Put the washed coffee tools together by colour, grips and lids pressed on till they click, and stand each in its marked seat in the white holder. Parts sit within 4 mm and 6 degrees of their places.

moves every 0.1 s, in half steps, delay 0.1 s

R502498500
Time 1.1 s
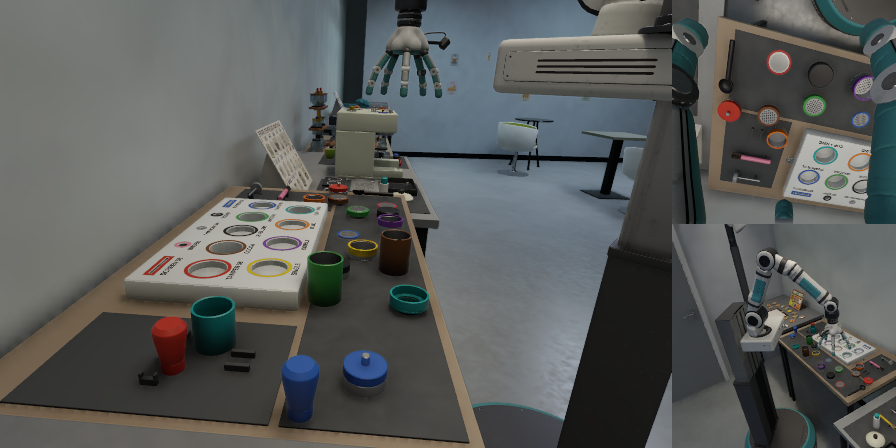C519 R543502530500600500430500429158t500410647i585472647m553573647r447573647l415472647e595372473

B502500503
B505500512
B511500525
B517500537
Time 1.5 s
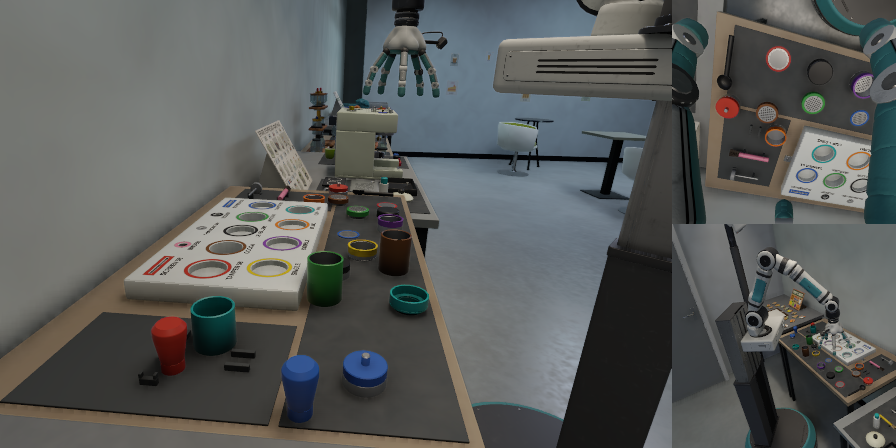C519 R537502527500600500433500425158t500410647i585472647m553573647r447573647l415472647e592372473

B522500548
R500500502 B526501558
B530501566
B532502572
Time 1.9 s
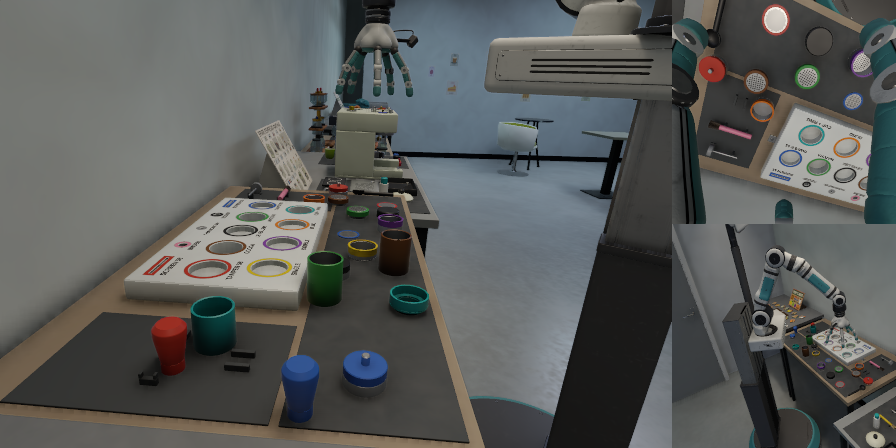C519 R517502519500600500445500416158t500410647i585472647m553573647r447573647l415472647e578372474

B534502576
B535502578
B535501578
B534502576
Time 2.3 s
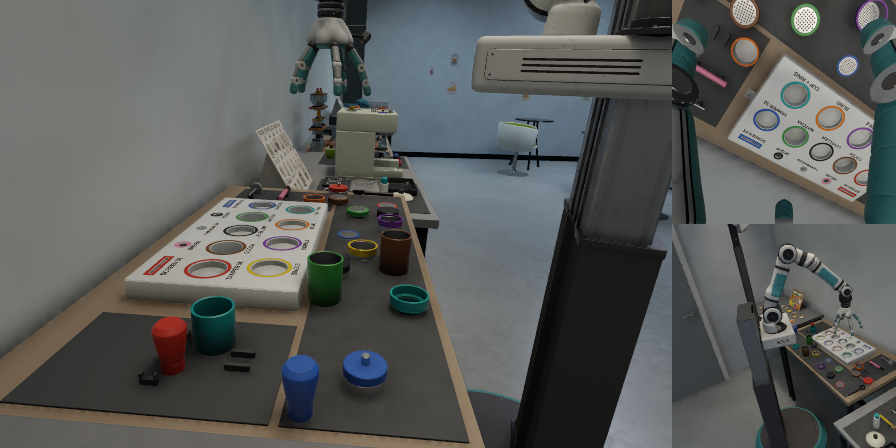C519 R489502501500600500466500406158t500410647i585472647m553573647r447573647l415472647e559372470

B532502572
B529501566
B525501557
B521500548
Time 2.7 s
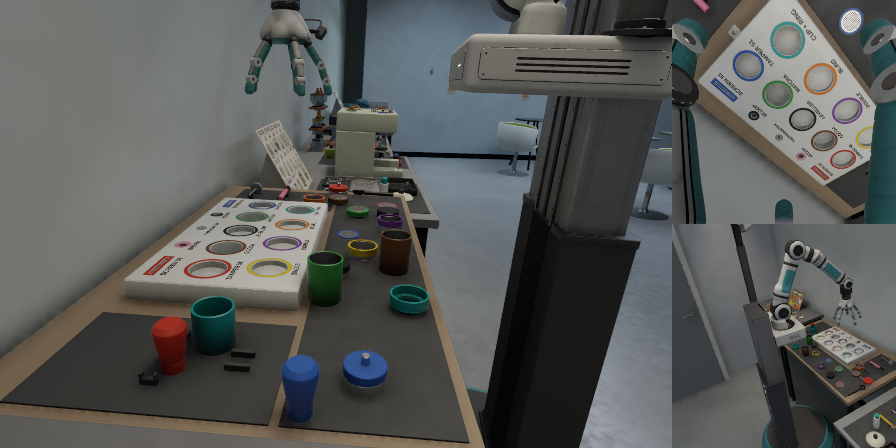C519 R469502480500600500485500401158t500410647i585472647m553573647r447573647l415472647e544372464

B517500537
B511500525
B505500512
hold
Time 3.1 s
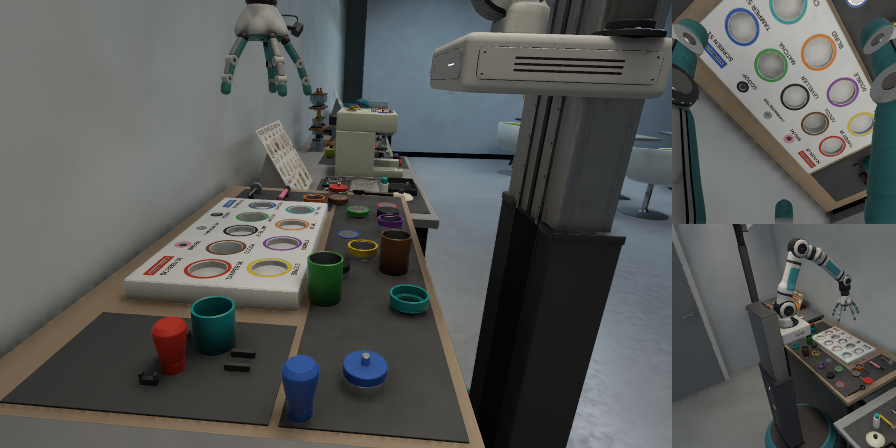C519 R462502470501600500493500400158t500410647i585472647m553573647r447573647l415472647e539372460

hold
hold
hold
hold
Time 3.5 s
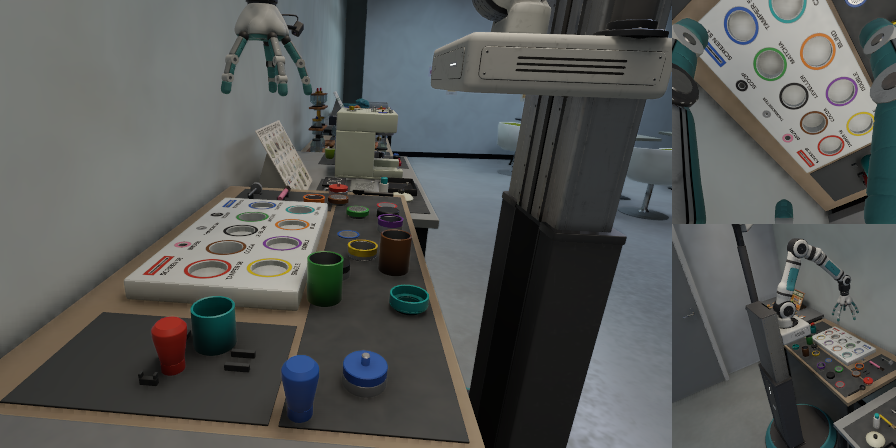C519 R463502470500600500493500400158t500410647i585472647m553573647r447573647l415472647e539372461

hold
hold
R511516518500504500500t500501500i499500500l501500500
R519538539500508500500t500504500i496501500m498497500r502497500l504501500
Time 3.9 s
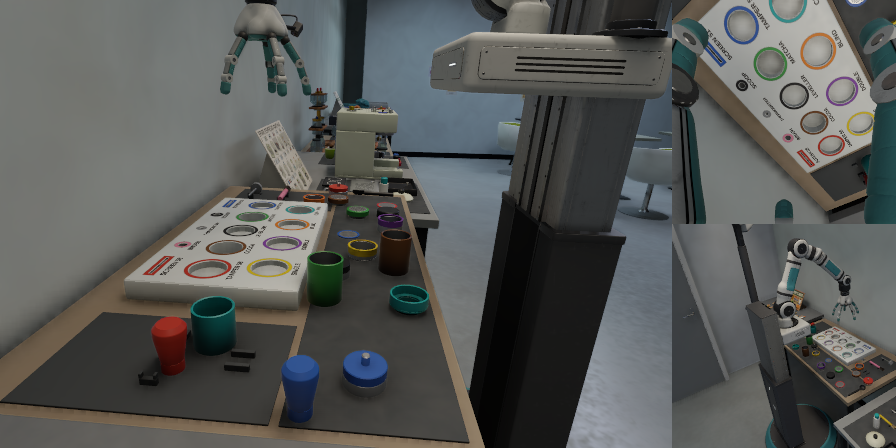C519 R464504473501600500491500400158t500411647i585472647m553573647r447573647l415472647e538372461

R526556558500512500500t500507500i493502500m496494500r504494500l507502500
R532566569500514500500t500509500i491503500m494492500r506492500l509503500
R535572573500514500500t500510500i491503500m494492500r506492500l509503500
R535572573500514502500t500508500i490503500m494492500r506492500l510503500
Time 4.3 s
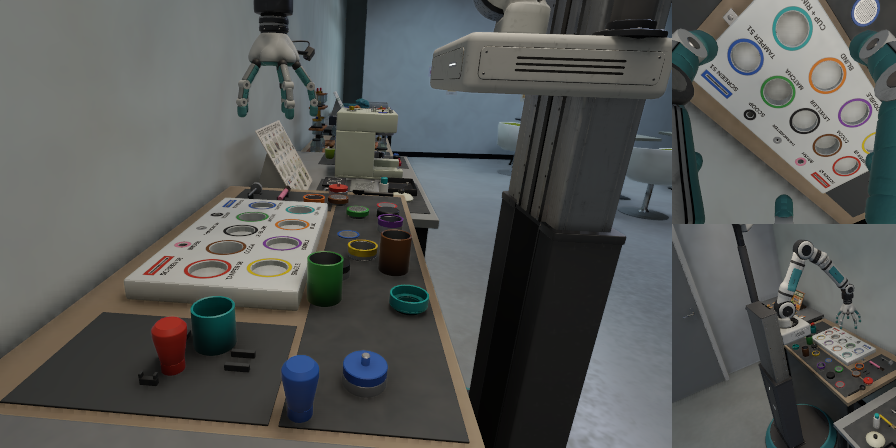C519 R470519487501600500481500402138t500423647i573476647m545563647r455563647l427476647e532376468

R535572573500514502500t500506500i490503500m494491500r506491500l510503500
R537572573502516500500t500505500i490504500m494491500r506491500l510504500
R537572573502516500500t500506500i490504500m494491500r506491500l510504500
R535572573500514502500t500507500i490504500m494491500r506491500l510504500
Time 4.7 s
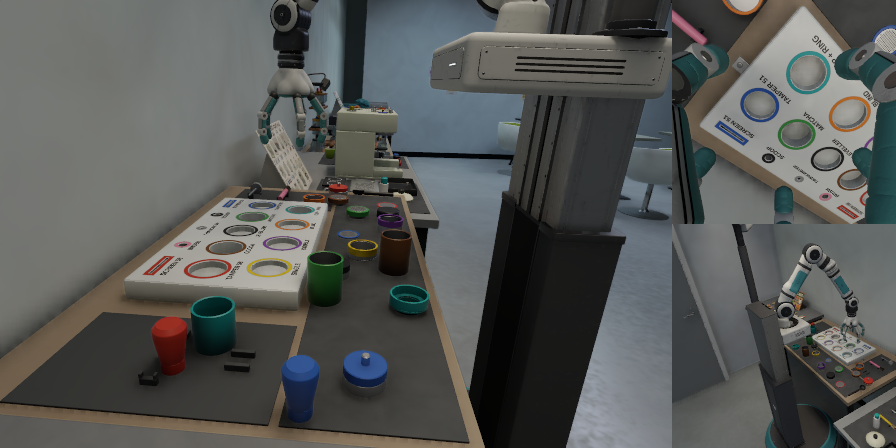C519 R477535502500600500470500404116t500430647i561480647m538552647r462552647l439480647e524383479

R535572571500514502500t500508500i496501500m497497500r503497500l504501500
R535572571502514500500t500508500i496501500m497497500r503497500l504501500
R535572571502516500500t500508500i497501500m498498500r502498500l503501500
R534568569502514500500t500504500i488504499m493490499r507490499l512504499
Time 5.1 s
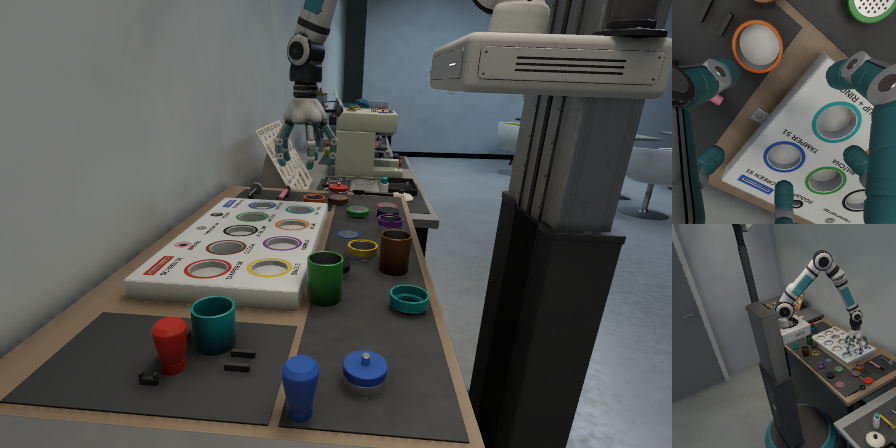C519 R483549516500600499461500408104t500439647i556482647m535548647r465548647l444482647e519394493

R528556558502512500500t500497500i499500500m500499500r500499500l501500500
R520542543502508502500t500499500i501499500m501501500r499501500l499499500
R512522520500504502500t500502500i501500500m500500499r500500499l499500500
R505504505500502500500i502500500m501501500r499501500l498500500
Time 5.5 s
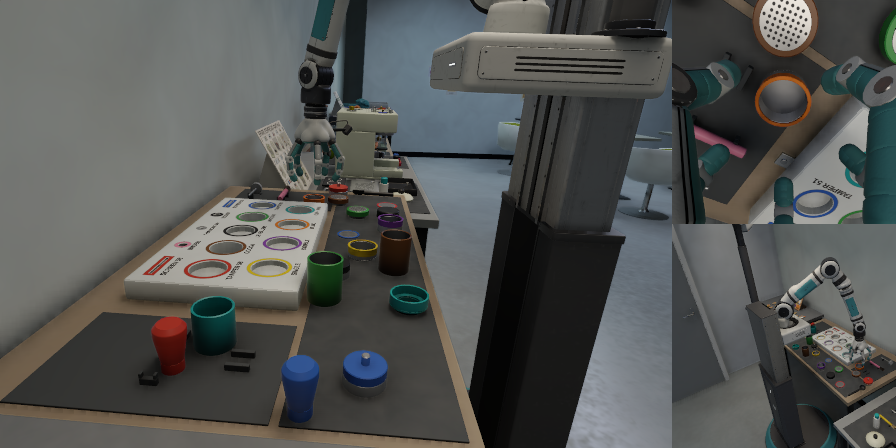C519 R488558525500600499456499410099t500440647i553482647m533545647r467545647l447482647e518401501

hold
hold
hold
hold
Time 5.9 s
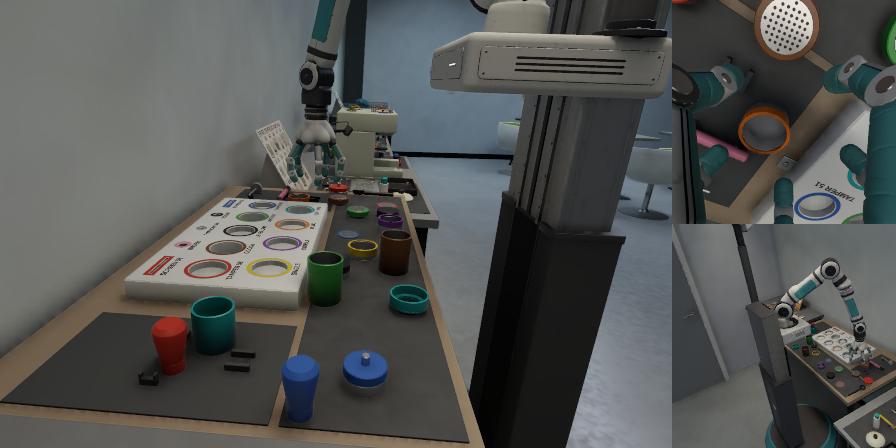C519 R488558525500600500455500411099t500442647i555483647m534546647r466546647l445483647e518401501

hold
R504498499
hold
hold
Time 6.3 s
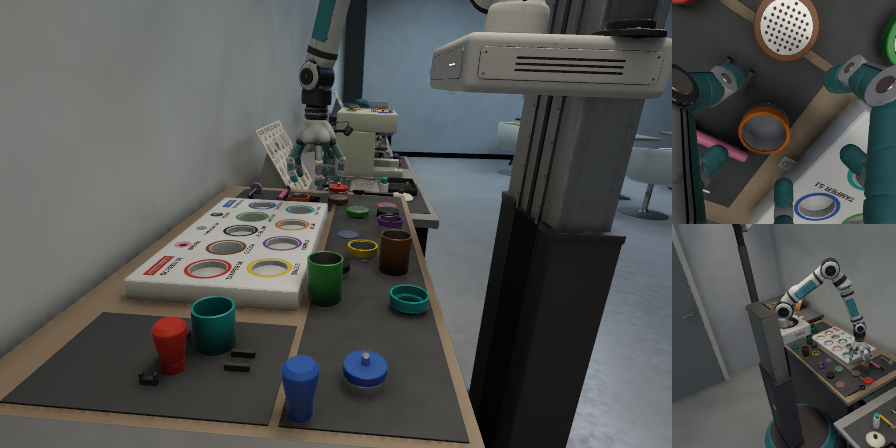C519 R488558525500600500455500411099t500442647i555483647m534546647r466546647l445483647e518401501

hold
R480498500500504500500
R458496501500510500500
R450498503500510502500
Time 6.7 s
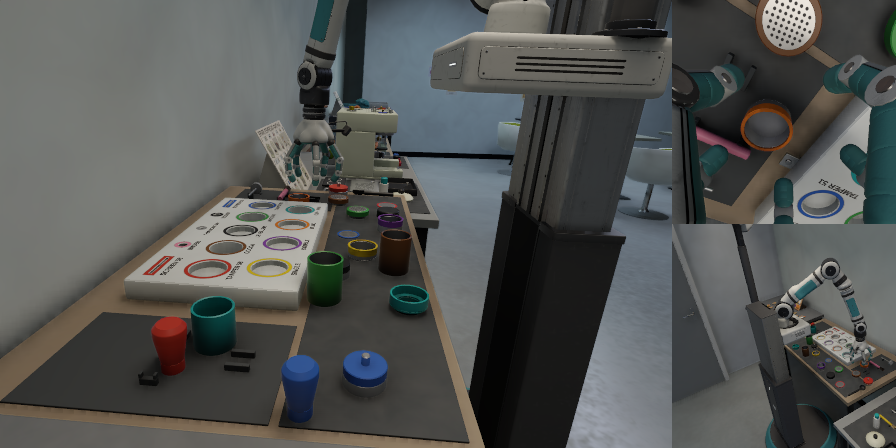C519 R483558525500600500452500412099t500442647i555483647m534546647r466546647l445483647e516402500

R456498504500510502500
R476498502
R492498499
hold
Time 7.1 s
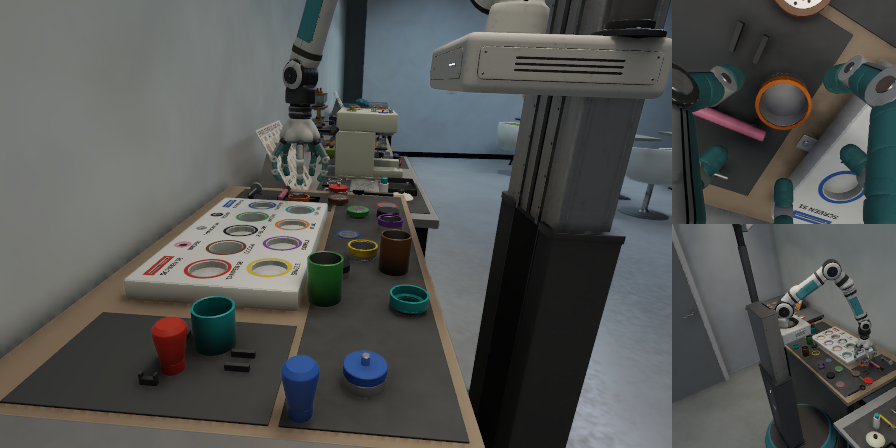C519 R477558526500600500448500414099t500442647i555483647m534546647r466546647l445483647e514404499

hold
R502514500t500501500i498500500m499499500r501499500l502500500
R502532500t500505500i495501500m497496500r503496500l505501500
R502548500t500508500i492502500m495493500r505493500l508502500
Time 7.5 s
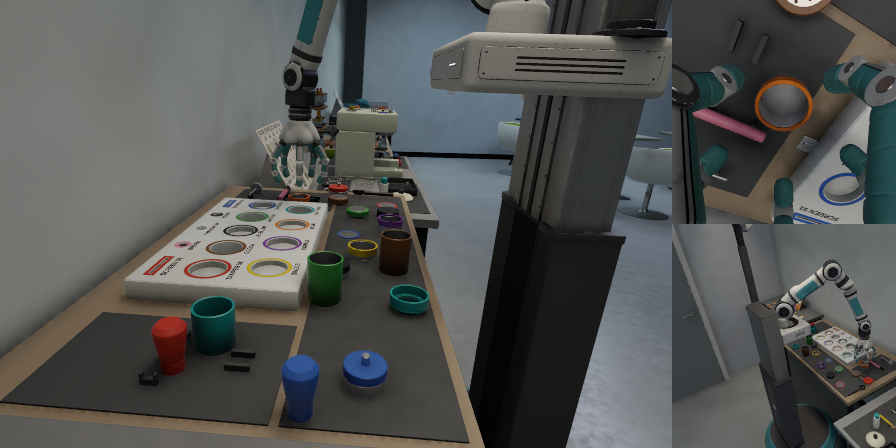C519 R477561526500600500449500414096t500443647i553483647m533545647r467545647l447483647e513407500

R502554500t500510500i490503500m493491500r507491500l510503500
R502546500t500511500i489504500m493491500r507491500l511504500
R502530500t500511500i489504500m493491500r507491500l511504500
R502514500t500511500i489504500m493491500r507491500l511504500
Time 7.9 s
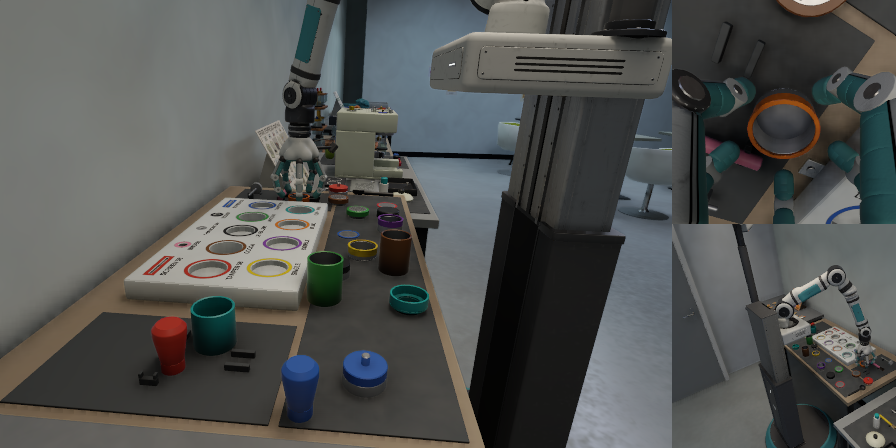C519 R477571526500600500449500414066t500459647i539487647m524533647r476533647l461487647e509414503

Rt500511500i489504500m493491500r507491500l511503500
Rt500511500i489503500m493490500r507490500l511503500
Rt500503499i497501499m499498499r503495499l505502499
Rt500505497i493502496m496494496r504494496l507502496
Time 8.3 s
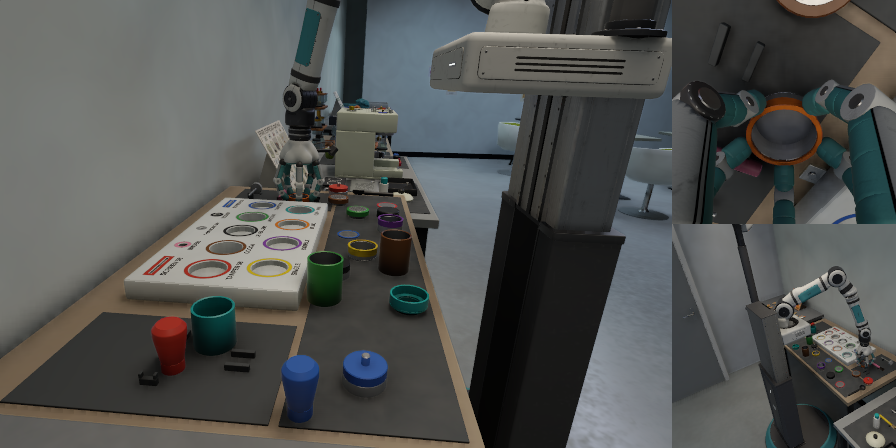C519 R477571526500600500449500414055t500464648i534489648m521529648r479529648l466489648e509415503

Rt500510495i487504494m492488494r508489494l513504494
R502492500t500513495i483505493m490486493r510487493l516505493
R502482498
R503462491
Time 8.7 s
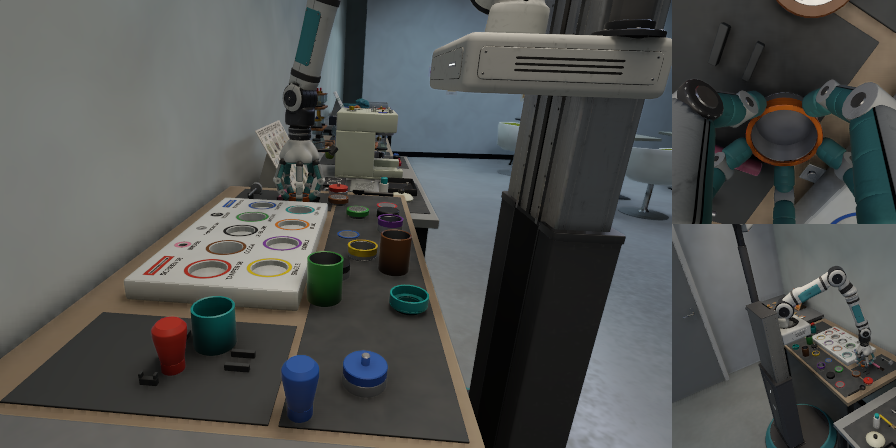C519 R477570526500600500449500414053t500465647i534490647m520528646r480528646l467490646e510414503

R501442484r509487494
R504436463
R504440440
R502452418
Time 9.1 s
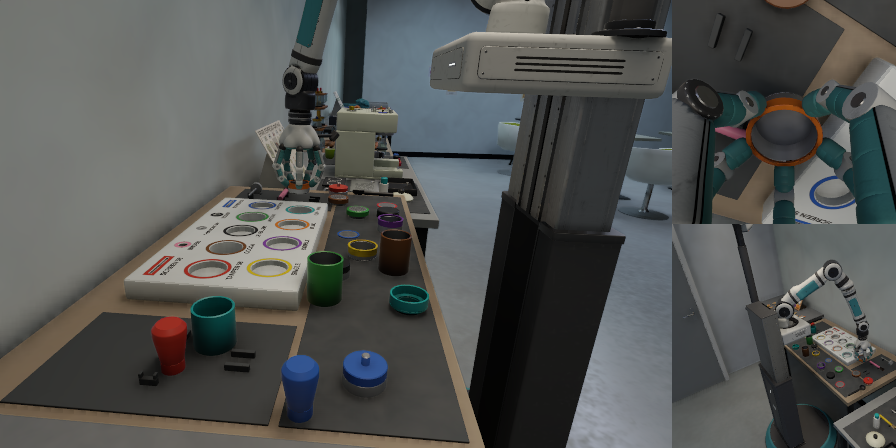C519 R477558518499600500449500414053t500465647i534490647m520528646r480528646l467490646e513402496

R504468406
R505482400
R504492398
R504498398
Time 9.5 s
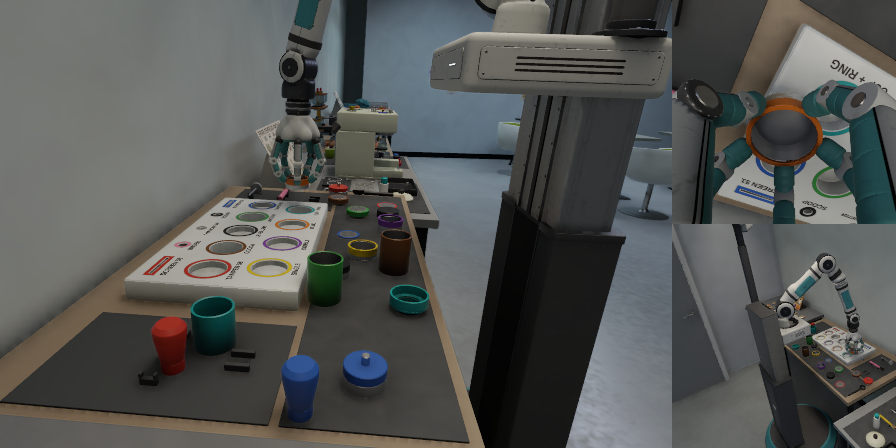C519 R478554498500600500449500414053t500465647i534490647m520528646r480528646l467490646e512396483

R504502398
R502504398
R503506400
R505512404
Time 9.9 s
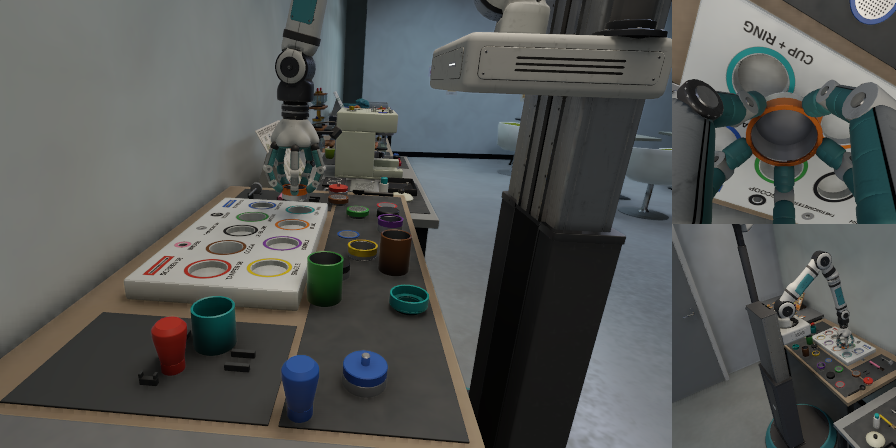C519 R478555473500600501449500414053t500465647i534490647m520528646r480528646l467490646e508395470

R505520412
R503530438
R502532467
R502520487
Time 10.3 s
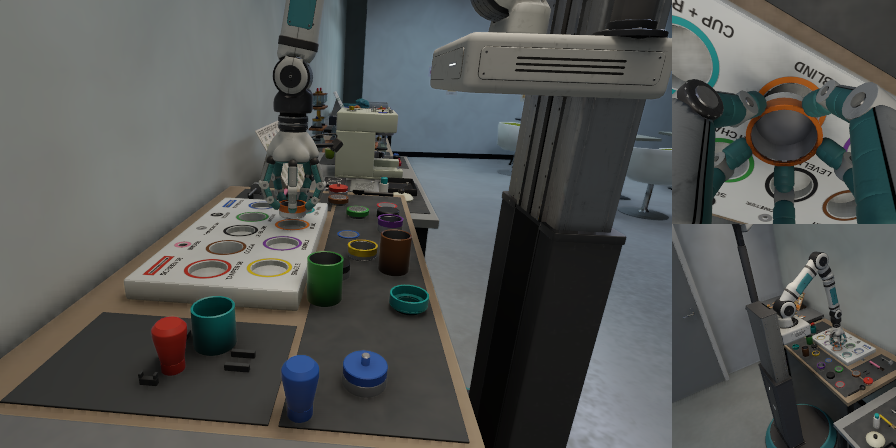C519 R479561462500600500449500414053t500465647i534490647m520528646r480528646l467490646e504399460

R502506498
hold
hold
hold
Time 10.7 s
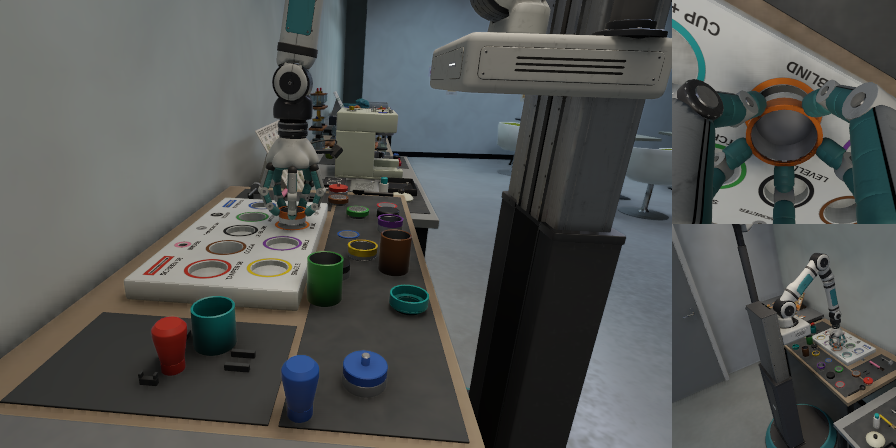C519 R479562461500600500449500414053t500465647i534490647m520528646r480528646l467490646e503400460

hold
R503498504
hold
hold
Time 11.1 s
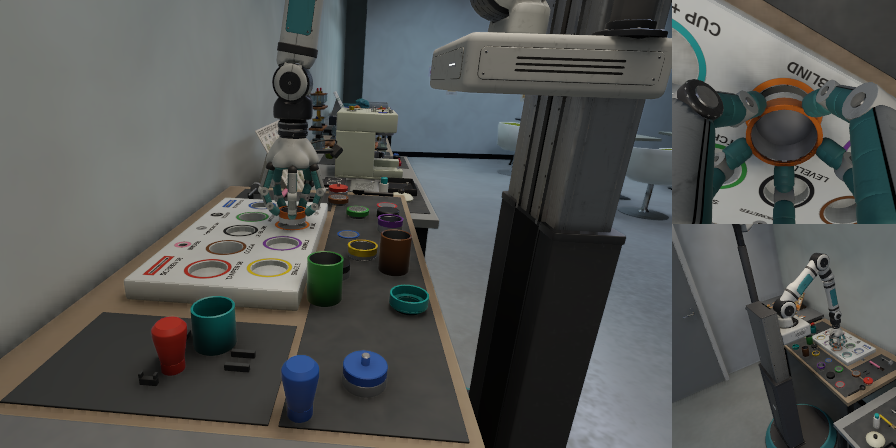C519 R479562462500600500449500414053t500465647i534490647m520528646r480528646l467490646e503400460

hold
R500500502
R500504502
R500506502
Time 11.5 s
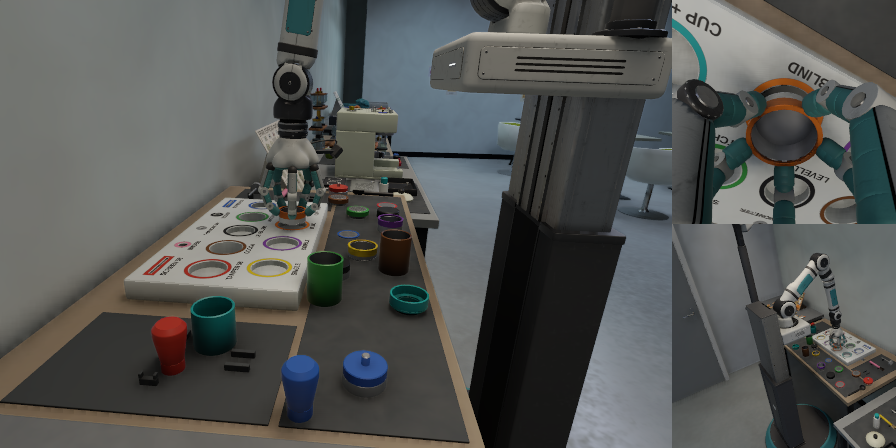C519 R478562462500600500449500414053t500465647i534490647m520528646r480528646l467490646e503400460

R502506502i483503493r509488494l515504494
R502506502
R502508502
R502510502
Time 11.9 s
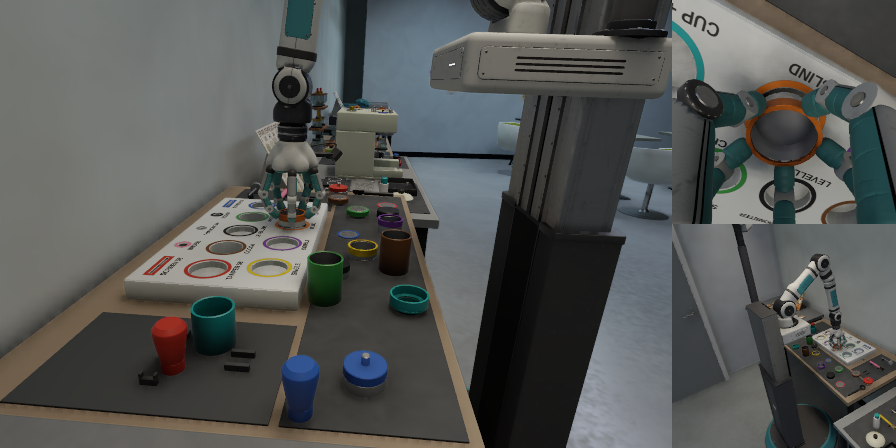C519 R478564462500600500449500414053t500465647i533489646m520528646r480528646l467490646e502402460

R502510502
R502510502i484504494
hold
hold
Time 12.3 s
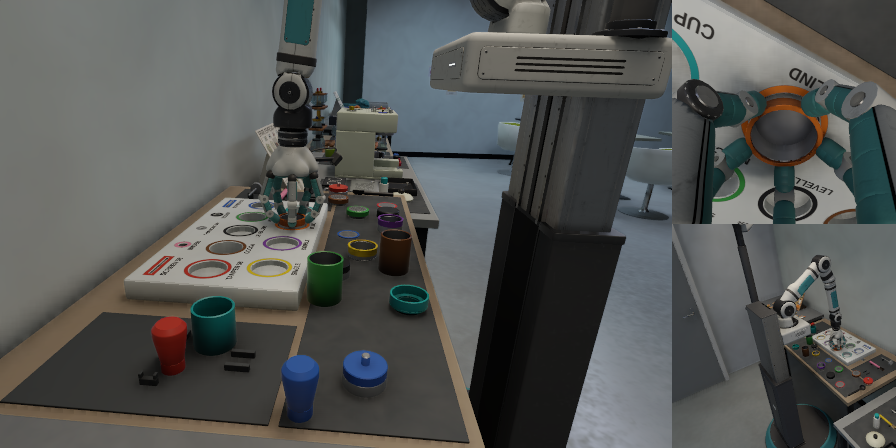C519 R479566462500600500449500414053t500465647i533489646m520528646r480528646l467490646e500404461

hold
Rt500512496i485505495m491488495r508488495l515503495
Rt500506498i493502498m496494498r504494498l507502498
R502500502t500499500i499500500m500499500r501500500l500501500
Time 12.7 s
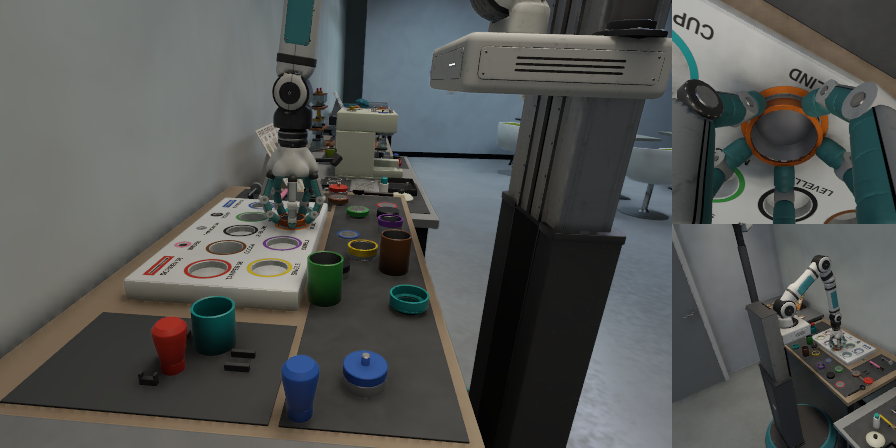C519 R479566462500600500449500414054t500465647i534489647m521528646r480528646l467489647e500404461

Ri500499500m501500500r500501500l499500500
Ri500499500
Rt500499500i500500499m500501500r499500500l499500500
Ri501500500m500501500r499501500l499499500
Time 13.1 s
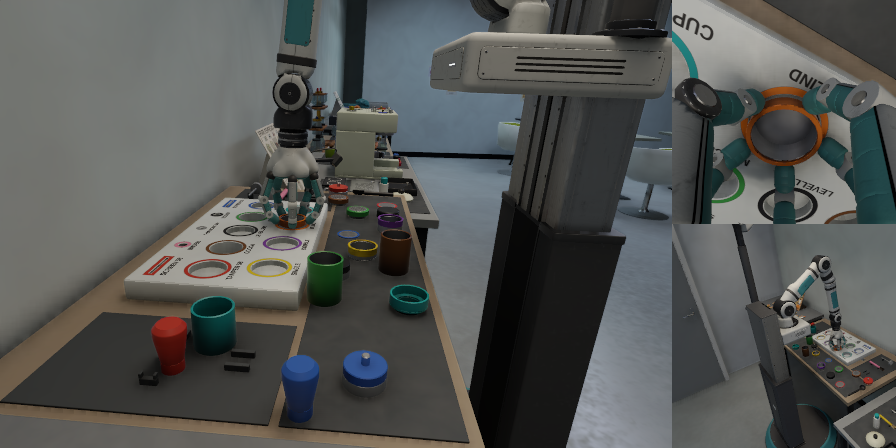C519 R479566462500600500449500414058t500462647i535488647m522529647r479530647l465489647e500404461

R500498502t500495499i505499499m503505499r497504499l495498499
R500492502t500492500i509497500m505507500r495507500l492497500
R502478502t500490500i510497500m506509500r494509500l490497500
R504466499t500490500i511497500m506509500r493509500l490497500
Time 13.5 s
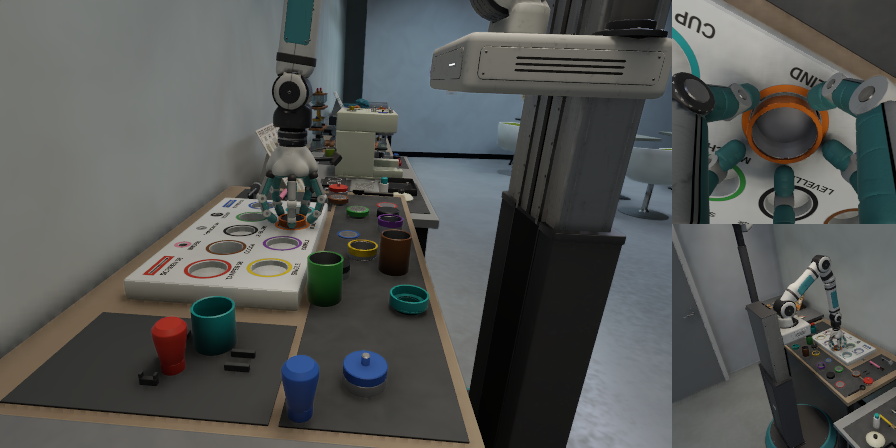C519 R478564462499600500449500414073t500455647i543486647m526536647r474536647l458486647e501402461

R509468492t500490500i511497500m507509500r493509500l489496500
R517474483t500491500i509497500m506508500r494508500l490497500
R530484464
R545492445l497499500
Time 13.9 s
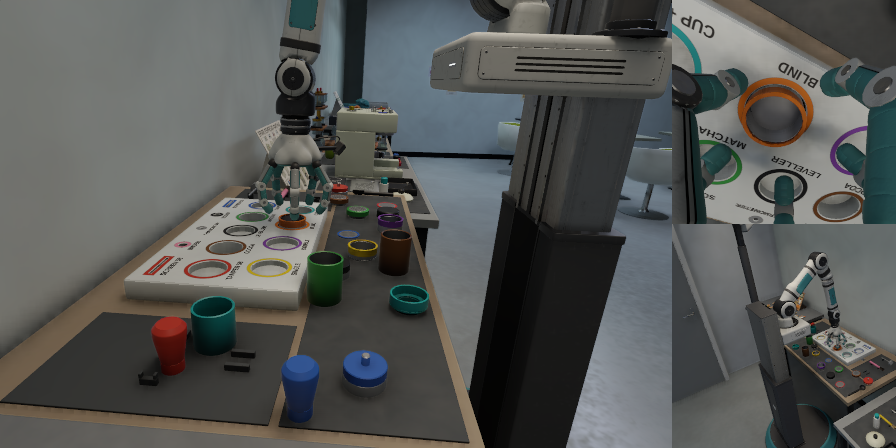C519 R482559458499600500449500414096t500443647i553483647m533545647r467545647l446483647e505397457

R553496434
R553496432
R545496445
R532498462
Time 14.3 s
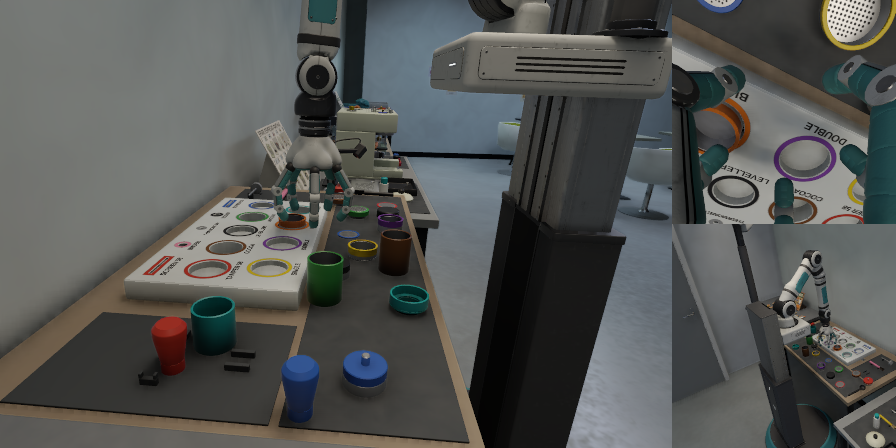C519 R493558443499600500449500414098t500443647i554482647m534546647r467546647l446483647e507395446

R517498481
hold
R502498502
hold
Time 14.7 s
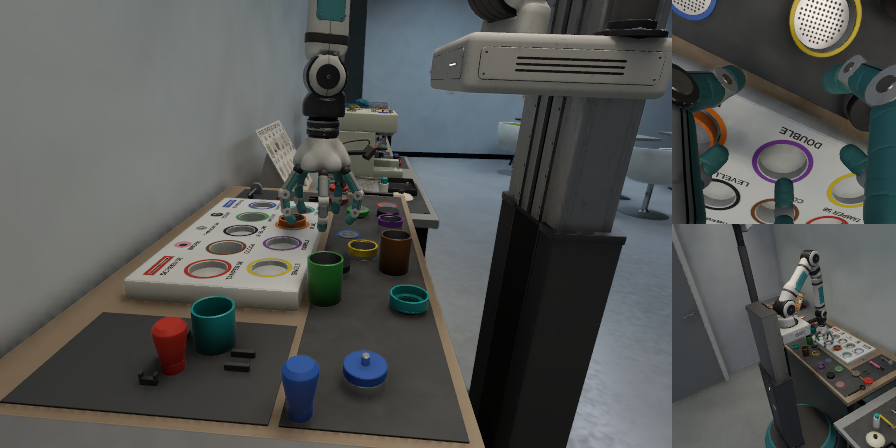C519 R494558441499600500449500414098t500443647i554482647m534546647r467546647l446483647e508395444

B500499500
B498491500
B495477500
B492463500
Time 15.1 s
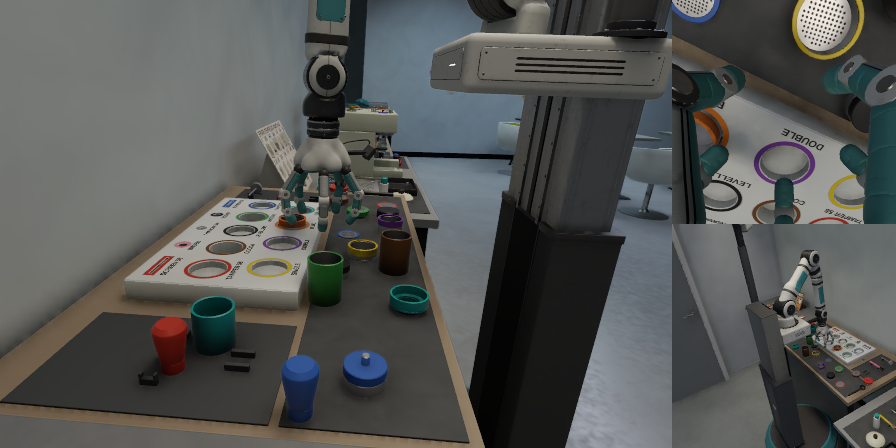C519 R496559446500600500449500414098t500443647i554482647m534546647r467546647l446483647e509395448

B491456500
B492459500
B494470500
B497487500
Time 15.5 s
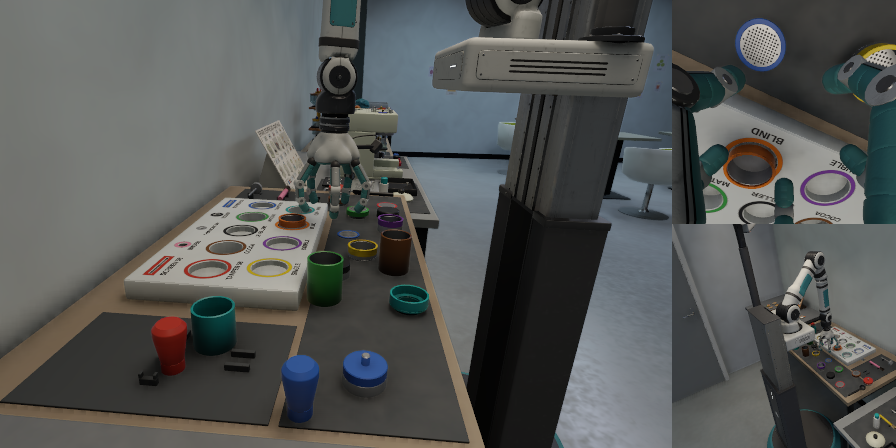C519 R500558463499600499448499414098t500443647i554482647m534546647r467546647l446483647e514395465

hold
hold
hold
hold
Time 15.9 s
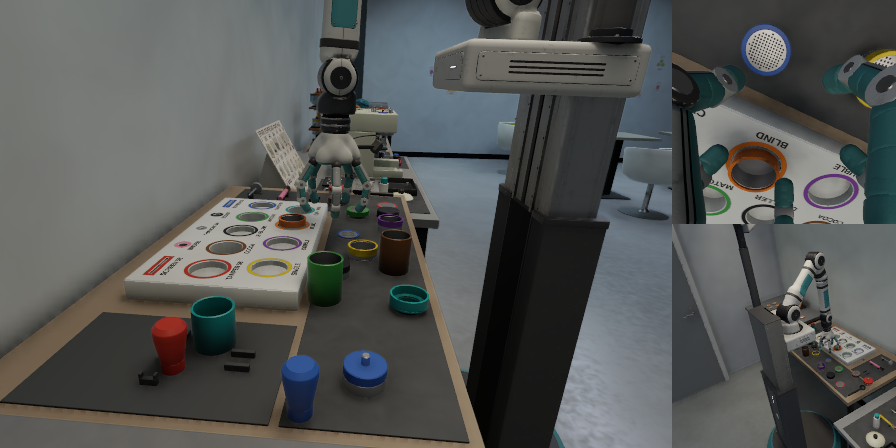C519 R500559461500600500449500414098t500443647i554482647m534546647r467546647l446483647e514395464

hold
hold
hold
hold
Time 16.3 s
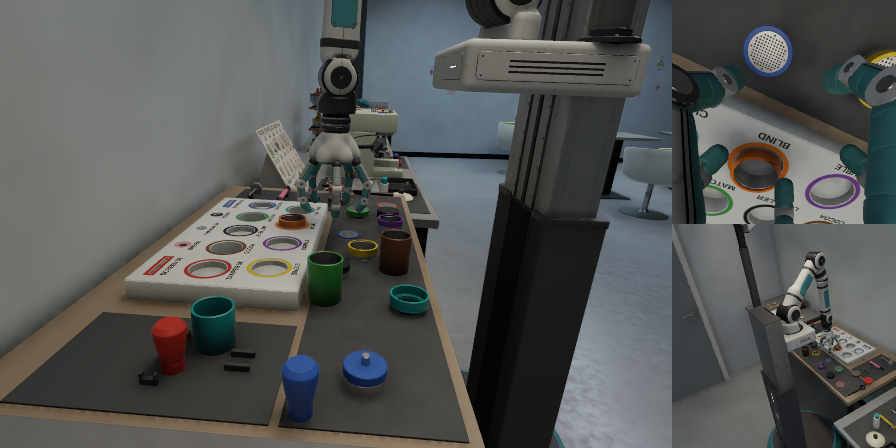C519 R500558462500600500449500414098t500443647i554482647m534546647r467546647l446483647e514395465

hold
hold
R512498488
R525498471
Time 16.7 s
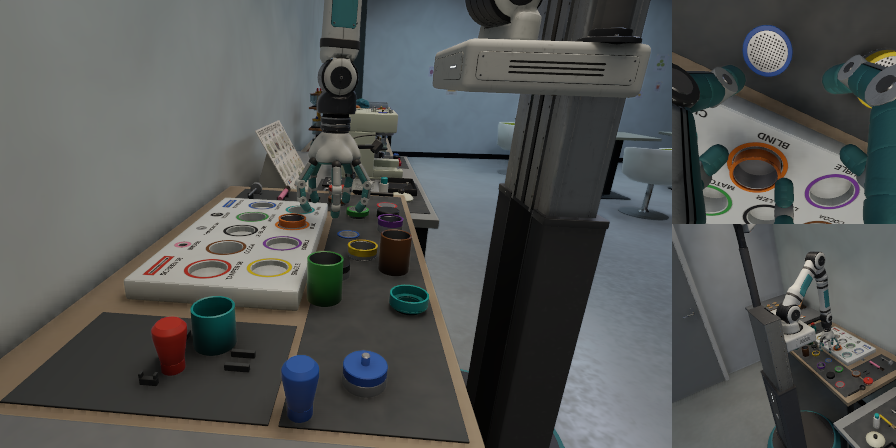C519 R501558461500600500449500414098t500443647i554482647m534546647r467546647l446483647e514395464

R538500453
R547500441
R550498436
R548498441
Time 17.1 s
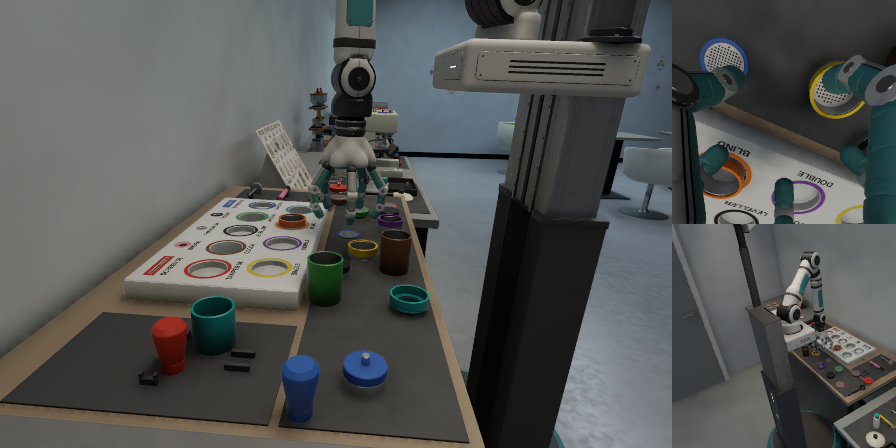C519 R511559447499600500449500414098t500443647i554482647m534546647r467546647l446483647e518394452

R538498453
R527498467
R513496483
hold
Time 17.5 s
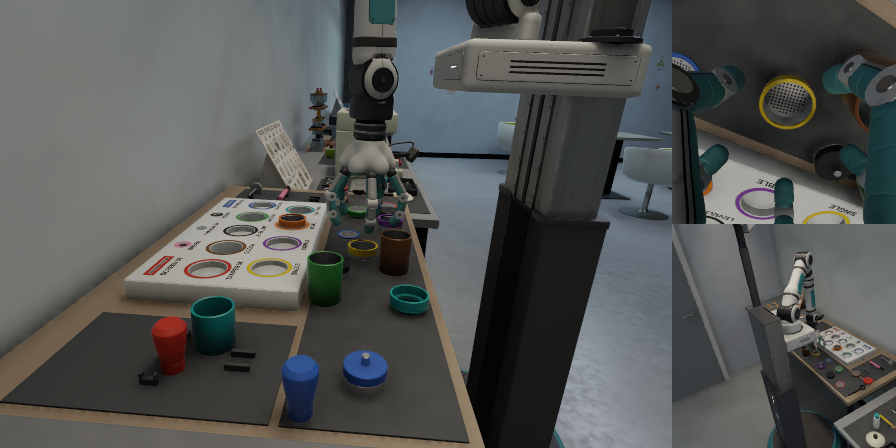C519 R516559441499600500449500414098t500443647i554482647m534546647r467546647l446483647e521394444

hold
hold
R500516502t500502500i498501500m499499500r501499500l502500500
R502534502t500505500i495502500m497496500r503496500l505501500
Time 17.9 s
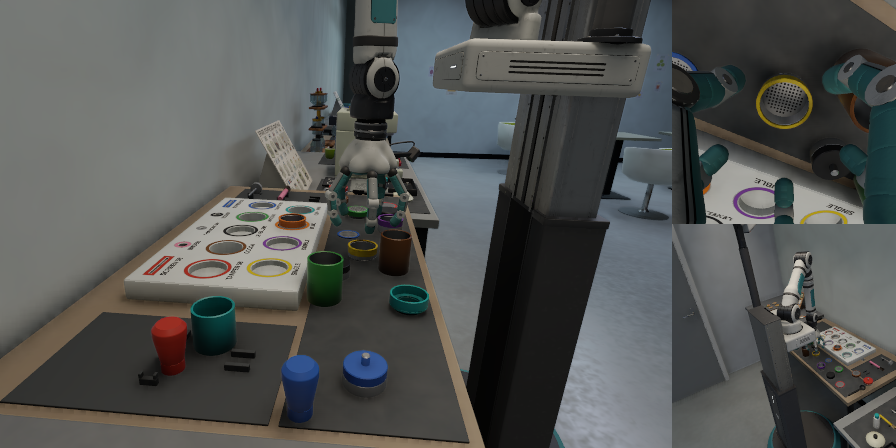C519 R515560441499600500449500414098t500443647i554483647m534546647r467546647l446482647e521395444

R502548502t500509500i492503500m495493500r505493500l508503500
R500552502t500510500i490503500m494491500r506491500l510503500
R500546502t500511500i489503500m493491500r507491500l511504500
R502532502t500511500i489503500m493491500r507490500l511504500
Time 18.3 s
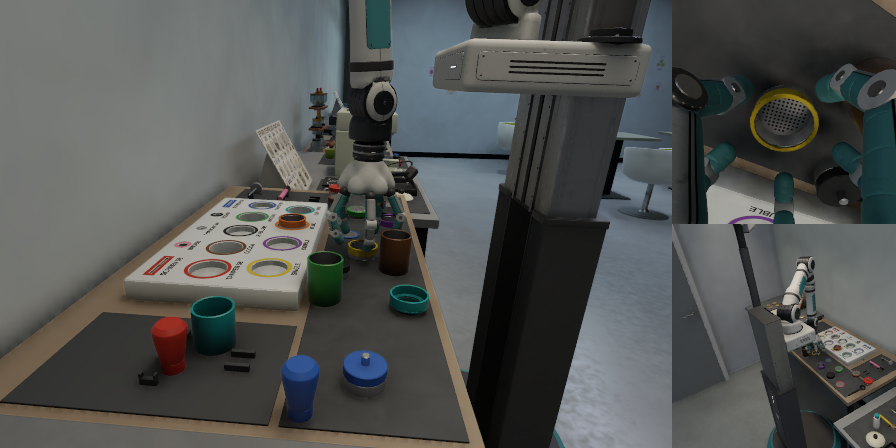C519 R515570441500600500449500414076t500455647i544486647m527537647r473537647l456486647e514406441

R504514501t500511500i489504500m493490500r507490500l511504500
R502502502t500511500i489504500m493490500r507490500l511504500
Rt500511500i489504500m493490500r507491500l511503500
Rt500502499i498501499m498498499r502498499l503501499
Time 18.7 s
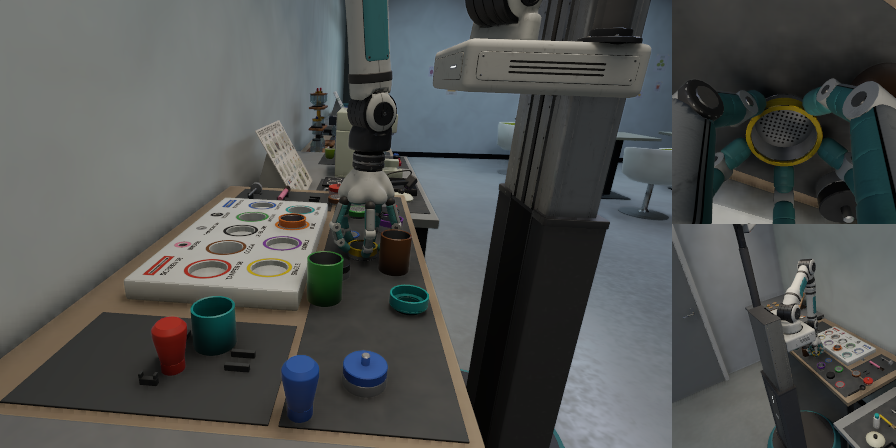C519 R516572441500600500449500414055t500465648i534489648m521529648r479529648l467489648e513408440

Rt500506497i492503496m495492496r505493496l508502496
Rt500510495i486504493m491487493r509487493l513504493
R502492502t500512495i484505493m490486493r510486493l515505493
R500480500
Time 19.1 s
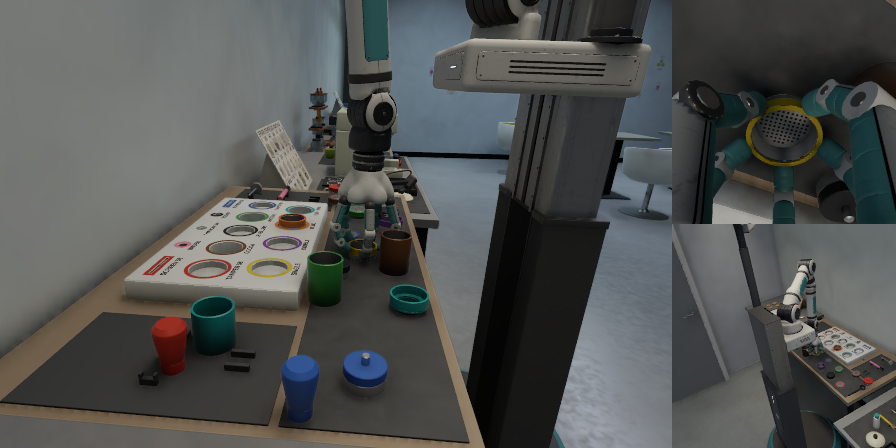C519 R515572441500600500449500414054t500466647i533489646m521529647r479528647l467490646e513407440

R495458497l514505495
R490436492500498500500
R474426478500494500500
R455428463500492500500
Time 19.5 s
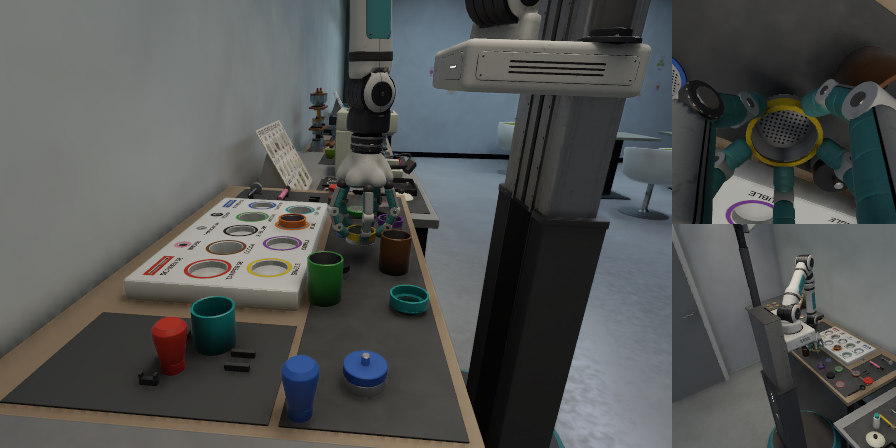C519 R512560439499600500450500413053t500466647i533489646m520529647r479528647l467490646e520396443

R438444448500490498500
R426462440500488500500
R422478435500488500500i486506495m492486494
R419488433500486500500
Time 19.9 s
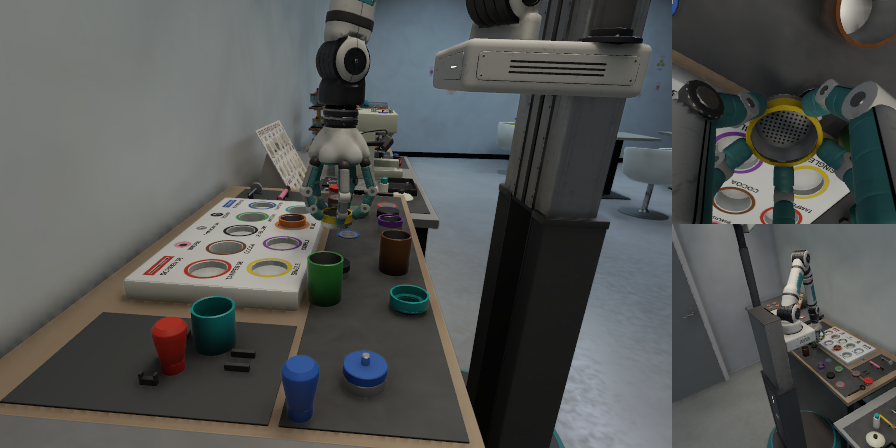C519 R497552426500600500457500409053t500466647i533489646m520529647r479528647l467490646e525392443

R419498433500486500500
R422508435498486500500
R429524441498488500500
R438536450500490502500
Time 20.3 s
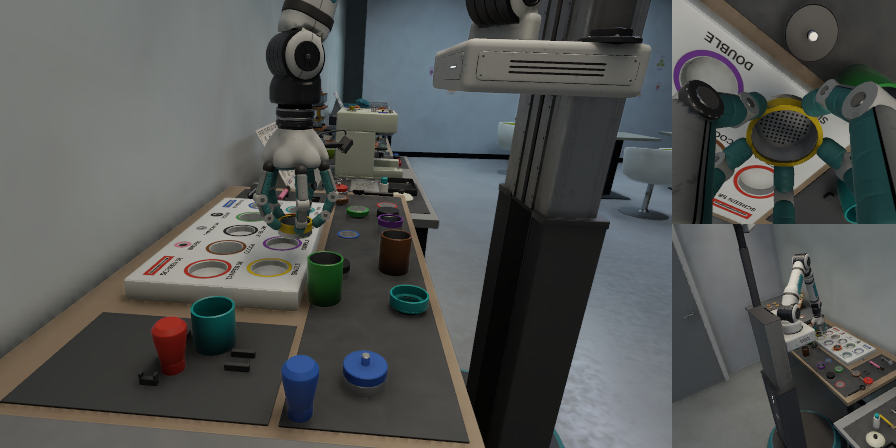C519 R480554412501600500467500406053t500466647i533489647m521529647r480528646l467490646e520401438

R460544466500494502500
R481544483498496500500
R495528497
hold
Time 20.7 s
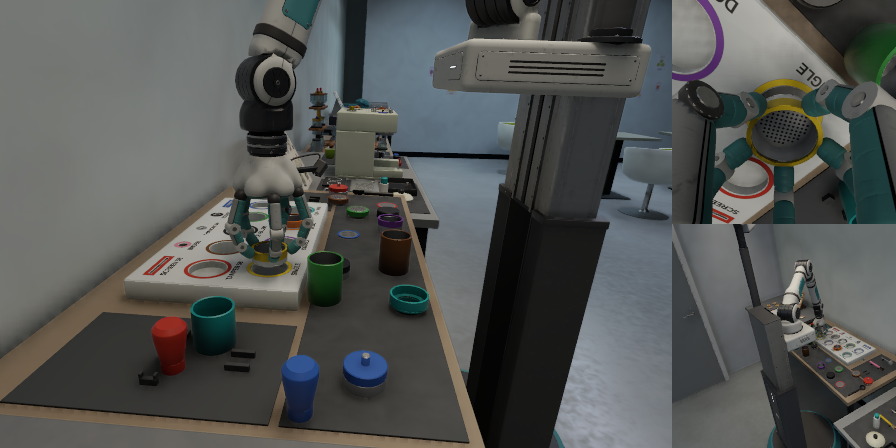C519 R474563407501600500470500405053t500466647i533489647m521529647r480528646l467490646e515410434

hold
Ri485507494r510488494l514504495
hold
R500500500
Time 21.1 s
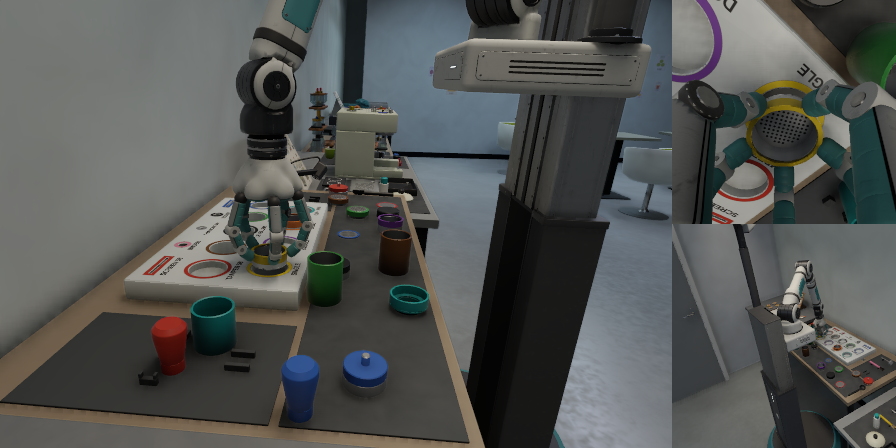C519 R474563407500600500470500405053t500466647i534489646m521529647r480528646l467490646e515410434

R500504500500500502500
R502506502
R502506502
R502506502
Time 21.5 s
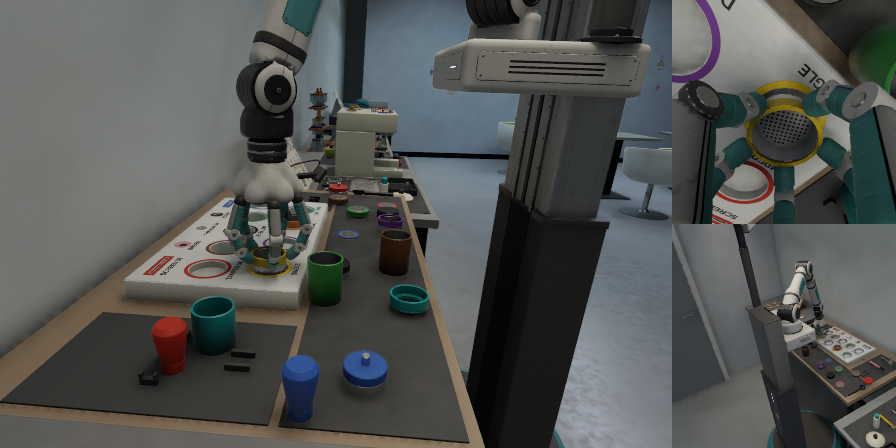C519 R474564407500600500470500405053t500466647i534489646m521529647r480528646l467490646e514411434

R502508502
R502508502
R502508502
R502504502
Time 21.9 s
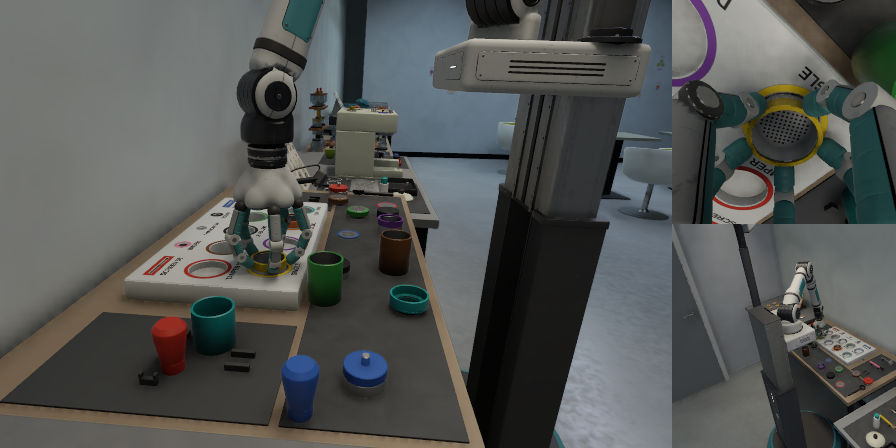C519 R474566407500600500470500405053t500466647i534489646m521529647r480528646l467490646e514413433

hold
R502498502
hold
Rt500508497i489505496m494489496r508491496l510503497
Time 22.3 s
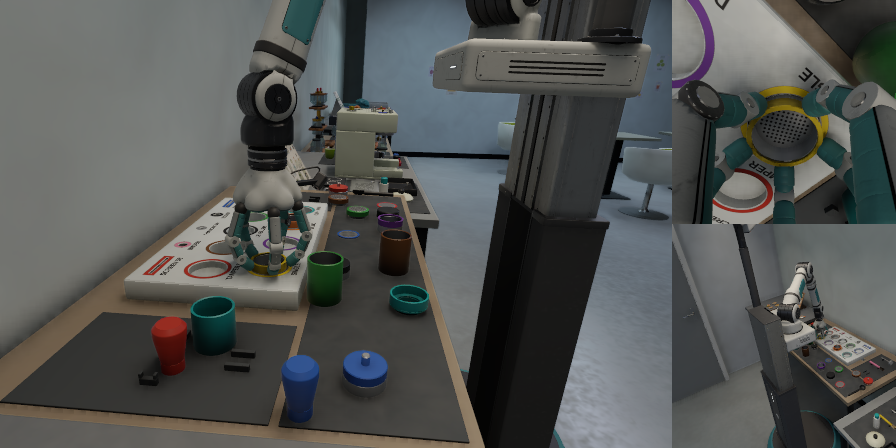C519 R474567407500600500470500405053t500466647i534489646m521529647r480528646l467490646e514413433

R502500502t500503499i496502499m498496499r503497499l503501499
Rt500499500i501500500m500501500r499500500l499500500
hold
Rt500499500m500501500r500501500
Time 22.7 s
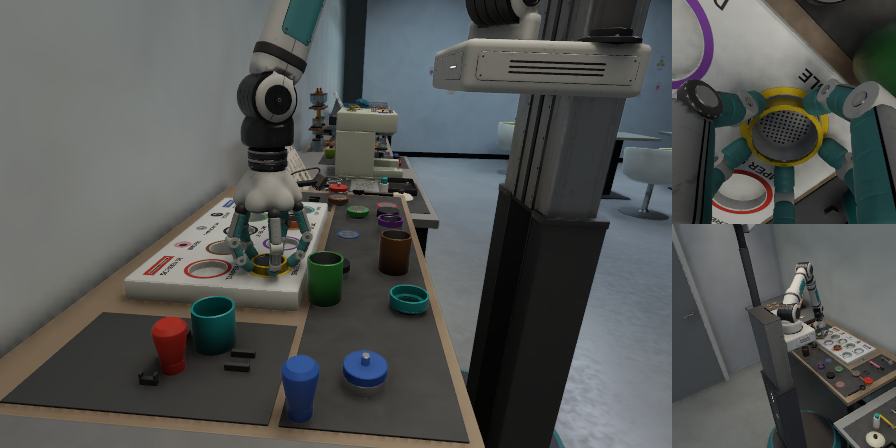C519 R474567407500600500470500405057t500464647i535489647m522530647r478529647l466489647e514413433

Ri501500500m501500500r500501500l499500500
Rt500497500i503499500m502502500r499502500l497499500
R500496502t500494500i507498500m504505500r496505500l494498500
R502490502t500491500i509497500m505507500r495507500l491497500
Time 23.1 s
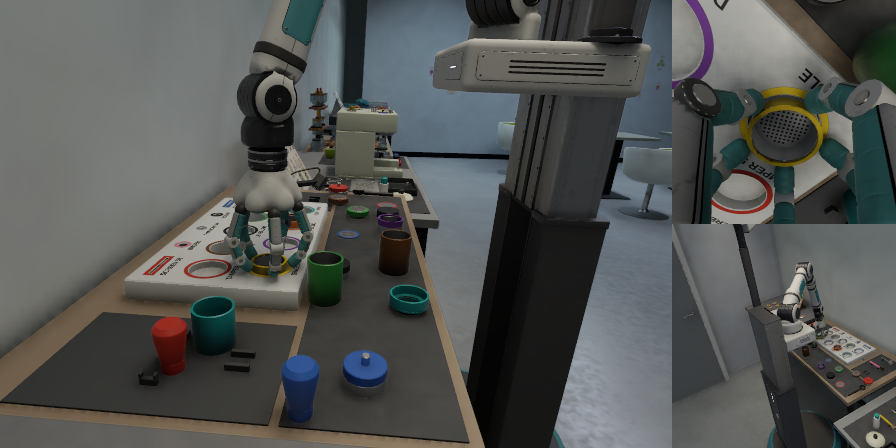C519 R474567407500600500470500405066t500459647i540487647m524534647r476533647l462488647e514413433

R504472501t500490500i510497500m506508500r494509500l490496500
R512450498t500489500i510497500m506509500r493509500l489496500
R529436489t500490500i509497500m506508500r494508500l490497500
R549434481l493498500
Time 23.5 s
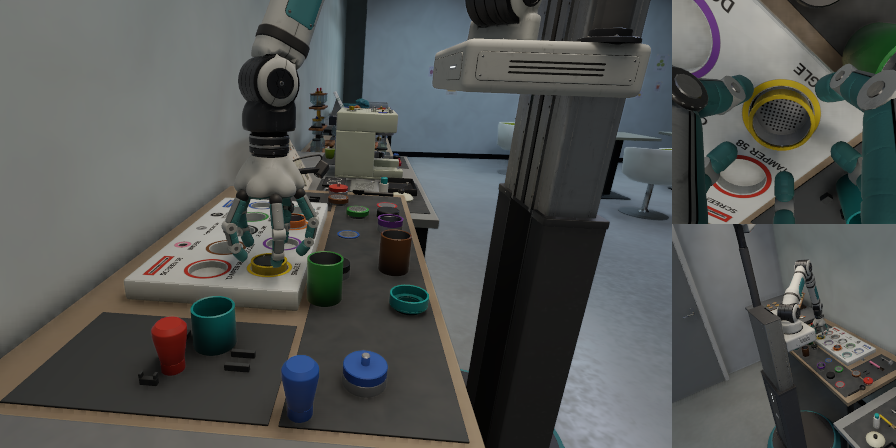C519 R477558406499600500470500405088t500447647i550484647m531542647r470542647l451484647e518406434

R574450471
R589470464
R584484467
R563490477
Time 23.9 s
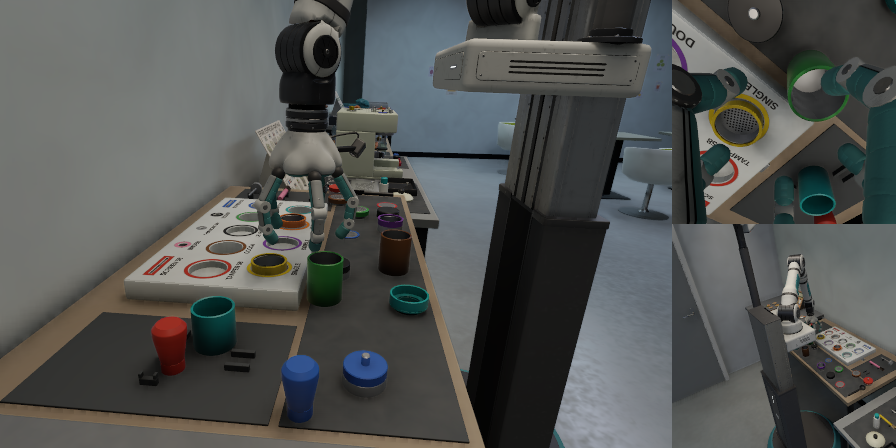C519 R493551399499600500470500405094t500445647i553483647m533545647r468544647l447483647e529397430

R534494488
R512498498
hold
hold
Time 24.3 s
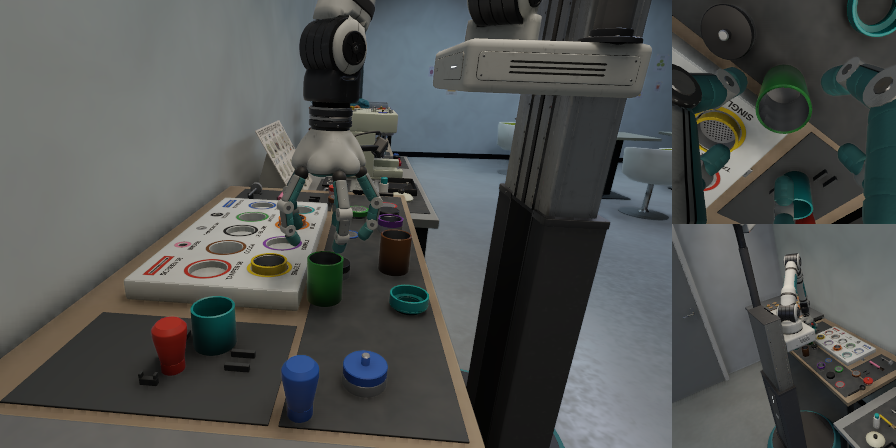C519 R497550397499600500470500405094t500445647i553483647m533545647r468544647l447483647e531396429

R502514502t500502500i498500500m499499500r501498500l502500500
R502532502t500505500i495501500m497496500r503496500l505502500
R502548502t500509500i492503500m495493500r505493500l508503500
R500554502t500510500i490503500m493491500r506491500l510503500
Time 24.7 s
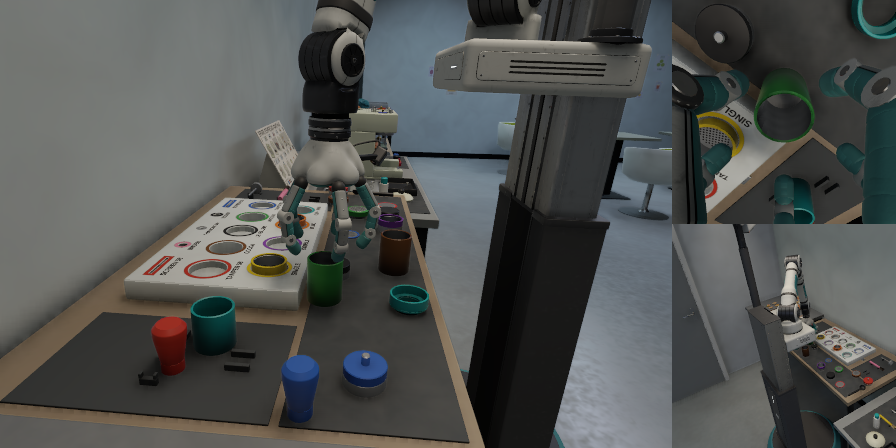C519 R497556397500600500470500405086t500450647i549484647m530542647r470541647l451484647e528401427

R500546502t500511500i489504500m493491500r507491500l511503500
R502530502t500511500i489504500m493490500r507490500l511503500
R503512504t500511500i489504500m493490500r507491500l511504500
R502502502t500511499i489503499m493490499r507490499l511504499
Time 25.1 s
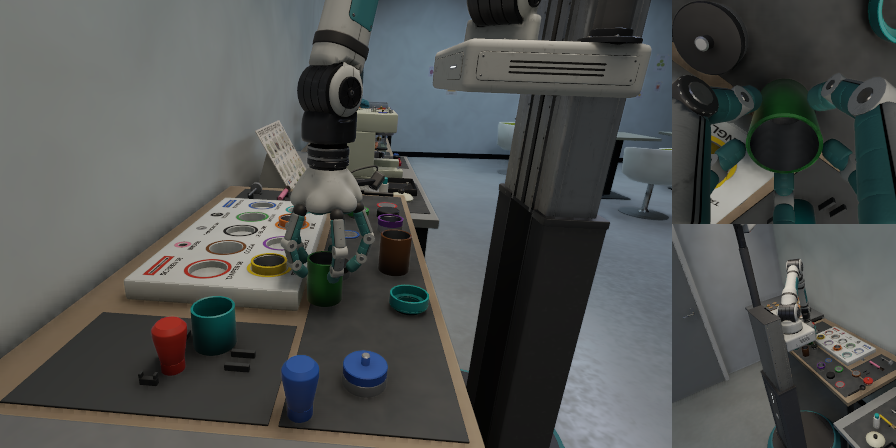C519 R497564397500600500470500405054t500465647i534489647m521529647r479528647l466489647e525407424

Rt500511499i489503499m493491499r507491499l511504499
Rt500503499i497501499m497496498r502497498l502501499
Rt500506497i492503497m494492496r506492496l507502497
Rt500511495i486505494m491487493r509487493l513504494
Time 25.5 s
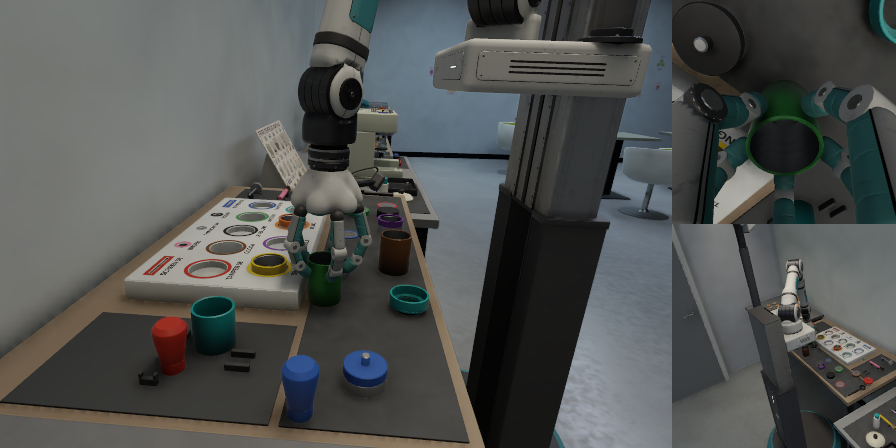C519 R497564397500600500470500405051t500467647i532490647m520527647r480527647l468490647e525407424

R502492502t500513495i484505493m490485493r510486493l515505494
R501480504t500512495m490486493
R499458508
R495438515
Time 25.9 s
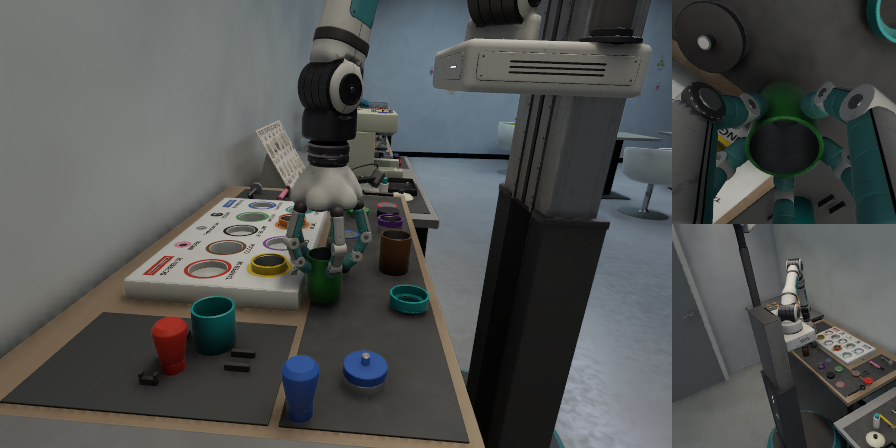C519 R497560397500600500470500405050t500467647i532490647m519527647r480527647l469490646e527403426

R487426529
R479426544
R468438562
R461452576
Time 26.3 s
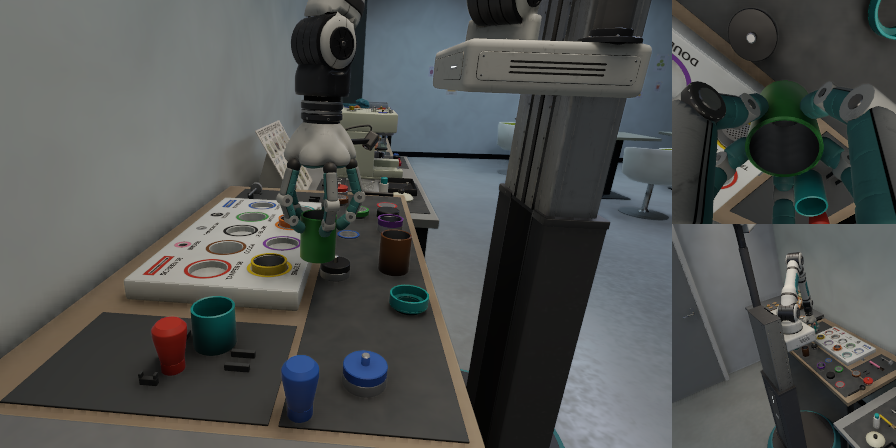C519 R492545406499600500470499405050t500467647i532490647m519527647r480527647l469490646e529392436

R454468587
R451482590
R451494594
R451500594
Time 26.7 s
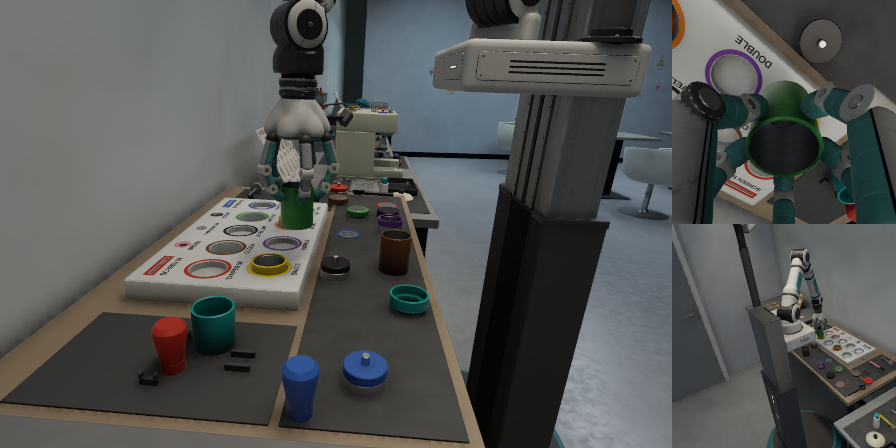C519 R482541425500600499470499405050t500467647i532490647m519527647r480527647l469490646e525389448

R451504594
R451508592
R451510592
R453510593
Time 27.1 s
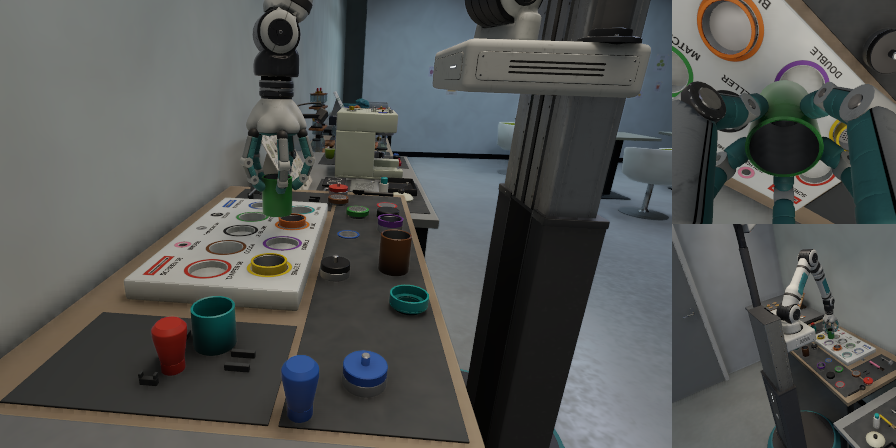C519 R470544447500600499470499405050t500467647i532490647m519527647r480527647l469490646e518391459

R453512593
R451514592
R453520590
R456526583
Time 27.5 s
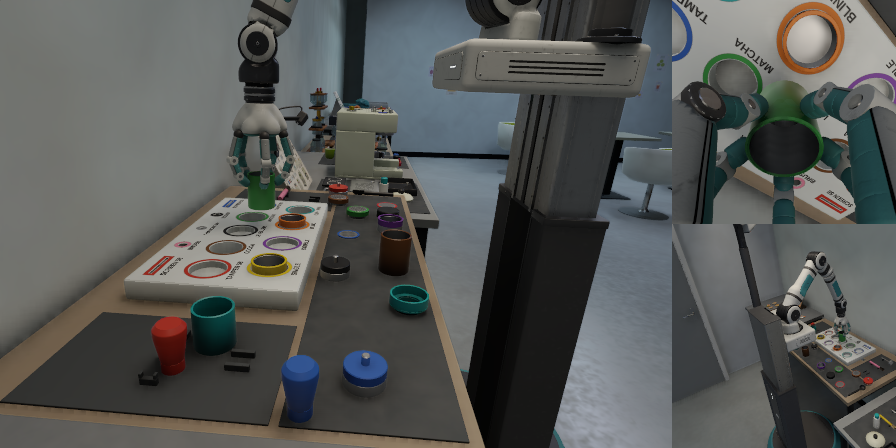C519 R459548466500600499470499405050t500467647i532490647m519527647r480527647l469490646e512396470

R468530562
R482530538
R495520517
hold
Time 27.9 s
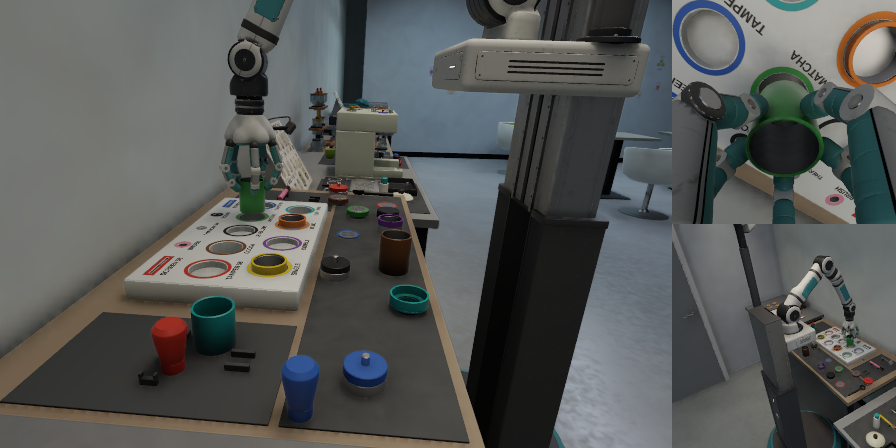C519 R455553473500600500470500405050t500467647i532490647m519527647r480527647l469490646e507402475

hold
hold
hold
hold
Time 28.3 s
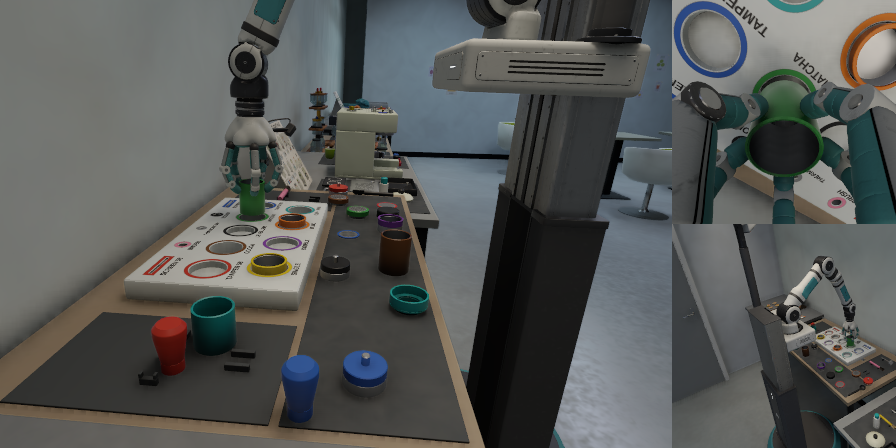C519 R455553473500600500470500405050t500467647i532490647m519527647r480527647l469490646e507402475

R500502502
R500506500
R502510500
R502510502i485506493r511487493l514504494
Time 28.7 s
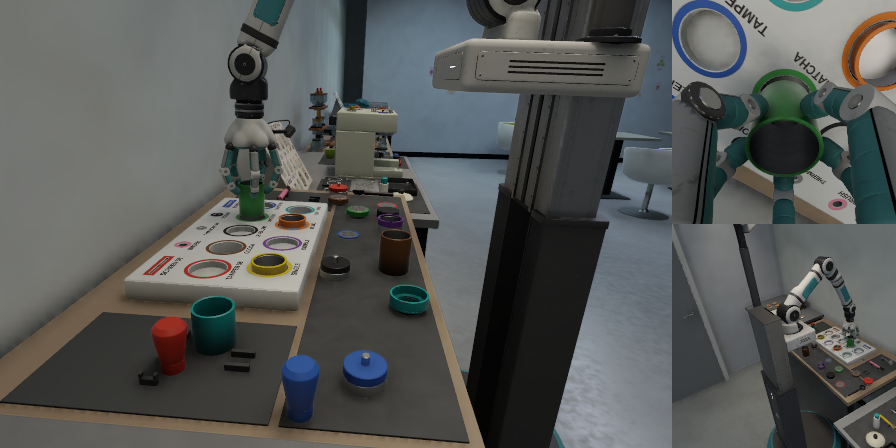C519 R455555473500600500470500405050t500467647i532490647m519527647r480527647l469490646e506404475

R502510502
R502508502
R502508502
R502508502
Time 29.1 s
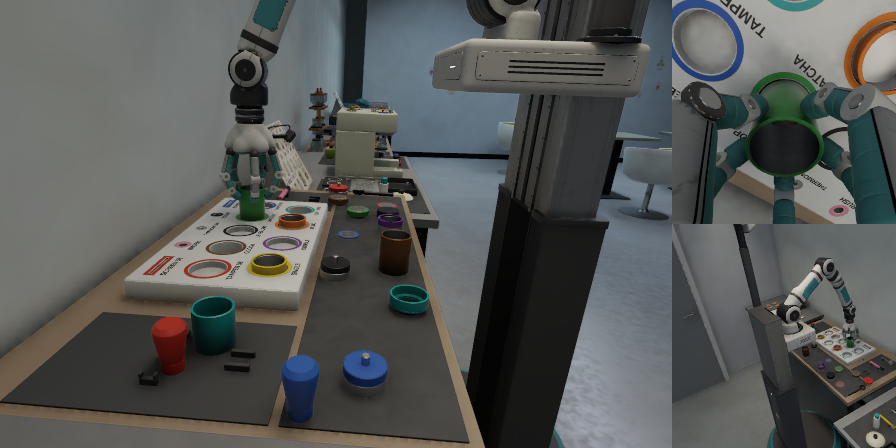C519 R455557473500600500470500405050t500467647i532490646m519527647r481527647l469490646e505405475

R502510502
R502510502
R502510502
R502508502
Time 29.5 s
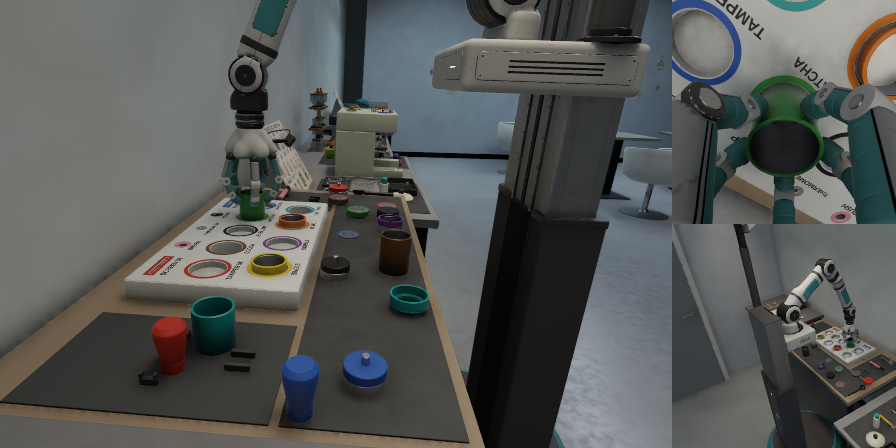C519 R455560473500600500470500405050t500467647i532490646m519527647r481527647l469490646e504407474

R502510502
R502508502
hold
hold
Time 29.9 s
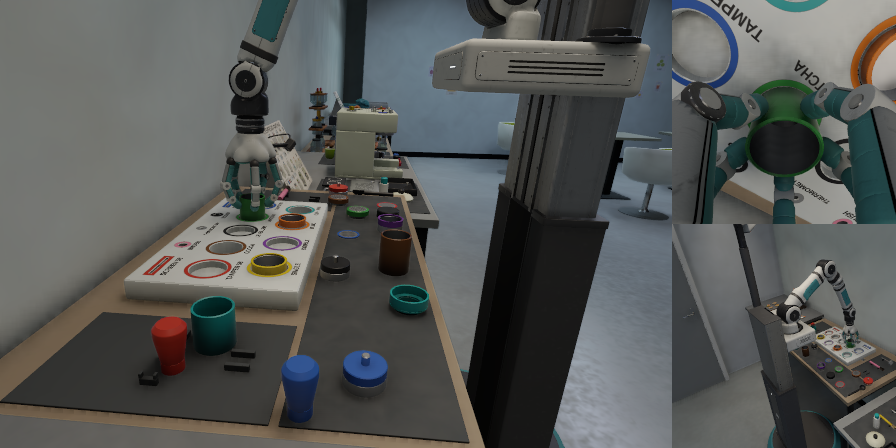C519 R455562473500600500470500405050t500467647i532490646m519527647r481527647l469490646e503409474

hold
R502498502t500506498i492503497m495492497r506493497l508502497
R500500502t500501500i499500500m499499500r501499500l501500500
Rt500499500i501500500m500501500r500501500l499500500
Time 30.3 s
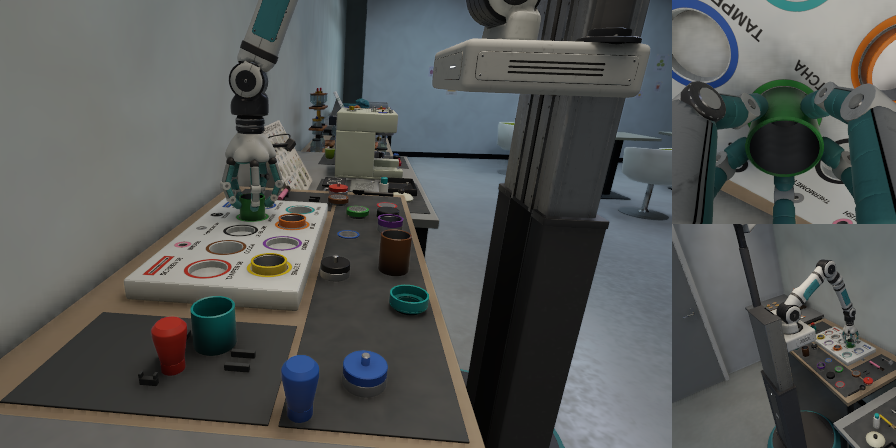C519 R455562473500600500470500405051t500467647i533490647m520528647r480527647l468490646e503409474

hold
Rt500499500m500500499r500500499l499500500
Ri501500500m500501500r499501500
R502496502t500496500i504499500m503503500r497503500l496499500
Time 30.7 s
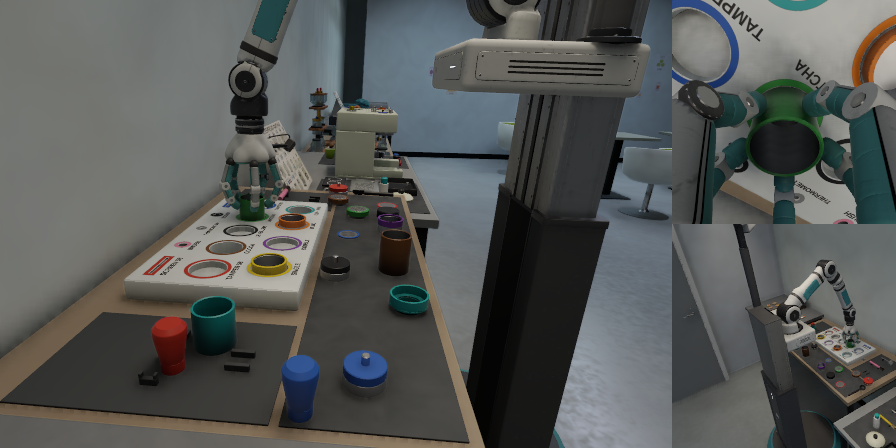C519 R455562473500600500470500405055t500465647i534490647m521529647r479529647l467489647e503409474

R502492502t500492500i508497500m505507500r495507500l493497500
R502474502t500490500i510496500m506508500r494508500l490496500
R507456503t500490500i510496500m506508500r494509500l489496500
R518450501i506498500r496506500l493498500
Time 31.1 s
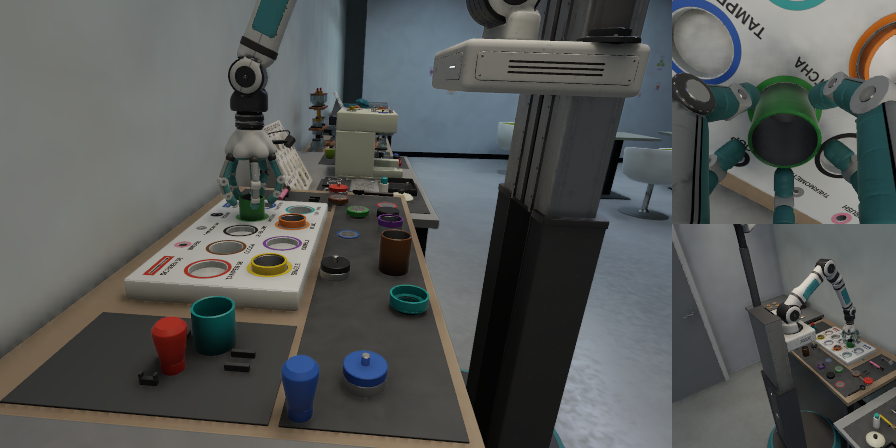C519 R455557473499600500470500405075t500454647i544486647m527537647r473537647l457486647e505405475

R536456500500502498500l496499500
R567474498500504498500
R591494498500504500500
R605510498500504500500
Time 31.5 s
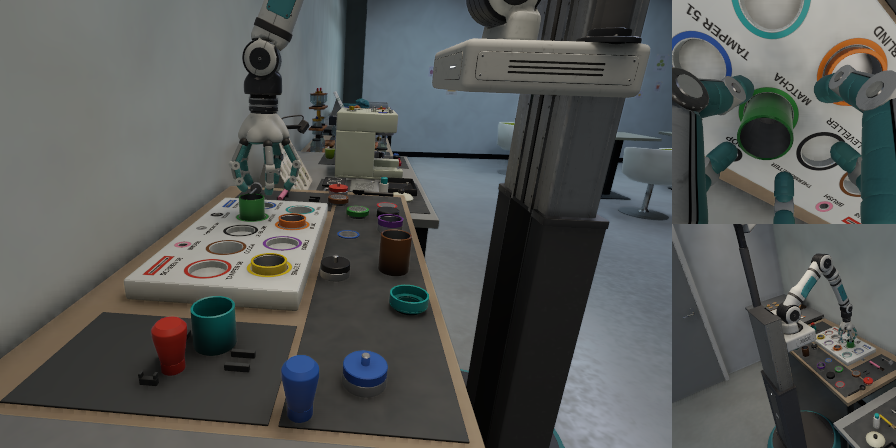C519 R471552472500600500468500405082t500451647i546485647m529540647r471540647l454485647e511396474

R607520497500504500500
R605526498500504500500
R605528498500504500500
R605528498500504500500
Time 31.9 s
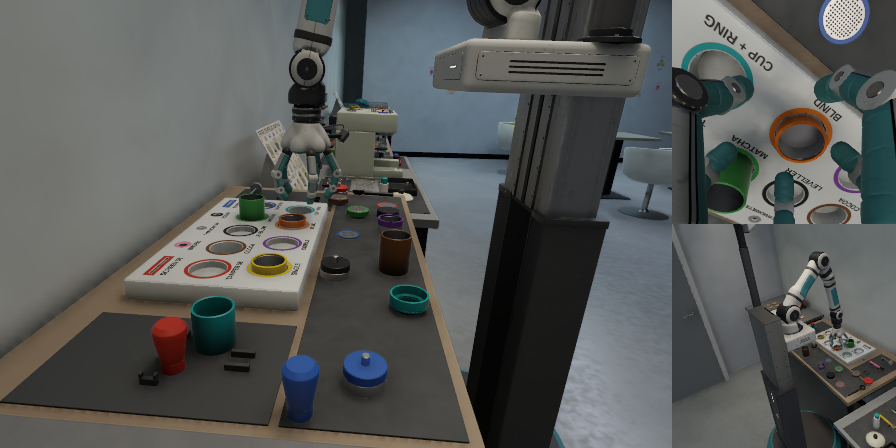C519 R490557471499600500465500406082t500451647i546485647m529540647r471540647l453485647e513395473

R603528498500504498500
R585522499500504498500
R563516499
R535508500500502500500
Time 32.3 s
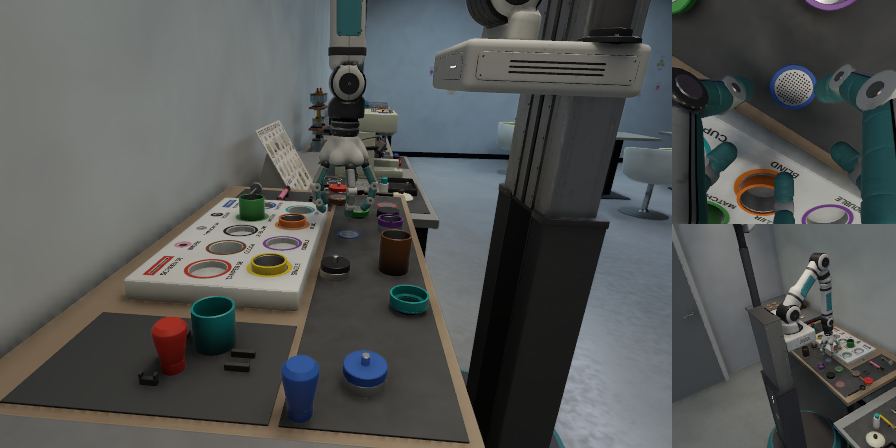C519 R508562471500600500463500407082t500451647i546485647m529540647r471540647l453485647e511397471

R514502502
hold
hold
R500514502t500503500i498501500m498498500r501498500l502501500
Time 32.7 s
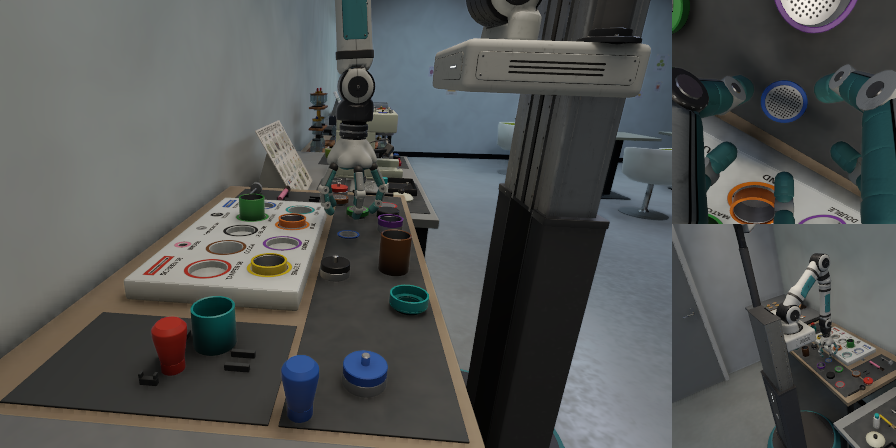C519 R510562471500600500462500407082t500451647i546485647m529540647r471540647l453485647e511398471

R500532502t500506500i495502500m496495500r503495500l505502500
R500548500t500509500i491503500m494492500r505493500l508503500
R502554502t500510500i490503500m494491500r506491500l510503500
R502546502t500511500i489503500m493491500r507491500l511503500
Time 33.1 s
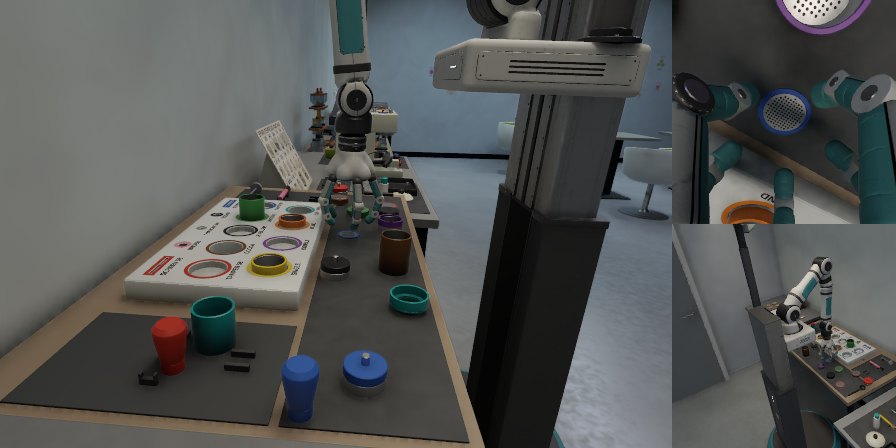C519 R509572471500600500462500407064t500460647i539488647m523532647r476533647l461487647e504407470

R502532502t500511500i489503500m493490500r507490500l511503500
R502514502t500511499i489504499m493490499r507490499l511504499
R502504502t500511499i489504499m493490499r507490499l511504499
Rt500511500i489504500m493490500r507491500l511504500
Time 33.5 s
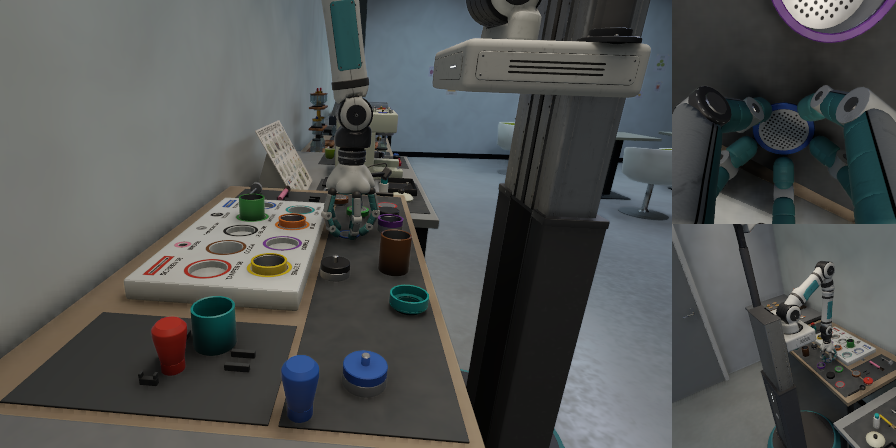C519 R510576471500600500462500407036t500475647i526492647m516522648r484521647l474492647e502412470

Rt500505500i489503500m494490499r507491500l511503500
Rt500502499i497501499m498497499r502498499l503501499
Rt500505496i493502495m495493495r504494495l507502495
R500500502t500507496i490503494m494491494r506492494l509503494
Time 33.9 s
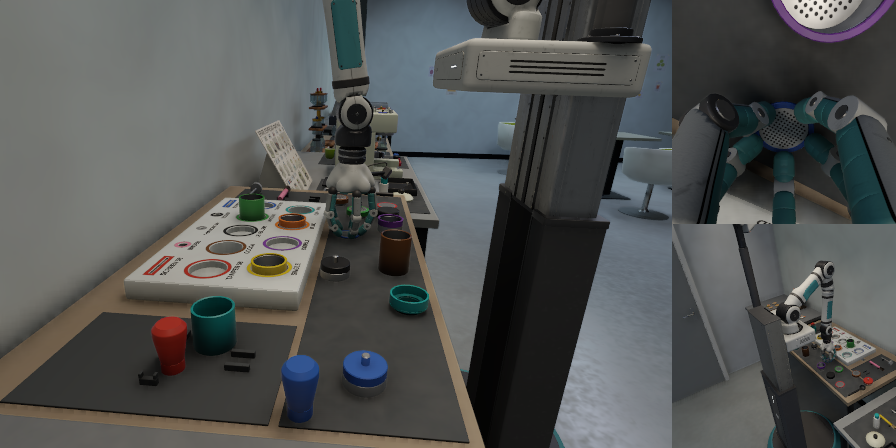C519 R510575471500600500462500407035t500476647i525492648m515521648r485521648l475492648e502411470

R501488504
R497466509500502500500
R491444516500508500500
R477438532500518500500
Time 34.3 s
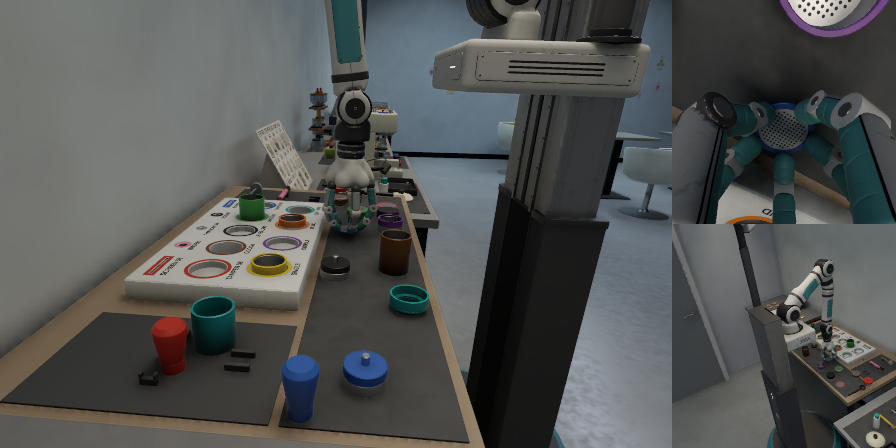C519 R508569472500600500460500408035t500476647i525492648m515521648r485521648l474492647e506405472

R466444549500526500500
R458458560500532500500
R454472563500534500500
R452484561500536500500
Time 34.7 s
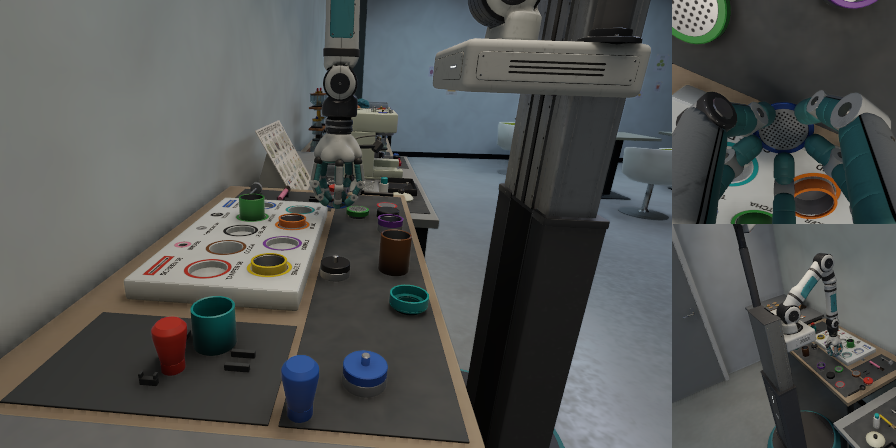C519 R498560485500600500438500421035t500476647i525492648m515521648r485521648l474492647e512396483

R454492563500536500500
R454496563500534500500
R454500563500534502500
R454506563500534502500
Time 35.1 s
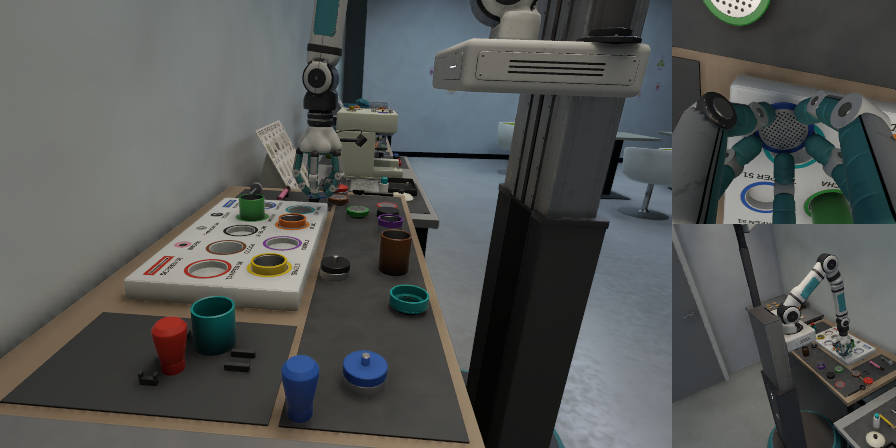C519 R489559497500600500422500437035t500476647i525492648m515521648r485521648l474492647e512397492

R457514558500532500500
R469526544500524500500
R481532528500516500500
R492528514
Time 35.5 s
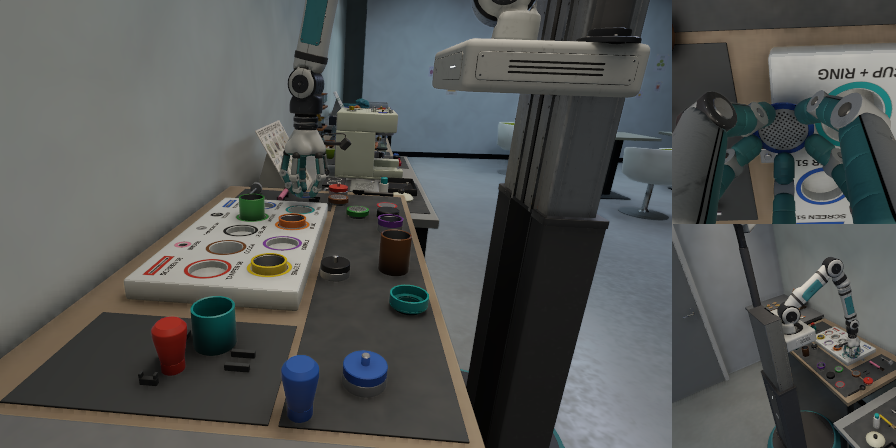C519 R482564506500600499412500453035t500476647i525492648m515521648r485521648l474492647e509404498

R499518504502502502500
R502508500
hold
hold
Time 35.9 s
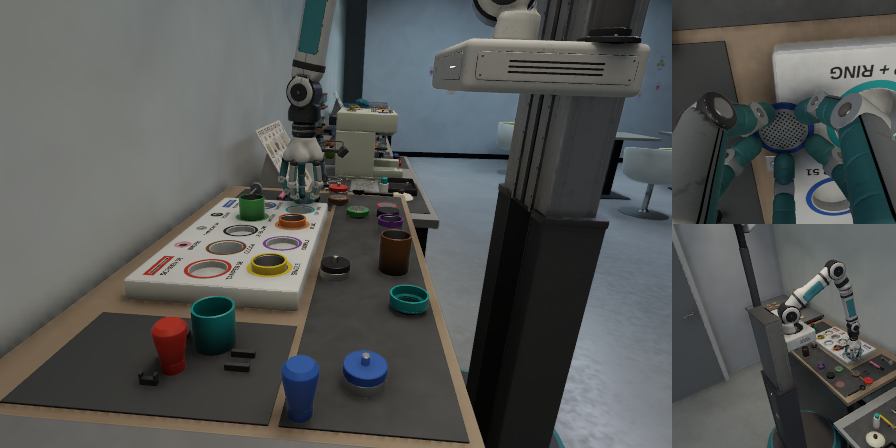C519 R481567507500600500411500454035t500476647i525492648m515521648r485521648l474492647e508406499

hold
Rt500506497i491502496m495492495r505493496l508502496
R500500502t500500498i498500497m499498497r501498497l502501497
Rt500493500i505498499m503504499r497504499l495498499
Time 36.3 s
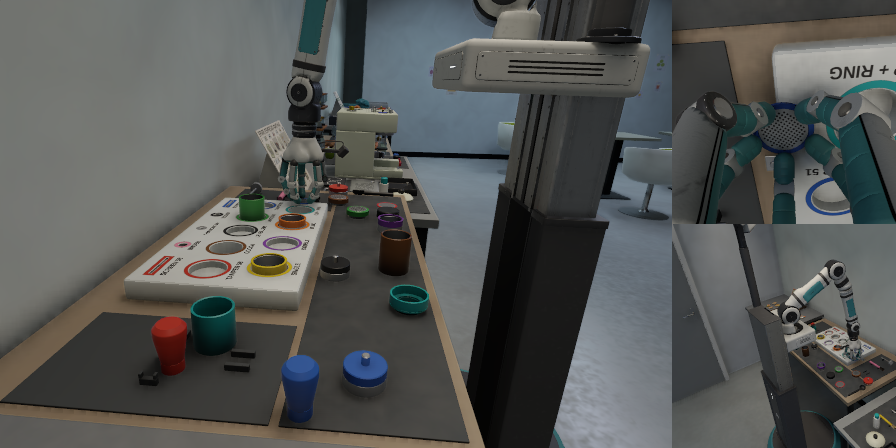C519 R481567507500600500411500454035t500475647i526492647m515521647r485521647l474491647e508406499

Rt500491500i507498500m505507500r495507500l493498500
Rt500492500i507498500m505507500
Rt500496500
R502498500
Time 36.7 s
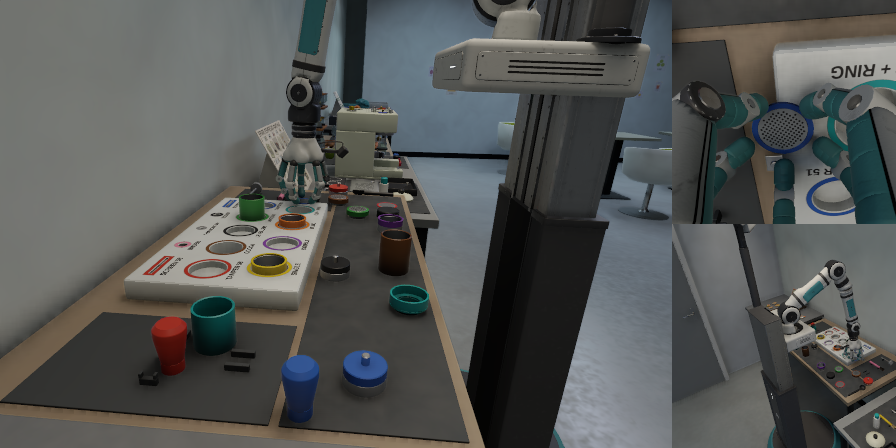C519 R481567507500600500411500454052t500466646i532490646m520527646r480528647l468490647e508406499

R502492500
R502478502498504498500
R502464502498508498500
R503464504497516496500
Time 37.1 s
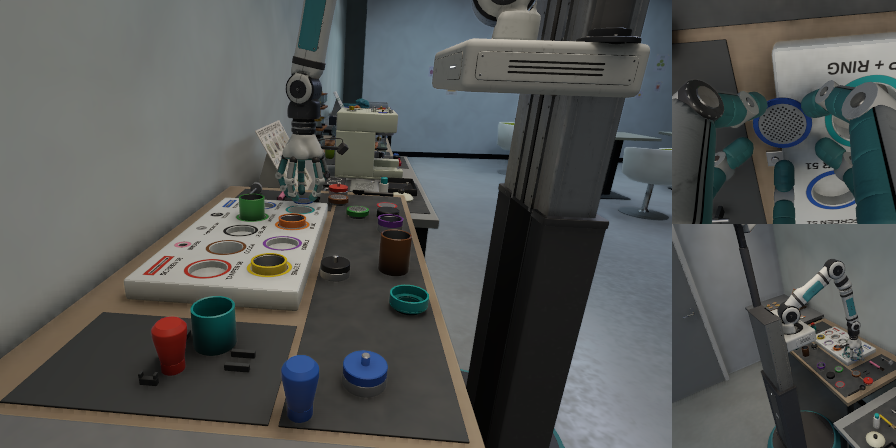C519 R481563507500600499410500456053t500466647i533489646m520528646r480528647l467489647e510403498

R503472506497526492500
R502484510494532491500
R500490510492534491500
R502496510492534491500
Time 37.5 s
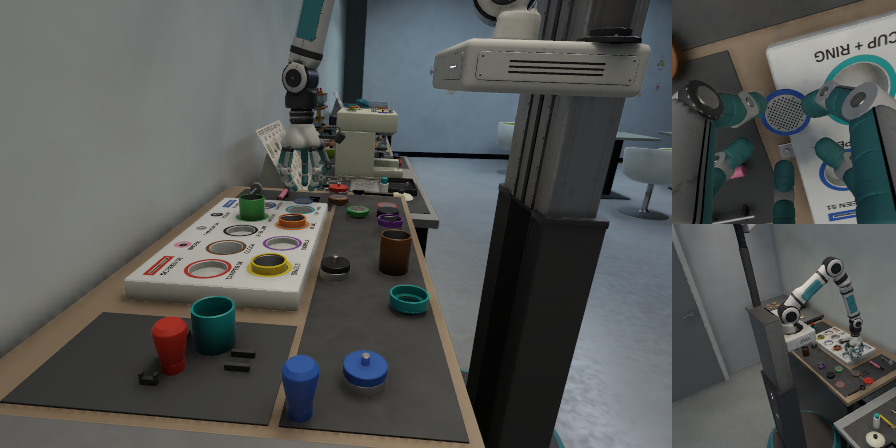C519 R481559508506600495403504476053t500466647i533489646m520528646r480528647l467489647e512401500

R503498508492534491500
R502500510492534491500
R502500510492534491500
R502500510492534491500
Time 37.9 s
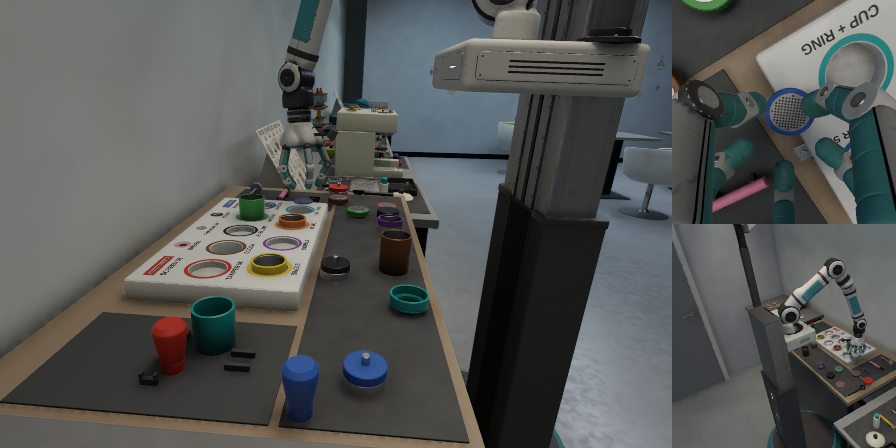C519 R481559510511599486401511504053t500466647i533489646m520528646r480528647l467489647e512403504

R503502508492534489500
R501502508492534489500
R501504508492534489500
R502504510492534489500
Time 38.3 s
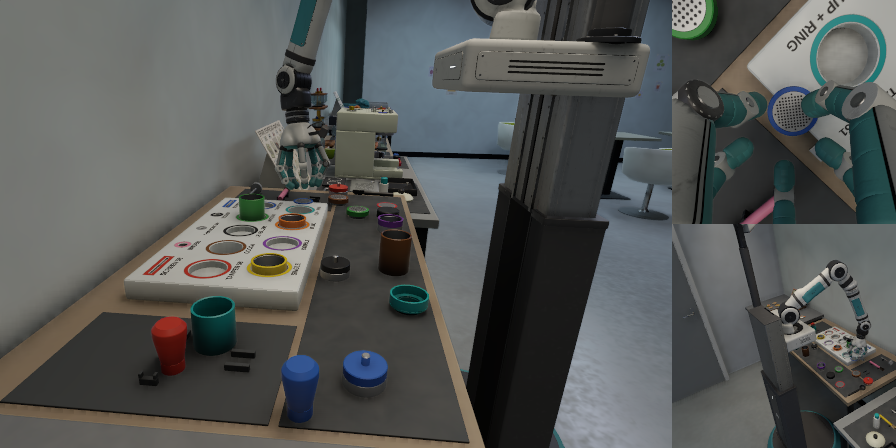C519 R482560511514597479405519525053t500466647i533489646m520528646r480528647l467489647e511406508

R504504510490534490500
R502504510490534490500
R503506508490532490500
R501504508490532490500
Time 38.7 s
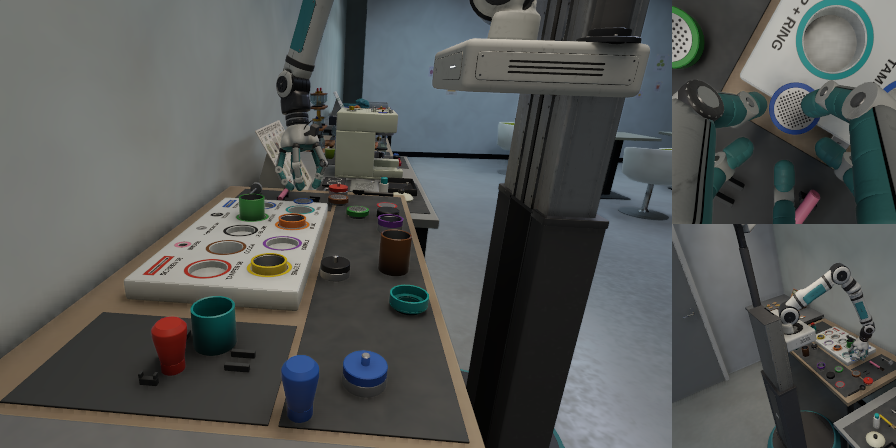C519 R482561513515594469416529546053t500466647i533489646m520528646r480528647l467489647e511410513

R503504508490534490500
R504506510490532488500
R502506510488532488500
R501506508488532488500
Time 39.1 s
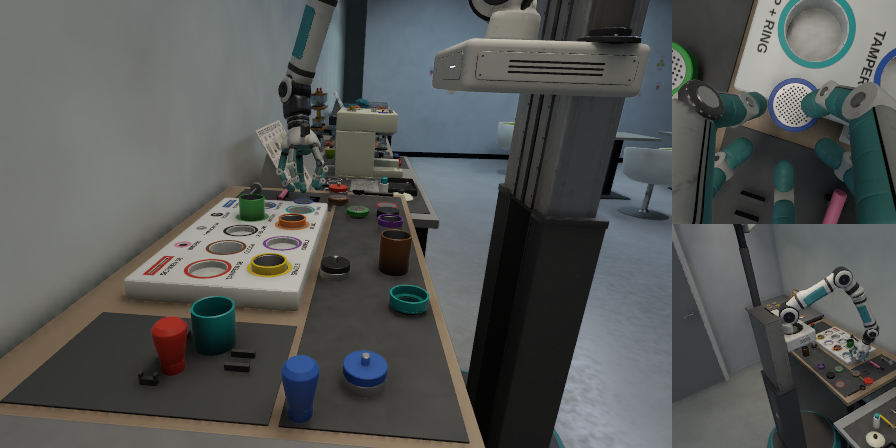C519 R482563514514589456435542564053t500466647i533489646m520528646r480528647l467489647e511415518

R504506510488532488500
R505506507488532488500
R503504508488532488500
R503506508486530488500
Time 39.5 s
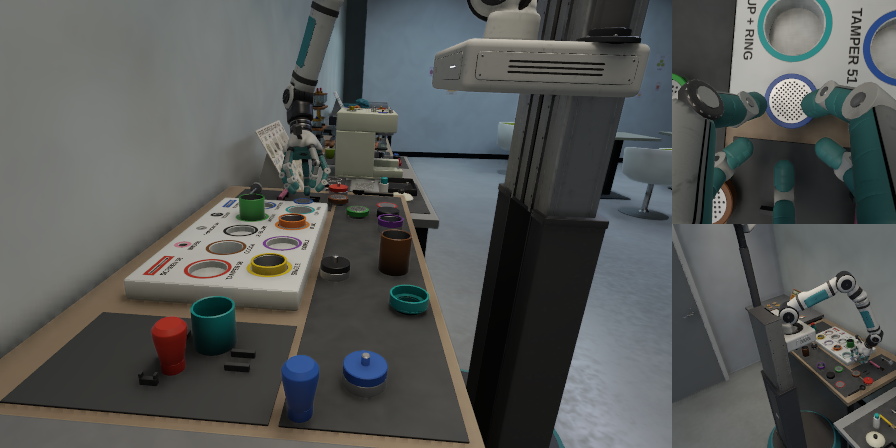C519 R482564516510583445455553572053t500466647i533489646m520528646r480528647l467489647e512419524

R502506510486530488500
R503506508485532486500
R503506508485530486500
R503506508483530487500
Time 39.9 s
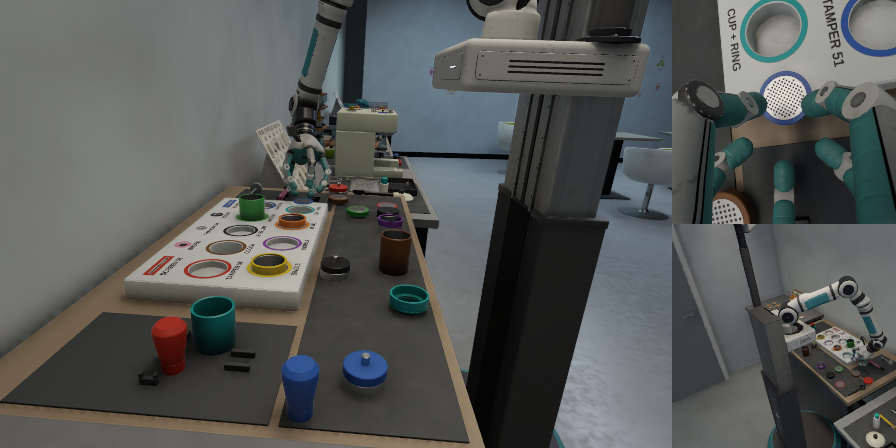C519 R482565517506577436475563573053t500466647i533489646m520528646r480528647l467489647e514425529

R503506508484530489500
R504506510484530489500
R505506507483528487500
R503504506486522488500
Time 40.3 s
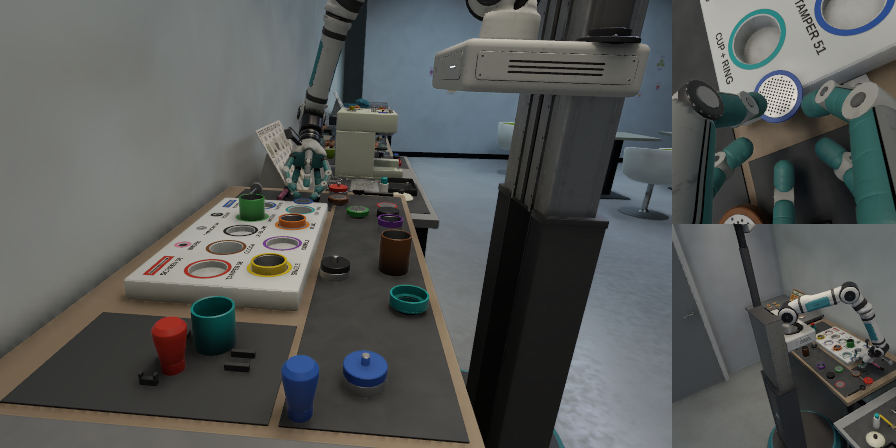C519 R482566519497568427497573568053t500466647i533489646m520528646r480528647l467489647e517432535

R502504502488516492500
R502500502493510497500
hold
hold
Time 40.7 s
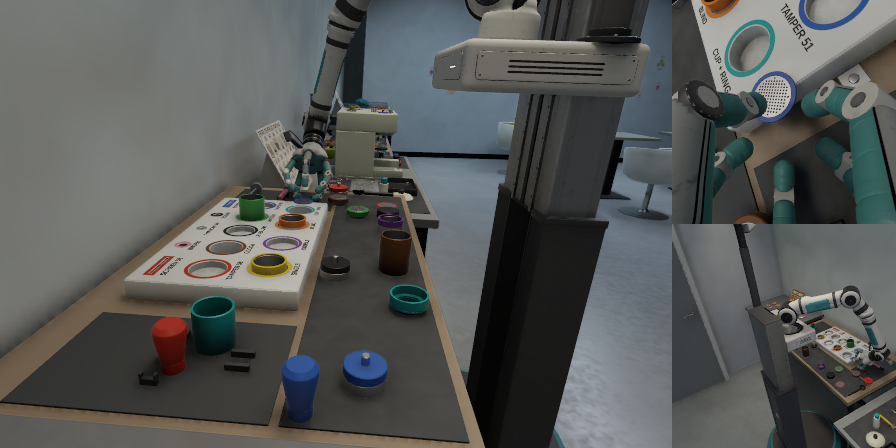C519 R482567519494564423505577564053t500466647i533489646m520528646r480528647l467490647e518434537

hold
hold
hold
R502500498
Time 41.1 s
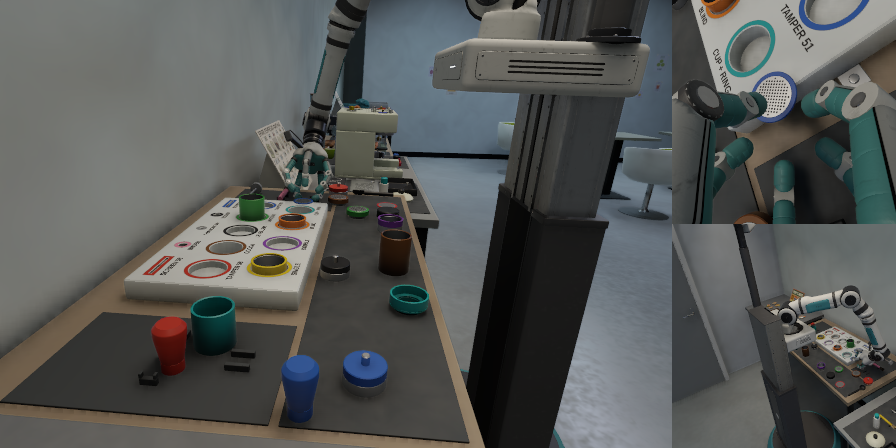C519 R482567519494564423505577564053t500466647i533489646m520528646r480528647l467490647e518434537

R501500496
hold
hold
hold
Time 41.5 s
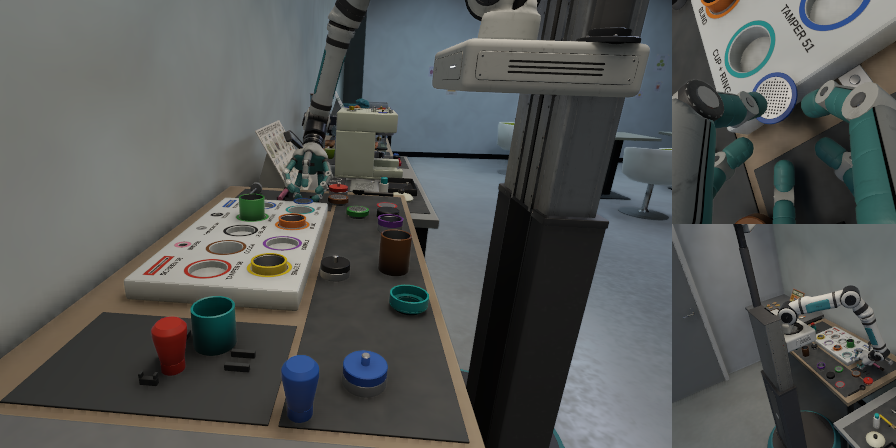C519 R482567519494564423505577564053t500466647i533489646m520528646r480528647l467490647e517435537

Rt500512500i510497500m495493500r505493500l490497500
hold
Rm496495500
hold
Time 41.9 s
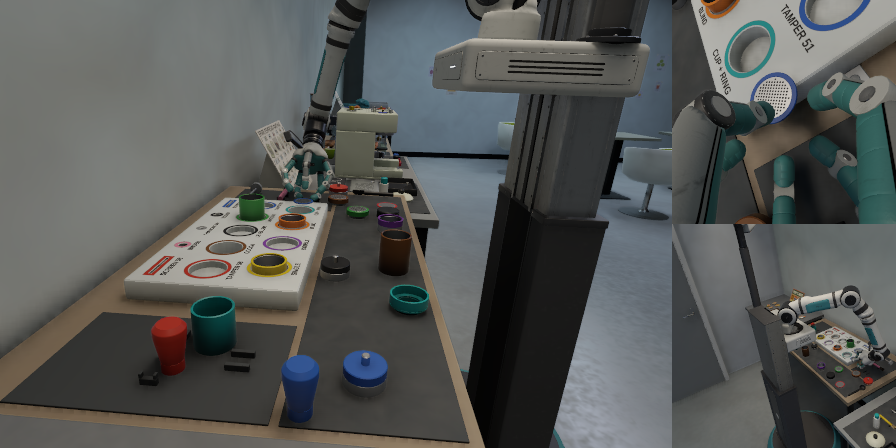C519 R482567519494564423505577564036t500477647i542487646m516522646r484522647l459487647e517435537

hold
hold
hold
hold
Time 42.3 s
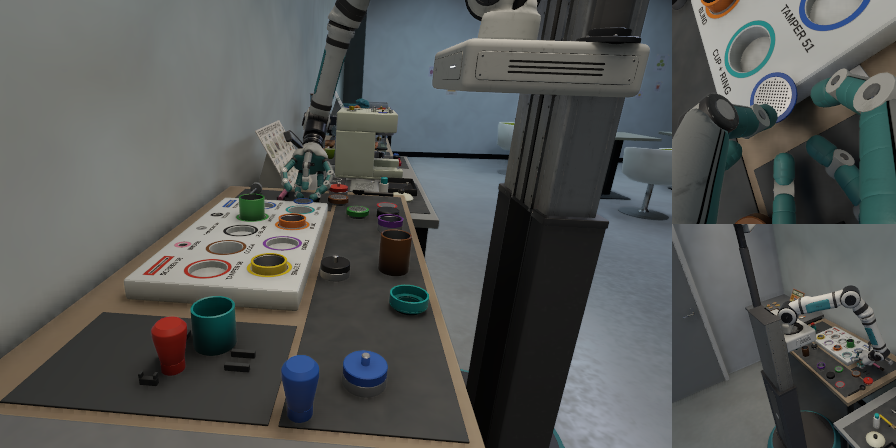C519 R482567519494564423505577564034t500478647i543486646m516522646r485521647l458486647e517435537

hold
R500506488
R500514478
R499514474
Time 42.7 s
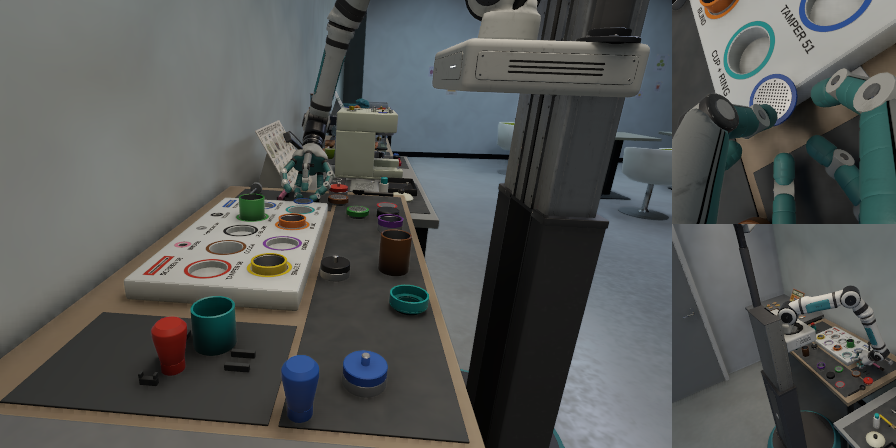C519 R482569516494564423505577564034t500478647i543486646m516522646r485521647l458486647e517435536

R500506476
R500502478
R500500480
hold
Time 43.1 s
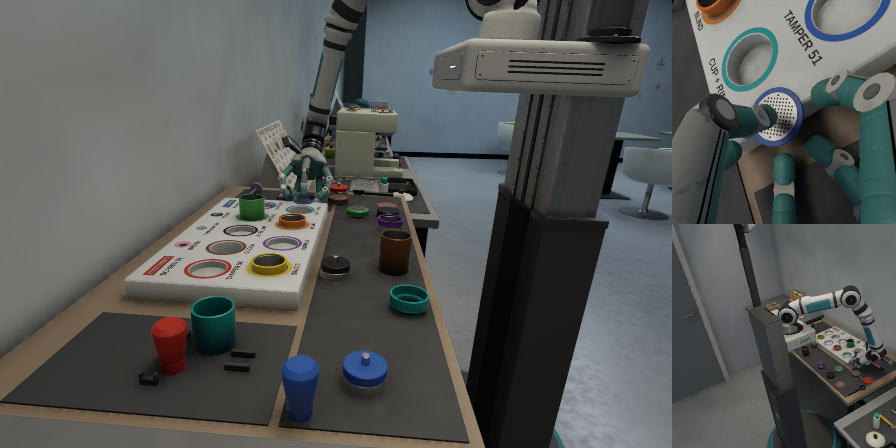C519 R482570512494564423505577564034t500478647i543486646m516522646r485521647l458486647e515435534

R501498496
hold
hold
Rt500513499m496494500r504494500
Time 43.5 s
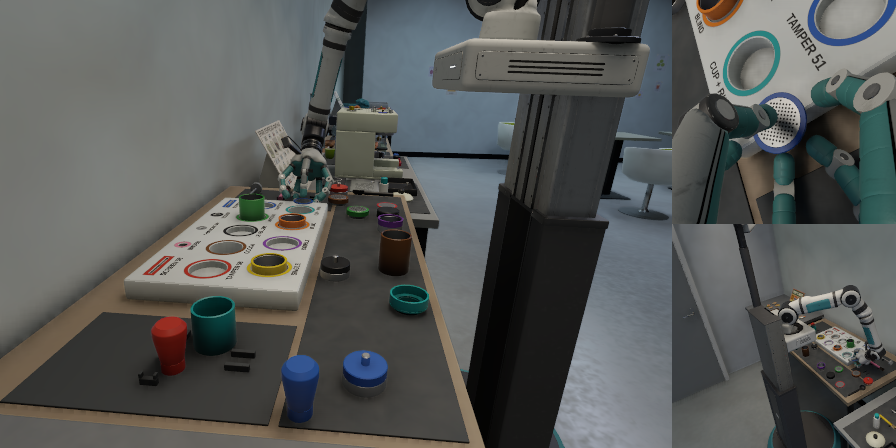C519 R482570512494564423505577564034t500478647i543486646m516522646r485521647l458486647e515435534

Rt500514498m492489494r509488493
Rt500515496m491488493r509487492
Rt500515494m492489493r509488492
Rt500517492m493491495r507489493
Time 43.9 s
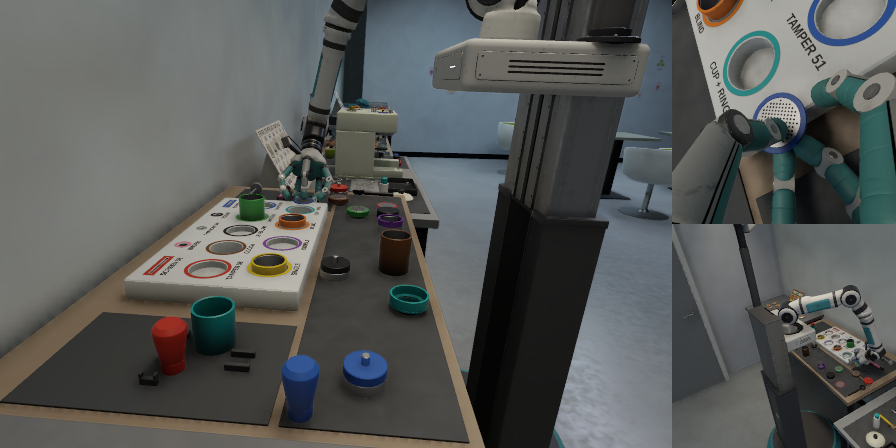C519 R482570512494564423505577564008t500493645i543486646m508512642r493512642l458486647e515435534

Rt500518491m493490494r507489492
Rt500519489r507488491
Rt500519488
Rm494489493
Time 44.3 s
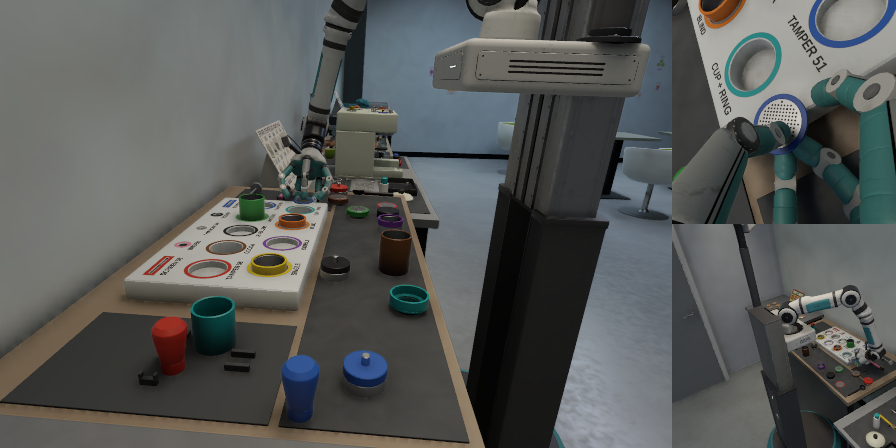C519 R482569512494564423505577563007t500495645i543486646m508513643r493513643l458486647e515435534

hold
hold
R502488500
R502476500
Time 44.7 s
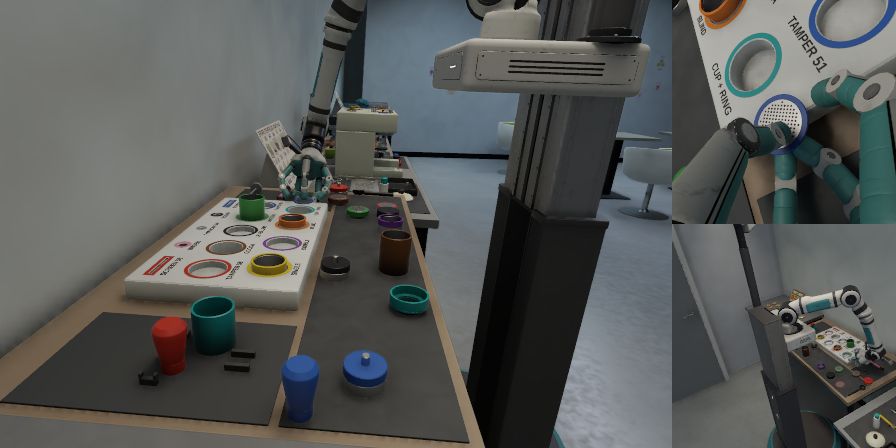C519 R482568512494563423505577563005t500496645i543486646m507512643r493512642l458486647e515435534

R502468500
R502468500
R500464500502498500500
R497462496502494502500
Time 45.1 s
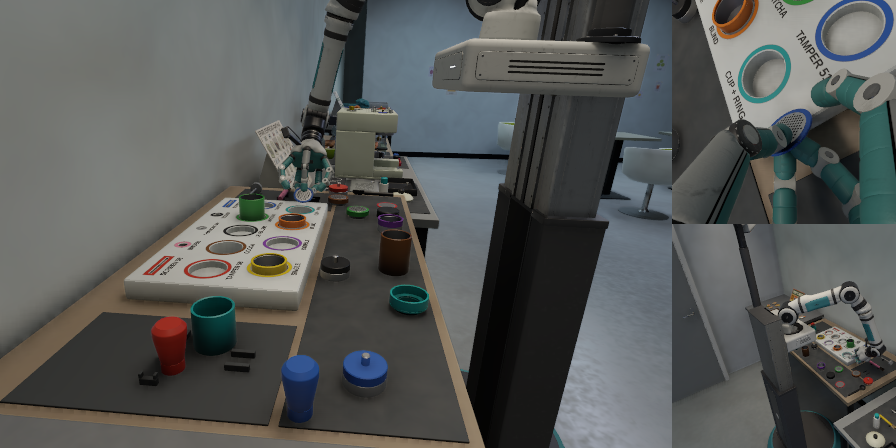C519 R482561512494564424505577564002t500497645i543486646m507510641r494510641l458486647e516428533

R489464494509486505500
R480468491514478508500
R474476488516472509500
R471482487516470511500
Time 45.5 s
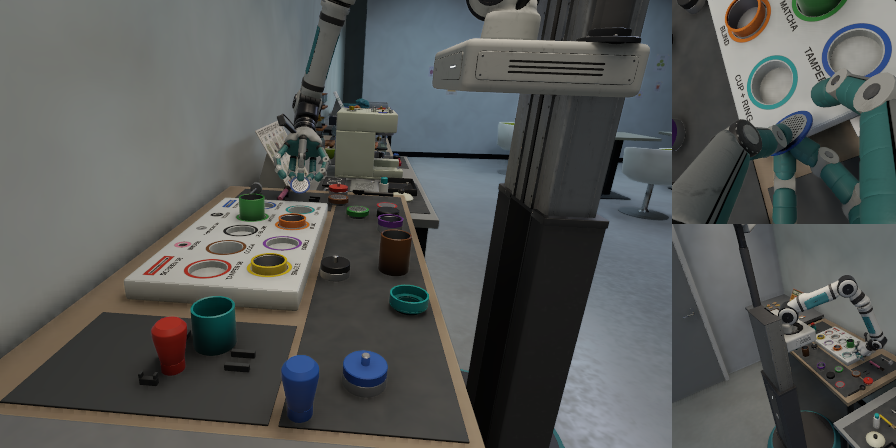C519 R477555510503571430489570571002t500497645i543486646m507510641r494510641l458486647e514421527

R469486487517468513500
R471490487519468513500
R469492487518468511500
R470494489516470511500
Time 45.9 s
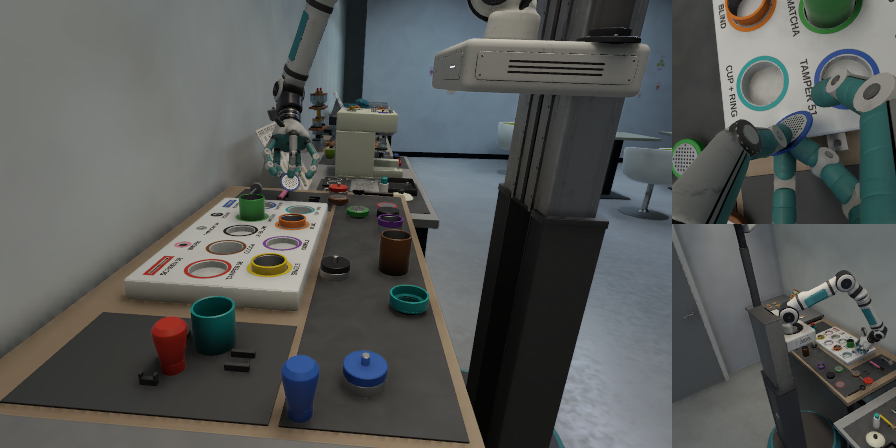C519 R470554508511580442466558574002t500497645i543486646m507510641r494510641l458486647e510417519

R470494489516470511500
R469496487517468513500
R469496485515468514500
R469498487514470512500
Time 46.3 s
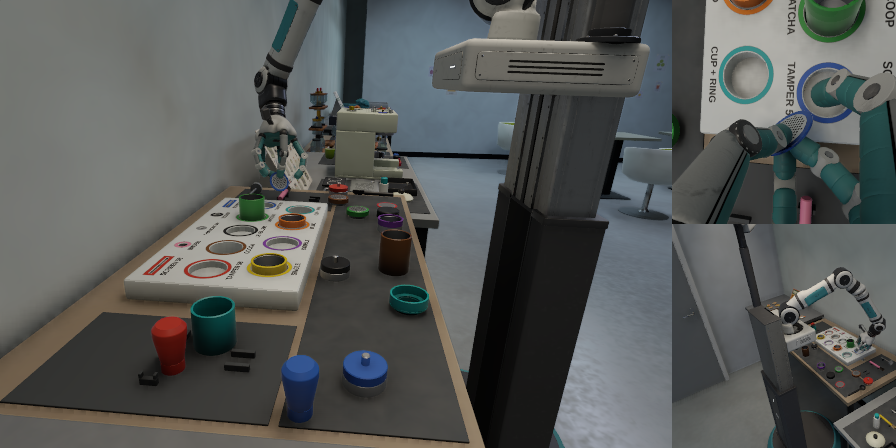C519 R464554506515587453447547570002t500497645i543486646m507510641r494510641l458486647e507415511

R469498487516470511500
R469498487517468513500
R467498487515468514500
R467498487514468512500
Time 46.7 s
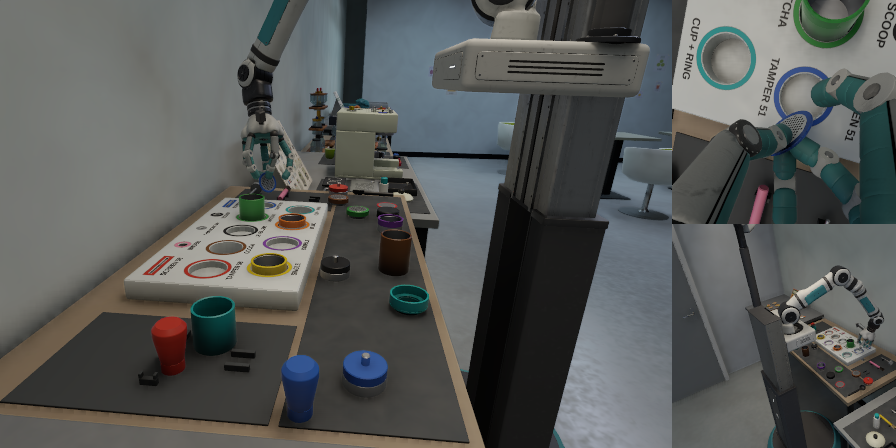C519 R457554504516593467428534560002t500497645i543486646m507510641r494510641l458486647e505414504

R467500487514468512500
R467500485514468512500
R467500487515468514500
R467500487513468514500
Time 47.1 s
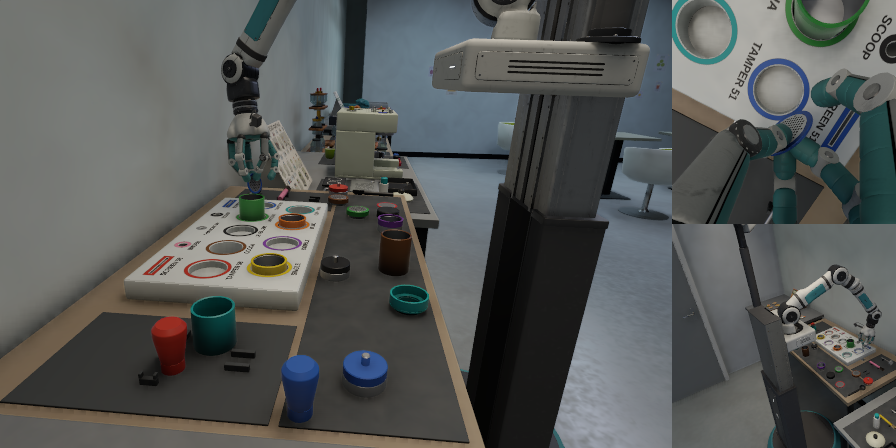C519 R449555501514597482411520541002t500497645i543486646m507510641r494510641l458486647e503414497

R467498485512468512500
R465500486514468512500
R465500486514466512500
R467500487512468512500
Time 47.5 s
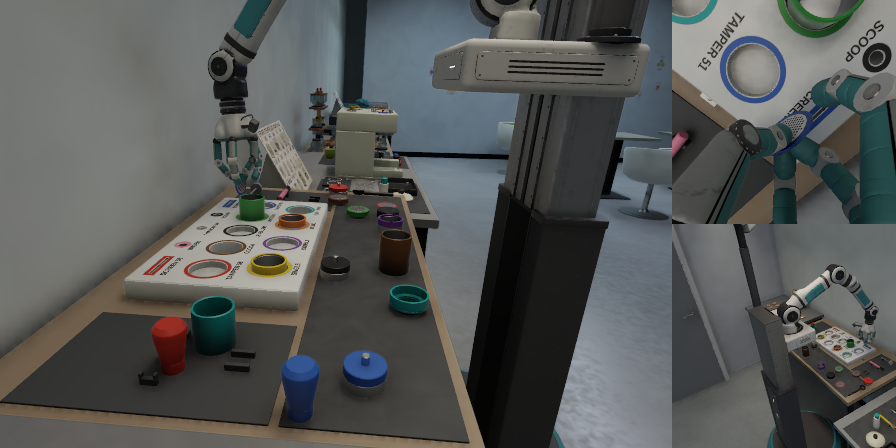C519 R442555498509599493403510522002t500497645i543486646m507510641r494510641l458486647e501415491

R474500490510474510500
R483500493507482507500
R491498497503490504500
R498498500500496502500
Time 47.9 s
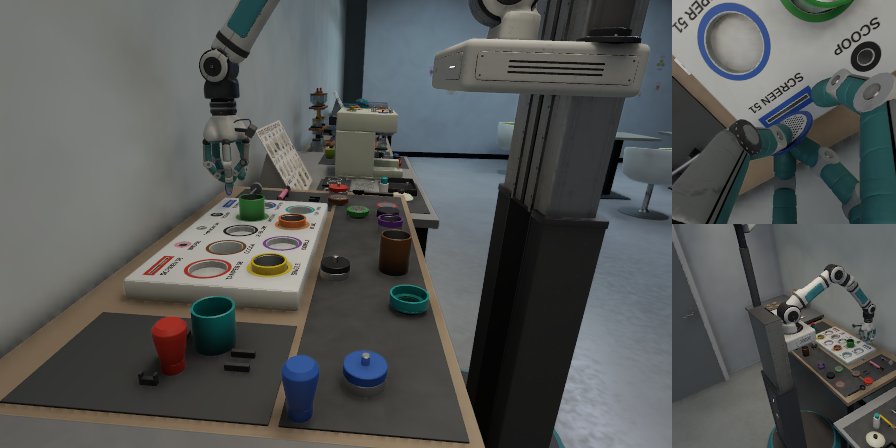C519 R437555497505600499400505508002t500497645i543486646m507510641r494510641l458486647e500415488

hold
hold
hold
hold
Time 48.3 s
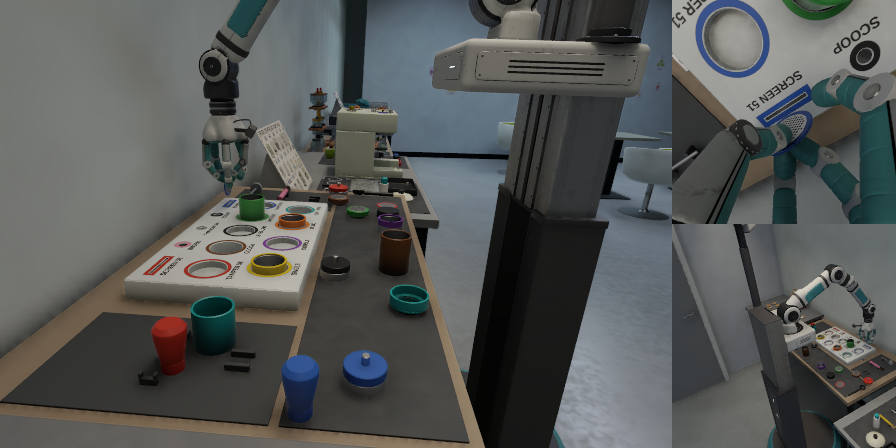C519 R437555497504600499400504508002t500497645i543486646m507510641r494510641l458486647e500415488

hold
R503498504
hold
hold
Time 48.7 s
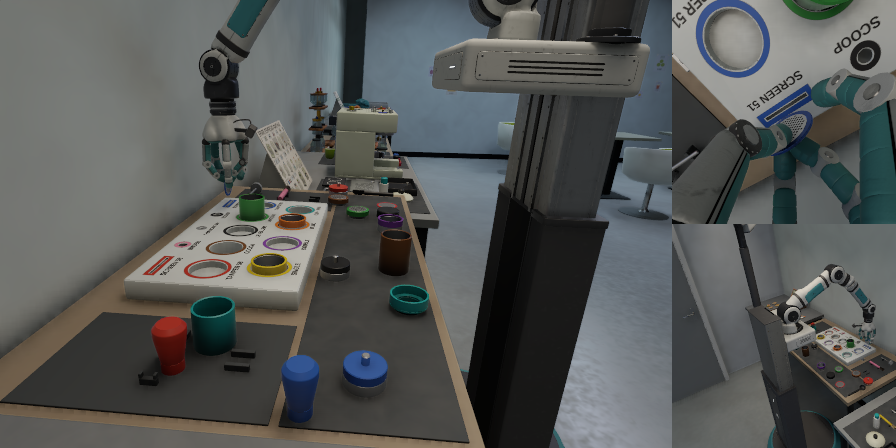C519 R437555497504600499400504508002t500497645i543486646m507510641r494510641l458486647e500415488

hold
R502500502
R504506501500498500500
R504510501500498502500
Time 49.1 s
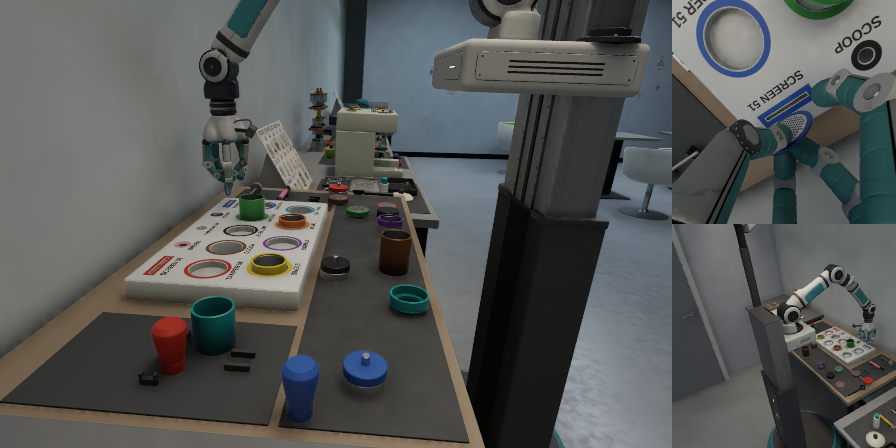C519 R437556497504600499400504507002t500497645i543486646m507510641r494510641l458486647e500415488

R504510501500498502500
R504508501500498502500
R504508501
R502510502
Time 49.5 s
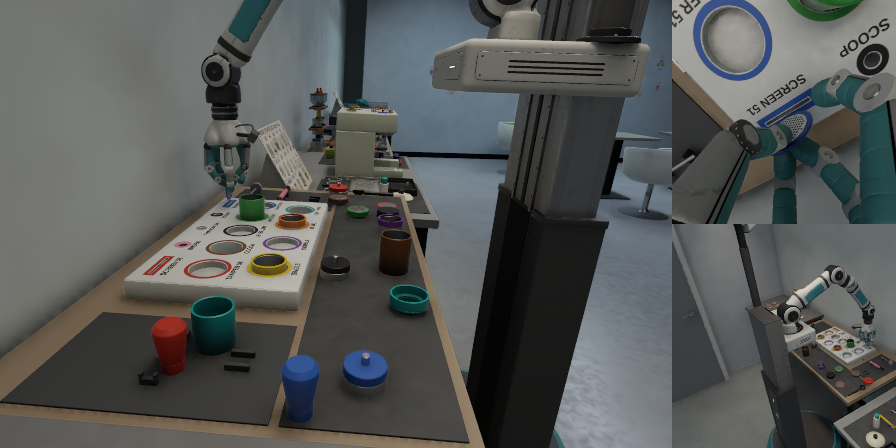C519 R438558497503600500400503506002t500497645i543486646m507510641r494510641l458486647e500416488

R500510500
R502510500
R502510502
R502510502
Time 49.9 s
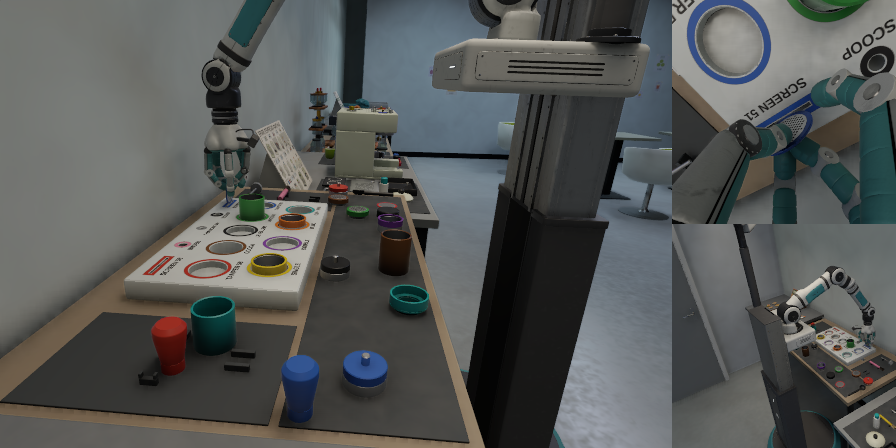C519 R437561497503600500400503506002t500497645i543486646m507510641r494510641l458486647e499418488

R502512502
R502498502
hold
hold
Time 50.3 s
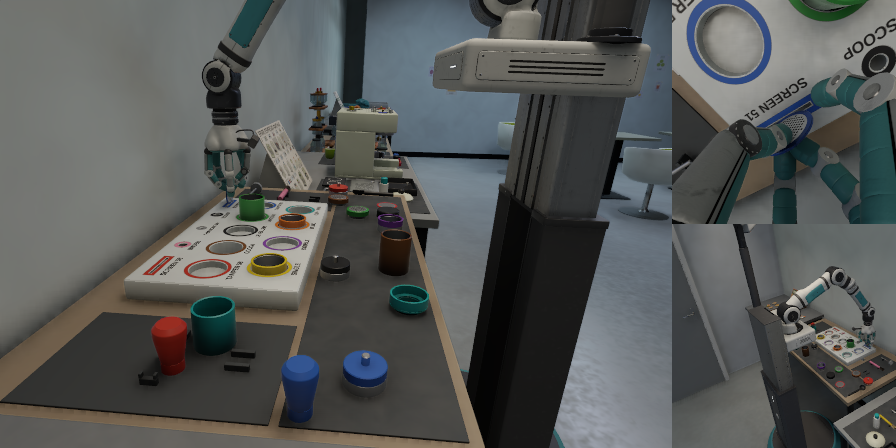C519 R437561497503600500400503506002t500497645i543486646m506510641r494510641l458486647e499418488

hold
hold
hold
hold
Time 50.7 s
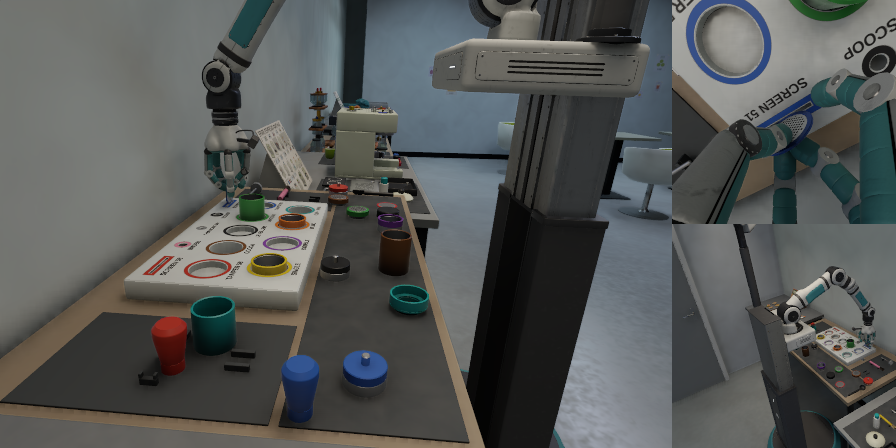C519 R437561497503600500400503506002t500497645i543486646m506510641r494510641l458486647e499418489

R502502500
R502506500
R502510500
R502510502
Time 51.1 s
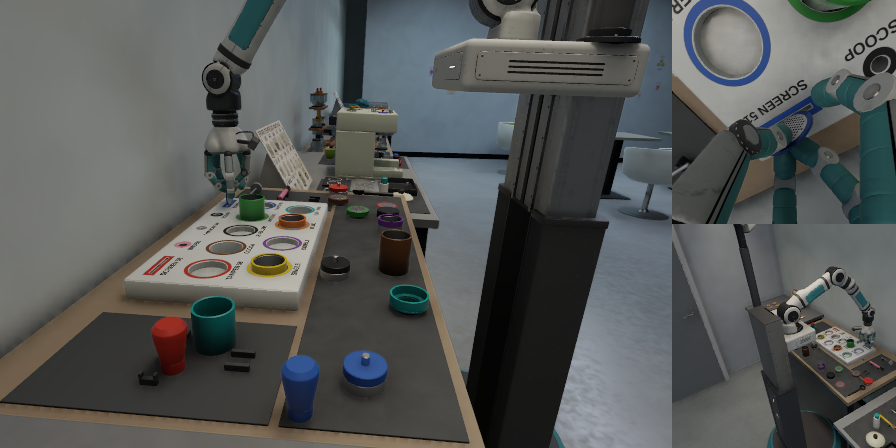C519 R437562497503600500400503506002t500497645i543486646m506510641r494510641l458486647e499419488

R502510502
R502510502
R502510502
R502510502
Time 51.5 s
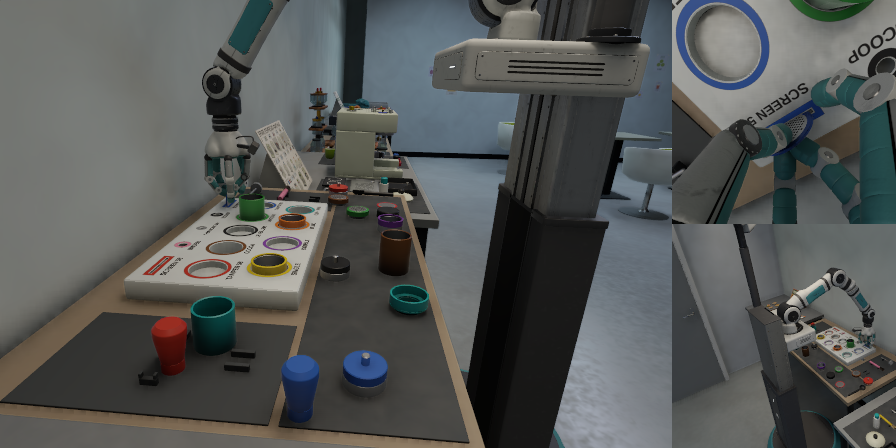C519 R437565497503600500400503506002t500497645i543486646m506510641r494510641l458486647e498421489

R502508502
hold
hold
hold
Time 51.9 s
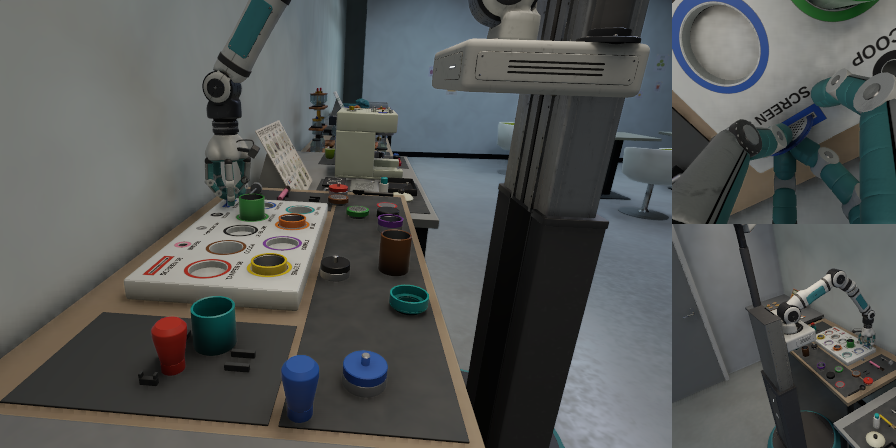C519 R437566497503600500400503506002t500497645i543486646m506510641r494510641l458486647e497422489

Rt500495499m504506500r496506500
Rt500490500
Rt500490500m505506500r495505500
Rt500490502m506507501r494507501
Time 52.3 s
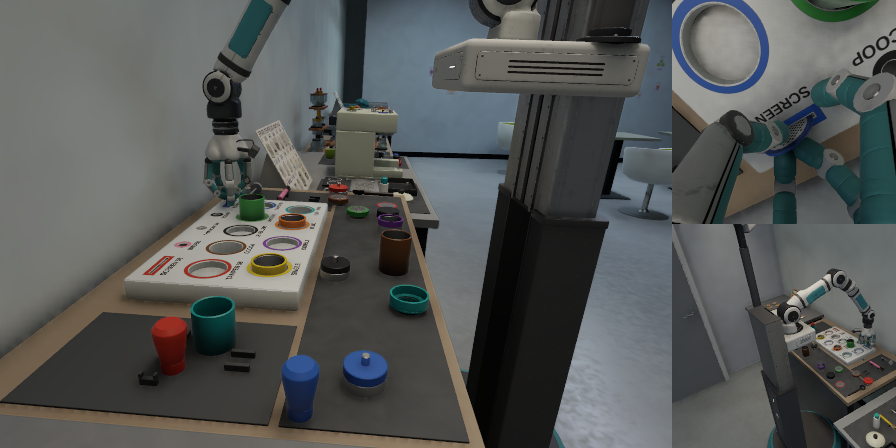C519 R437566497503600500400503506015t500489644i543486646m510515641r490514640l458486647e497422489

Rt500497502m504505504r495505504
Rm501501503r499501503
Rm499498502r501498502
Rm499499502r501498502
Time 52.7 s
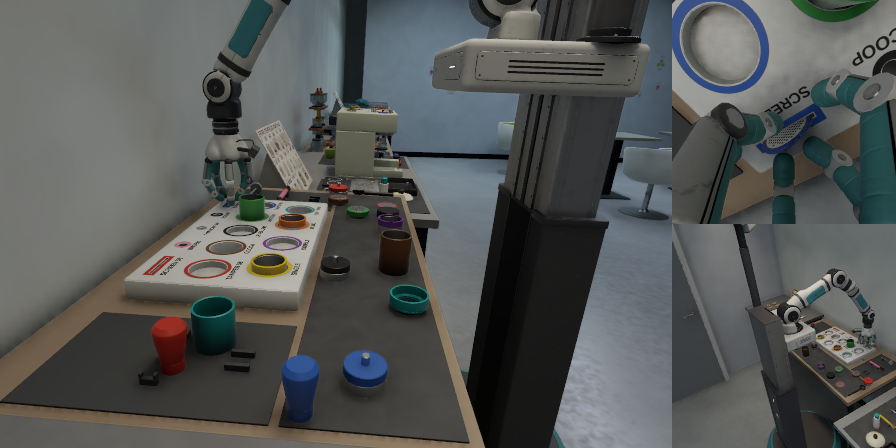C519 R437566497503600500400503506023t500486646i543486646m513518644r487517644l458486647e497422489

Rm500500502r500500502
Rr500501503
hold
Rr500500501
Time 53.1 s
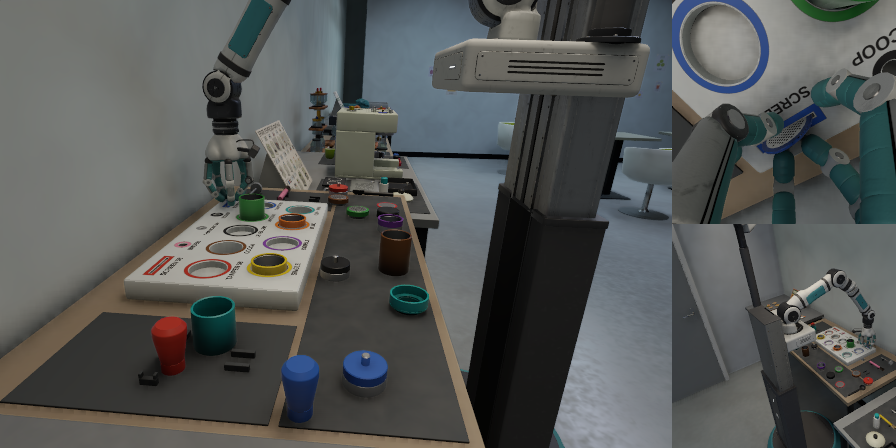C519 R437566497503600500400503506024t500486646i543486646m513519646r487518647l458486647e497422489

R502494502t500490501i484505501m502503501r498503500l516505500
R507472503500502500500t500486500i484505500m503504500r497504499
R511448506500508498500
R521442515501518496500m502502500r498503500
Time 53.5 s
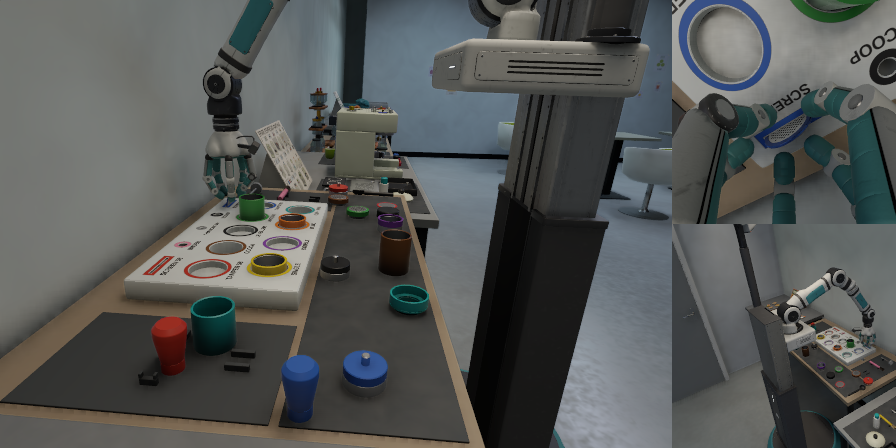C519 R438561498504600500400504509037t500473646i529491647m515522646r485521646l471491647e499418489

R528452521503528493500
R535464526505534493500
R537474528505536493500
R539484528505536491500
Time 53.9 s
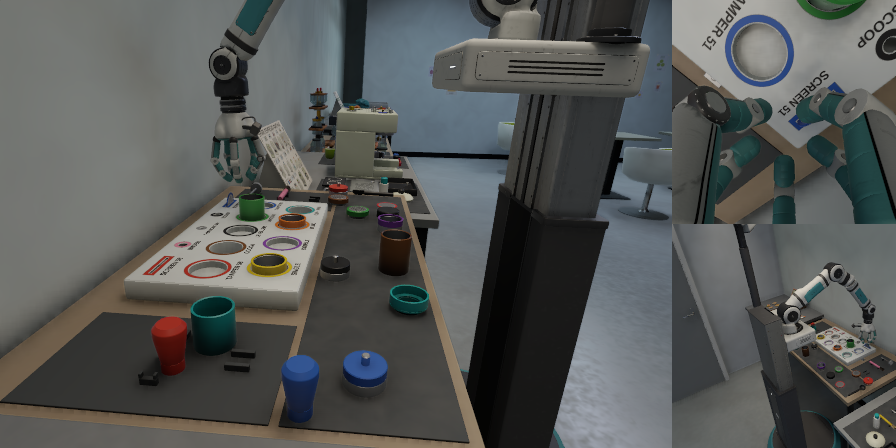C519 R445553503508600501405507531040t500472646i527491647m516522646r484523646l473491647e503411491

R540490530505538491500
R540494530507538493500
R539496528507536493500
R539498528507536493500
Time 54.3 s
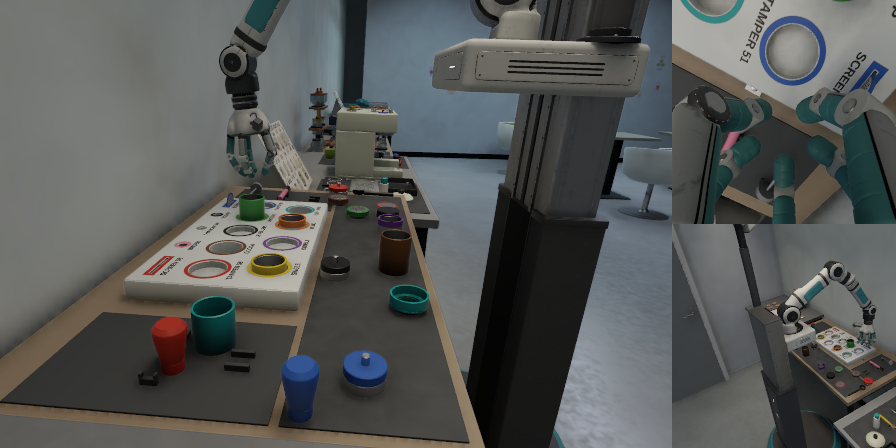C519 R453551509514599502418511556040t500472646i527491647m516522646r484523646l473492647e505408494

R539500528507538493500
R537502528507538493500
R539502528509536492500
R539502528509536492500
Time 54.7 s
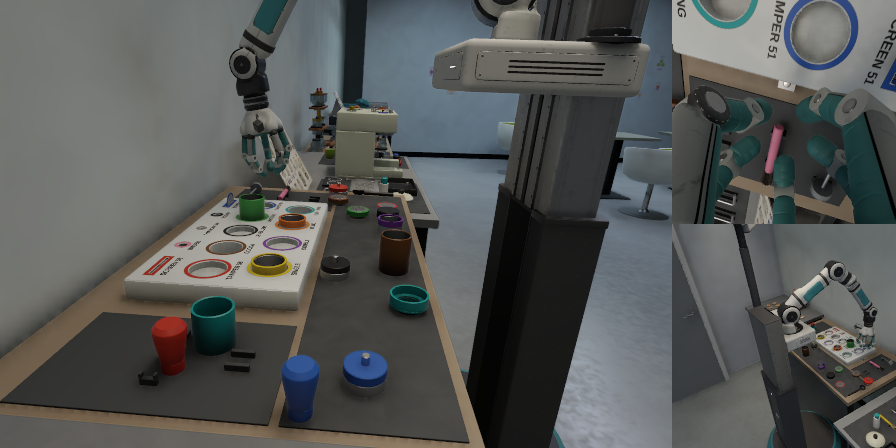C519 R462552515521598503437511577040t500472646i527491647m516522646r484523646l473492647e506408497

R537502526509536492500
R539504528509536492500
R539504528511536492500
R539502528511536492500
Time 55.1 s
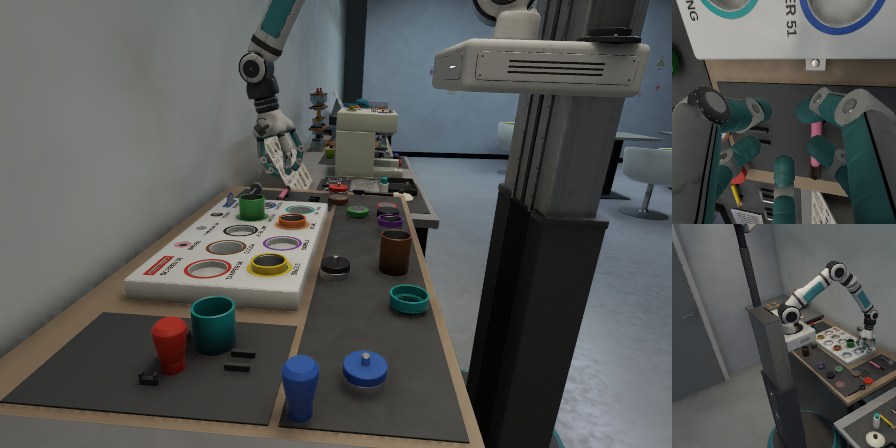C519 R471553521528596503464507593040t500472646i527491647m516522646r484523646l473492647e507408501

R537502526511536492500
R537504526511536494500
R537504526511536494500
R537502526511536494500
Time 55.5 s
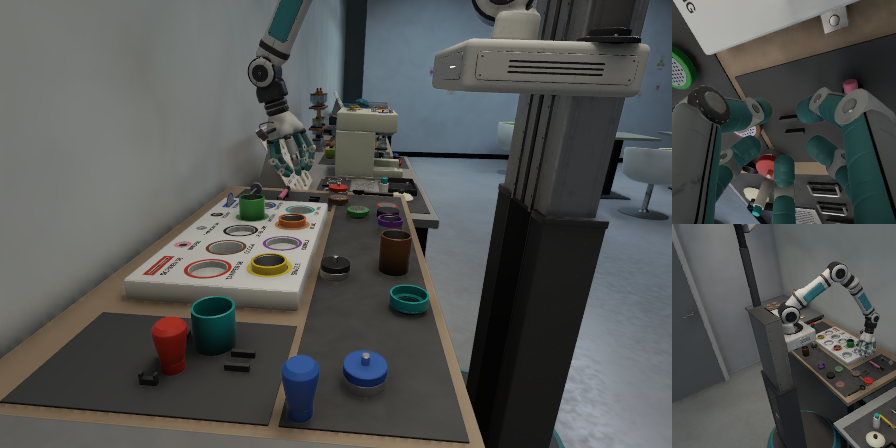C519 R477554526532595503487501599040t500472646i527491647m516522646r484523646l473492647e508408504

R539502528513536494500
R539502528513534494500
R537502526513534494500
R535504526513536494500
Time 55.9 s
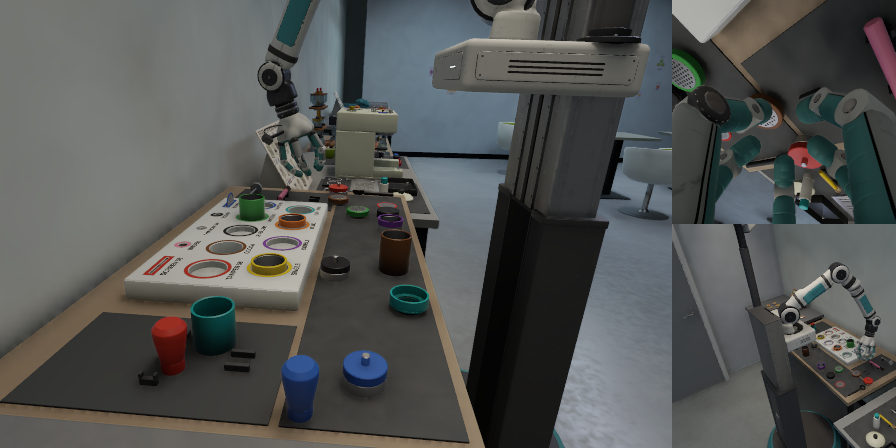C519 R486554532538592502517491598040t500472646i527491647m516522646r484523646l473492647e510409509

R537504526513536492500
R537504526513534492500
R537502526515534493500
R537504526515534493500
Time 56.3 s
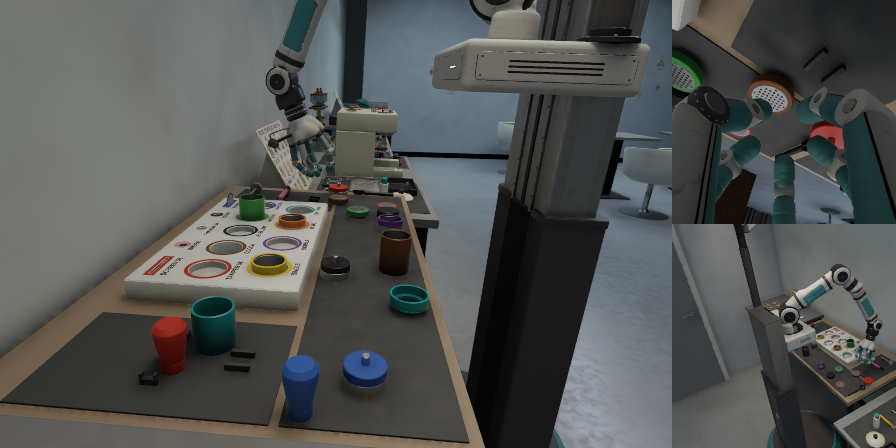C519 R494555538543590501541480589040t500472646i527491647m516522646r484523646l473492647e511410513

R537504526515534493500
R537504526515534493500
R537502526517534493500
R537504524517534493500
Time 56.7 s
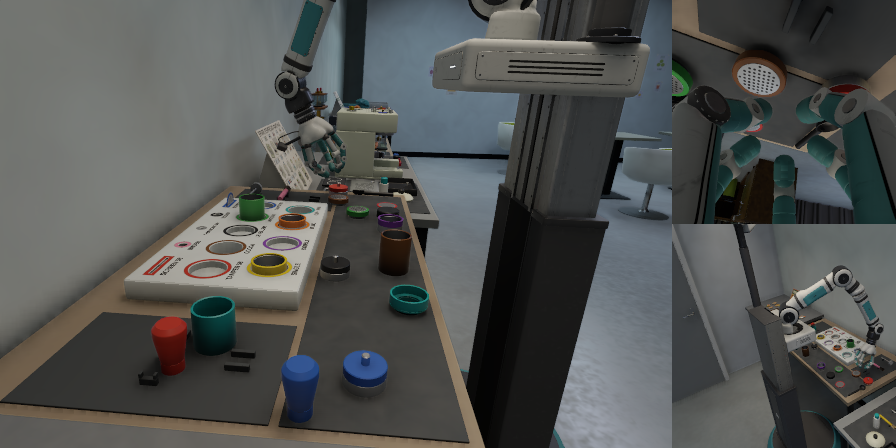C519 R501556543547588499558469575040t500472646i527491647m516522646r484523646l473492647e513412518

R537506524517534493500
R537506526517534493500
R537504526517534493500
R537504526517534495500
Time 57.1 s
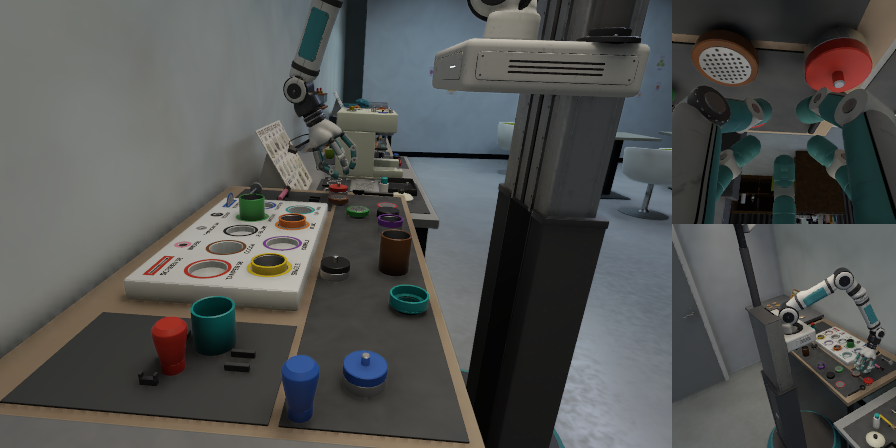C519 R508558548552586497573458554040t500472646i527491647m516522646r484523646l473492647e515414523

R537506524517532495500
R537506524517532493500
R535506524519532493500
R537508524519532493500
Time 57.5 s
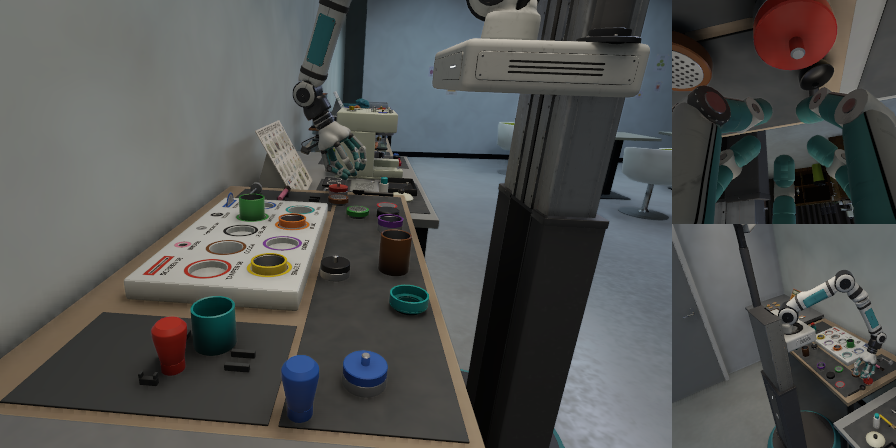C519 R517560554555583495581448525040t500472646i527491647m516522646r484523646l473492647e517416528

R537510524519532493500
R537512524519532495500
R535514524519532495500
R530516519515526495500
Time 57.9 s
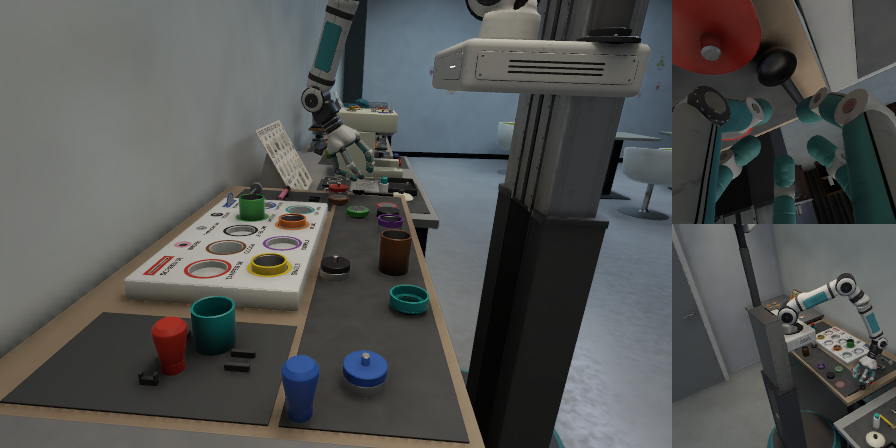C519 R524563560557582493582442498040t500472646i527491647m516522646r484523646l473492647e520419533

R523516514511520496500
R511510506508510497500
R504504501
hold
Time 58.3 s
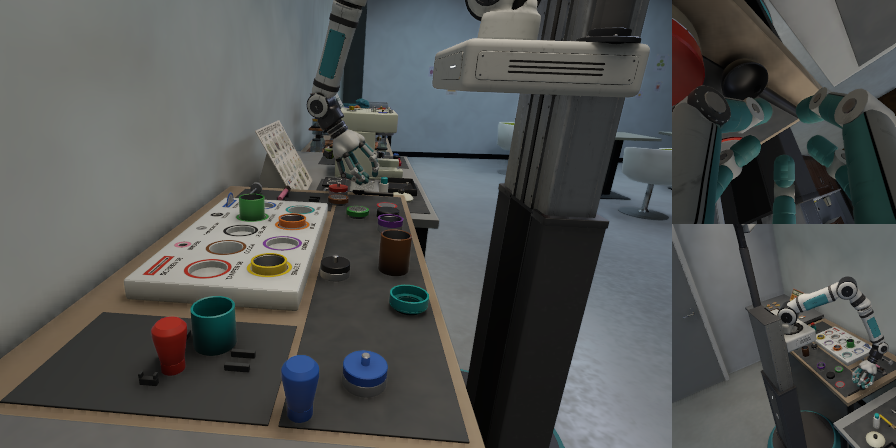C519 R526565561559581493580441490040t500472646i527491647m516522646r484523646l473492647e521422535

hold
hold
hold
R502498498
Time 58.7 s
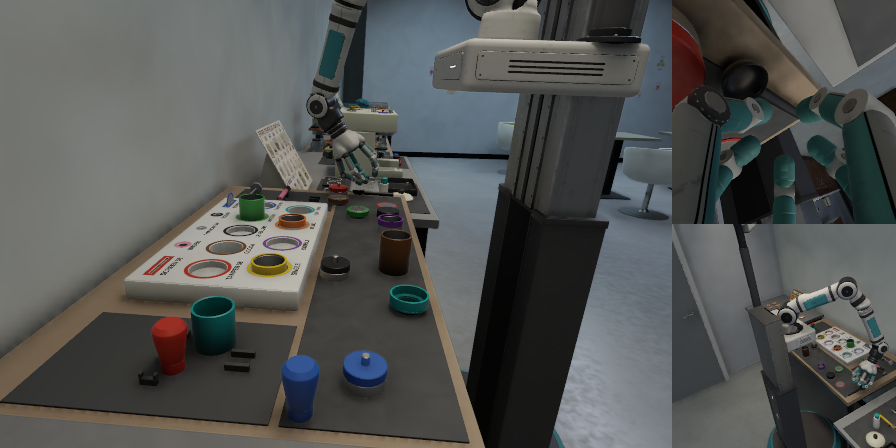C519 R526565561559581493580441490040t500472646i527491647m516522646r484523646l473492647e521422535

R501498496
hold
hold
hold
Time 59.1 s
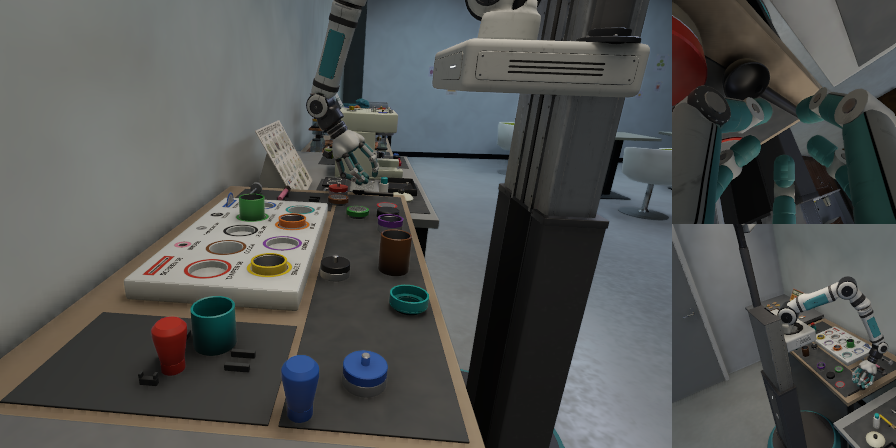C519 R526565561559581493580441490040t500472646i527491647m516522646r484523646l473492647e521422535

Rt500511502i492502500m504506500r502497500l507502500
Rt500516497
Rt500525487
Rt500528480i497501500
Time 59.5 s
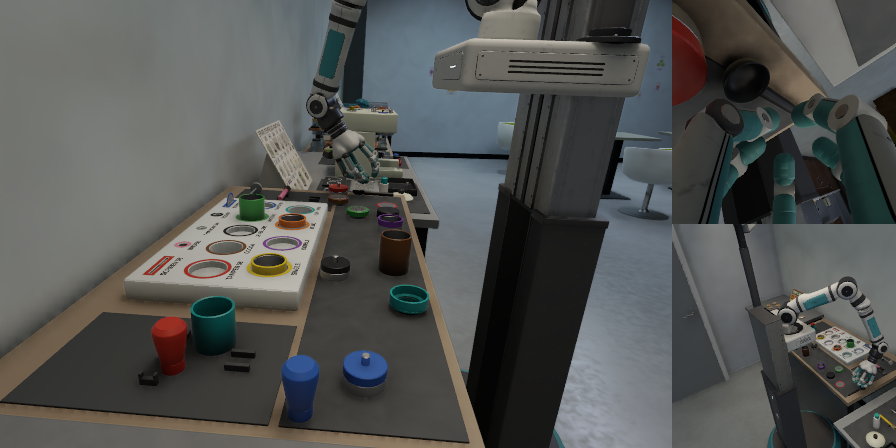C519 R526565561559581493580441490027t500494639i520493647m520528646r486520646l480493647e521422535

Rt500523481
Rt500518484
Rt500515485
Rt500514481
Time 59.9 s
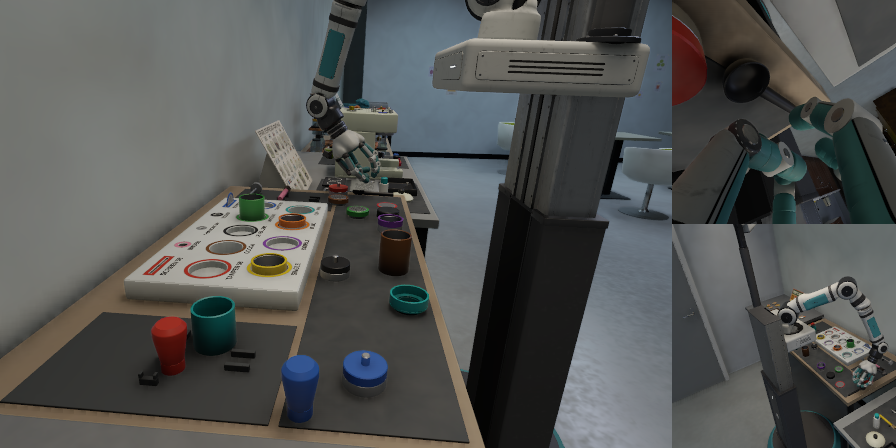C519 R526565561559581493580441490035t500517619i519493647m520528646r486520646l480494647e521422535

Rt500511481
hold
hold
R508514497
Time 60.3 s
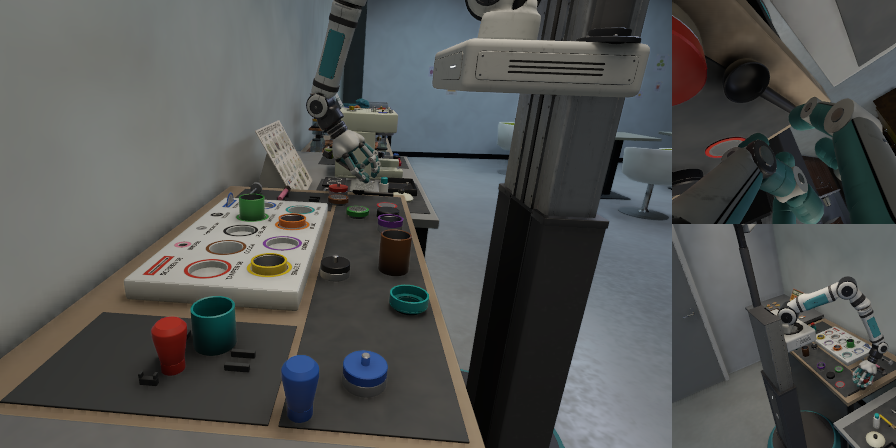C519 R526565561559581493580441490042t500528601i519494647m520528646r486520646l480494647e521422535

R515528495
R517534495500498500500
R514532498
R510528498
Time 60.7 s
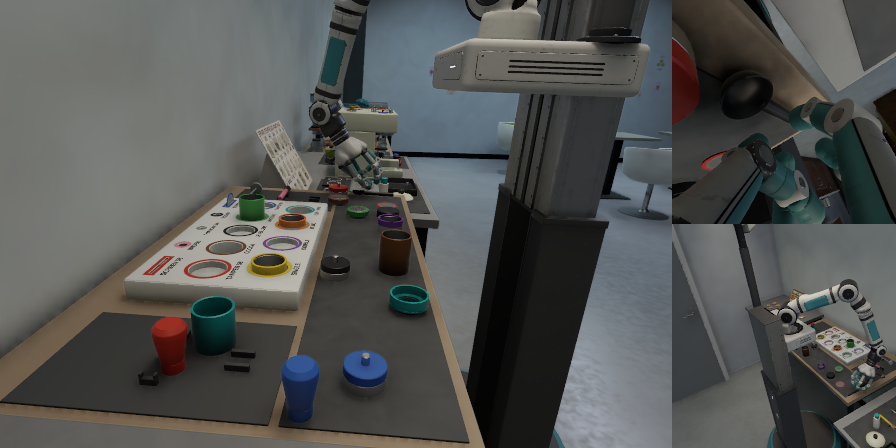C519 R529571560559581493580441491042t500528600i519494647m520528646r486520646l480494647e520427537

R510524498
R508514497
hold
hold
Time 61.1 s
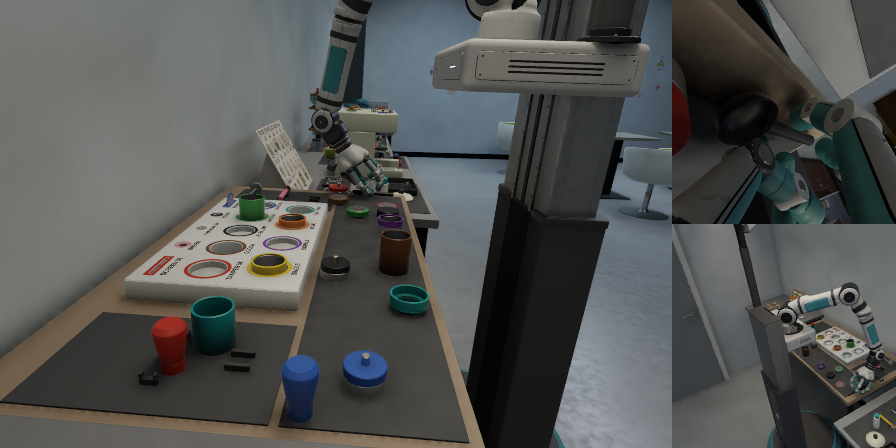C519 R530575560559581493580441491042t500528600i519494647m520528646r486520646l480494647e520430538

Ri493502500l507502500
Ri491503498l509503498
Ri490503497l510503497
Ri489504495l511504495
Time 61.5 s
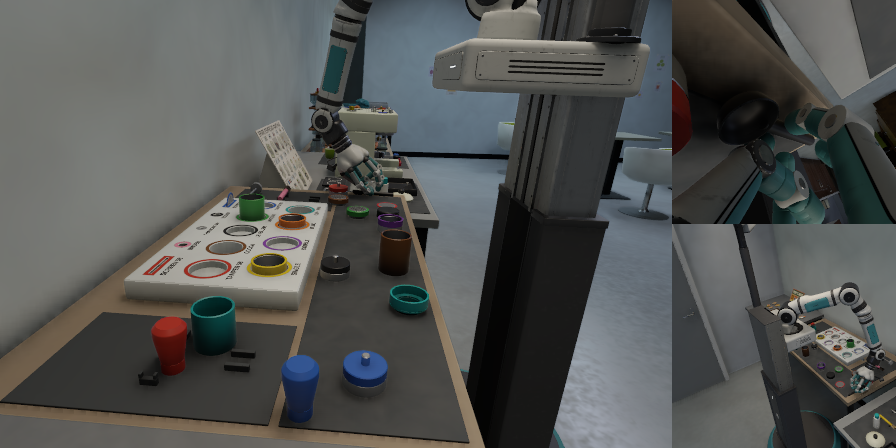C519 R530575560559581493580441491042t500528600i511496645m520528646r486520646l489496645e520429537

Ri489504495l511503495
Ri489504494l511503495
Ri488502494l512502494
Ri490501494
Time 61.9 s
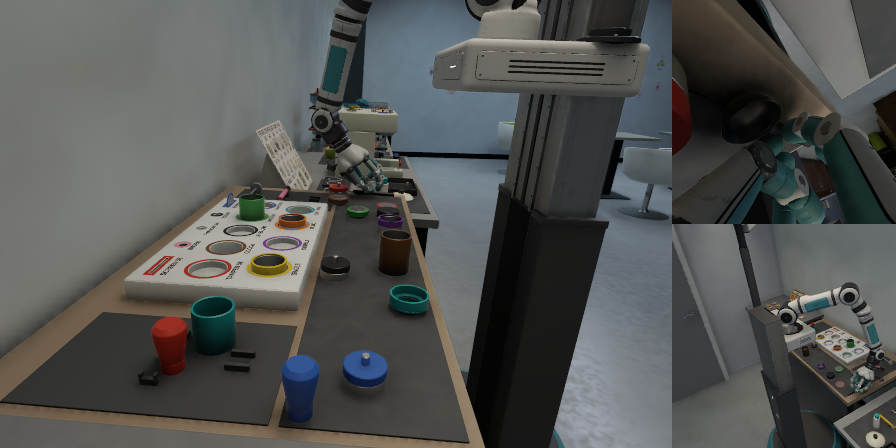C519 R530575560559581493580441491042t500528600i509499645m520528646r486520646l491499645e520429537

hold
Ri489500494l510501495
hold
hold
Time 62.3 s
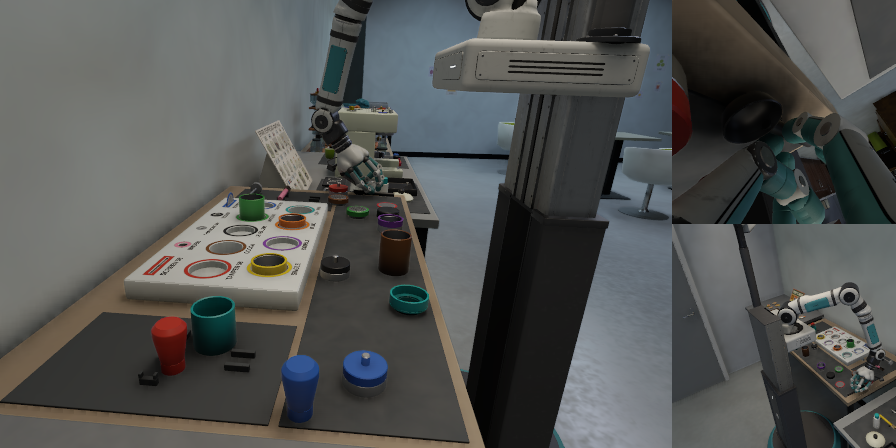C519 R530575560559581493580441491042t500528600i509499645m520528646r486520646l491499645e520429537

R502480500
R500462498
R495454493496492501500
R490454488492482499500
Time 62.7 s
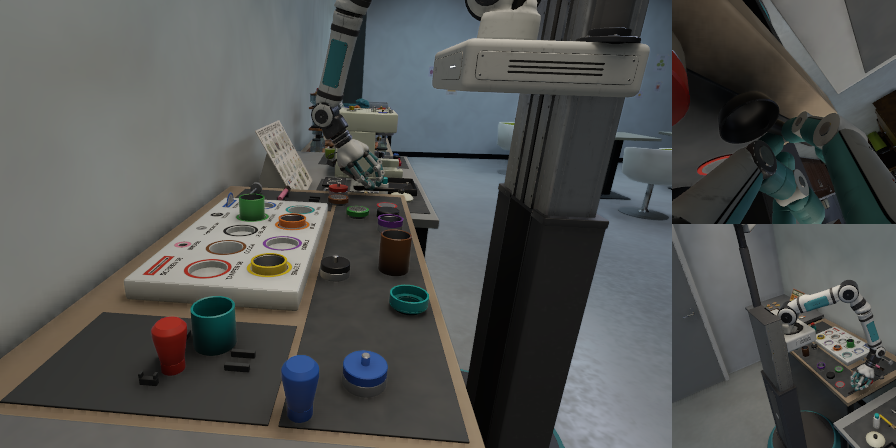C519 R529568559559581494581441496042t500528600i509499645m520528646r486520646l491499646e520424536

R484460480487474496500
R480466477485468497500
R475472476483466497500
R477476476483466495500
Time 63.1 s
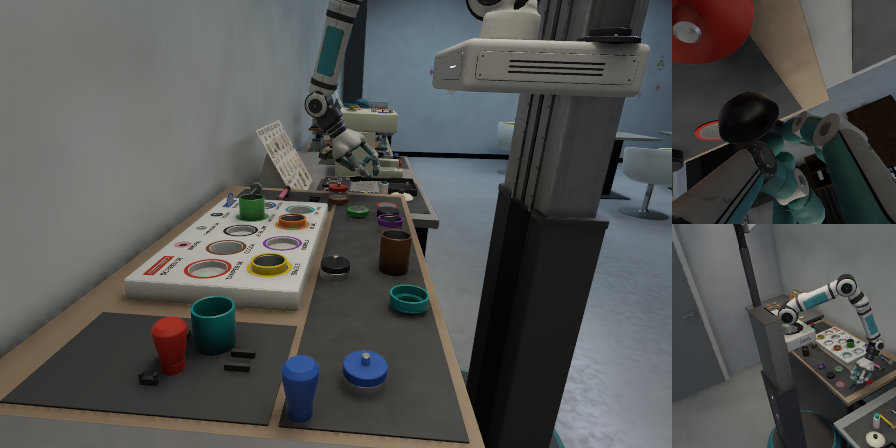C519 R524561555561579499577440521042t500528600i509499645m520528646r486520646l491499646e518418530

R479482475483466495500
R477484476483466495500
R477484476483466495500
R477486476483466495500
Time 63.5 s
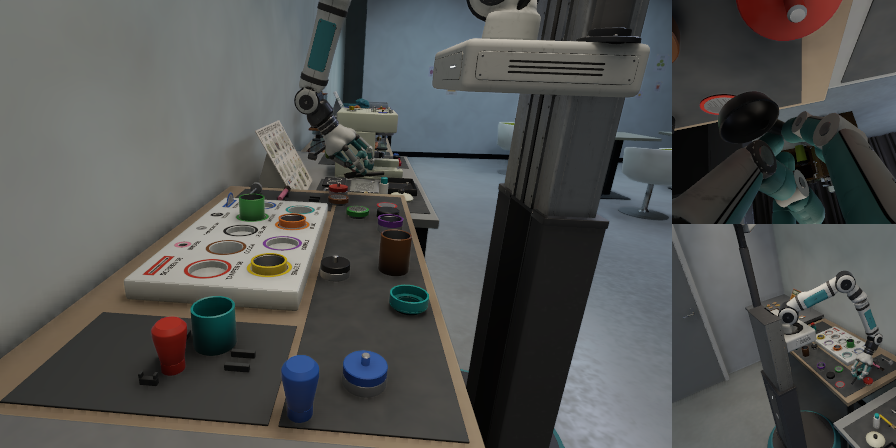C519 R519558550564577506566441547042t500528600i509499645m520528646r486520646l491499646e514417523

R477488476485468495500
R475488476485468495500
R477488476483466495500
R477488476483466495500
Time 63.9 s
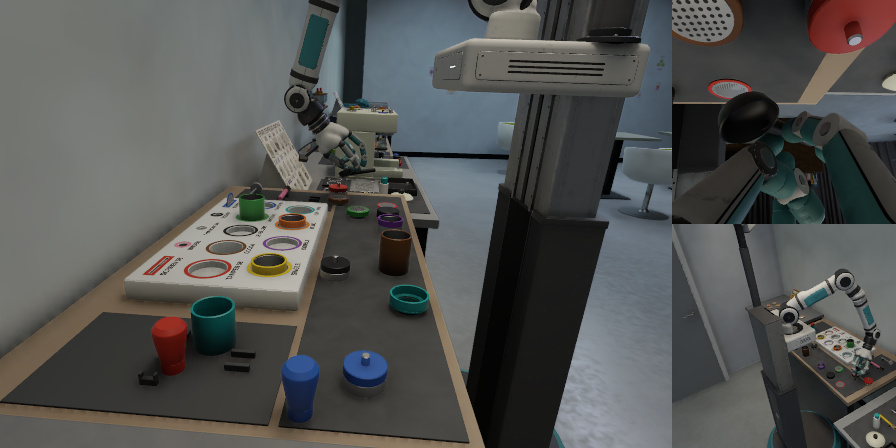C519 R514555545565575513549446568042t500528600i509499645m520528646r486520646l491499646e510415517

R477490476484466493500
R477490476484466493500
R477492476484468493500
R477492476484468493500
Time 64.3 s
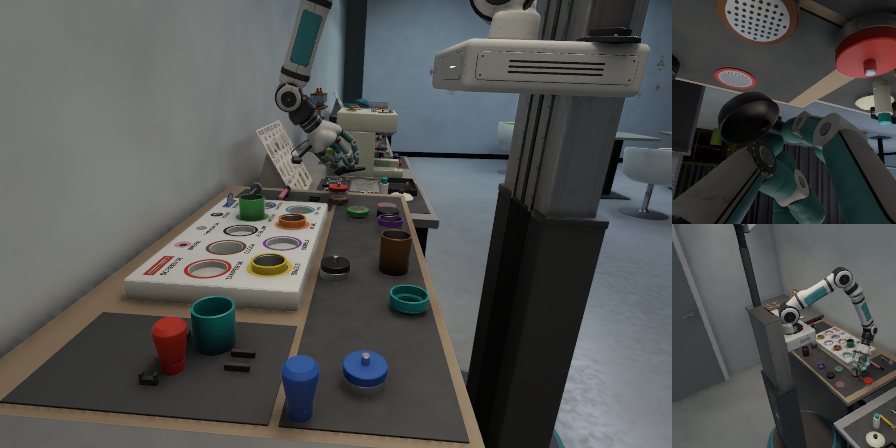C519 R509553540565573520527453584042t500528600i509499645m520528646r486520646l491499646e507415511

R477492476484466491500
R477490476484466491500
R475492476484468491500
R475492476484468491500
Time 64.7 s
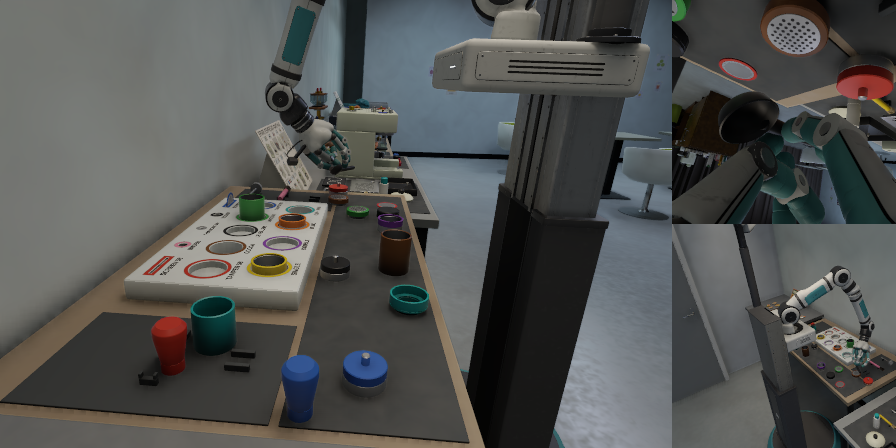C519 R503552535564572528502462592042t500528600i509499645m520528646r486520646l491499646e505415504

R475492474484466491500
R477492474484466491500
R477494476484468491500
R475494476486468488500
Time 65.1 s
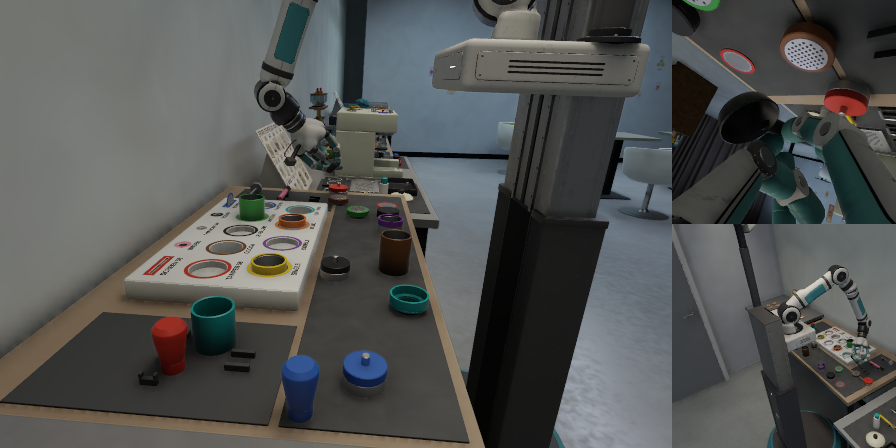C519 R498551530562571534480472594042t500528600i509499645m520528646r486520646l491499646e503415497

R475492476486466488500
R477492474486466488500
R477494474486468488500
R475496474486468488500
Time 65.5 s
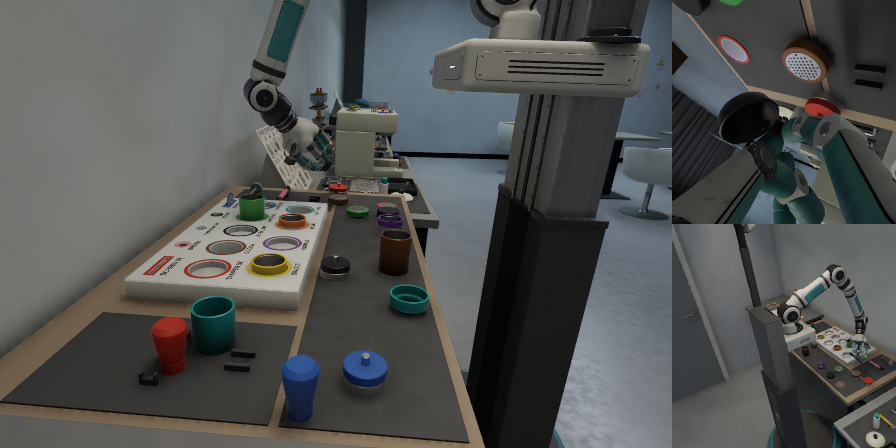C519 R492549524558569543452487587042t500528600i509499645m520528646r486520646l491499646e501415491

R475494476485468486500
R475494474485466486500
R475494474487466486500
R475494474487468486500
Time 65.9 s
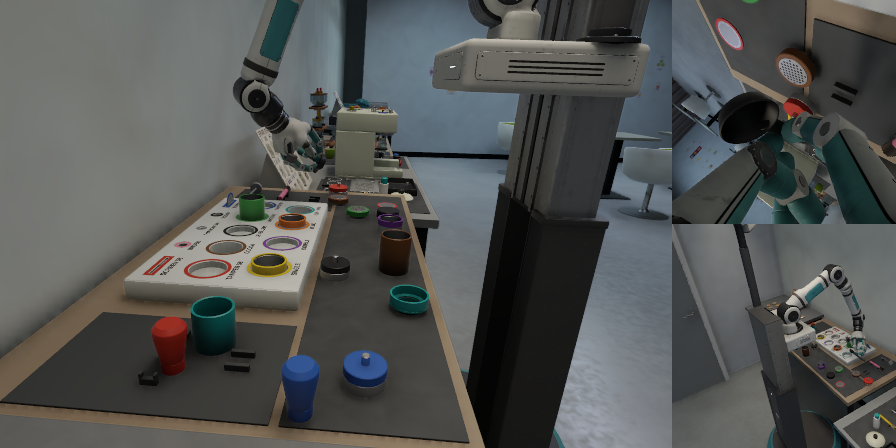C519 R487548519554568549434499575042t500528600i509499645m520528646r486520646l491499646e500415484

R475494474487468486500
R473494474487468484500
R473494474487468484500
R475496474487468484500
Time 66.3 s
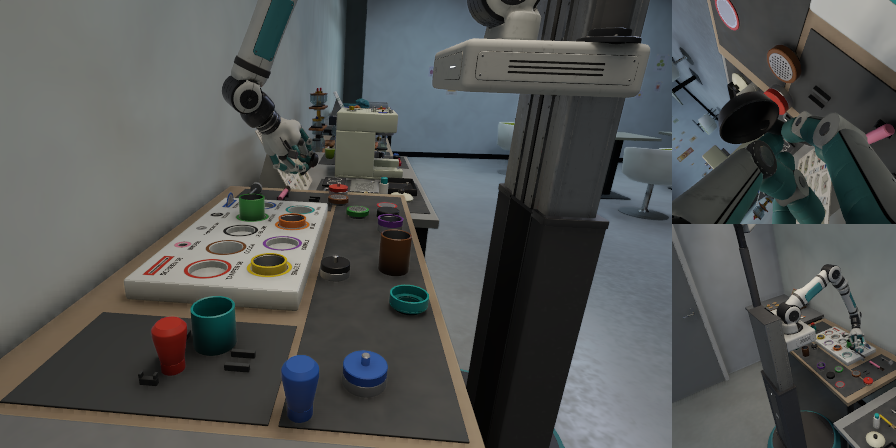C519 R480547513549567556417516554042t500528600i509499645m520528646r486520646l491499646e499416478

R475496474489468484500
R473494474489468484500
R473494474489468484500
R473494474489468484500
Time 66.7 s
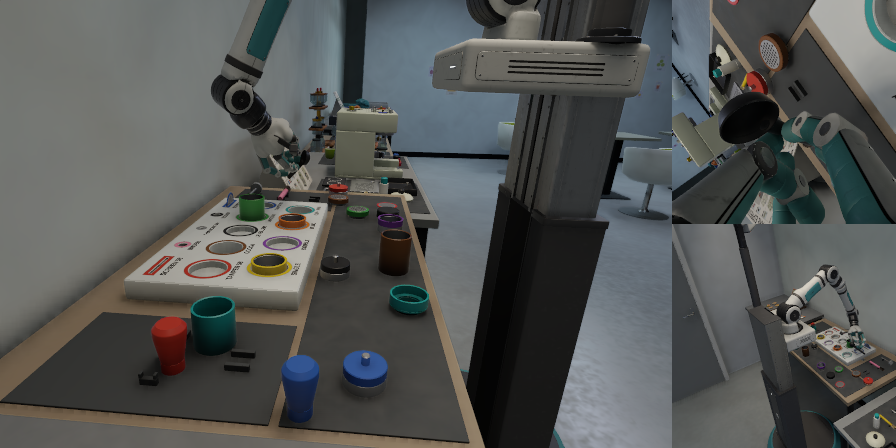C519 R474547508544566561410529534042t500528600i509499645m520528646r486520646l491499646e499417473

R473496472491468481500
R473496472491468481500
R473496472491468481500
R473494474491468481500
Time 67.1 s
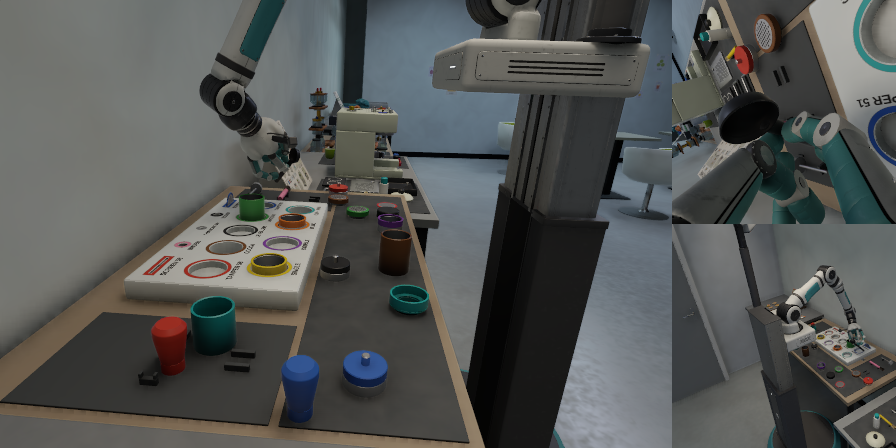C519 R467546501537565567411545507042t500528600i509499645m520528646r486520646l491499646e498419467

R473496472491468481500
R471496473493468481500
R471496473493470481500
R471496473493470481500
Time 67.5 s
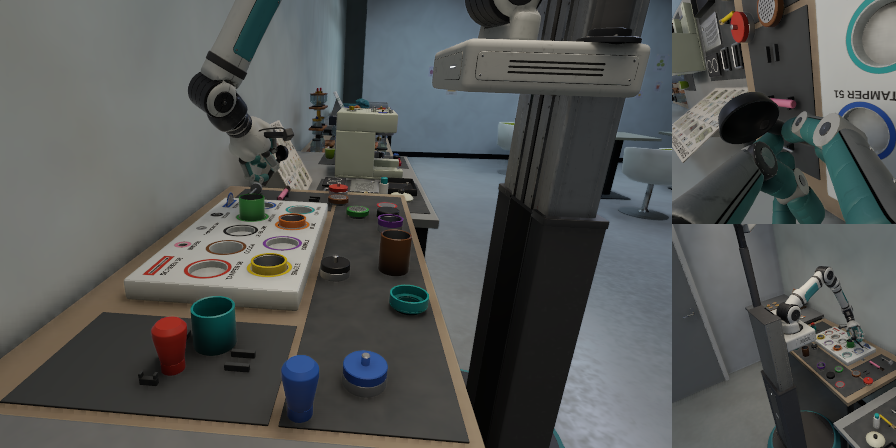C519 R461545496532564570418555487042t500528600i509499645m520528646r486520646l491499646e498421462

R470496471492468479500
R470496471494468479500
R470498471494470479500
R470498471494470479500
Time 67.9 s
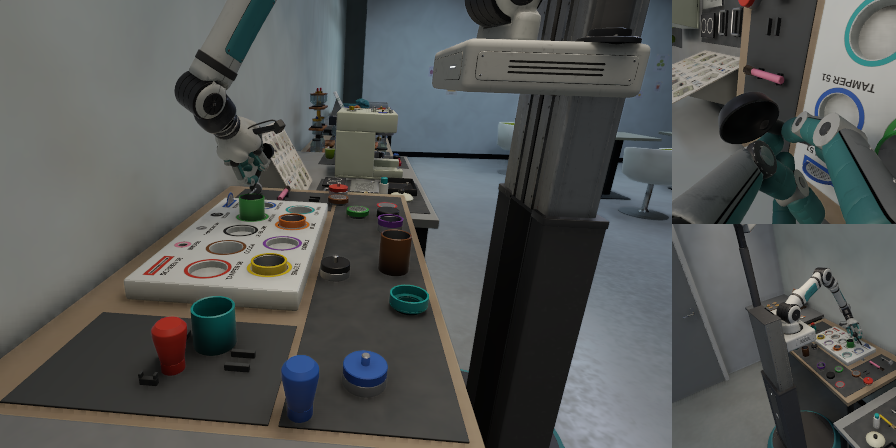C519 R454545489525563574433566466042t500528600i509499645m520528646r486520646l491499646e498424457

R470498471496468478500
R470498471496468478500
R470500471496470478500
R470500471497472480500
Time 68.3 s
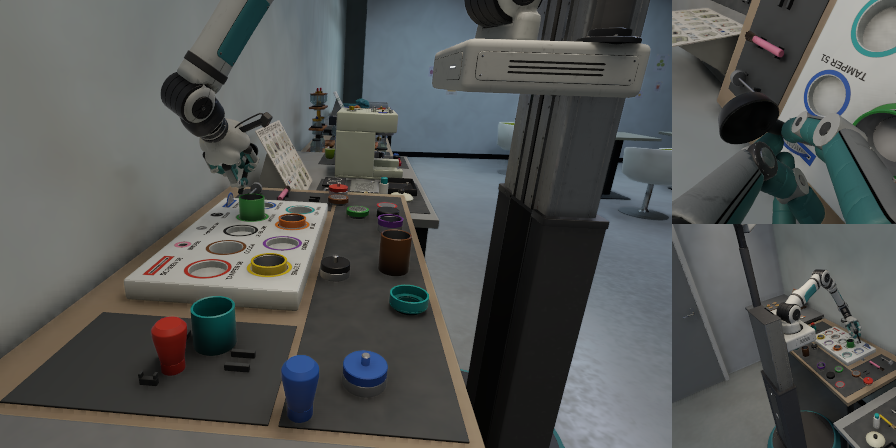C519 R446545482517561577457575450042t500528600i509499645m520528646r486520646l491499646e498428453

R483500483498482488500
hold
R500498502
hold
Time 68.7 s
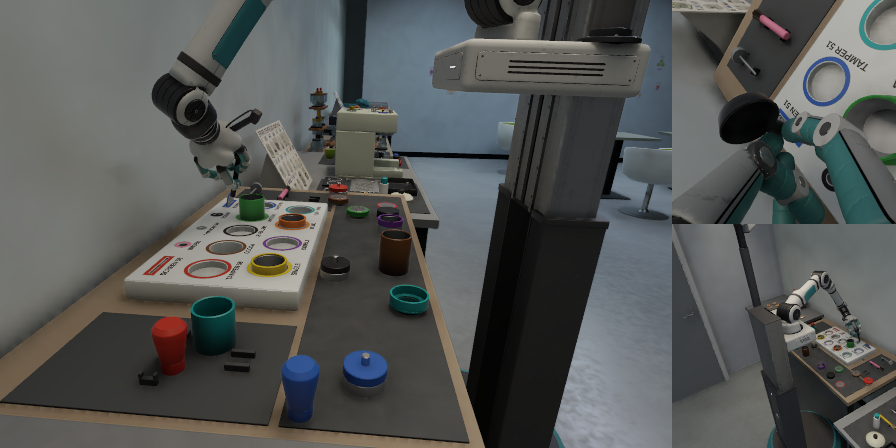C519 R444545480515561578463576447042t500528600i509499645m520528646r486520646l491499646e498429451

R500498500500498498500
R488500488498488490500
R475502474499476482500
R470508469498470478500
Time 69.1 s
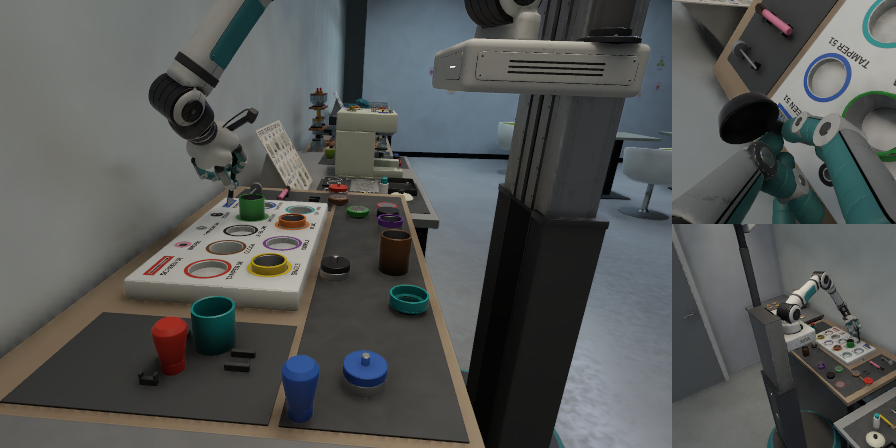C519 R441546477513561579473578444042t500528600i509499645m520528646r486520646l491499646e498432450

R470514471498470478500
R475518476499476484500
R483520483500484488500
R493514493501492494500
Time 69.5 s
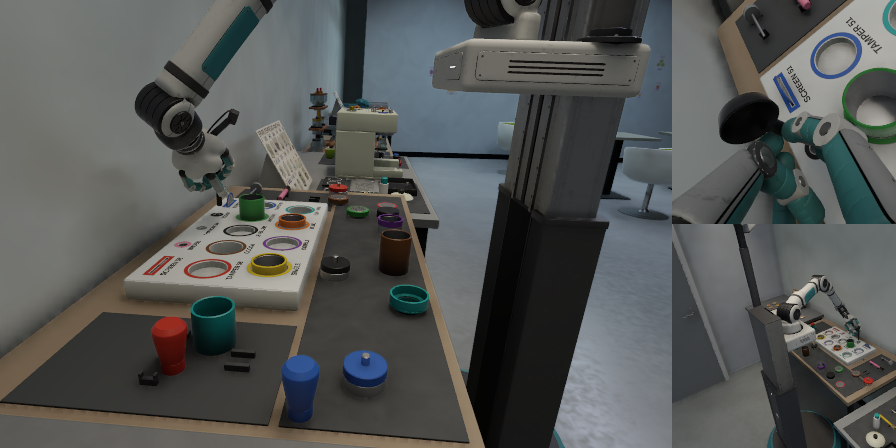C519 R435550471507560580494580441042t500528600i509499645m520528646r486520646l491499646e498439446

R498504500500496498500
hold
hold
hold
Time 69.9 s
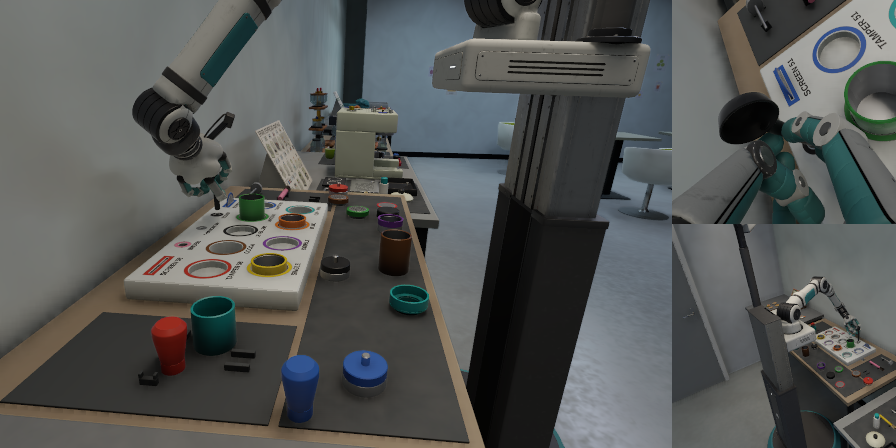C519 R435550471506560580496580441042t500528600i509499645m520528646r486520646l491499646e498440446

hold
hold
R503498504
hold
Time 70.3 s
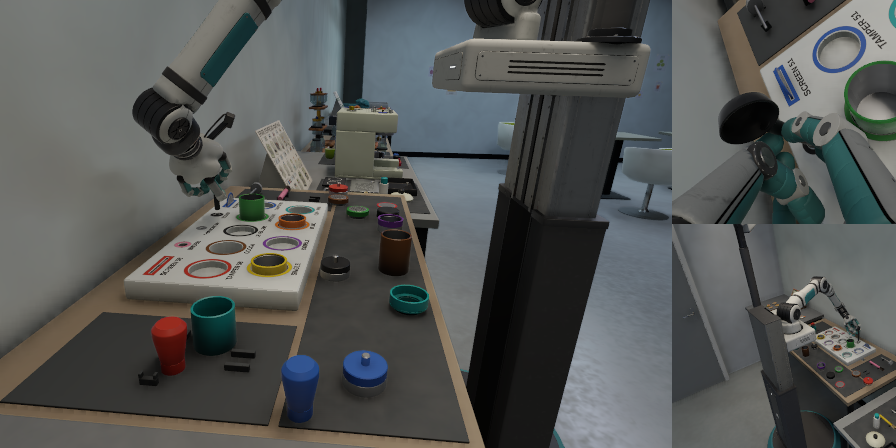C519 R435550471506560580495580441042t500528600i509499645m520528646r486520646l491499646e498440446

hold
hold
R500498502502510500500
R498498502502520502500
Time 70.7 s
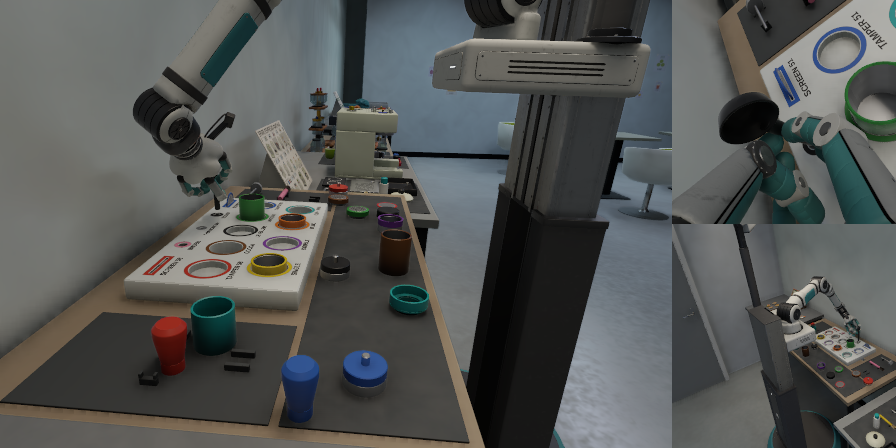C519 R434550471510559580493581442042t500528600i509499645m520528646r486520646l491499646e497441446

R499500504500520502500
R503500506500512502500
hold
hold
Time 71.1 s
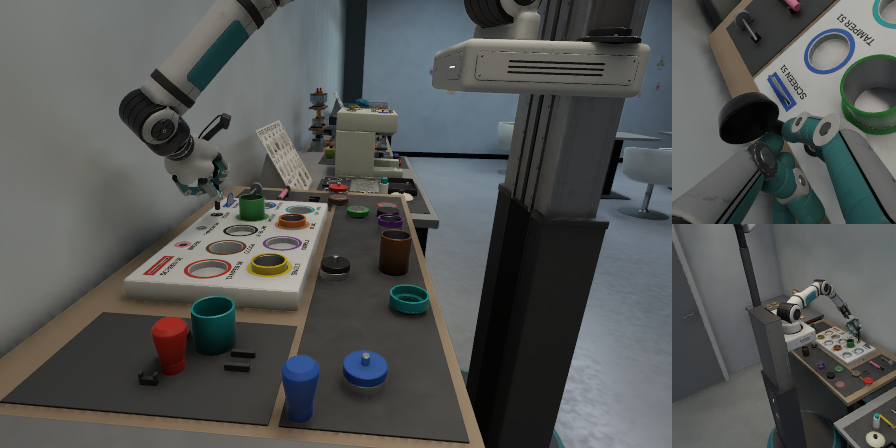C519 R435551472515559579487581443042t500528600i509499645m520528646r486520646l491499646e496445448

hold
hold
hold
R502500502
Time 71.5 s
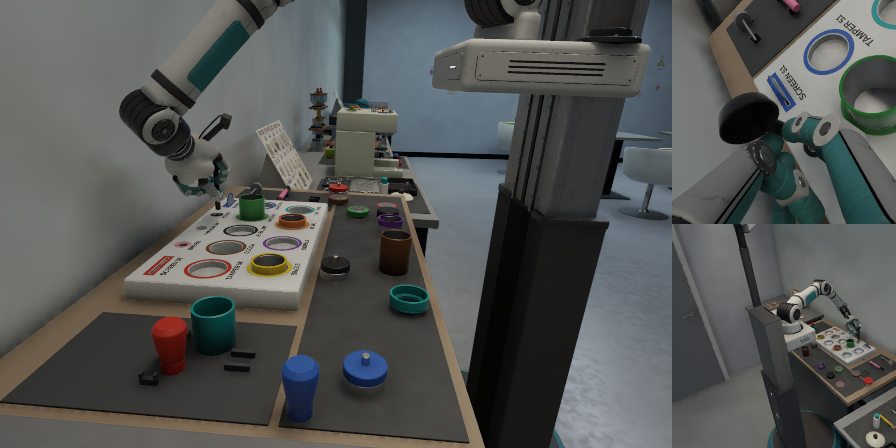C519 R435551472515559579487581443042t500528600i509499645m520528646r486520646l491499646e496445447

hold
R502500502498502502500
hold
R502498502500500500500
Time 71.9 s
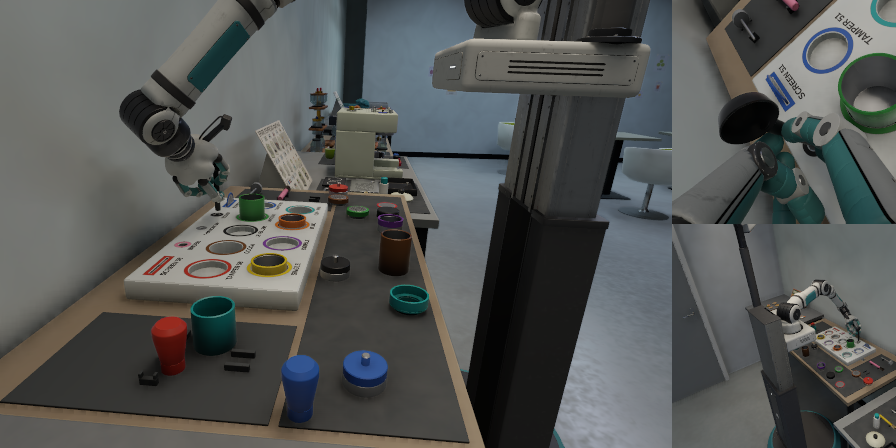C519 R435551472516559579486580442042t500528600i509499645m520528646r486520646l491499646e496445448

hold
hold
hold
hold
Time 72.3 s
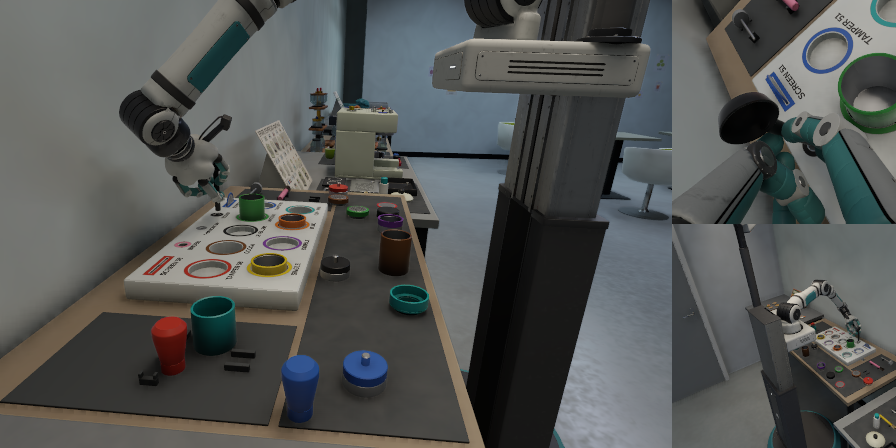C519 R435551472516559579487581443042t500528600i509499645m520528646r486520646l491499646e496445447

R502498502498502502500
hold
R503498504500500500500
hold
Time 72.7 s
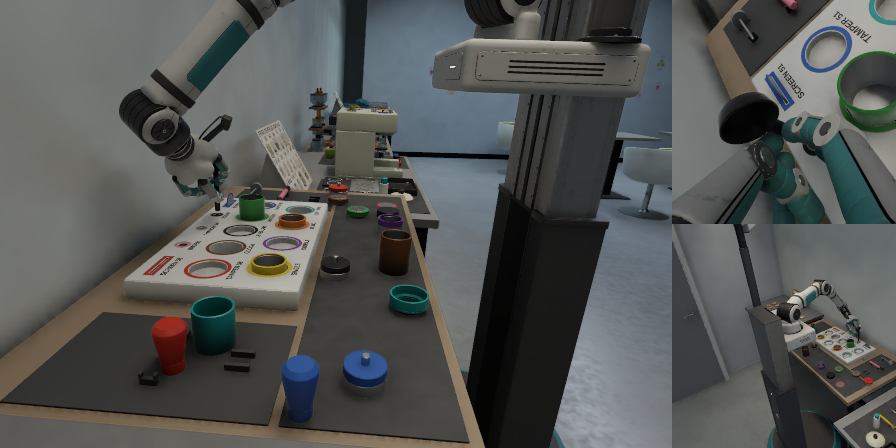C519 R435551472516559579486580442042t500528600i509499645m520528646r486520646l491499646e496445448

R502498502
R502498502
R502500502
R502500502500502502500
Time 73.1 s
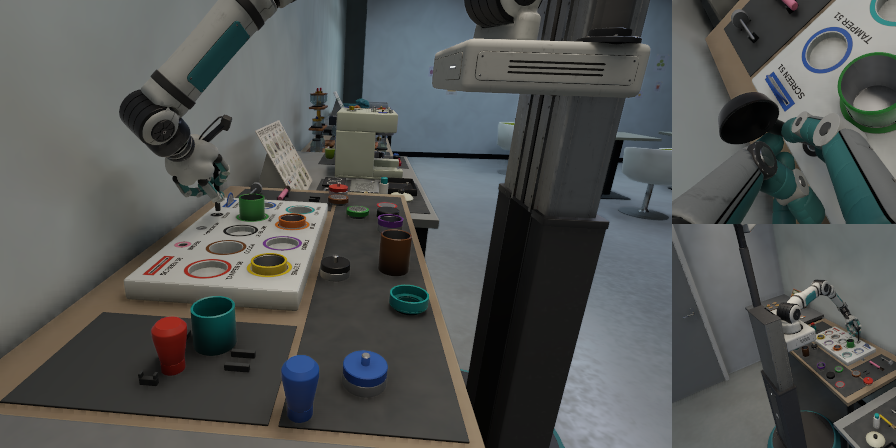C519 R435552472516559579486581442042t500528600i509499645m520528646r486520646l491499646e496445448

hold
hold
hold
hold
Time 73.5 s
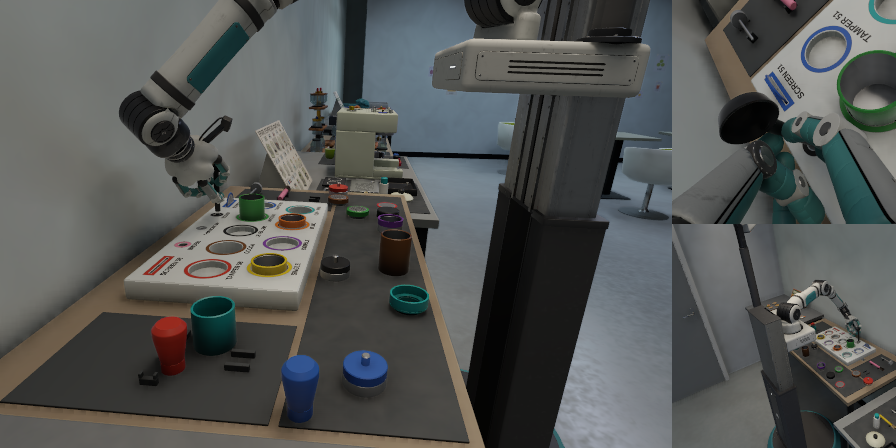C519 R435552472516559579485581443042t500528600i509499645m520528646r486520646l491499646e496446448

hold
hold
R503498504
R503500504
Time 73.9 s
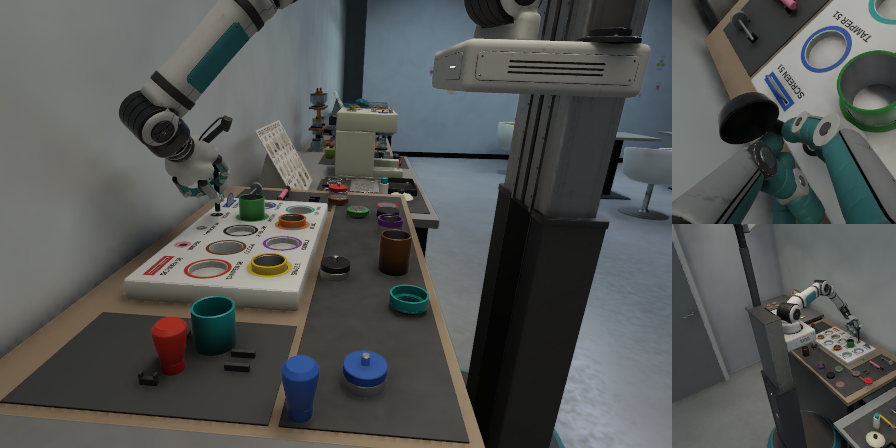C519 R435552472516559579485581443042t500528600i509499645m520528646r486520646l491499646e496446448

hold
hold
hold
hold
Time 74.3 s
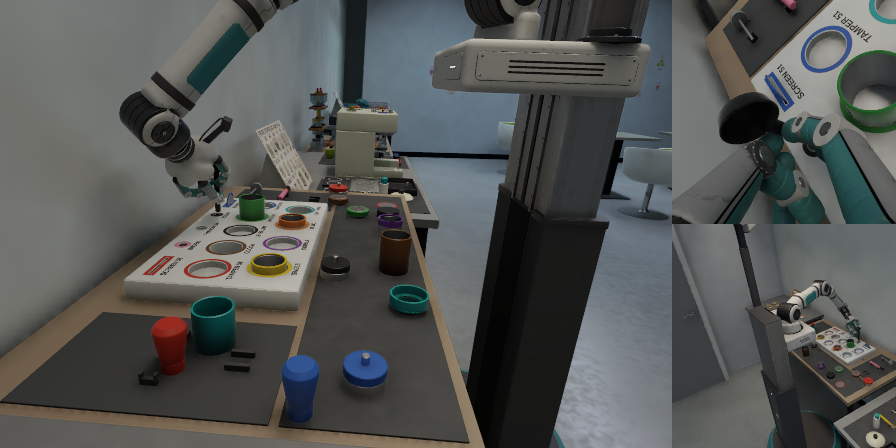C519 R435552472516559579485581443042t500528600i509499645m520528646r486520646l491499646e496446448

R502496502500502502500
hold
hold
hold
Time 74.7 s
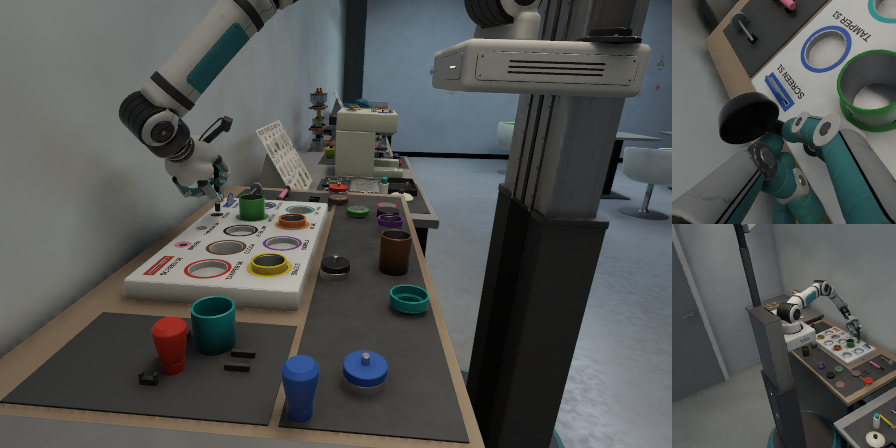C519 R435552472516559579484581443042t500528600i509499645m520528646r486520646l491499646e496446448

hold
R502500502
hold
hold
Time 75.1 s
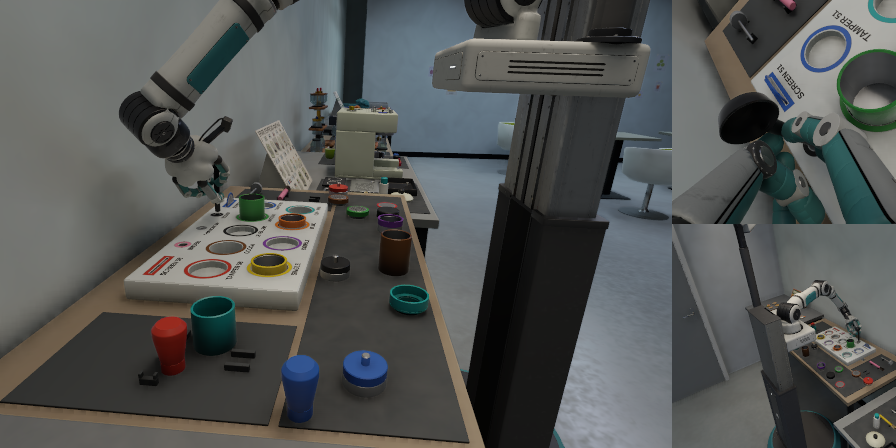C519 R435552472516559579484581443042t500528600i509499645m520528646r486520646l491499646e496446448

hold
R502498502498500500500
hold
R502496502
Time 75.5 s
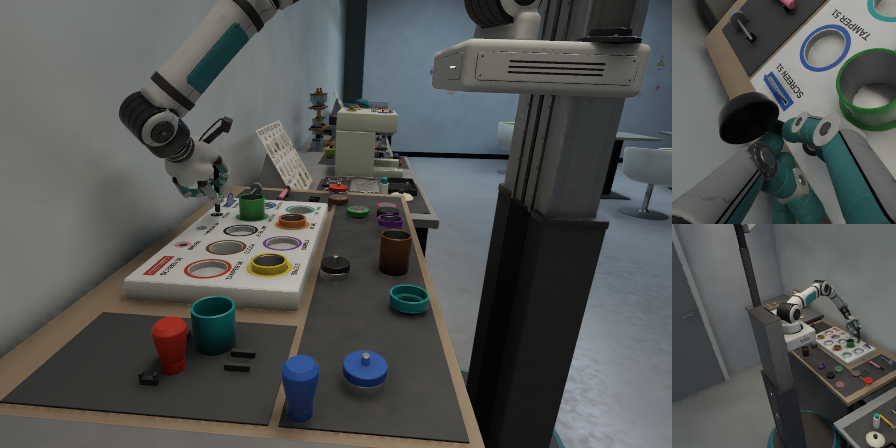C519 R435552472516560579484580442042t500528600i509499645m520528646r486520646l491499646e496446448

hold
hold
hold
hold
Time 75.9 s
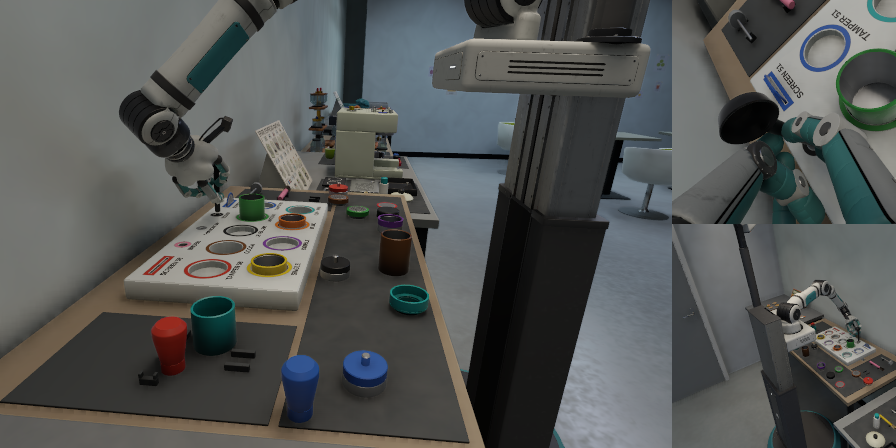C519 R435552472516560579484580442042t500528600i509499645m520528646r486520646l491499646e496446448

R502500502
hold
hold
hold
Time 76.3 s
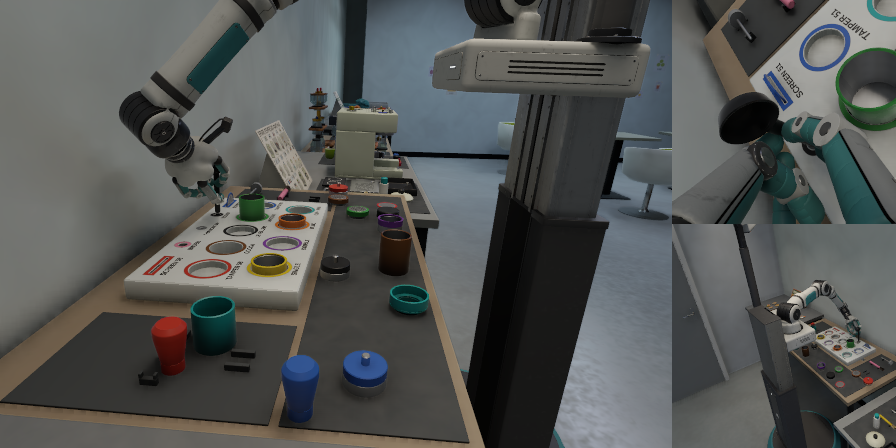C519 R435552472516560579484580442042t500528600i509499645m520528646r486520646l491499646e496446448

hold
R504496501500500498500
hold
hold
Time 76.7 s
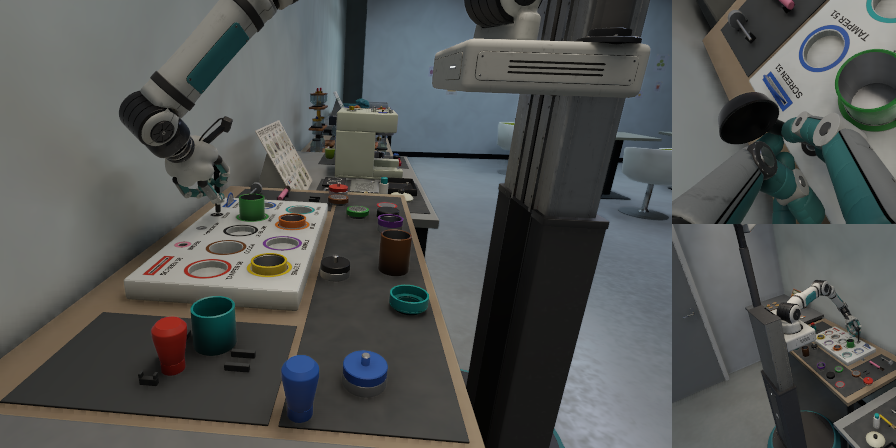C519 R435552472517560579485580442042t500528600i509499645m520528646r486520646l491499646e496446448

hold
hold
R501500504
R501500504500500502500
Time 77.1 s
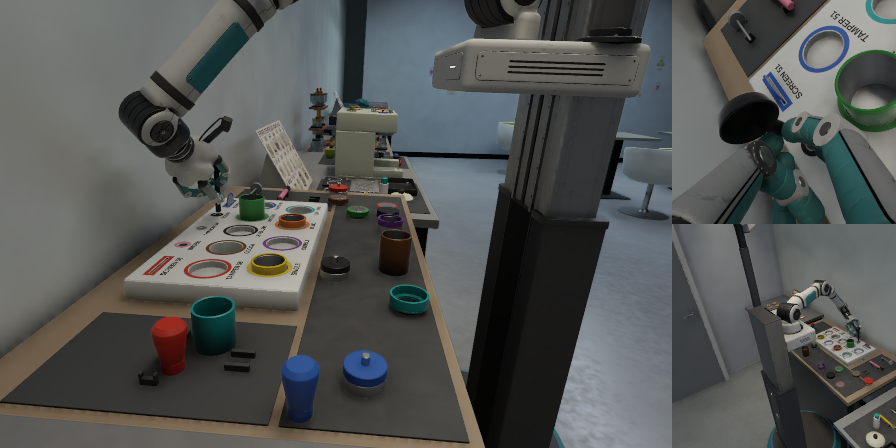C519 R435552472517560579485580442042t500528600i509499645m520528646r486520646l491499646e496446448

hold
hold
hold
hold
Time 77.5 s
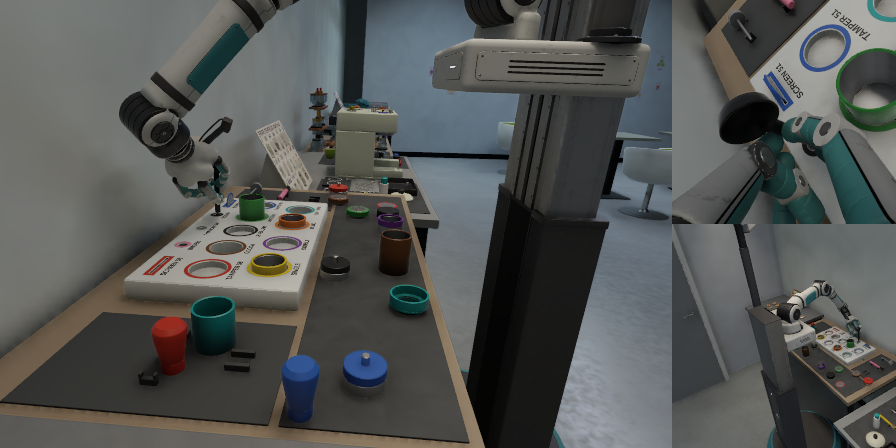C519 R435552472516560579484580443042t500528600i509499645m520528646r486520646l491499646e496446448

R502496502
hold
hold
hold
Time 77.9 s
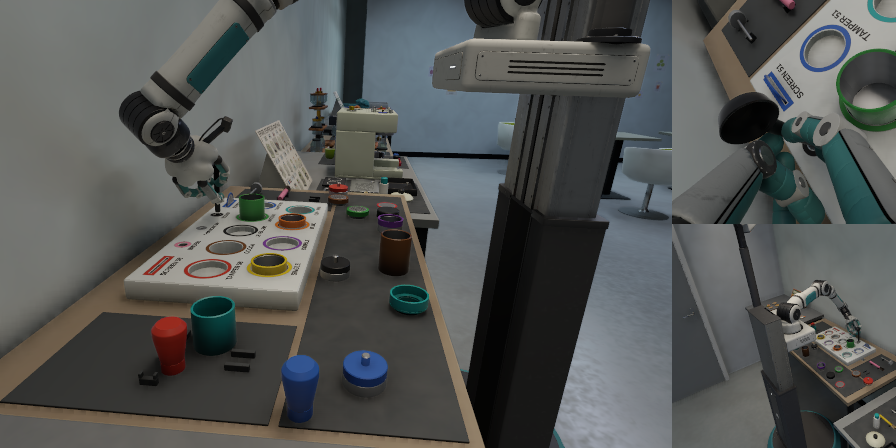C519 R435552472516560579484580443042t500528600i509499645m520528646r486520646l491499646e496446448

R503498504
R503498508 B500503500
R504498513 B500506500
R505498517 B500509500
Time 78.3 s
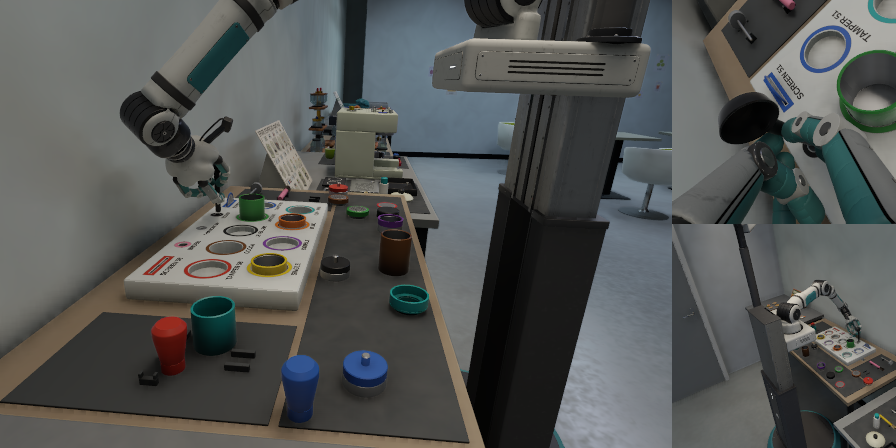C519 R435552472516560579484580443042t500528600i509499645m520528646r486520646l491499646e496445447

R504498522 B501511500
R504498526 B501513500
R505498530 B501514500
R505498530 B500515500
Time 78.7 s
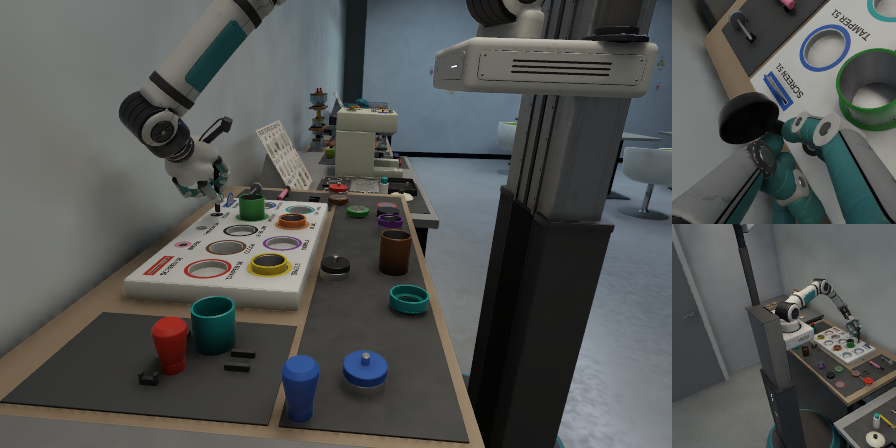C519 R435552472516560579484580443042t500528600i509499645m520528646r486520646l491499646e495444444

R505498530 B501515500
R505498528 B501514500
R507498527 B501512500
R506498523 B500511500
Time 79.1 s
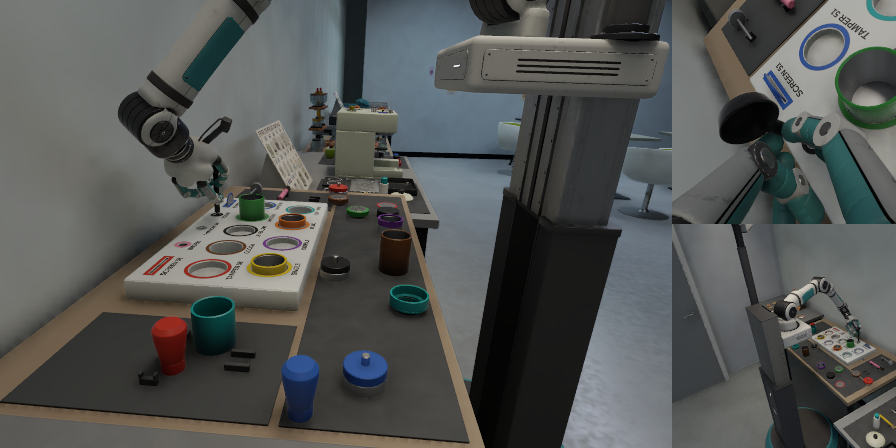C519 R435552472516560579484580443042t500528600i509499645m520528646r486520646l491499646e493442441

R505496517 B500509500
R504498511 B500506500
R501498508
hold
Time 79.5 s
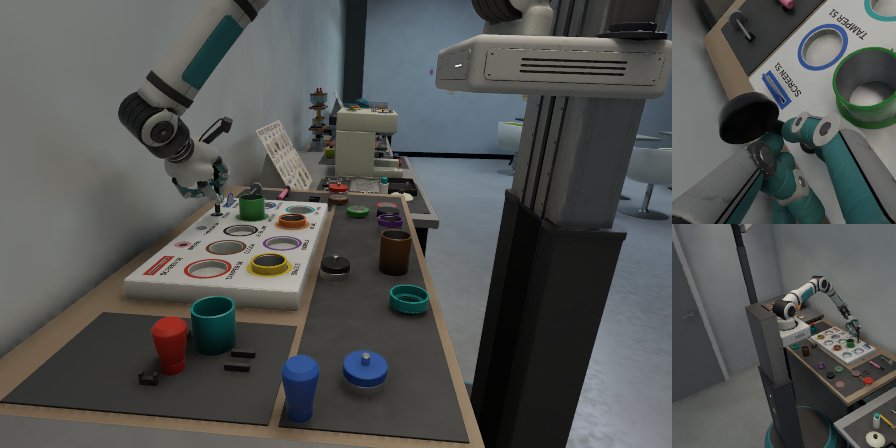C519 R435552471516559579484580443042t500528600i509499645m520528646r486520646l491499646e493441440

hold
hold
hold
hold
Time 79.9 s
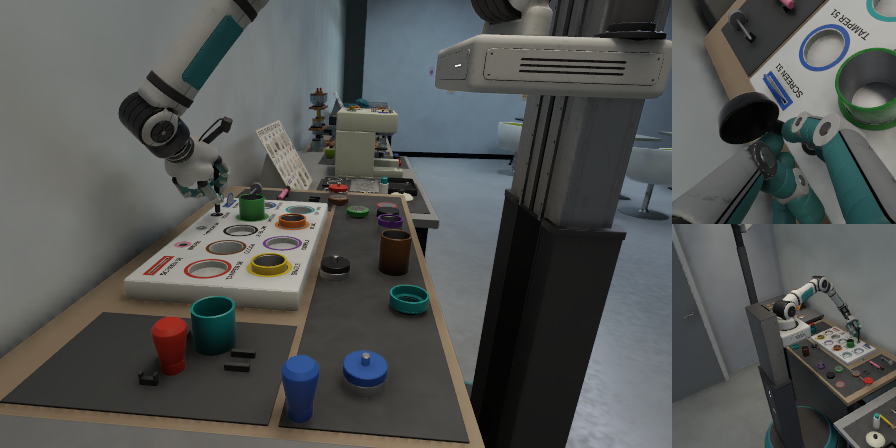C519 R435552471516560579484580443042t500528600i509499645m520528646r486520646l491499646e493441440

hold
hold
R500500502502502500500
R496502501504504499500
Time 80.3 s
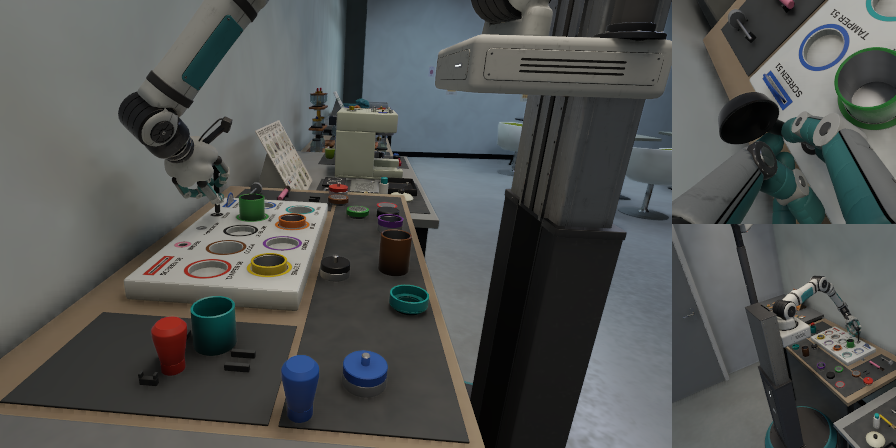C519 R434552472517559579484581443042t500528600i509499645m520528646r486520646l491499646e493442440

R498506500
R500508500502502500500
R502508502
R502510502
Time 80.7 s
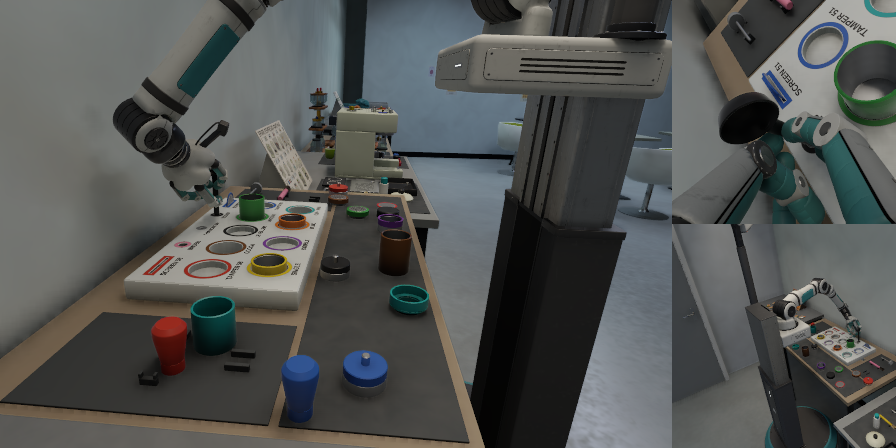C519 R434554471519558580483582445042t500528600i509499645m520528646r486520646l491499646e493446440

R502510502
R502510502
R502510502
R502510502
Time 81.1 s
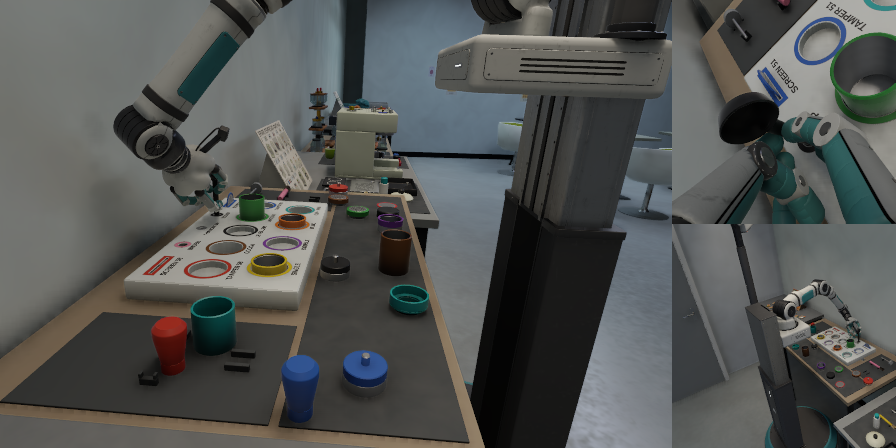C519 R434556471519558580483582445042t500528600i509499645m520528646r486520646l491499646e492448440

R502510502
R502508502
R502508502
R502510502
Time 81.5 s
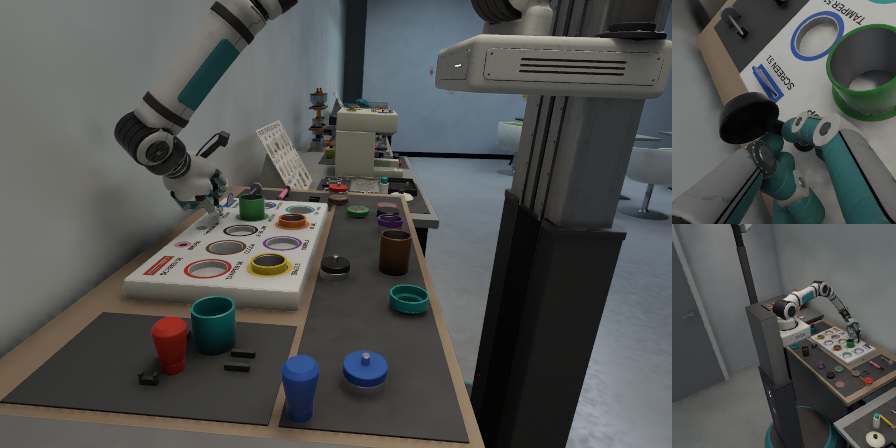C519 R434559471519558580483582445042t500528600i509499645m520528646r486520646l491499646e492450440

R503510504
R503510504
R500508502
hold
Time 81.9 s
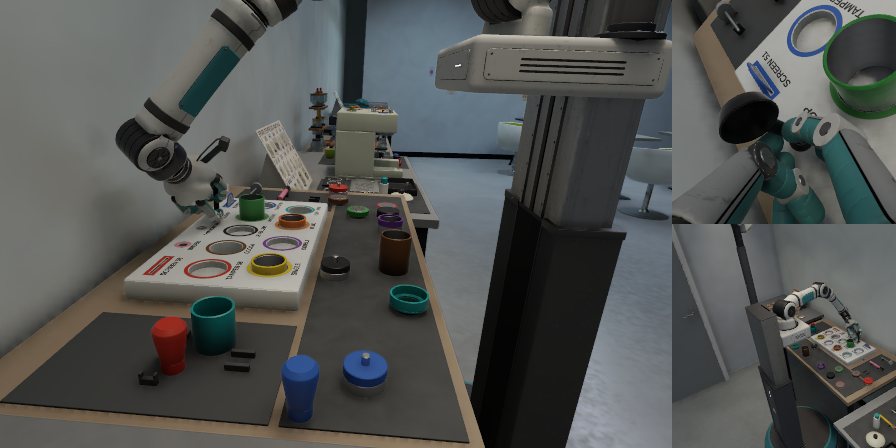C519 R434561471519558580483582445042t500528600i509499645m520528646r486520646l491499646e492453440

R502500502
hold
hold
Ri507498500l493498500
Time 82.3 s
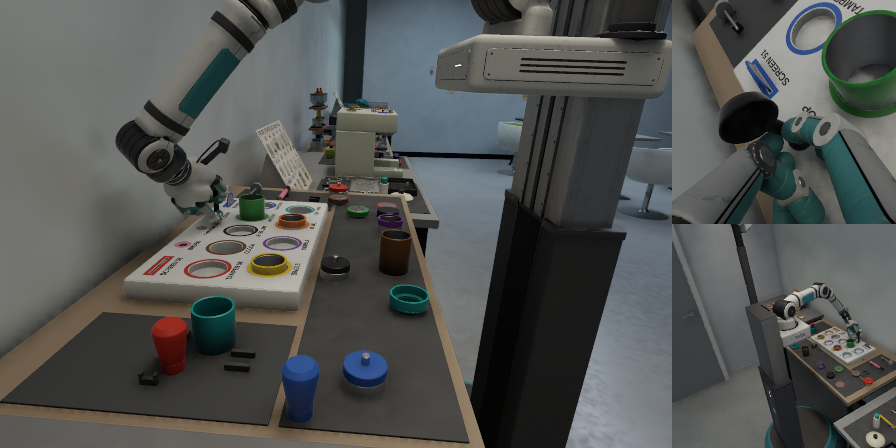C519 R434562471519558580483582445042t500528600i509498645m520528646r486520646l491499646e492453440

hold
hold
Ri507497500l493497500
Ri506497501l494497501
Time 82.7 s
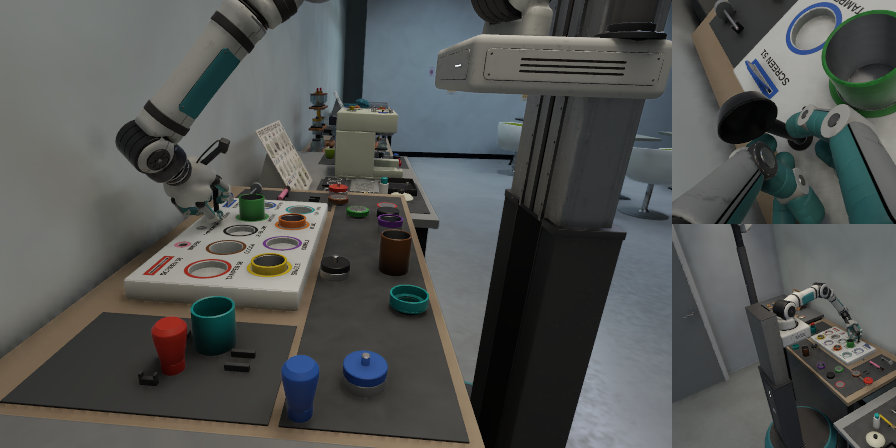C519 R434562471519558580483582445042t500528600i516496645m520528646r486520646l484496645e492453440

hold
Ri502499501l498499501
Ri500499501
hold
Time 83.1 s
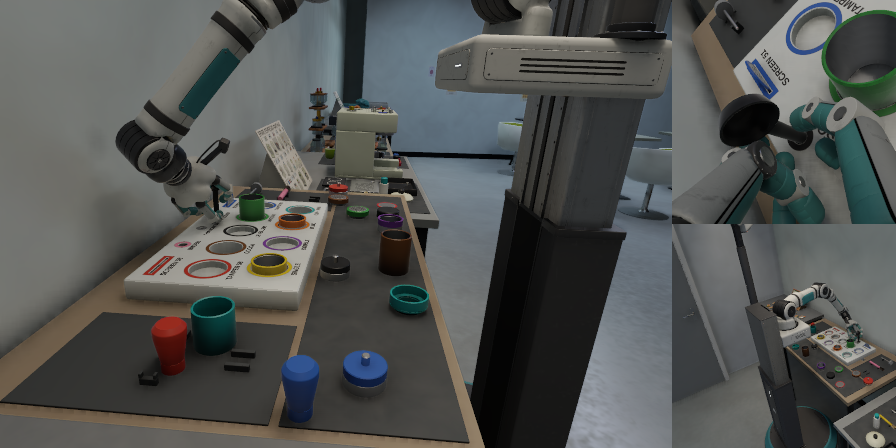C519 R434562471519558580483582445042t500528600i520494646m520528646r486520646l480494646e492453440

hold
hold
hold
hold
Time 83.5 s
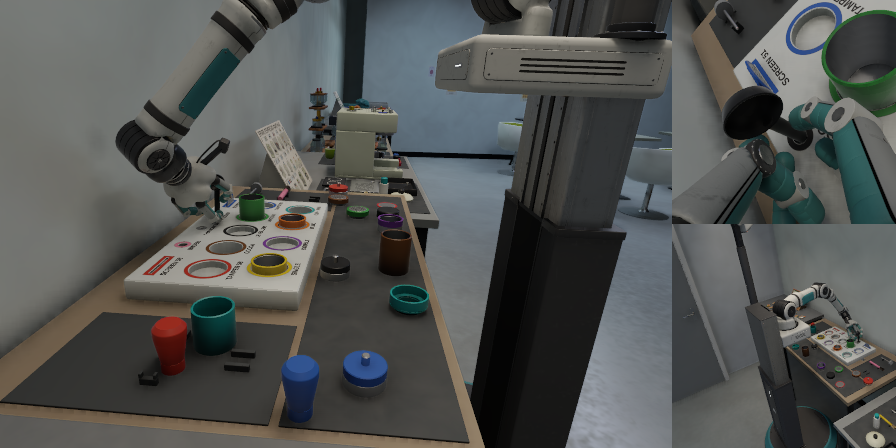C519 R434562471519558580483582445042t500528600i519493646m520528646r486520646l480494646e492453440

hold
hold
hold
hold
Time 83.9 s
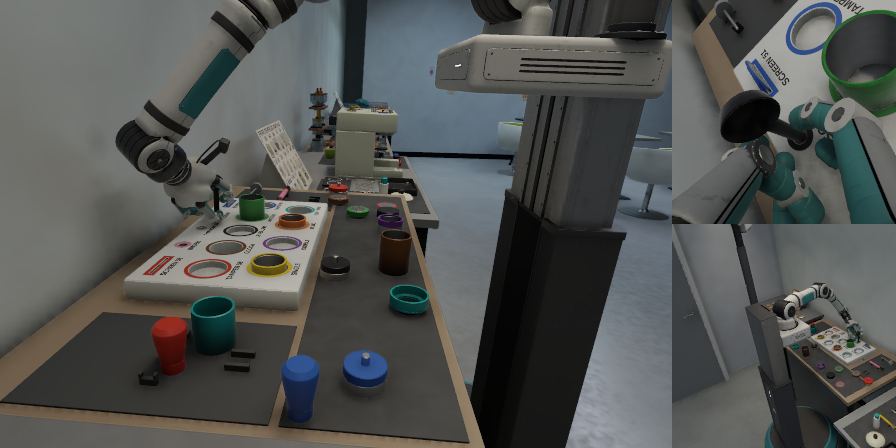C519 R434562471519558580483582445042t500528600i519493646m520528646r486520646l480494646e492453440

hold
hold
hold
hold
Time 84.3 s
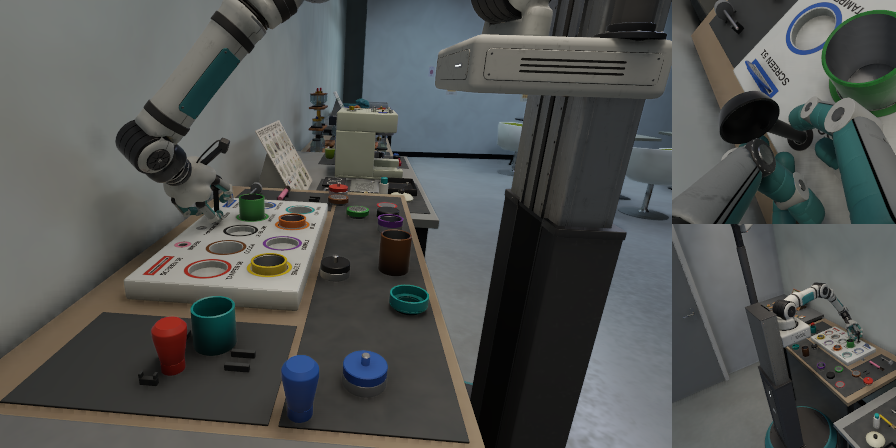C519 R434562471519558580483582445042t500528600i519493646m520528646r486520646l480494646e492453440

hold
hold
hold
hold
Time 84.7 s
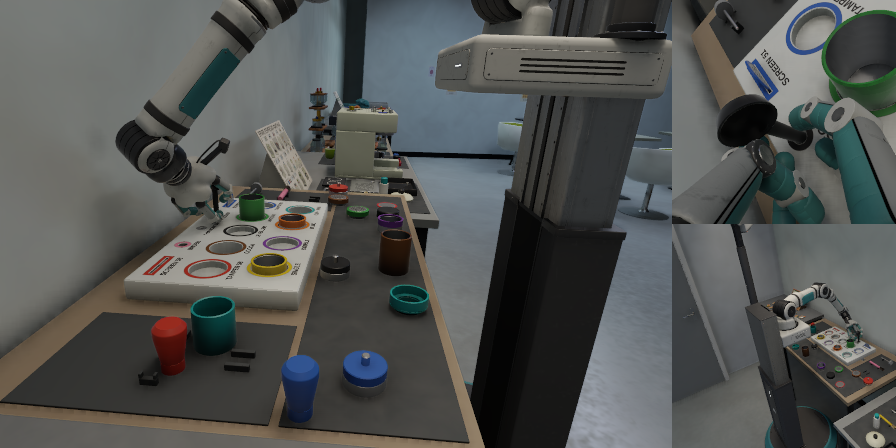C519 R434562471519558580483582445042t500528600i519493646m520528646r486520646l480494646e492453440

hold
hold
hold
R500482490
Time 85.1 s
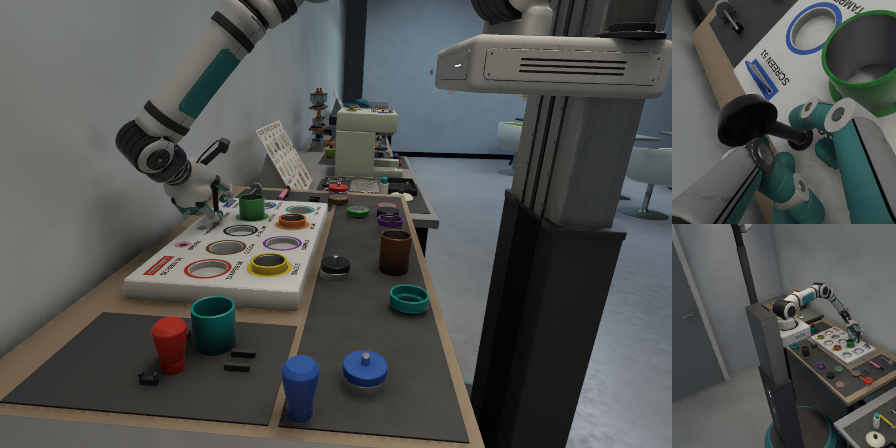C519 R434561471519558580483582445042t500528600i519493646m520528646r486520646l480494646e492453440

R496466476
R496454474
R499446482498500500500
R504430499494500499500
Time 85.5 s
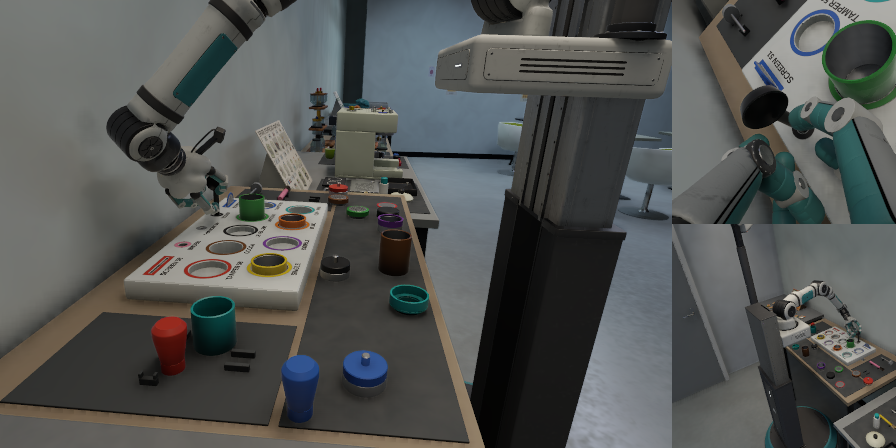C519 R433551466518558579483581444042t500528600i519493646m520528646r486520646l480494646e493447438

R509416519490500500500
R519416541482500501500
R526428558474498503500
R531444574470498503500
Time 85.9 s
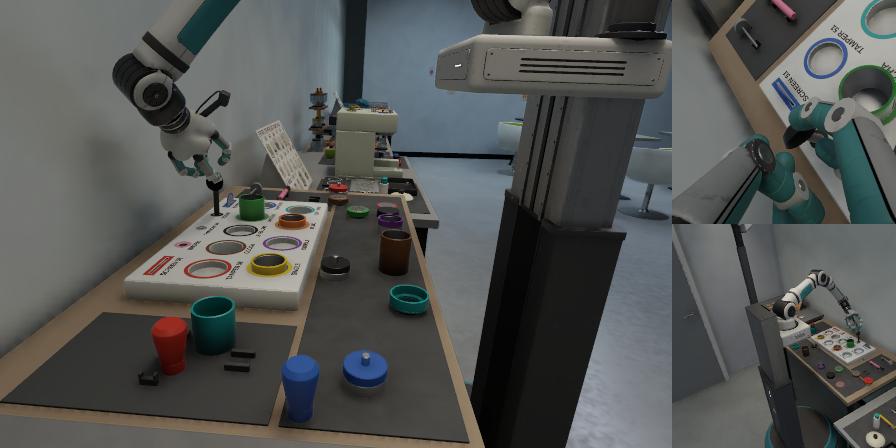C519 R436537473517568572483574434042t500528600i519493646m520528646r486520646l480494646e497423444

R530460580466498504500
R529476584464498502500
R527488585462498503500
R523496587462496505500
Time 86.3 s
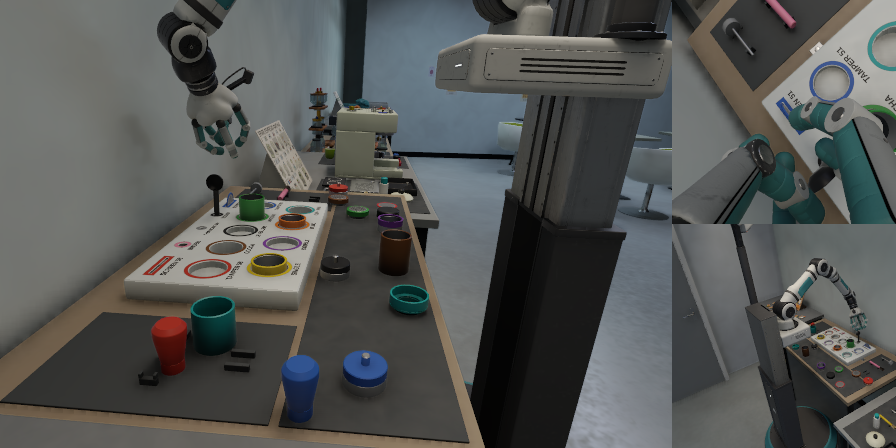C519 R442532490514584552483554417042t500528600i519493646m520528646r486520646l480494646e503405460

R519500588462496505500
R519506588464496504500
R515510587465496506500
R513514587463496507500
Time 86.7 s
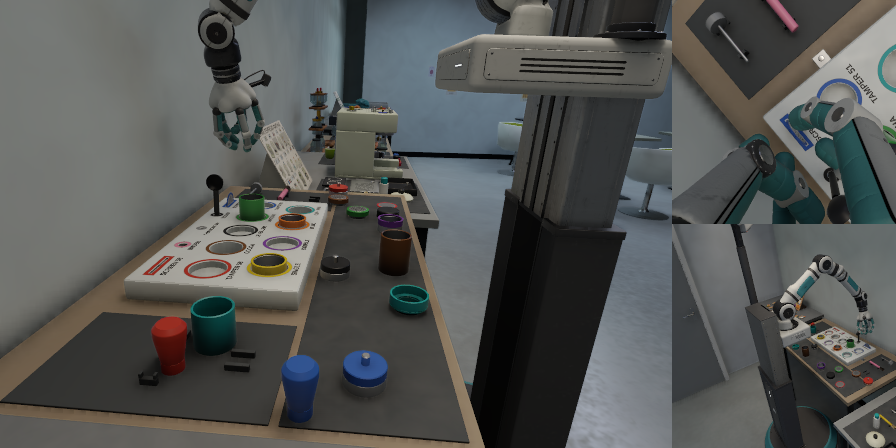C519 R445534510509597524484526405042t500528600i519493646m520528646r486520646l480494646e508400476

R510516590463496507500
R508520590463496507500
R505522588463494507500
R501526587463494507500
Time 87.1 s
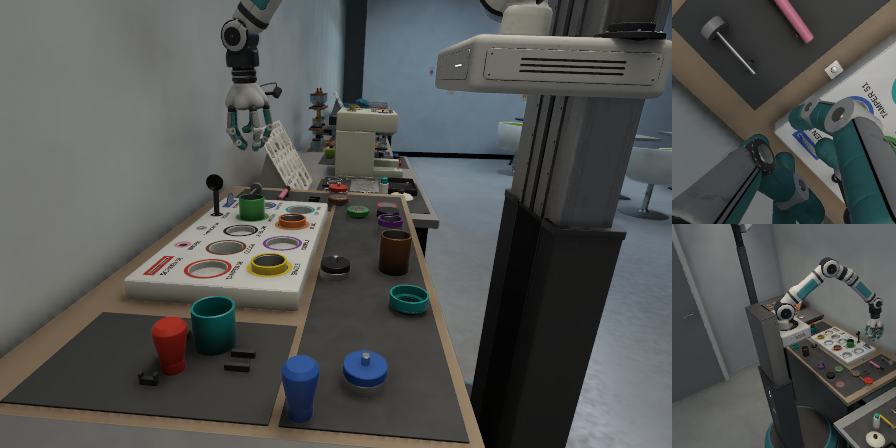C519 R446538526505600500486501401042t500528600i519493646m520528646r486520646l480494646e510406494

R499532587463496509500
R497540588465496508500
R495546586465496508500
R492552572471496507500
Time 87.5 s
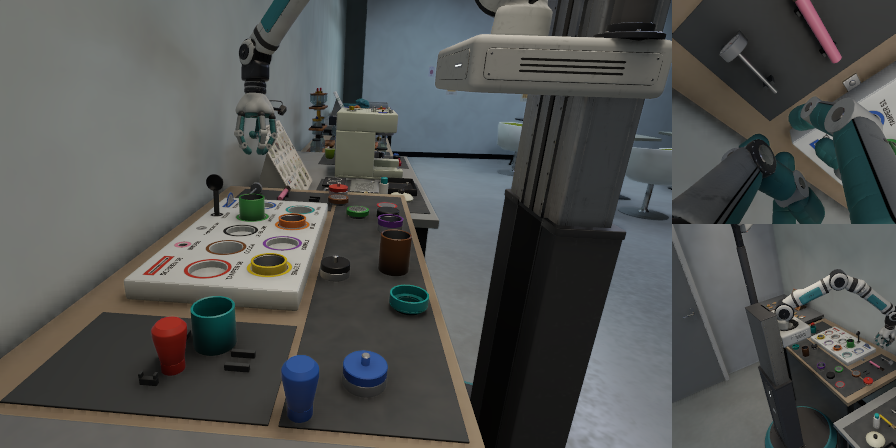C519 R445547544500596474490474404042t500528600i519493646m520528646r486520646l480494646e511425512

R494556558477496506500
R493556544483498505500
R497554529489500504500
R498544514494500503500
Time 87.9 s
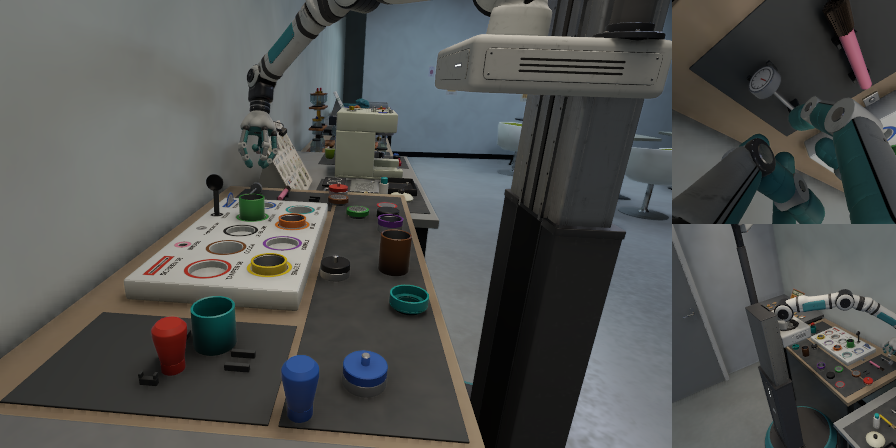C519 R443559554498592460493460409042t500528600i519493646m520528646r486520646l480494646e512451520

R501522504
R500504498500500502500
R500496498
hold
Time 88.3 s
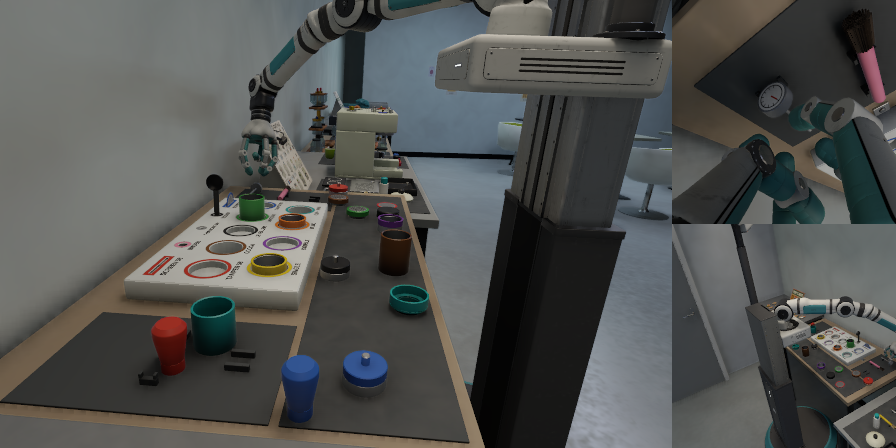C519 R443562554497591459493459409042t500528600i519493646m520528646r486520646l480494646e512455521

Ri507498499m504505500l493497500
hold
Ri508498500m503504500l492497500
Ri508498501l493498500
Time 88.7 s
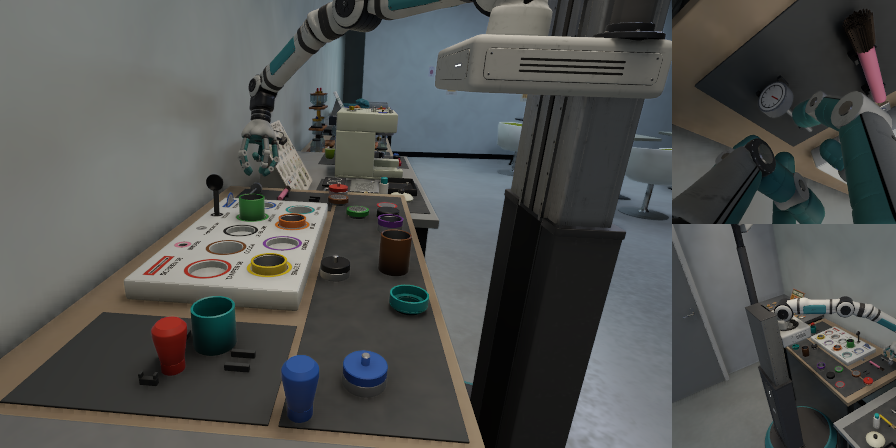C519 R443562555497591459493459409046t500528600i526492646m524532647r486520646l474492646e512455521

hold
hold
hold
hold
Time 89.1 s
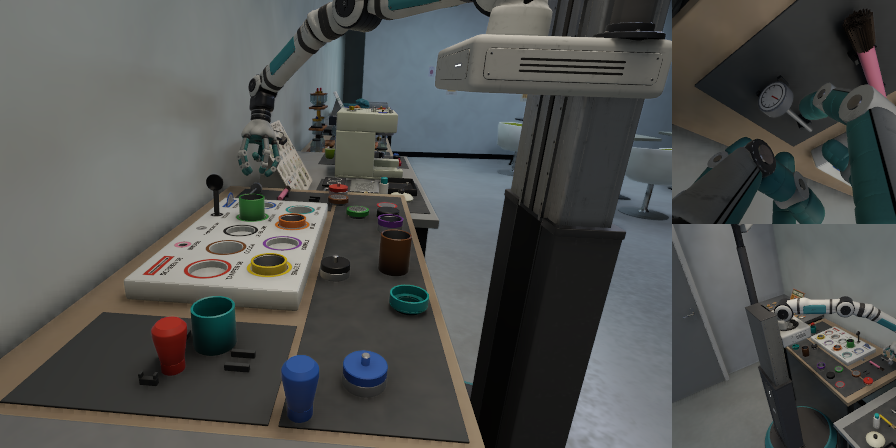C519 R443562555497591459493459409046t500528600i531490647m524533647r486520646l469490646e512455521

hold
hold
hold
hold
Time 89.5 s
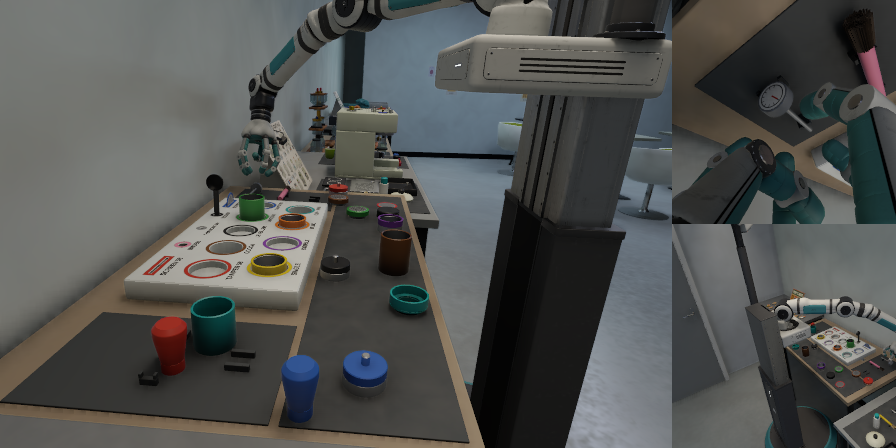C519 R443562555497591459493459409046t500528600i531490647m524533647r486520646l469490646e512455521

R503498495
hold
R501496496
hold
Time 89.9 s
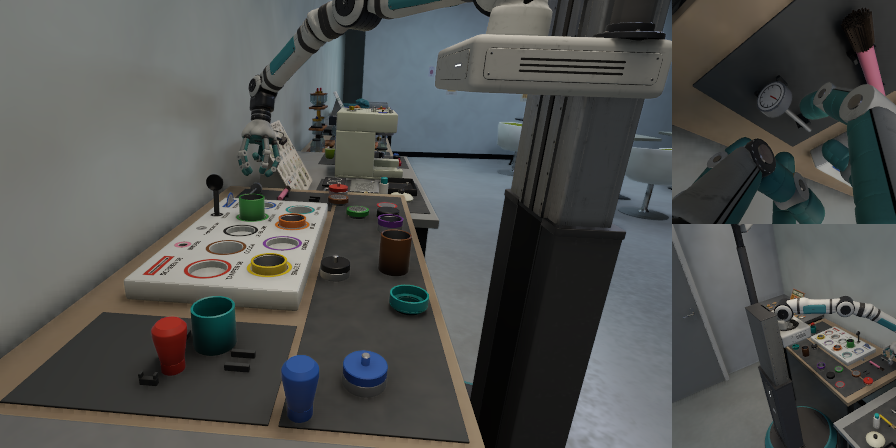C519 R443562554497591459493459409046t500528600i531490647m524533647r486520646l469490646e512455521

hold
R503514491
R502530486
R501538484
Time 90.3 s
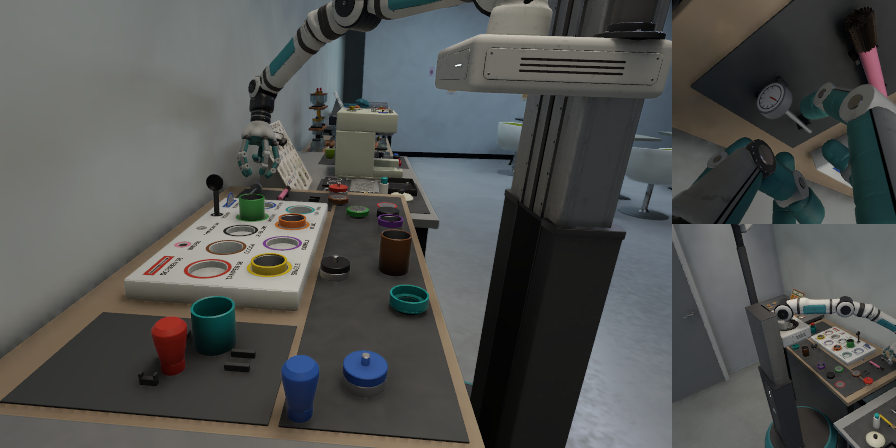C519 R443566553497591459493459409046t500528600i531490647m524533647r486520646l469490646e512457520

R502534489
R503528491
R503524491
R501514496
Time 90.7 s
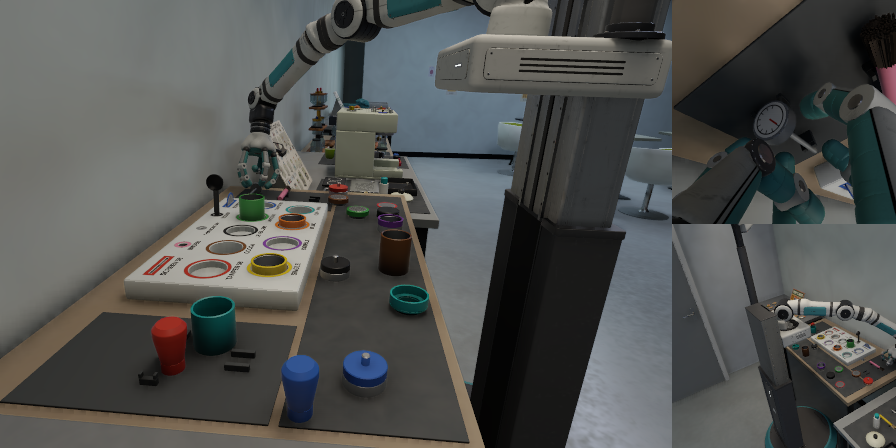C519 R443572551497591459493459409046t500528600i531490647m524533647r486520646l469490646e511462519

R502504498
hold
hold
Ri492502501l507502501
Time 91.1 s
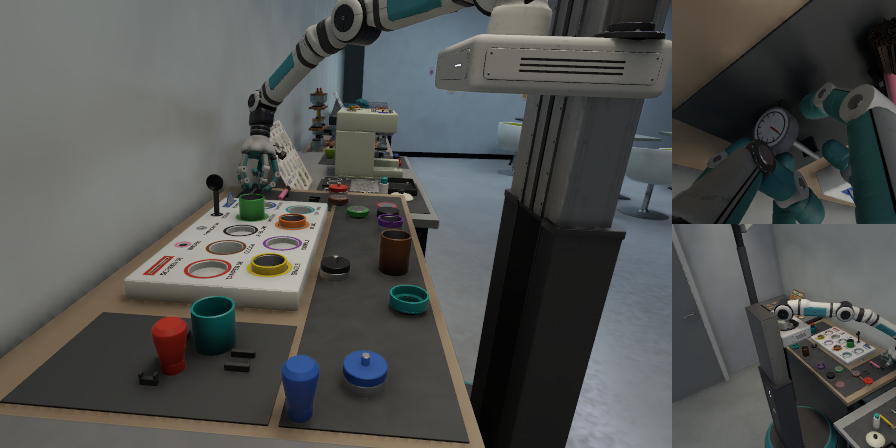C519 R443573551497591459493459409046t500528600i531490647m524533647r486520646l469490646e511463519

Ri493502501
Ri493502501l507502501
Ri493502501l507502501
Ri493502500l507502500
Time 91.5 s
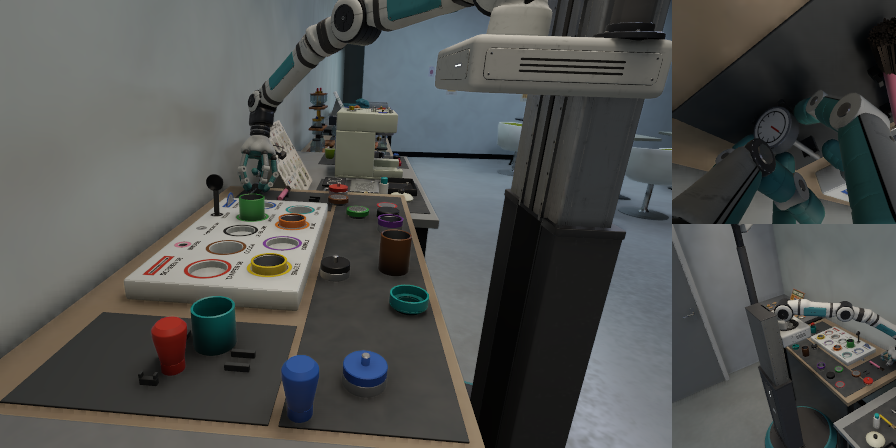C519 R443573551497591459493459409046t500528600i524492648m524533647r486520646l476492648e511463519

Ri493502500l507502500
R502498498500502500500i493502500l507502500
Rl508501500
Ri492501500l508500500
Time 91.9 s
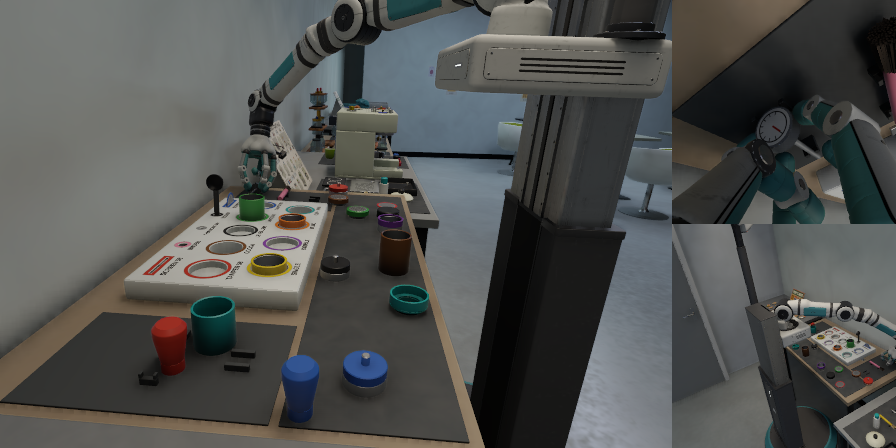C519 R443573551496591459492459409046t500528600i523493651m524533647r486520646l477494651e511463519

Ri491500499l509499499
Ri490500498l511500497
hold
R504496497
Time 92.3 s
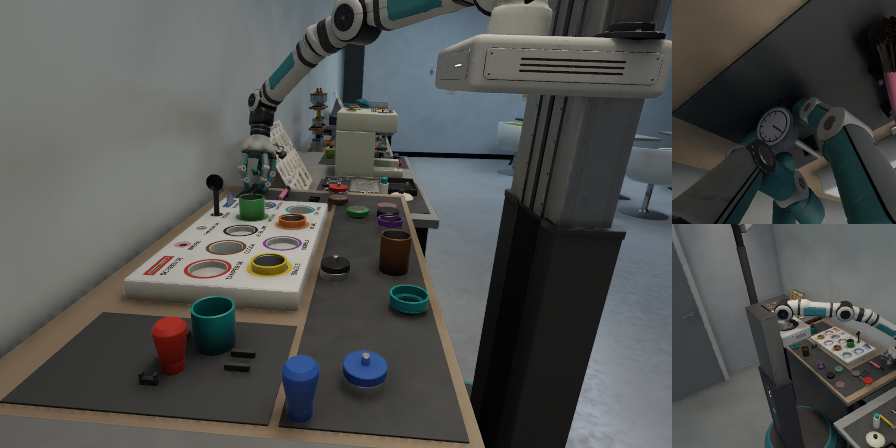C519 R443573551496591459492459409046t500528600i523493653m524533647r486520646l478493652e511463519

R504482497
R501464496
R501442492504498501500
R501428482509498503500
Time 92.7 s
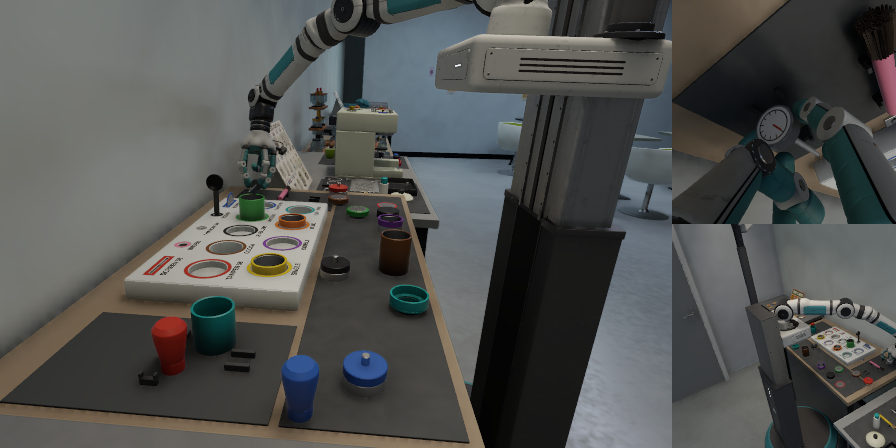C519 R443567550496592460493460409046t500528600i523493653m524533647r486520646l478493652e511454519

R498420466513496506500
R498422452517496507500
R497424438524494510500
R497430425530492511500
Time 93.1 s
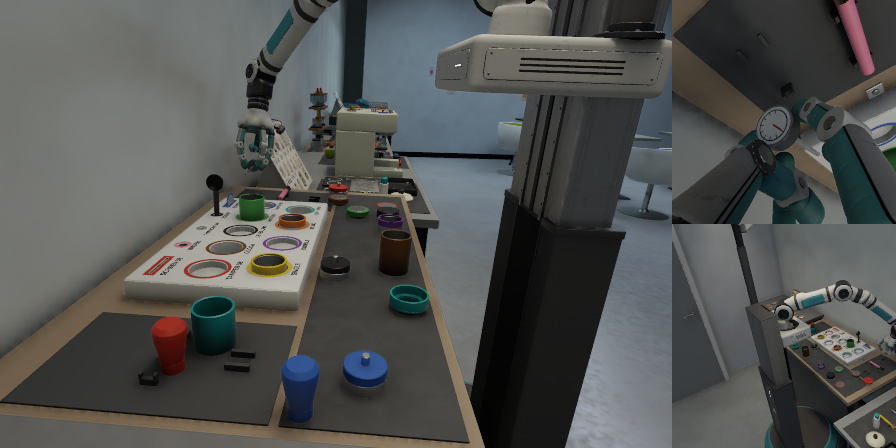C519 R442551542492596472497472404046t500528600i523493653m524533647r486520646l478493652e510425512

R498440417532490511500
R499448415532490511500
R497456415532492511500
R496460418534492510500
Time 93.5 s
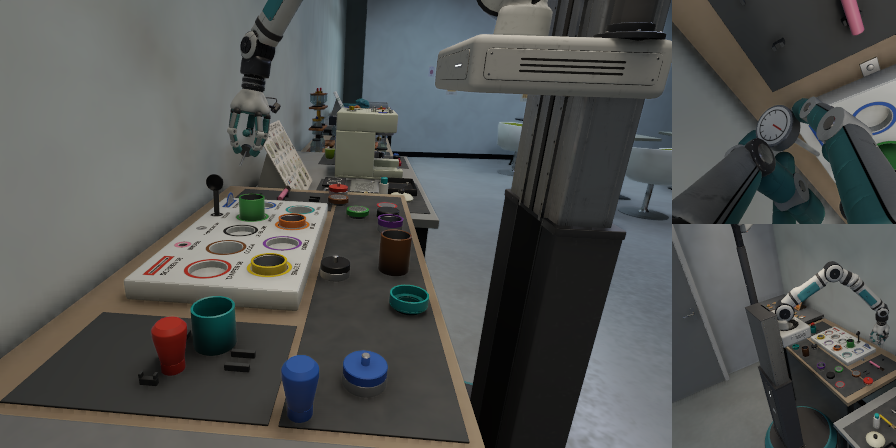C519 R441538523484599499506500400046t500528600i523493653m524533647r486520646l478493652e513403496

R497468423532492509500
R498472431528492507500
R497476438525494506500
R498478441525494506500
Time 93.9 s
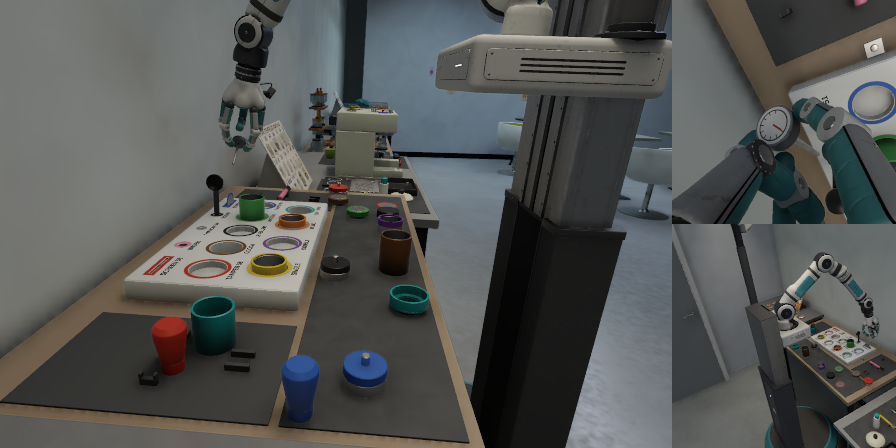C519 R440533510479596516511519402046t500528600i523493653m524533647r486520646l478493652e515394481

R498480443523494506500
R498482441523494506500
R498482440527494505500
R497482436529494505500
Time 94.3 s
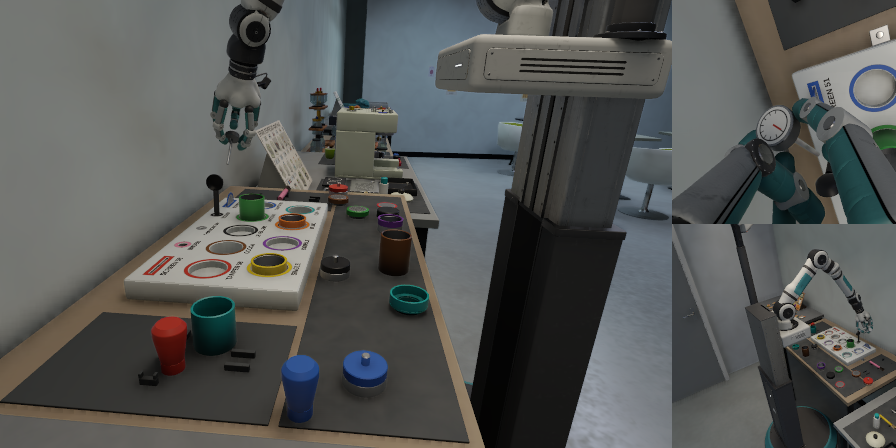C519 R438529496473590535515539409046t500528600i523493653m524533647r486520646l478493652e516391470

R496482430532494507500
R495484424534494506500
R494486422536494506500
R494490422536494506500
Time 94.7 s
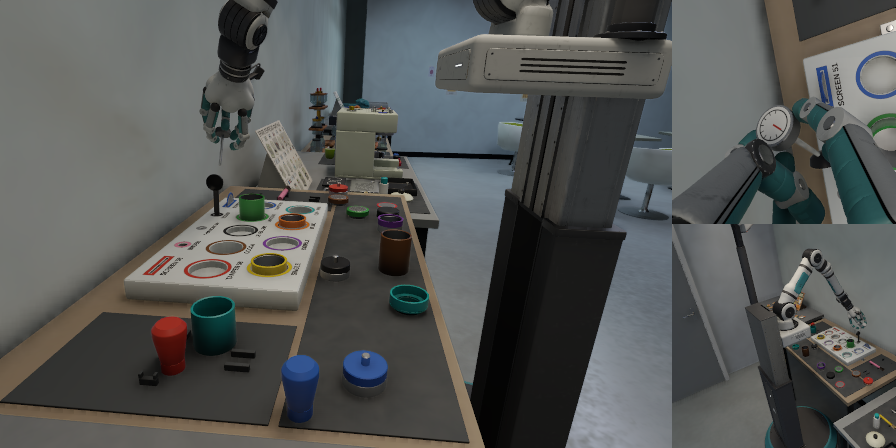C519 R437526482468579552516559421046t500528600i523493653m524533647r486520646l478493652e514392455

R494494422535494504500
R496500421535494504500
R496512421535496504500
R497522423535496504500
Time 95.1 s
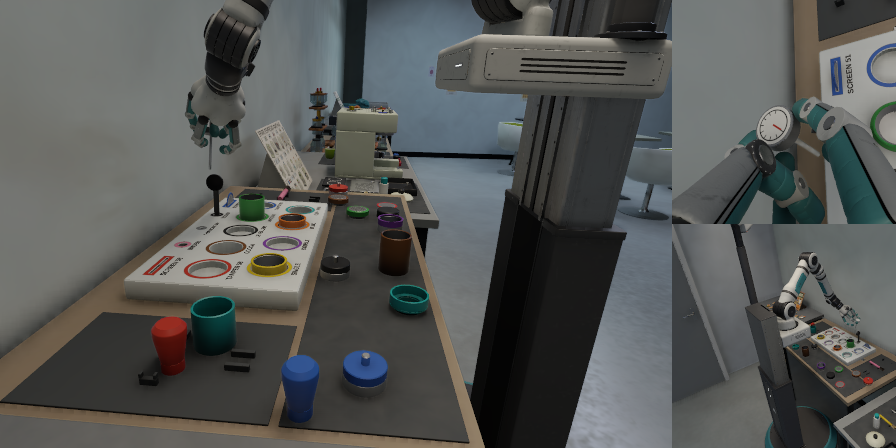C519 R435527463463560571517580442046t500528600i523493653m524533647r486520646l478493652e510401439

R498536429535496502500
R497550436531496501500
R497568450525498502500
R500578464518498501500
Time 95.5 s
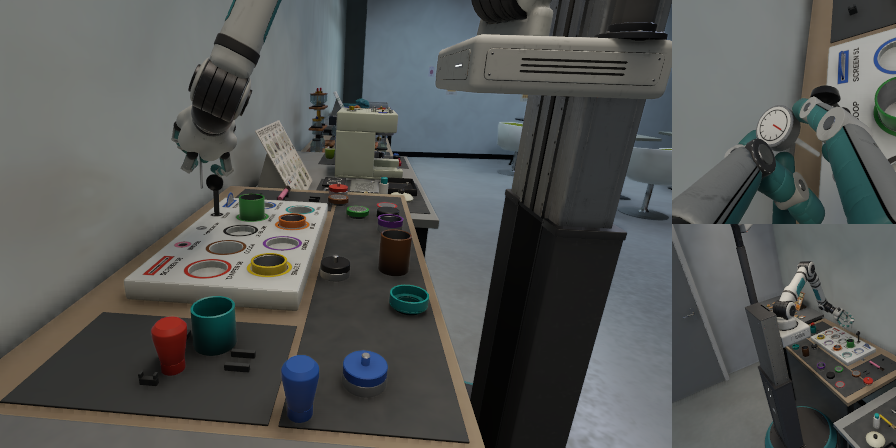C519 R434536452461545581517589459046t500528600i523493653m524533647r486520646l478493652e505420425

R500576480510498500500
R500562490504498501500
R502536498
hold
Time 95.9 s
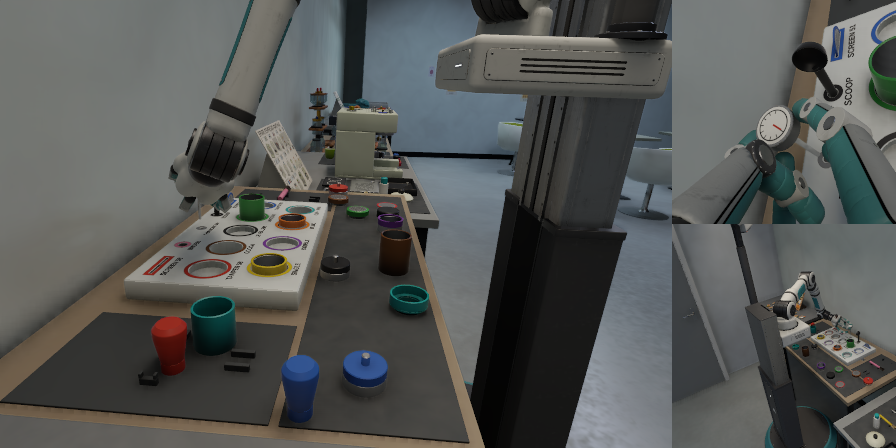C519 R434549448460540583517592464046t500528600i523493653m524533647r486520646l478493652e502435420

hold
hold
R502498502
hold
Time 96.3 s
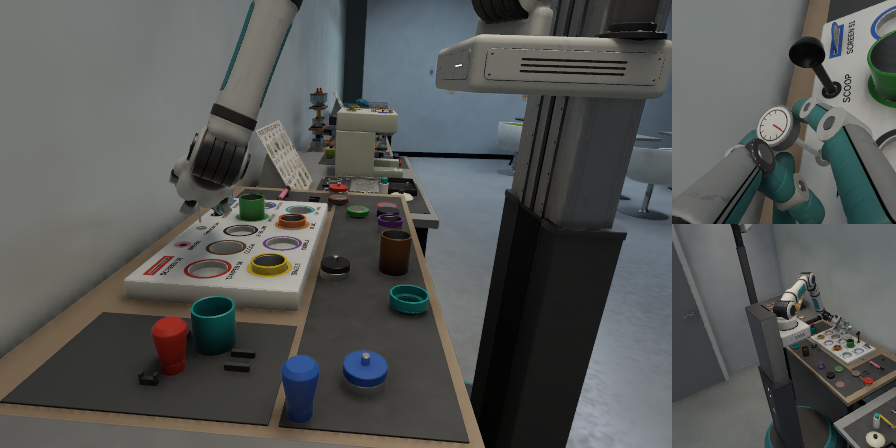C519 R434549448460540583517592464046t500528600i523493653m524533647r486520646l478493652e502435420

R503498504
hold
R501498504
hold
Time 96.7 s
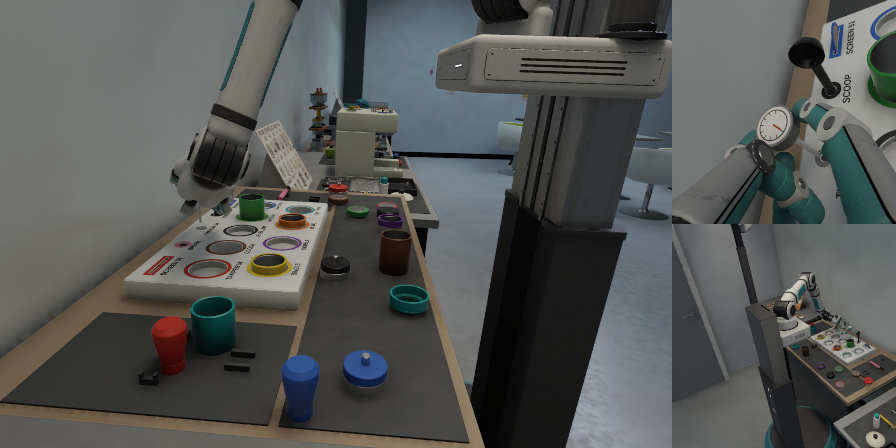C519 R434549449460540582517592464046t500528600i523493653m524533647r486520646l478493652e502435420

hold
hold
R503500504
R505504503498502498500
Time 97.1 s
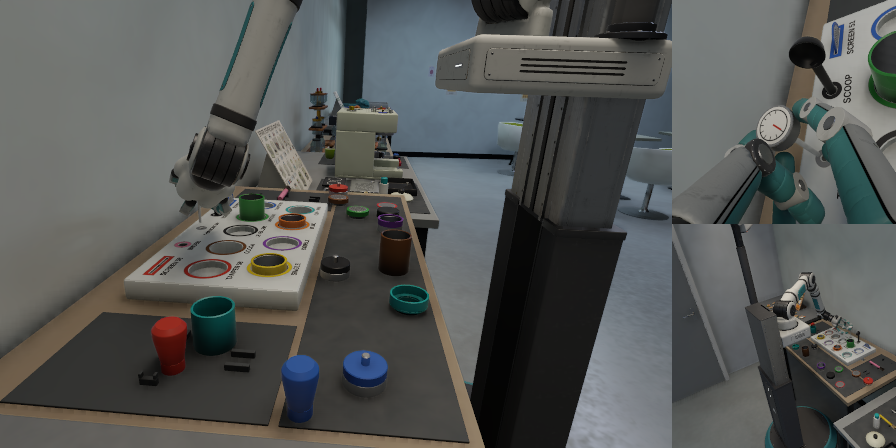C519 R434550449460540583518591464046t500528600i523493653m524533647r486520646l478493652e502435421

R505508503
R502508502
R502510502498500500500
R502510502
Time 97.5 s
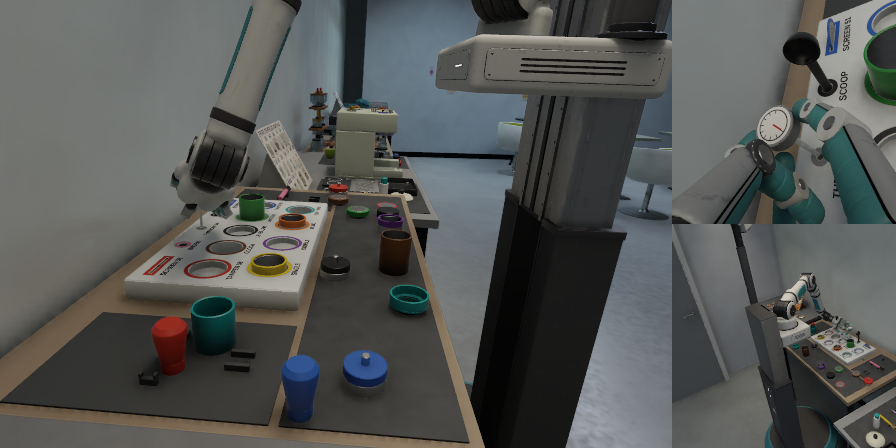C519 R434552449461542582518591462046t500528600i523493653m524533647r486520646l478493652e501436421

R503510504
R502510502
R502510502
R502508502
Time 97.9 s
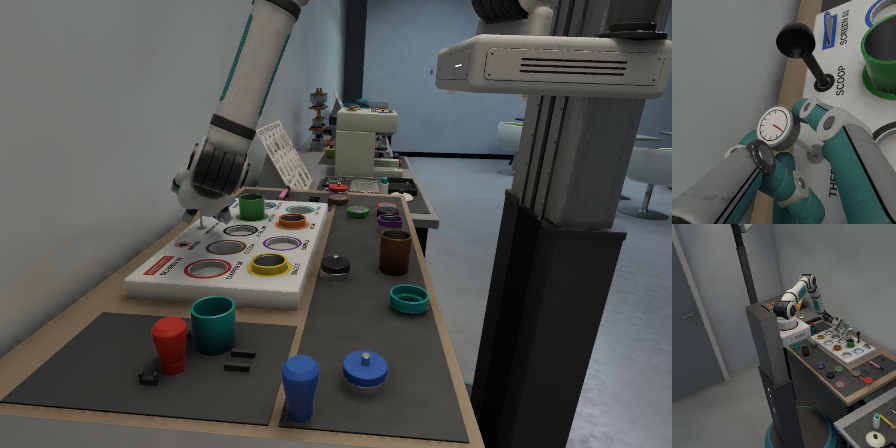C519 R434555449461542582518591462046t500528600i523493653m524533647r486520646l478493652e501438420

R502508502
R502510502
R502510502
R502510502
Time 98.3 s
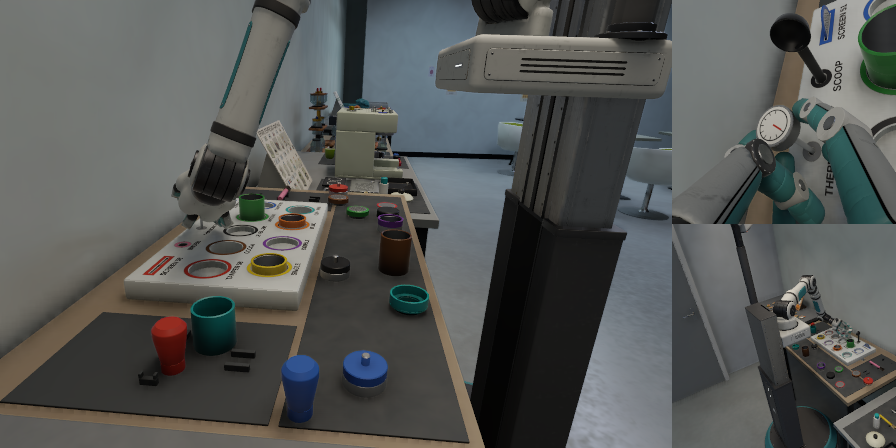C519 R434557449461542582518591462046t500528600i523493653m524533647r486520646l478493652e501441420

R502508502
R502510502
R502510502
hold
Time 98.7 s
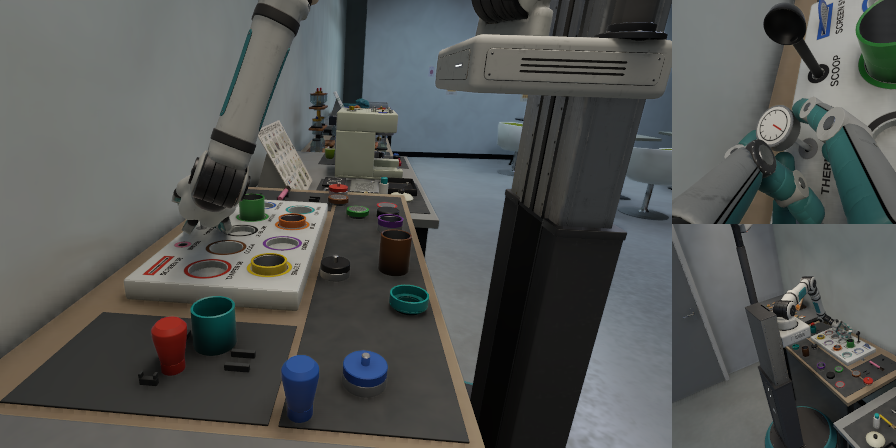C519 R434560449461542582518591462046t500528600i523493653m524533647r486520646l478493652e500443420

hold
hold
hold
Ri501499499l499499499
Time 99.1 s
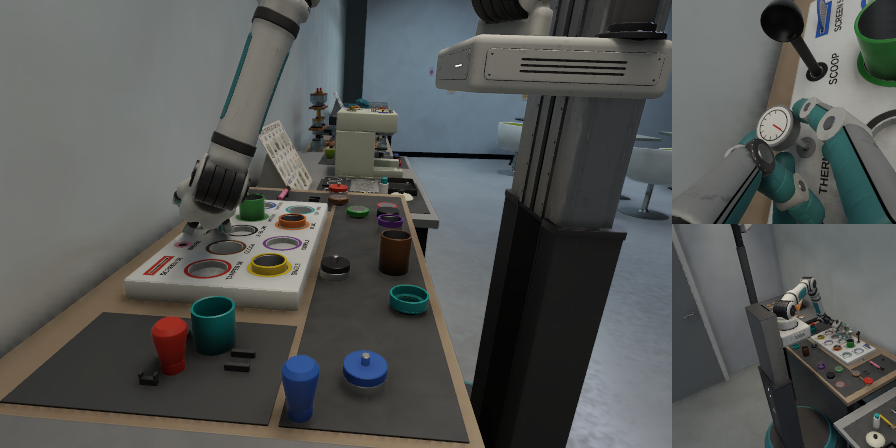C519 R434560449461542582518591462046t500528600i523493653m524533647r486520646l478493652e500443420

Ri507497500l493498500
Rl493498500
Ri507498499l493498499
Ri507498499l493498499
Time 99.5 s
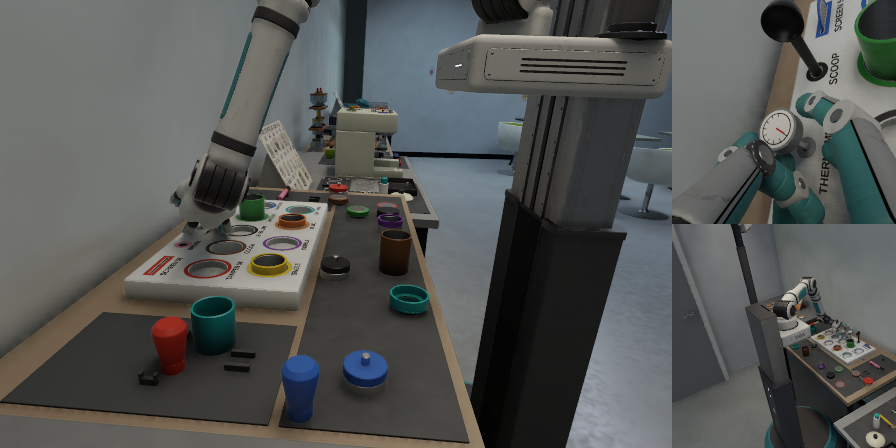C519 R434560449461542582518591462046t500528600i529490653m524533647r486520646l472491652e500443420

Ri507498499
Ri504499498l498500498
Ri500500498
Ri498501498l501500498
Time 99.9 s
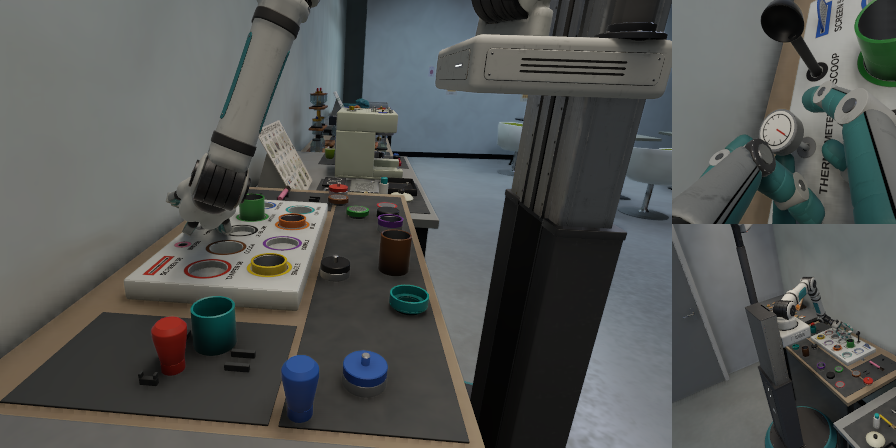C519 R434560449461542582518591462046t500528600i534489650m524533647r486520646l469490649e500443420

Ri496501497l502501497
Ri496501497
Ri497501498
R502496500
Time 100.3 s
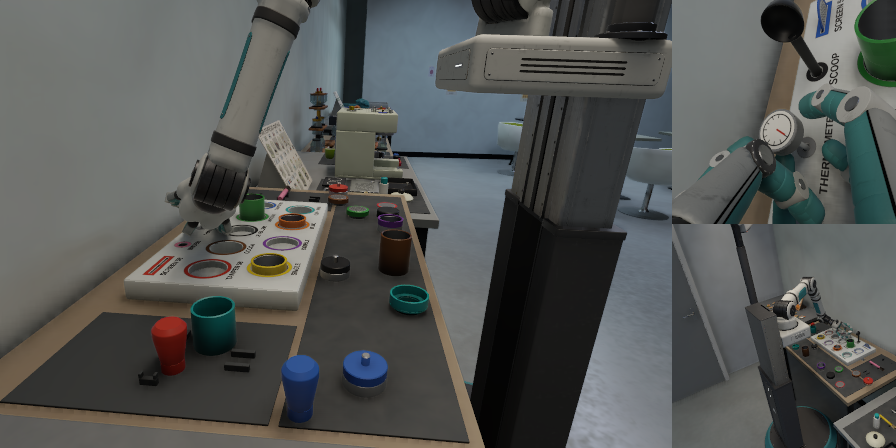C519 R434560449461542582518591462046t500528600i530490647m524533647r486520646l471491646e500443420

R508486488
R514472477
R516460475
R514452485498500500500
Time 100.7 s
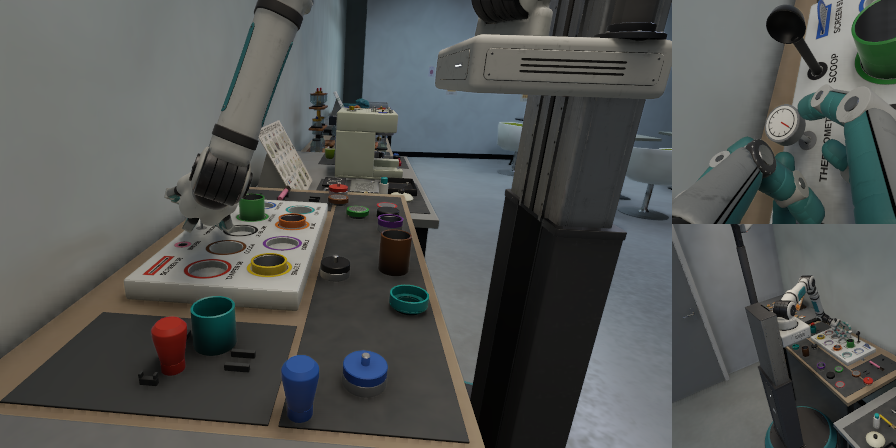C519 R436554444461542582518591462046t500528600i529490647m524533647r486520646l471491646e502439418

R511440506492502499500
R511432529486502498500
R515438550478502500500
R520450566469502499500
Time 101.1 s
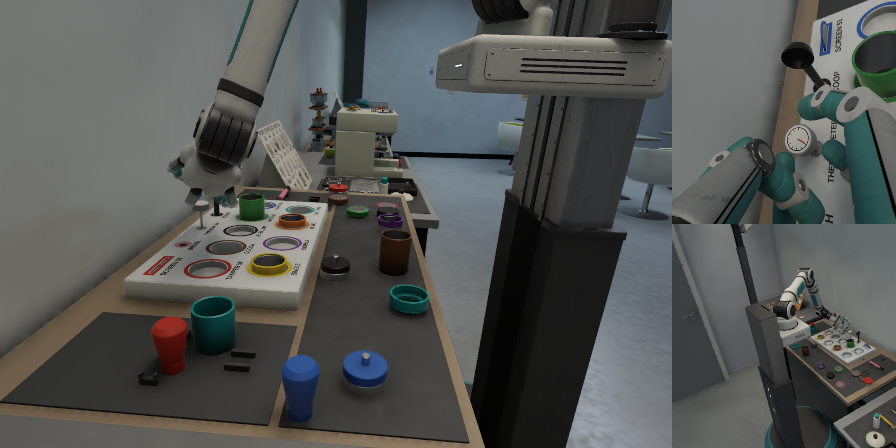C519 R439542451462552576518585450046t500528600i529490647m524533647r486520646l471491646e505421423

R521466573465504498500
R522478577465504498500
R522490579463504498500
R524496579463504496500
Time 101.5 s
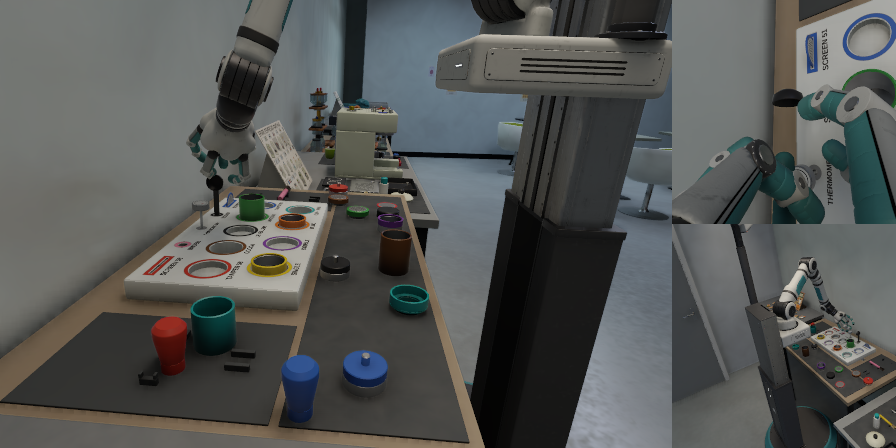C519 R443538467465571560517568429046t500528600i529490647m524533647r486520646l471491646e508403439

R524500579463506496500
R522502579463506496500
R522506579463506496500
R522508579464506494500
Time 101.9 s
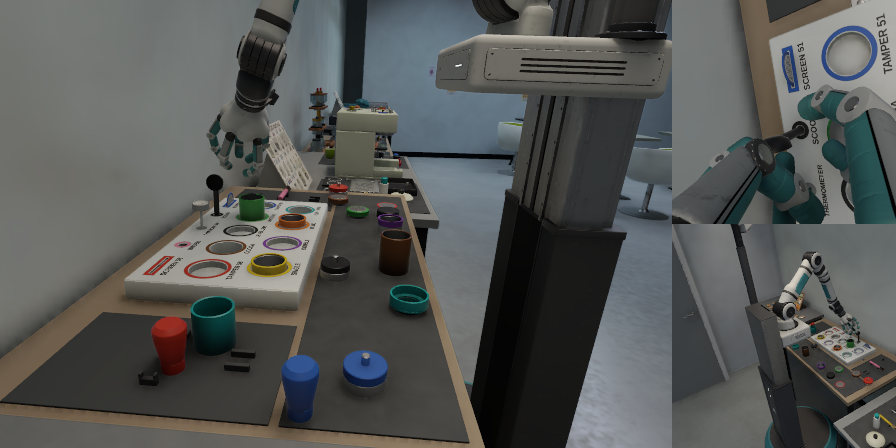C519 R448540483469586540516546413046t500528600i529490647m524533647r486520646l471491646e511395457

R524510577466506494500
R523512573466506494500
R516510556473504495500
R509506537483504497500
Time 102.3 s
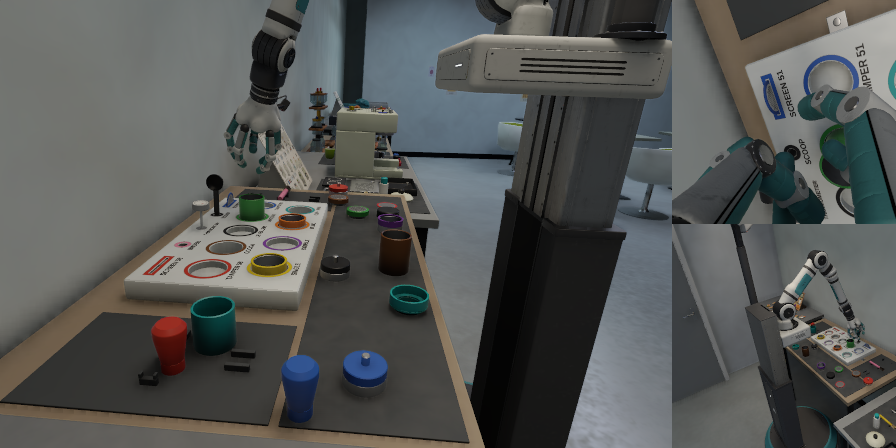C519 R451543495474594523514527405046t500528600i529490647m524533647r486520646l471491646e514393473

R508504525489502498500
R510504523489502498500
R508504523489502498500
R508504525491502497500
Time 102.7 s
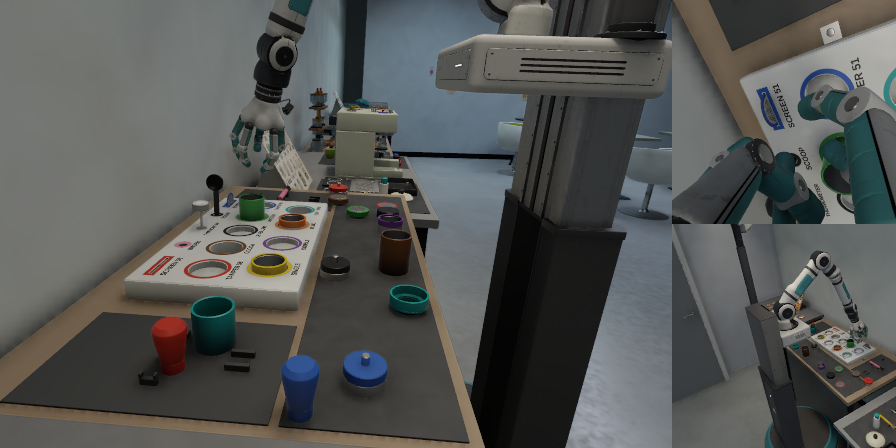C519 R453544500476596515512518402046t500528600i529490647m524533647r486520646l471491646e514394478

R508504525489502498500
R510506525489502498500
R509506527487502498500
R509506529487502496500
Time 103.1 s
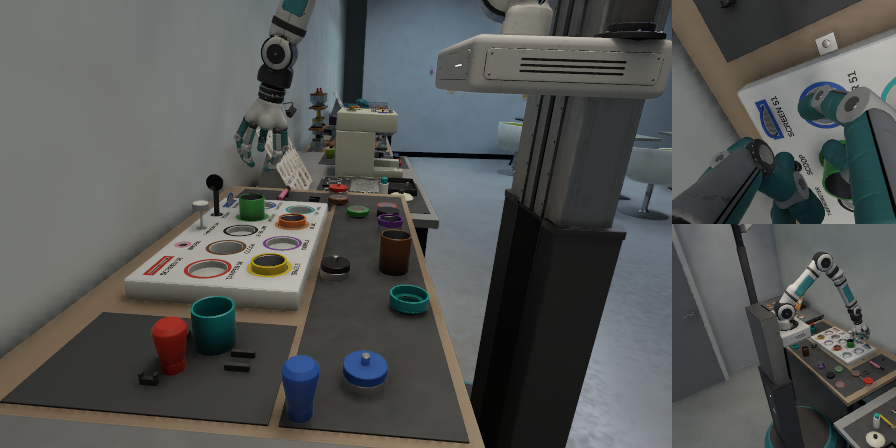C519 R454545506478597507511510401046t500528600i529490647m524533647r486520646l471491646e515395484

R509504529487502496500
R509504529487502498500
R511510539481504497500
R516516558472506493500
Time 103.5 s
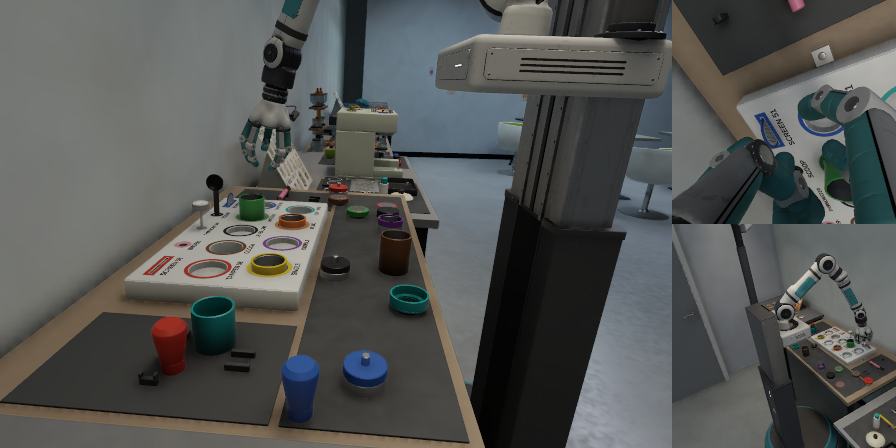C519 R456547511480598498509500400046t500528600i529490647m524533647r486520646l471491646e515398491

R521518575466506492500
R522522581464506490500
R522524579466508490500
R522526577465508488500
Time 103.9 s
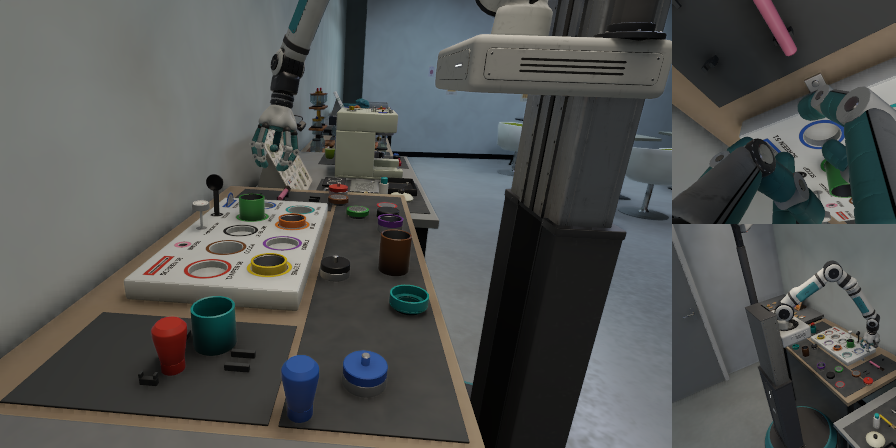C519 R460552527487596474503474403046t500528600i529490647m524533647r486520646l471491646e516409508

R521530575465508488500
R521534575467506487500
R522536567472504489500
R517538550478504492500
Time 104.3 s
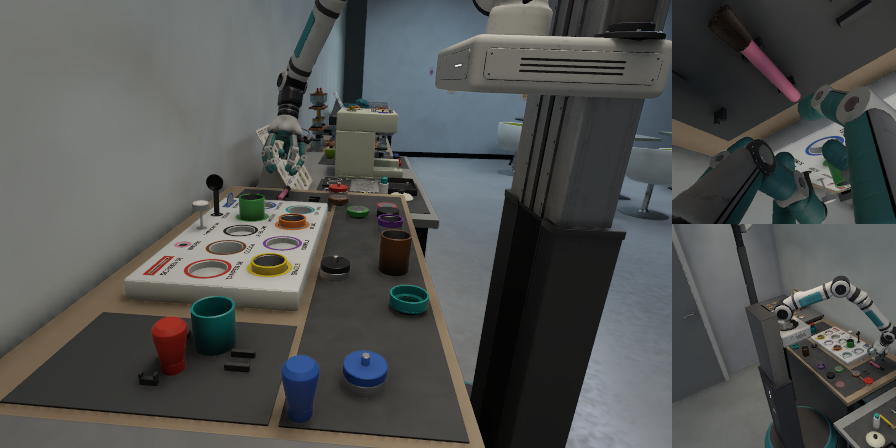C519 R465559542494588452495452412046t500528600i529490647m524533647r486520646l471491646e518429523

R509530529487504494500
hold
R502500500
hold
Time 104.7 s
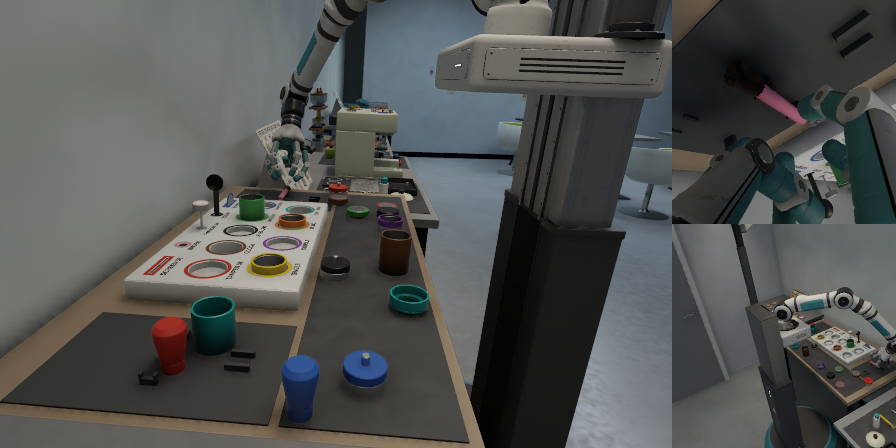C519 R466563546495585447492447416046t500528600i529490647m524533647r486520646l471491646e519438526

hold
hold
hold
R501496496
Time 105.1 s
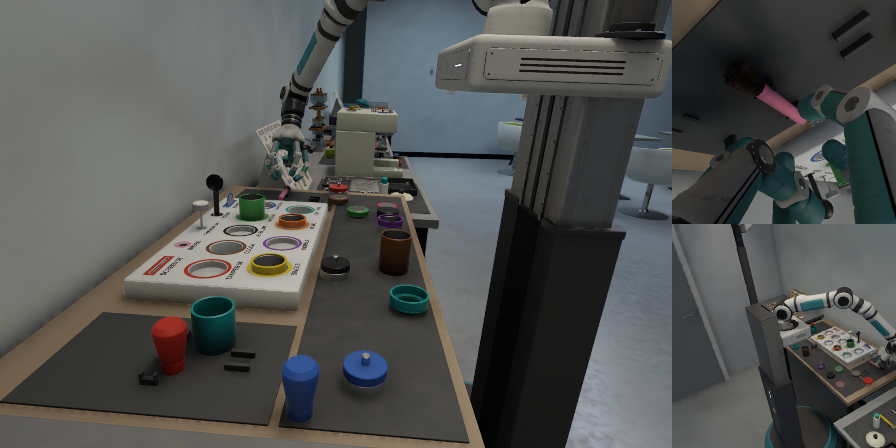C519 R466563546495585447492447415046t500528600i529490647m524533647r486520646l471491646e519438526

hold
R501498496
hold
R502498498
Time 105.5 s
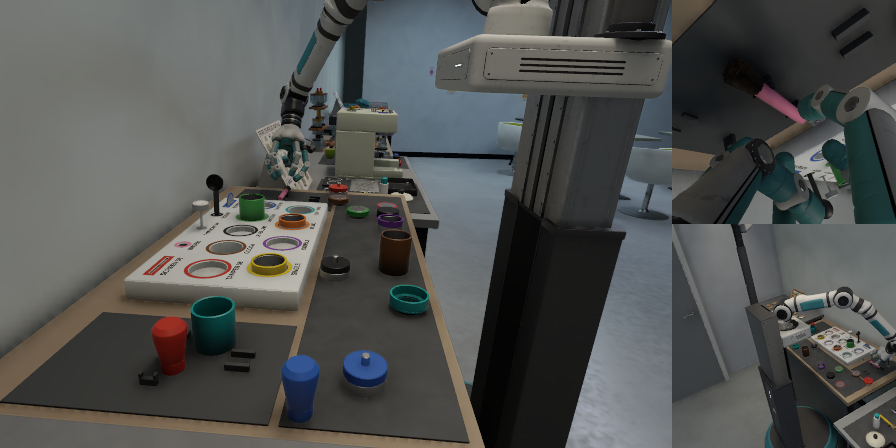C519 R466563546495585447492447415046t500528600i529490647m524533647r486520646l471491646e518438526

Ri494502499m496495500l506501500
hold
Ri495502500m497496500l505501500
hold
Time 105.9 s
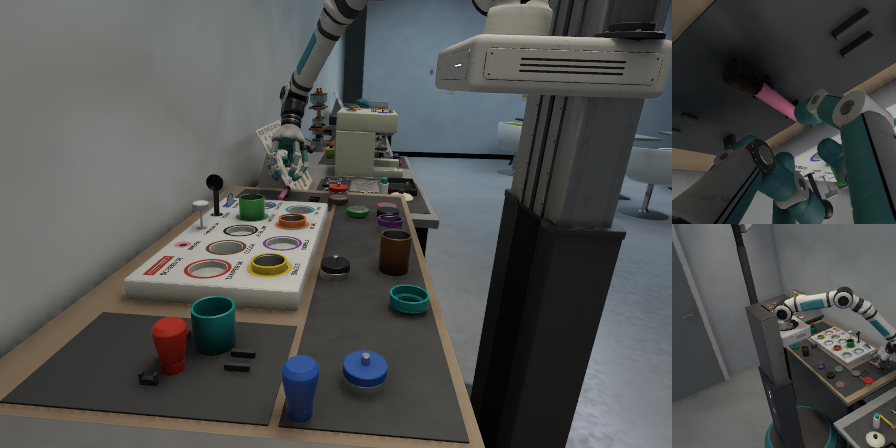C519 R466563546495585447492447415042t500528600i524492647m521528647r486520646l476492647e518438526

hold
hold
hold
hold
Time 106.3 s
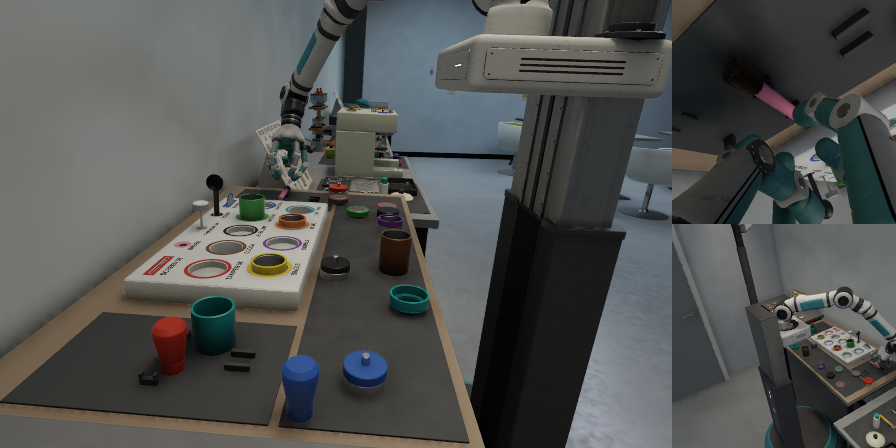C519 R466563546495585447492447415042t500528600i523493647m520528647r486520646l477492647e518438526

hold
hold
R501514492500498500500
R500530486
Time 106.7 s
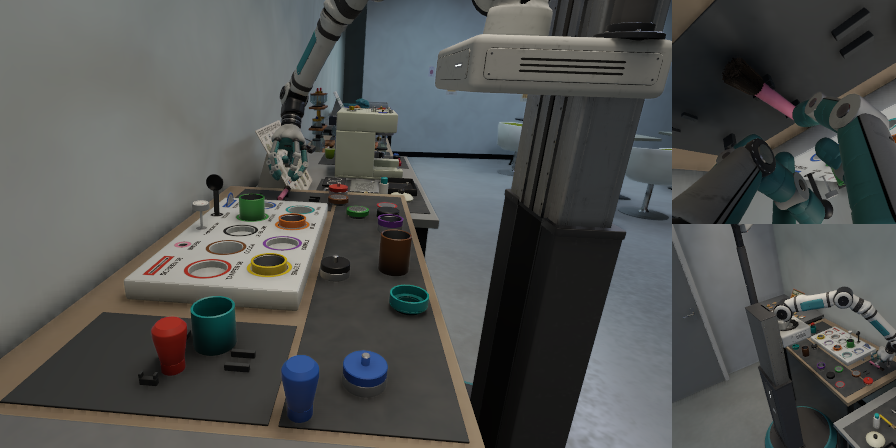C519 R465565545495585447493447415042t500528600i523493647m520528647r486520646l477492646e518439526

R502536486500498500500
R502532487
R502530489
R500524490
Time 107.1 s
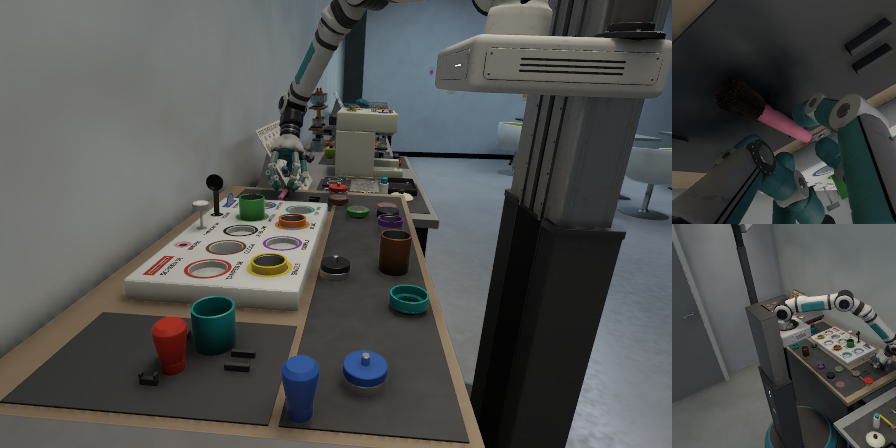C519 R465572543496585447493447415042t500528600i523493647m520528647r486520646l477492646e517444525

R501514494
hold
hold
hold
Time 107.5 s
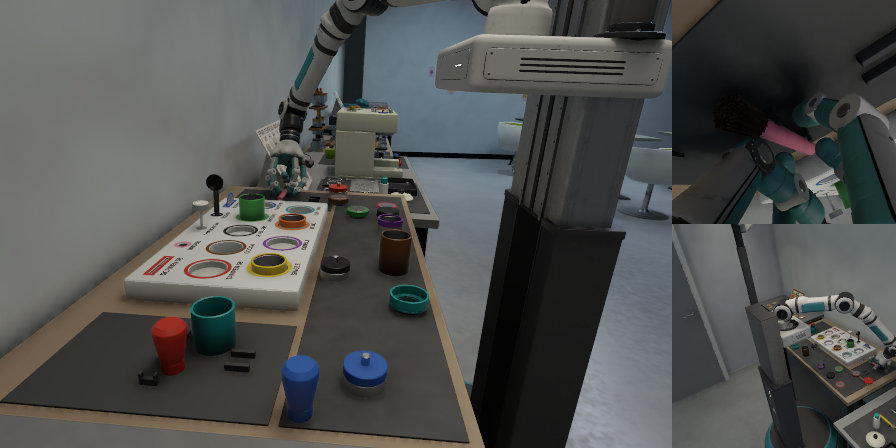C519 R465574542496585447493447415042t500528600i523493647m520528647r486520646l477492647e517446525

Ri493502500l507502500
hold
Ri493502500l507502500
Ri492503498l508503499
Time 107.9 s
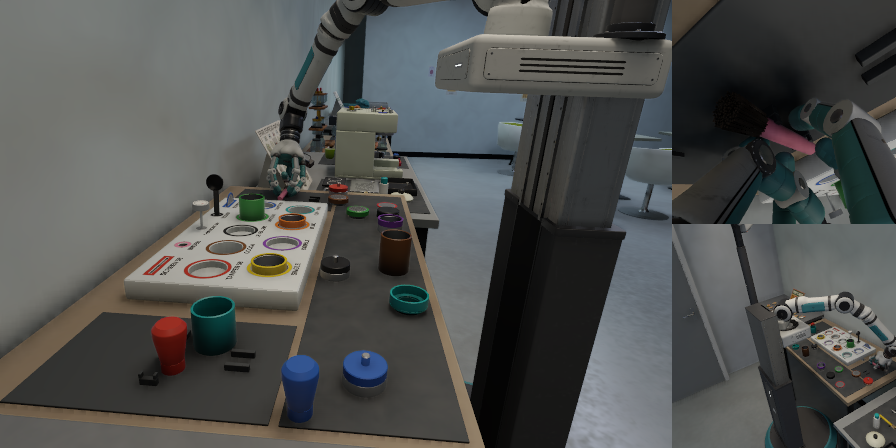C519 R465574542496585447493447415042t500528600i516495647m520528647r486520646l483494647e517446525

Ri491503497l509503498
Ri490503497l510503497
Ri490503497l510503496
Ri490502496l512503495
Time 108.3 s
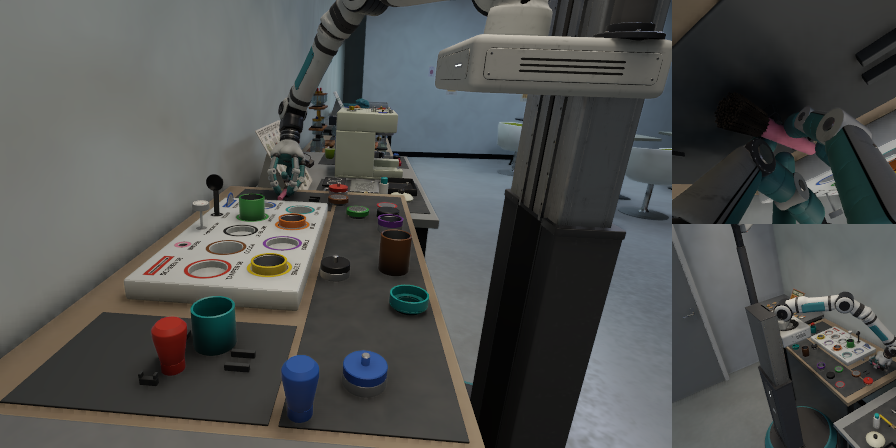C519 R465574542496585447493447415042t500528600i512497647m520528647r486520646l487497647e517446525

Ri488502494
Ri488501494
hold
hold
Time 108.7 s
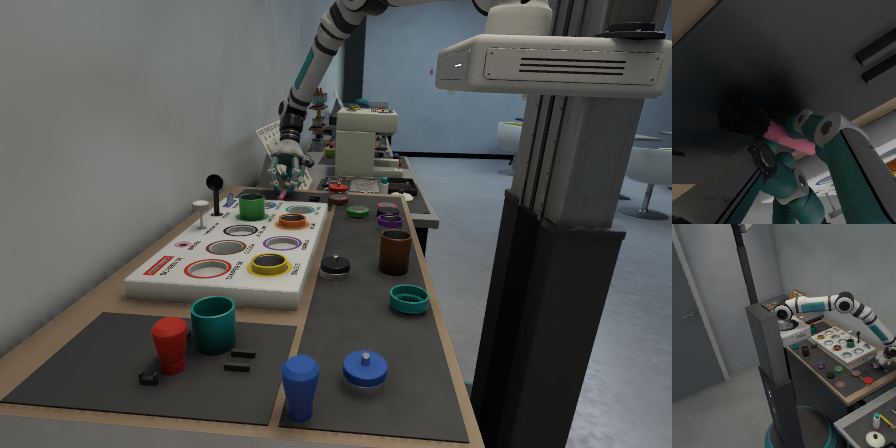C519 R465574542496585447493447415042t500528600i512498647m520528647r486520646l487497648e517446525

R502480498
R501460496
R498440488504500501500
R496430476507498503500
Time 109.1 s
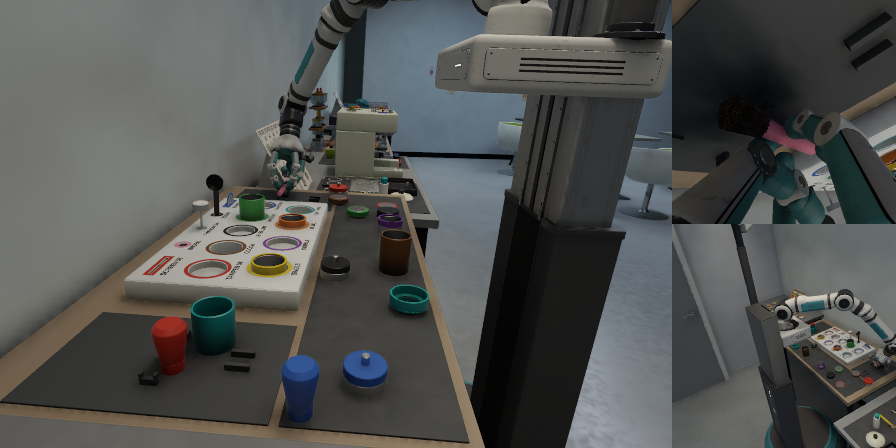C519 R465565541495586449494449414042t500528600i511498647m520528647r486520646l487497648e517438524

R488424455516496507500
R484428434524494510500
R479436416528492511500
R478446408532492511500
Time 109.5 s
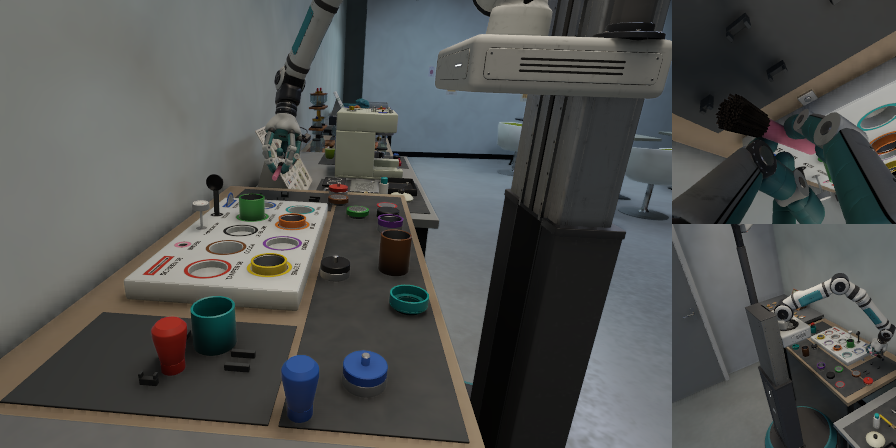C519 R461551527491593464501464407042t500528600i511498647m520528647r486520646l487497648e516415513

R477456405534492510500
R477464403535492512500
R477470405533492513500
R478474408532492511500
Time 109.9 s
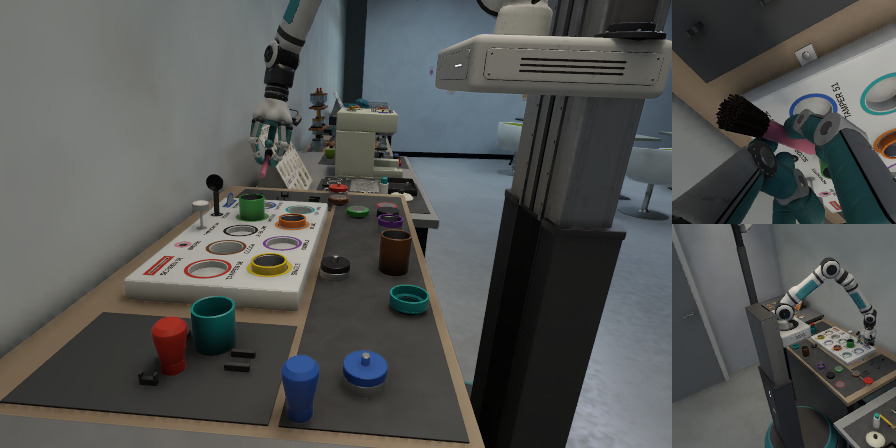C519 R455544507484598488509490401042t500528600i511498647m520528647r486520646l487497648e516398493

R480480422528494507500
R485486438523494506500
R487488448521494504500
R489490449519496505500
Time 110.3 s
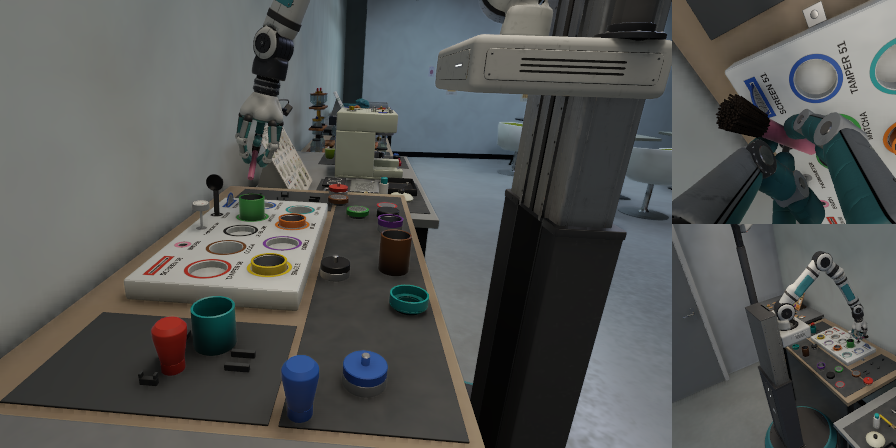C519 R452542496480598503513506401042t500528600i511498647m520528647r486520646l487497648e515393479

R490490453517496505500
R492492457515496503500
R491492461515498503500
R491494459517498503500
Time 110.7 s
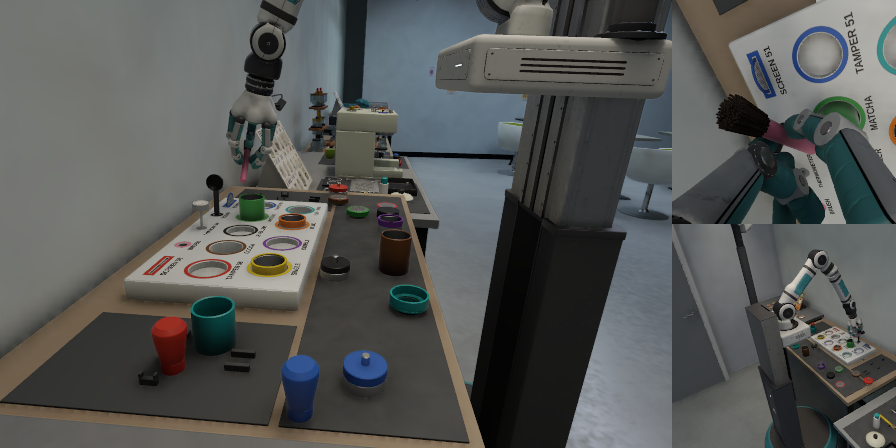C519 R449540486477596514515518403042t500528600i511498647m520528647r486520646l487497648e515392470

R487494451519496505500
R486492444523496504500
R485492438525496504500
R481492426529494505500
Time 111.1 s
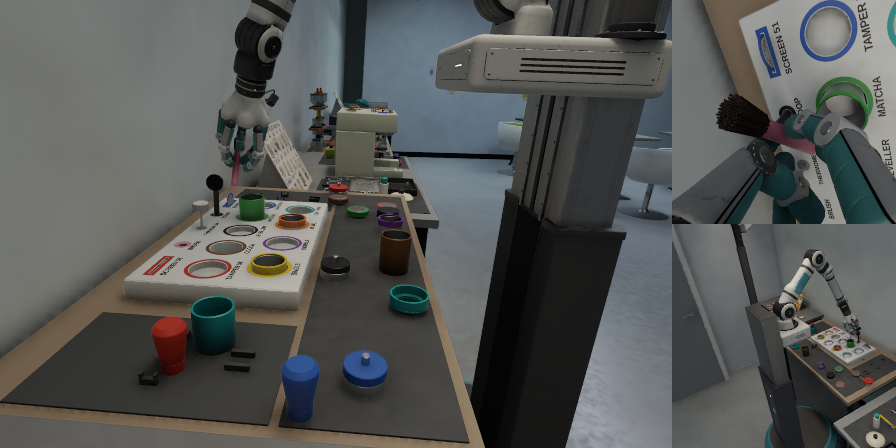C519 R446539475474592529518534408042t500528600i511498647m520528647r486520646l487497648e513393459

R477492415534492506500
R476494407536492506500
R478498406536494506500
R478504406537494504500
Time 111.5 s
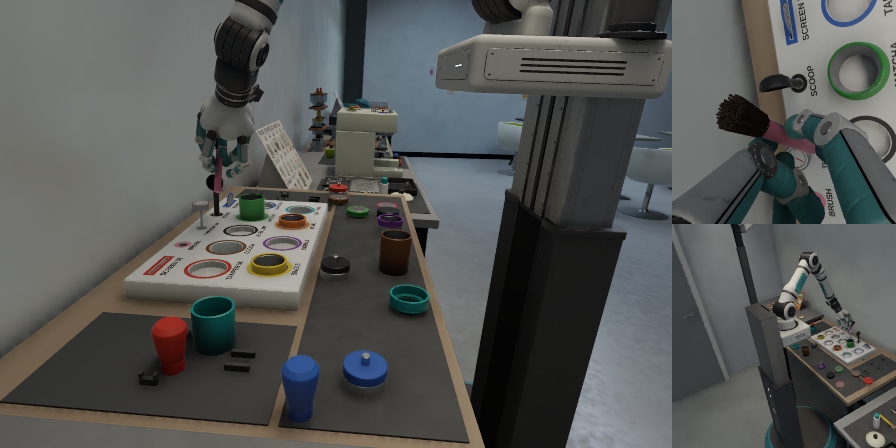C519 R440538456469581550521557421042t500528600i511498647m520528647r486520646l487497648e511399441

R476508409537494504500
R476516409537494502500
R479524412535496502500
R480538420533496502500
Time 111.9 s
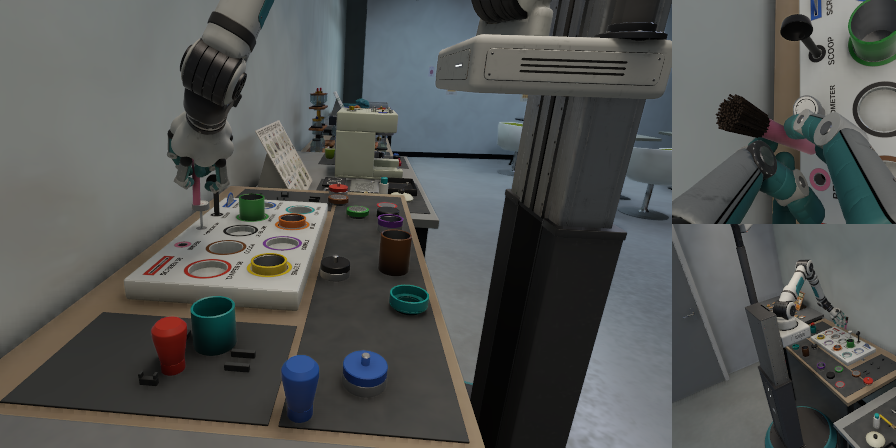C519 R435541436465564569522577440042t500528600i511498647m520528647r486520646l487497648e507417422

R484550434527496501500
R491554459516498501500
R497548480509498503500
R499528496
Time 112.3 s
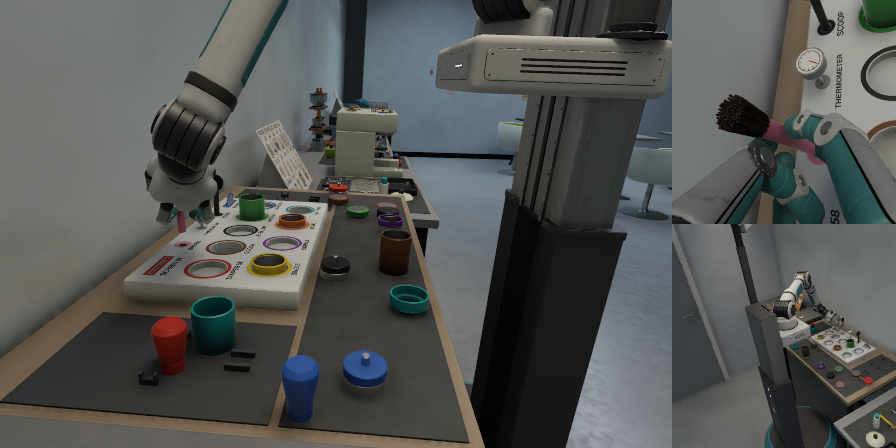C519 R432551426464553577522585452042t500528600i511498647m520528647r486520646l487497648e506436413

hold
R500498502
hold
hold
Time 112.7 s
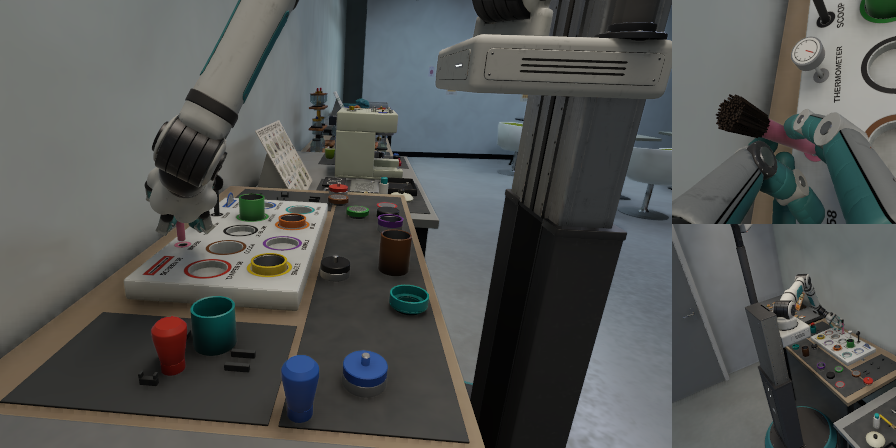C519 R432553426463553576522585452042t500528600i511498647m520528647r486520646l487497648e506438413

hold
hold
R503496504
hold
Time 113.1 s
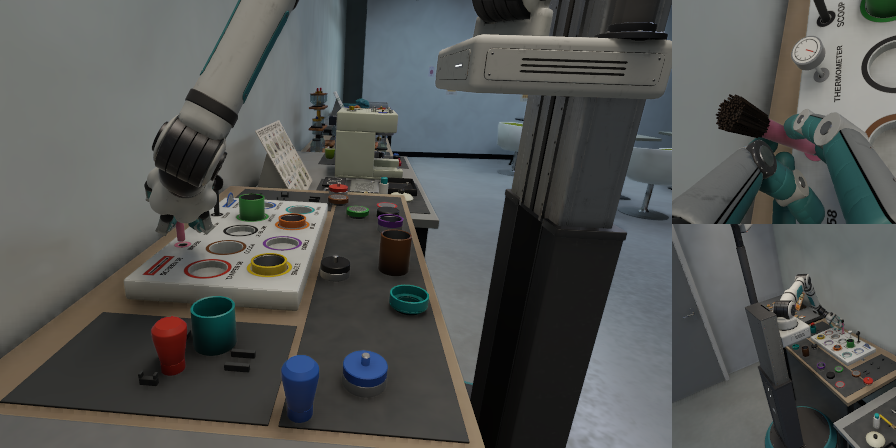C519 R432553426463553576523585452042t500528600i511498647m520528647r486520646l487497648e506437413

hold
hold
R503500504
R503504506498498502500
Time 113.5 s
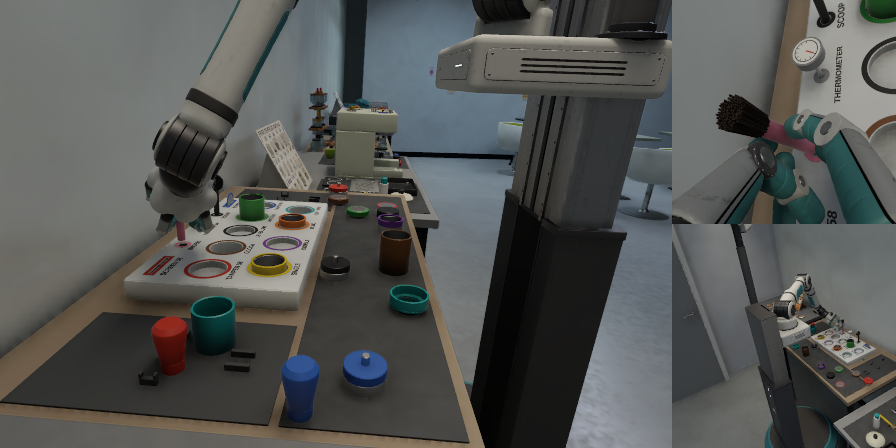C519 R432553427463553576522585452042t500528600i511498647m520528647r486520646l487497648e506437413

R503508506
R505510503
R504510501
R502510502
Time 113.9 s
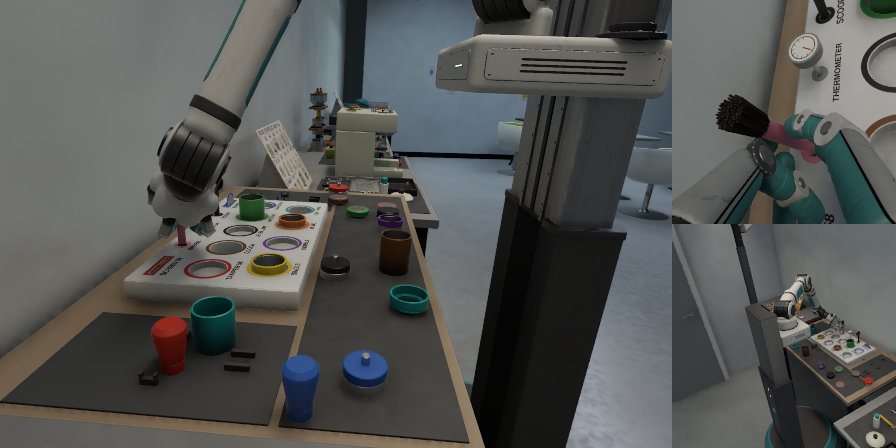C519 R432555427462553576522585452042t500528600i511498647m520528647r486520646l487497648e505439413

R502510502
R502510502
R502508502
R502508502
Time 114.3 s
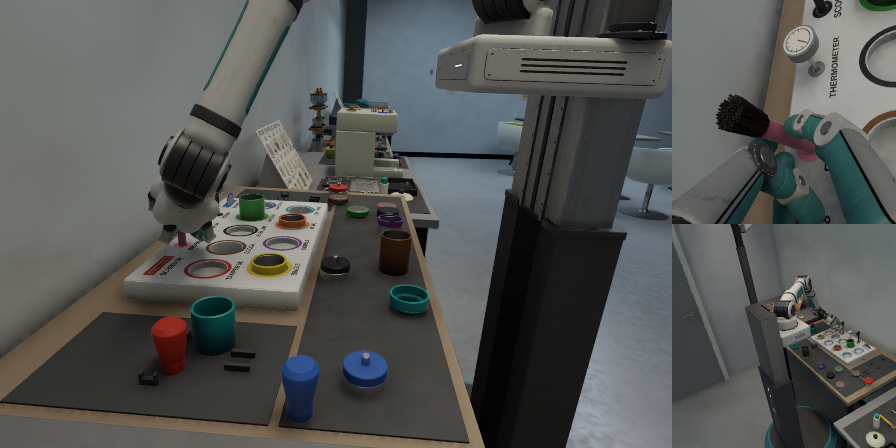C519 R432558427462553576522585452042t500528600i511498647m520528647r486520646l487497648e505441413

R503508504
R503510504
R500510502
R500510502
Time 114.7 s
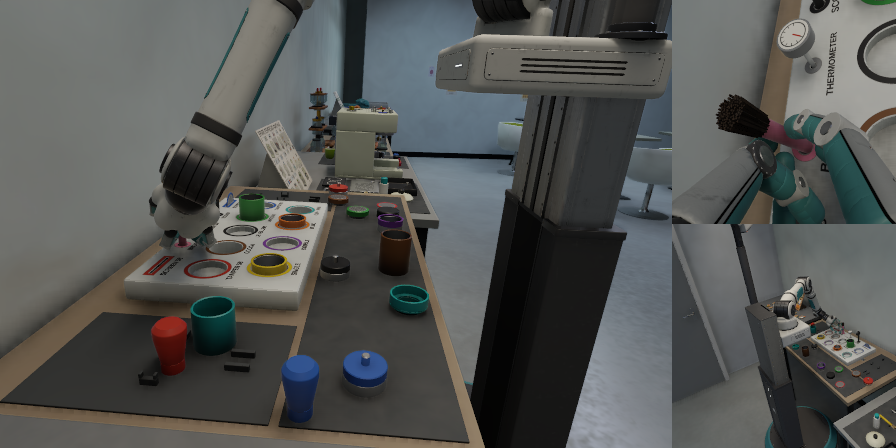C519 R432560427462553576522585452042t500528600i511498647m520528647r486520646l487498648e505443413

R502508502
hold
hold
Ri492500496l508501496
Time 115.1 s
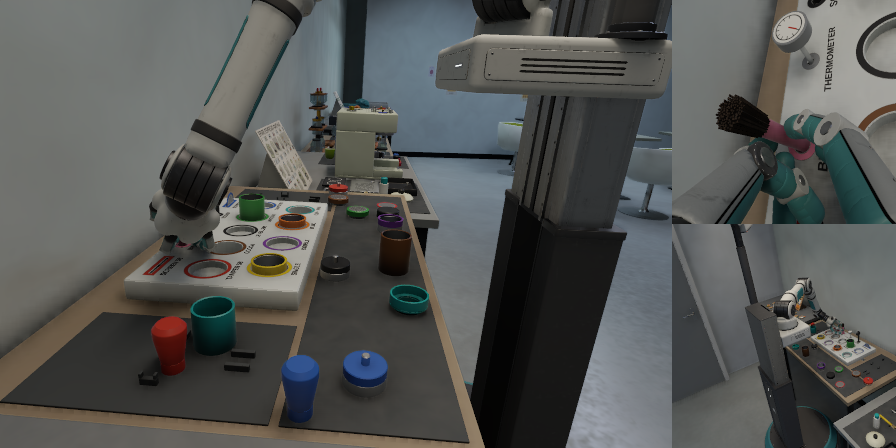C519 R432562427462553576522585452042t500528600i511498647m520528647r486520646l487498648e505445413

Ri507498500l493498500
hold
Ri507498500l493498500
Ri507497500l493497500
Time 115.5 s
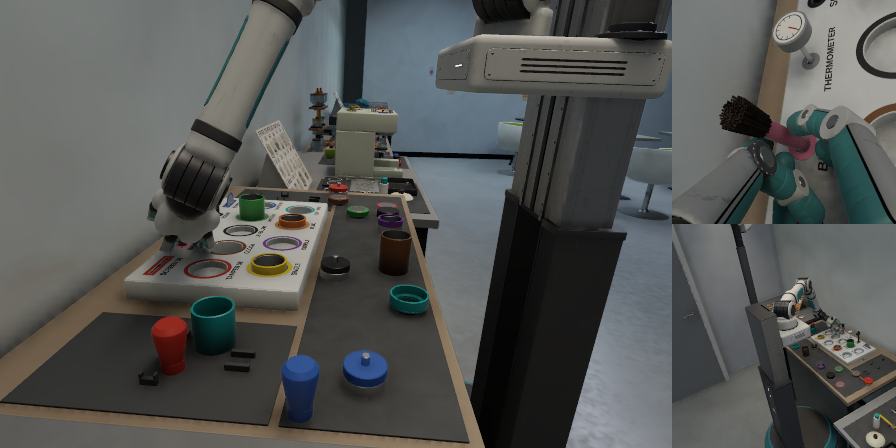C519 R432562427462553576522585452042t500528600i517496647m520528647r486520646l481496648e505445413

Ri507497500l496497500
Ri505497500l498498499
Ri502498500
Rl500499499
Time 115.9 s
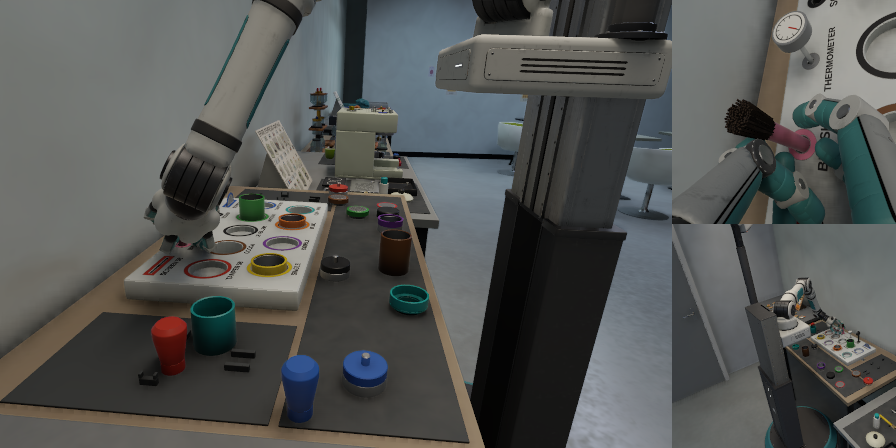C519 R432562427462553576522585452042t500528600i523493647m520528647r486520646l477493647e505445413

hold
hold
hold
hold
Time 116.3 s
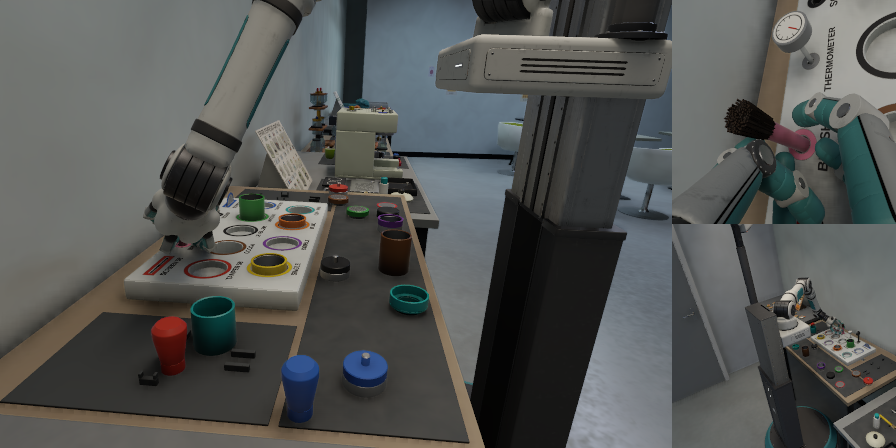C519 R432562427462553576522585452042t500528600i523493647m520528647r486520646l477493646e505445413

hold
hold
hold
hold
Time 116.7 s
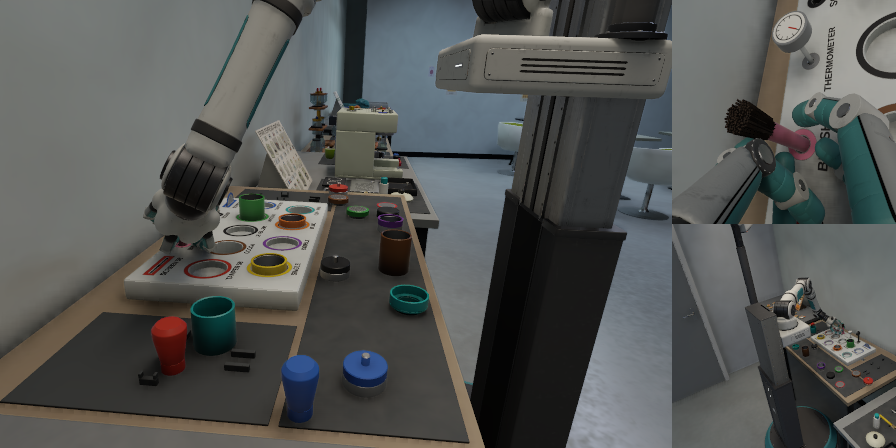C519 R432562427462553576522585452042t500528600i523493647m520528647r486520646l477493646e505445413

hold
hold
R506484491
R513470480
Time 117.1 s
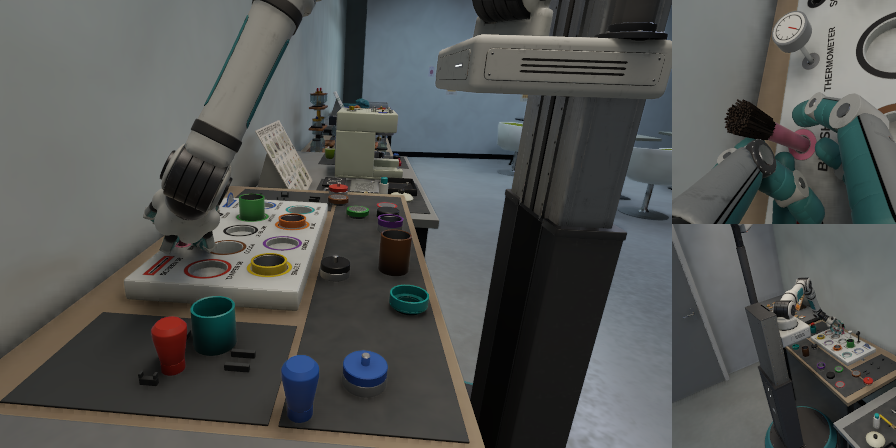C519 R432561426462553576522585452042t500528600i523493647m520528647r486520646l477493646e505444412

R516460475
R515456479
R508452488
R504454497
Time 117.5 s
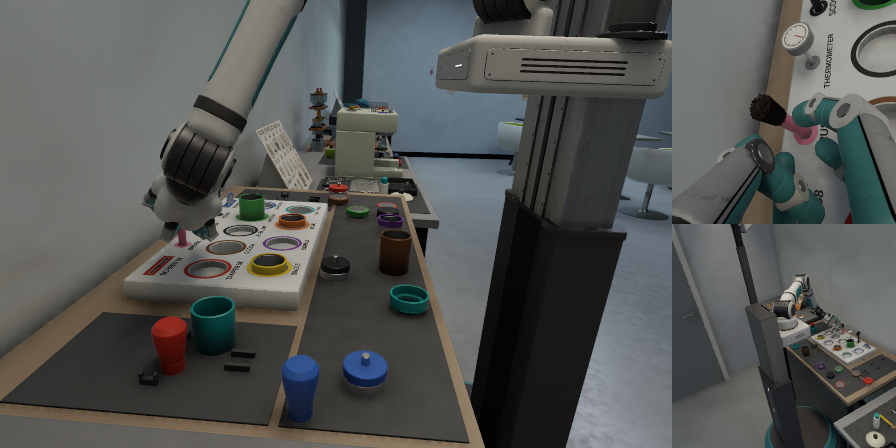C519 R435551421462553576522585452042t500528600i523493647m520528647r486520646l477493646e508436410

R503470504
hold
R502498502
hold
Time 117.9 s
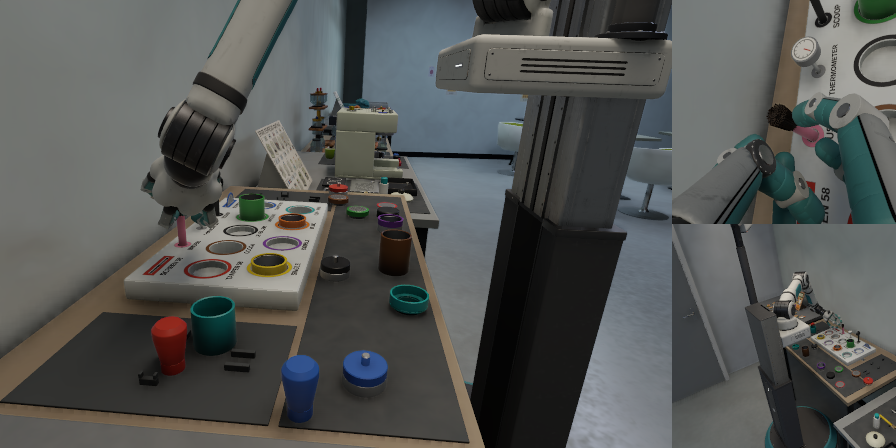C519 R435548422462553576522585452042t500528600i523493647m520528647r486520646l477493646e508433411

R504498499t500489519i496501500m492489500r502497500l503501500
R520498484493500495500t500457543i499500500m494491500r500499500l500500501
R541502466486500490500t500454539i504499500m497496500r498503500l496499500
R560502447479500485500t500458523i508497500m503504500r495507500l492498500
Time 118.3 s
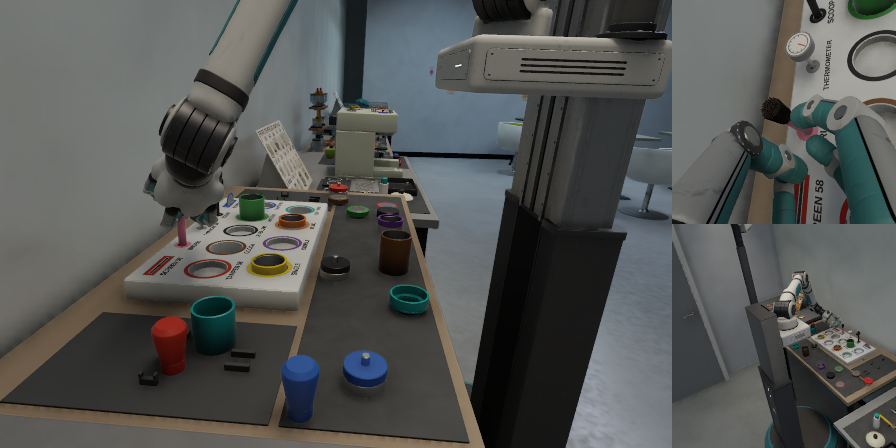C519 R440549416465560572526580446027t500487642i524492647m515521647r485520646l476492647e510431410

R572506435474500480500t500472508i511497500m505507500r494509500l490497500
R575506430472500479500t500480503i511496500m506509500r493509500l489496500
R577506430470500481500t500485501i511496500m507509500r493509500l489496500
R579506427471502483500t500488500i511496500m507510500r493510500l489496500
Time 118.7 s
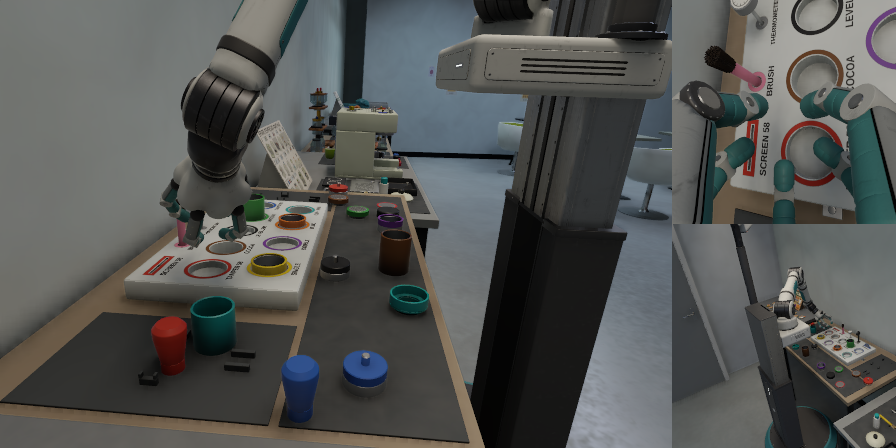C519 R454551403473575560536566434058t500463647i535488647m522530647r478530646l465489647e516422406

R579506429471502483500t500489500i511497500m507510500r493510500l489496500
R577508430471502483500t500489500i511497500m507510500r493510500l489496500
R577508430471502483500t500491500i509497500r495507500l491497500
R577508428471502485500t500495500
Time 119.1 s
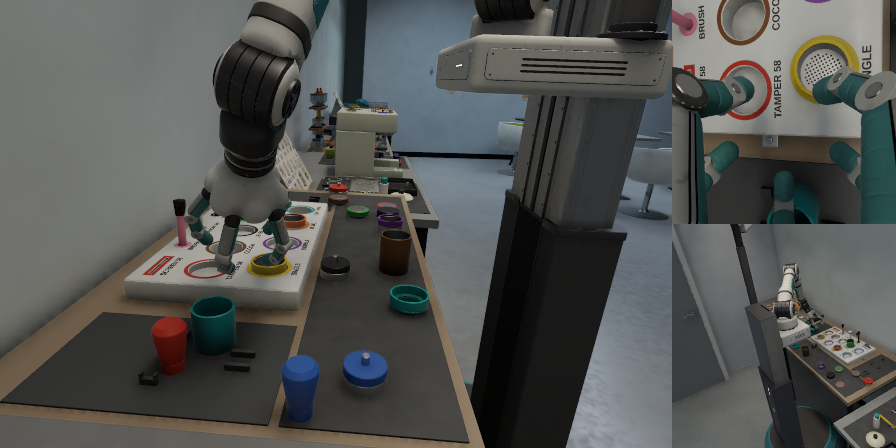C519 R471554387483589543541546421085t500449647i548485647m530541647r470541646l452484647e523415404

R579508427471502487500m502502500r498502500
R579508429471502487500
R577508430473502486500
R577508430474502488500
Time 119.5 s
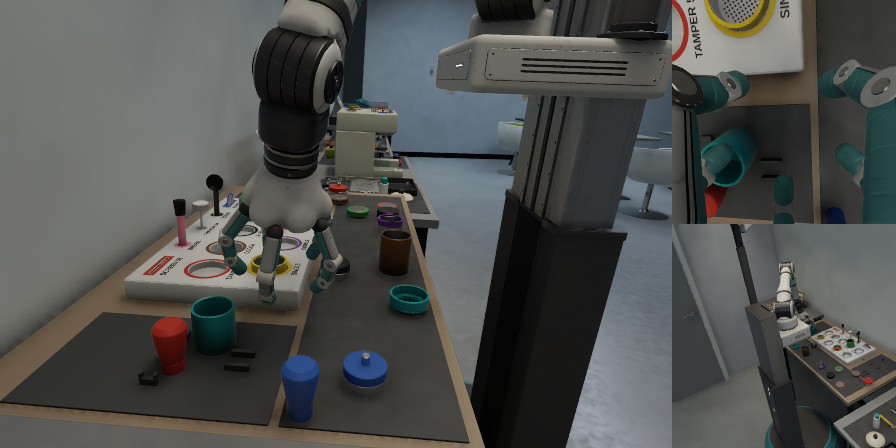C519 R489556369493597523544524413089t500447647i550483647m531543647r469543646l450483647e529412401

R577508430472502491500
R579508429474502490500
R577508432474502492500
R563508442479500496500
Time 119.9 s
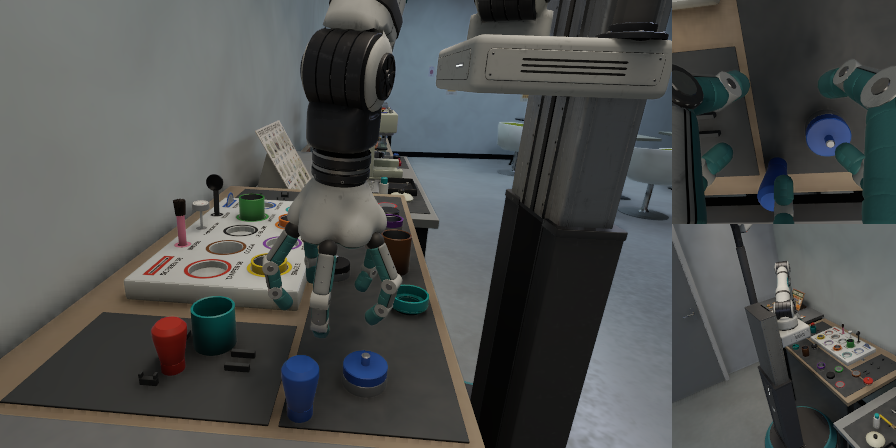C519 R504558355498600507543507410090t500447647i550483647m531543647r469543646l450483647e535410397

R548506459485500497500
R527502479
R509498494496500499500
hold
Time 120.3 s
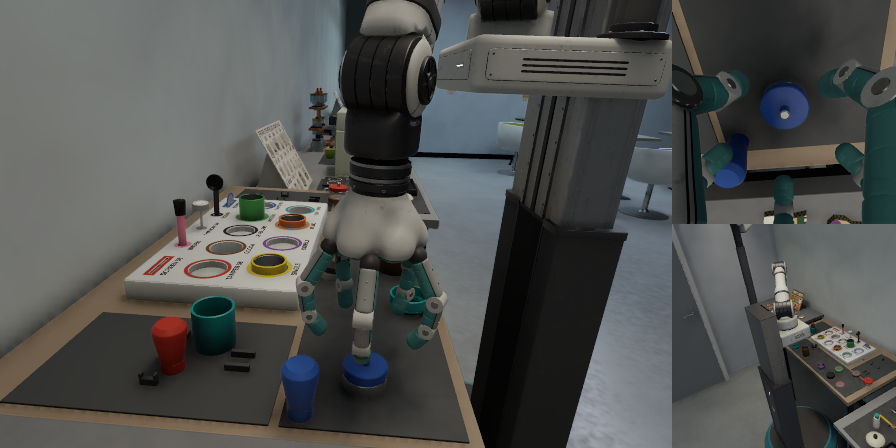C519 R510559349500600500543500410090t500447647i550483647m531543647r469543646l450483647e538410395

hold
R502516502t500502500i498501500m499499500r501499500l502501500
R502534500t500505500i495502500m497496500r503496500l505502500
R502548500t500508500i492503500m495493500r505493500l508503500
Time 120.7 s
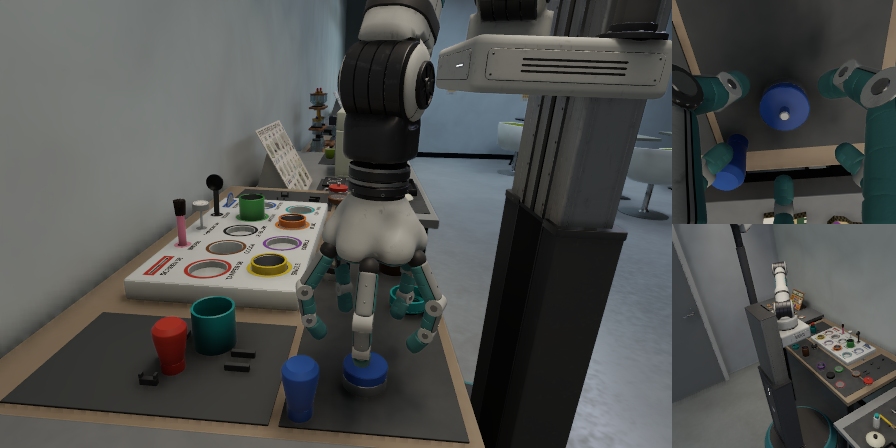C519 R510564349500600500543500410084t500450647i547485647m530540647r470540646l453485647e537413394

R500552500t500510500i490503500m493491500r506492500l510503500
R501546504t500511500i489503500m493491500r507491500l511504500
R500530502t500511500i489504500m493491500r507491500l511504500
R502514502t500511500i489504500m493491500r507491500l511504500
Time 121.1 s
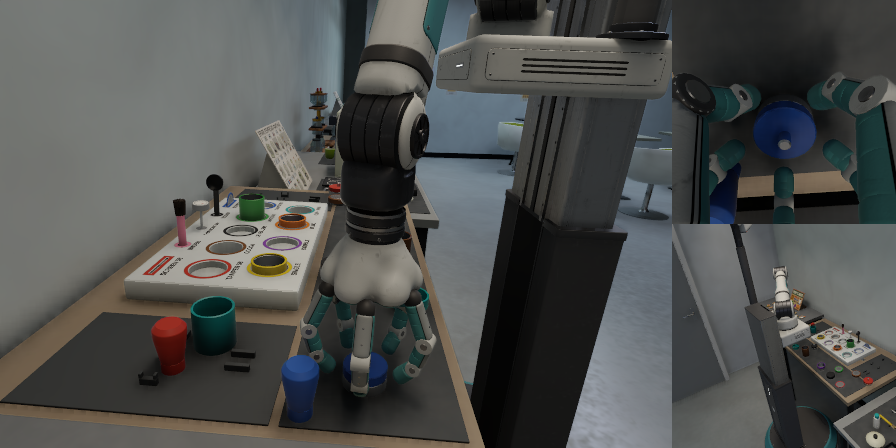C519 R510572349500600500543500410060t500462647i536488647m523531647r477531646l464488647e535420391

Rt500511500i489504500m493490500r507491500l511504500
Rt500511500i489504500m493490500r507490500l511503500
Rt500501499i498501499m499498499r502497500l503501499
Rt500507496i491503495m494491494r505493495l510503494
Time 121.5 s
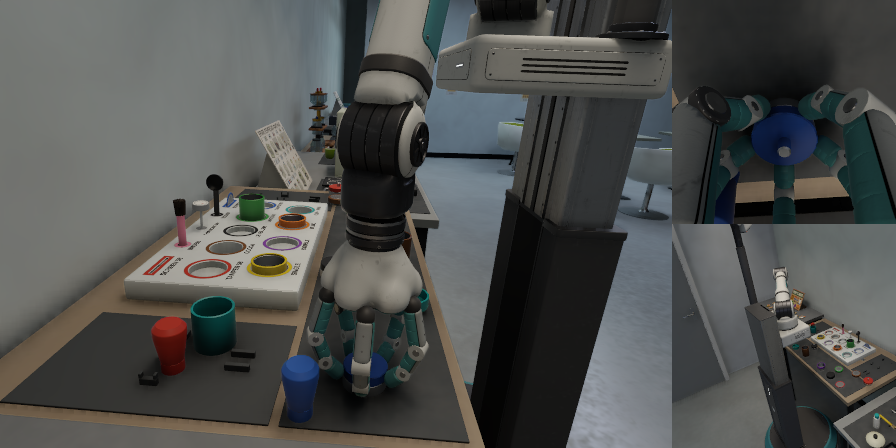C519 R510573349500600500543500410047t500469648i530491648m519526649r481526648l470490649e535420391

Rt500513493i483505491m489485490r510486491l518506490
Rt500516492i478507488m486481488r512483489l522507488
R500494502i479506490
R500488502t500515493m487482490l521507490
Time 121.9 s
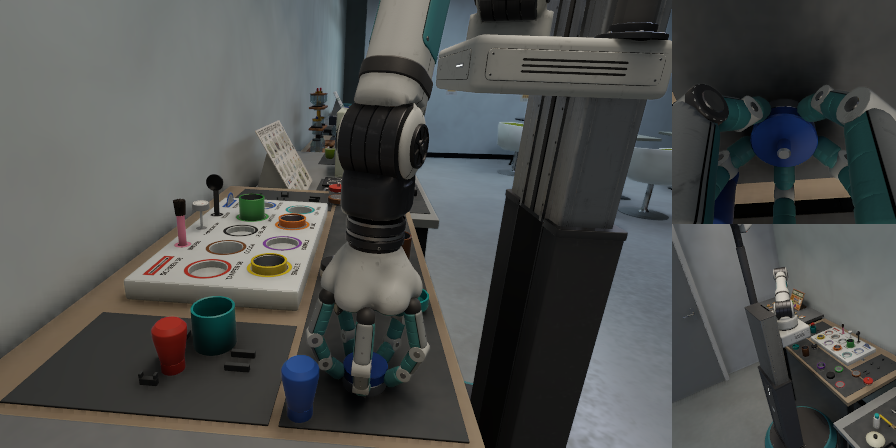C519 R510573349500600500543500410044t500470646i529491646m518525646r482525646l471491646e535421391

R501480504
R498462513500502500500
R493446528
R483444554500504500500
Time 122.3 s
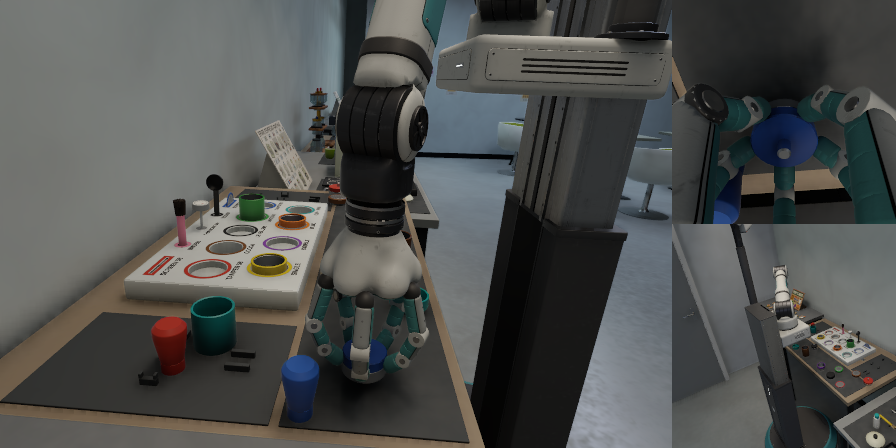C519 R509566351500600500543500409044t500470646i529491646m518525646r482525646l471491646e536414394

R473452580500506500500
R468464595500508500500
R465474600500508500500
R467480599502508500500
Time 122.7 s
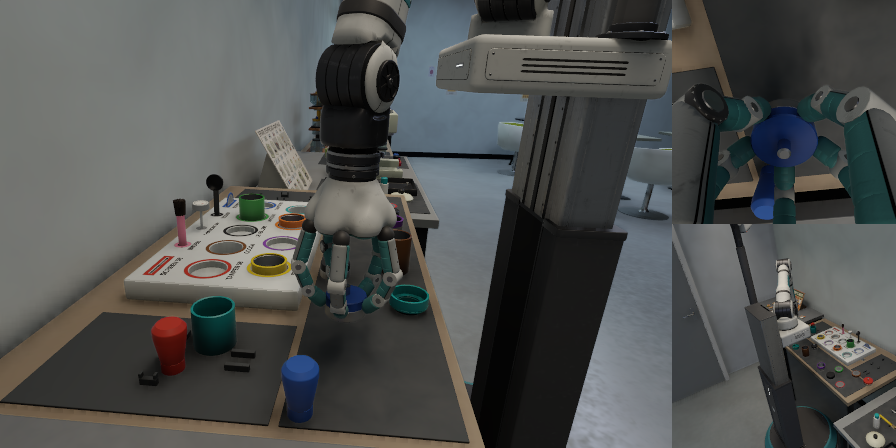C519 R502559370500600500538500407044t500470646i529491646m518525646r482525646l471491646e531404405

R467480599502508500500
R467482601500506500500
R465480602500506502500
R465480602502508502500
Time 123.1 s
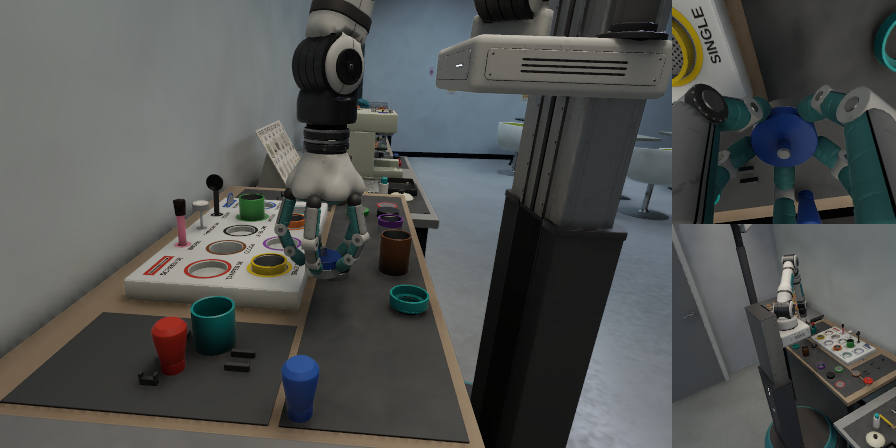C519 R495555391500600500533500406044t500470646i529491646m518524646r482525646l471491646e525398417

R467480599502508500500
R467480599500508500500
R467482601500508500500
R467482601500508502500r510482491
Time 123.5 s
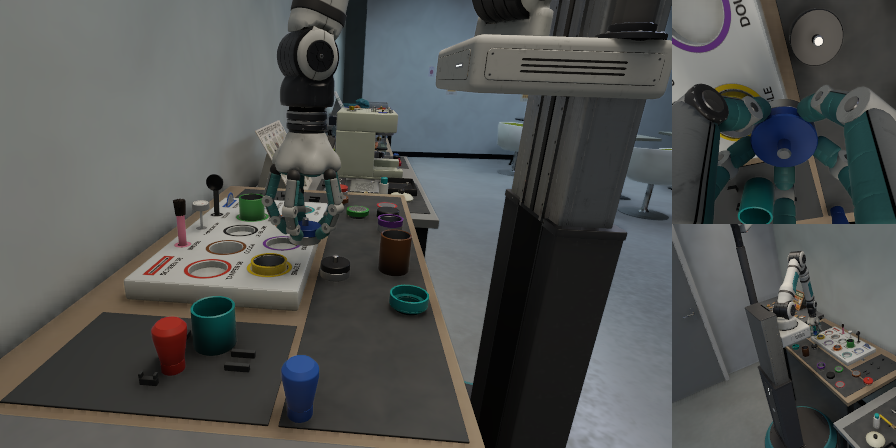C519 R487552412500600499527499404044t500470646i529491646m518524646r482525646l471491646e520394430

R465482602502508502500
R465480602502508500500
R465482600500508500500
R467484601500508500500
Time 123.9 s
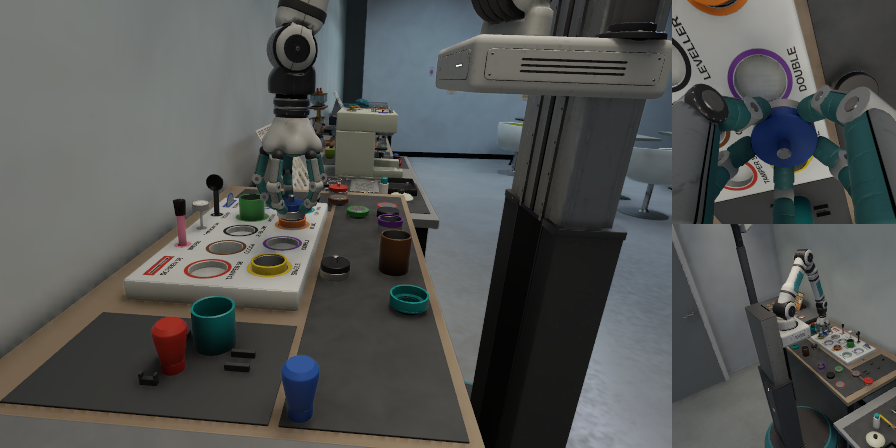C519 R479548433500600499521499402044t500470646i529491646m518525646r482525646l471491646e517391445

R465486602502506502500
R465486602502506502500
R467488601500508500500
R467492601500508500500
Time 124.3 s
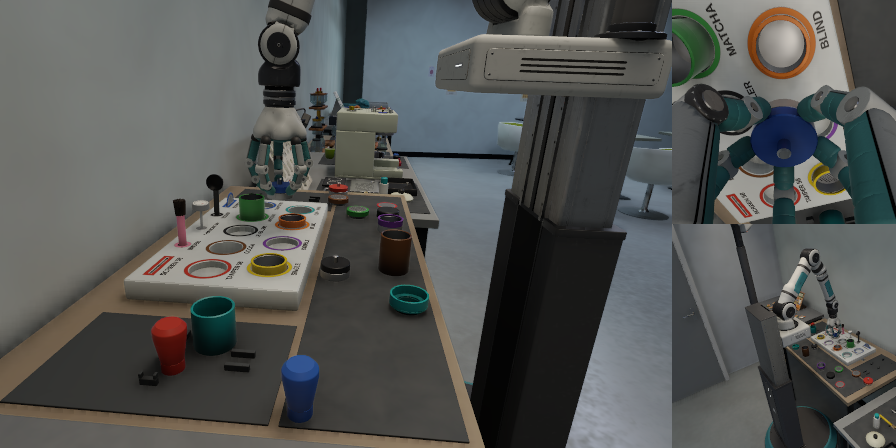C519 R472546455500600499516499401044t500470646i529491646m518525646r482525646l471491646e515391458

R465496602502508500500
R465502602502508502500
R467508601502508502500
R468516597500508500500
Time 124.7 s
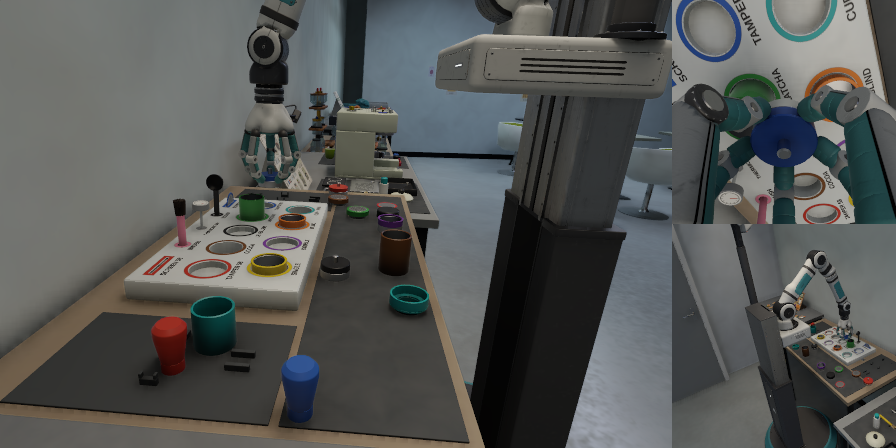C519 R464547476500600500510500401044t500470646i529491646m518525646r482525646l471491646e512394470

R470526593500508500500
R473538580
R478548563502504502500
R488550539
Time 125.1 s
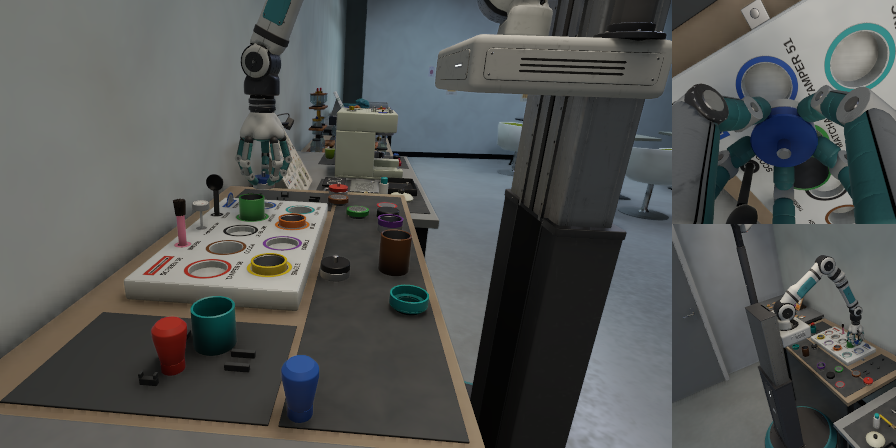C519 R458557494500600500506500400044t500470646i529491646m518525646r482525646l471491646e507404481

R495546519
R499526506
R502508502
hold
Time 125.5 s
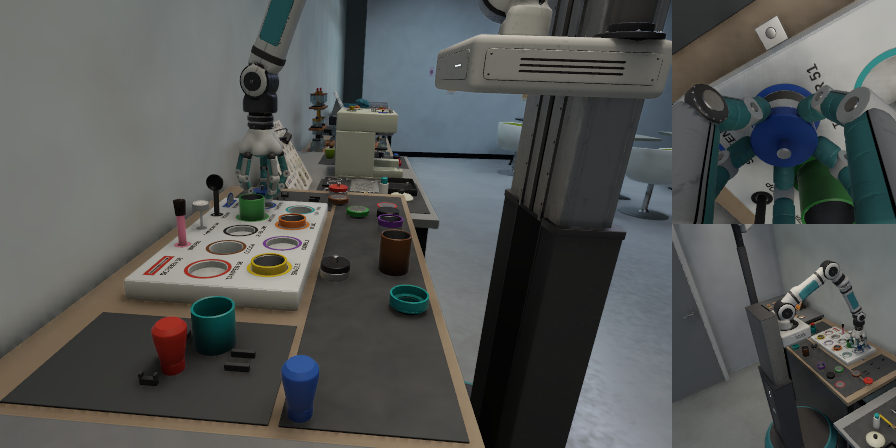C519 R457562496500600500506500400044t500470646i529491646m518525646r482525646l471491646e504409483

hold
hold
hold
hold
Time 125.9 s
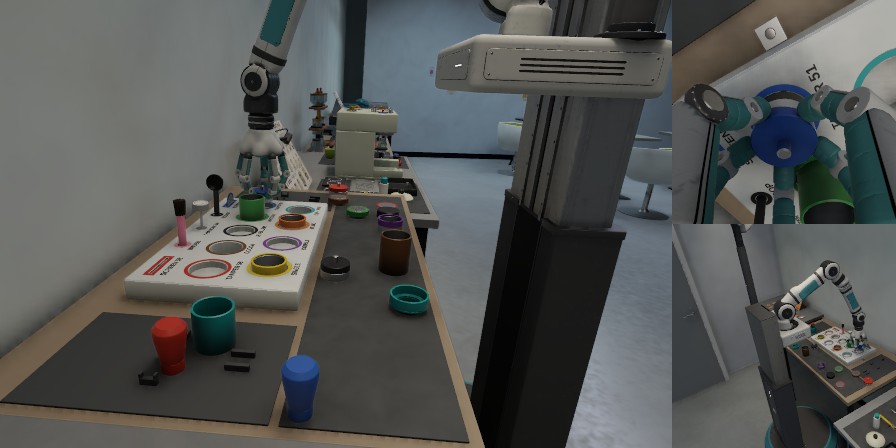C519 R457562496500600500506500400044t500470646i529491646m518525646r482525646l471491646e504409483

R502496498
hold
hold
R500498502
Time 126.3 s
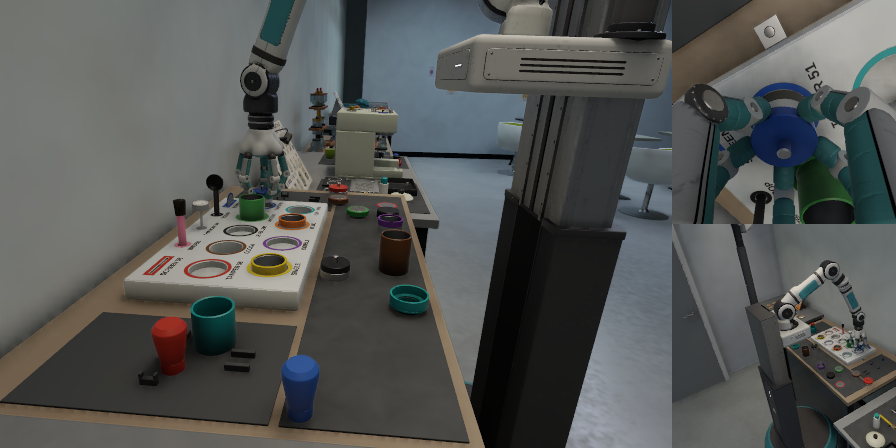C519 R457562495500600500506500400044t500470646i529491646m518525646r482525646l471491646e504409483

hold
R502500502
R502504502
R502508502
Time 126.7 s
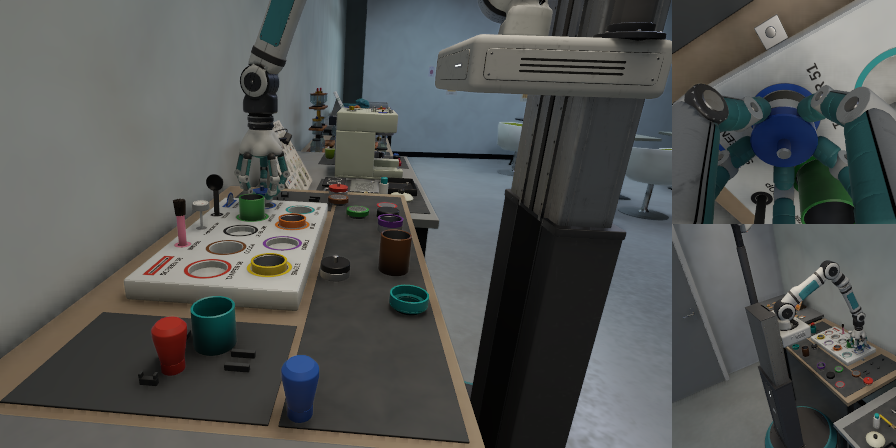C519 R457563496500600500506500400044t500470646i529491646m518525646r482525646l471491646e503410483

R502508502
R502508502
R502508502
R502508500
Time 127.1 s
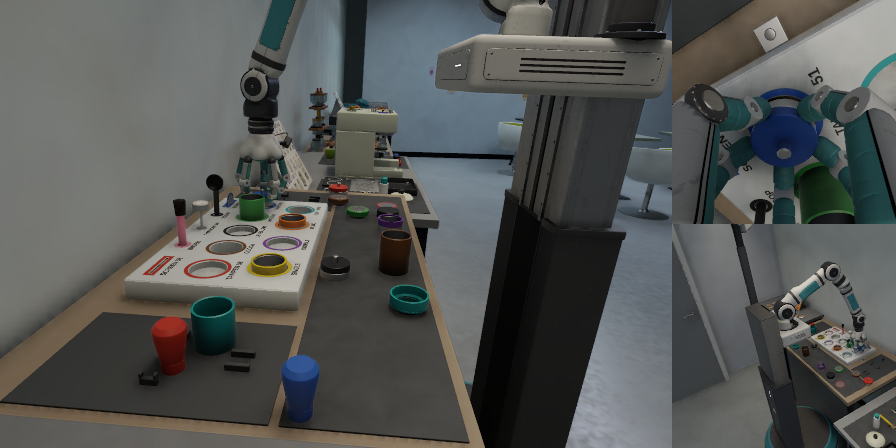C519 R457565496500600500506500400044t500470646i529491646m518525646r482525646l471491646e503412483

R500508500
R500510500
R502506502
hold
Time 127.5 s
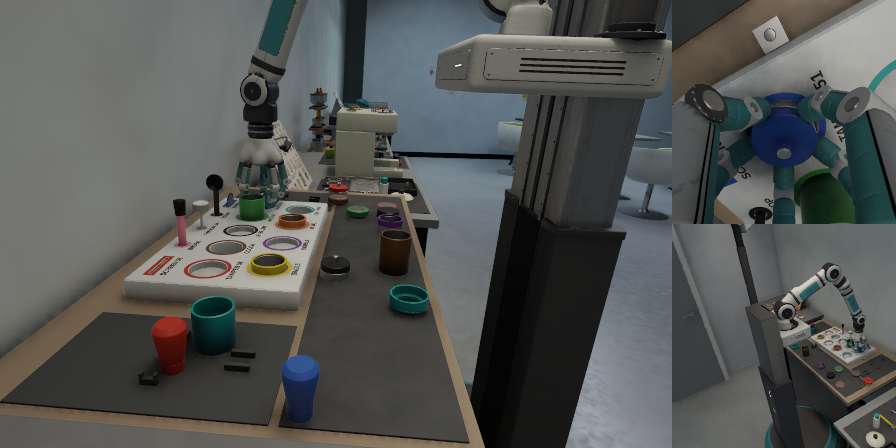C519 R457567496500600500506500400044t500470646i529491646m518525646r482525646l471491646e502414483

hold
R502498500
hold
R502500500t500508497i489503496m493491496r506491496l511504496
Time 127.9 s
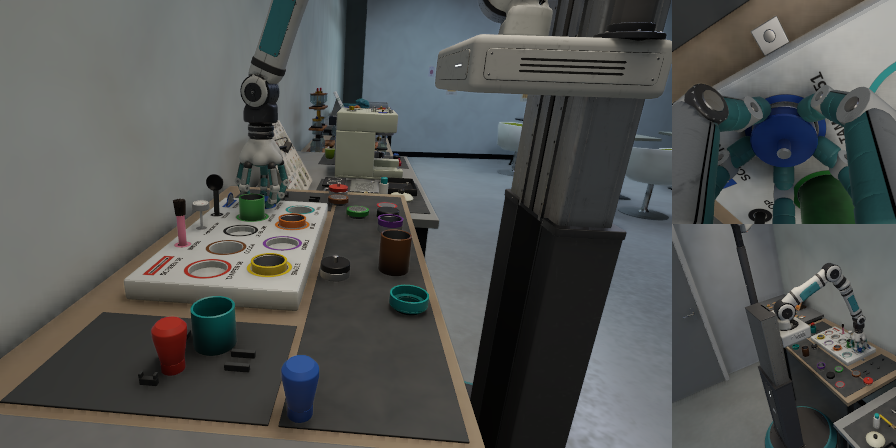C519 R457568496500600500506500400045t500470646i529491646m518525646r482525646l471491646e502414483

Rt500501500i499500500m500499500r500499500l501500500
R502500502t500499500i501500500m500501500r500501500l499500500
Rm500501500
Rt500500499i501500500m501501500r500500499
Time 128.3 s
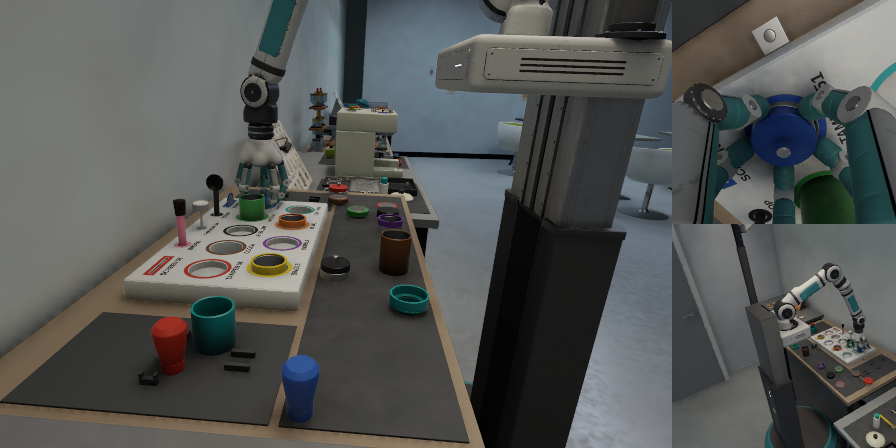C519 R457568496500600500506500400048t500468647i530490647m519526647r481527647l469490647e501414483

Rt500499500r499500500l499500500
Rt500495500i505498500m503504500r497503500l495498500
R502498500t500491500i510496500m506508500r494507500l490497500
R504484501t500489500i514495500m509512500r493509500l486495500
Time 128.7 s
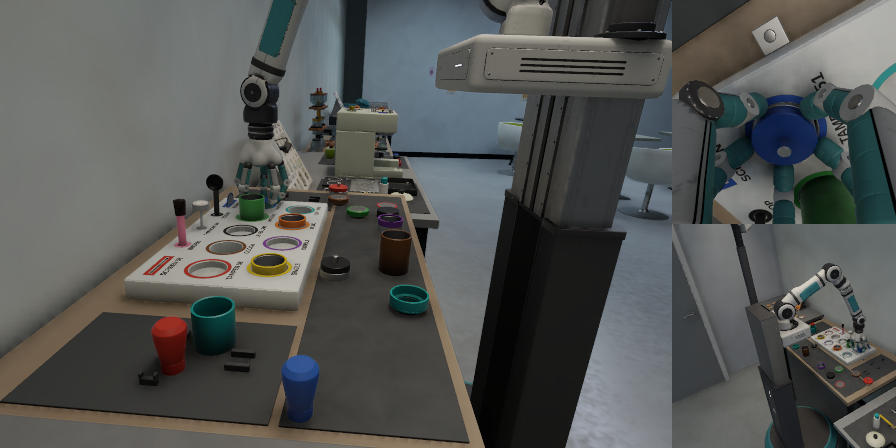C519 R457568496500600500506500400057t500463647i534489647m521529646r478529646l465489647e501414483

R505464503t500489500i514495499m509513499r493510500l487495499
R513448514t500489500i511497500m507509500r494509500l490497500
R524442530t500489500i509497500m506507500r494509500l491497500
R539448550t500491500i507498500m504506500r495508500l492498500
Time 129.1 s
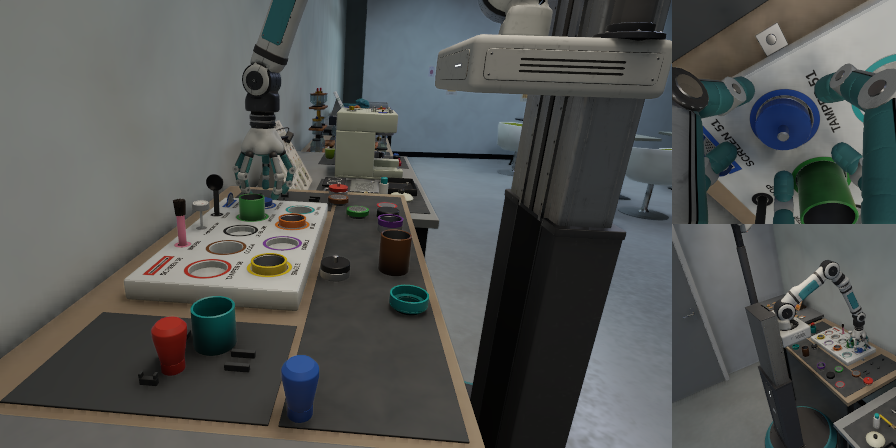C519 R459558499499600500506501400086t500449647i549484646m530542646r470541647l451484647e506406484

R553466568m503504500
R561484579i503499500
R563498582
R564506584
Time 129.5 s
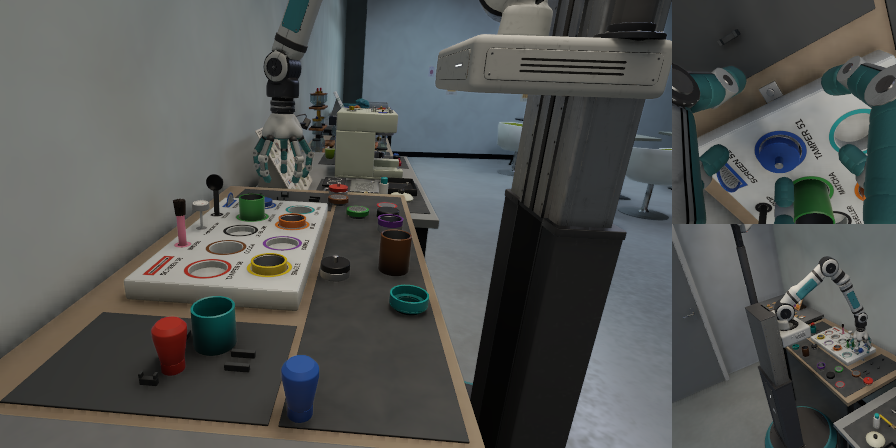C519 R471554515499600500506500400097t500443647i554483646m533545646r467546647l446483646e514401494

R565510582
R565508582
R565508582
R565508584
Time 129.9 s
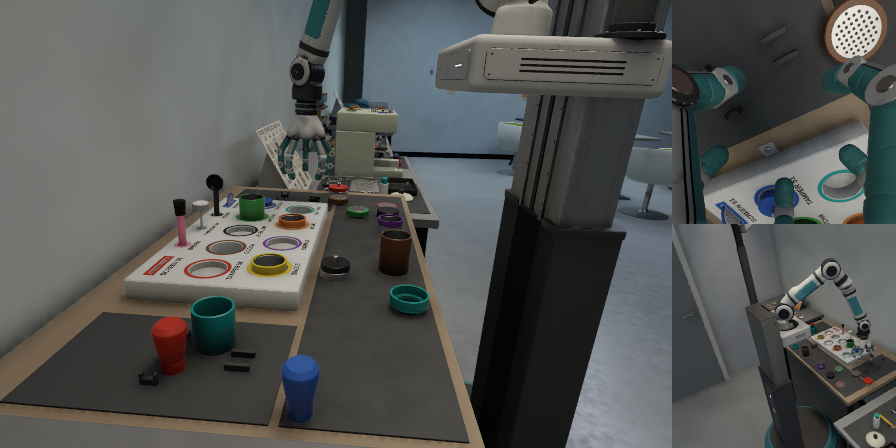C519 R486556535499600500506500400097t500443647i554483646m533545646r467546647l446483646e521402506

R565508582
R563508582
R563508580
R557508571
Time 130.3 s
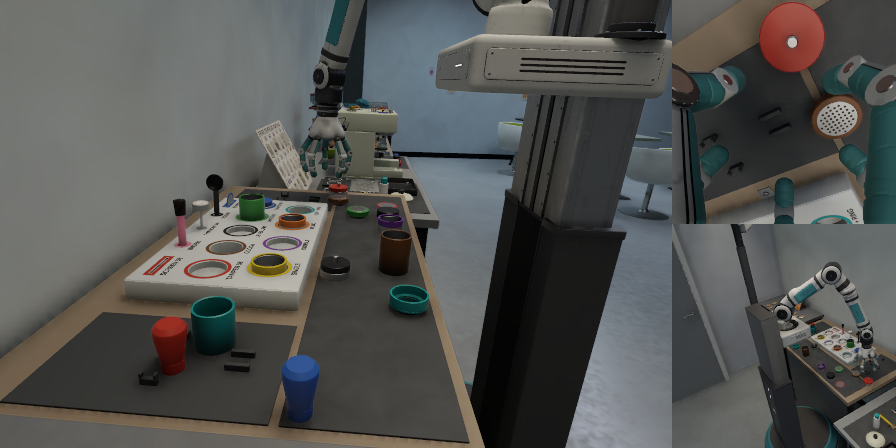C519 R498558550499600500506500400097t500443647i554483646m533545646r467546647l446483646e529404517

R545504557
R531502535
R515500514
hold
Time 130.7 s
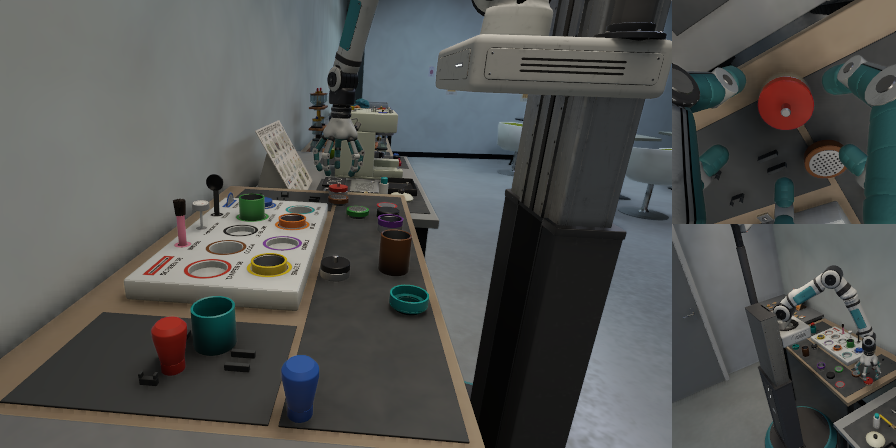C519 R505559559499600500506500400097t500443647i554483646m533545646r467546647l446483646e533406522

hold
hold
hold
hold
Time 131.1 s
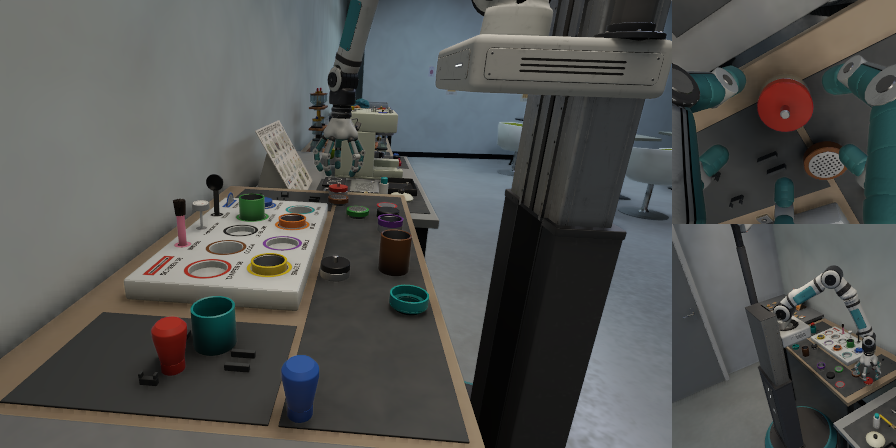C519 R504559559500600500506500400097t500443647i554483646m533545646r467546647l446483646e533406522

R501498496
hold
hold
hold
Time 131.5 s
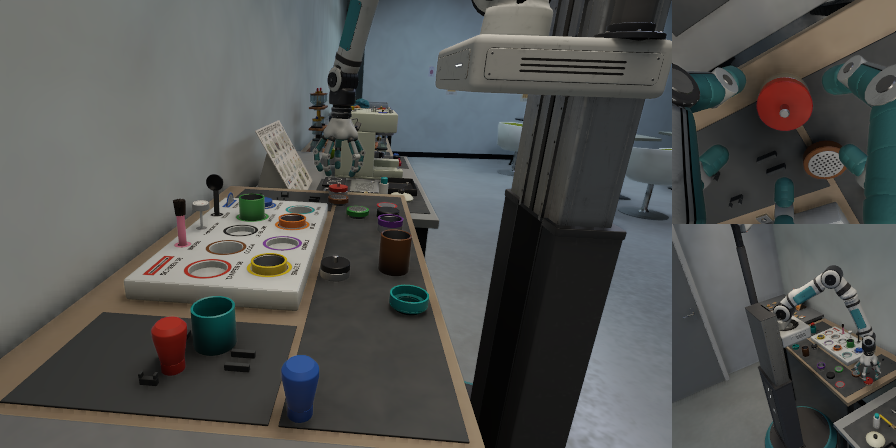C519 R504559558500600500506500400097t500443647i554483646m533545646r467546647l446483646e533406522

R502514500t500504500i497501500m498497500r502497500l503501500
R502530500t500507500i493502500m496494500r504494500l507502500
R504546497t500510500i490503500m494492500r506492500l510503500
R502552498t500511500i489504500m493491500r506491500l511503500
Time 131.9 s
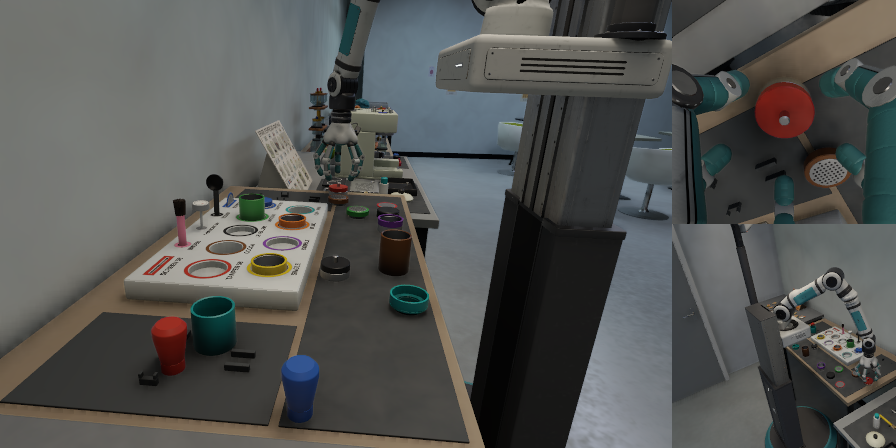C519 R505567558500600500506500400081t500452647i546485646m529539646r471540647l453485646e531410524

R502544498t500511500i489504500m493491500r507491500l511503500
R502530500t500511500i489504500m493491500r507490500l511504500
R502514500t500511500i489503500m493491500r507490500l511504500
Rt500511500i489503500m493490500r507490500l511504500
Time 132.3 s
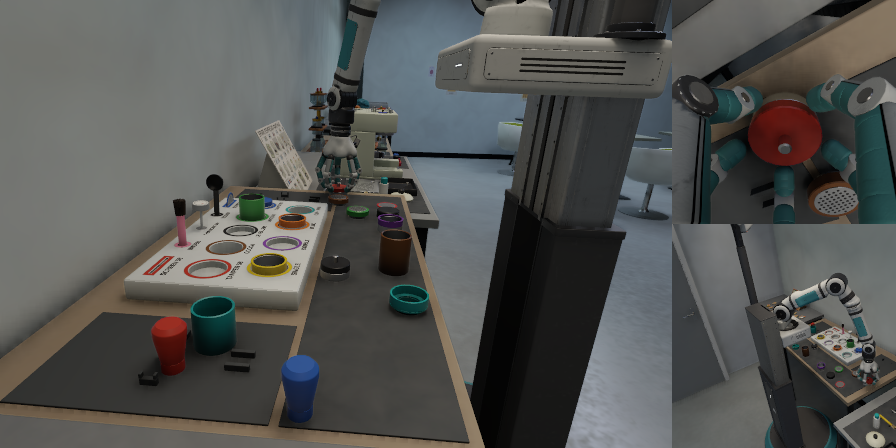C519 R505573558500600500506500400057t500464647i535489647m522530647r479530647l465489647e529416526

Rt500511500i489503500m493490500l511504500
Rt500504498i496502498m497496498r504495498l504501498
Rt500509495i488504494m492489493r509488493l512504494
Rt500515492i480506490m487482489r514481489l520506490
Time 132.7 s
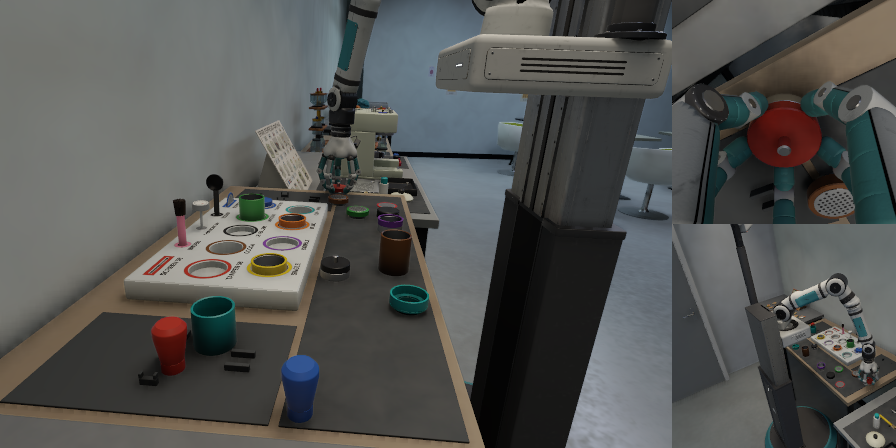C519 R505573558500600500506500400052t500466647i532489647m521528647r480528647l468489647e529416526

Rt500516492i480507490l520507490
R502496498r513482490
R502490498
R501478496t500515494m486483490l519506491
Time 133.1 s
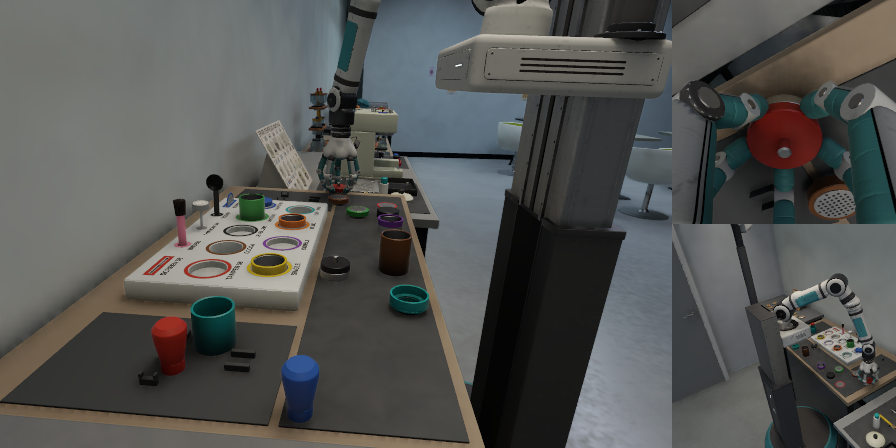C519 R505572558500600500506500400052t500467646i532490646m520528647r480528647l468490646e529416526

R498458488
R494440477
R486430456
R478432435
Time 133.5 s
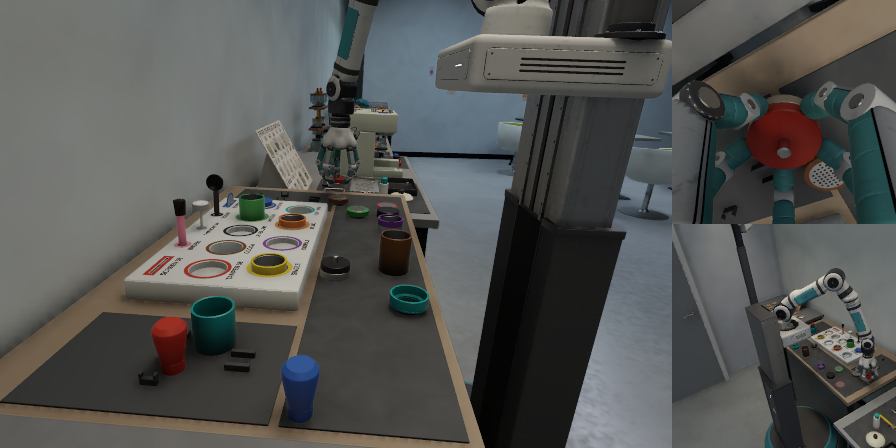C519 R503562553500600500506500400052t500467646i532490646m520528646r479528647l468489646e530406520

R473444417
R470456408
R466466400
R466472398
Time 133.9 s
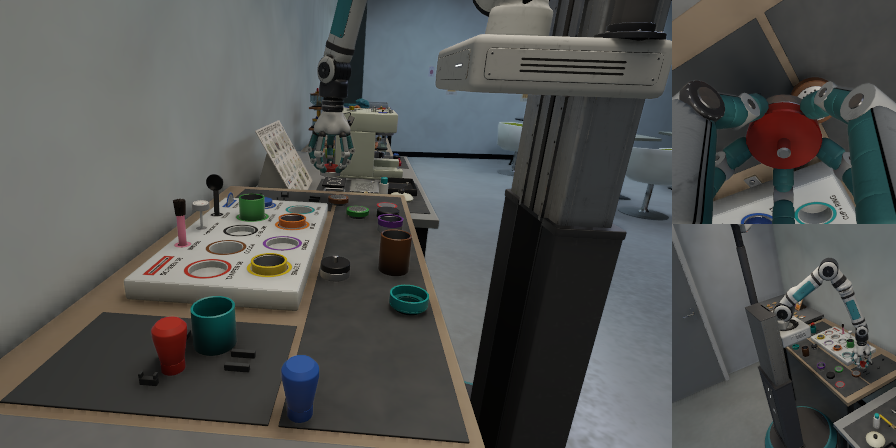C519 R496552535500600501506501400052t500467646i532490646m520528646r479528647l468489646e527396507

R466478396r515483490l519507491
R466482396
R466486396
R466490398
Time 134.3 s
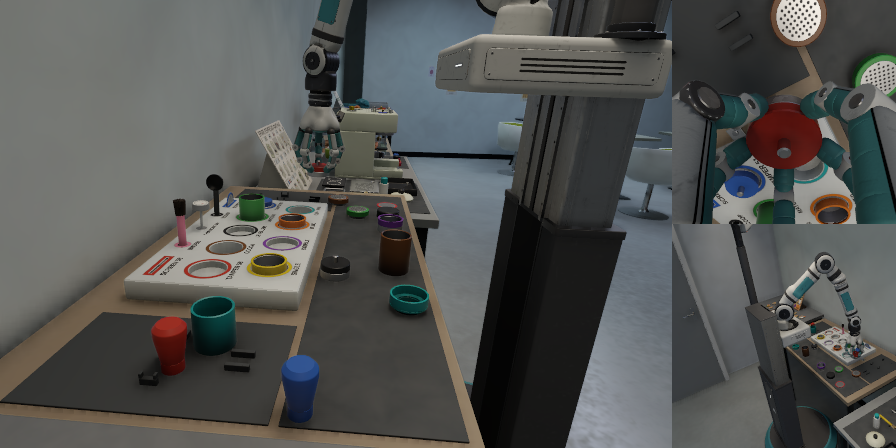C519 R488549513500600501506501400052t500467646i532490646m520528646r480528647l468490646e522392493

R466492396
R464494397
R466496396
R466496396
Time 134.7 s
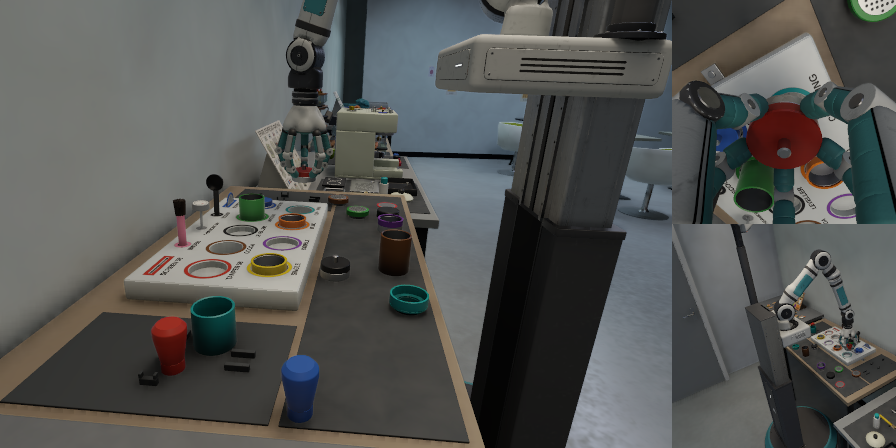C519 R480548488500600501506501400052t500467646i532490646m520528646r480528647l468490646e517391479

R466498396
R466500398
R464500399
R464500399
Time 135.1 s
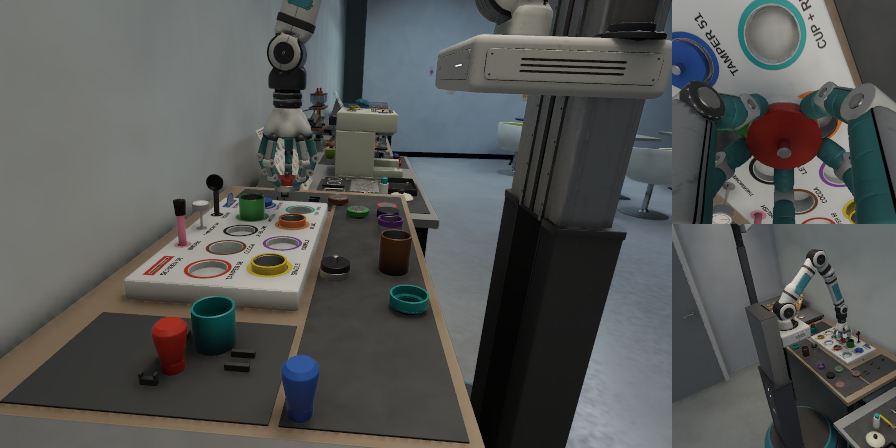C519 R472548465500600501506501400052t500467646i532490646m520528646r480528647l468490646e514392465

R466502398
R466502398
R464502399
R464504399
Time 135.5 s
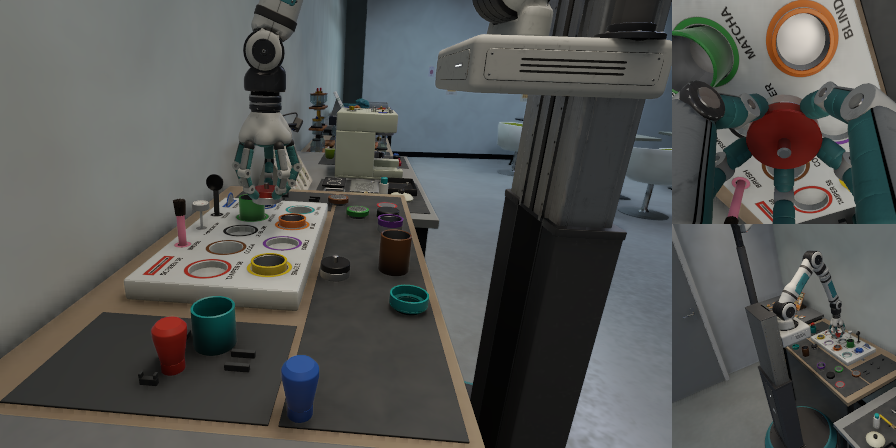C519 R464550443500600501506501400052t500467646i532490646m520528646r480528647l468490646e511396452

R466508400
R466510400
R466512400
R464514401498500500500
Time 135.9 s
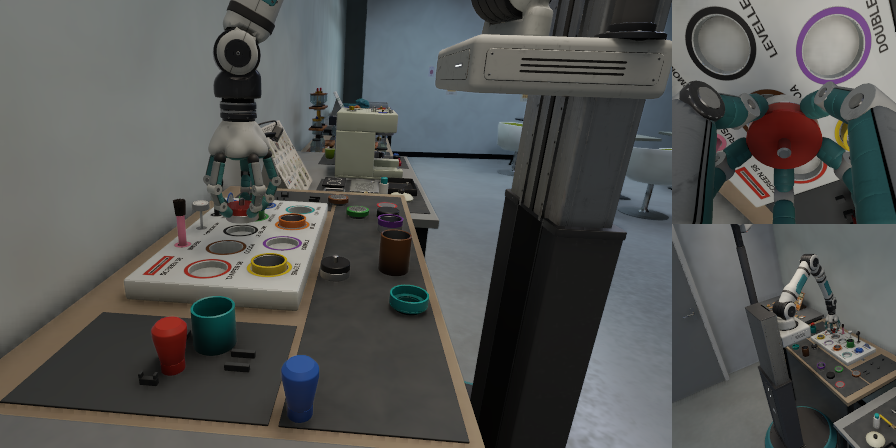C519 R456553421500600501506501400052t500467646i532490646m520528646r480528647l468490646e508403440

R467522404
R471530414
R479534437
R487534462
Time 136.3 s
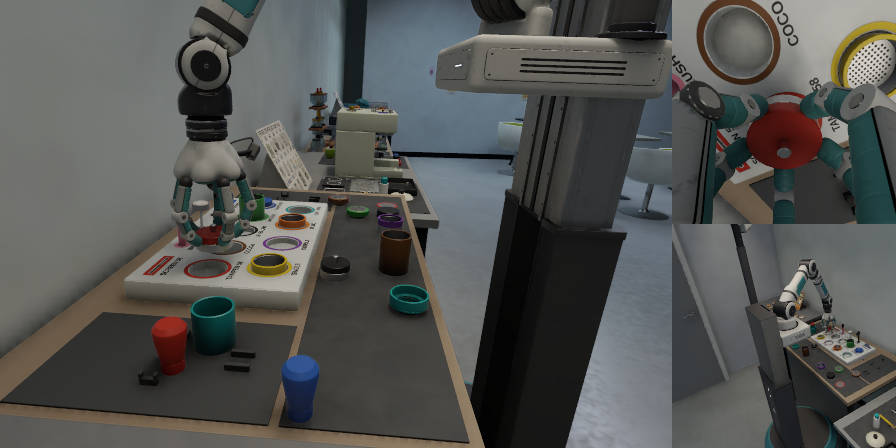C519 R450560405500600501506501400052t500467646i532490646m520528646r480528647l468490646e505413430

R495520485
hold
hold
hold
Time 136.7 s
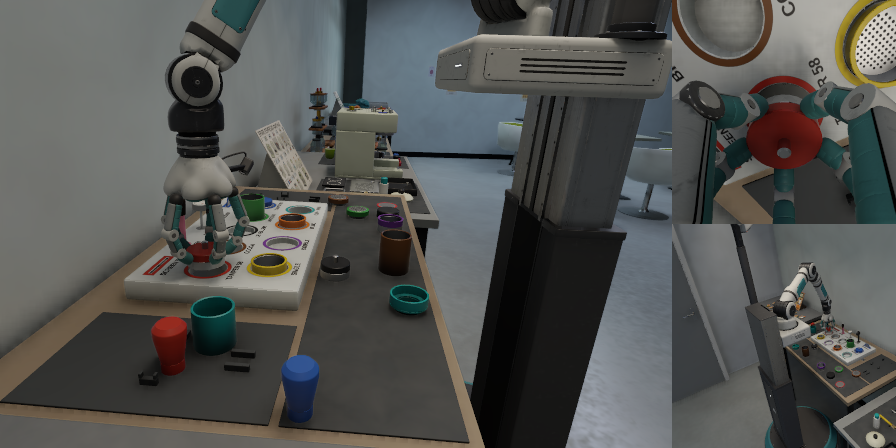C519 R450562403500600500506500400052t500467646i532490646m520528646r480528647l468490646e504416428

hold
hold
R503496504
R503496506
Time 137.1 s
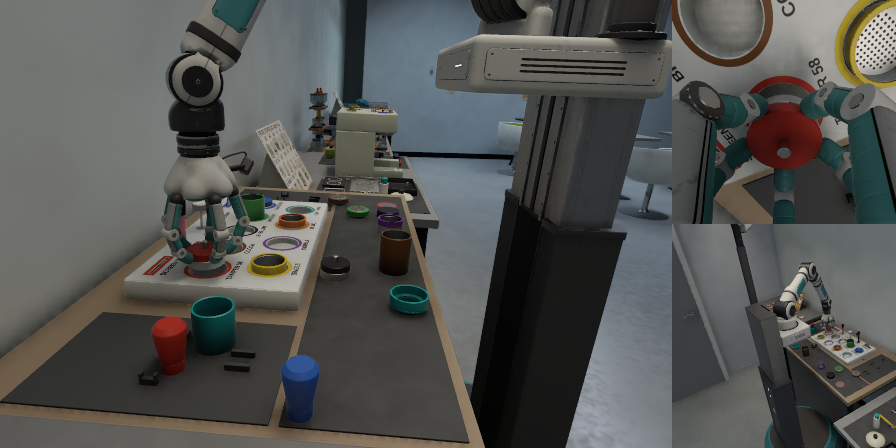C519 R450562404500600500506500400052t500467646i532490646m520528646r480528647l468490646e504416428

hold
Rt500514494m486483490r516483489l519508491
hold
hold
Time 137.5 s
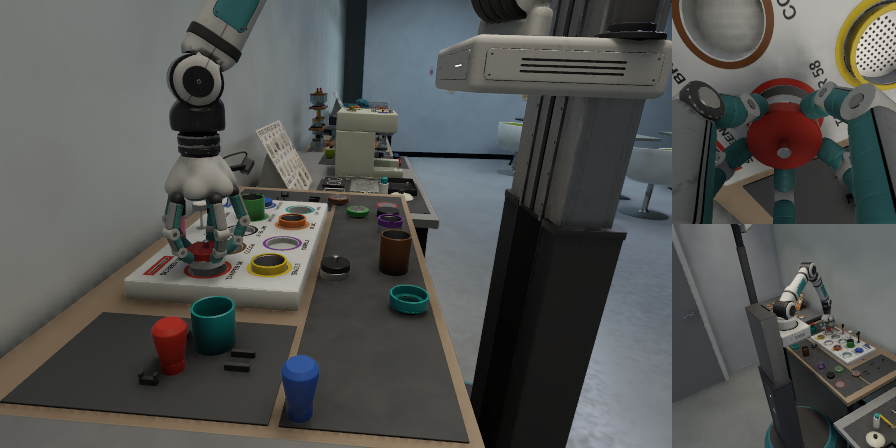C519 R450562404500600500506500400052t500467646i532490646m520528646r480528646l468490646e504416429

R503498504
R503504504
R503508504
R502508502
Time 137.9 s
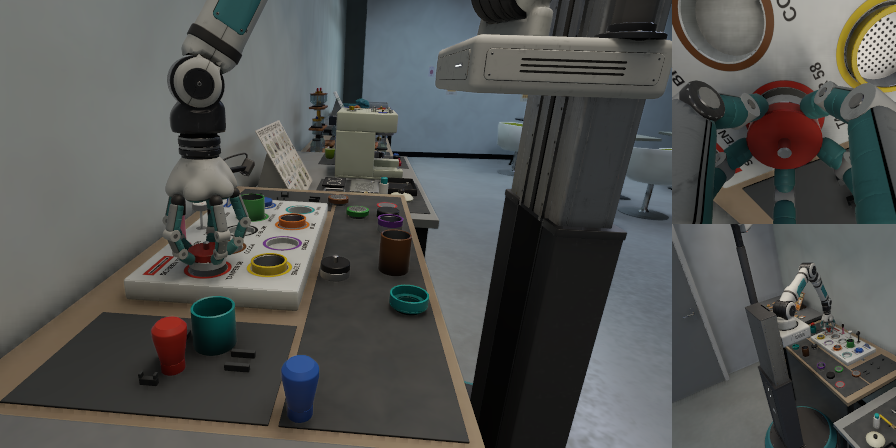C519 R450563404500600500506500400052t500467646i532490646m520528646r480528646l468490646e504417429

R502508502
R502508502
R500508502
R500508502i481508491m485483490r515482489
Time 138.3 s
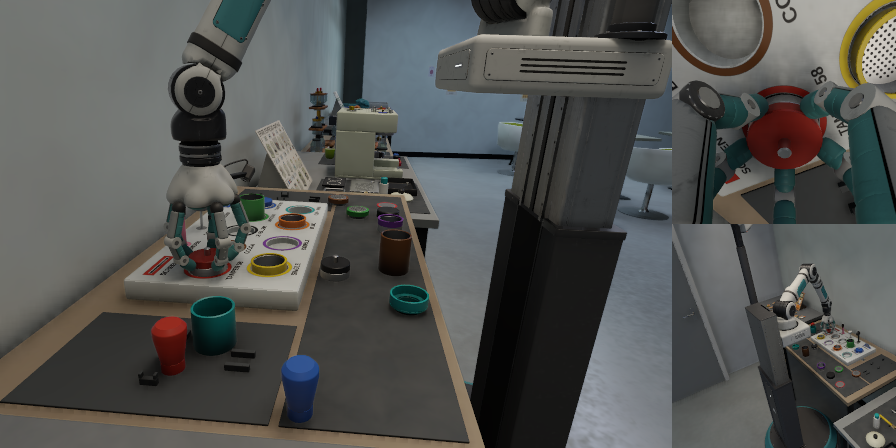C519 R450566404500600500506500400052t500467646i532490646m520528646r480528646l468490646e503419428

R502508502
R502504502
R502500502
hold
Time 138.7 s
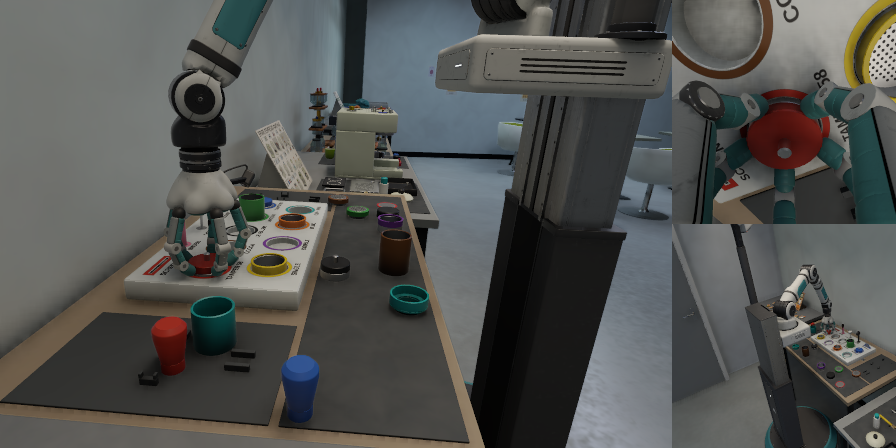C519 R450568404500600500506500400052t500467646i532490646m520528646r480528646l468490646e503421428

hold
hold
R502498502t500507498i490504497m492491496r508491496l510503497
R502500502t500501500i499500500m500499500r500499500l501500500
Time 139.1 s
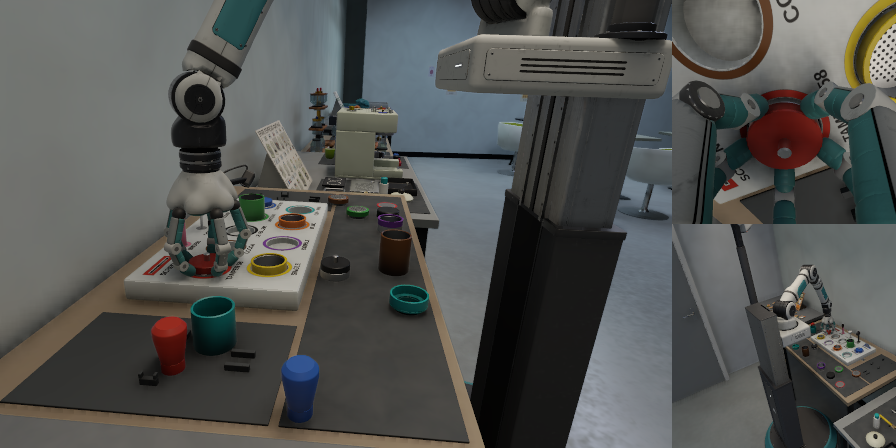C519 R450568404500600500506500400052t500467646i532490646m520528646r480528646l468490646e503421428

Rt500499500i501500500m500501500r500501500l499500500
Rm500501500r500501500
Rt500500499i501500500m500501500
Rt500499500m501501500r500501500l499500500
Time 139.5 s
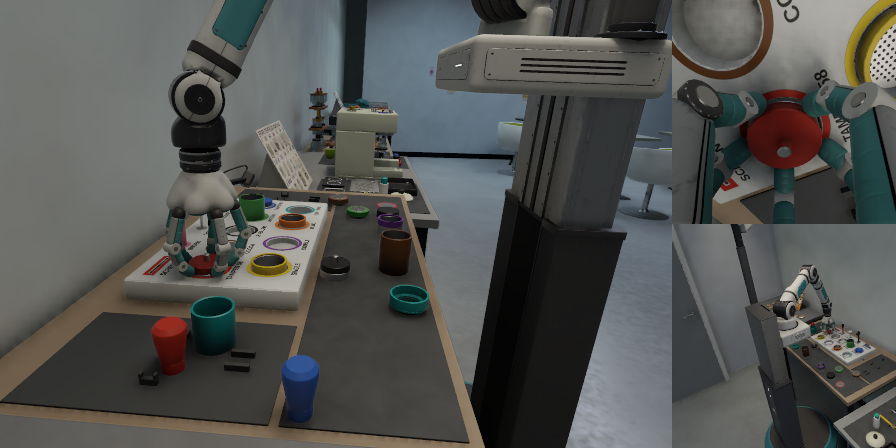C519 R450568404500600500506500400055t500465646i534489647m521529647r479529647l466489647e503421428

R502498502t500495500i505499500m503504500r497504500l496499500
R502492502t500491500i510497500m506508500r494508500l491497500
R504476499t500489500i513496500m507510500r492511500l489496500
R505460493500498500500t500489500i511496500m507509500r493509500l489496500
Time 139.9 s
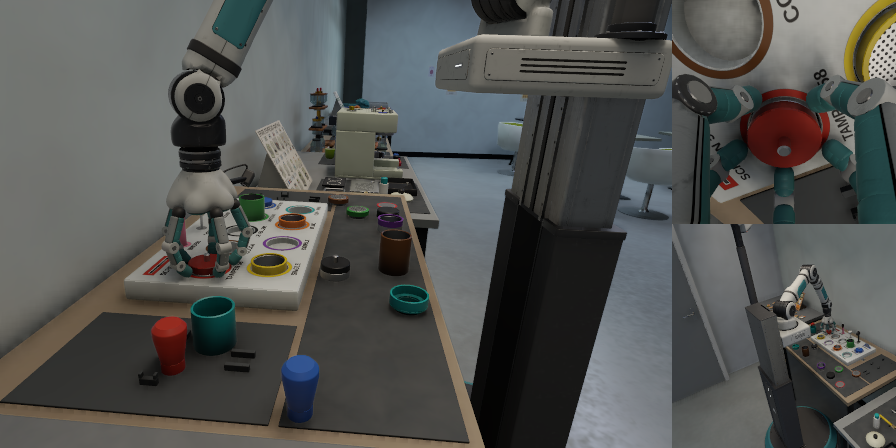C519 R450565404500600500506500400077t500454647i544486647m527538647r473538647l457486647e503419428

R512452474500488500500t500489500i510496500m506508500r494508500l489496500
R518452450500480500500
R524462431500472500500
R528474418500468500500
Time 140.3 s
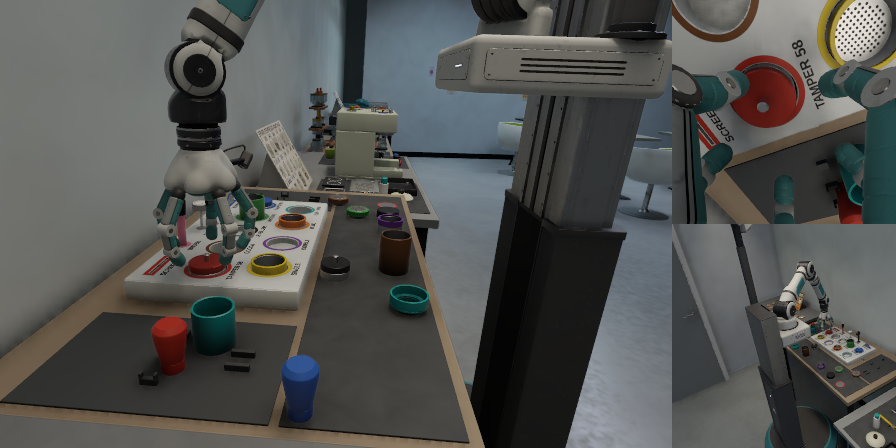C519 R454556392500600500522500402092t500446647i552483647m532544647r468544647l448483647e508413424

R530482414500466500500
R530486414500464500500
R530490416498464500500
R528492418498466500500
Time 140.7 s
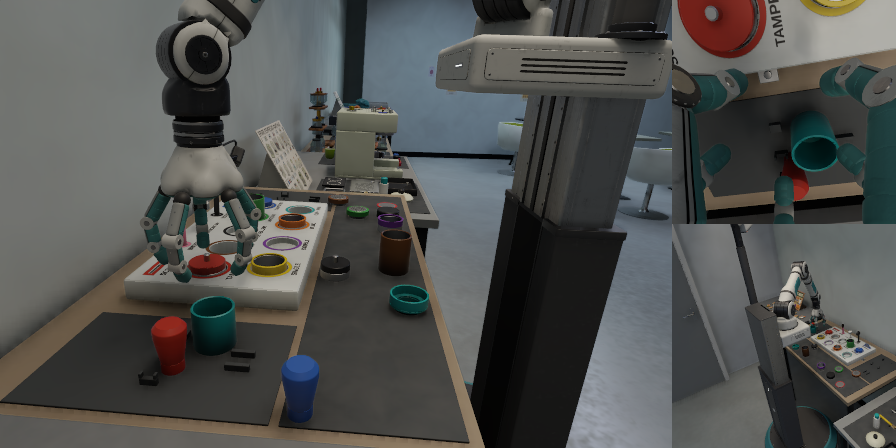C519 R459554376500600501543501410093t500445647i552483647m532544647r468544647l448483647e513414415

R525492433500474500500
R518494452500480500500
R510496476
hold
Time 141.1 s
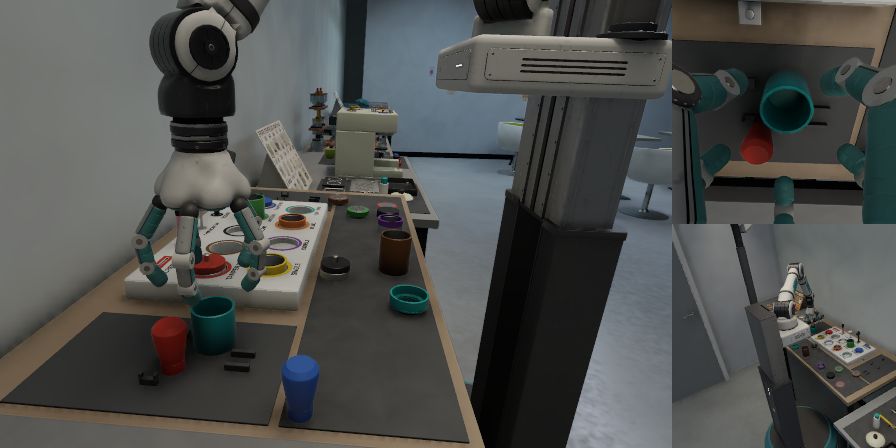C519 R462553364500600501557501418093t500445647i552483647m532544647r468544647l448483647e516416410

hold
hold
R503512506500496500500t500504500i497501500m498497500r502497500l503501500
R503530508500492500500t500507500i493502500m496494500r504494500l507502500
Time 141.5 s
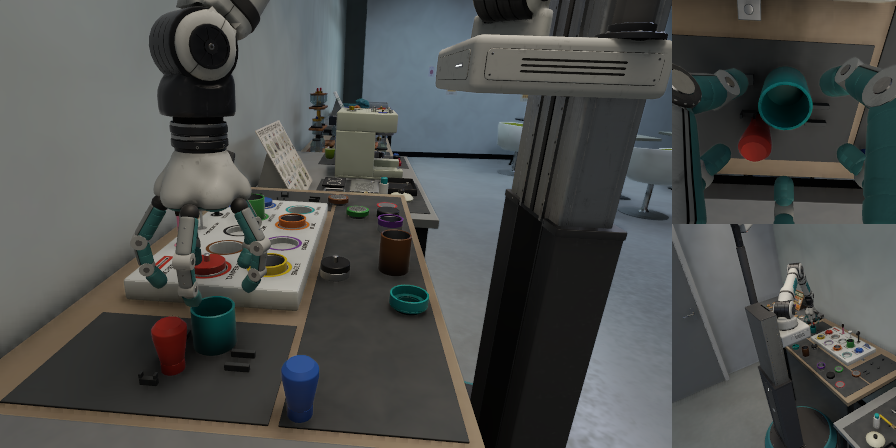C519 R462554365500600500557501418092t500446647i551483647m532544647r468544647l448483647e516417410

R503548508498492500500t500510500i490503500m494492500r506492500l510503500
R503552506498494500500t500510500i489504500m493491500r507491500l511503500
R503544504t500511500i489504500m493491500r507491500l511504500
R502530502t500511500i489504500m493491500r507490500l511504500
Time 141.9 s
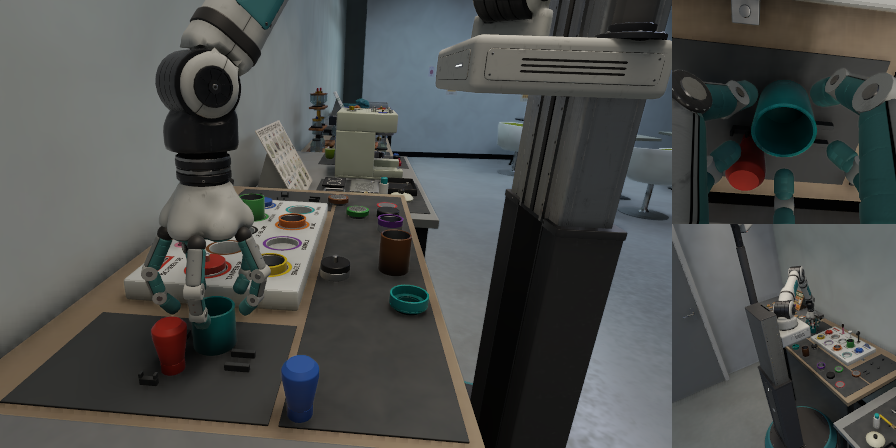C519 R463566365500600500561500421063t500461647i538488647m523532647r477532647l462488647e514424408

R502514502t500511500i489504500m493491500r507490500l511504500
Rt500511500i489504500m493490500r507490500l511503500
Rt500511500i489503500m493490500r507491500l511503500
Rt500503498i496501498m497496498r503495497l504501498
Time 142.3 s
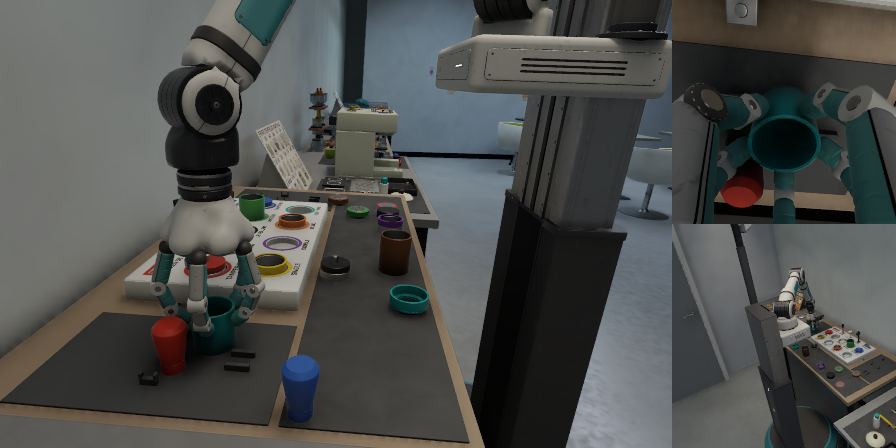C519 R463566365500600500561500421049t500468649i531490649m519527649r481527649l469490649e513425408

Rt500507495i490503494m494491494r507490493l510503494
Rt500511493i484505491m490486491r510486490l515505491
R502490502r510486493l515505493
R503478504t500511496m491488494r510487494
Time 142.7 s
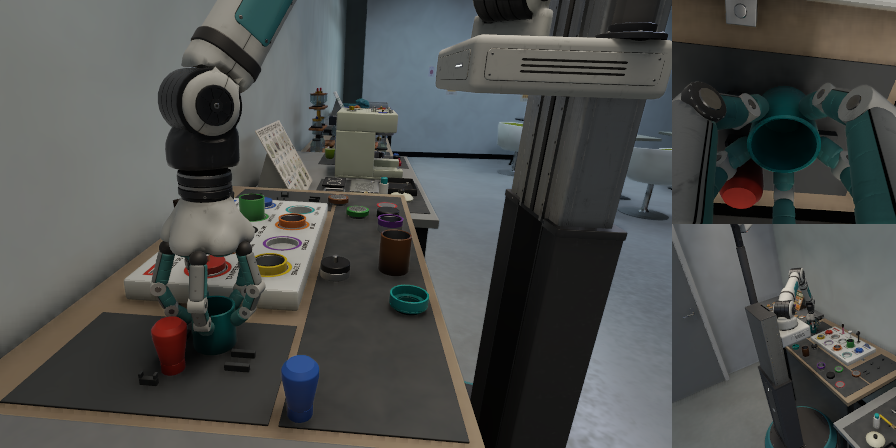C519 R463566365500600500561500421048t500468646i530490646m519526647r481526646l470490646e513425408

R504458511i485505494
R504440522
R507430541
R511432561
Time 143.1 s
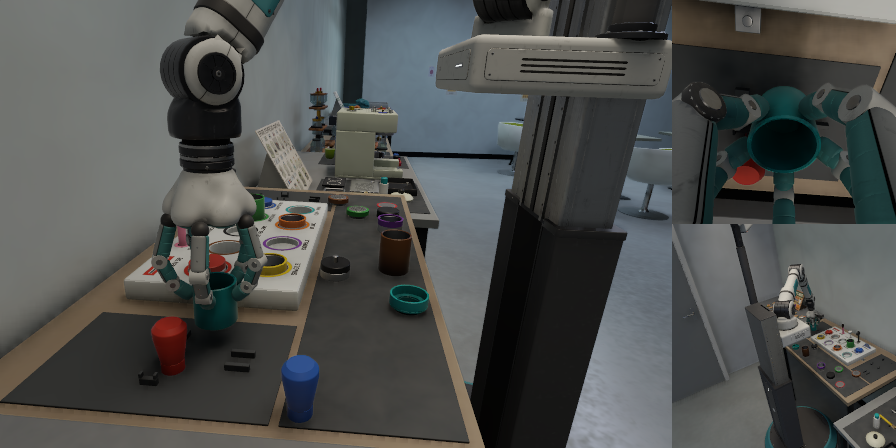C519 R463556370499600500561500421048t500468646i530490647m519526647r481526646l470490646e515415412

R514442581
R515454595
R516466603
R518474604
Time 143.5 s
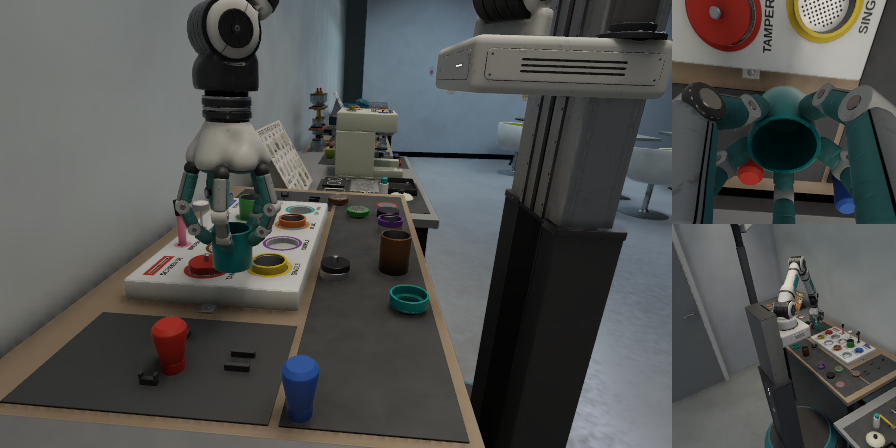C519 R466546389499600499561500421048t500468646i530490647m519526647r481526646l470490646e518401423

R519482606502498500500
R517486607
R517490607
R517494607
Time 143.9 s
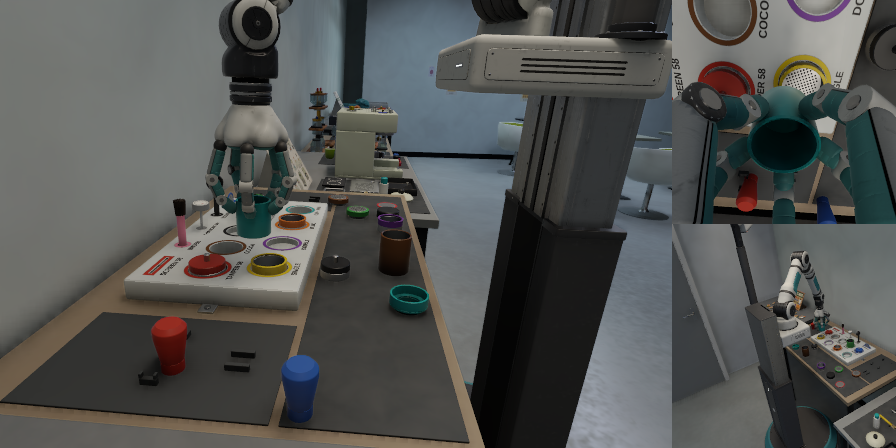C519 R469543411500600500562500421048t500468646i530490647m519526647r481526646l470490646e518393434

R519496608
R519498608
R517500609500498500500
R517502609
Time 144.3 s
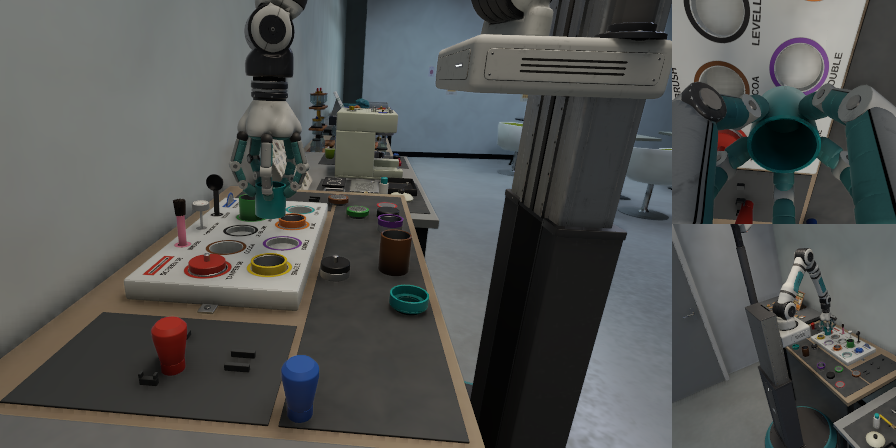C519 R473543434500600499562500422048t500468646i530490647m519526647r481526646l470490646e518389446

R517504609
R517504607
R519508606502500500500
R519510606
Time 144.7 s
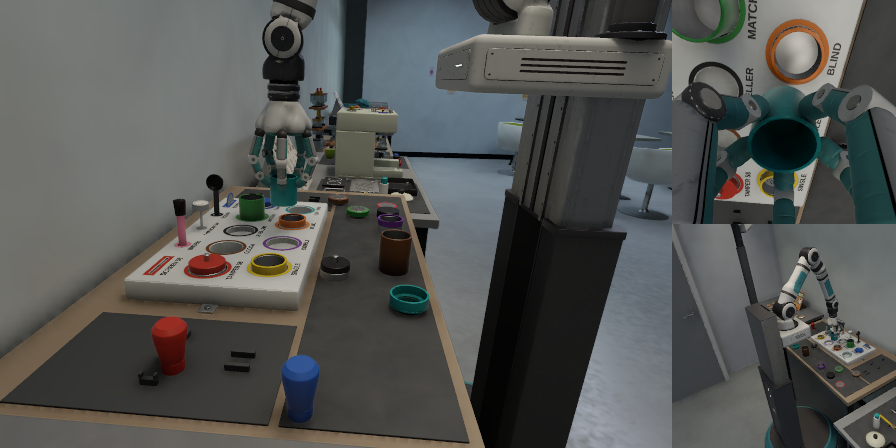C519 R476544457500600499562500422048t500468646i530490647m519526647r481526646l470490646e517388459

R519514606
R517518607
R516526603
R514532593
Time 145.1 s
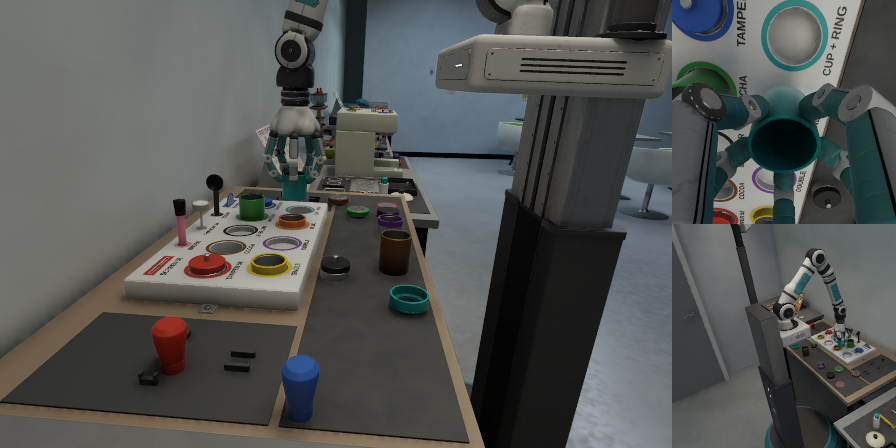C519 R479549479500600499562500422048t500468646i530490647m519526647r481526646l470490646e516391473

R512538567502498500500
R509538541
R505524517
hold
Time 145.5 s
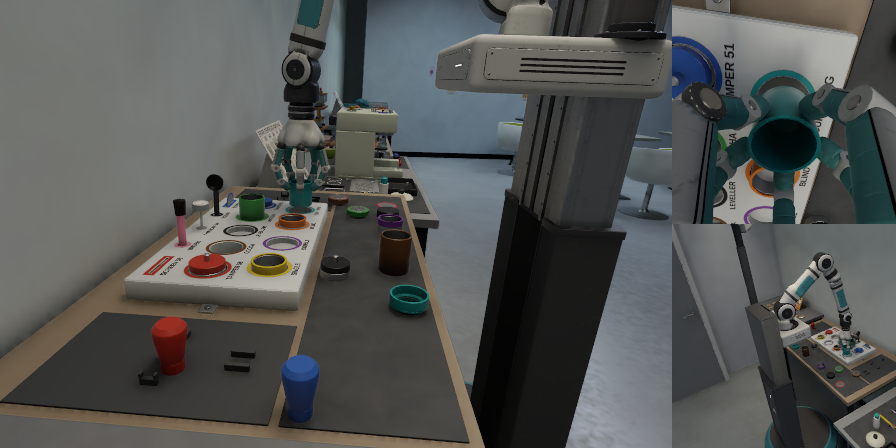C519 R481556489500600500563500422048t500468646i530490647m519526647r481526646l470490646e512397481

Rl513505495
hold
hold
hold
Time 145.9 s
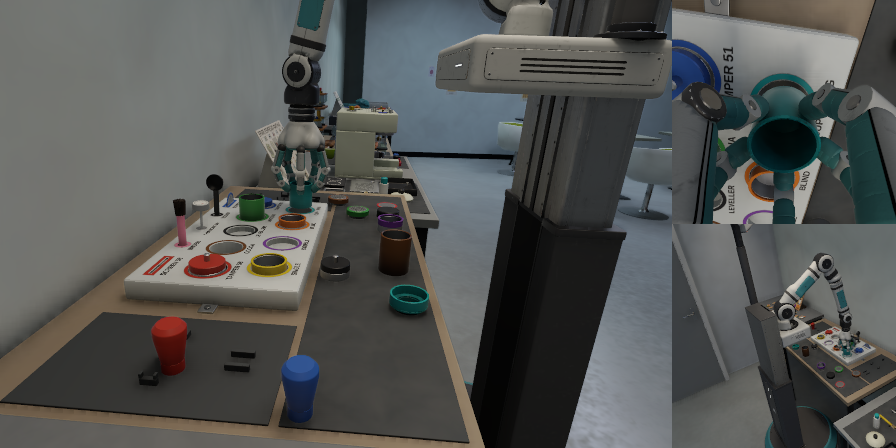C519 R481556489500600500563500422048t500468646i530490647m519526647r481526646l469490646e512397480

R500500502
R500504502
R502508502
R502510502
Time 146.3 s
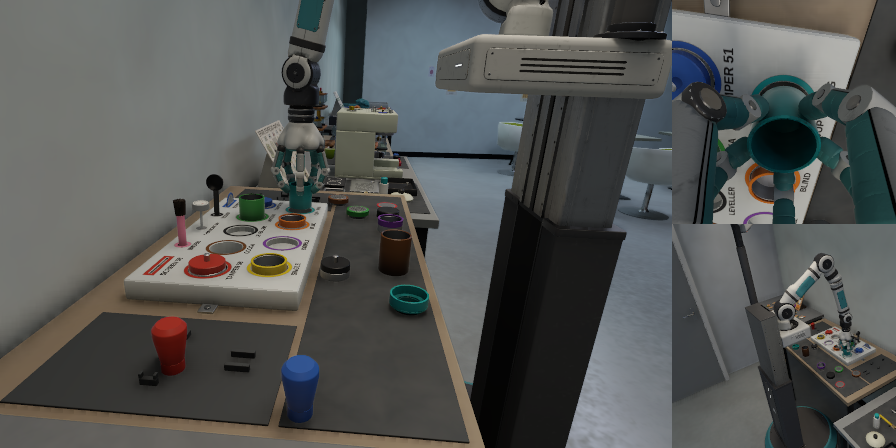C519 R481558489500600500563500422048t500468646i530490647m519526647r481526646l469490646e511398481

R502510502
R502510500
R500508500
R500508500m491487494
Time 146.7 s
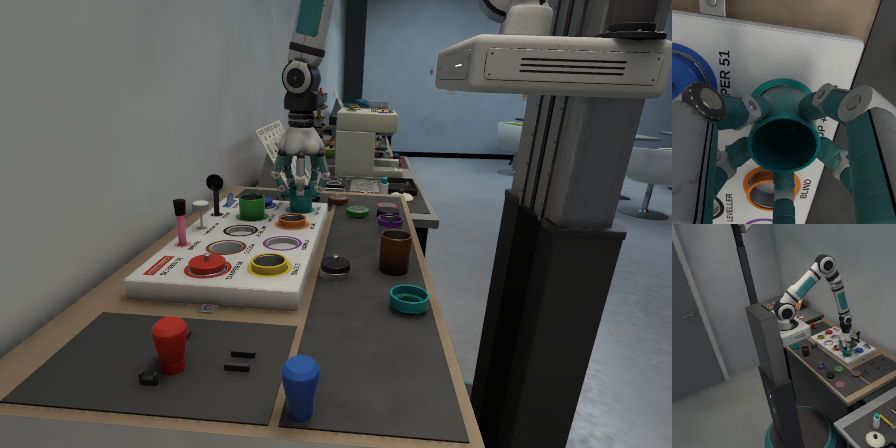C519 R481560489500600500563500422048t500468646i530490647m519526647r481526646l469490646e510400481

R502510502
R502510502
R502510502
R502510500
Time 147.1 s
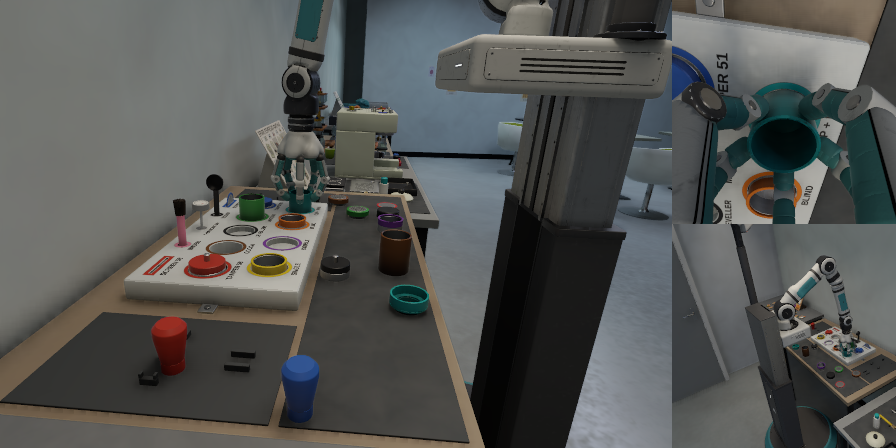C519 R481562489500600500563500422048t500468646i530490647m519526647r481526646l469490646e508402482

R502508500
hold
hold
hold
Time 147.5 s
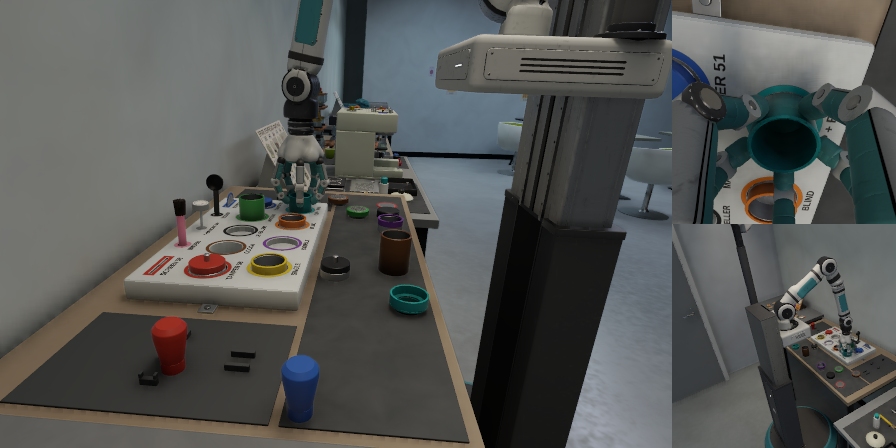C519 R481563489500600500563500422048t500468646i530490647m519526647r481526646l469490646e508403482

R502500502t500506498i492502497m495493497r505494497l507503497
Rt500499500i499500500m500499500r500499500l501500500
Ri501500500m500501500r500501500l499500500
hold
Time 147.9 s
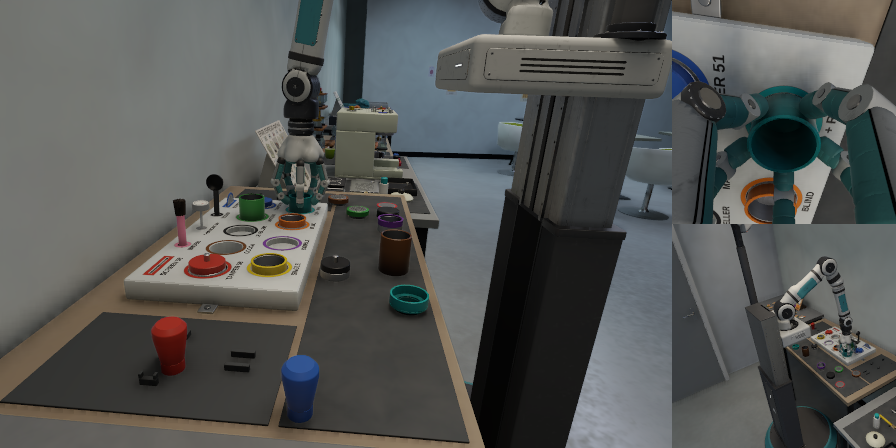C519 R481564489500600500563500422051t500466647i532490647m520527647r480527647l468490647e508403482

Rt500499500i501500500m500501500r500501500l499500500
Rm501501500r499501500
Rt500495500i505498500m503504500r497504500l495498500
R502492500t500492500i508497500m505507500r495506500l493497500
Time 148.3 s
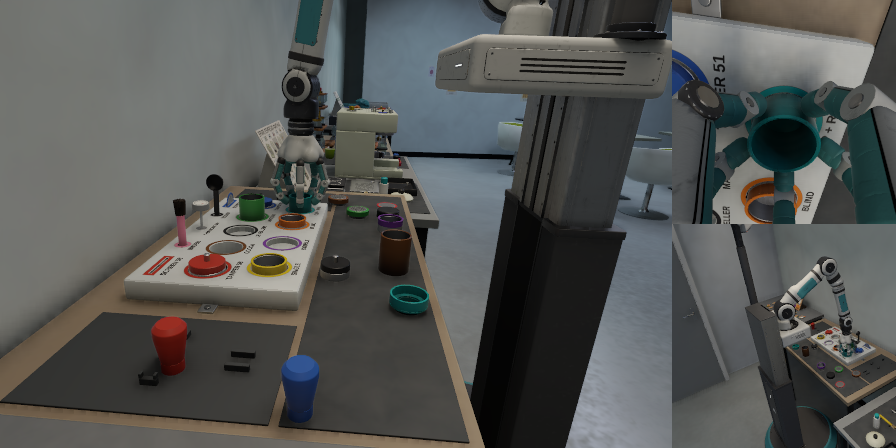C519 R481564489500600500563500422055t500464647i533489647m521529647r479529647l466489647e508403482

R502476502t500490500i510497500m506508500r494508500l490497500
R505460503500502500500t500489500i511497500m507509500r494509500l489497500
R515454514500506500500t500489500i511497500m507509500r493509500l489497500
R528458530500510500500t500489500i511496500m507509500r493509500l489496500
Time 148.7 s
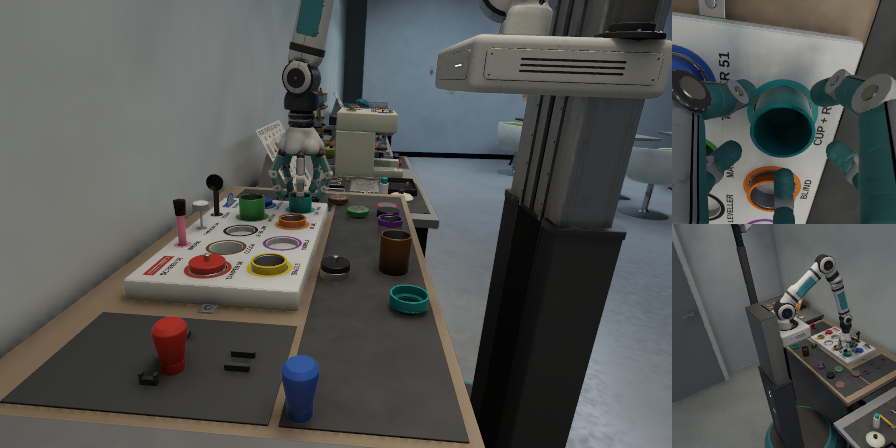C519 R483556491500600500561500421084t500449647i547485647m529540647r471540647l453485647e512397481

R545472549498516500500t500492500i509497500m506507500r494508500l491497500
R560488565498524500500t500495500
R568504573500526500500
R568512575502526500500
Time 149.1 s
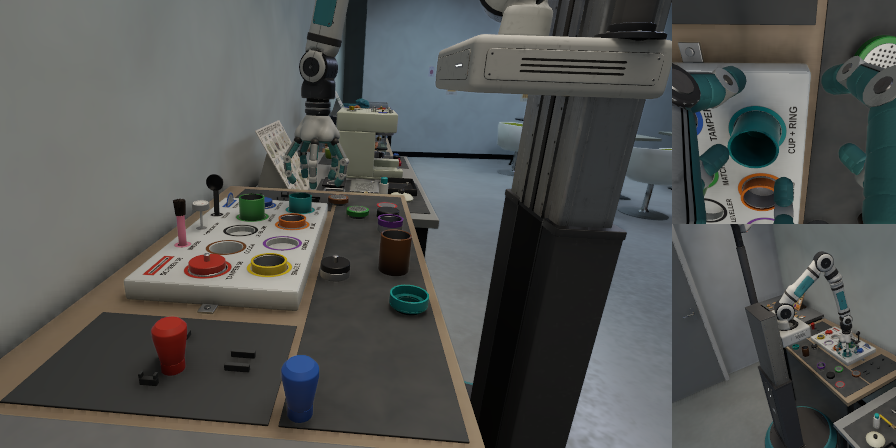C519 R495554505500600500547500412098t500443647i554482647m534546647r466546647l446482647e519393491

R568514575502526500500
R567514571500526500500
R555512557500522500500
R540510542500516500500
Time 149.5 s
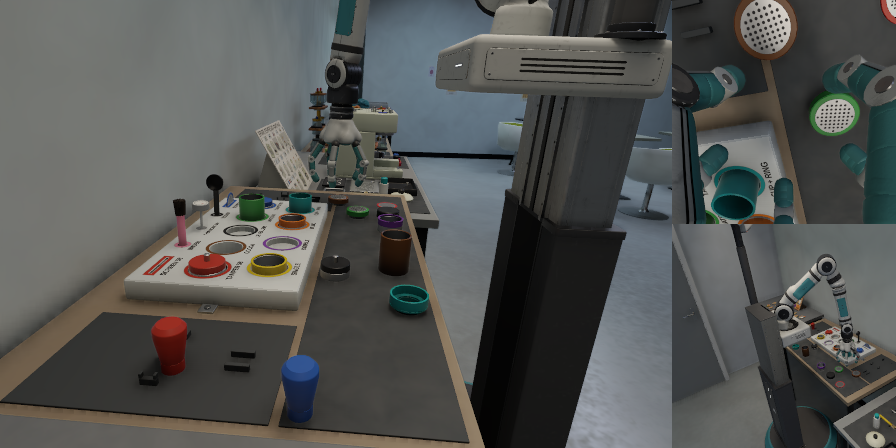C519 R506557517500600499532499405099t500443647i554482647m534546647r466546647l445482647e525395503

R522504521502508500500
R509500506
hold
hold
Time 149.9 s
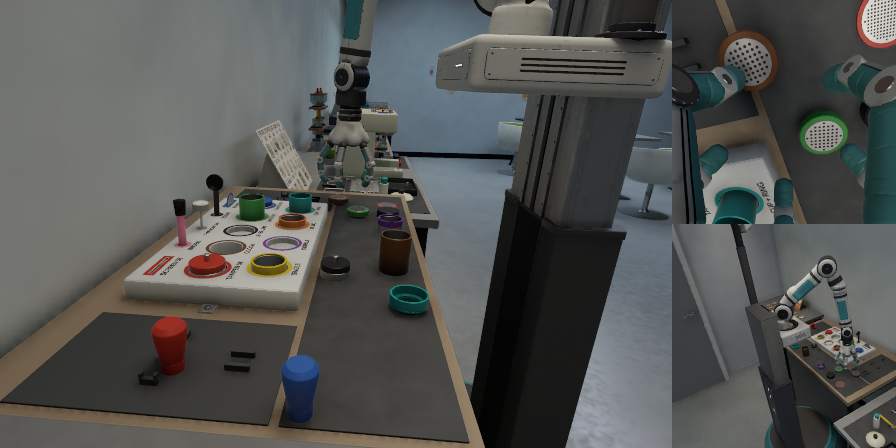C519 R509558520500600500528500404099t500443647i554482647m534546647r466546647l445482647e526396506

hold
hold
R502500498
hold
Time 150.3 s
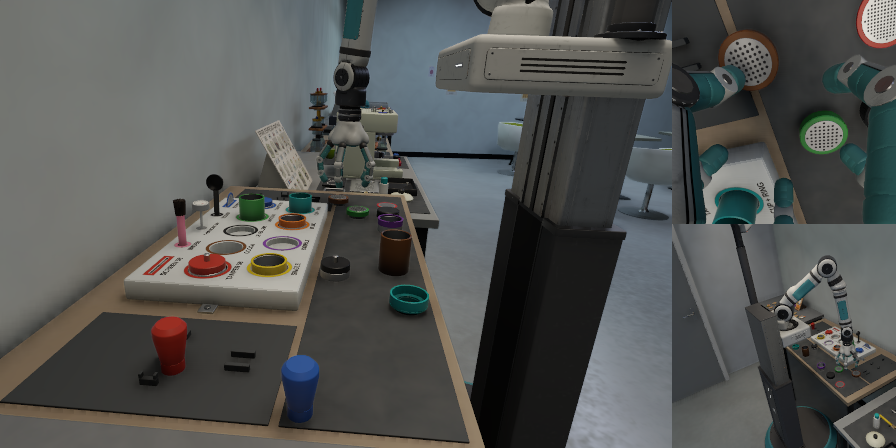C519 R509558520500600500529500404099t500443647i554482647m534546647r466546647l445482647e526396506

hold
hold
B498502500
B494509500
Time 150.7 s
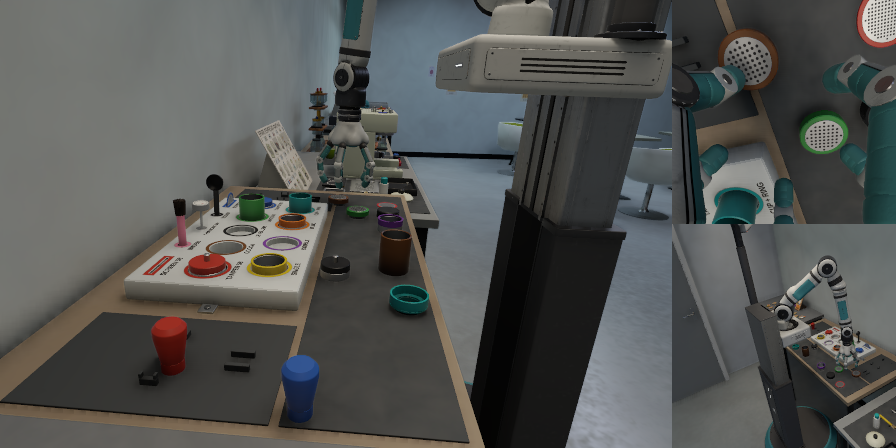C519 R509558520500600500529500404099t500443647i554482647m534546647r466546647l445482647e526396505

B487518500
B480528500
B475536499
B471541499
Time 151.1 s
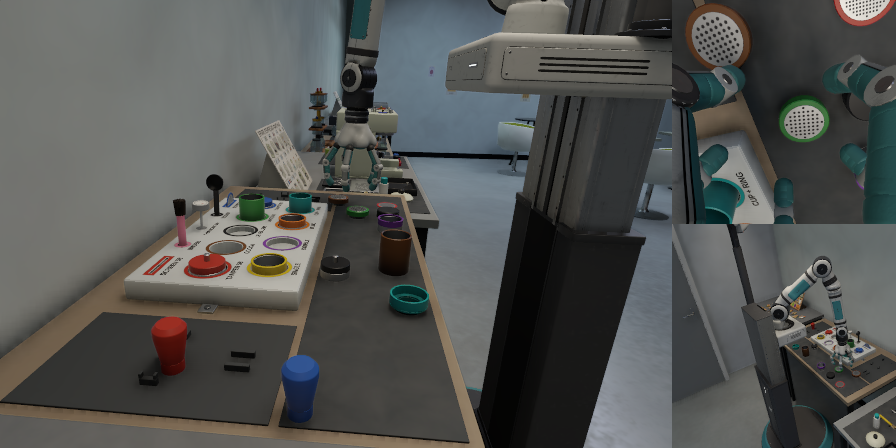C519 R516558509500600500528500404099t500443647i554482647m534546647r466546647l445482647e533396494

R500498498 B469543499
B469543500
B471540500
B474536500
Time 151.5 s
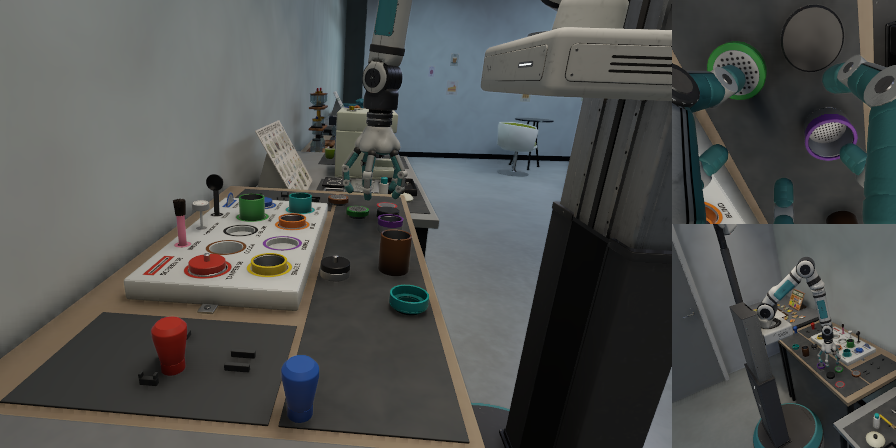C519 R529558487500600500528500404099t500443647i554482647m534546647r466546647l445482647e545396475

B479529499
B485521499
B492511500
hold
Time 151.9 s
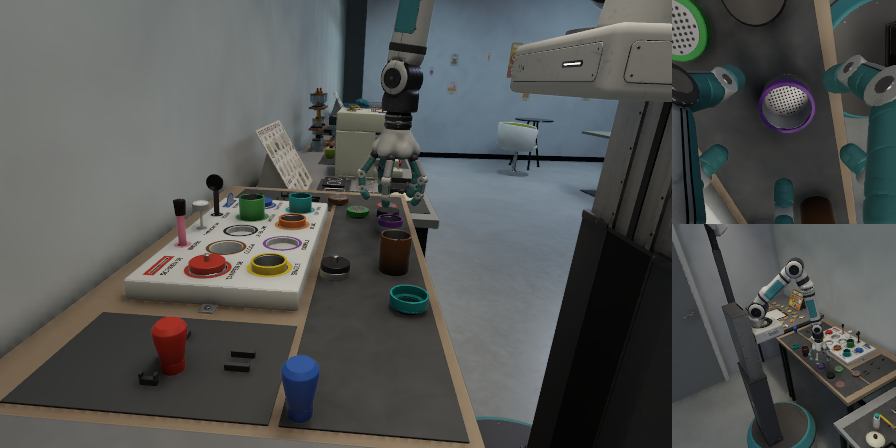C519 R534558479500600500528501404099t500443647i554482647m534546647r466546647l445482647e551396465

hold
hold
hold
hold
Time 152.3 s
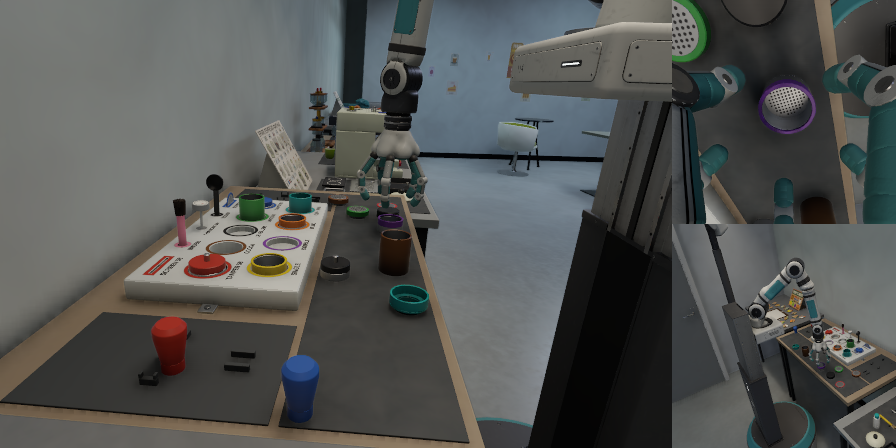C519 R534558480500600500528500404099t500443647i554482647m534546647r466546647l445482647e551396466

R503514495t500502500i498500500m499499500r501499500l502500500
R505532495t500505500i495502500m497496500r503496500l505502500
R506548497t500509500i492503500m495493500r505493500l508503500
R504552497t500510500i490503500m493492500r506491500l510503500
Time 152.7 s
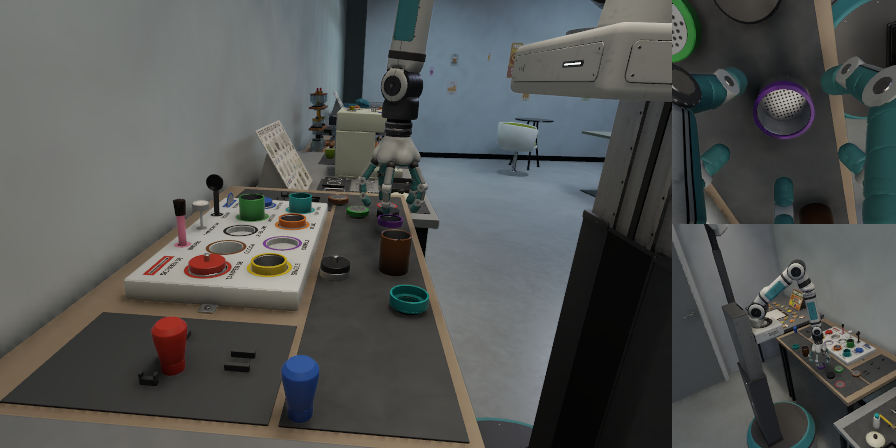C519 R534566479500600500528500404086t500449647i549484647m531541647r469542647l451484647e548401468

R504546497t500511500i489503500m493491500r507491500l511503500
R502530500t500511500i489503500m493491500r507491500l511503500
R502514500t500511500i489504500m493490500r507491500l511504500
Rt500511500i489504500m493490500r507490500l511504500
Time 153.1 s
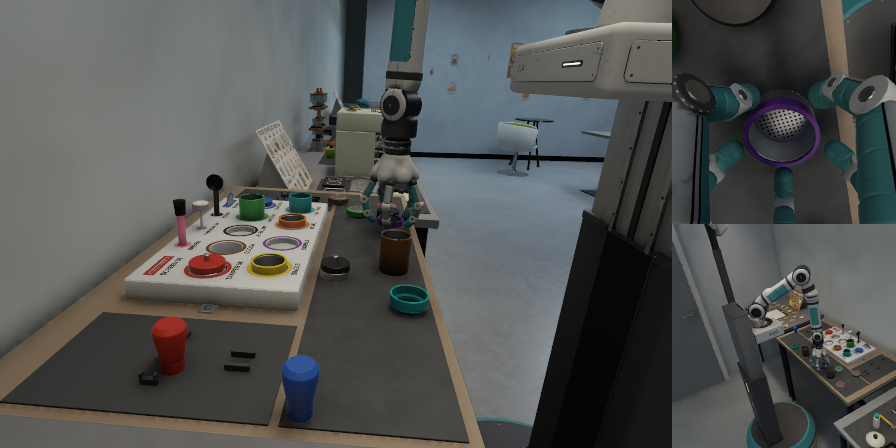C519 R534571479500600500528500404059t500463647i536488647m522530647r477531647l464488647e545408471

Rt500511499i489504499m493490499r507490499l511504499
Rt500501499i494502499m499499499r501498499l501500499
Rt500504498i494502497m495494497r504494497l506502497
Rt500509496i489504495m491489494r508489494l512504495
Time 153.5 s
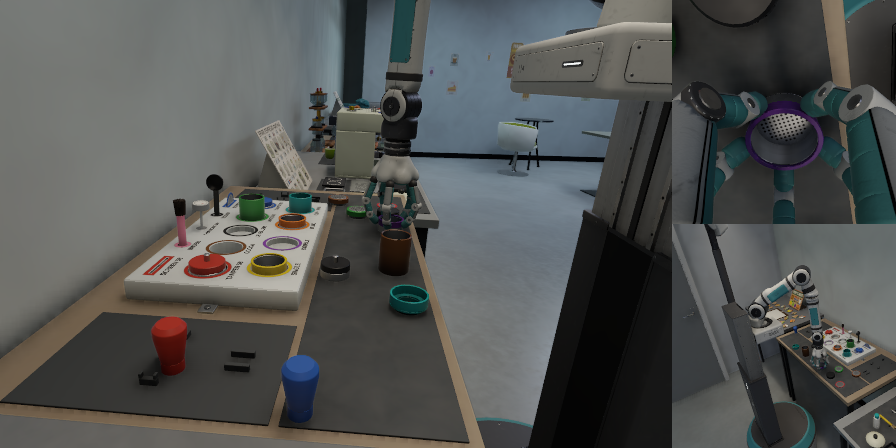C519 R534571479500600500528500404053t500466647i532490647m520528647r479529647l466489647e545408471

R502492500t500513495i484505493m489485493r511485493l517506493
R500482498
R490464490
R476452480t500511496
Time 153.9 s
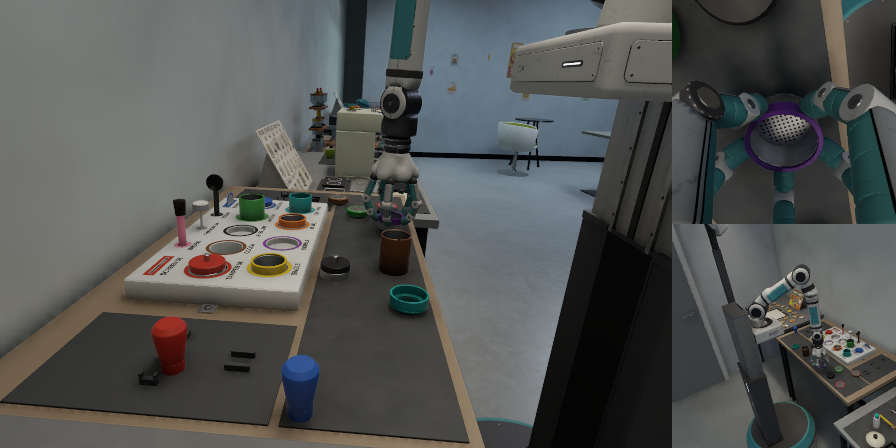C519 R533566478500600500528500404052t500467646i531490646m520527647r480528647l467489646e546404468

R455452461
R434462447
R422474437
R419484433
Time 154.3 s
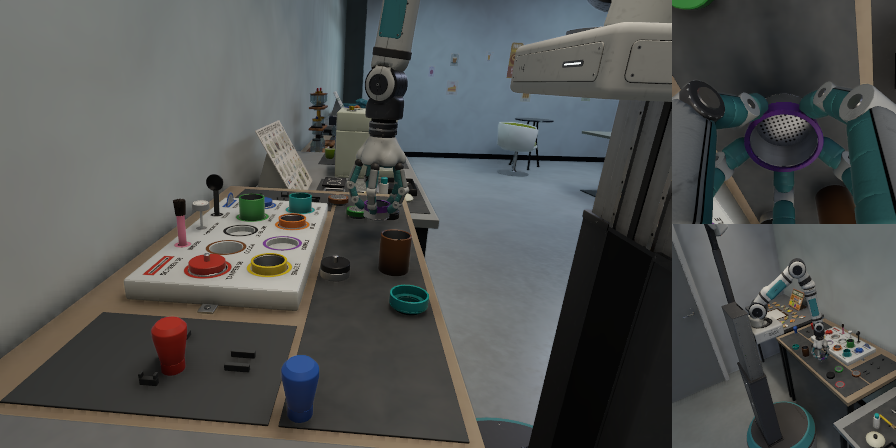C519 R518559466500600501528501404052t500467646i531490647m520527647r480528647l467489646e542398456

R419488433
R417488433
R418490435
R420490435
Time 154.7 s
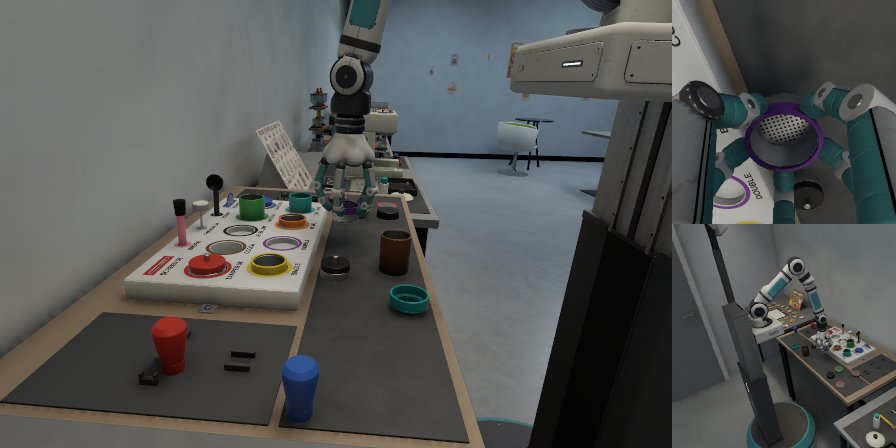C519 R500557452500600501528501404052t500467646i531490646m520527647r480528647l467489646e536399443

R420490435
R418490435
R420498437
R427508442
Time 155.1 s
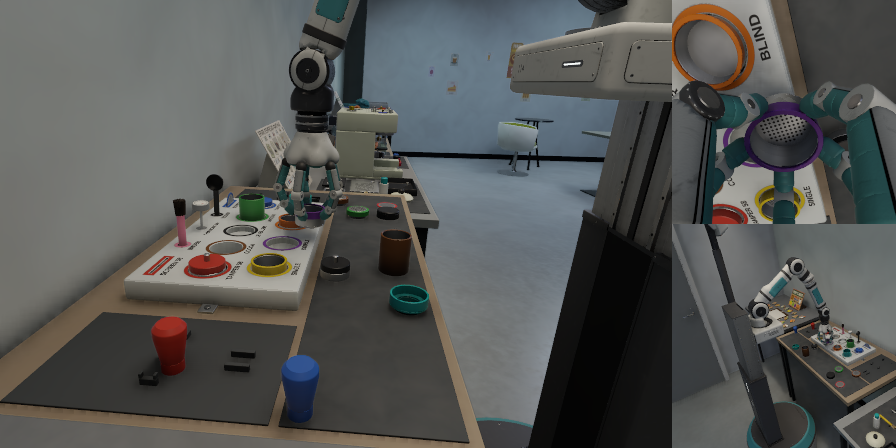C519 R485556440500600501528501404052t500467646i531490646m520527647r480528647l467489646e531403433

R448520458
R472526477
R490520492
hold
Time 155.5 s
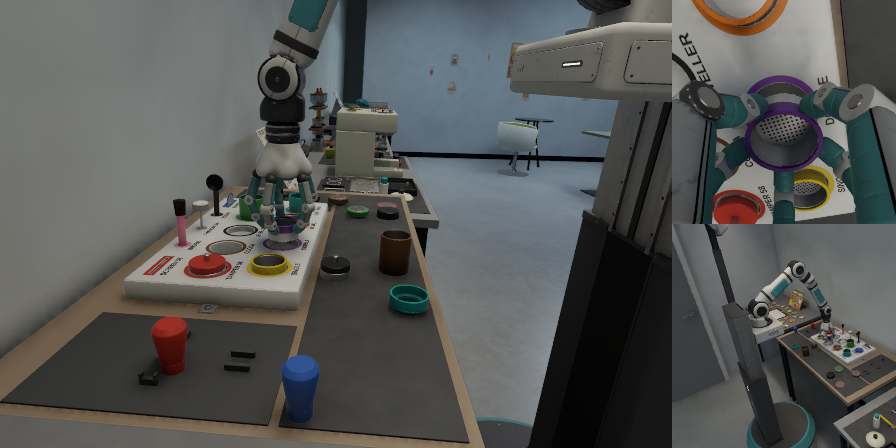C519 R477561433500600501528500404052t500467646i531490646m520527647r480528647l467489646e526409429

hold
hold
hold
hold
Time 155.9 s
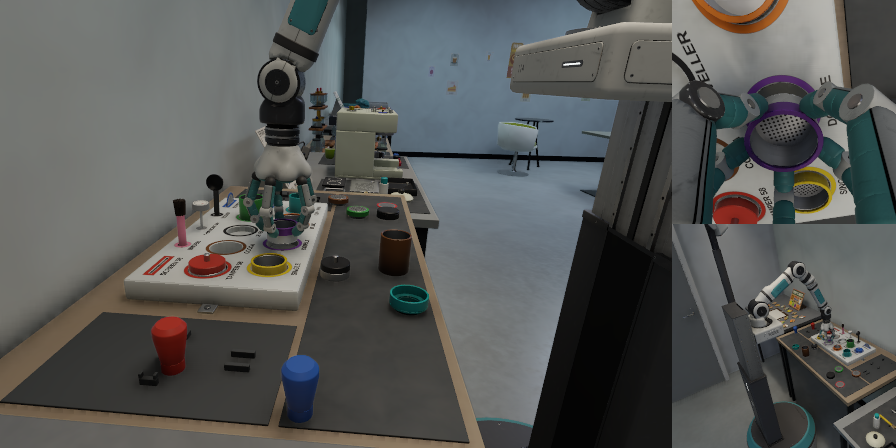C519 R477561433500600500528500404052t500467646i531490646m520527647r480528647l467489646e526409429

R501498504
hold
hold
hold
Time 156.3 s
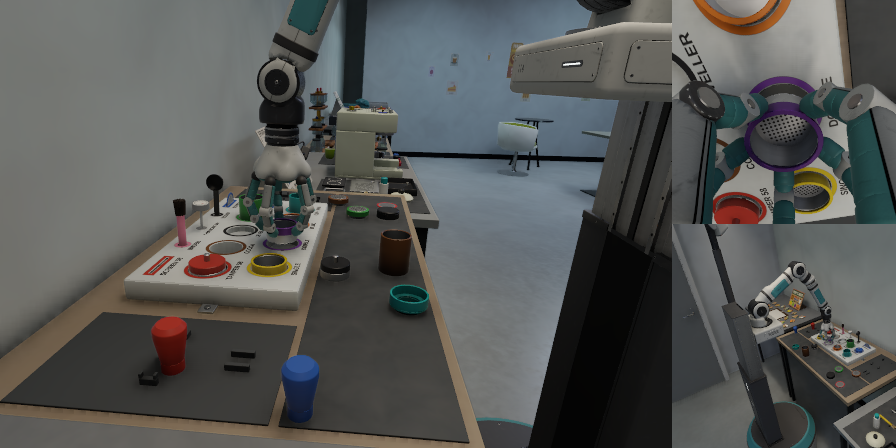C519 R477561434500600500528500404052t500467646i531490647m520527647r480528647l467489646e526409429

R503500504
R503502506
R503506506
R503508504
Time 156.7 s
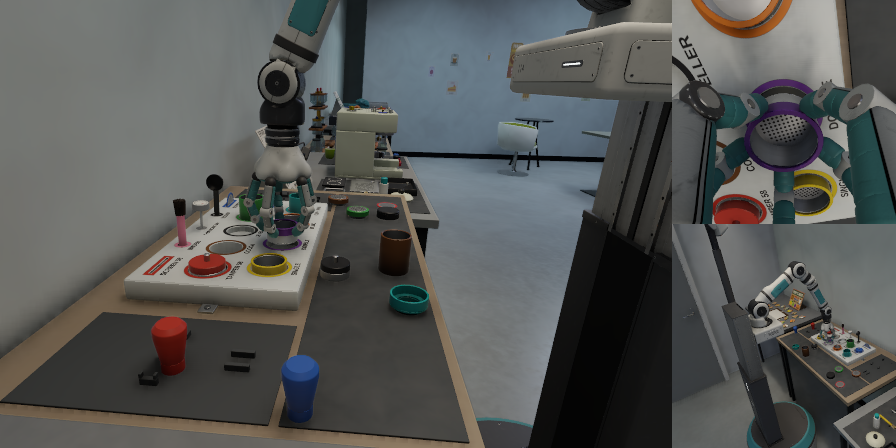C519 R477563434500600500528500404052t500467646i531490646m520527647r480528647l467489646e526410429

R502508502
R502508500r509485493l515507494
R502510500
R500510502
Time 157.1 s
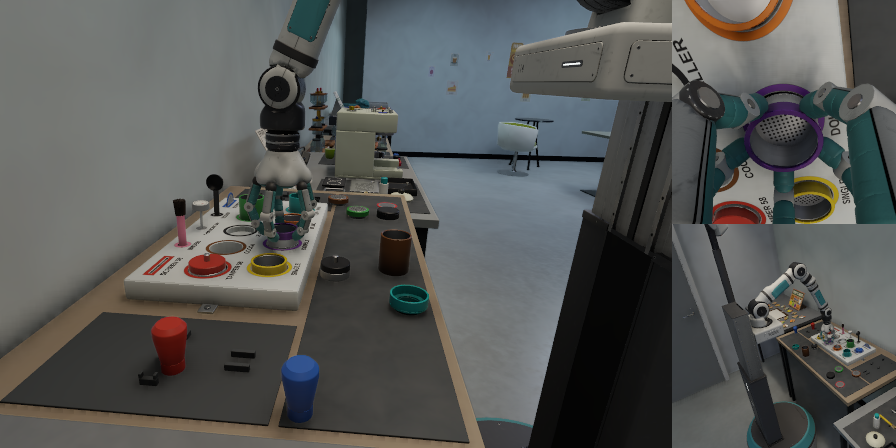C519 R477565434500600500528500404052t500467646i531490646m520527647r479528646l467489646e525412429

R500510502
R502506502
hold
hold
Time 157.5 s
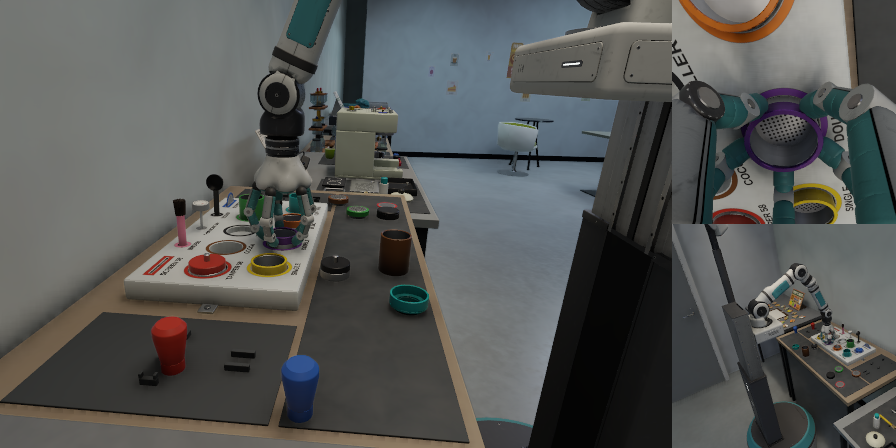C519 R477566434500600500528500404052t500467646i531490646m520527647r479528646l467489646e524413430

R502500502t500508497i490504496m493491496r506490496l510504496
Rt500502499i498501499m498498499r501498499l503501499
Rt500499500i501500500m500501500r500501500l499500500
hold
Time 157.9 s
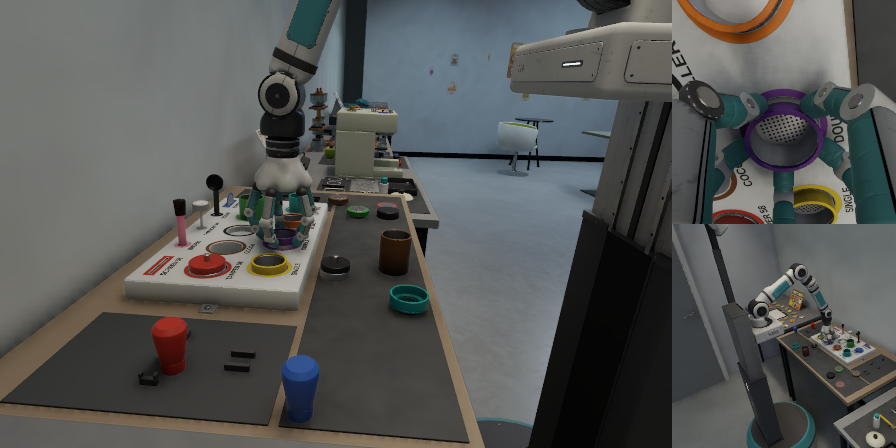C519 R477567434500600500528500404054t500466646i533489647m521529647r479529647l466489646e524413430

Rt500499500m501500500r499500500
Rt500499500i501500500m501500500r499500500l499500500
Rt500496500i503499500m502503500r498502500l497499500
R502492502t500493500i509497500m505507500r496506500l492498500
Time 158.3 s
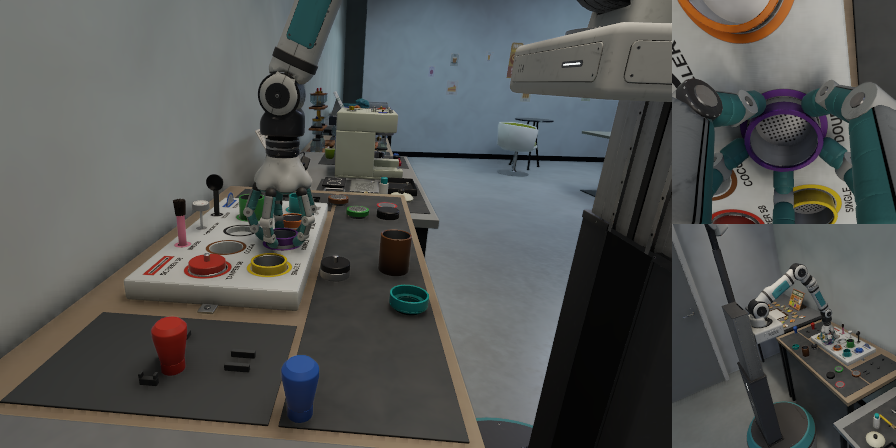C519 R477566434500600500528500404060t500462647i535489647m522530647r477531647l464488647e524413430

R502476502t500492500r496506500l492497500
R502462500l496498500
R508460497500496500500
R517468493500492500500
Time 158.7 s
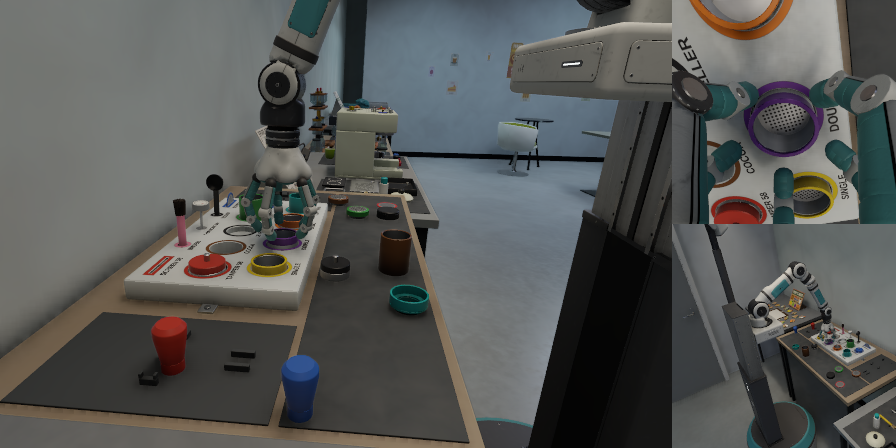C519 R477559434500600500530501405073t500456647i542486647m526536647r474536647l458486647e527408429

R532482484500482500500
R545494476500474500500
R554500470500470500500
R558500470500468498500
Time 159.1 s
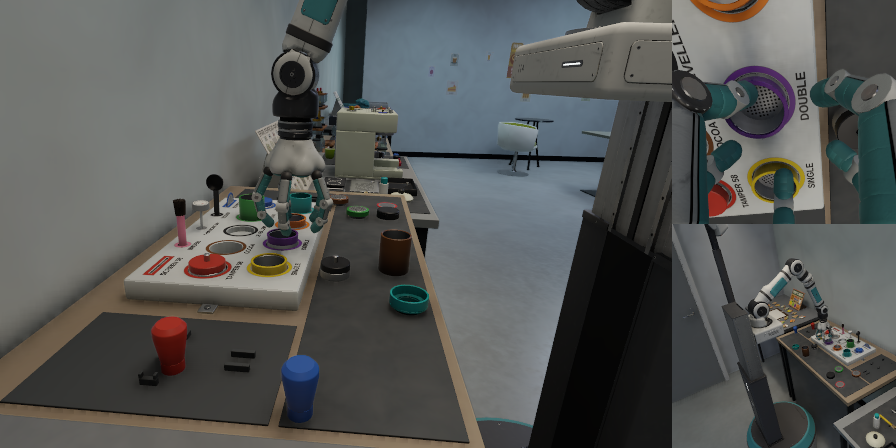C519 R485558429500600501545501411073t500456647i542486647m526536647r473536647l458486647e529403426

R558500470500466498500
R558502470498466500500
R557500468498466500500
R556500470500468500500
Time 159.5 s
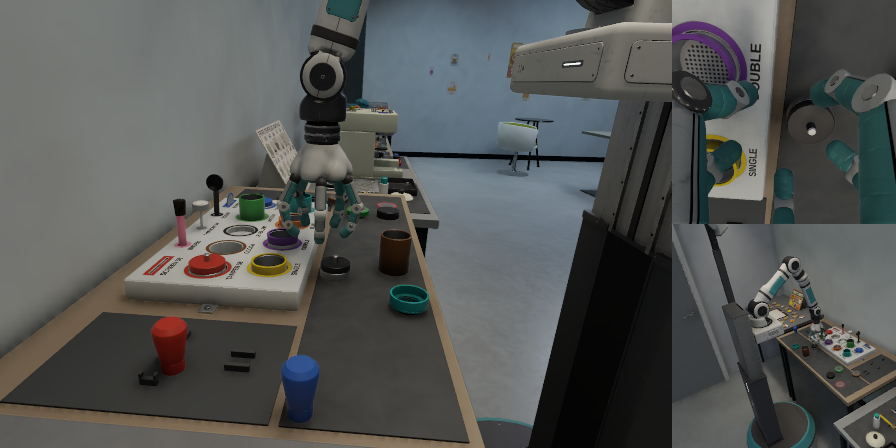C519 R499559421500600500568500427073t500456647i542486647m526536647r473536647l458486647e532400422

R545500476500474500500
R532500484500482500500
R517500493
R508500499
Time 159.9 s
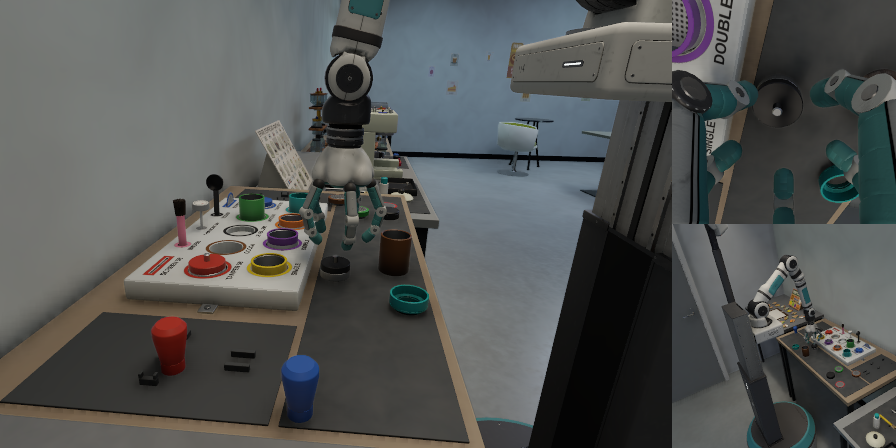C519 R504559418500600500576500435073t500456647i542486647m526536647r473536647l458486647e533398419

R502498502
R502498502
R502500502
R502514502
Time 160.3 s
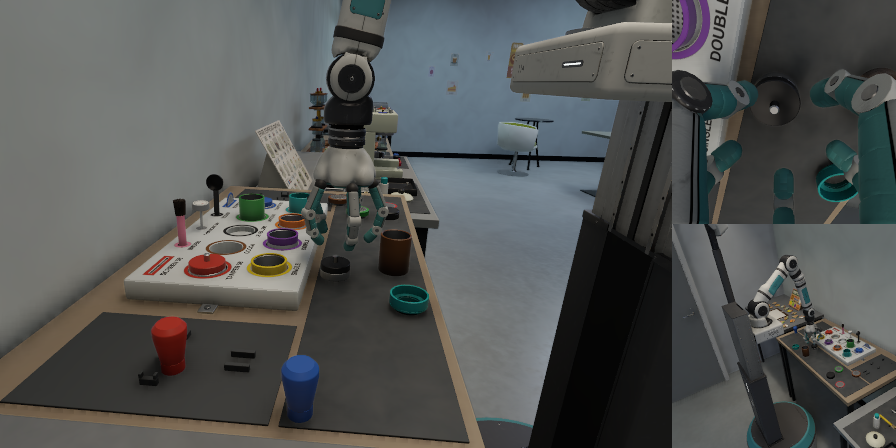C519 R504559418500600500576500435073t500456647i542486647m526536647r473536647l458486647e533399419

R502530502
R502536502
R502532502
R500528502
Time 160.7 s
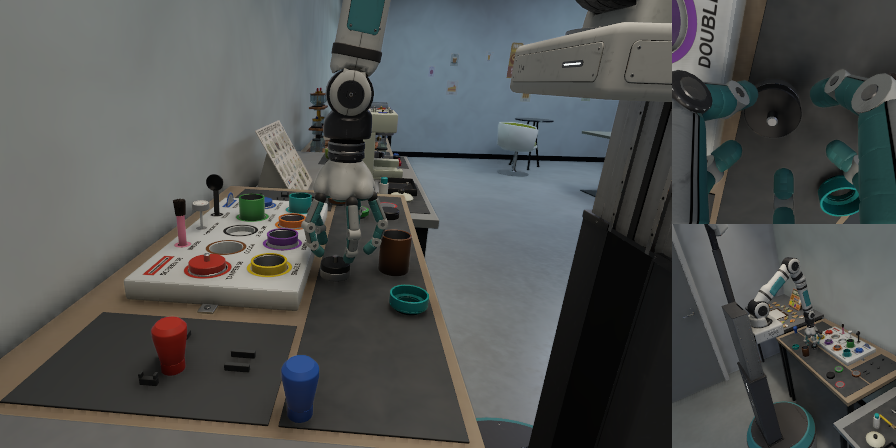C519 R504567418500600500576500434073t500456647i542486647m526536647r473536647l458486647e529404419

R502528502
R502528502
R502524502
R502514502
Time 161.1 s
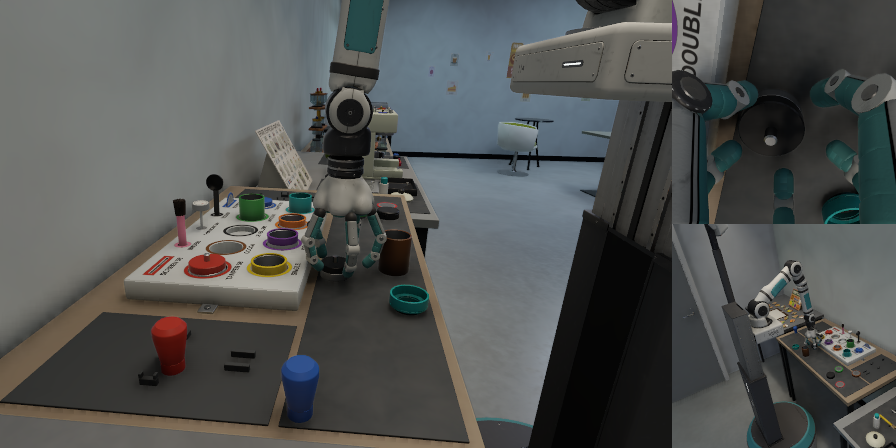C519 R504572418500600500576500434073t500456647i542486647m526536647r473536647l458486647e525410419

hold
hold
hold
Rt500503500i496501500m497496500r503497500l503502500
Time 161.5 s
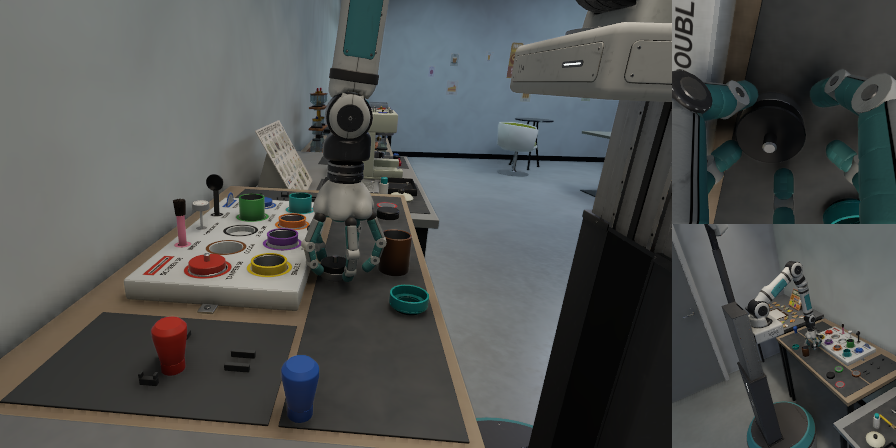C519 R504573418500600500576500434073t500456647i542486647m526536647r473536647l458486647e525410419

Rt500507500i493502500m495493500r505494500l507503500
Rt500510500i490503500m494491500r506492500l509503500
Rt500502500i489504500m493491500r507491500
Rt500497500i489504500m493491500r507491500l499499500
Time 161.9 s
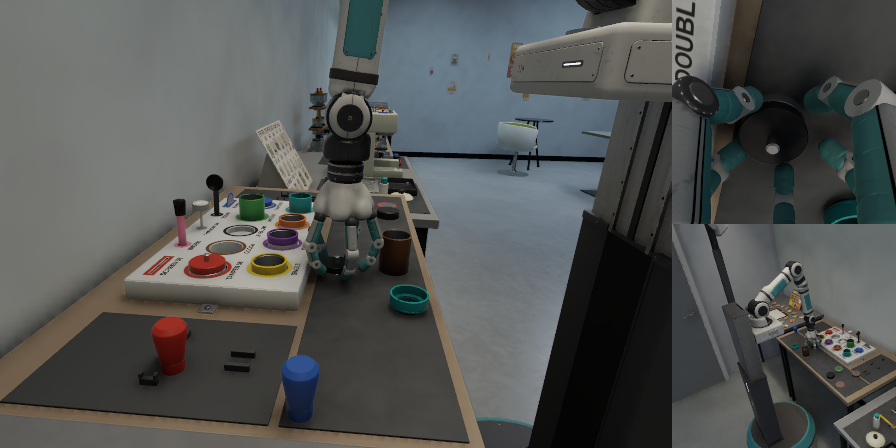C519 R504573418500600500576500434053t500462647i531490647m519526647r481527647l465489647e525410419

Ri489504500m493491500r507490500
Ri499500499m493490499
Rm493490499r500500499
Rt500507498i490504495m495494495r506492495l510503497
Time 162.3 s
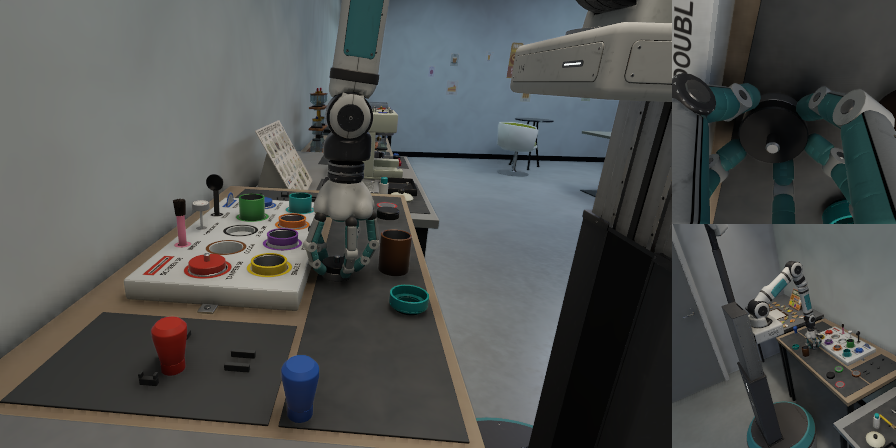C519 R505573418500600500576500434045t500458647i529490647m513518648r483522648l461488647e525410419

Rt500514496i481506493m492490492r510487492l519506494
Rt500519494i477508490m489485488r513482489l525508491
Rt500517494i478506489
Rr512482489l524505491
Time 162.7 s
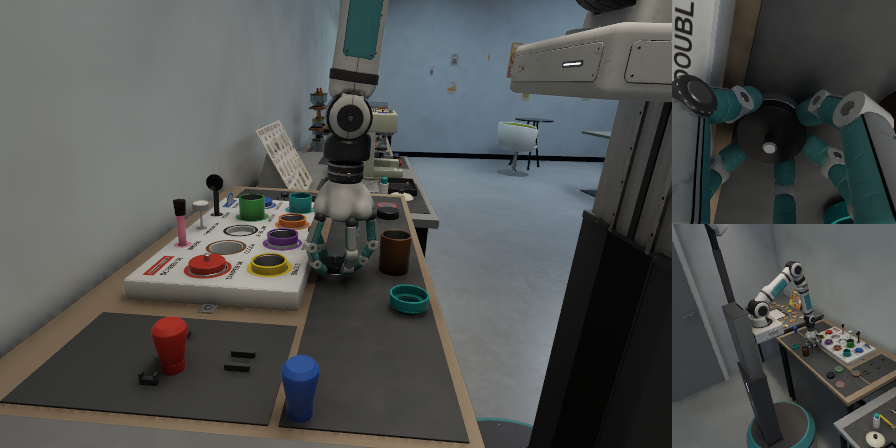C519 R504573418500600500576500434042t500461647i525493646m512517646r486521646l463490647e525410419

hold
Rm490485489
hold
hold
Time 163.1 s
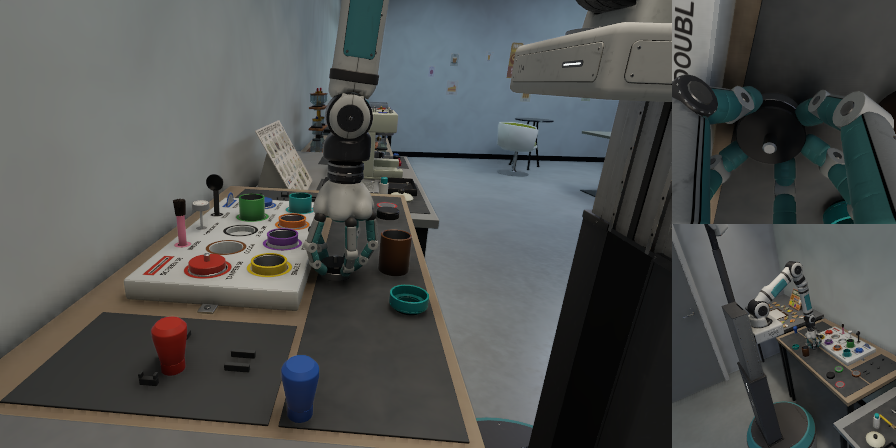C519 R504573418500600500576500434041t500461646i525493646m512517646r486521646l463490647e525410419

R500490502
R501478504i478505489m491485490r511481489
R495454507
R484434513
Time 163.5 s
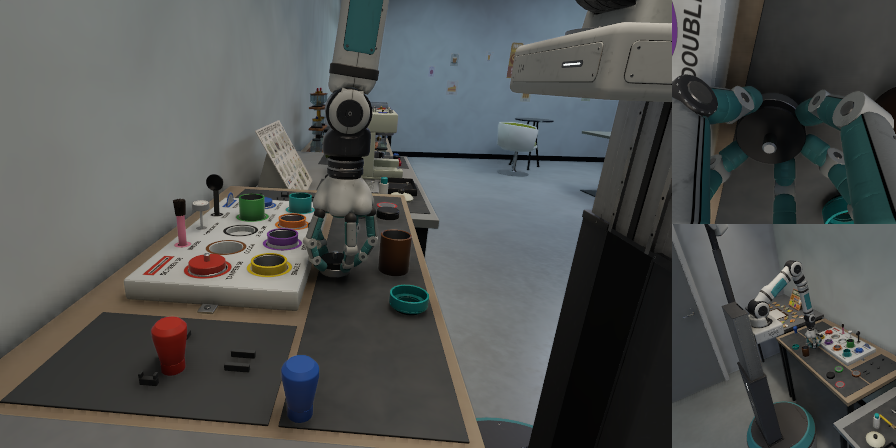C519 R504568419500600500576500434041t500460646i525493646m512517646r485521646l463490647e527406419

R462428527498502500500
R442438541498506500500
R424456552500508500500
R415470558500508500500
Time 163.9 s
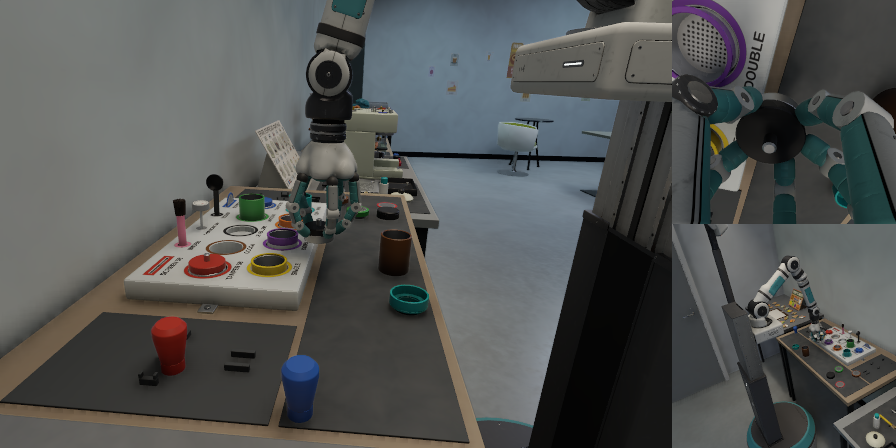C519 R490555428500600500573500431041t500460646i525493646m512517646r485521646l463490647e532400425

R411480558500508500500m491486491r510481489l524504490
R409482561500508500500
R409488561500508500500
R411494560500508502500
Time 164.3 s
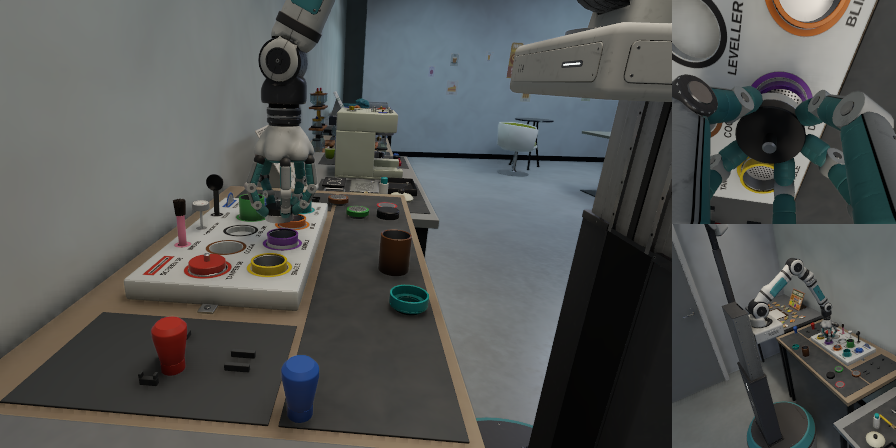C519 R472553439501600499569499428041t500460647i525493646m512517646r485521646l463489647e529405432

R418512555502508502500
R429526549502508502500
R453538533
R476540516500502502500i477504488m492487492r510481490
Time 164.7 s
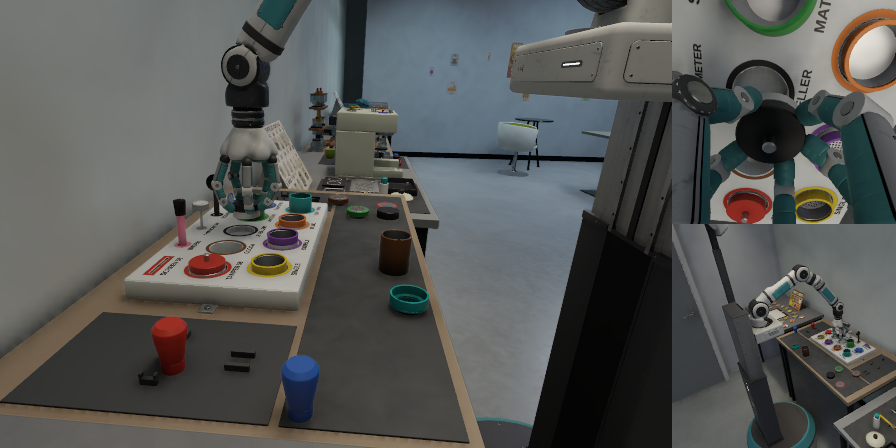C519 R457559449501600500565500424041t500460647i525493646m512517646r485521646l463489647e523418437

R495526505
R500508502
hold
hold
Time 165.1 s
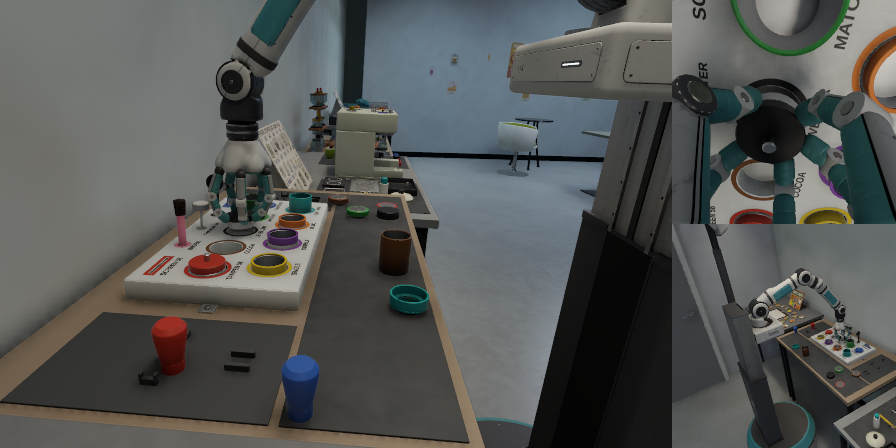C519 R456562449500600500565500424041t500460647i525492646m512517646r485521646l463489647e521422437

hold
R500500500
R500506500
R500508500m493488493
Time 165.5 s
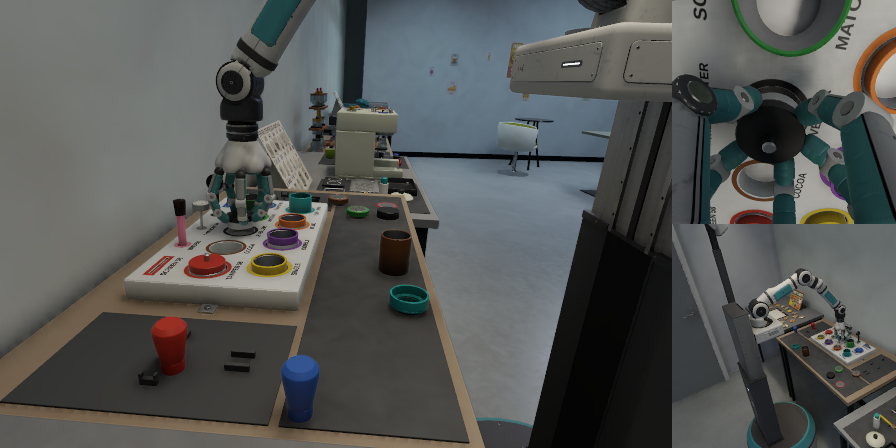C519 R456563449500600500565500424041t500460647i525492646m512517646r485521646l463489647e521422437

R502508502
R504508501
R504508501
R502508500
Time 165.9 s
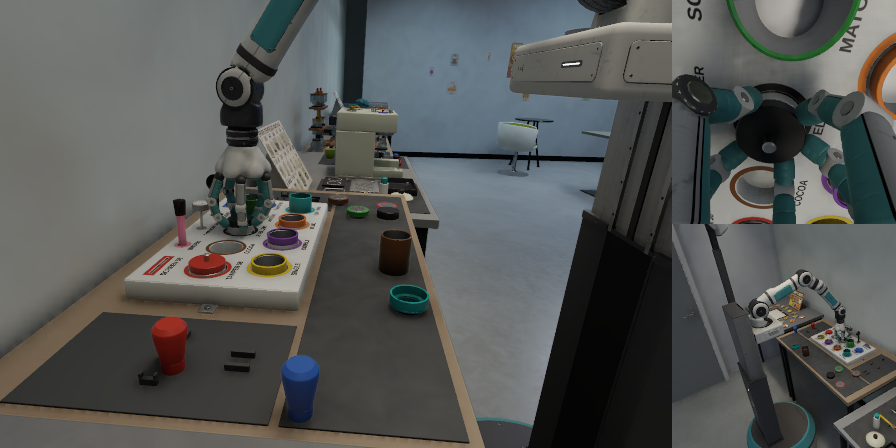C519 R456565449500600500565500424041t500460646i525492646m512517646r485521646l463489647e521424437

R502508500
R502508500
hold
hold
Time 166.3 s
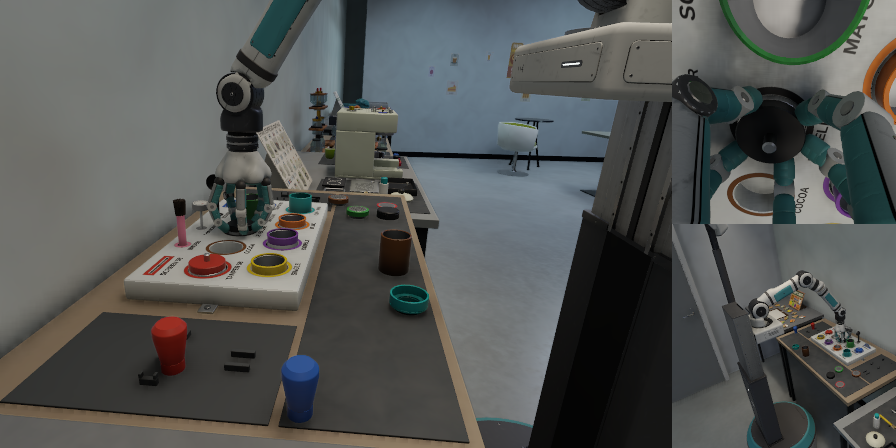C519 R456567449500600500565500424041t500460646i525492646m512517646r485521646l463489647e520426437

Rt500517494m494489494r509481490l525504490
hold
Rt500490500i503499500m502503500r498503500l495498500
hold
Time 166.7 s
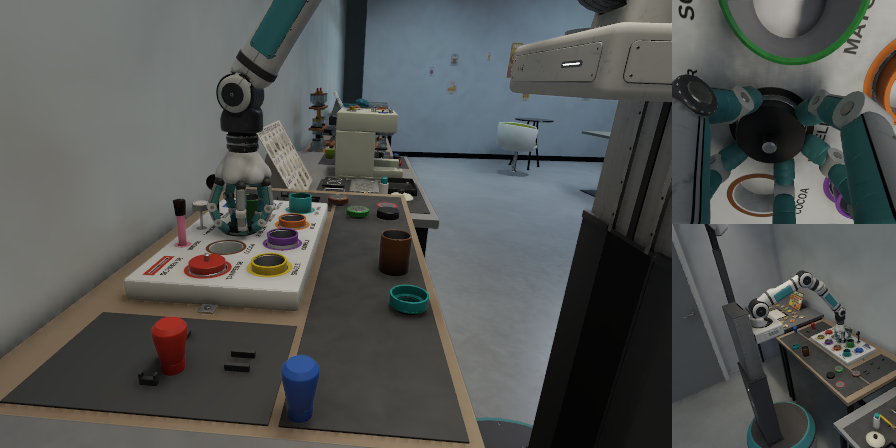C519 R456567449500600500565500424043t500459647i526492646m512518646r485521646l462489647e520426437

Rt500491499i504499499
R502498502t500494499i504499499m502503499r498503499l495499499
R502500502t500499500i504499500m503504500r498504500l494498500
Rt500501501i506498501m503504501r497504500
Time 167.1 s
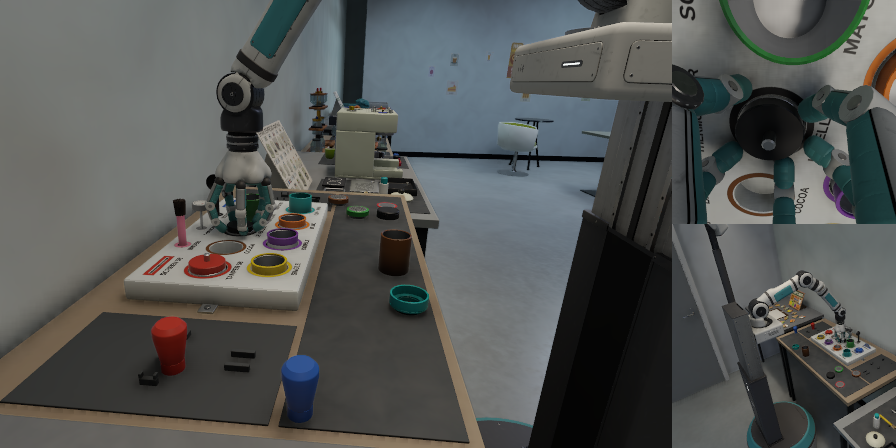C519 R456567449500600500565500424055t500449646i531491646m515521645r482525646l456487646e520426437

Rm503503501r496505501
Rm502502501l499499500
hold
hold
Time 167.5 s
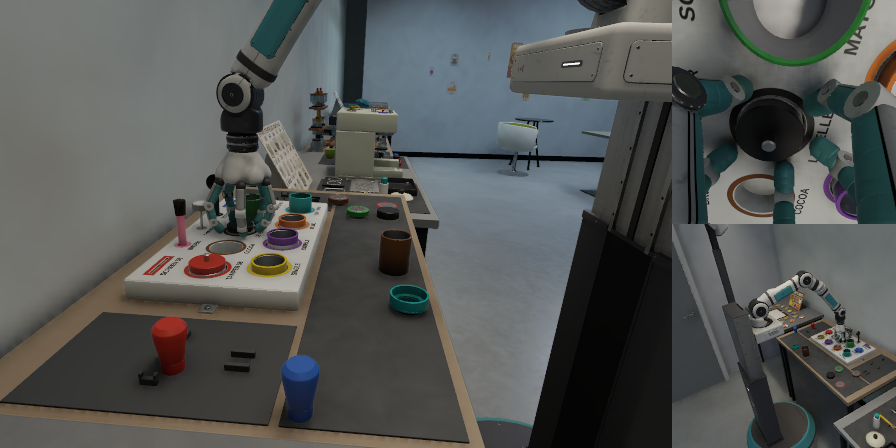C519 R456567449500600500565500424061t500451647i535489646m518524646r479529646l453485647e520426437

R502484502
R502470502
R502460502
R502458500
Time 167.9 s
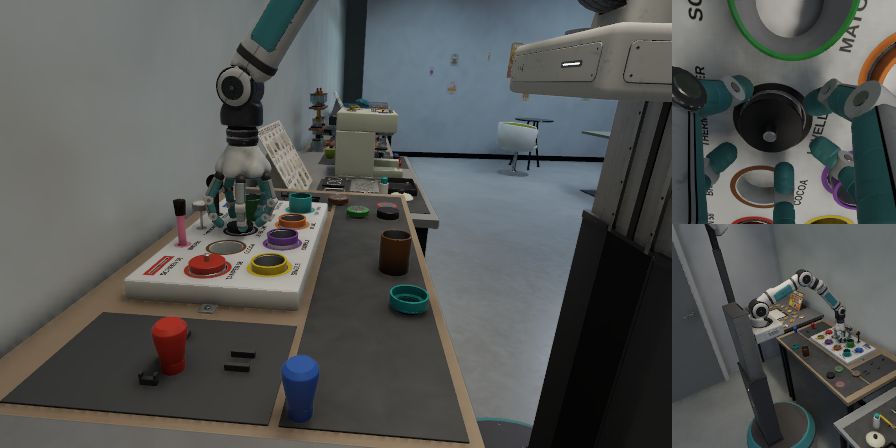C519 R456561449500600500565500424061t500451647i535489646m518524646r479530647l453485647e521422437

R502462500
R500468500
R502480502
hold
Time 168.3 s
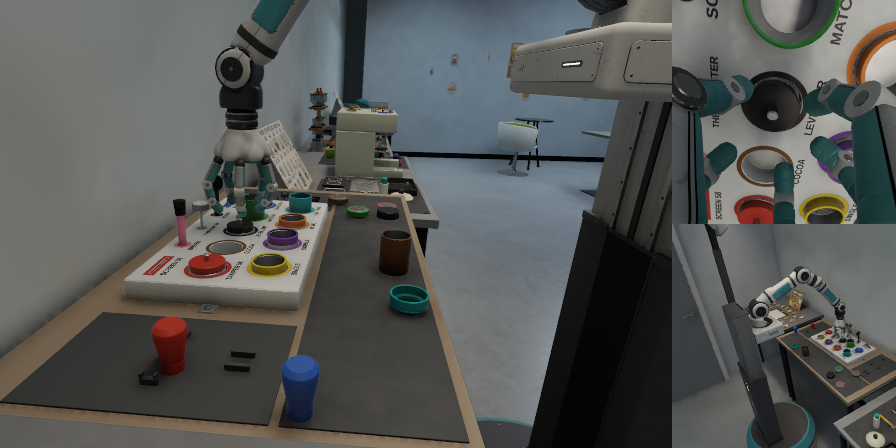C519 R456556449500600500565500424061t500451647i535489646m518524646r479530647l453485647e523417437

hold
hold
R514482508500504500500t500502500i510496500m510514500r494509500l502500500
R528468519500510500500t500499500i513495500m512516500r492511500l499499500
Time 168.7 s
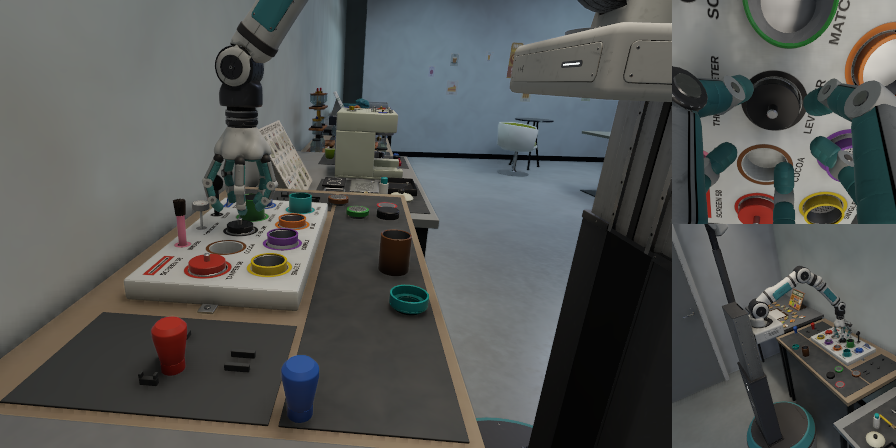C519 R457555450500600500564500423065t500451647i537488647m520527647r477531647l453485647e524416437

R551468538500518500500t500495500i515495500m512517500r491512500l495498500
R574482552498524500500t500492500i512496500m509512500r492510500l492497500
R584492560498528500500
R588500564500528500500
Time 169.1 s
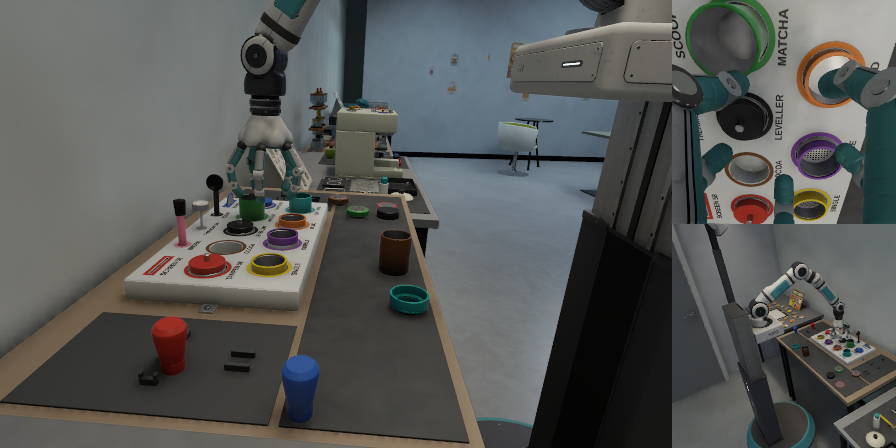C519 R470551460499600499551500414094t500445647i552483647m532545647r467544647l447483647e530407443

R588506564502528500500
R588508562500528498500t500499500r500501500
R588510562500528498500
R588514562500530500500
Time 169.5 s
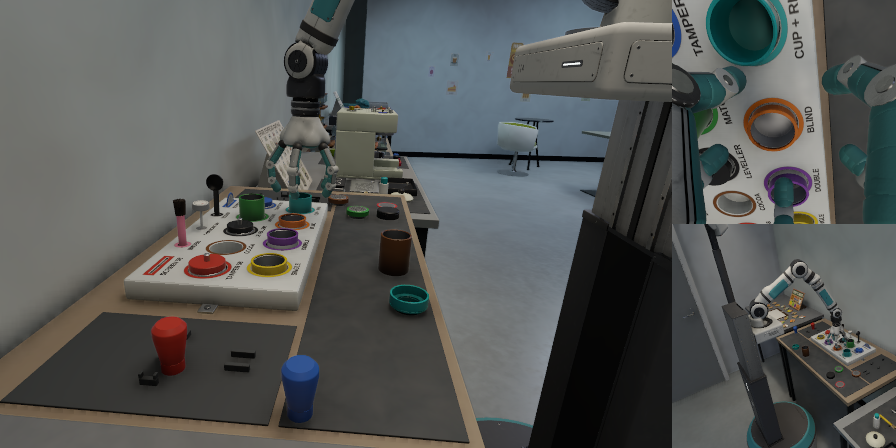C519 R489553473500600499532500405097t500443647i554483647m533546647r467546647l446482647e537402452

R586514562500530500500
R586514560502528500500
R588514560502528500500
R588516560500528498500
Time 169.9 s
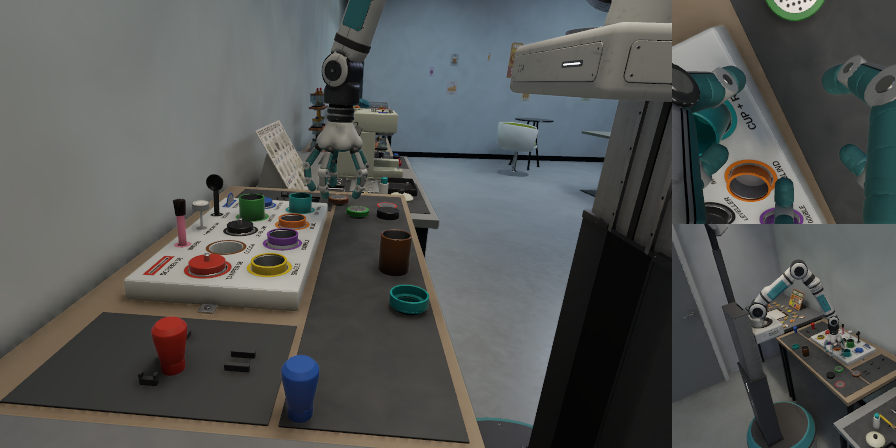C519 R507556486499600500511500401097t500443647i554483647m533546647r467546647l446482647e543401462

R588516562500528498500
R588516562500528500500
R588514560502528500500
R583514558502528500500
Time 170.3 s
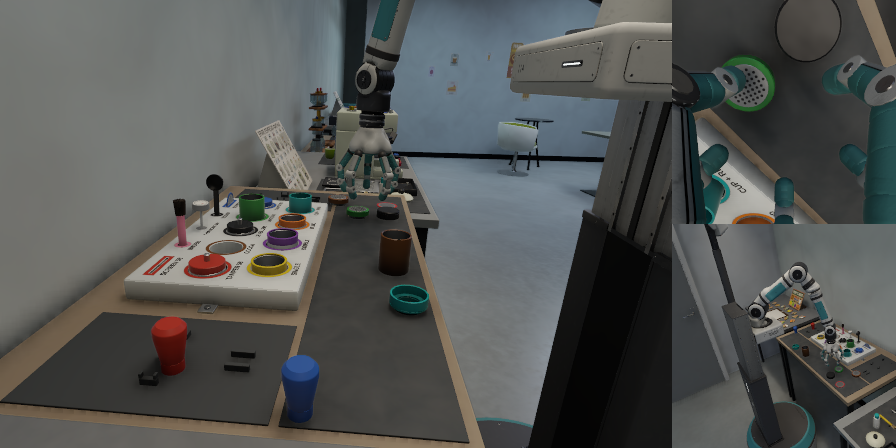C519 R525560499499600500490499401097t500443647i554483647m533546647r467546647l446482647e552402473

R569512547500524498500
R551508534500518500500
R527504518
R511500504
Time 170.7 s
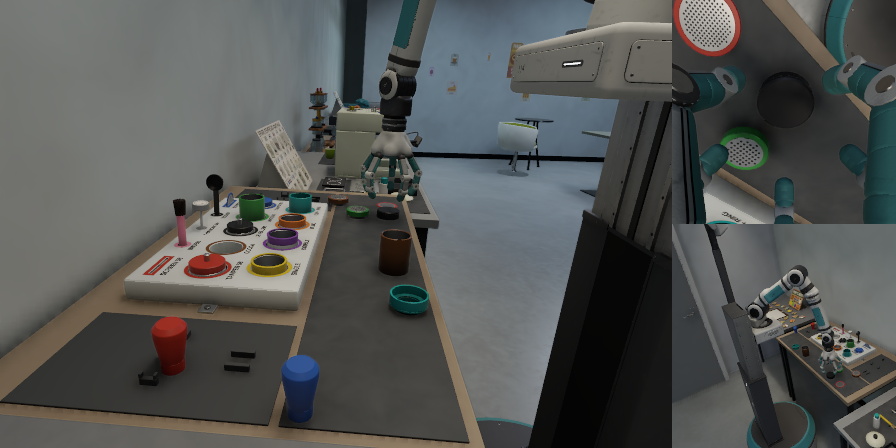C519 R536562507499600499476499403097t500443647i554483647m533546647r467546647l446482647e558403480

hold
hold
hold
hold
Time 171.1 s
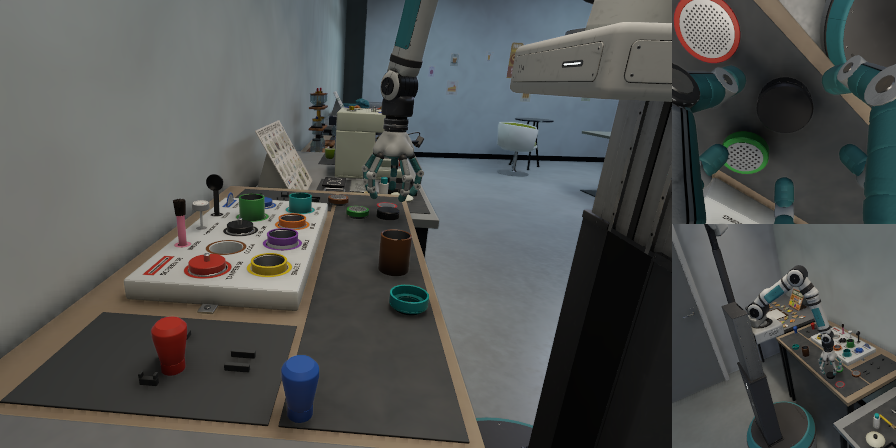C519 R536562507499600500477499403097t500443647i554483647m533546647r467546647l446482647e558403480

R501498496
hold
hold
hold
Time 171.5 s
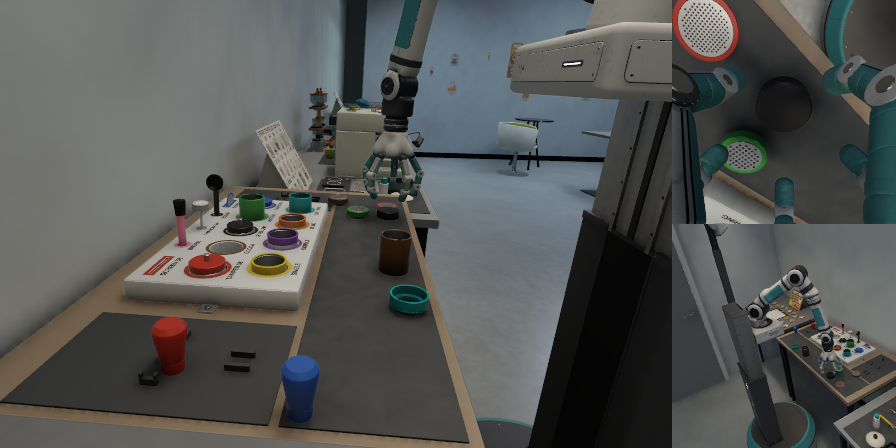C519 R536562507499600500477500403097t500443647i554483647m533546647r467546647l446482647e558403480

R502514498500504500500t500504500i497501500m498497500r502497500l503501500
R502532498500508500500t500507500i493502500m496494500r504494500l507502500
R500546498500508500500t500510500i490503500m494492500r506492500l510503500
R500552500500506500500t500510500i489503500m493491500r506491500l511504500
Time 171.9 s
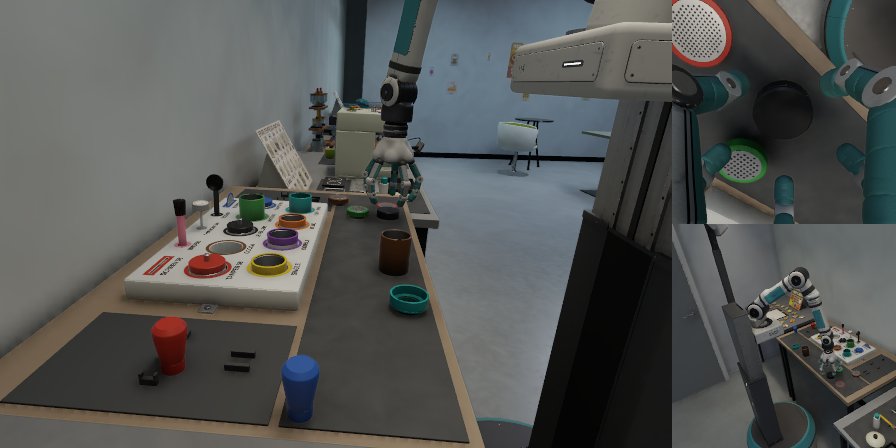C519 R536569507500600499472499404082t500452647i546485647m529540647r471540647l453484647e556408482

R502544500t500511500i489504500m493491500r507491500l511504500
R502530498t500511500i489504500m493491500r507490500l511504500
R502514498502500500500t500511500i489504500m493491500r507490500l511504500
Rt500511500i489504500m493490500r507490500l511504500
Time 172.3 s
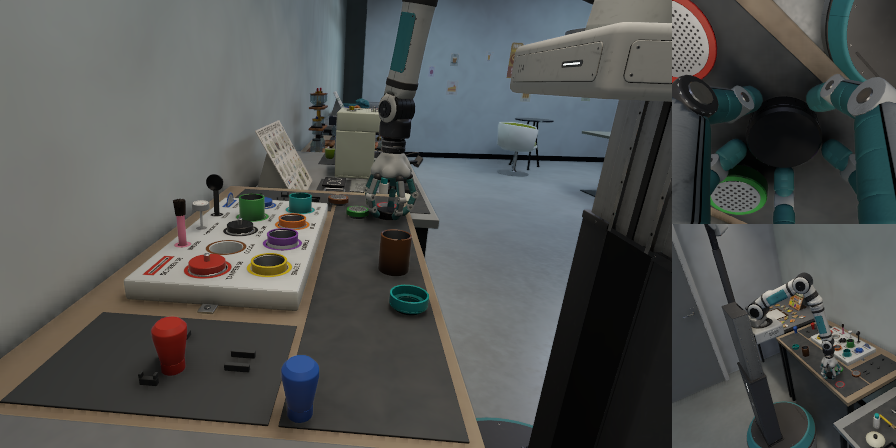C519 R536575506500600500471500404057t500464647i535489647m522530647r478530647l465489647e554415485

Rt500505500i489503500m493490500r507491500l511504500
Rt500504498i494501497m497495497r504494497l506502497
Rt500511494i485504492m491488492r509487492l515504492
Rt500518491i477508487m486481487r514480487l523507487
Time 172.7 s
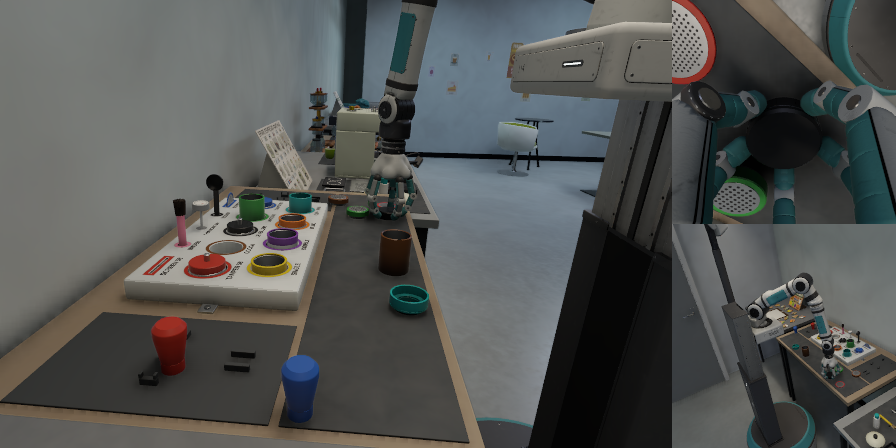C519 R536575506500600500471500404052t500466647i533489647m520527647r480528647l467489647e554415484

R502492500t500518492i476508488m485480488r515479488l524508488
R500480498i477508489
R497458494m486481490
R490440490r514480489
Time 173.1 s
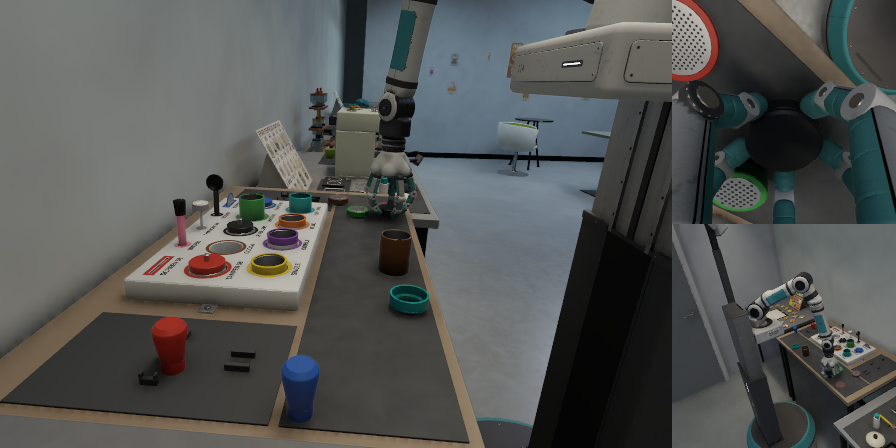C519 R536571506500600500471500404051t500466646i532490646m520527646r480527646l468489646e554411483

R474428480500502500500
R460426468
R442436459500504500500
R431448451500506500500
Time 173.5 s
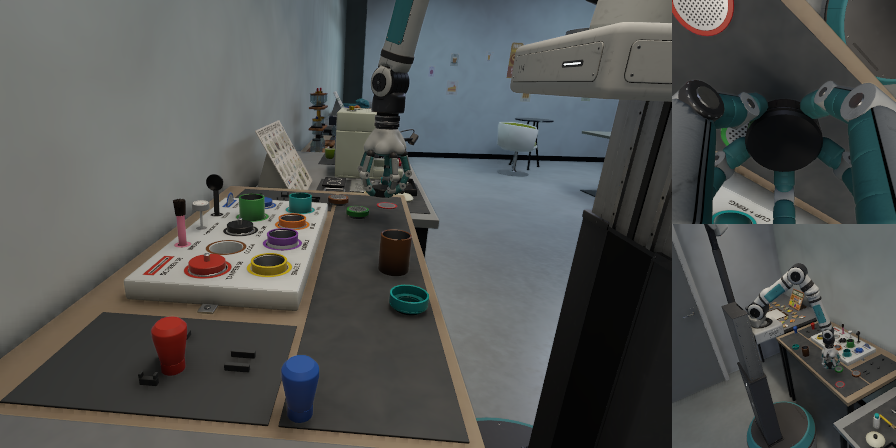C519 R527557500500600500470500405051t500466646i532490646m520527646r480527646l468489646e554400473

R421462445498506500500
R419472441498504500500
R417482442500504502500
R416488440500506502500
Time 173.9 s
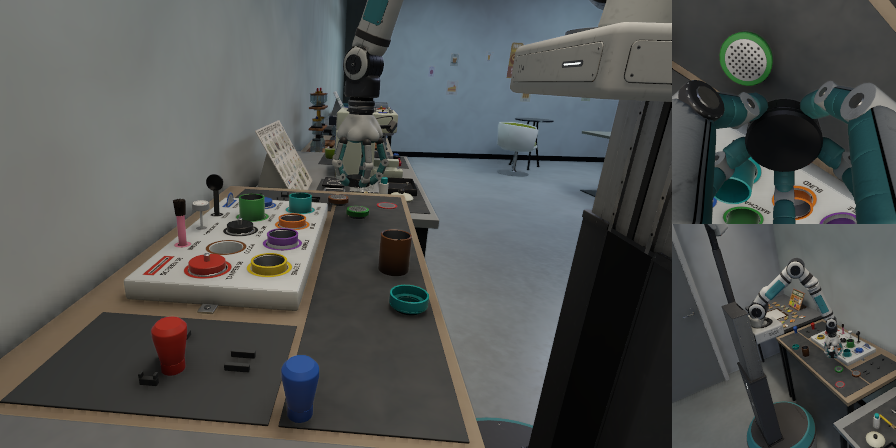C519 R510551488500600500466500406051t500466646i532490646m520527646r480527646l468489646e547397462

R416494440498506500500
R414498440498506500500
R414500440
R416502440500504502500r513479489
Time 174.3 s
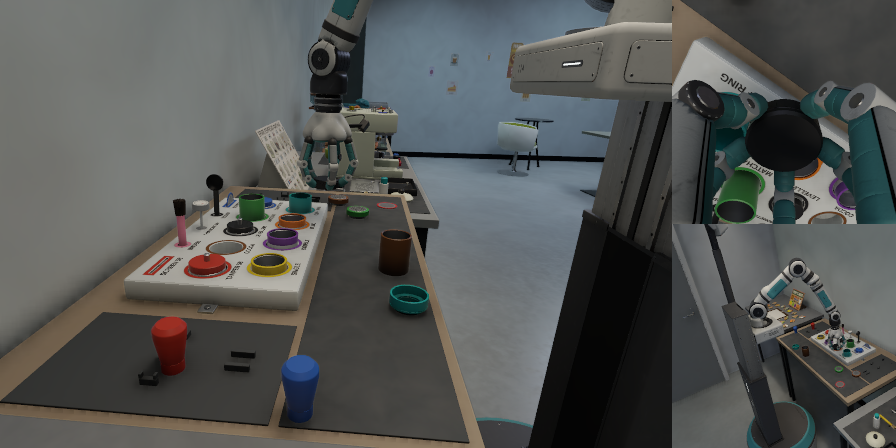C519 R491550476500600500462500407051t500466646i532490646m520527646r480527646l468489646e539400453

R417504442500506502500
R417504442498506500500
R415504442498506500500
R415506442500506502500
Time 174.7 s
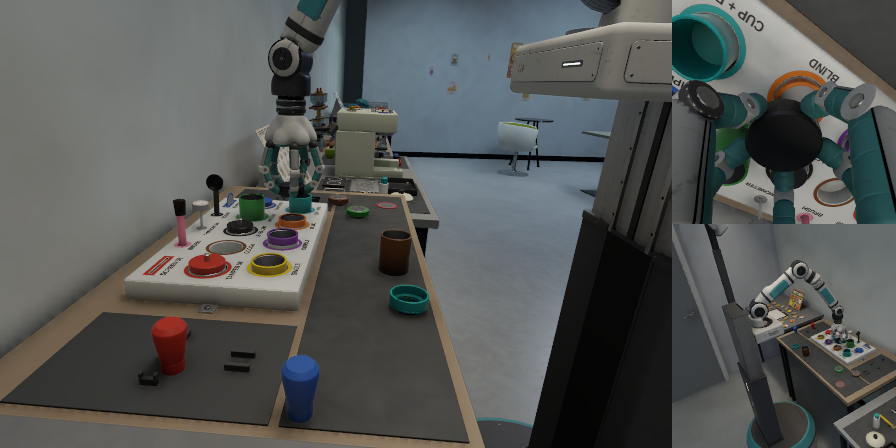C519 R473551463501600500458500409051t500466646i532490646m520527646r480527646l468489646e531407445

R417510442500506502500
R421514445
R437518456498504500500
R458518471
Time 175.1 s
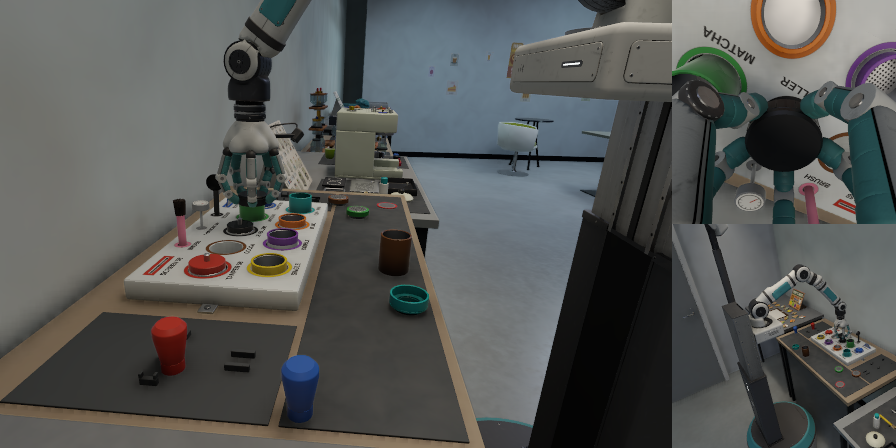C519 R455555451501600500455500411051t500466646i532490646m520527646r480527646l468489646e524417438

R481510485
R497502496500500502500
hold
Ri477507490l523509489
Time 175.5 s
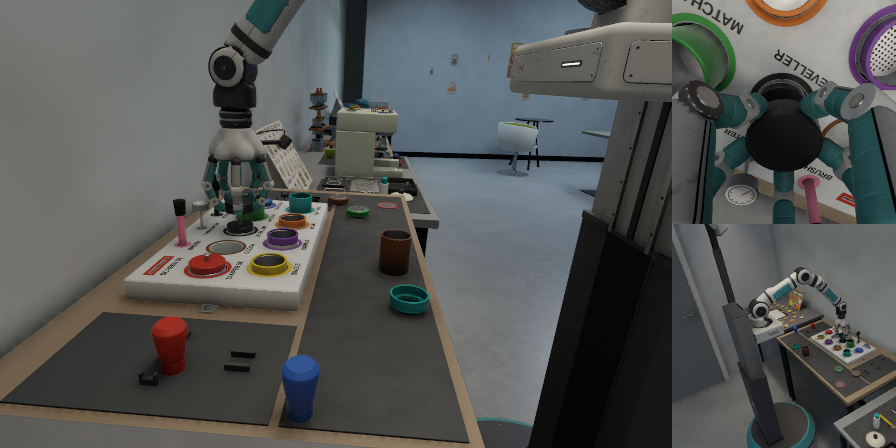C519 R453556449500600500455500411051t500466646i532490646m520527646r480527646l468489646e522419437

hold
hold
hold
R503498504
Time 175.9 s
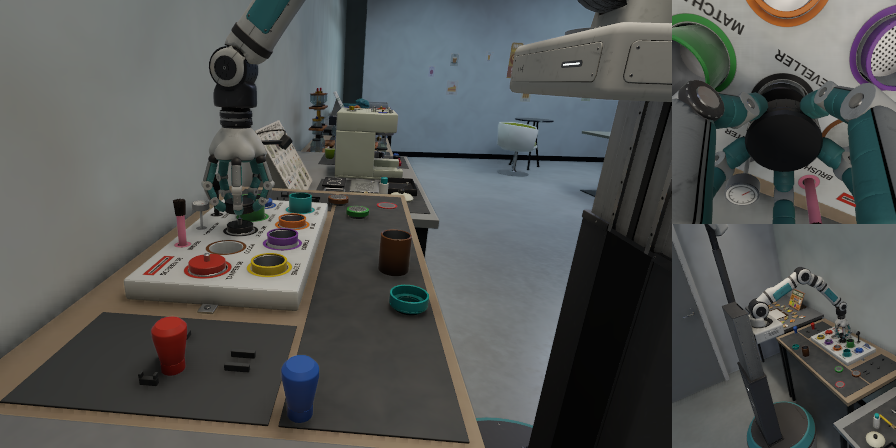C519 R453556449500600500455500411051t500466646i532490646m520527646r480527646l468489646e522419437

hold
hold
hold
R500500502
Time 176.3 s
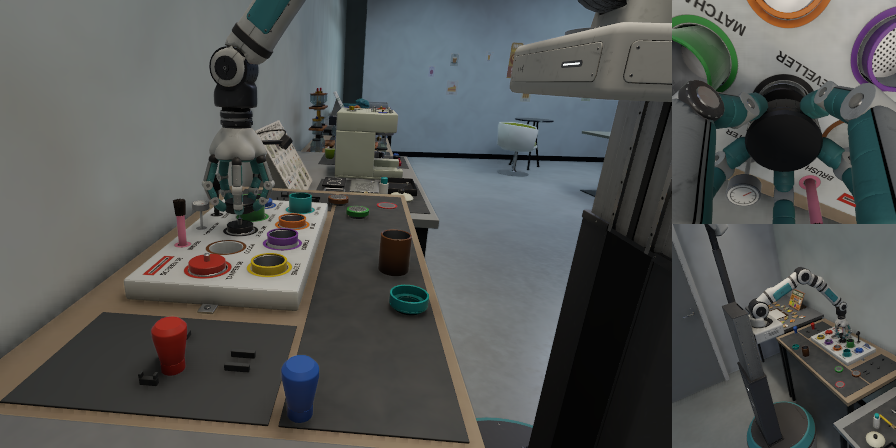C519 R453556450500600500455500411051t500466646i532490646m520527646r480527646l468489646e522419437

R500504502
R500508502
R500510502
R500510502
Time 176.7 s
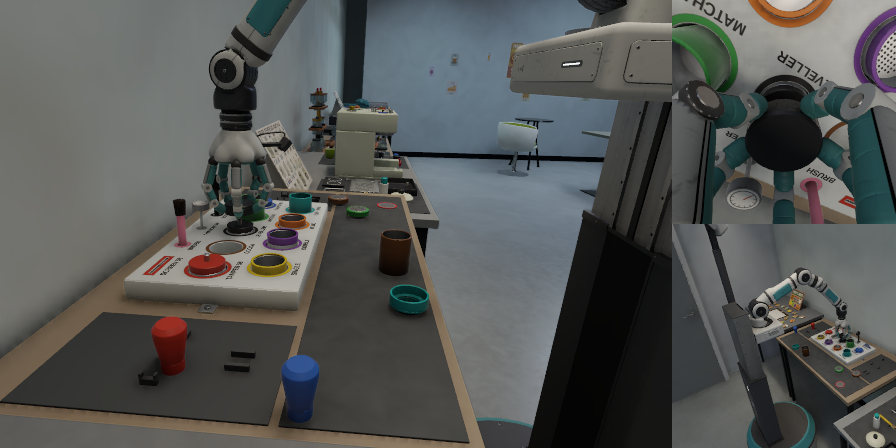C519 R453559450500600500455500411051t500466646i532490646m520527646r480527646l468489646e522421437

R502510500
R502508500
R502508500
R502510502
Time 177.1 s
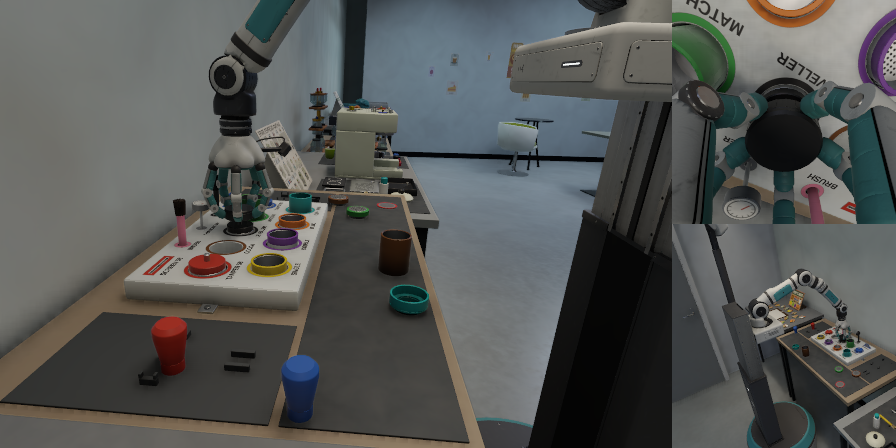C519 R453561450500600500455500411051t500466646i532490646m520527646r480527646l468489646e521423437

R502510502
R502510502
R502506502
R502502502
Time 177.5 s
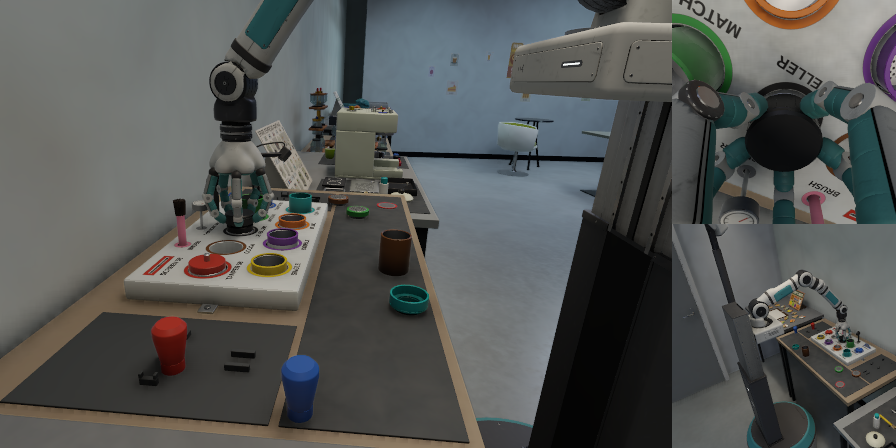C519 R453563450500600500455500411051t500466646i532490646m520527646r480527646l468489646e520425437

hold
hold
R502504500t500521491i473508486m483478487r516475485l527511486
R502512500t500528485i464511478m478471479r521468476l536514477
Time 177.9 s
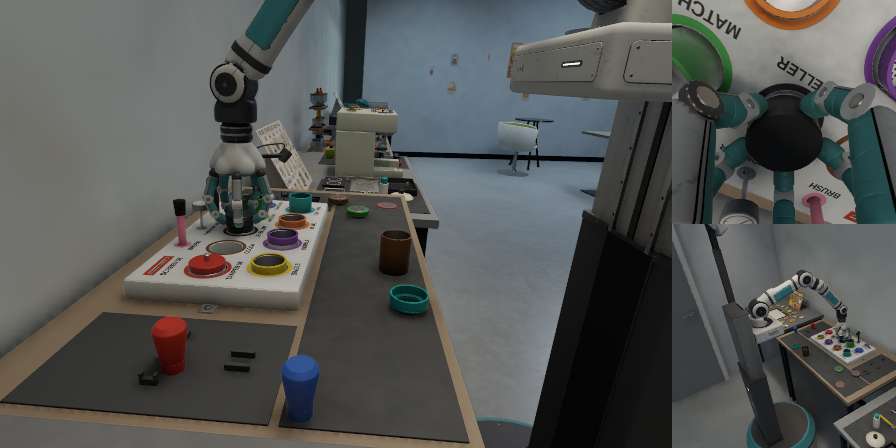C519 R453564450500600500455500411051t500467646i532490646m520527646r480527646l468489646e520425437

R502516500t500529485i463511477m477469478r522467475l537514476
R502522502i463511477
R502526502r521466476
R502530502t500528485i463512477m477468477r523468477l537512477
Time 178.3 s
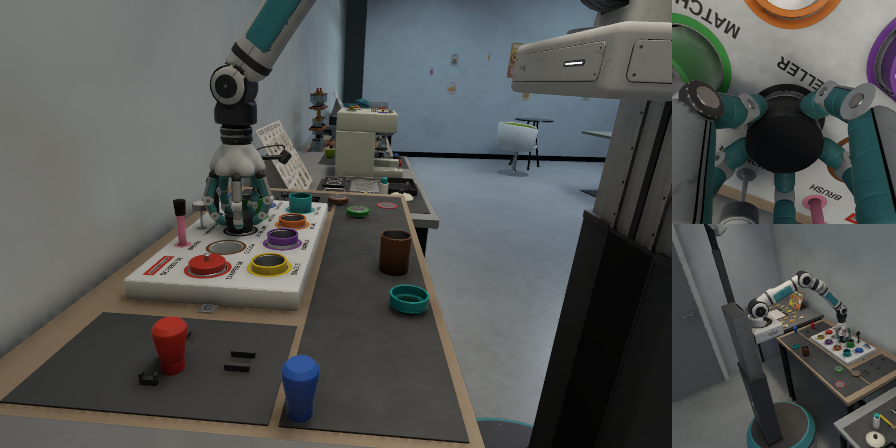C519 R453564450500600500455500411050t500467646i532489646m520527646r481527646l469490645e520426437

R502530500
R502528500
R502520502
R502510502
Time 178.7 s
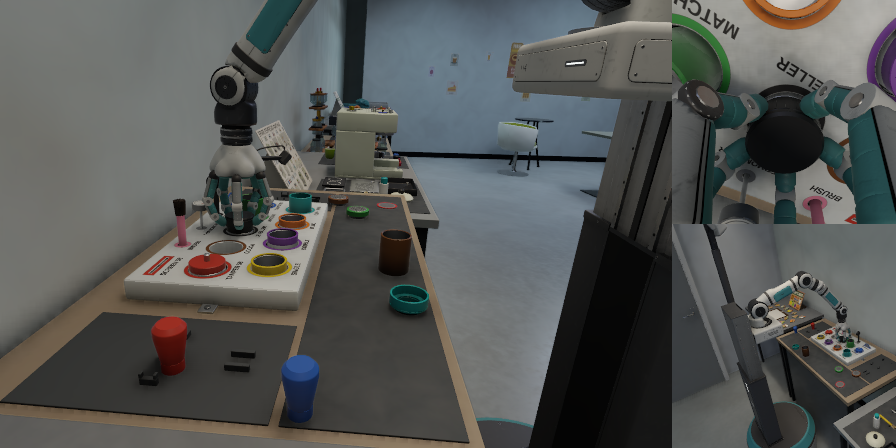C519 R453564450500600500454500411050t500467646i532489646m520527646r482527646l469490645e520426437

R502502502
R502498502
R502496502
hold
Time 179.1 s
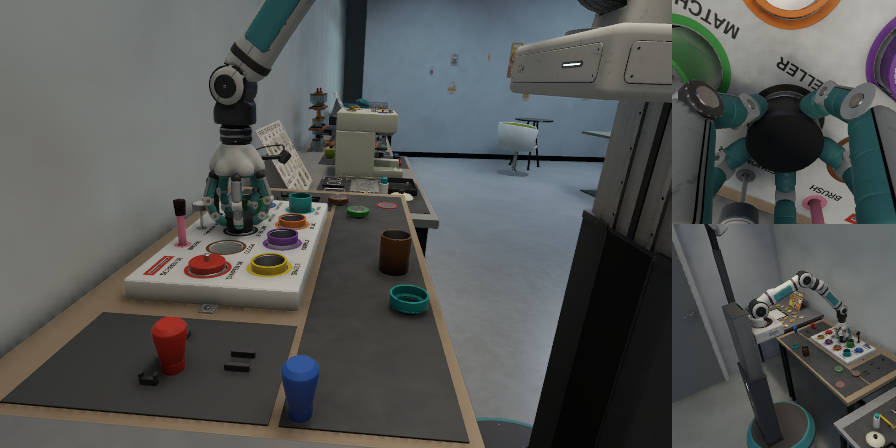C519 R453564450500600500455500411050t500467646i532489646m520526646r482528646l469490645e520426437

hold
R502494502t500515494i479507491m487483491r512482491l520507491
Rt500499500i499500500m500499500r500499500l501500500
R502494500i501500500m501500500r500500499l500499500
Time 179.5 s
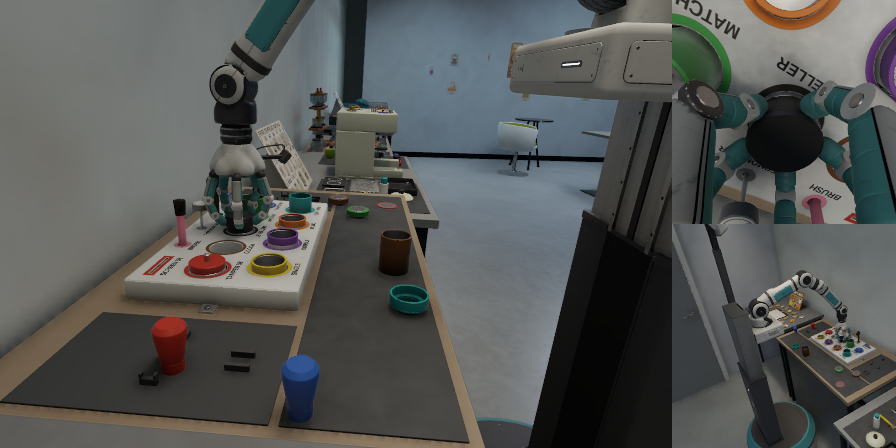C519 R453564450500600500455500411054t500465646i533489646m521528646r481529647l467489646e520425437

Rr500500499
Rt500500499m500500499l500500499
R502496502i500500499r500500499
R502494502t500496500i504499500m502504500r497503500l496499500
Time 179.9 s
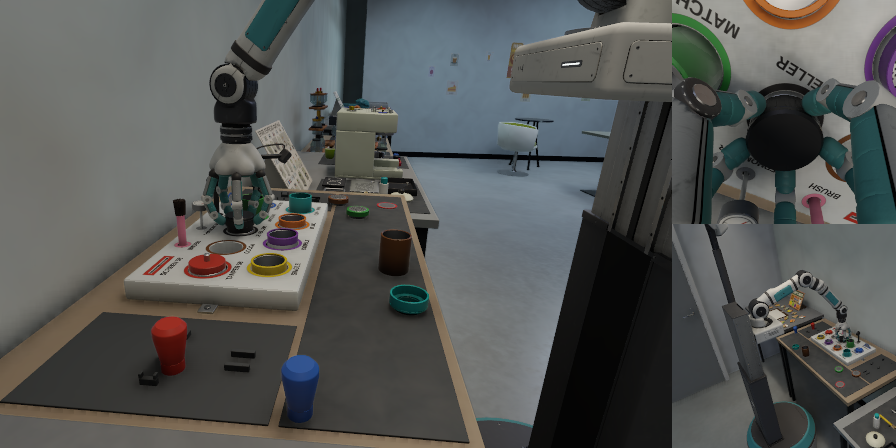C519 R453563450500600500455500411056t500464646i535488646m522529646r480530646l466489646e520425437

R502490502t500490500i509497500m505508500r494508500l491497500
R502474500t500488500i511497500m506510500r492510500l488496500
R506458499t500488500i511497500m506510500r492509500l488496500
R523452494t500489500i511497500m506509500r493509500l489497500
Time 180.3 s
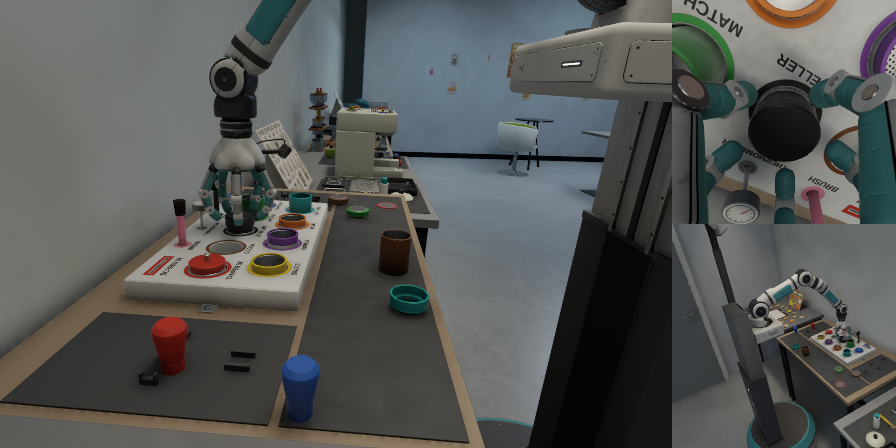C519 R453558450500600500455500411079t500452646i545485646m528538646r472539646l455485646e522421437

R547456488t500492501m505507501r495506501l492498501
R573464479i505498500m503504500
R592474472
R602484468m501501500
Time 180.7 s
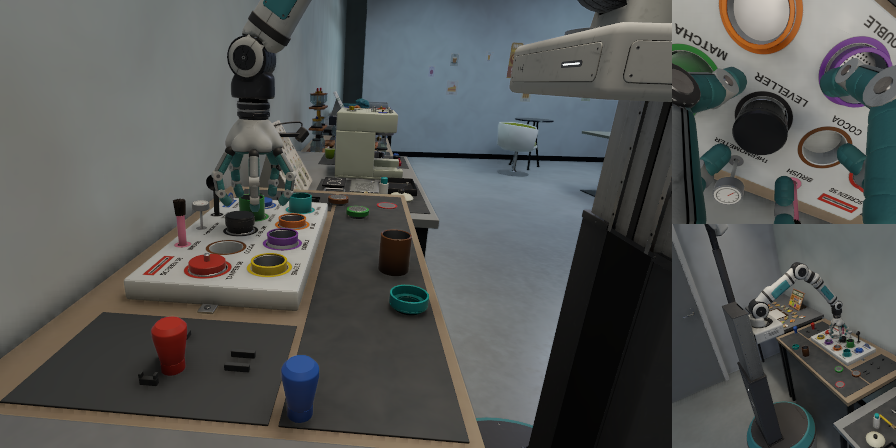C519 R467551446500600500455500411095t500444647i552483646m532544647r468545647l448483647e528407435

R602490468
R602494468
R602498468
R604500470
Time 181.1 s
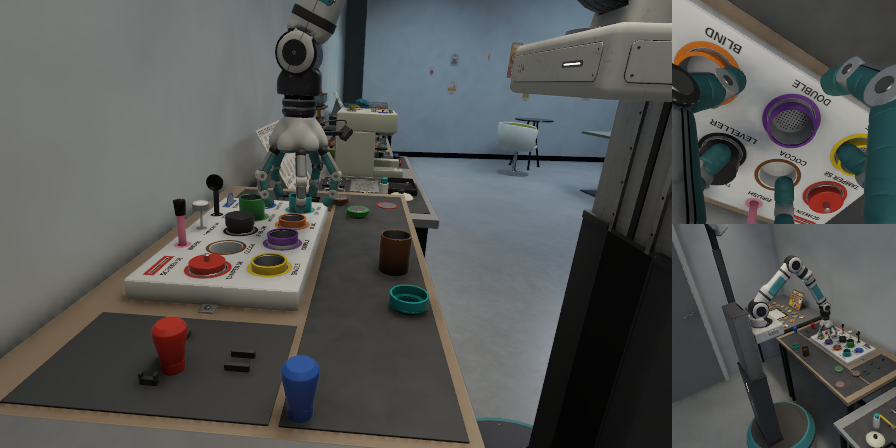C519 R491550438500600500455500411095t500444647i553483646m533545647r468545647l447483647e535396432

R604500470
R602500468
R602500468
R602500470
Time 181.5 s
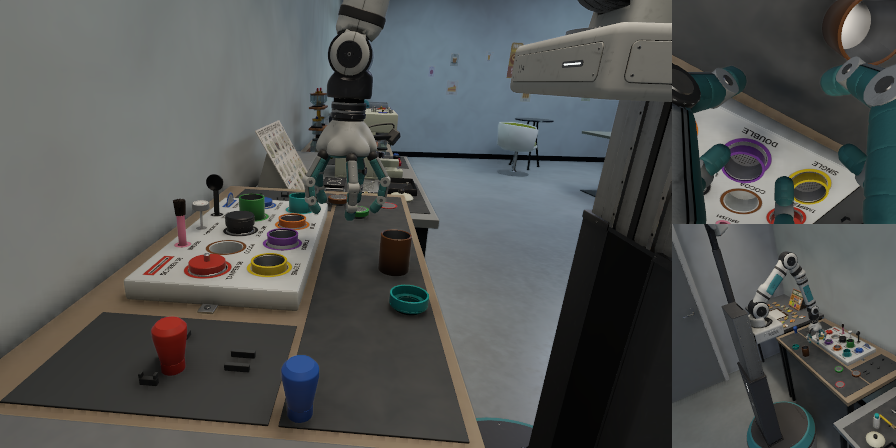C519 R510550431500600500455500411095t500444647i553483646m533545647r468545647l447483647e541390428

R598500471
R583500475
R562500483
R533500492
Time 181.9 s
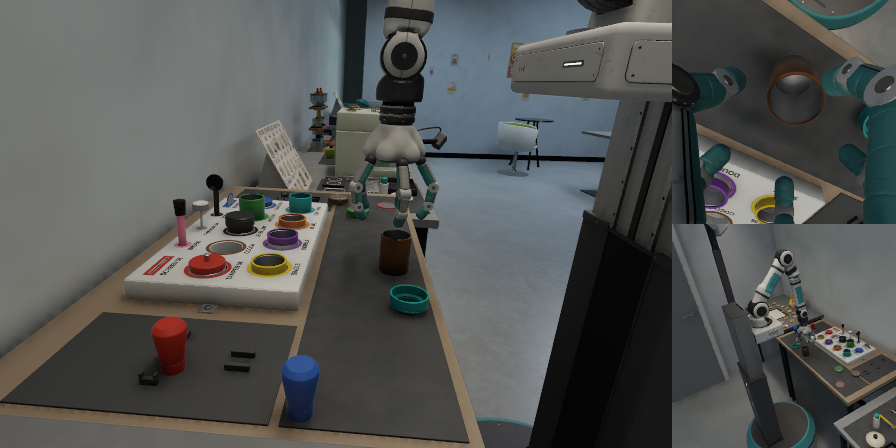C519 R529550426500600500455500411095t500444647i553483646m533545647r468545647l447483647e544387425

hold
hold
hold
hold
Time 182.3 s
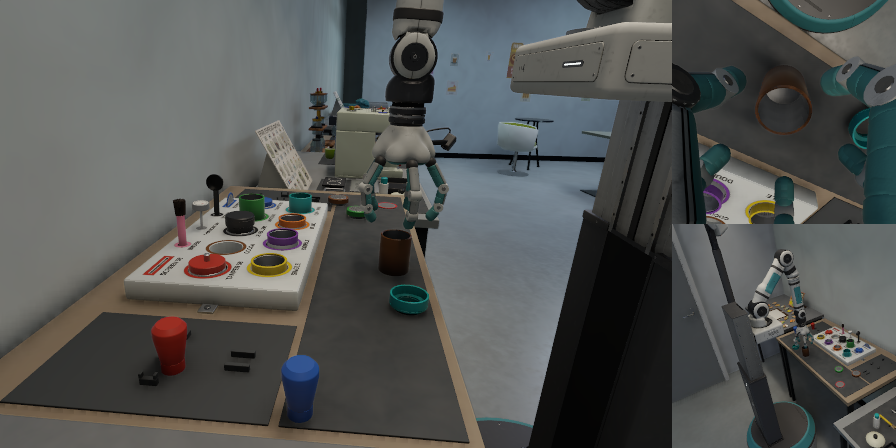C519 R529550426500600500455500411095t500444647i553483646m533545647r468545647l447483647e544387425

R502514502t500502500i498501500m499499500r501498500l502500500
R502532502t500505500i495502500m497496500r503496500l505501500
R502548502t500508500i492503500m495493500r505493500l508503500
R502554502t500510500i490503500m493491500r506491500l510503500
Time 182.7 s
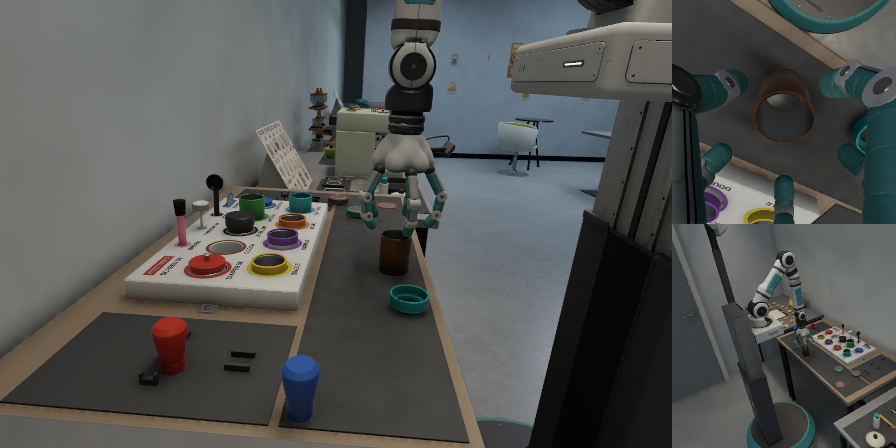C519 R529557426500600500455500411087t500448647i548484646m531542647r470541647l452484647e538392425

R502546502t500511500i489503500m493491500r507491500l511504500
R504530501t500511500i489503500m493491500r507491500l511504500
R502514502t500511500i489504500m493491500r507491500l511504500
Rt500511500i489504500m493490500r507490500l511503500
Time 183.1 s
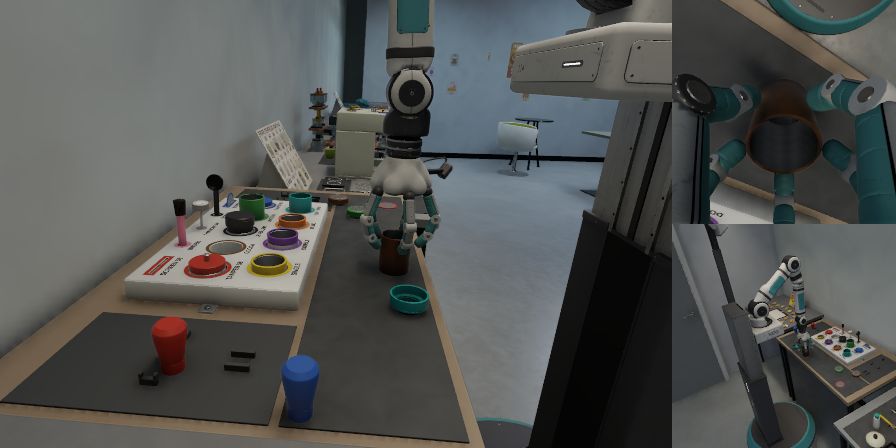C519 R529564426500600500455500411056t500464647i534489647m521529647r479529647l466489647e532400426

Rt500511500i489504500m493490500r507490500l511503500
Rt500502499i499500499m498497499r501498499l503501499
Rt500505497i493502496m496494496r505493496l508503496
Rt500509495i487504494m492489493r508488493l514504493
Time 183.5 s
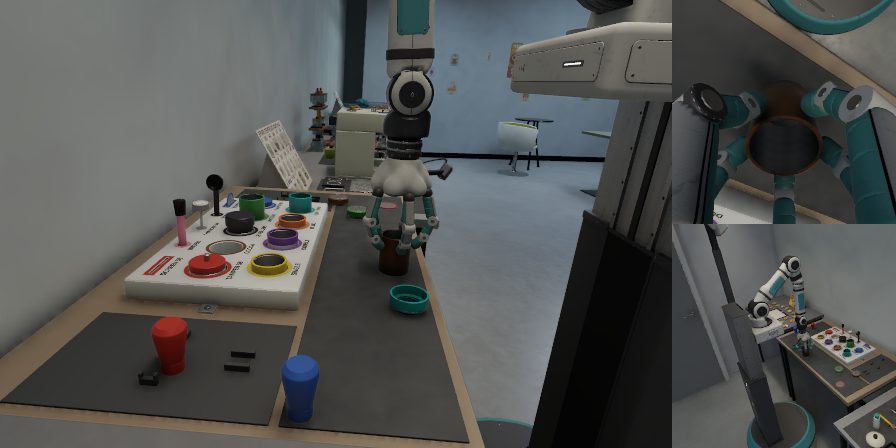C519 R529564426500600500455500411051t500466647i533489647m520527647r480527648l468490648e532400426

R502492502t500512495i484505493m490487493r510486492l517505492
R500482502l516505493
R494460501m491488494
R482442501r509487494
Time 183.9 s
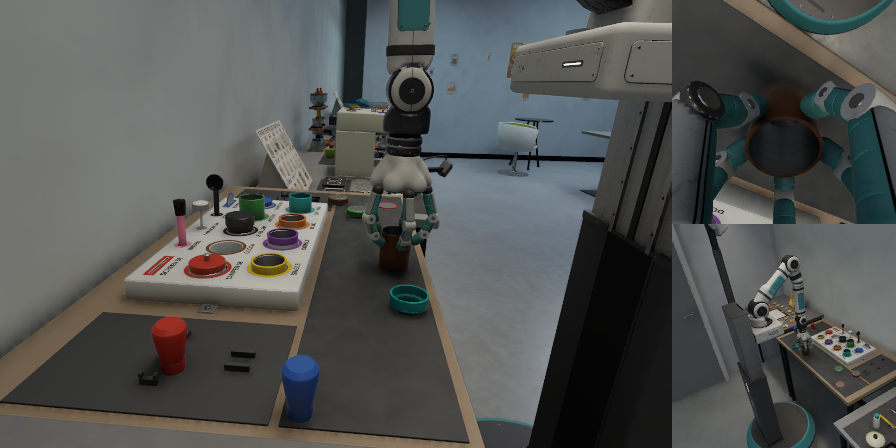C519 R528560426500600500455500411050t500467646i532490646m520527646r481526646l469490647e535396426

R462438503
R443446502
R421458502
R407470502
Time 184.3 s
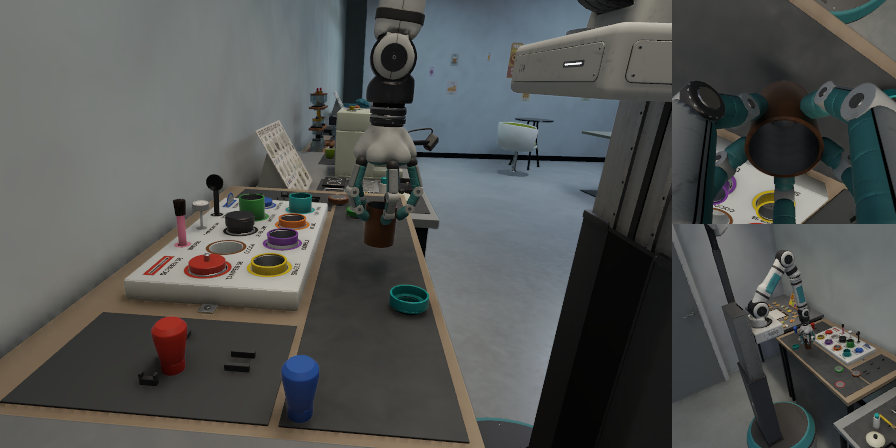C519 R516549426500600500455500411050t500467646i532490646m520527646r481526646l469490647e543388425

R401480503
R399484503
R399486503
R399486503
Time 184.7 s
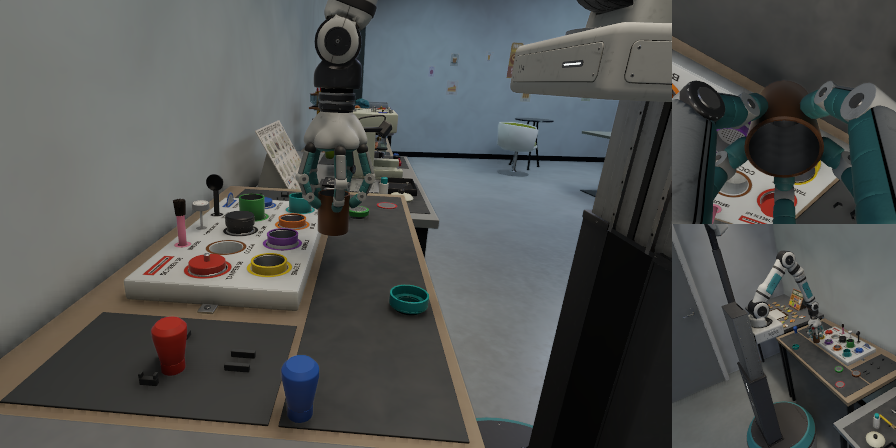C519 R495545426500600500455500411050t500467646i532490646m520527646r481527646l469490647e539391424

R397488504
R397492504
R397496504
R399502502
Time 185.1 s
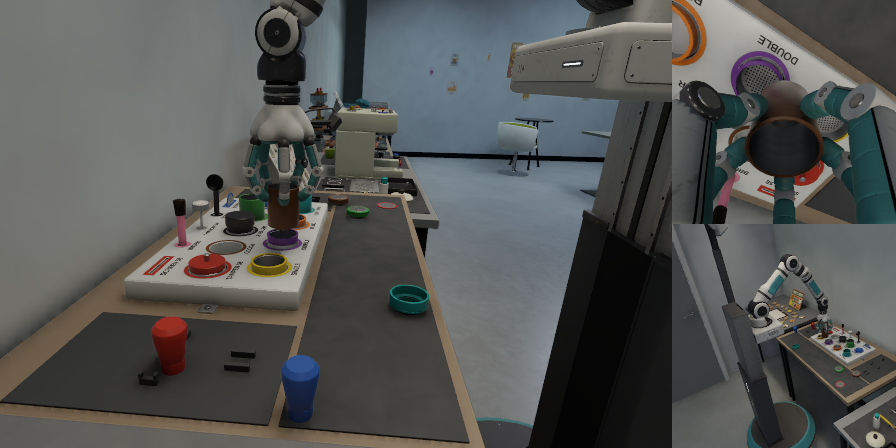C519 R469544427501600500455500411050t500467646i532490646m520527646r481526646l469490647e532399424

R405512502
R413526503
R438536503
R464540502
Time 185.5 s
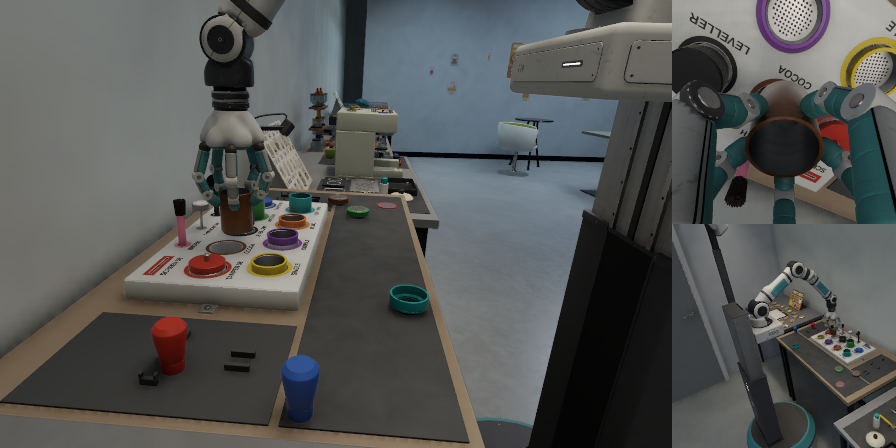C519 R454549427501600500455500411050t500467646i532490646m520527646r481526646l469490647e524413424

R486528502
hold
hold
hold
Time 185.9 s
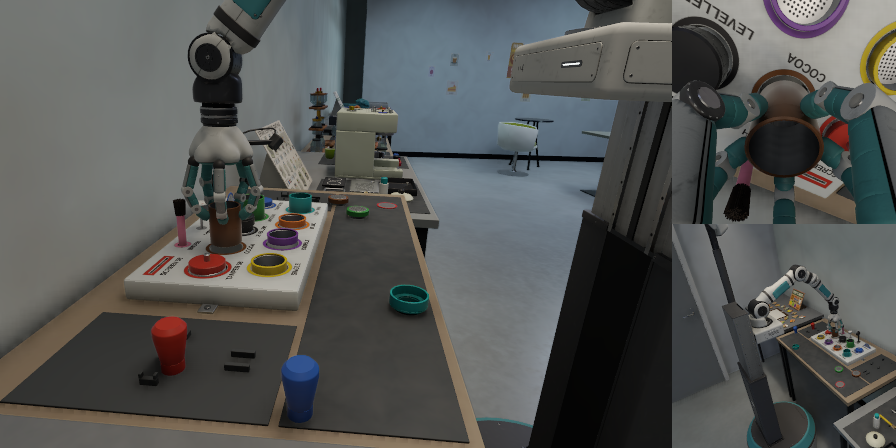C519 R452553427500600500455500411050t500467646i532490646m520527646r481526646l469490647e522416424

hold
R500500502
R500504502
R500508502
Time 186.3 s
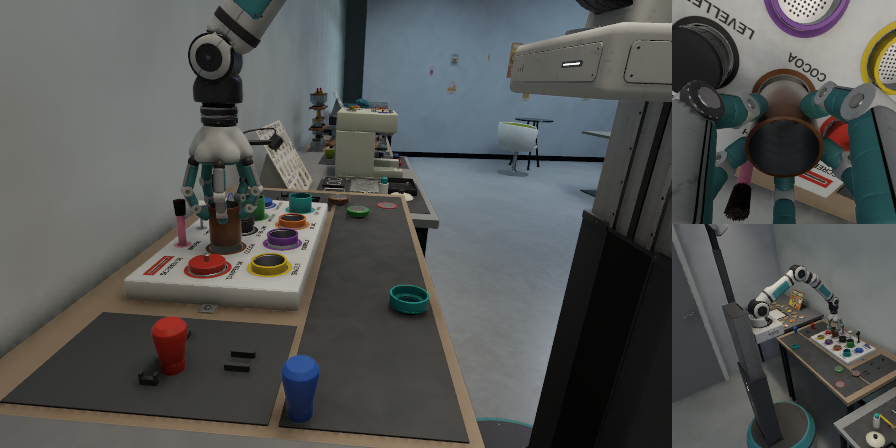C519 R451554427500600500455500411050t500467646i532490646m520527646r481526646l469490647e522417425

R502508502
R502510502
R502510502
R502510502
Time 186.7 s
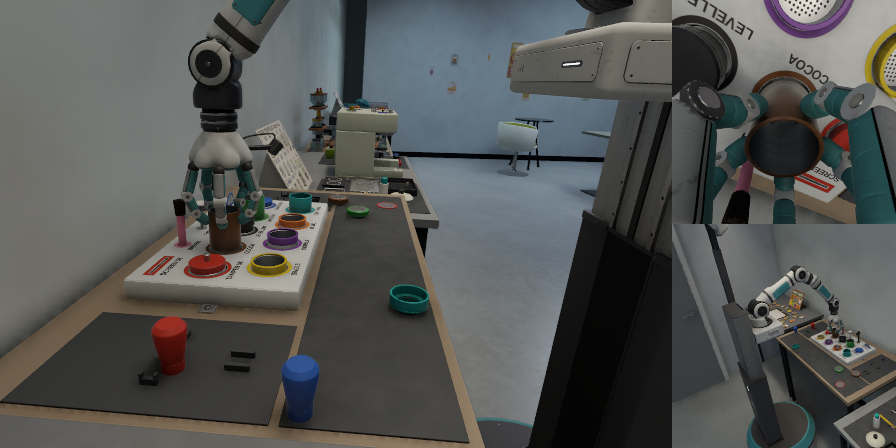C519 R451557427500600500455500411050t500467646i532490646m520527646r481526646l469490647e521419425

R502508502
R504508501
R502510502
R502510502
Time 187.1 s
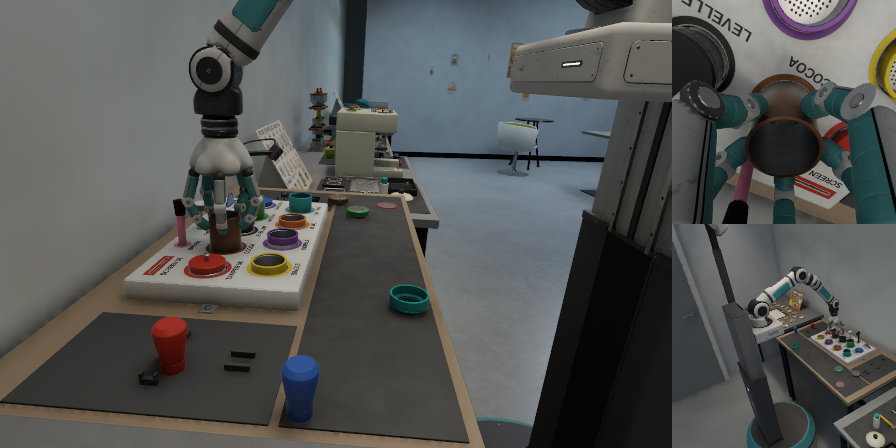C519 R451559427500600500455500411050t500467646i532490646m520527646r481526646l469490647e520421425

R502510502
R502508502
R502508502
R500506502
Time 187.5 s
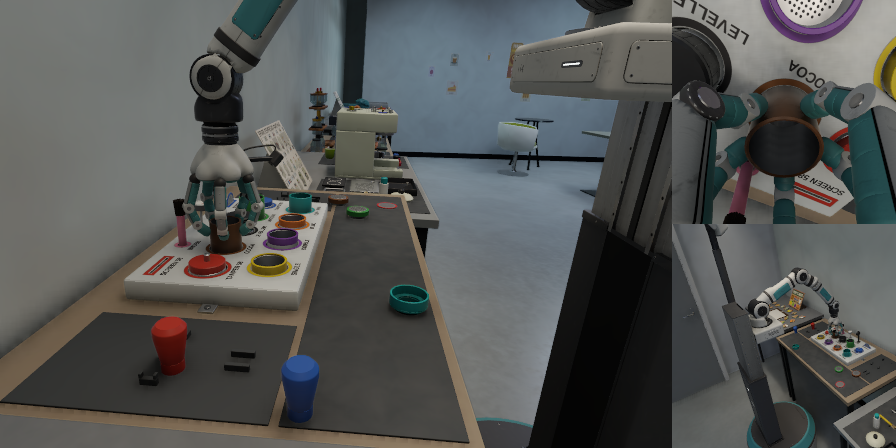C519 R452561427500600500455500411050t500467646i532490646m520527646r481526646l469490647e520422425

hold
hold
R504498501
hold
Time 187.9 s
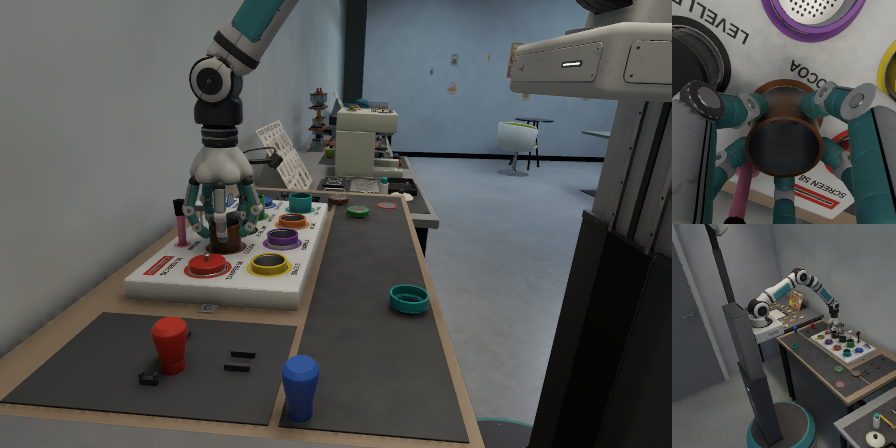C519 R451562427500600500455500411050t500467646i532490646m520527646r481526646l469490647e520423425

Rt500506498i491502497m495493497r505493497l509503497
R502500502t500501500i499500500m499499500r501499500l501500500
Rt500499500i501500500m500501500r500501500l499500500
hold
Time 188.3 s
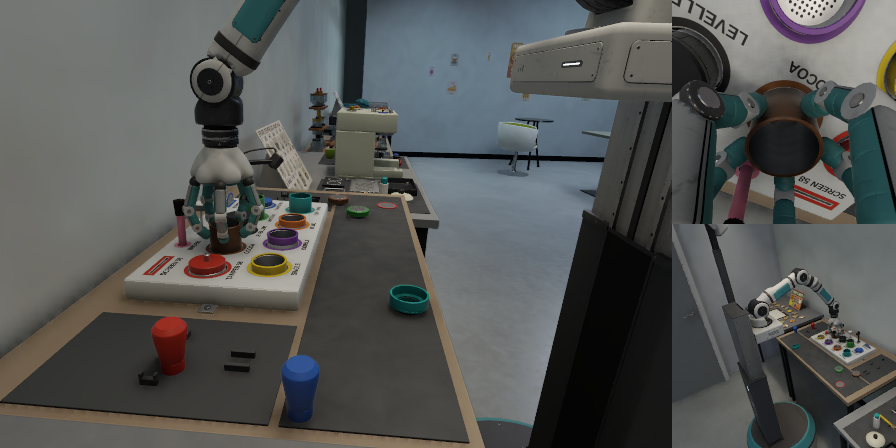C519 R451562427500600500455500411053t500465647i533489647m520528647r480528647l467490647e519423425

Rt500499500i501500500m500501500r500500499
Rm501501500r499500500l499500500
Rt500495500i504499500m503503500r497503500l496498500
R502496502t500492500i508497500m505506500r494508500l490497500
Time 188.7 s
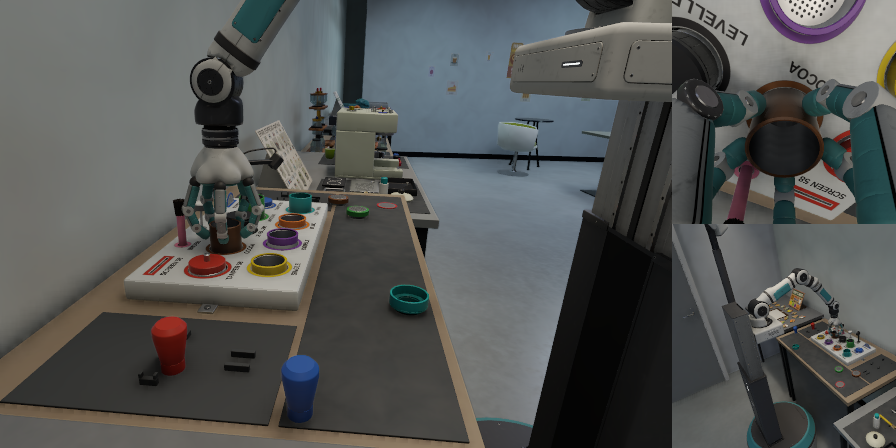C519 R452562427500600500455500411056t500463647i535489647m522529647r479529647l466489647e519423425

R502484502t500490500i510497500m506508500r493509500l489496500
R502466500i507498500l493498500
R505448491r498503500
R512436476
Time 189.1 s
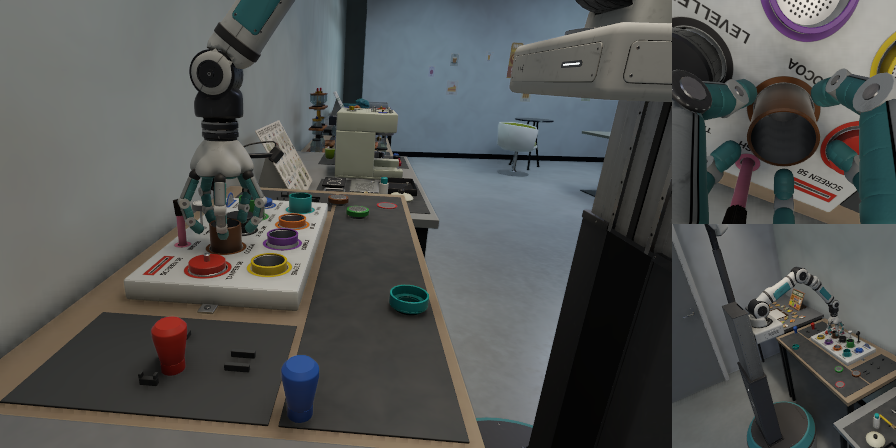C519 R452554425500600500455500411076t500454647i544486647m527537647r473537647l456486647e521418424

R523438455
R533452433
R540472416
R543490407
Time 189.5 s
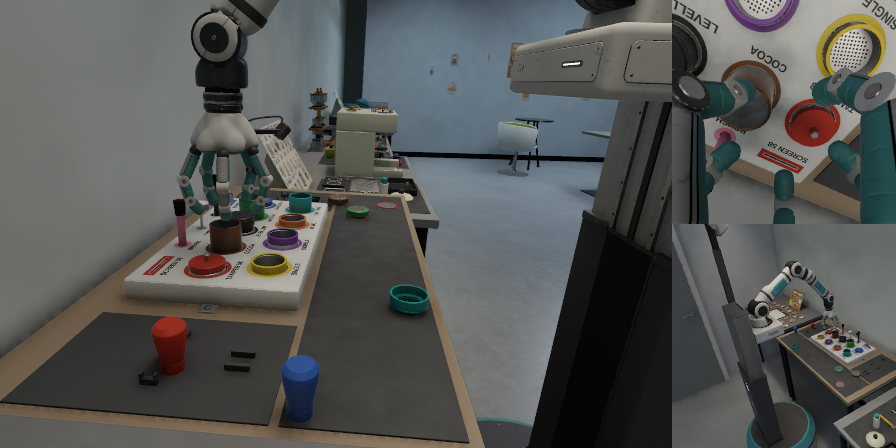C519 R458546413500600500455500411077t500453647i544486647m527537647r473537647l456486647e527408417

R544500405
R545504407
R545506407
R547508407
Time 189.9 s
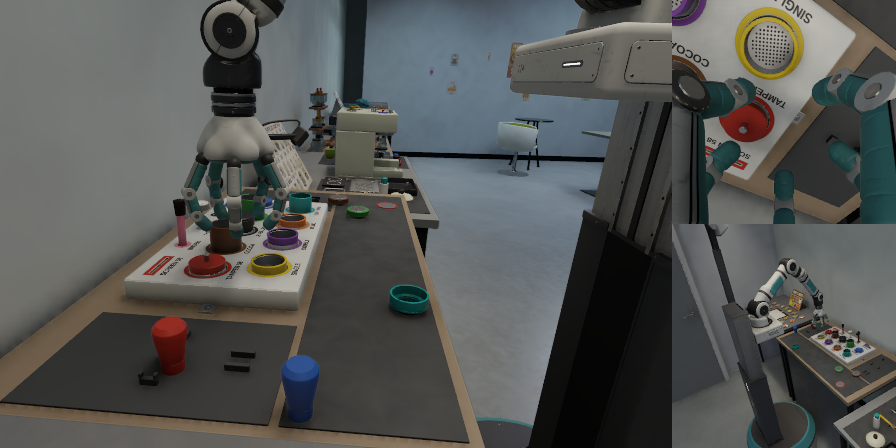C519 R467547392500600500455500411077t500453647i544486647m527537647r473537647l456486647e530405406

R545508407
R545508407
R545508407
R545508407
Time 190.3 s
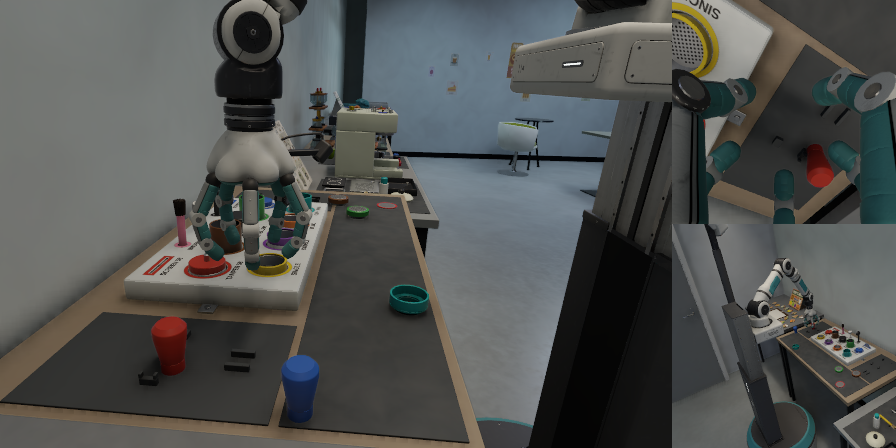C519 R476549372500600501455500411077t500453647i544486647m527537647r473537647l456486647e533405394

R545506407
R545506407
R545508407
R545508409
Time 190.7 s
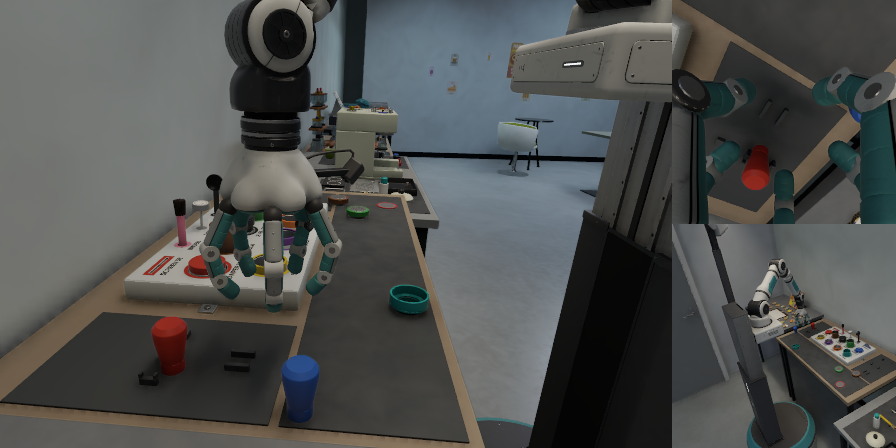C519 R486552349500600501455500411077t500453647i544486647m527537647r473537647l456486647e538407383

R540506416
R533504433
R521502458
R509498484
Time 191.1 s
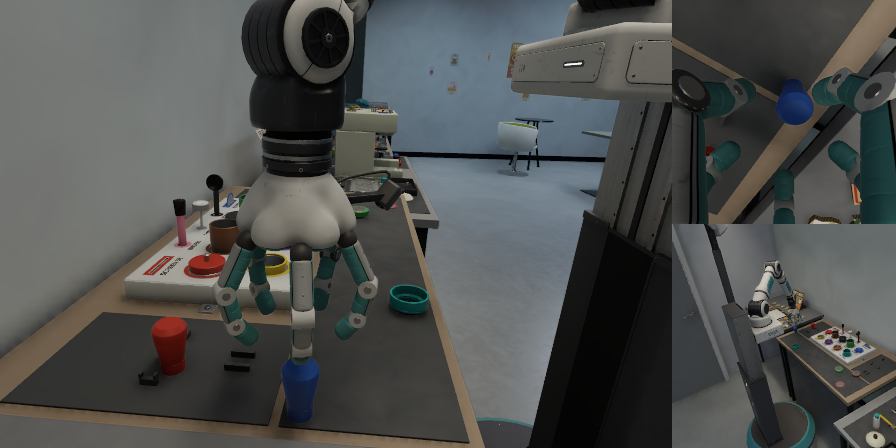C519 R492553337500600501455500411077t500453647i544486647m527537647r473537647l456486647e542409375

R504498499
hold
R502498502
R502504502t500504500i497501500m498497500r502497500l504501500
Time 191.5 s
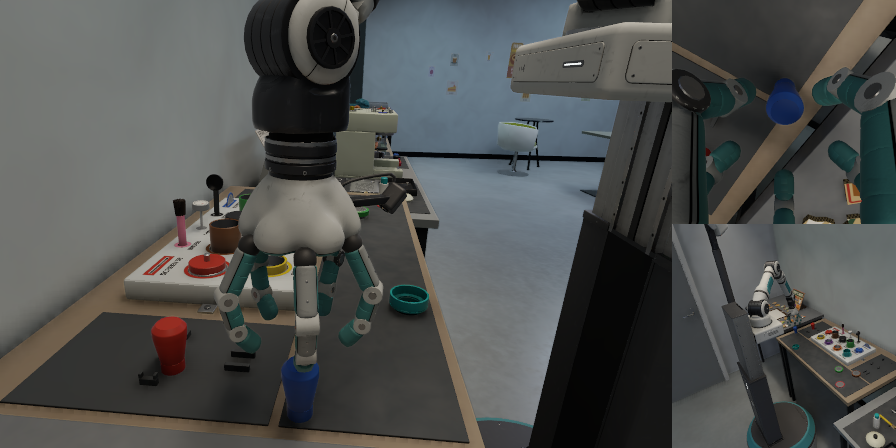C519 R492553336500600500455500411077t500453647i544486647m527537647r473537647l456486647e542409374

R502520502t500507500i493502500m495494500r504494500l508502500
R504538501t500510500i491503500m494492500r506492500l510503500
R504550501t500511500i490503500m493491500r507491500l511503500
R502550502t500511500i489503500m493491500r507491500l511504500
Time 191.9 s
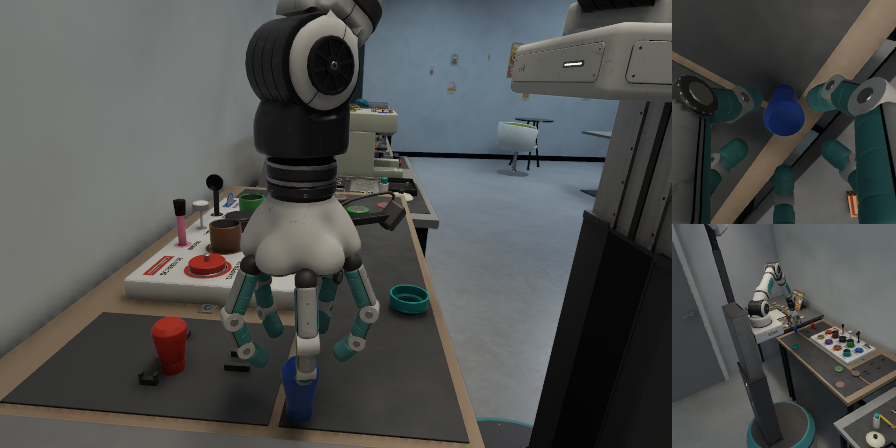C519 R492562336500600500455500411053t500466647i534489647m521528647r480528647l467489647e540415373

R503540504t500511500i489503500m493491500r507490500l511504500
R502522502t500511500i488504500m493491500r507490500l511504500
R502508502t500511499i489504499m493490499r507490499l511504499
Rt500509499i488504499m493490499r507490499l507502499
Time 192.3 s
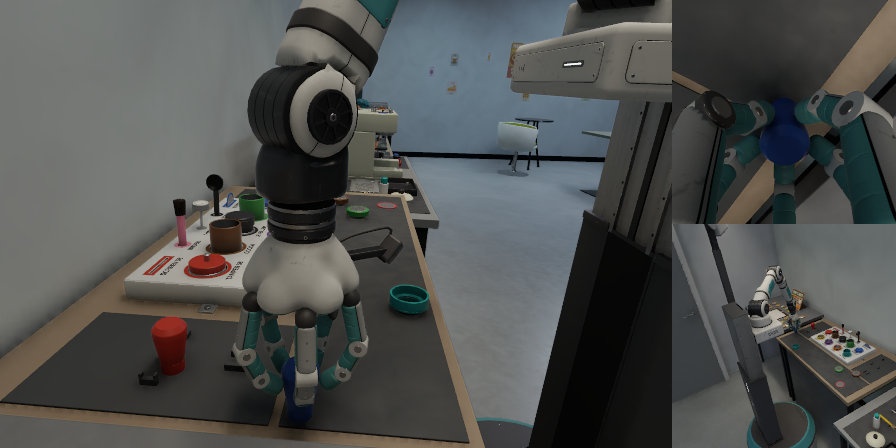C519 R492566336500600500455500411033t500476648i524492648m515520648r486520648l477493648e538419371

Rt500507496i492502496m495493495r505492495l510503495
Rt500513492i484505490m490485489r511485489l519506489
Rt500519489i476508484m485479484r516478483l526508483
R502494502t500514493i482506490m489485490r511484490l519506489
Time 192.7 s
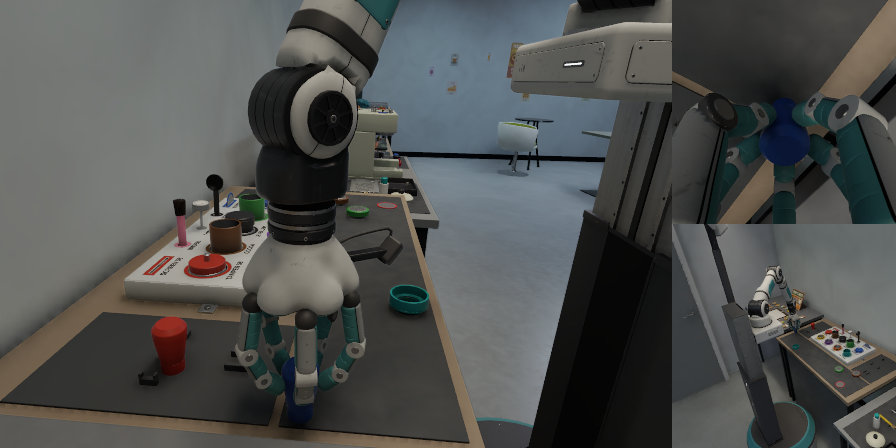C519 R492567336500600500455500411031t500477647i523493647m514519647r487519647l478493647e538419371

R503486504t500513494i484505491m489486491r510485491l518505490
R501474508
R499458518
R493448540
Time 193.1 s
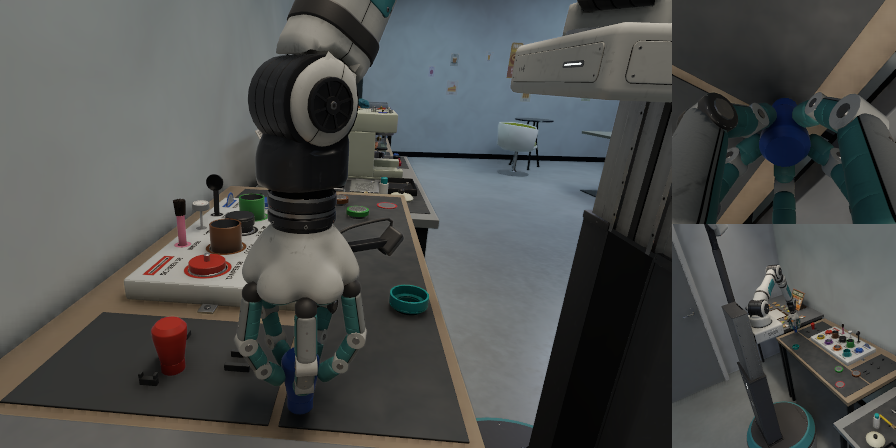C519 R492560338500600500455500411031t500477647i523493646m514519647r487519647l478493647e539415373

R485450568
R481462591
R481474601
R480480605
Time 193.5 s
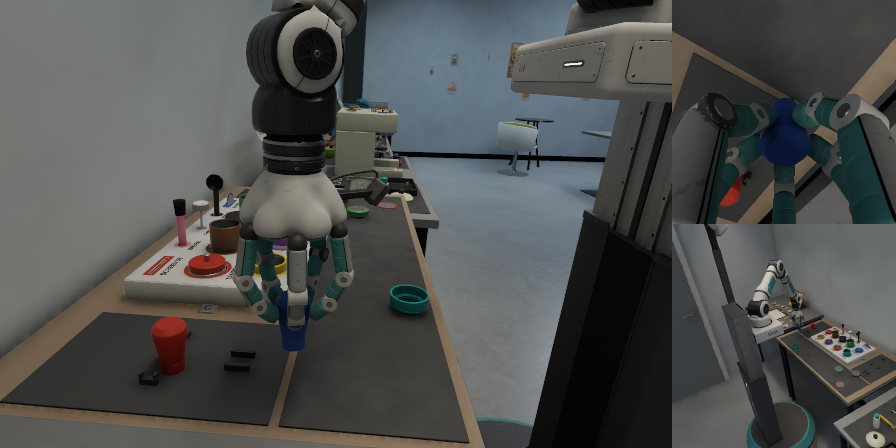C519 R488553358500600500455500411031t500477647i523493646m514519647r487519647l478493647e538406384

R480484605
R480486605
R480486605t500514493i482505491m489485490r511484490
R480486605
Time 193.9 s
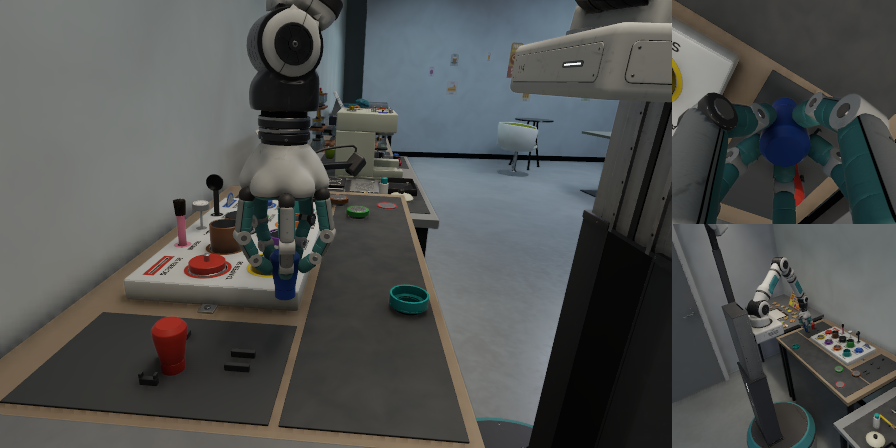C519 R483551377500600500455500411031t500477647i523493646m514519647r487519647l478493647e535402396

R478484605i481505490m488484490r511483489l520506489
R478484605t500516492i480506489m487483489r512482488l521506488
R480486605
R480486605t500517490i478506487m486481487r513481486l523507486
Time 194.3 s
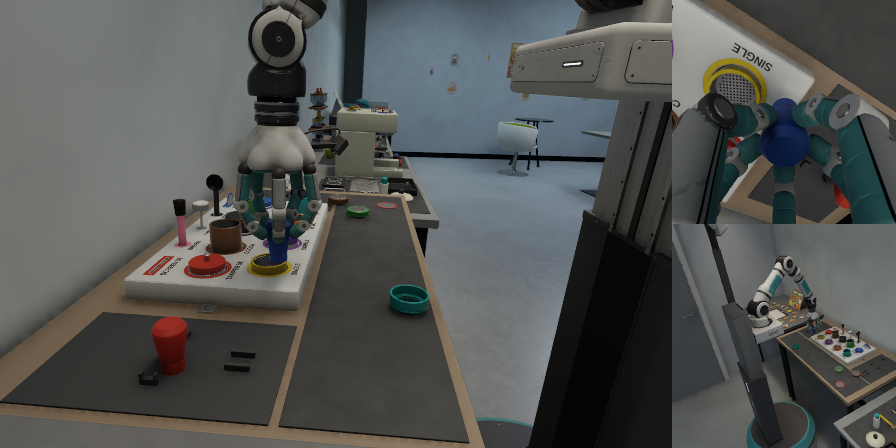C519 R479548399500600499455500411031t500477647i523493646m514519647r487519647l478493647e533400409

R480486605
R478484605t500518491i477506487r514480486l524507486
R478486605t500518491
R480486605
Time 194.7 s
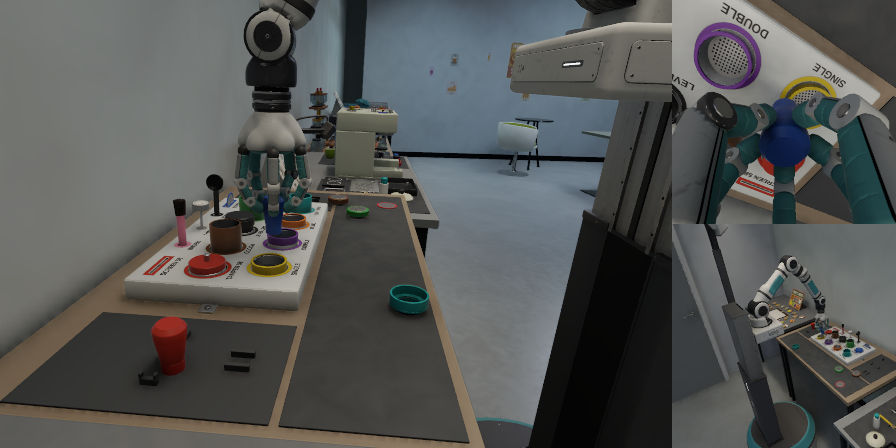C519 R474546421500600499455500411031t500477646i523493646m514519646r487519646l478493647e532399422

R479488603
R480488605
R480488605
R480490605
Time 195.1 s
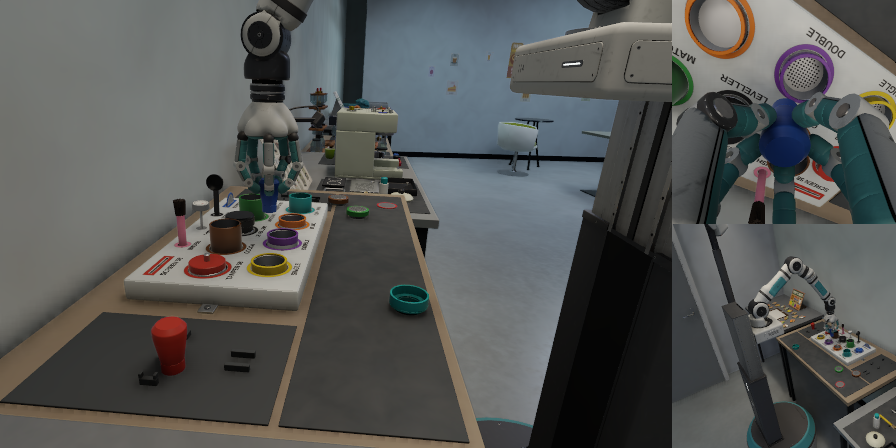C519 R468543446500600500455500411031t500477646i523493646m514519646r487519646l478493647e532401433

R480492605
R480494605
R480496605
R478496605
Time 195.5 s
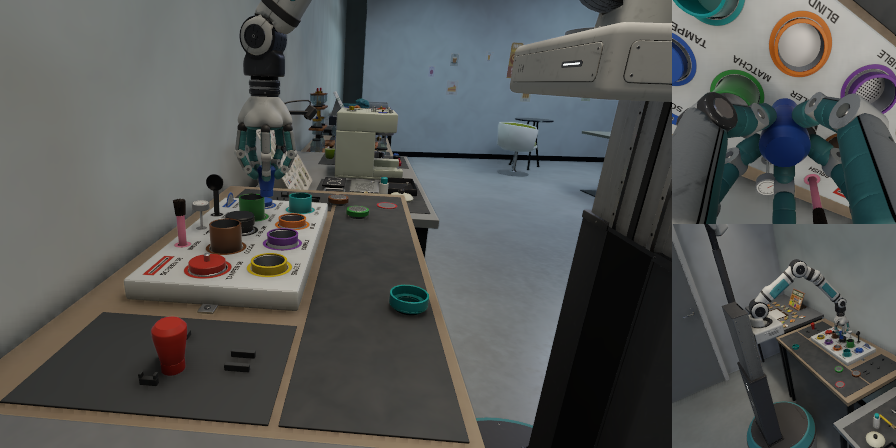C519 R464542466500600499455500411031t500477646i523493646m514519646r487519646l478493647e531406445

R479500603
R479506601
R480514597
R484522582
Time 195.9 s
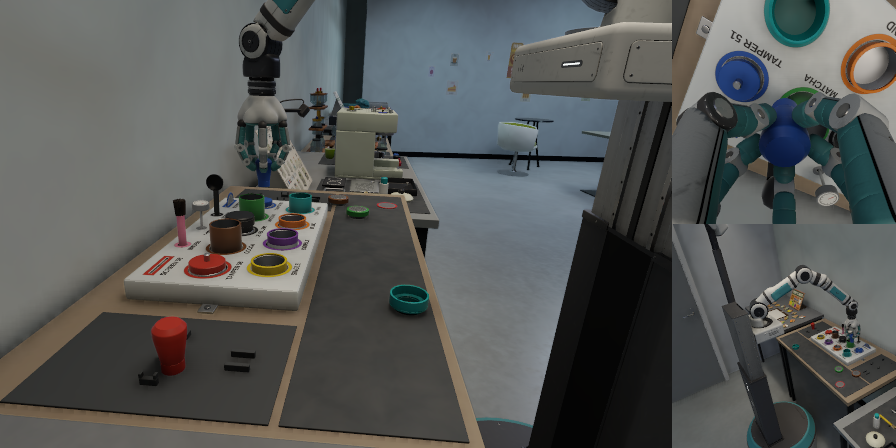C519 R459544488500600499455500411031t500477646i523493646m514519646r487519646l478493647e530416455

R490530557
R495528529
R500514510
hold
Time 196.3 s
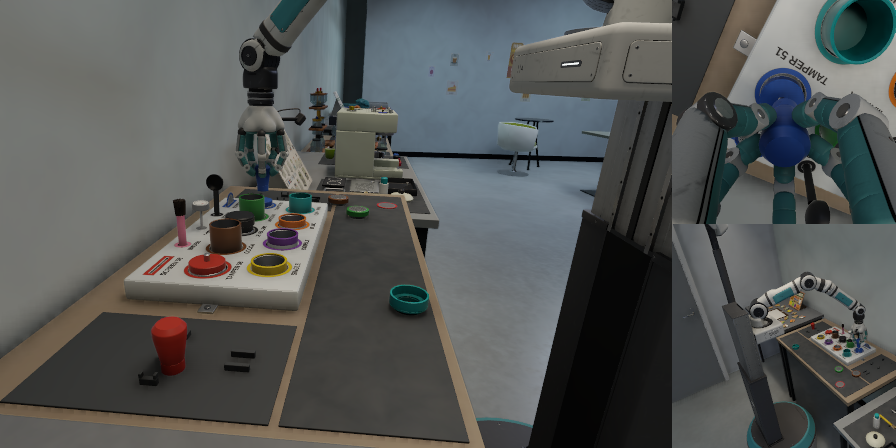C519 R457550496500600500455500411031t500477646i523493646m514519646r487519646l478493647e529423460

hold
hold
hold
hold
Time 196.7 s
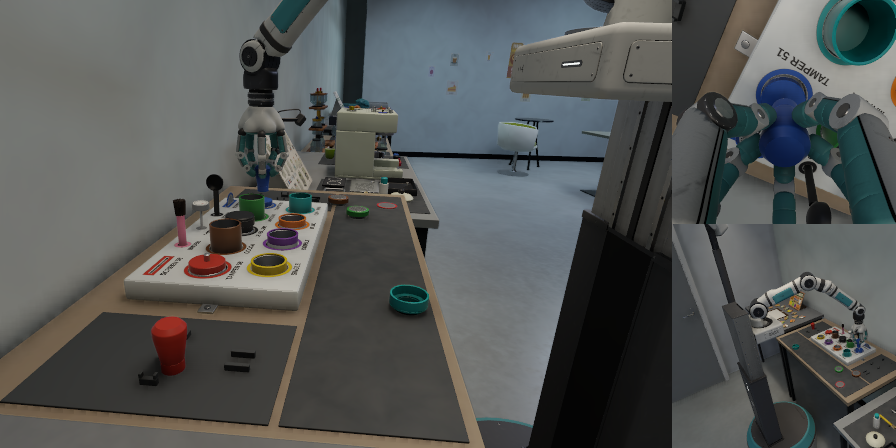C519 R457549496500600500455500411031t500477646i523493646m514519646r487519646l478493647e529423460

R502498498
hold
R502496498
hold
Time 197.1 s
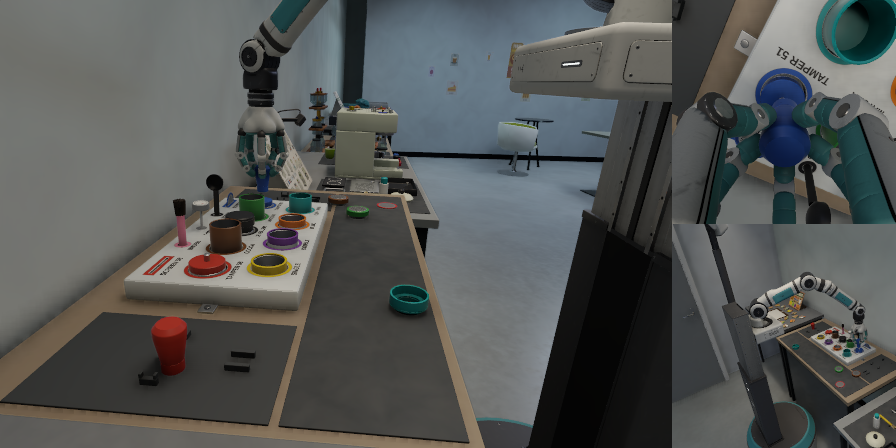C519 R457549496500600500455500411031t500477646i523493646m514519646r487519646l478493647e529423459

hold
R502500500
R500504500
R500506500
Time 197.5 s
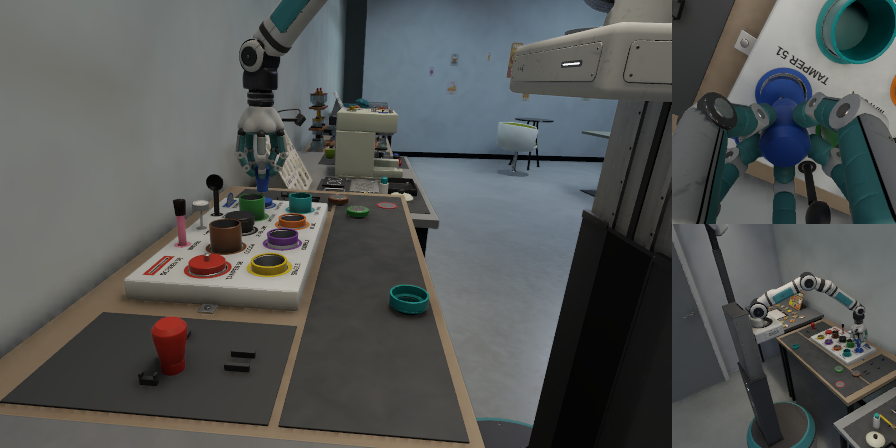C519 R457550496500600500455500411031t500477646i523493646m514519646r487519646l478493647e528423460

R500508500
R500508502
R502510500
R502510500
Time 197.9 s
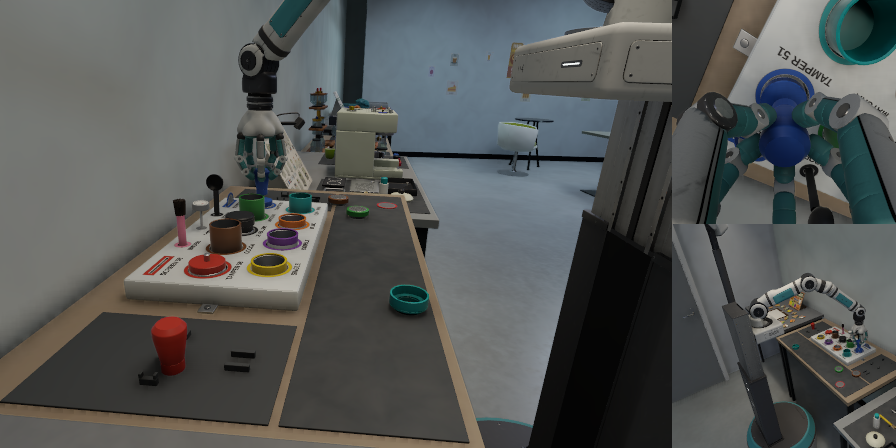C519 R457552496500600500455500411031t500477646i523493646m514519646r487519646l478493647e528425460

R502510500
R502510500
R502506500
hold
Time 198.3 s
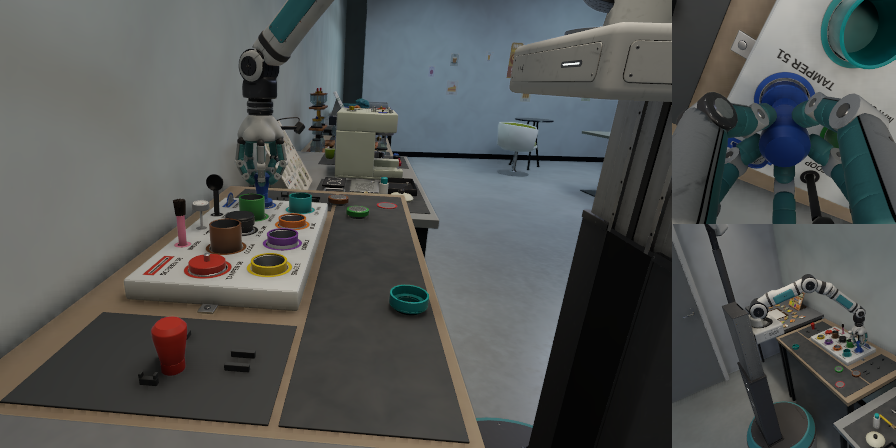C519 R457555496500600500455500411031t500477646i523493646m514519646r487519646l478493647e527427460

hold
R502504500i477505487m485481487r513480487l524506485
R502512500t500525485i467508478m480473478r519472478l533509476
R502516500t500529482i464510473m477470473r521469473l537511471
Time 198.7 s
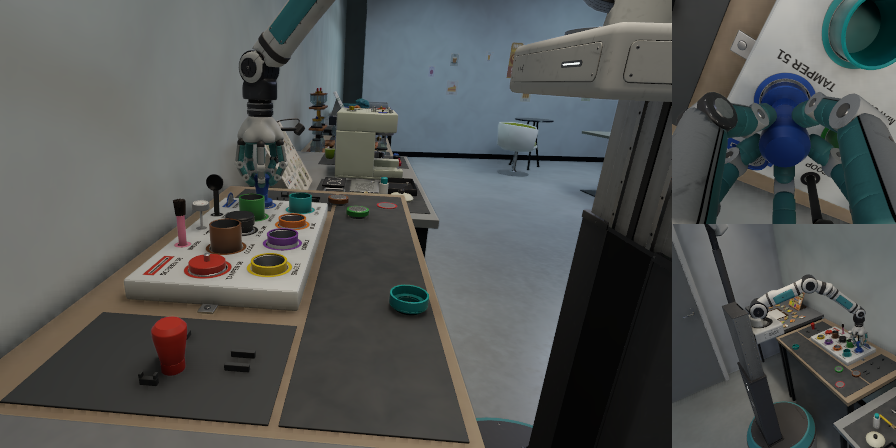C519 R457555496500600500455500411030t500477646i523493646m514519646r487519646l479493646e527428460

R504522499t500529481i463510473l537511471
R504526497m477470473r521469473
R504530497t500528482i464512473m477469472r522469472l537512471
hold
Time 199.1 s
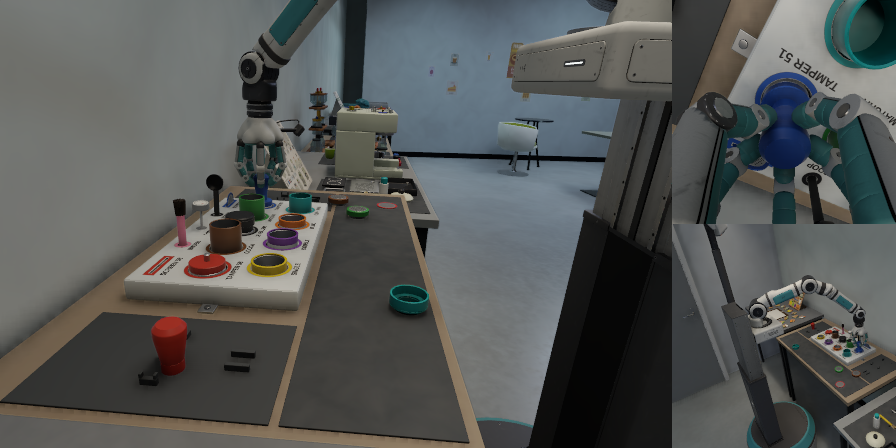C519 R456556496500600500455500411029t500478646i522493645m514519645r487518646l479493646e527429460

hold
R506518499
R506510499
R504502499
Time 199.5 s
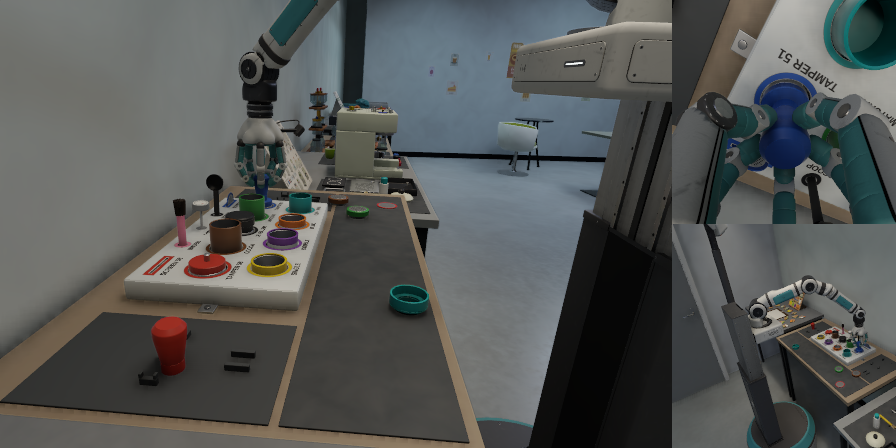C519 R456556496500600500455500411029t500478646i522493645m513519646r487518646l479493646e527429460

R504496499
R504496499
hold
R504496499
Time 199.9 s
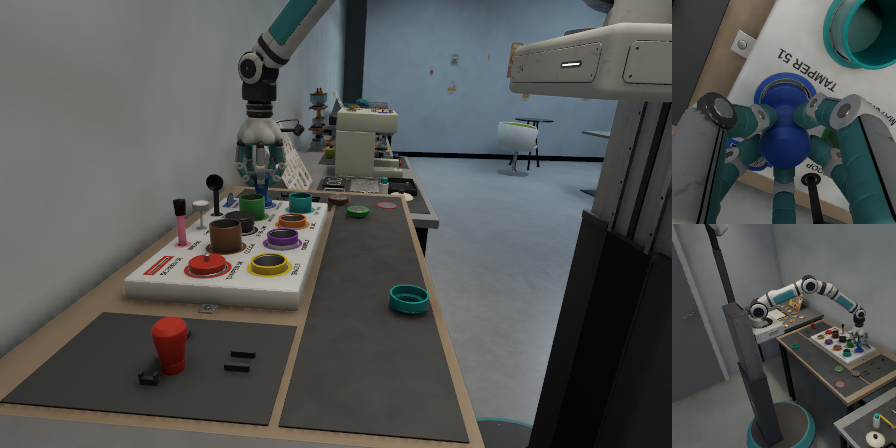C519 R457555496500600500455500411029t500478646i522493645m513519646r487518646l479493646e527428460

hold
hold
hold
R502494500t500515493i480506489m488482489r513483489l521507488
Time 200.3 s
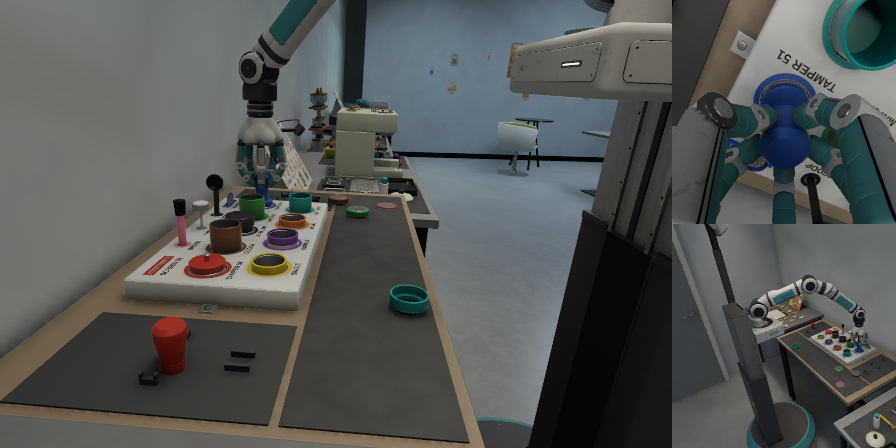C519 R457555496500600500455500411030t500477646i523493645m513519646r487518646l479493646e527428460

R502492500t500501500i499500500m500499500r500499500l501500500
Rt500499500i501500500m500500499r500500499l500500499
Rm500500499r500500499l500500499
Rt500500499m500500499l500500499
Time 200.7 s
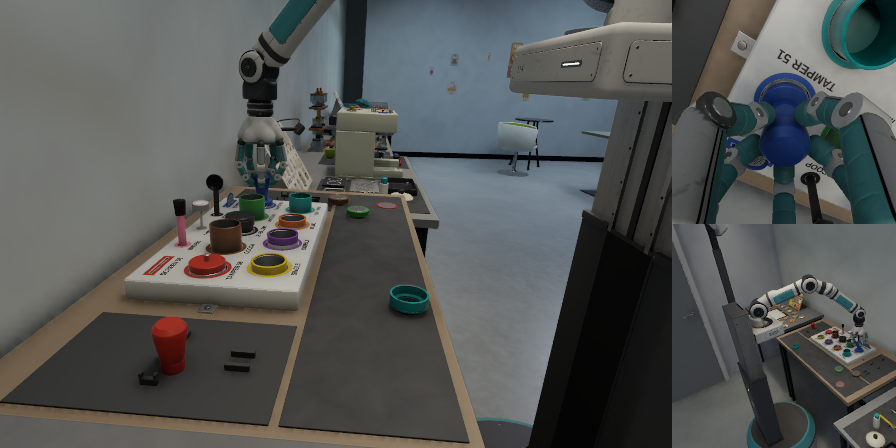C519 R457555496500600500455500411034t500475647i525493646m515521646r485520646l477492647e527427460

Rt500500499i500500499r500500499
R502494500t500496499i503499499m502503499r498503499l496499499
R502490500t500491500i508497500m505507500r494508500l490497500
R502470500t500487500i512495500m507510500r492510500l487496500
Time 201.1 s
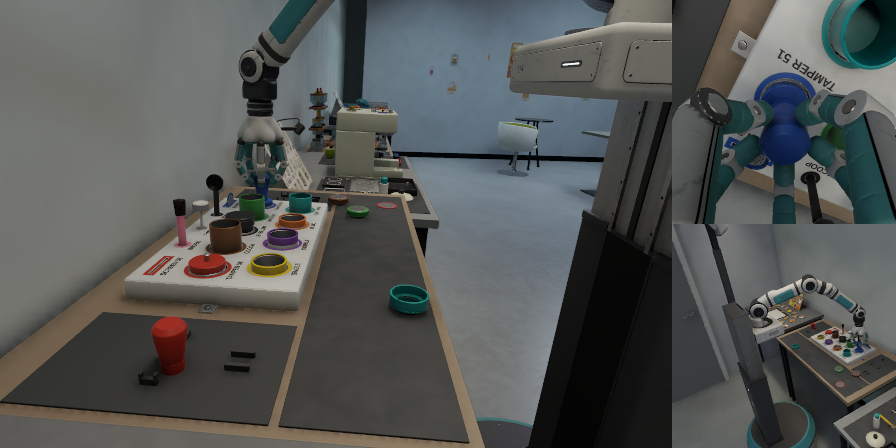C519 R457554496500600500455500411042t500470646i528492646m517524646r483523646l473491646e527427460

R504454499t500488501i512495501m507510501r493510501l488496501
R509442503t500489500i511496500m507509500r493509500l489496500
R518446511t500490500i511497500m507509500r494509500l490497500
R540466530t500490500i511497500m507509500r493509500l489497500
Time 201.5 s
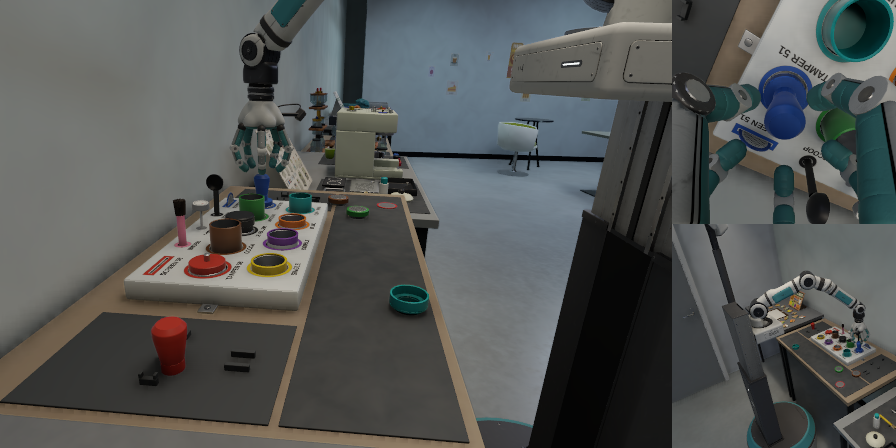C519 R458544497500600500455500411072t500455646i542486646m526535646r474535646l459486647e530419460

R561492546t500489500i511496500m507509500r493509500l489497500
R577514558t500491500i509497500m506508500r494508500l490497500
R580526563
R584534562
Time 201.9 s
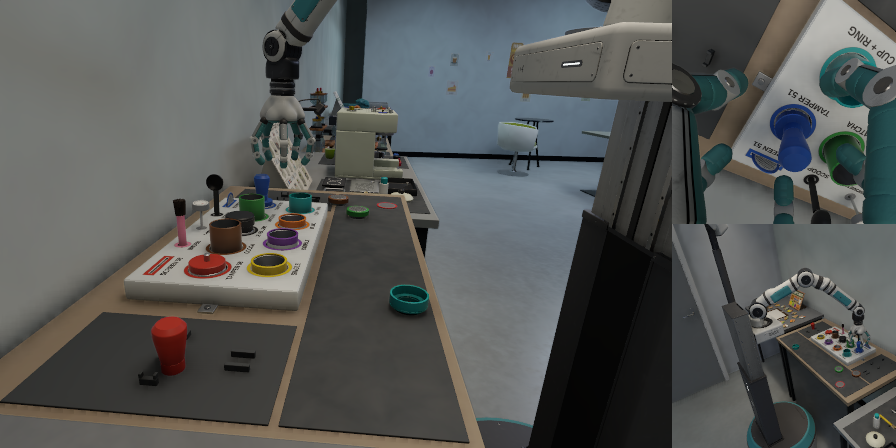C519 R473545509500600500455500411095t500444646i553483646m533545646r467544646l447483647e536415466

R582538561l499499500
R582540561
R582540561
R582540561
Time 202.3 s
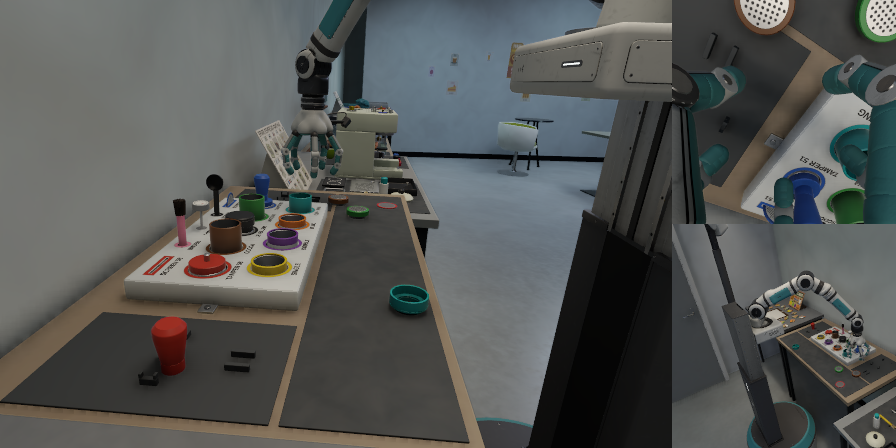C519 R490554522500600499455499411097t500443646i554483646m533546646r467545646l446482647e542417476

R577538558
R565532547
R547522534
R525510518
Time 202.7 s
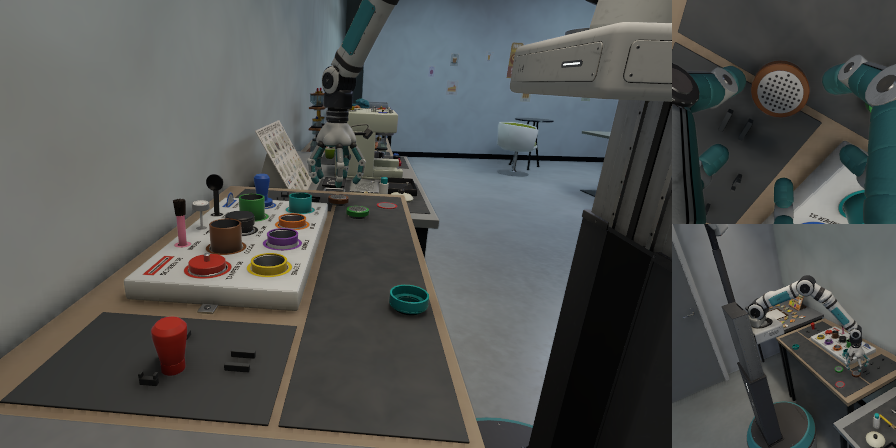C519 R504562533500600499455499411097t500443646i554483646m533546646r467545646l446482647e548421483

R509502505
hold
hold
R502512498t500504500i497501500m498497500r502497500l503501500
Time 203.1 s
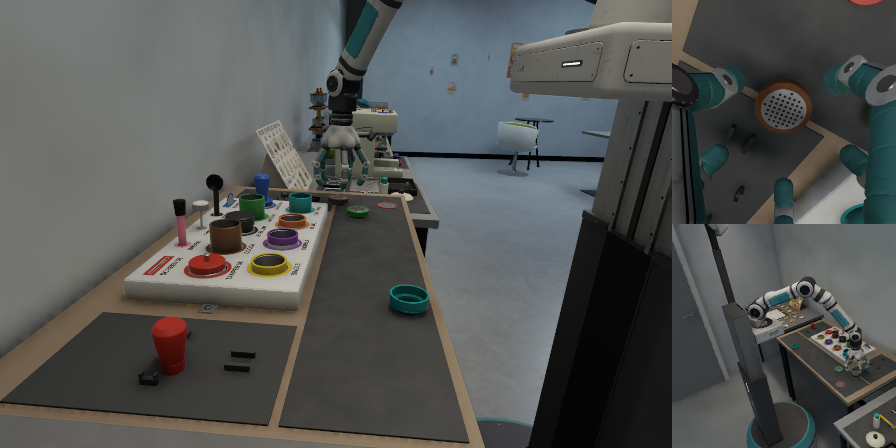C519 R504562533500600500455500411097t500443646i554483646m533546646r467545646l446482647e548421484

R502530498t500507500i493502500m496494500r504494500l507502500
R502548498t500510500i490503500m494492500r506492500l510503500
R502554498t500511500i489503500m493491500r507491500l511504500
R502544498t500511500i489504500m493491500r507491500l511504500
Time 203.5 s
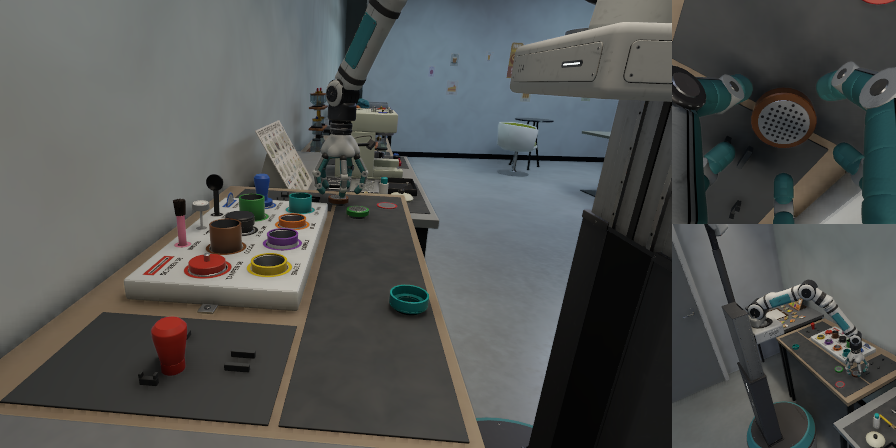C519 R504572533500600499455500411074t500455647i543486646m527537646r473537646l457486647e547429486

R502530498t500511500i489504500m493491500r507491500l511504500
R502512498t500511500i489504500m493491500r507491500l511504500
Rt500511500i489503500m493491500r507491500l511504500
Ri489503500m493491500l511504500
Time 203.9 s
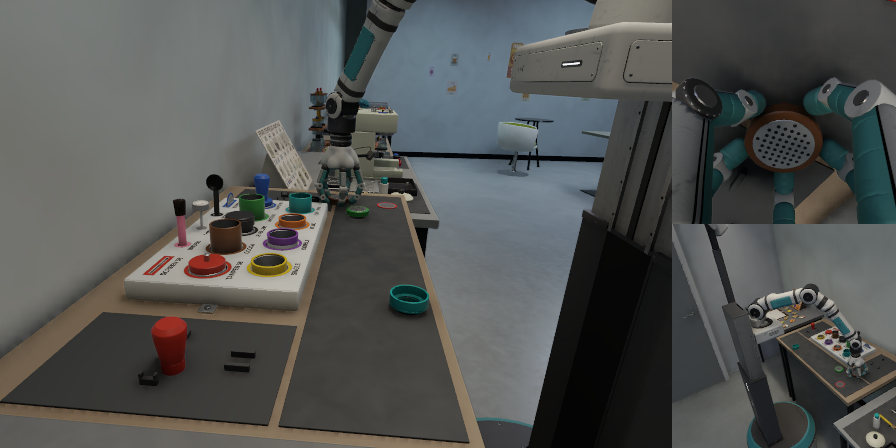C519 R504575533500600500455500411054t500466648i533489647m521529647r479529647l467490648e546432486

Rt500504498i496501498m497496498r503495498l506502498
Rt500510494i487504493m492488493r509487493l515504492
Rt500517491i478507488m486481488r514480488l523507487
R502492498t500518492i477508488m485480488r514479488l524508487
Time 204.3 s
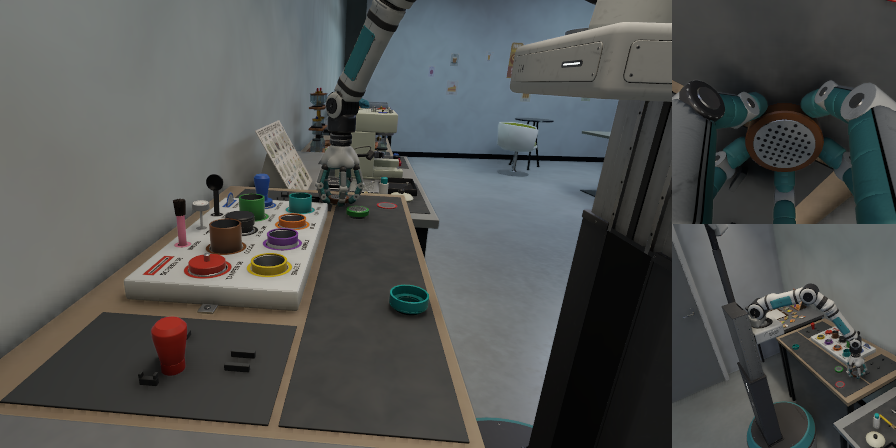C519 R504575533500600500455500411052t500466646i532489646m520528646r480528646l468489647e546432486

R500480498i478508490
R497456492m486481490l523508489
R495436481
R486424464
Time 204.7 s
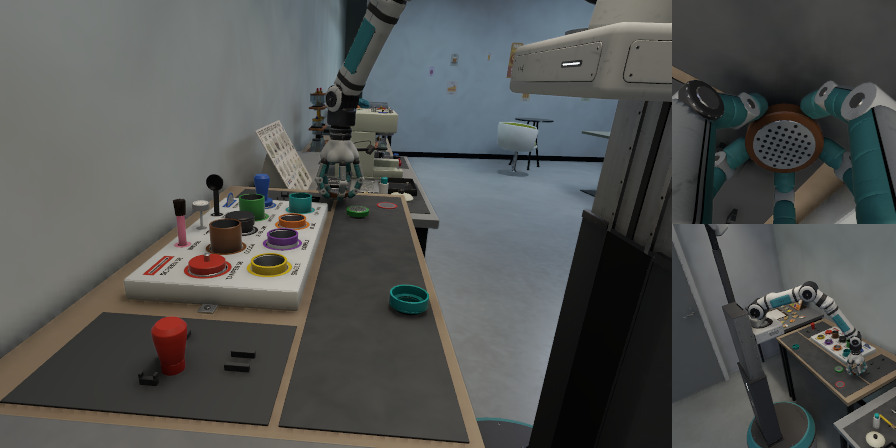C519 R504567531500600500455500411052t500467646i532490646m520528646r480528646l468490646e547425484

R477426447
R465438429
R459450416
R457462408
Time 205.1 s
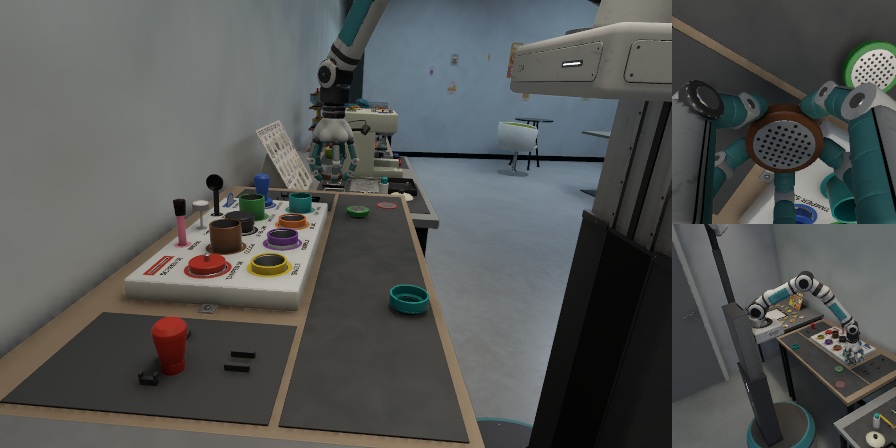C519 R497554518500600500455500411052t500467646i532490646m520528646r480528646l468490646e544412474

R455470404
R454480402
R452486403
R454492402
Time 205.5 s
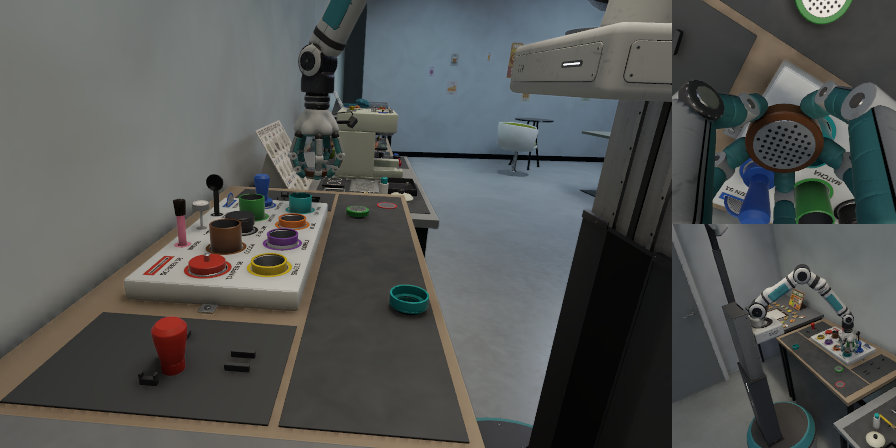C519 R485550495500600500455500411052t500467646i532490646m520528646r480528646l468490646e539407463

R452494401
R454498400
R454500402
R454502402t500517493m485482489
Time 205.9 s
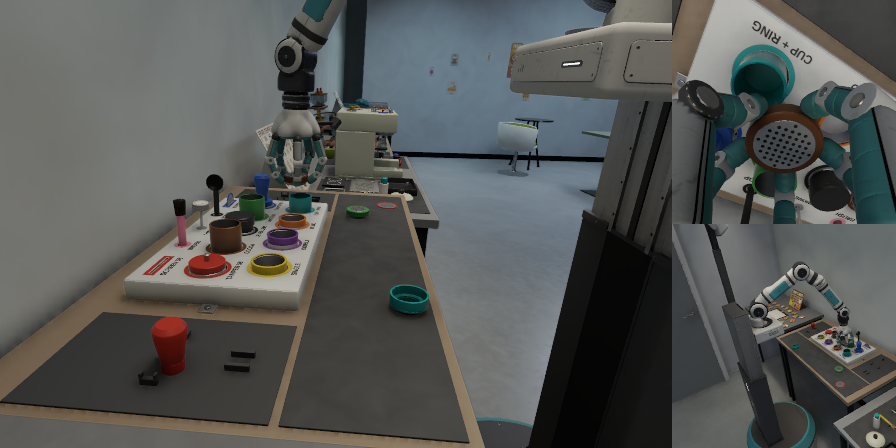C519 R475550474500600500455500411052t500467646i532490646m520528646r480528646l468490646e534406451

R452502403
R452502403
R452500403
R454502402
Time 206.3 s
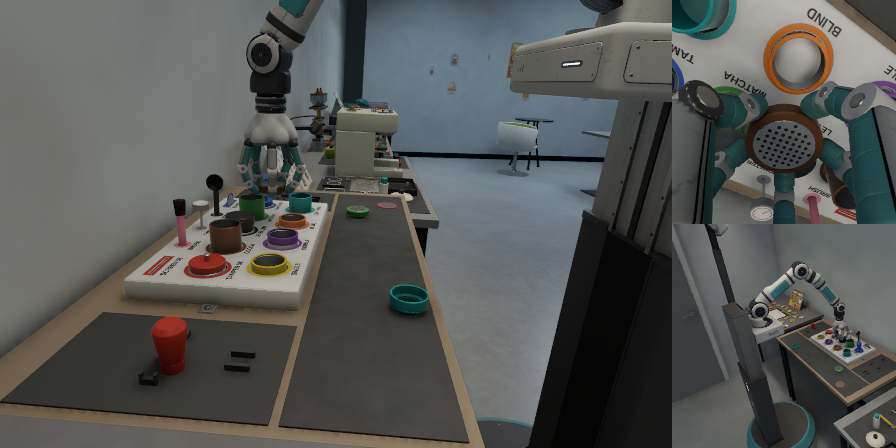C519 R466550455500600500455500411052t500467646i532490646m520528646r480528646l468489646e528408440

R454502402
R454502402
R455502406
R464500423
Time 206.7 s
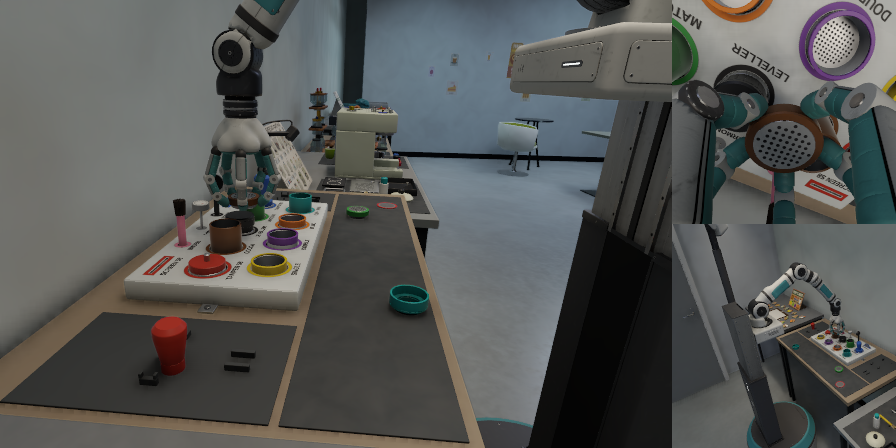C519 R455551434500600500455501411052t500467646i532490646m520528646r480528646l468489646e524413428

R474500444
R487498472
hold
hold
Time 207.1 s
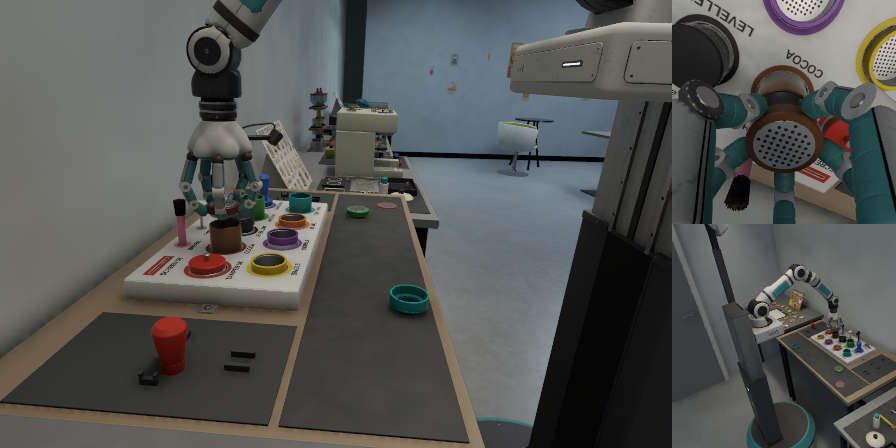C519 R451551426500600500455500411052t500467646i532490646m520528646r480528646l468489646e523415424

hold
hold
hold
hold
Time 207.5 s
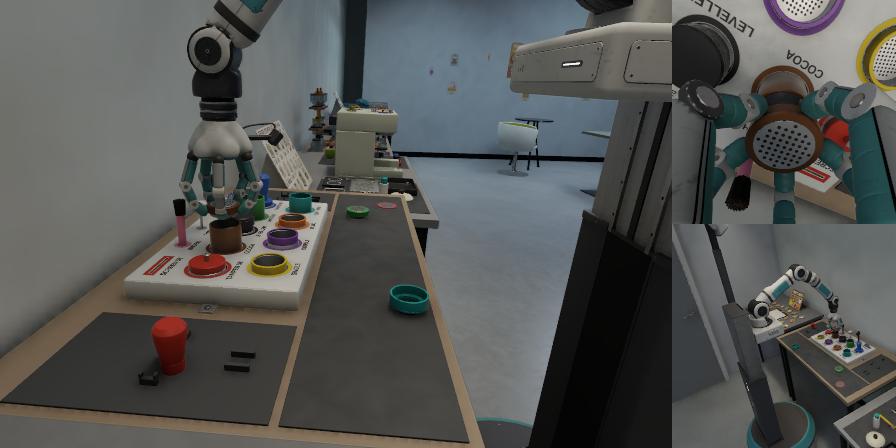C519 R451551426500600500455500411052t500467646i532490646m520528646r480528646l468489646e523415424

R503498504
hold
R503498504
hold
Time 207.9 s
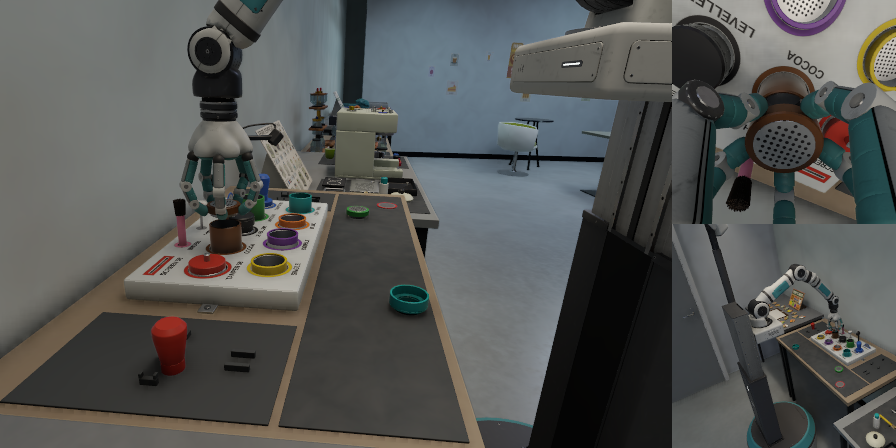C519 R452551427500600500455500411052t500467646i532490646m520528646r480528646l468489646e523415424

hold
R502500502
R502504502
R503508504
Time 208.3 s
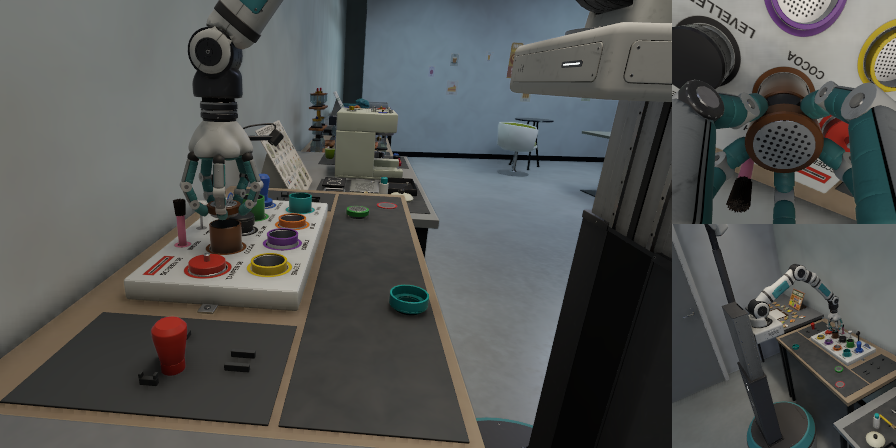C519 R452552427500600500455500411052t500467646i532490646m520528646r480528646l468489646e523416424

R503510504
R503510504
R502508502
R502508502i478507490r513479488l523509489
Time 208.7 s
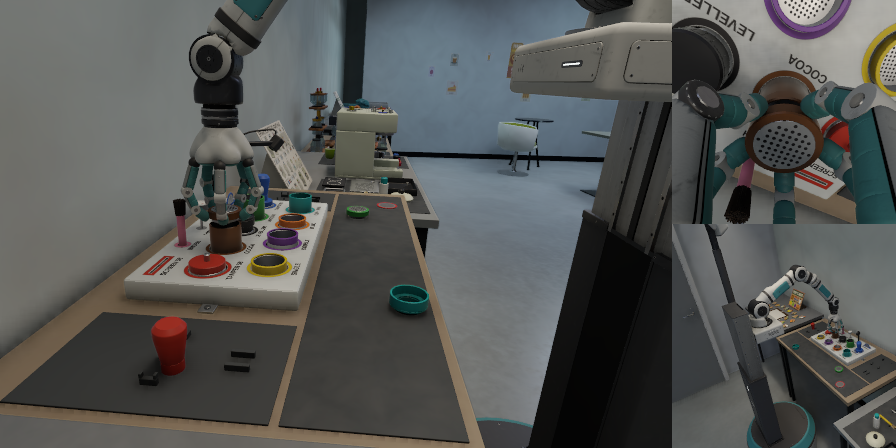C519 R452554427500600500455500411052t500467646i532490646m520528646r480528646l468489646e522417425

R502510502
R502510502
R502508502
hold
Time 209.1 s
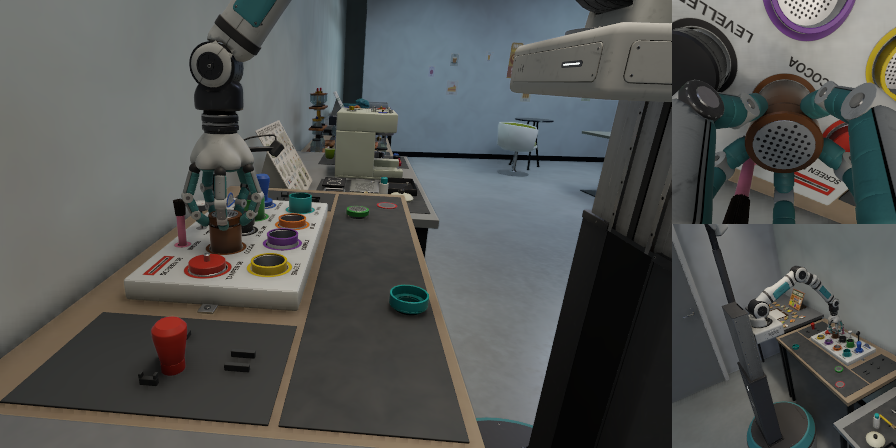C519 R452557427500600500455500411052t500467646i532490646m520528646r480528646l468489646e521419425

hold
hold
R502506502t500520491i474508487m483478486r516475485l527511485
R502512502t500527486i465511479m477470478r522468477l536514477
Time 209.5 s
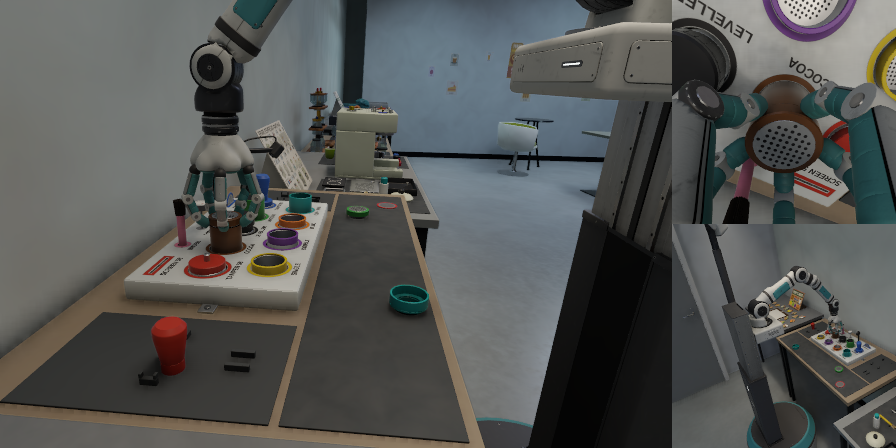C519 R452557427500600500455500411052t500467646i532490646m520528646r480528646l468490646e521419425

R502516502t500528485i464512478m477469477r522467476l537514476
R502520502
R502524502i464512478m476470477r522467476
R502530502t500528485i463512477m477469477r523468477l538512476
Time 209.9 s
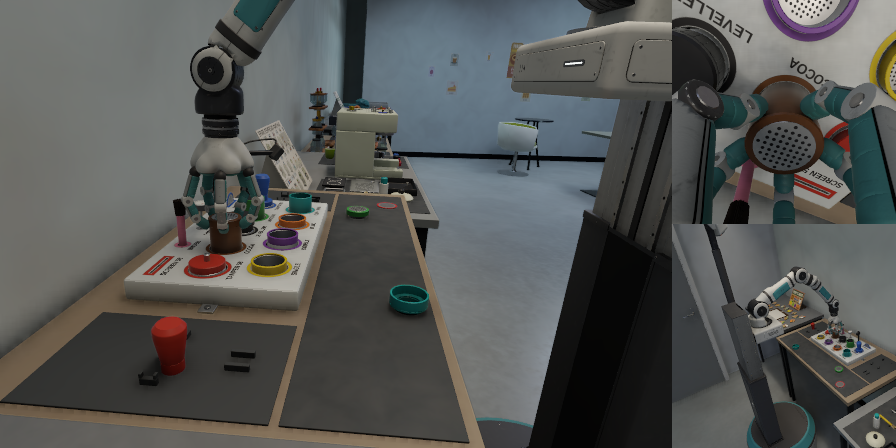C519 R451558427499600500455500411051t500467645i531490645m520527645r480527645l469490646e520421425

hold
R504528501
R504520501
R504510501
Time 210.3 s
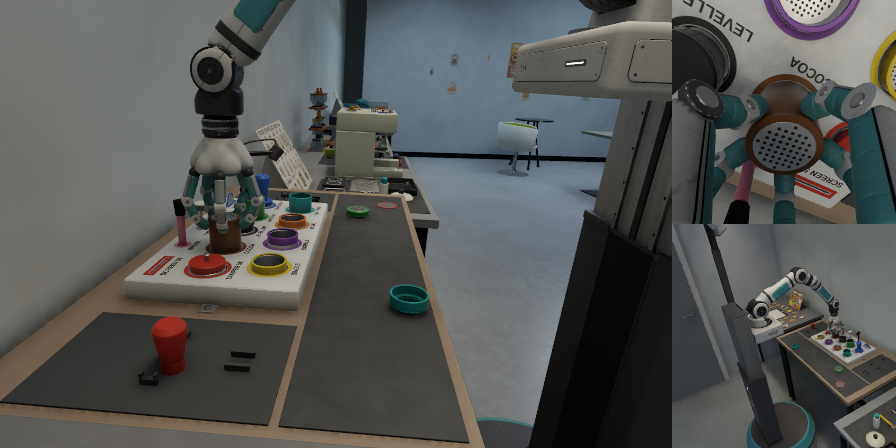C519 R451558427499600500455500411051t500467645i531490645m520527645r480528645l469490646e520421425

R504504501
R504498501
R504496501
hold
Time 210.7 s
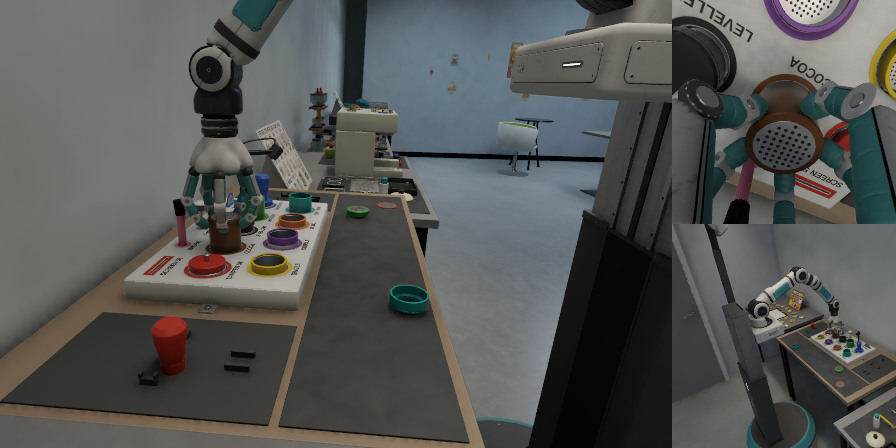C519 R451558427500600500455500411051t500467645i531490645m520527645r480528645l469490646e521420425

hold
hold
R502496502t500522490i471509485m482475485r518475485l530510484
R502494502t500508497i489503496m493491496r507491496l511504496
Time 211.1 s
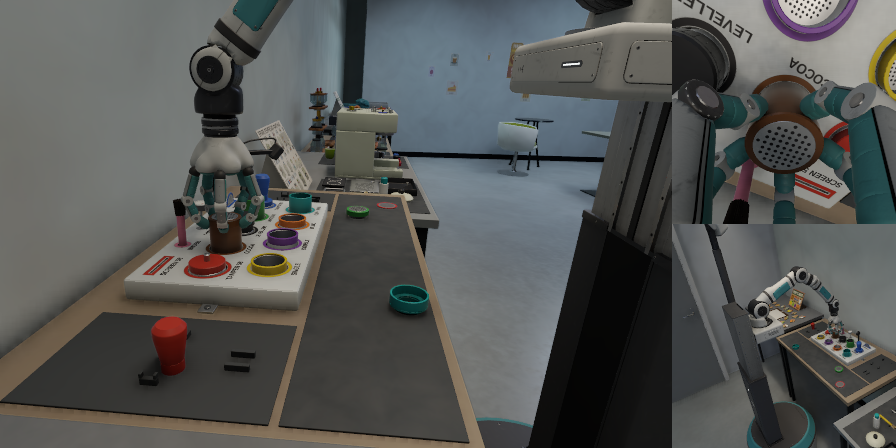C519 R452558427500600500455500411051t500467646i532490646m520527646r480528646l468490646e521420425

R502494502t500499500i500500501m500499500r500499500l501500500
Ri500500499m500500499r499500500l500499500
Ri500500499m500500499l500500499
Rt500500499i500500499r500500499l500500499
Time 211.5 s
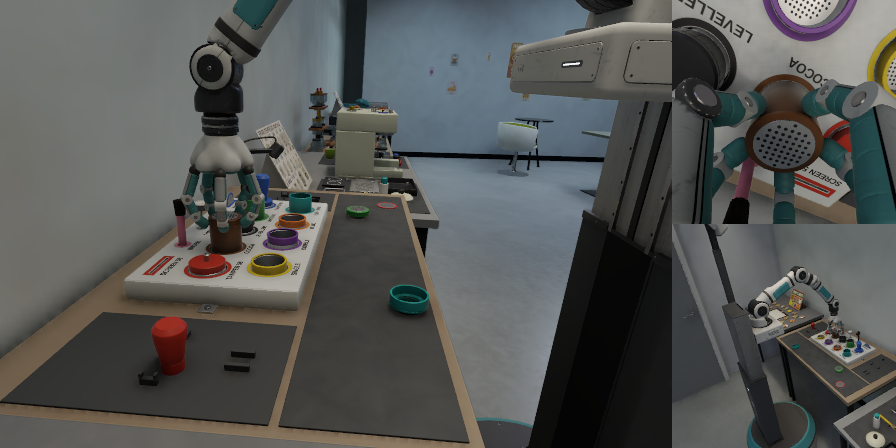C519 R452557427500600500455500411056t500465646i534489646m521529646r479530646l466489647e521419425

R502496502t500498500i502500500m501502500r499502500l498500500
R502490502t500493500i507498500m504506500r496505500l493498500
R502474502t500489500i511497500m506509500r494509500l489497500
R506460499t500488501i512496501m507510501r493510500l488496500
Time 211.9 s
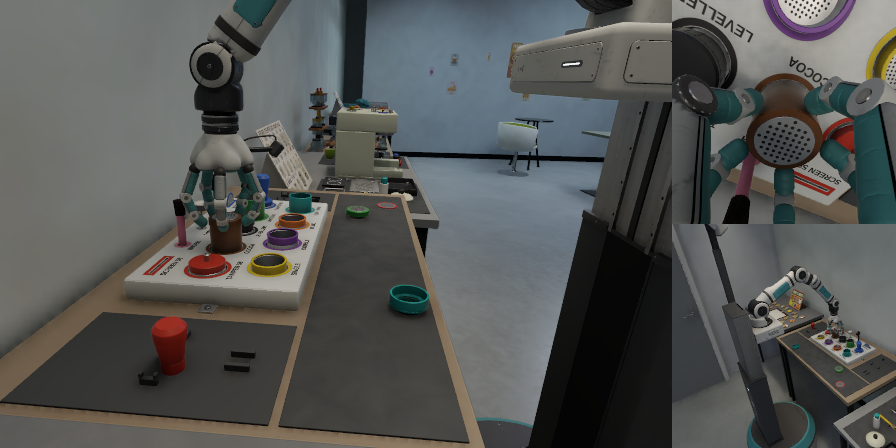C519 R452555427500600500455500411068t500458646i540487646m525534646r475534646l460487646e522418425

R519458493t500488501i511496501m507510501r493510500l489496500
R538464485t500489500i511496500m507509500r493509500l489496500
R563476475m505506500
R583488465t500496500i505499500
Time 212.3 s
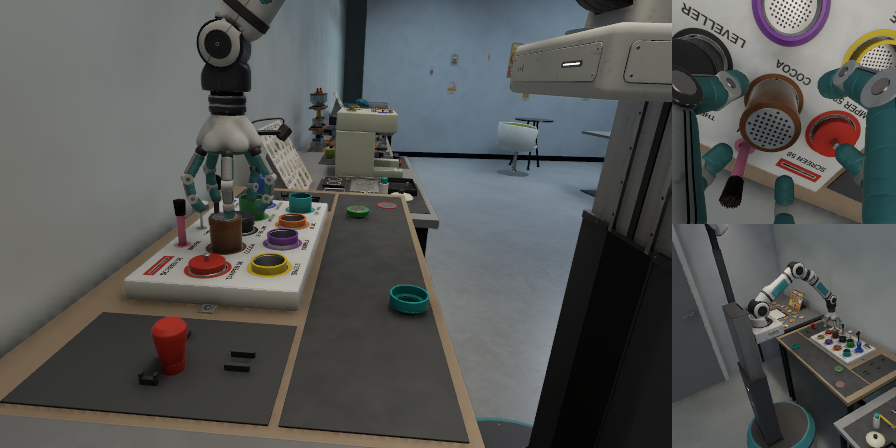C519 R461548423500600500455500411097t500443646i553483646m533545646r467546646l446482646e526408423

R592500459
R594506459
R594512459m500501500
R595514461
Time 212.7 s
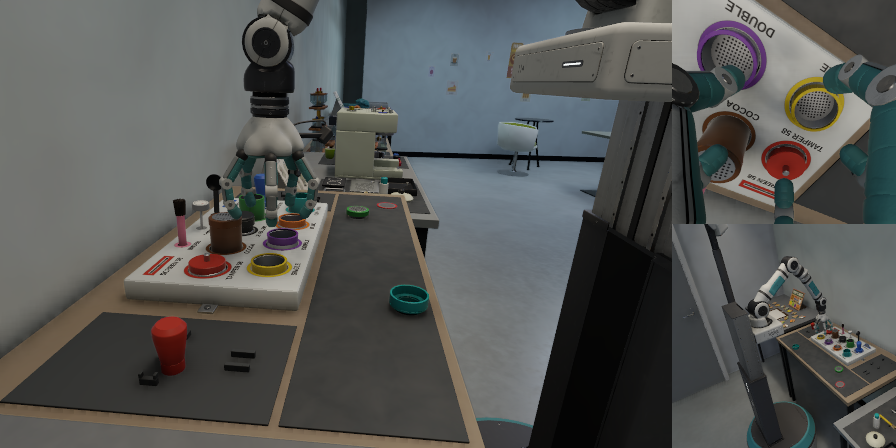C519 R479549415500600500455500411098t500442647i555483647m534546646r467546646l446482646e532399418

R595518461
R595518461
R594518459
R594518459
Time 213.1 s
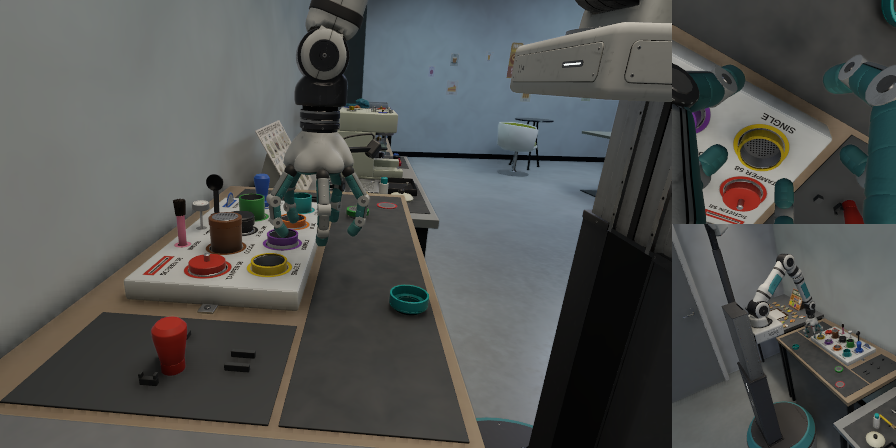C519 R501554405500600500455500411099t500442647i555483647m534546646r466546646l446482646e536396411

R592518459
R593518461
R593520461
R591518462
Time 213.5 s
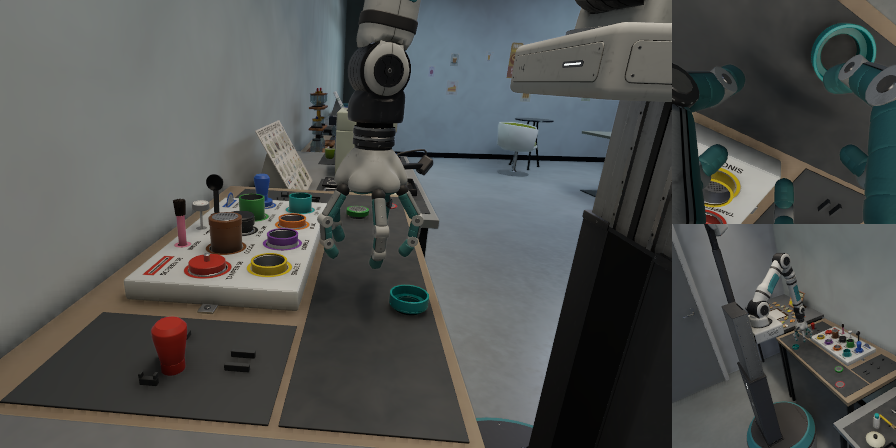C519 R521558396500600500455500411099t500442647i555483647m534546646r466546646l446482646e538395403

R576514468
R555510478
R529504489
R510500498
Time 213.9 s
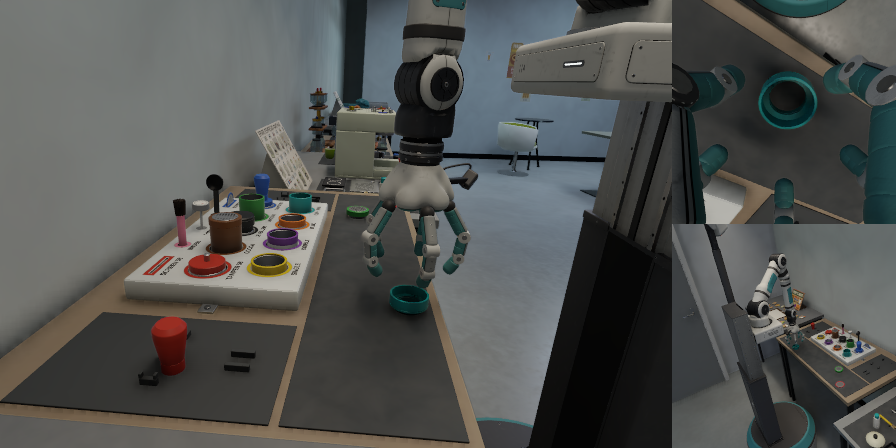C519 R530560391500600500455500411099t500442647i555483647m534546646r466546646l446482646e540396396

hold
hold
R502514502t500502500i498500500m499498500r501498500l502501500
R502532502t500505500i495501500m497496500r503496500l505502500
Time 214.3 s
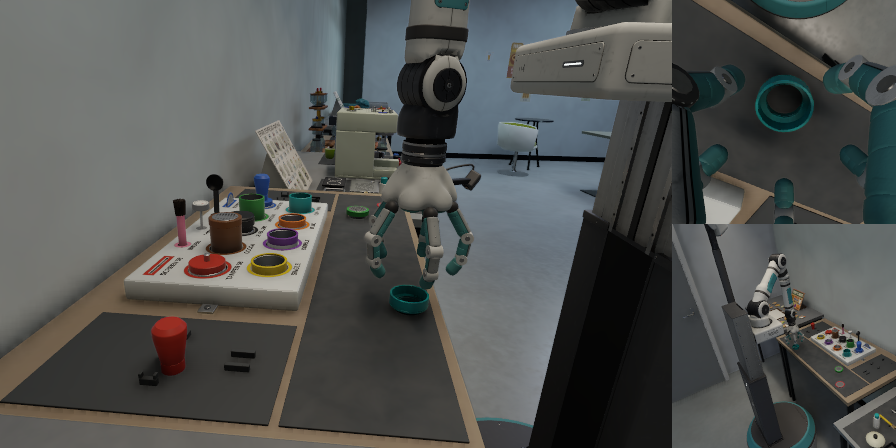C519 R530561392500600500455500411098t500443647i554483647m533546646r467546646l446482646e539397396

R504548501t500508500i492502500m495493500r505493500l508503500
R502554502t500510500i490503500m494491500r506491500l510503500
R502546502t500511500i489504500m493491500r507491500l511504500
R502530502t500511500i489504500m493491500r507491500l511504500
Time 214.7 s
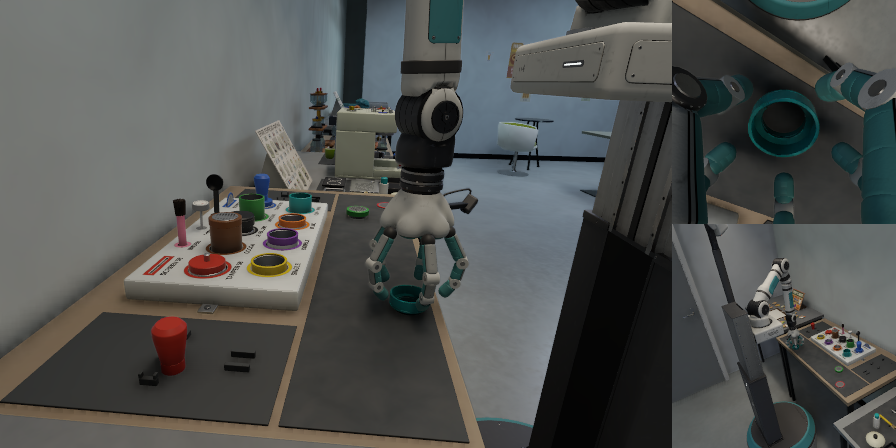C519 R530572392500600500455500411076t500454647i544486647m527537646r473537646l456486646e532407393

R502514502t500511500i489504500m493491500r507491500l511504500
Rt500511500i489504500m493490500r506491500l511503500
Rt500511500i489504500m493490500r506491500l511503500
R502498502t500501500i497501500m500499500r501498500l502501500
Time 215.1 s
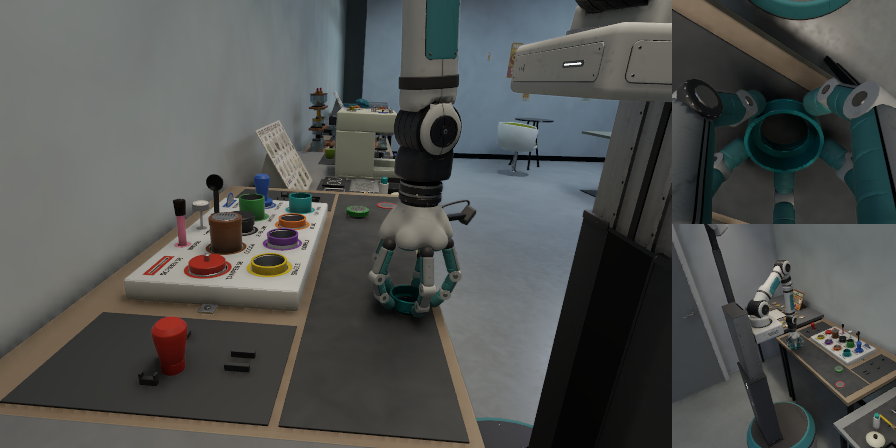C519 R530574392500600500455500411055t500465648i534490648m521529648r479529648l466489648e531409392

Rt500505497i493502497m496494497r504495497l506502497
R502498502t500509495i488503494m492489494r508490494l512504494
R500492502t500512495i484505493m490486493r510487493l516505493
R501480504l515505494
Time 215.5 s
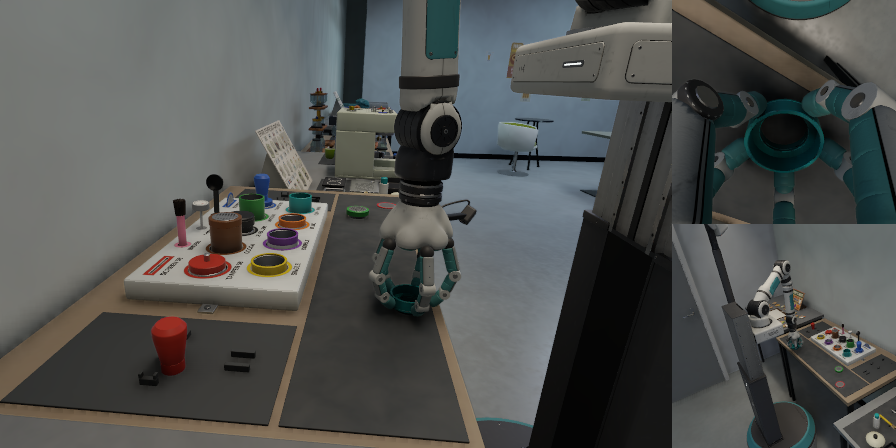C519 R530573392500600500455500411054t500465646i533489647m520529647r480529646l467489646e532409393

R498458511m491487494r509488495
R493436519
R483428540
R475432557
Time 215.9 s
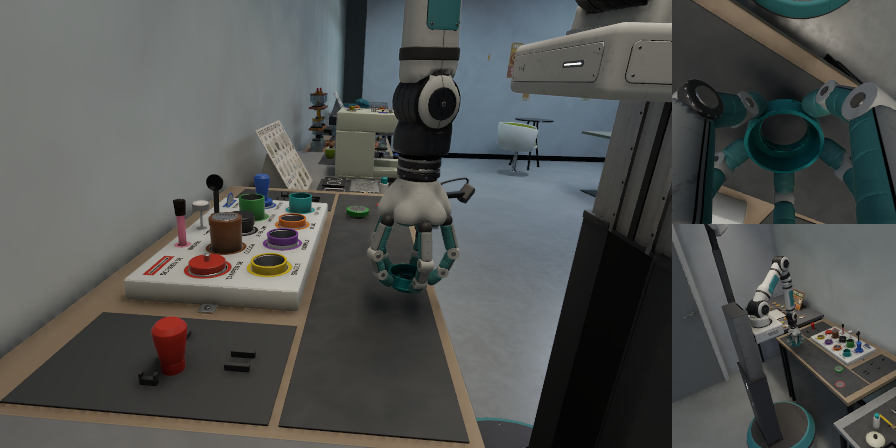C519 R528562396500600500455500411054t500465646i533489647m520528647r480528646l467489646e537398399

R464444575
R458456586
R454468595
R452478598
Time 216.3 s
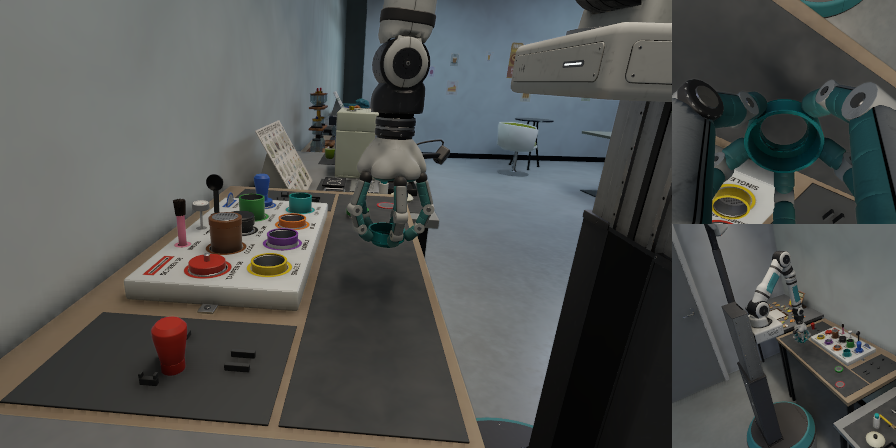C519 R519552413500600499455500411054t500465646i533489647m520528647r480528646l467490646e541390416

R453488600
R453492600
R453496600
R453500600
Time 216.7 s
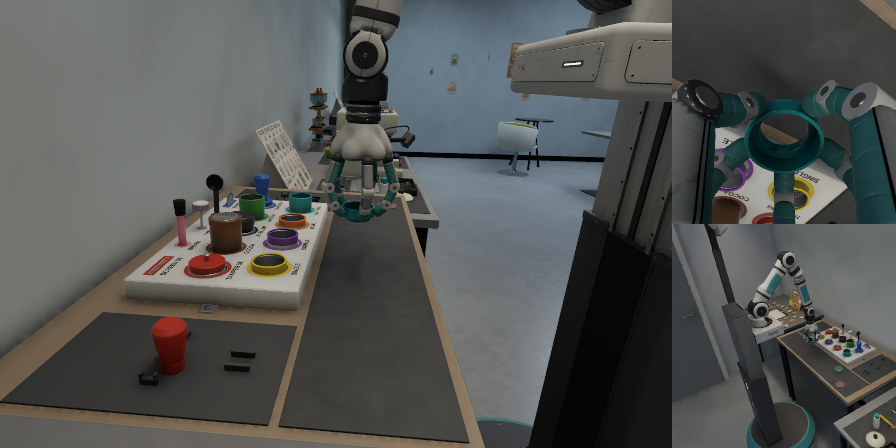C519 R509550434500600499455499411054t500465646i533489647m520528647r480528646l467490646e540391430

R453502600
R453502600
R452502598
R452504598
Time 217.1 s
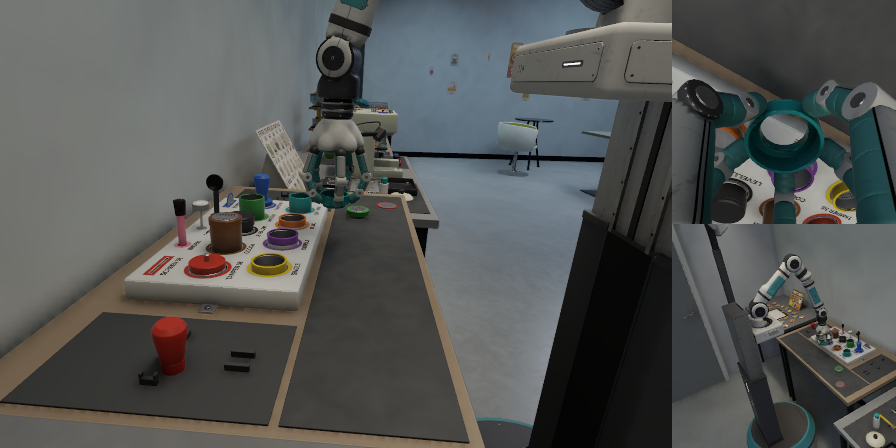C519 R498551455500600499455500411054t500465646i533489647m520528647r480528646l467490646e538396443

R452504598
R454502599
R454502597
R454502595
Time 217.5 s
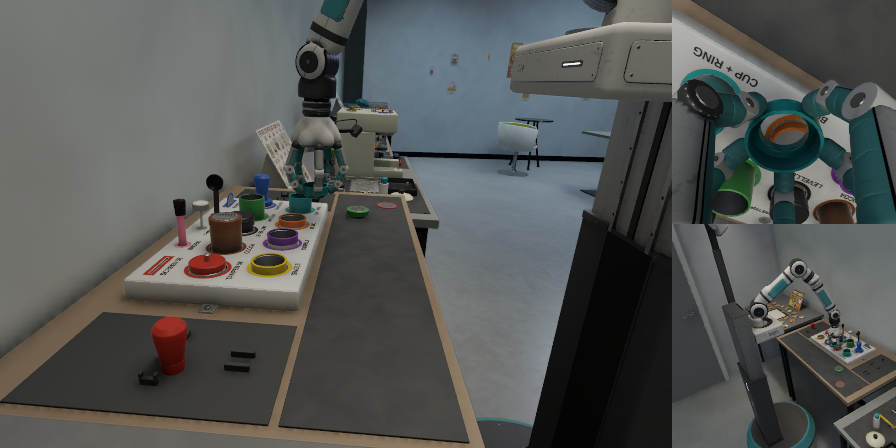C519 R486552479500600499455500411054t500465646i533489647m520528647r480528646l467490646e537403453

R461502578
R474500557
R487500529
R497498509
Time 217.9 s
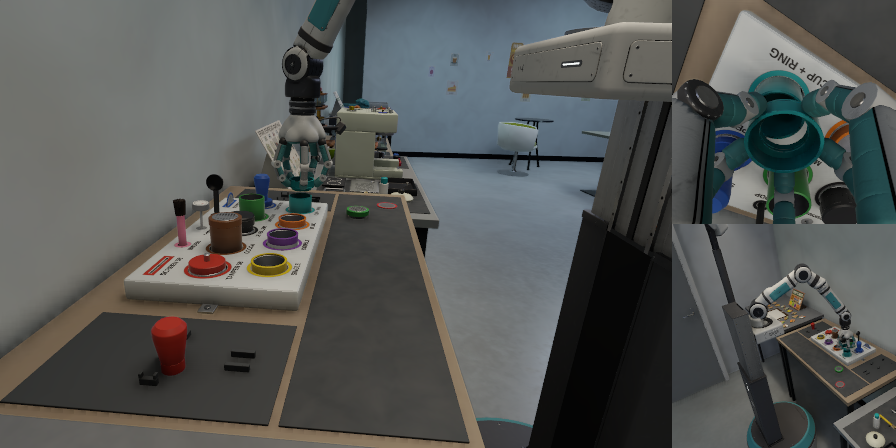C519 R481553489500600499455500411054t500465646i533489647m520528647r480528646l467490646e536409459

R502498500
hold
hold
hold
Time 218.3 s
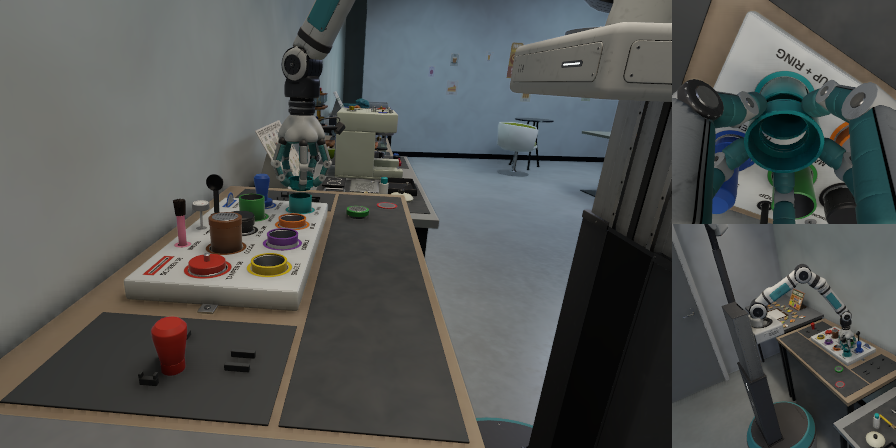C519 R481553489500600500455500411054t500465646i533489647m520528647r480528646l467490646e536409459

R502498498
R501498496
hold
hold
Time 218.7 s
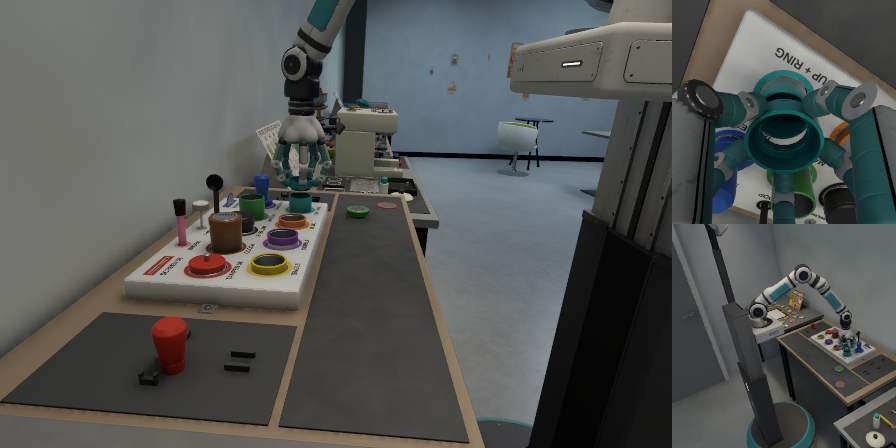C519 R481553489500600500455500411054t500465646i533489647m520528647r480528646l467490646e535409459

hold
R502500500
R502504502
R502508502
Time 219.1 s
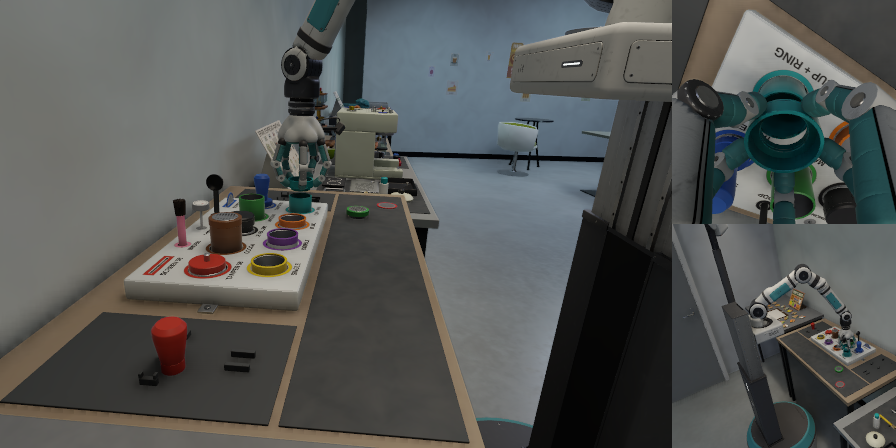C519 R481553489500600500455500411054t500465646i533489647m520528647r480528646l467490646e535410459

R502510502
R502510500
R500510500
R500510500
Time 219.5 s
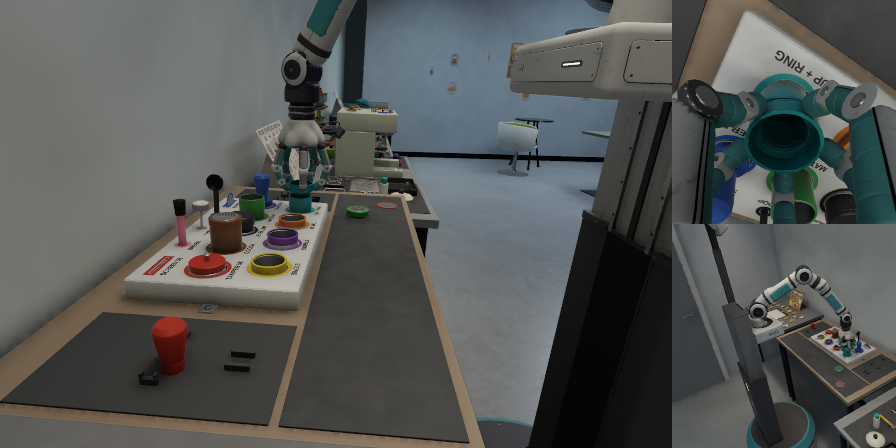C519 R481556489500600500455500411054t500465646i533489647m520528647r480528646l467490646e534411460

R502510500
R502510500
R502508500
hold
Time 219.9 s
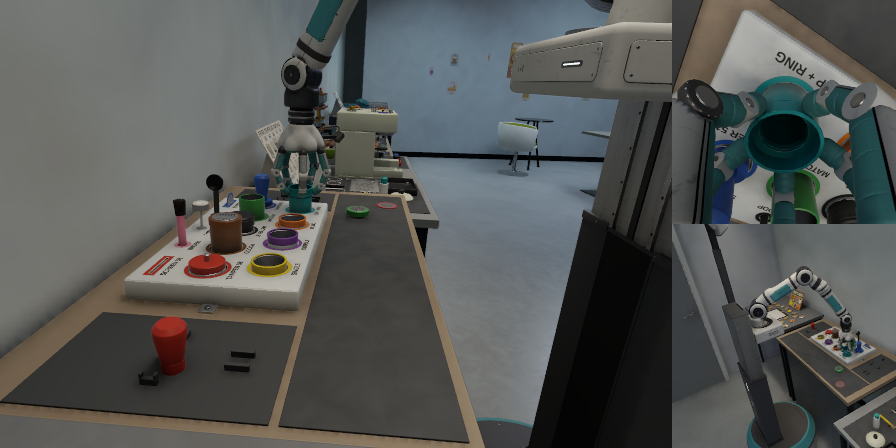C519 R481558489500600500455500411054t500465646i533489647m520528647r480528646l467490646e534413460

hold
hold
Rt500505498i492502497m496493497r504494498l507502498
R502500500t500499500i499500500m500499500r500499500l501500500
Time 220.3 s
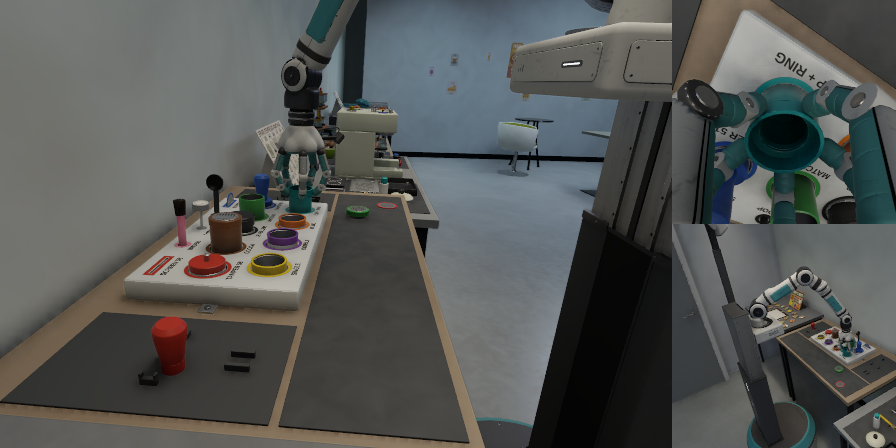C519 R481558489500600500455500411054t500465647i534489647m521529647r479529646l467489646e534413460

Ri501500500m500501500r500501500l499500500
Rm500501500r500501500
Rt500499500i501500500m500501500r500501500l499500500
Rm501501500r499501500
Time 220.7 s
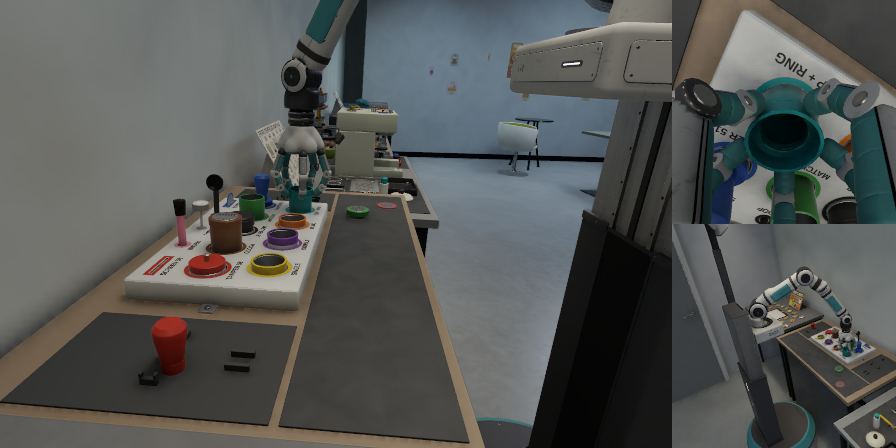C519 R481559489500600500455500411058t500463647i535489647m522530647r478530647l465489647e534413460

R502496500t500495500i505498500m503504500r497504500l495498500
R502492500t500492500i508497500m505506500r495506500l492497500
R504476499t500490500i510497500m506508500r494508500l490497500
R506460501t500489500i510497500m507508500r493509500l489496500
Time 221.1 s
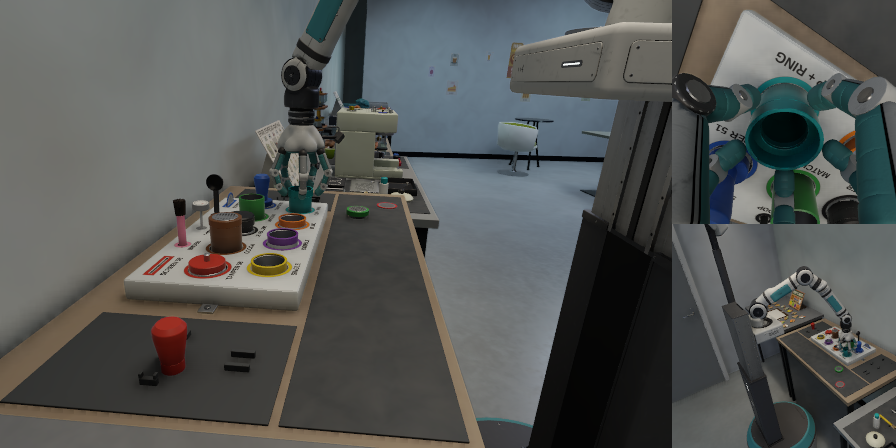C519 R481557489500600500455500411073t500455647i542486647m526536647r474536647l458486647e534412460

R522454508t500489500i510496500m507509500r493510500l489496500
R542458519t500491500i509497500m506508500r494508500l491497500
R566476531
R586494540
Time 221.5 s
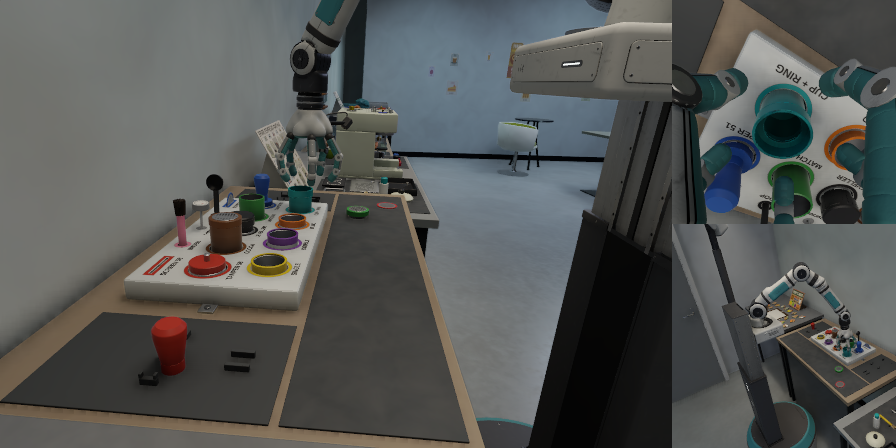C519 R491549494500600500455500411097t500443647i553483647m533546647r467546647l447483647e540404461

R595510542
R595520542
R588530539
R579540535
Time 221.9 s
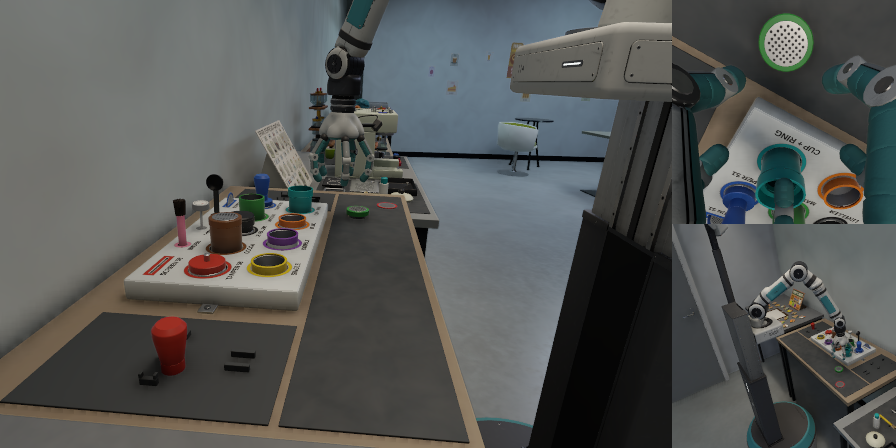C519 R511554503500600500455499411098t500443647i554483647m534546647r466546647l446483647e548402469

R557544523
R533542513
R513524506
R506508499
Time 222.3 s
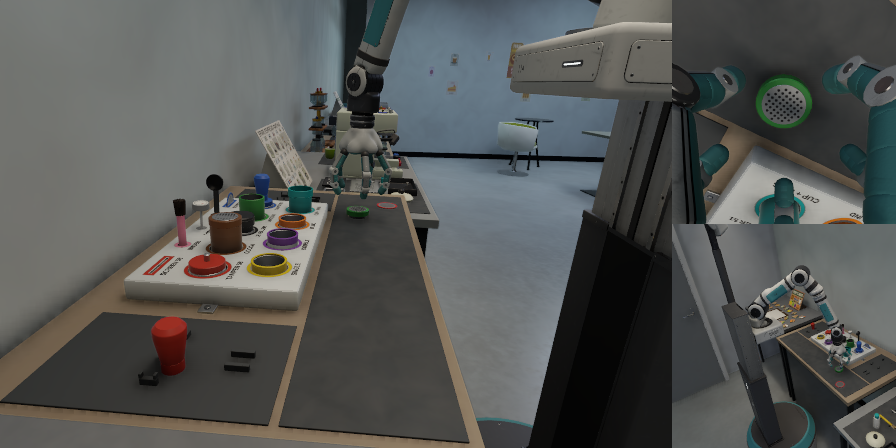C519 R517562506500600500455500411098t500443647i554483647m534546647r466546647l446483647e549407475

hold
hold
R500514500t500502500i498500500m499499500r501499500l502501500
R500532500t500505500i495501500m497496500r503496500l505502500
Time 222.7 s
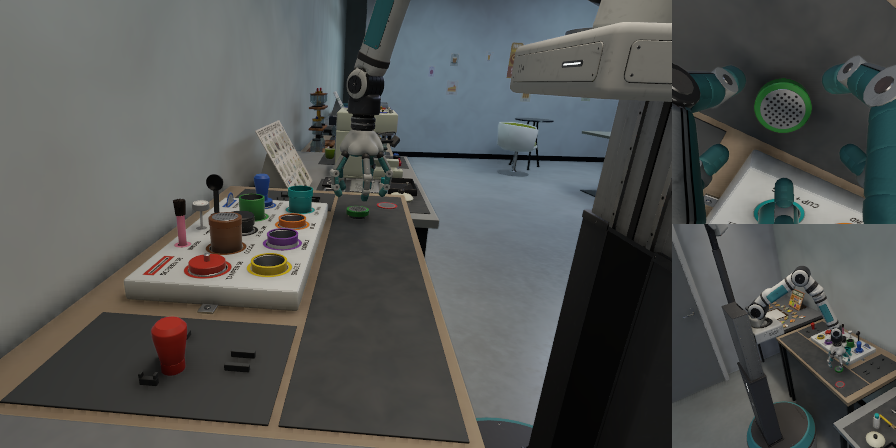C519 R517563506500600500455500411098t500443647i554483647m534546647r467546647l446483647e548408475

R502548498t500509500i492503500m495493500r505493500l508503500
R502552498t500510500i490503500m494491500r506491500l510503500
R502546498t500511500i489504500m493491500r507491500l511503500
R502530500t500511500i489504500m493491500r507490500l511503500
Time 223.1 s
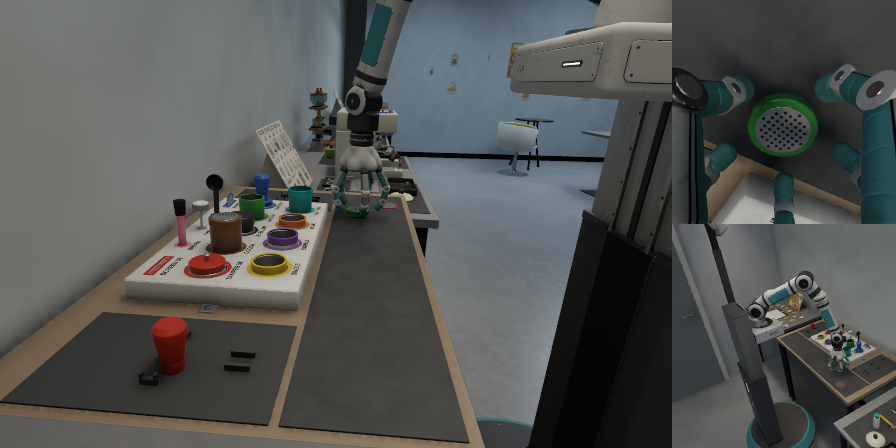C519 R517573505500600500455500411076t500455647i544486647m527537647r473537647l457486647e545417478

R502514500t500511500i489504500m493491500r507490500l511504500
Rt500511500i489503500m493490500r507490500l511504500
Rt500511500i489503500m493490500r507491500l511504500
Rt500502499i498501499m498498499r501499499l502501499
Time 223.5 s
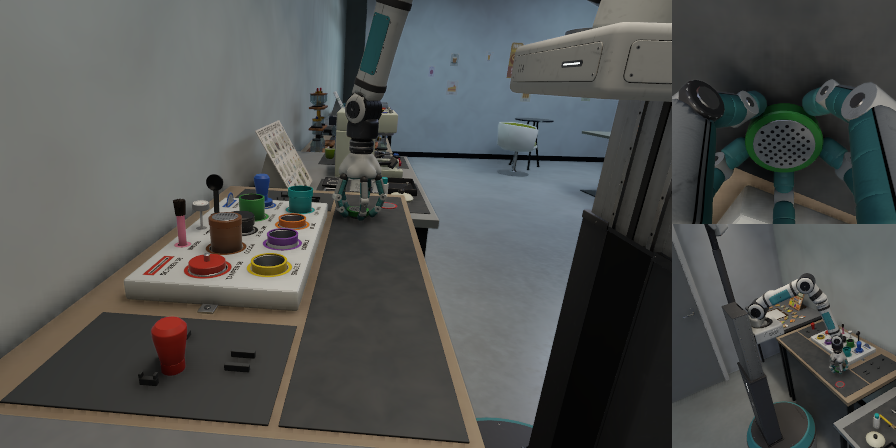C519 R517575506500600500455500411054t500466648i533489648m521529649r479529648l467490648e545418479

Rt500507496i489503495m493491495r506491495l510503495
Rt500514493i480506490m487483490r512483490l519506490
R502490498t500519491i475508487m484478487r516478487l525508487
R500478498t500518492r515479488l525508488
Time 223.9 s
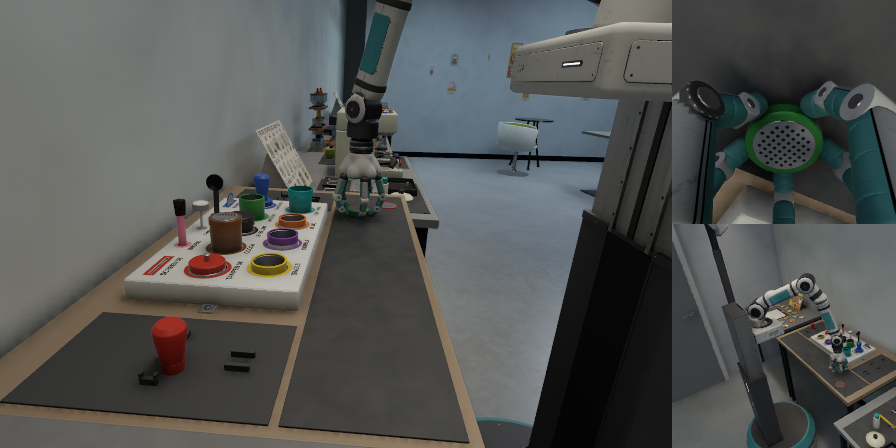C519 R517575505500600500455500411052t500467646i532490647m520528647r480528646l468490646e545418478

R495454495i476508488l524508489
R488432492
R471418483r516480489
R454418471
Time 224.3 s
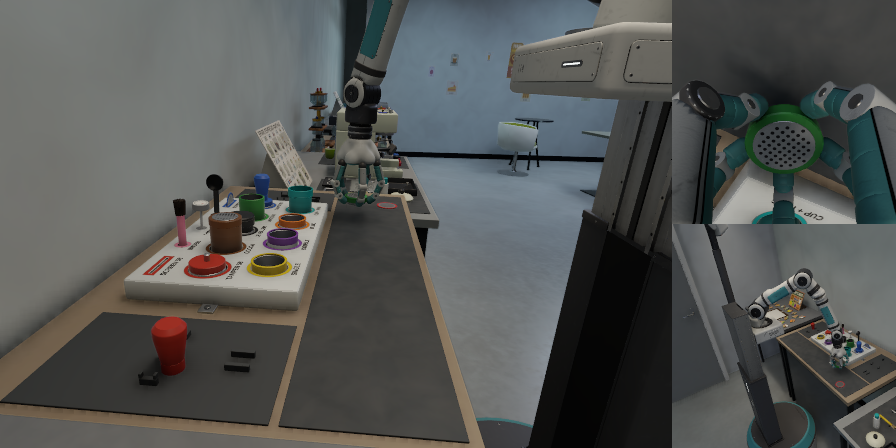C519 R513562504500600500455500411052t500467646i532490646m520528647r479528646l468490646e547408473

R435428463
R421444457
R412462452
R410474449
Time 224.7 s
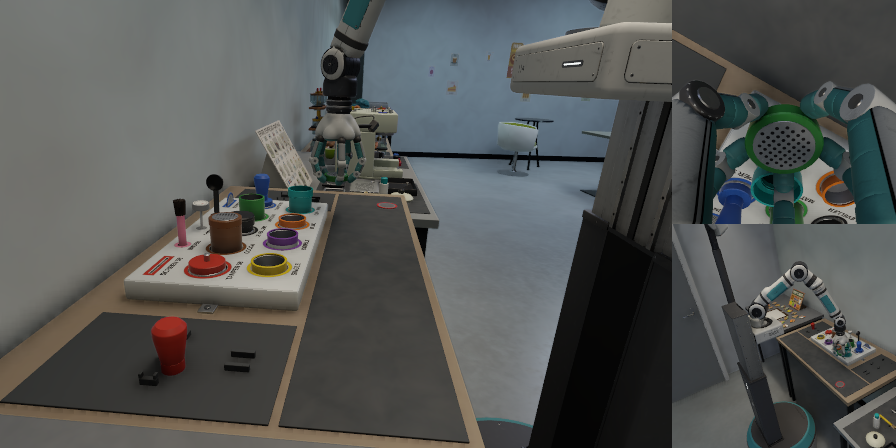C519 R494550494500600500455500411052t500467646i532490646m520528647r480528646l468490646e543402463

R407482447
R406488448
R406494448
R406496448
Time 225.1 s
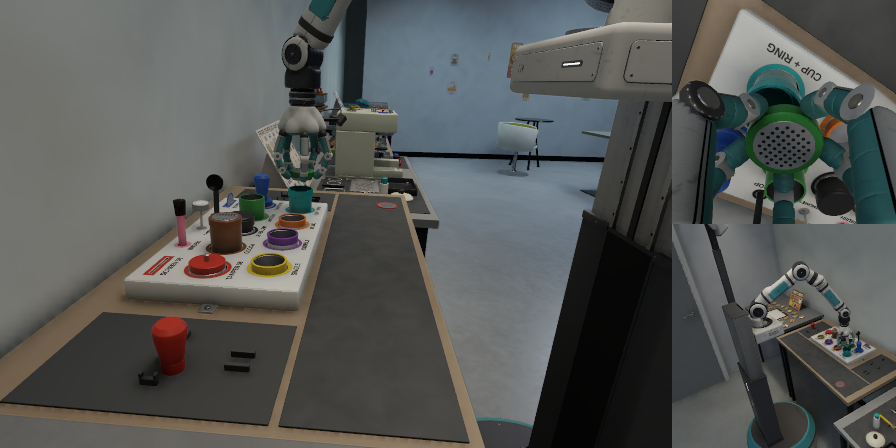C519 R476548484500600500455500411052t500467646i532490646m520528647r480528646l468490646e535407455

R406502449
R410506451
R432514461
R457520475
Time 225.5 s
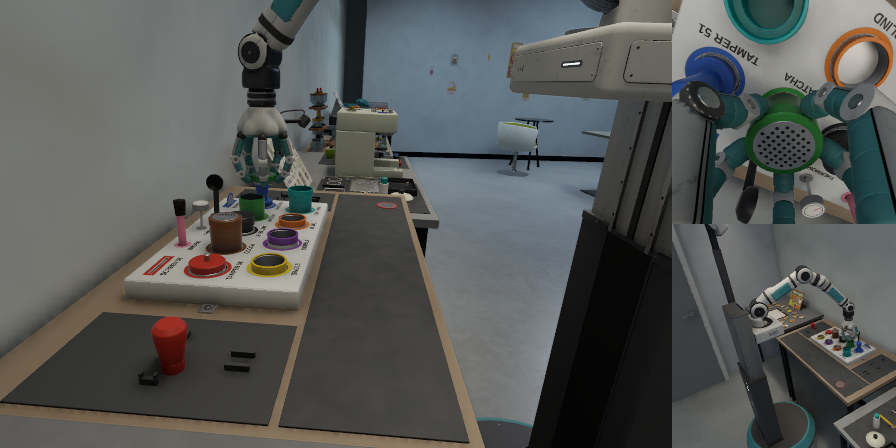C519 R458549474501600500455500411052t500467646i532490646m520528647r480528646l468490646e527416449

R482514489
hold
hold
R502498502
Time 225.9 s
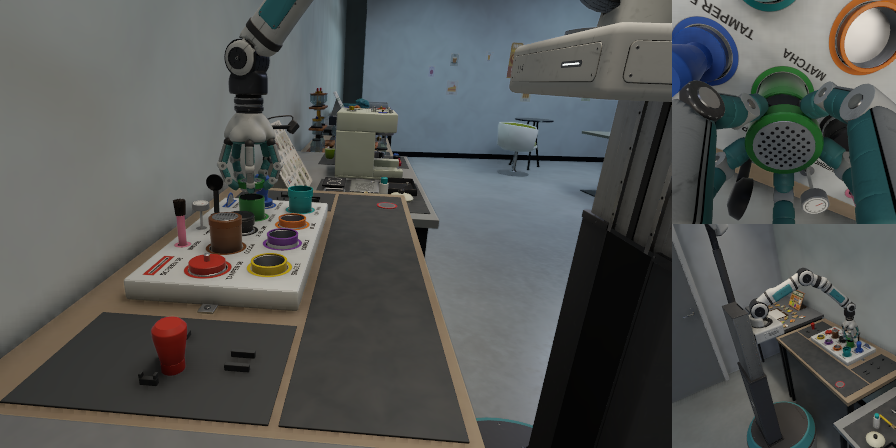C519 R455551472500600500455500411052t500467646i532490646m520528647r480528646l468490646e526419448

hold
R502504502
R502508502
R504508501
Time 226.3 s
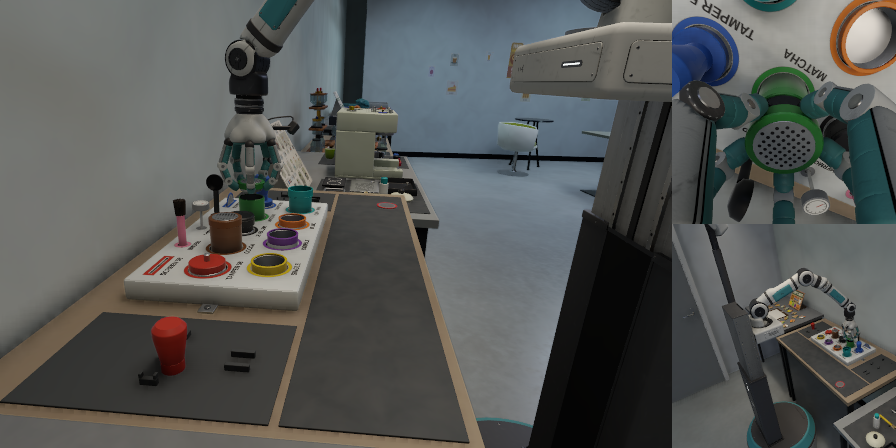C519 R455553473500600500455500411052t500467646i532490646m520528647r480528646l468490646e525419448

R504508501
R502510502
R502510502
R502510500
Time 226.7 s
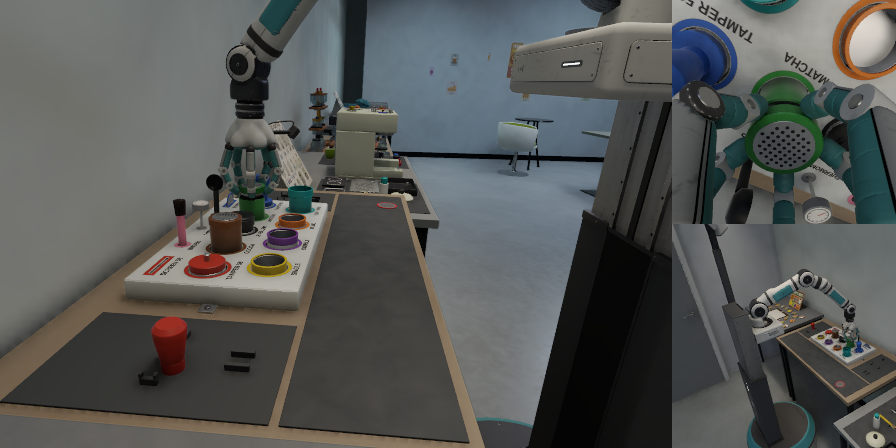C519 R455555473500600500455500411052t500467646i532490646m520528647r480528646l468490646e525421449

R502510500
R500508500
R502504502
hold
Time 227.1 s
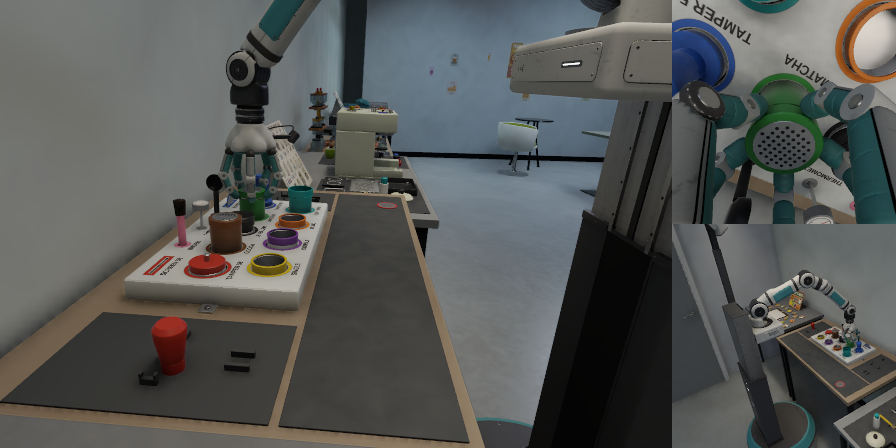C519 R455557473500600500455500411052t500467646i532490646m520528647r480528646l468490646e524423449

hold
R502498500
Rt500520491i474510486m482477485r518477486l527509486
R502504500t500528485i464513477m476468476r524469477l537512477
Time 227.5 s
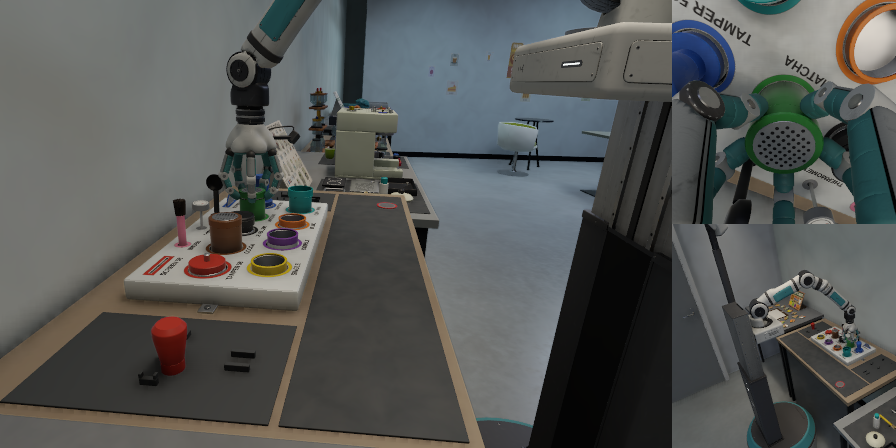C519 R455557473500600500455500411052t500467646i532490646m520528647r480528646l468490646e524423449

R502512500t500529485i462513476m475467475r525468476l538513476
R502516500r525467475
R502520500m475467475
R504524499
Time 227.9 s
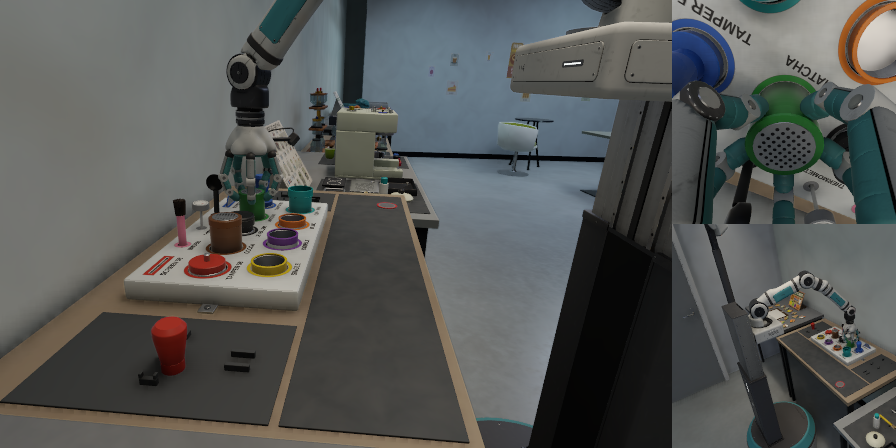C519 R455558473500600500455500411051t500468646i531490646m520528646r480527646l468490646e524424449

R504528499
R506530499
R506528499
R506520499
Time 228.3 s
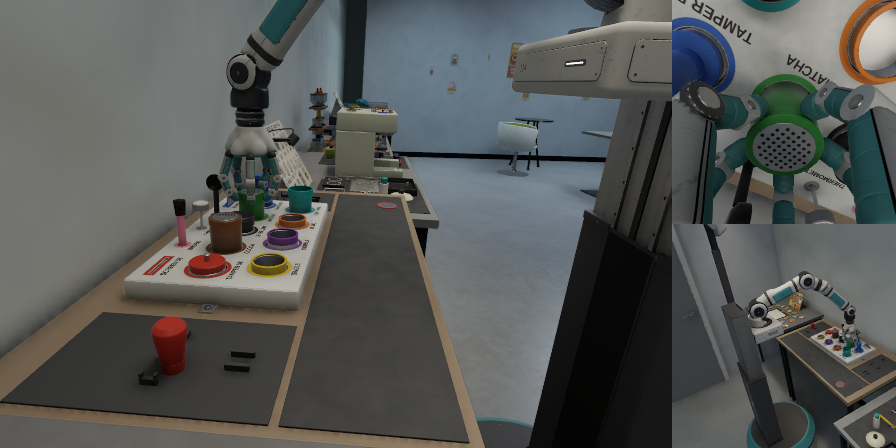C519 R455558473499600500455500411051t500468646i531490646m520528646r480527646l468490646e524424449

R506512499
R506504499
R506498499
R504496499
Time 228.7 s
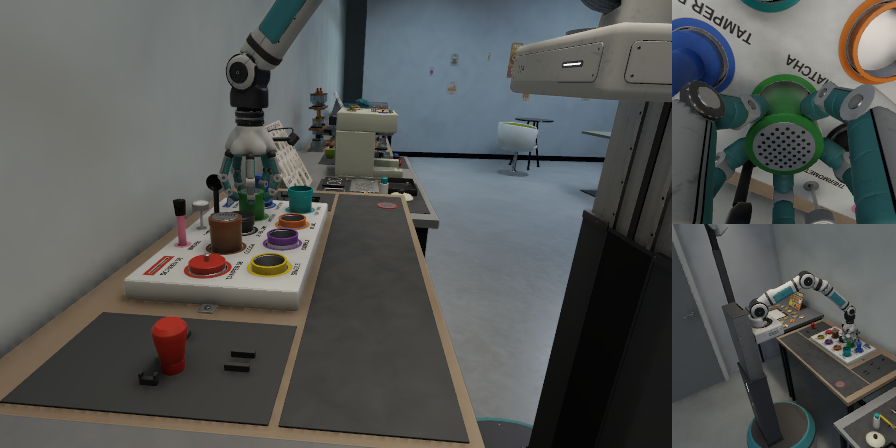C519 R455558473500600500455500411051t500468646i531490646m520528646r479527646l468490646e524424449

hold
hold
hold
hold
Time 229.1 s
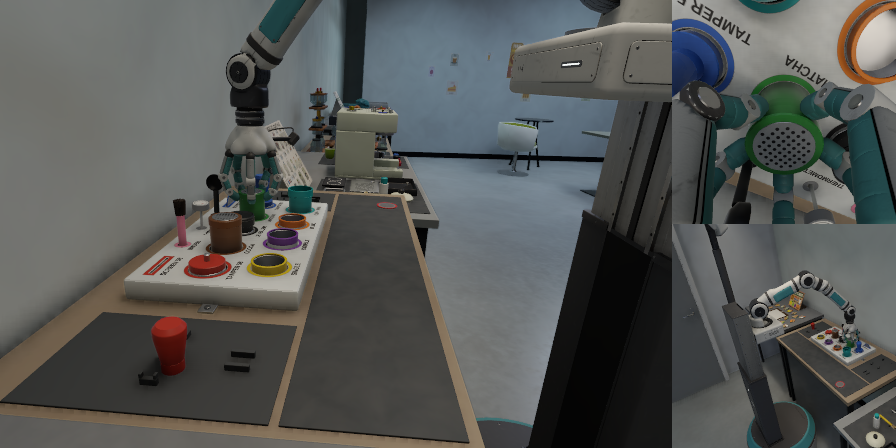C519 R455558473500600500455500411051t500468646i531490646m520528646r479527646l468490646e524423449

R504496501
hold
hold
hold
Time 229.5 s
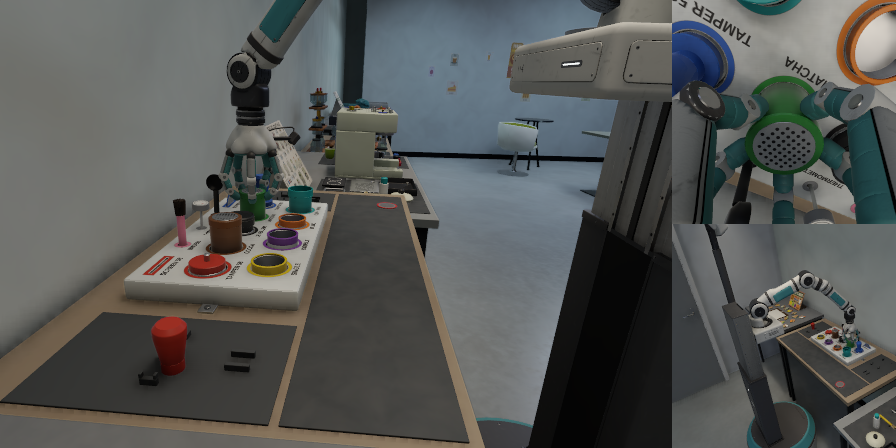C519 R456557473500600500455500411051t500468646i531490646m520528646r479527646l468490646e524423449

R500496500t500517493i477507489m486480489r515480489l523507489
R502494500t500502500i497501500m498498500r502498500l503501500
R502494500t500499500i501500500m500500501r500501500l499500500
Rm500500499
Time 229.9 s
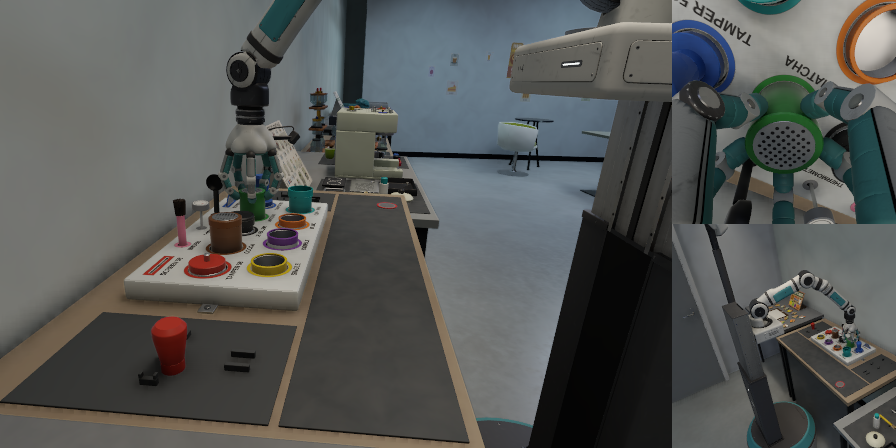C519 R456557473500600500455500411055t500465647i533490647m521529647r478529647l466489647e524422449

Rt500500499i500500499m500500499r500500499l500500499
Rt500500499m500500499
R502496500t500496500i503499500m502503500r498502500l497499500
R502490500t500491500i509497500m505506500r495507500l492497500
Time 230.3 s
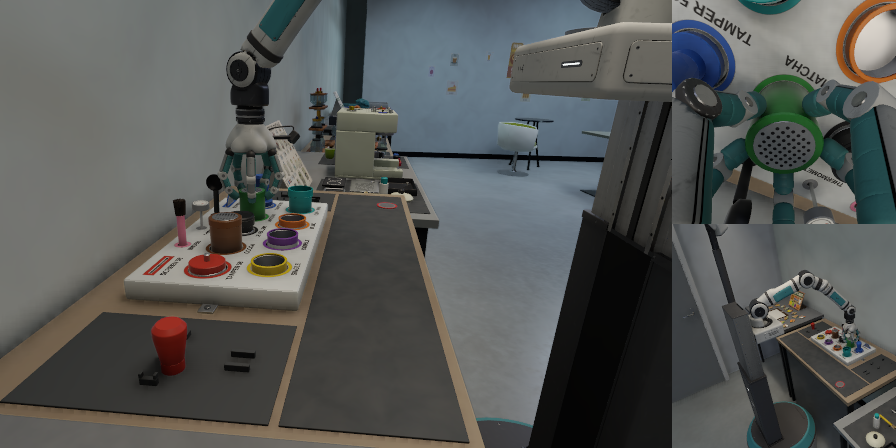C519 R455557473500600500455500411060t500463646i535489646m523531647r477531646l464489646e524422449

R502472502t500488500i512496500m506508500r493510500l489496500
R507454505t500488500i512496500m507509500r493510500l489496500
R520440513500498500500t500491500i509497500m505508500r495508500l491497500
R539440524500494500500r498504500
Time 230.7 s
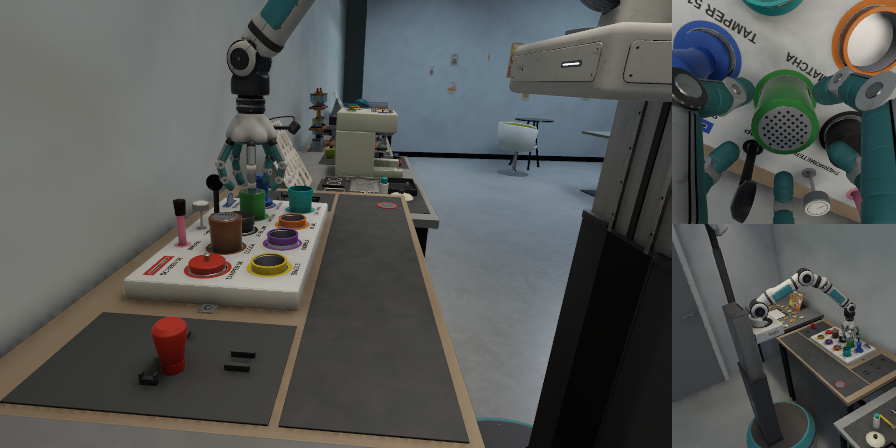C519 R458547475500600500456500410086t500449646i548485646m530541647r470542646l452484646e527416449

R558456541500490500500r499502500
R576480554500488500500m501501500
R586500560500488500500
R588512562500486500500
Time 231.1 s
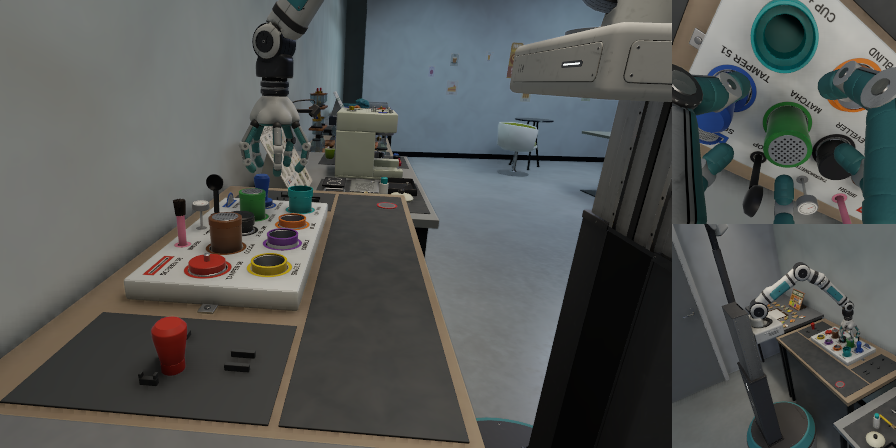C519 R472543484499600500463500407089t500448646i550484646m531543647r469542646l451484646e535406454

R588520562500486498500
R590524561500486498500
R590524561502486500500
R590524561502486500500
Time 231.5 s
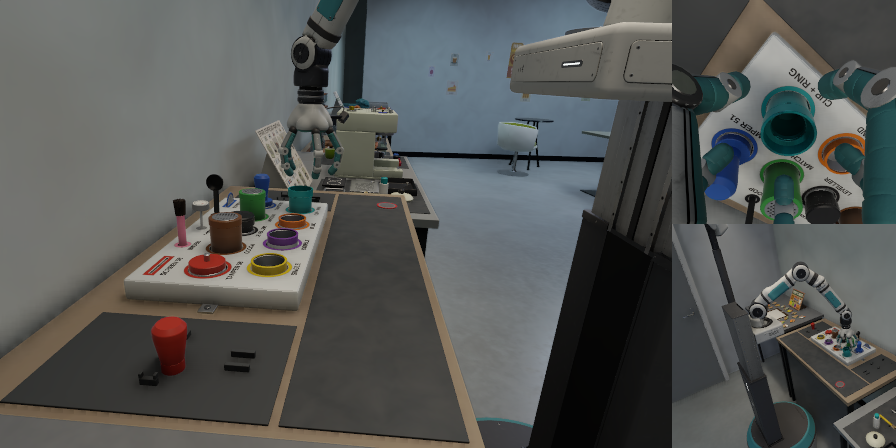C519 R493549499500600500474500403089t500448646i550484646m531543647r469542646l451484646e542404463

R588522560500486500500
R588524560500486500500
R588524562502486500500
R590524559502486500500
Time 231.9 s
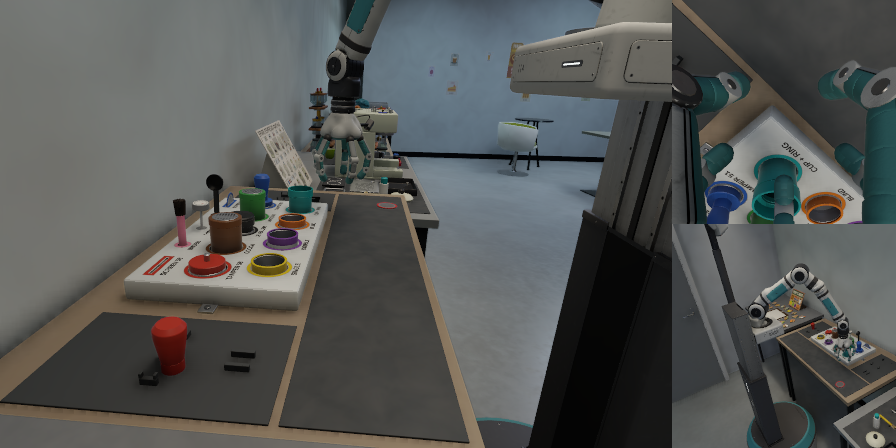C519 R511554512499600500484500401089t500448646i550484646m531543647r469542646l451484646e549405473

R588522560500486500500
R588522560500486498500
R588524560502486498500
R585522558502486500500
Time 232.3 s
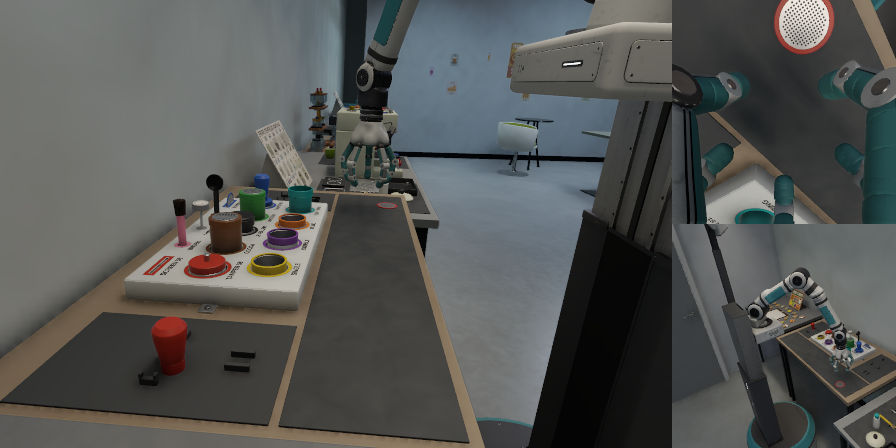C519 R527559524500600500493500400089t500448646i550484646m531543647r469542646l451484646e558408483

R571518546502488500500
R553512535502492500500
R527506518
hold
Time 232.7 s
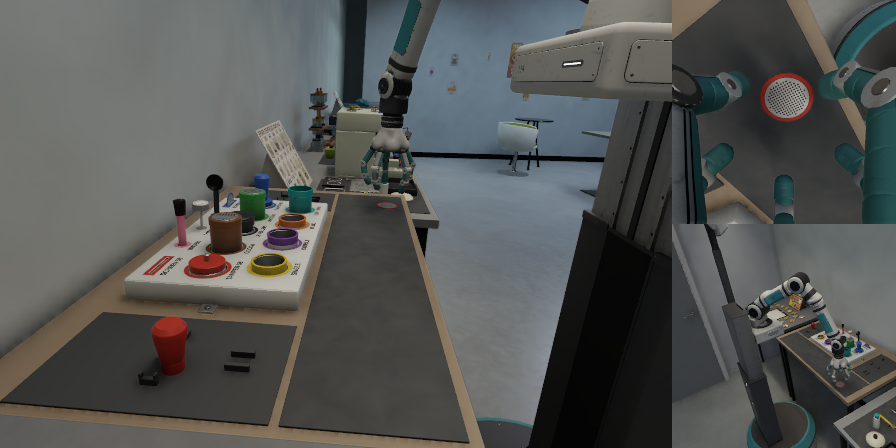C519 R539562532500600500500500400089t500448646i550484646m531542647r469542646l451484646e564411489

R502498498
hold
R502498498
hold
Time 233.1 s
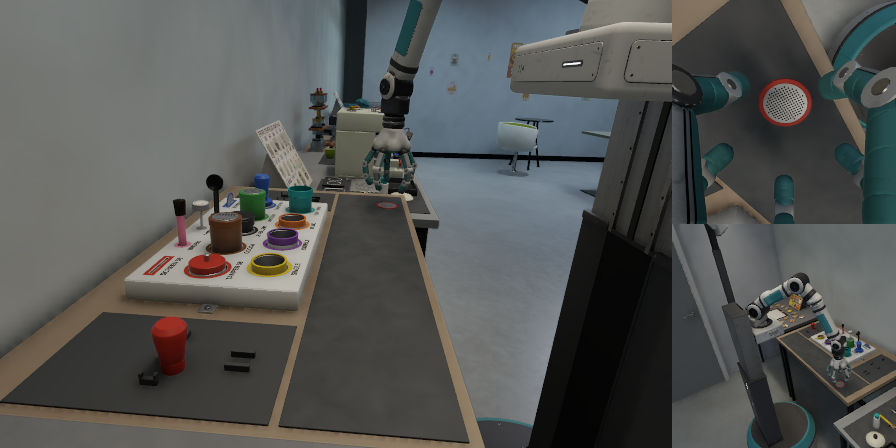C519 R539562532500600500500500400089t500448646i550484646m531542647r469542646l451484646e564411489

R499498496
hold
R501498496
hold
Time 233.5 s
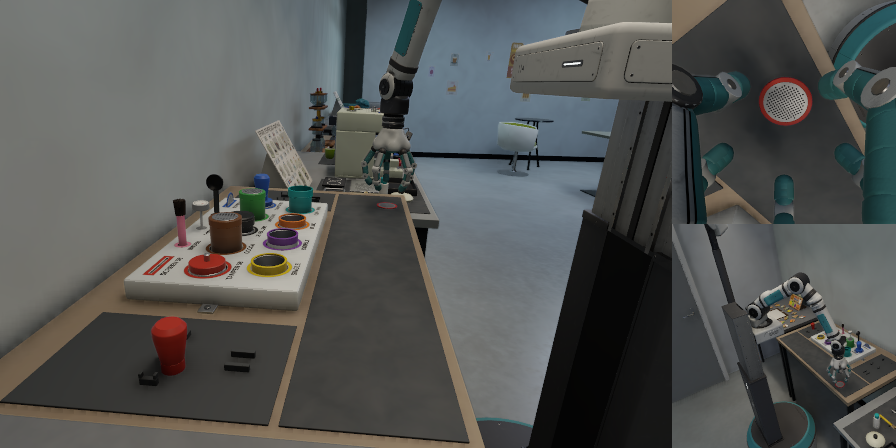C519 R539562532500600500500500400089t500448646i550484646m531542647r469542646l451484646e564411489

hold
hold
R502514498t500503500i497501500m498497500r502497500l503501500
R502532498t500507500i493502500m496494500r504494500l506502500
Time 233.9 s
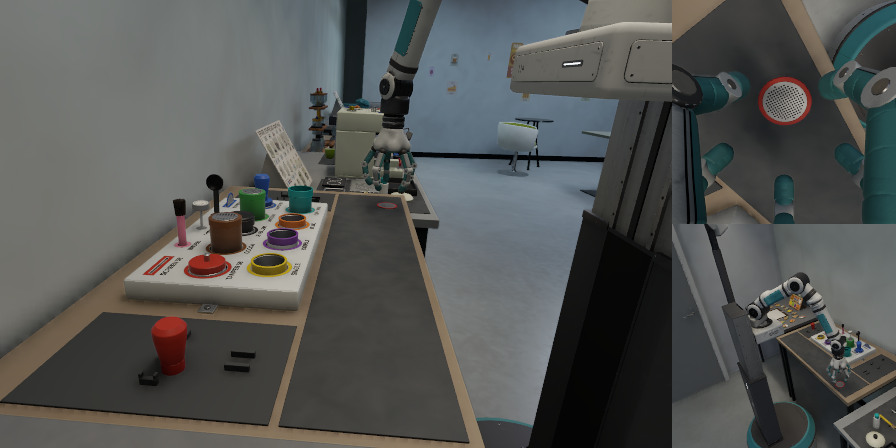C519 R539563532500600500500500400088t500448646i549484646m530542647r469542646l451484646e563411489

R502548498t500510500i490503500m494492500r506492500l509503500
R502552500t500511500i489503500m494491500r506491500l511504500
R504546497t500511500i489503500m493491500r507491500l511504500
R502530498t500510500i489503500m493490500r507491500l511504500
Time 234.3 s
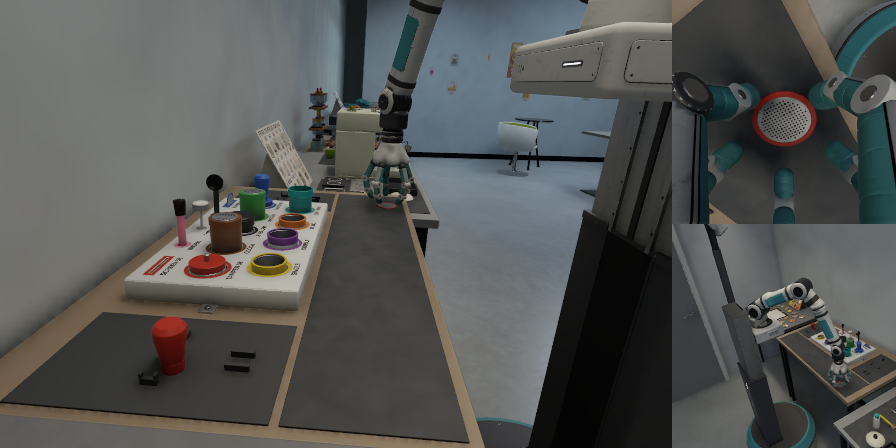C519 R539574531500600500500500400063t500461646i537488647m523532647r476532646l462488646e561420493

R502514498t500510500i489504500m493490500r507491500l511503500
Rt500511500i489504500m493490500r507490500l511503500
Rt500511500i489504500m492489500r507490500l511504500
Rt500501500i497501499m499498499r501499499l502501499
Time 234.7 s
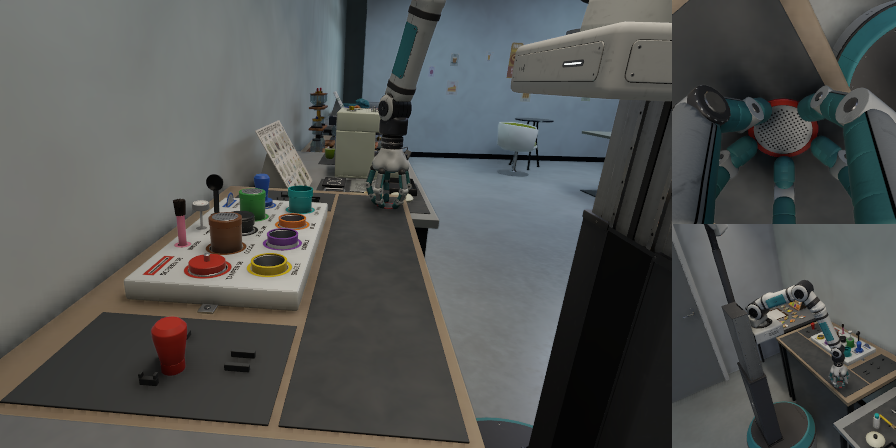C519 R539575531500600500500500400042t500472647i528491648m517524648r483524648l471491648e561421493

Rt500502497i493502496m497495496r504495496l507502496
Rt500503497i491502495m496494495r504493495l508502495
R500496500
R500484498
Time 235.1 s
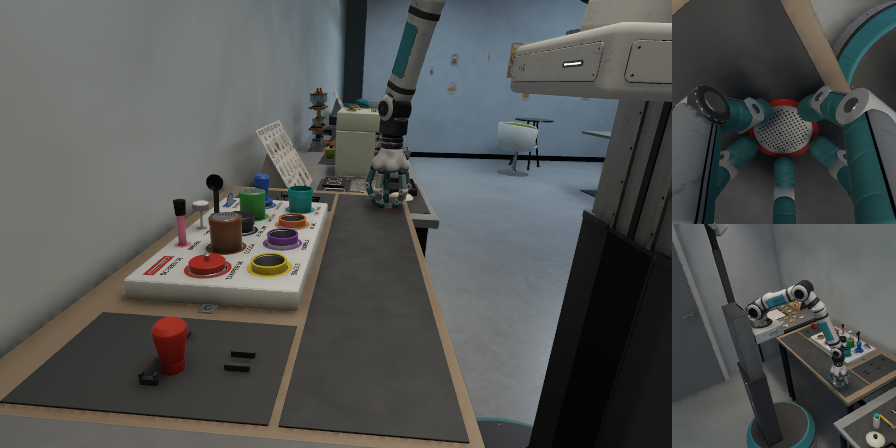C519 R539575531500600500500500400042t500472646i529491647m517524647r483524647l471491647e561421493

R493462493500496500500
R481448485500492500500r505494497
R454448469500486500500
R429458454500478500500
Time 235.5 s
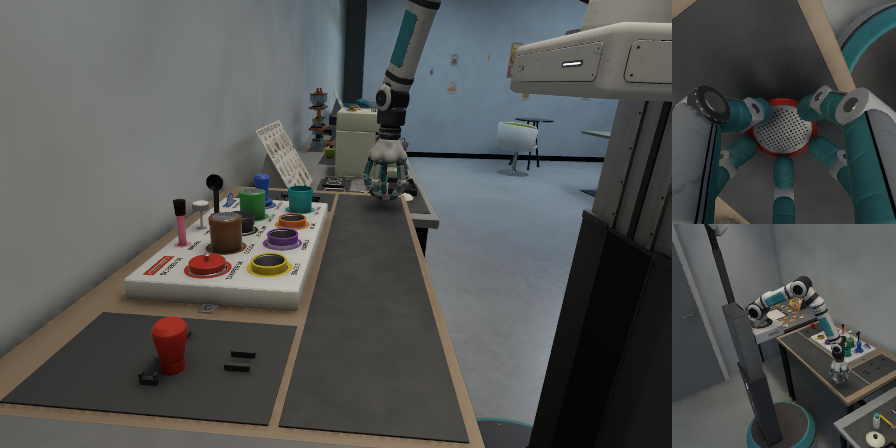C519 R534567528500600500505500400042t500471646i529491647m517524646r483524646l471490647e560414488

R413474444500474500500
R408484441498472500500
R406492439498470500500
R406494441500470502500
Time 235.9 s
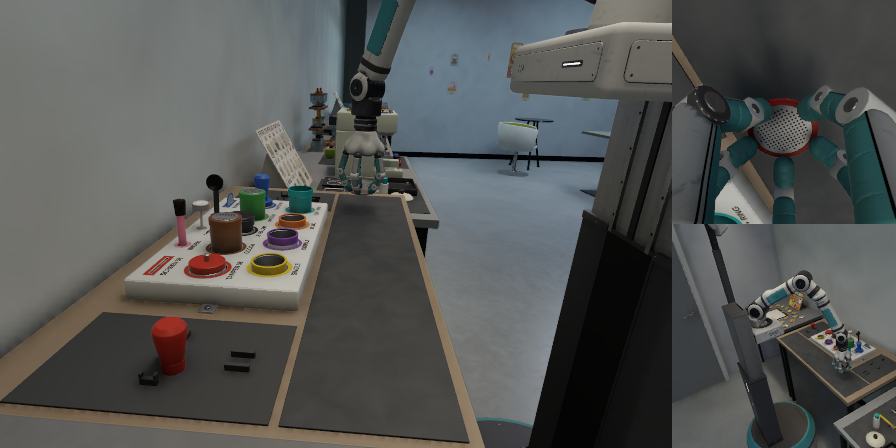C519 R514563517500600500526500403042t500471646i529491647m517524646r483524646l471490647e549412479

R410496441500472502500
R417496445500474502500
R440506460500480500500
R465514476498488500500
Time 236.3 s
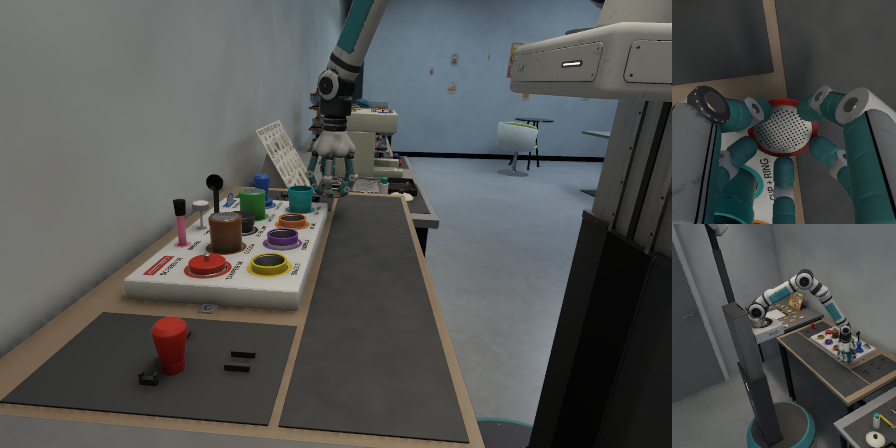C519 R497563506500600501543500410042t500471646i529491647m517524646r483524646l471490647e540415471

R486518490
R498518498
R500510502500500502500
R502502500
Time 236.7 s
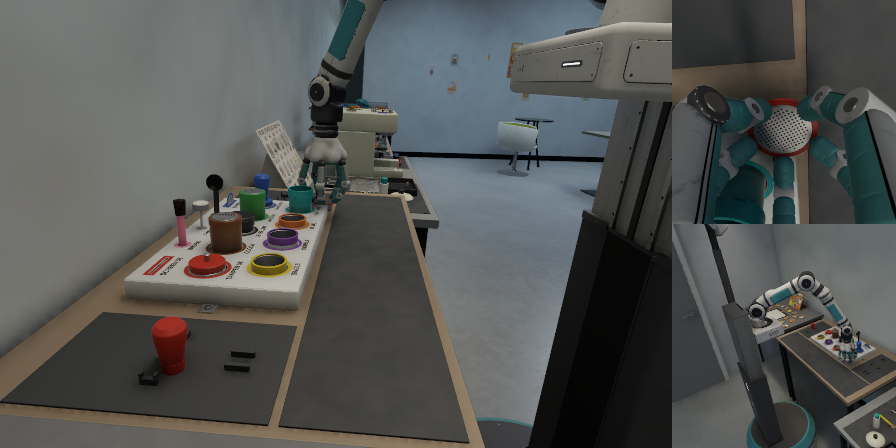C519 R495567505500600500545500411042t500471646i529491647m517524646r483524646l471490647e538418471

hold
hold
hold
hold
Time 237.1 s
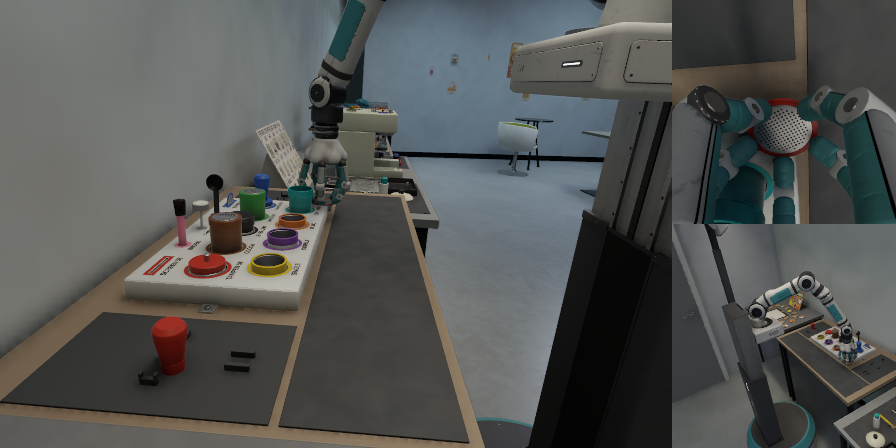C519 R495567504500600500545500411042t500471646i529491647m517524646r483524646l471490647e538418471

hold
R504498501
hold
hold
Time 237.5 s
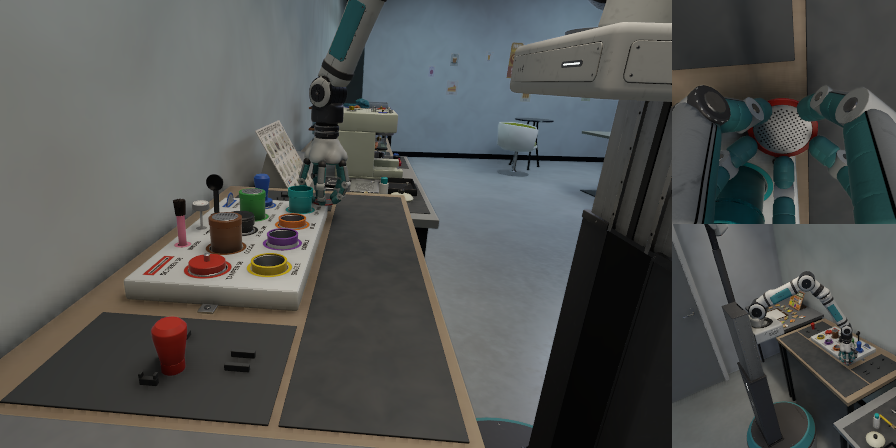C519 R495567505500600500545500411042t500471646i529491647m517524646r483524646l471490647e539418472

hold
Rt500503498i493502497m497495497r504495497l507502497
R502500500t500498500i498501499m500500499r500500499l502501499
Rt500493500i505498499m503505500r497505500l496499499
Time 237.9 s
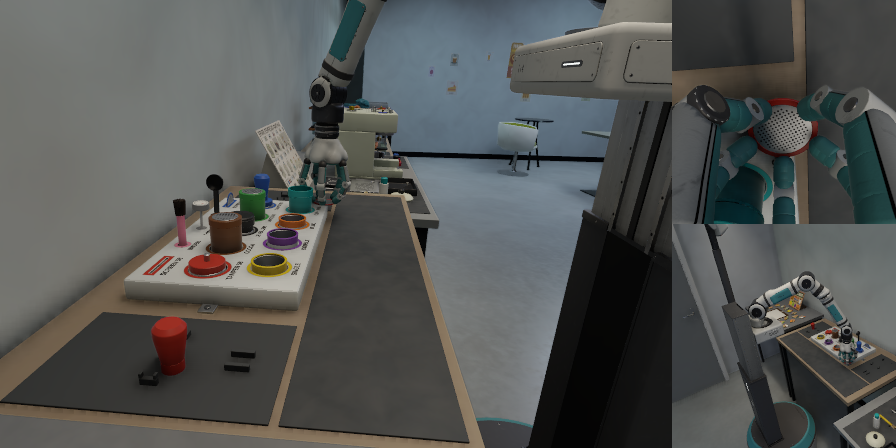C519 R495567505500600500545500411041t500472645i529490647m517523646r483523646l470490647e539418472

Rt500490501i507498500m505508501r495507501l494498500
Ri507498500l493498500
Rl496499500
R502496498
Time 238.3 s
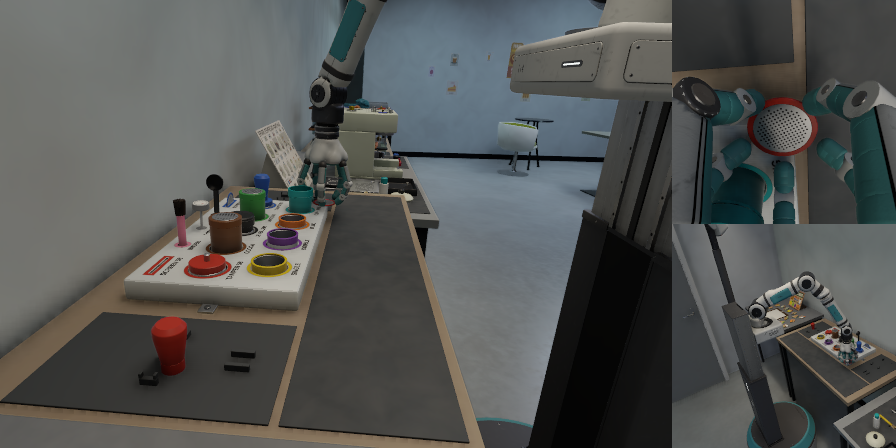C519 R495567505500600500545500411058t500462646i536489647m522530647r478530647l464489646e539418472

R502492498
R502472500500502500500
R502452500500506500500
R502446500498516500500
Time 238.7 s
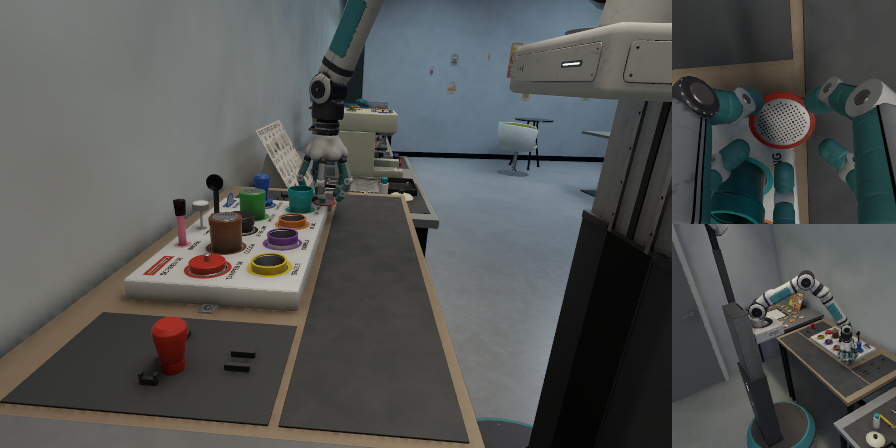C519 R495562505500600500544500410059t500462646i536488647m522531647r478530647l464489646e540414470

R504454499496526501500
R505464503494534499500
R503474504494538499500
R505484503494538499500
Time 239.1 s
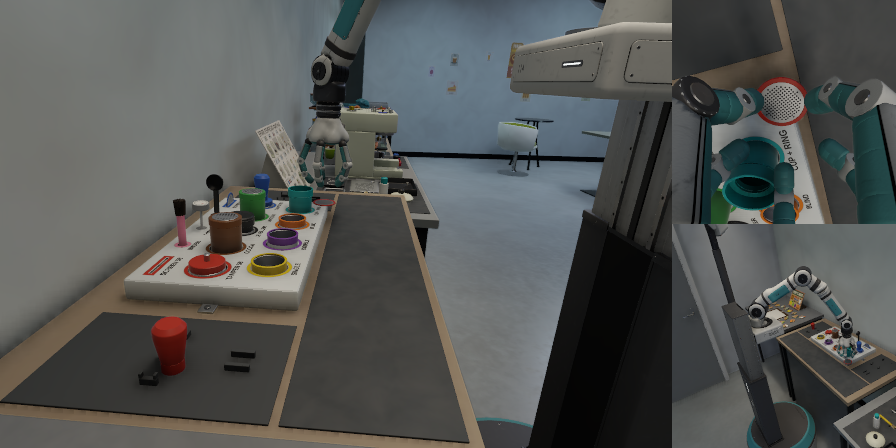C519 R496554505499600496522496402059t500462646i536488647m522531647r478530647l464489646e543409470

R504488501494538499500
R504490501494538499500
R505492503494538499500
R505496503494536499500
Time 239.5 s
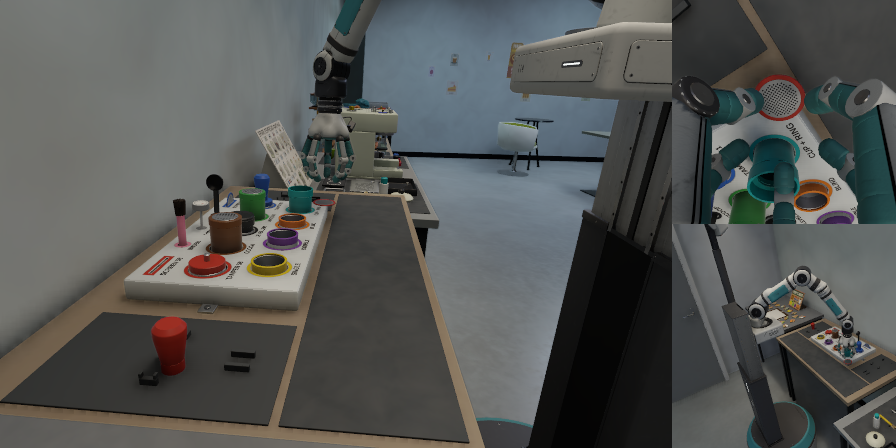C519 R496552506499600492493492401059t500462646i536488647m522531647r478530647l464489646e544409471

R504498501494536499500
R504498501494538499500
R505498503494538499500
R507500503493538497500
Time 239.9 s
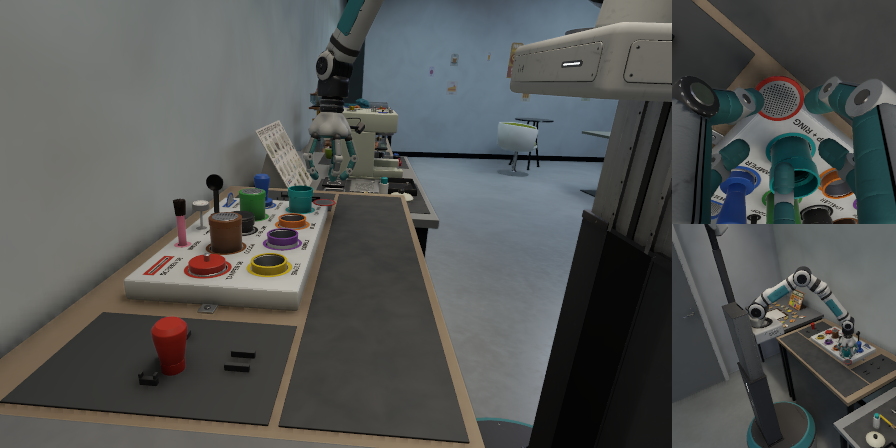C519 R497552506497599488466488407059t500462646i536488647m522531647r478530647l464489646e545409473

R506502501491536497500
R504502501491536497500
R505502503491538497500
R505502503491538495500
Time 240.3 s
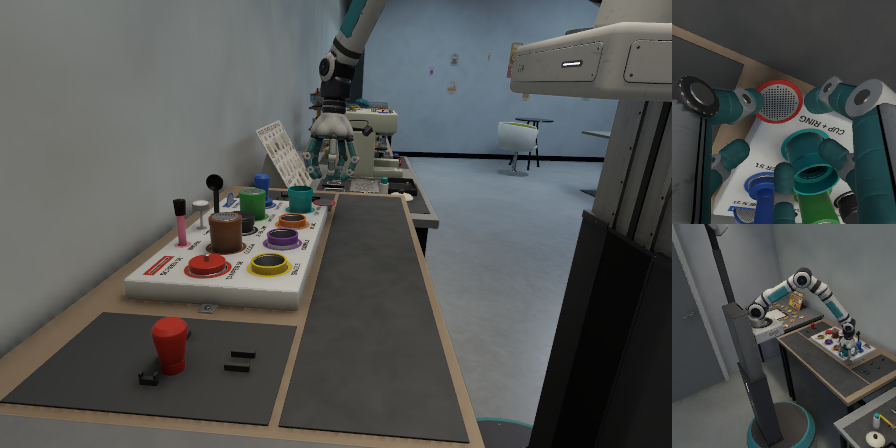C519 R497553507495598483442483421059t500462646i536488647m522531647r478530647l464489646e546411475

R506504501491536495500
R504504501493536497500
R504502501491536497500
R506502501491536495500
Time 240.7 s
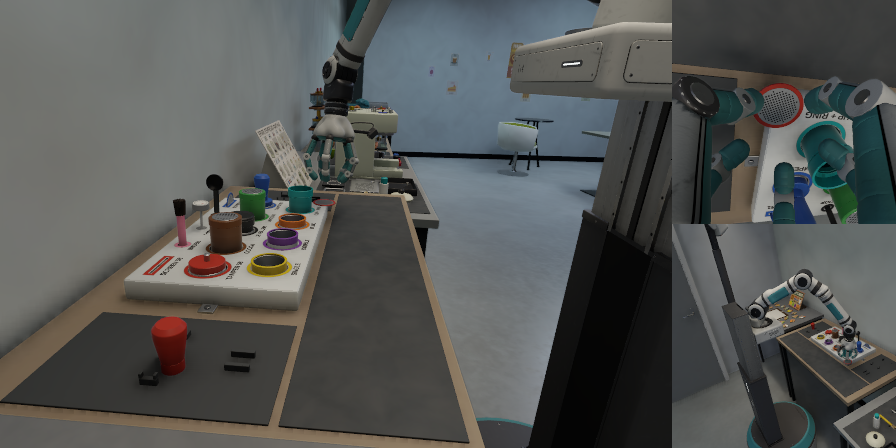C519 R498554507492597478420481443059t500462646i536488647m522531647r478530647l464489646e547412477

R507504503491536495500
R504504501491536495500
R504502501489536494500
R504502501489536494500
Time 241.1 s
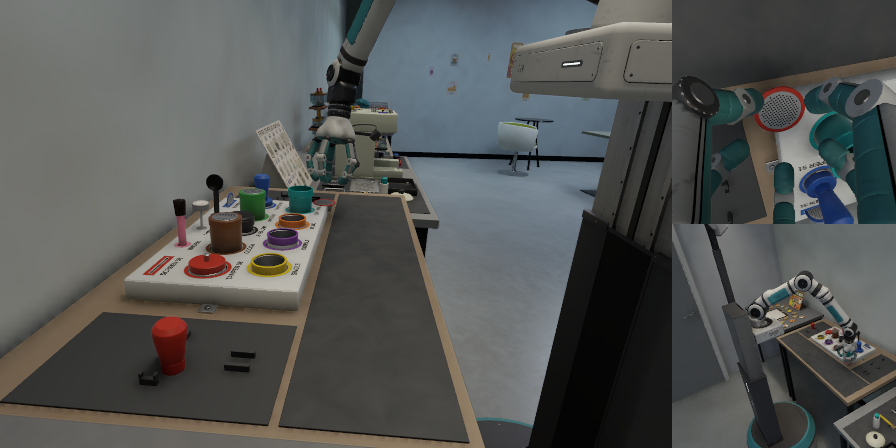C519 R498555508490596474408481465059t500462646i536488647m522531647r478530647l464489646e548414479

R505504503491536494500
R505504503491536495500
R506502501489536496500
R506502501489536494500
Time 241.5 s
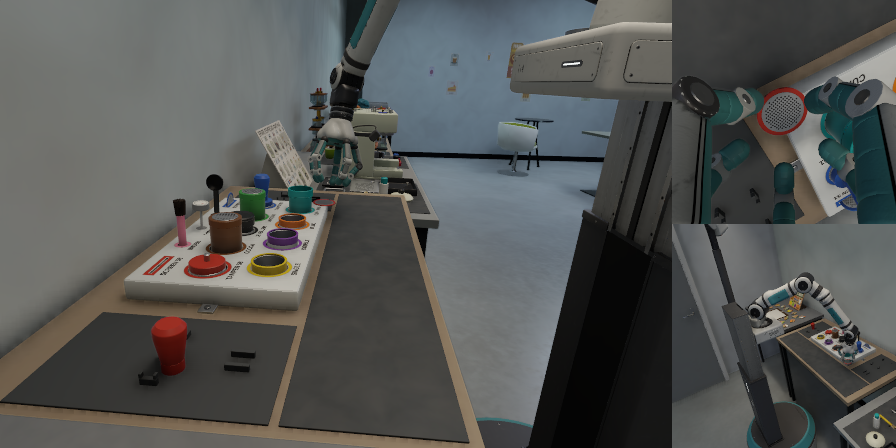C519 R499556509486594469401484496059t500462646i536488647m522531647r478530647l464489646e549416482

R504502501488536492500
R504504501489536494500
R506504501489536494500
R506504501487534494500
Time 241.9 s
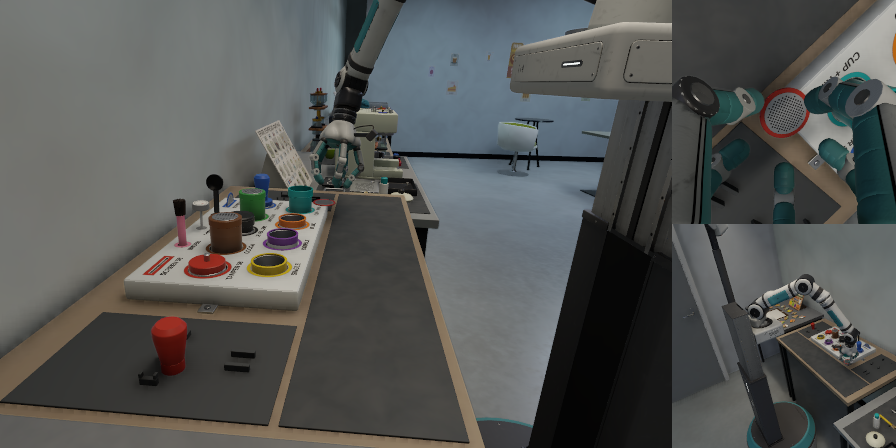C519 R500557509483592466403489520059t500462646i536488647m522531647r478530647l464489646e550418484

R504502501486534492500
R504502501486536492500
R504502501486536492500
R506504501486534492500
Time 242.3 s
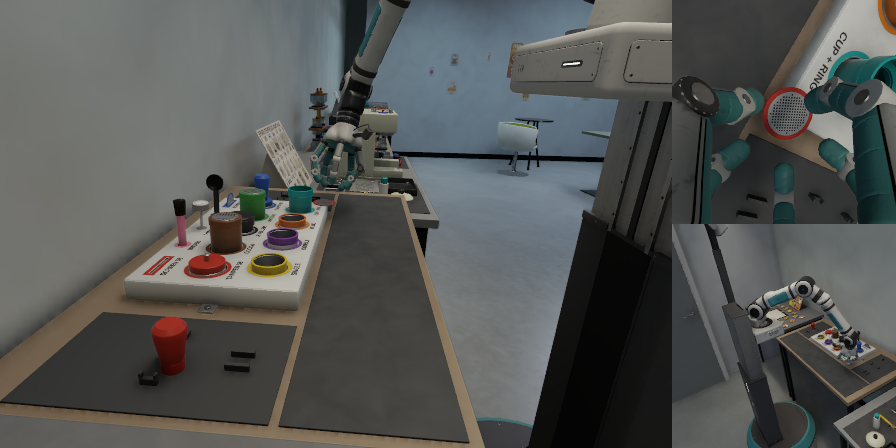C519 R500558510478589461412499548059t500462646i536488647m522531647r478530647l464489646e552420486

R506504501486534492500
R506504501486534492500
R504502501486534492500
R504502501486534492500
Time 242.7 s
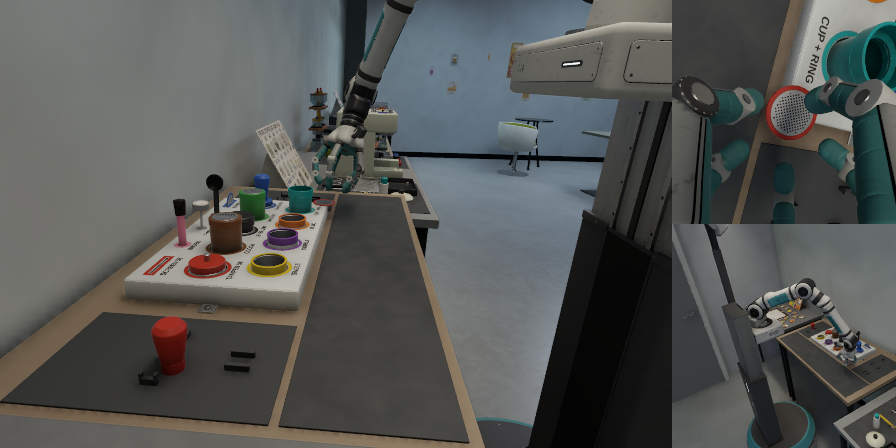C519 R501559510474587458425509566059t500462646i536488647m522531647r478530647l464489646e553422488

R504504501484532491500
R506504501484532491500
R507504503484534491500
R506502501484534493500
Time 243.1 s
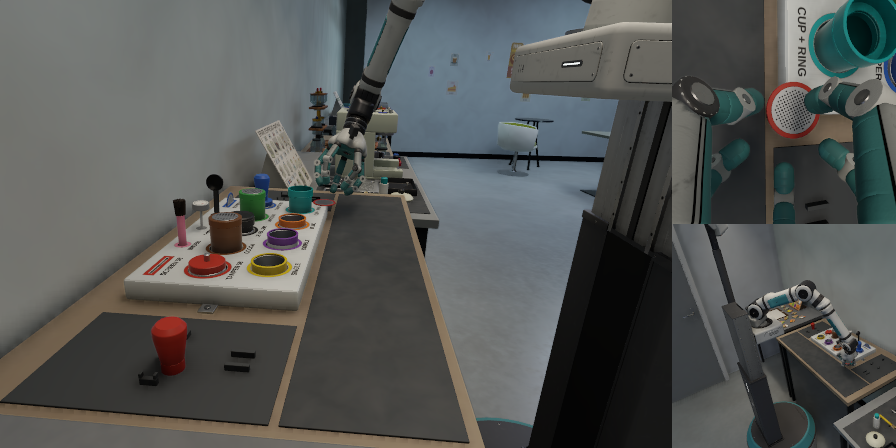C519 R502561511469584455448524582059t500462646i536488647m522531647r478530647l464489646e555424490

R504504501483532493500
R504504501482532491500
R506504501482532489500
R506502501482532491500
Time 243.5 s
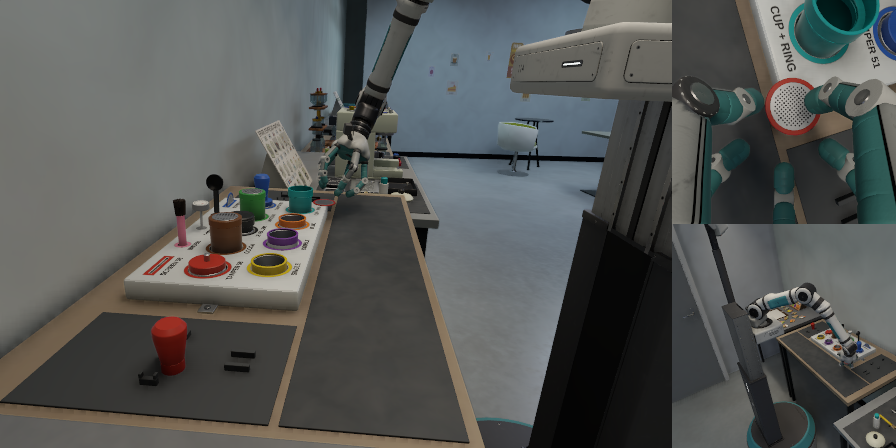C519 R502562511463580452470538587059t500462646i536488647m522531647r478530647l464489646e557427492

R504502501484530493500
R504502499491518495500
R502500498496506499500
hold
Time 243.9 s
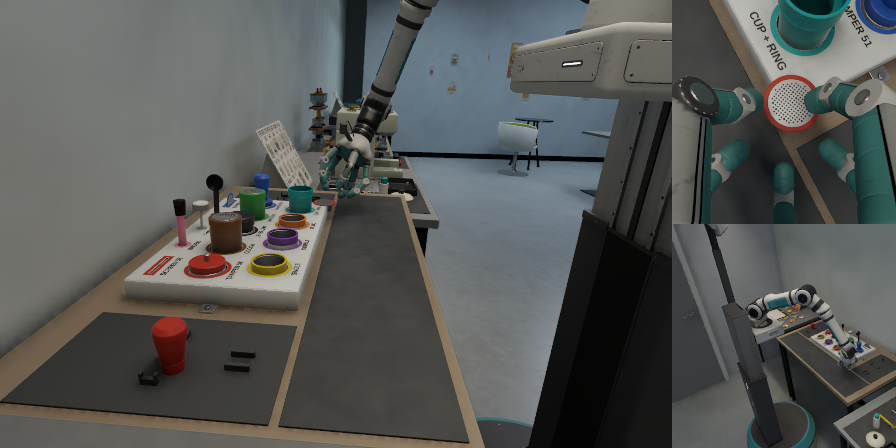C519 R502562512460578452482545587059t500462646i536488647m522531647r478530647l464489646e558429494

R502498498500500500500
R504498497500502498500
R504500499493512495500
R504502501486524492500
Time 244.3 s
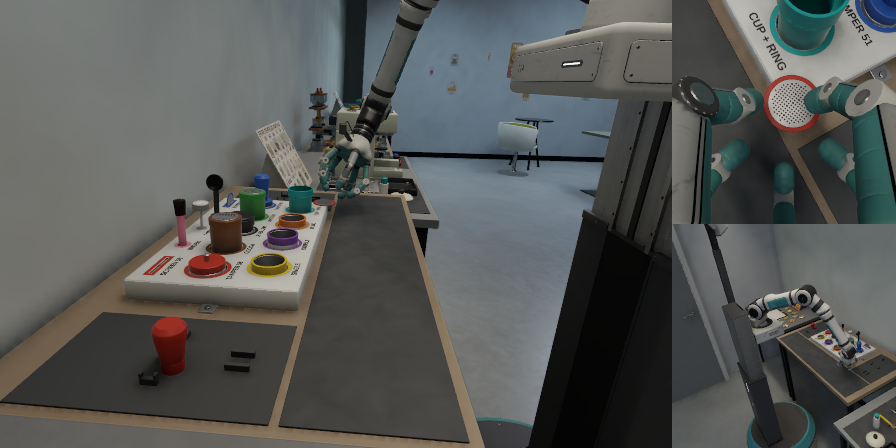C519 R503562512460578452486547587059t500462646i536488647m522531647r478530647l464489646e558429494

R506504501482530491500
R504502501480532491500
R504504501478532492500
R506504501478532490500
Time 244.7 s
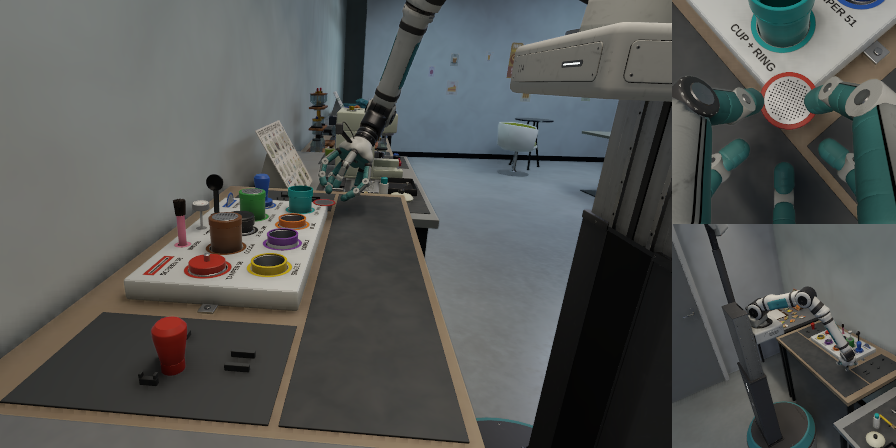C519 R503564512453573450512561578059t500462646i536488647m522531647r478530647l464489646e560432496

R506504499480530489500
R504504499480530491500
R506506499478530492500
R506506501478528490500
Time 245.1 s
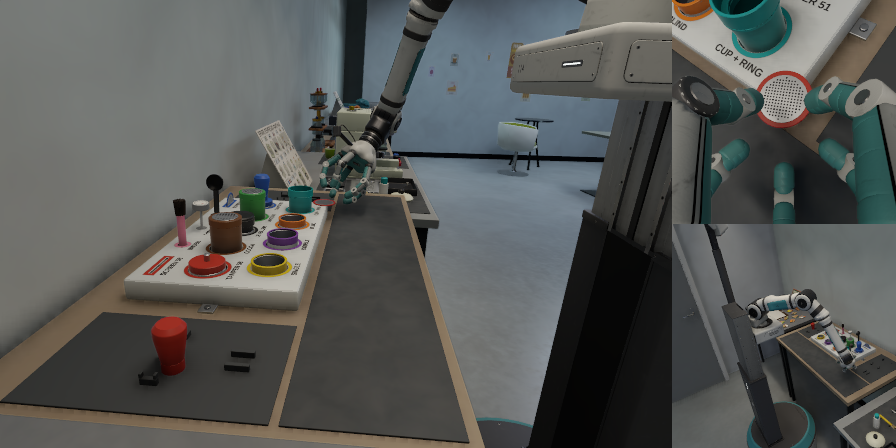C519 R504565513448569450530570565059t500462646i536488647m522531647r478530647l464489646e562434498

R506506501478528490500
R506506501478528492500
R504506499481524493500
R504504499487516494500
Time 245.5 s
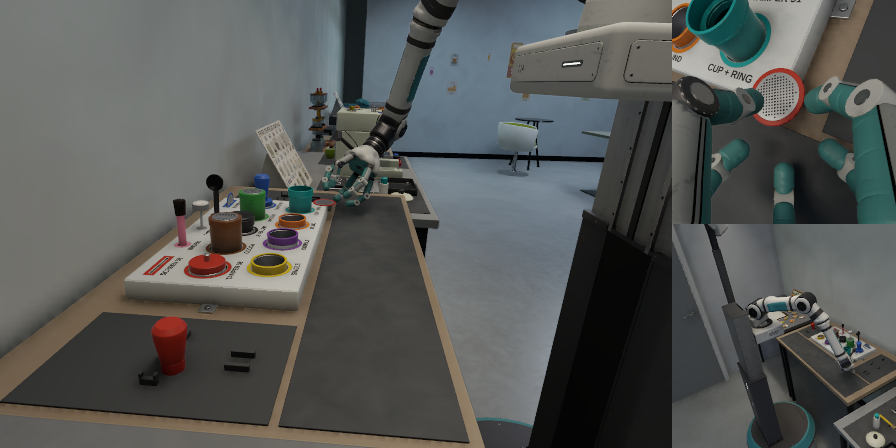C519 R504567513443565450546576546059t500462646i536488647m522531647r478530647l464489646e563438499

R502500500493508497500
hold
R502498498
hold
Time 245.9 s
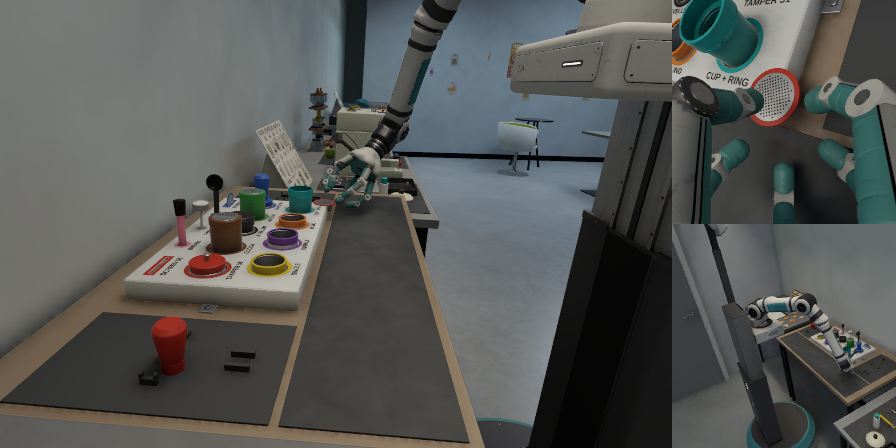C519 R504567513442564450549577542059t500462646i536488647m522531647r478530647l464489646e564438500

hold
hold
hold
hold
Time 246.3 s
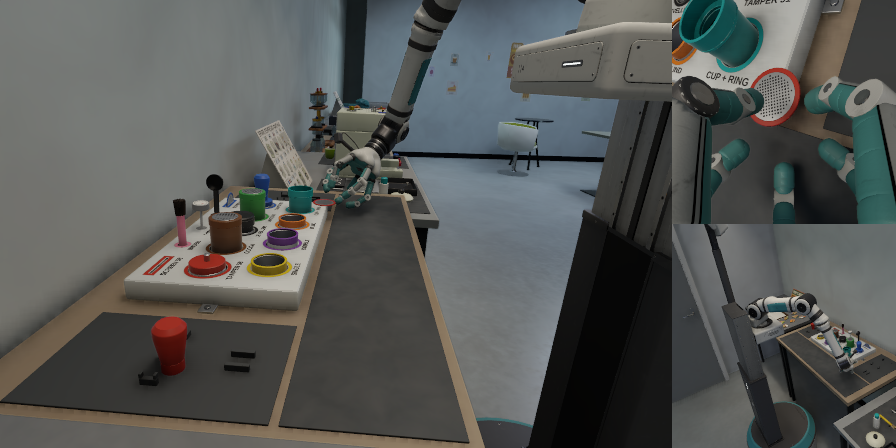C519 R504567513442564450549577542059t500462646i536488647m522531647r478530647l464489646e564438500

hold
R502498498t500514500i506498500m495493500r505493500l493497500
hold
Rt500512500i505498500m495492500r505493500
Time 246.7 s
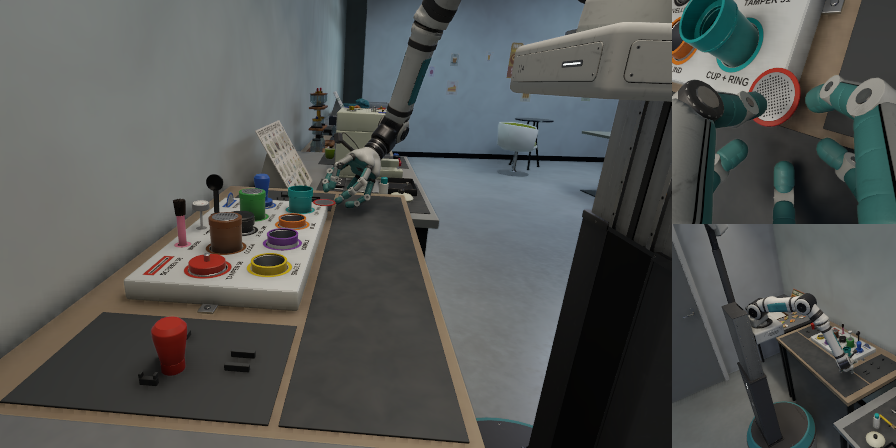C519 R504567513442564450549577542045t500473647i540487647m519526647r481526647l460487646e564438500

Rm497495500r503496500
Rm498497500l499500500
hold
hold
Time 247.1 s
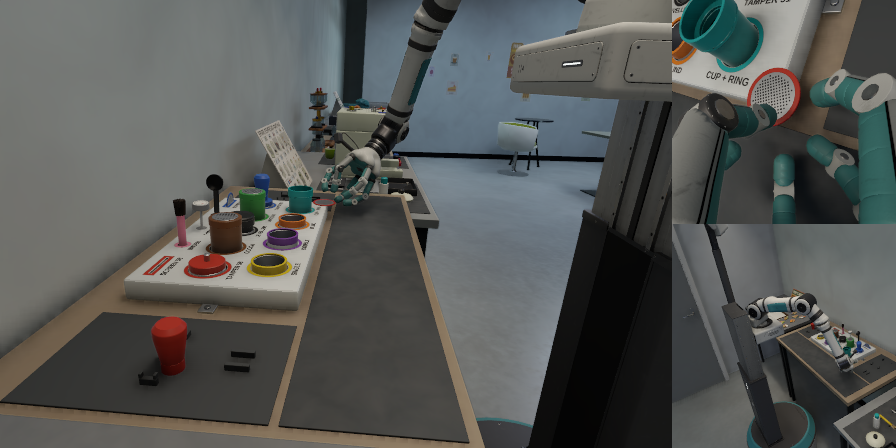C519 R504567513442564450549577542035t500477647i542486647m516521647r484522647l457486646e564438500

hold
hold
R492506491
R485514482
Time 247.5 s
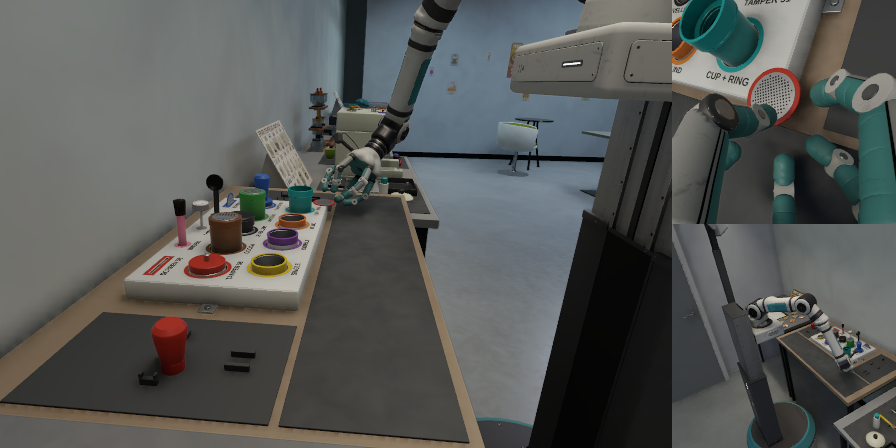C519 R504568513442564450549577542034t500477647i542486647m516521647r484522647l457486646e563439499

R482512479
R483506483
R483502485
R487500486
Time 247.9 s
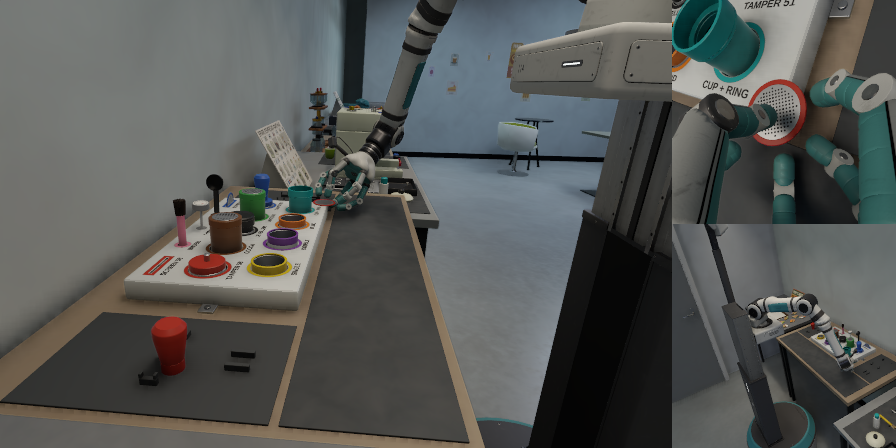C519 R500570509442564450549577542034t500477647i542486647m516521647r484522647l457486646e560440498

R494498491
hold
hold
Rt500509500m495494500r504494500
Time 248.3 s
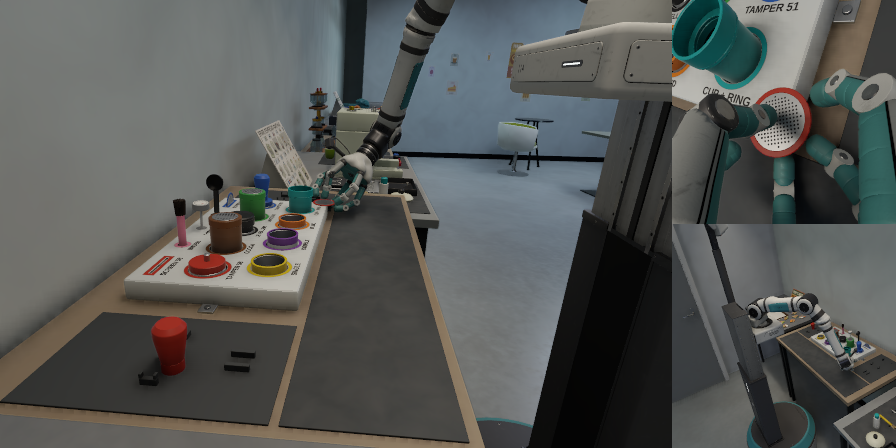C519 R499570508442564450549577542034t500477647i542486647m516521647r484522647l457486646e559440498

Rt500514498m494492498r506492498
Rt500515497m491488493r509487493
Rt500517493m491488492r509488492
Rt500513494m491488492r508488492
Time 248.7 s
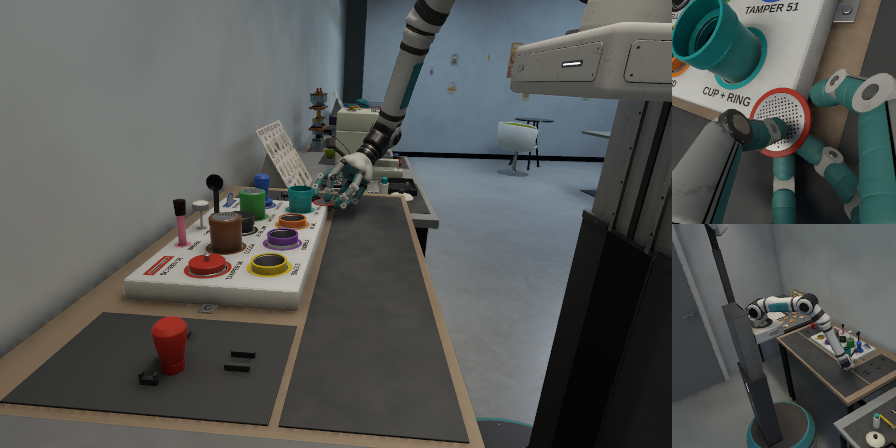C519 R499570508442564450549577542008t500492645i542486647m508512643r492512643l457486646e559440498

R502498498t500519490m492488491r508488491
hold
Rt500520488
Rt500520487
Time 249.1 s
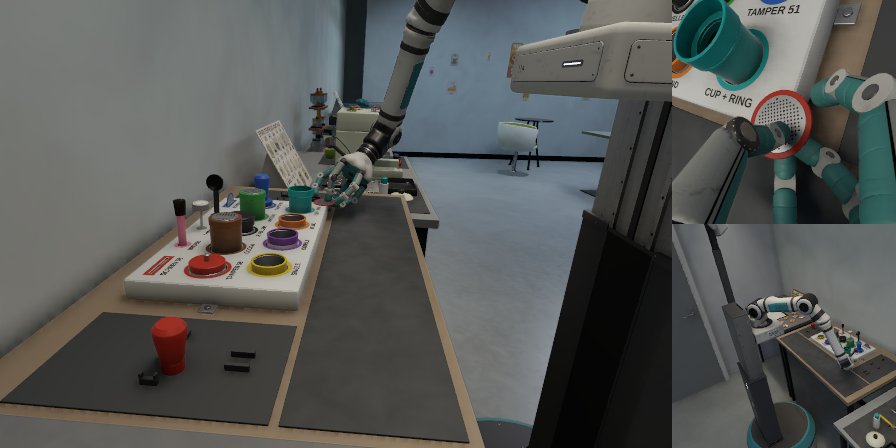C519 R499569508442564450548577542006t500495645i542486647m507512643r493512643l457486646e559440498

R502502498
Rm493486490
hold
R502500498
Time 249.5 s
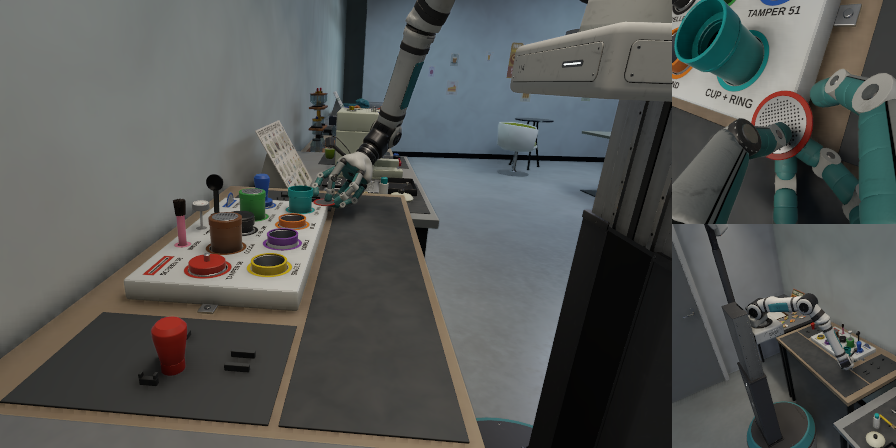C519 R498569508441563450548577541007t500496645i542486647m508513643r493513643l457486646e559440498

R502490498
R502476498
R502468500
R502466498
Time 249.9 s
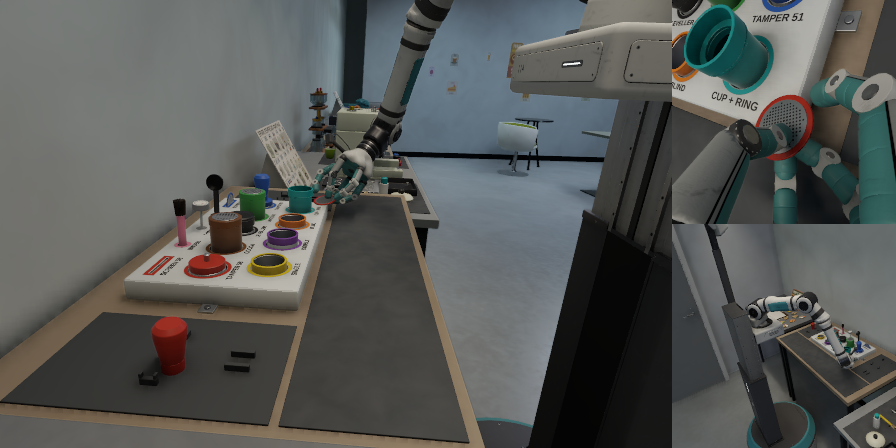C519 R498565508442564450549577542003t500497645i542486647m507510642r493511642l457486646e560436497

R502464498
R499458494
R494440487502492500500
R488424476504486499500
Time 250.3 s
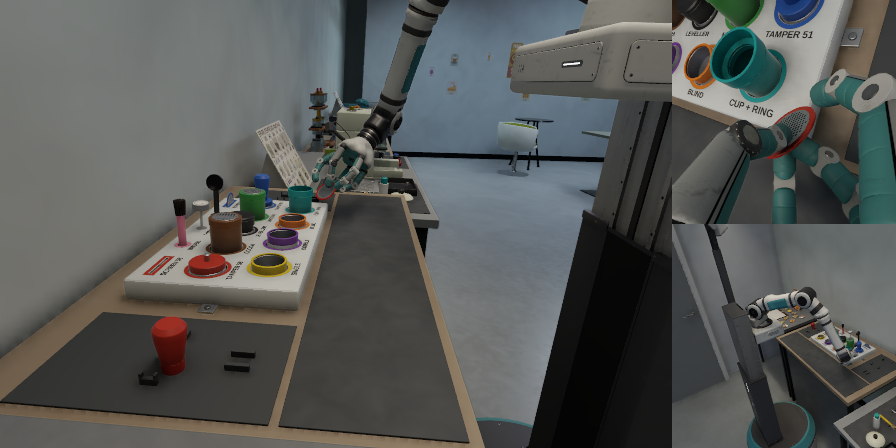C519 R497554507444565449547576544002t500497645i542486647m507509641r494510641l457486646e560428495

R478426465508478501500
R470438455510470500500
R467452449510466500500
R464462445512466500500
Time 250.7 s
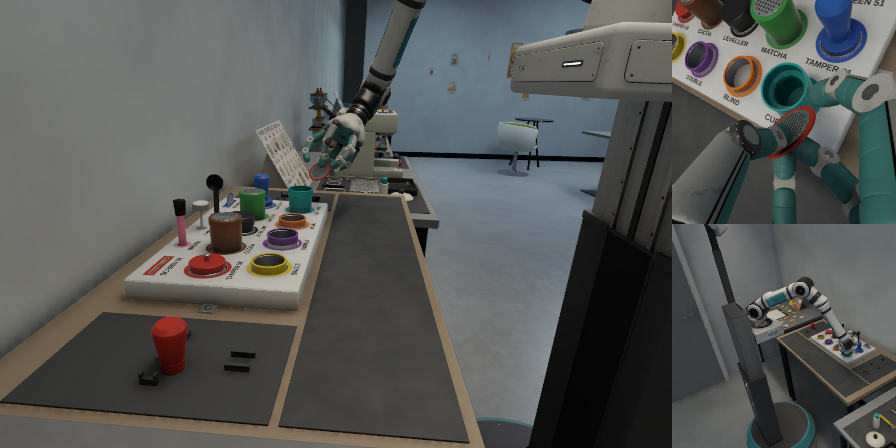C519 R492543499454568444538573557002t500497645i542486647m507509641r494510641l457486646e555417487

R464470445513464502500
R464474445513464502500
R466480445511466502500
R464484445513466502500
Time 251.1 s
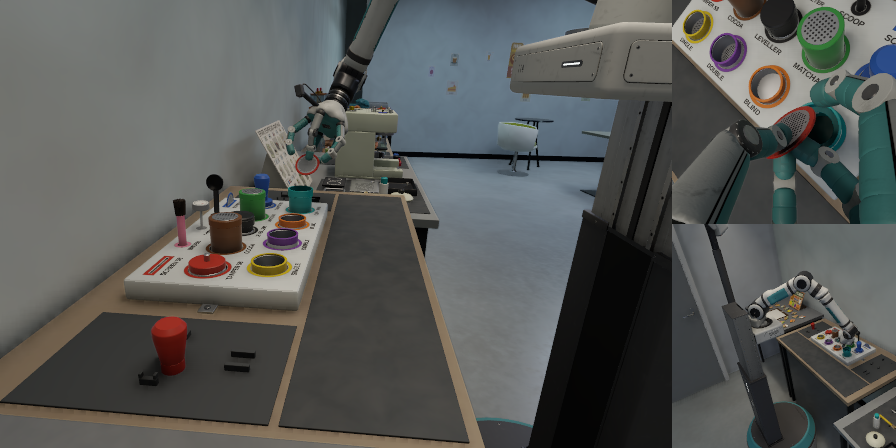C519 R484538487468573440521567571002t500497645i542486647m507509641r494510641l457486646e548412479

R464488447513464504500
R464488447513464504500
R466490447513466504500
R466492447513466504500
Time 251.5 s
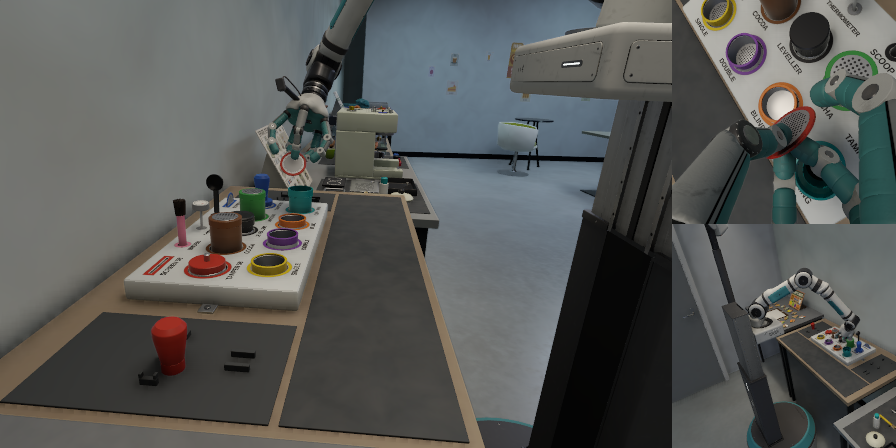C519 R477537476482579441499560580002t500497645i542486647m507509641r494510641l457486646e542411470

R466494447513466506500
R466494447511466506500
R466496445511466506500
R464498445513466504500
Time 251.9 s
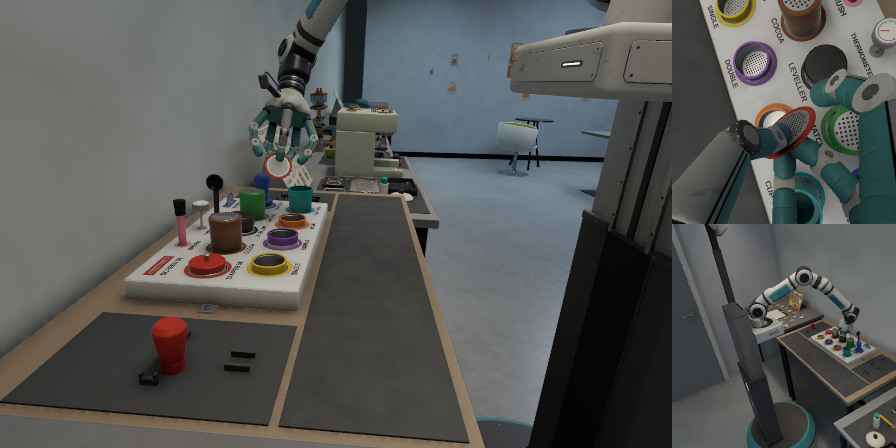C519 R469536463495584446473551582002t500497645i542486647m507509641r494510641l457486646e536412462

R466498445513466504500
R466498445513466506500
R466500445514466508500
R466500445511466506500
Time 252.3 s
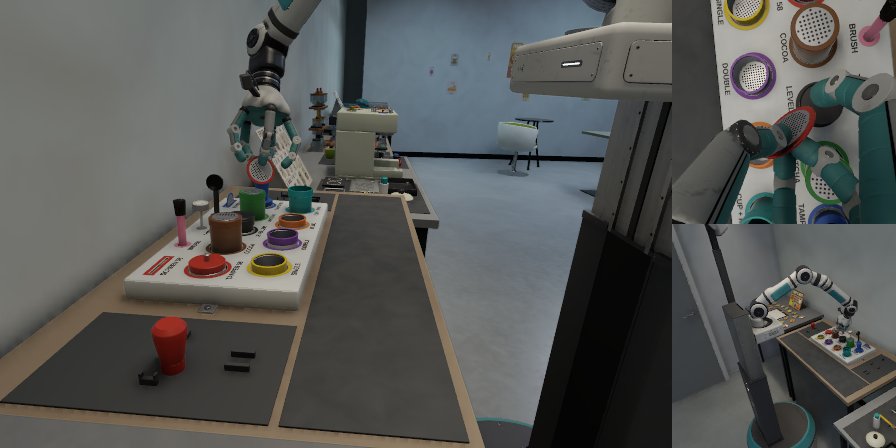C519 R461536452504589455451541577002t500497645i542486647m507509641r494510641l457486646e530413453

R464500445511466506500
R464502445513466506500
R466502443514466508500
R466504443514466508500
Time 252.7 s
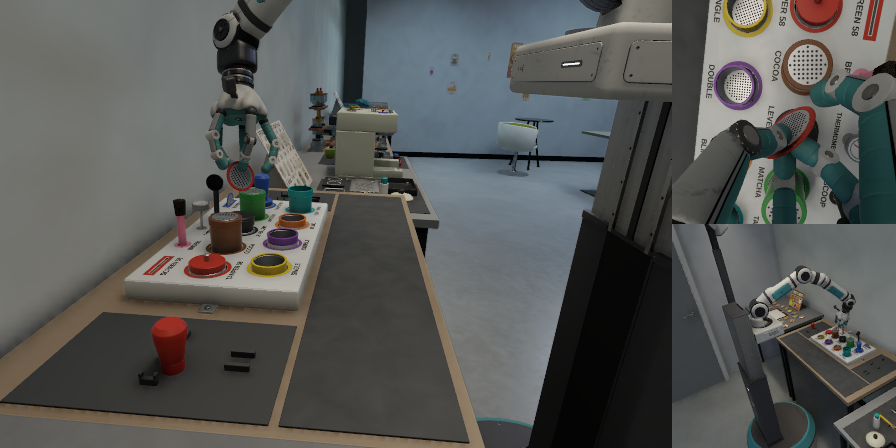C519 R454537442510593464433533567002t500497645i542486647m507509641r494510641l457486646e525416443

R464504443512466508500
R464504443512466508500
R466506443514466508500
R465508441514466510500
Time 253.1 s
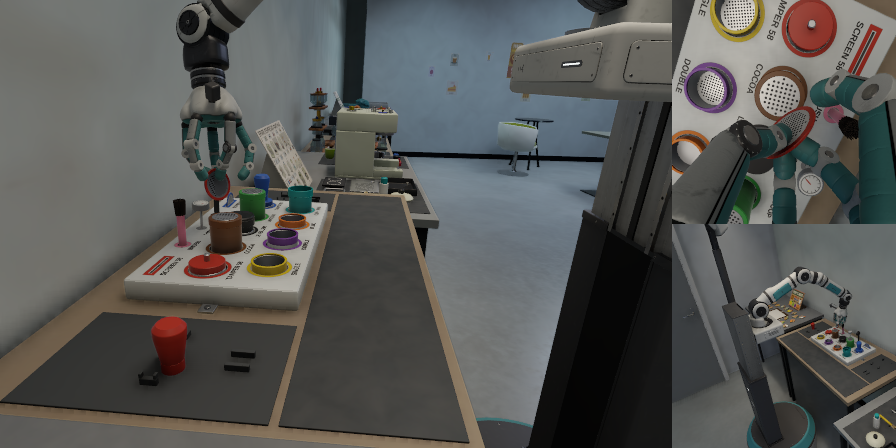C519 R445539428513597477415522548002t500497645i542486647m507509641r494510641l457486646e521420433

R465510441514466510500
R463514441514466510500
R463518441514468510500
R463522441512468510500
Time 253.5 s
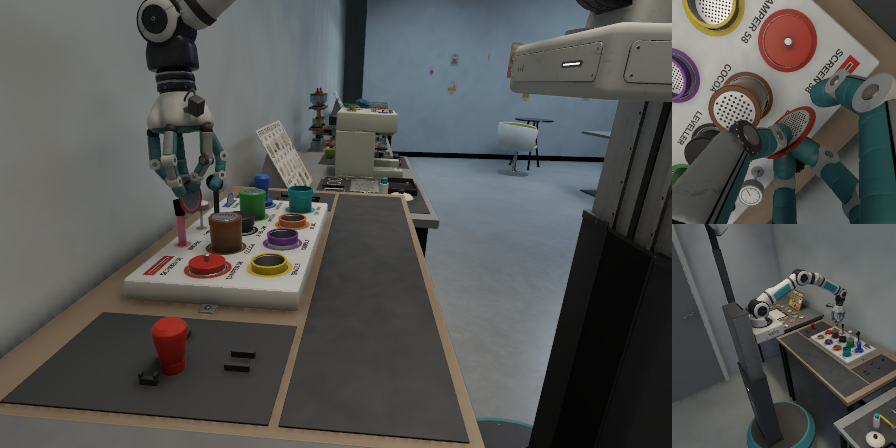C519 R438542417511599489405514530002t500497645i542486647m507509641r494510641l457486646e518427423

R465530441512468512500
R468540447512472510500
R477546461510480508500
R486544480505488505500
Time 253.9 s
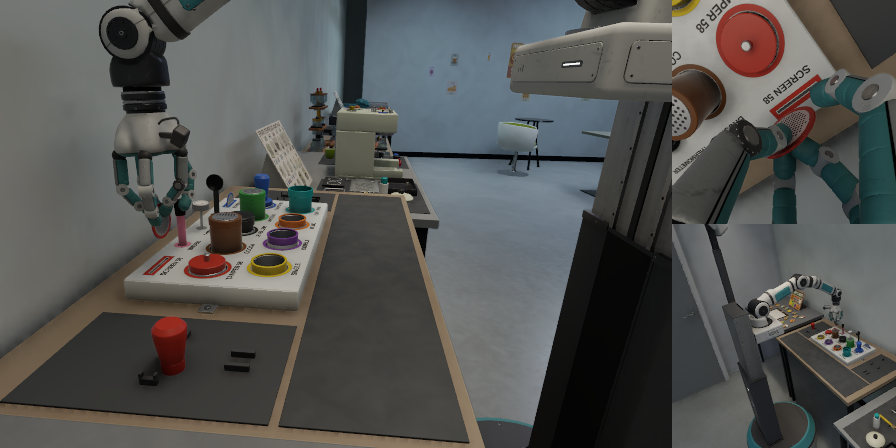C519 R430551406506600499401506511002t500497645i542486647m507509641r494510641l457486646e516438414

R495526493501494504500
hold
hold
hold
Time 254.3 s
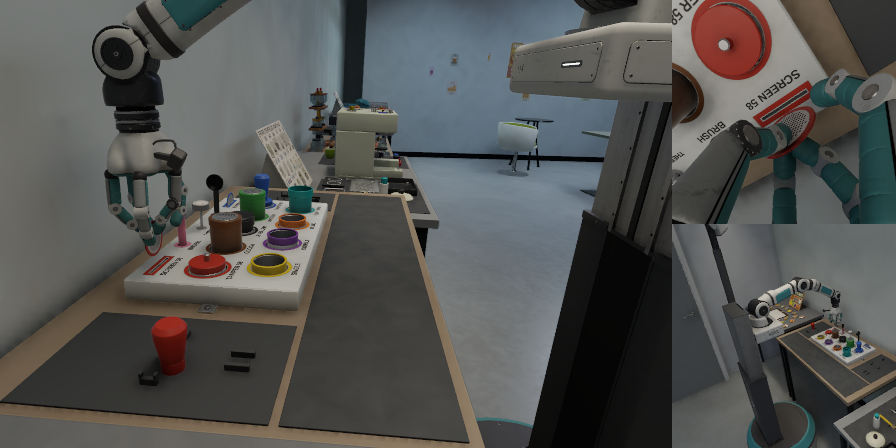C519 R429554405504600500400504508002t500497645i542486647m507509641r494510641l457486646e515441414

hold
R502498502
R503498504
R503498506
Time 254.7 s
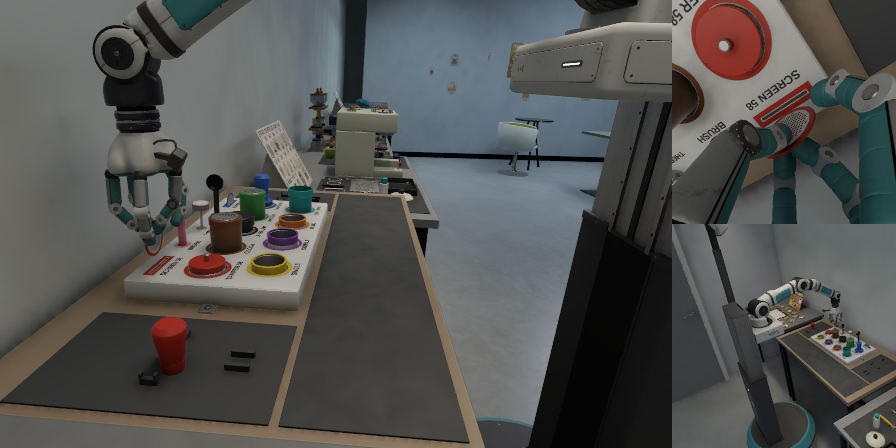C519 R429554405504600499400504508002t500497645i542486647m507509641r494510641l457486646e515441414

hold
hold
hold
R504500501
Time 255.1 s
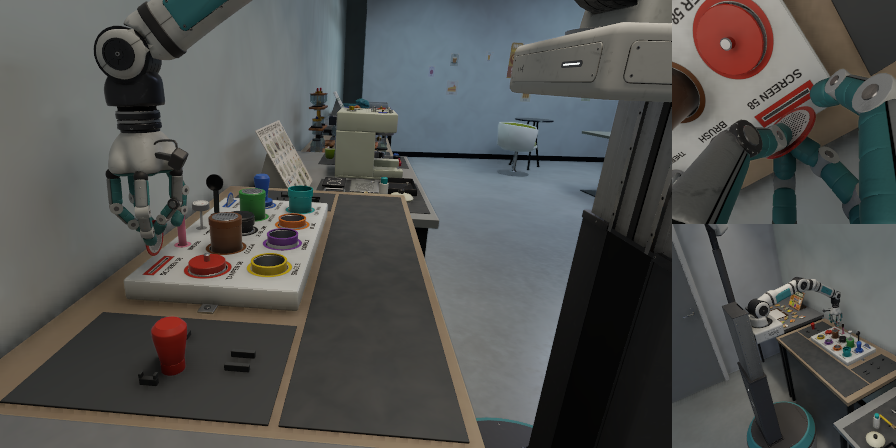C519 R429554405504600499400504508002t500497645i542486647m507509641r494510641l457486646e515441414

R504504501500502502500
R505508503500504502500
R505508503500504502500
R507510503
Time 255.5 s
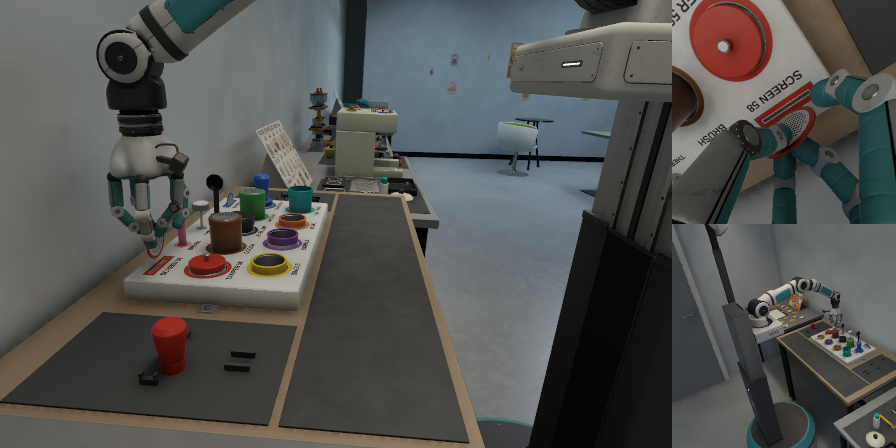C519 R430557406503600500401503510002t500497645i542486647m507509641r494510641l457486646e515441414

R504508501
R502510502
R502510502
R502510502
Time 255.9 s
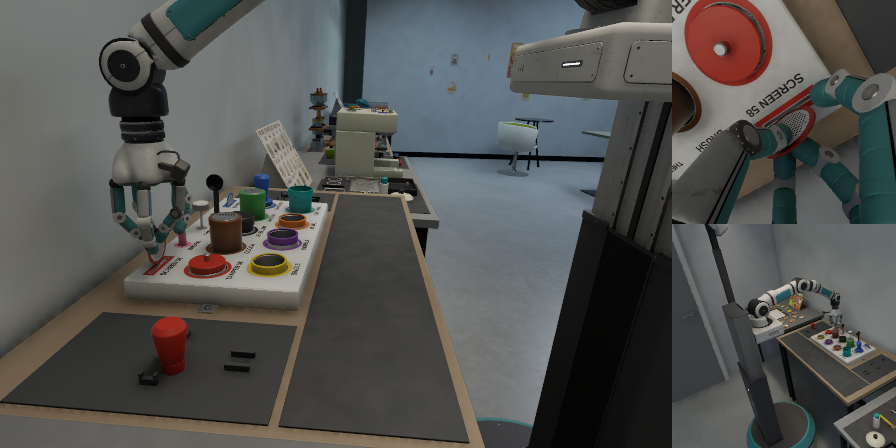C519 R430559406503600500401503510002t500497645i542486647m507509641r494510641l457486646e515443414

R502508502
R502508502
R502508502
R502510502
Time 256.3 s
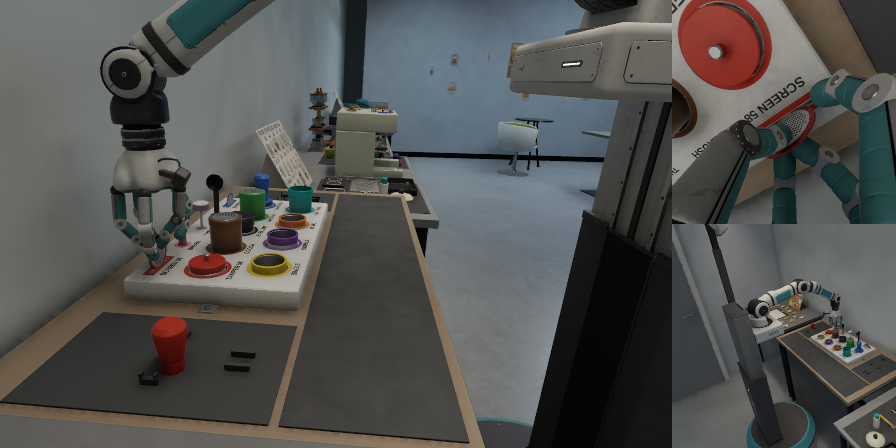C519 R430561406503600500401503510002t500497645i542486647m507509641r494510641l457486646e515445414

R502510502
R502510502
R502508502
R502508502
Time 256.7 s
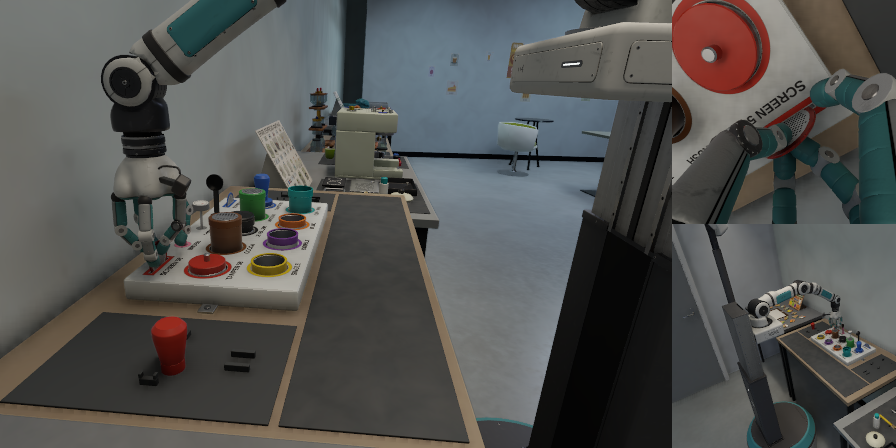C519 R430564405503600500401503510002t500497645i542486647m507509641r494510641l457486646e515447414

R502508502
R504508501
hold
R502498502
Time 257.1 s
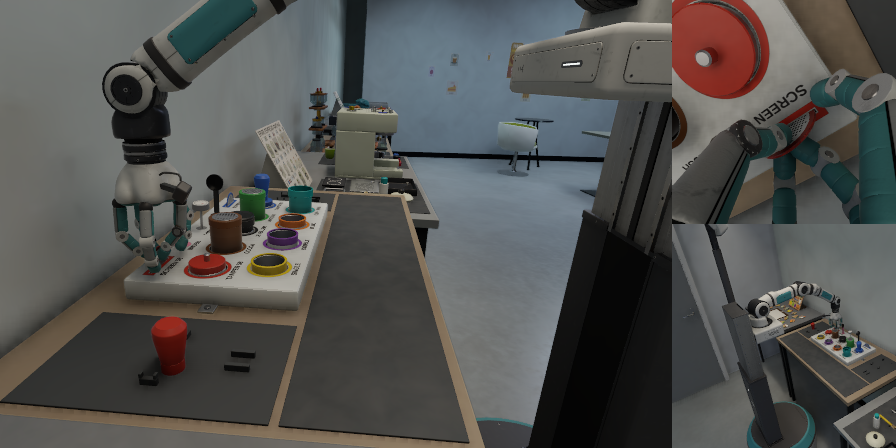C519 R430566405503600500401503510002t500497645i542486647m507509641r494510641l457486646e515449414

hold
hold
Rt500496499m504506500r496506500
Rt500490500
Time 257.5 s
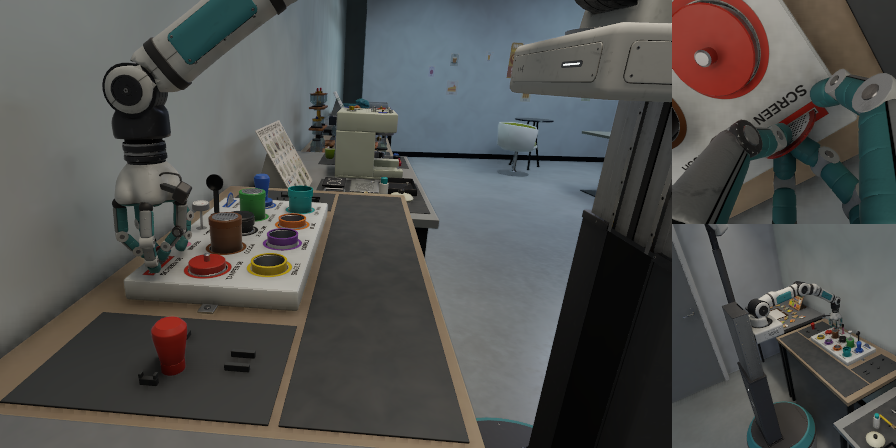C519 R430566405503600500401503510003t500496645i542486647m507510641r493510641l457486646e515449414

Rt500490500m504506500r495506500
Rt500490501m505506500r495506500
Rt500497501m504506503r495505503
Rt500500501m501502503r499501503
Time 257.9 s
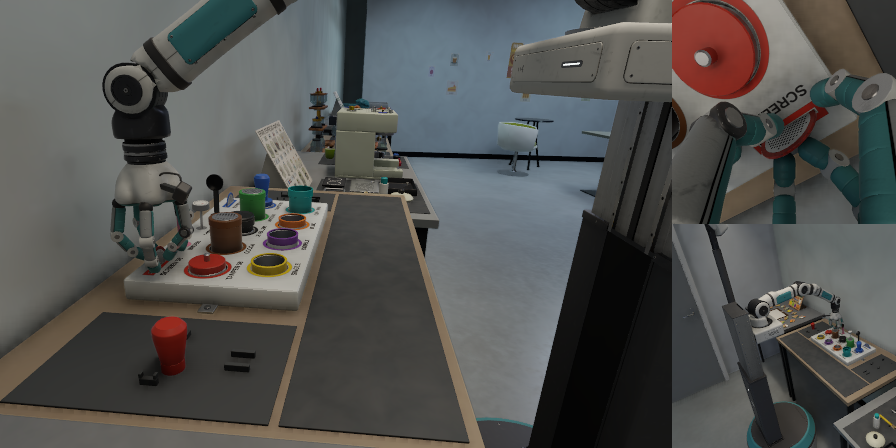C519 R430566405503600500401503510025t500485645i542486647m513519642r486519642l457486646e515449414

Rt500501501m499498502r501498502
Rt500501501m499498502r501498502
Rm500499502r500500502
Rm500501503r499501503
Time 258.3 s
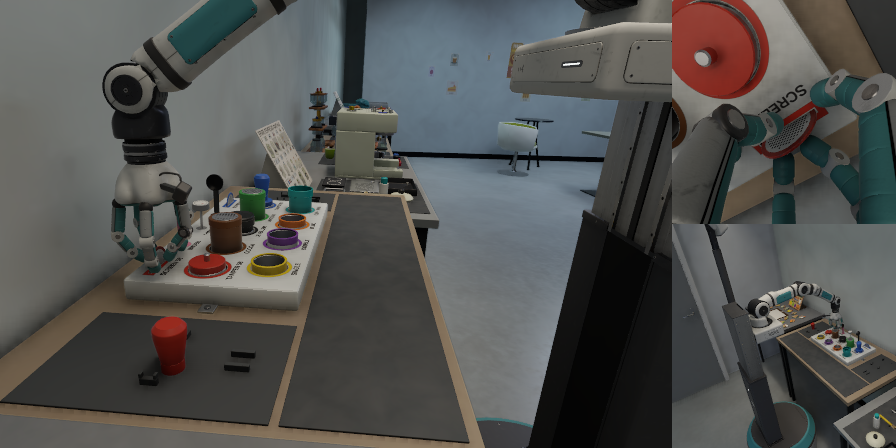C519 R430566405503600500401503510022t500486647i542486647m513517645r487518645l457486646e515449414

Rm500501502
Rr500500501
R502494502t500490500i485505500m502503500r498503500l516505500
R504474501t500485500i486505500m504506500r496506500l515505500
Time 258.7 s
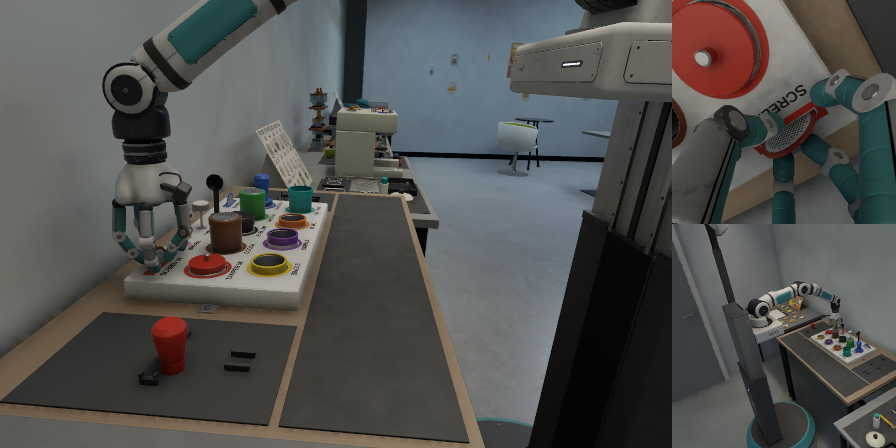C519 R430565405503600500401503510025t500484647i540487647m513519646r486519647l460487647e515448414

R506452497t500483500i492503500m506508500r494508500l509503500
R513444480t500486500i502499499m507509500r494509500l498499500
R523450455t500488500i507497500m507509500r493509500l492497500
R535464431500500502500t500489500i510497500m507509500r493509500l490497500
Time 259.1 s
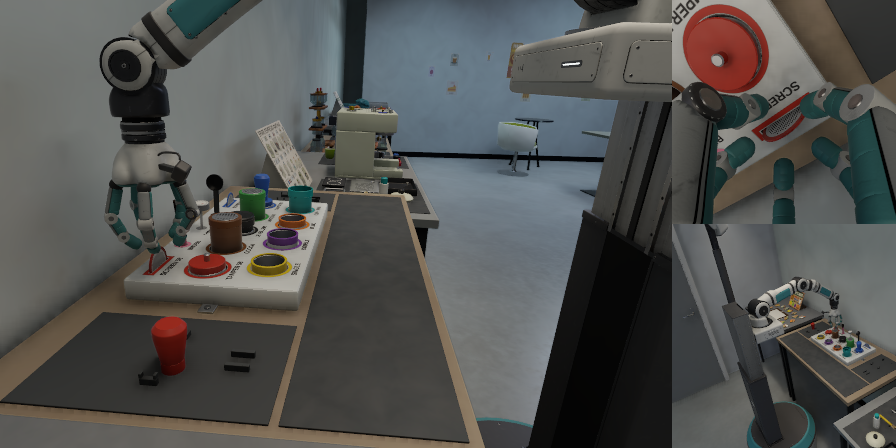C519 R432556401503600500401503510055t500464647i534489646m521528646r479528646l466489647e516438411

R542476414t500490500i510497500m507509500r493509500l490497500
R544486405t500493500
R544492403
R546498405500502502500
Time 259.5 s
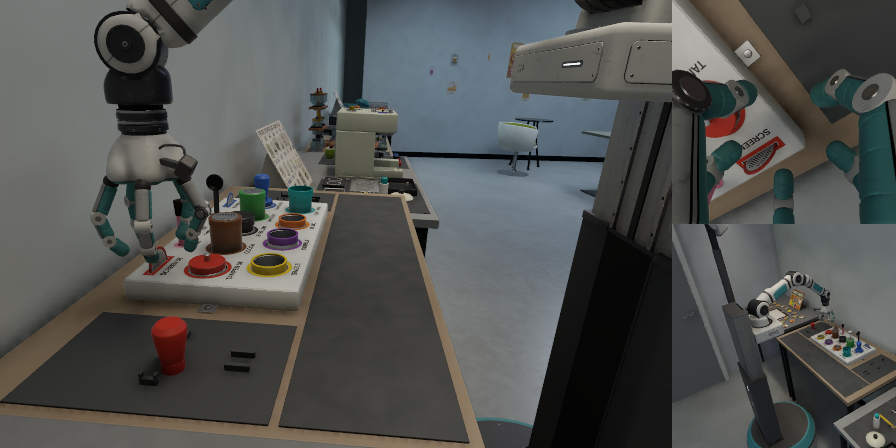C519 R441552381502600500401502510076t500454647i543486647m527537646r473537647l457486647e520429401

R546498405r500501500
R546498405
R545498407
R537500422
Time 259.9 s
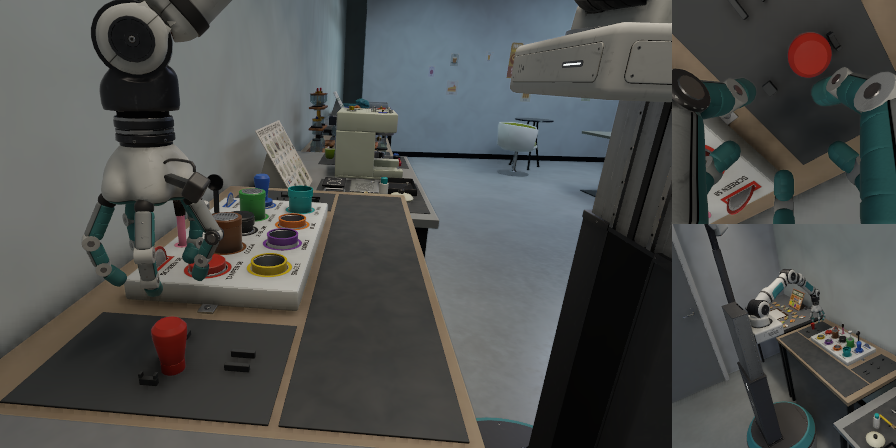C519 R451553358501600501401500511077t500454647i544486647m527537646r473538647l456486647e524426390

R527500445
R516498473498500502500
hold
R502496502
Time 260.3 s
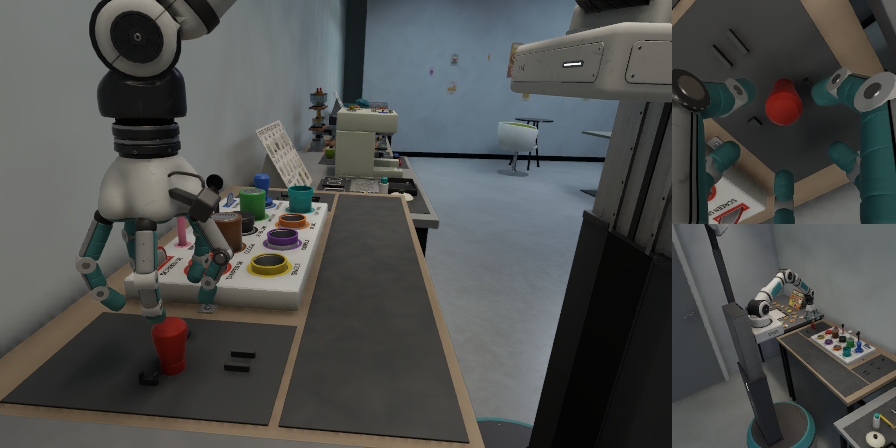C519 R454553352499600500401499511077t500454647i544486647m527537646r473538647l456486647e526426386

hold
R502502502t500502500i498500500m499499500r501499500l502501500
R502514502t500505500i495502500m497496500r503496500l505502500
R502530502t500509500i492503500m495493500r505493500l508503500
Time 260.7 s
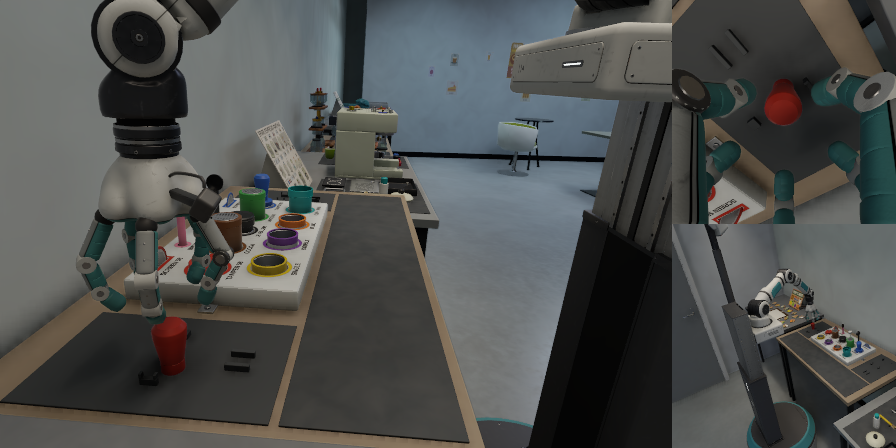C519 R454554352500600500401500511073t500456647i542486647m527536646r474536647l458487647e526427386

R502546502t500510500i490503500m494492500r506491500l510503500
R502552502t500511500i489503500m493491500r507491500l511503500
R502544502t500511500i489503500m493491500r507491500l511503500
R502530502t500511500i489504500m493491500r507490500l511504500
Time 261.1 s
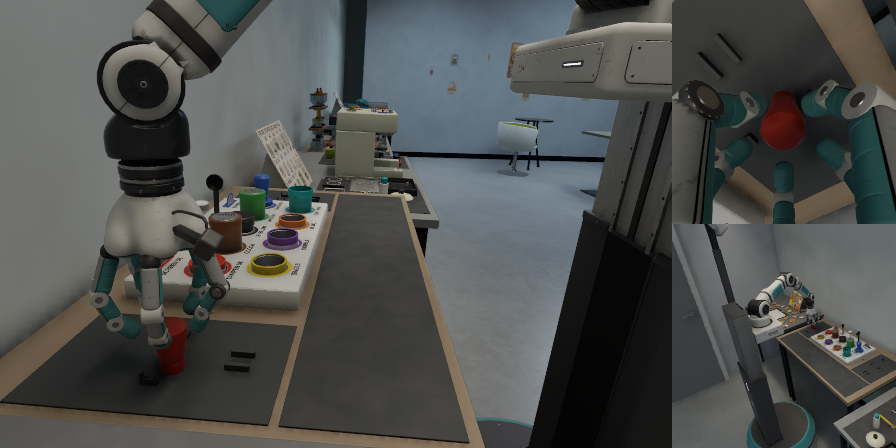C519 R454565352500600500401500511044t500471647i528490647m518525647r482525647l472491647e524435385

R502514502t500511500i489504500m493490500r507490500l511504500
Rt500511500i489504500m493490500r507490500l512504500
Rt500502499i496501499m497496499r501498499l503501499
Rt500507495i490503494m494492494r507491493l511503493
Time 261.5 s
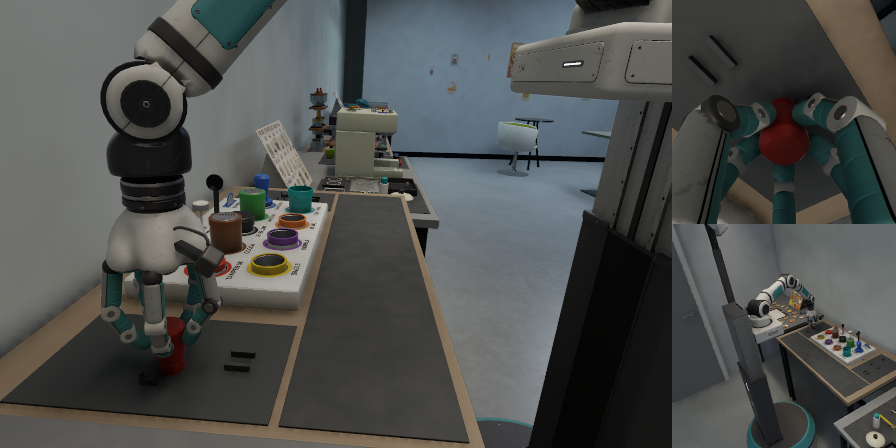C519 R454566352499600500401499511033t500476649i523492649m515520649r485520649l477493649e524436385

Rt500514491i481506488m489484488r512483487l520506487
Rt500518490i476508485m486480485r515479485l525508484
R503490504
R503478504i477508486m486481487l523508486
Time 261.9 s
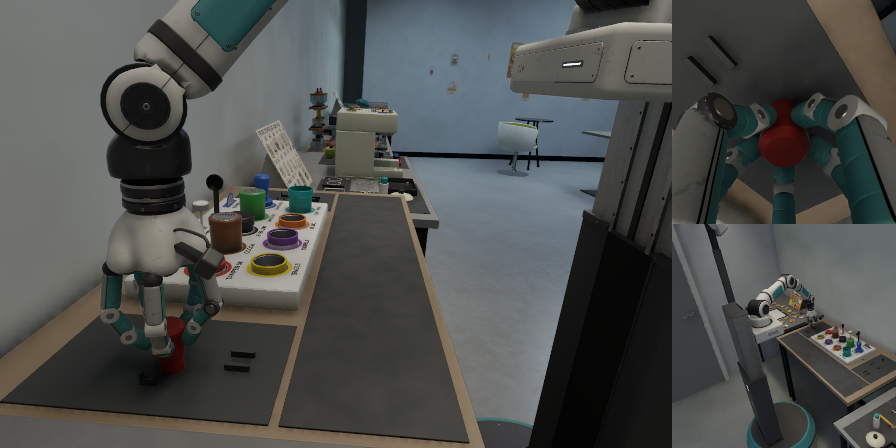C519 R454566352500600500401500511031t500477646i522493647m514519646r486519646l478493646e524436385

R503458504r514481487
R501442508
R499438531
R498444557
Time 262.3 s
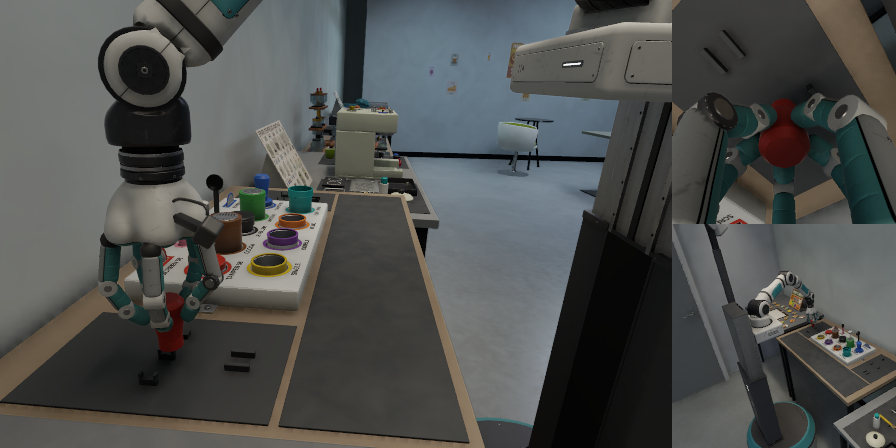C519 R453556355499600500401499511031t500477646i522493646m514519646r486519646l478493646e525427387

R496456582
R495468596
R494478605
R494484607
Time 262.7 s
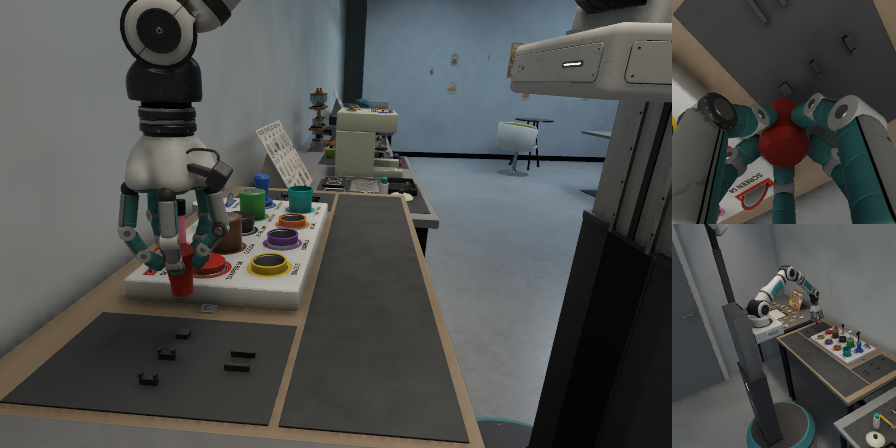C519 R452549377500600500401500511031t500477646i522493646m514519646r486519646l478493646e525418397

R494486607
R496488604
R495488598
R497492586
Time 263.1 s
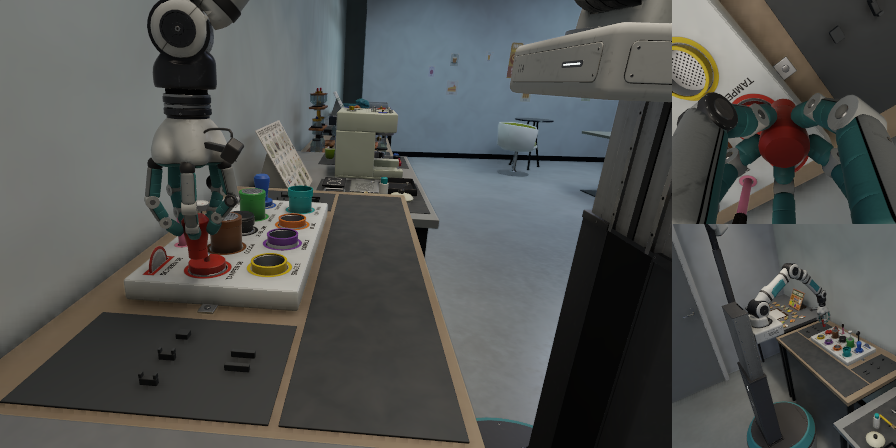C519 R450547396500600500401500511031t500477646i522493646m514519646r486519646l478493646e524414408

R498504557
R501514530
R502512512
hold
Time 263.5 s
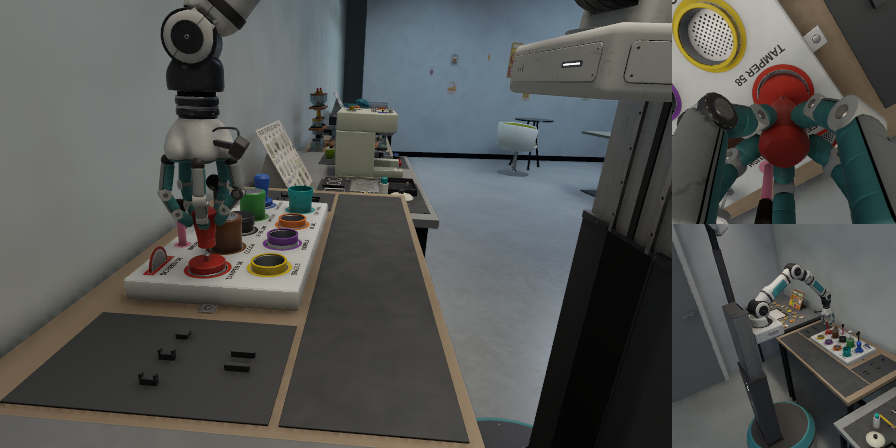C519 R450549404500600500401500511031t500477646i522493646m514519646r486519646l478493646e523415412

hold
hold
R502500502
R502504502
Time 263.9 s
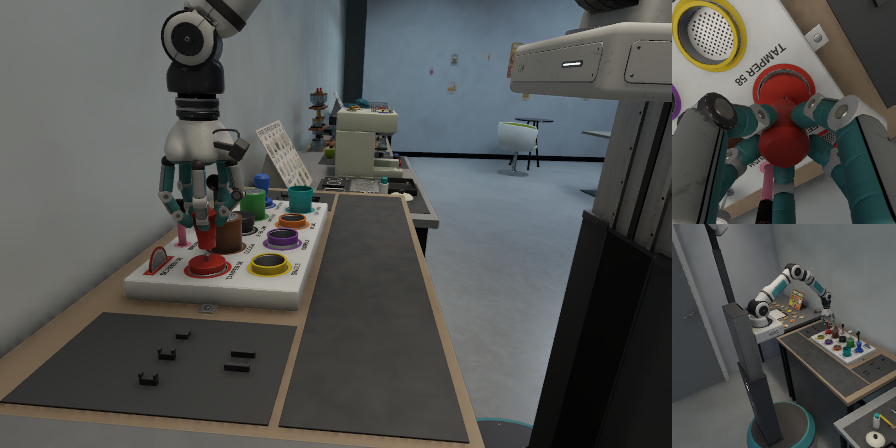C519 R450549404500600500401500511031t500477646i522493646m514519646r486519646l478493646e523415412

R502508500
R500510500
R500510502
R502508502
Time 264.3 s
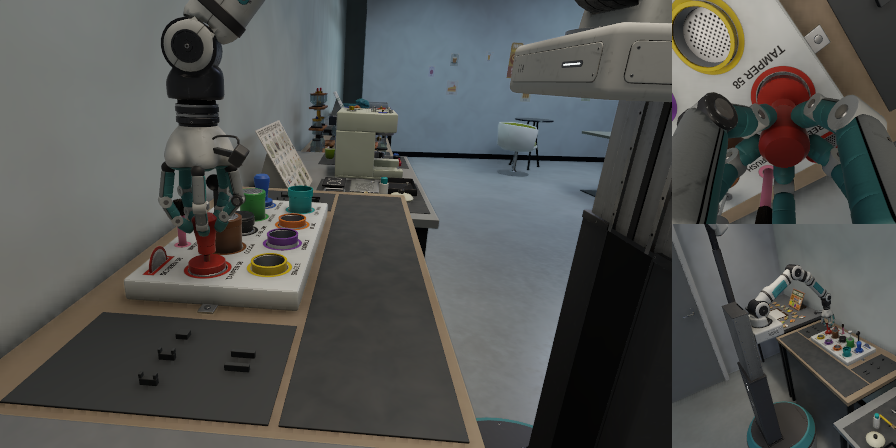C519 R450552404500600500401500511031t500477646i522493646m514519646r486519646l478493646e522417412

R502508502
R502510502
R502508502
R502504502m485482487l523507486
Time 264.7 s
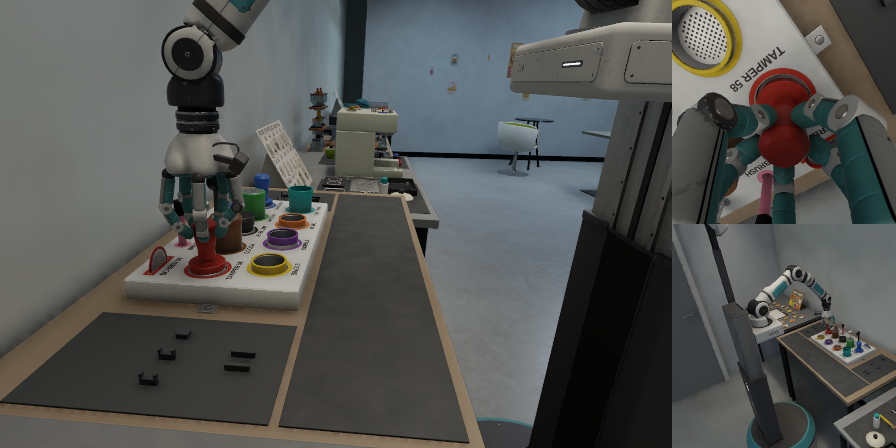C519 R450554404500600500401500511031t500477646i522493646m514519646r486519646l478493646e522419412

hold
hold
hold
R502504502t500524485i468510477m480473478r520473478l532511477
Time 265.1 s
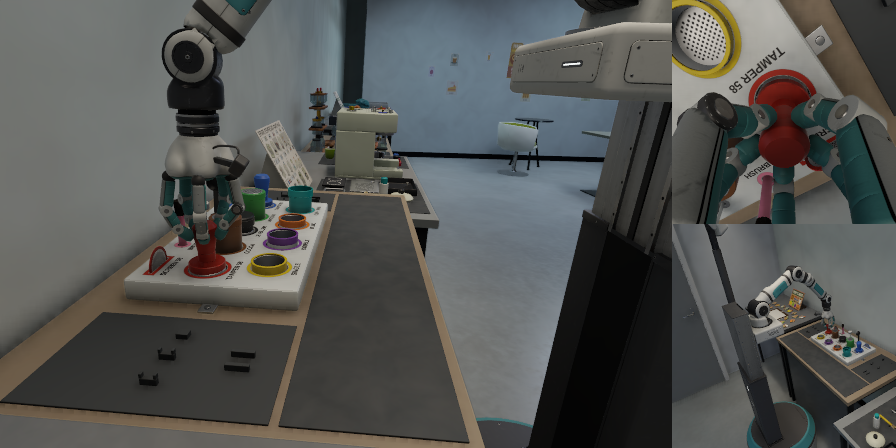C519 R450555404500600500401500511031t500477646i522493646m514520646r486519646l478493646e521419412

R502510502t500527482i464511472m478470473r523470473l536512472
R502514502l537512472
R503520504t500527483m478470473r523469473
R505524503
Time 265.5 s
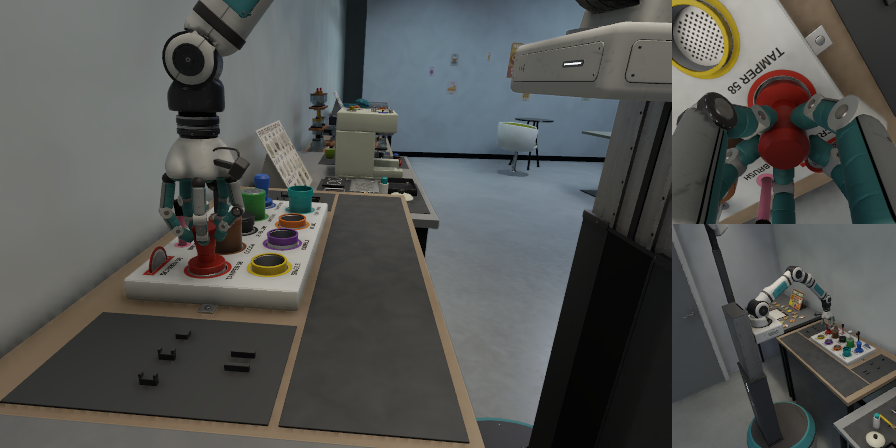C519 R449555404499600500401499511030t500478645i521493645m514519645r486519646l478493646e521420412

R504528501
R504530501
R505528503
R505518503
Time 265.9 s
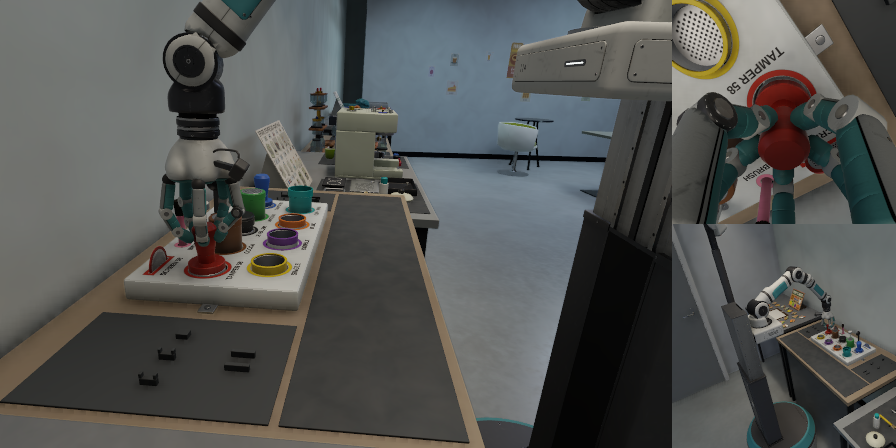C519 R449556404499600500401499511030t500478645i521493645m513519645r486519646l478493646e521421412

R504508501
R504500501
R504494501
hold
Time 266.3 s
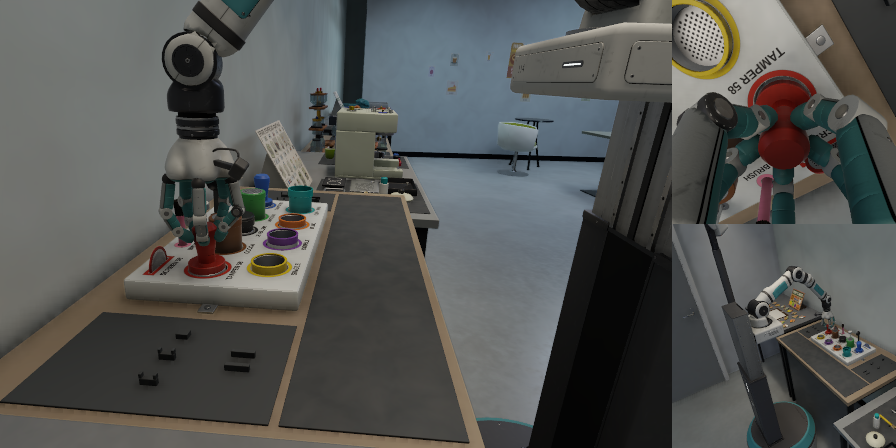C519 R450555404500600500401500511030t500478646i521493645m513519645r486519646l478493646e521420412

hold
hold
hold
hold
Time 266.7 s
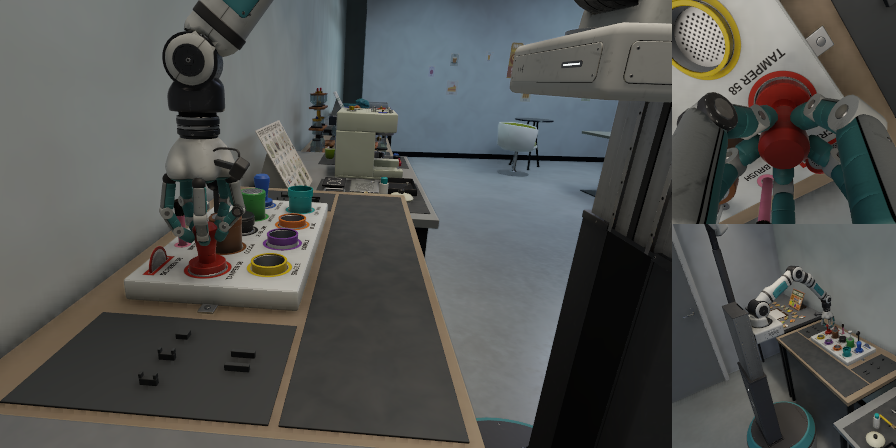C519 R450555404500600500401500511030t500478646i521493645m513519645r486519646l478493646e521420412

R500494502t500515492i480506489m488483489r513482488l521507488
R502492502t500499500i499500500m500499500r500499500l501500500
R502492502i500500499m499500500r499500500l499500500
Ri500500499m500500499
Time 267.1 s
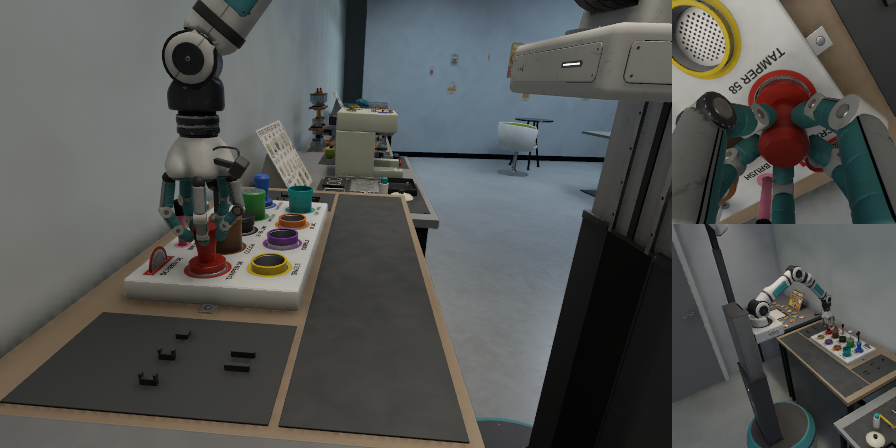C519 R450555404500600500401500511034t500475646i523492646m515521646r484520647l476492647e521419412

Rt500500499m500500499r500500499
Ri500500499m500500499l500500499
R502494502t500496499i504499499m502503499r498503499l496499499
R502488502t500491500i509497500m506507500r496507500l491497499
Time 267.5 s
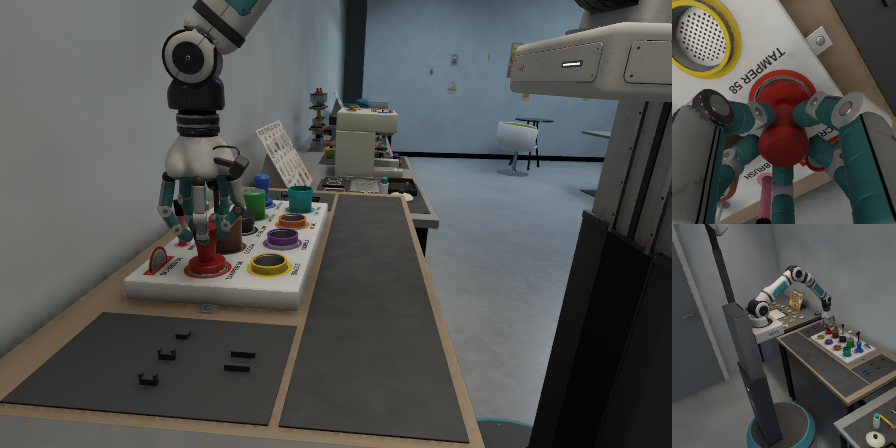C519 R450554404500600500401500511039t500473645i525492645m516523645r483522646l474491646e522419412

R503472504t500488501i512496501m508510501r494511500l488496500
R507454503t500488501i512496501m508510501r493510500l488496500
R515430505t500489501i511496501m507509501r493509501l489497501
R530412509t500489500i511497500m506509500r494509500l490497500
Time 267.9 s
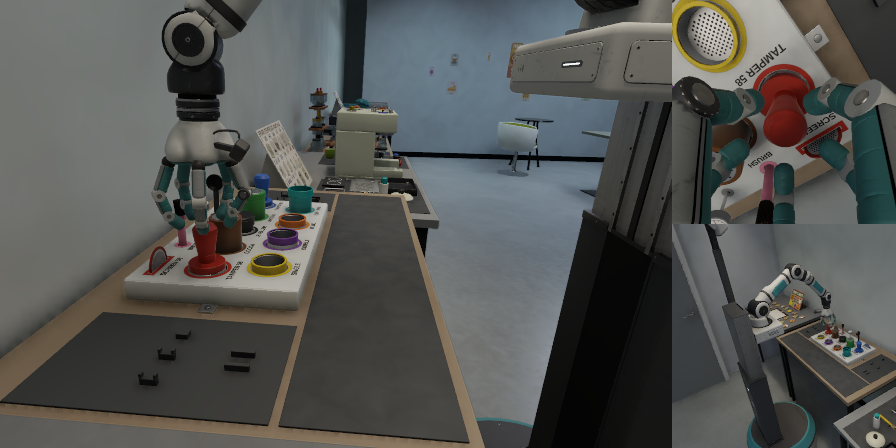C519 R451545404500600500401499511065t500459647i538487646m524533647r476533646l461487646e525412413

R551414515t500489500i511497500m507509500r494509500l490497500
R571426520t500489500i511497500m507510500r494509500l489496500
R581442524m504506500
R586452526500500498500r497504500
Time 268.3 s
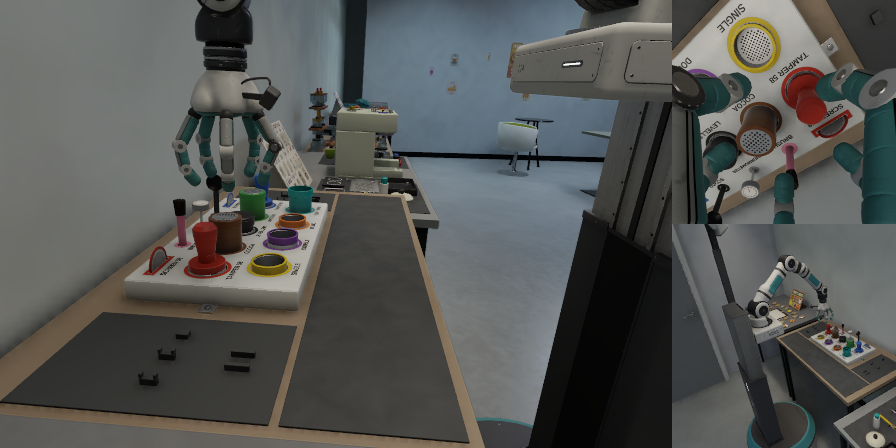C519 R464529408499600500401499511091t500446647i550484647m532544647r469543647l449483647e537394415

R575466521i502499500
R556474517
R530486509
hold
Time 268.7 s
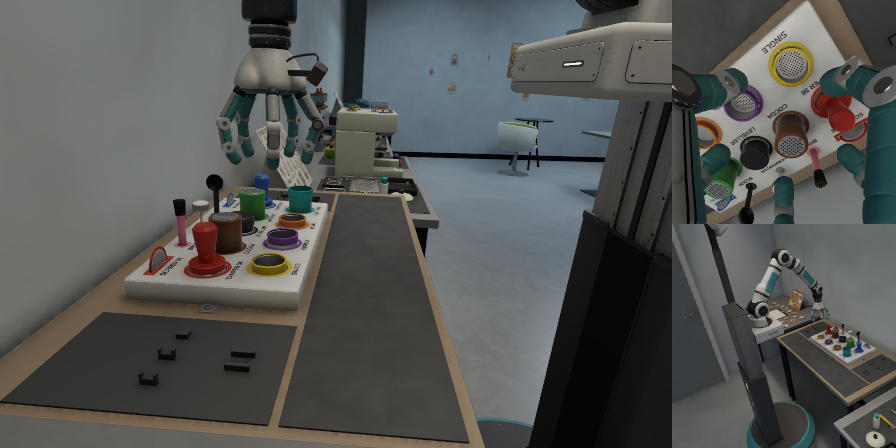C519 R476524411499600500401499511093t500445647i552483647m532544647r468544647l448483647e545386417

R502500502
hold
hold
hold
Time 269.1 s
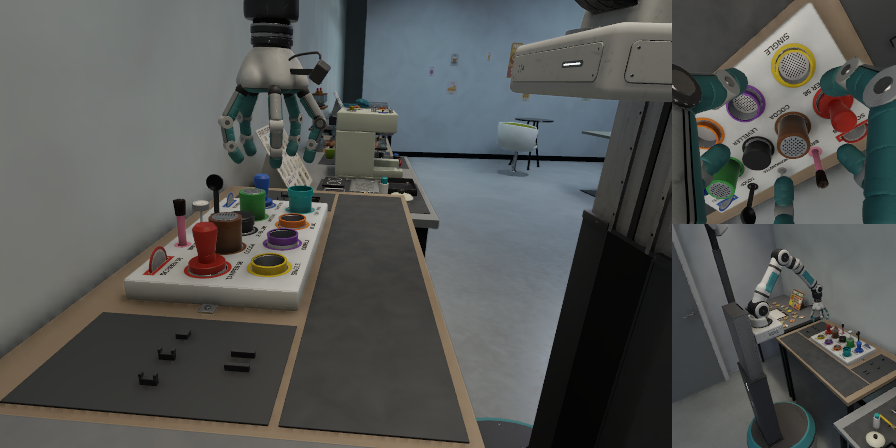C519 R476524411500600500401500511093t500445647i552483647m532544647r468544647l448483647e545386417

hold
hold
hold
hold
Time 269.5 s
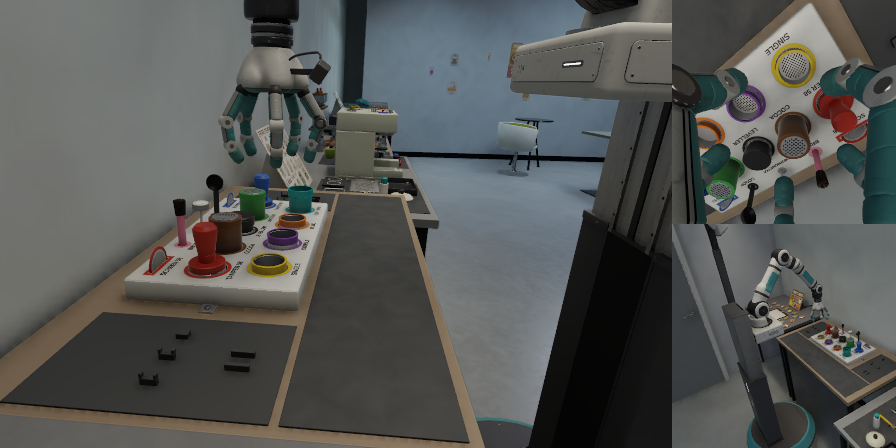C519 R476524411500600500401500511093t500445647i552483647m532544647r468544647l448483647e545386417

hold
hold
hold
hold
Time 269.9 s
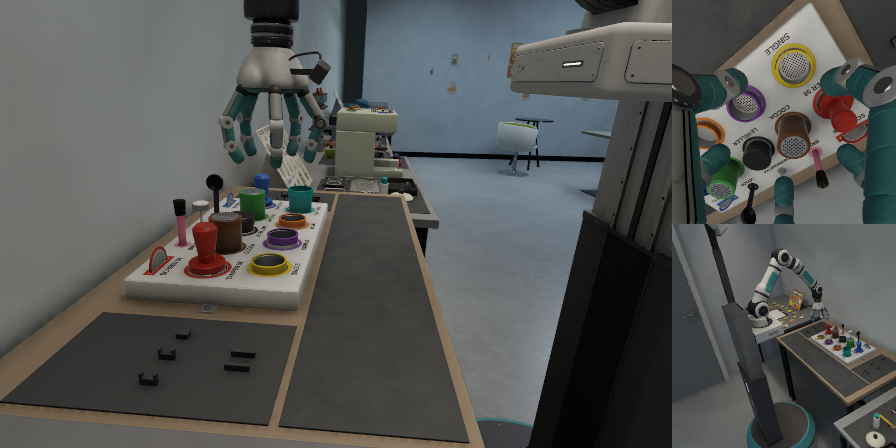C519 R476524411500600500401500511093t500445647i552483647m532544647r468544647l448483647e545386417

hold
hold
hold
hold
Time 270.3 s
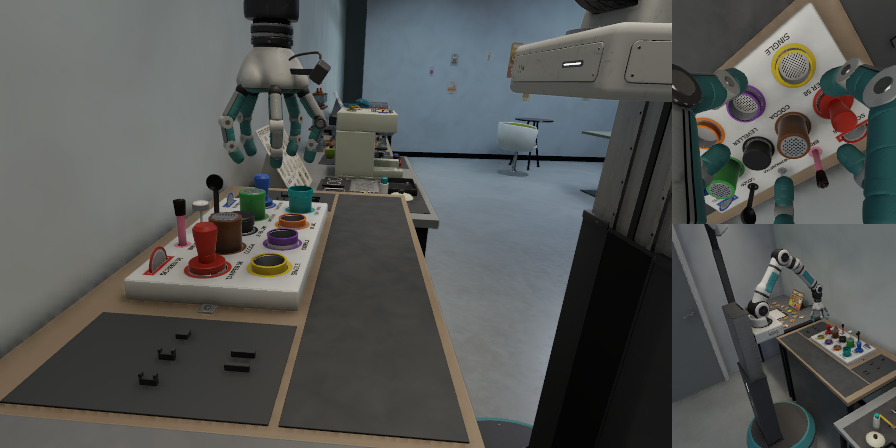C519 R476524411500600500401500511093t500445647i552483647m532544647r468544647l448483647e545386417

done
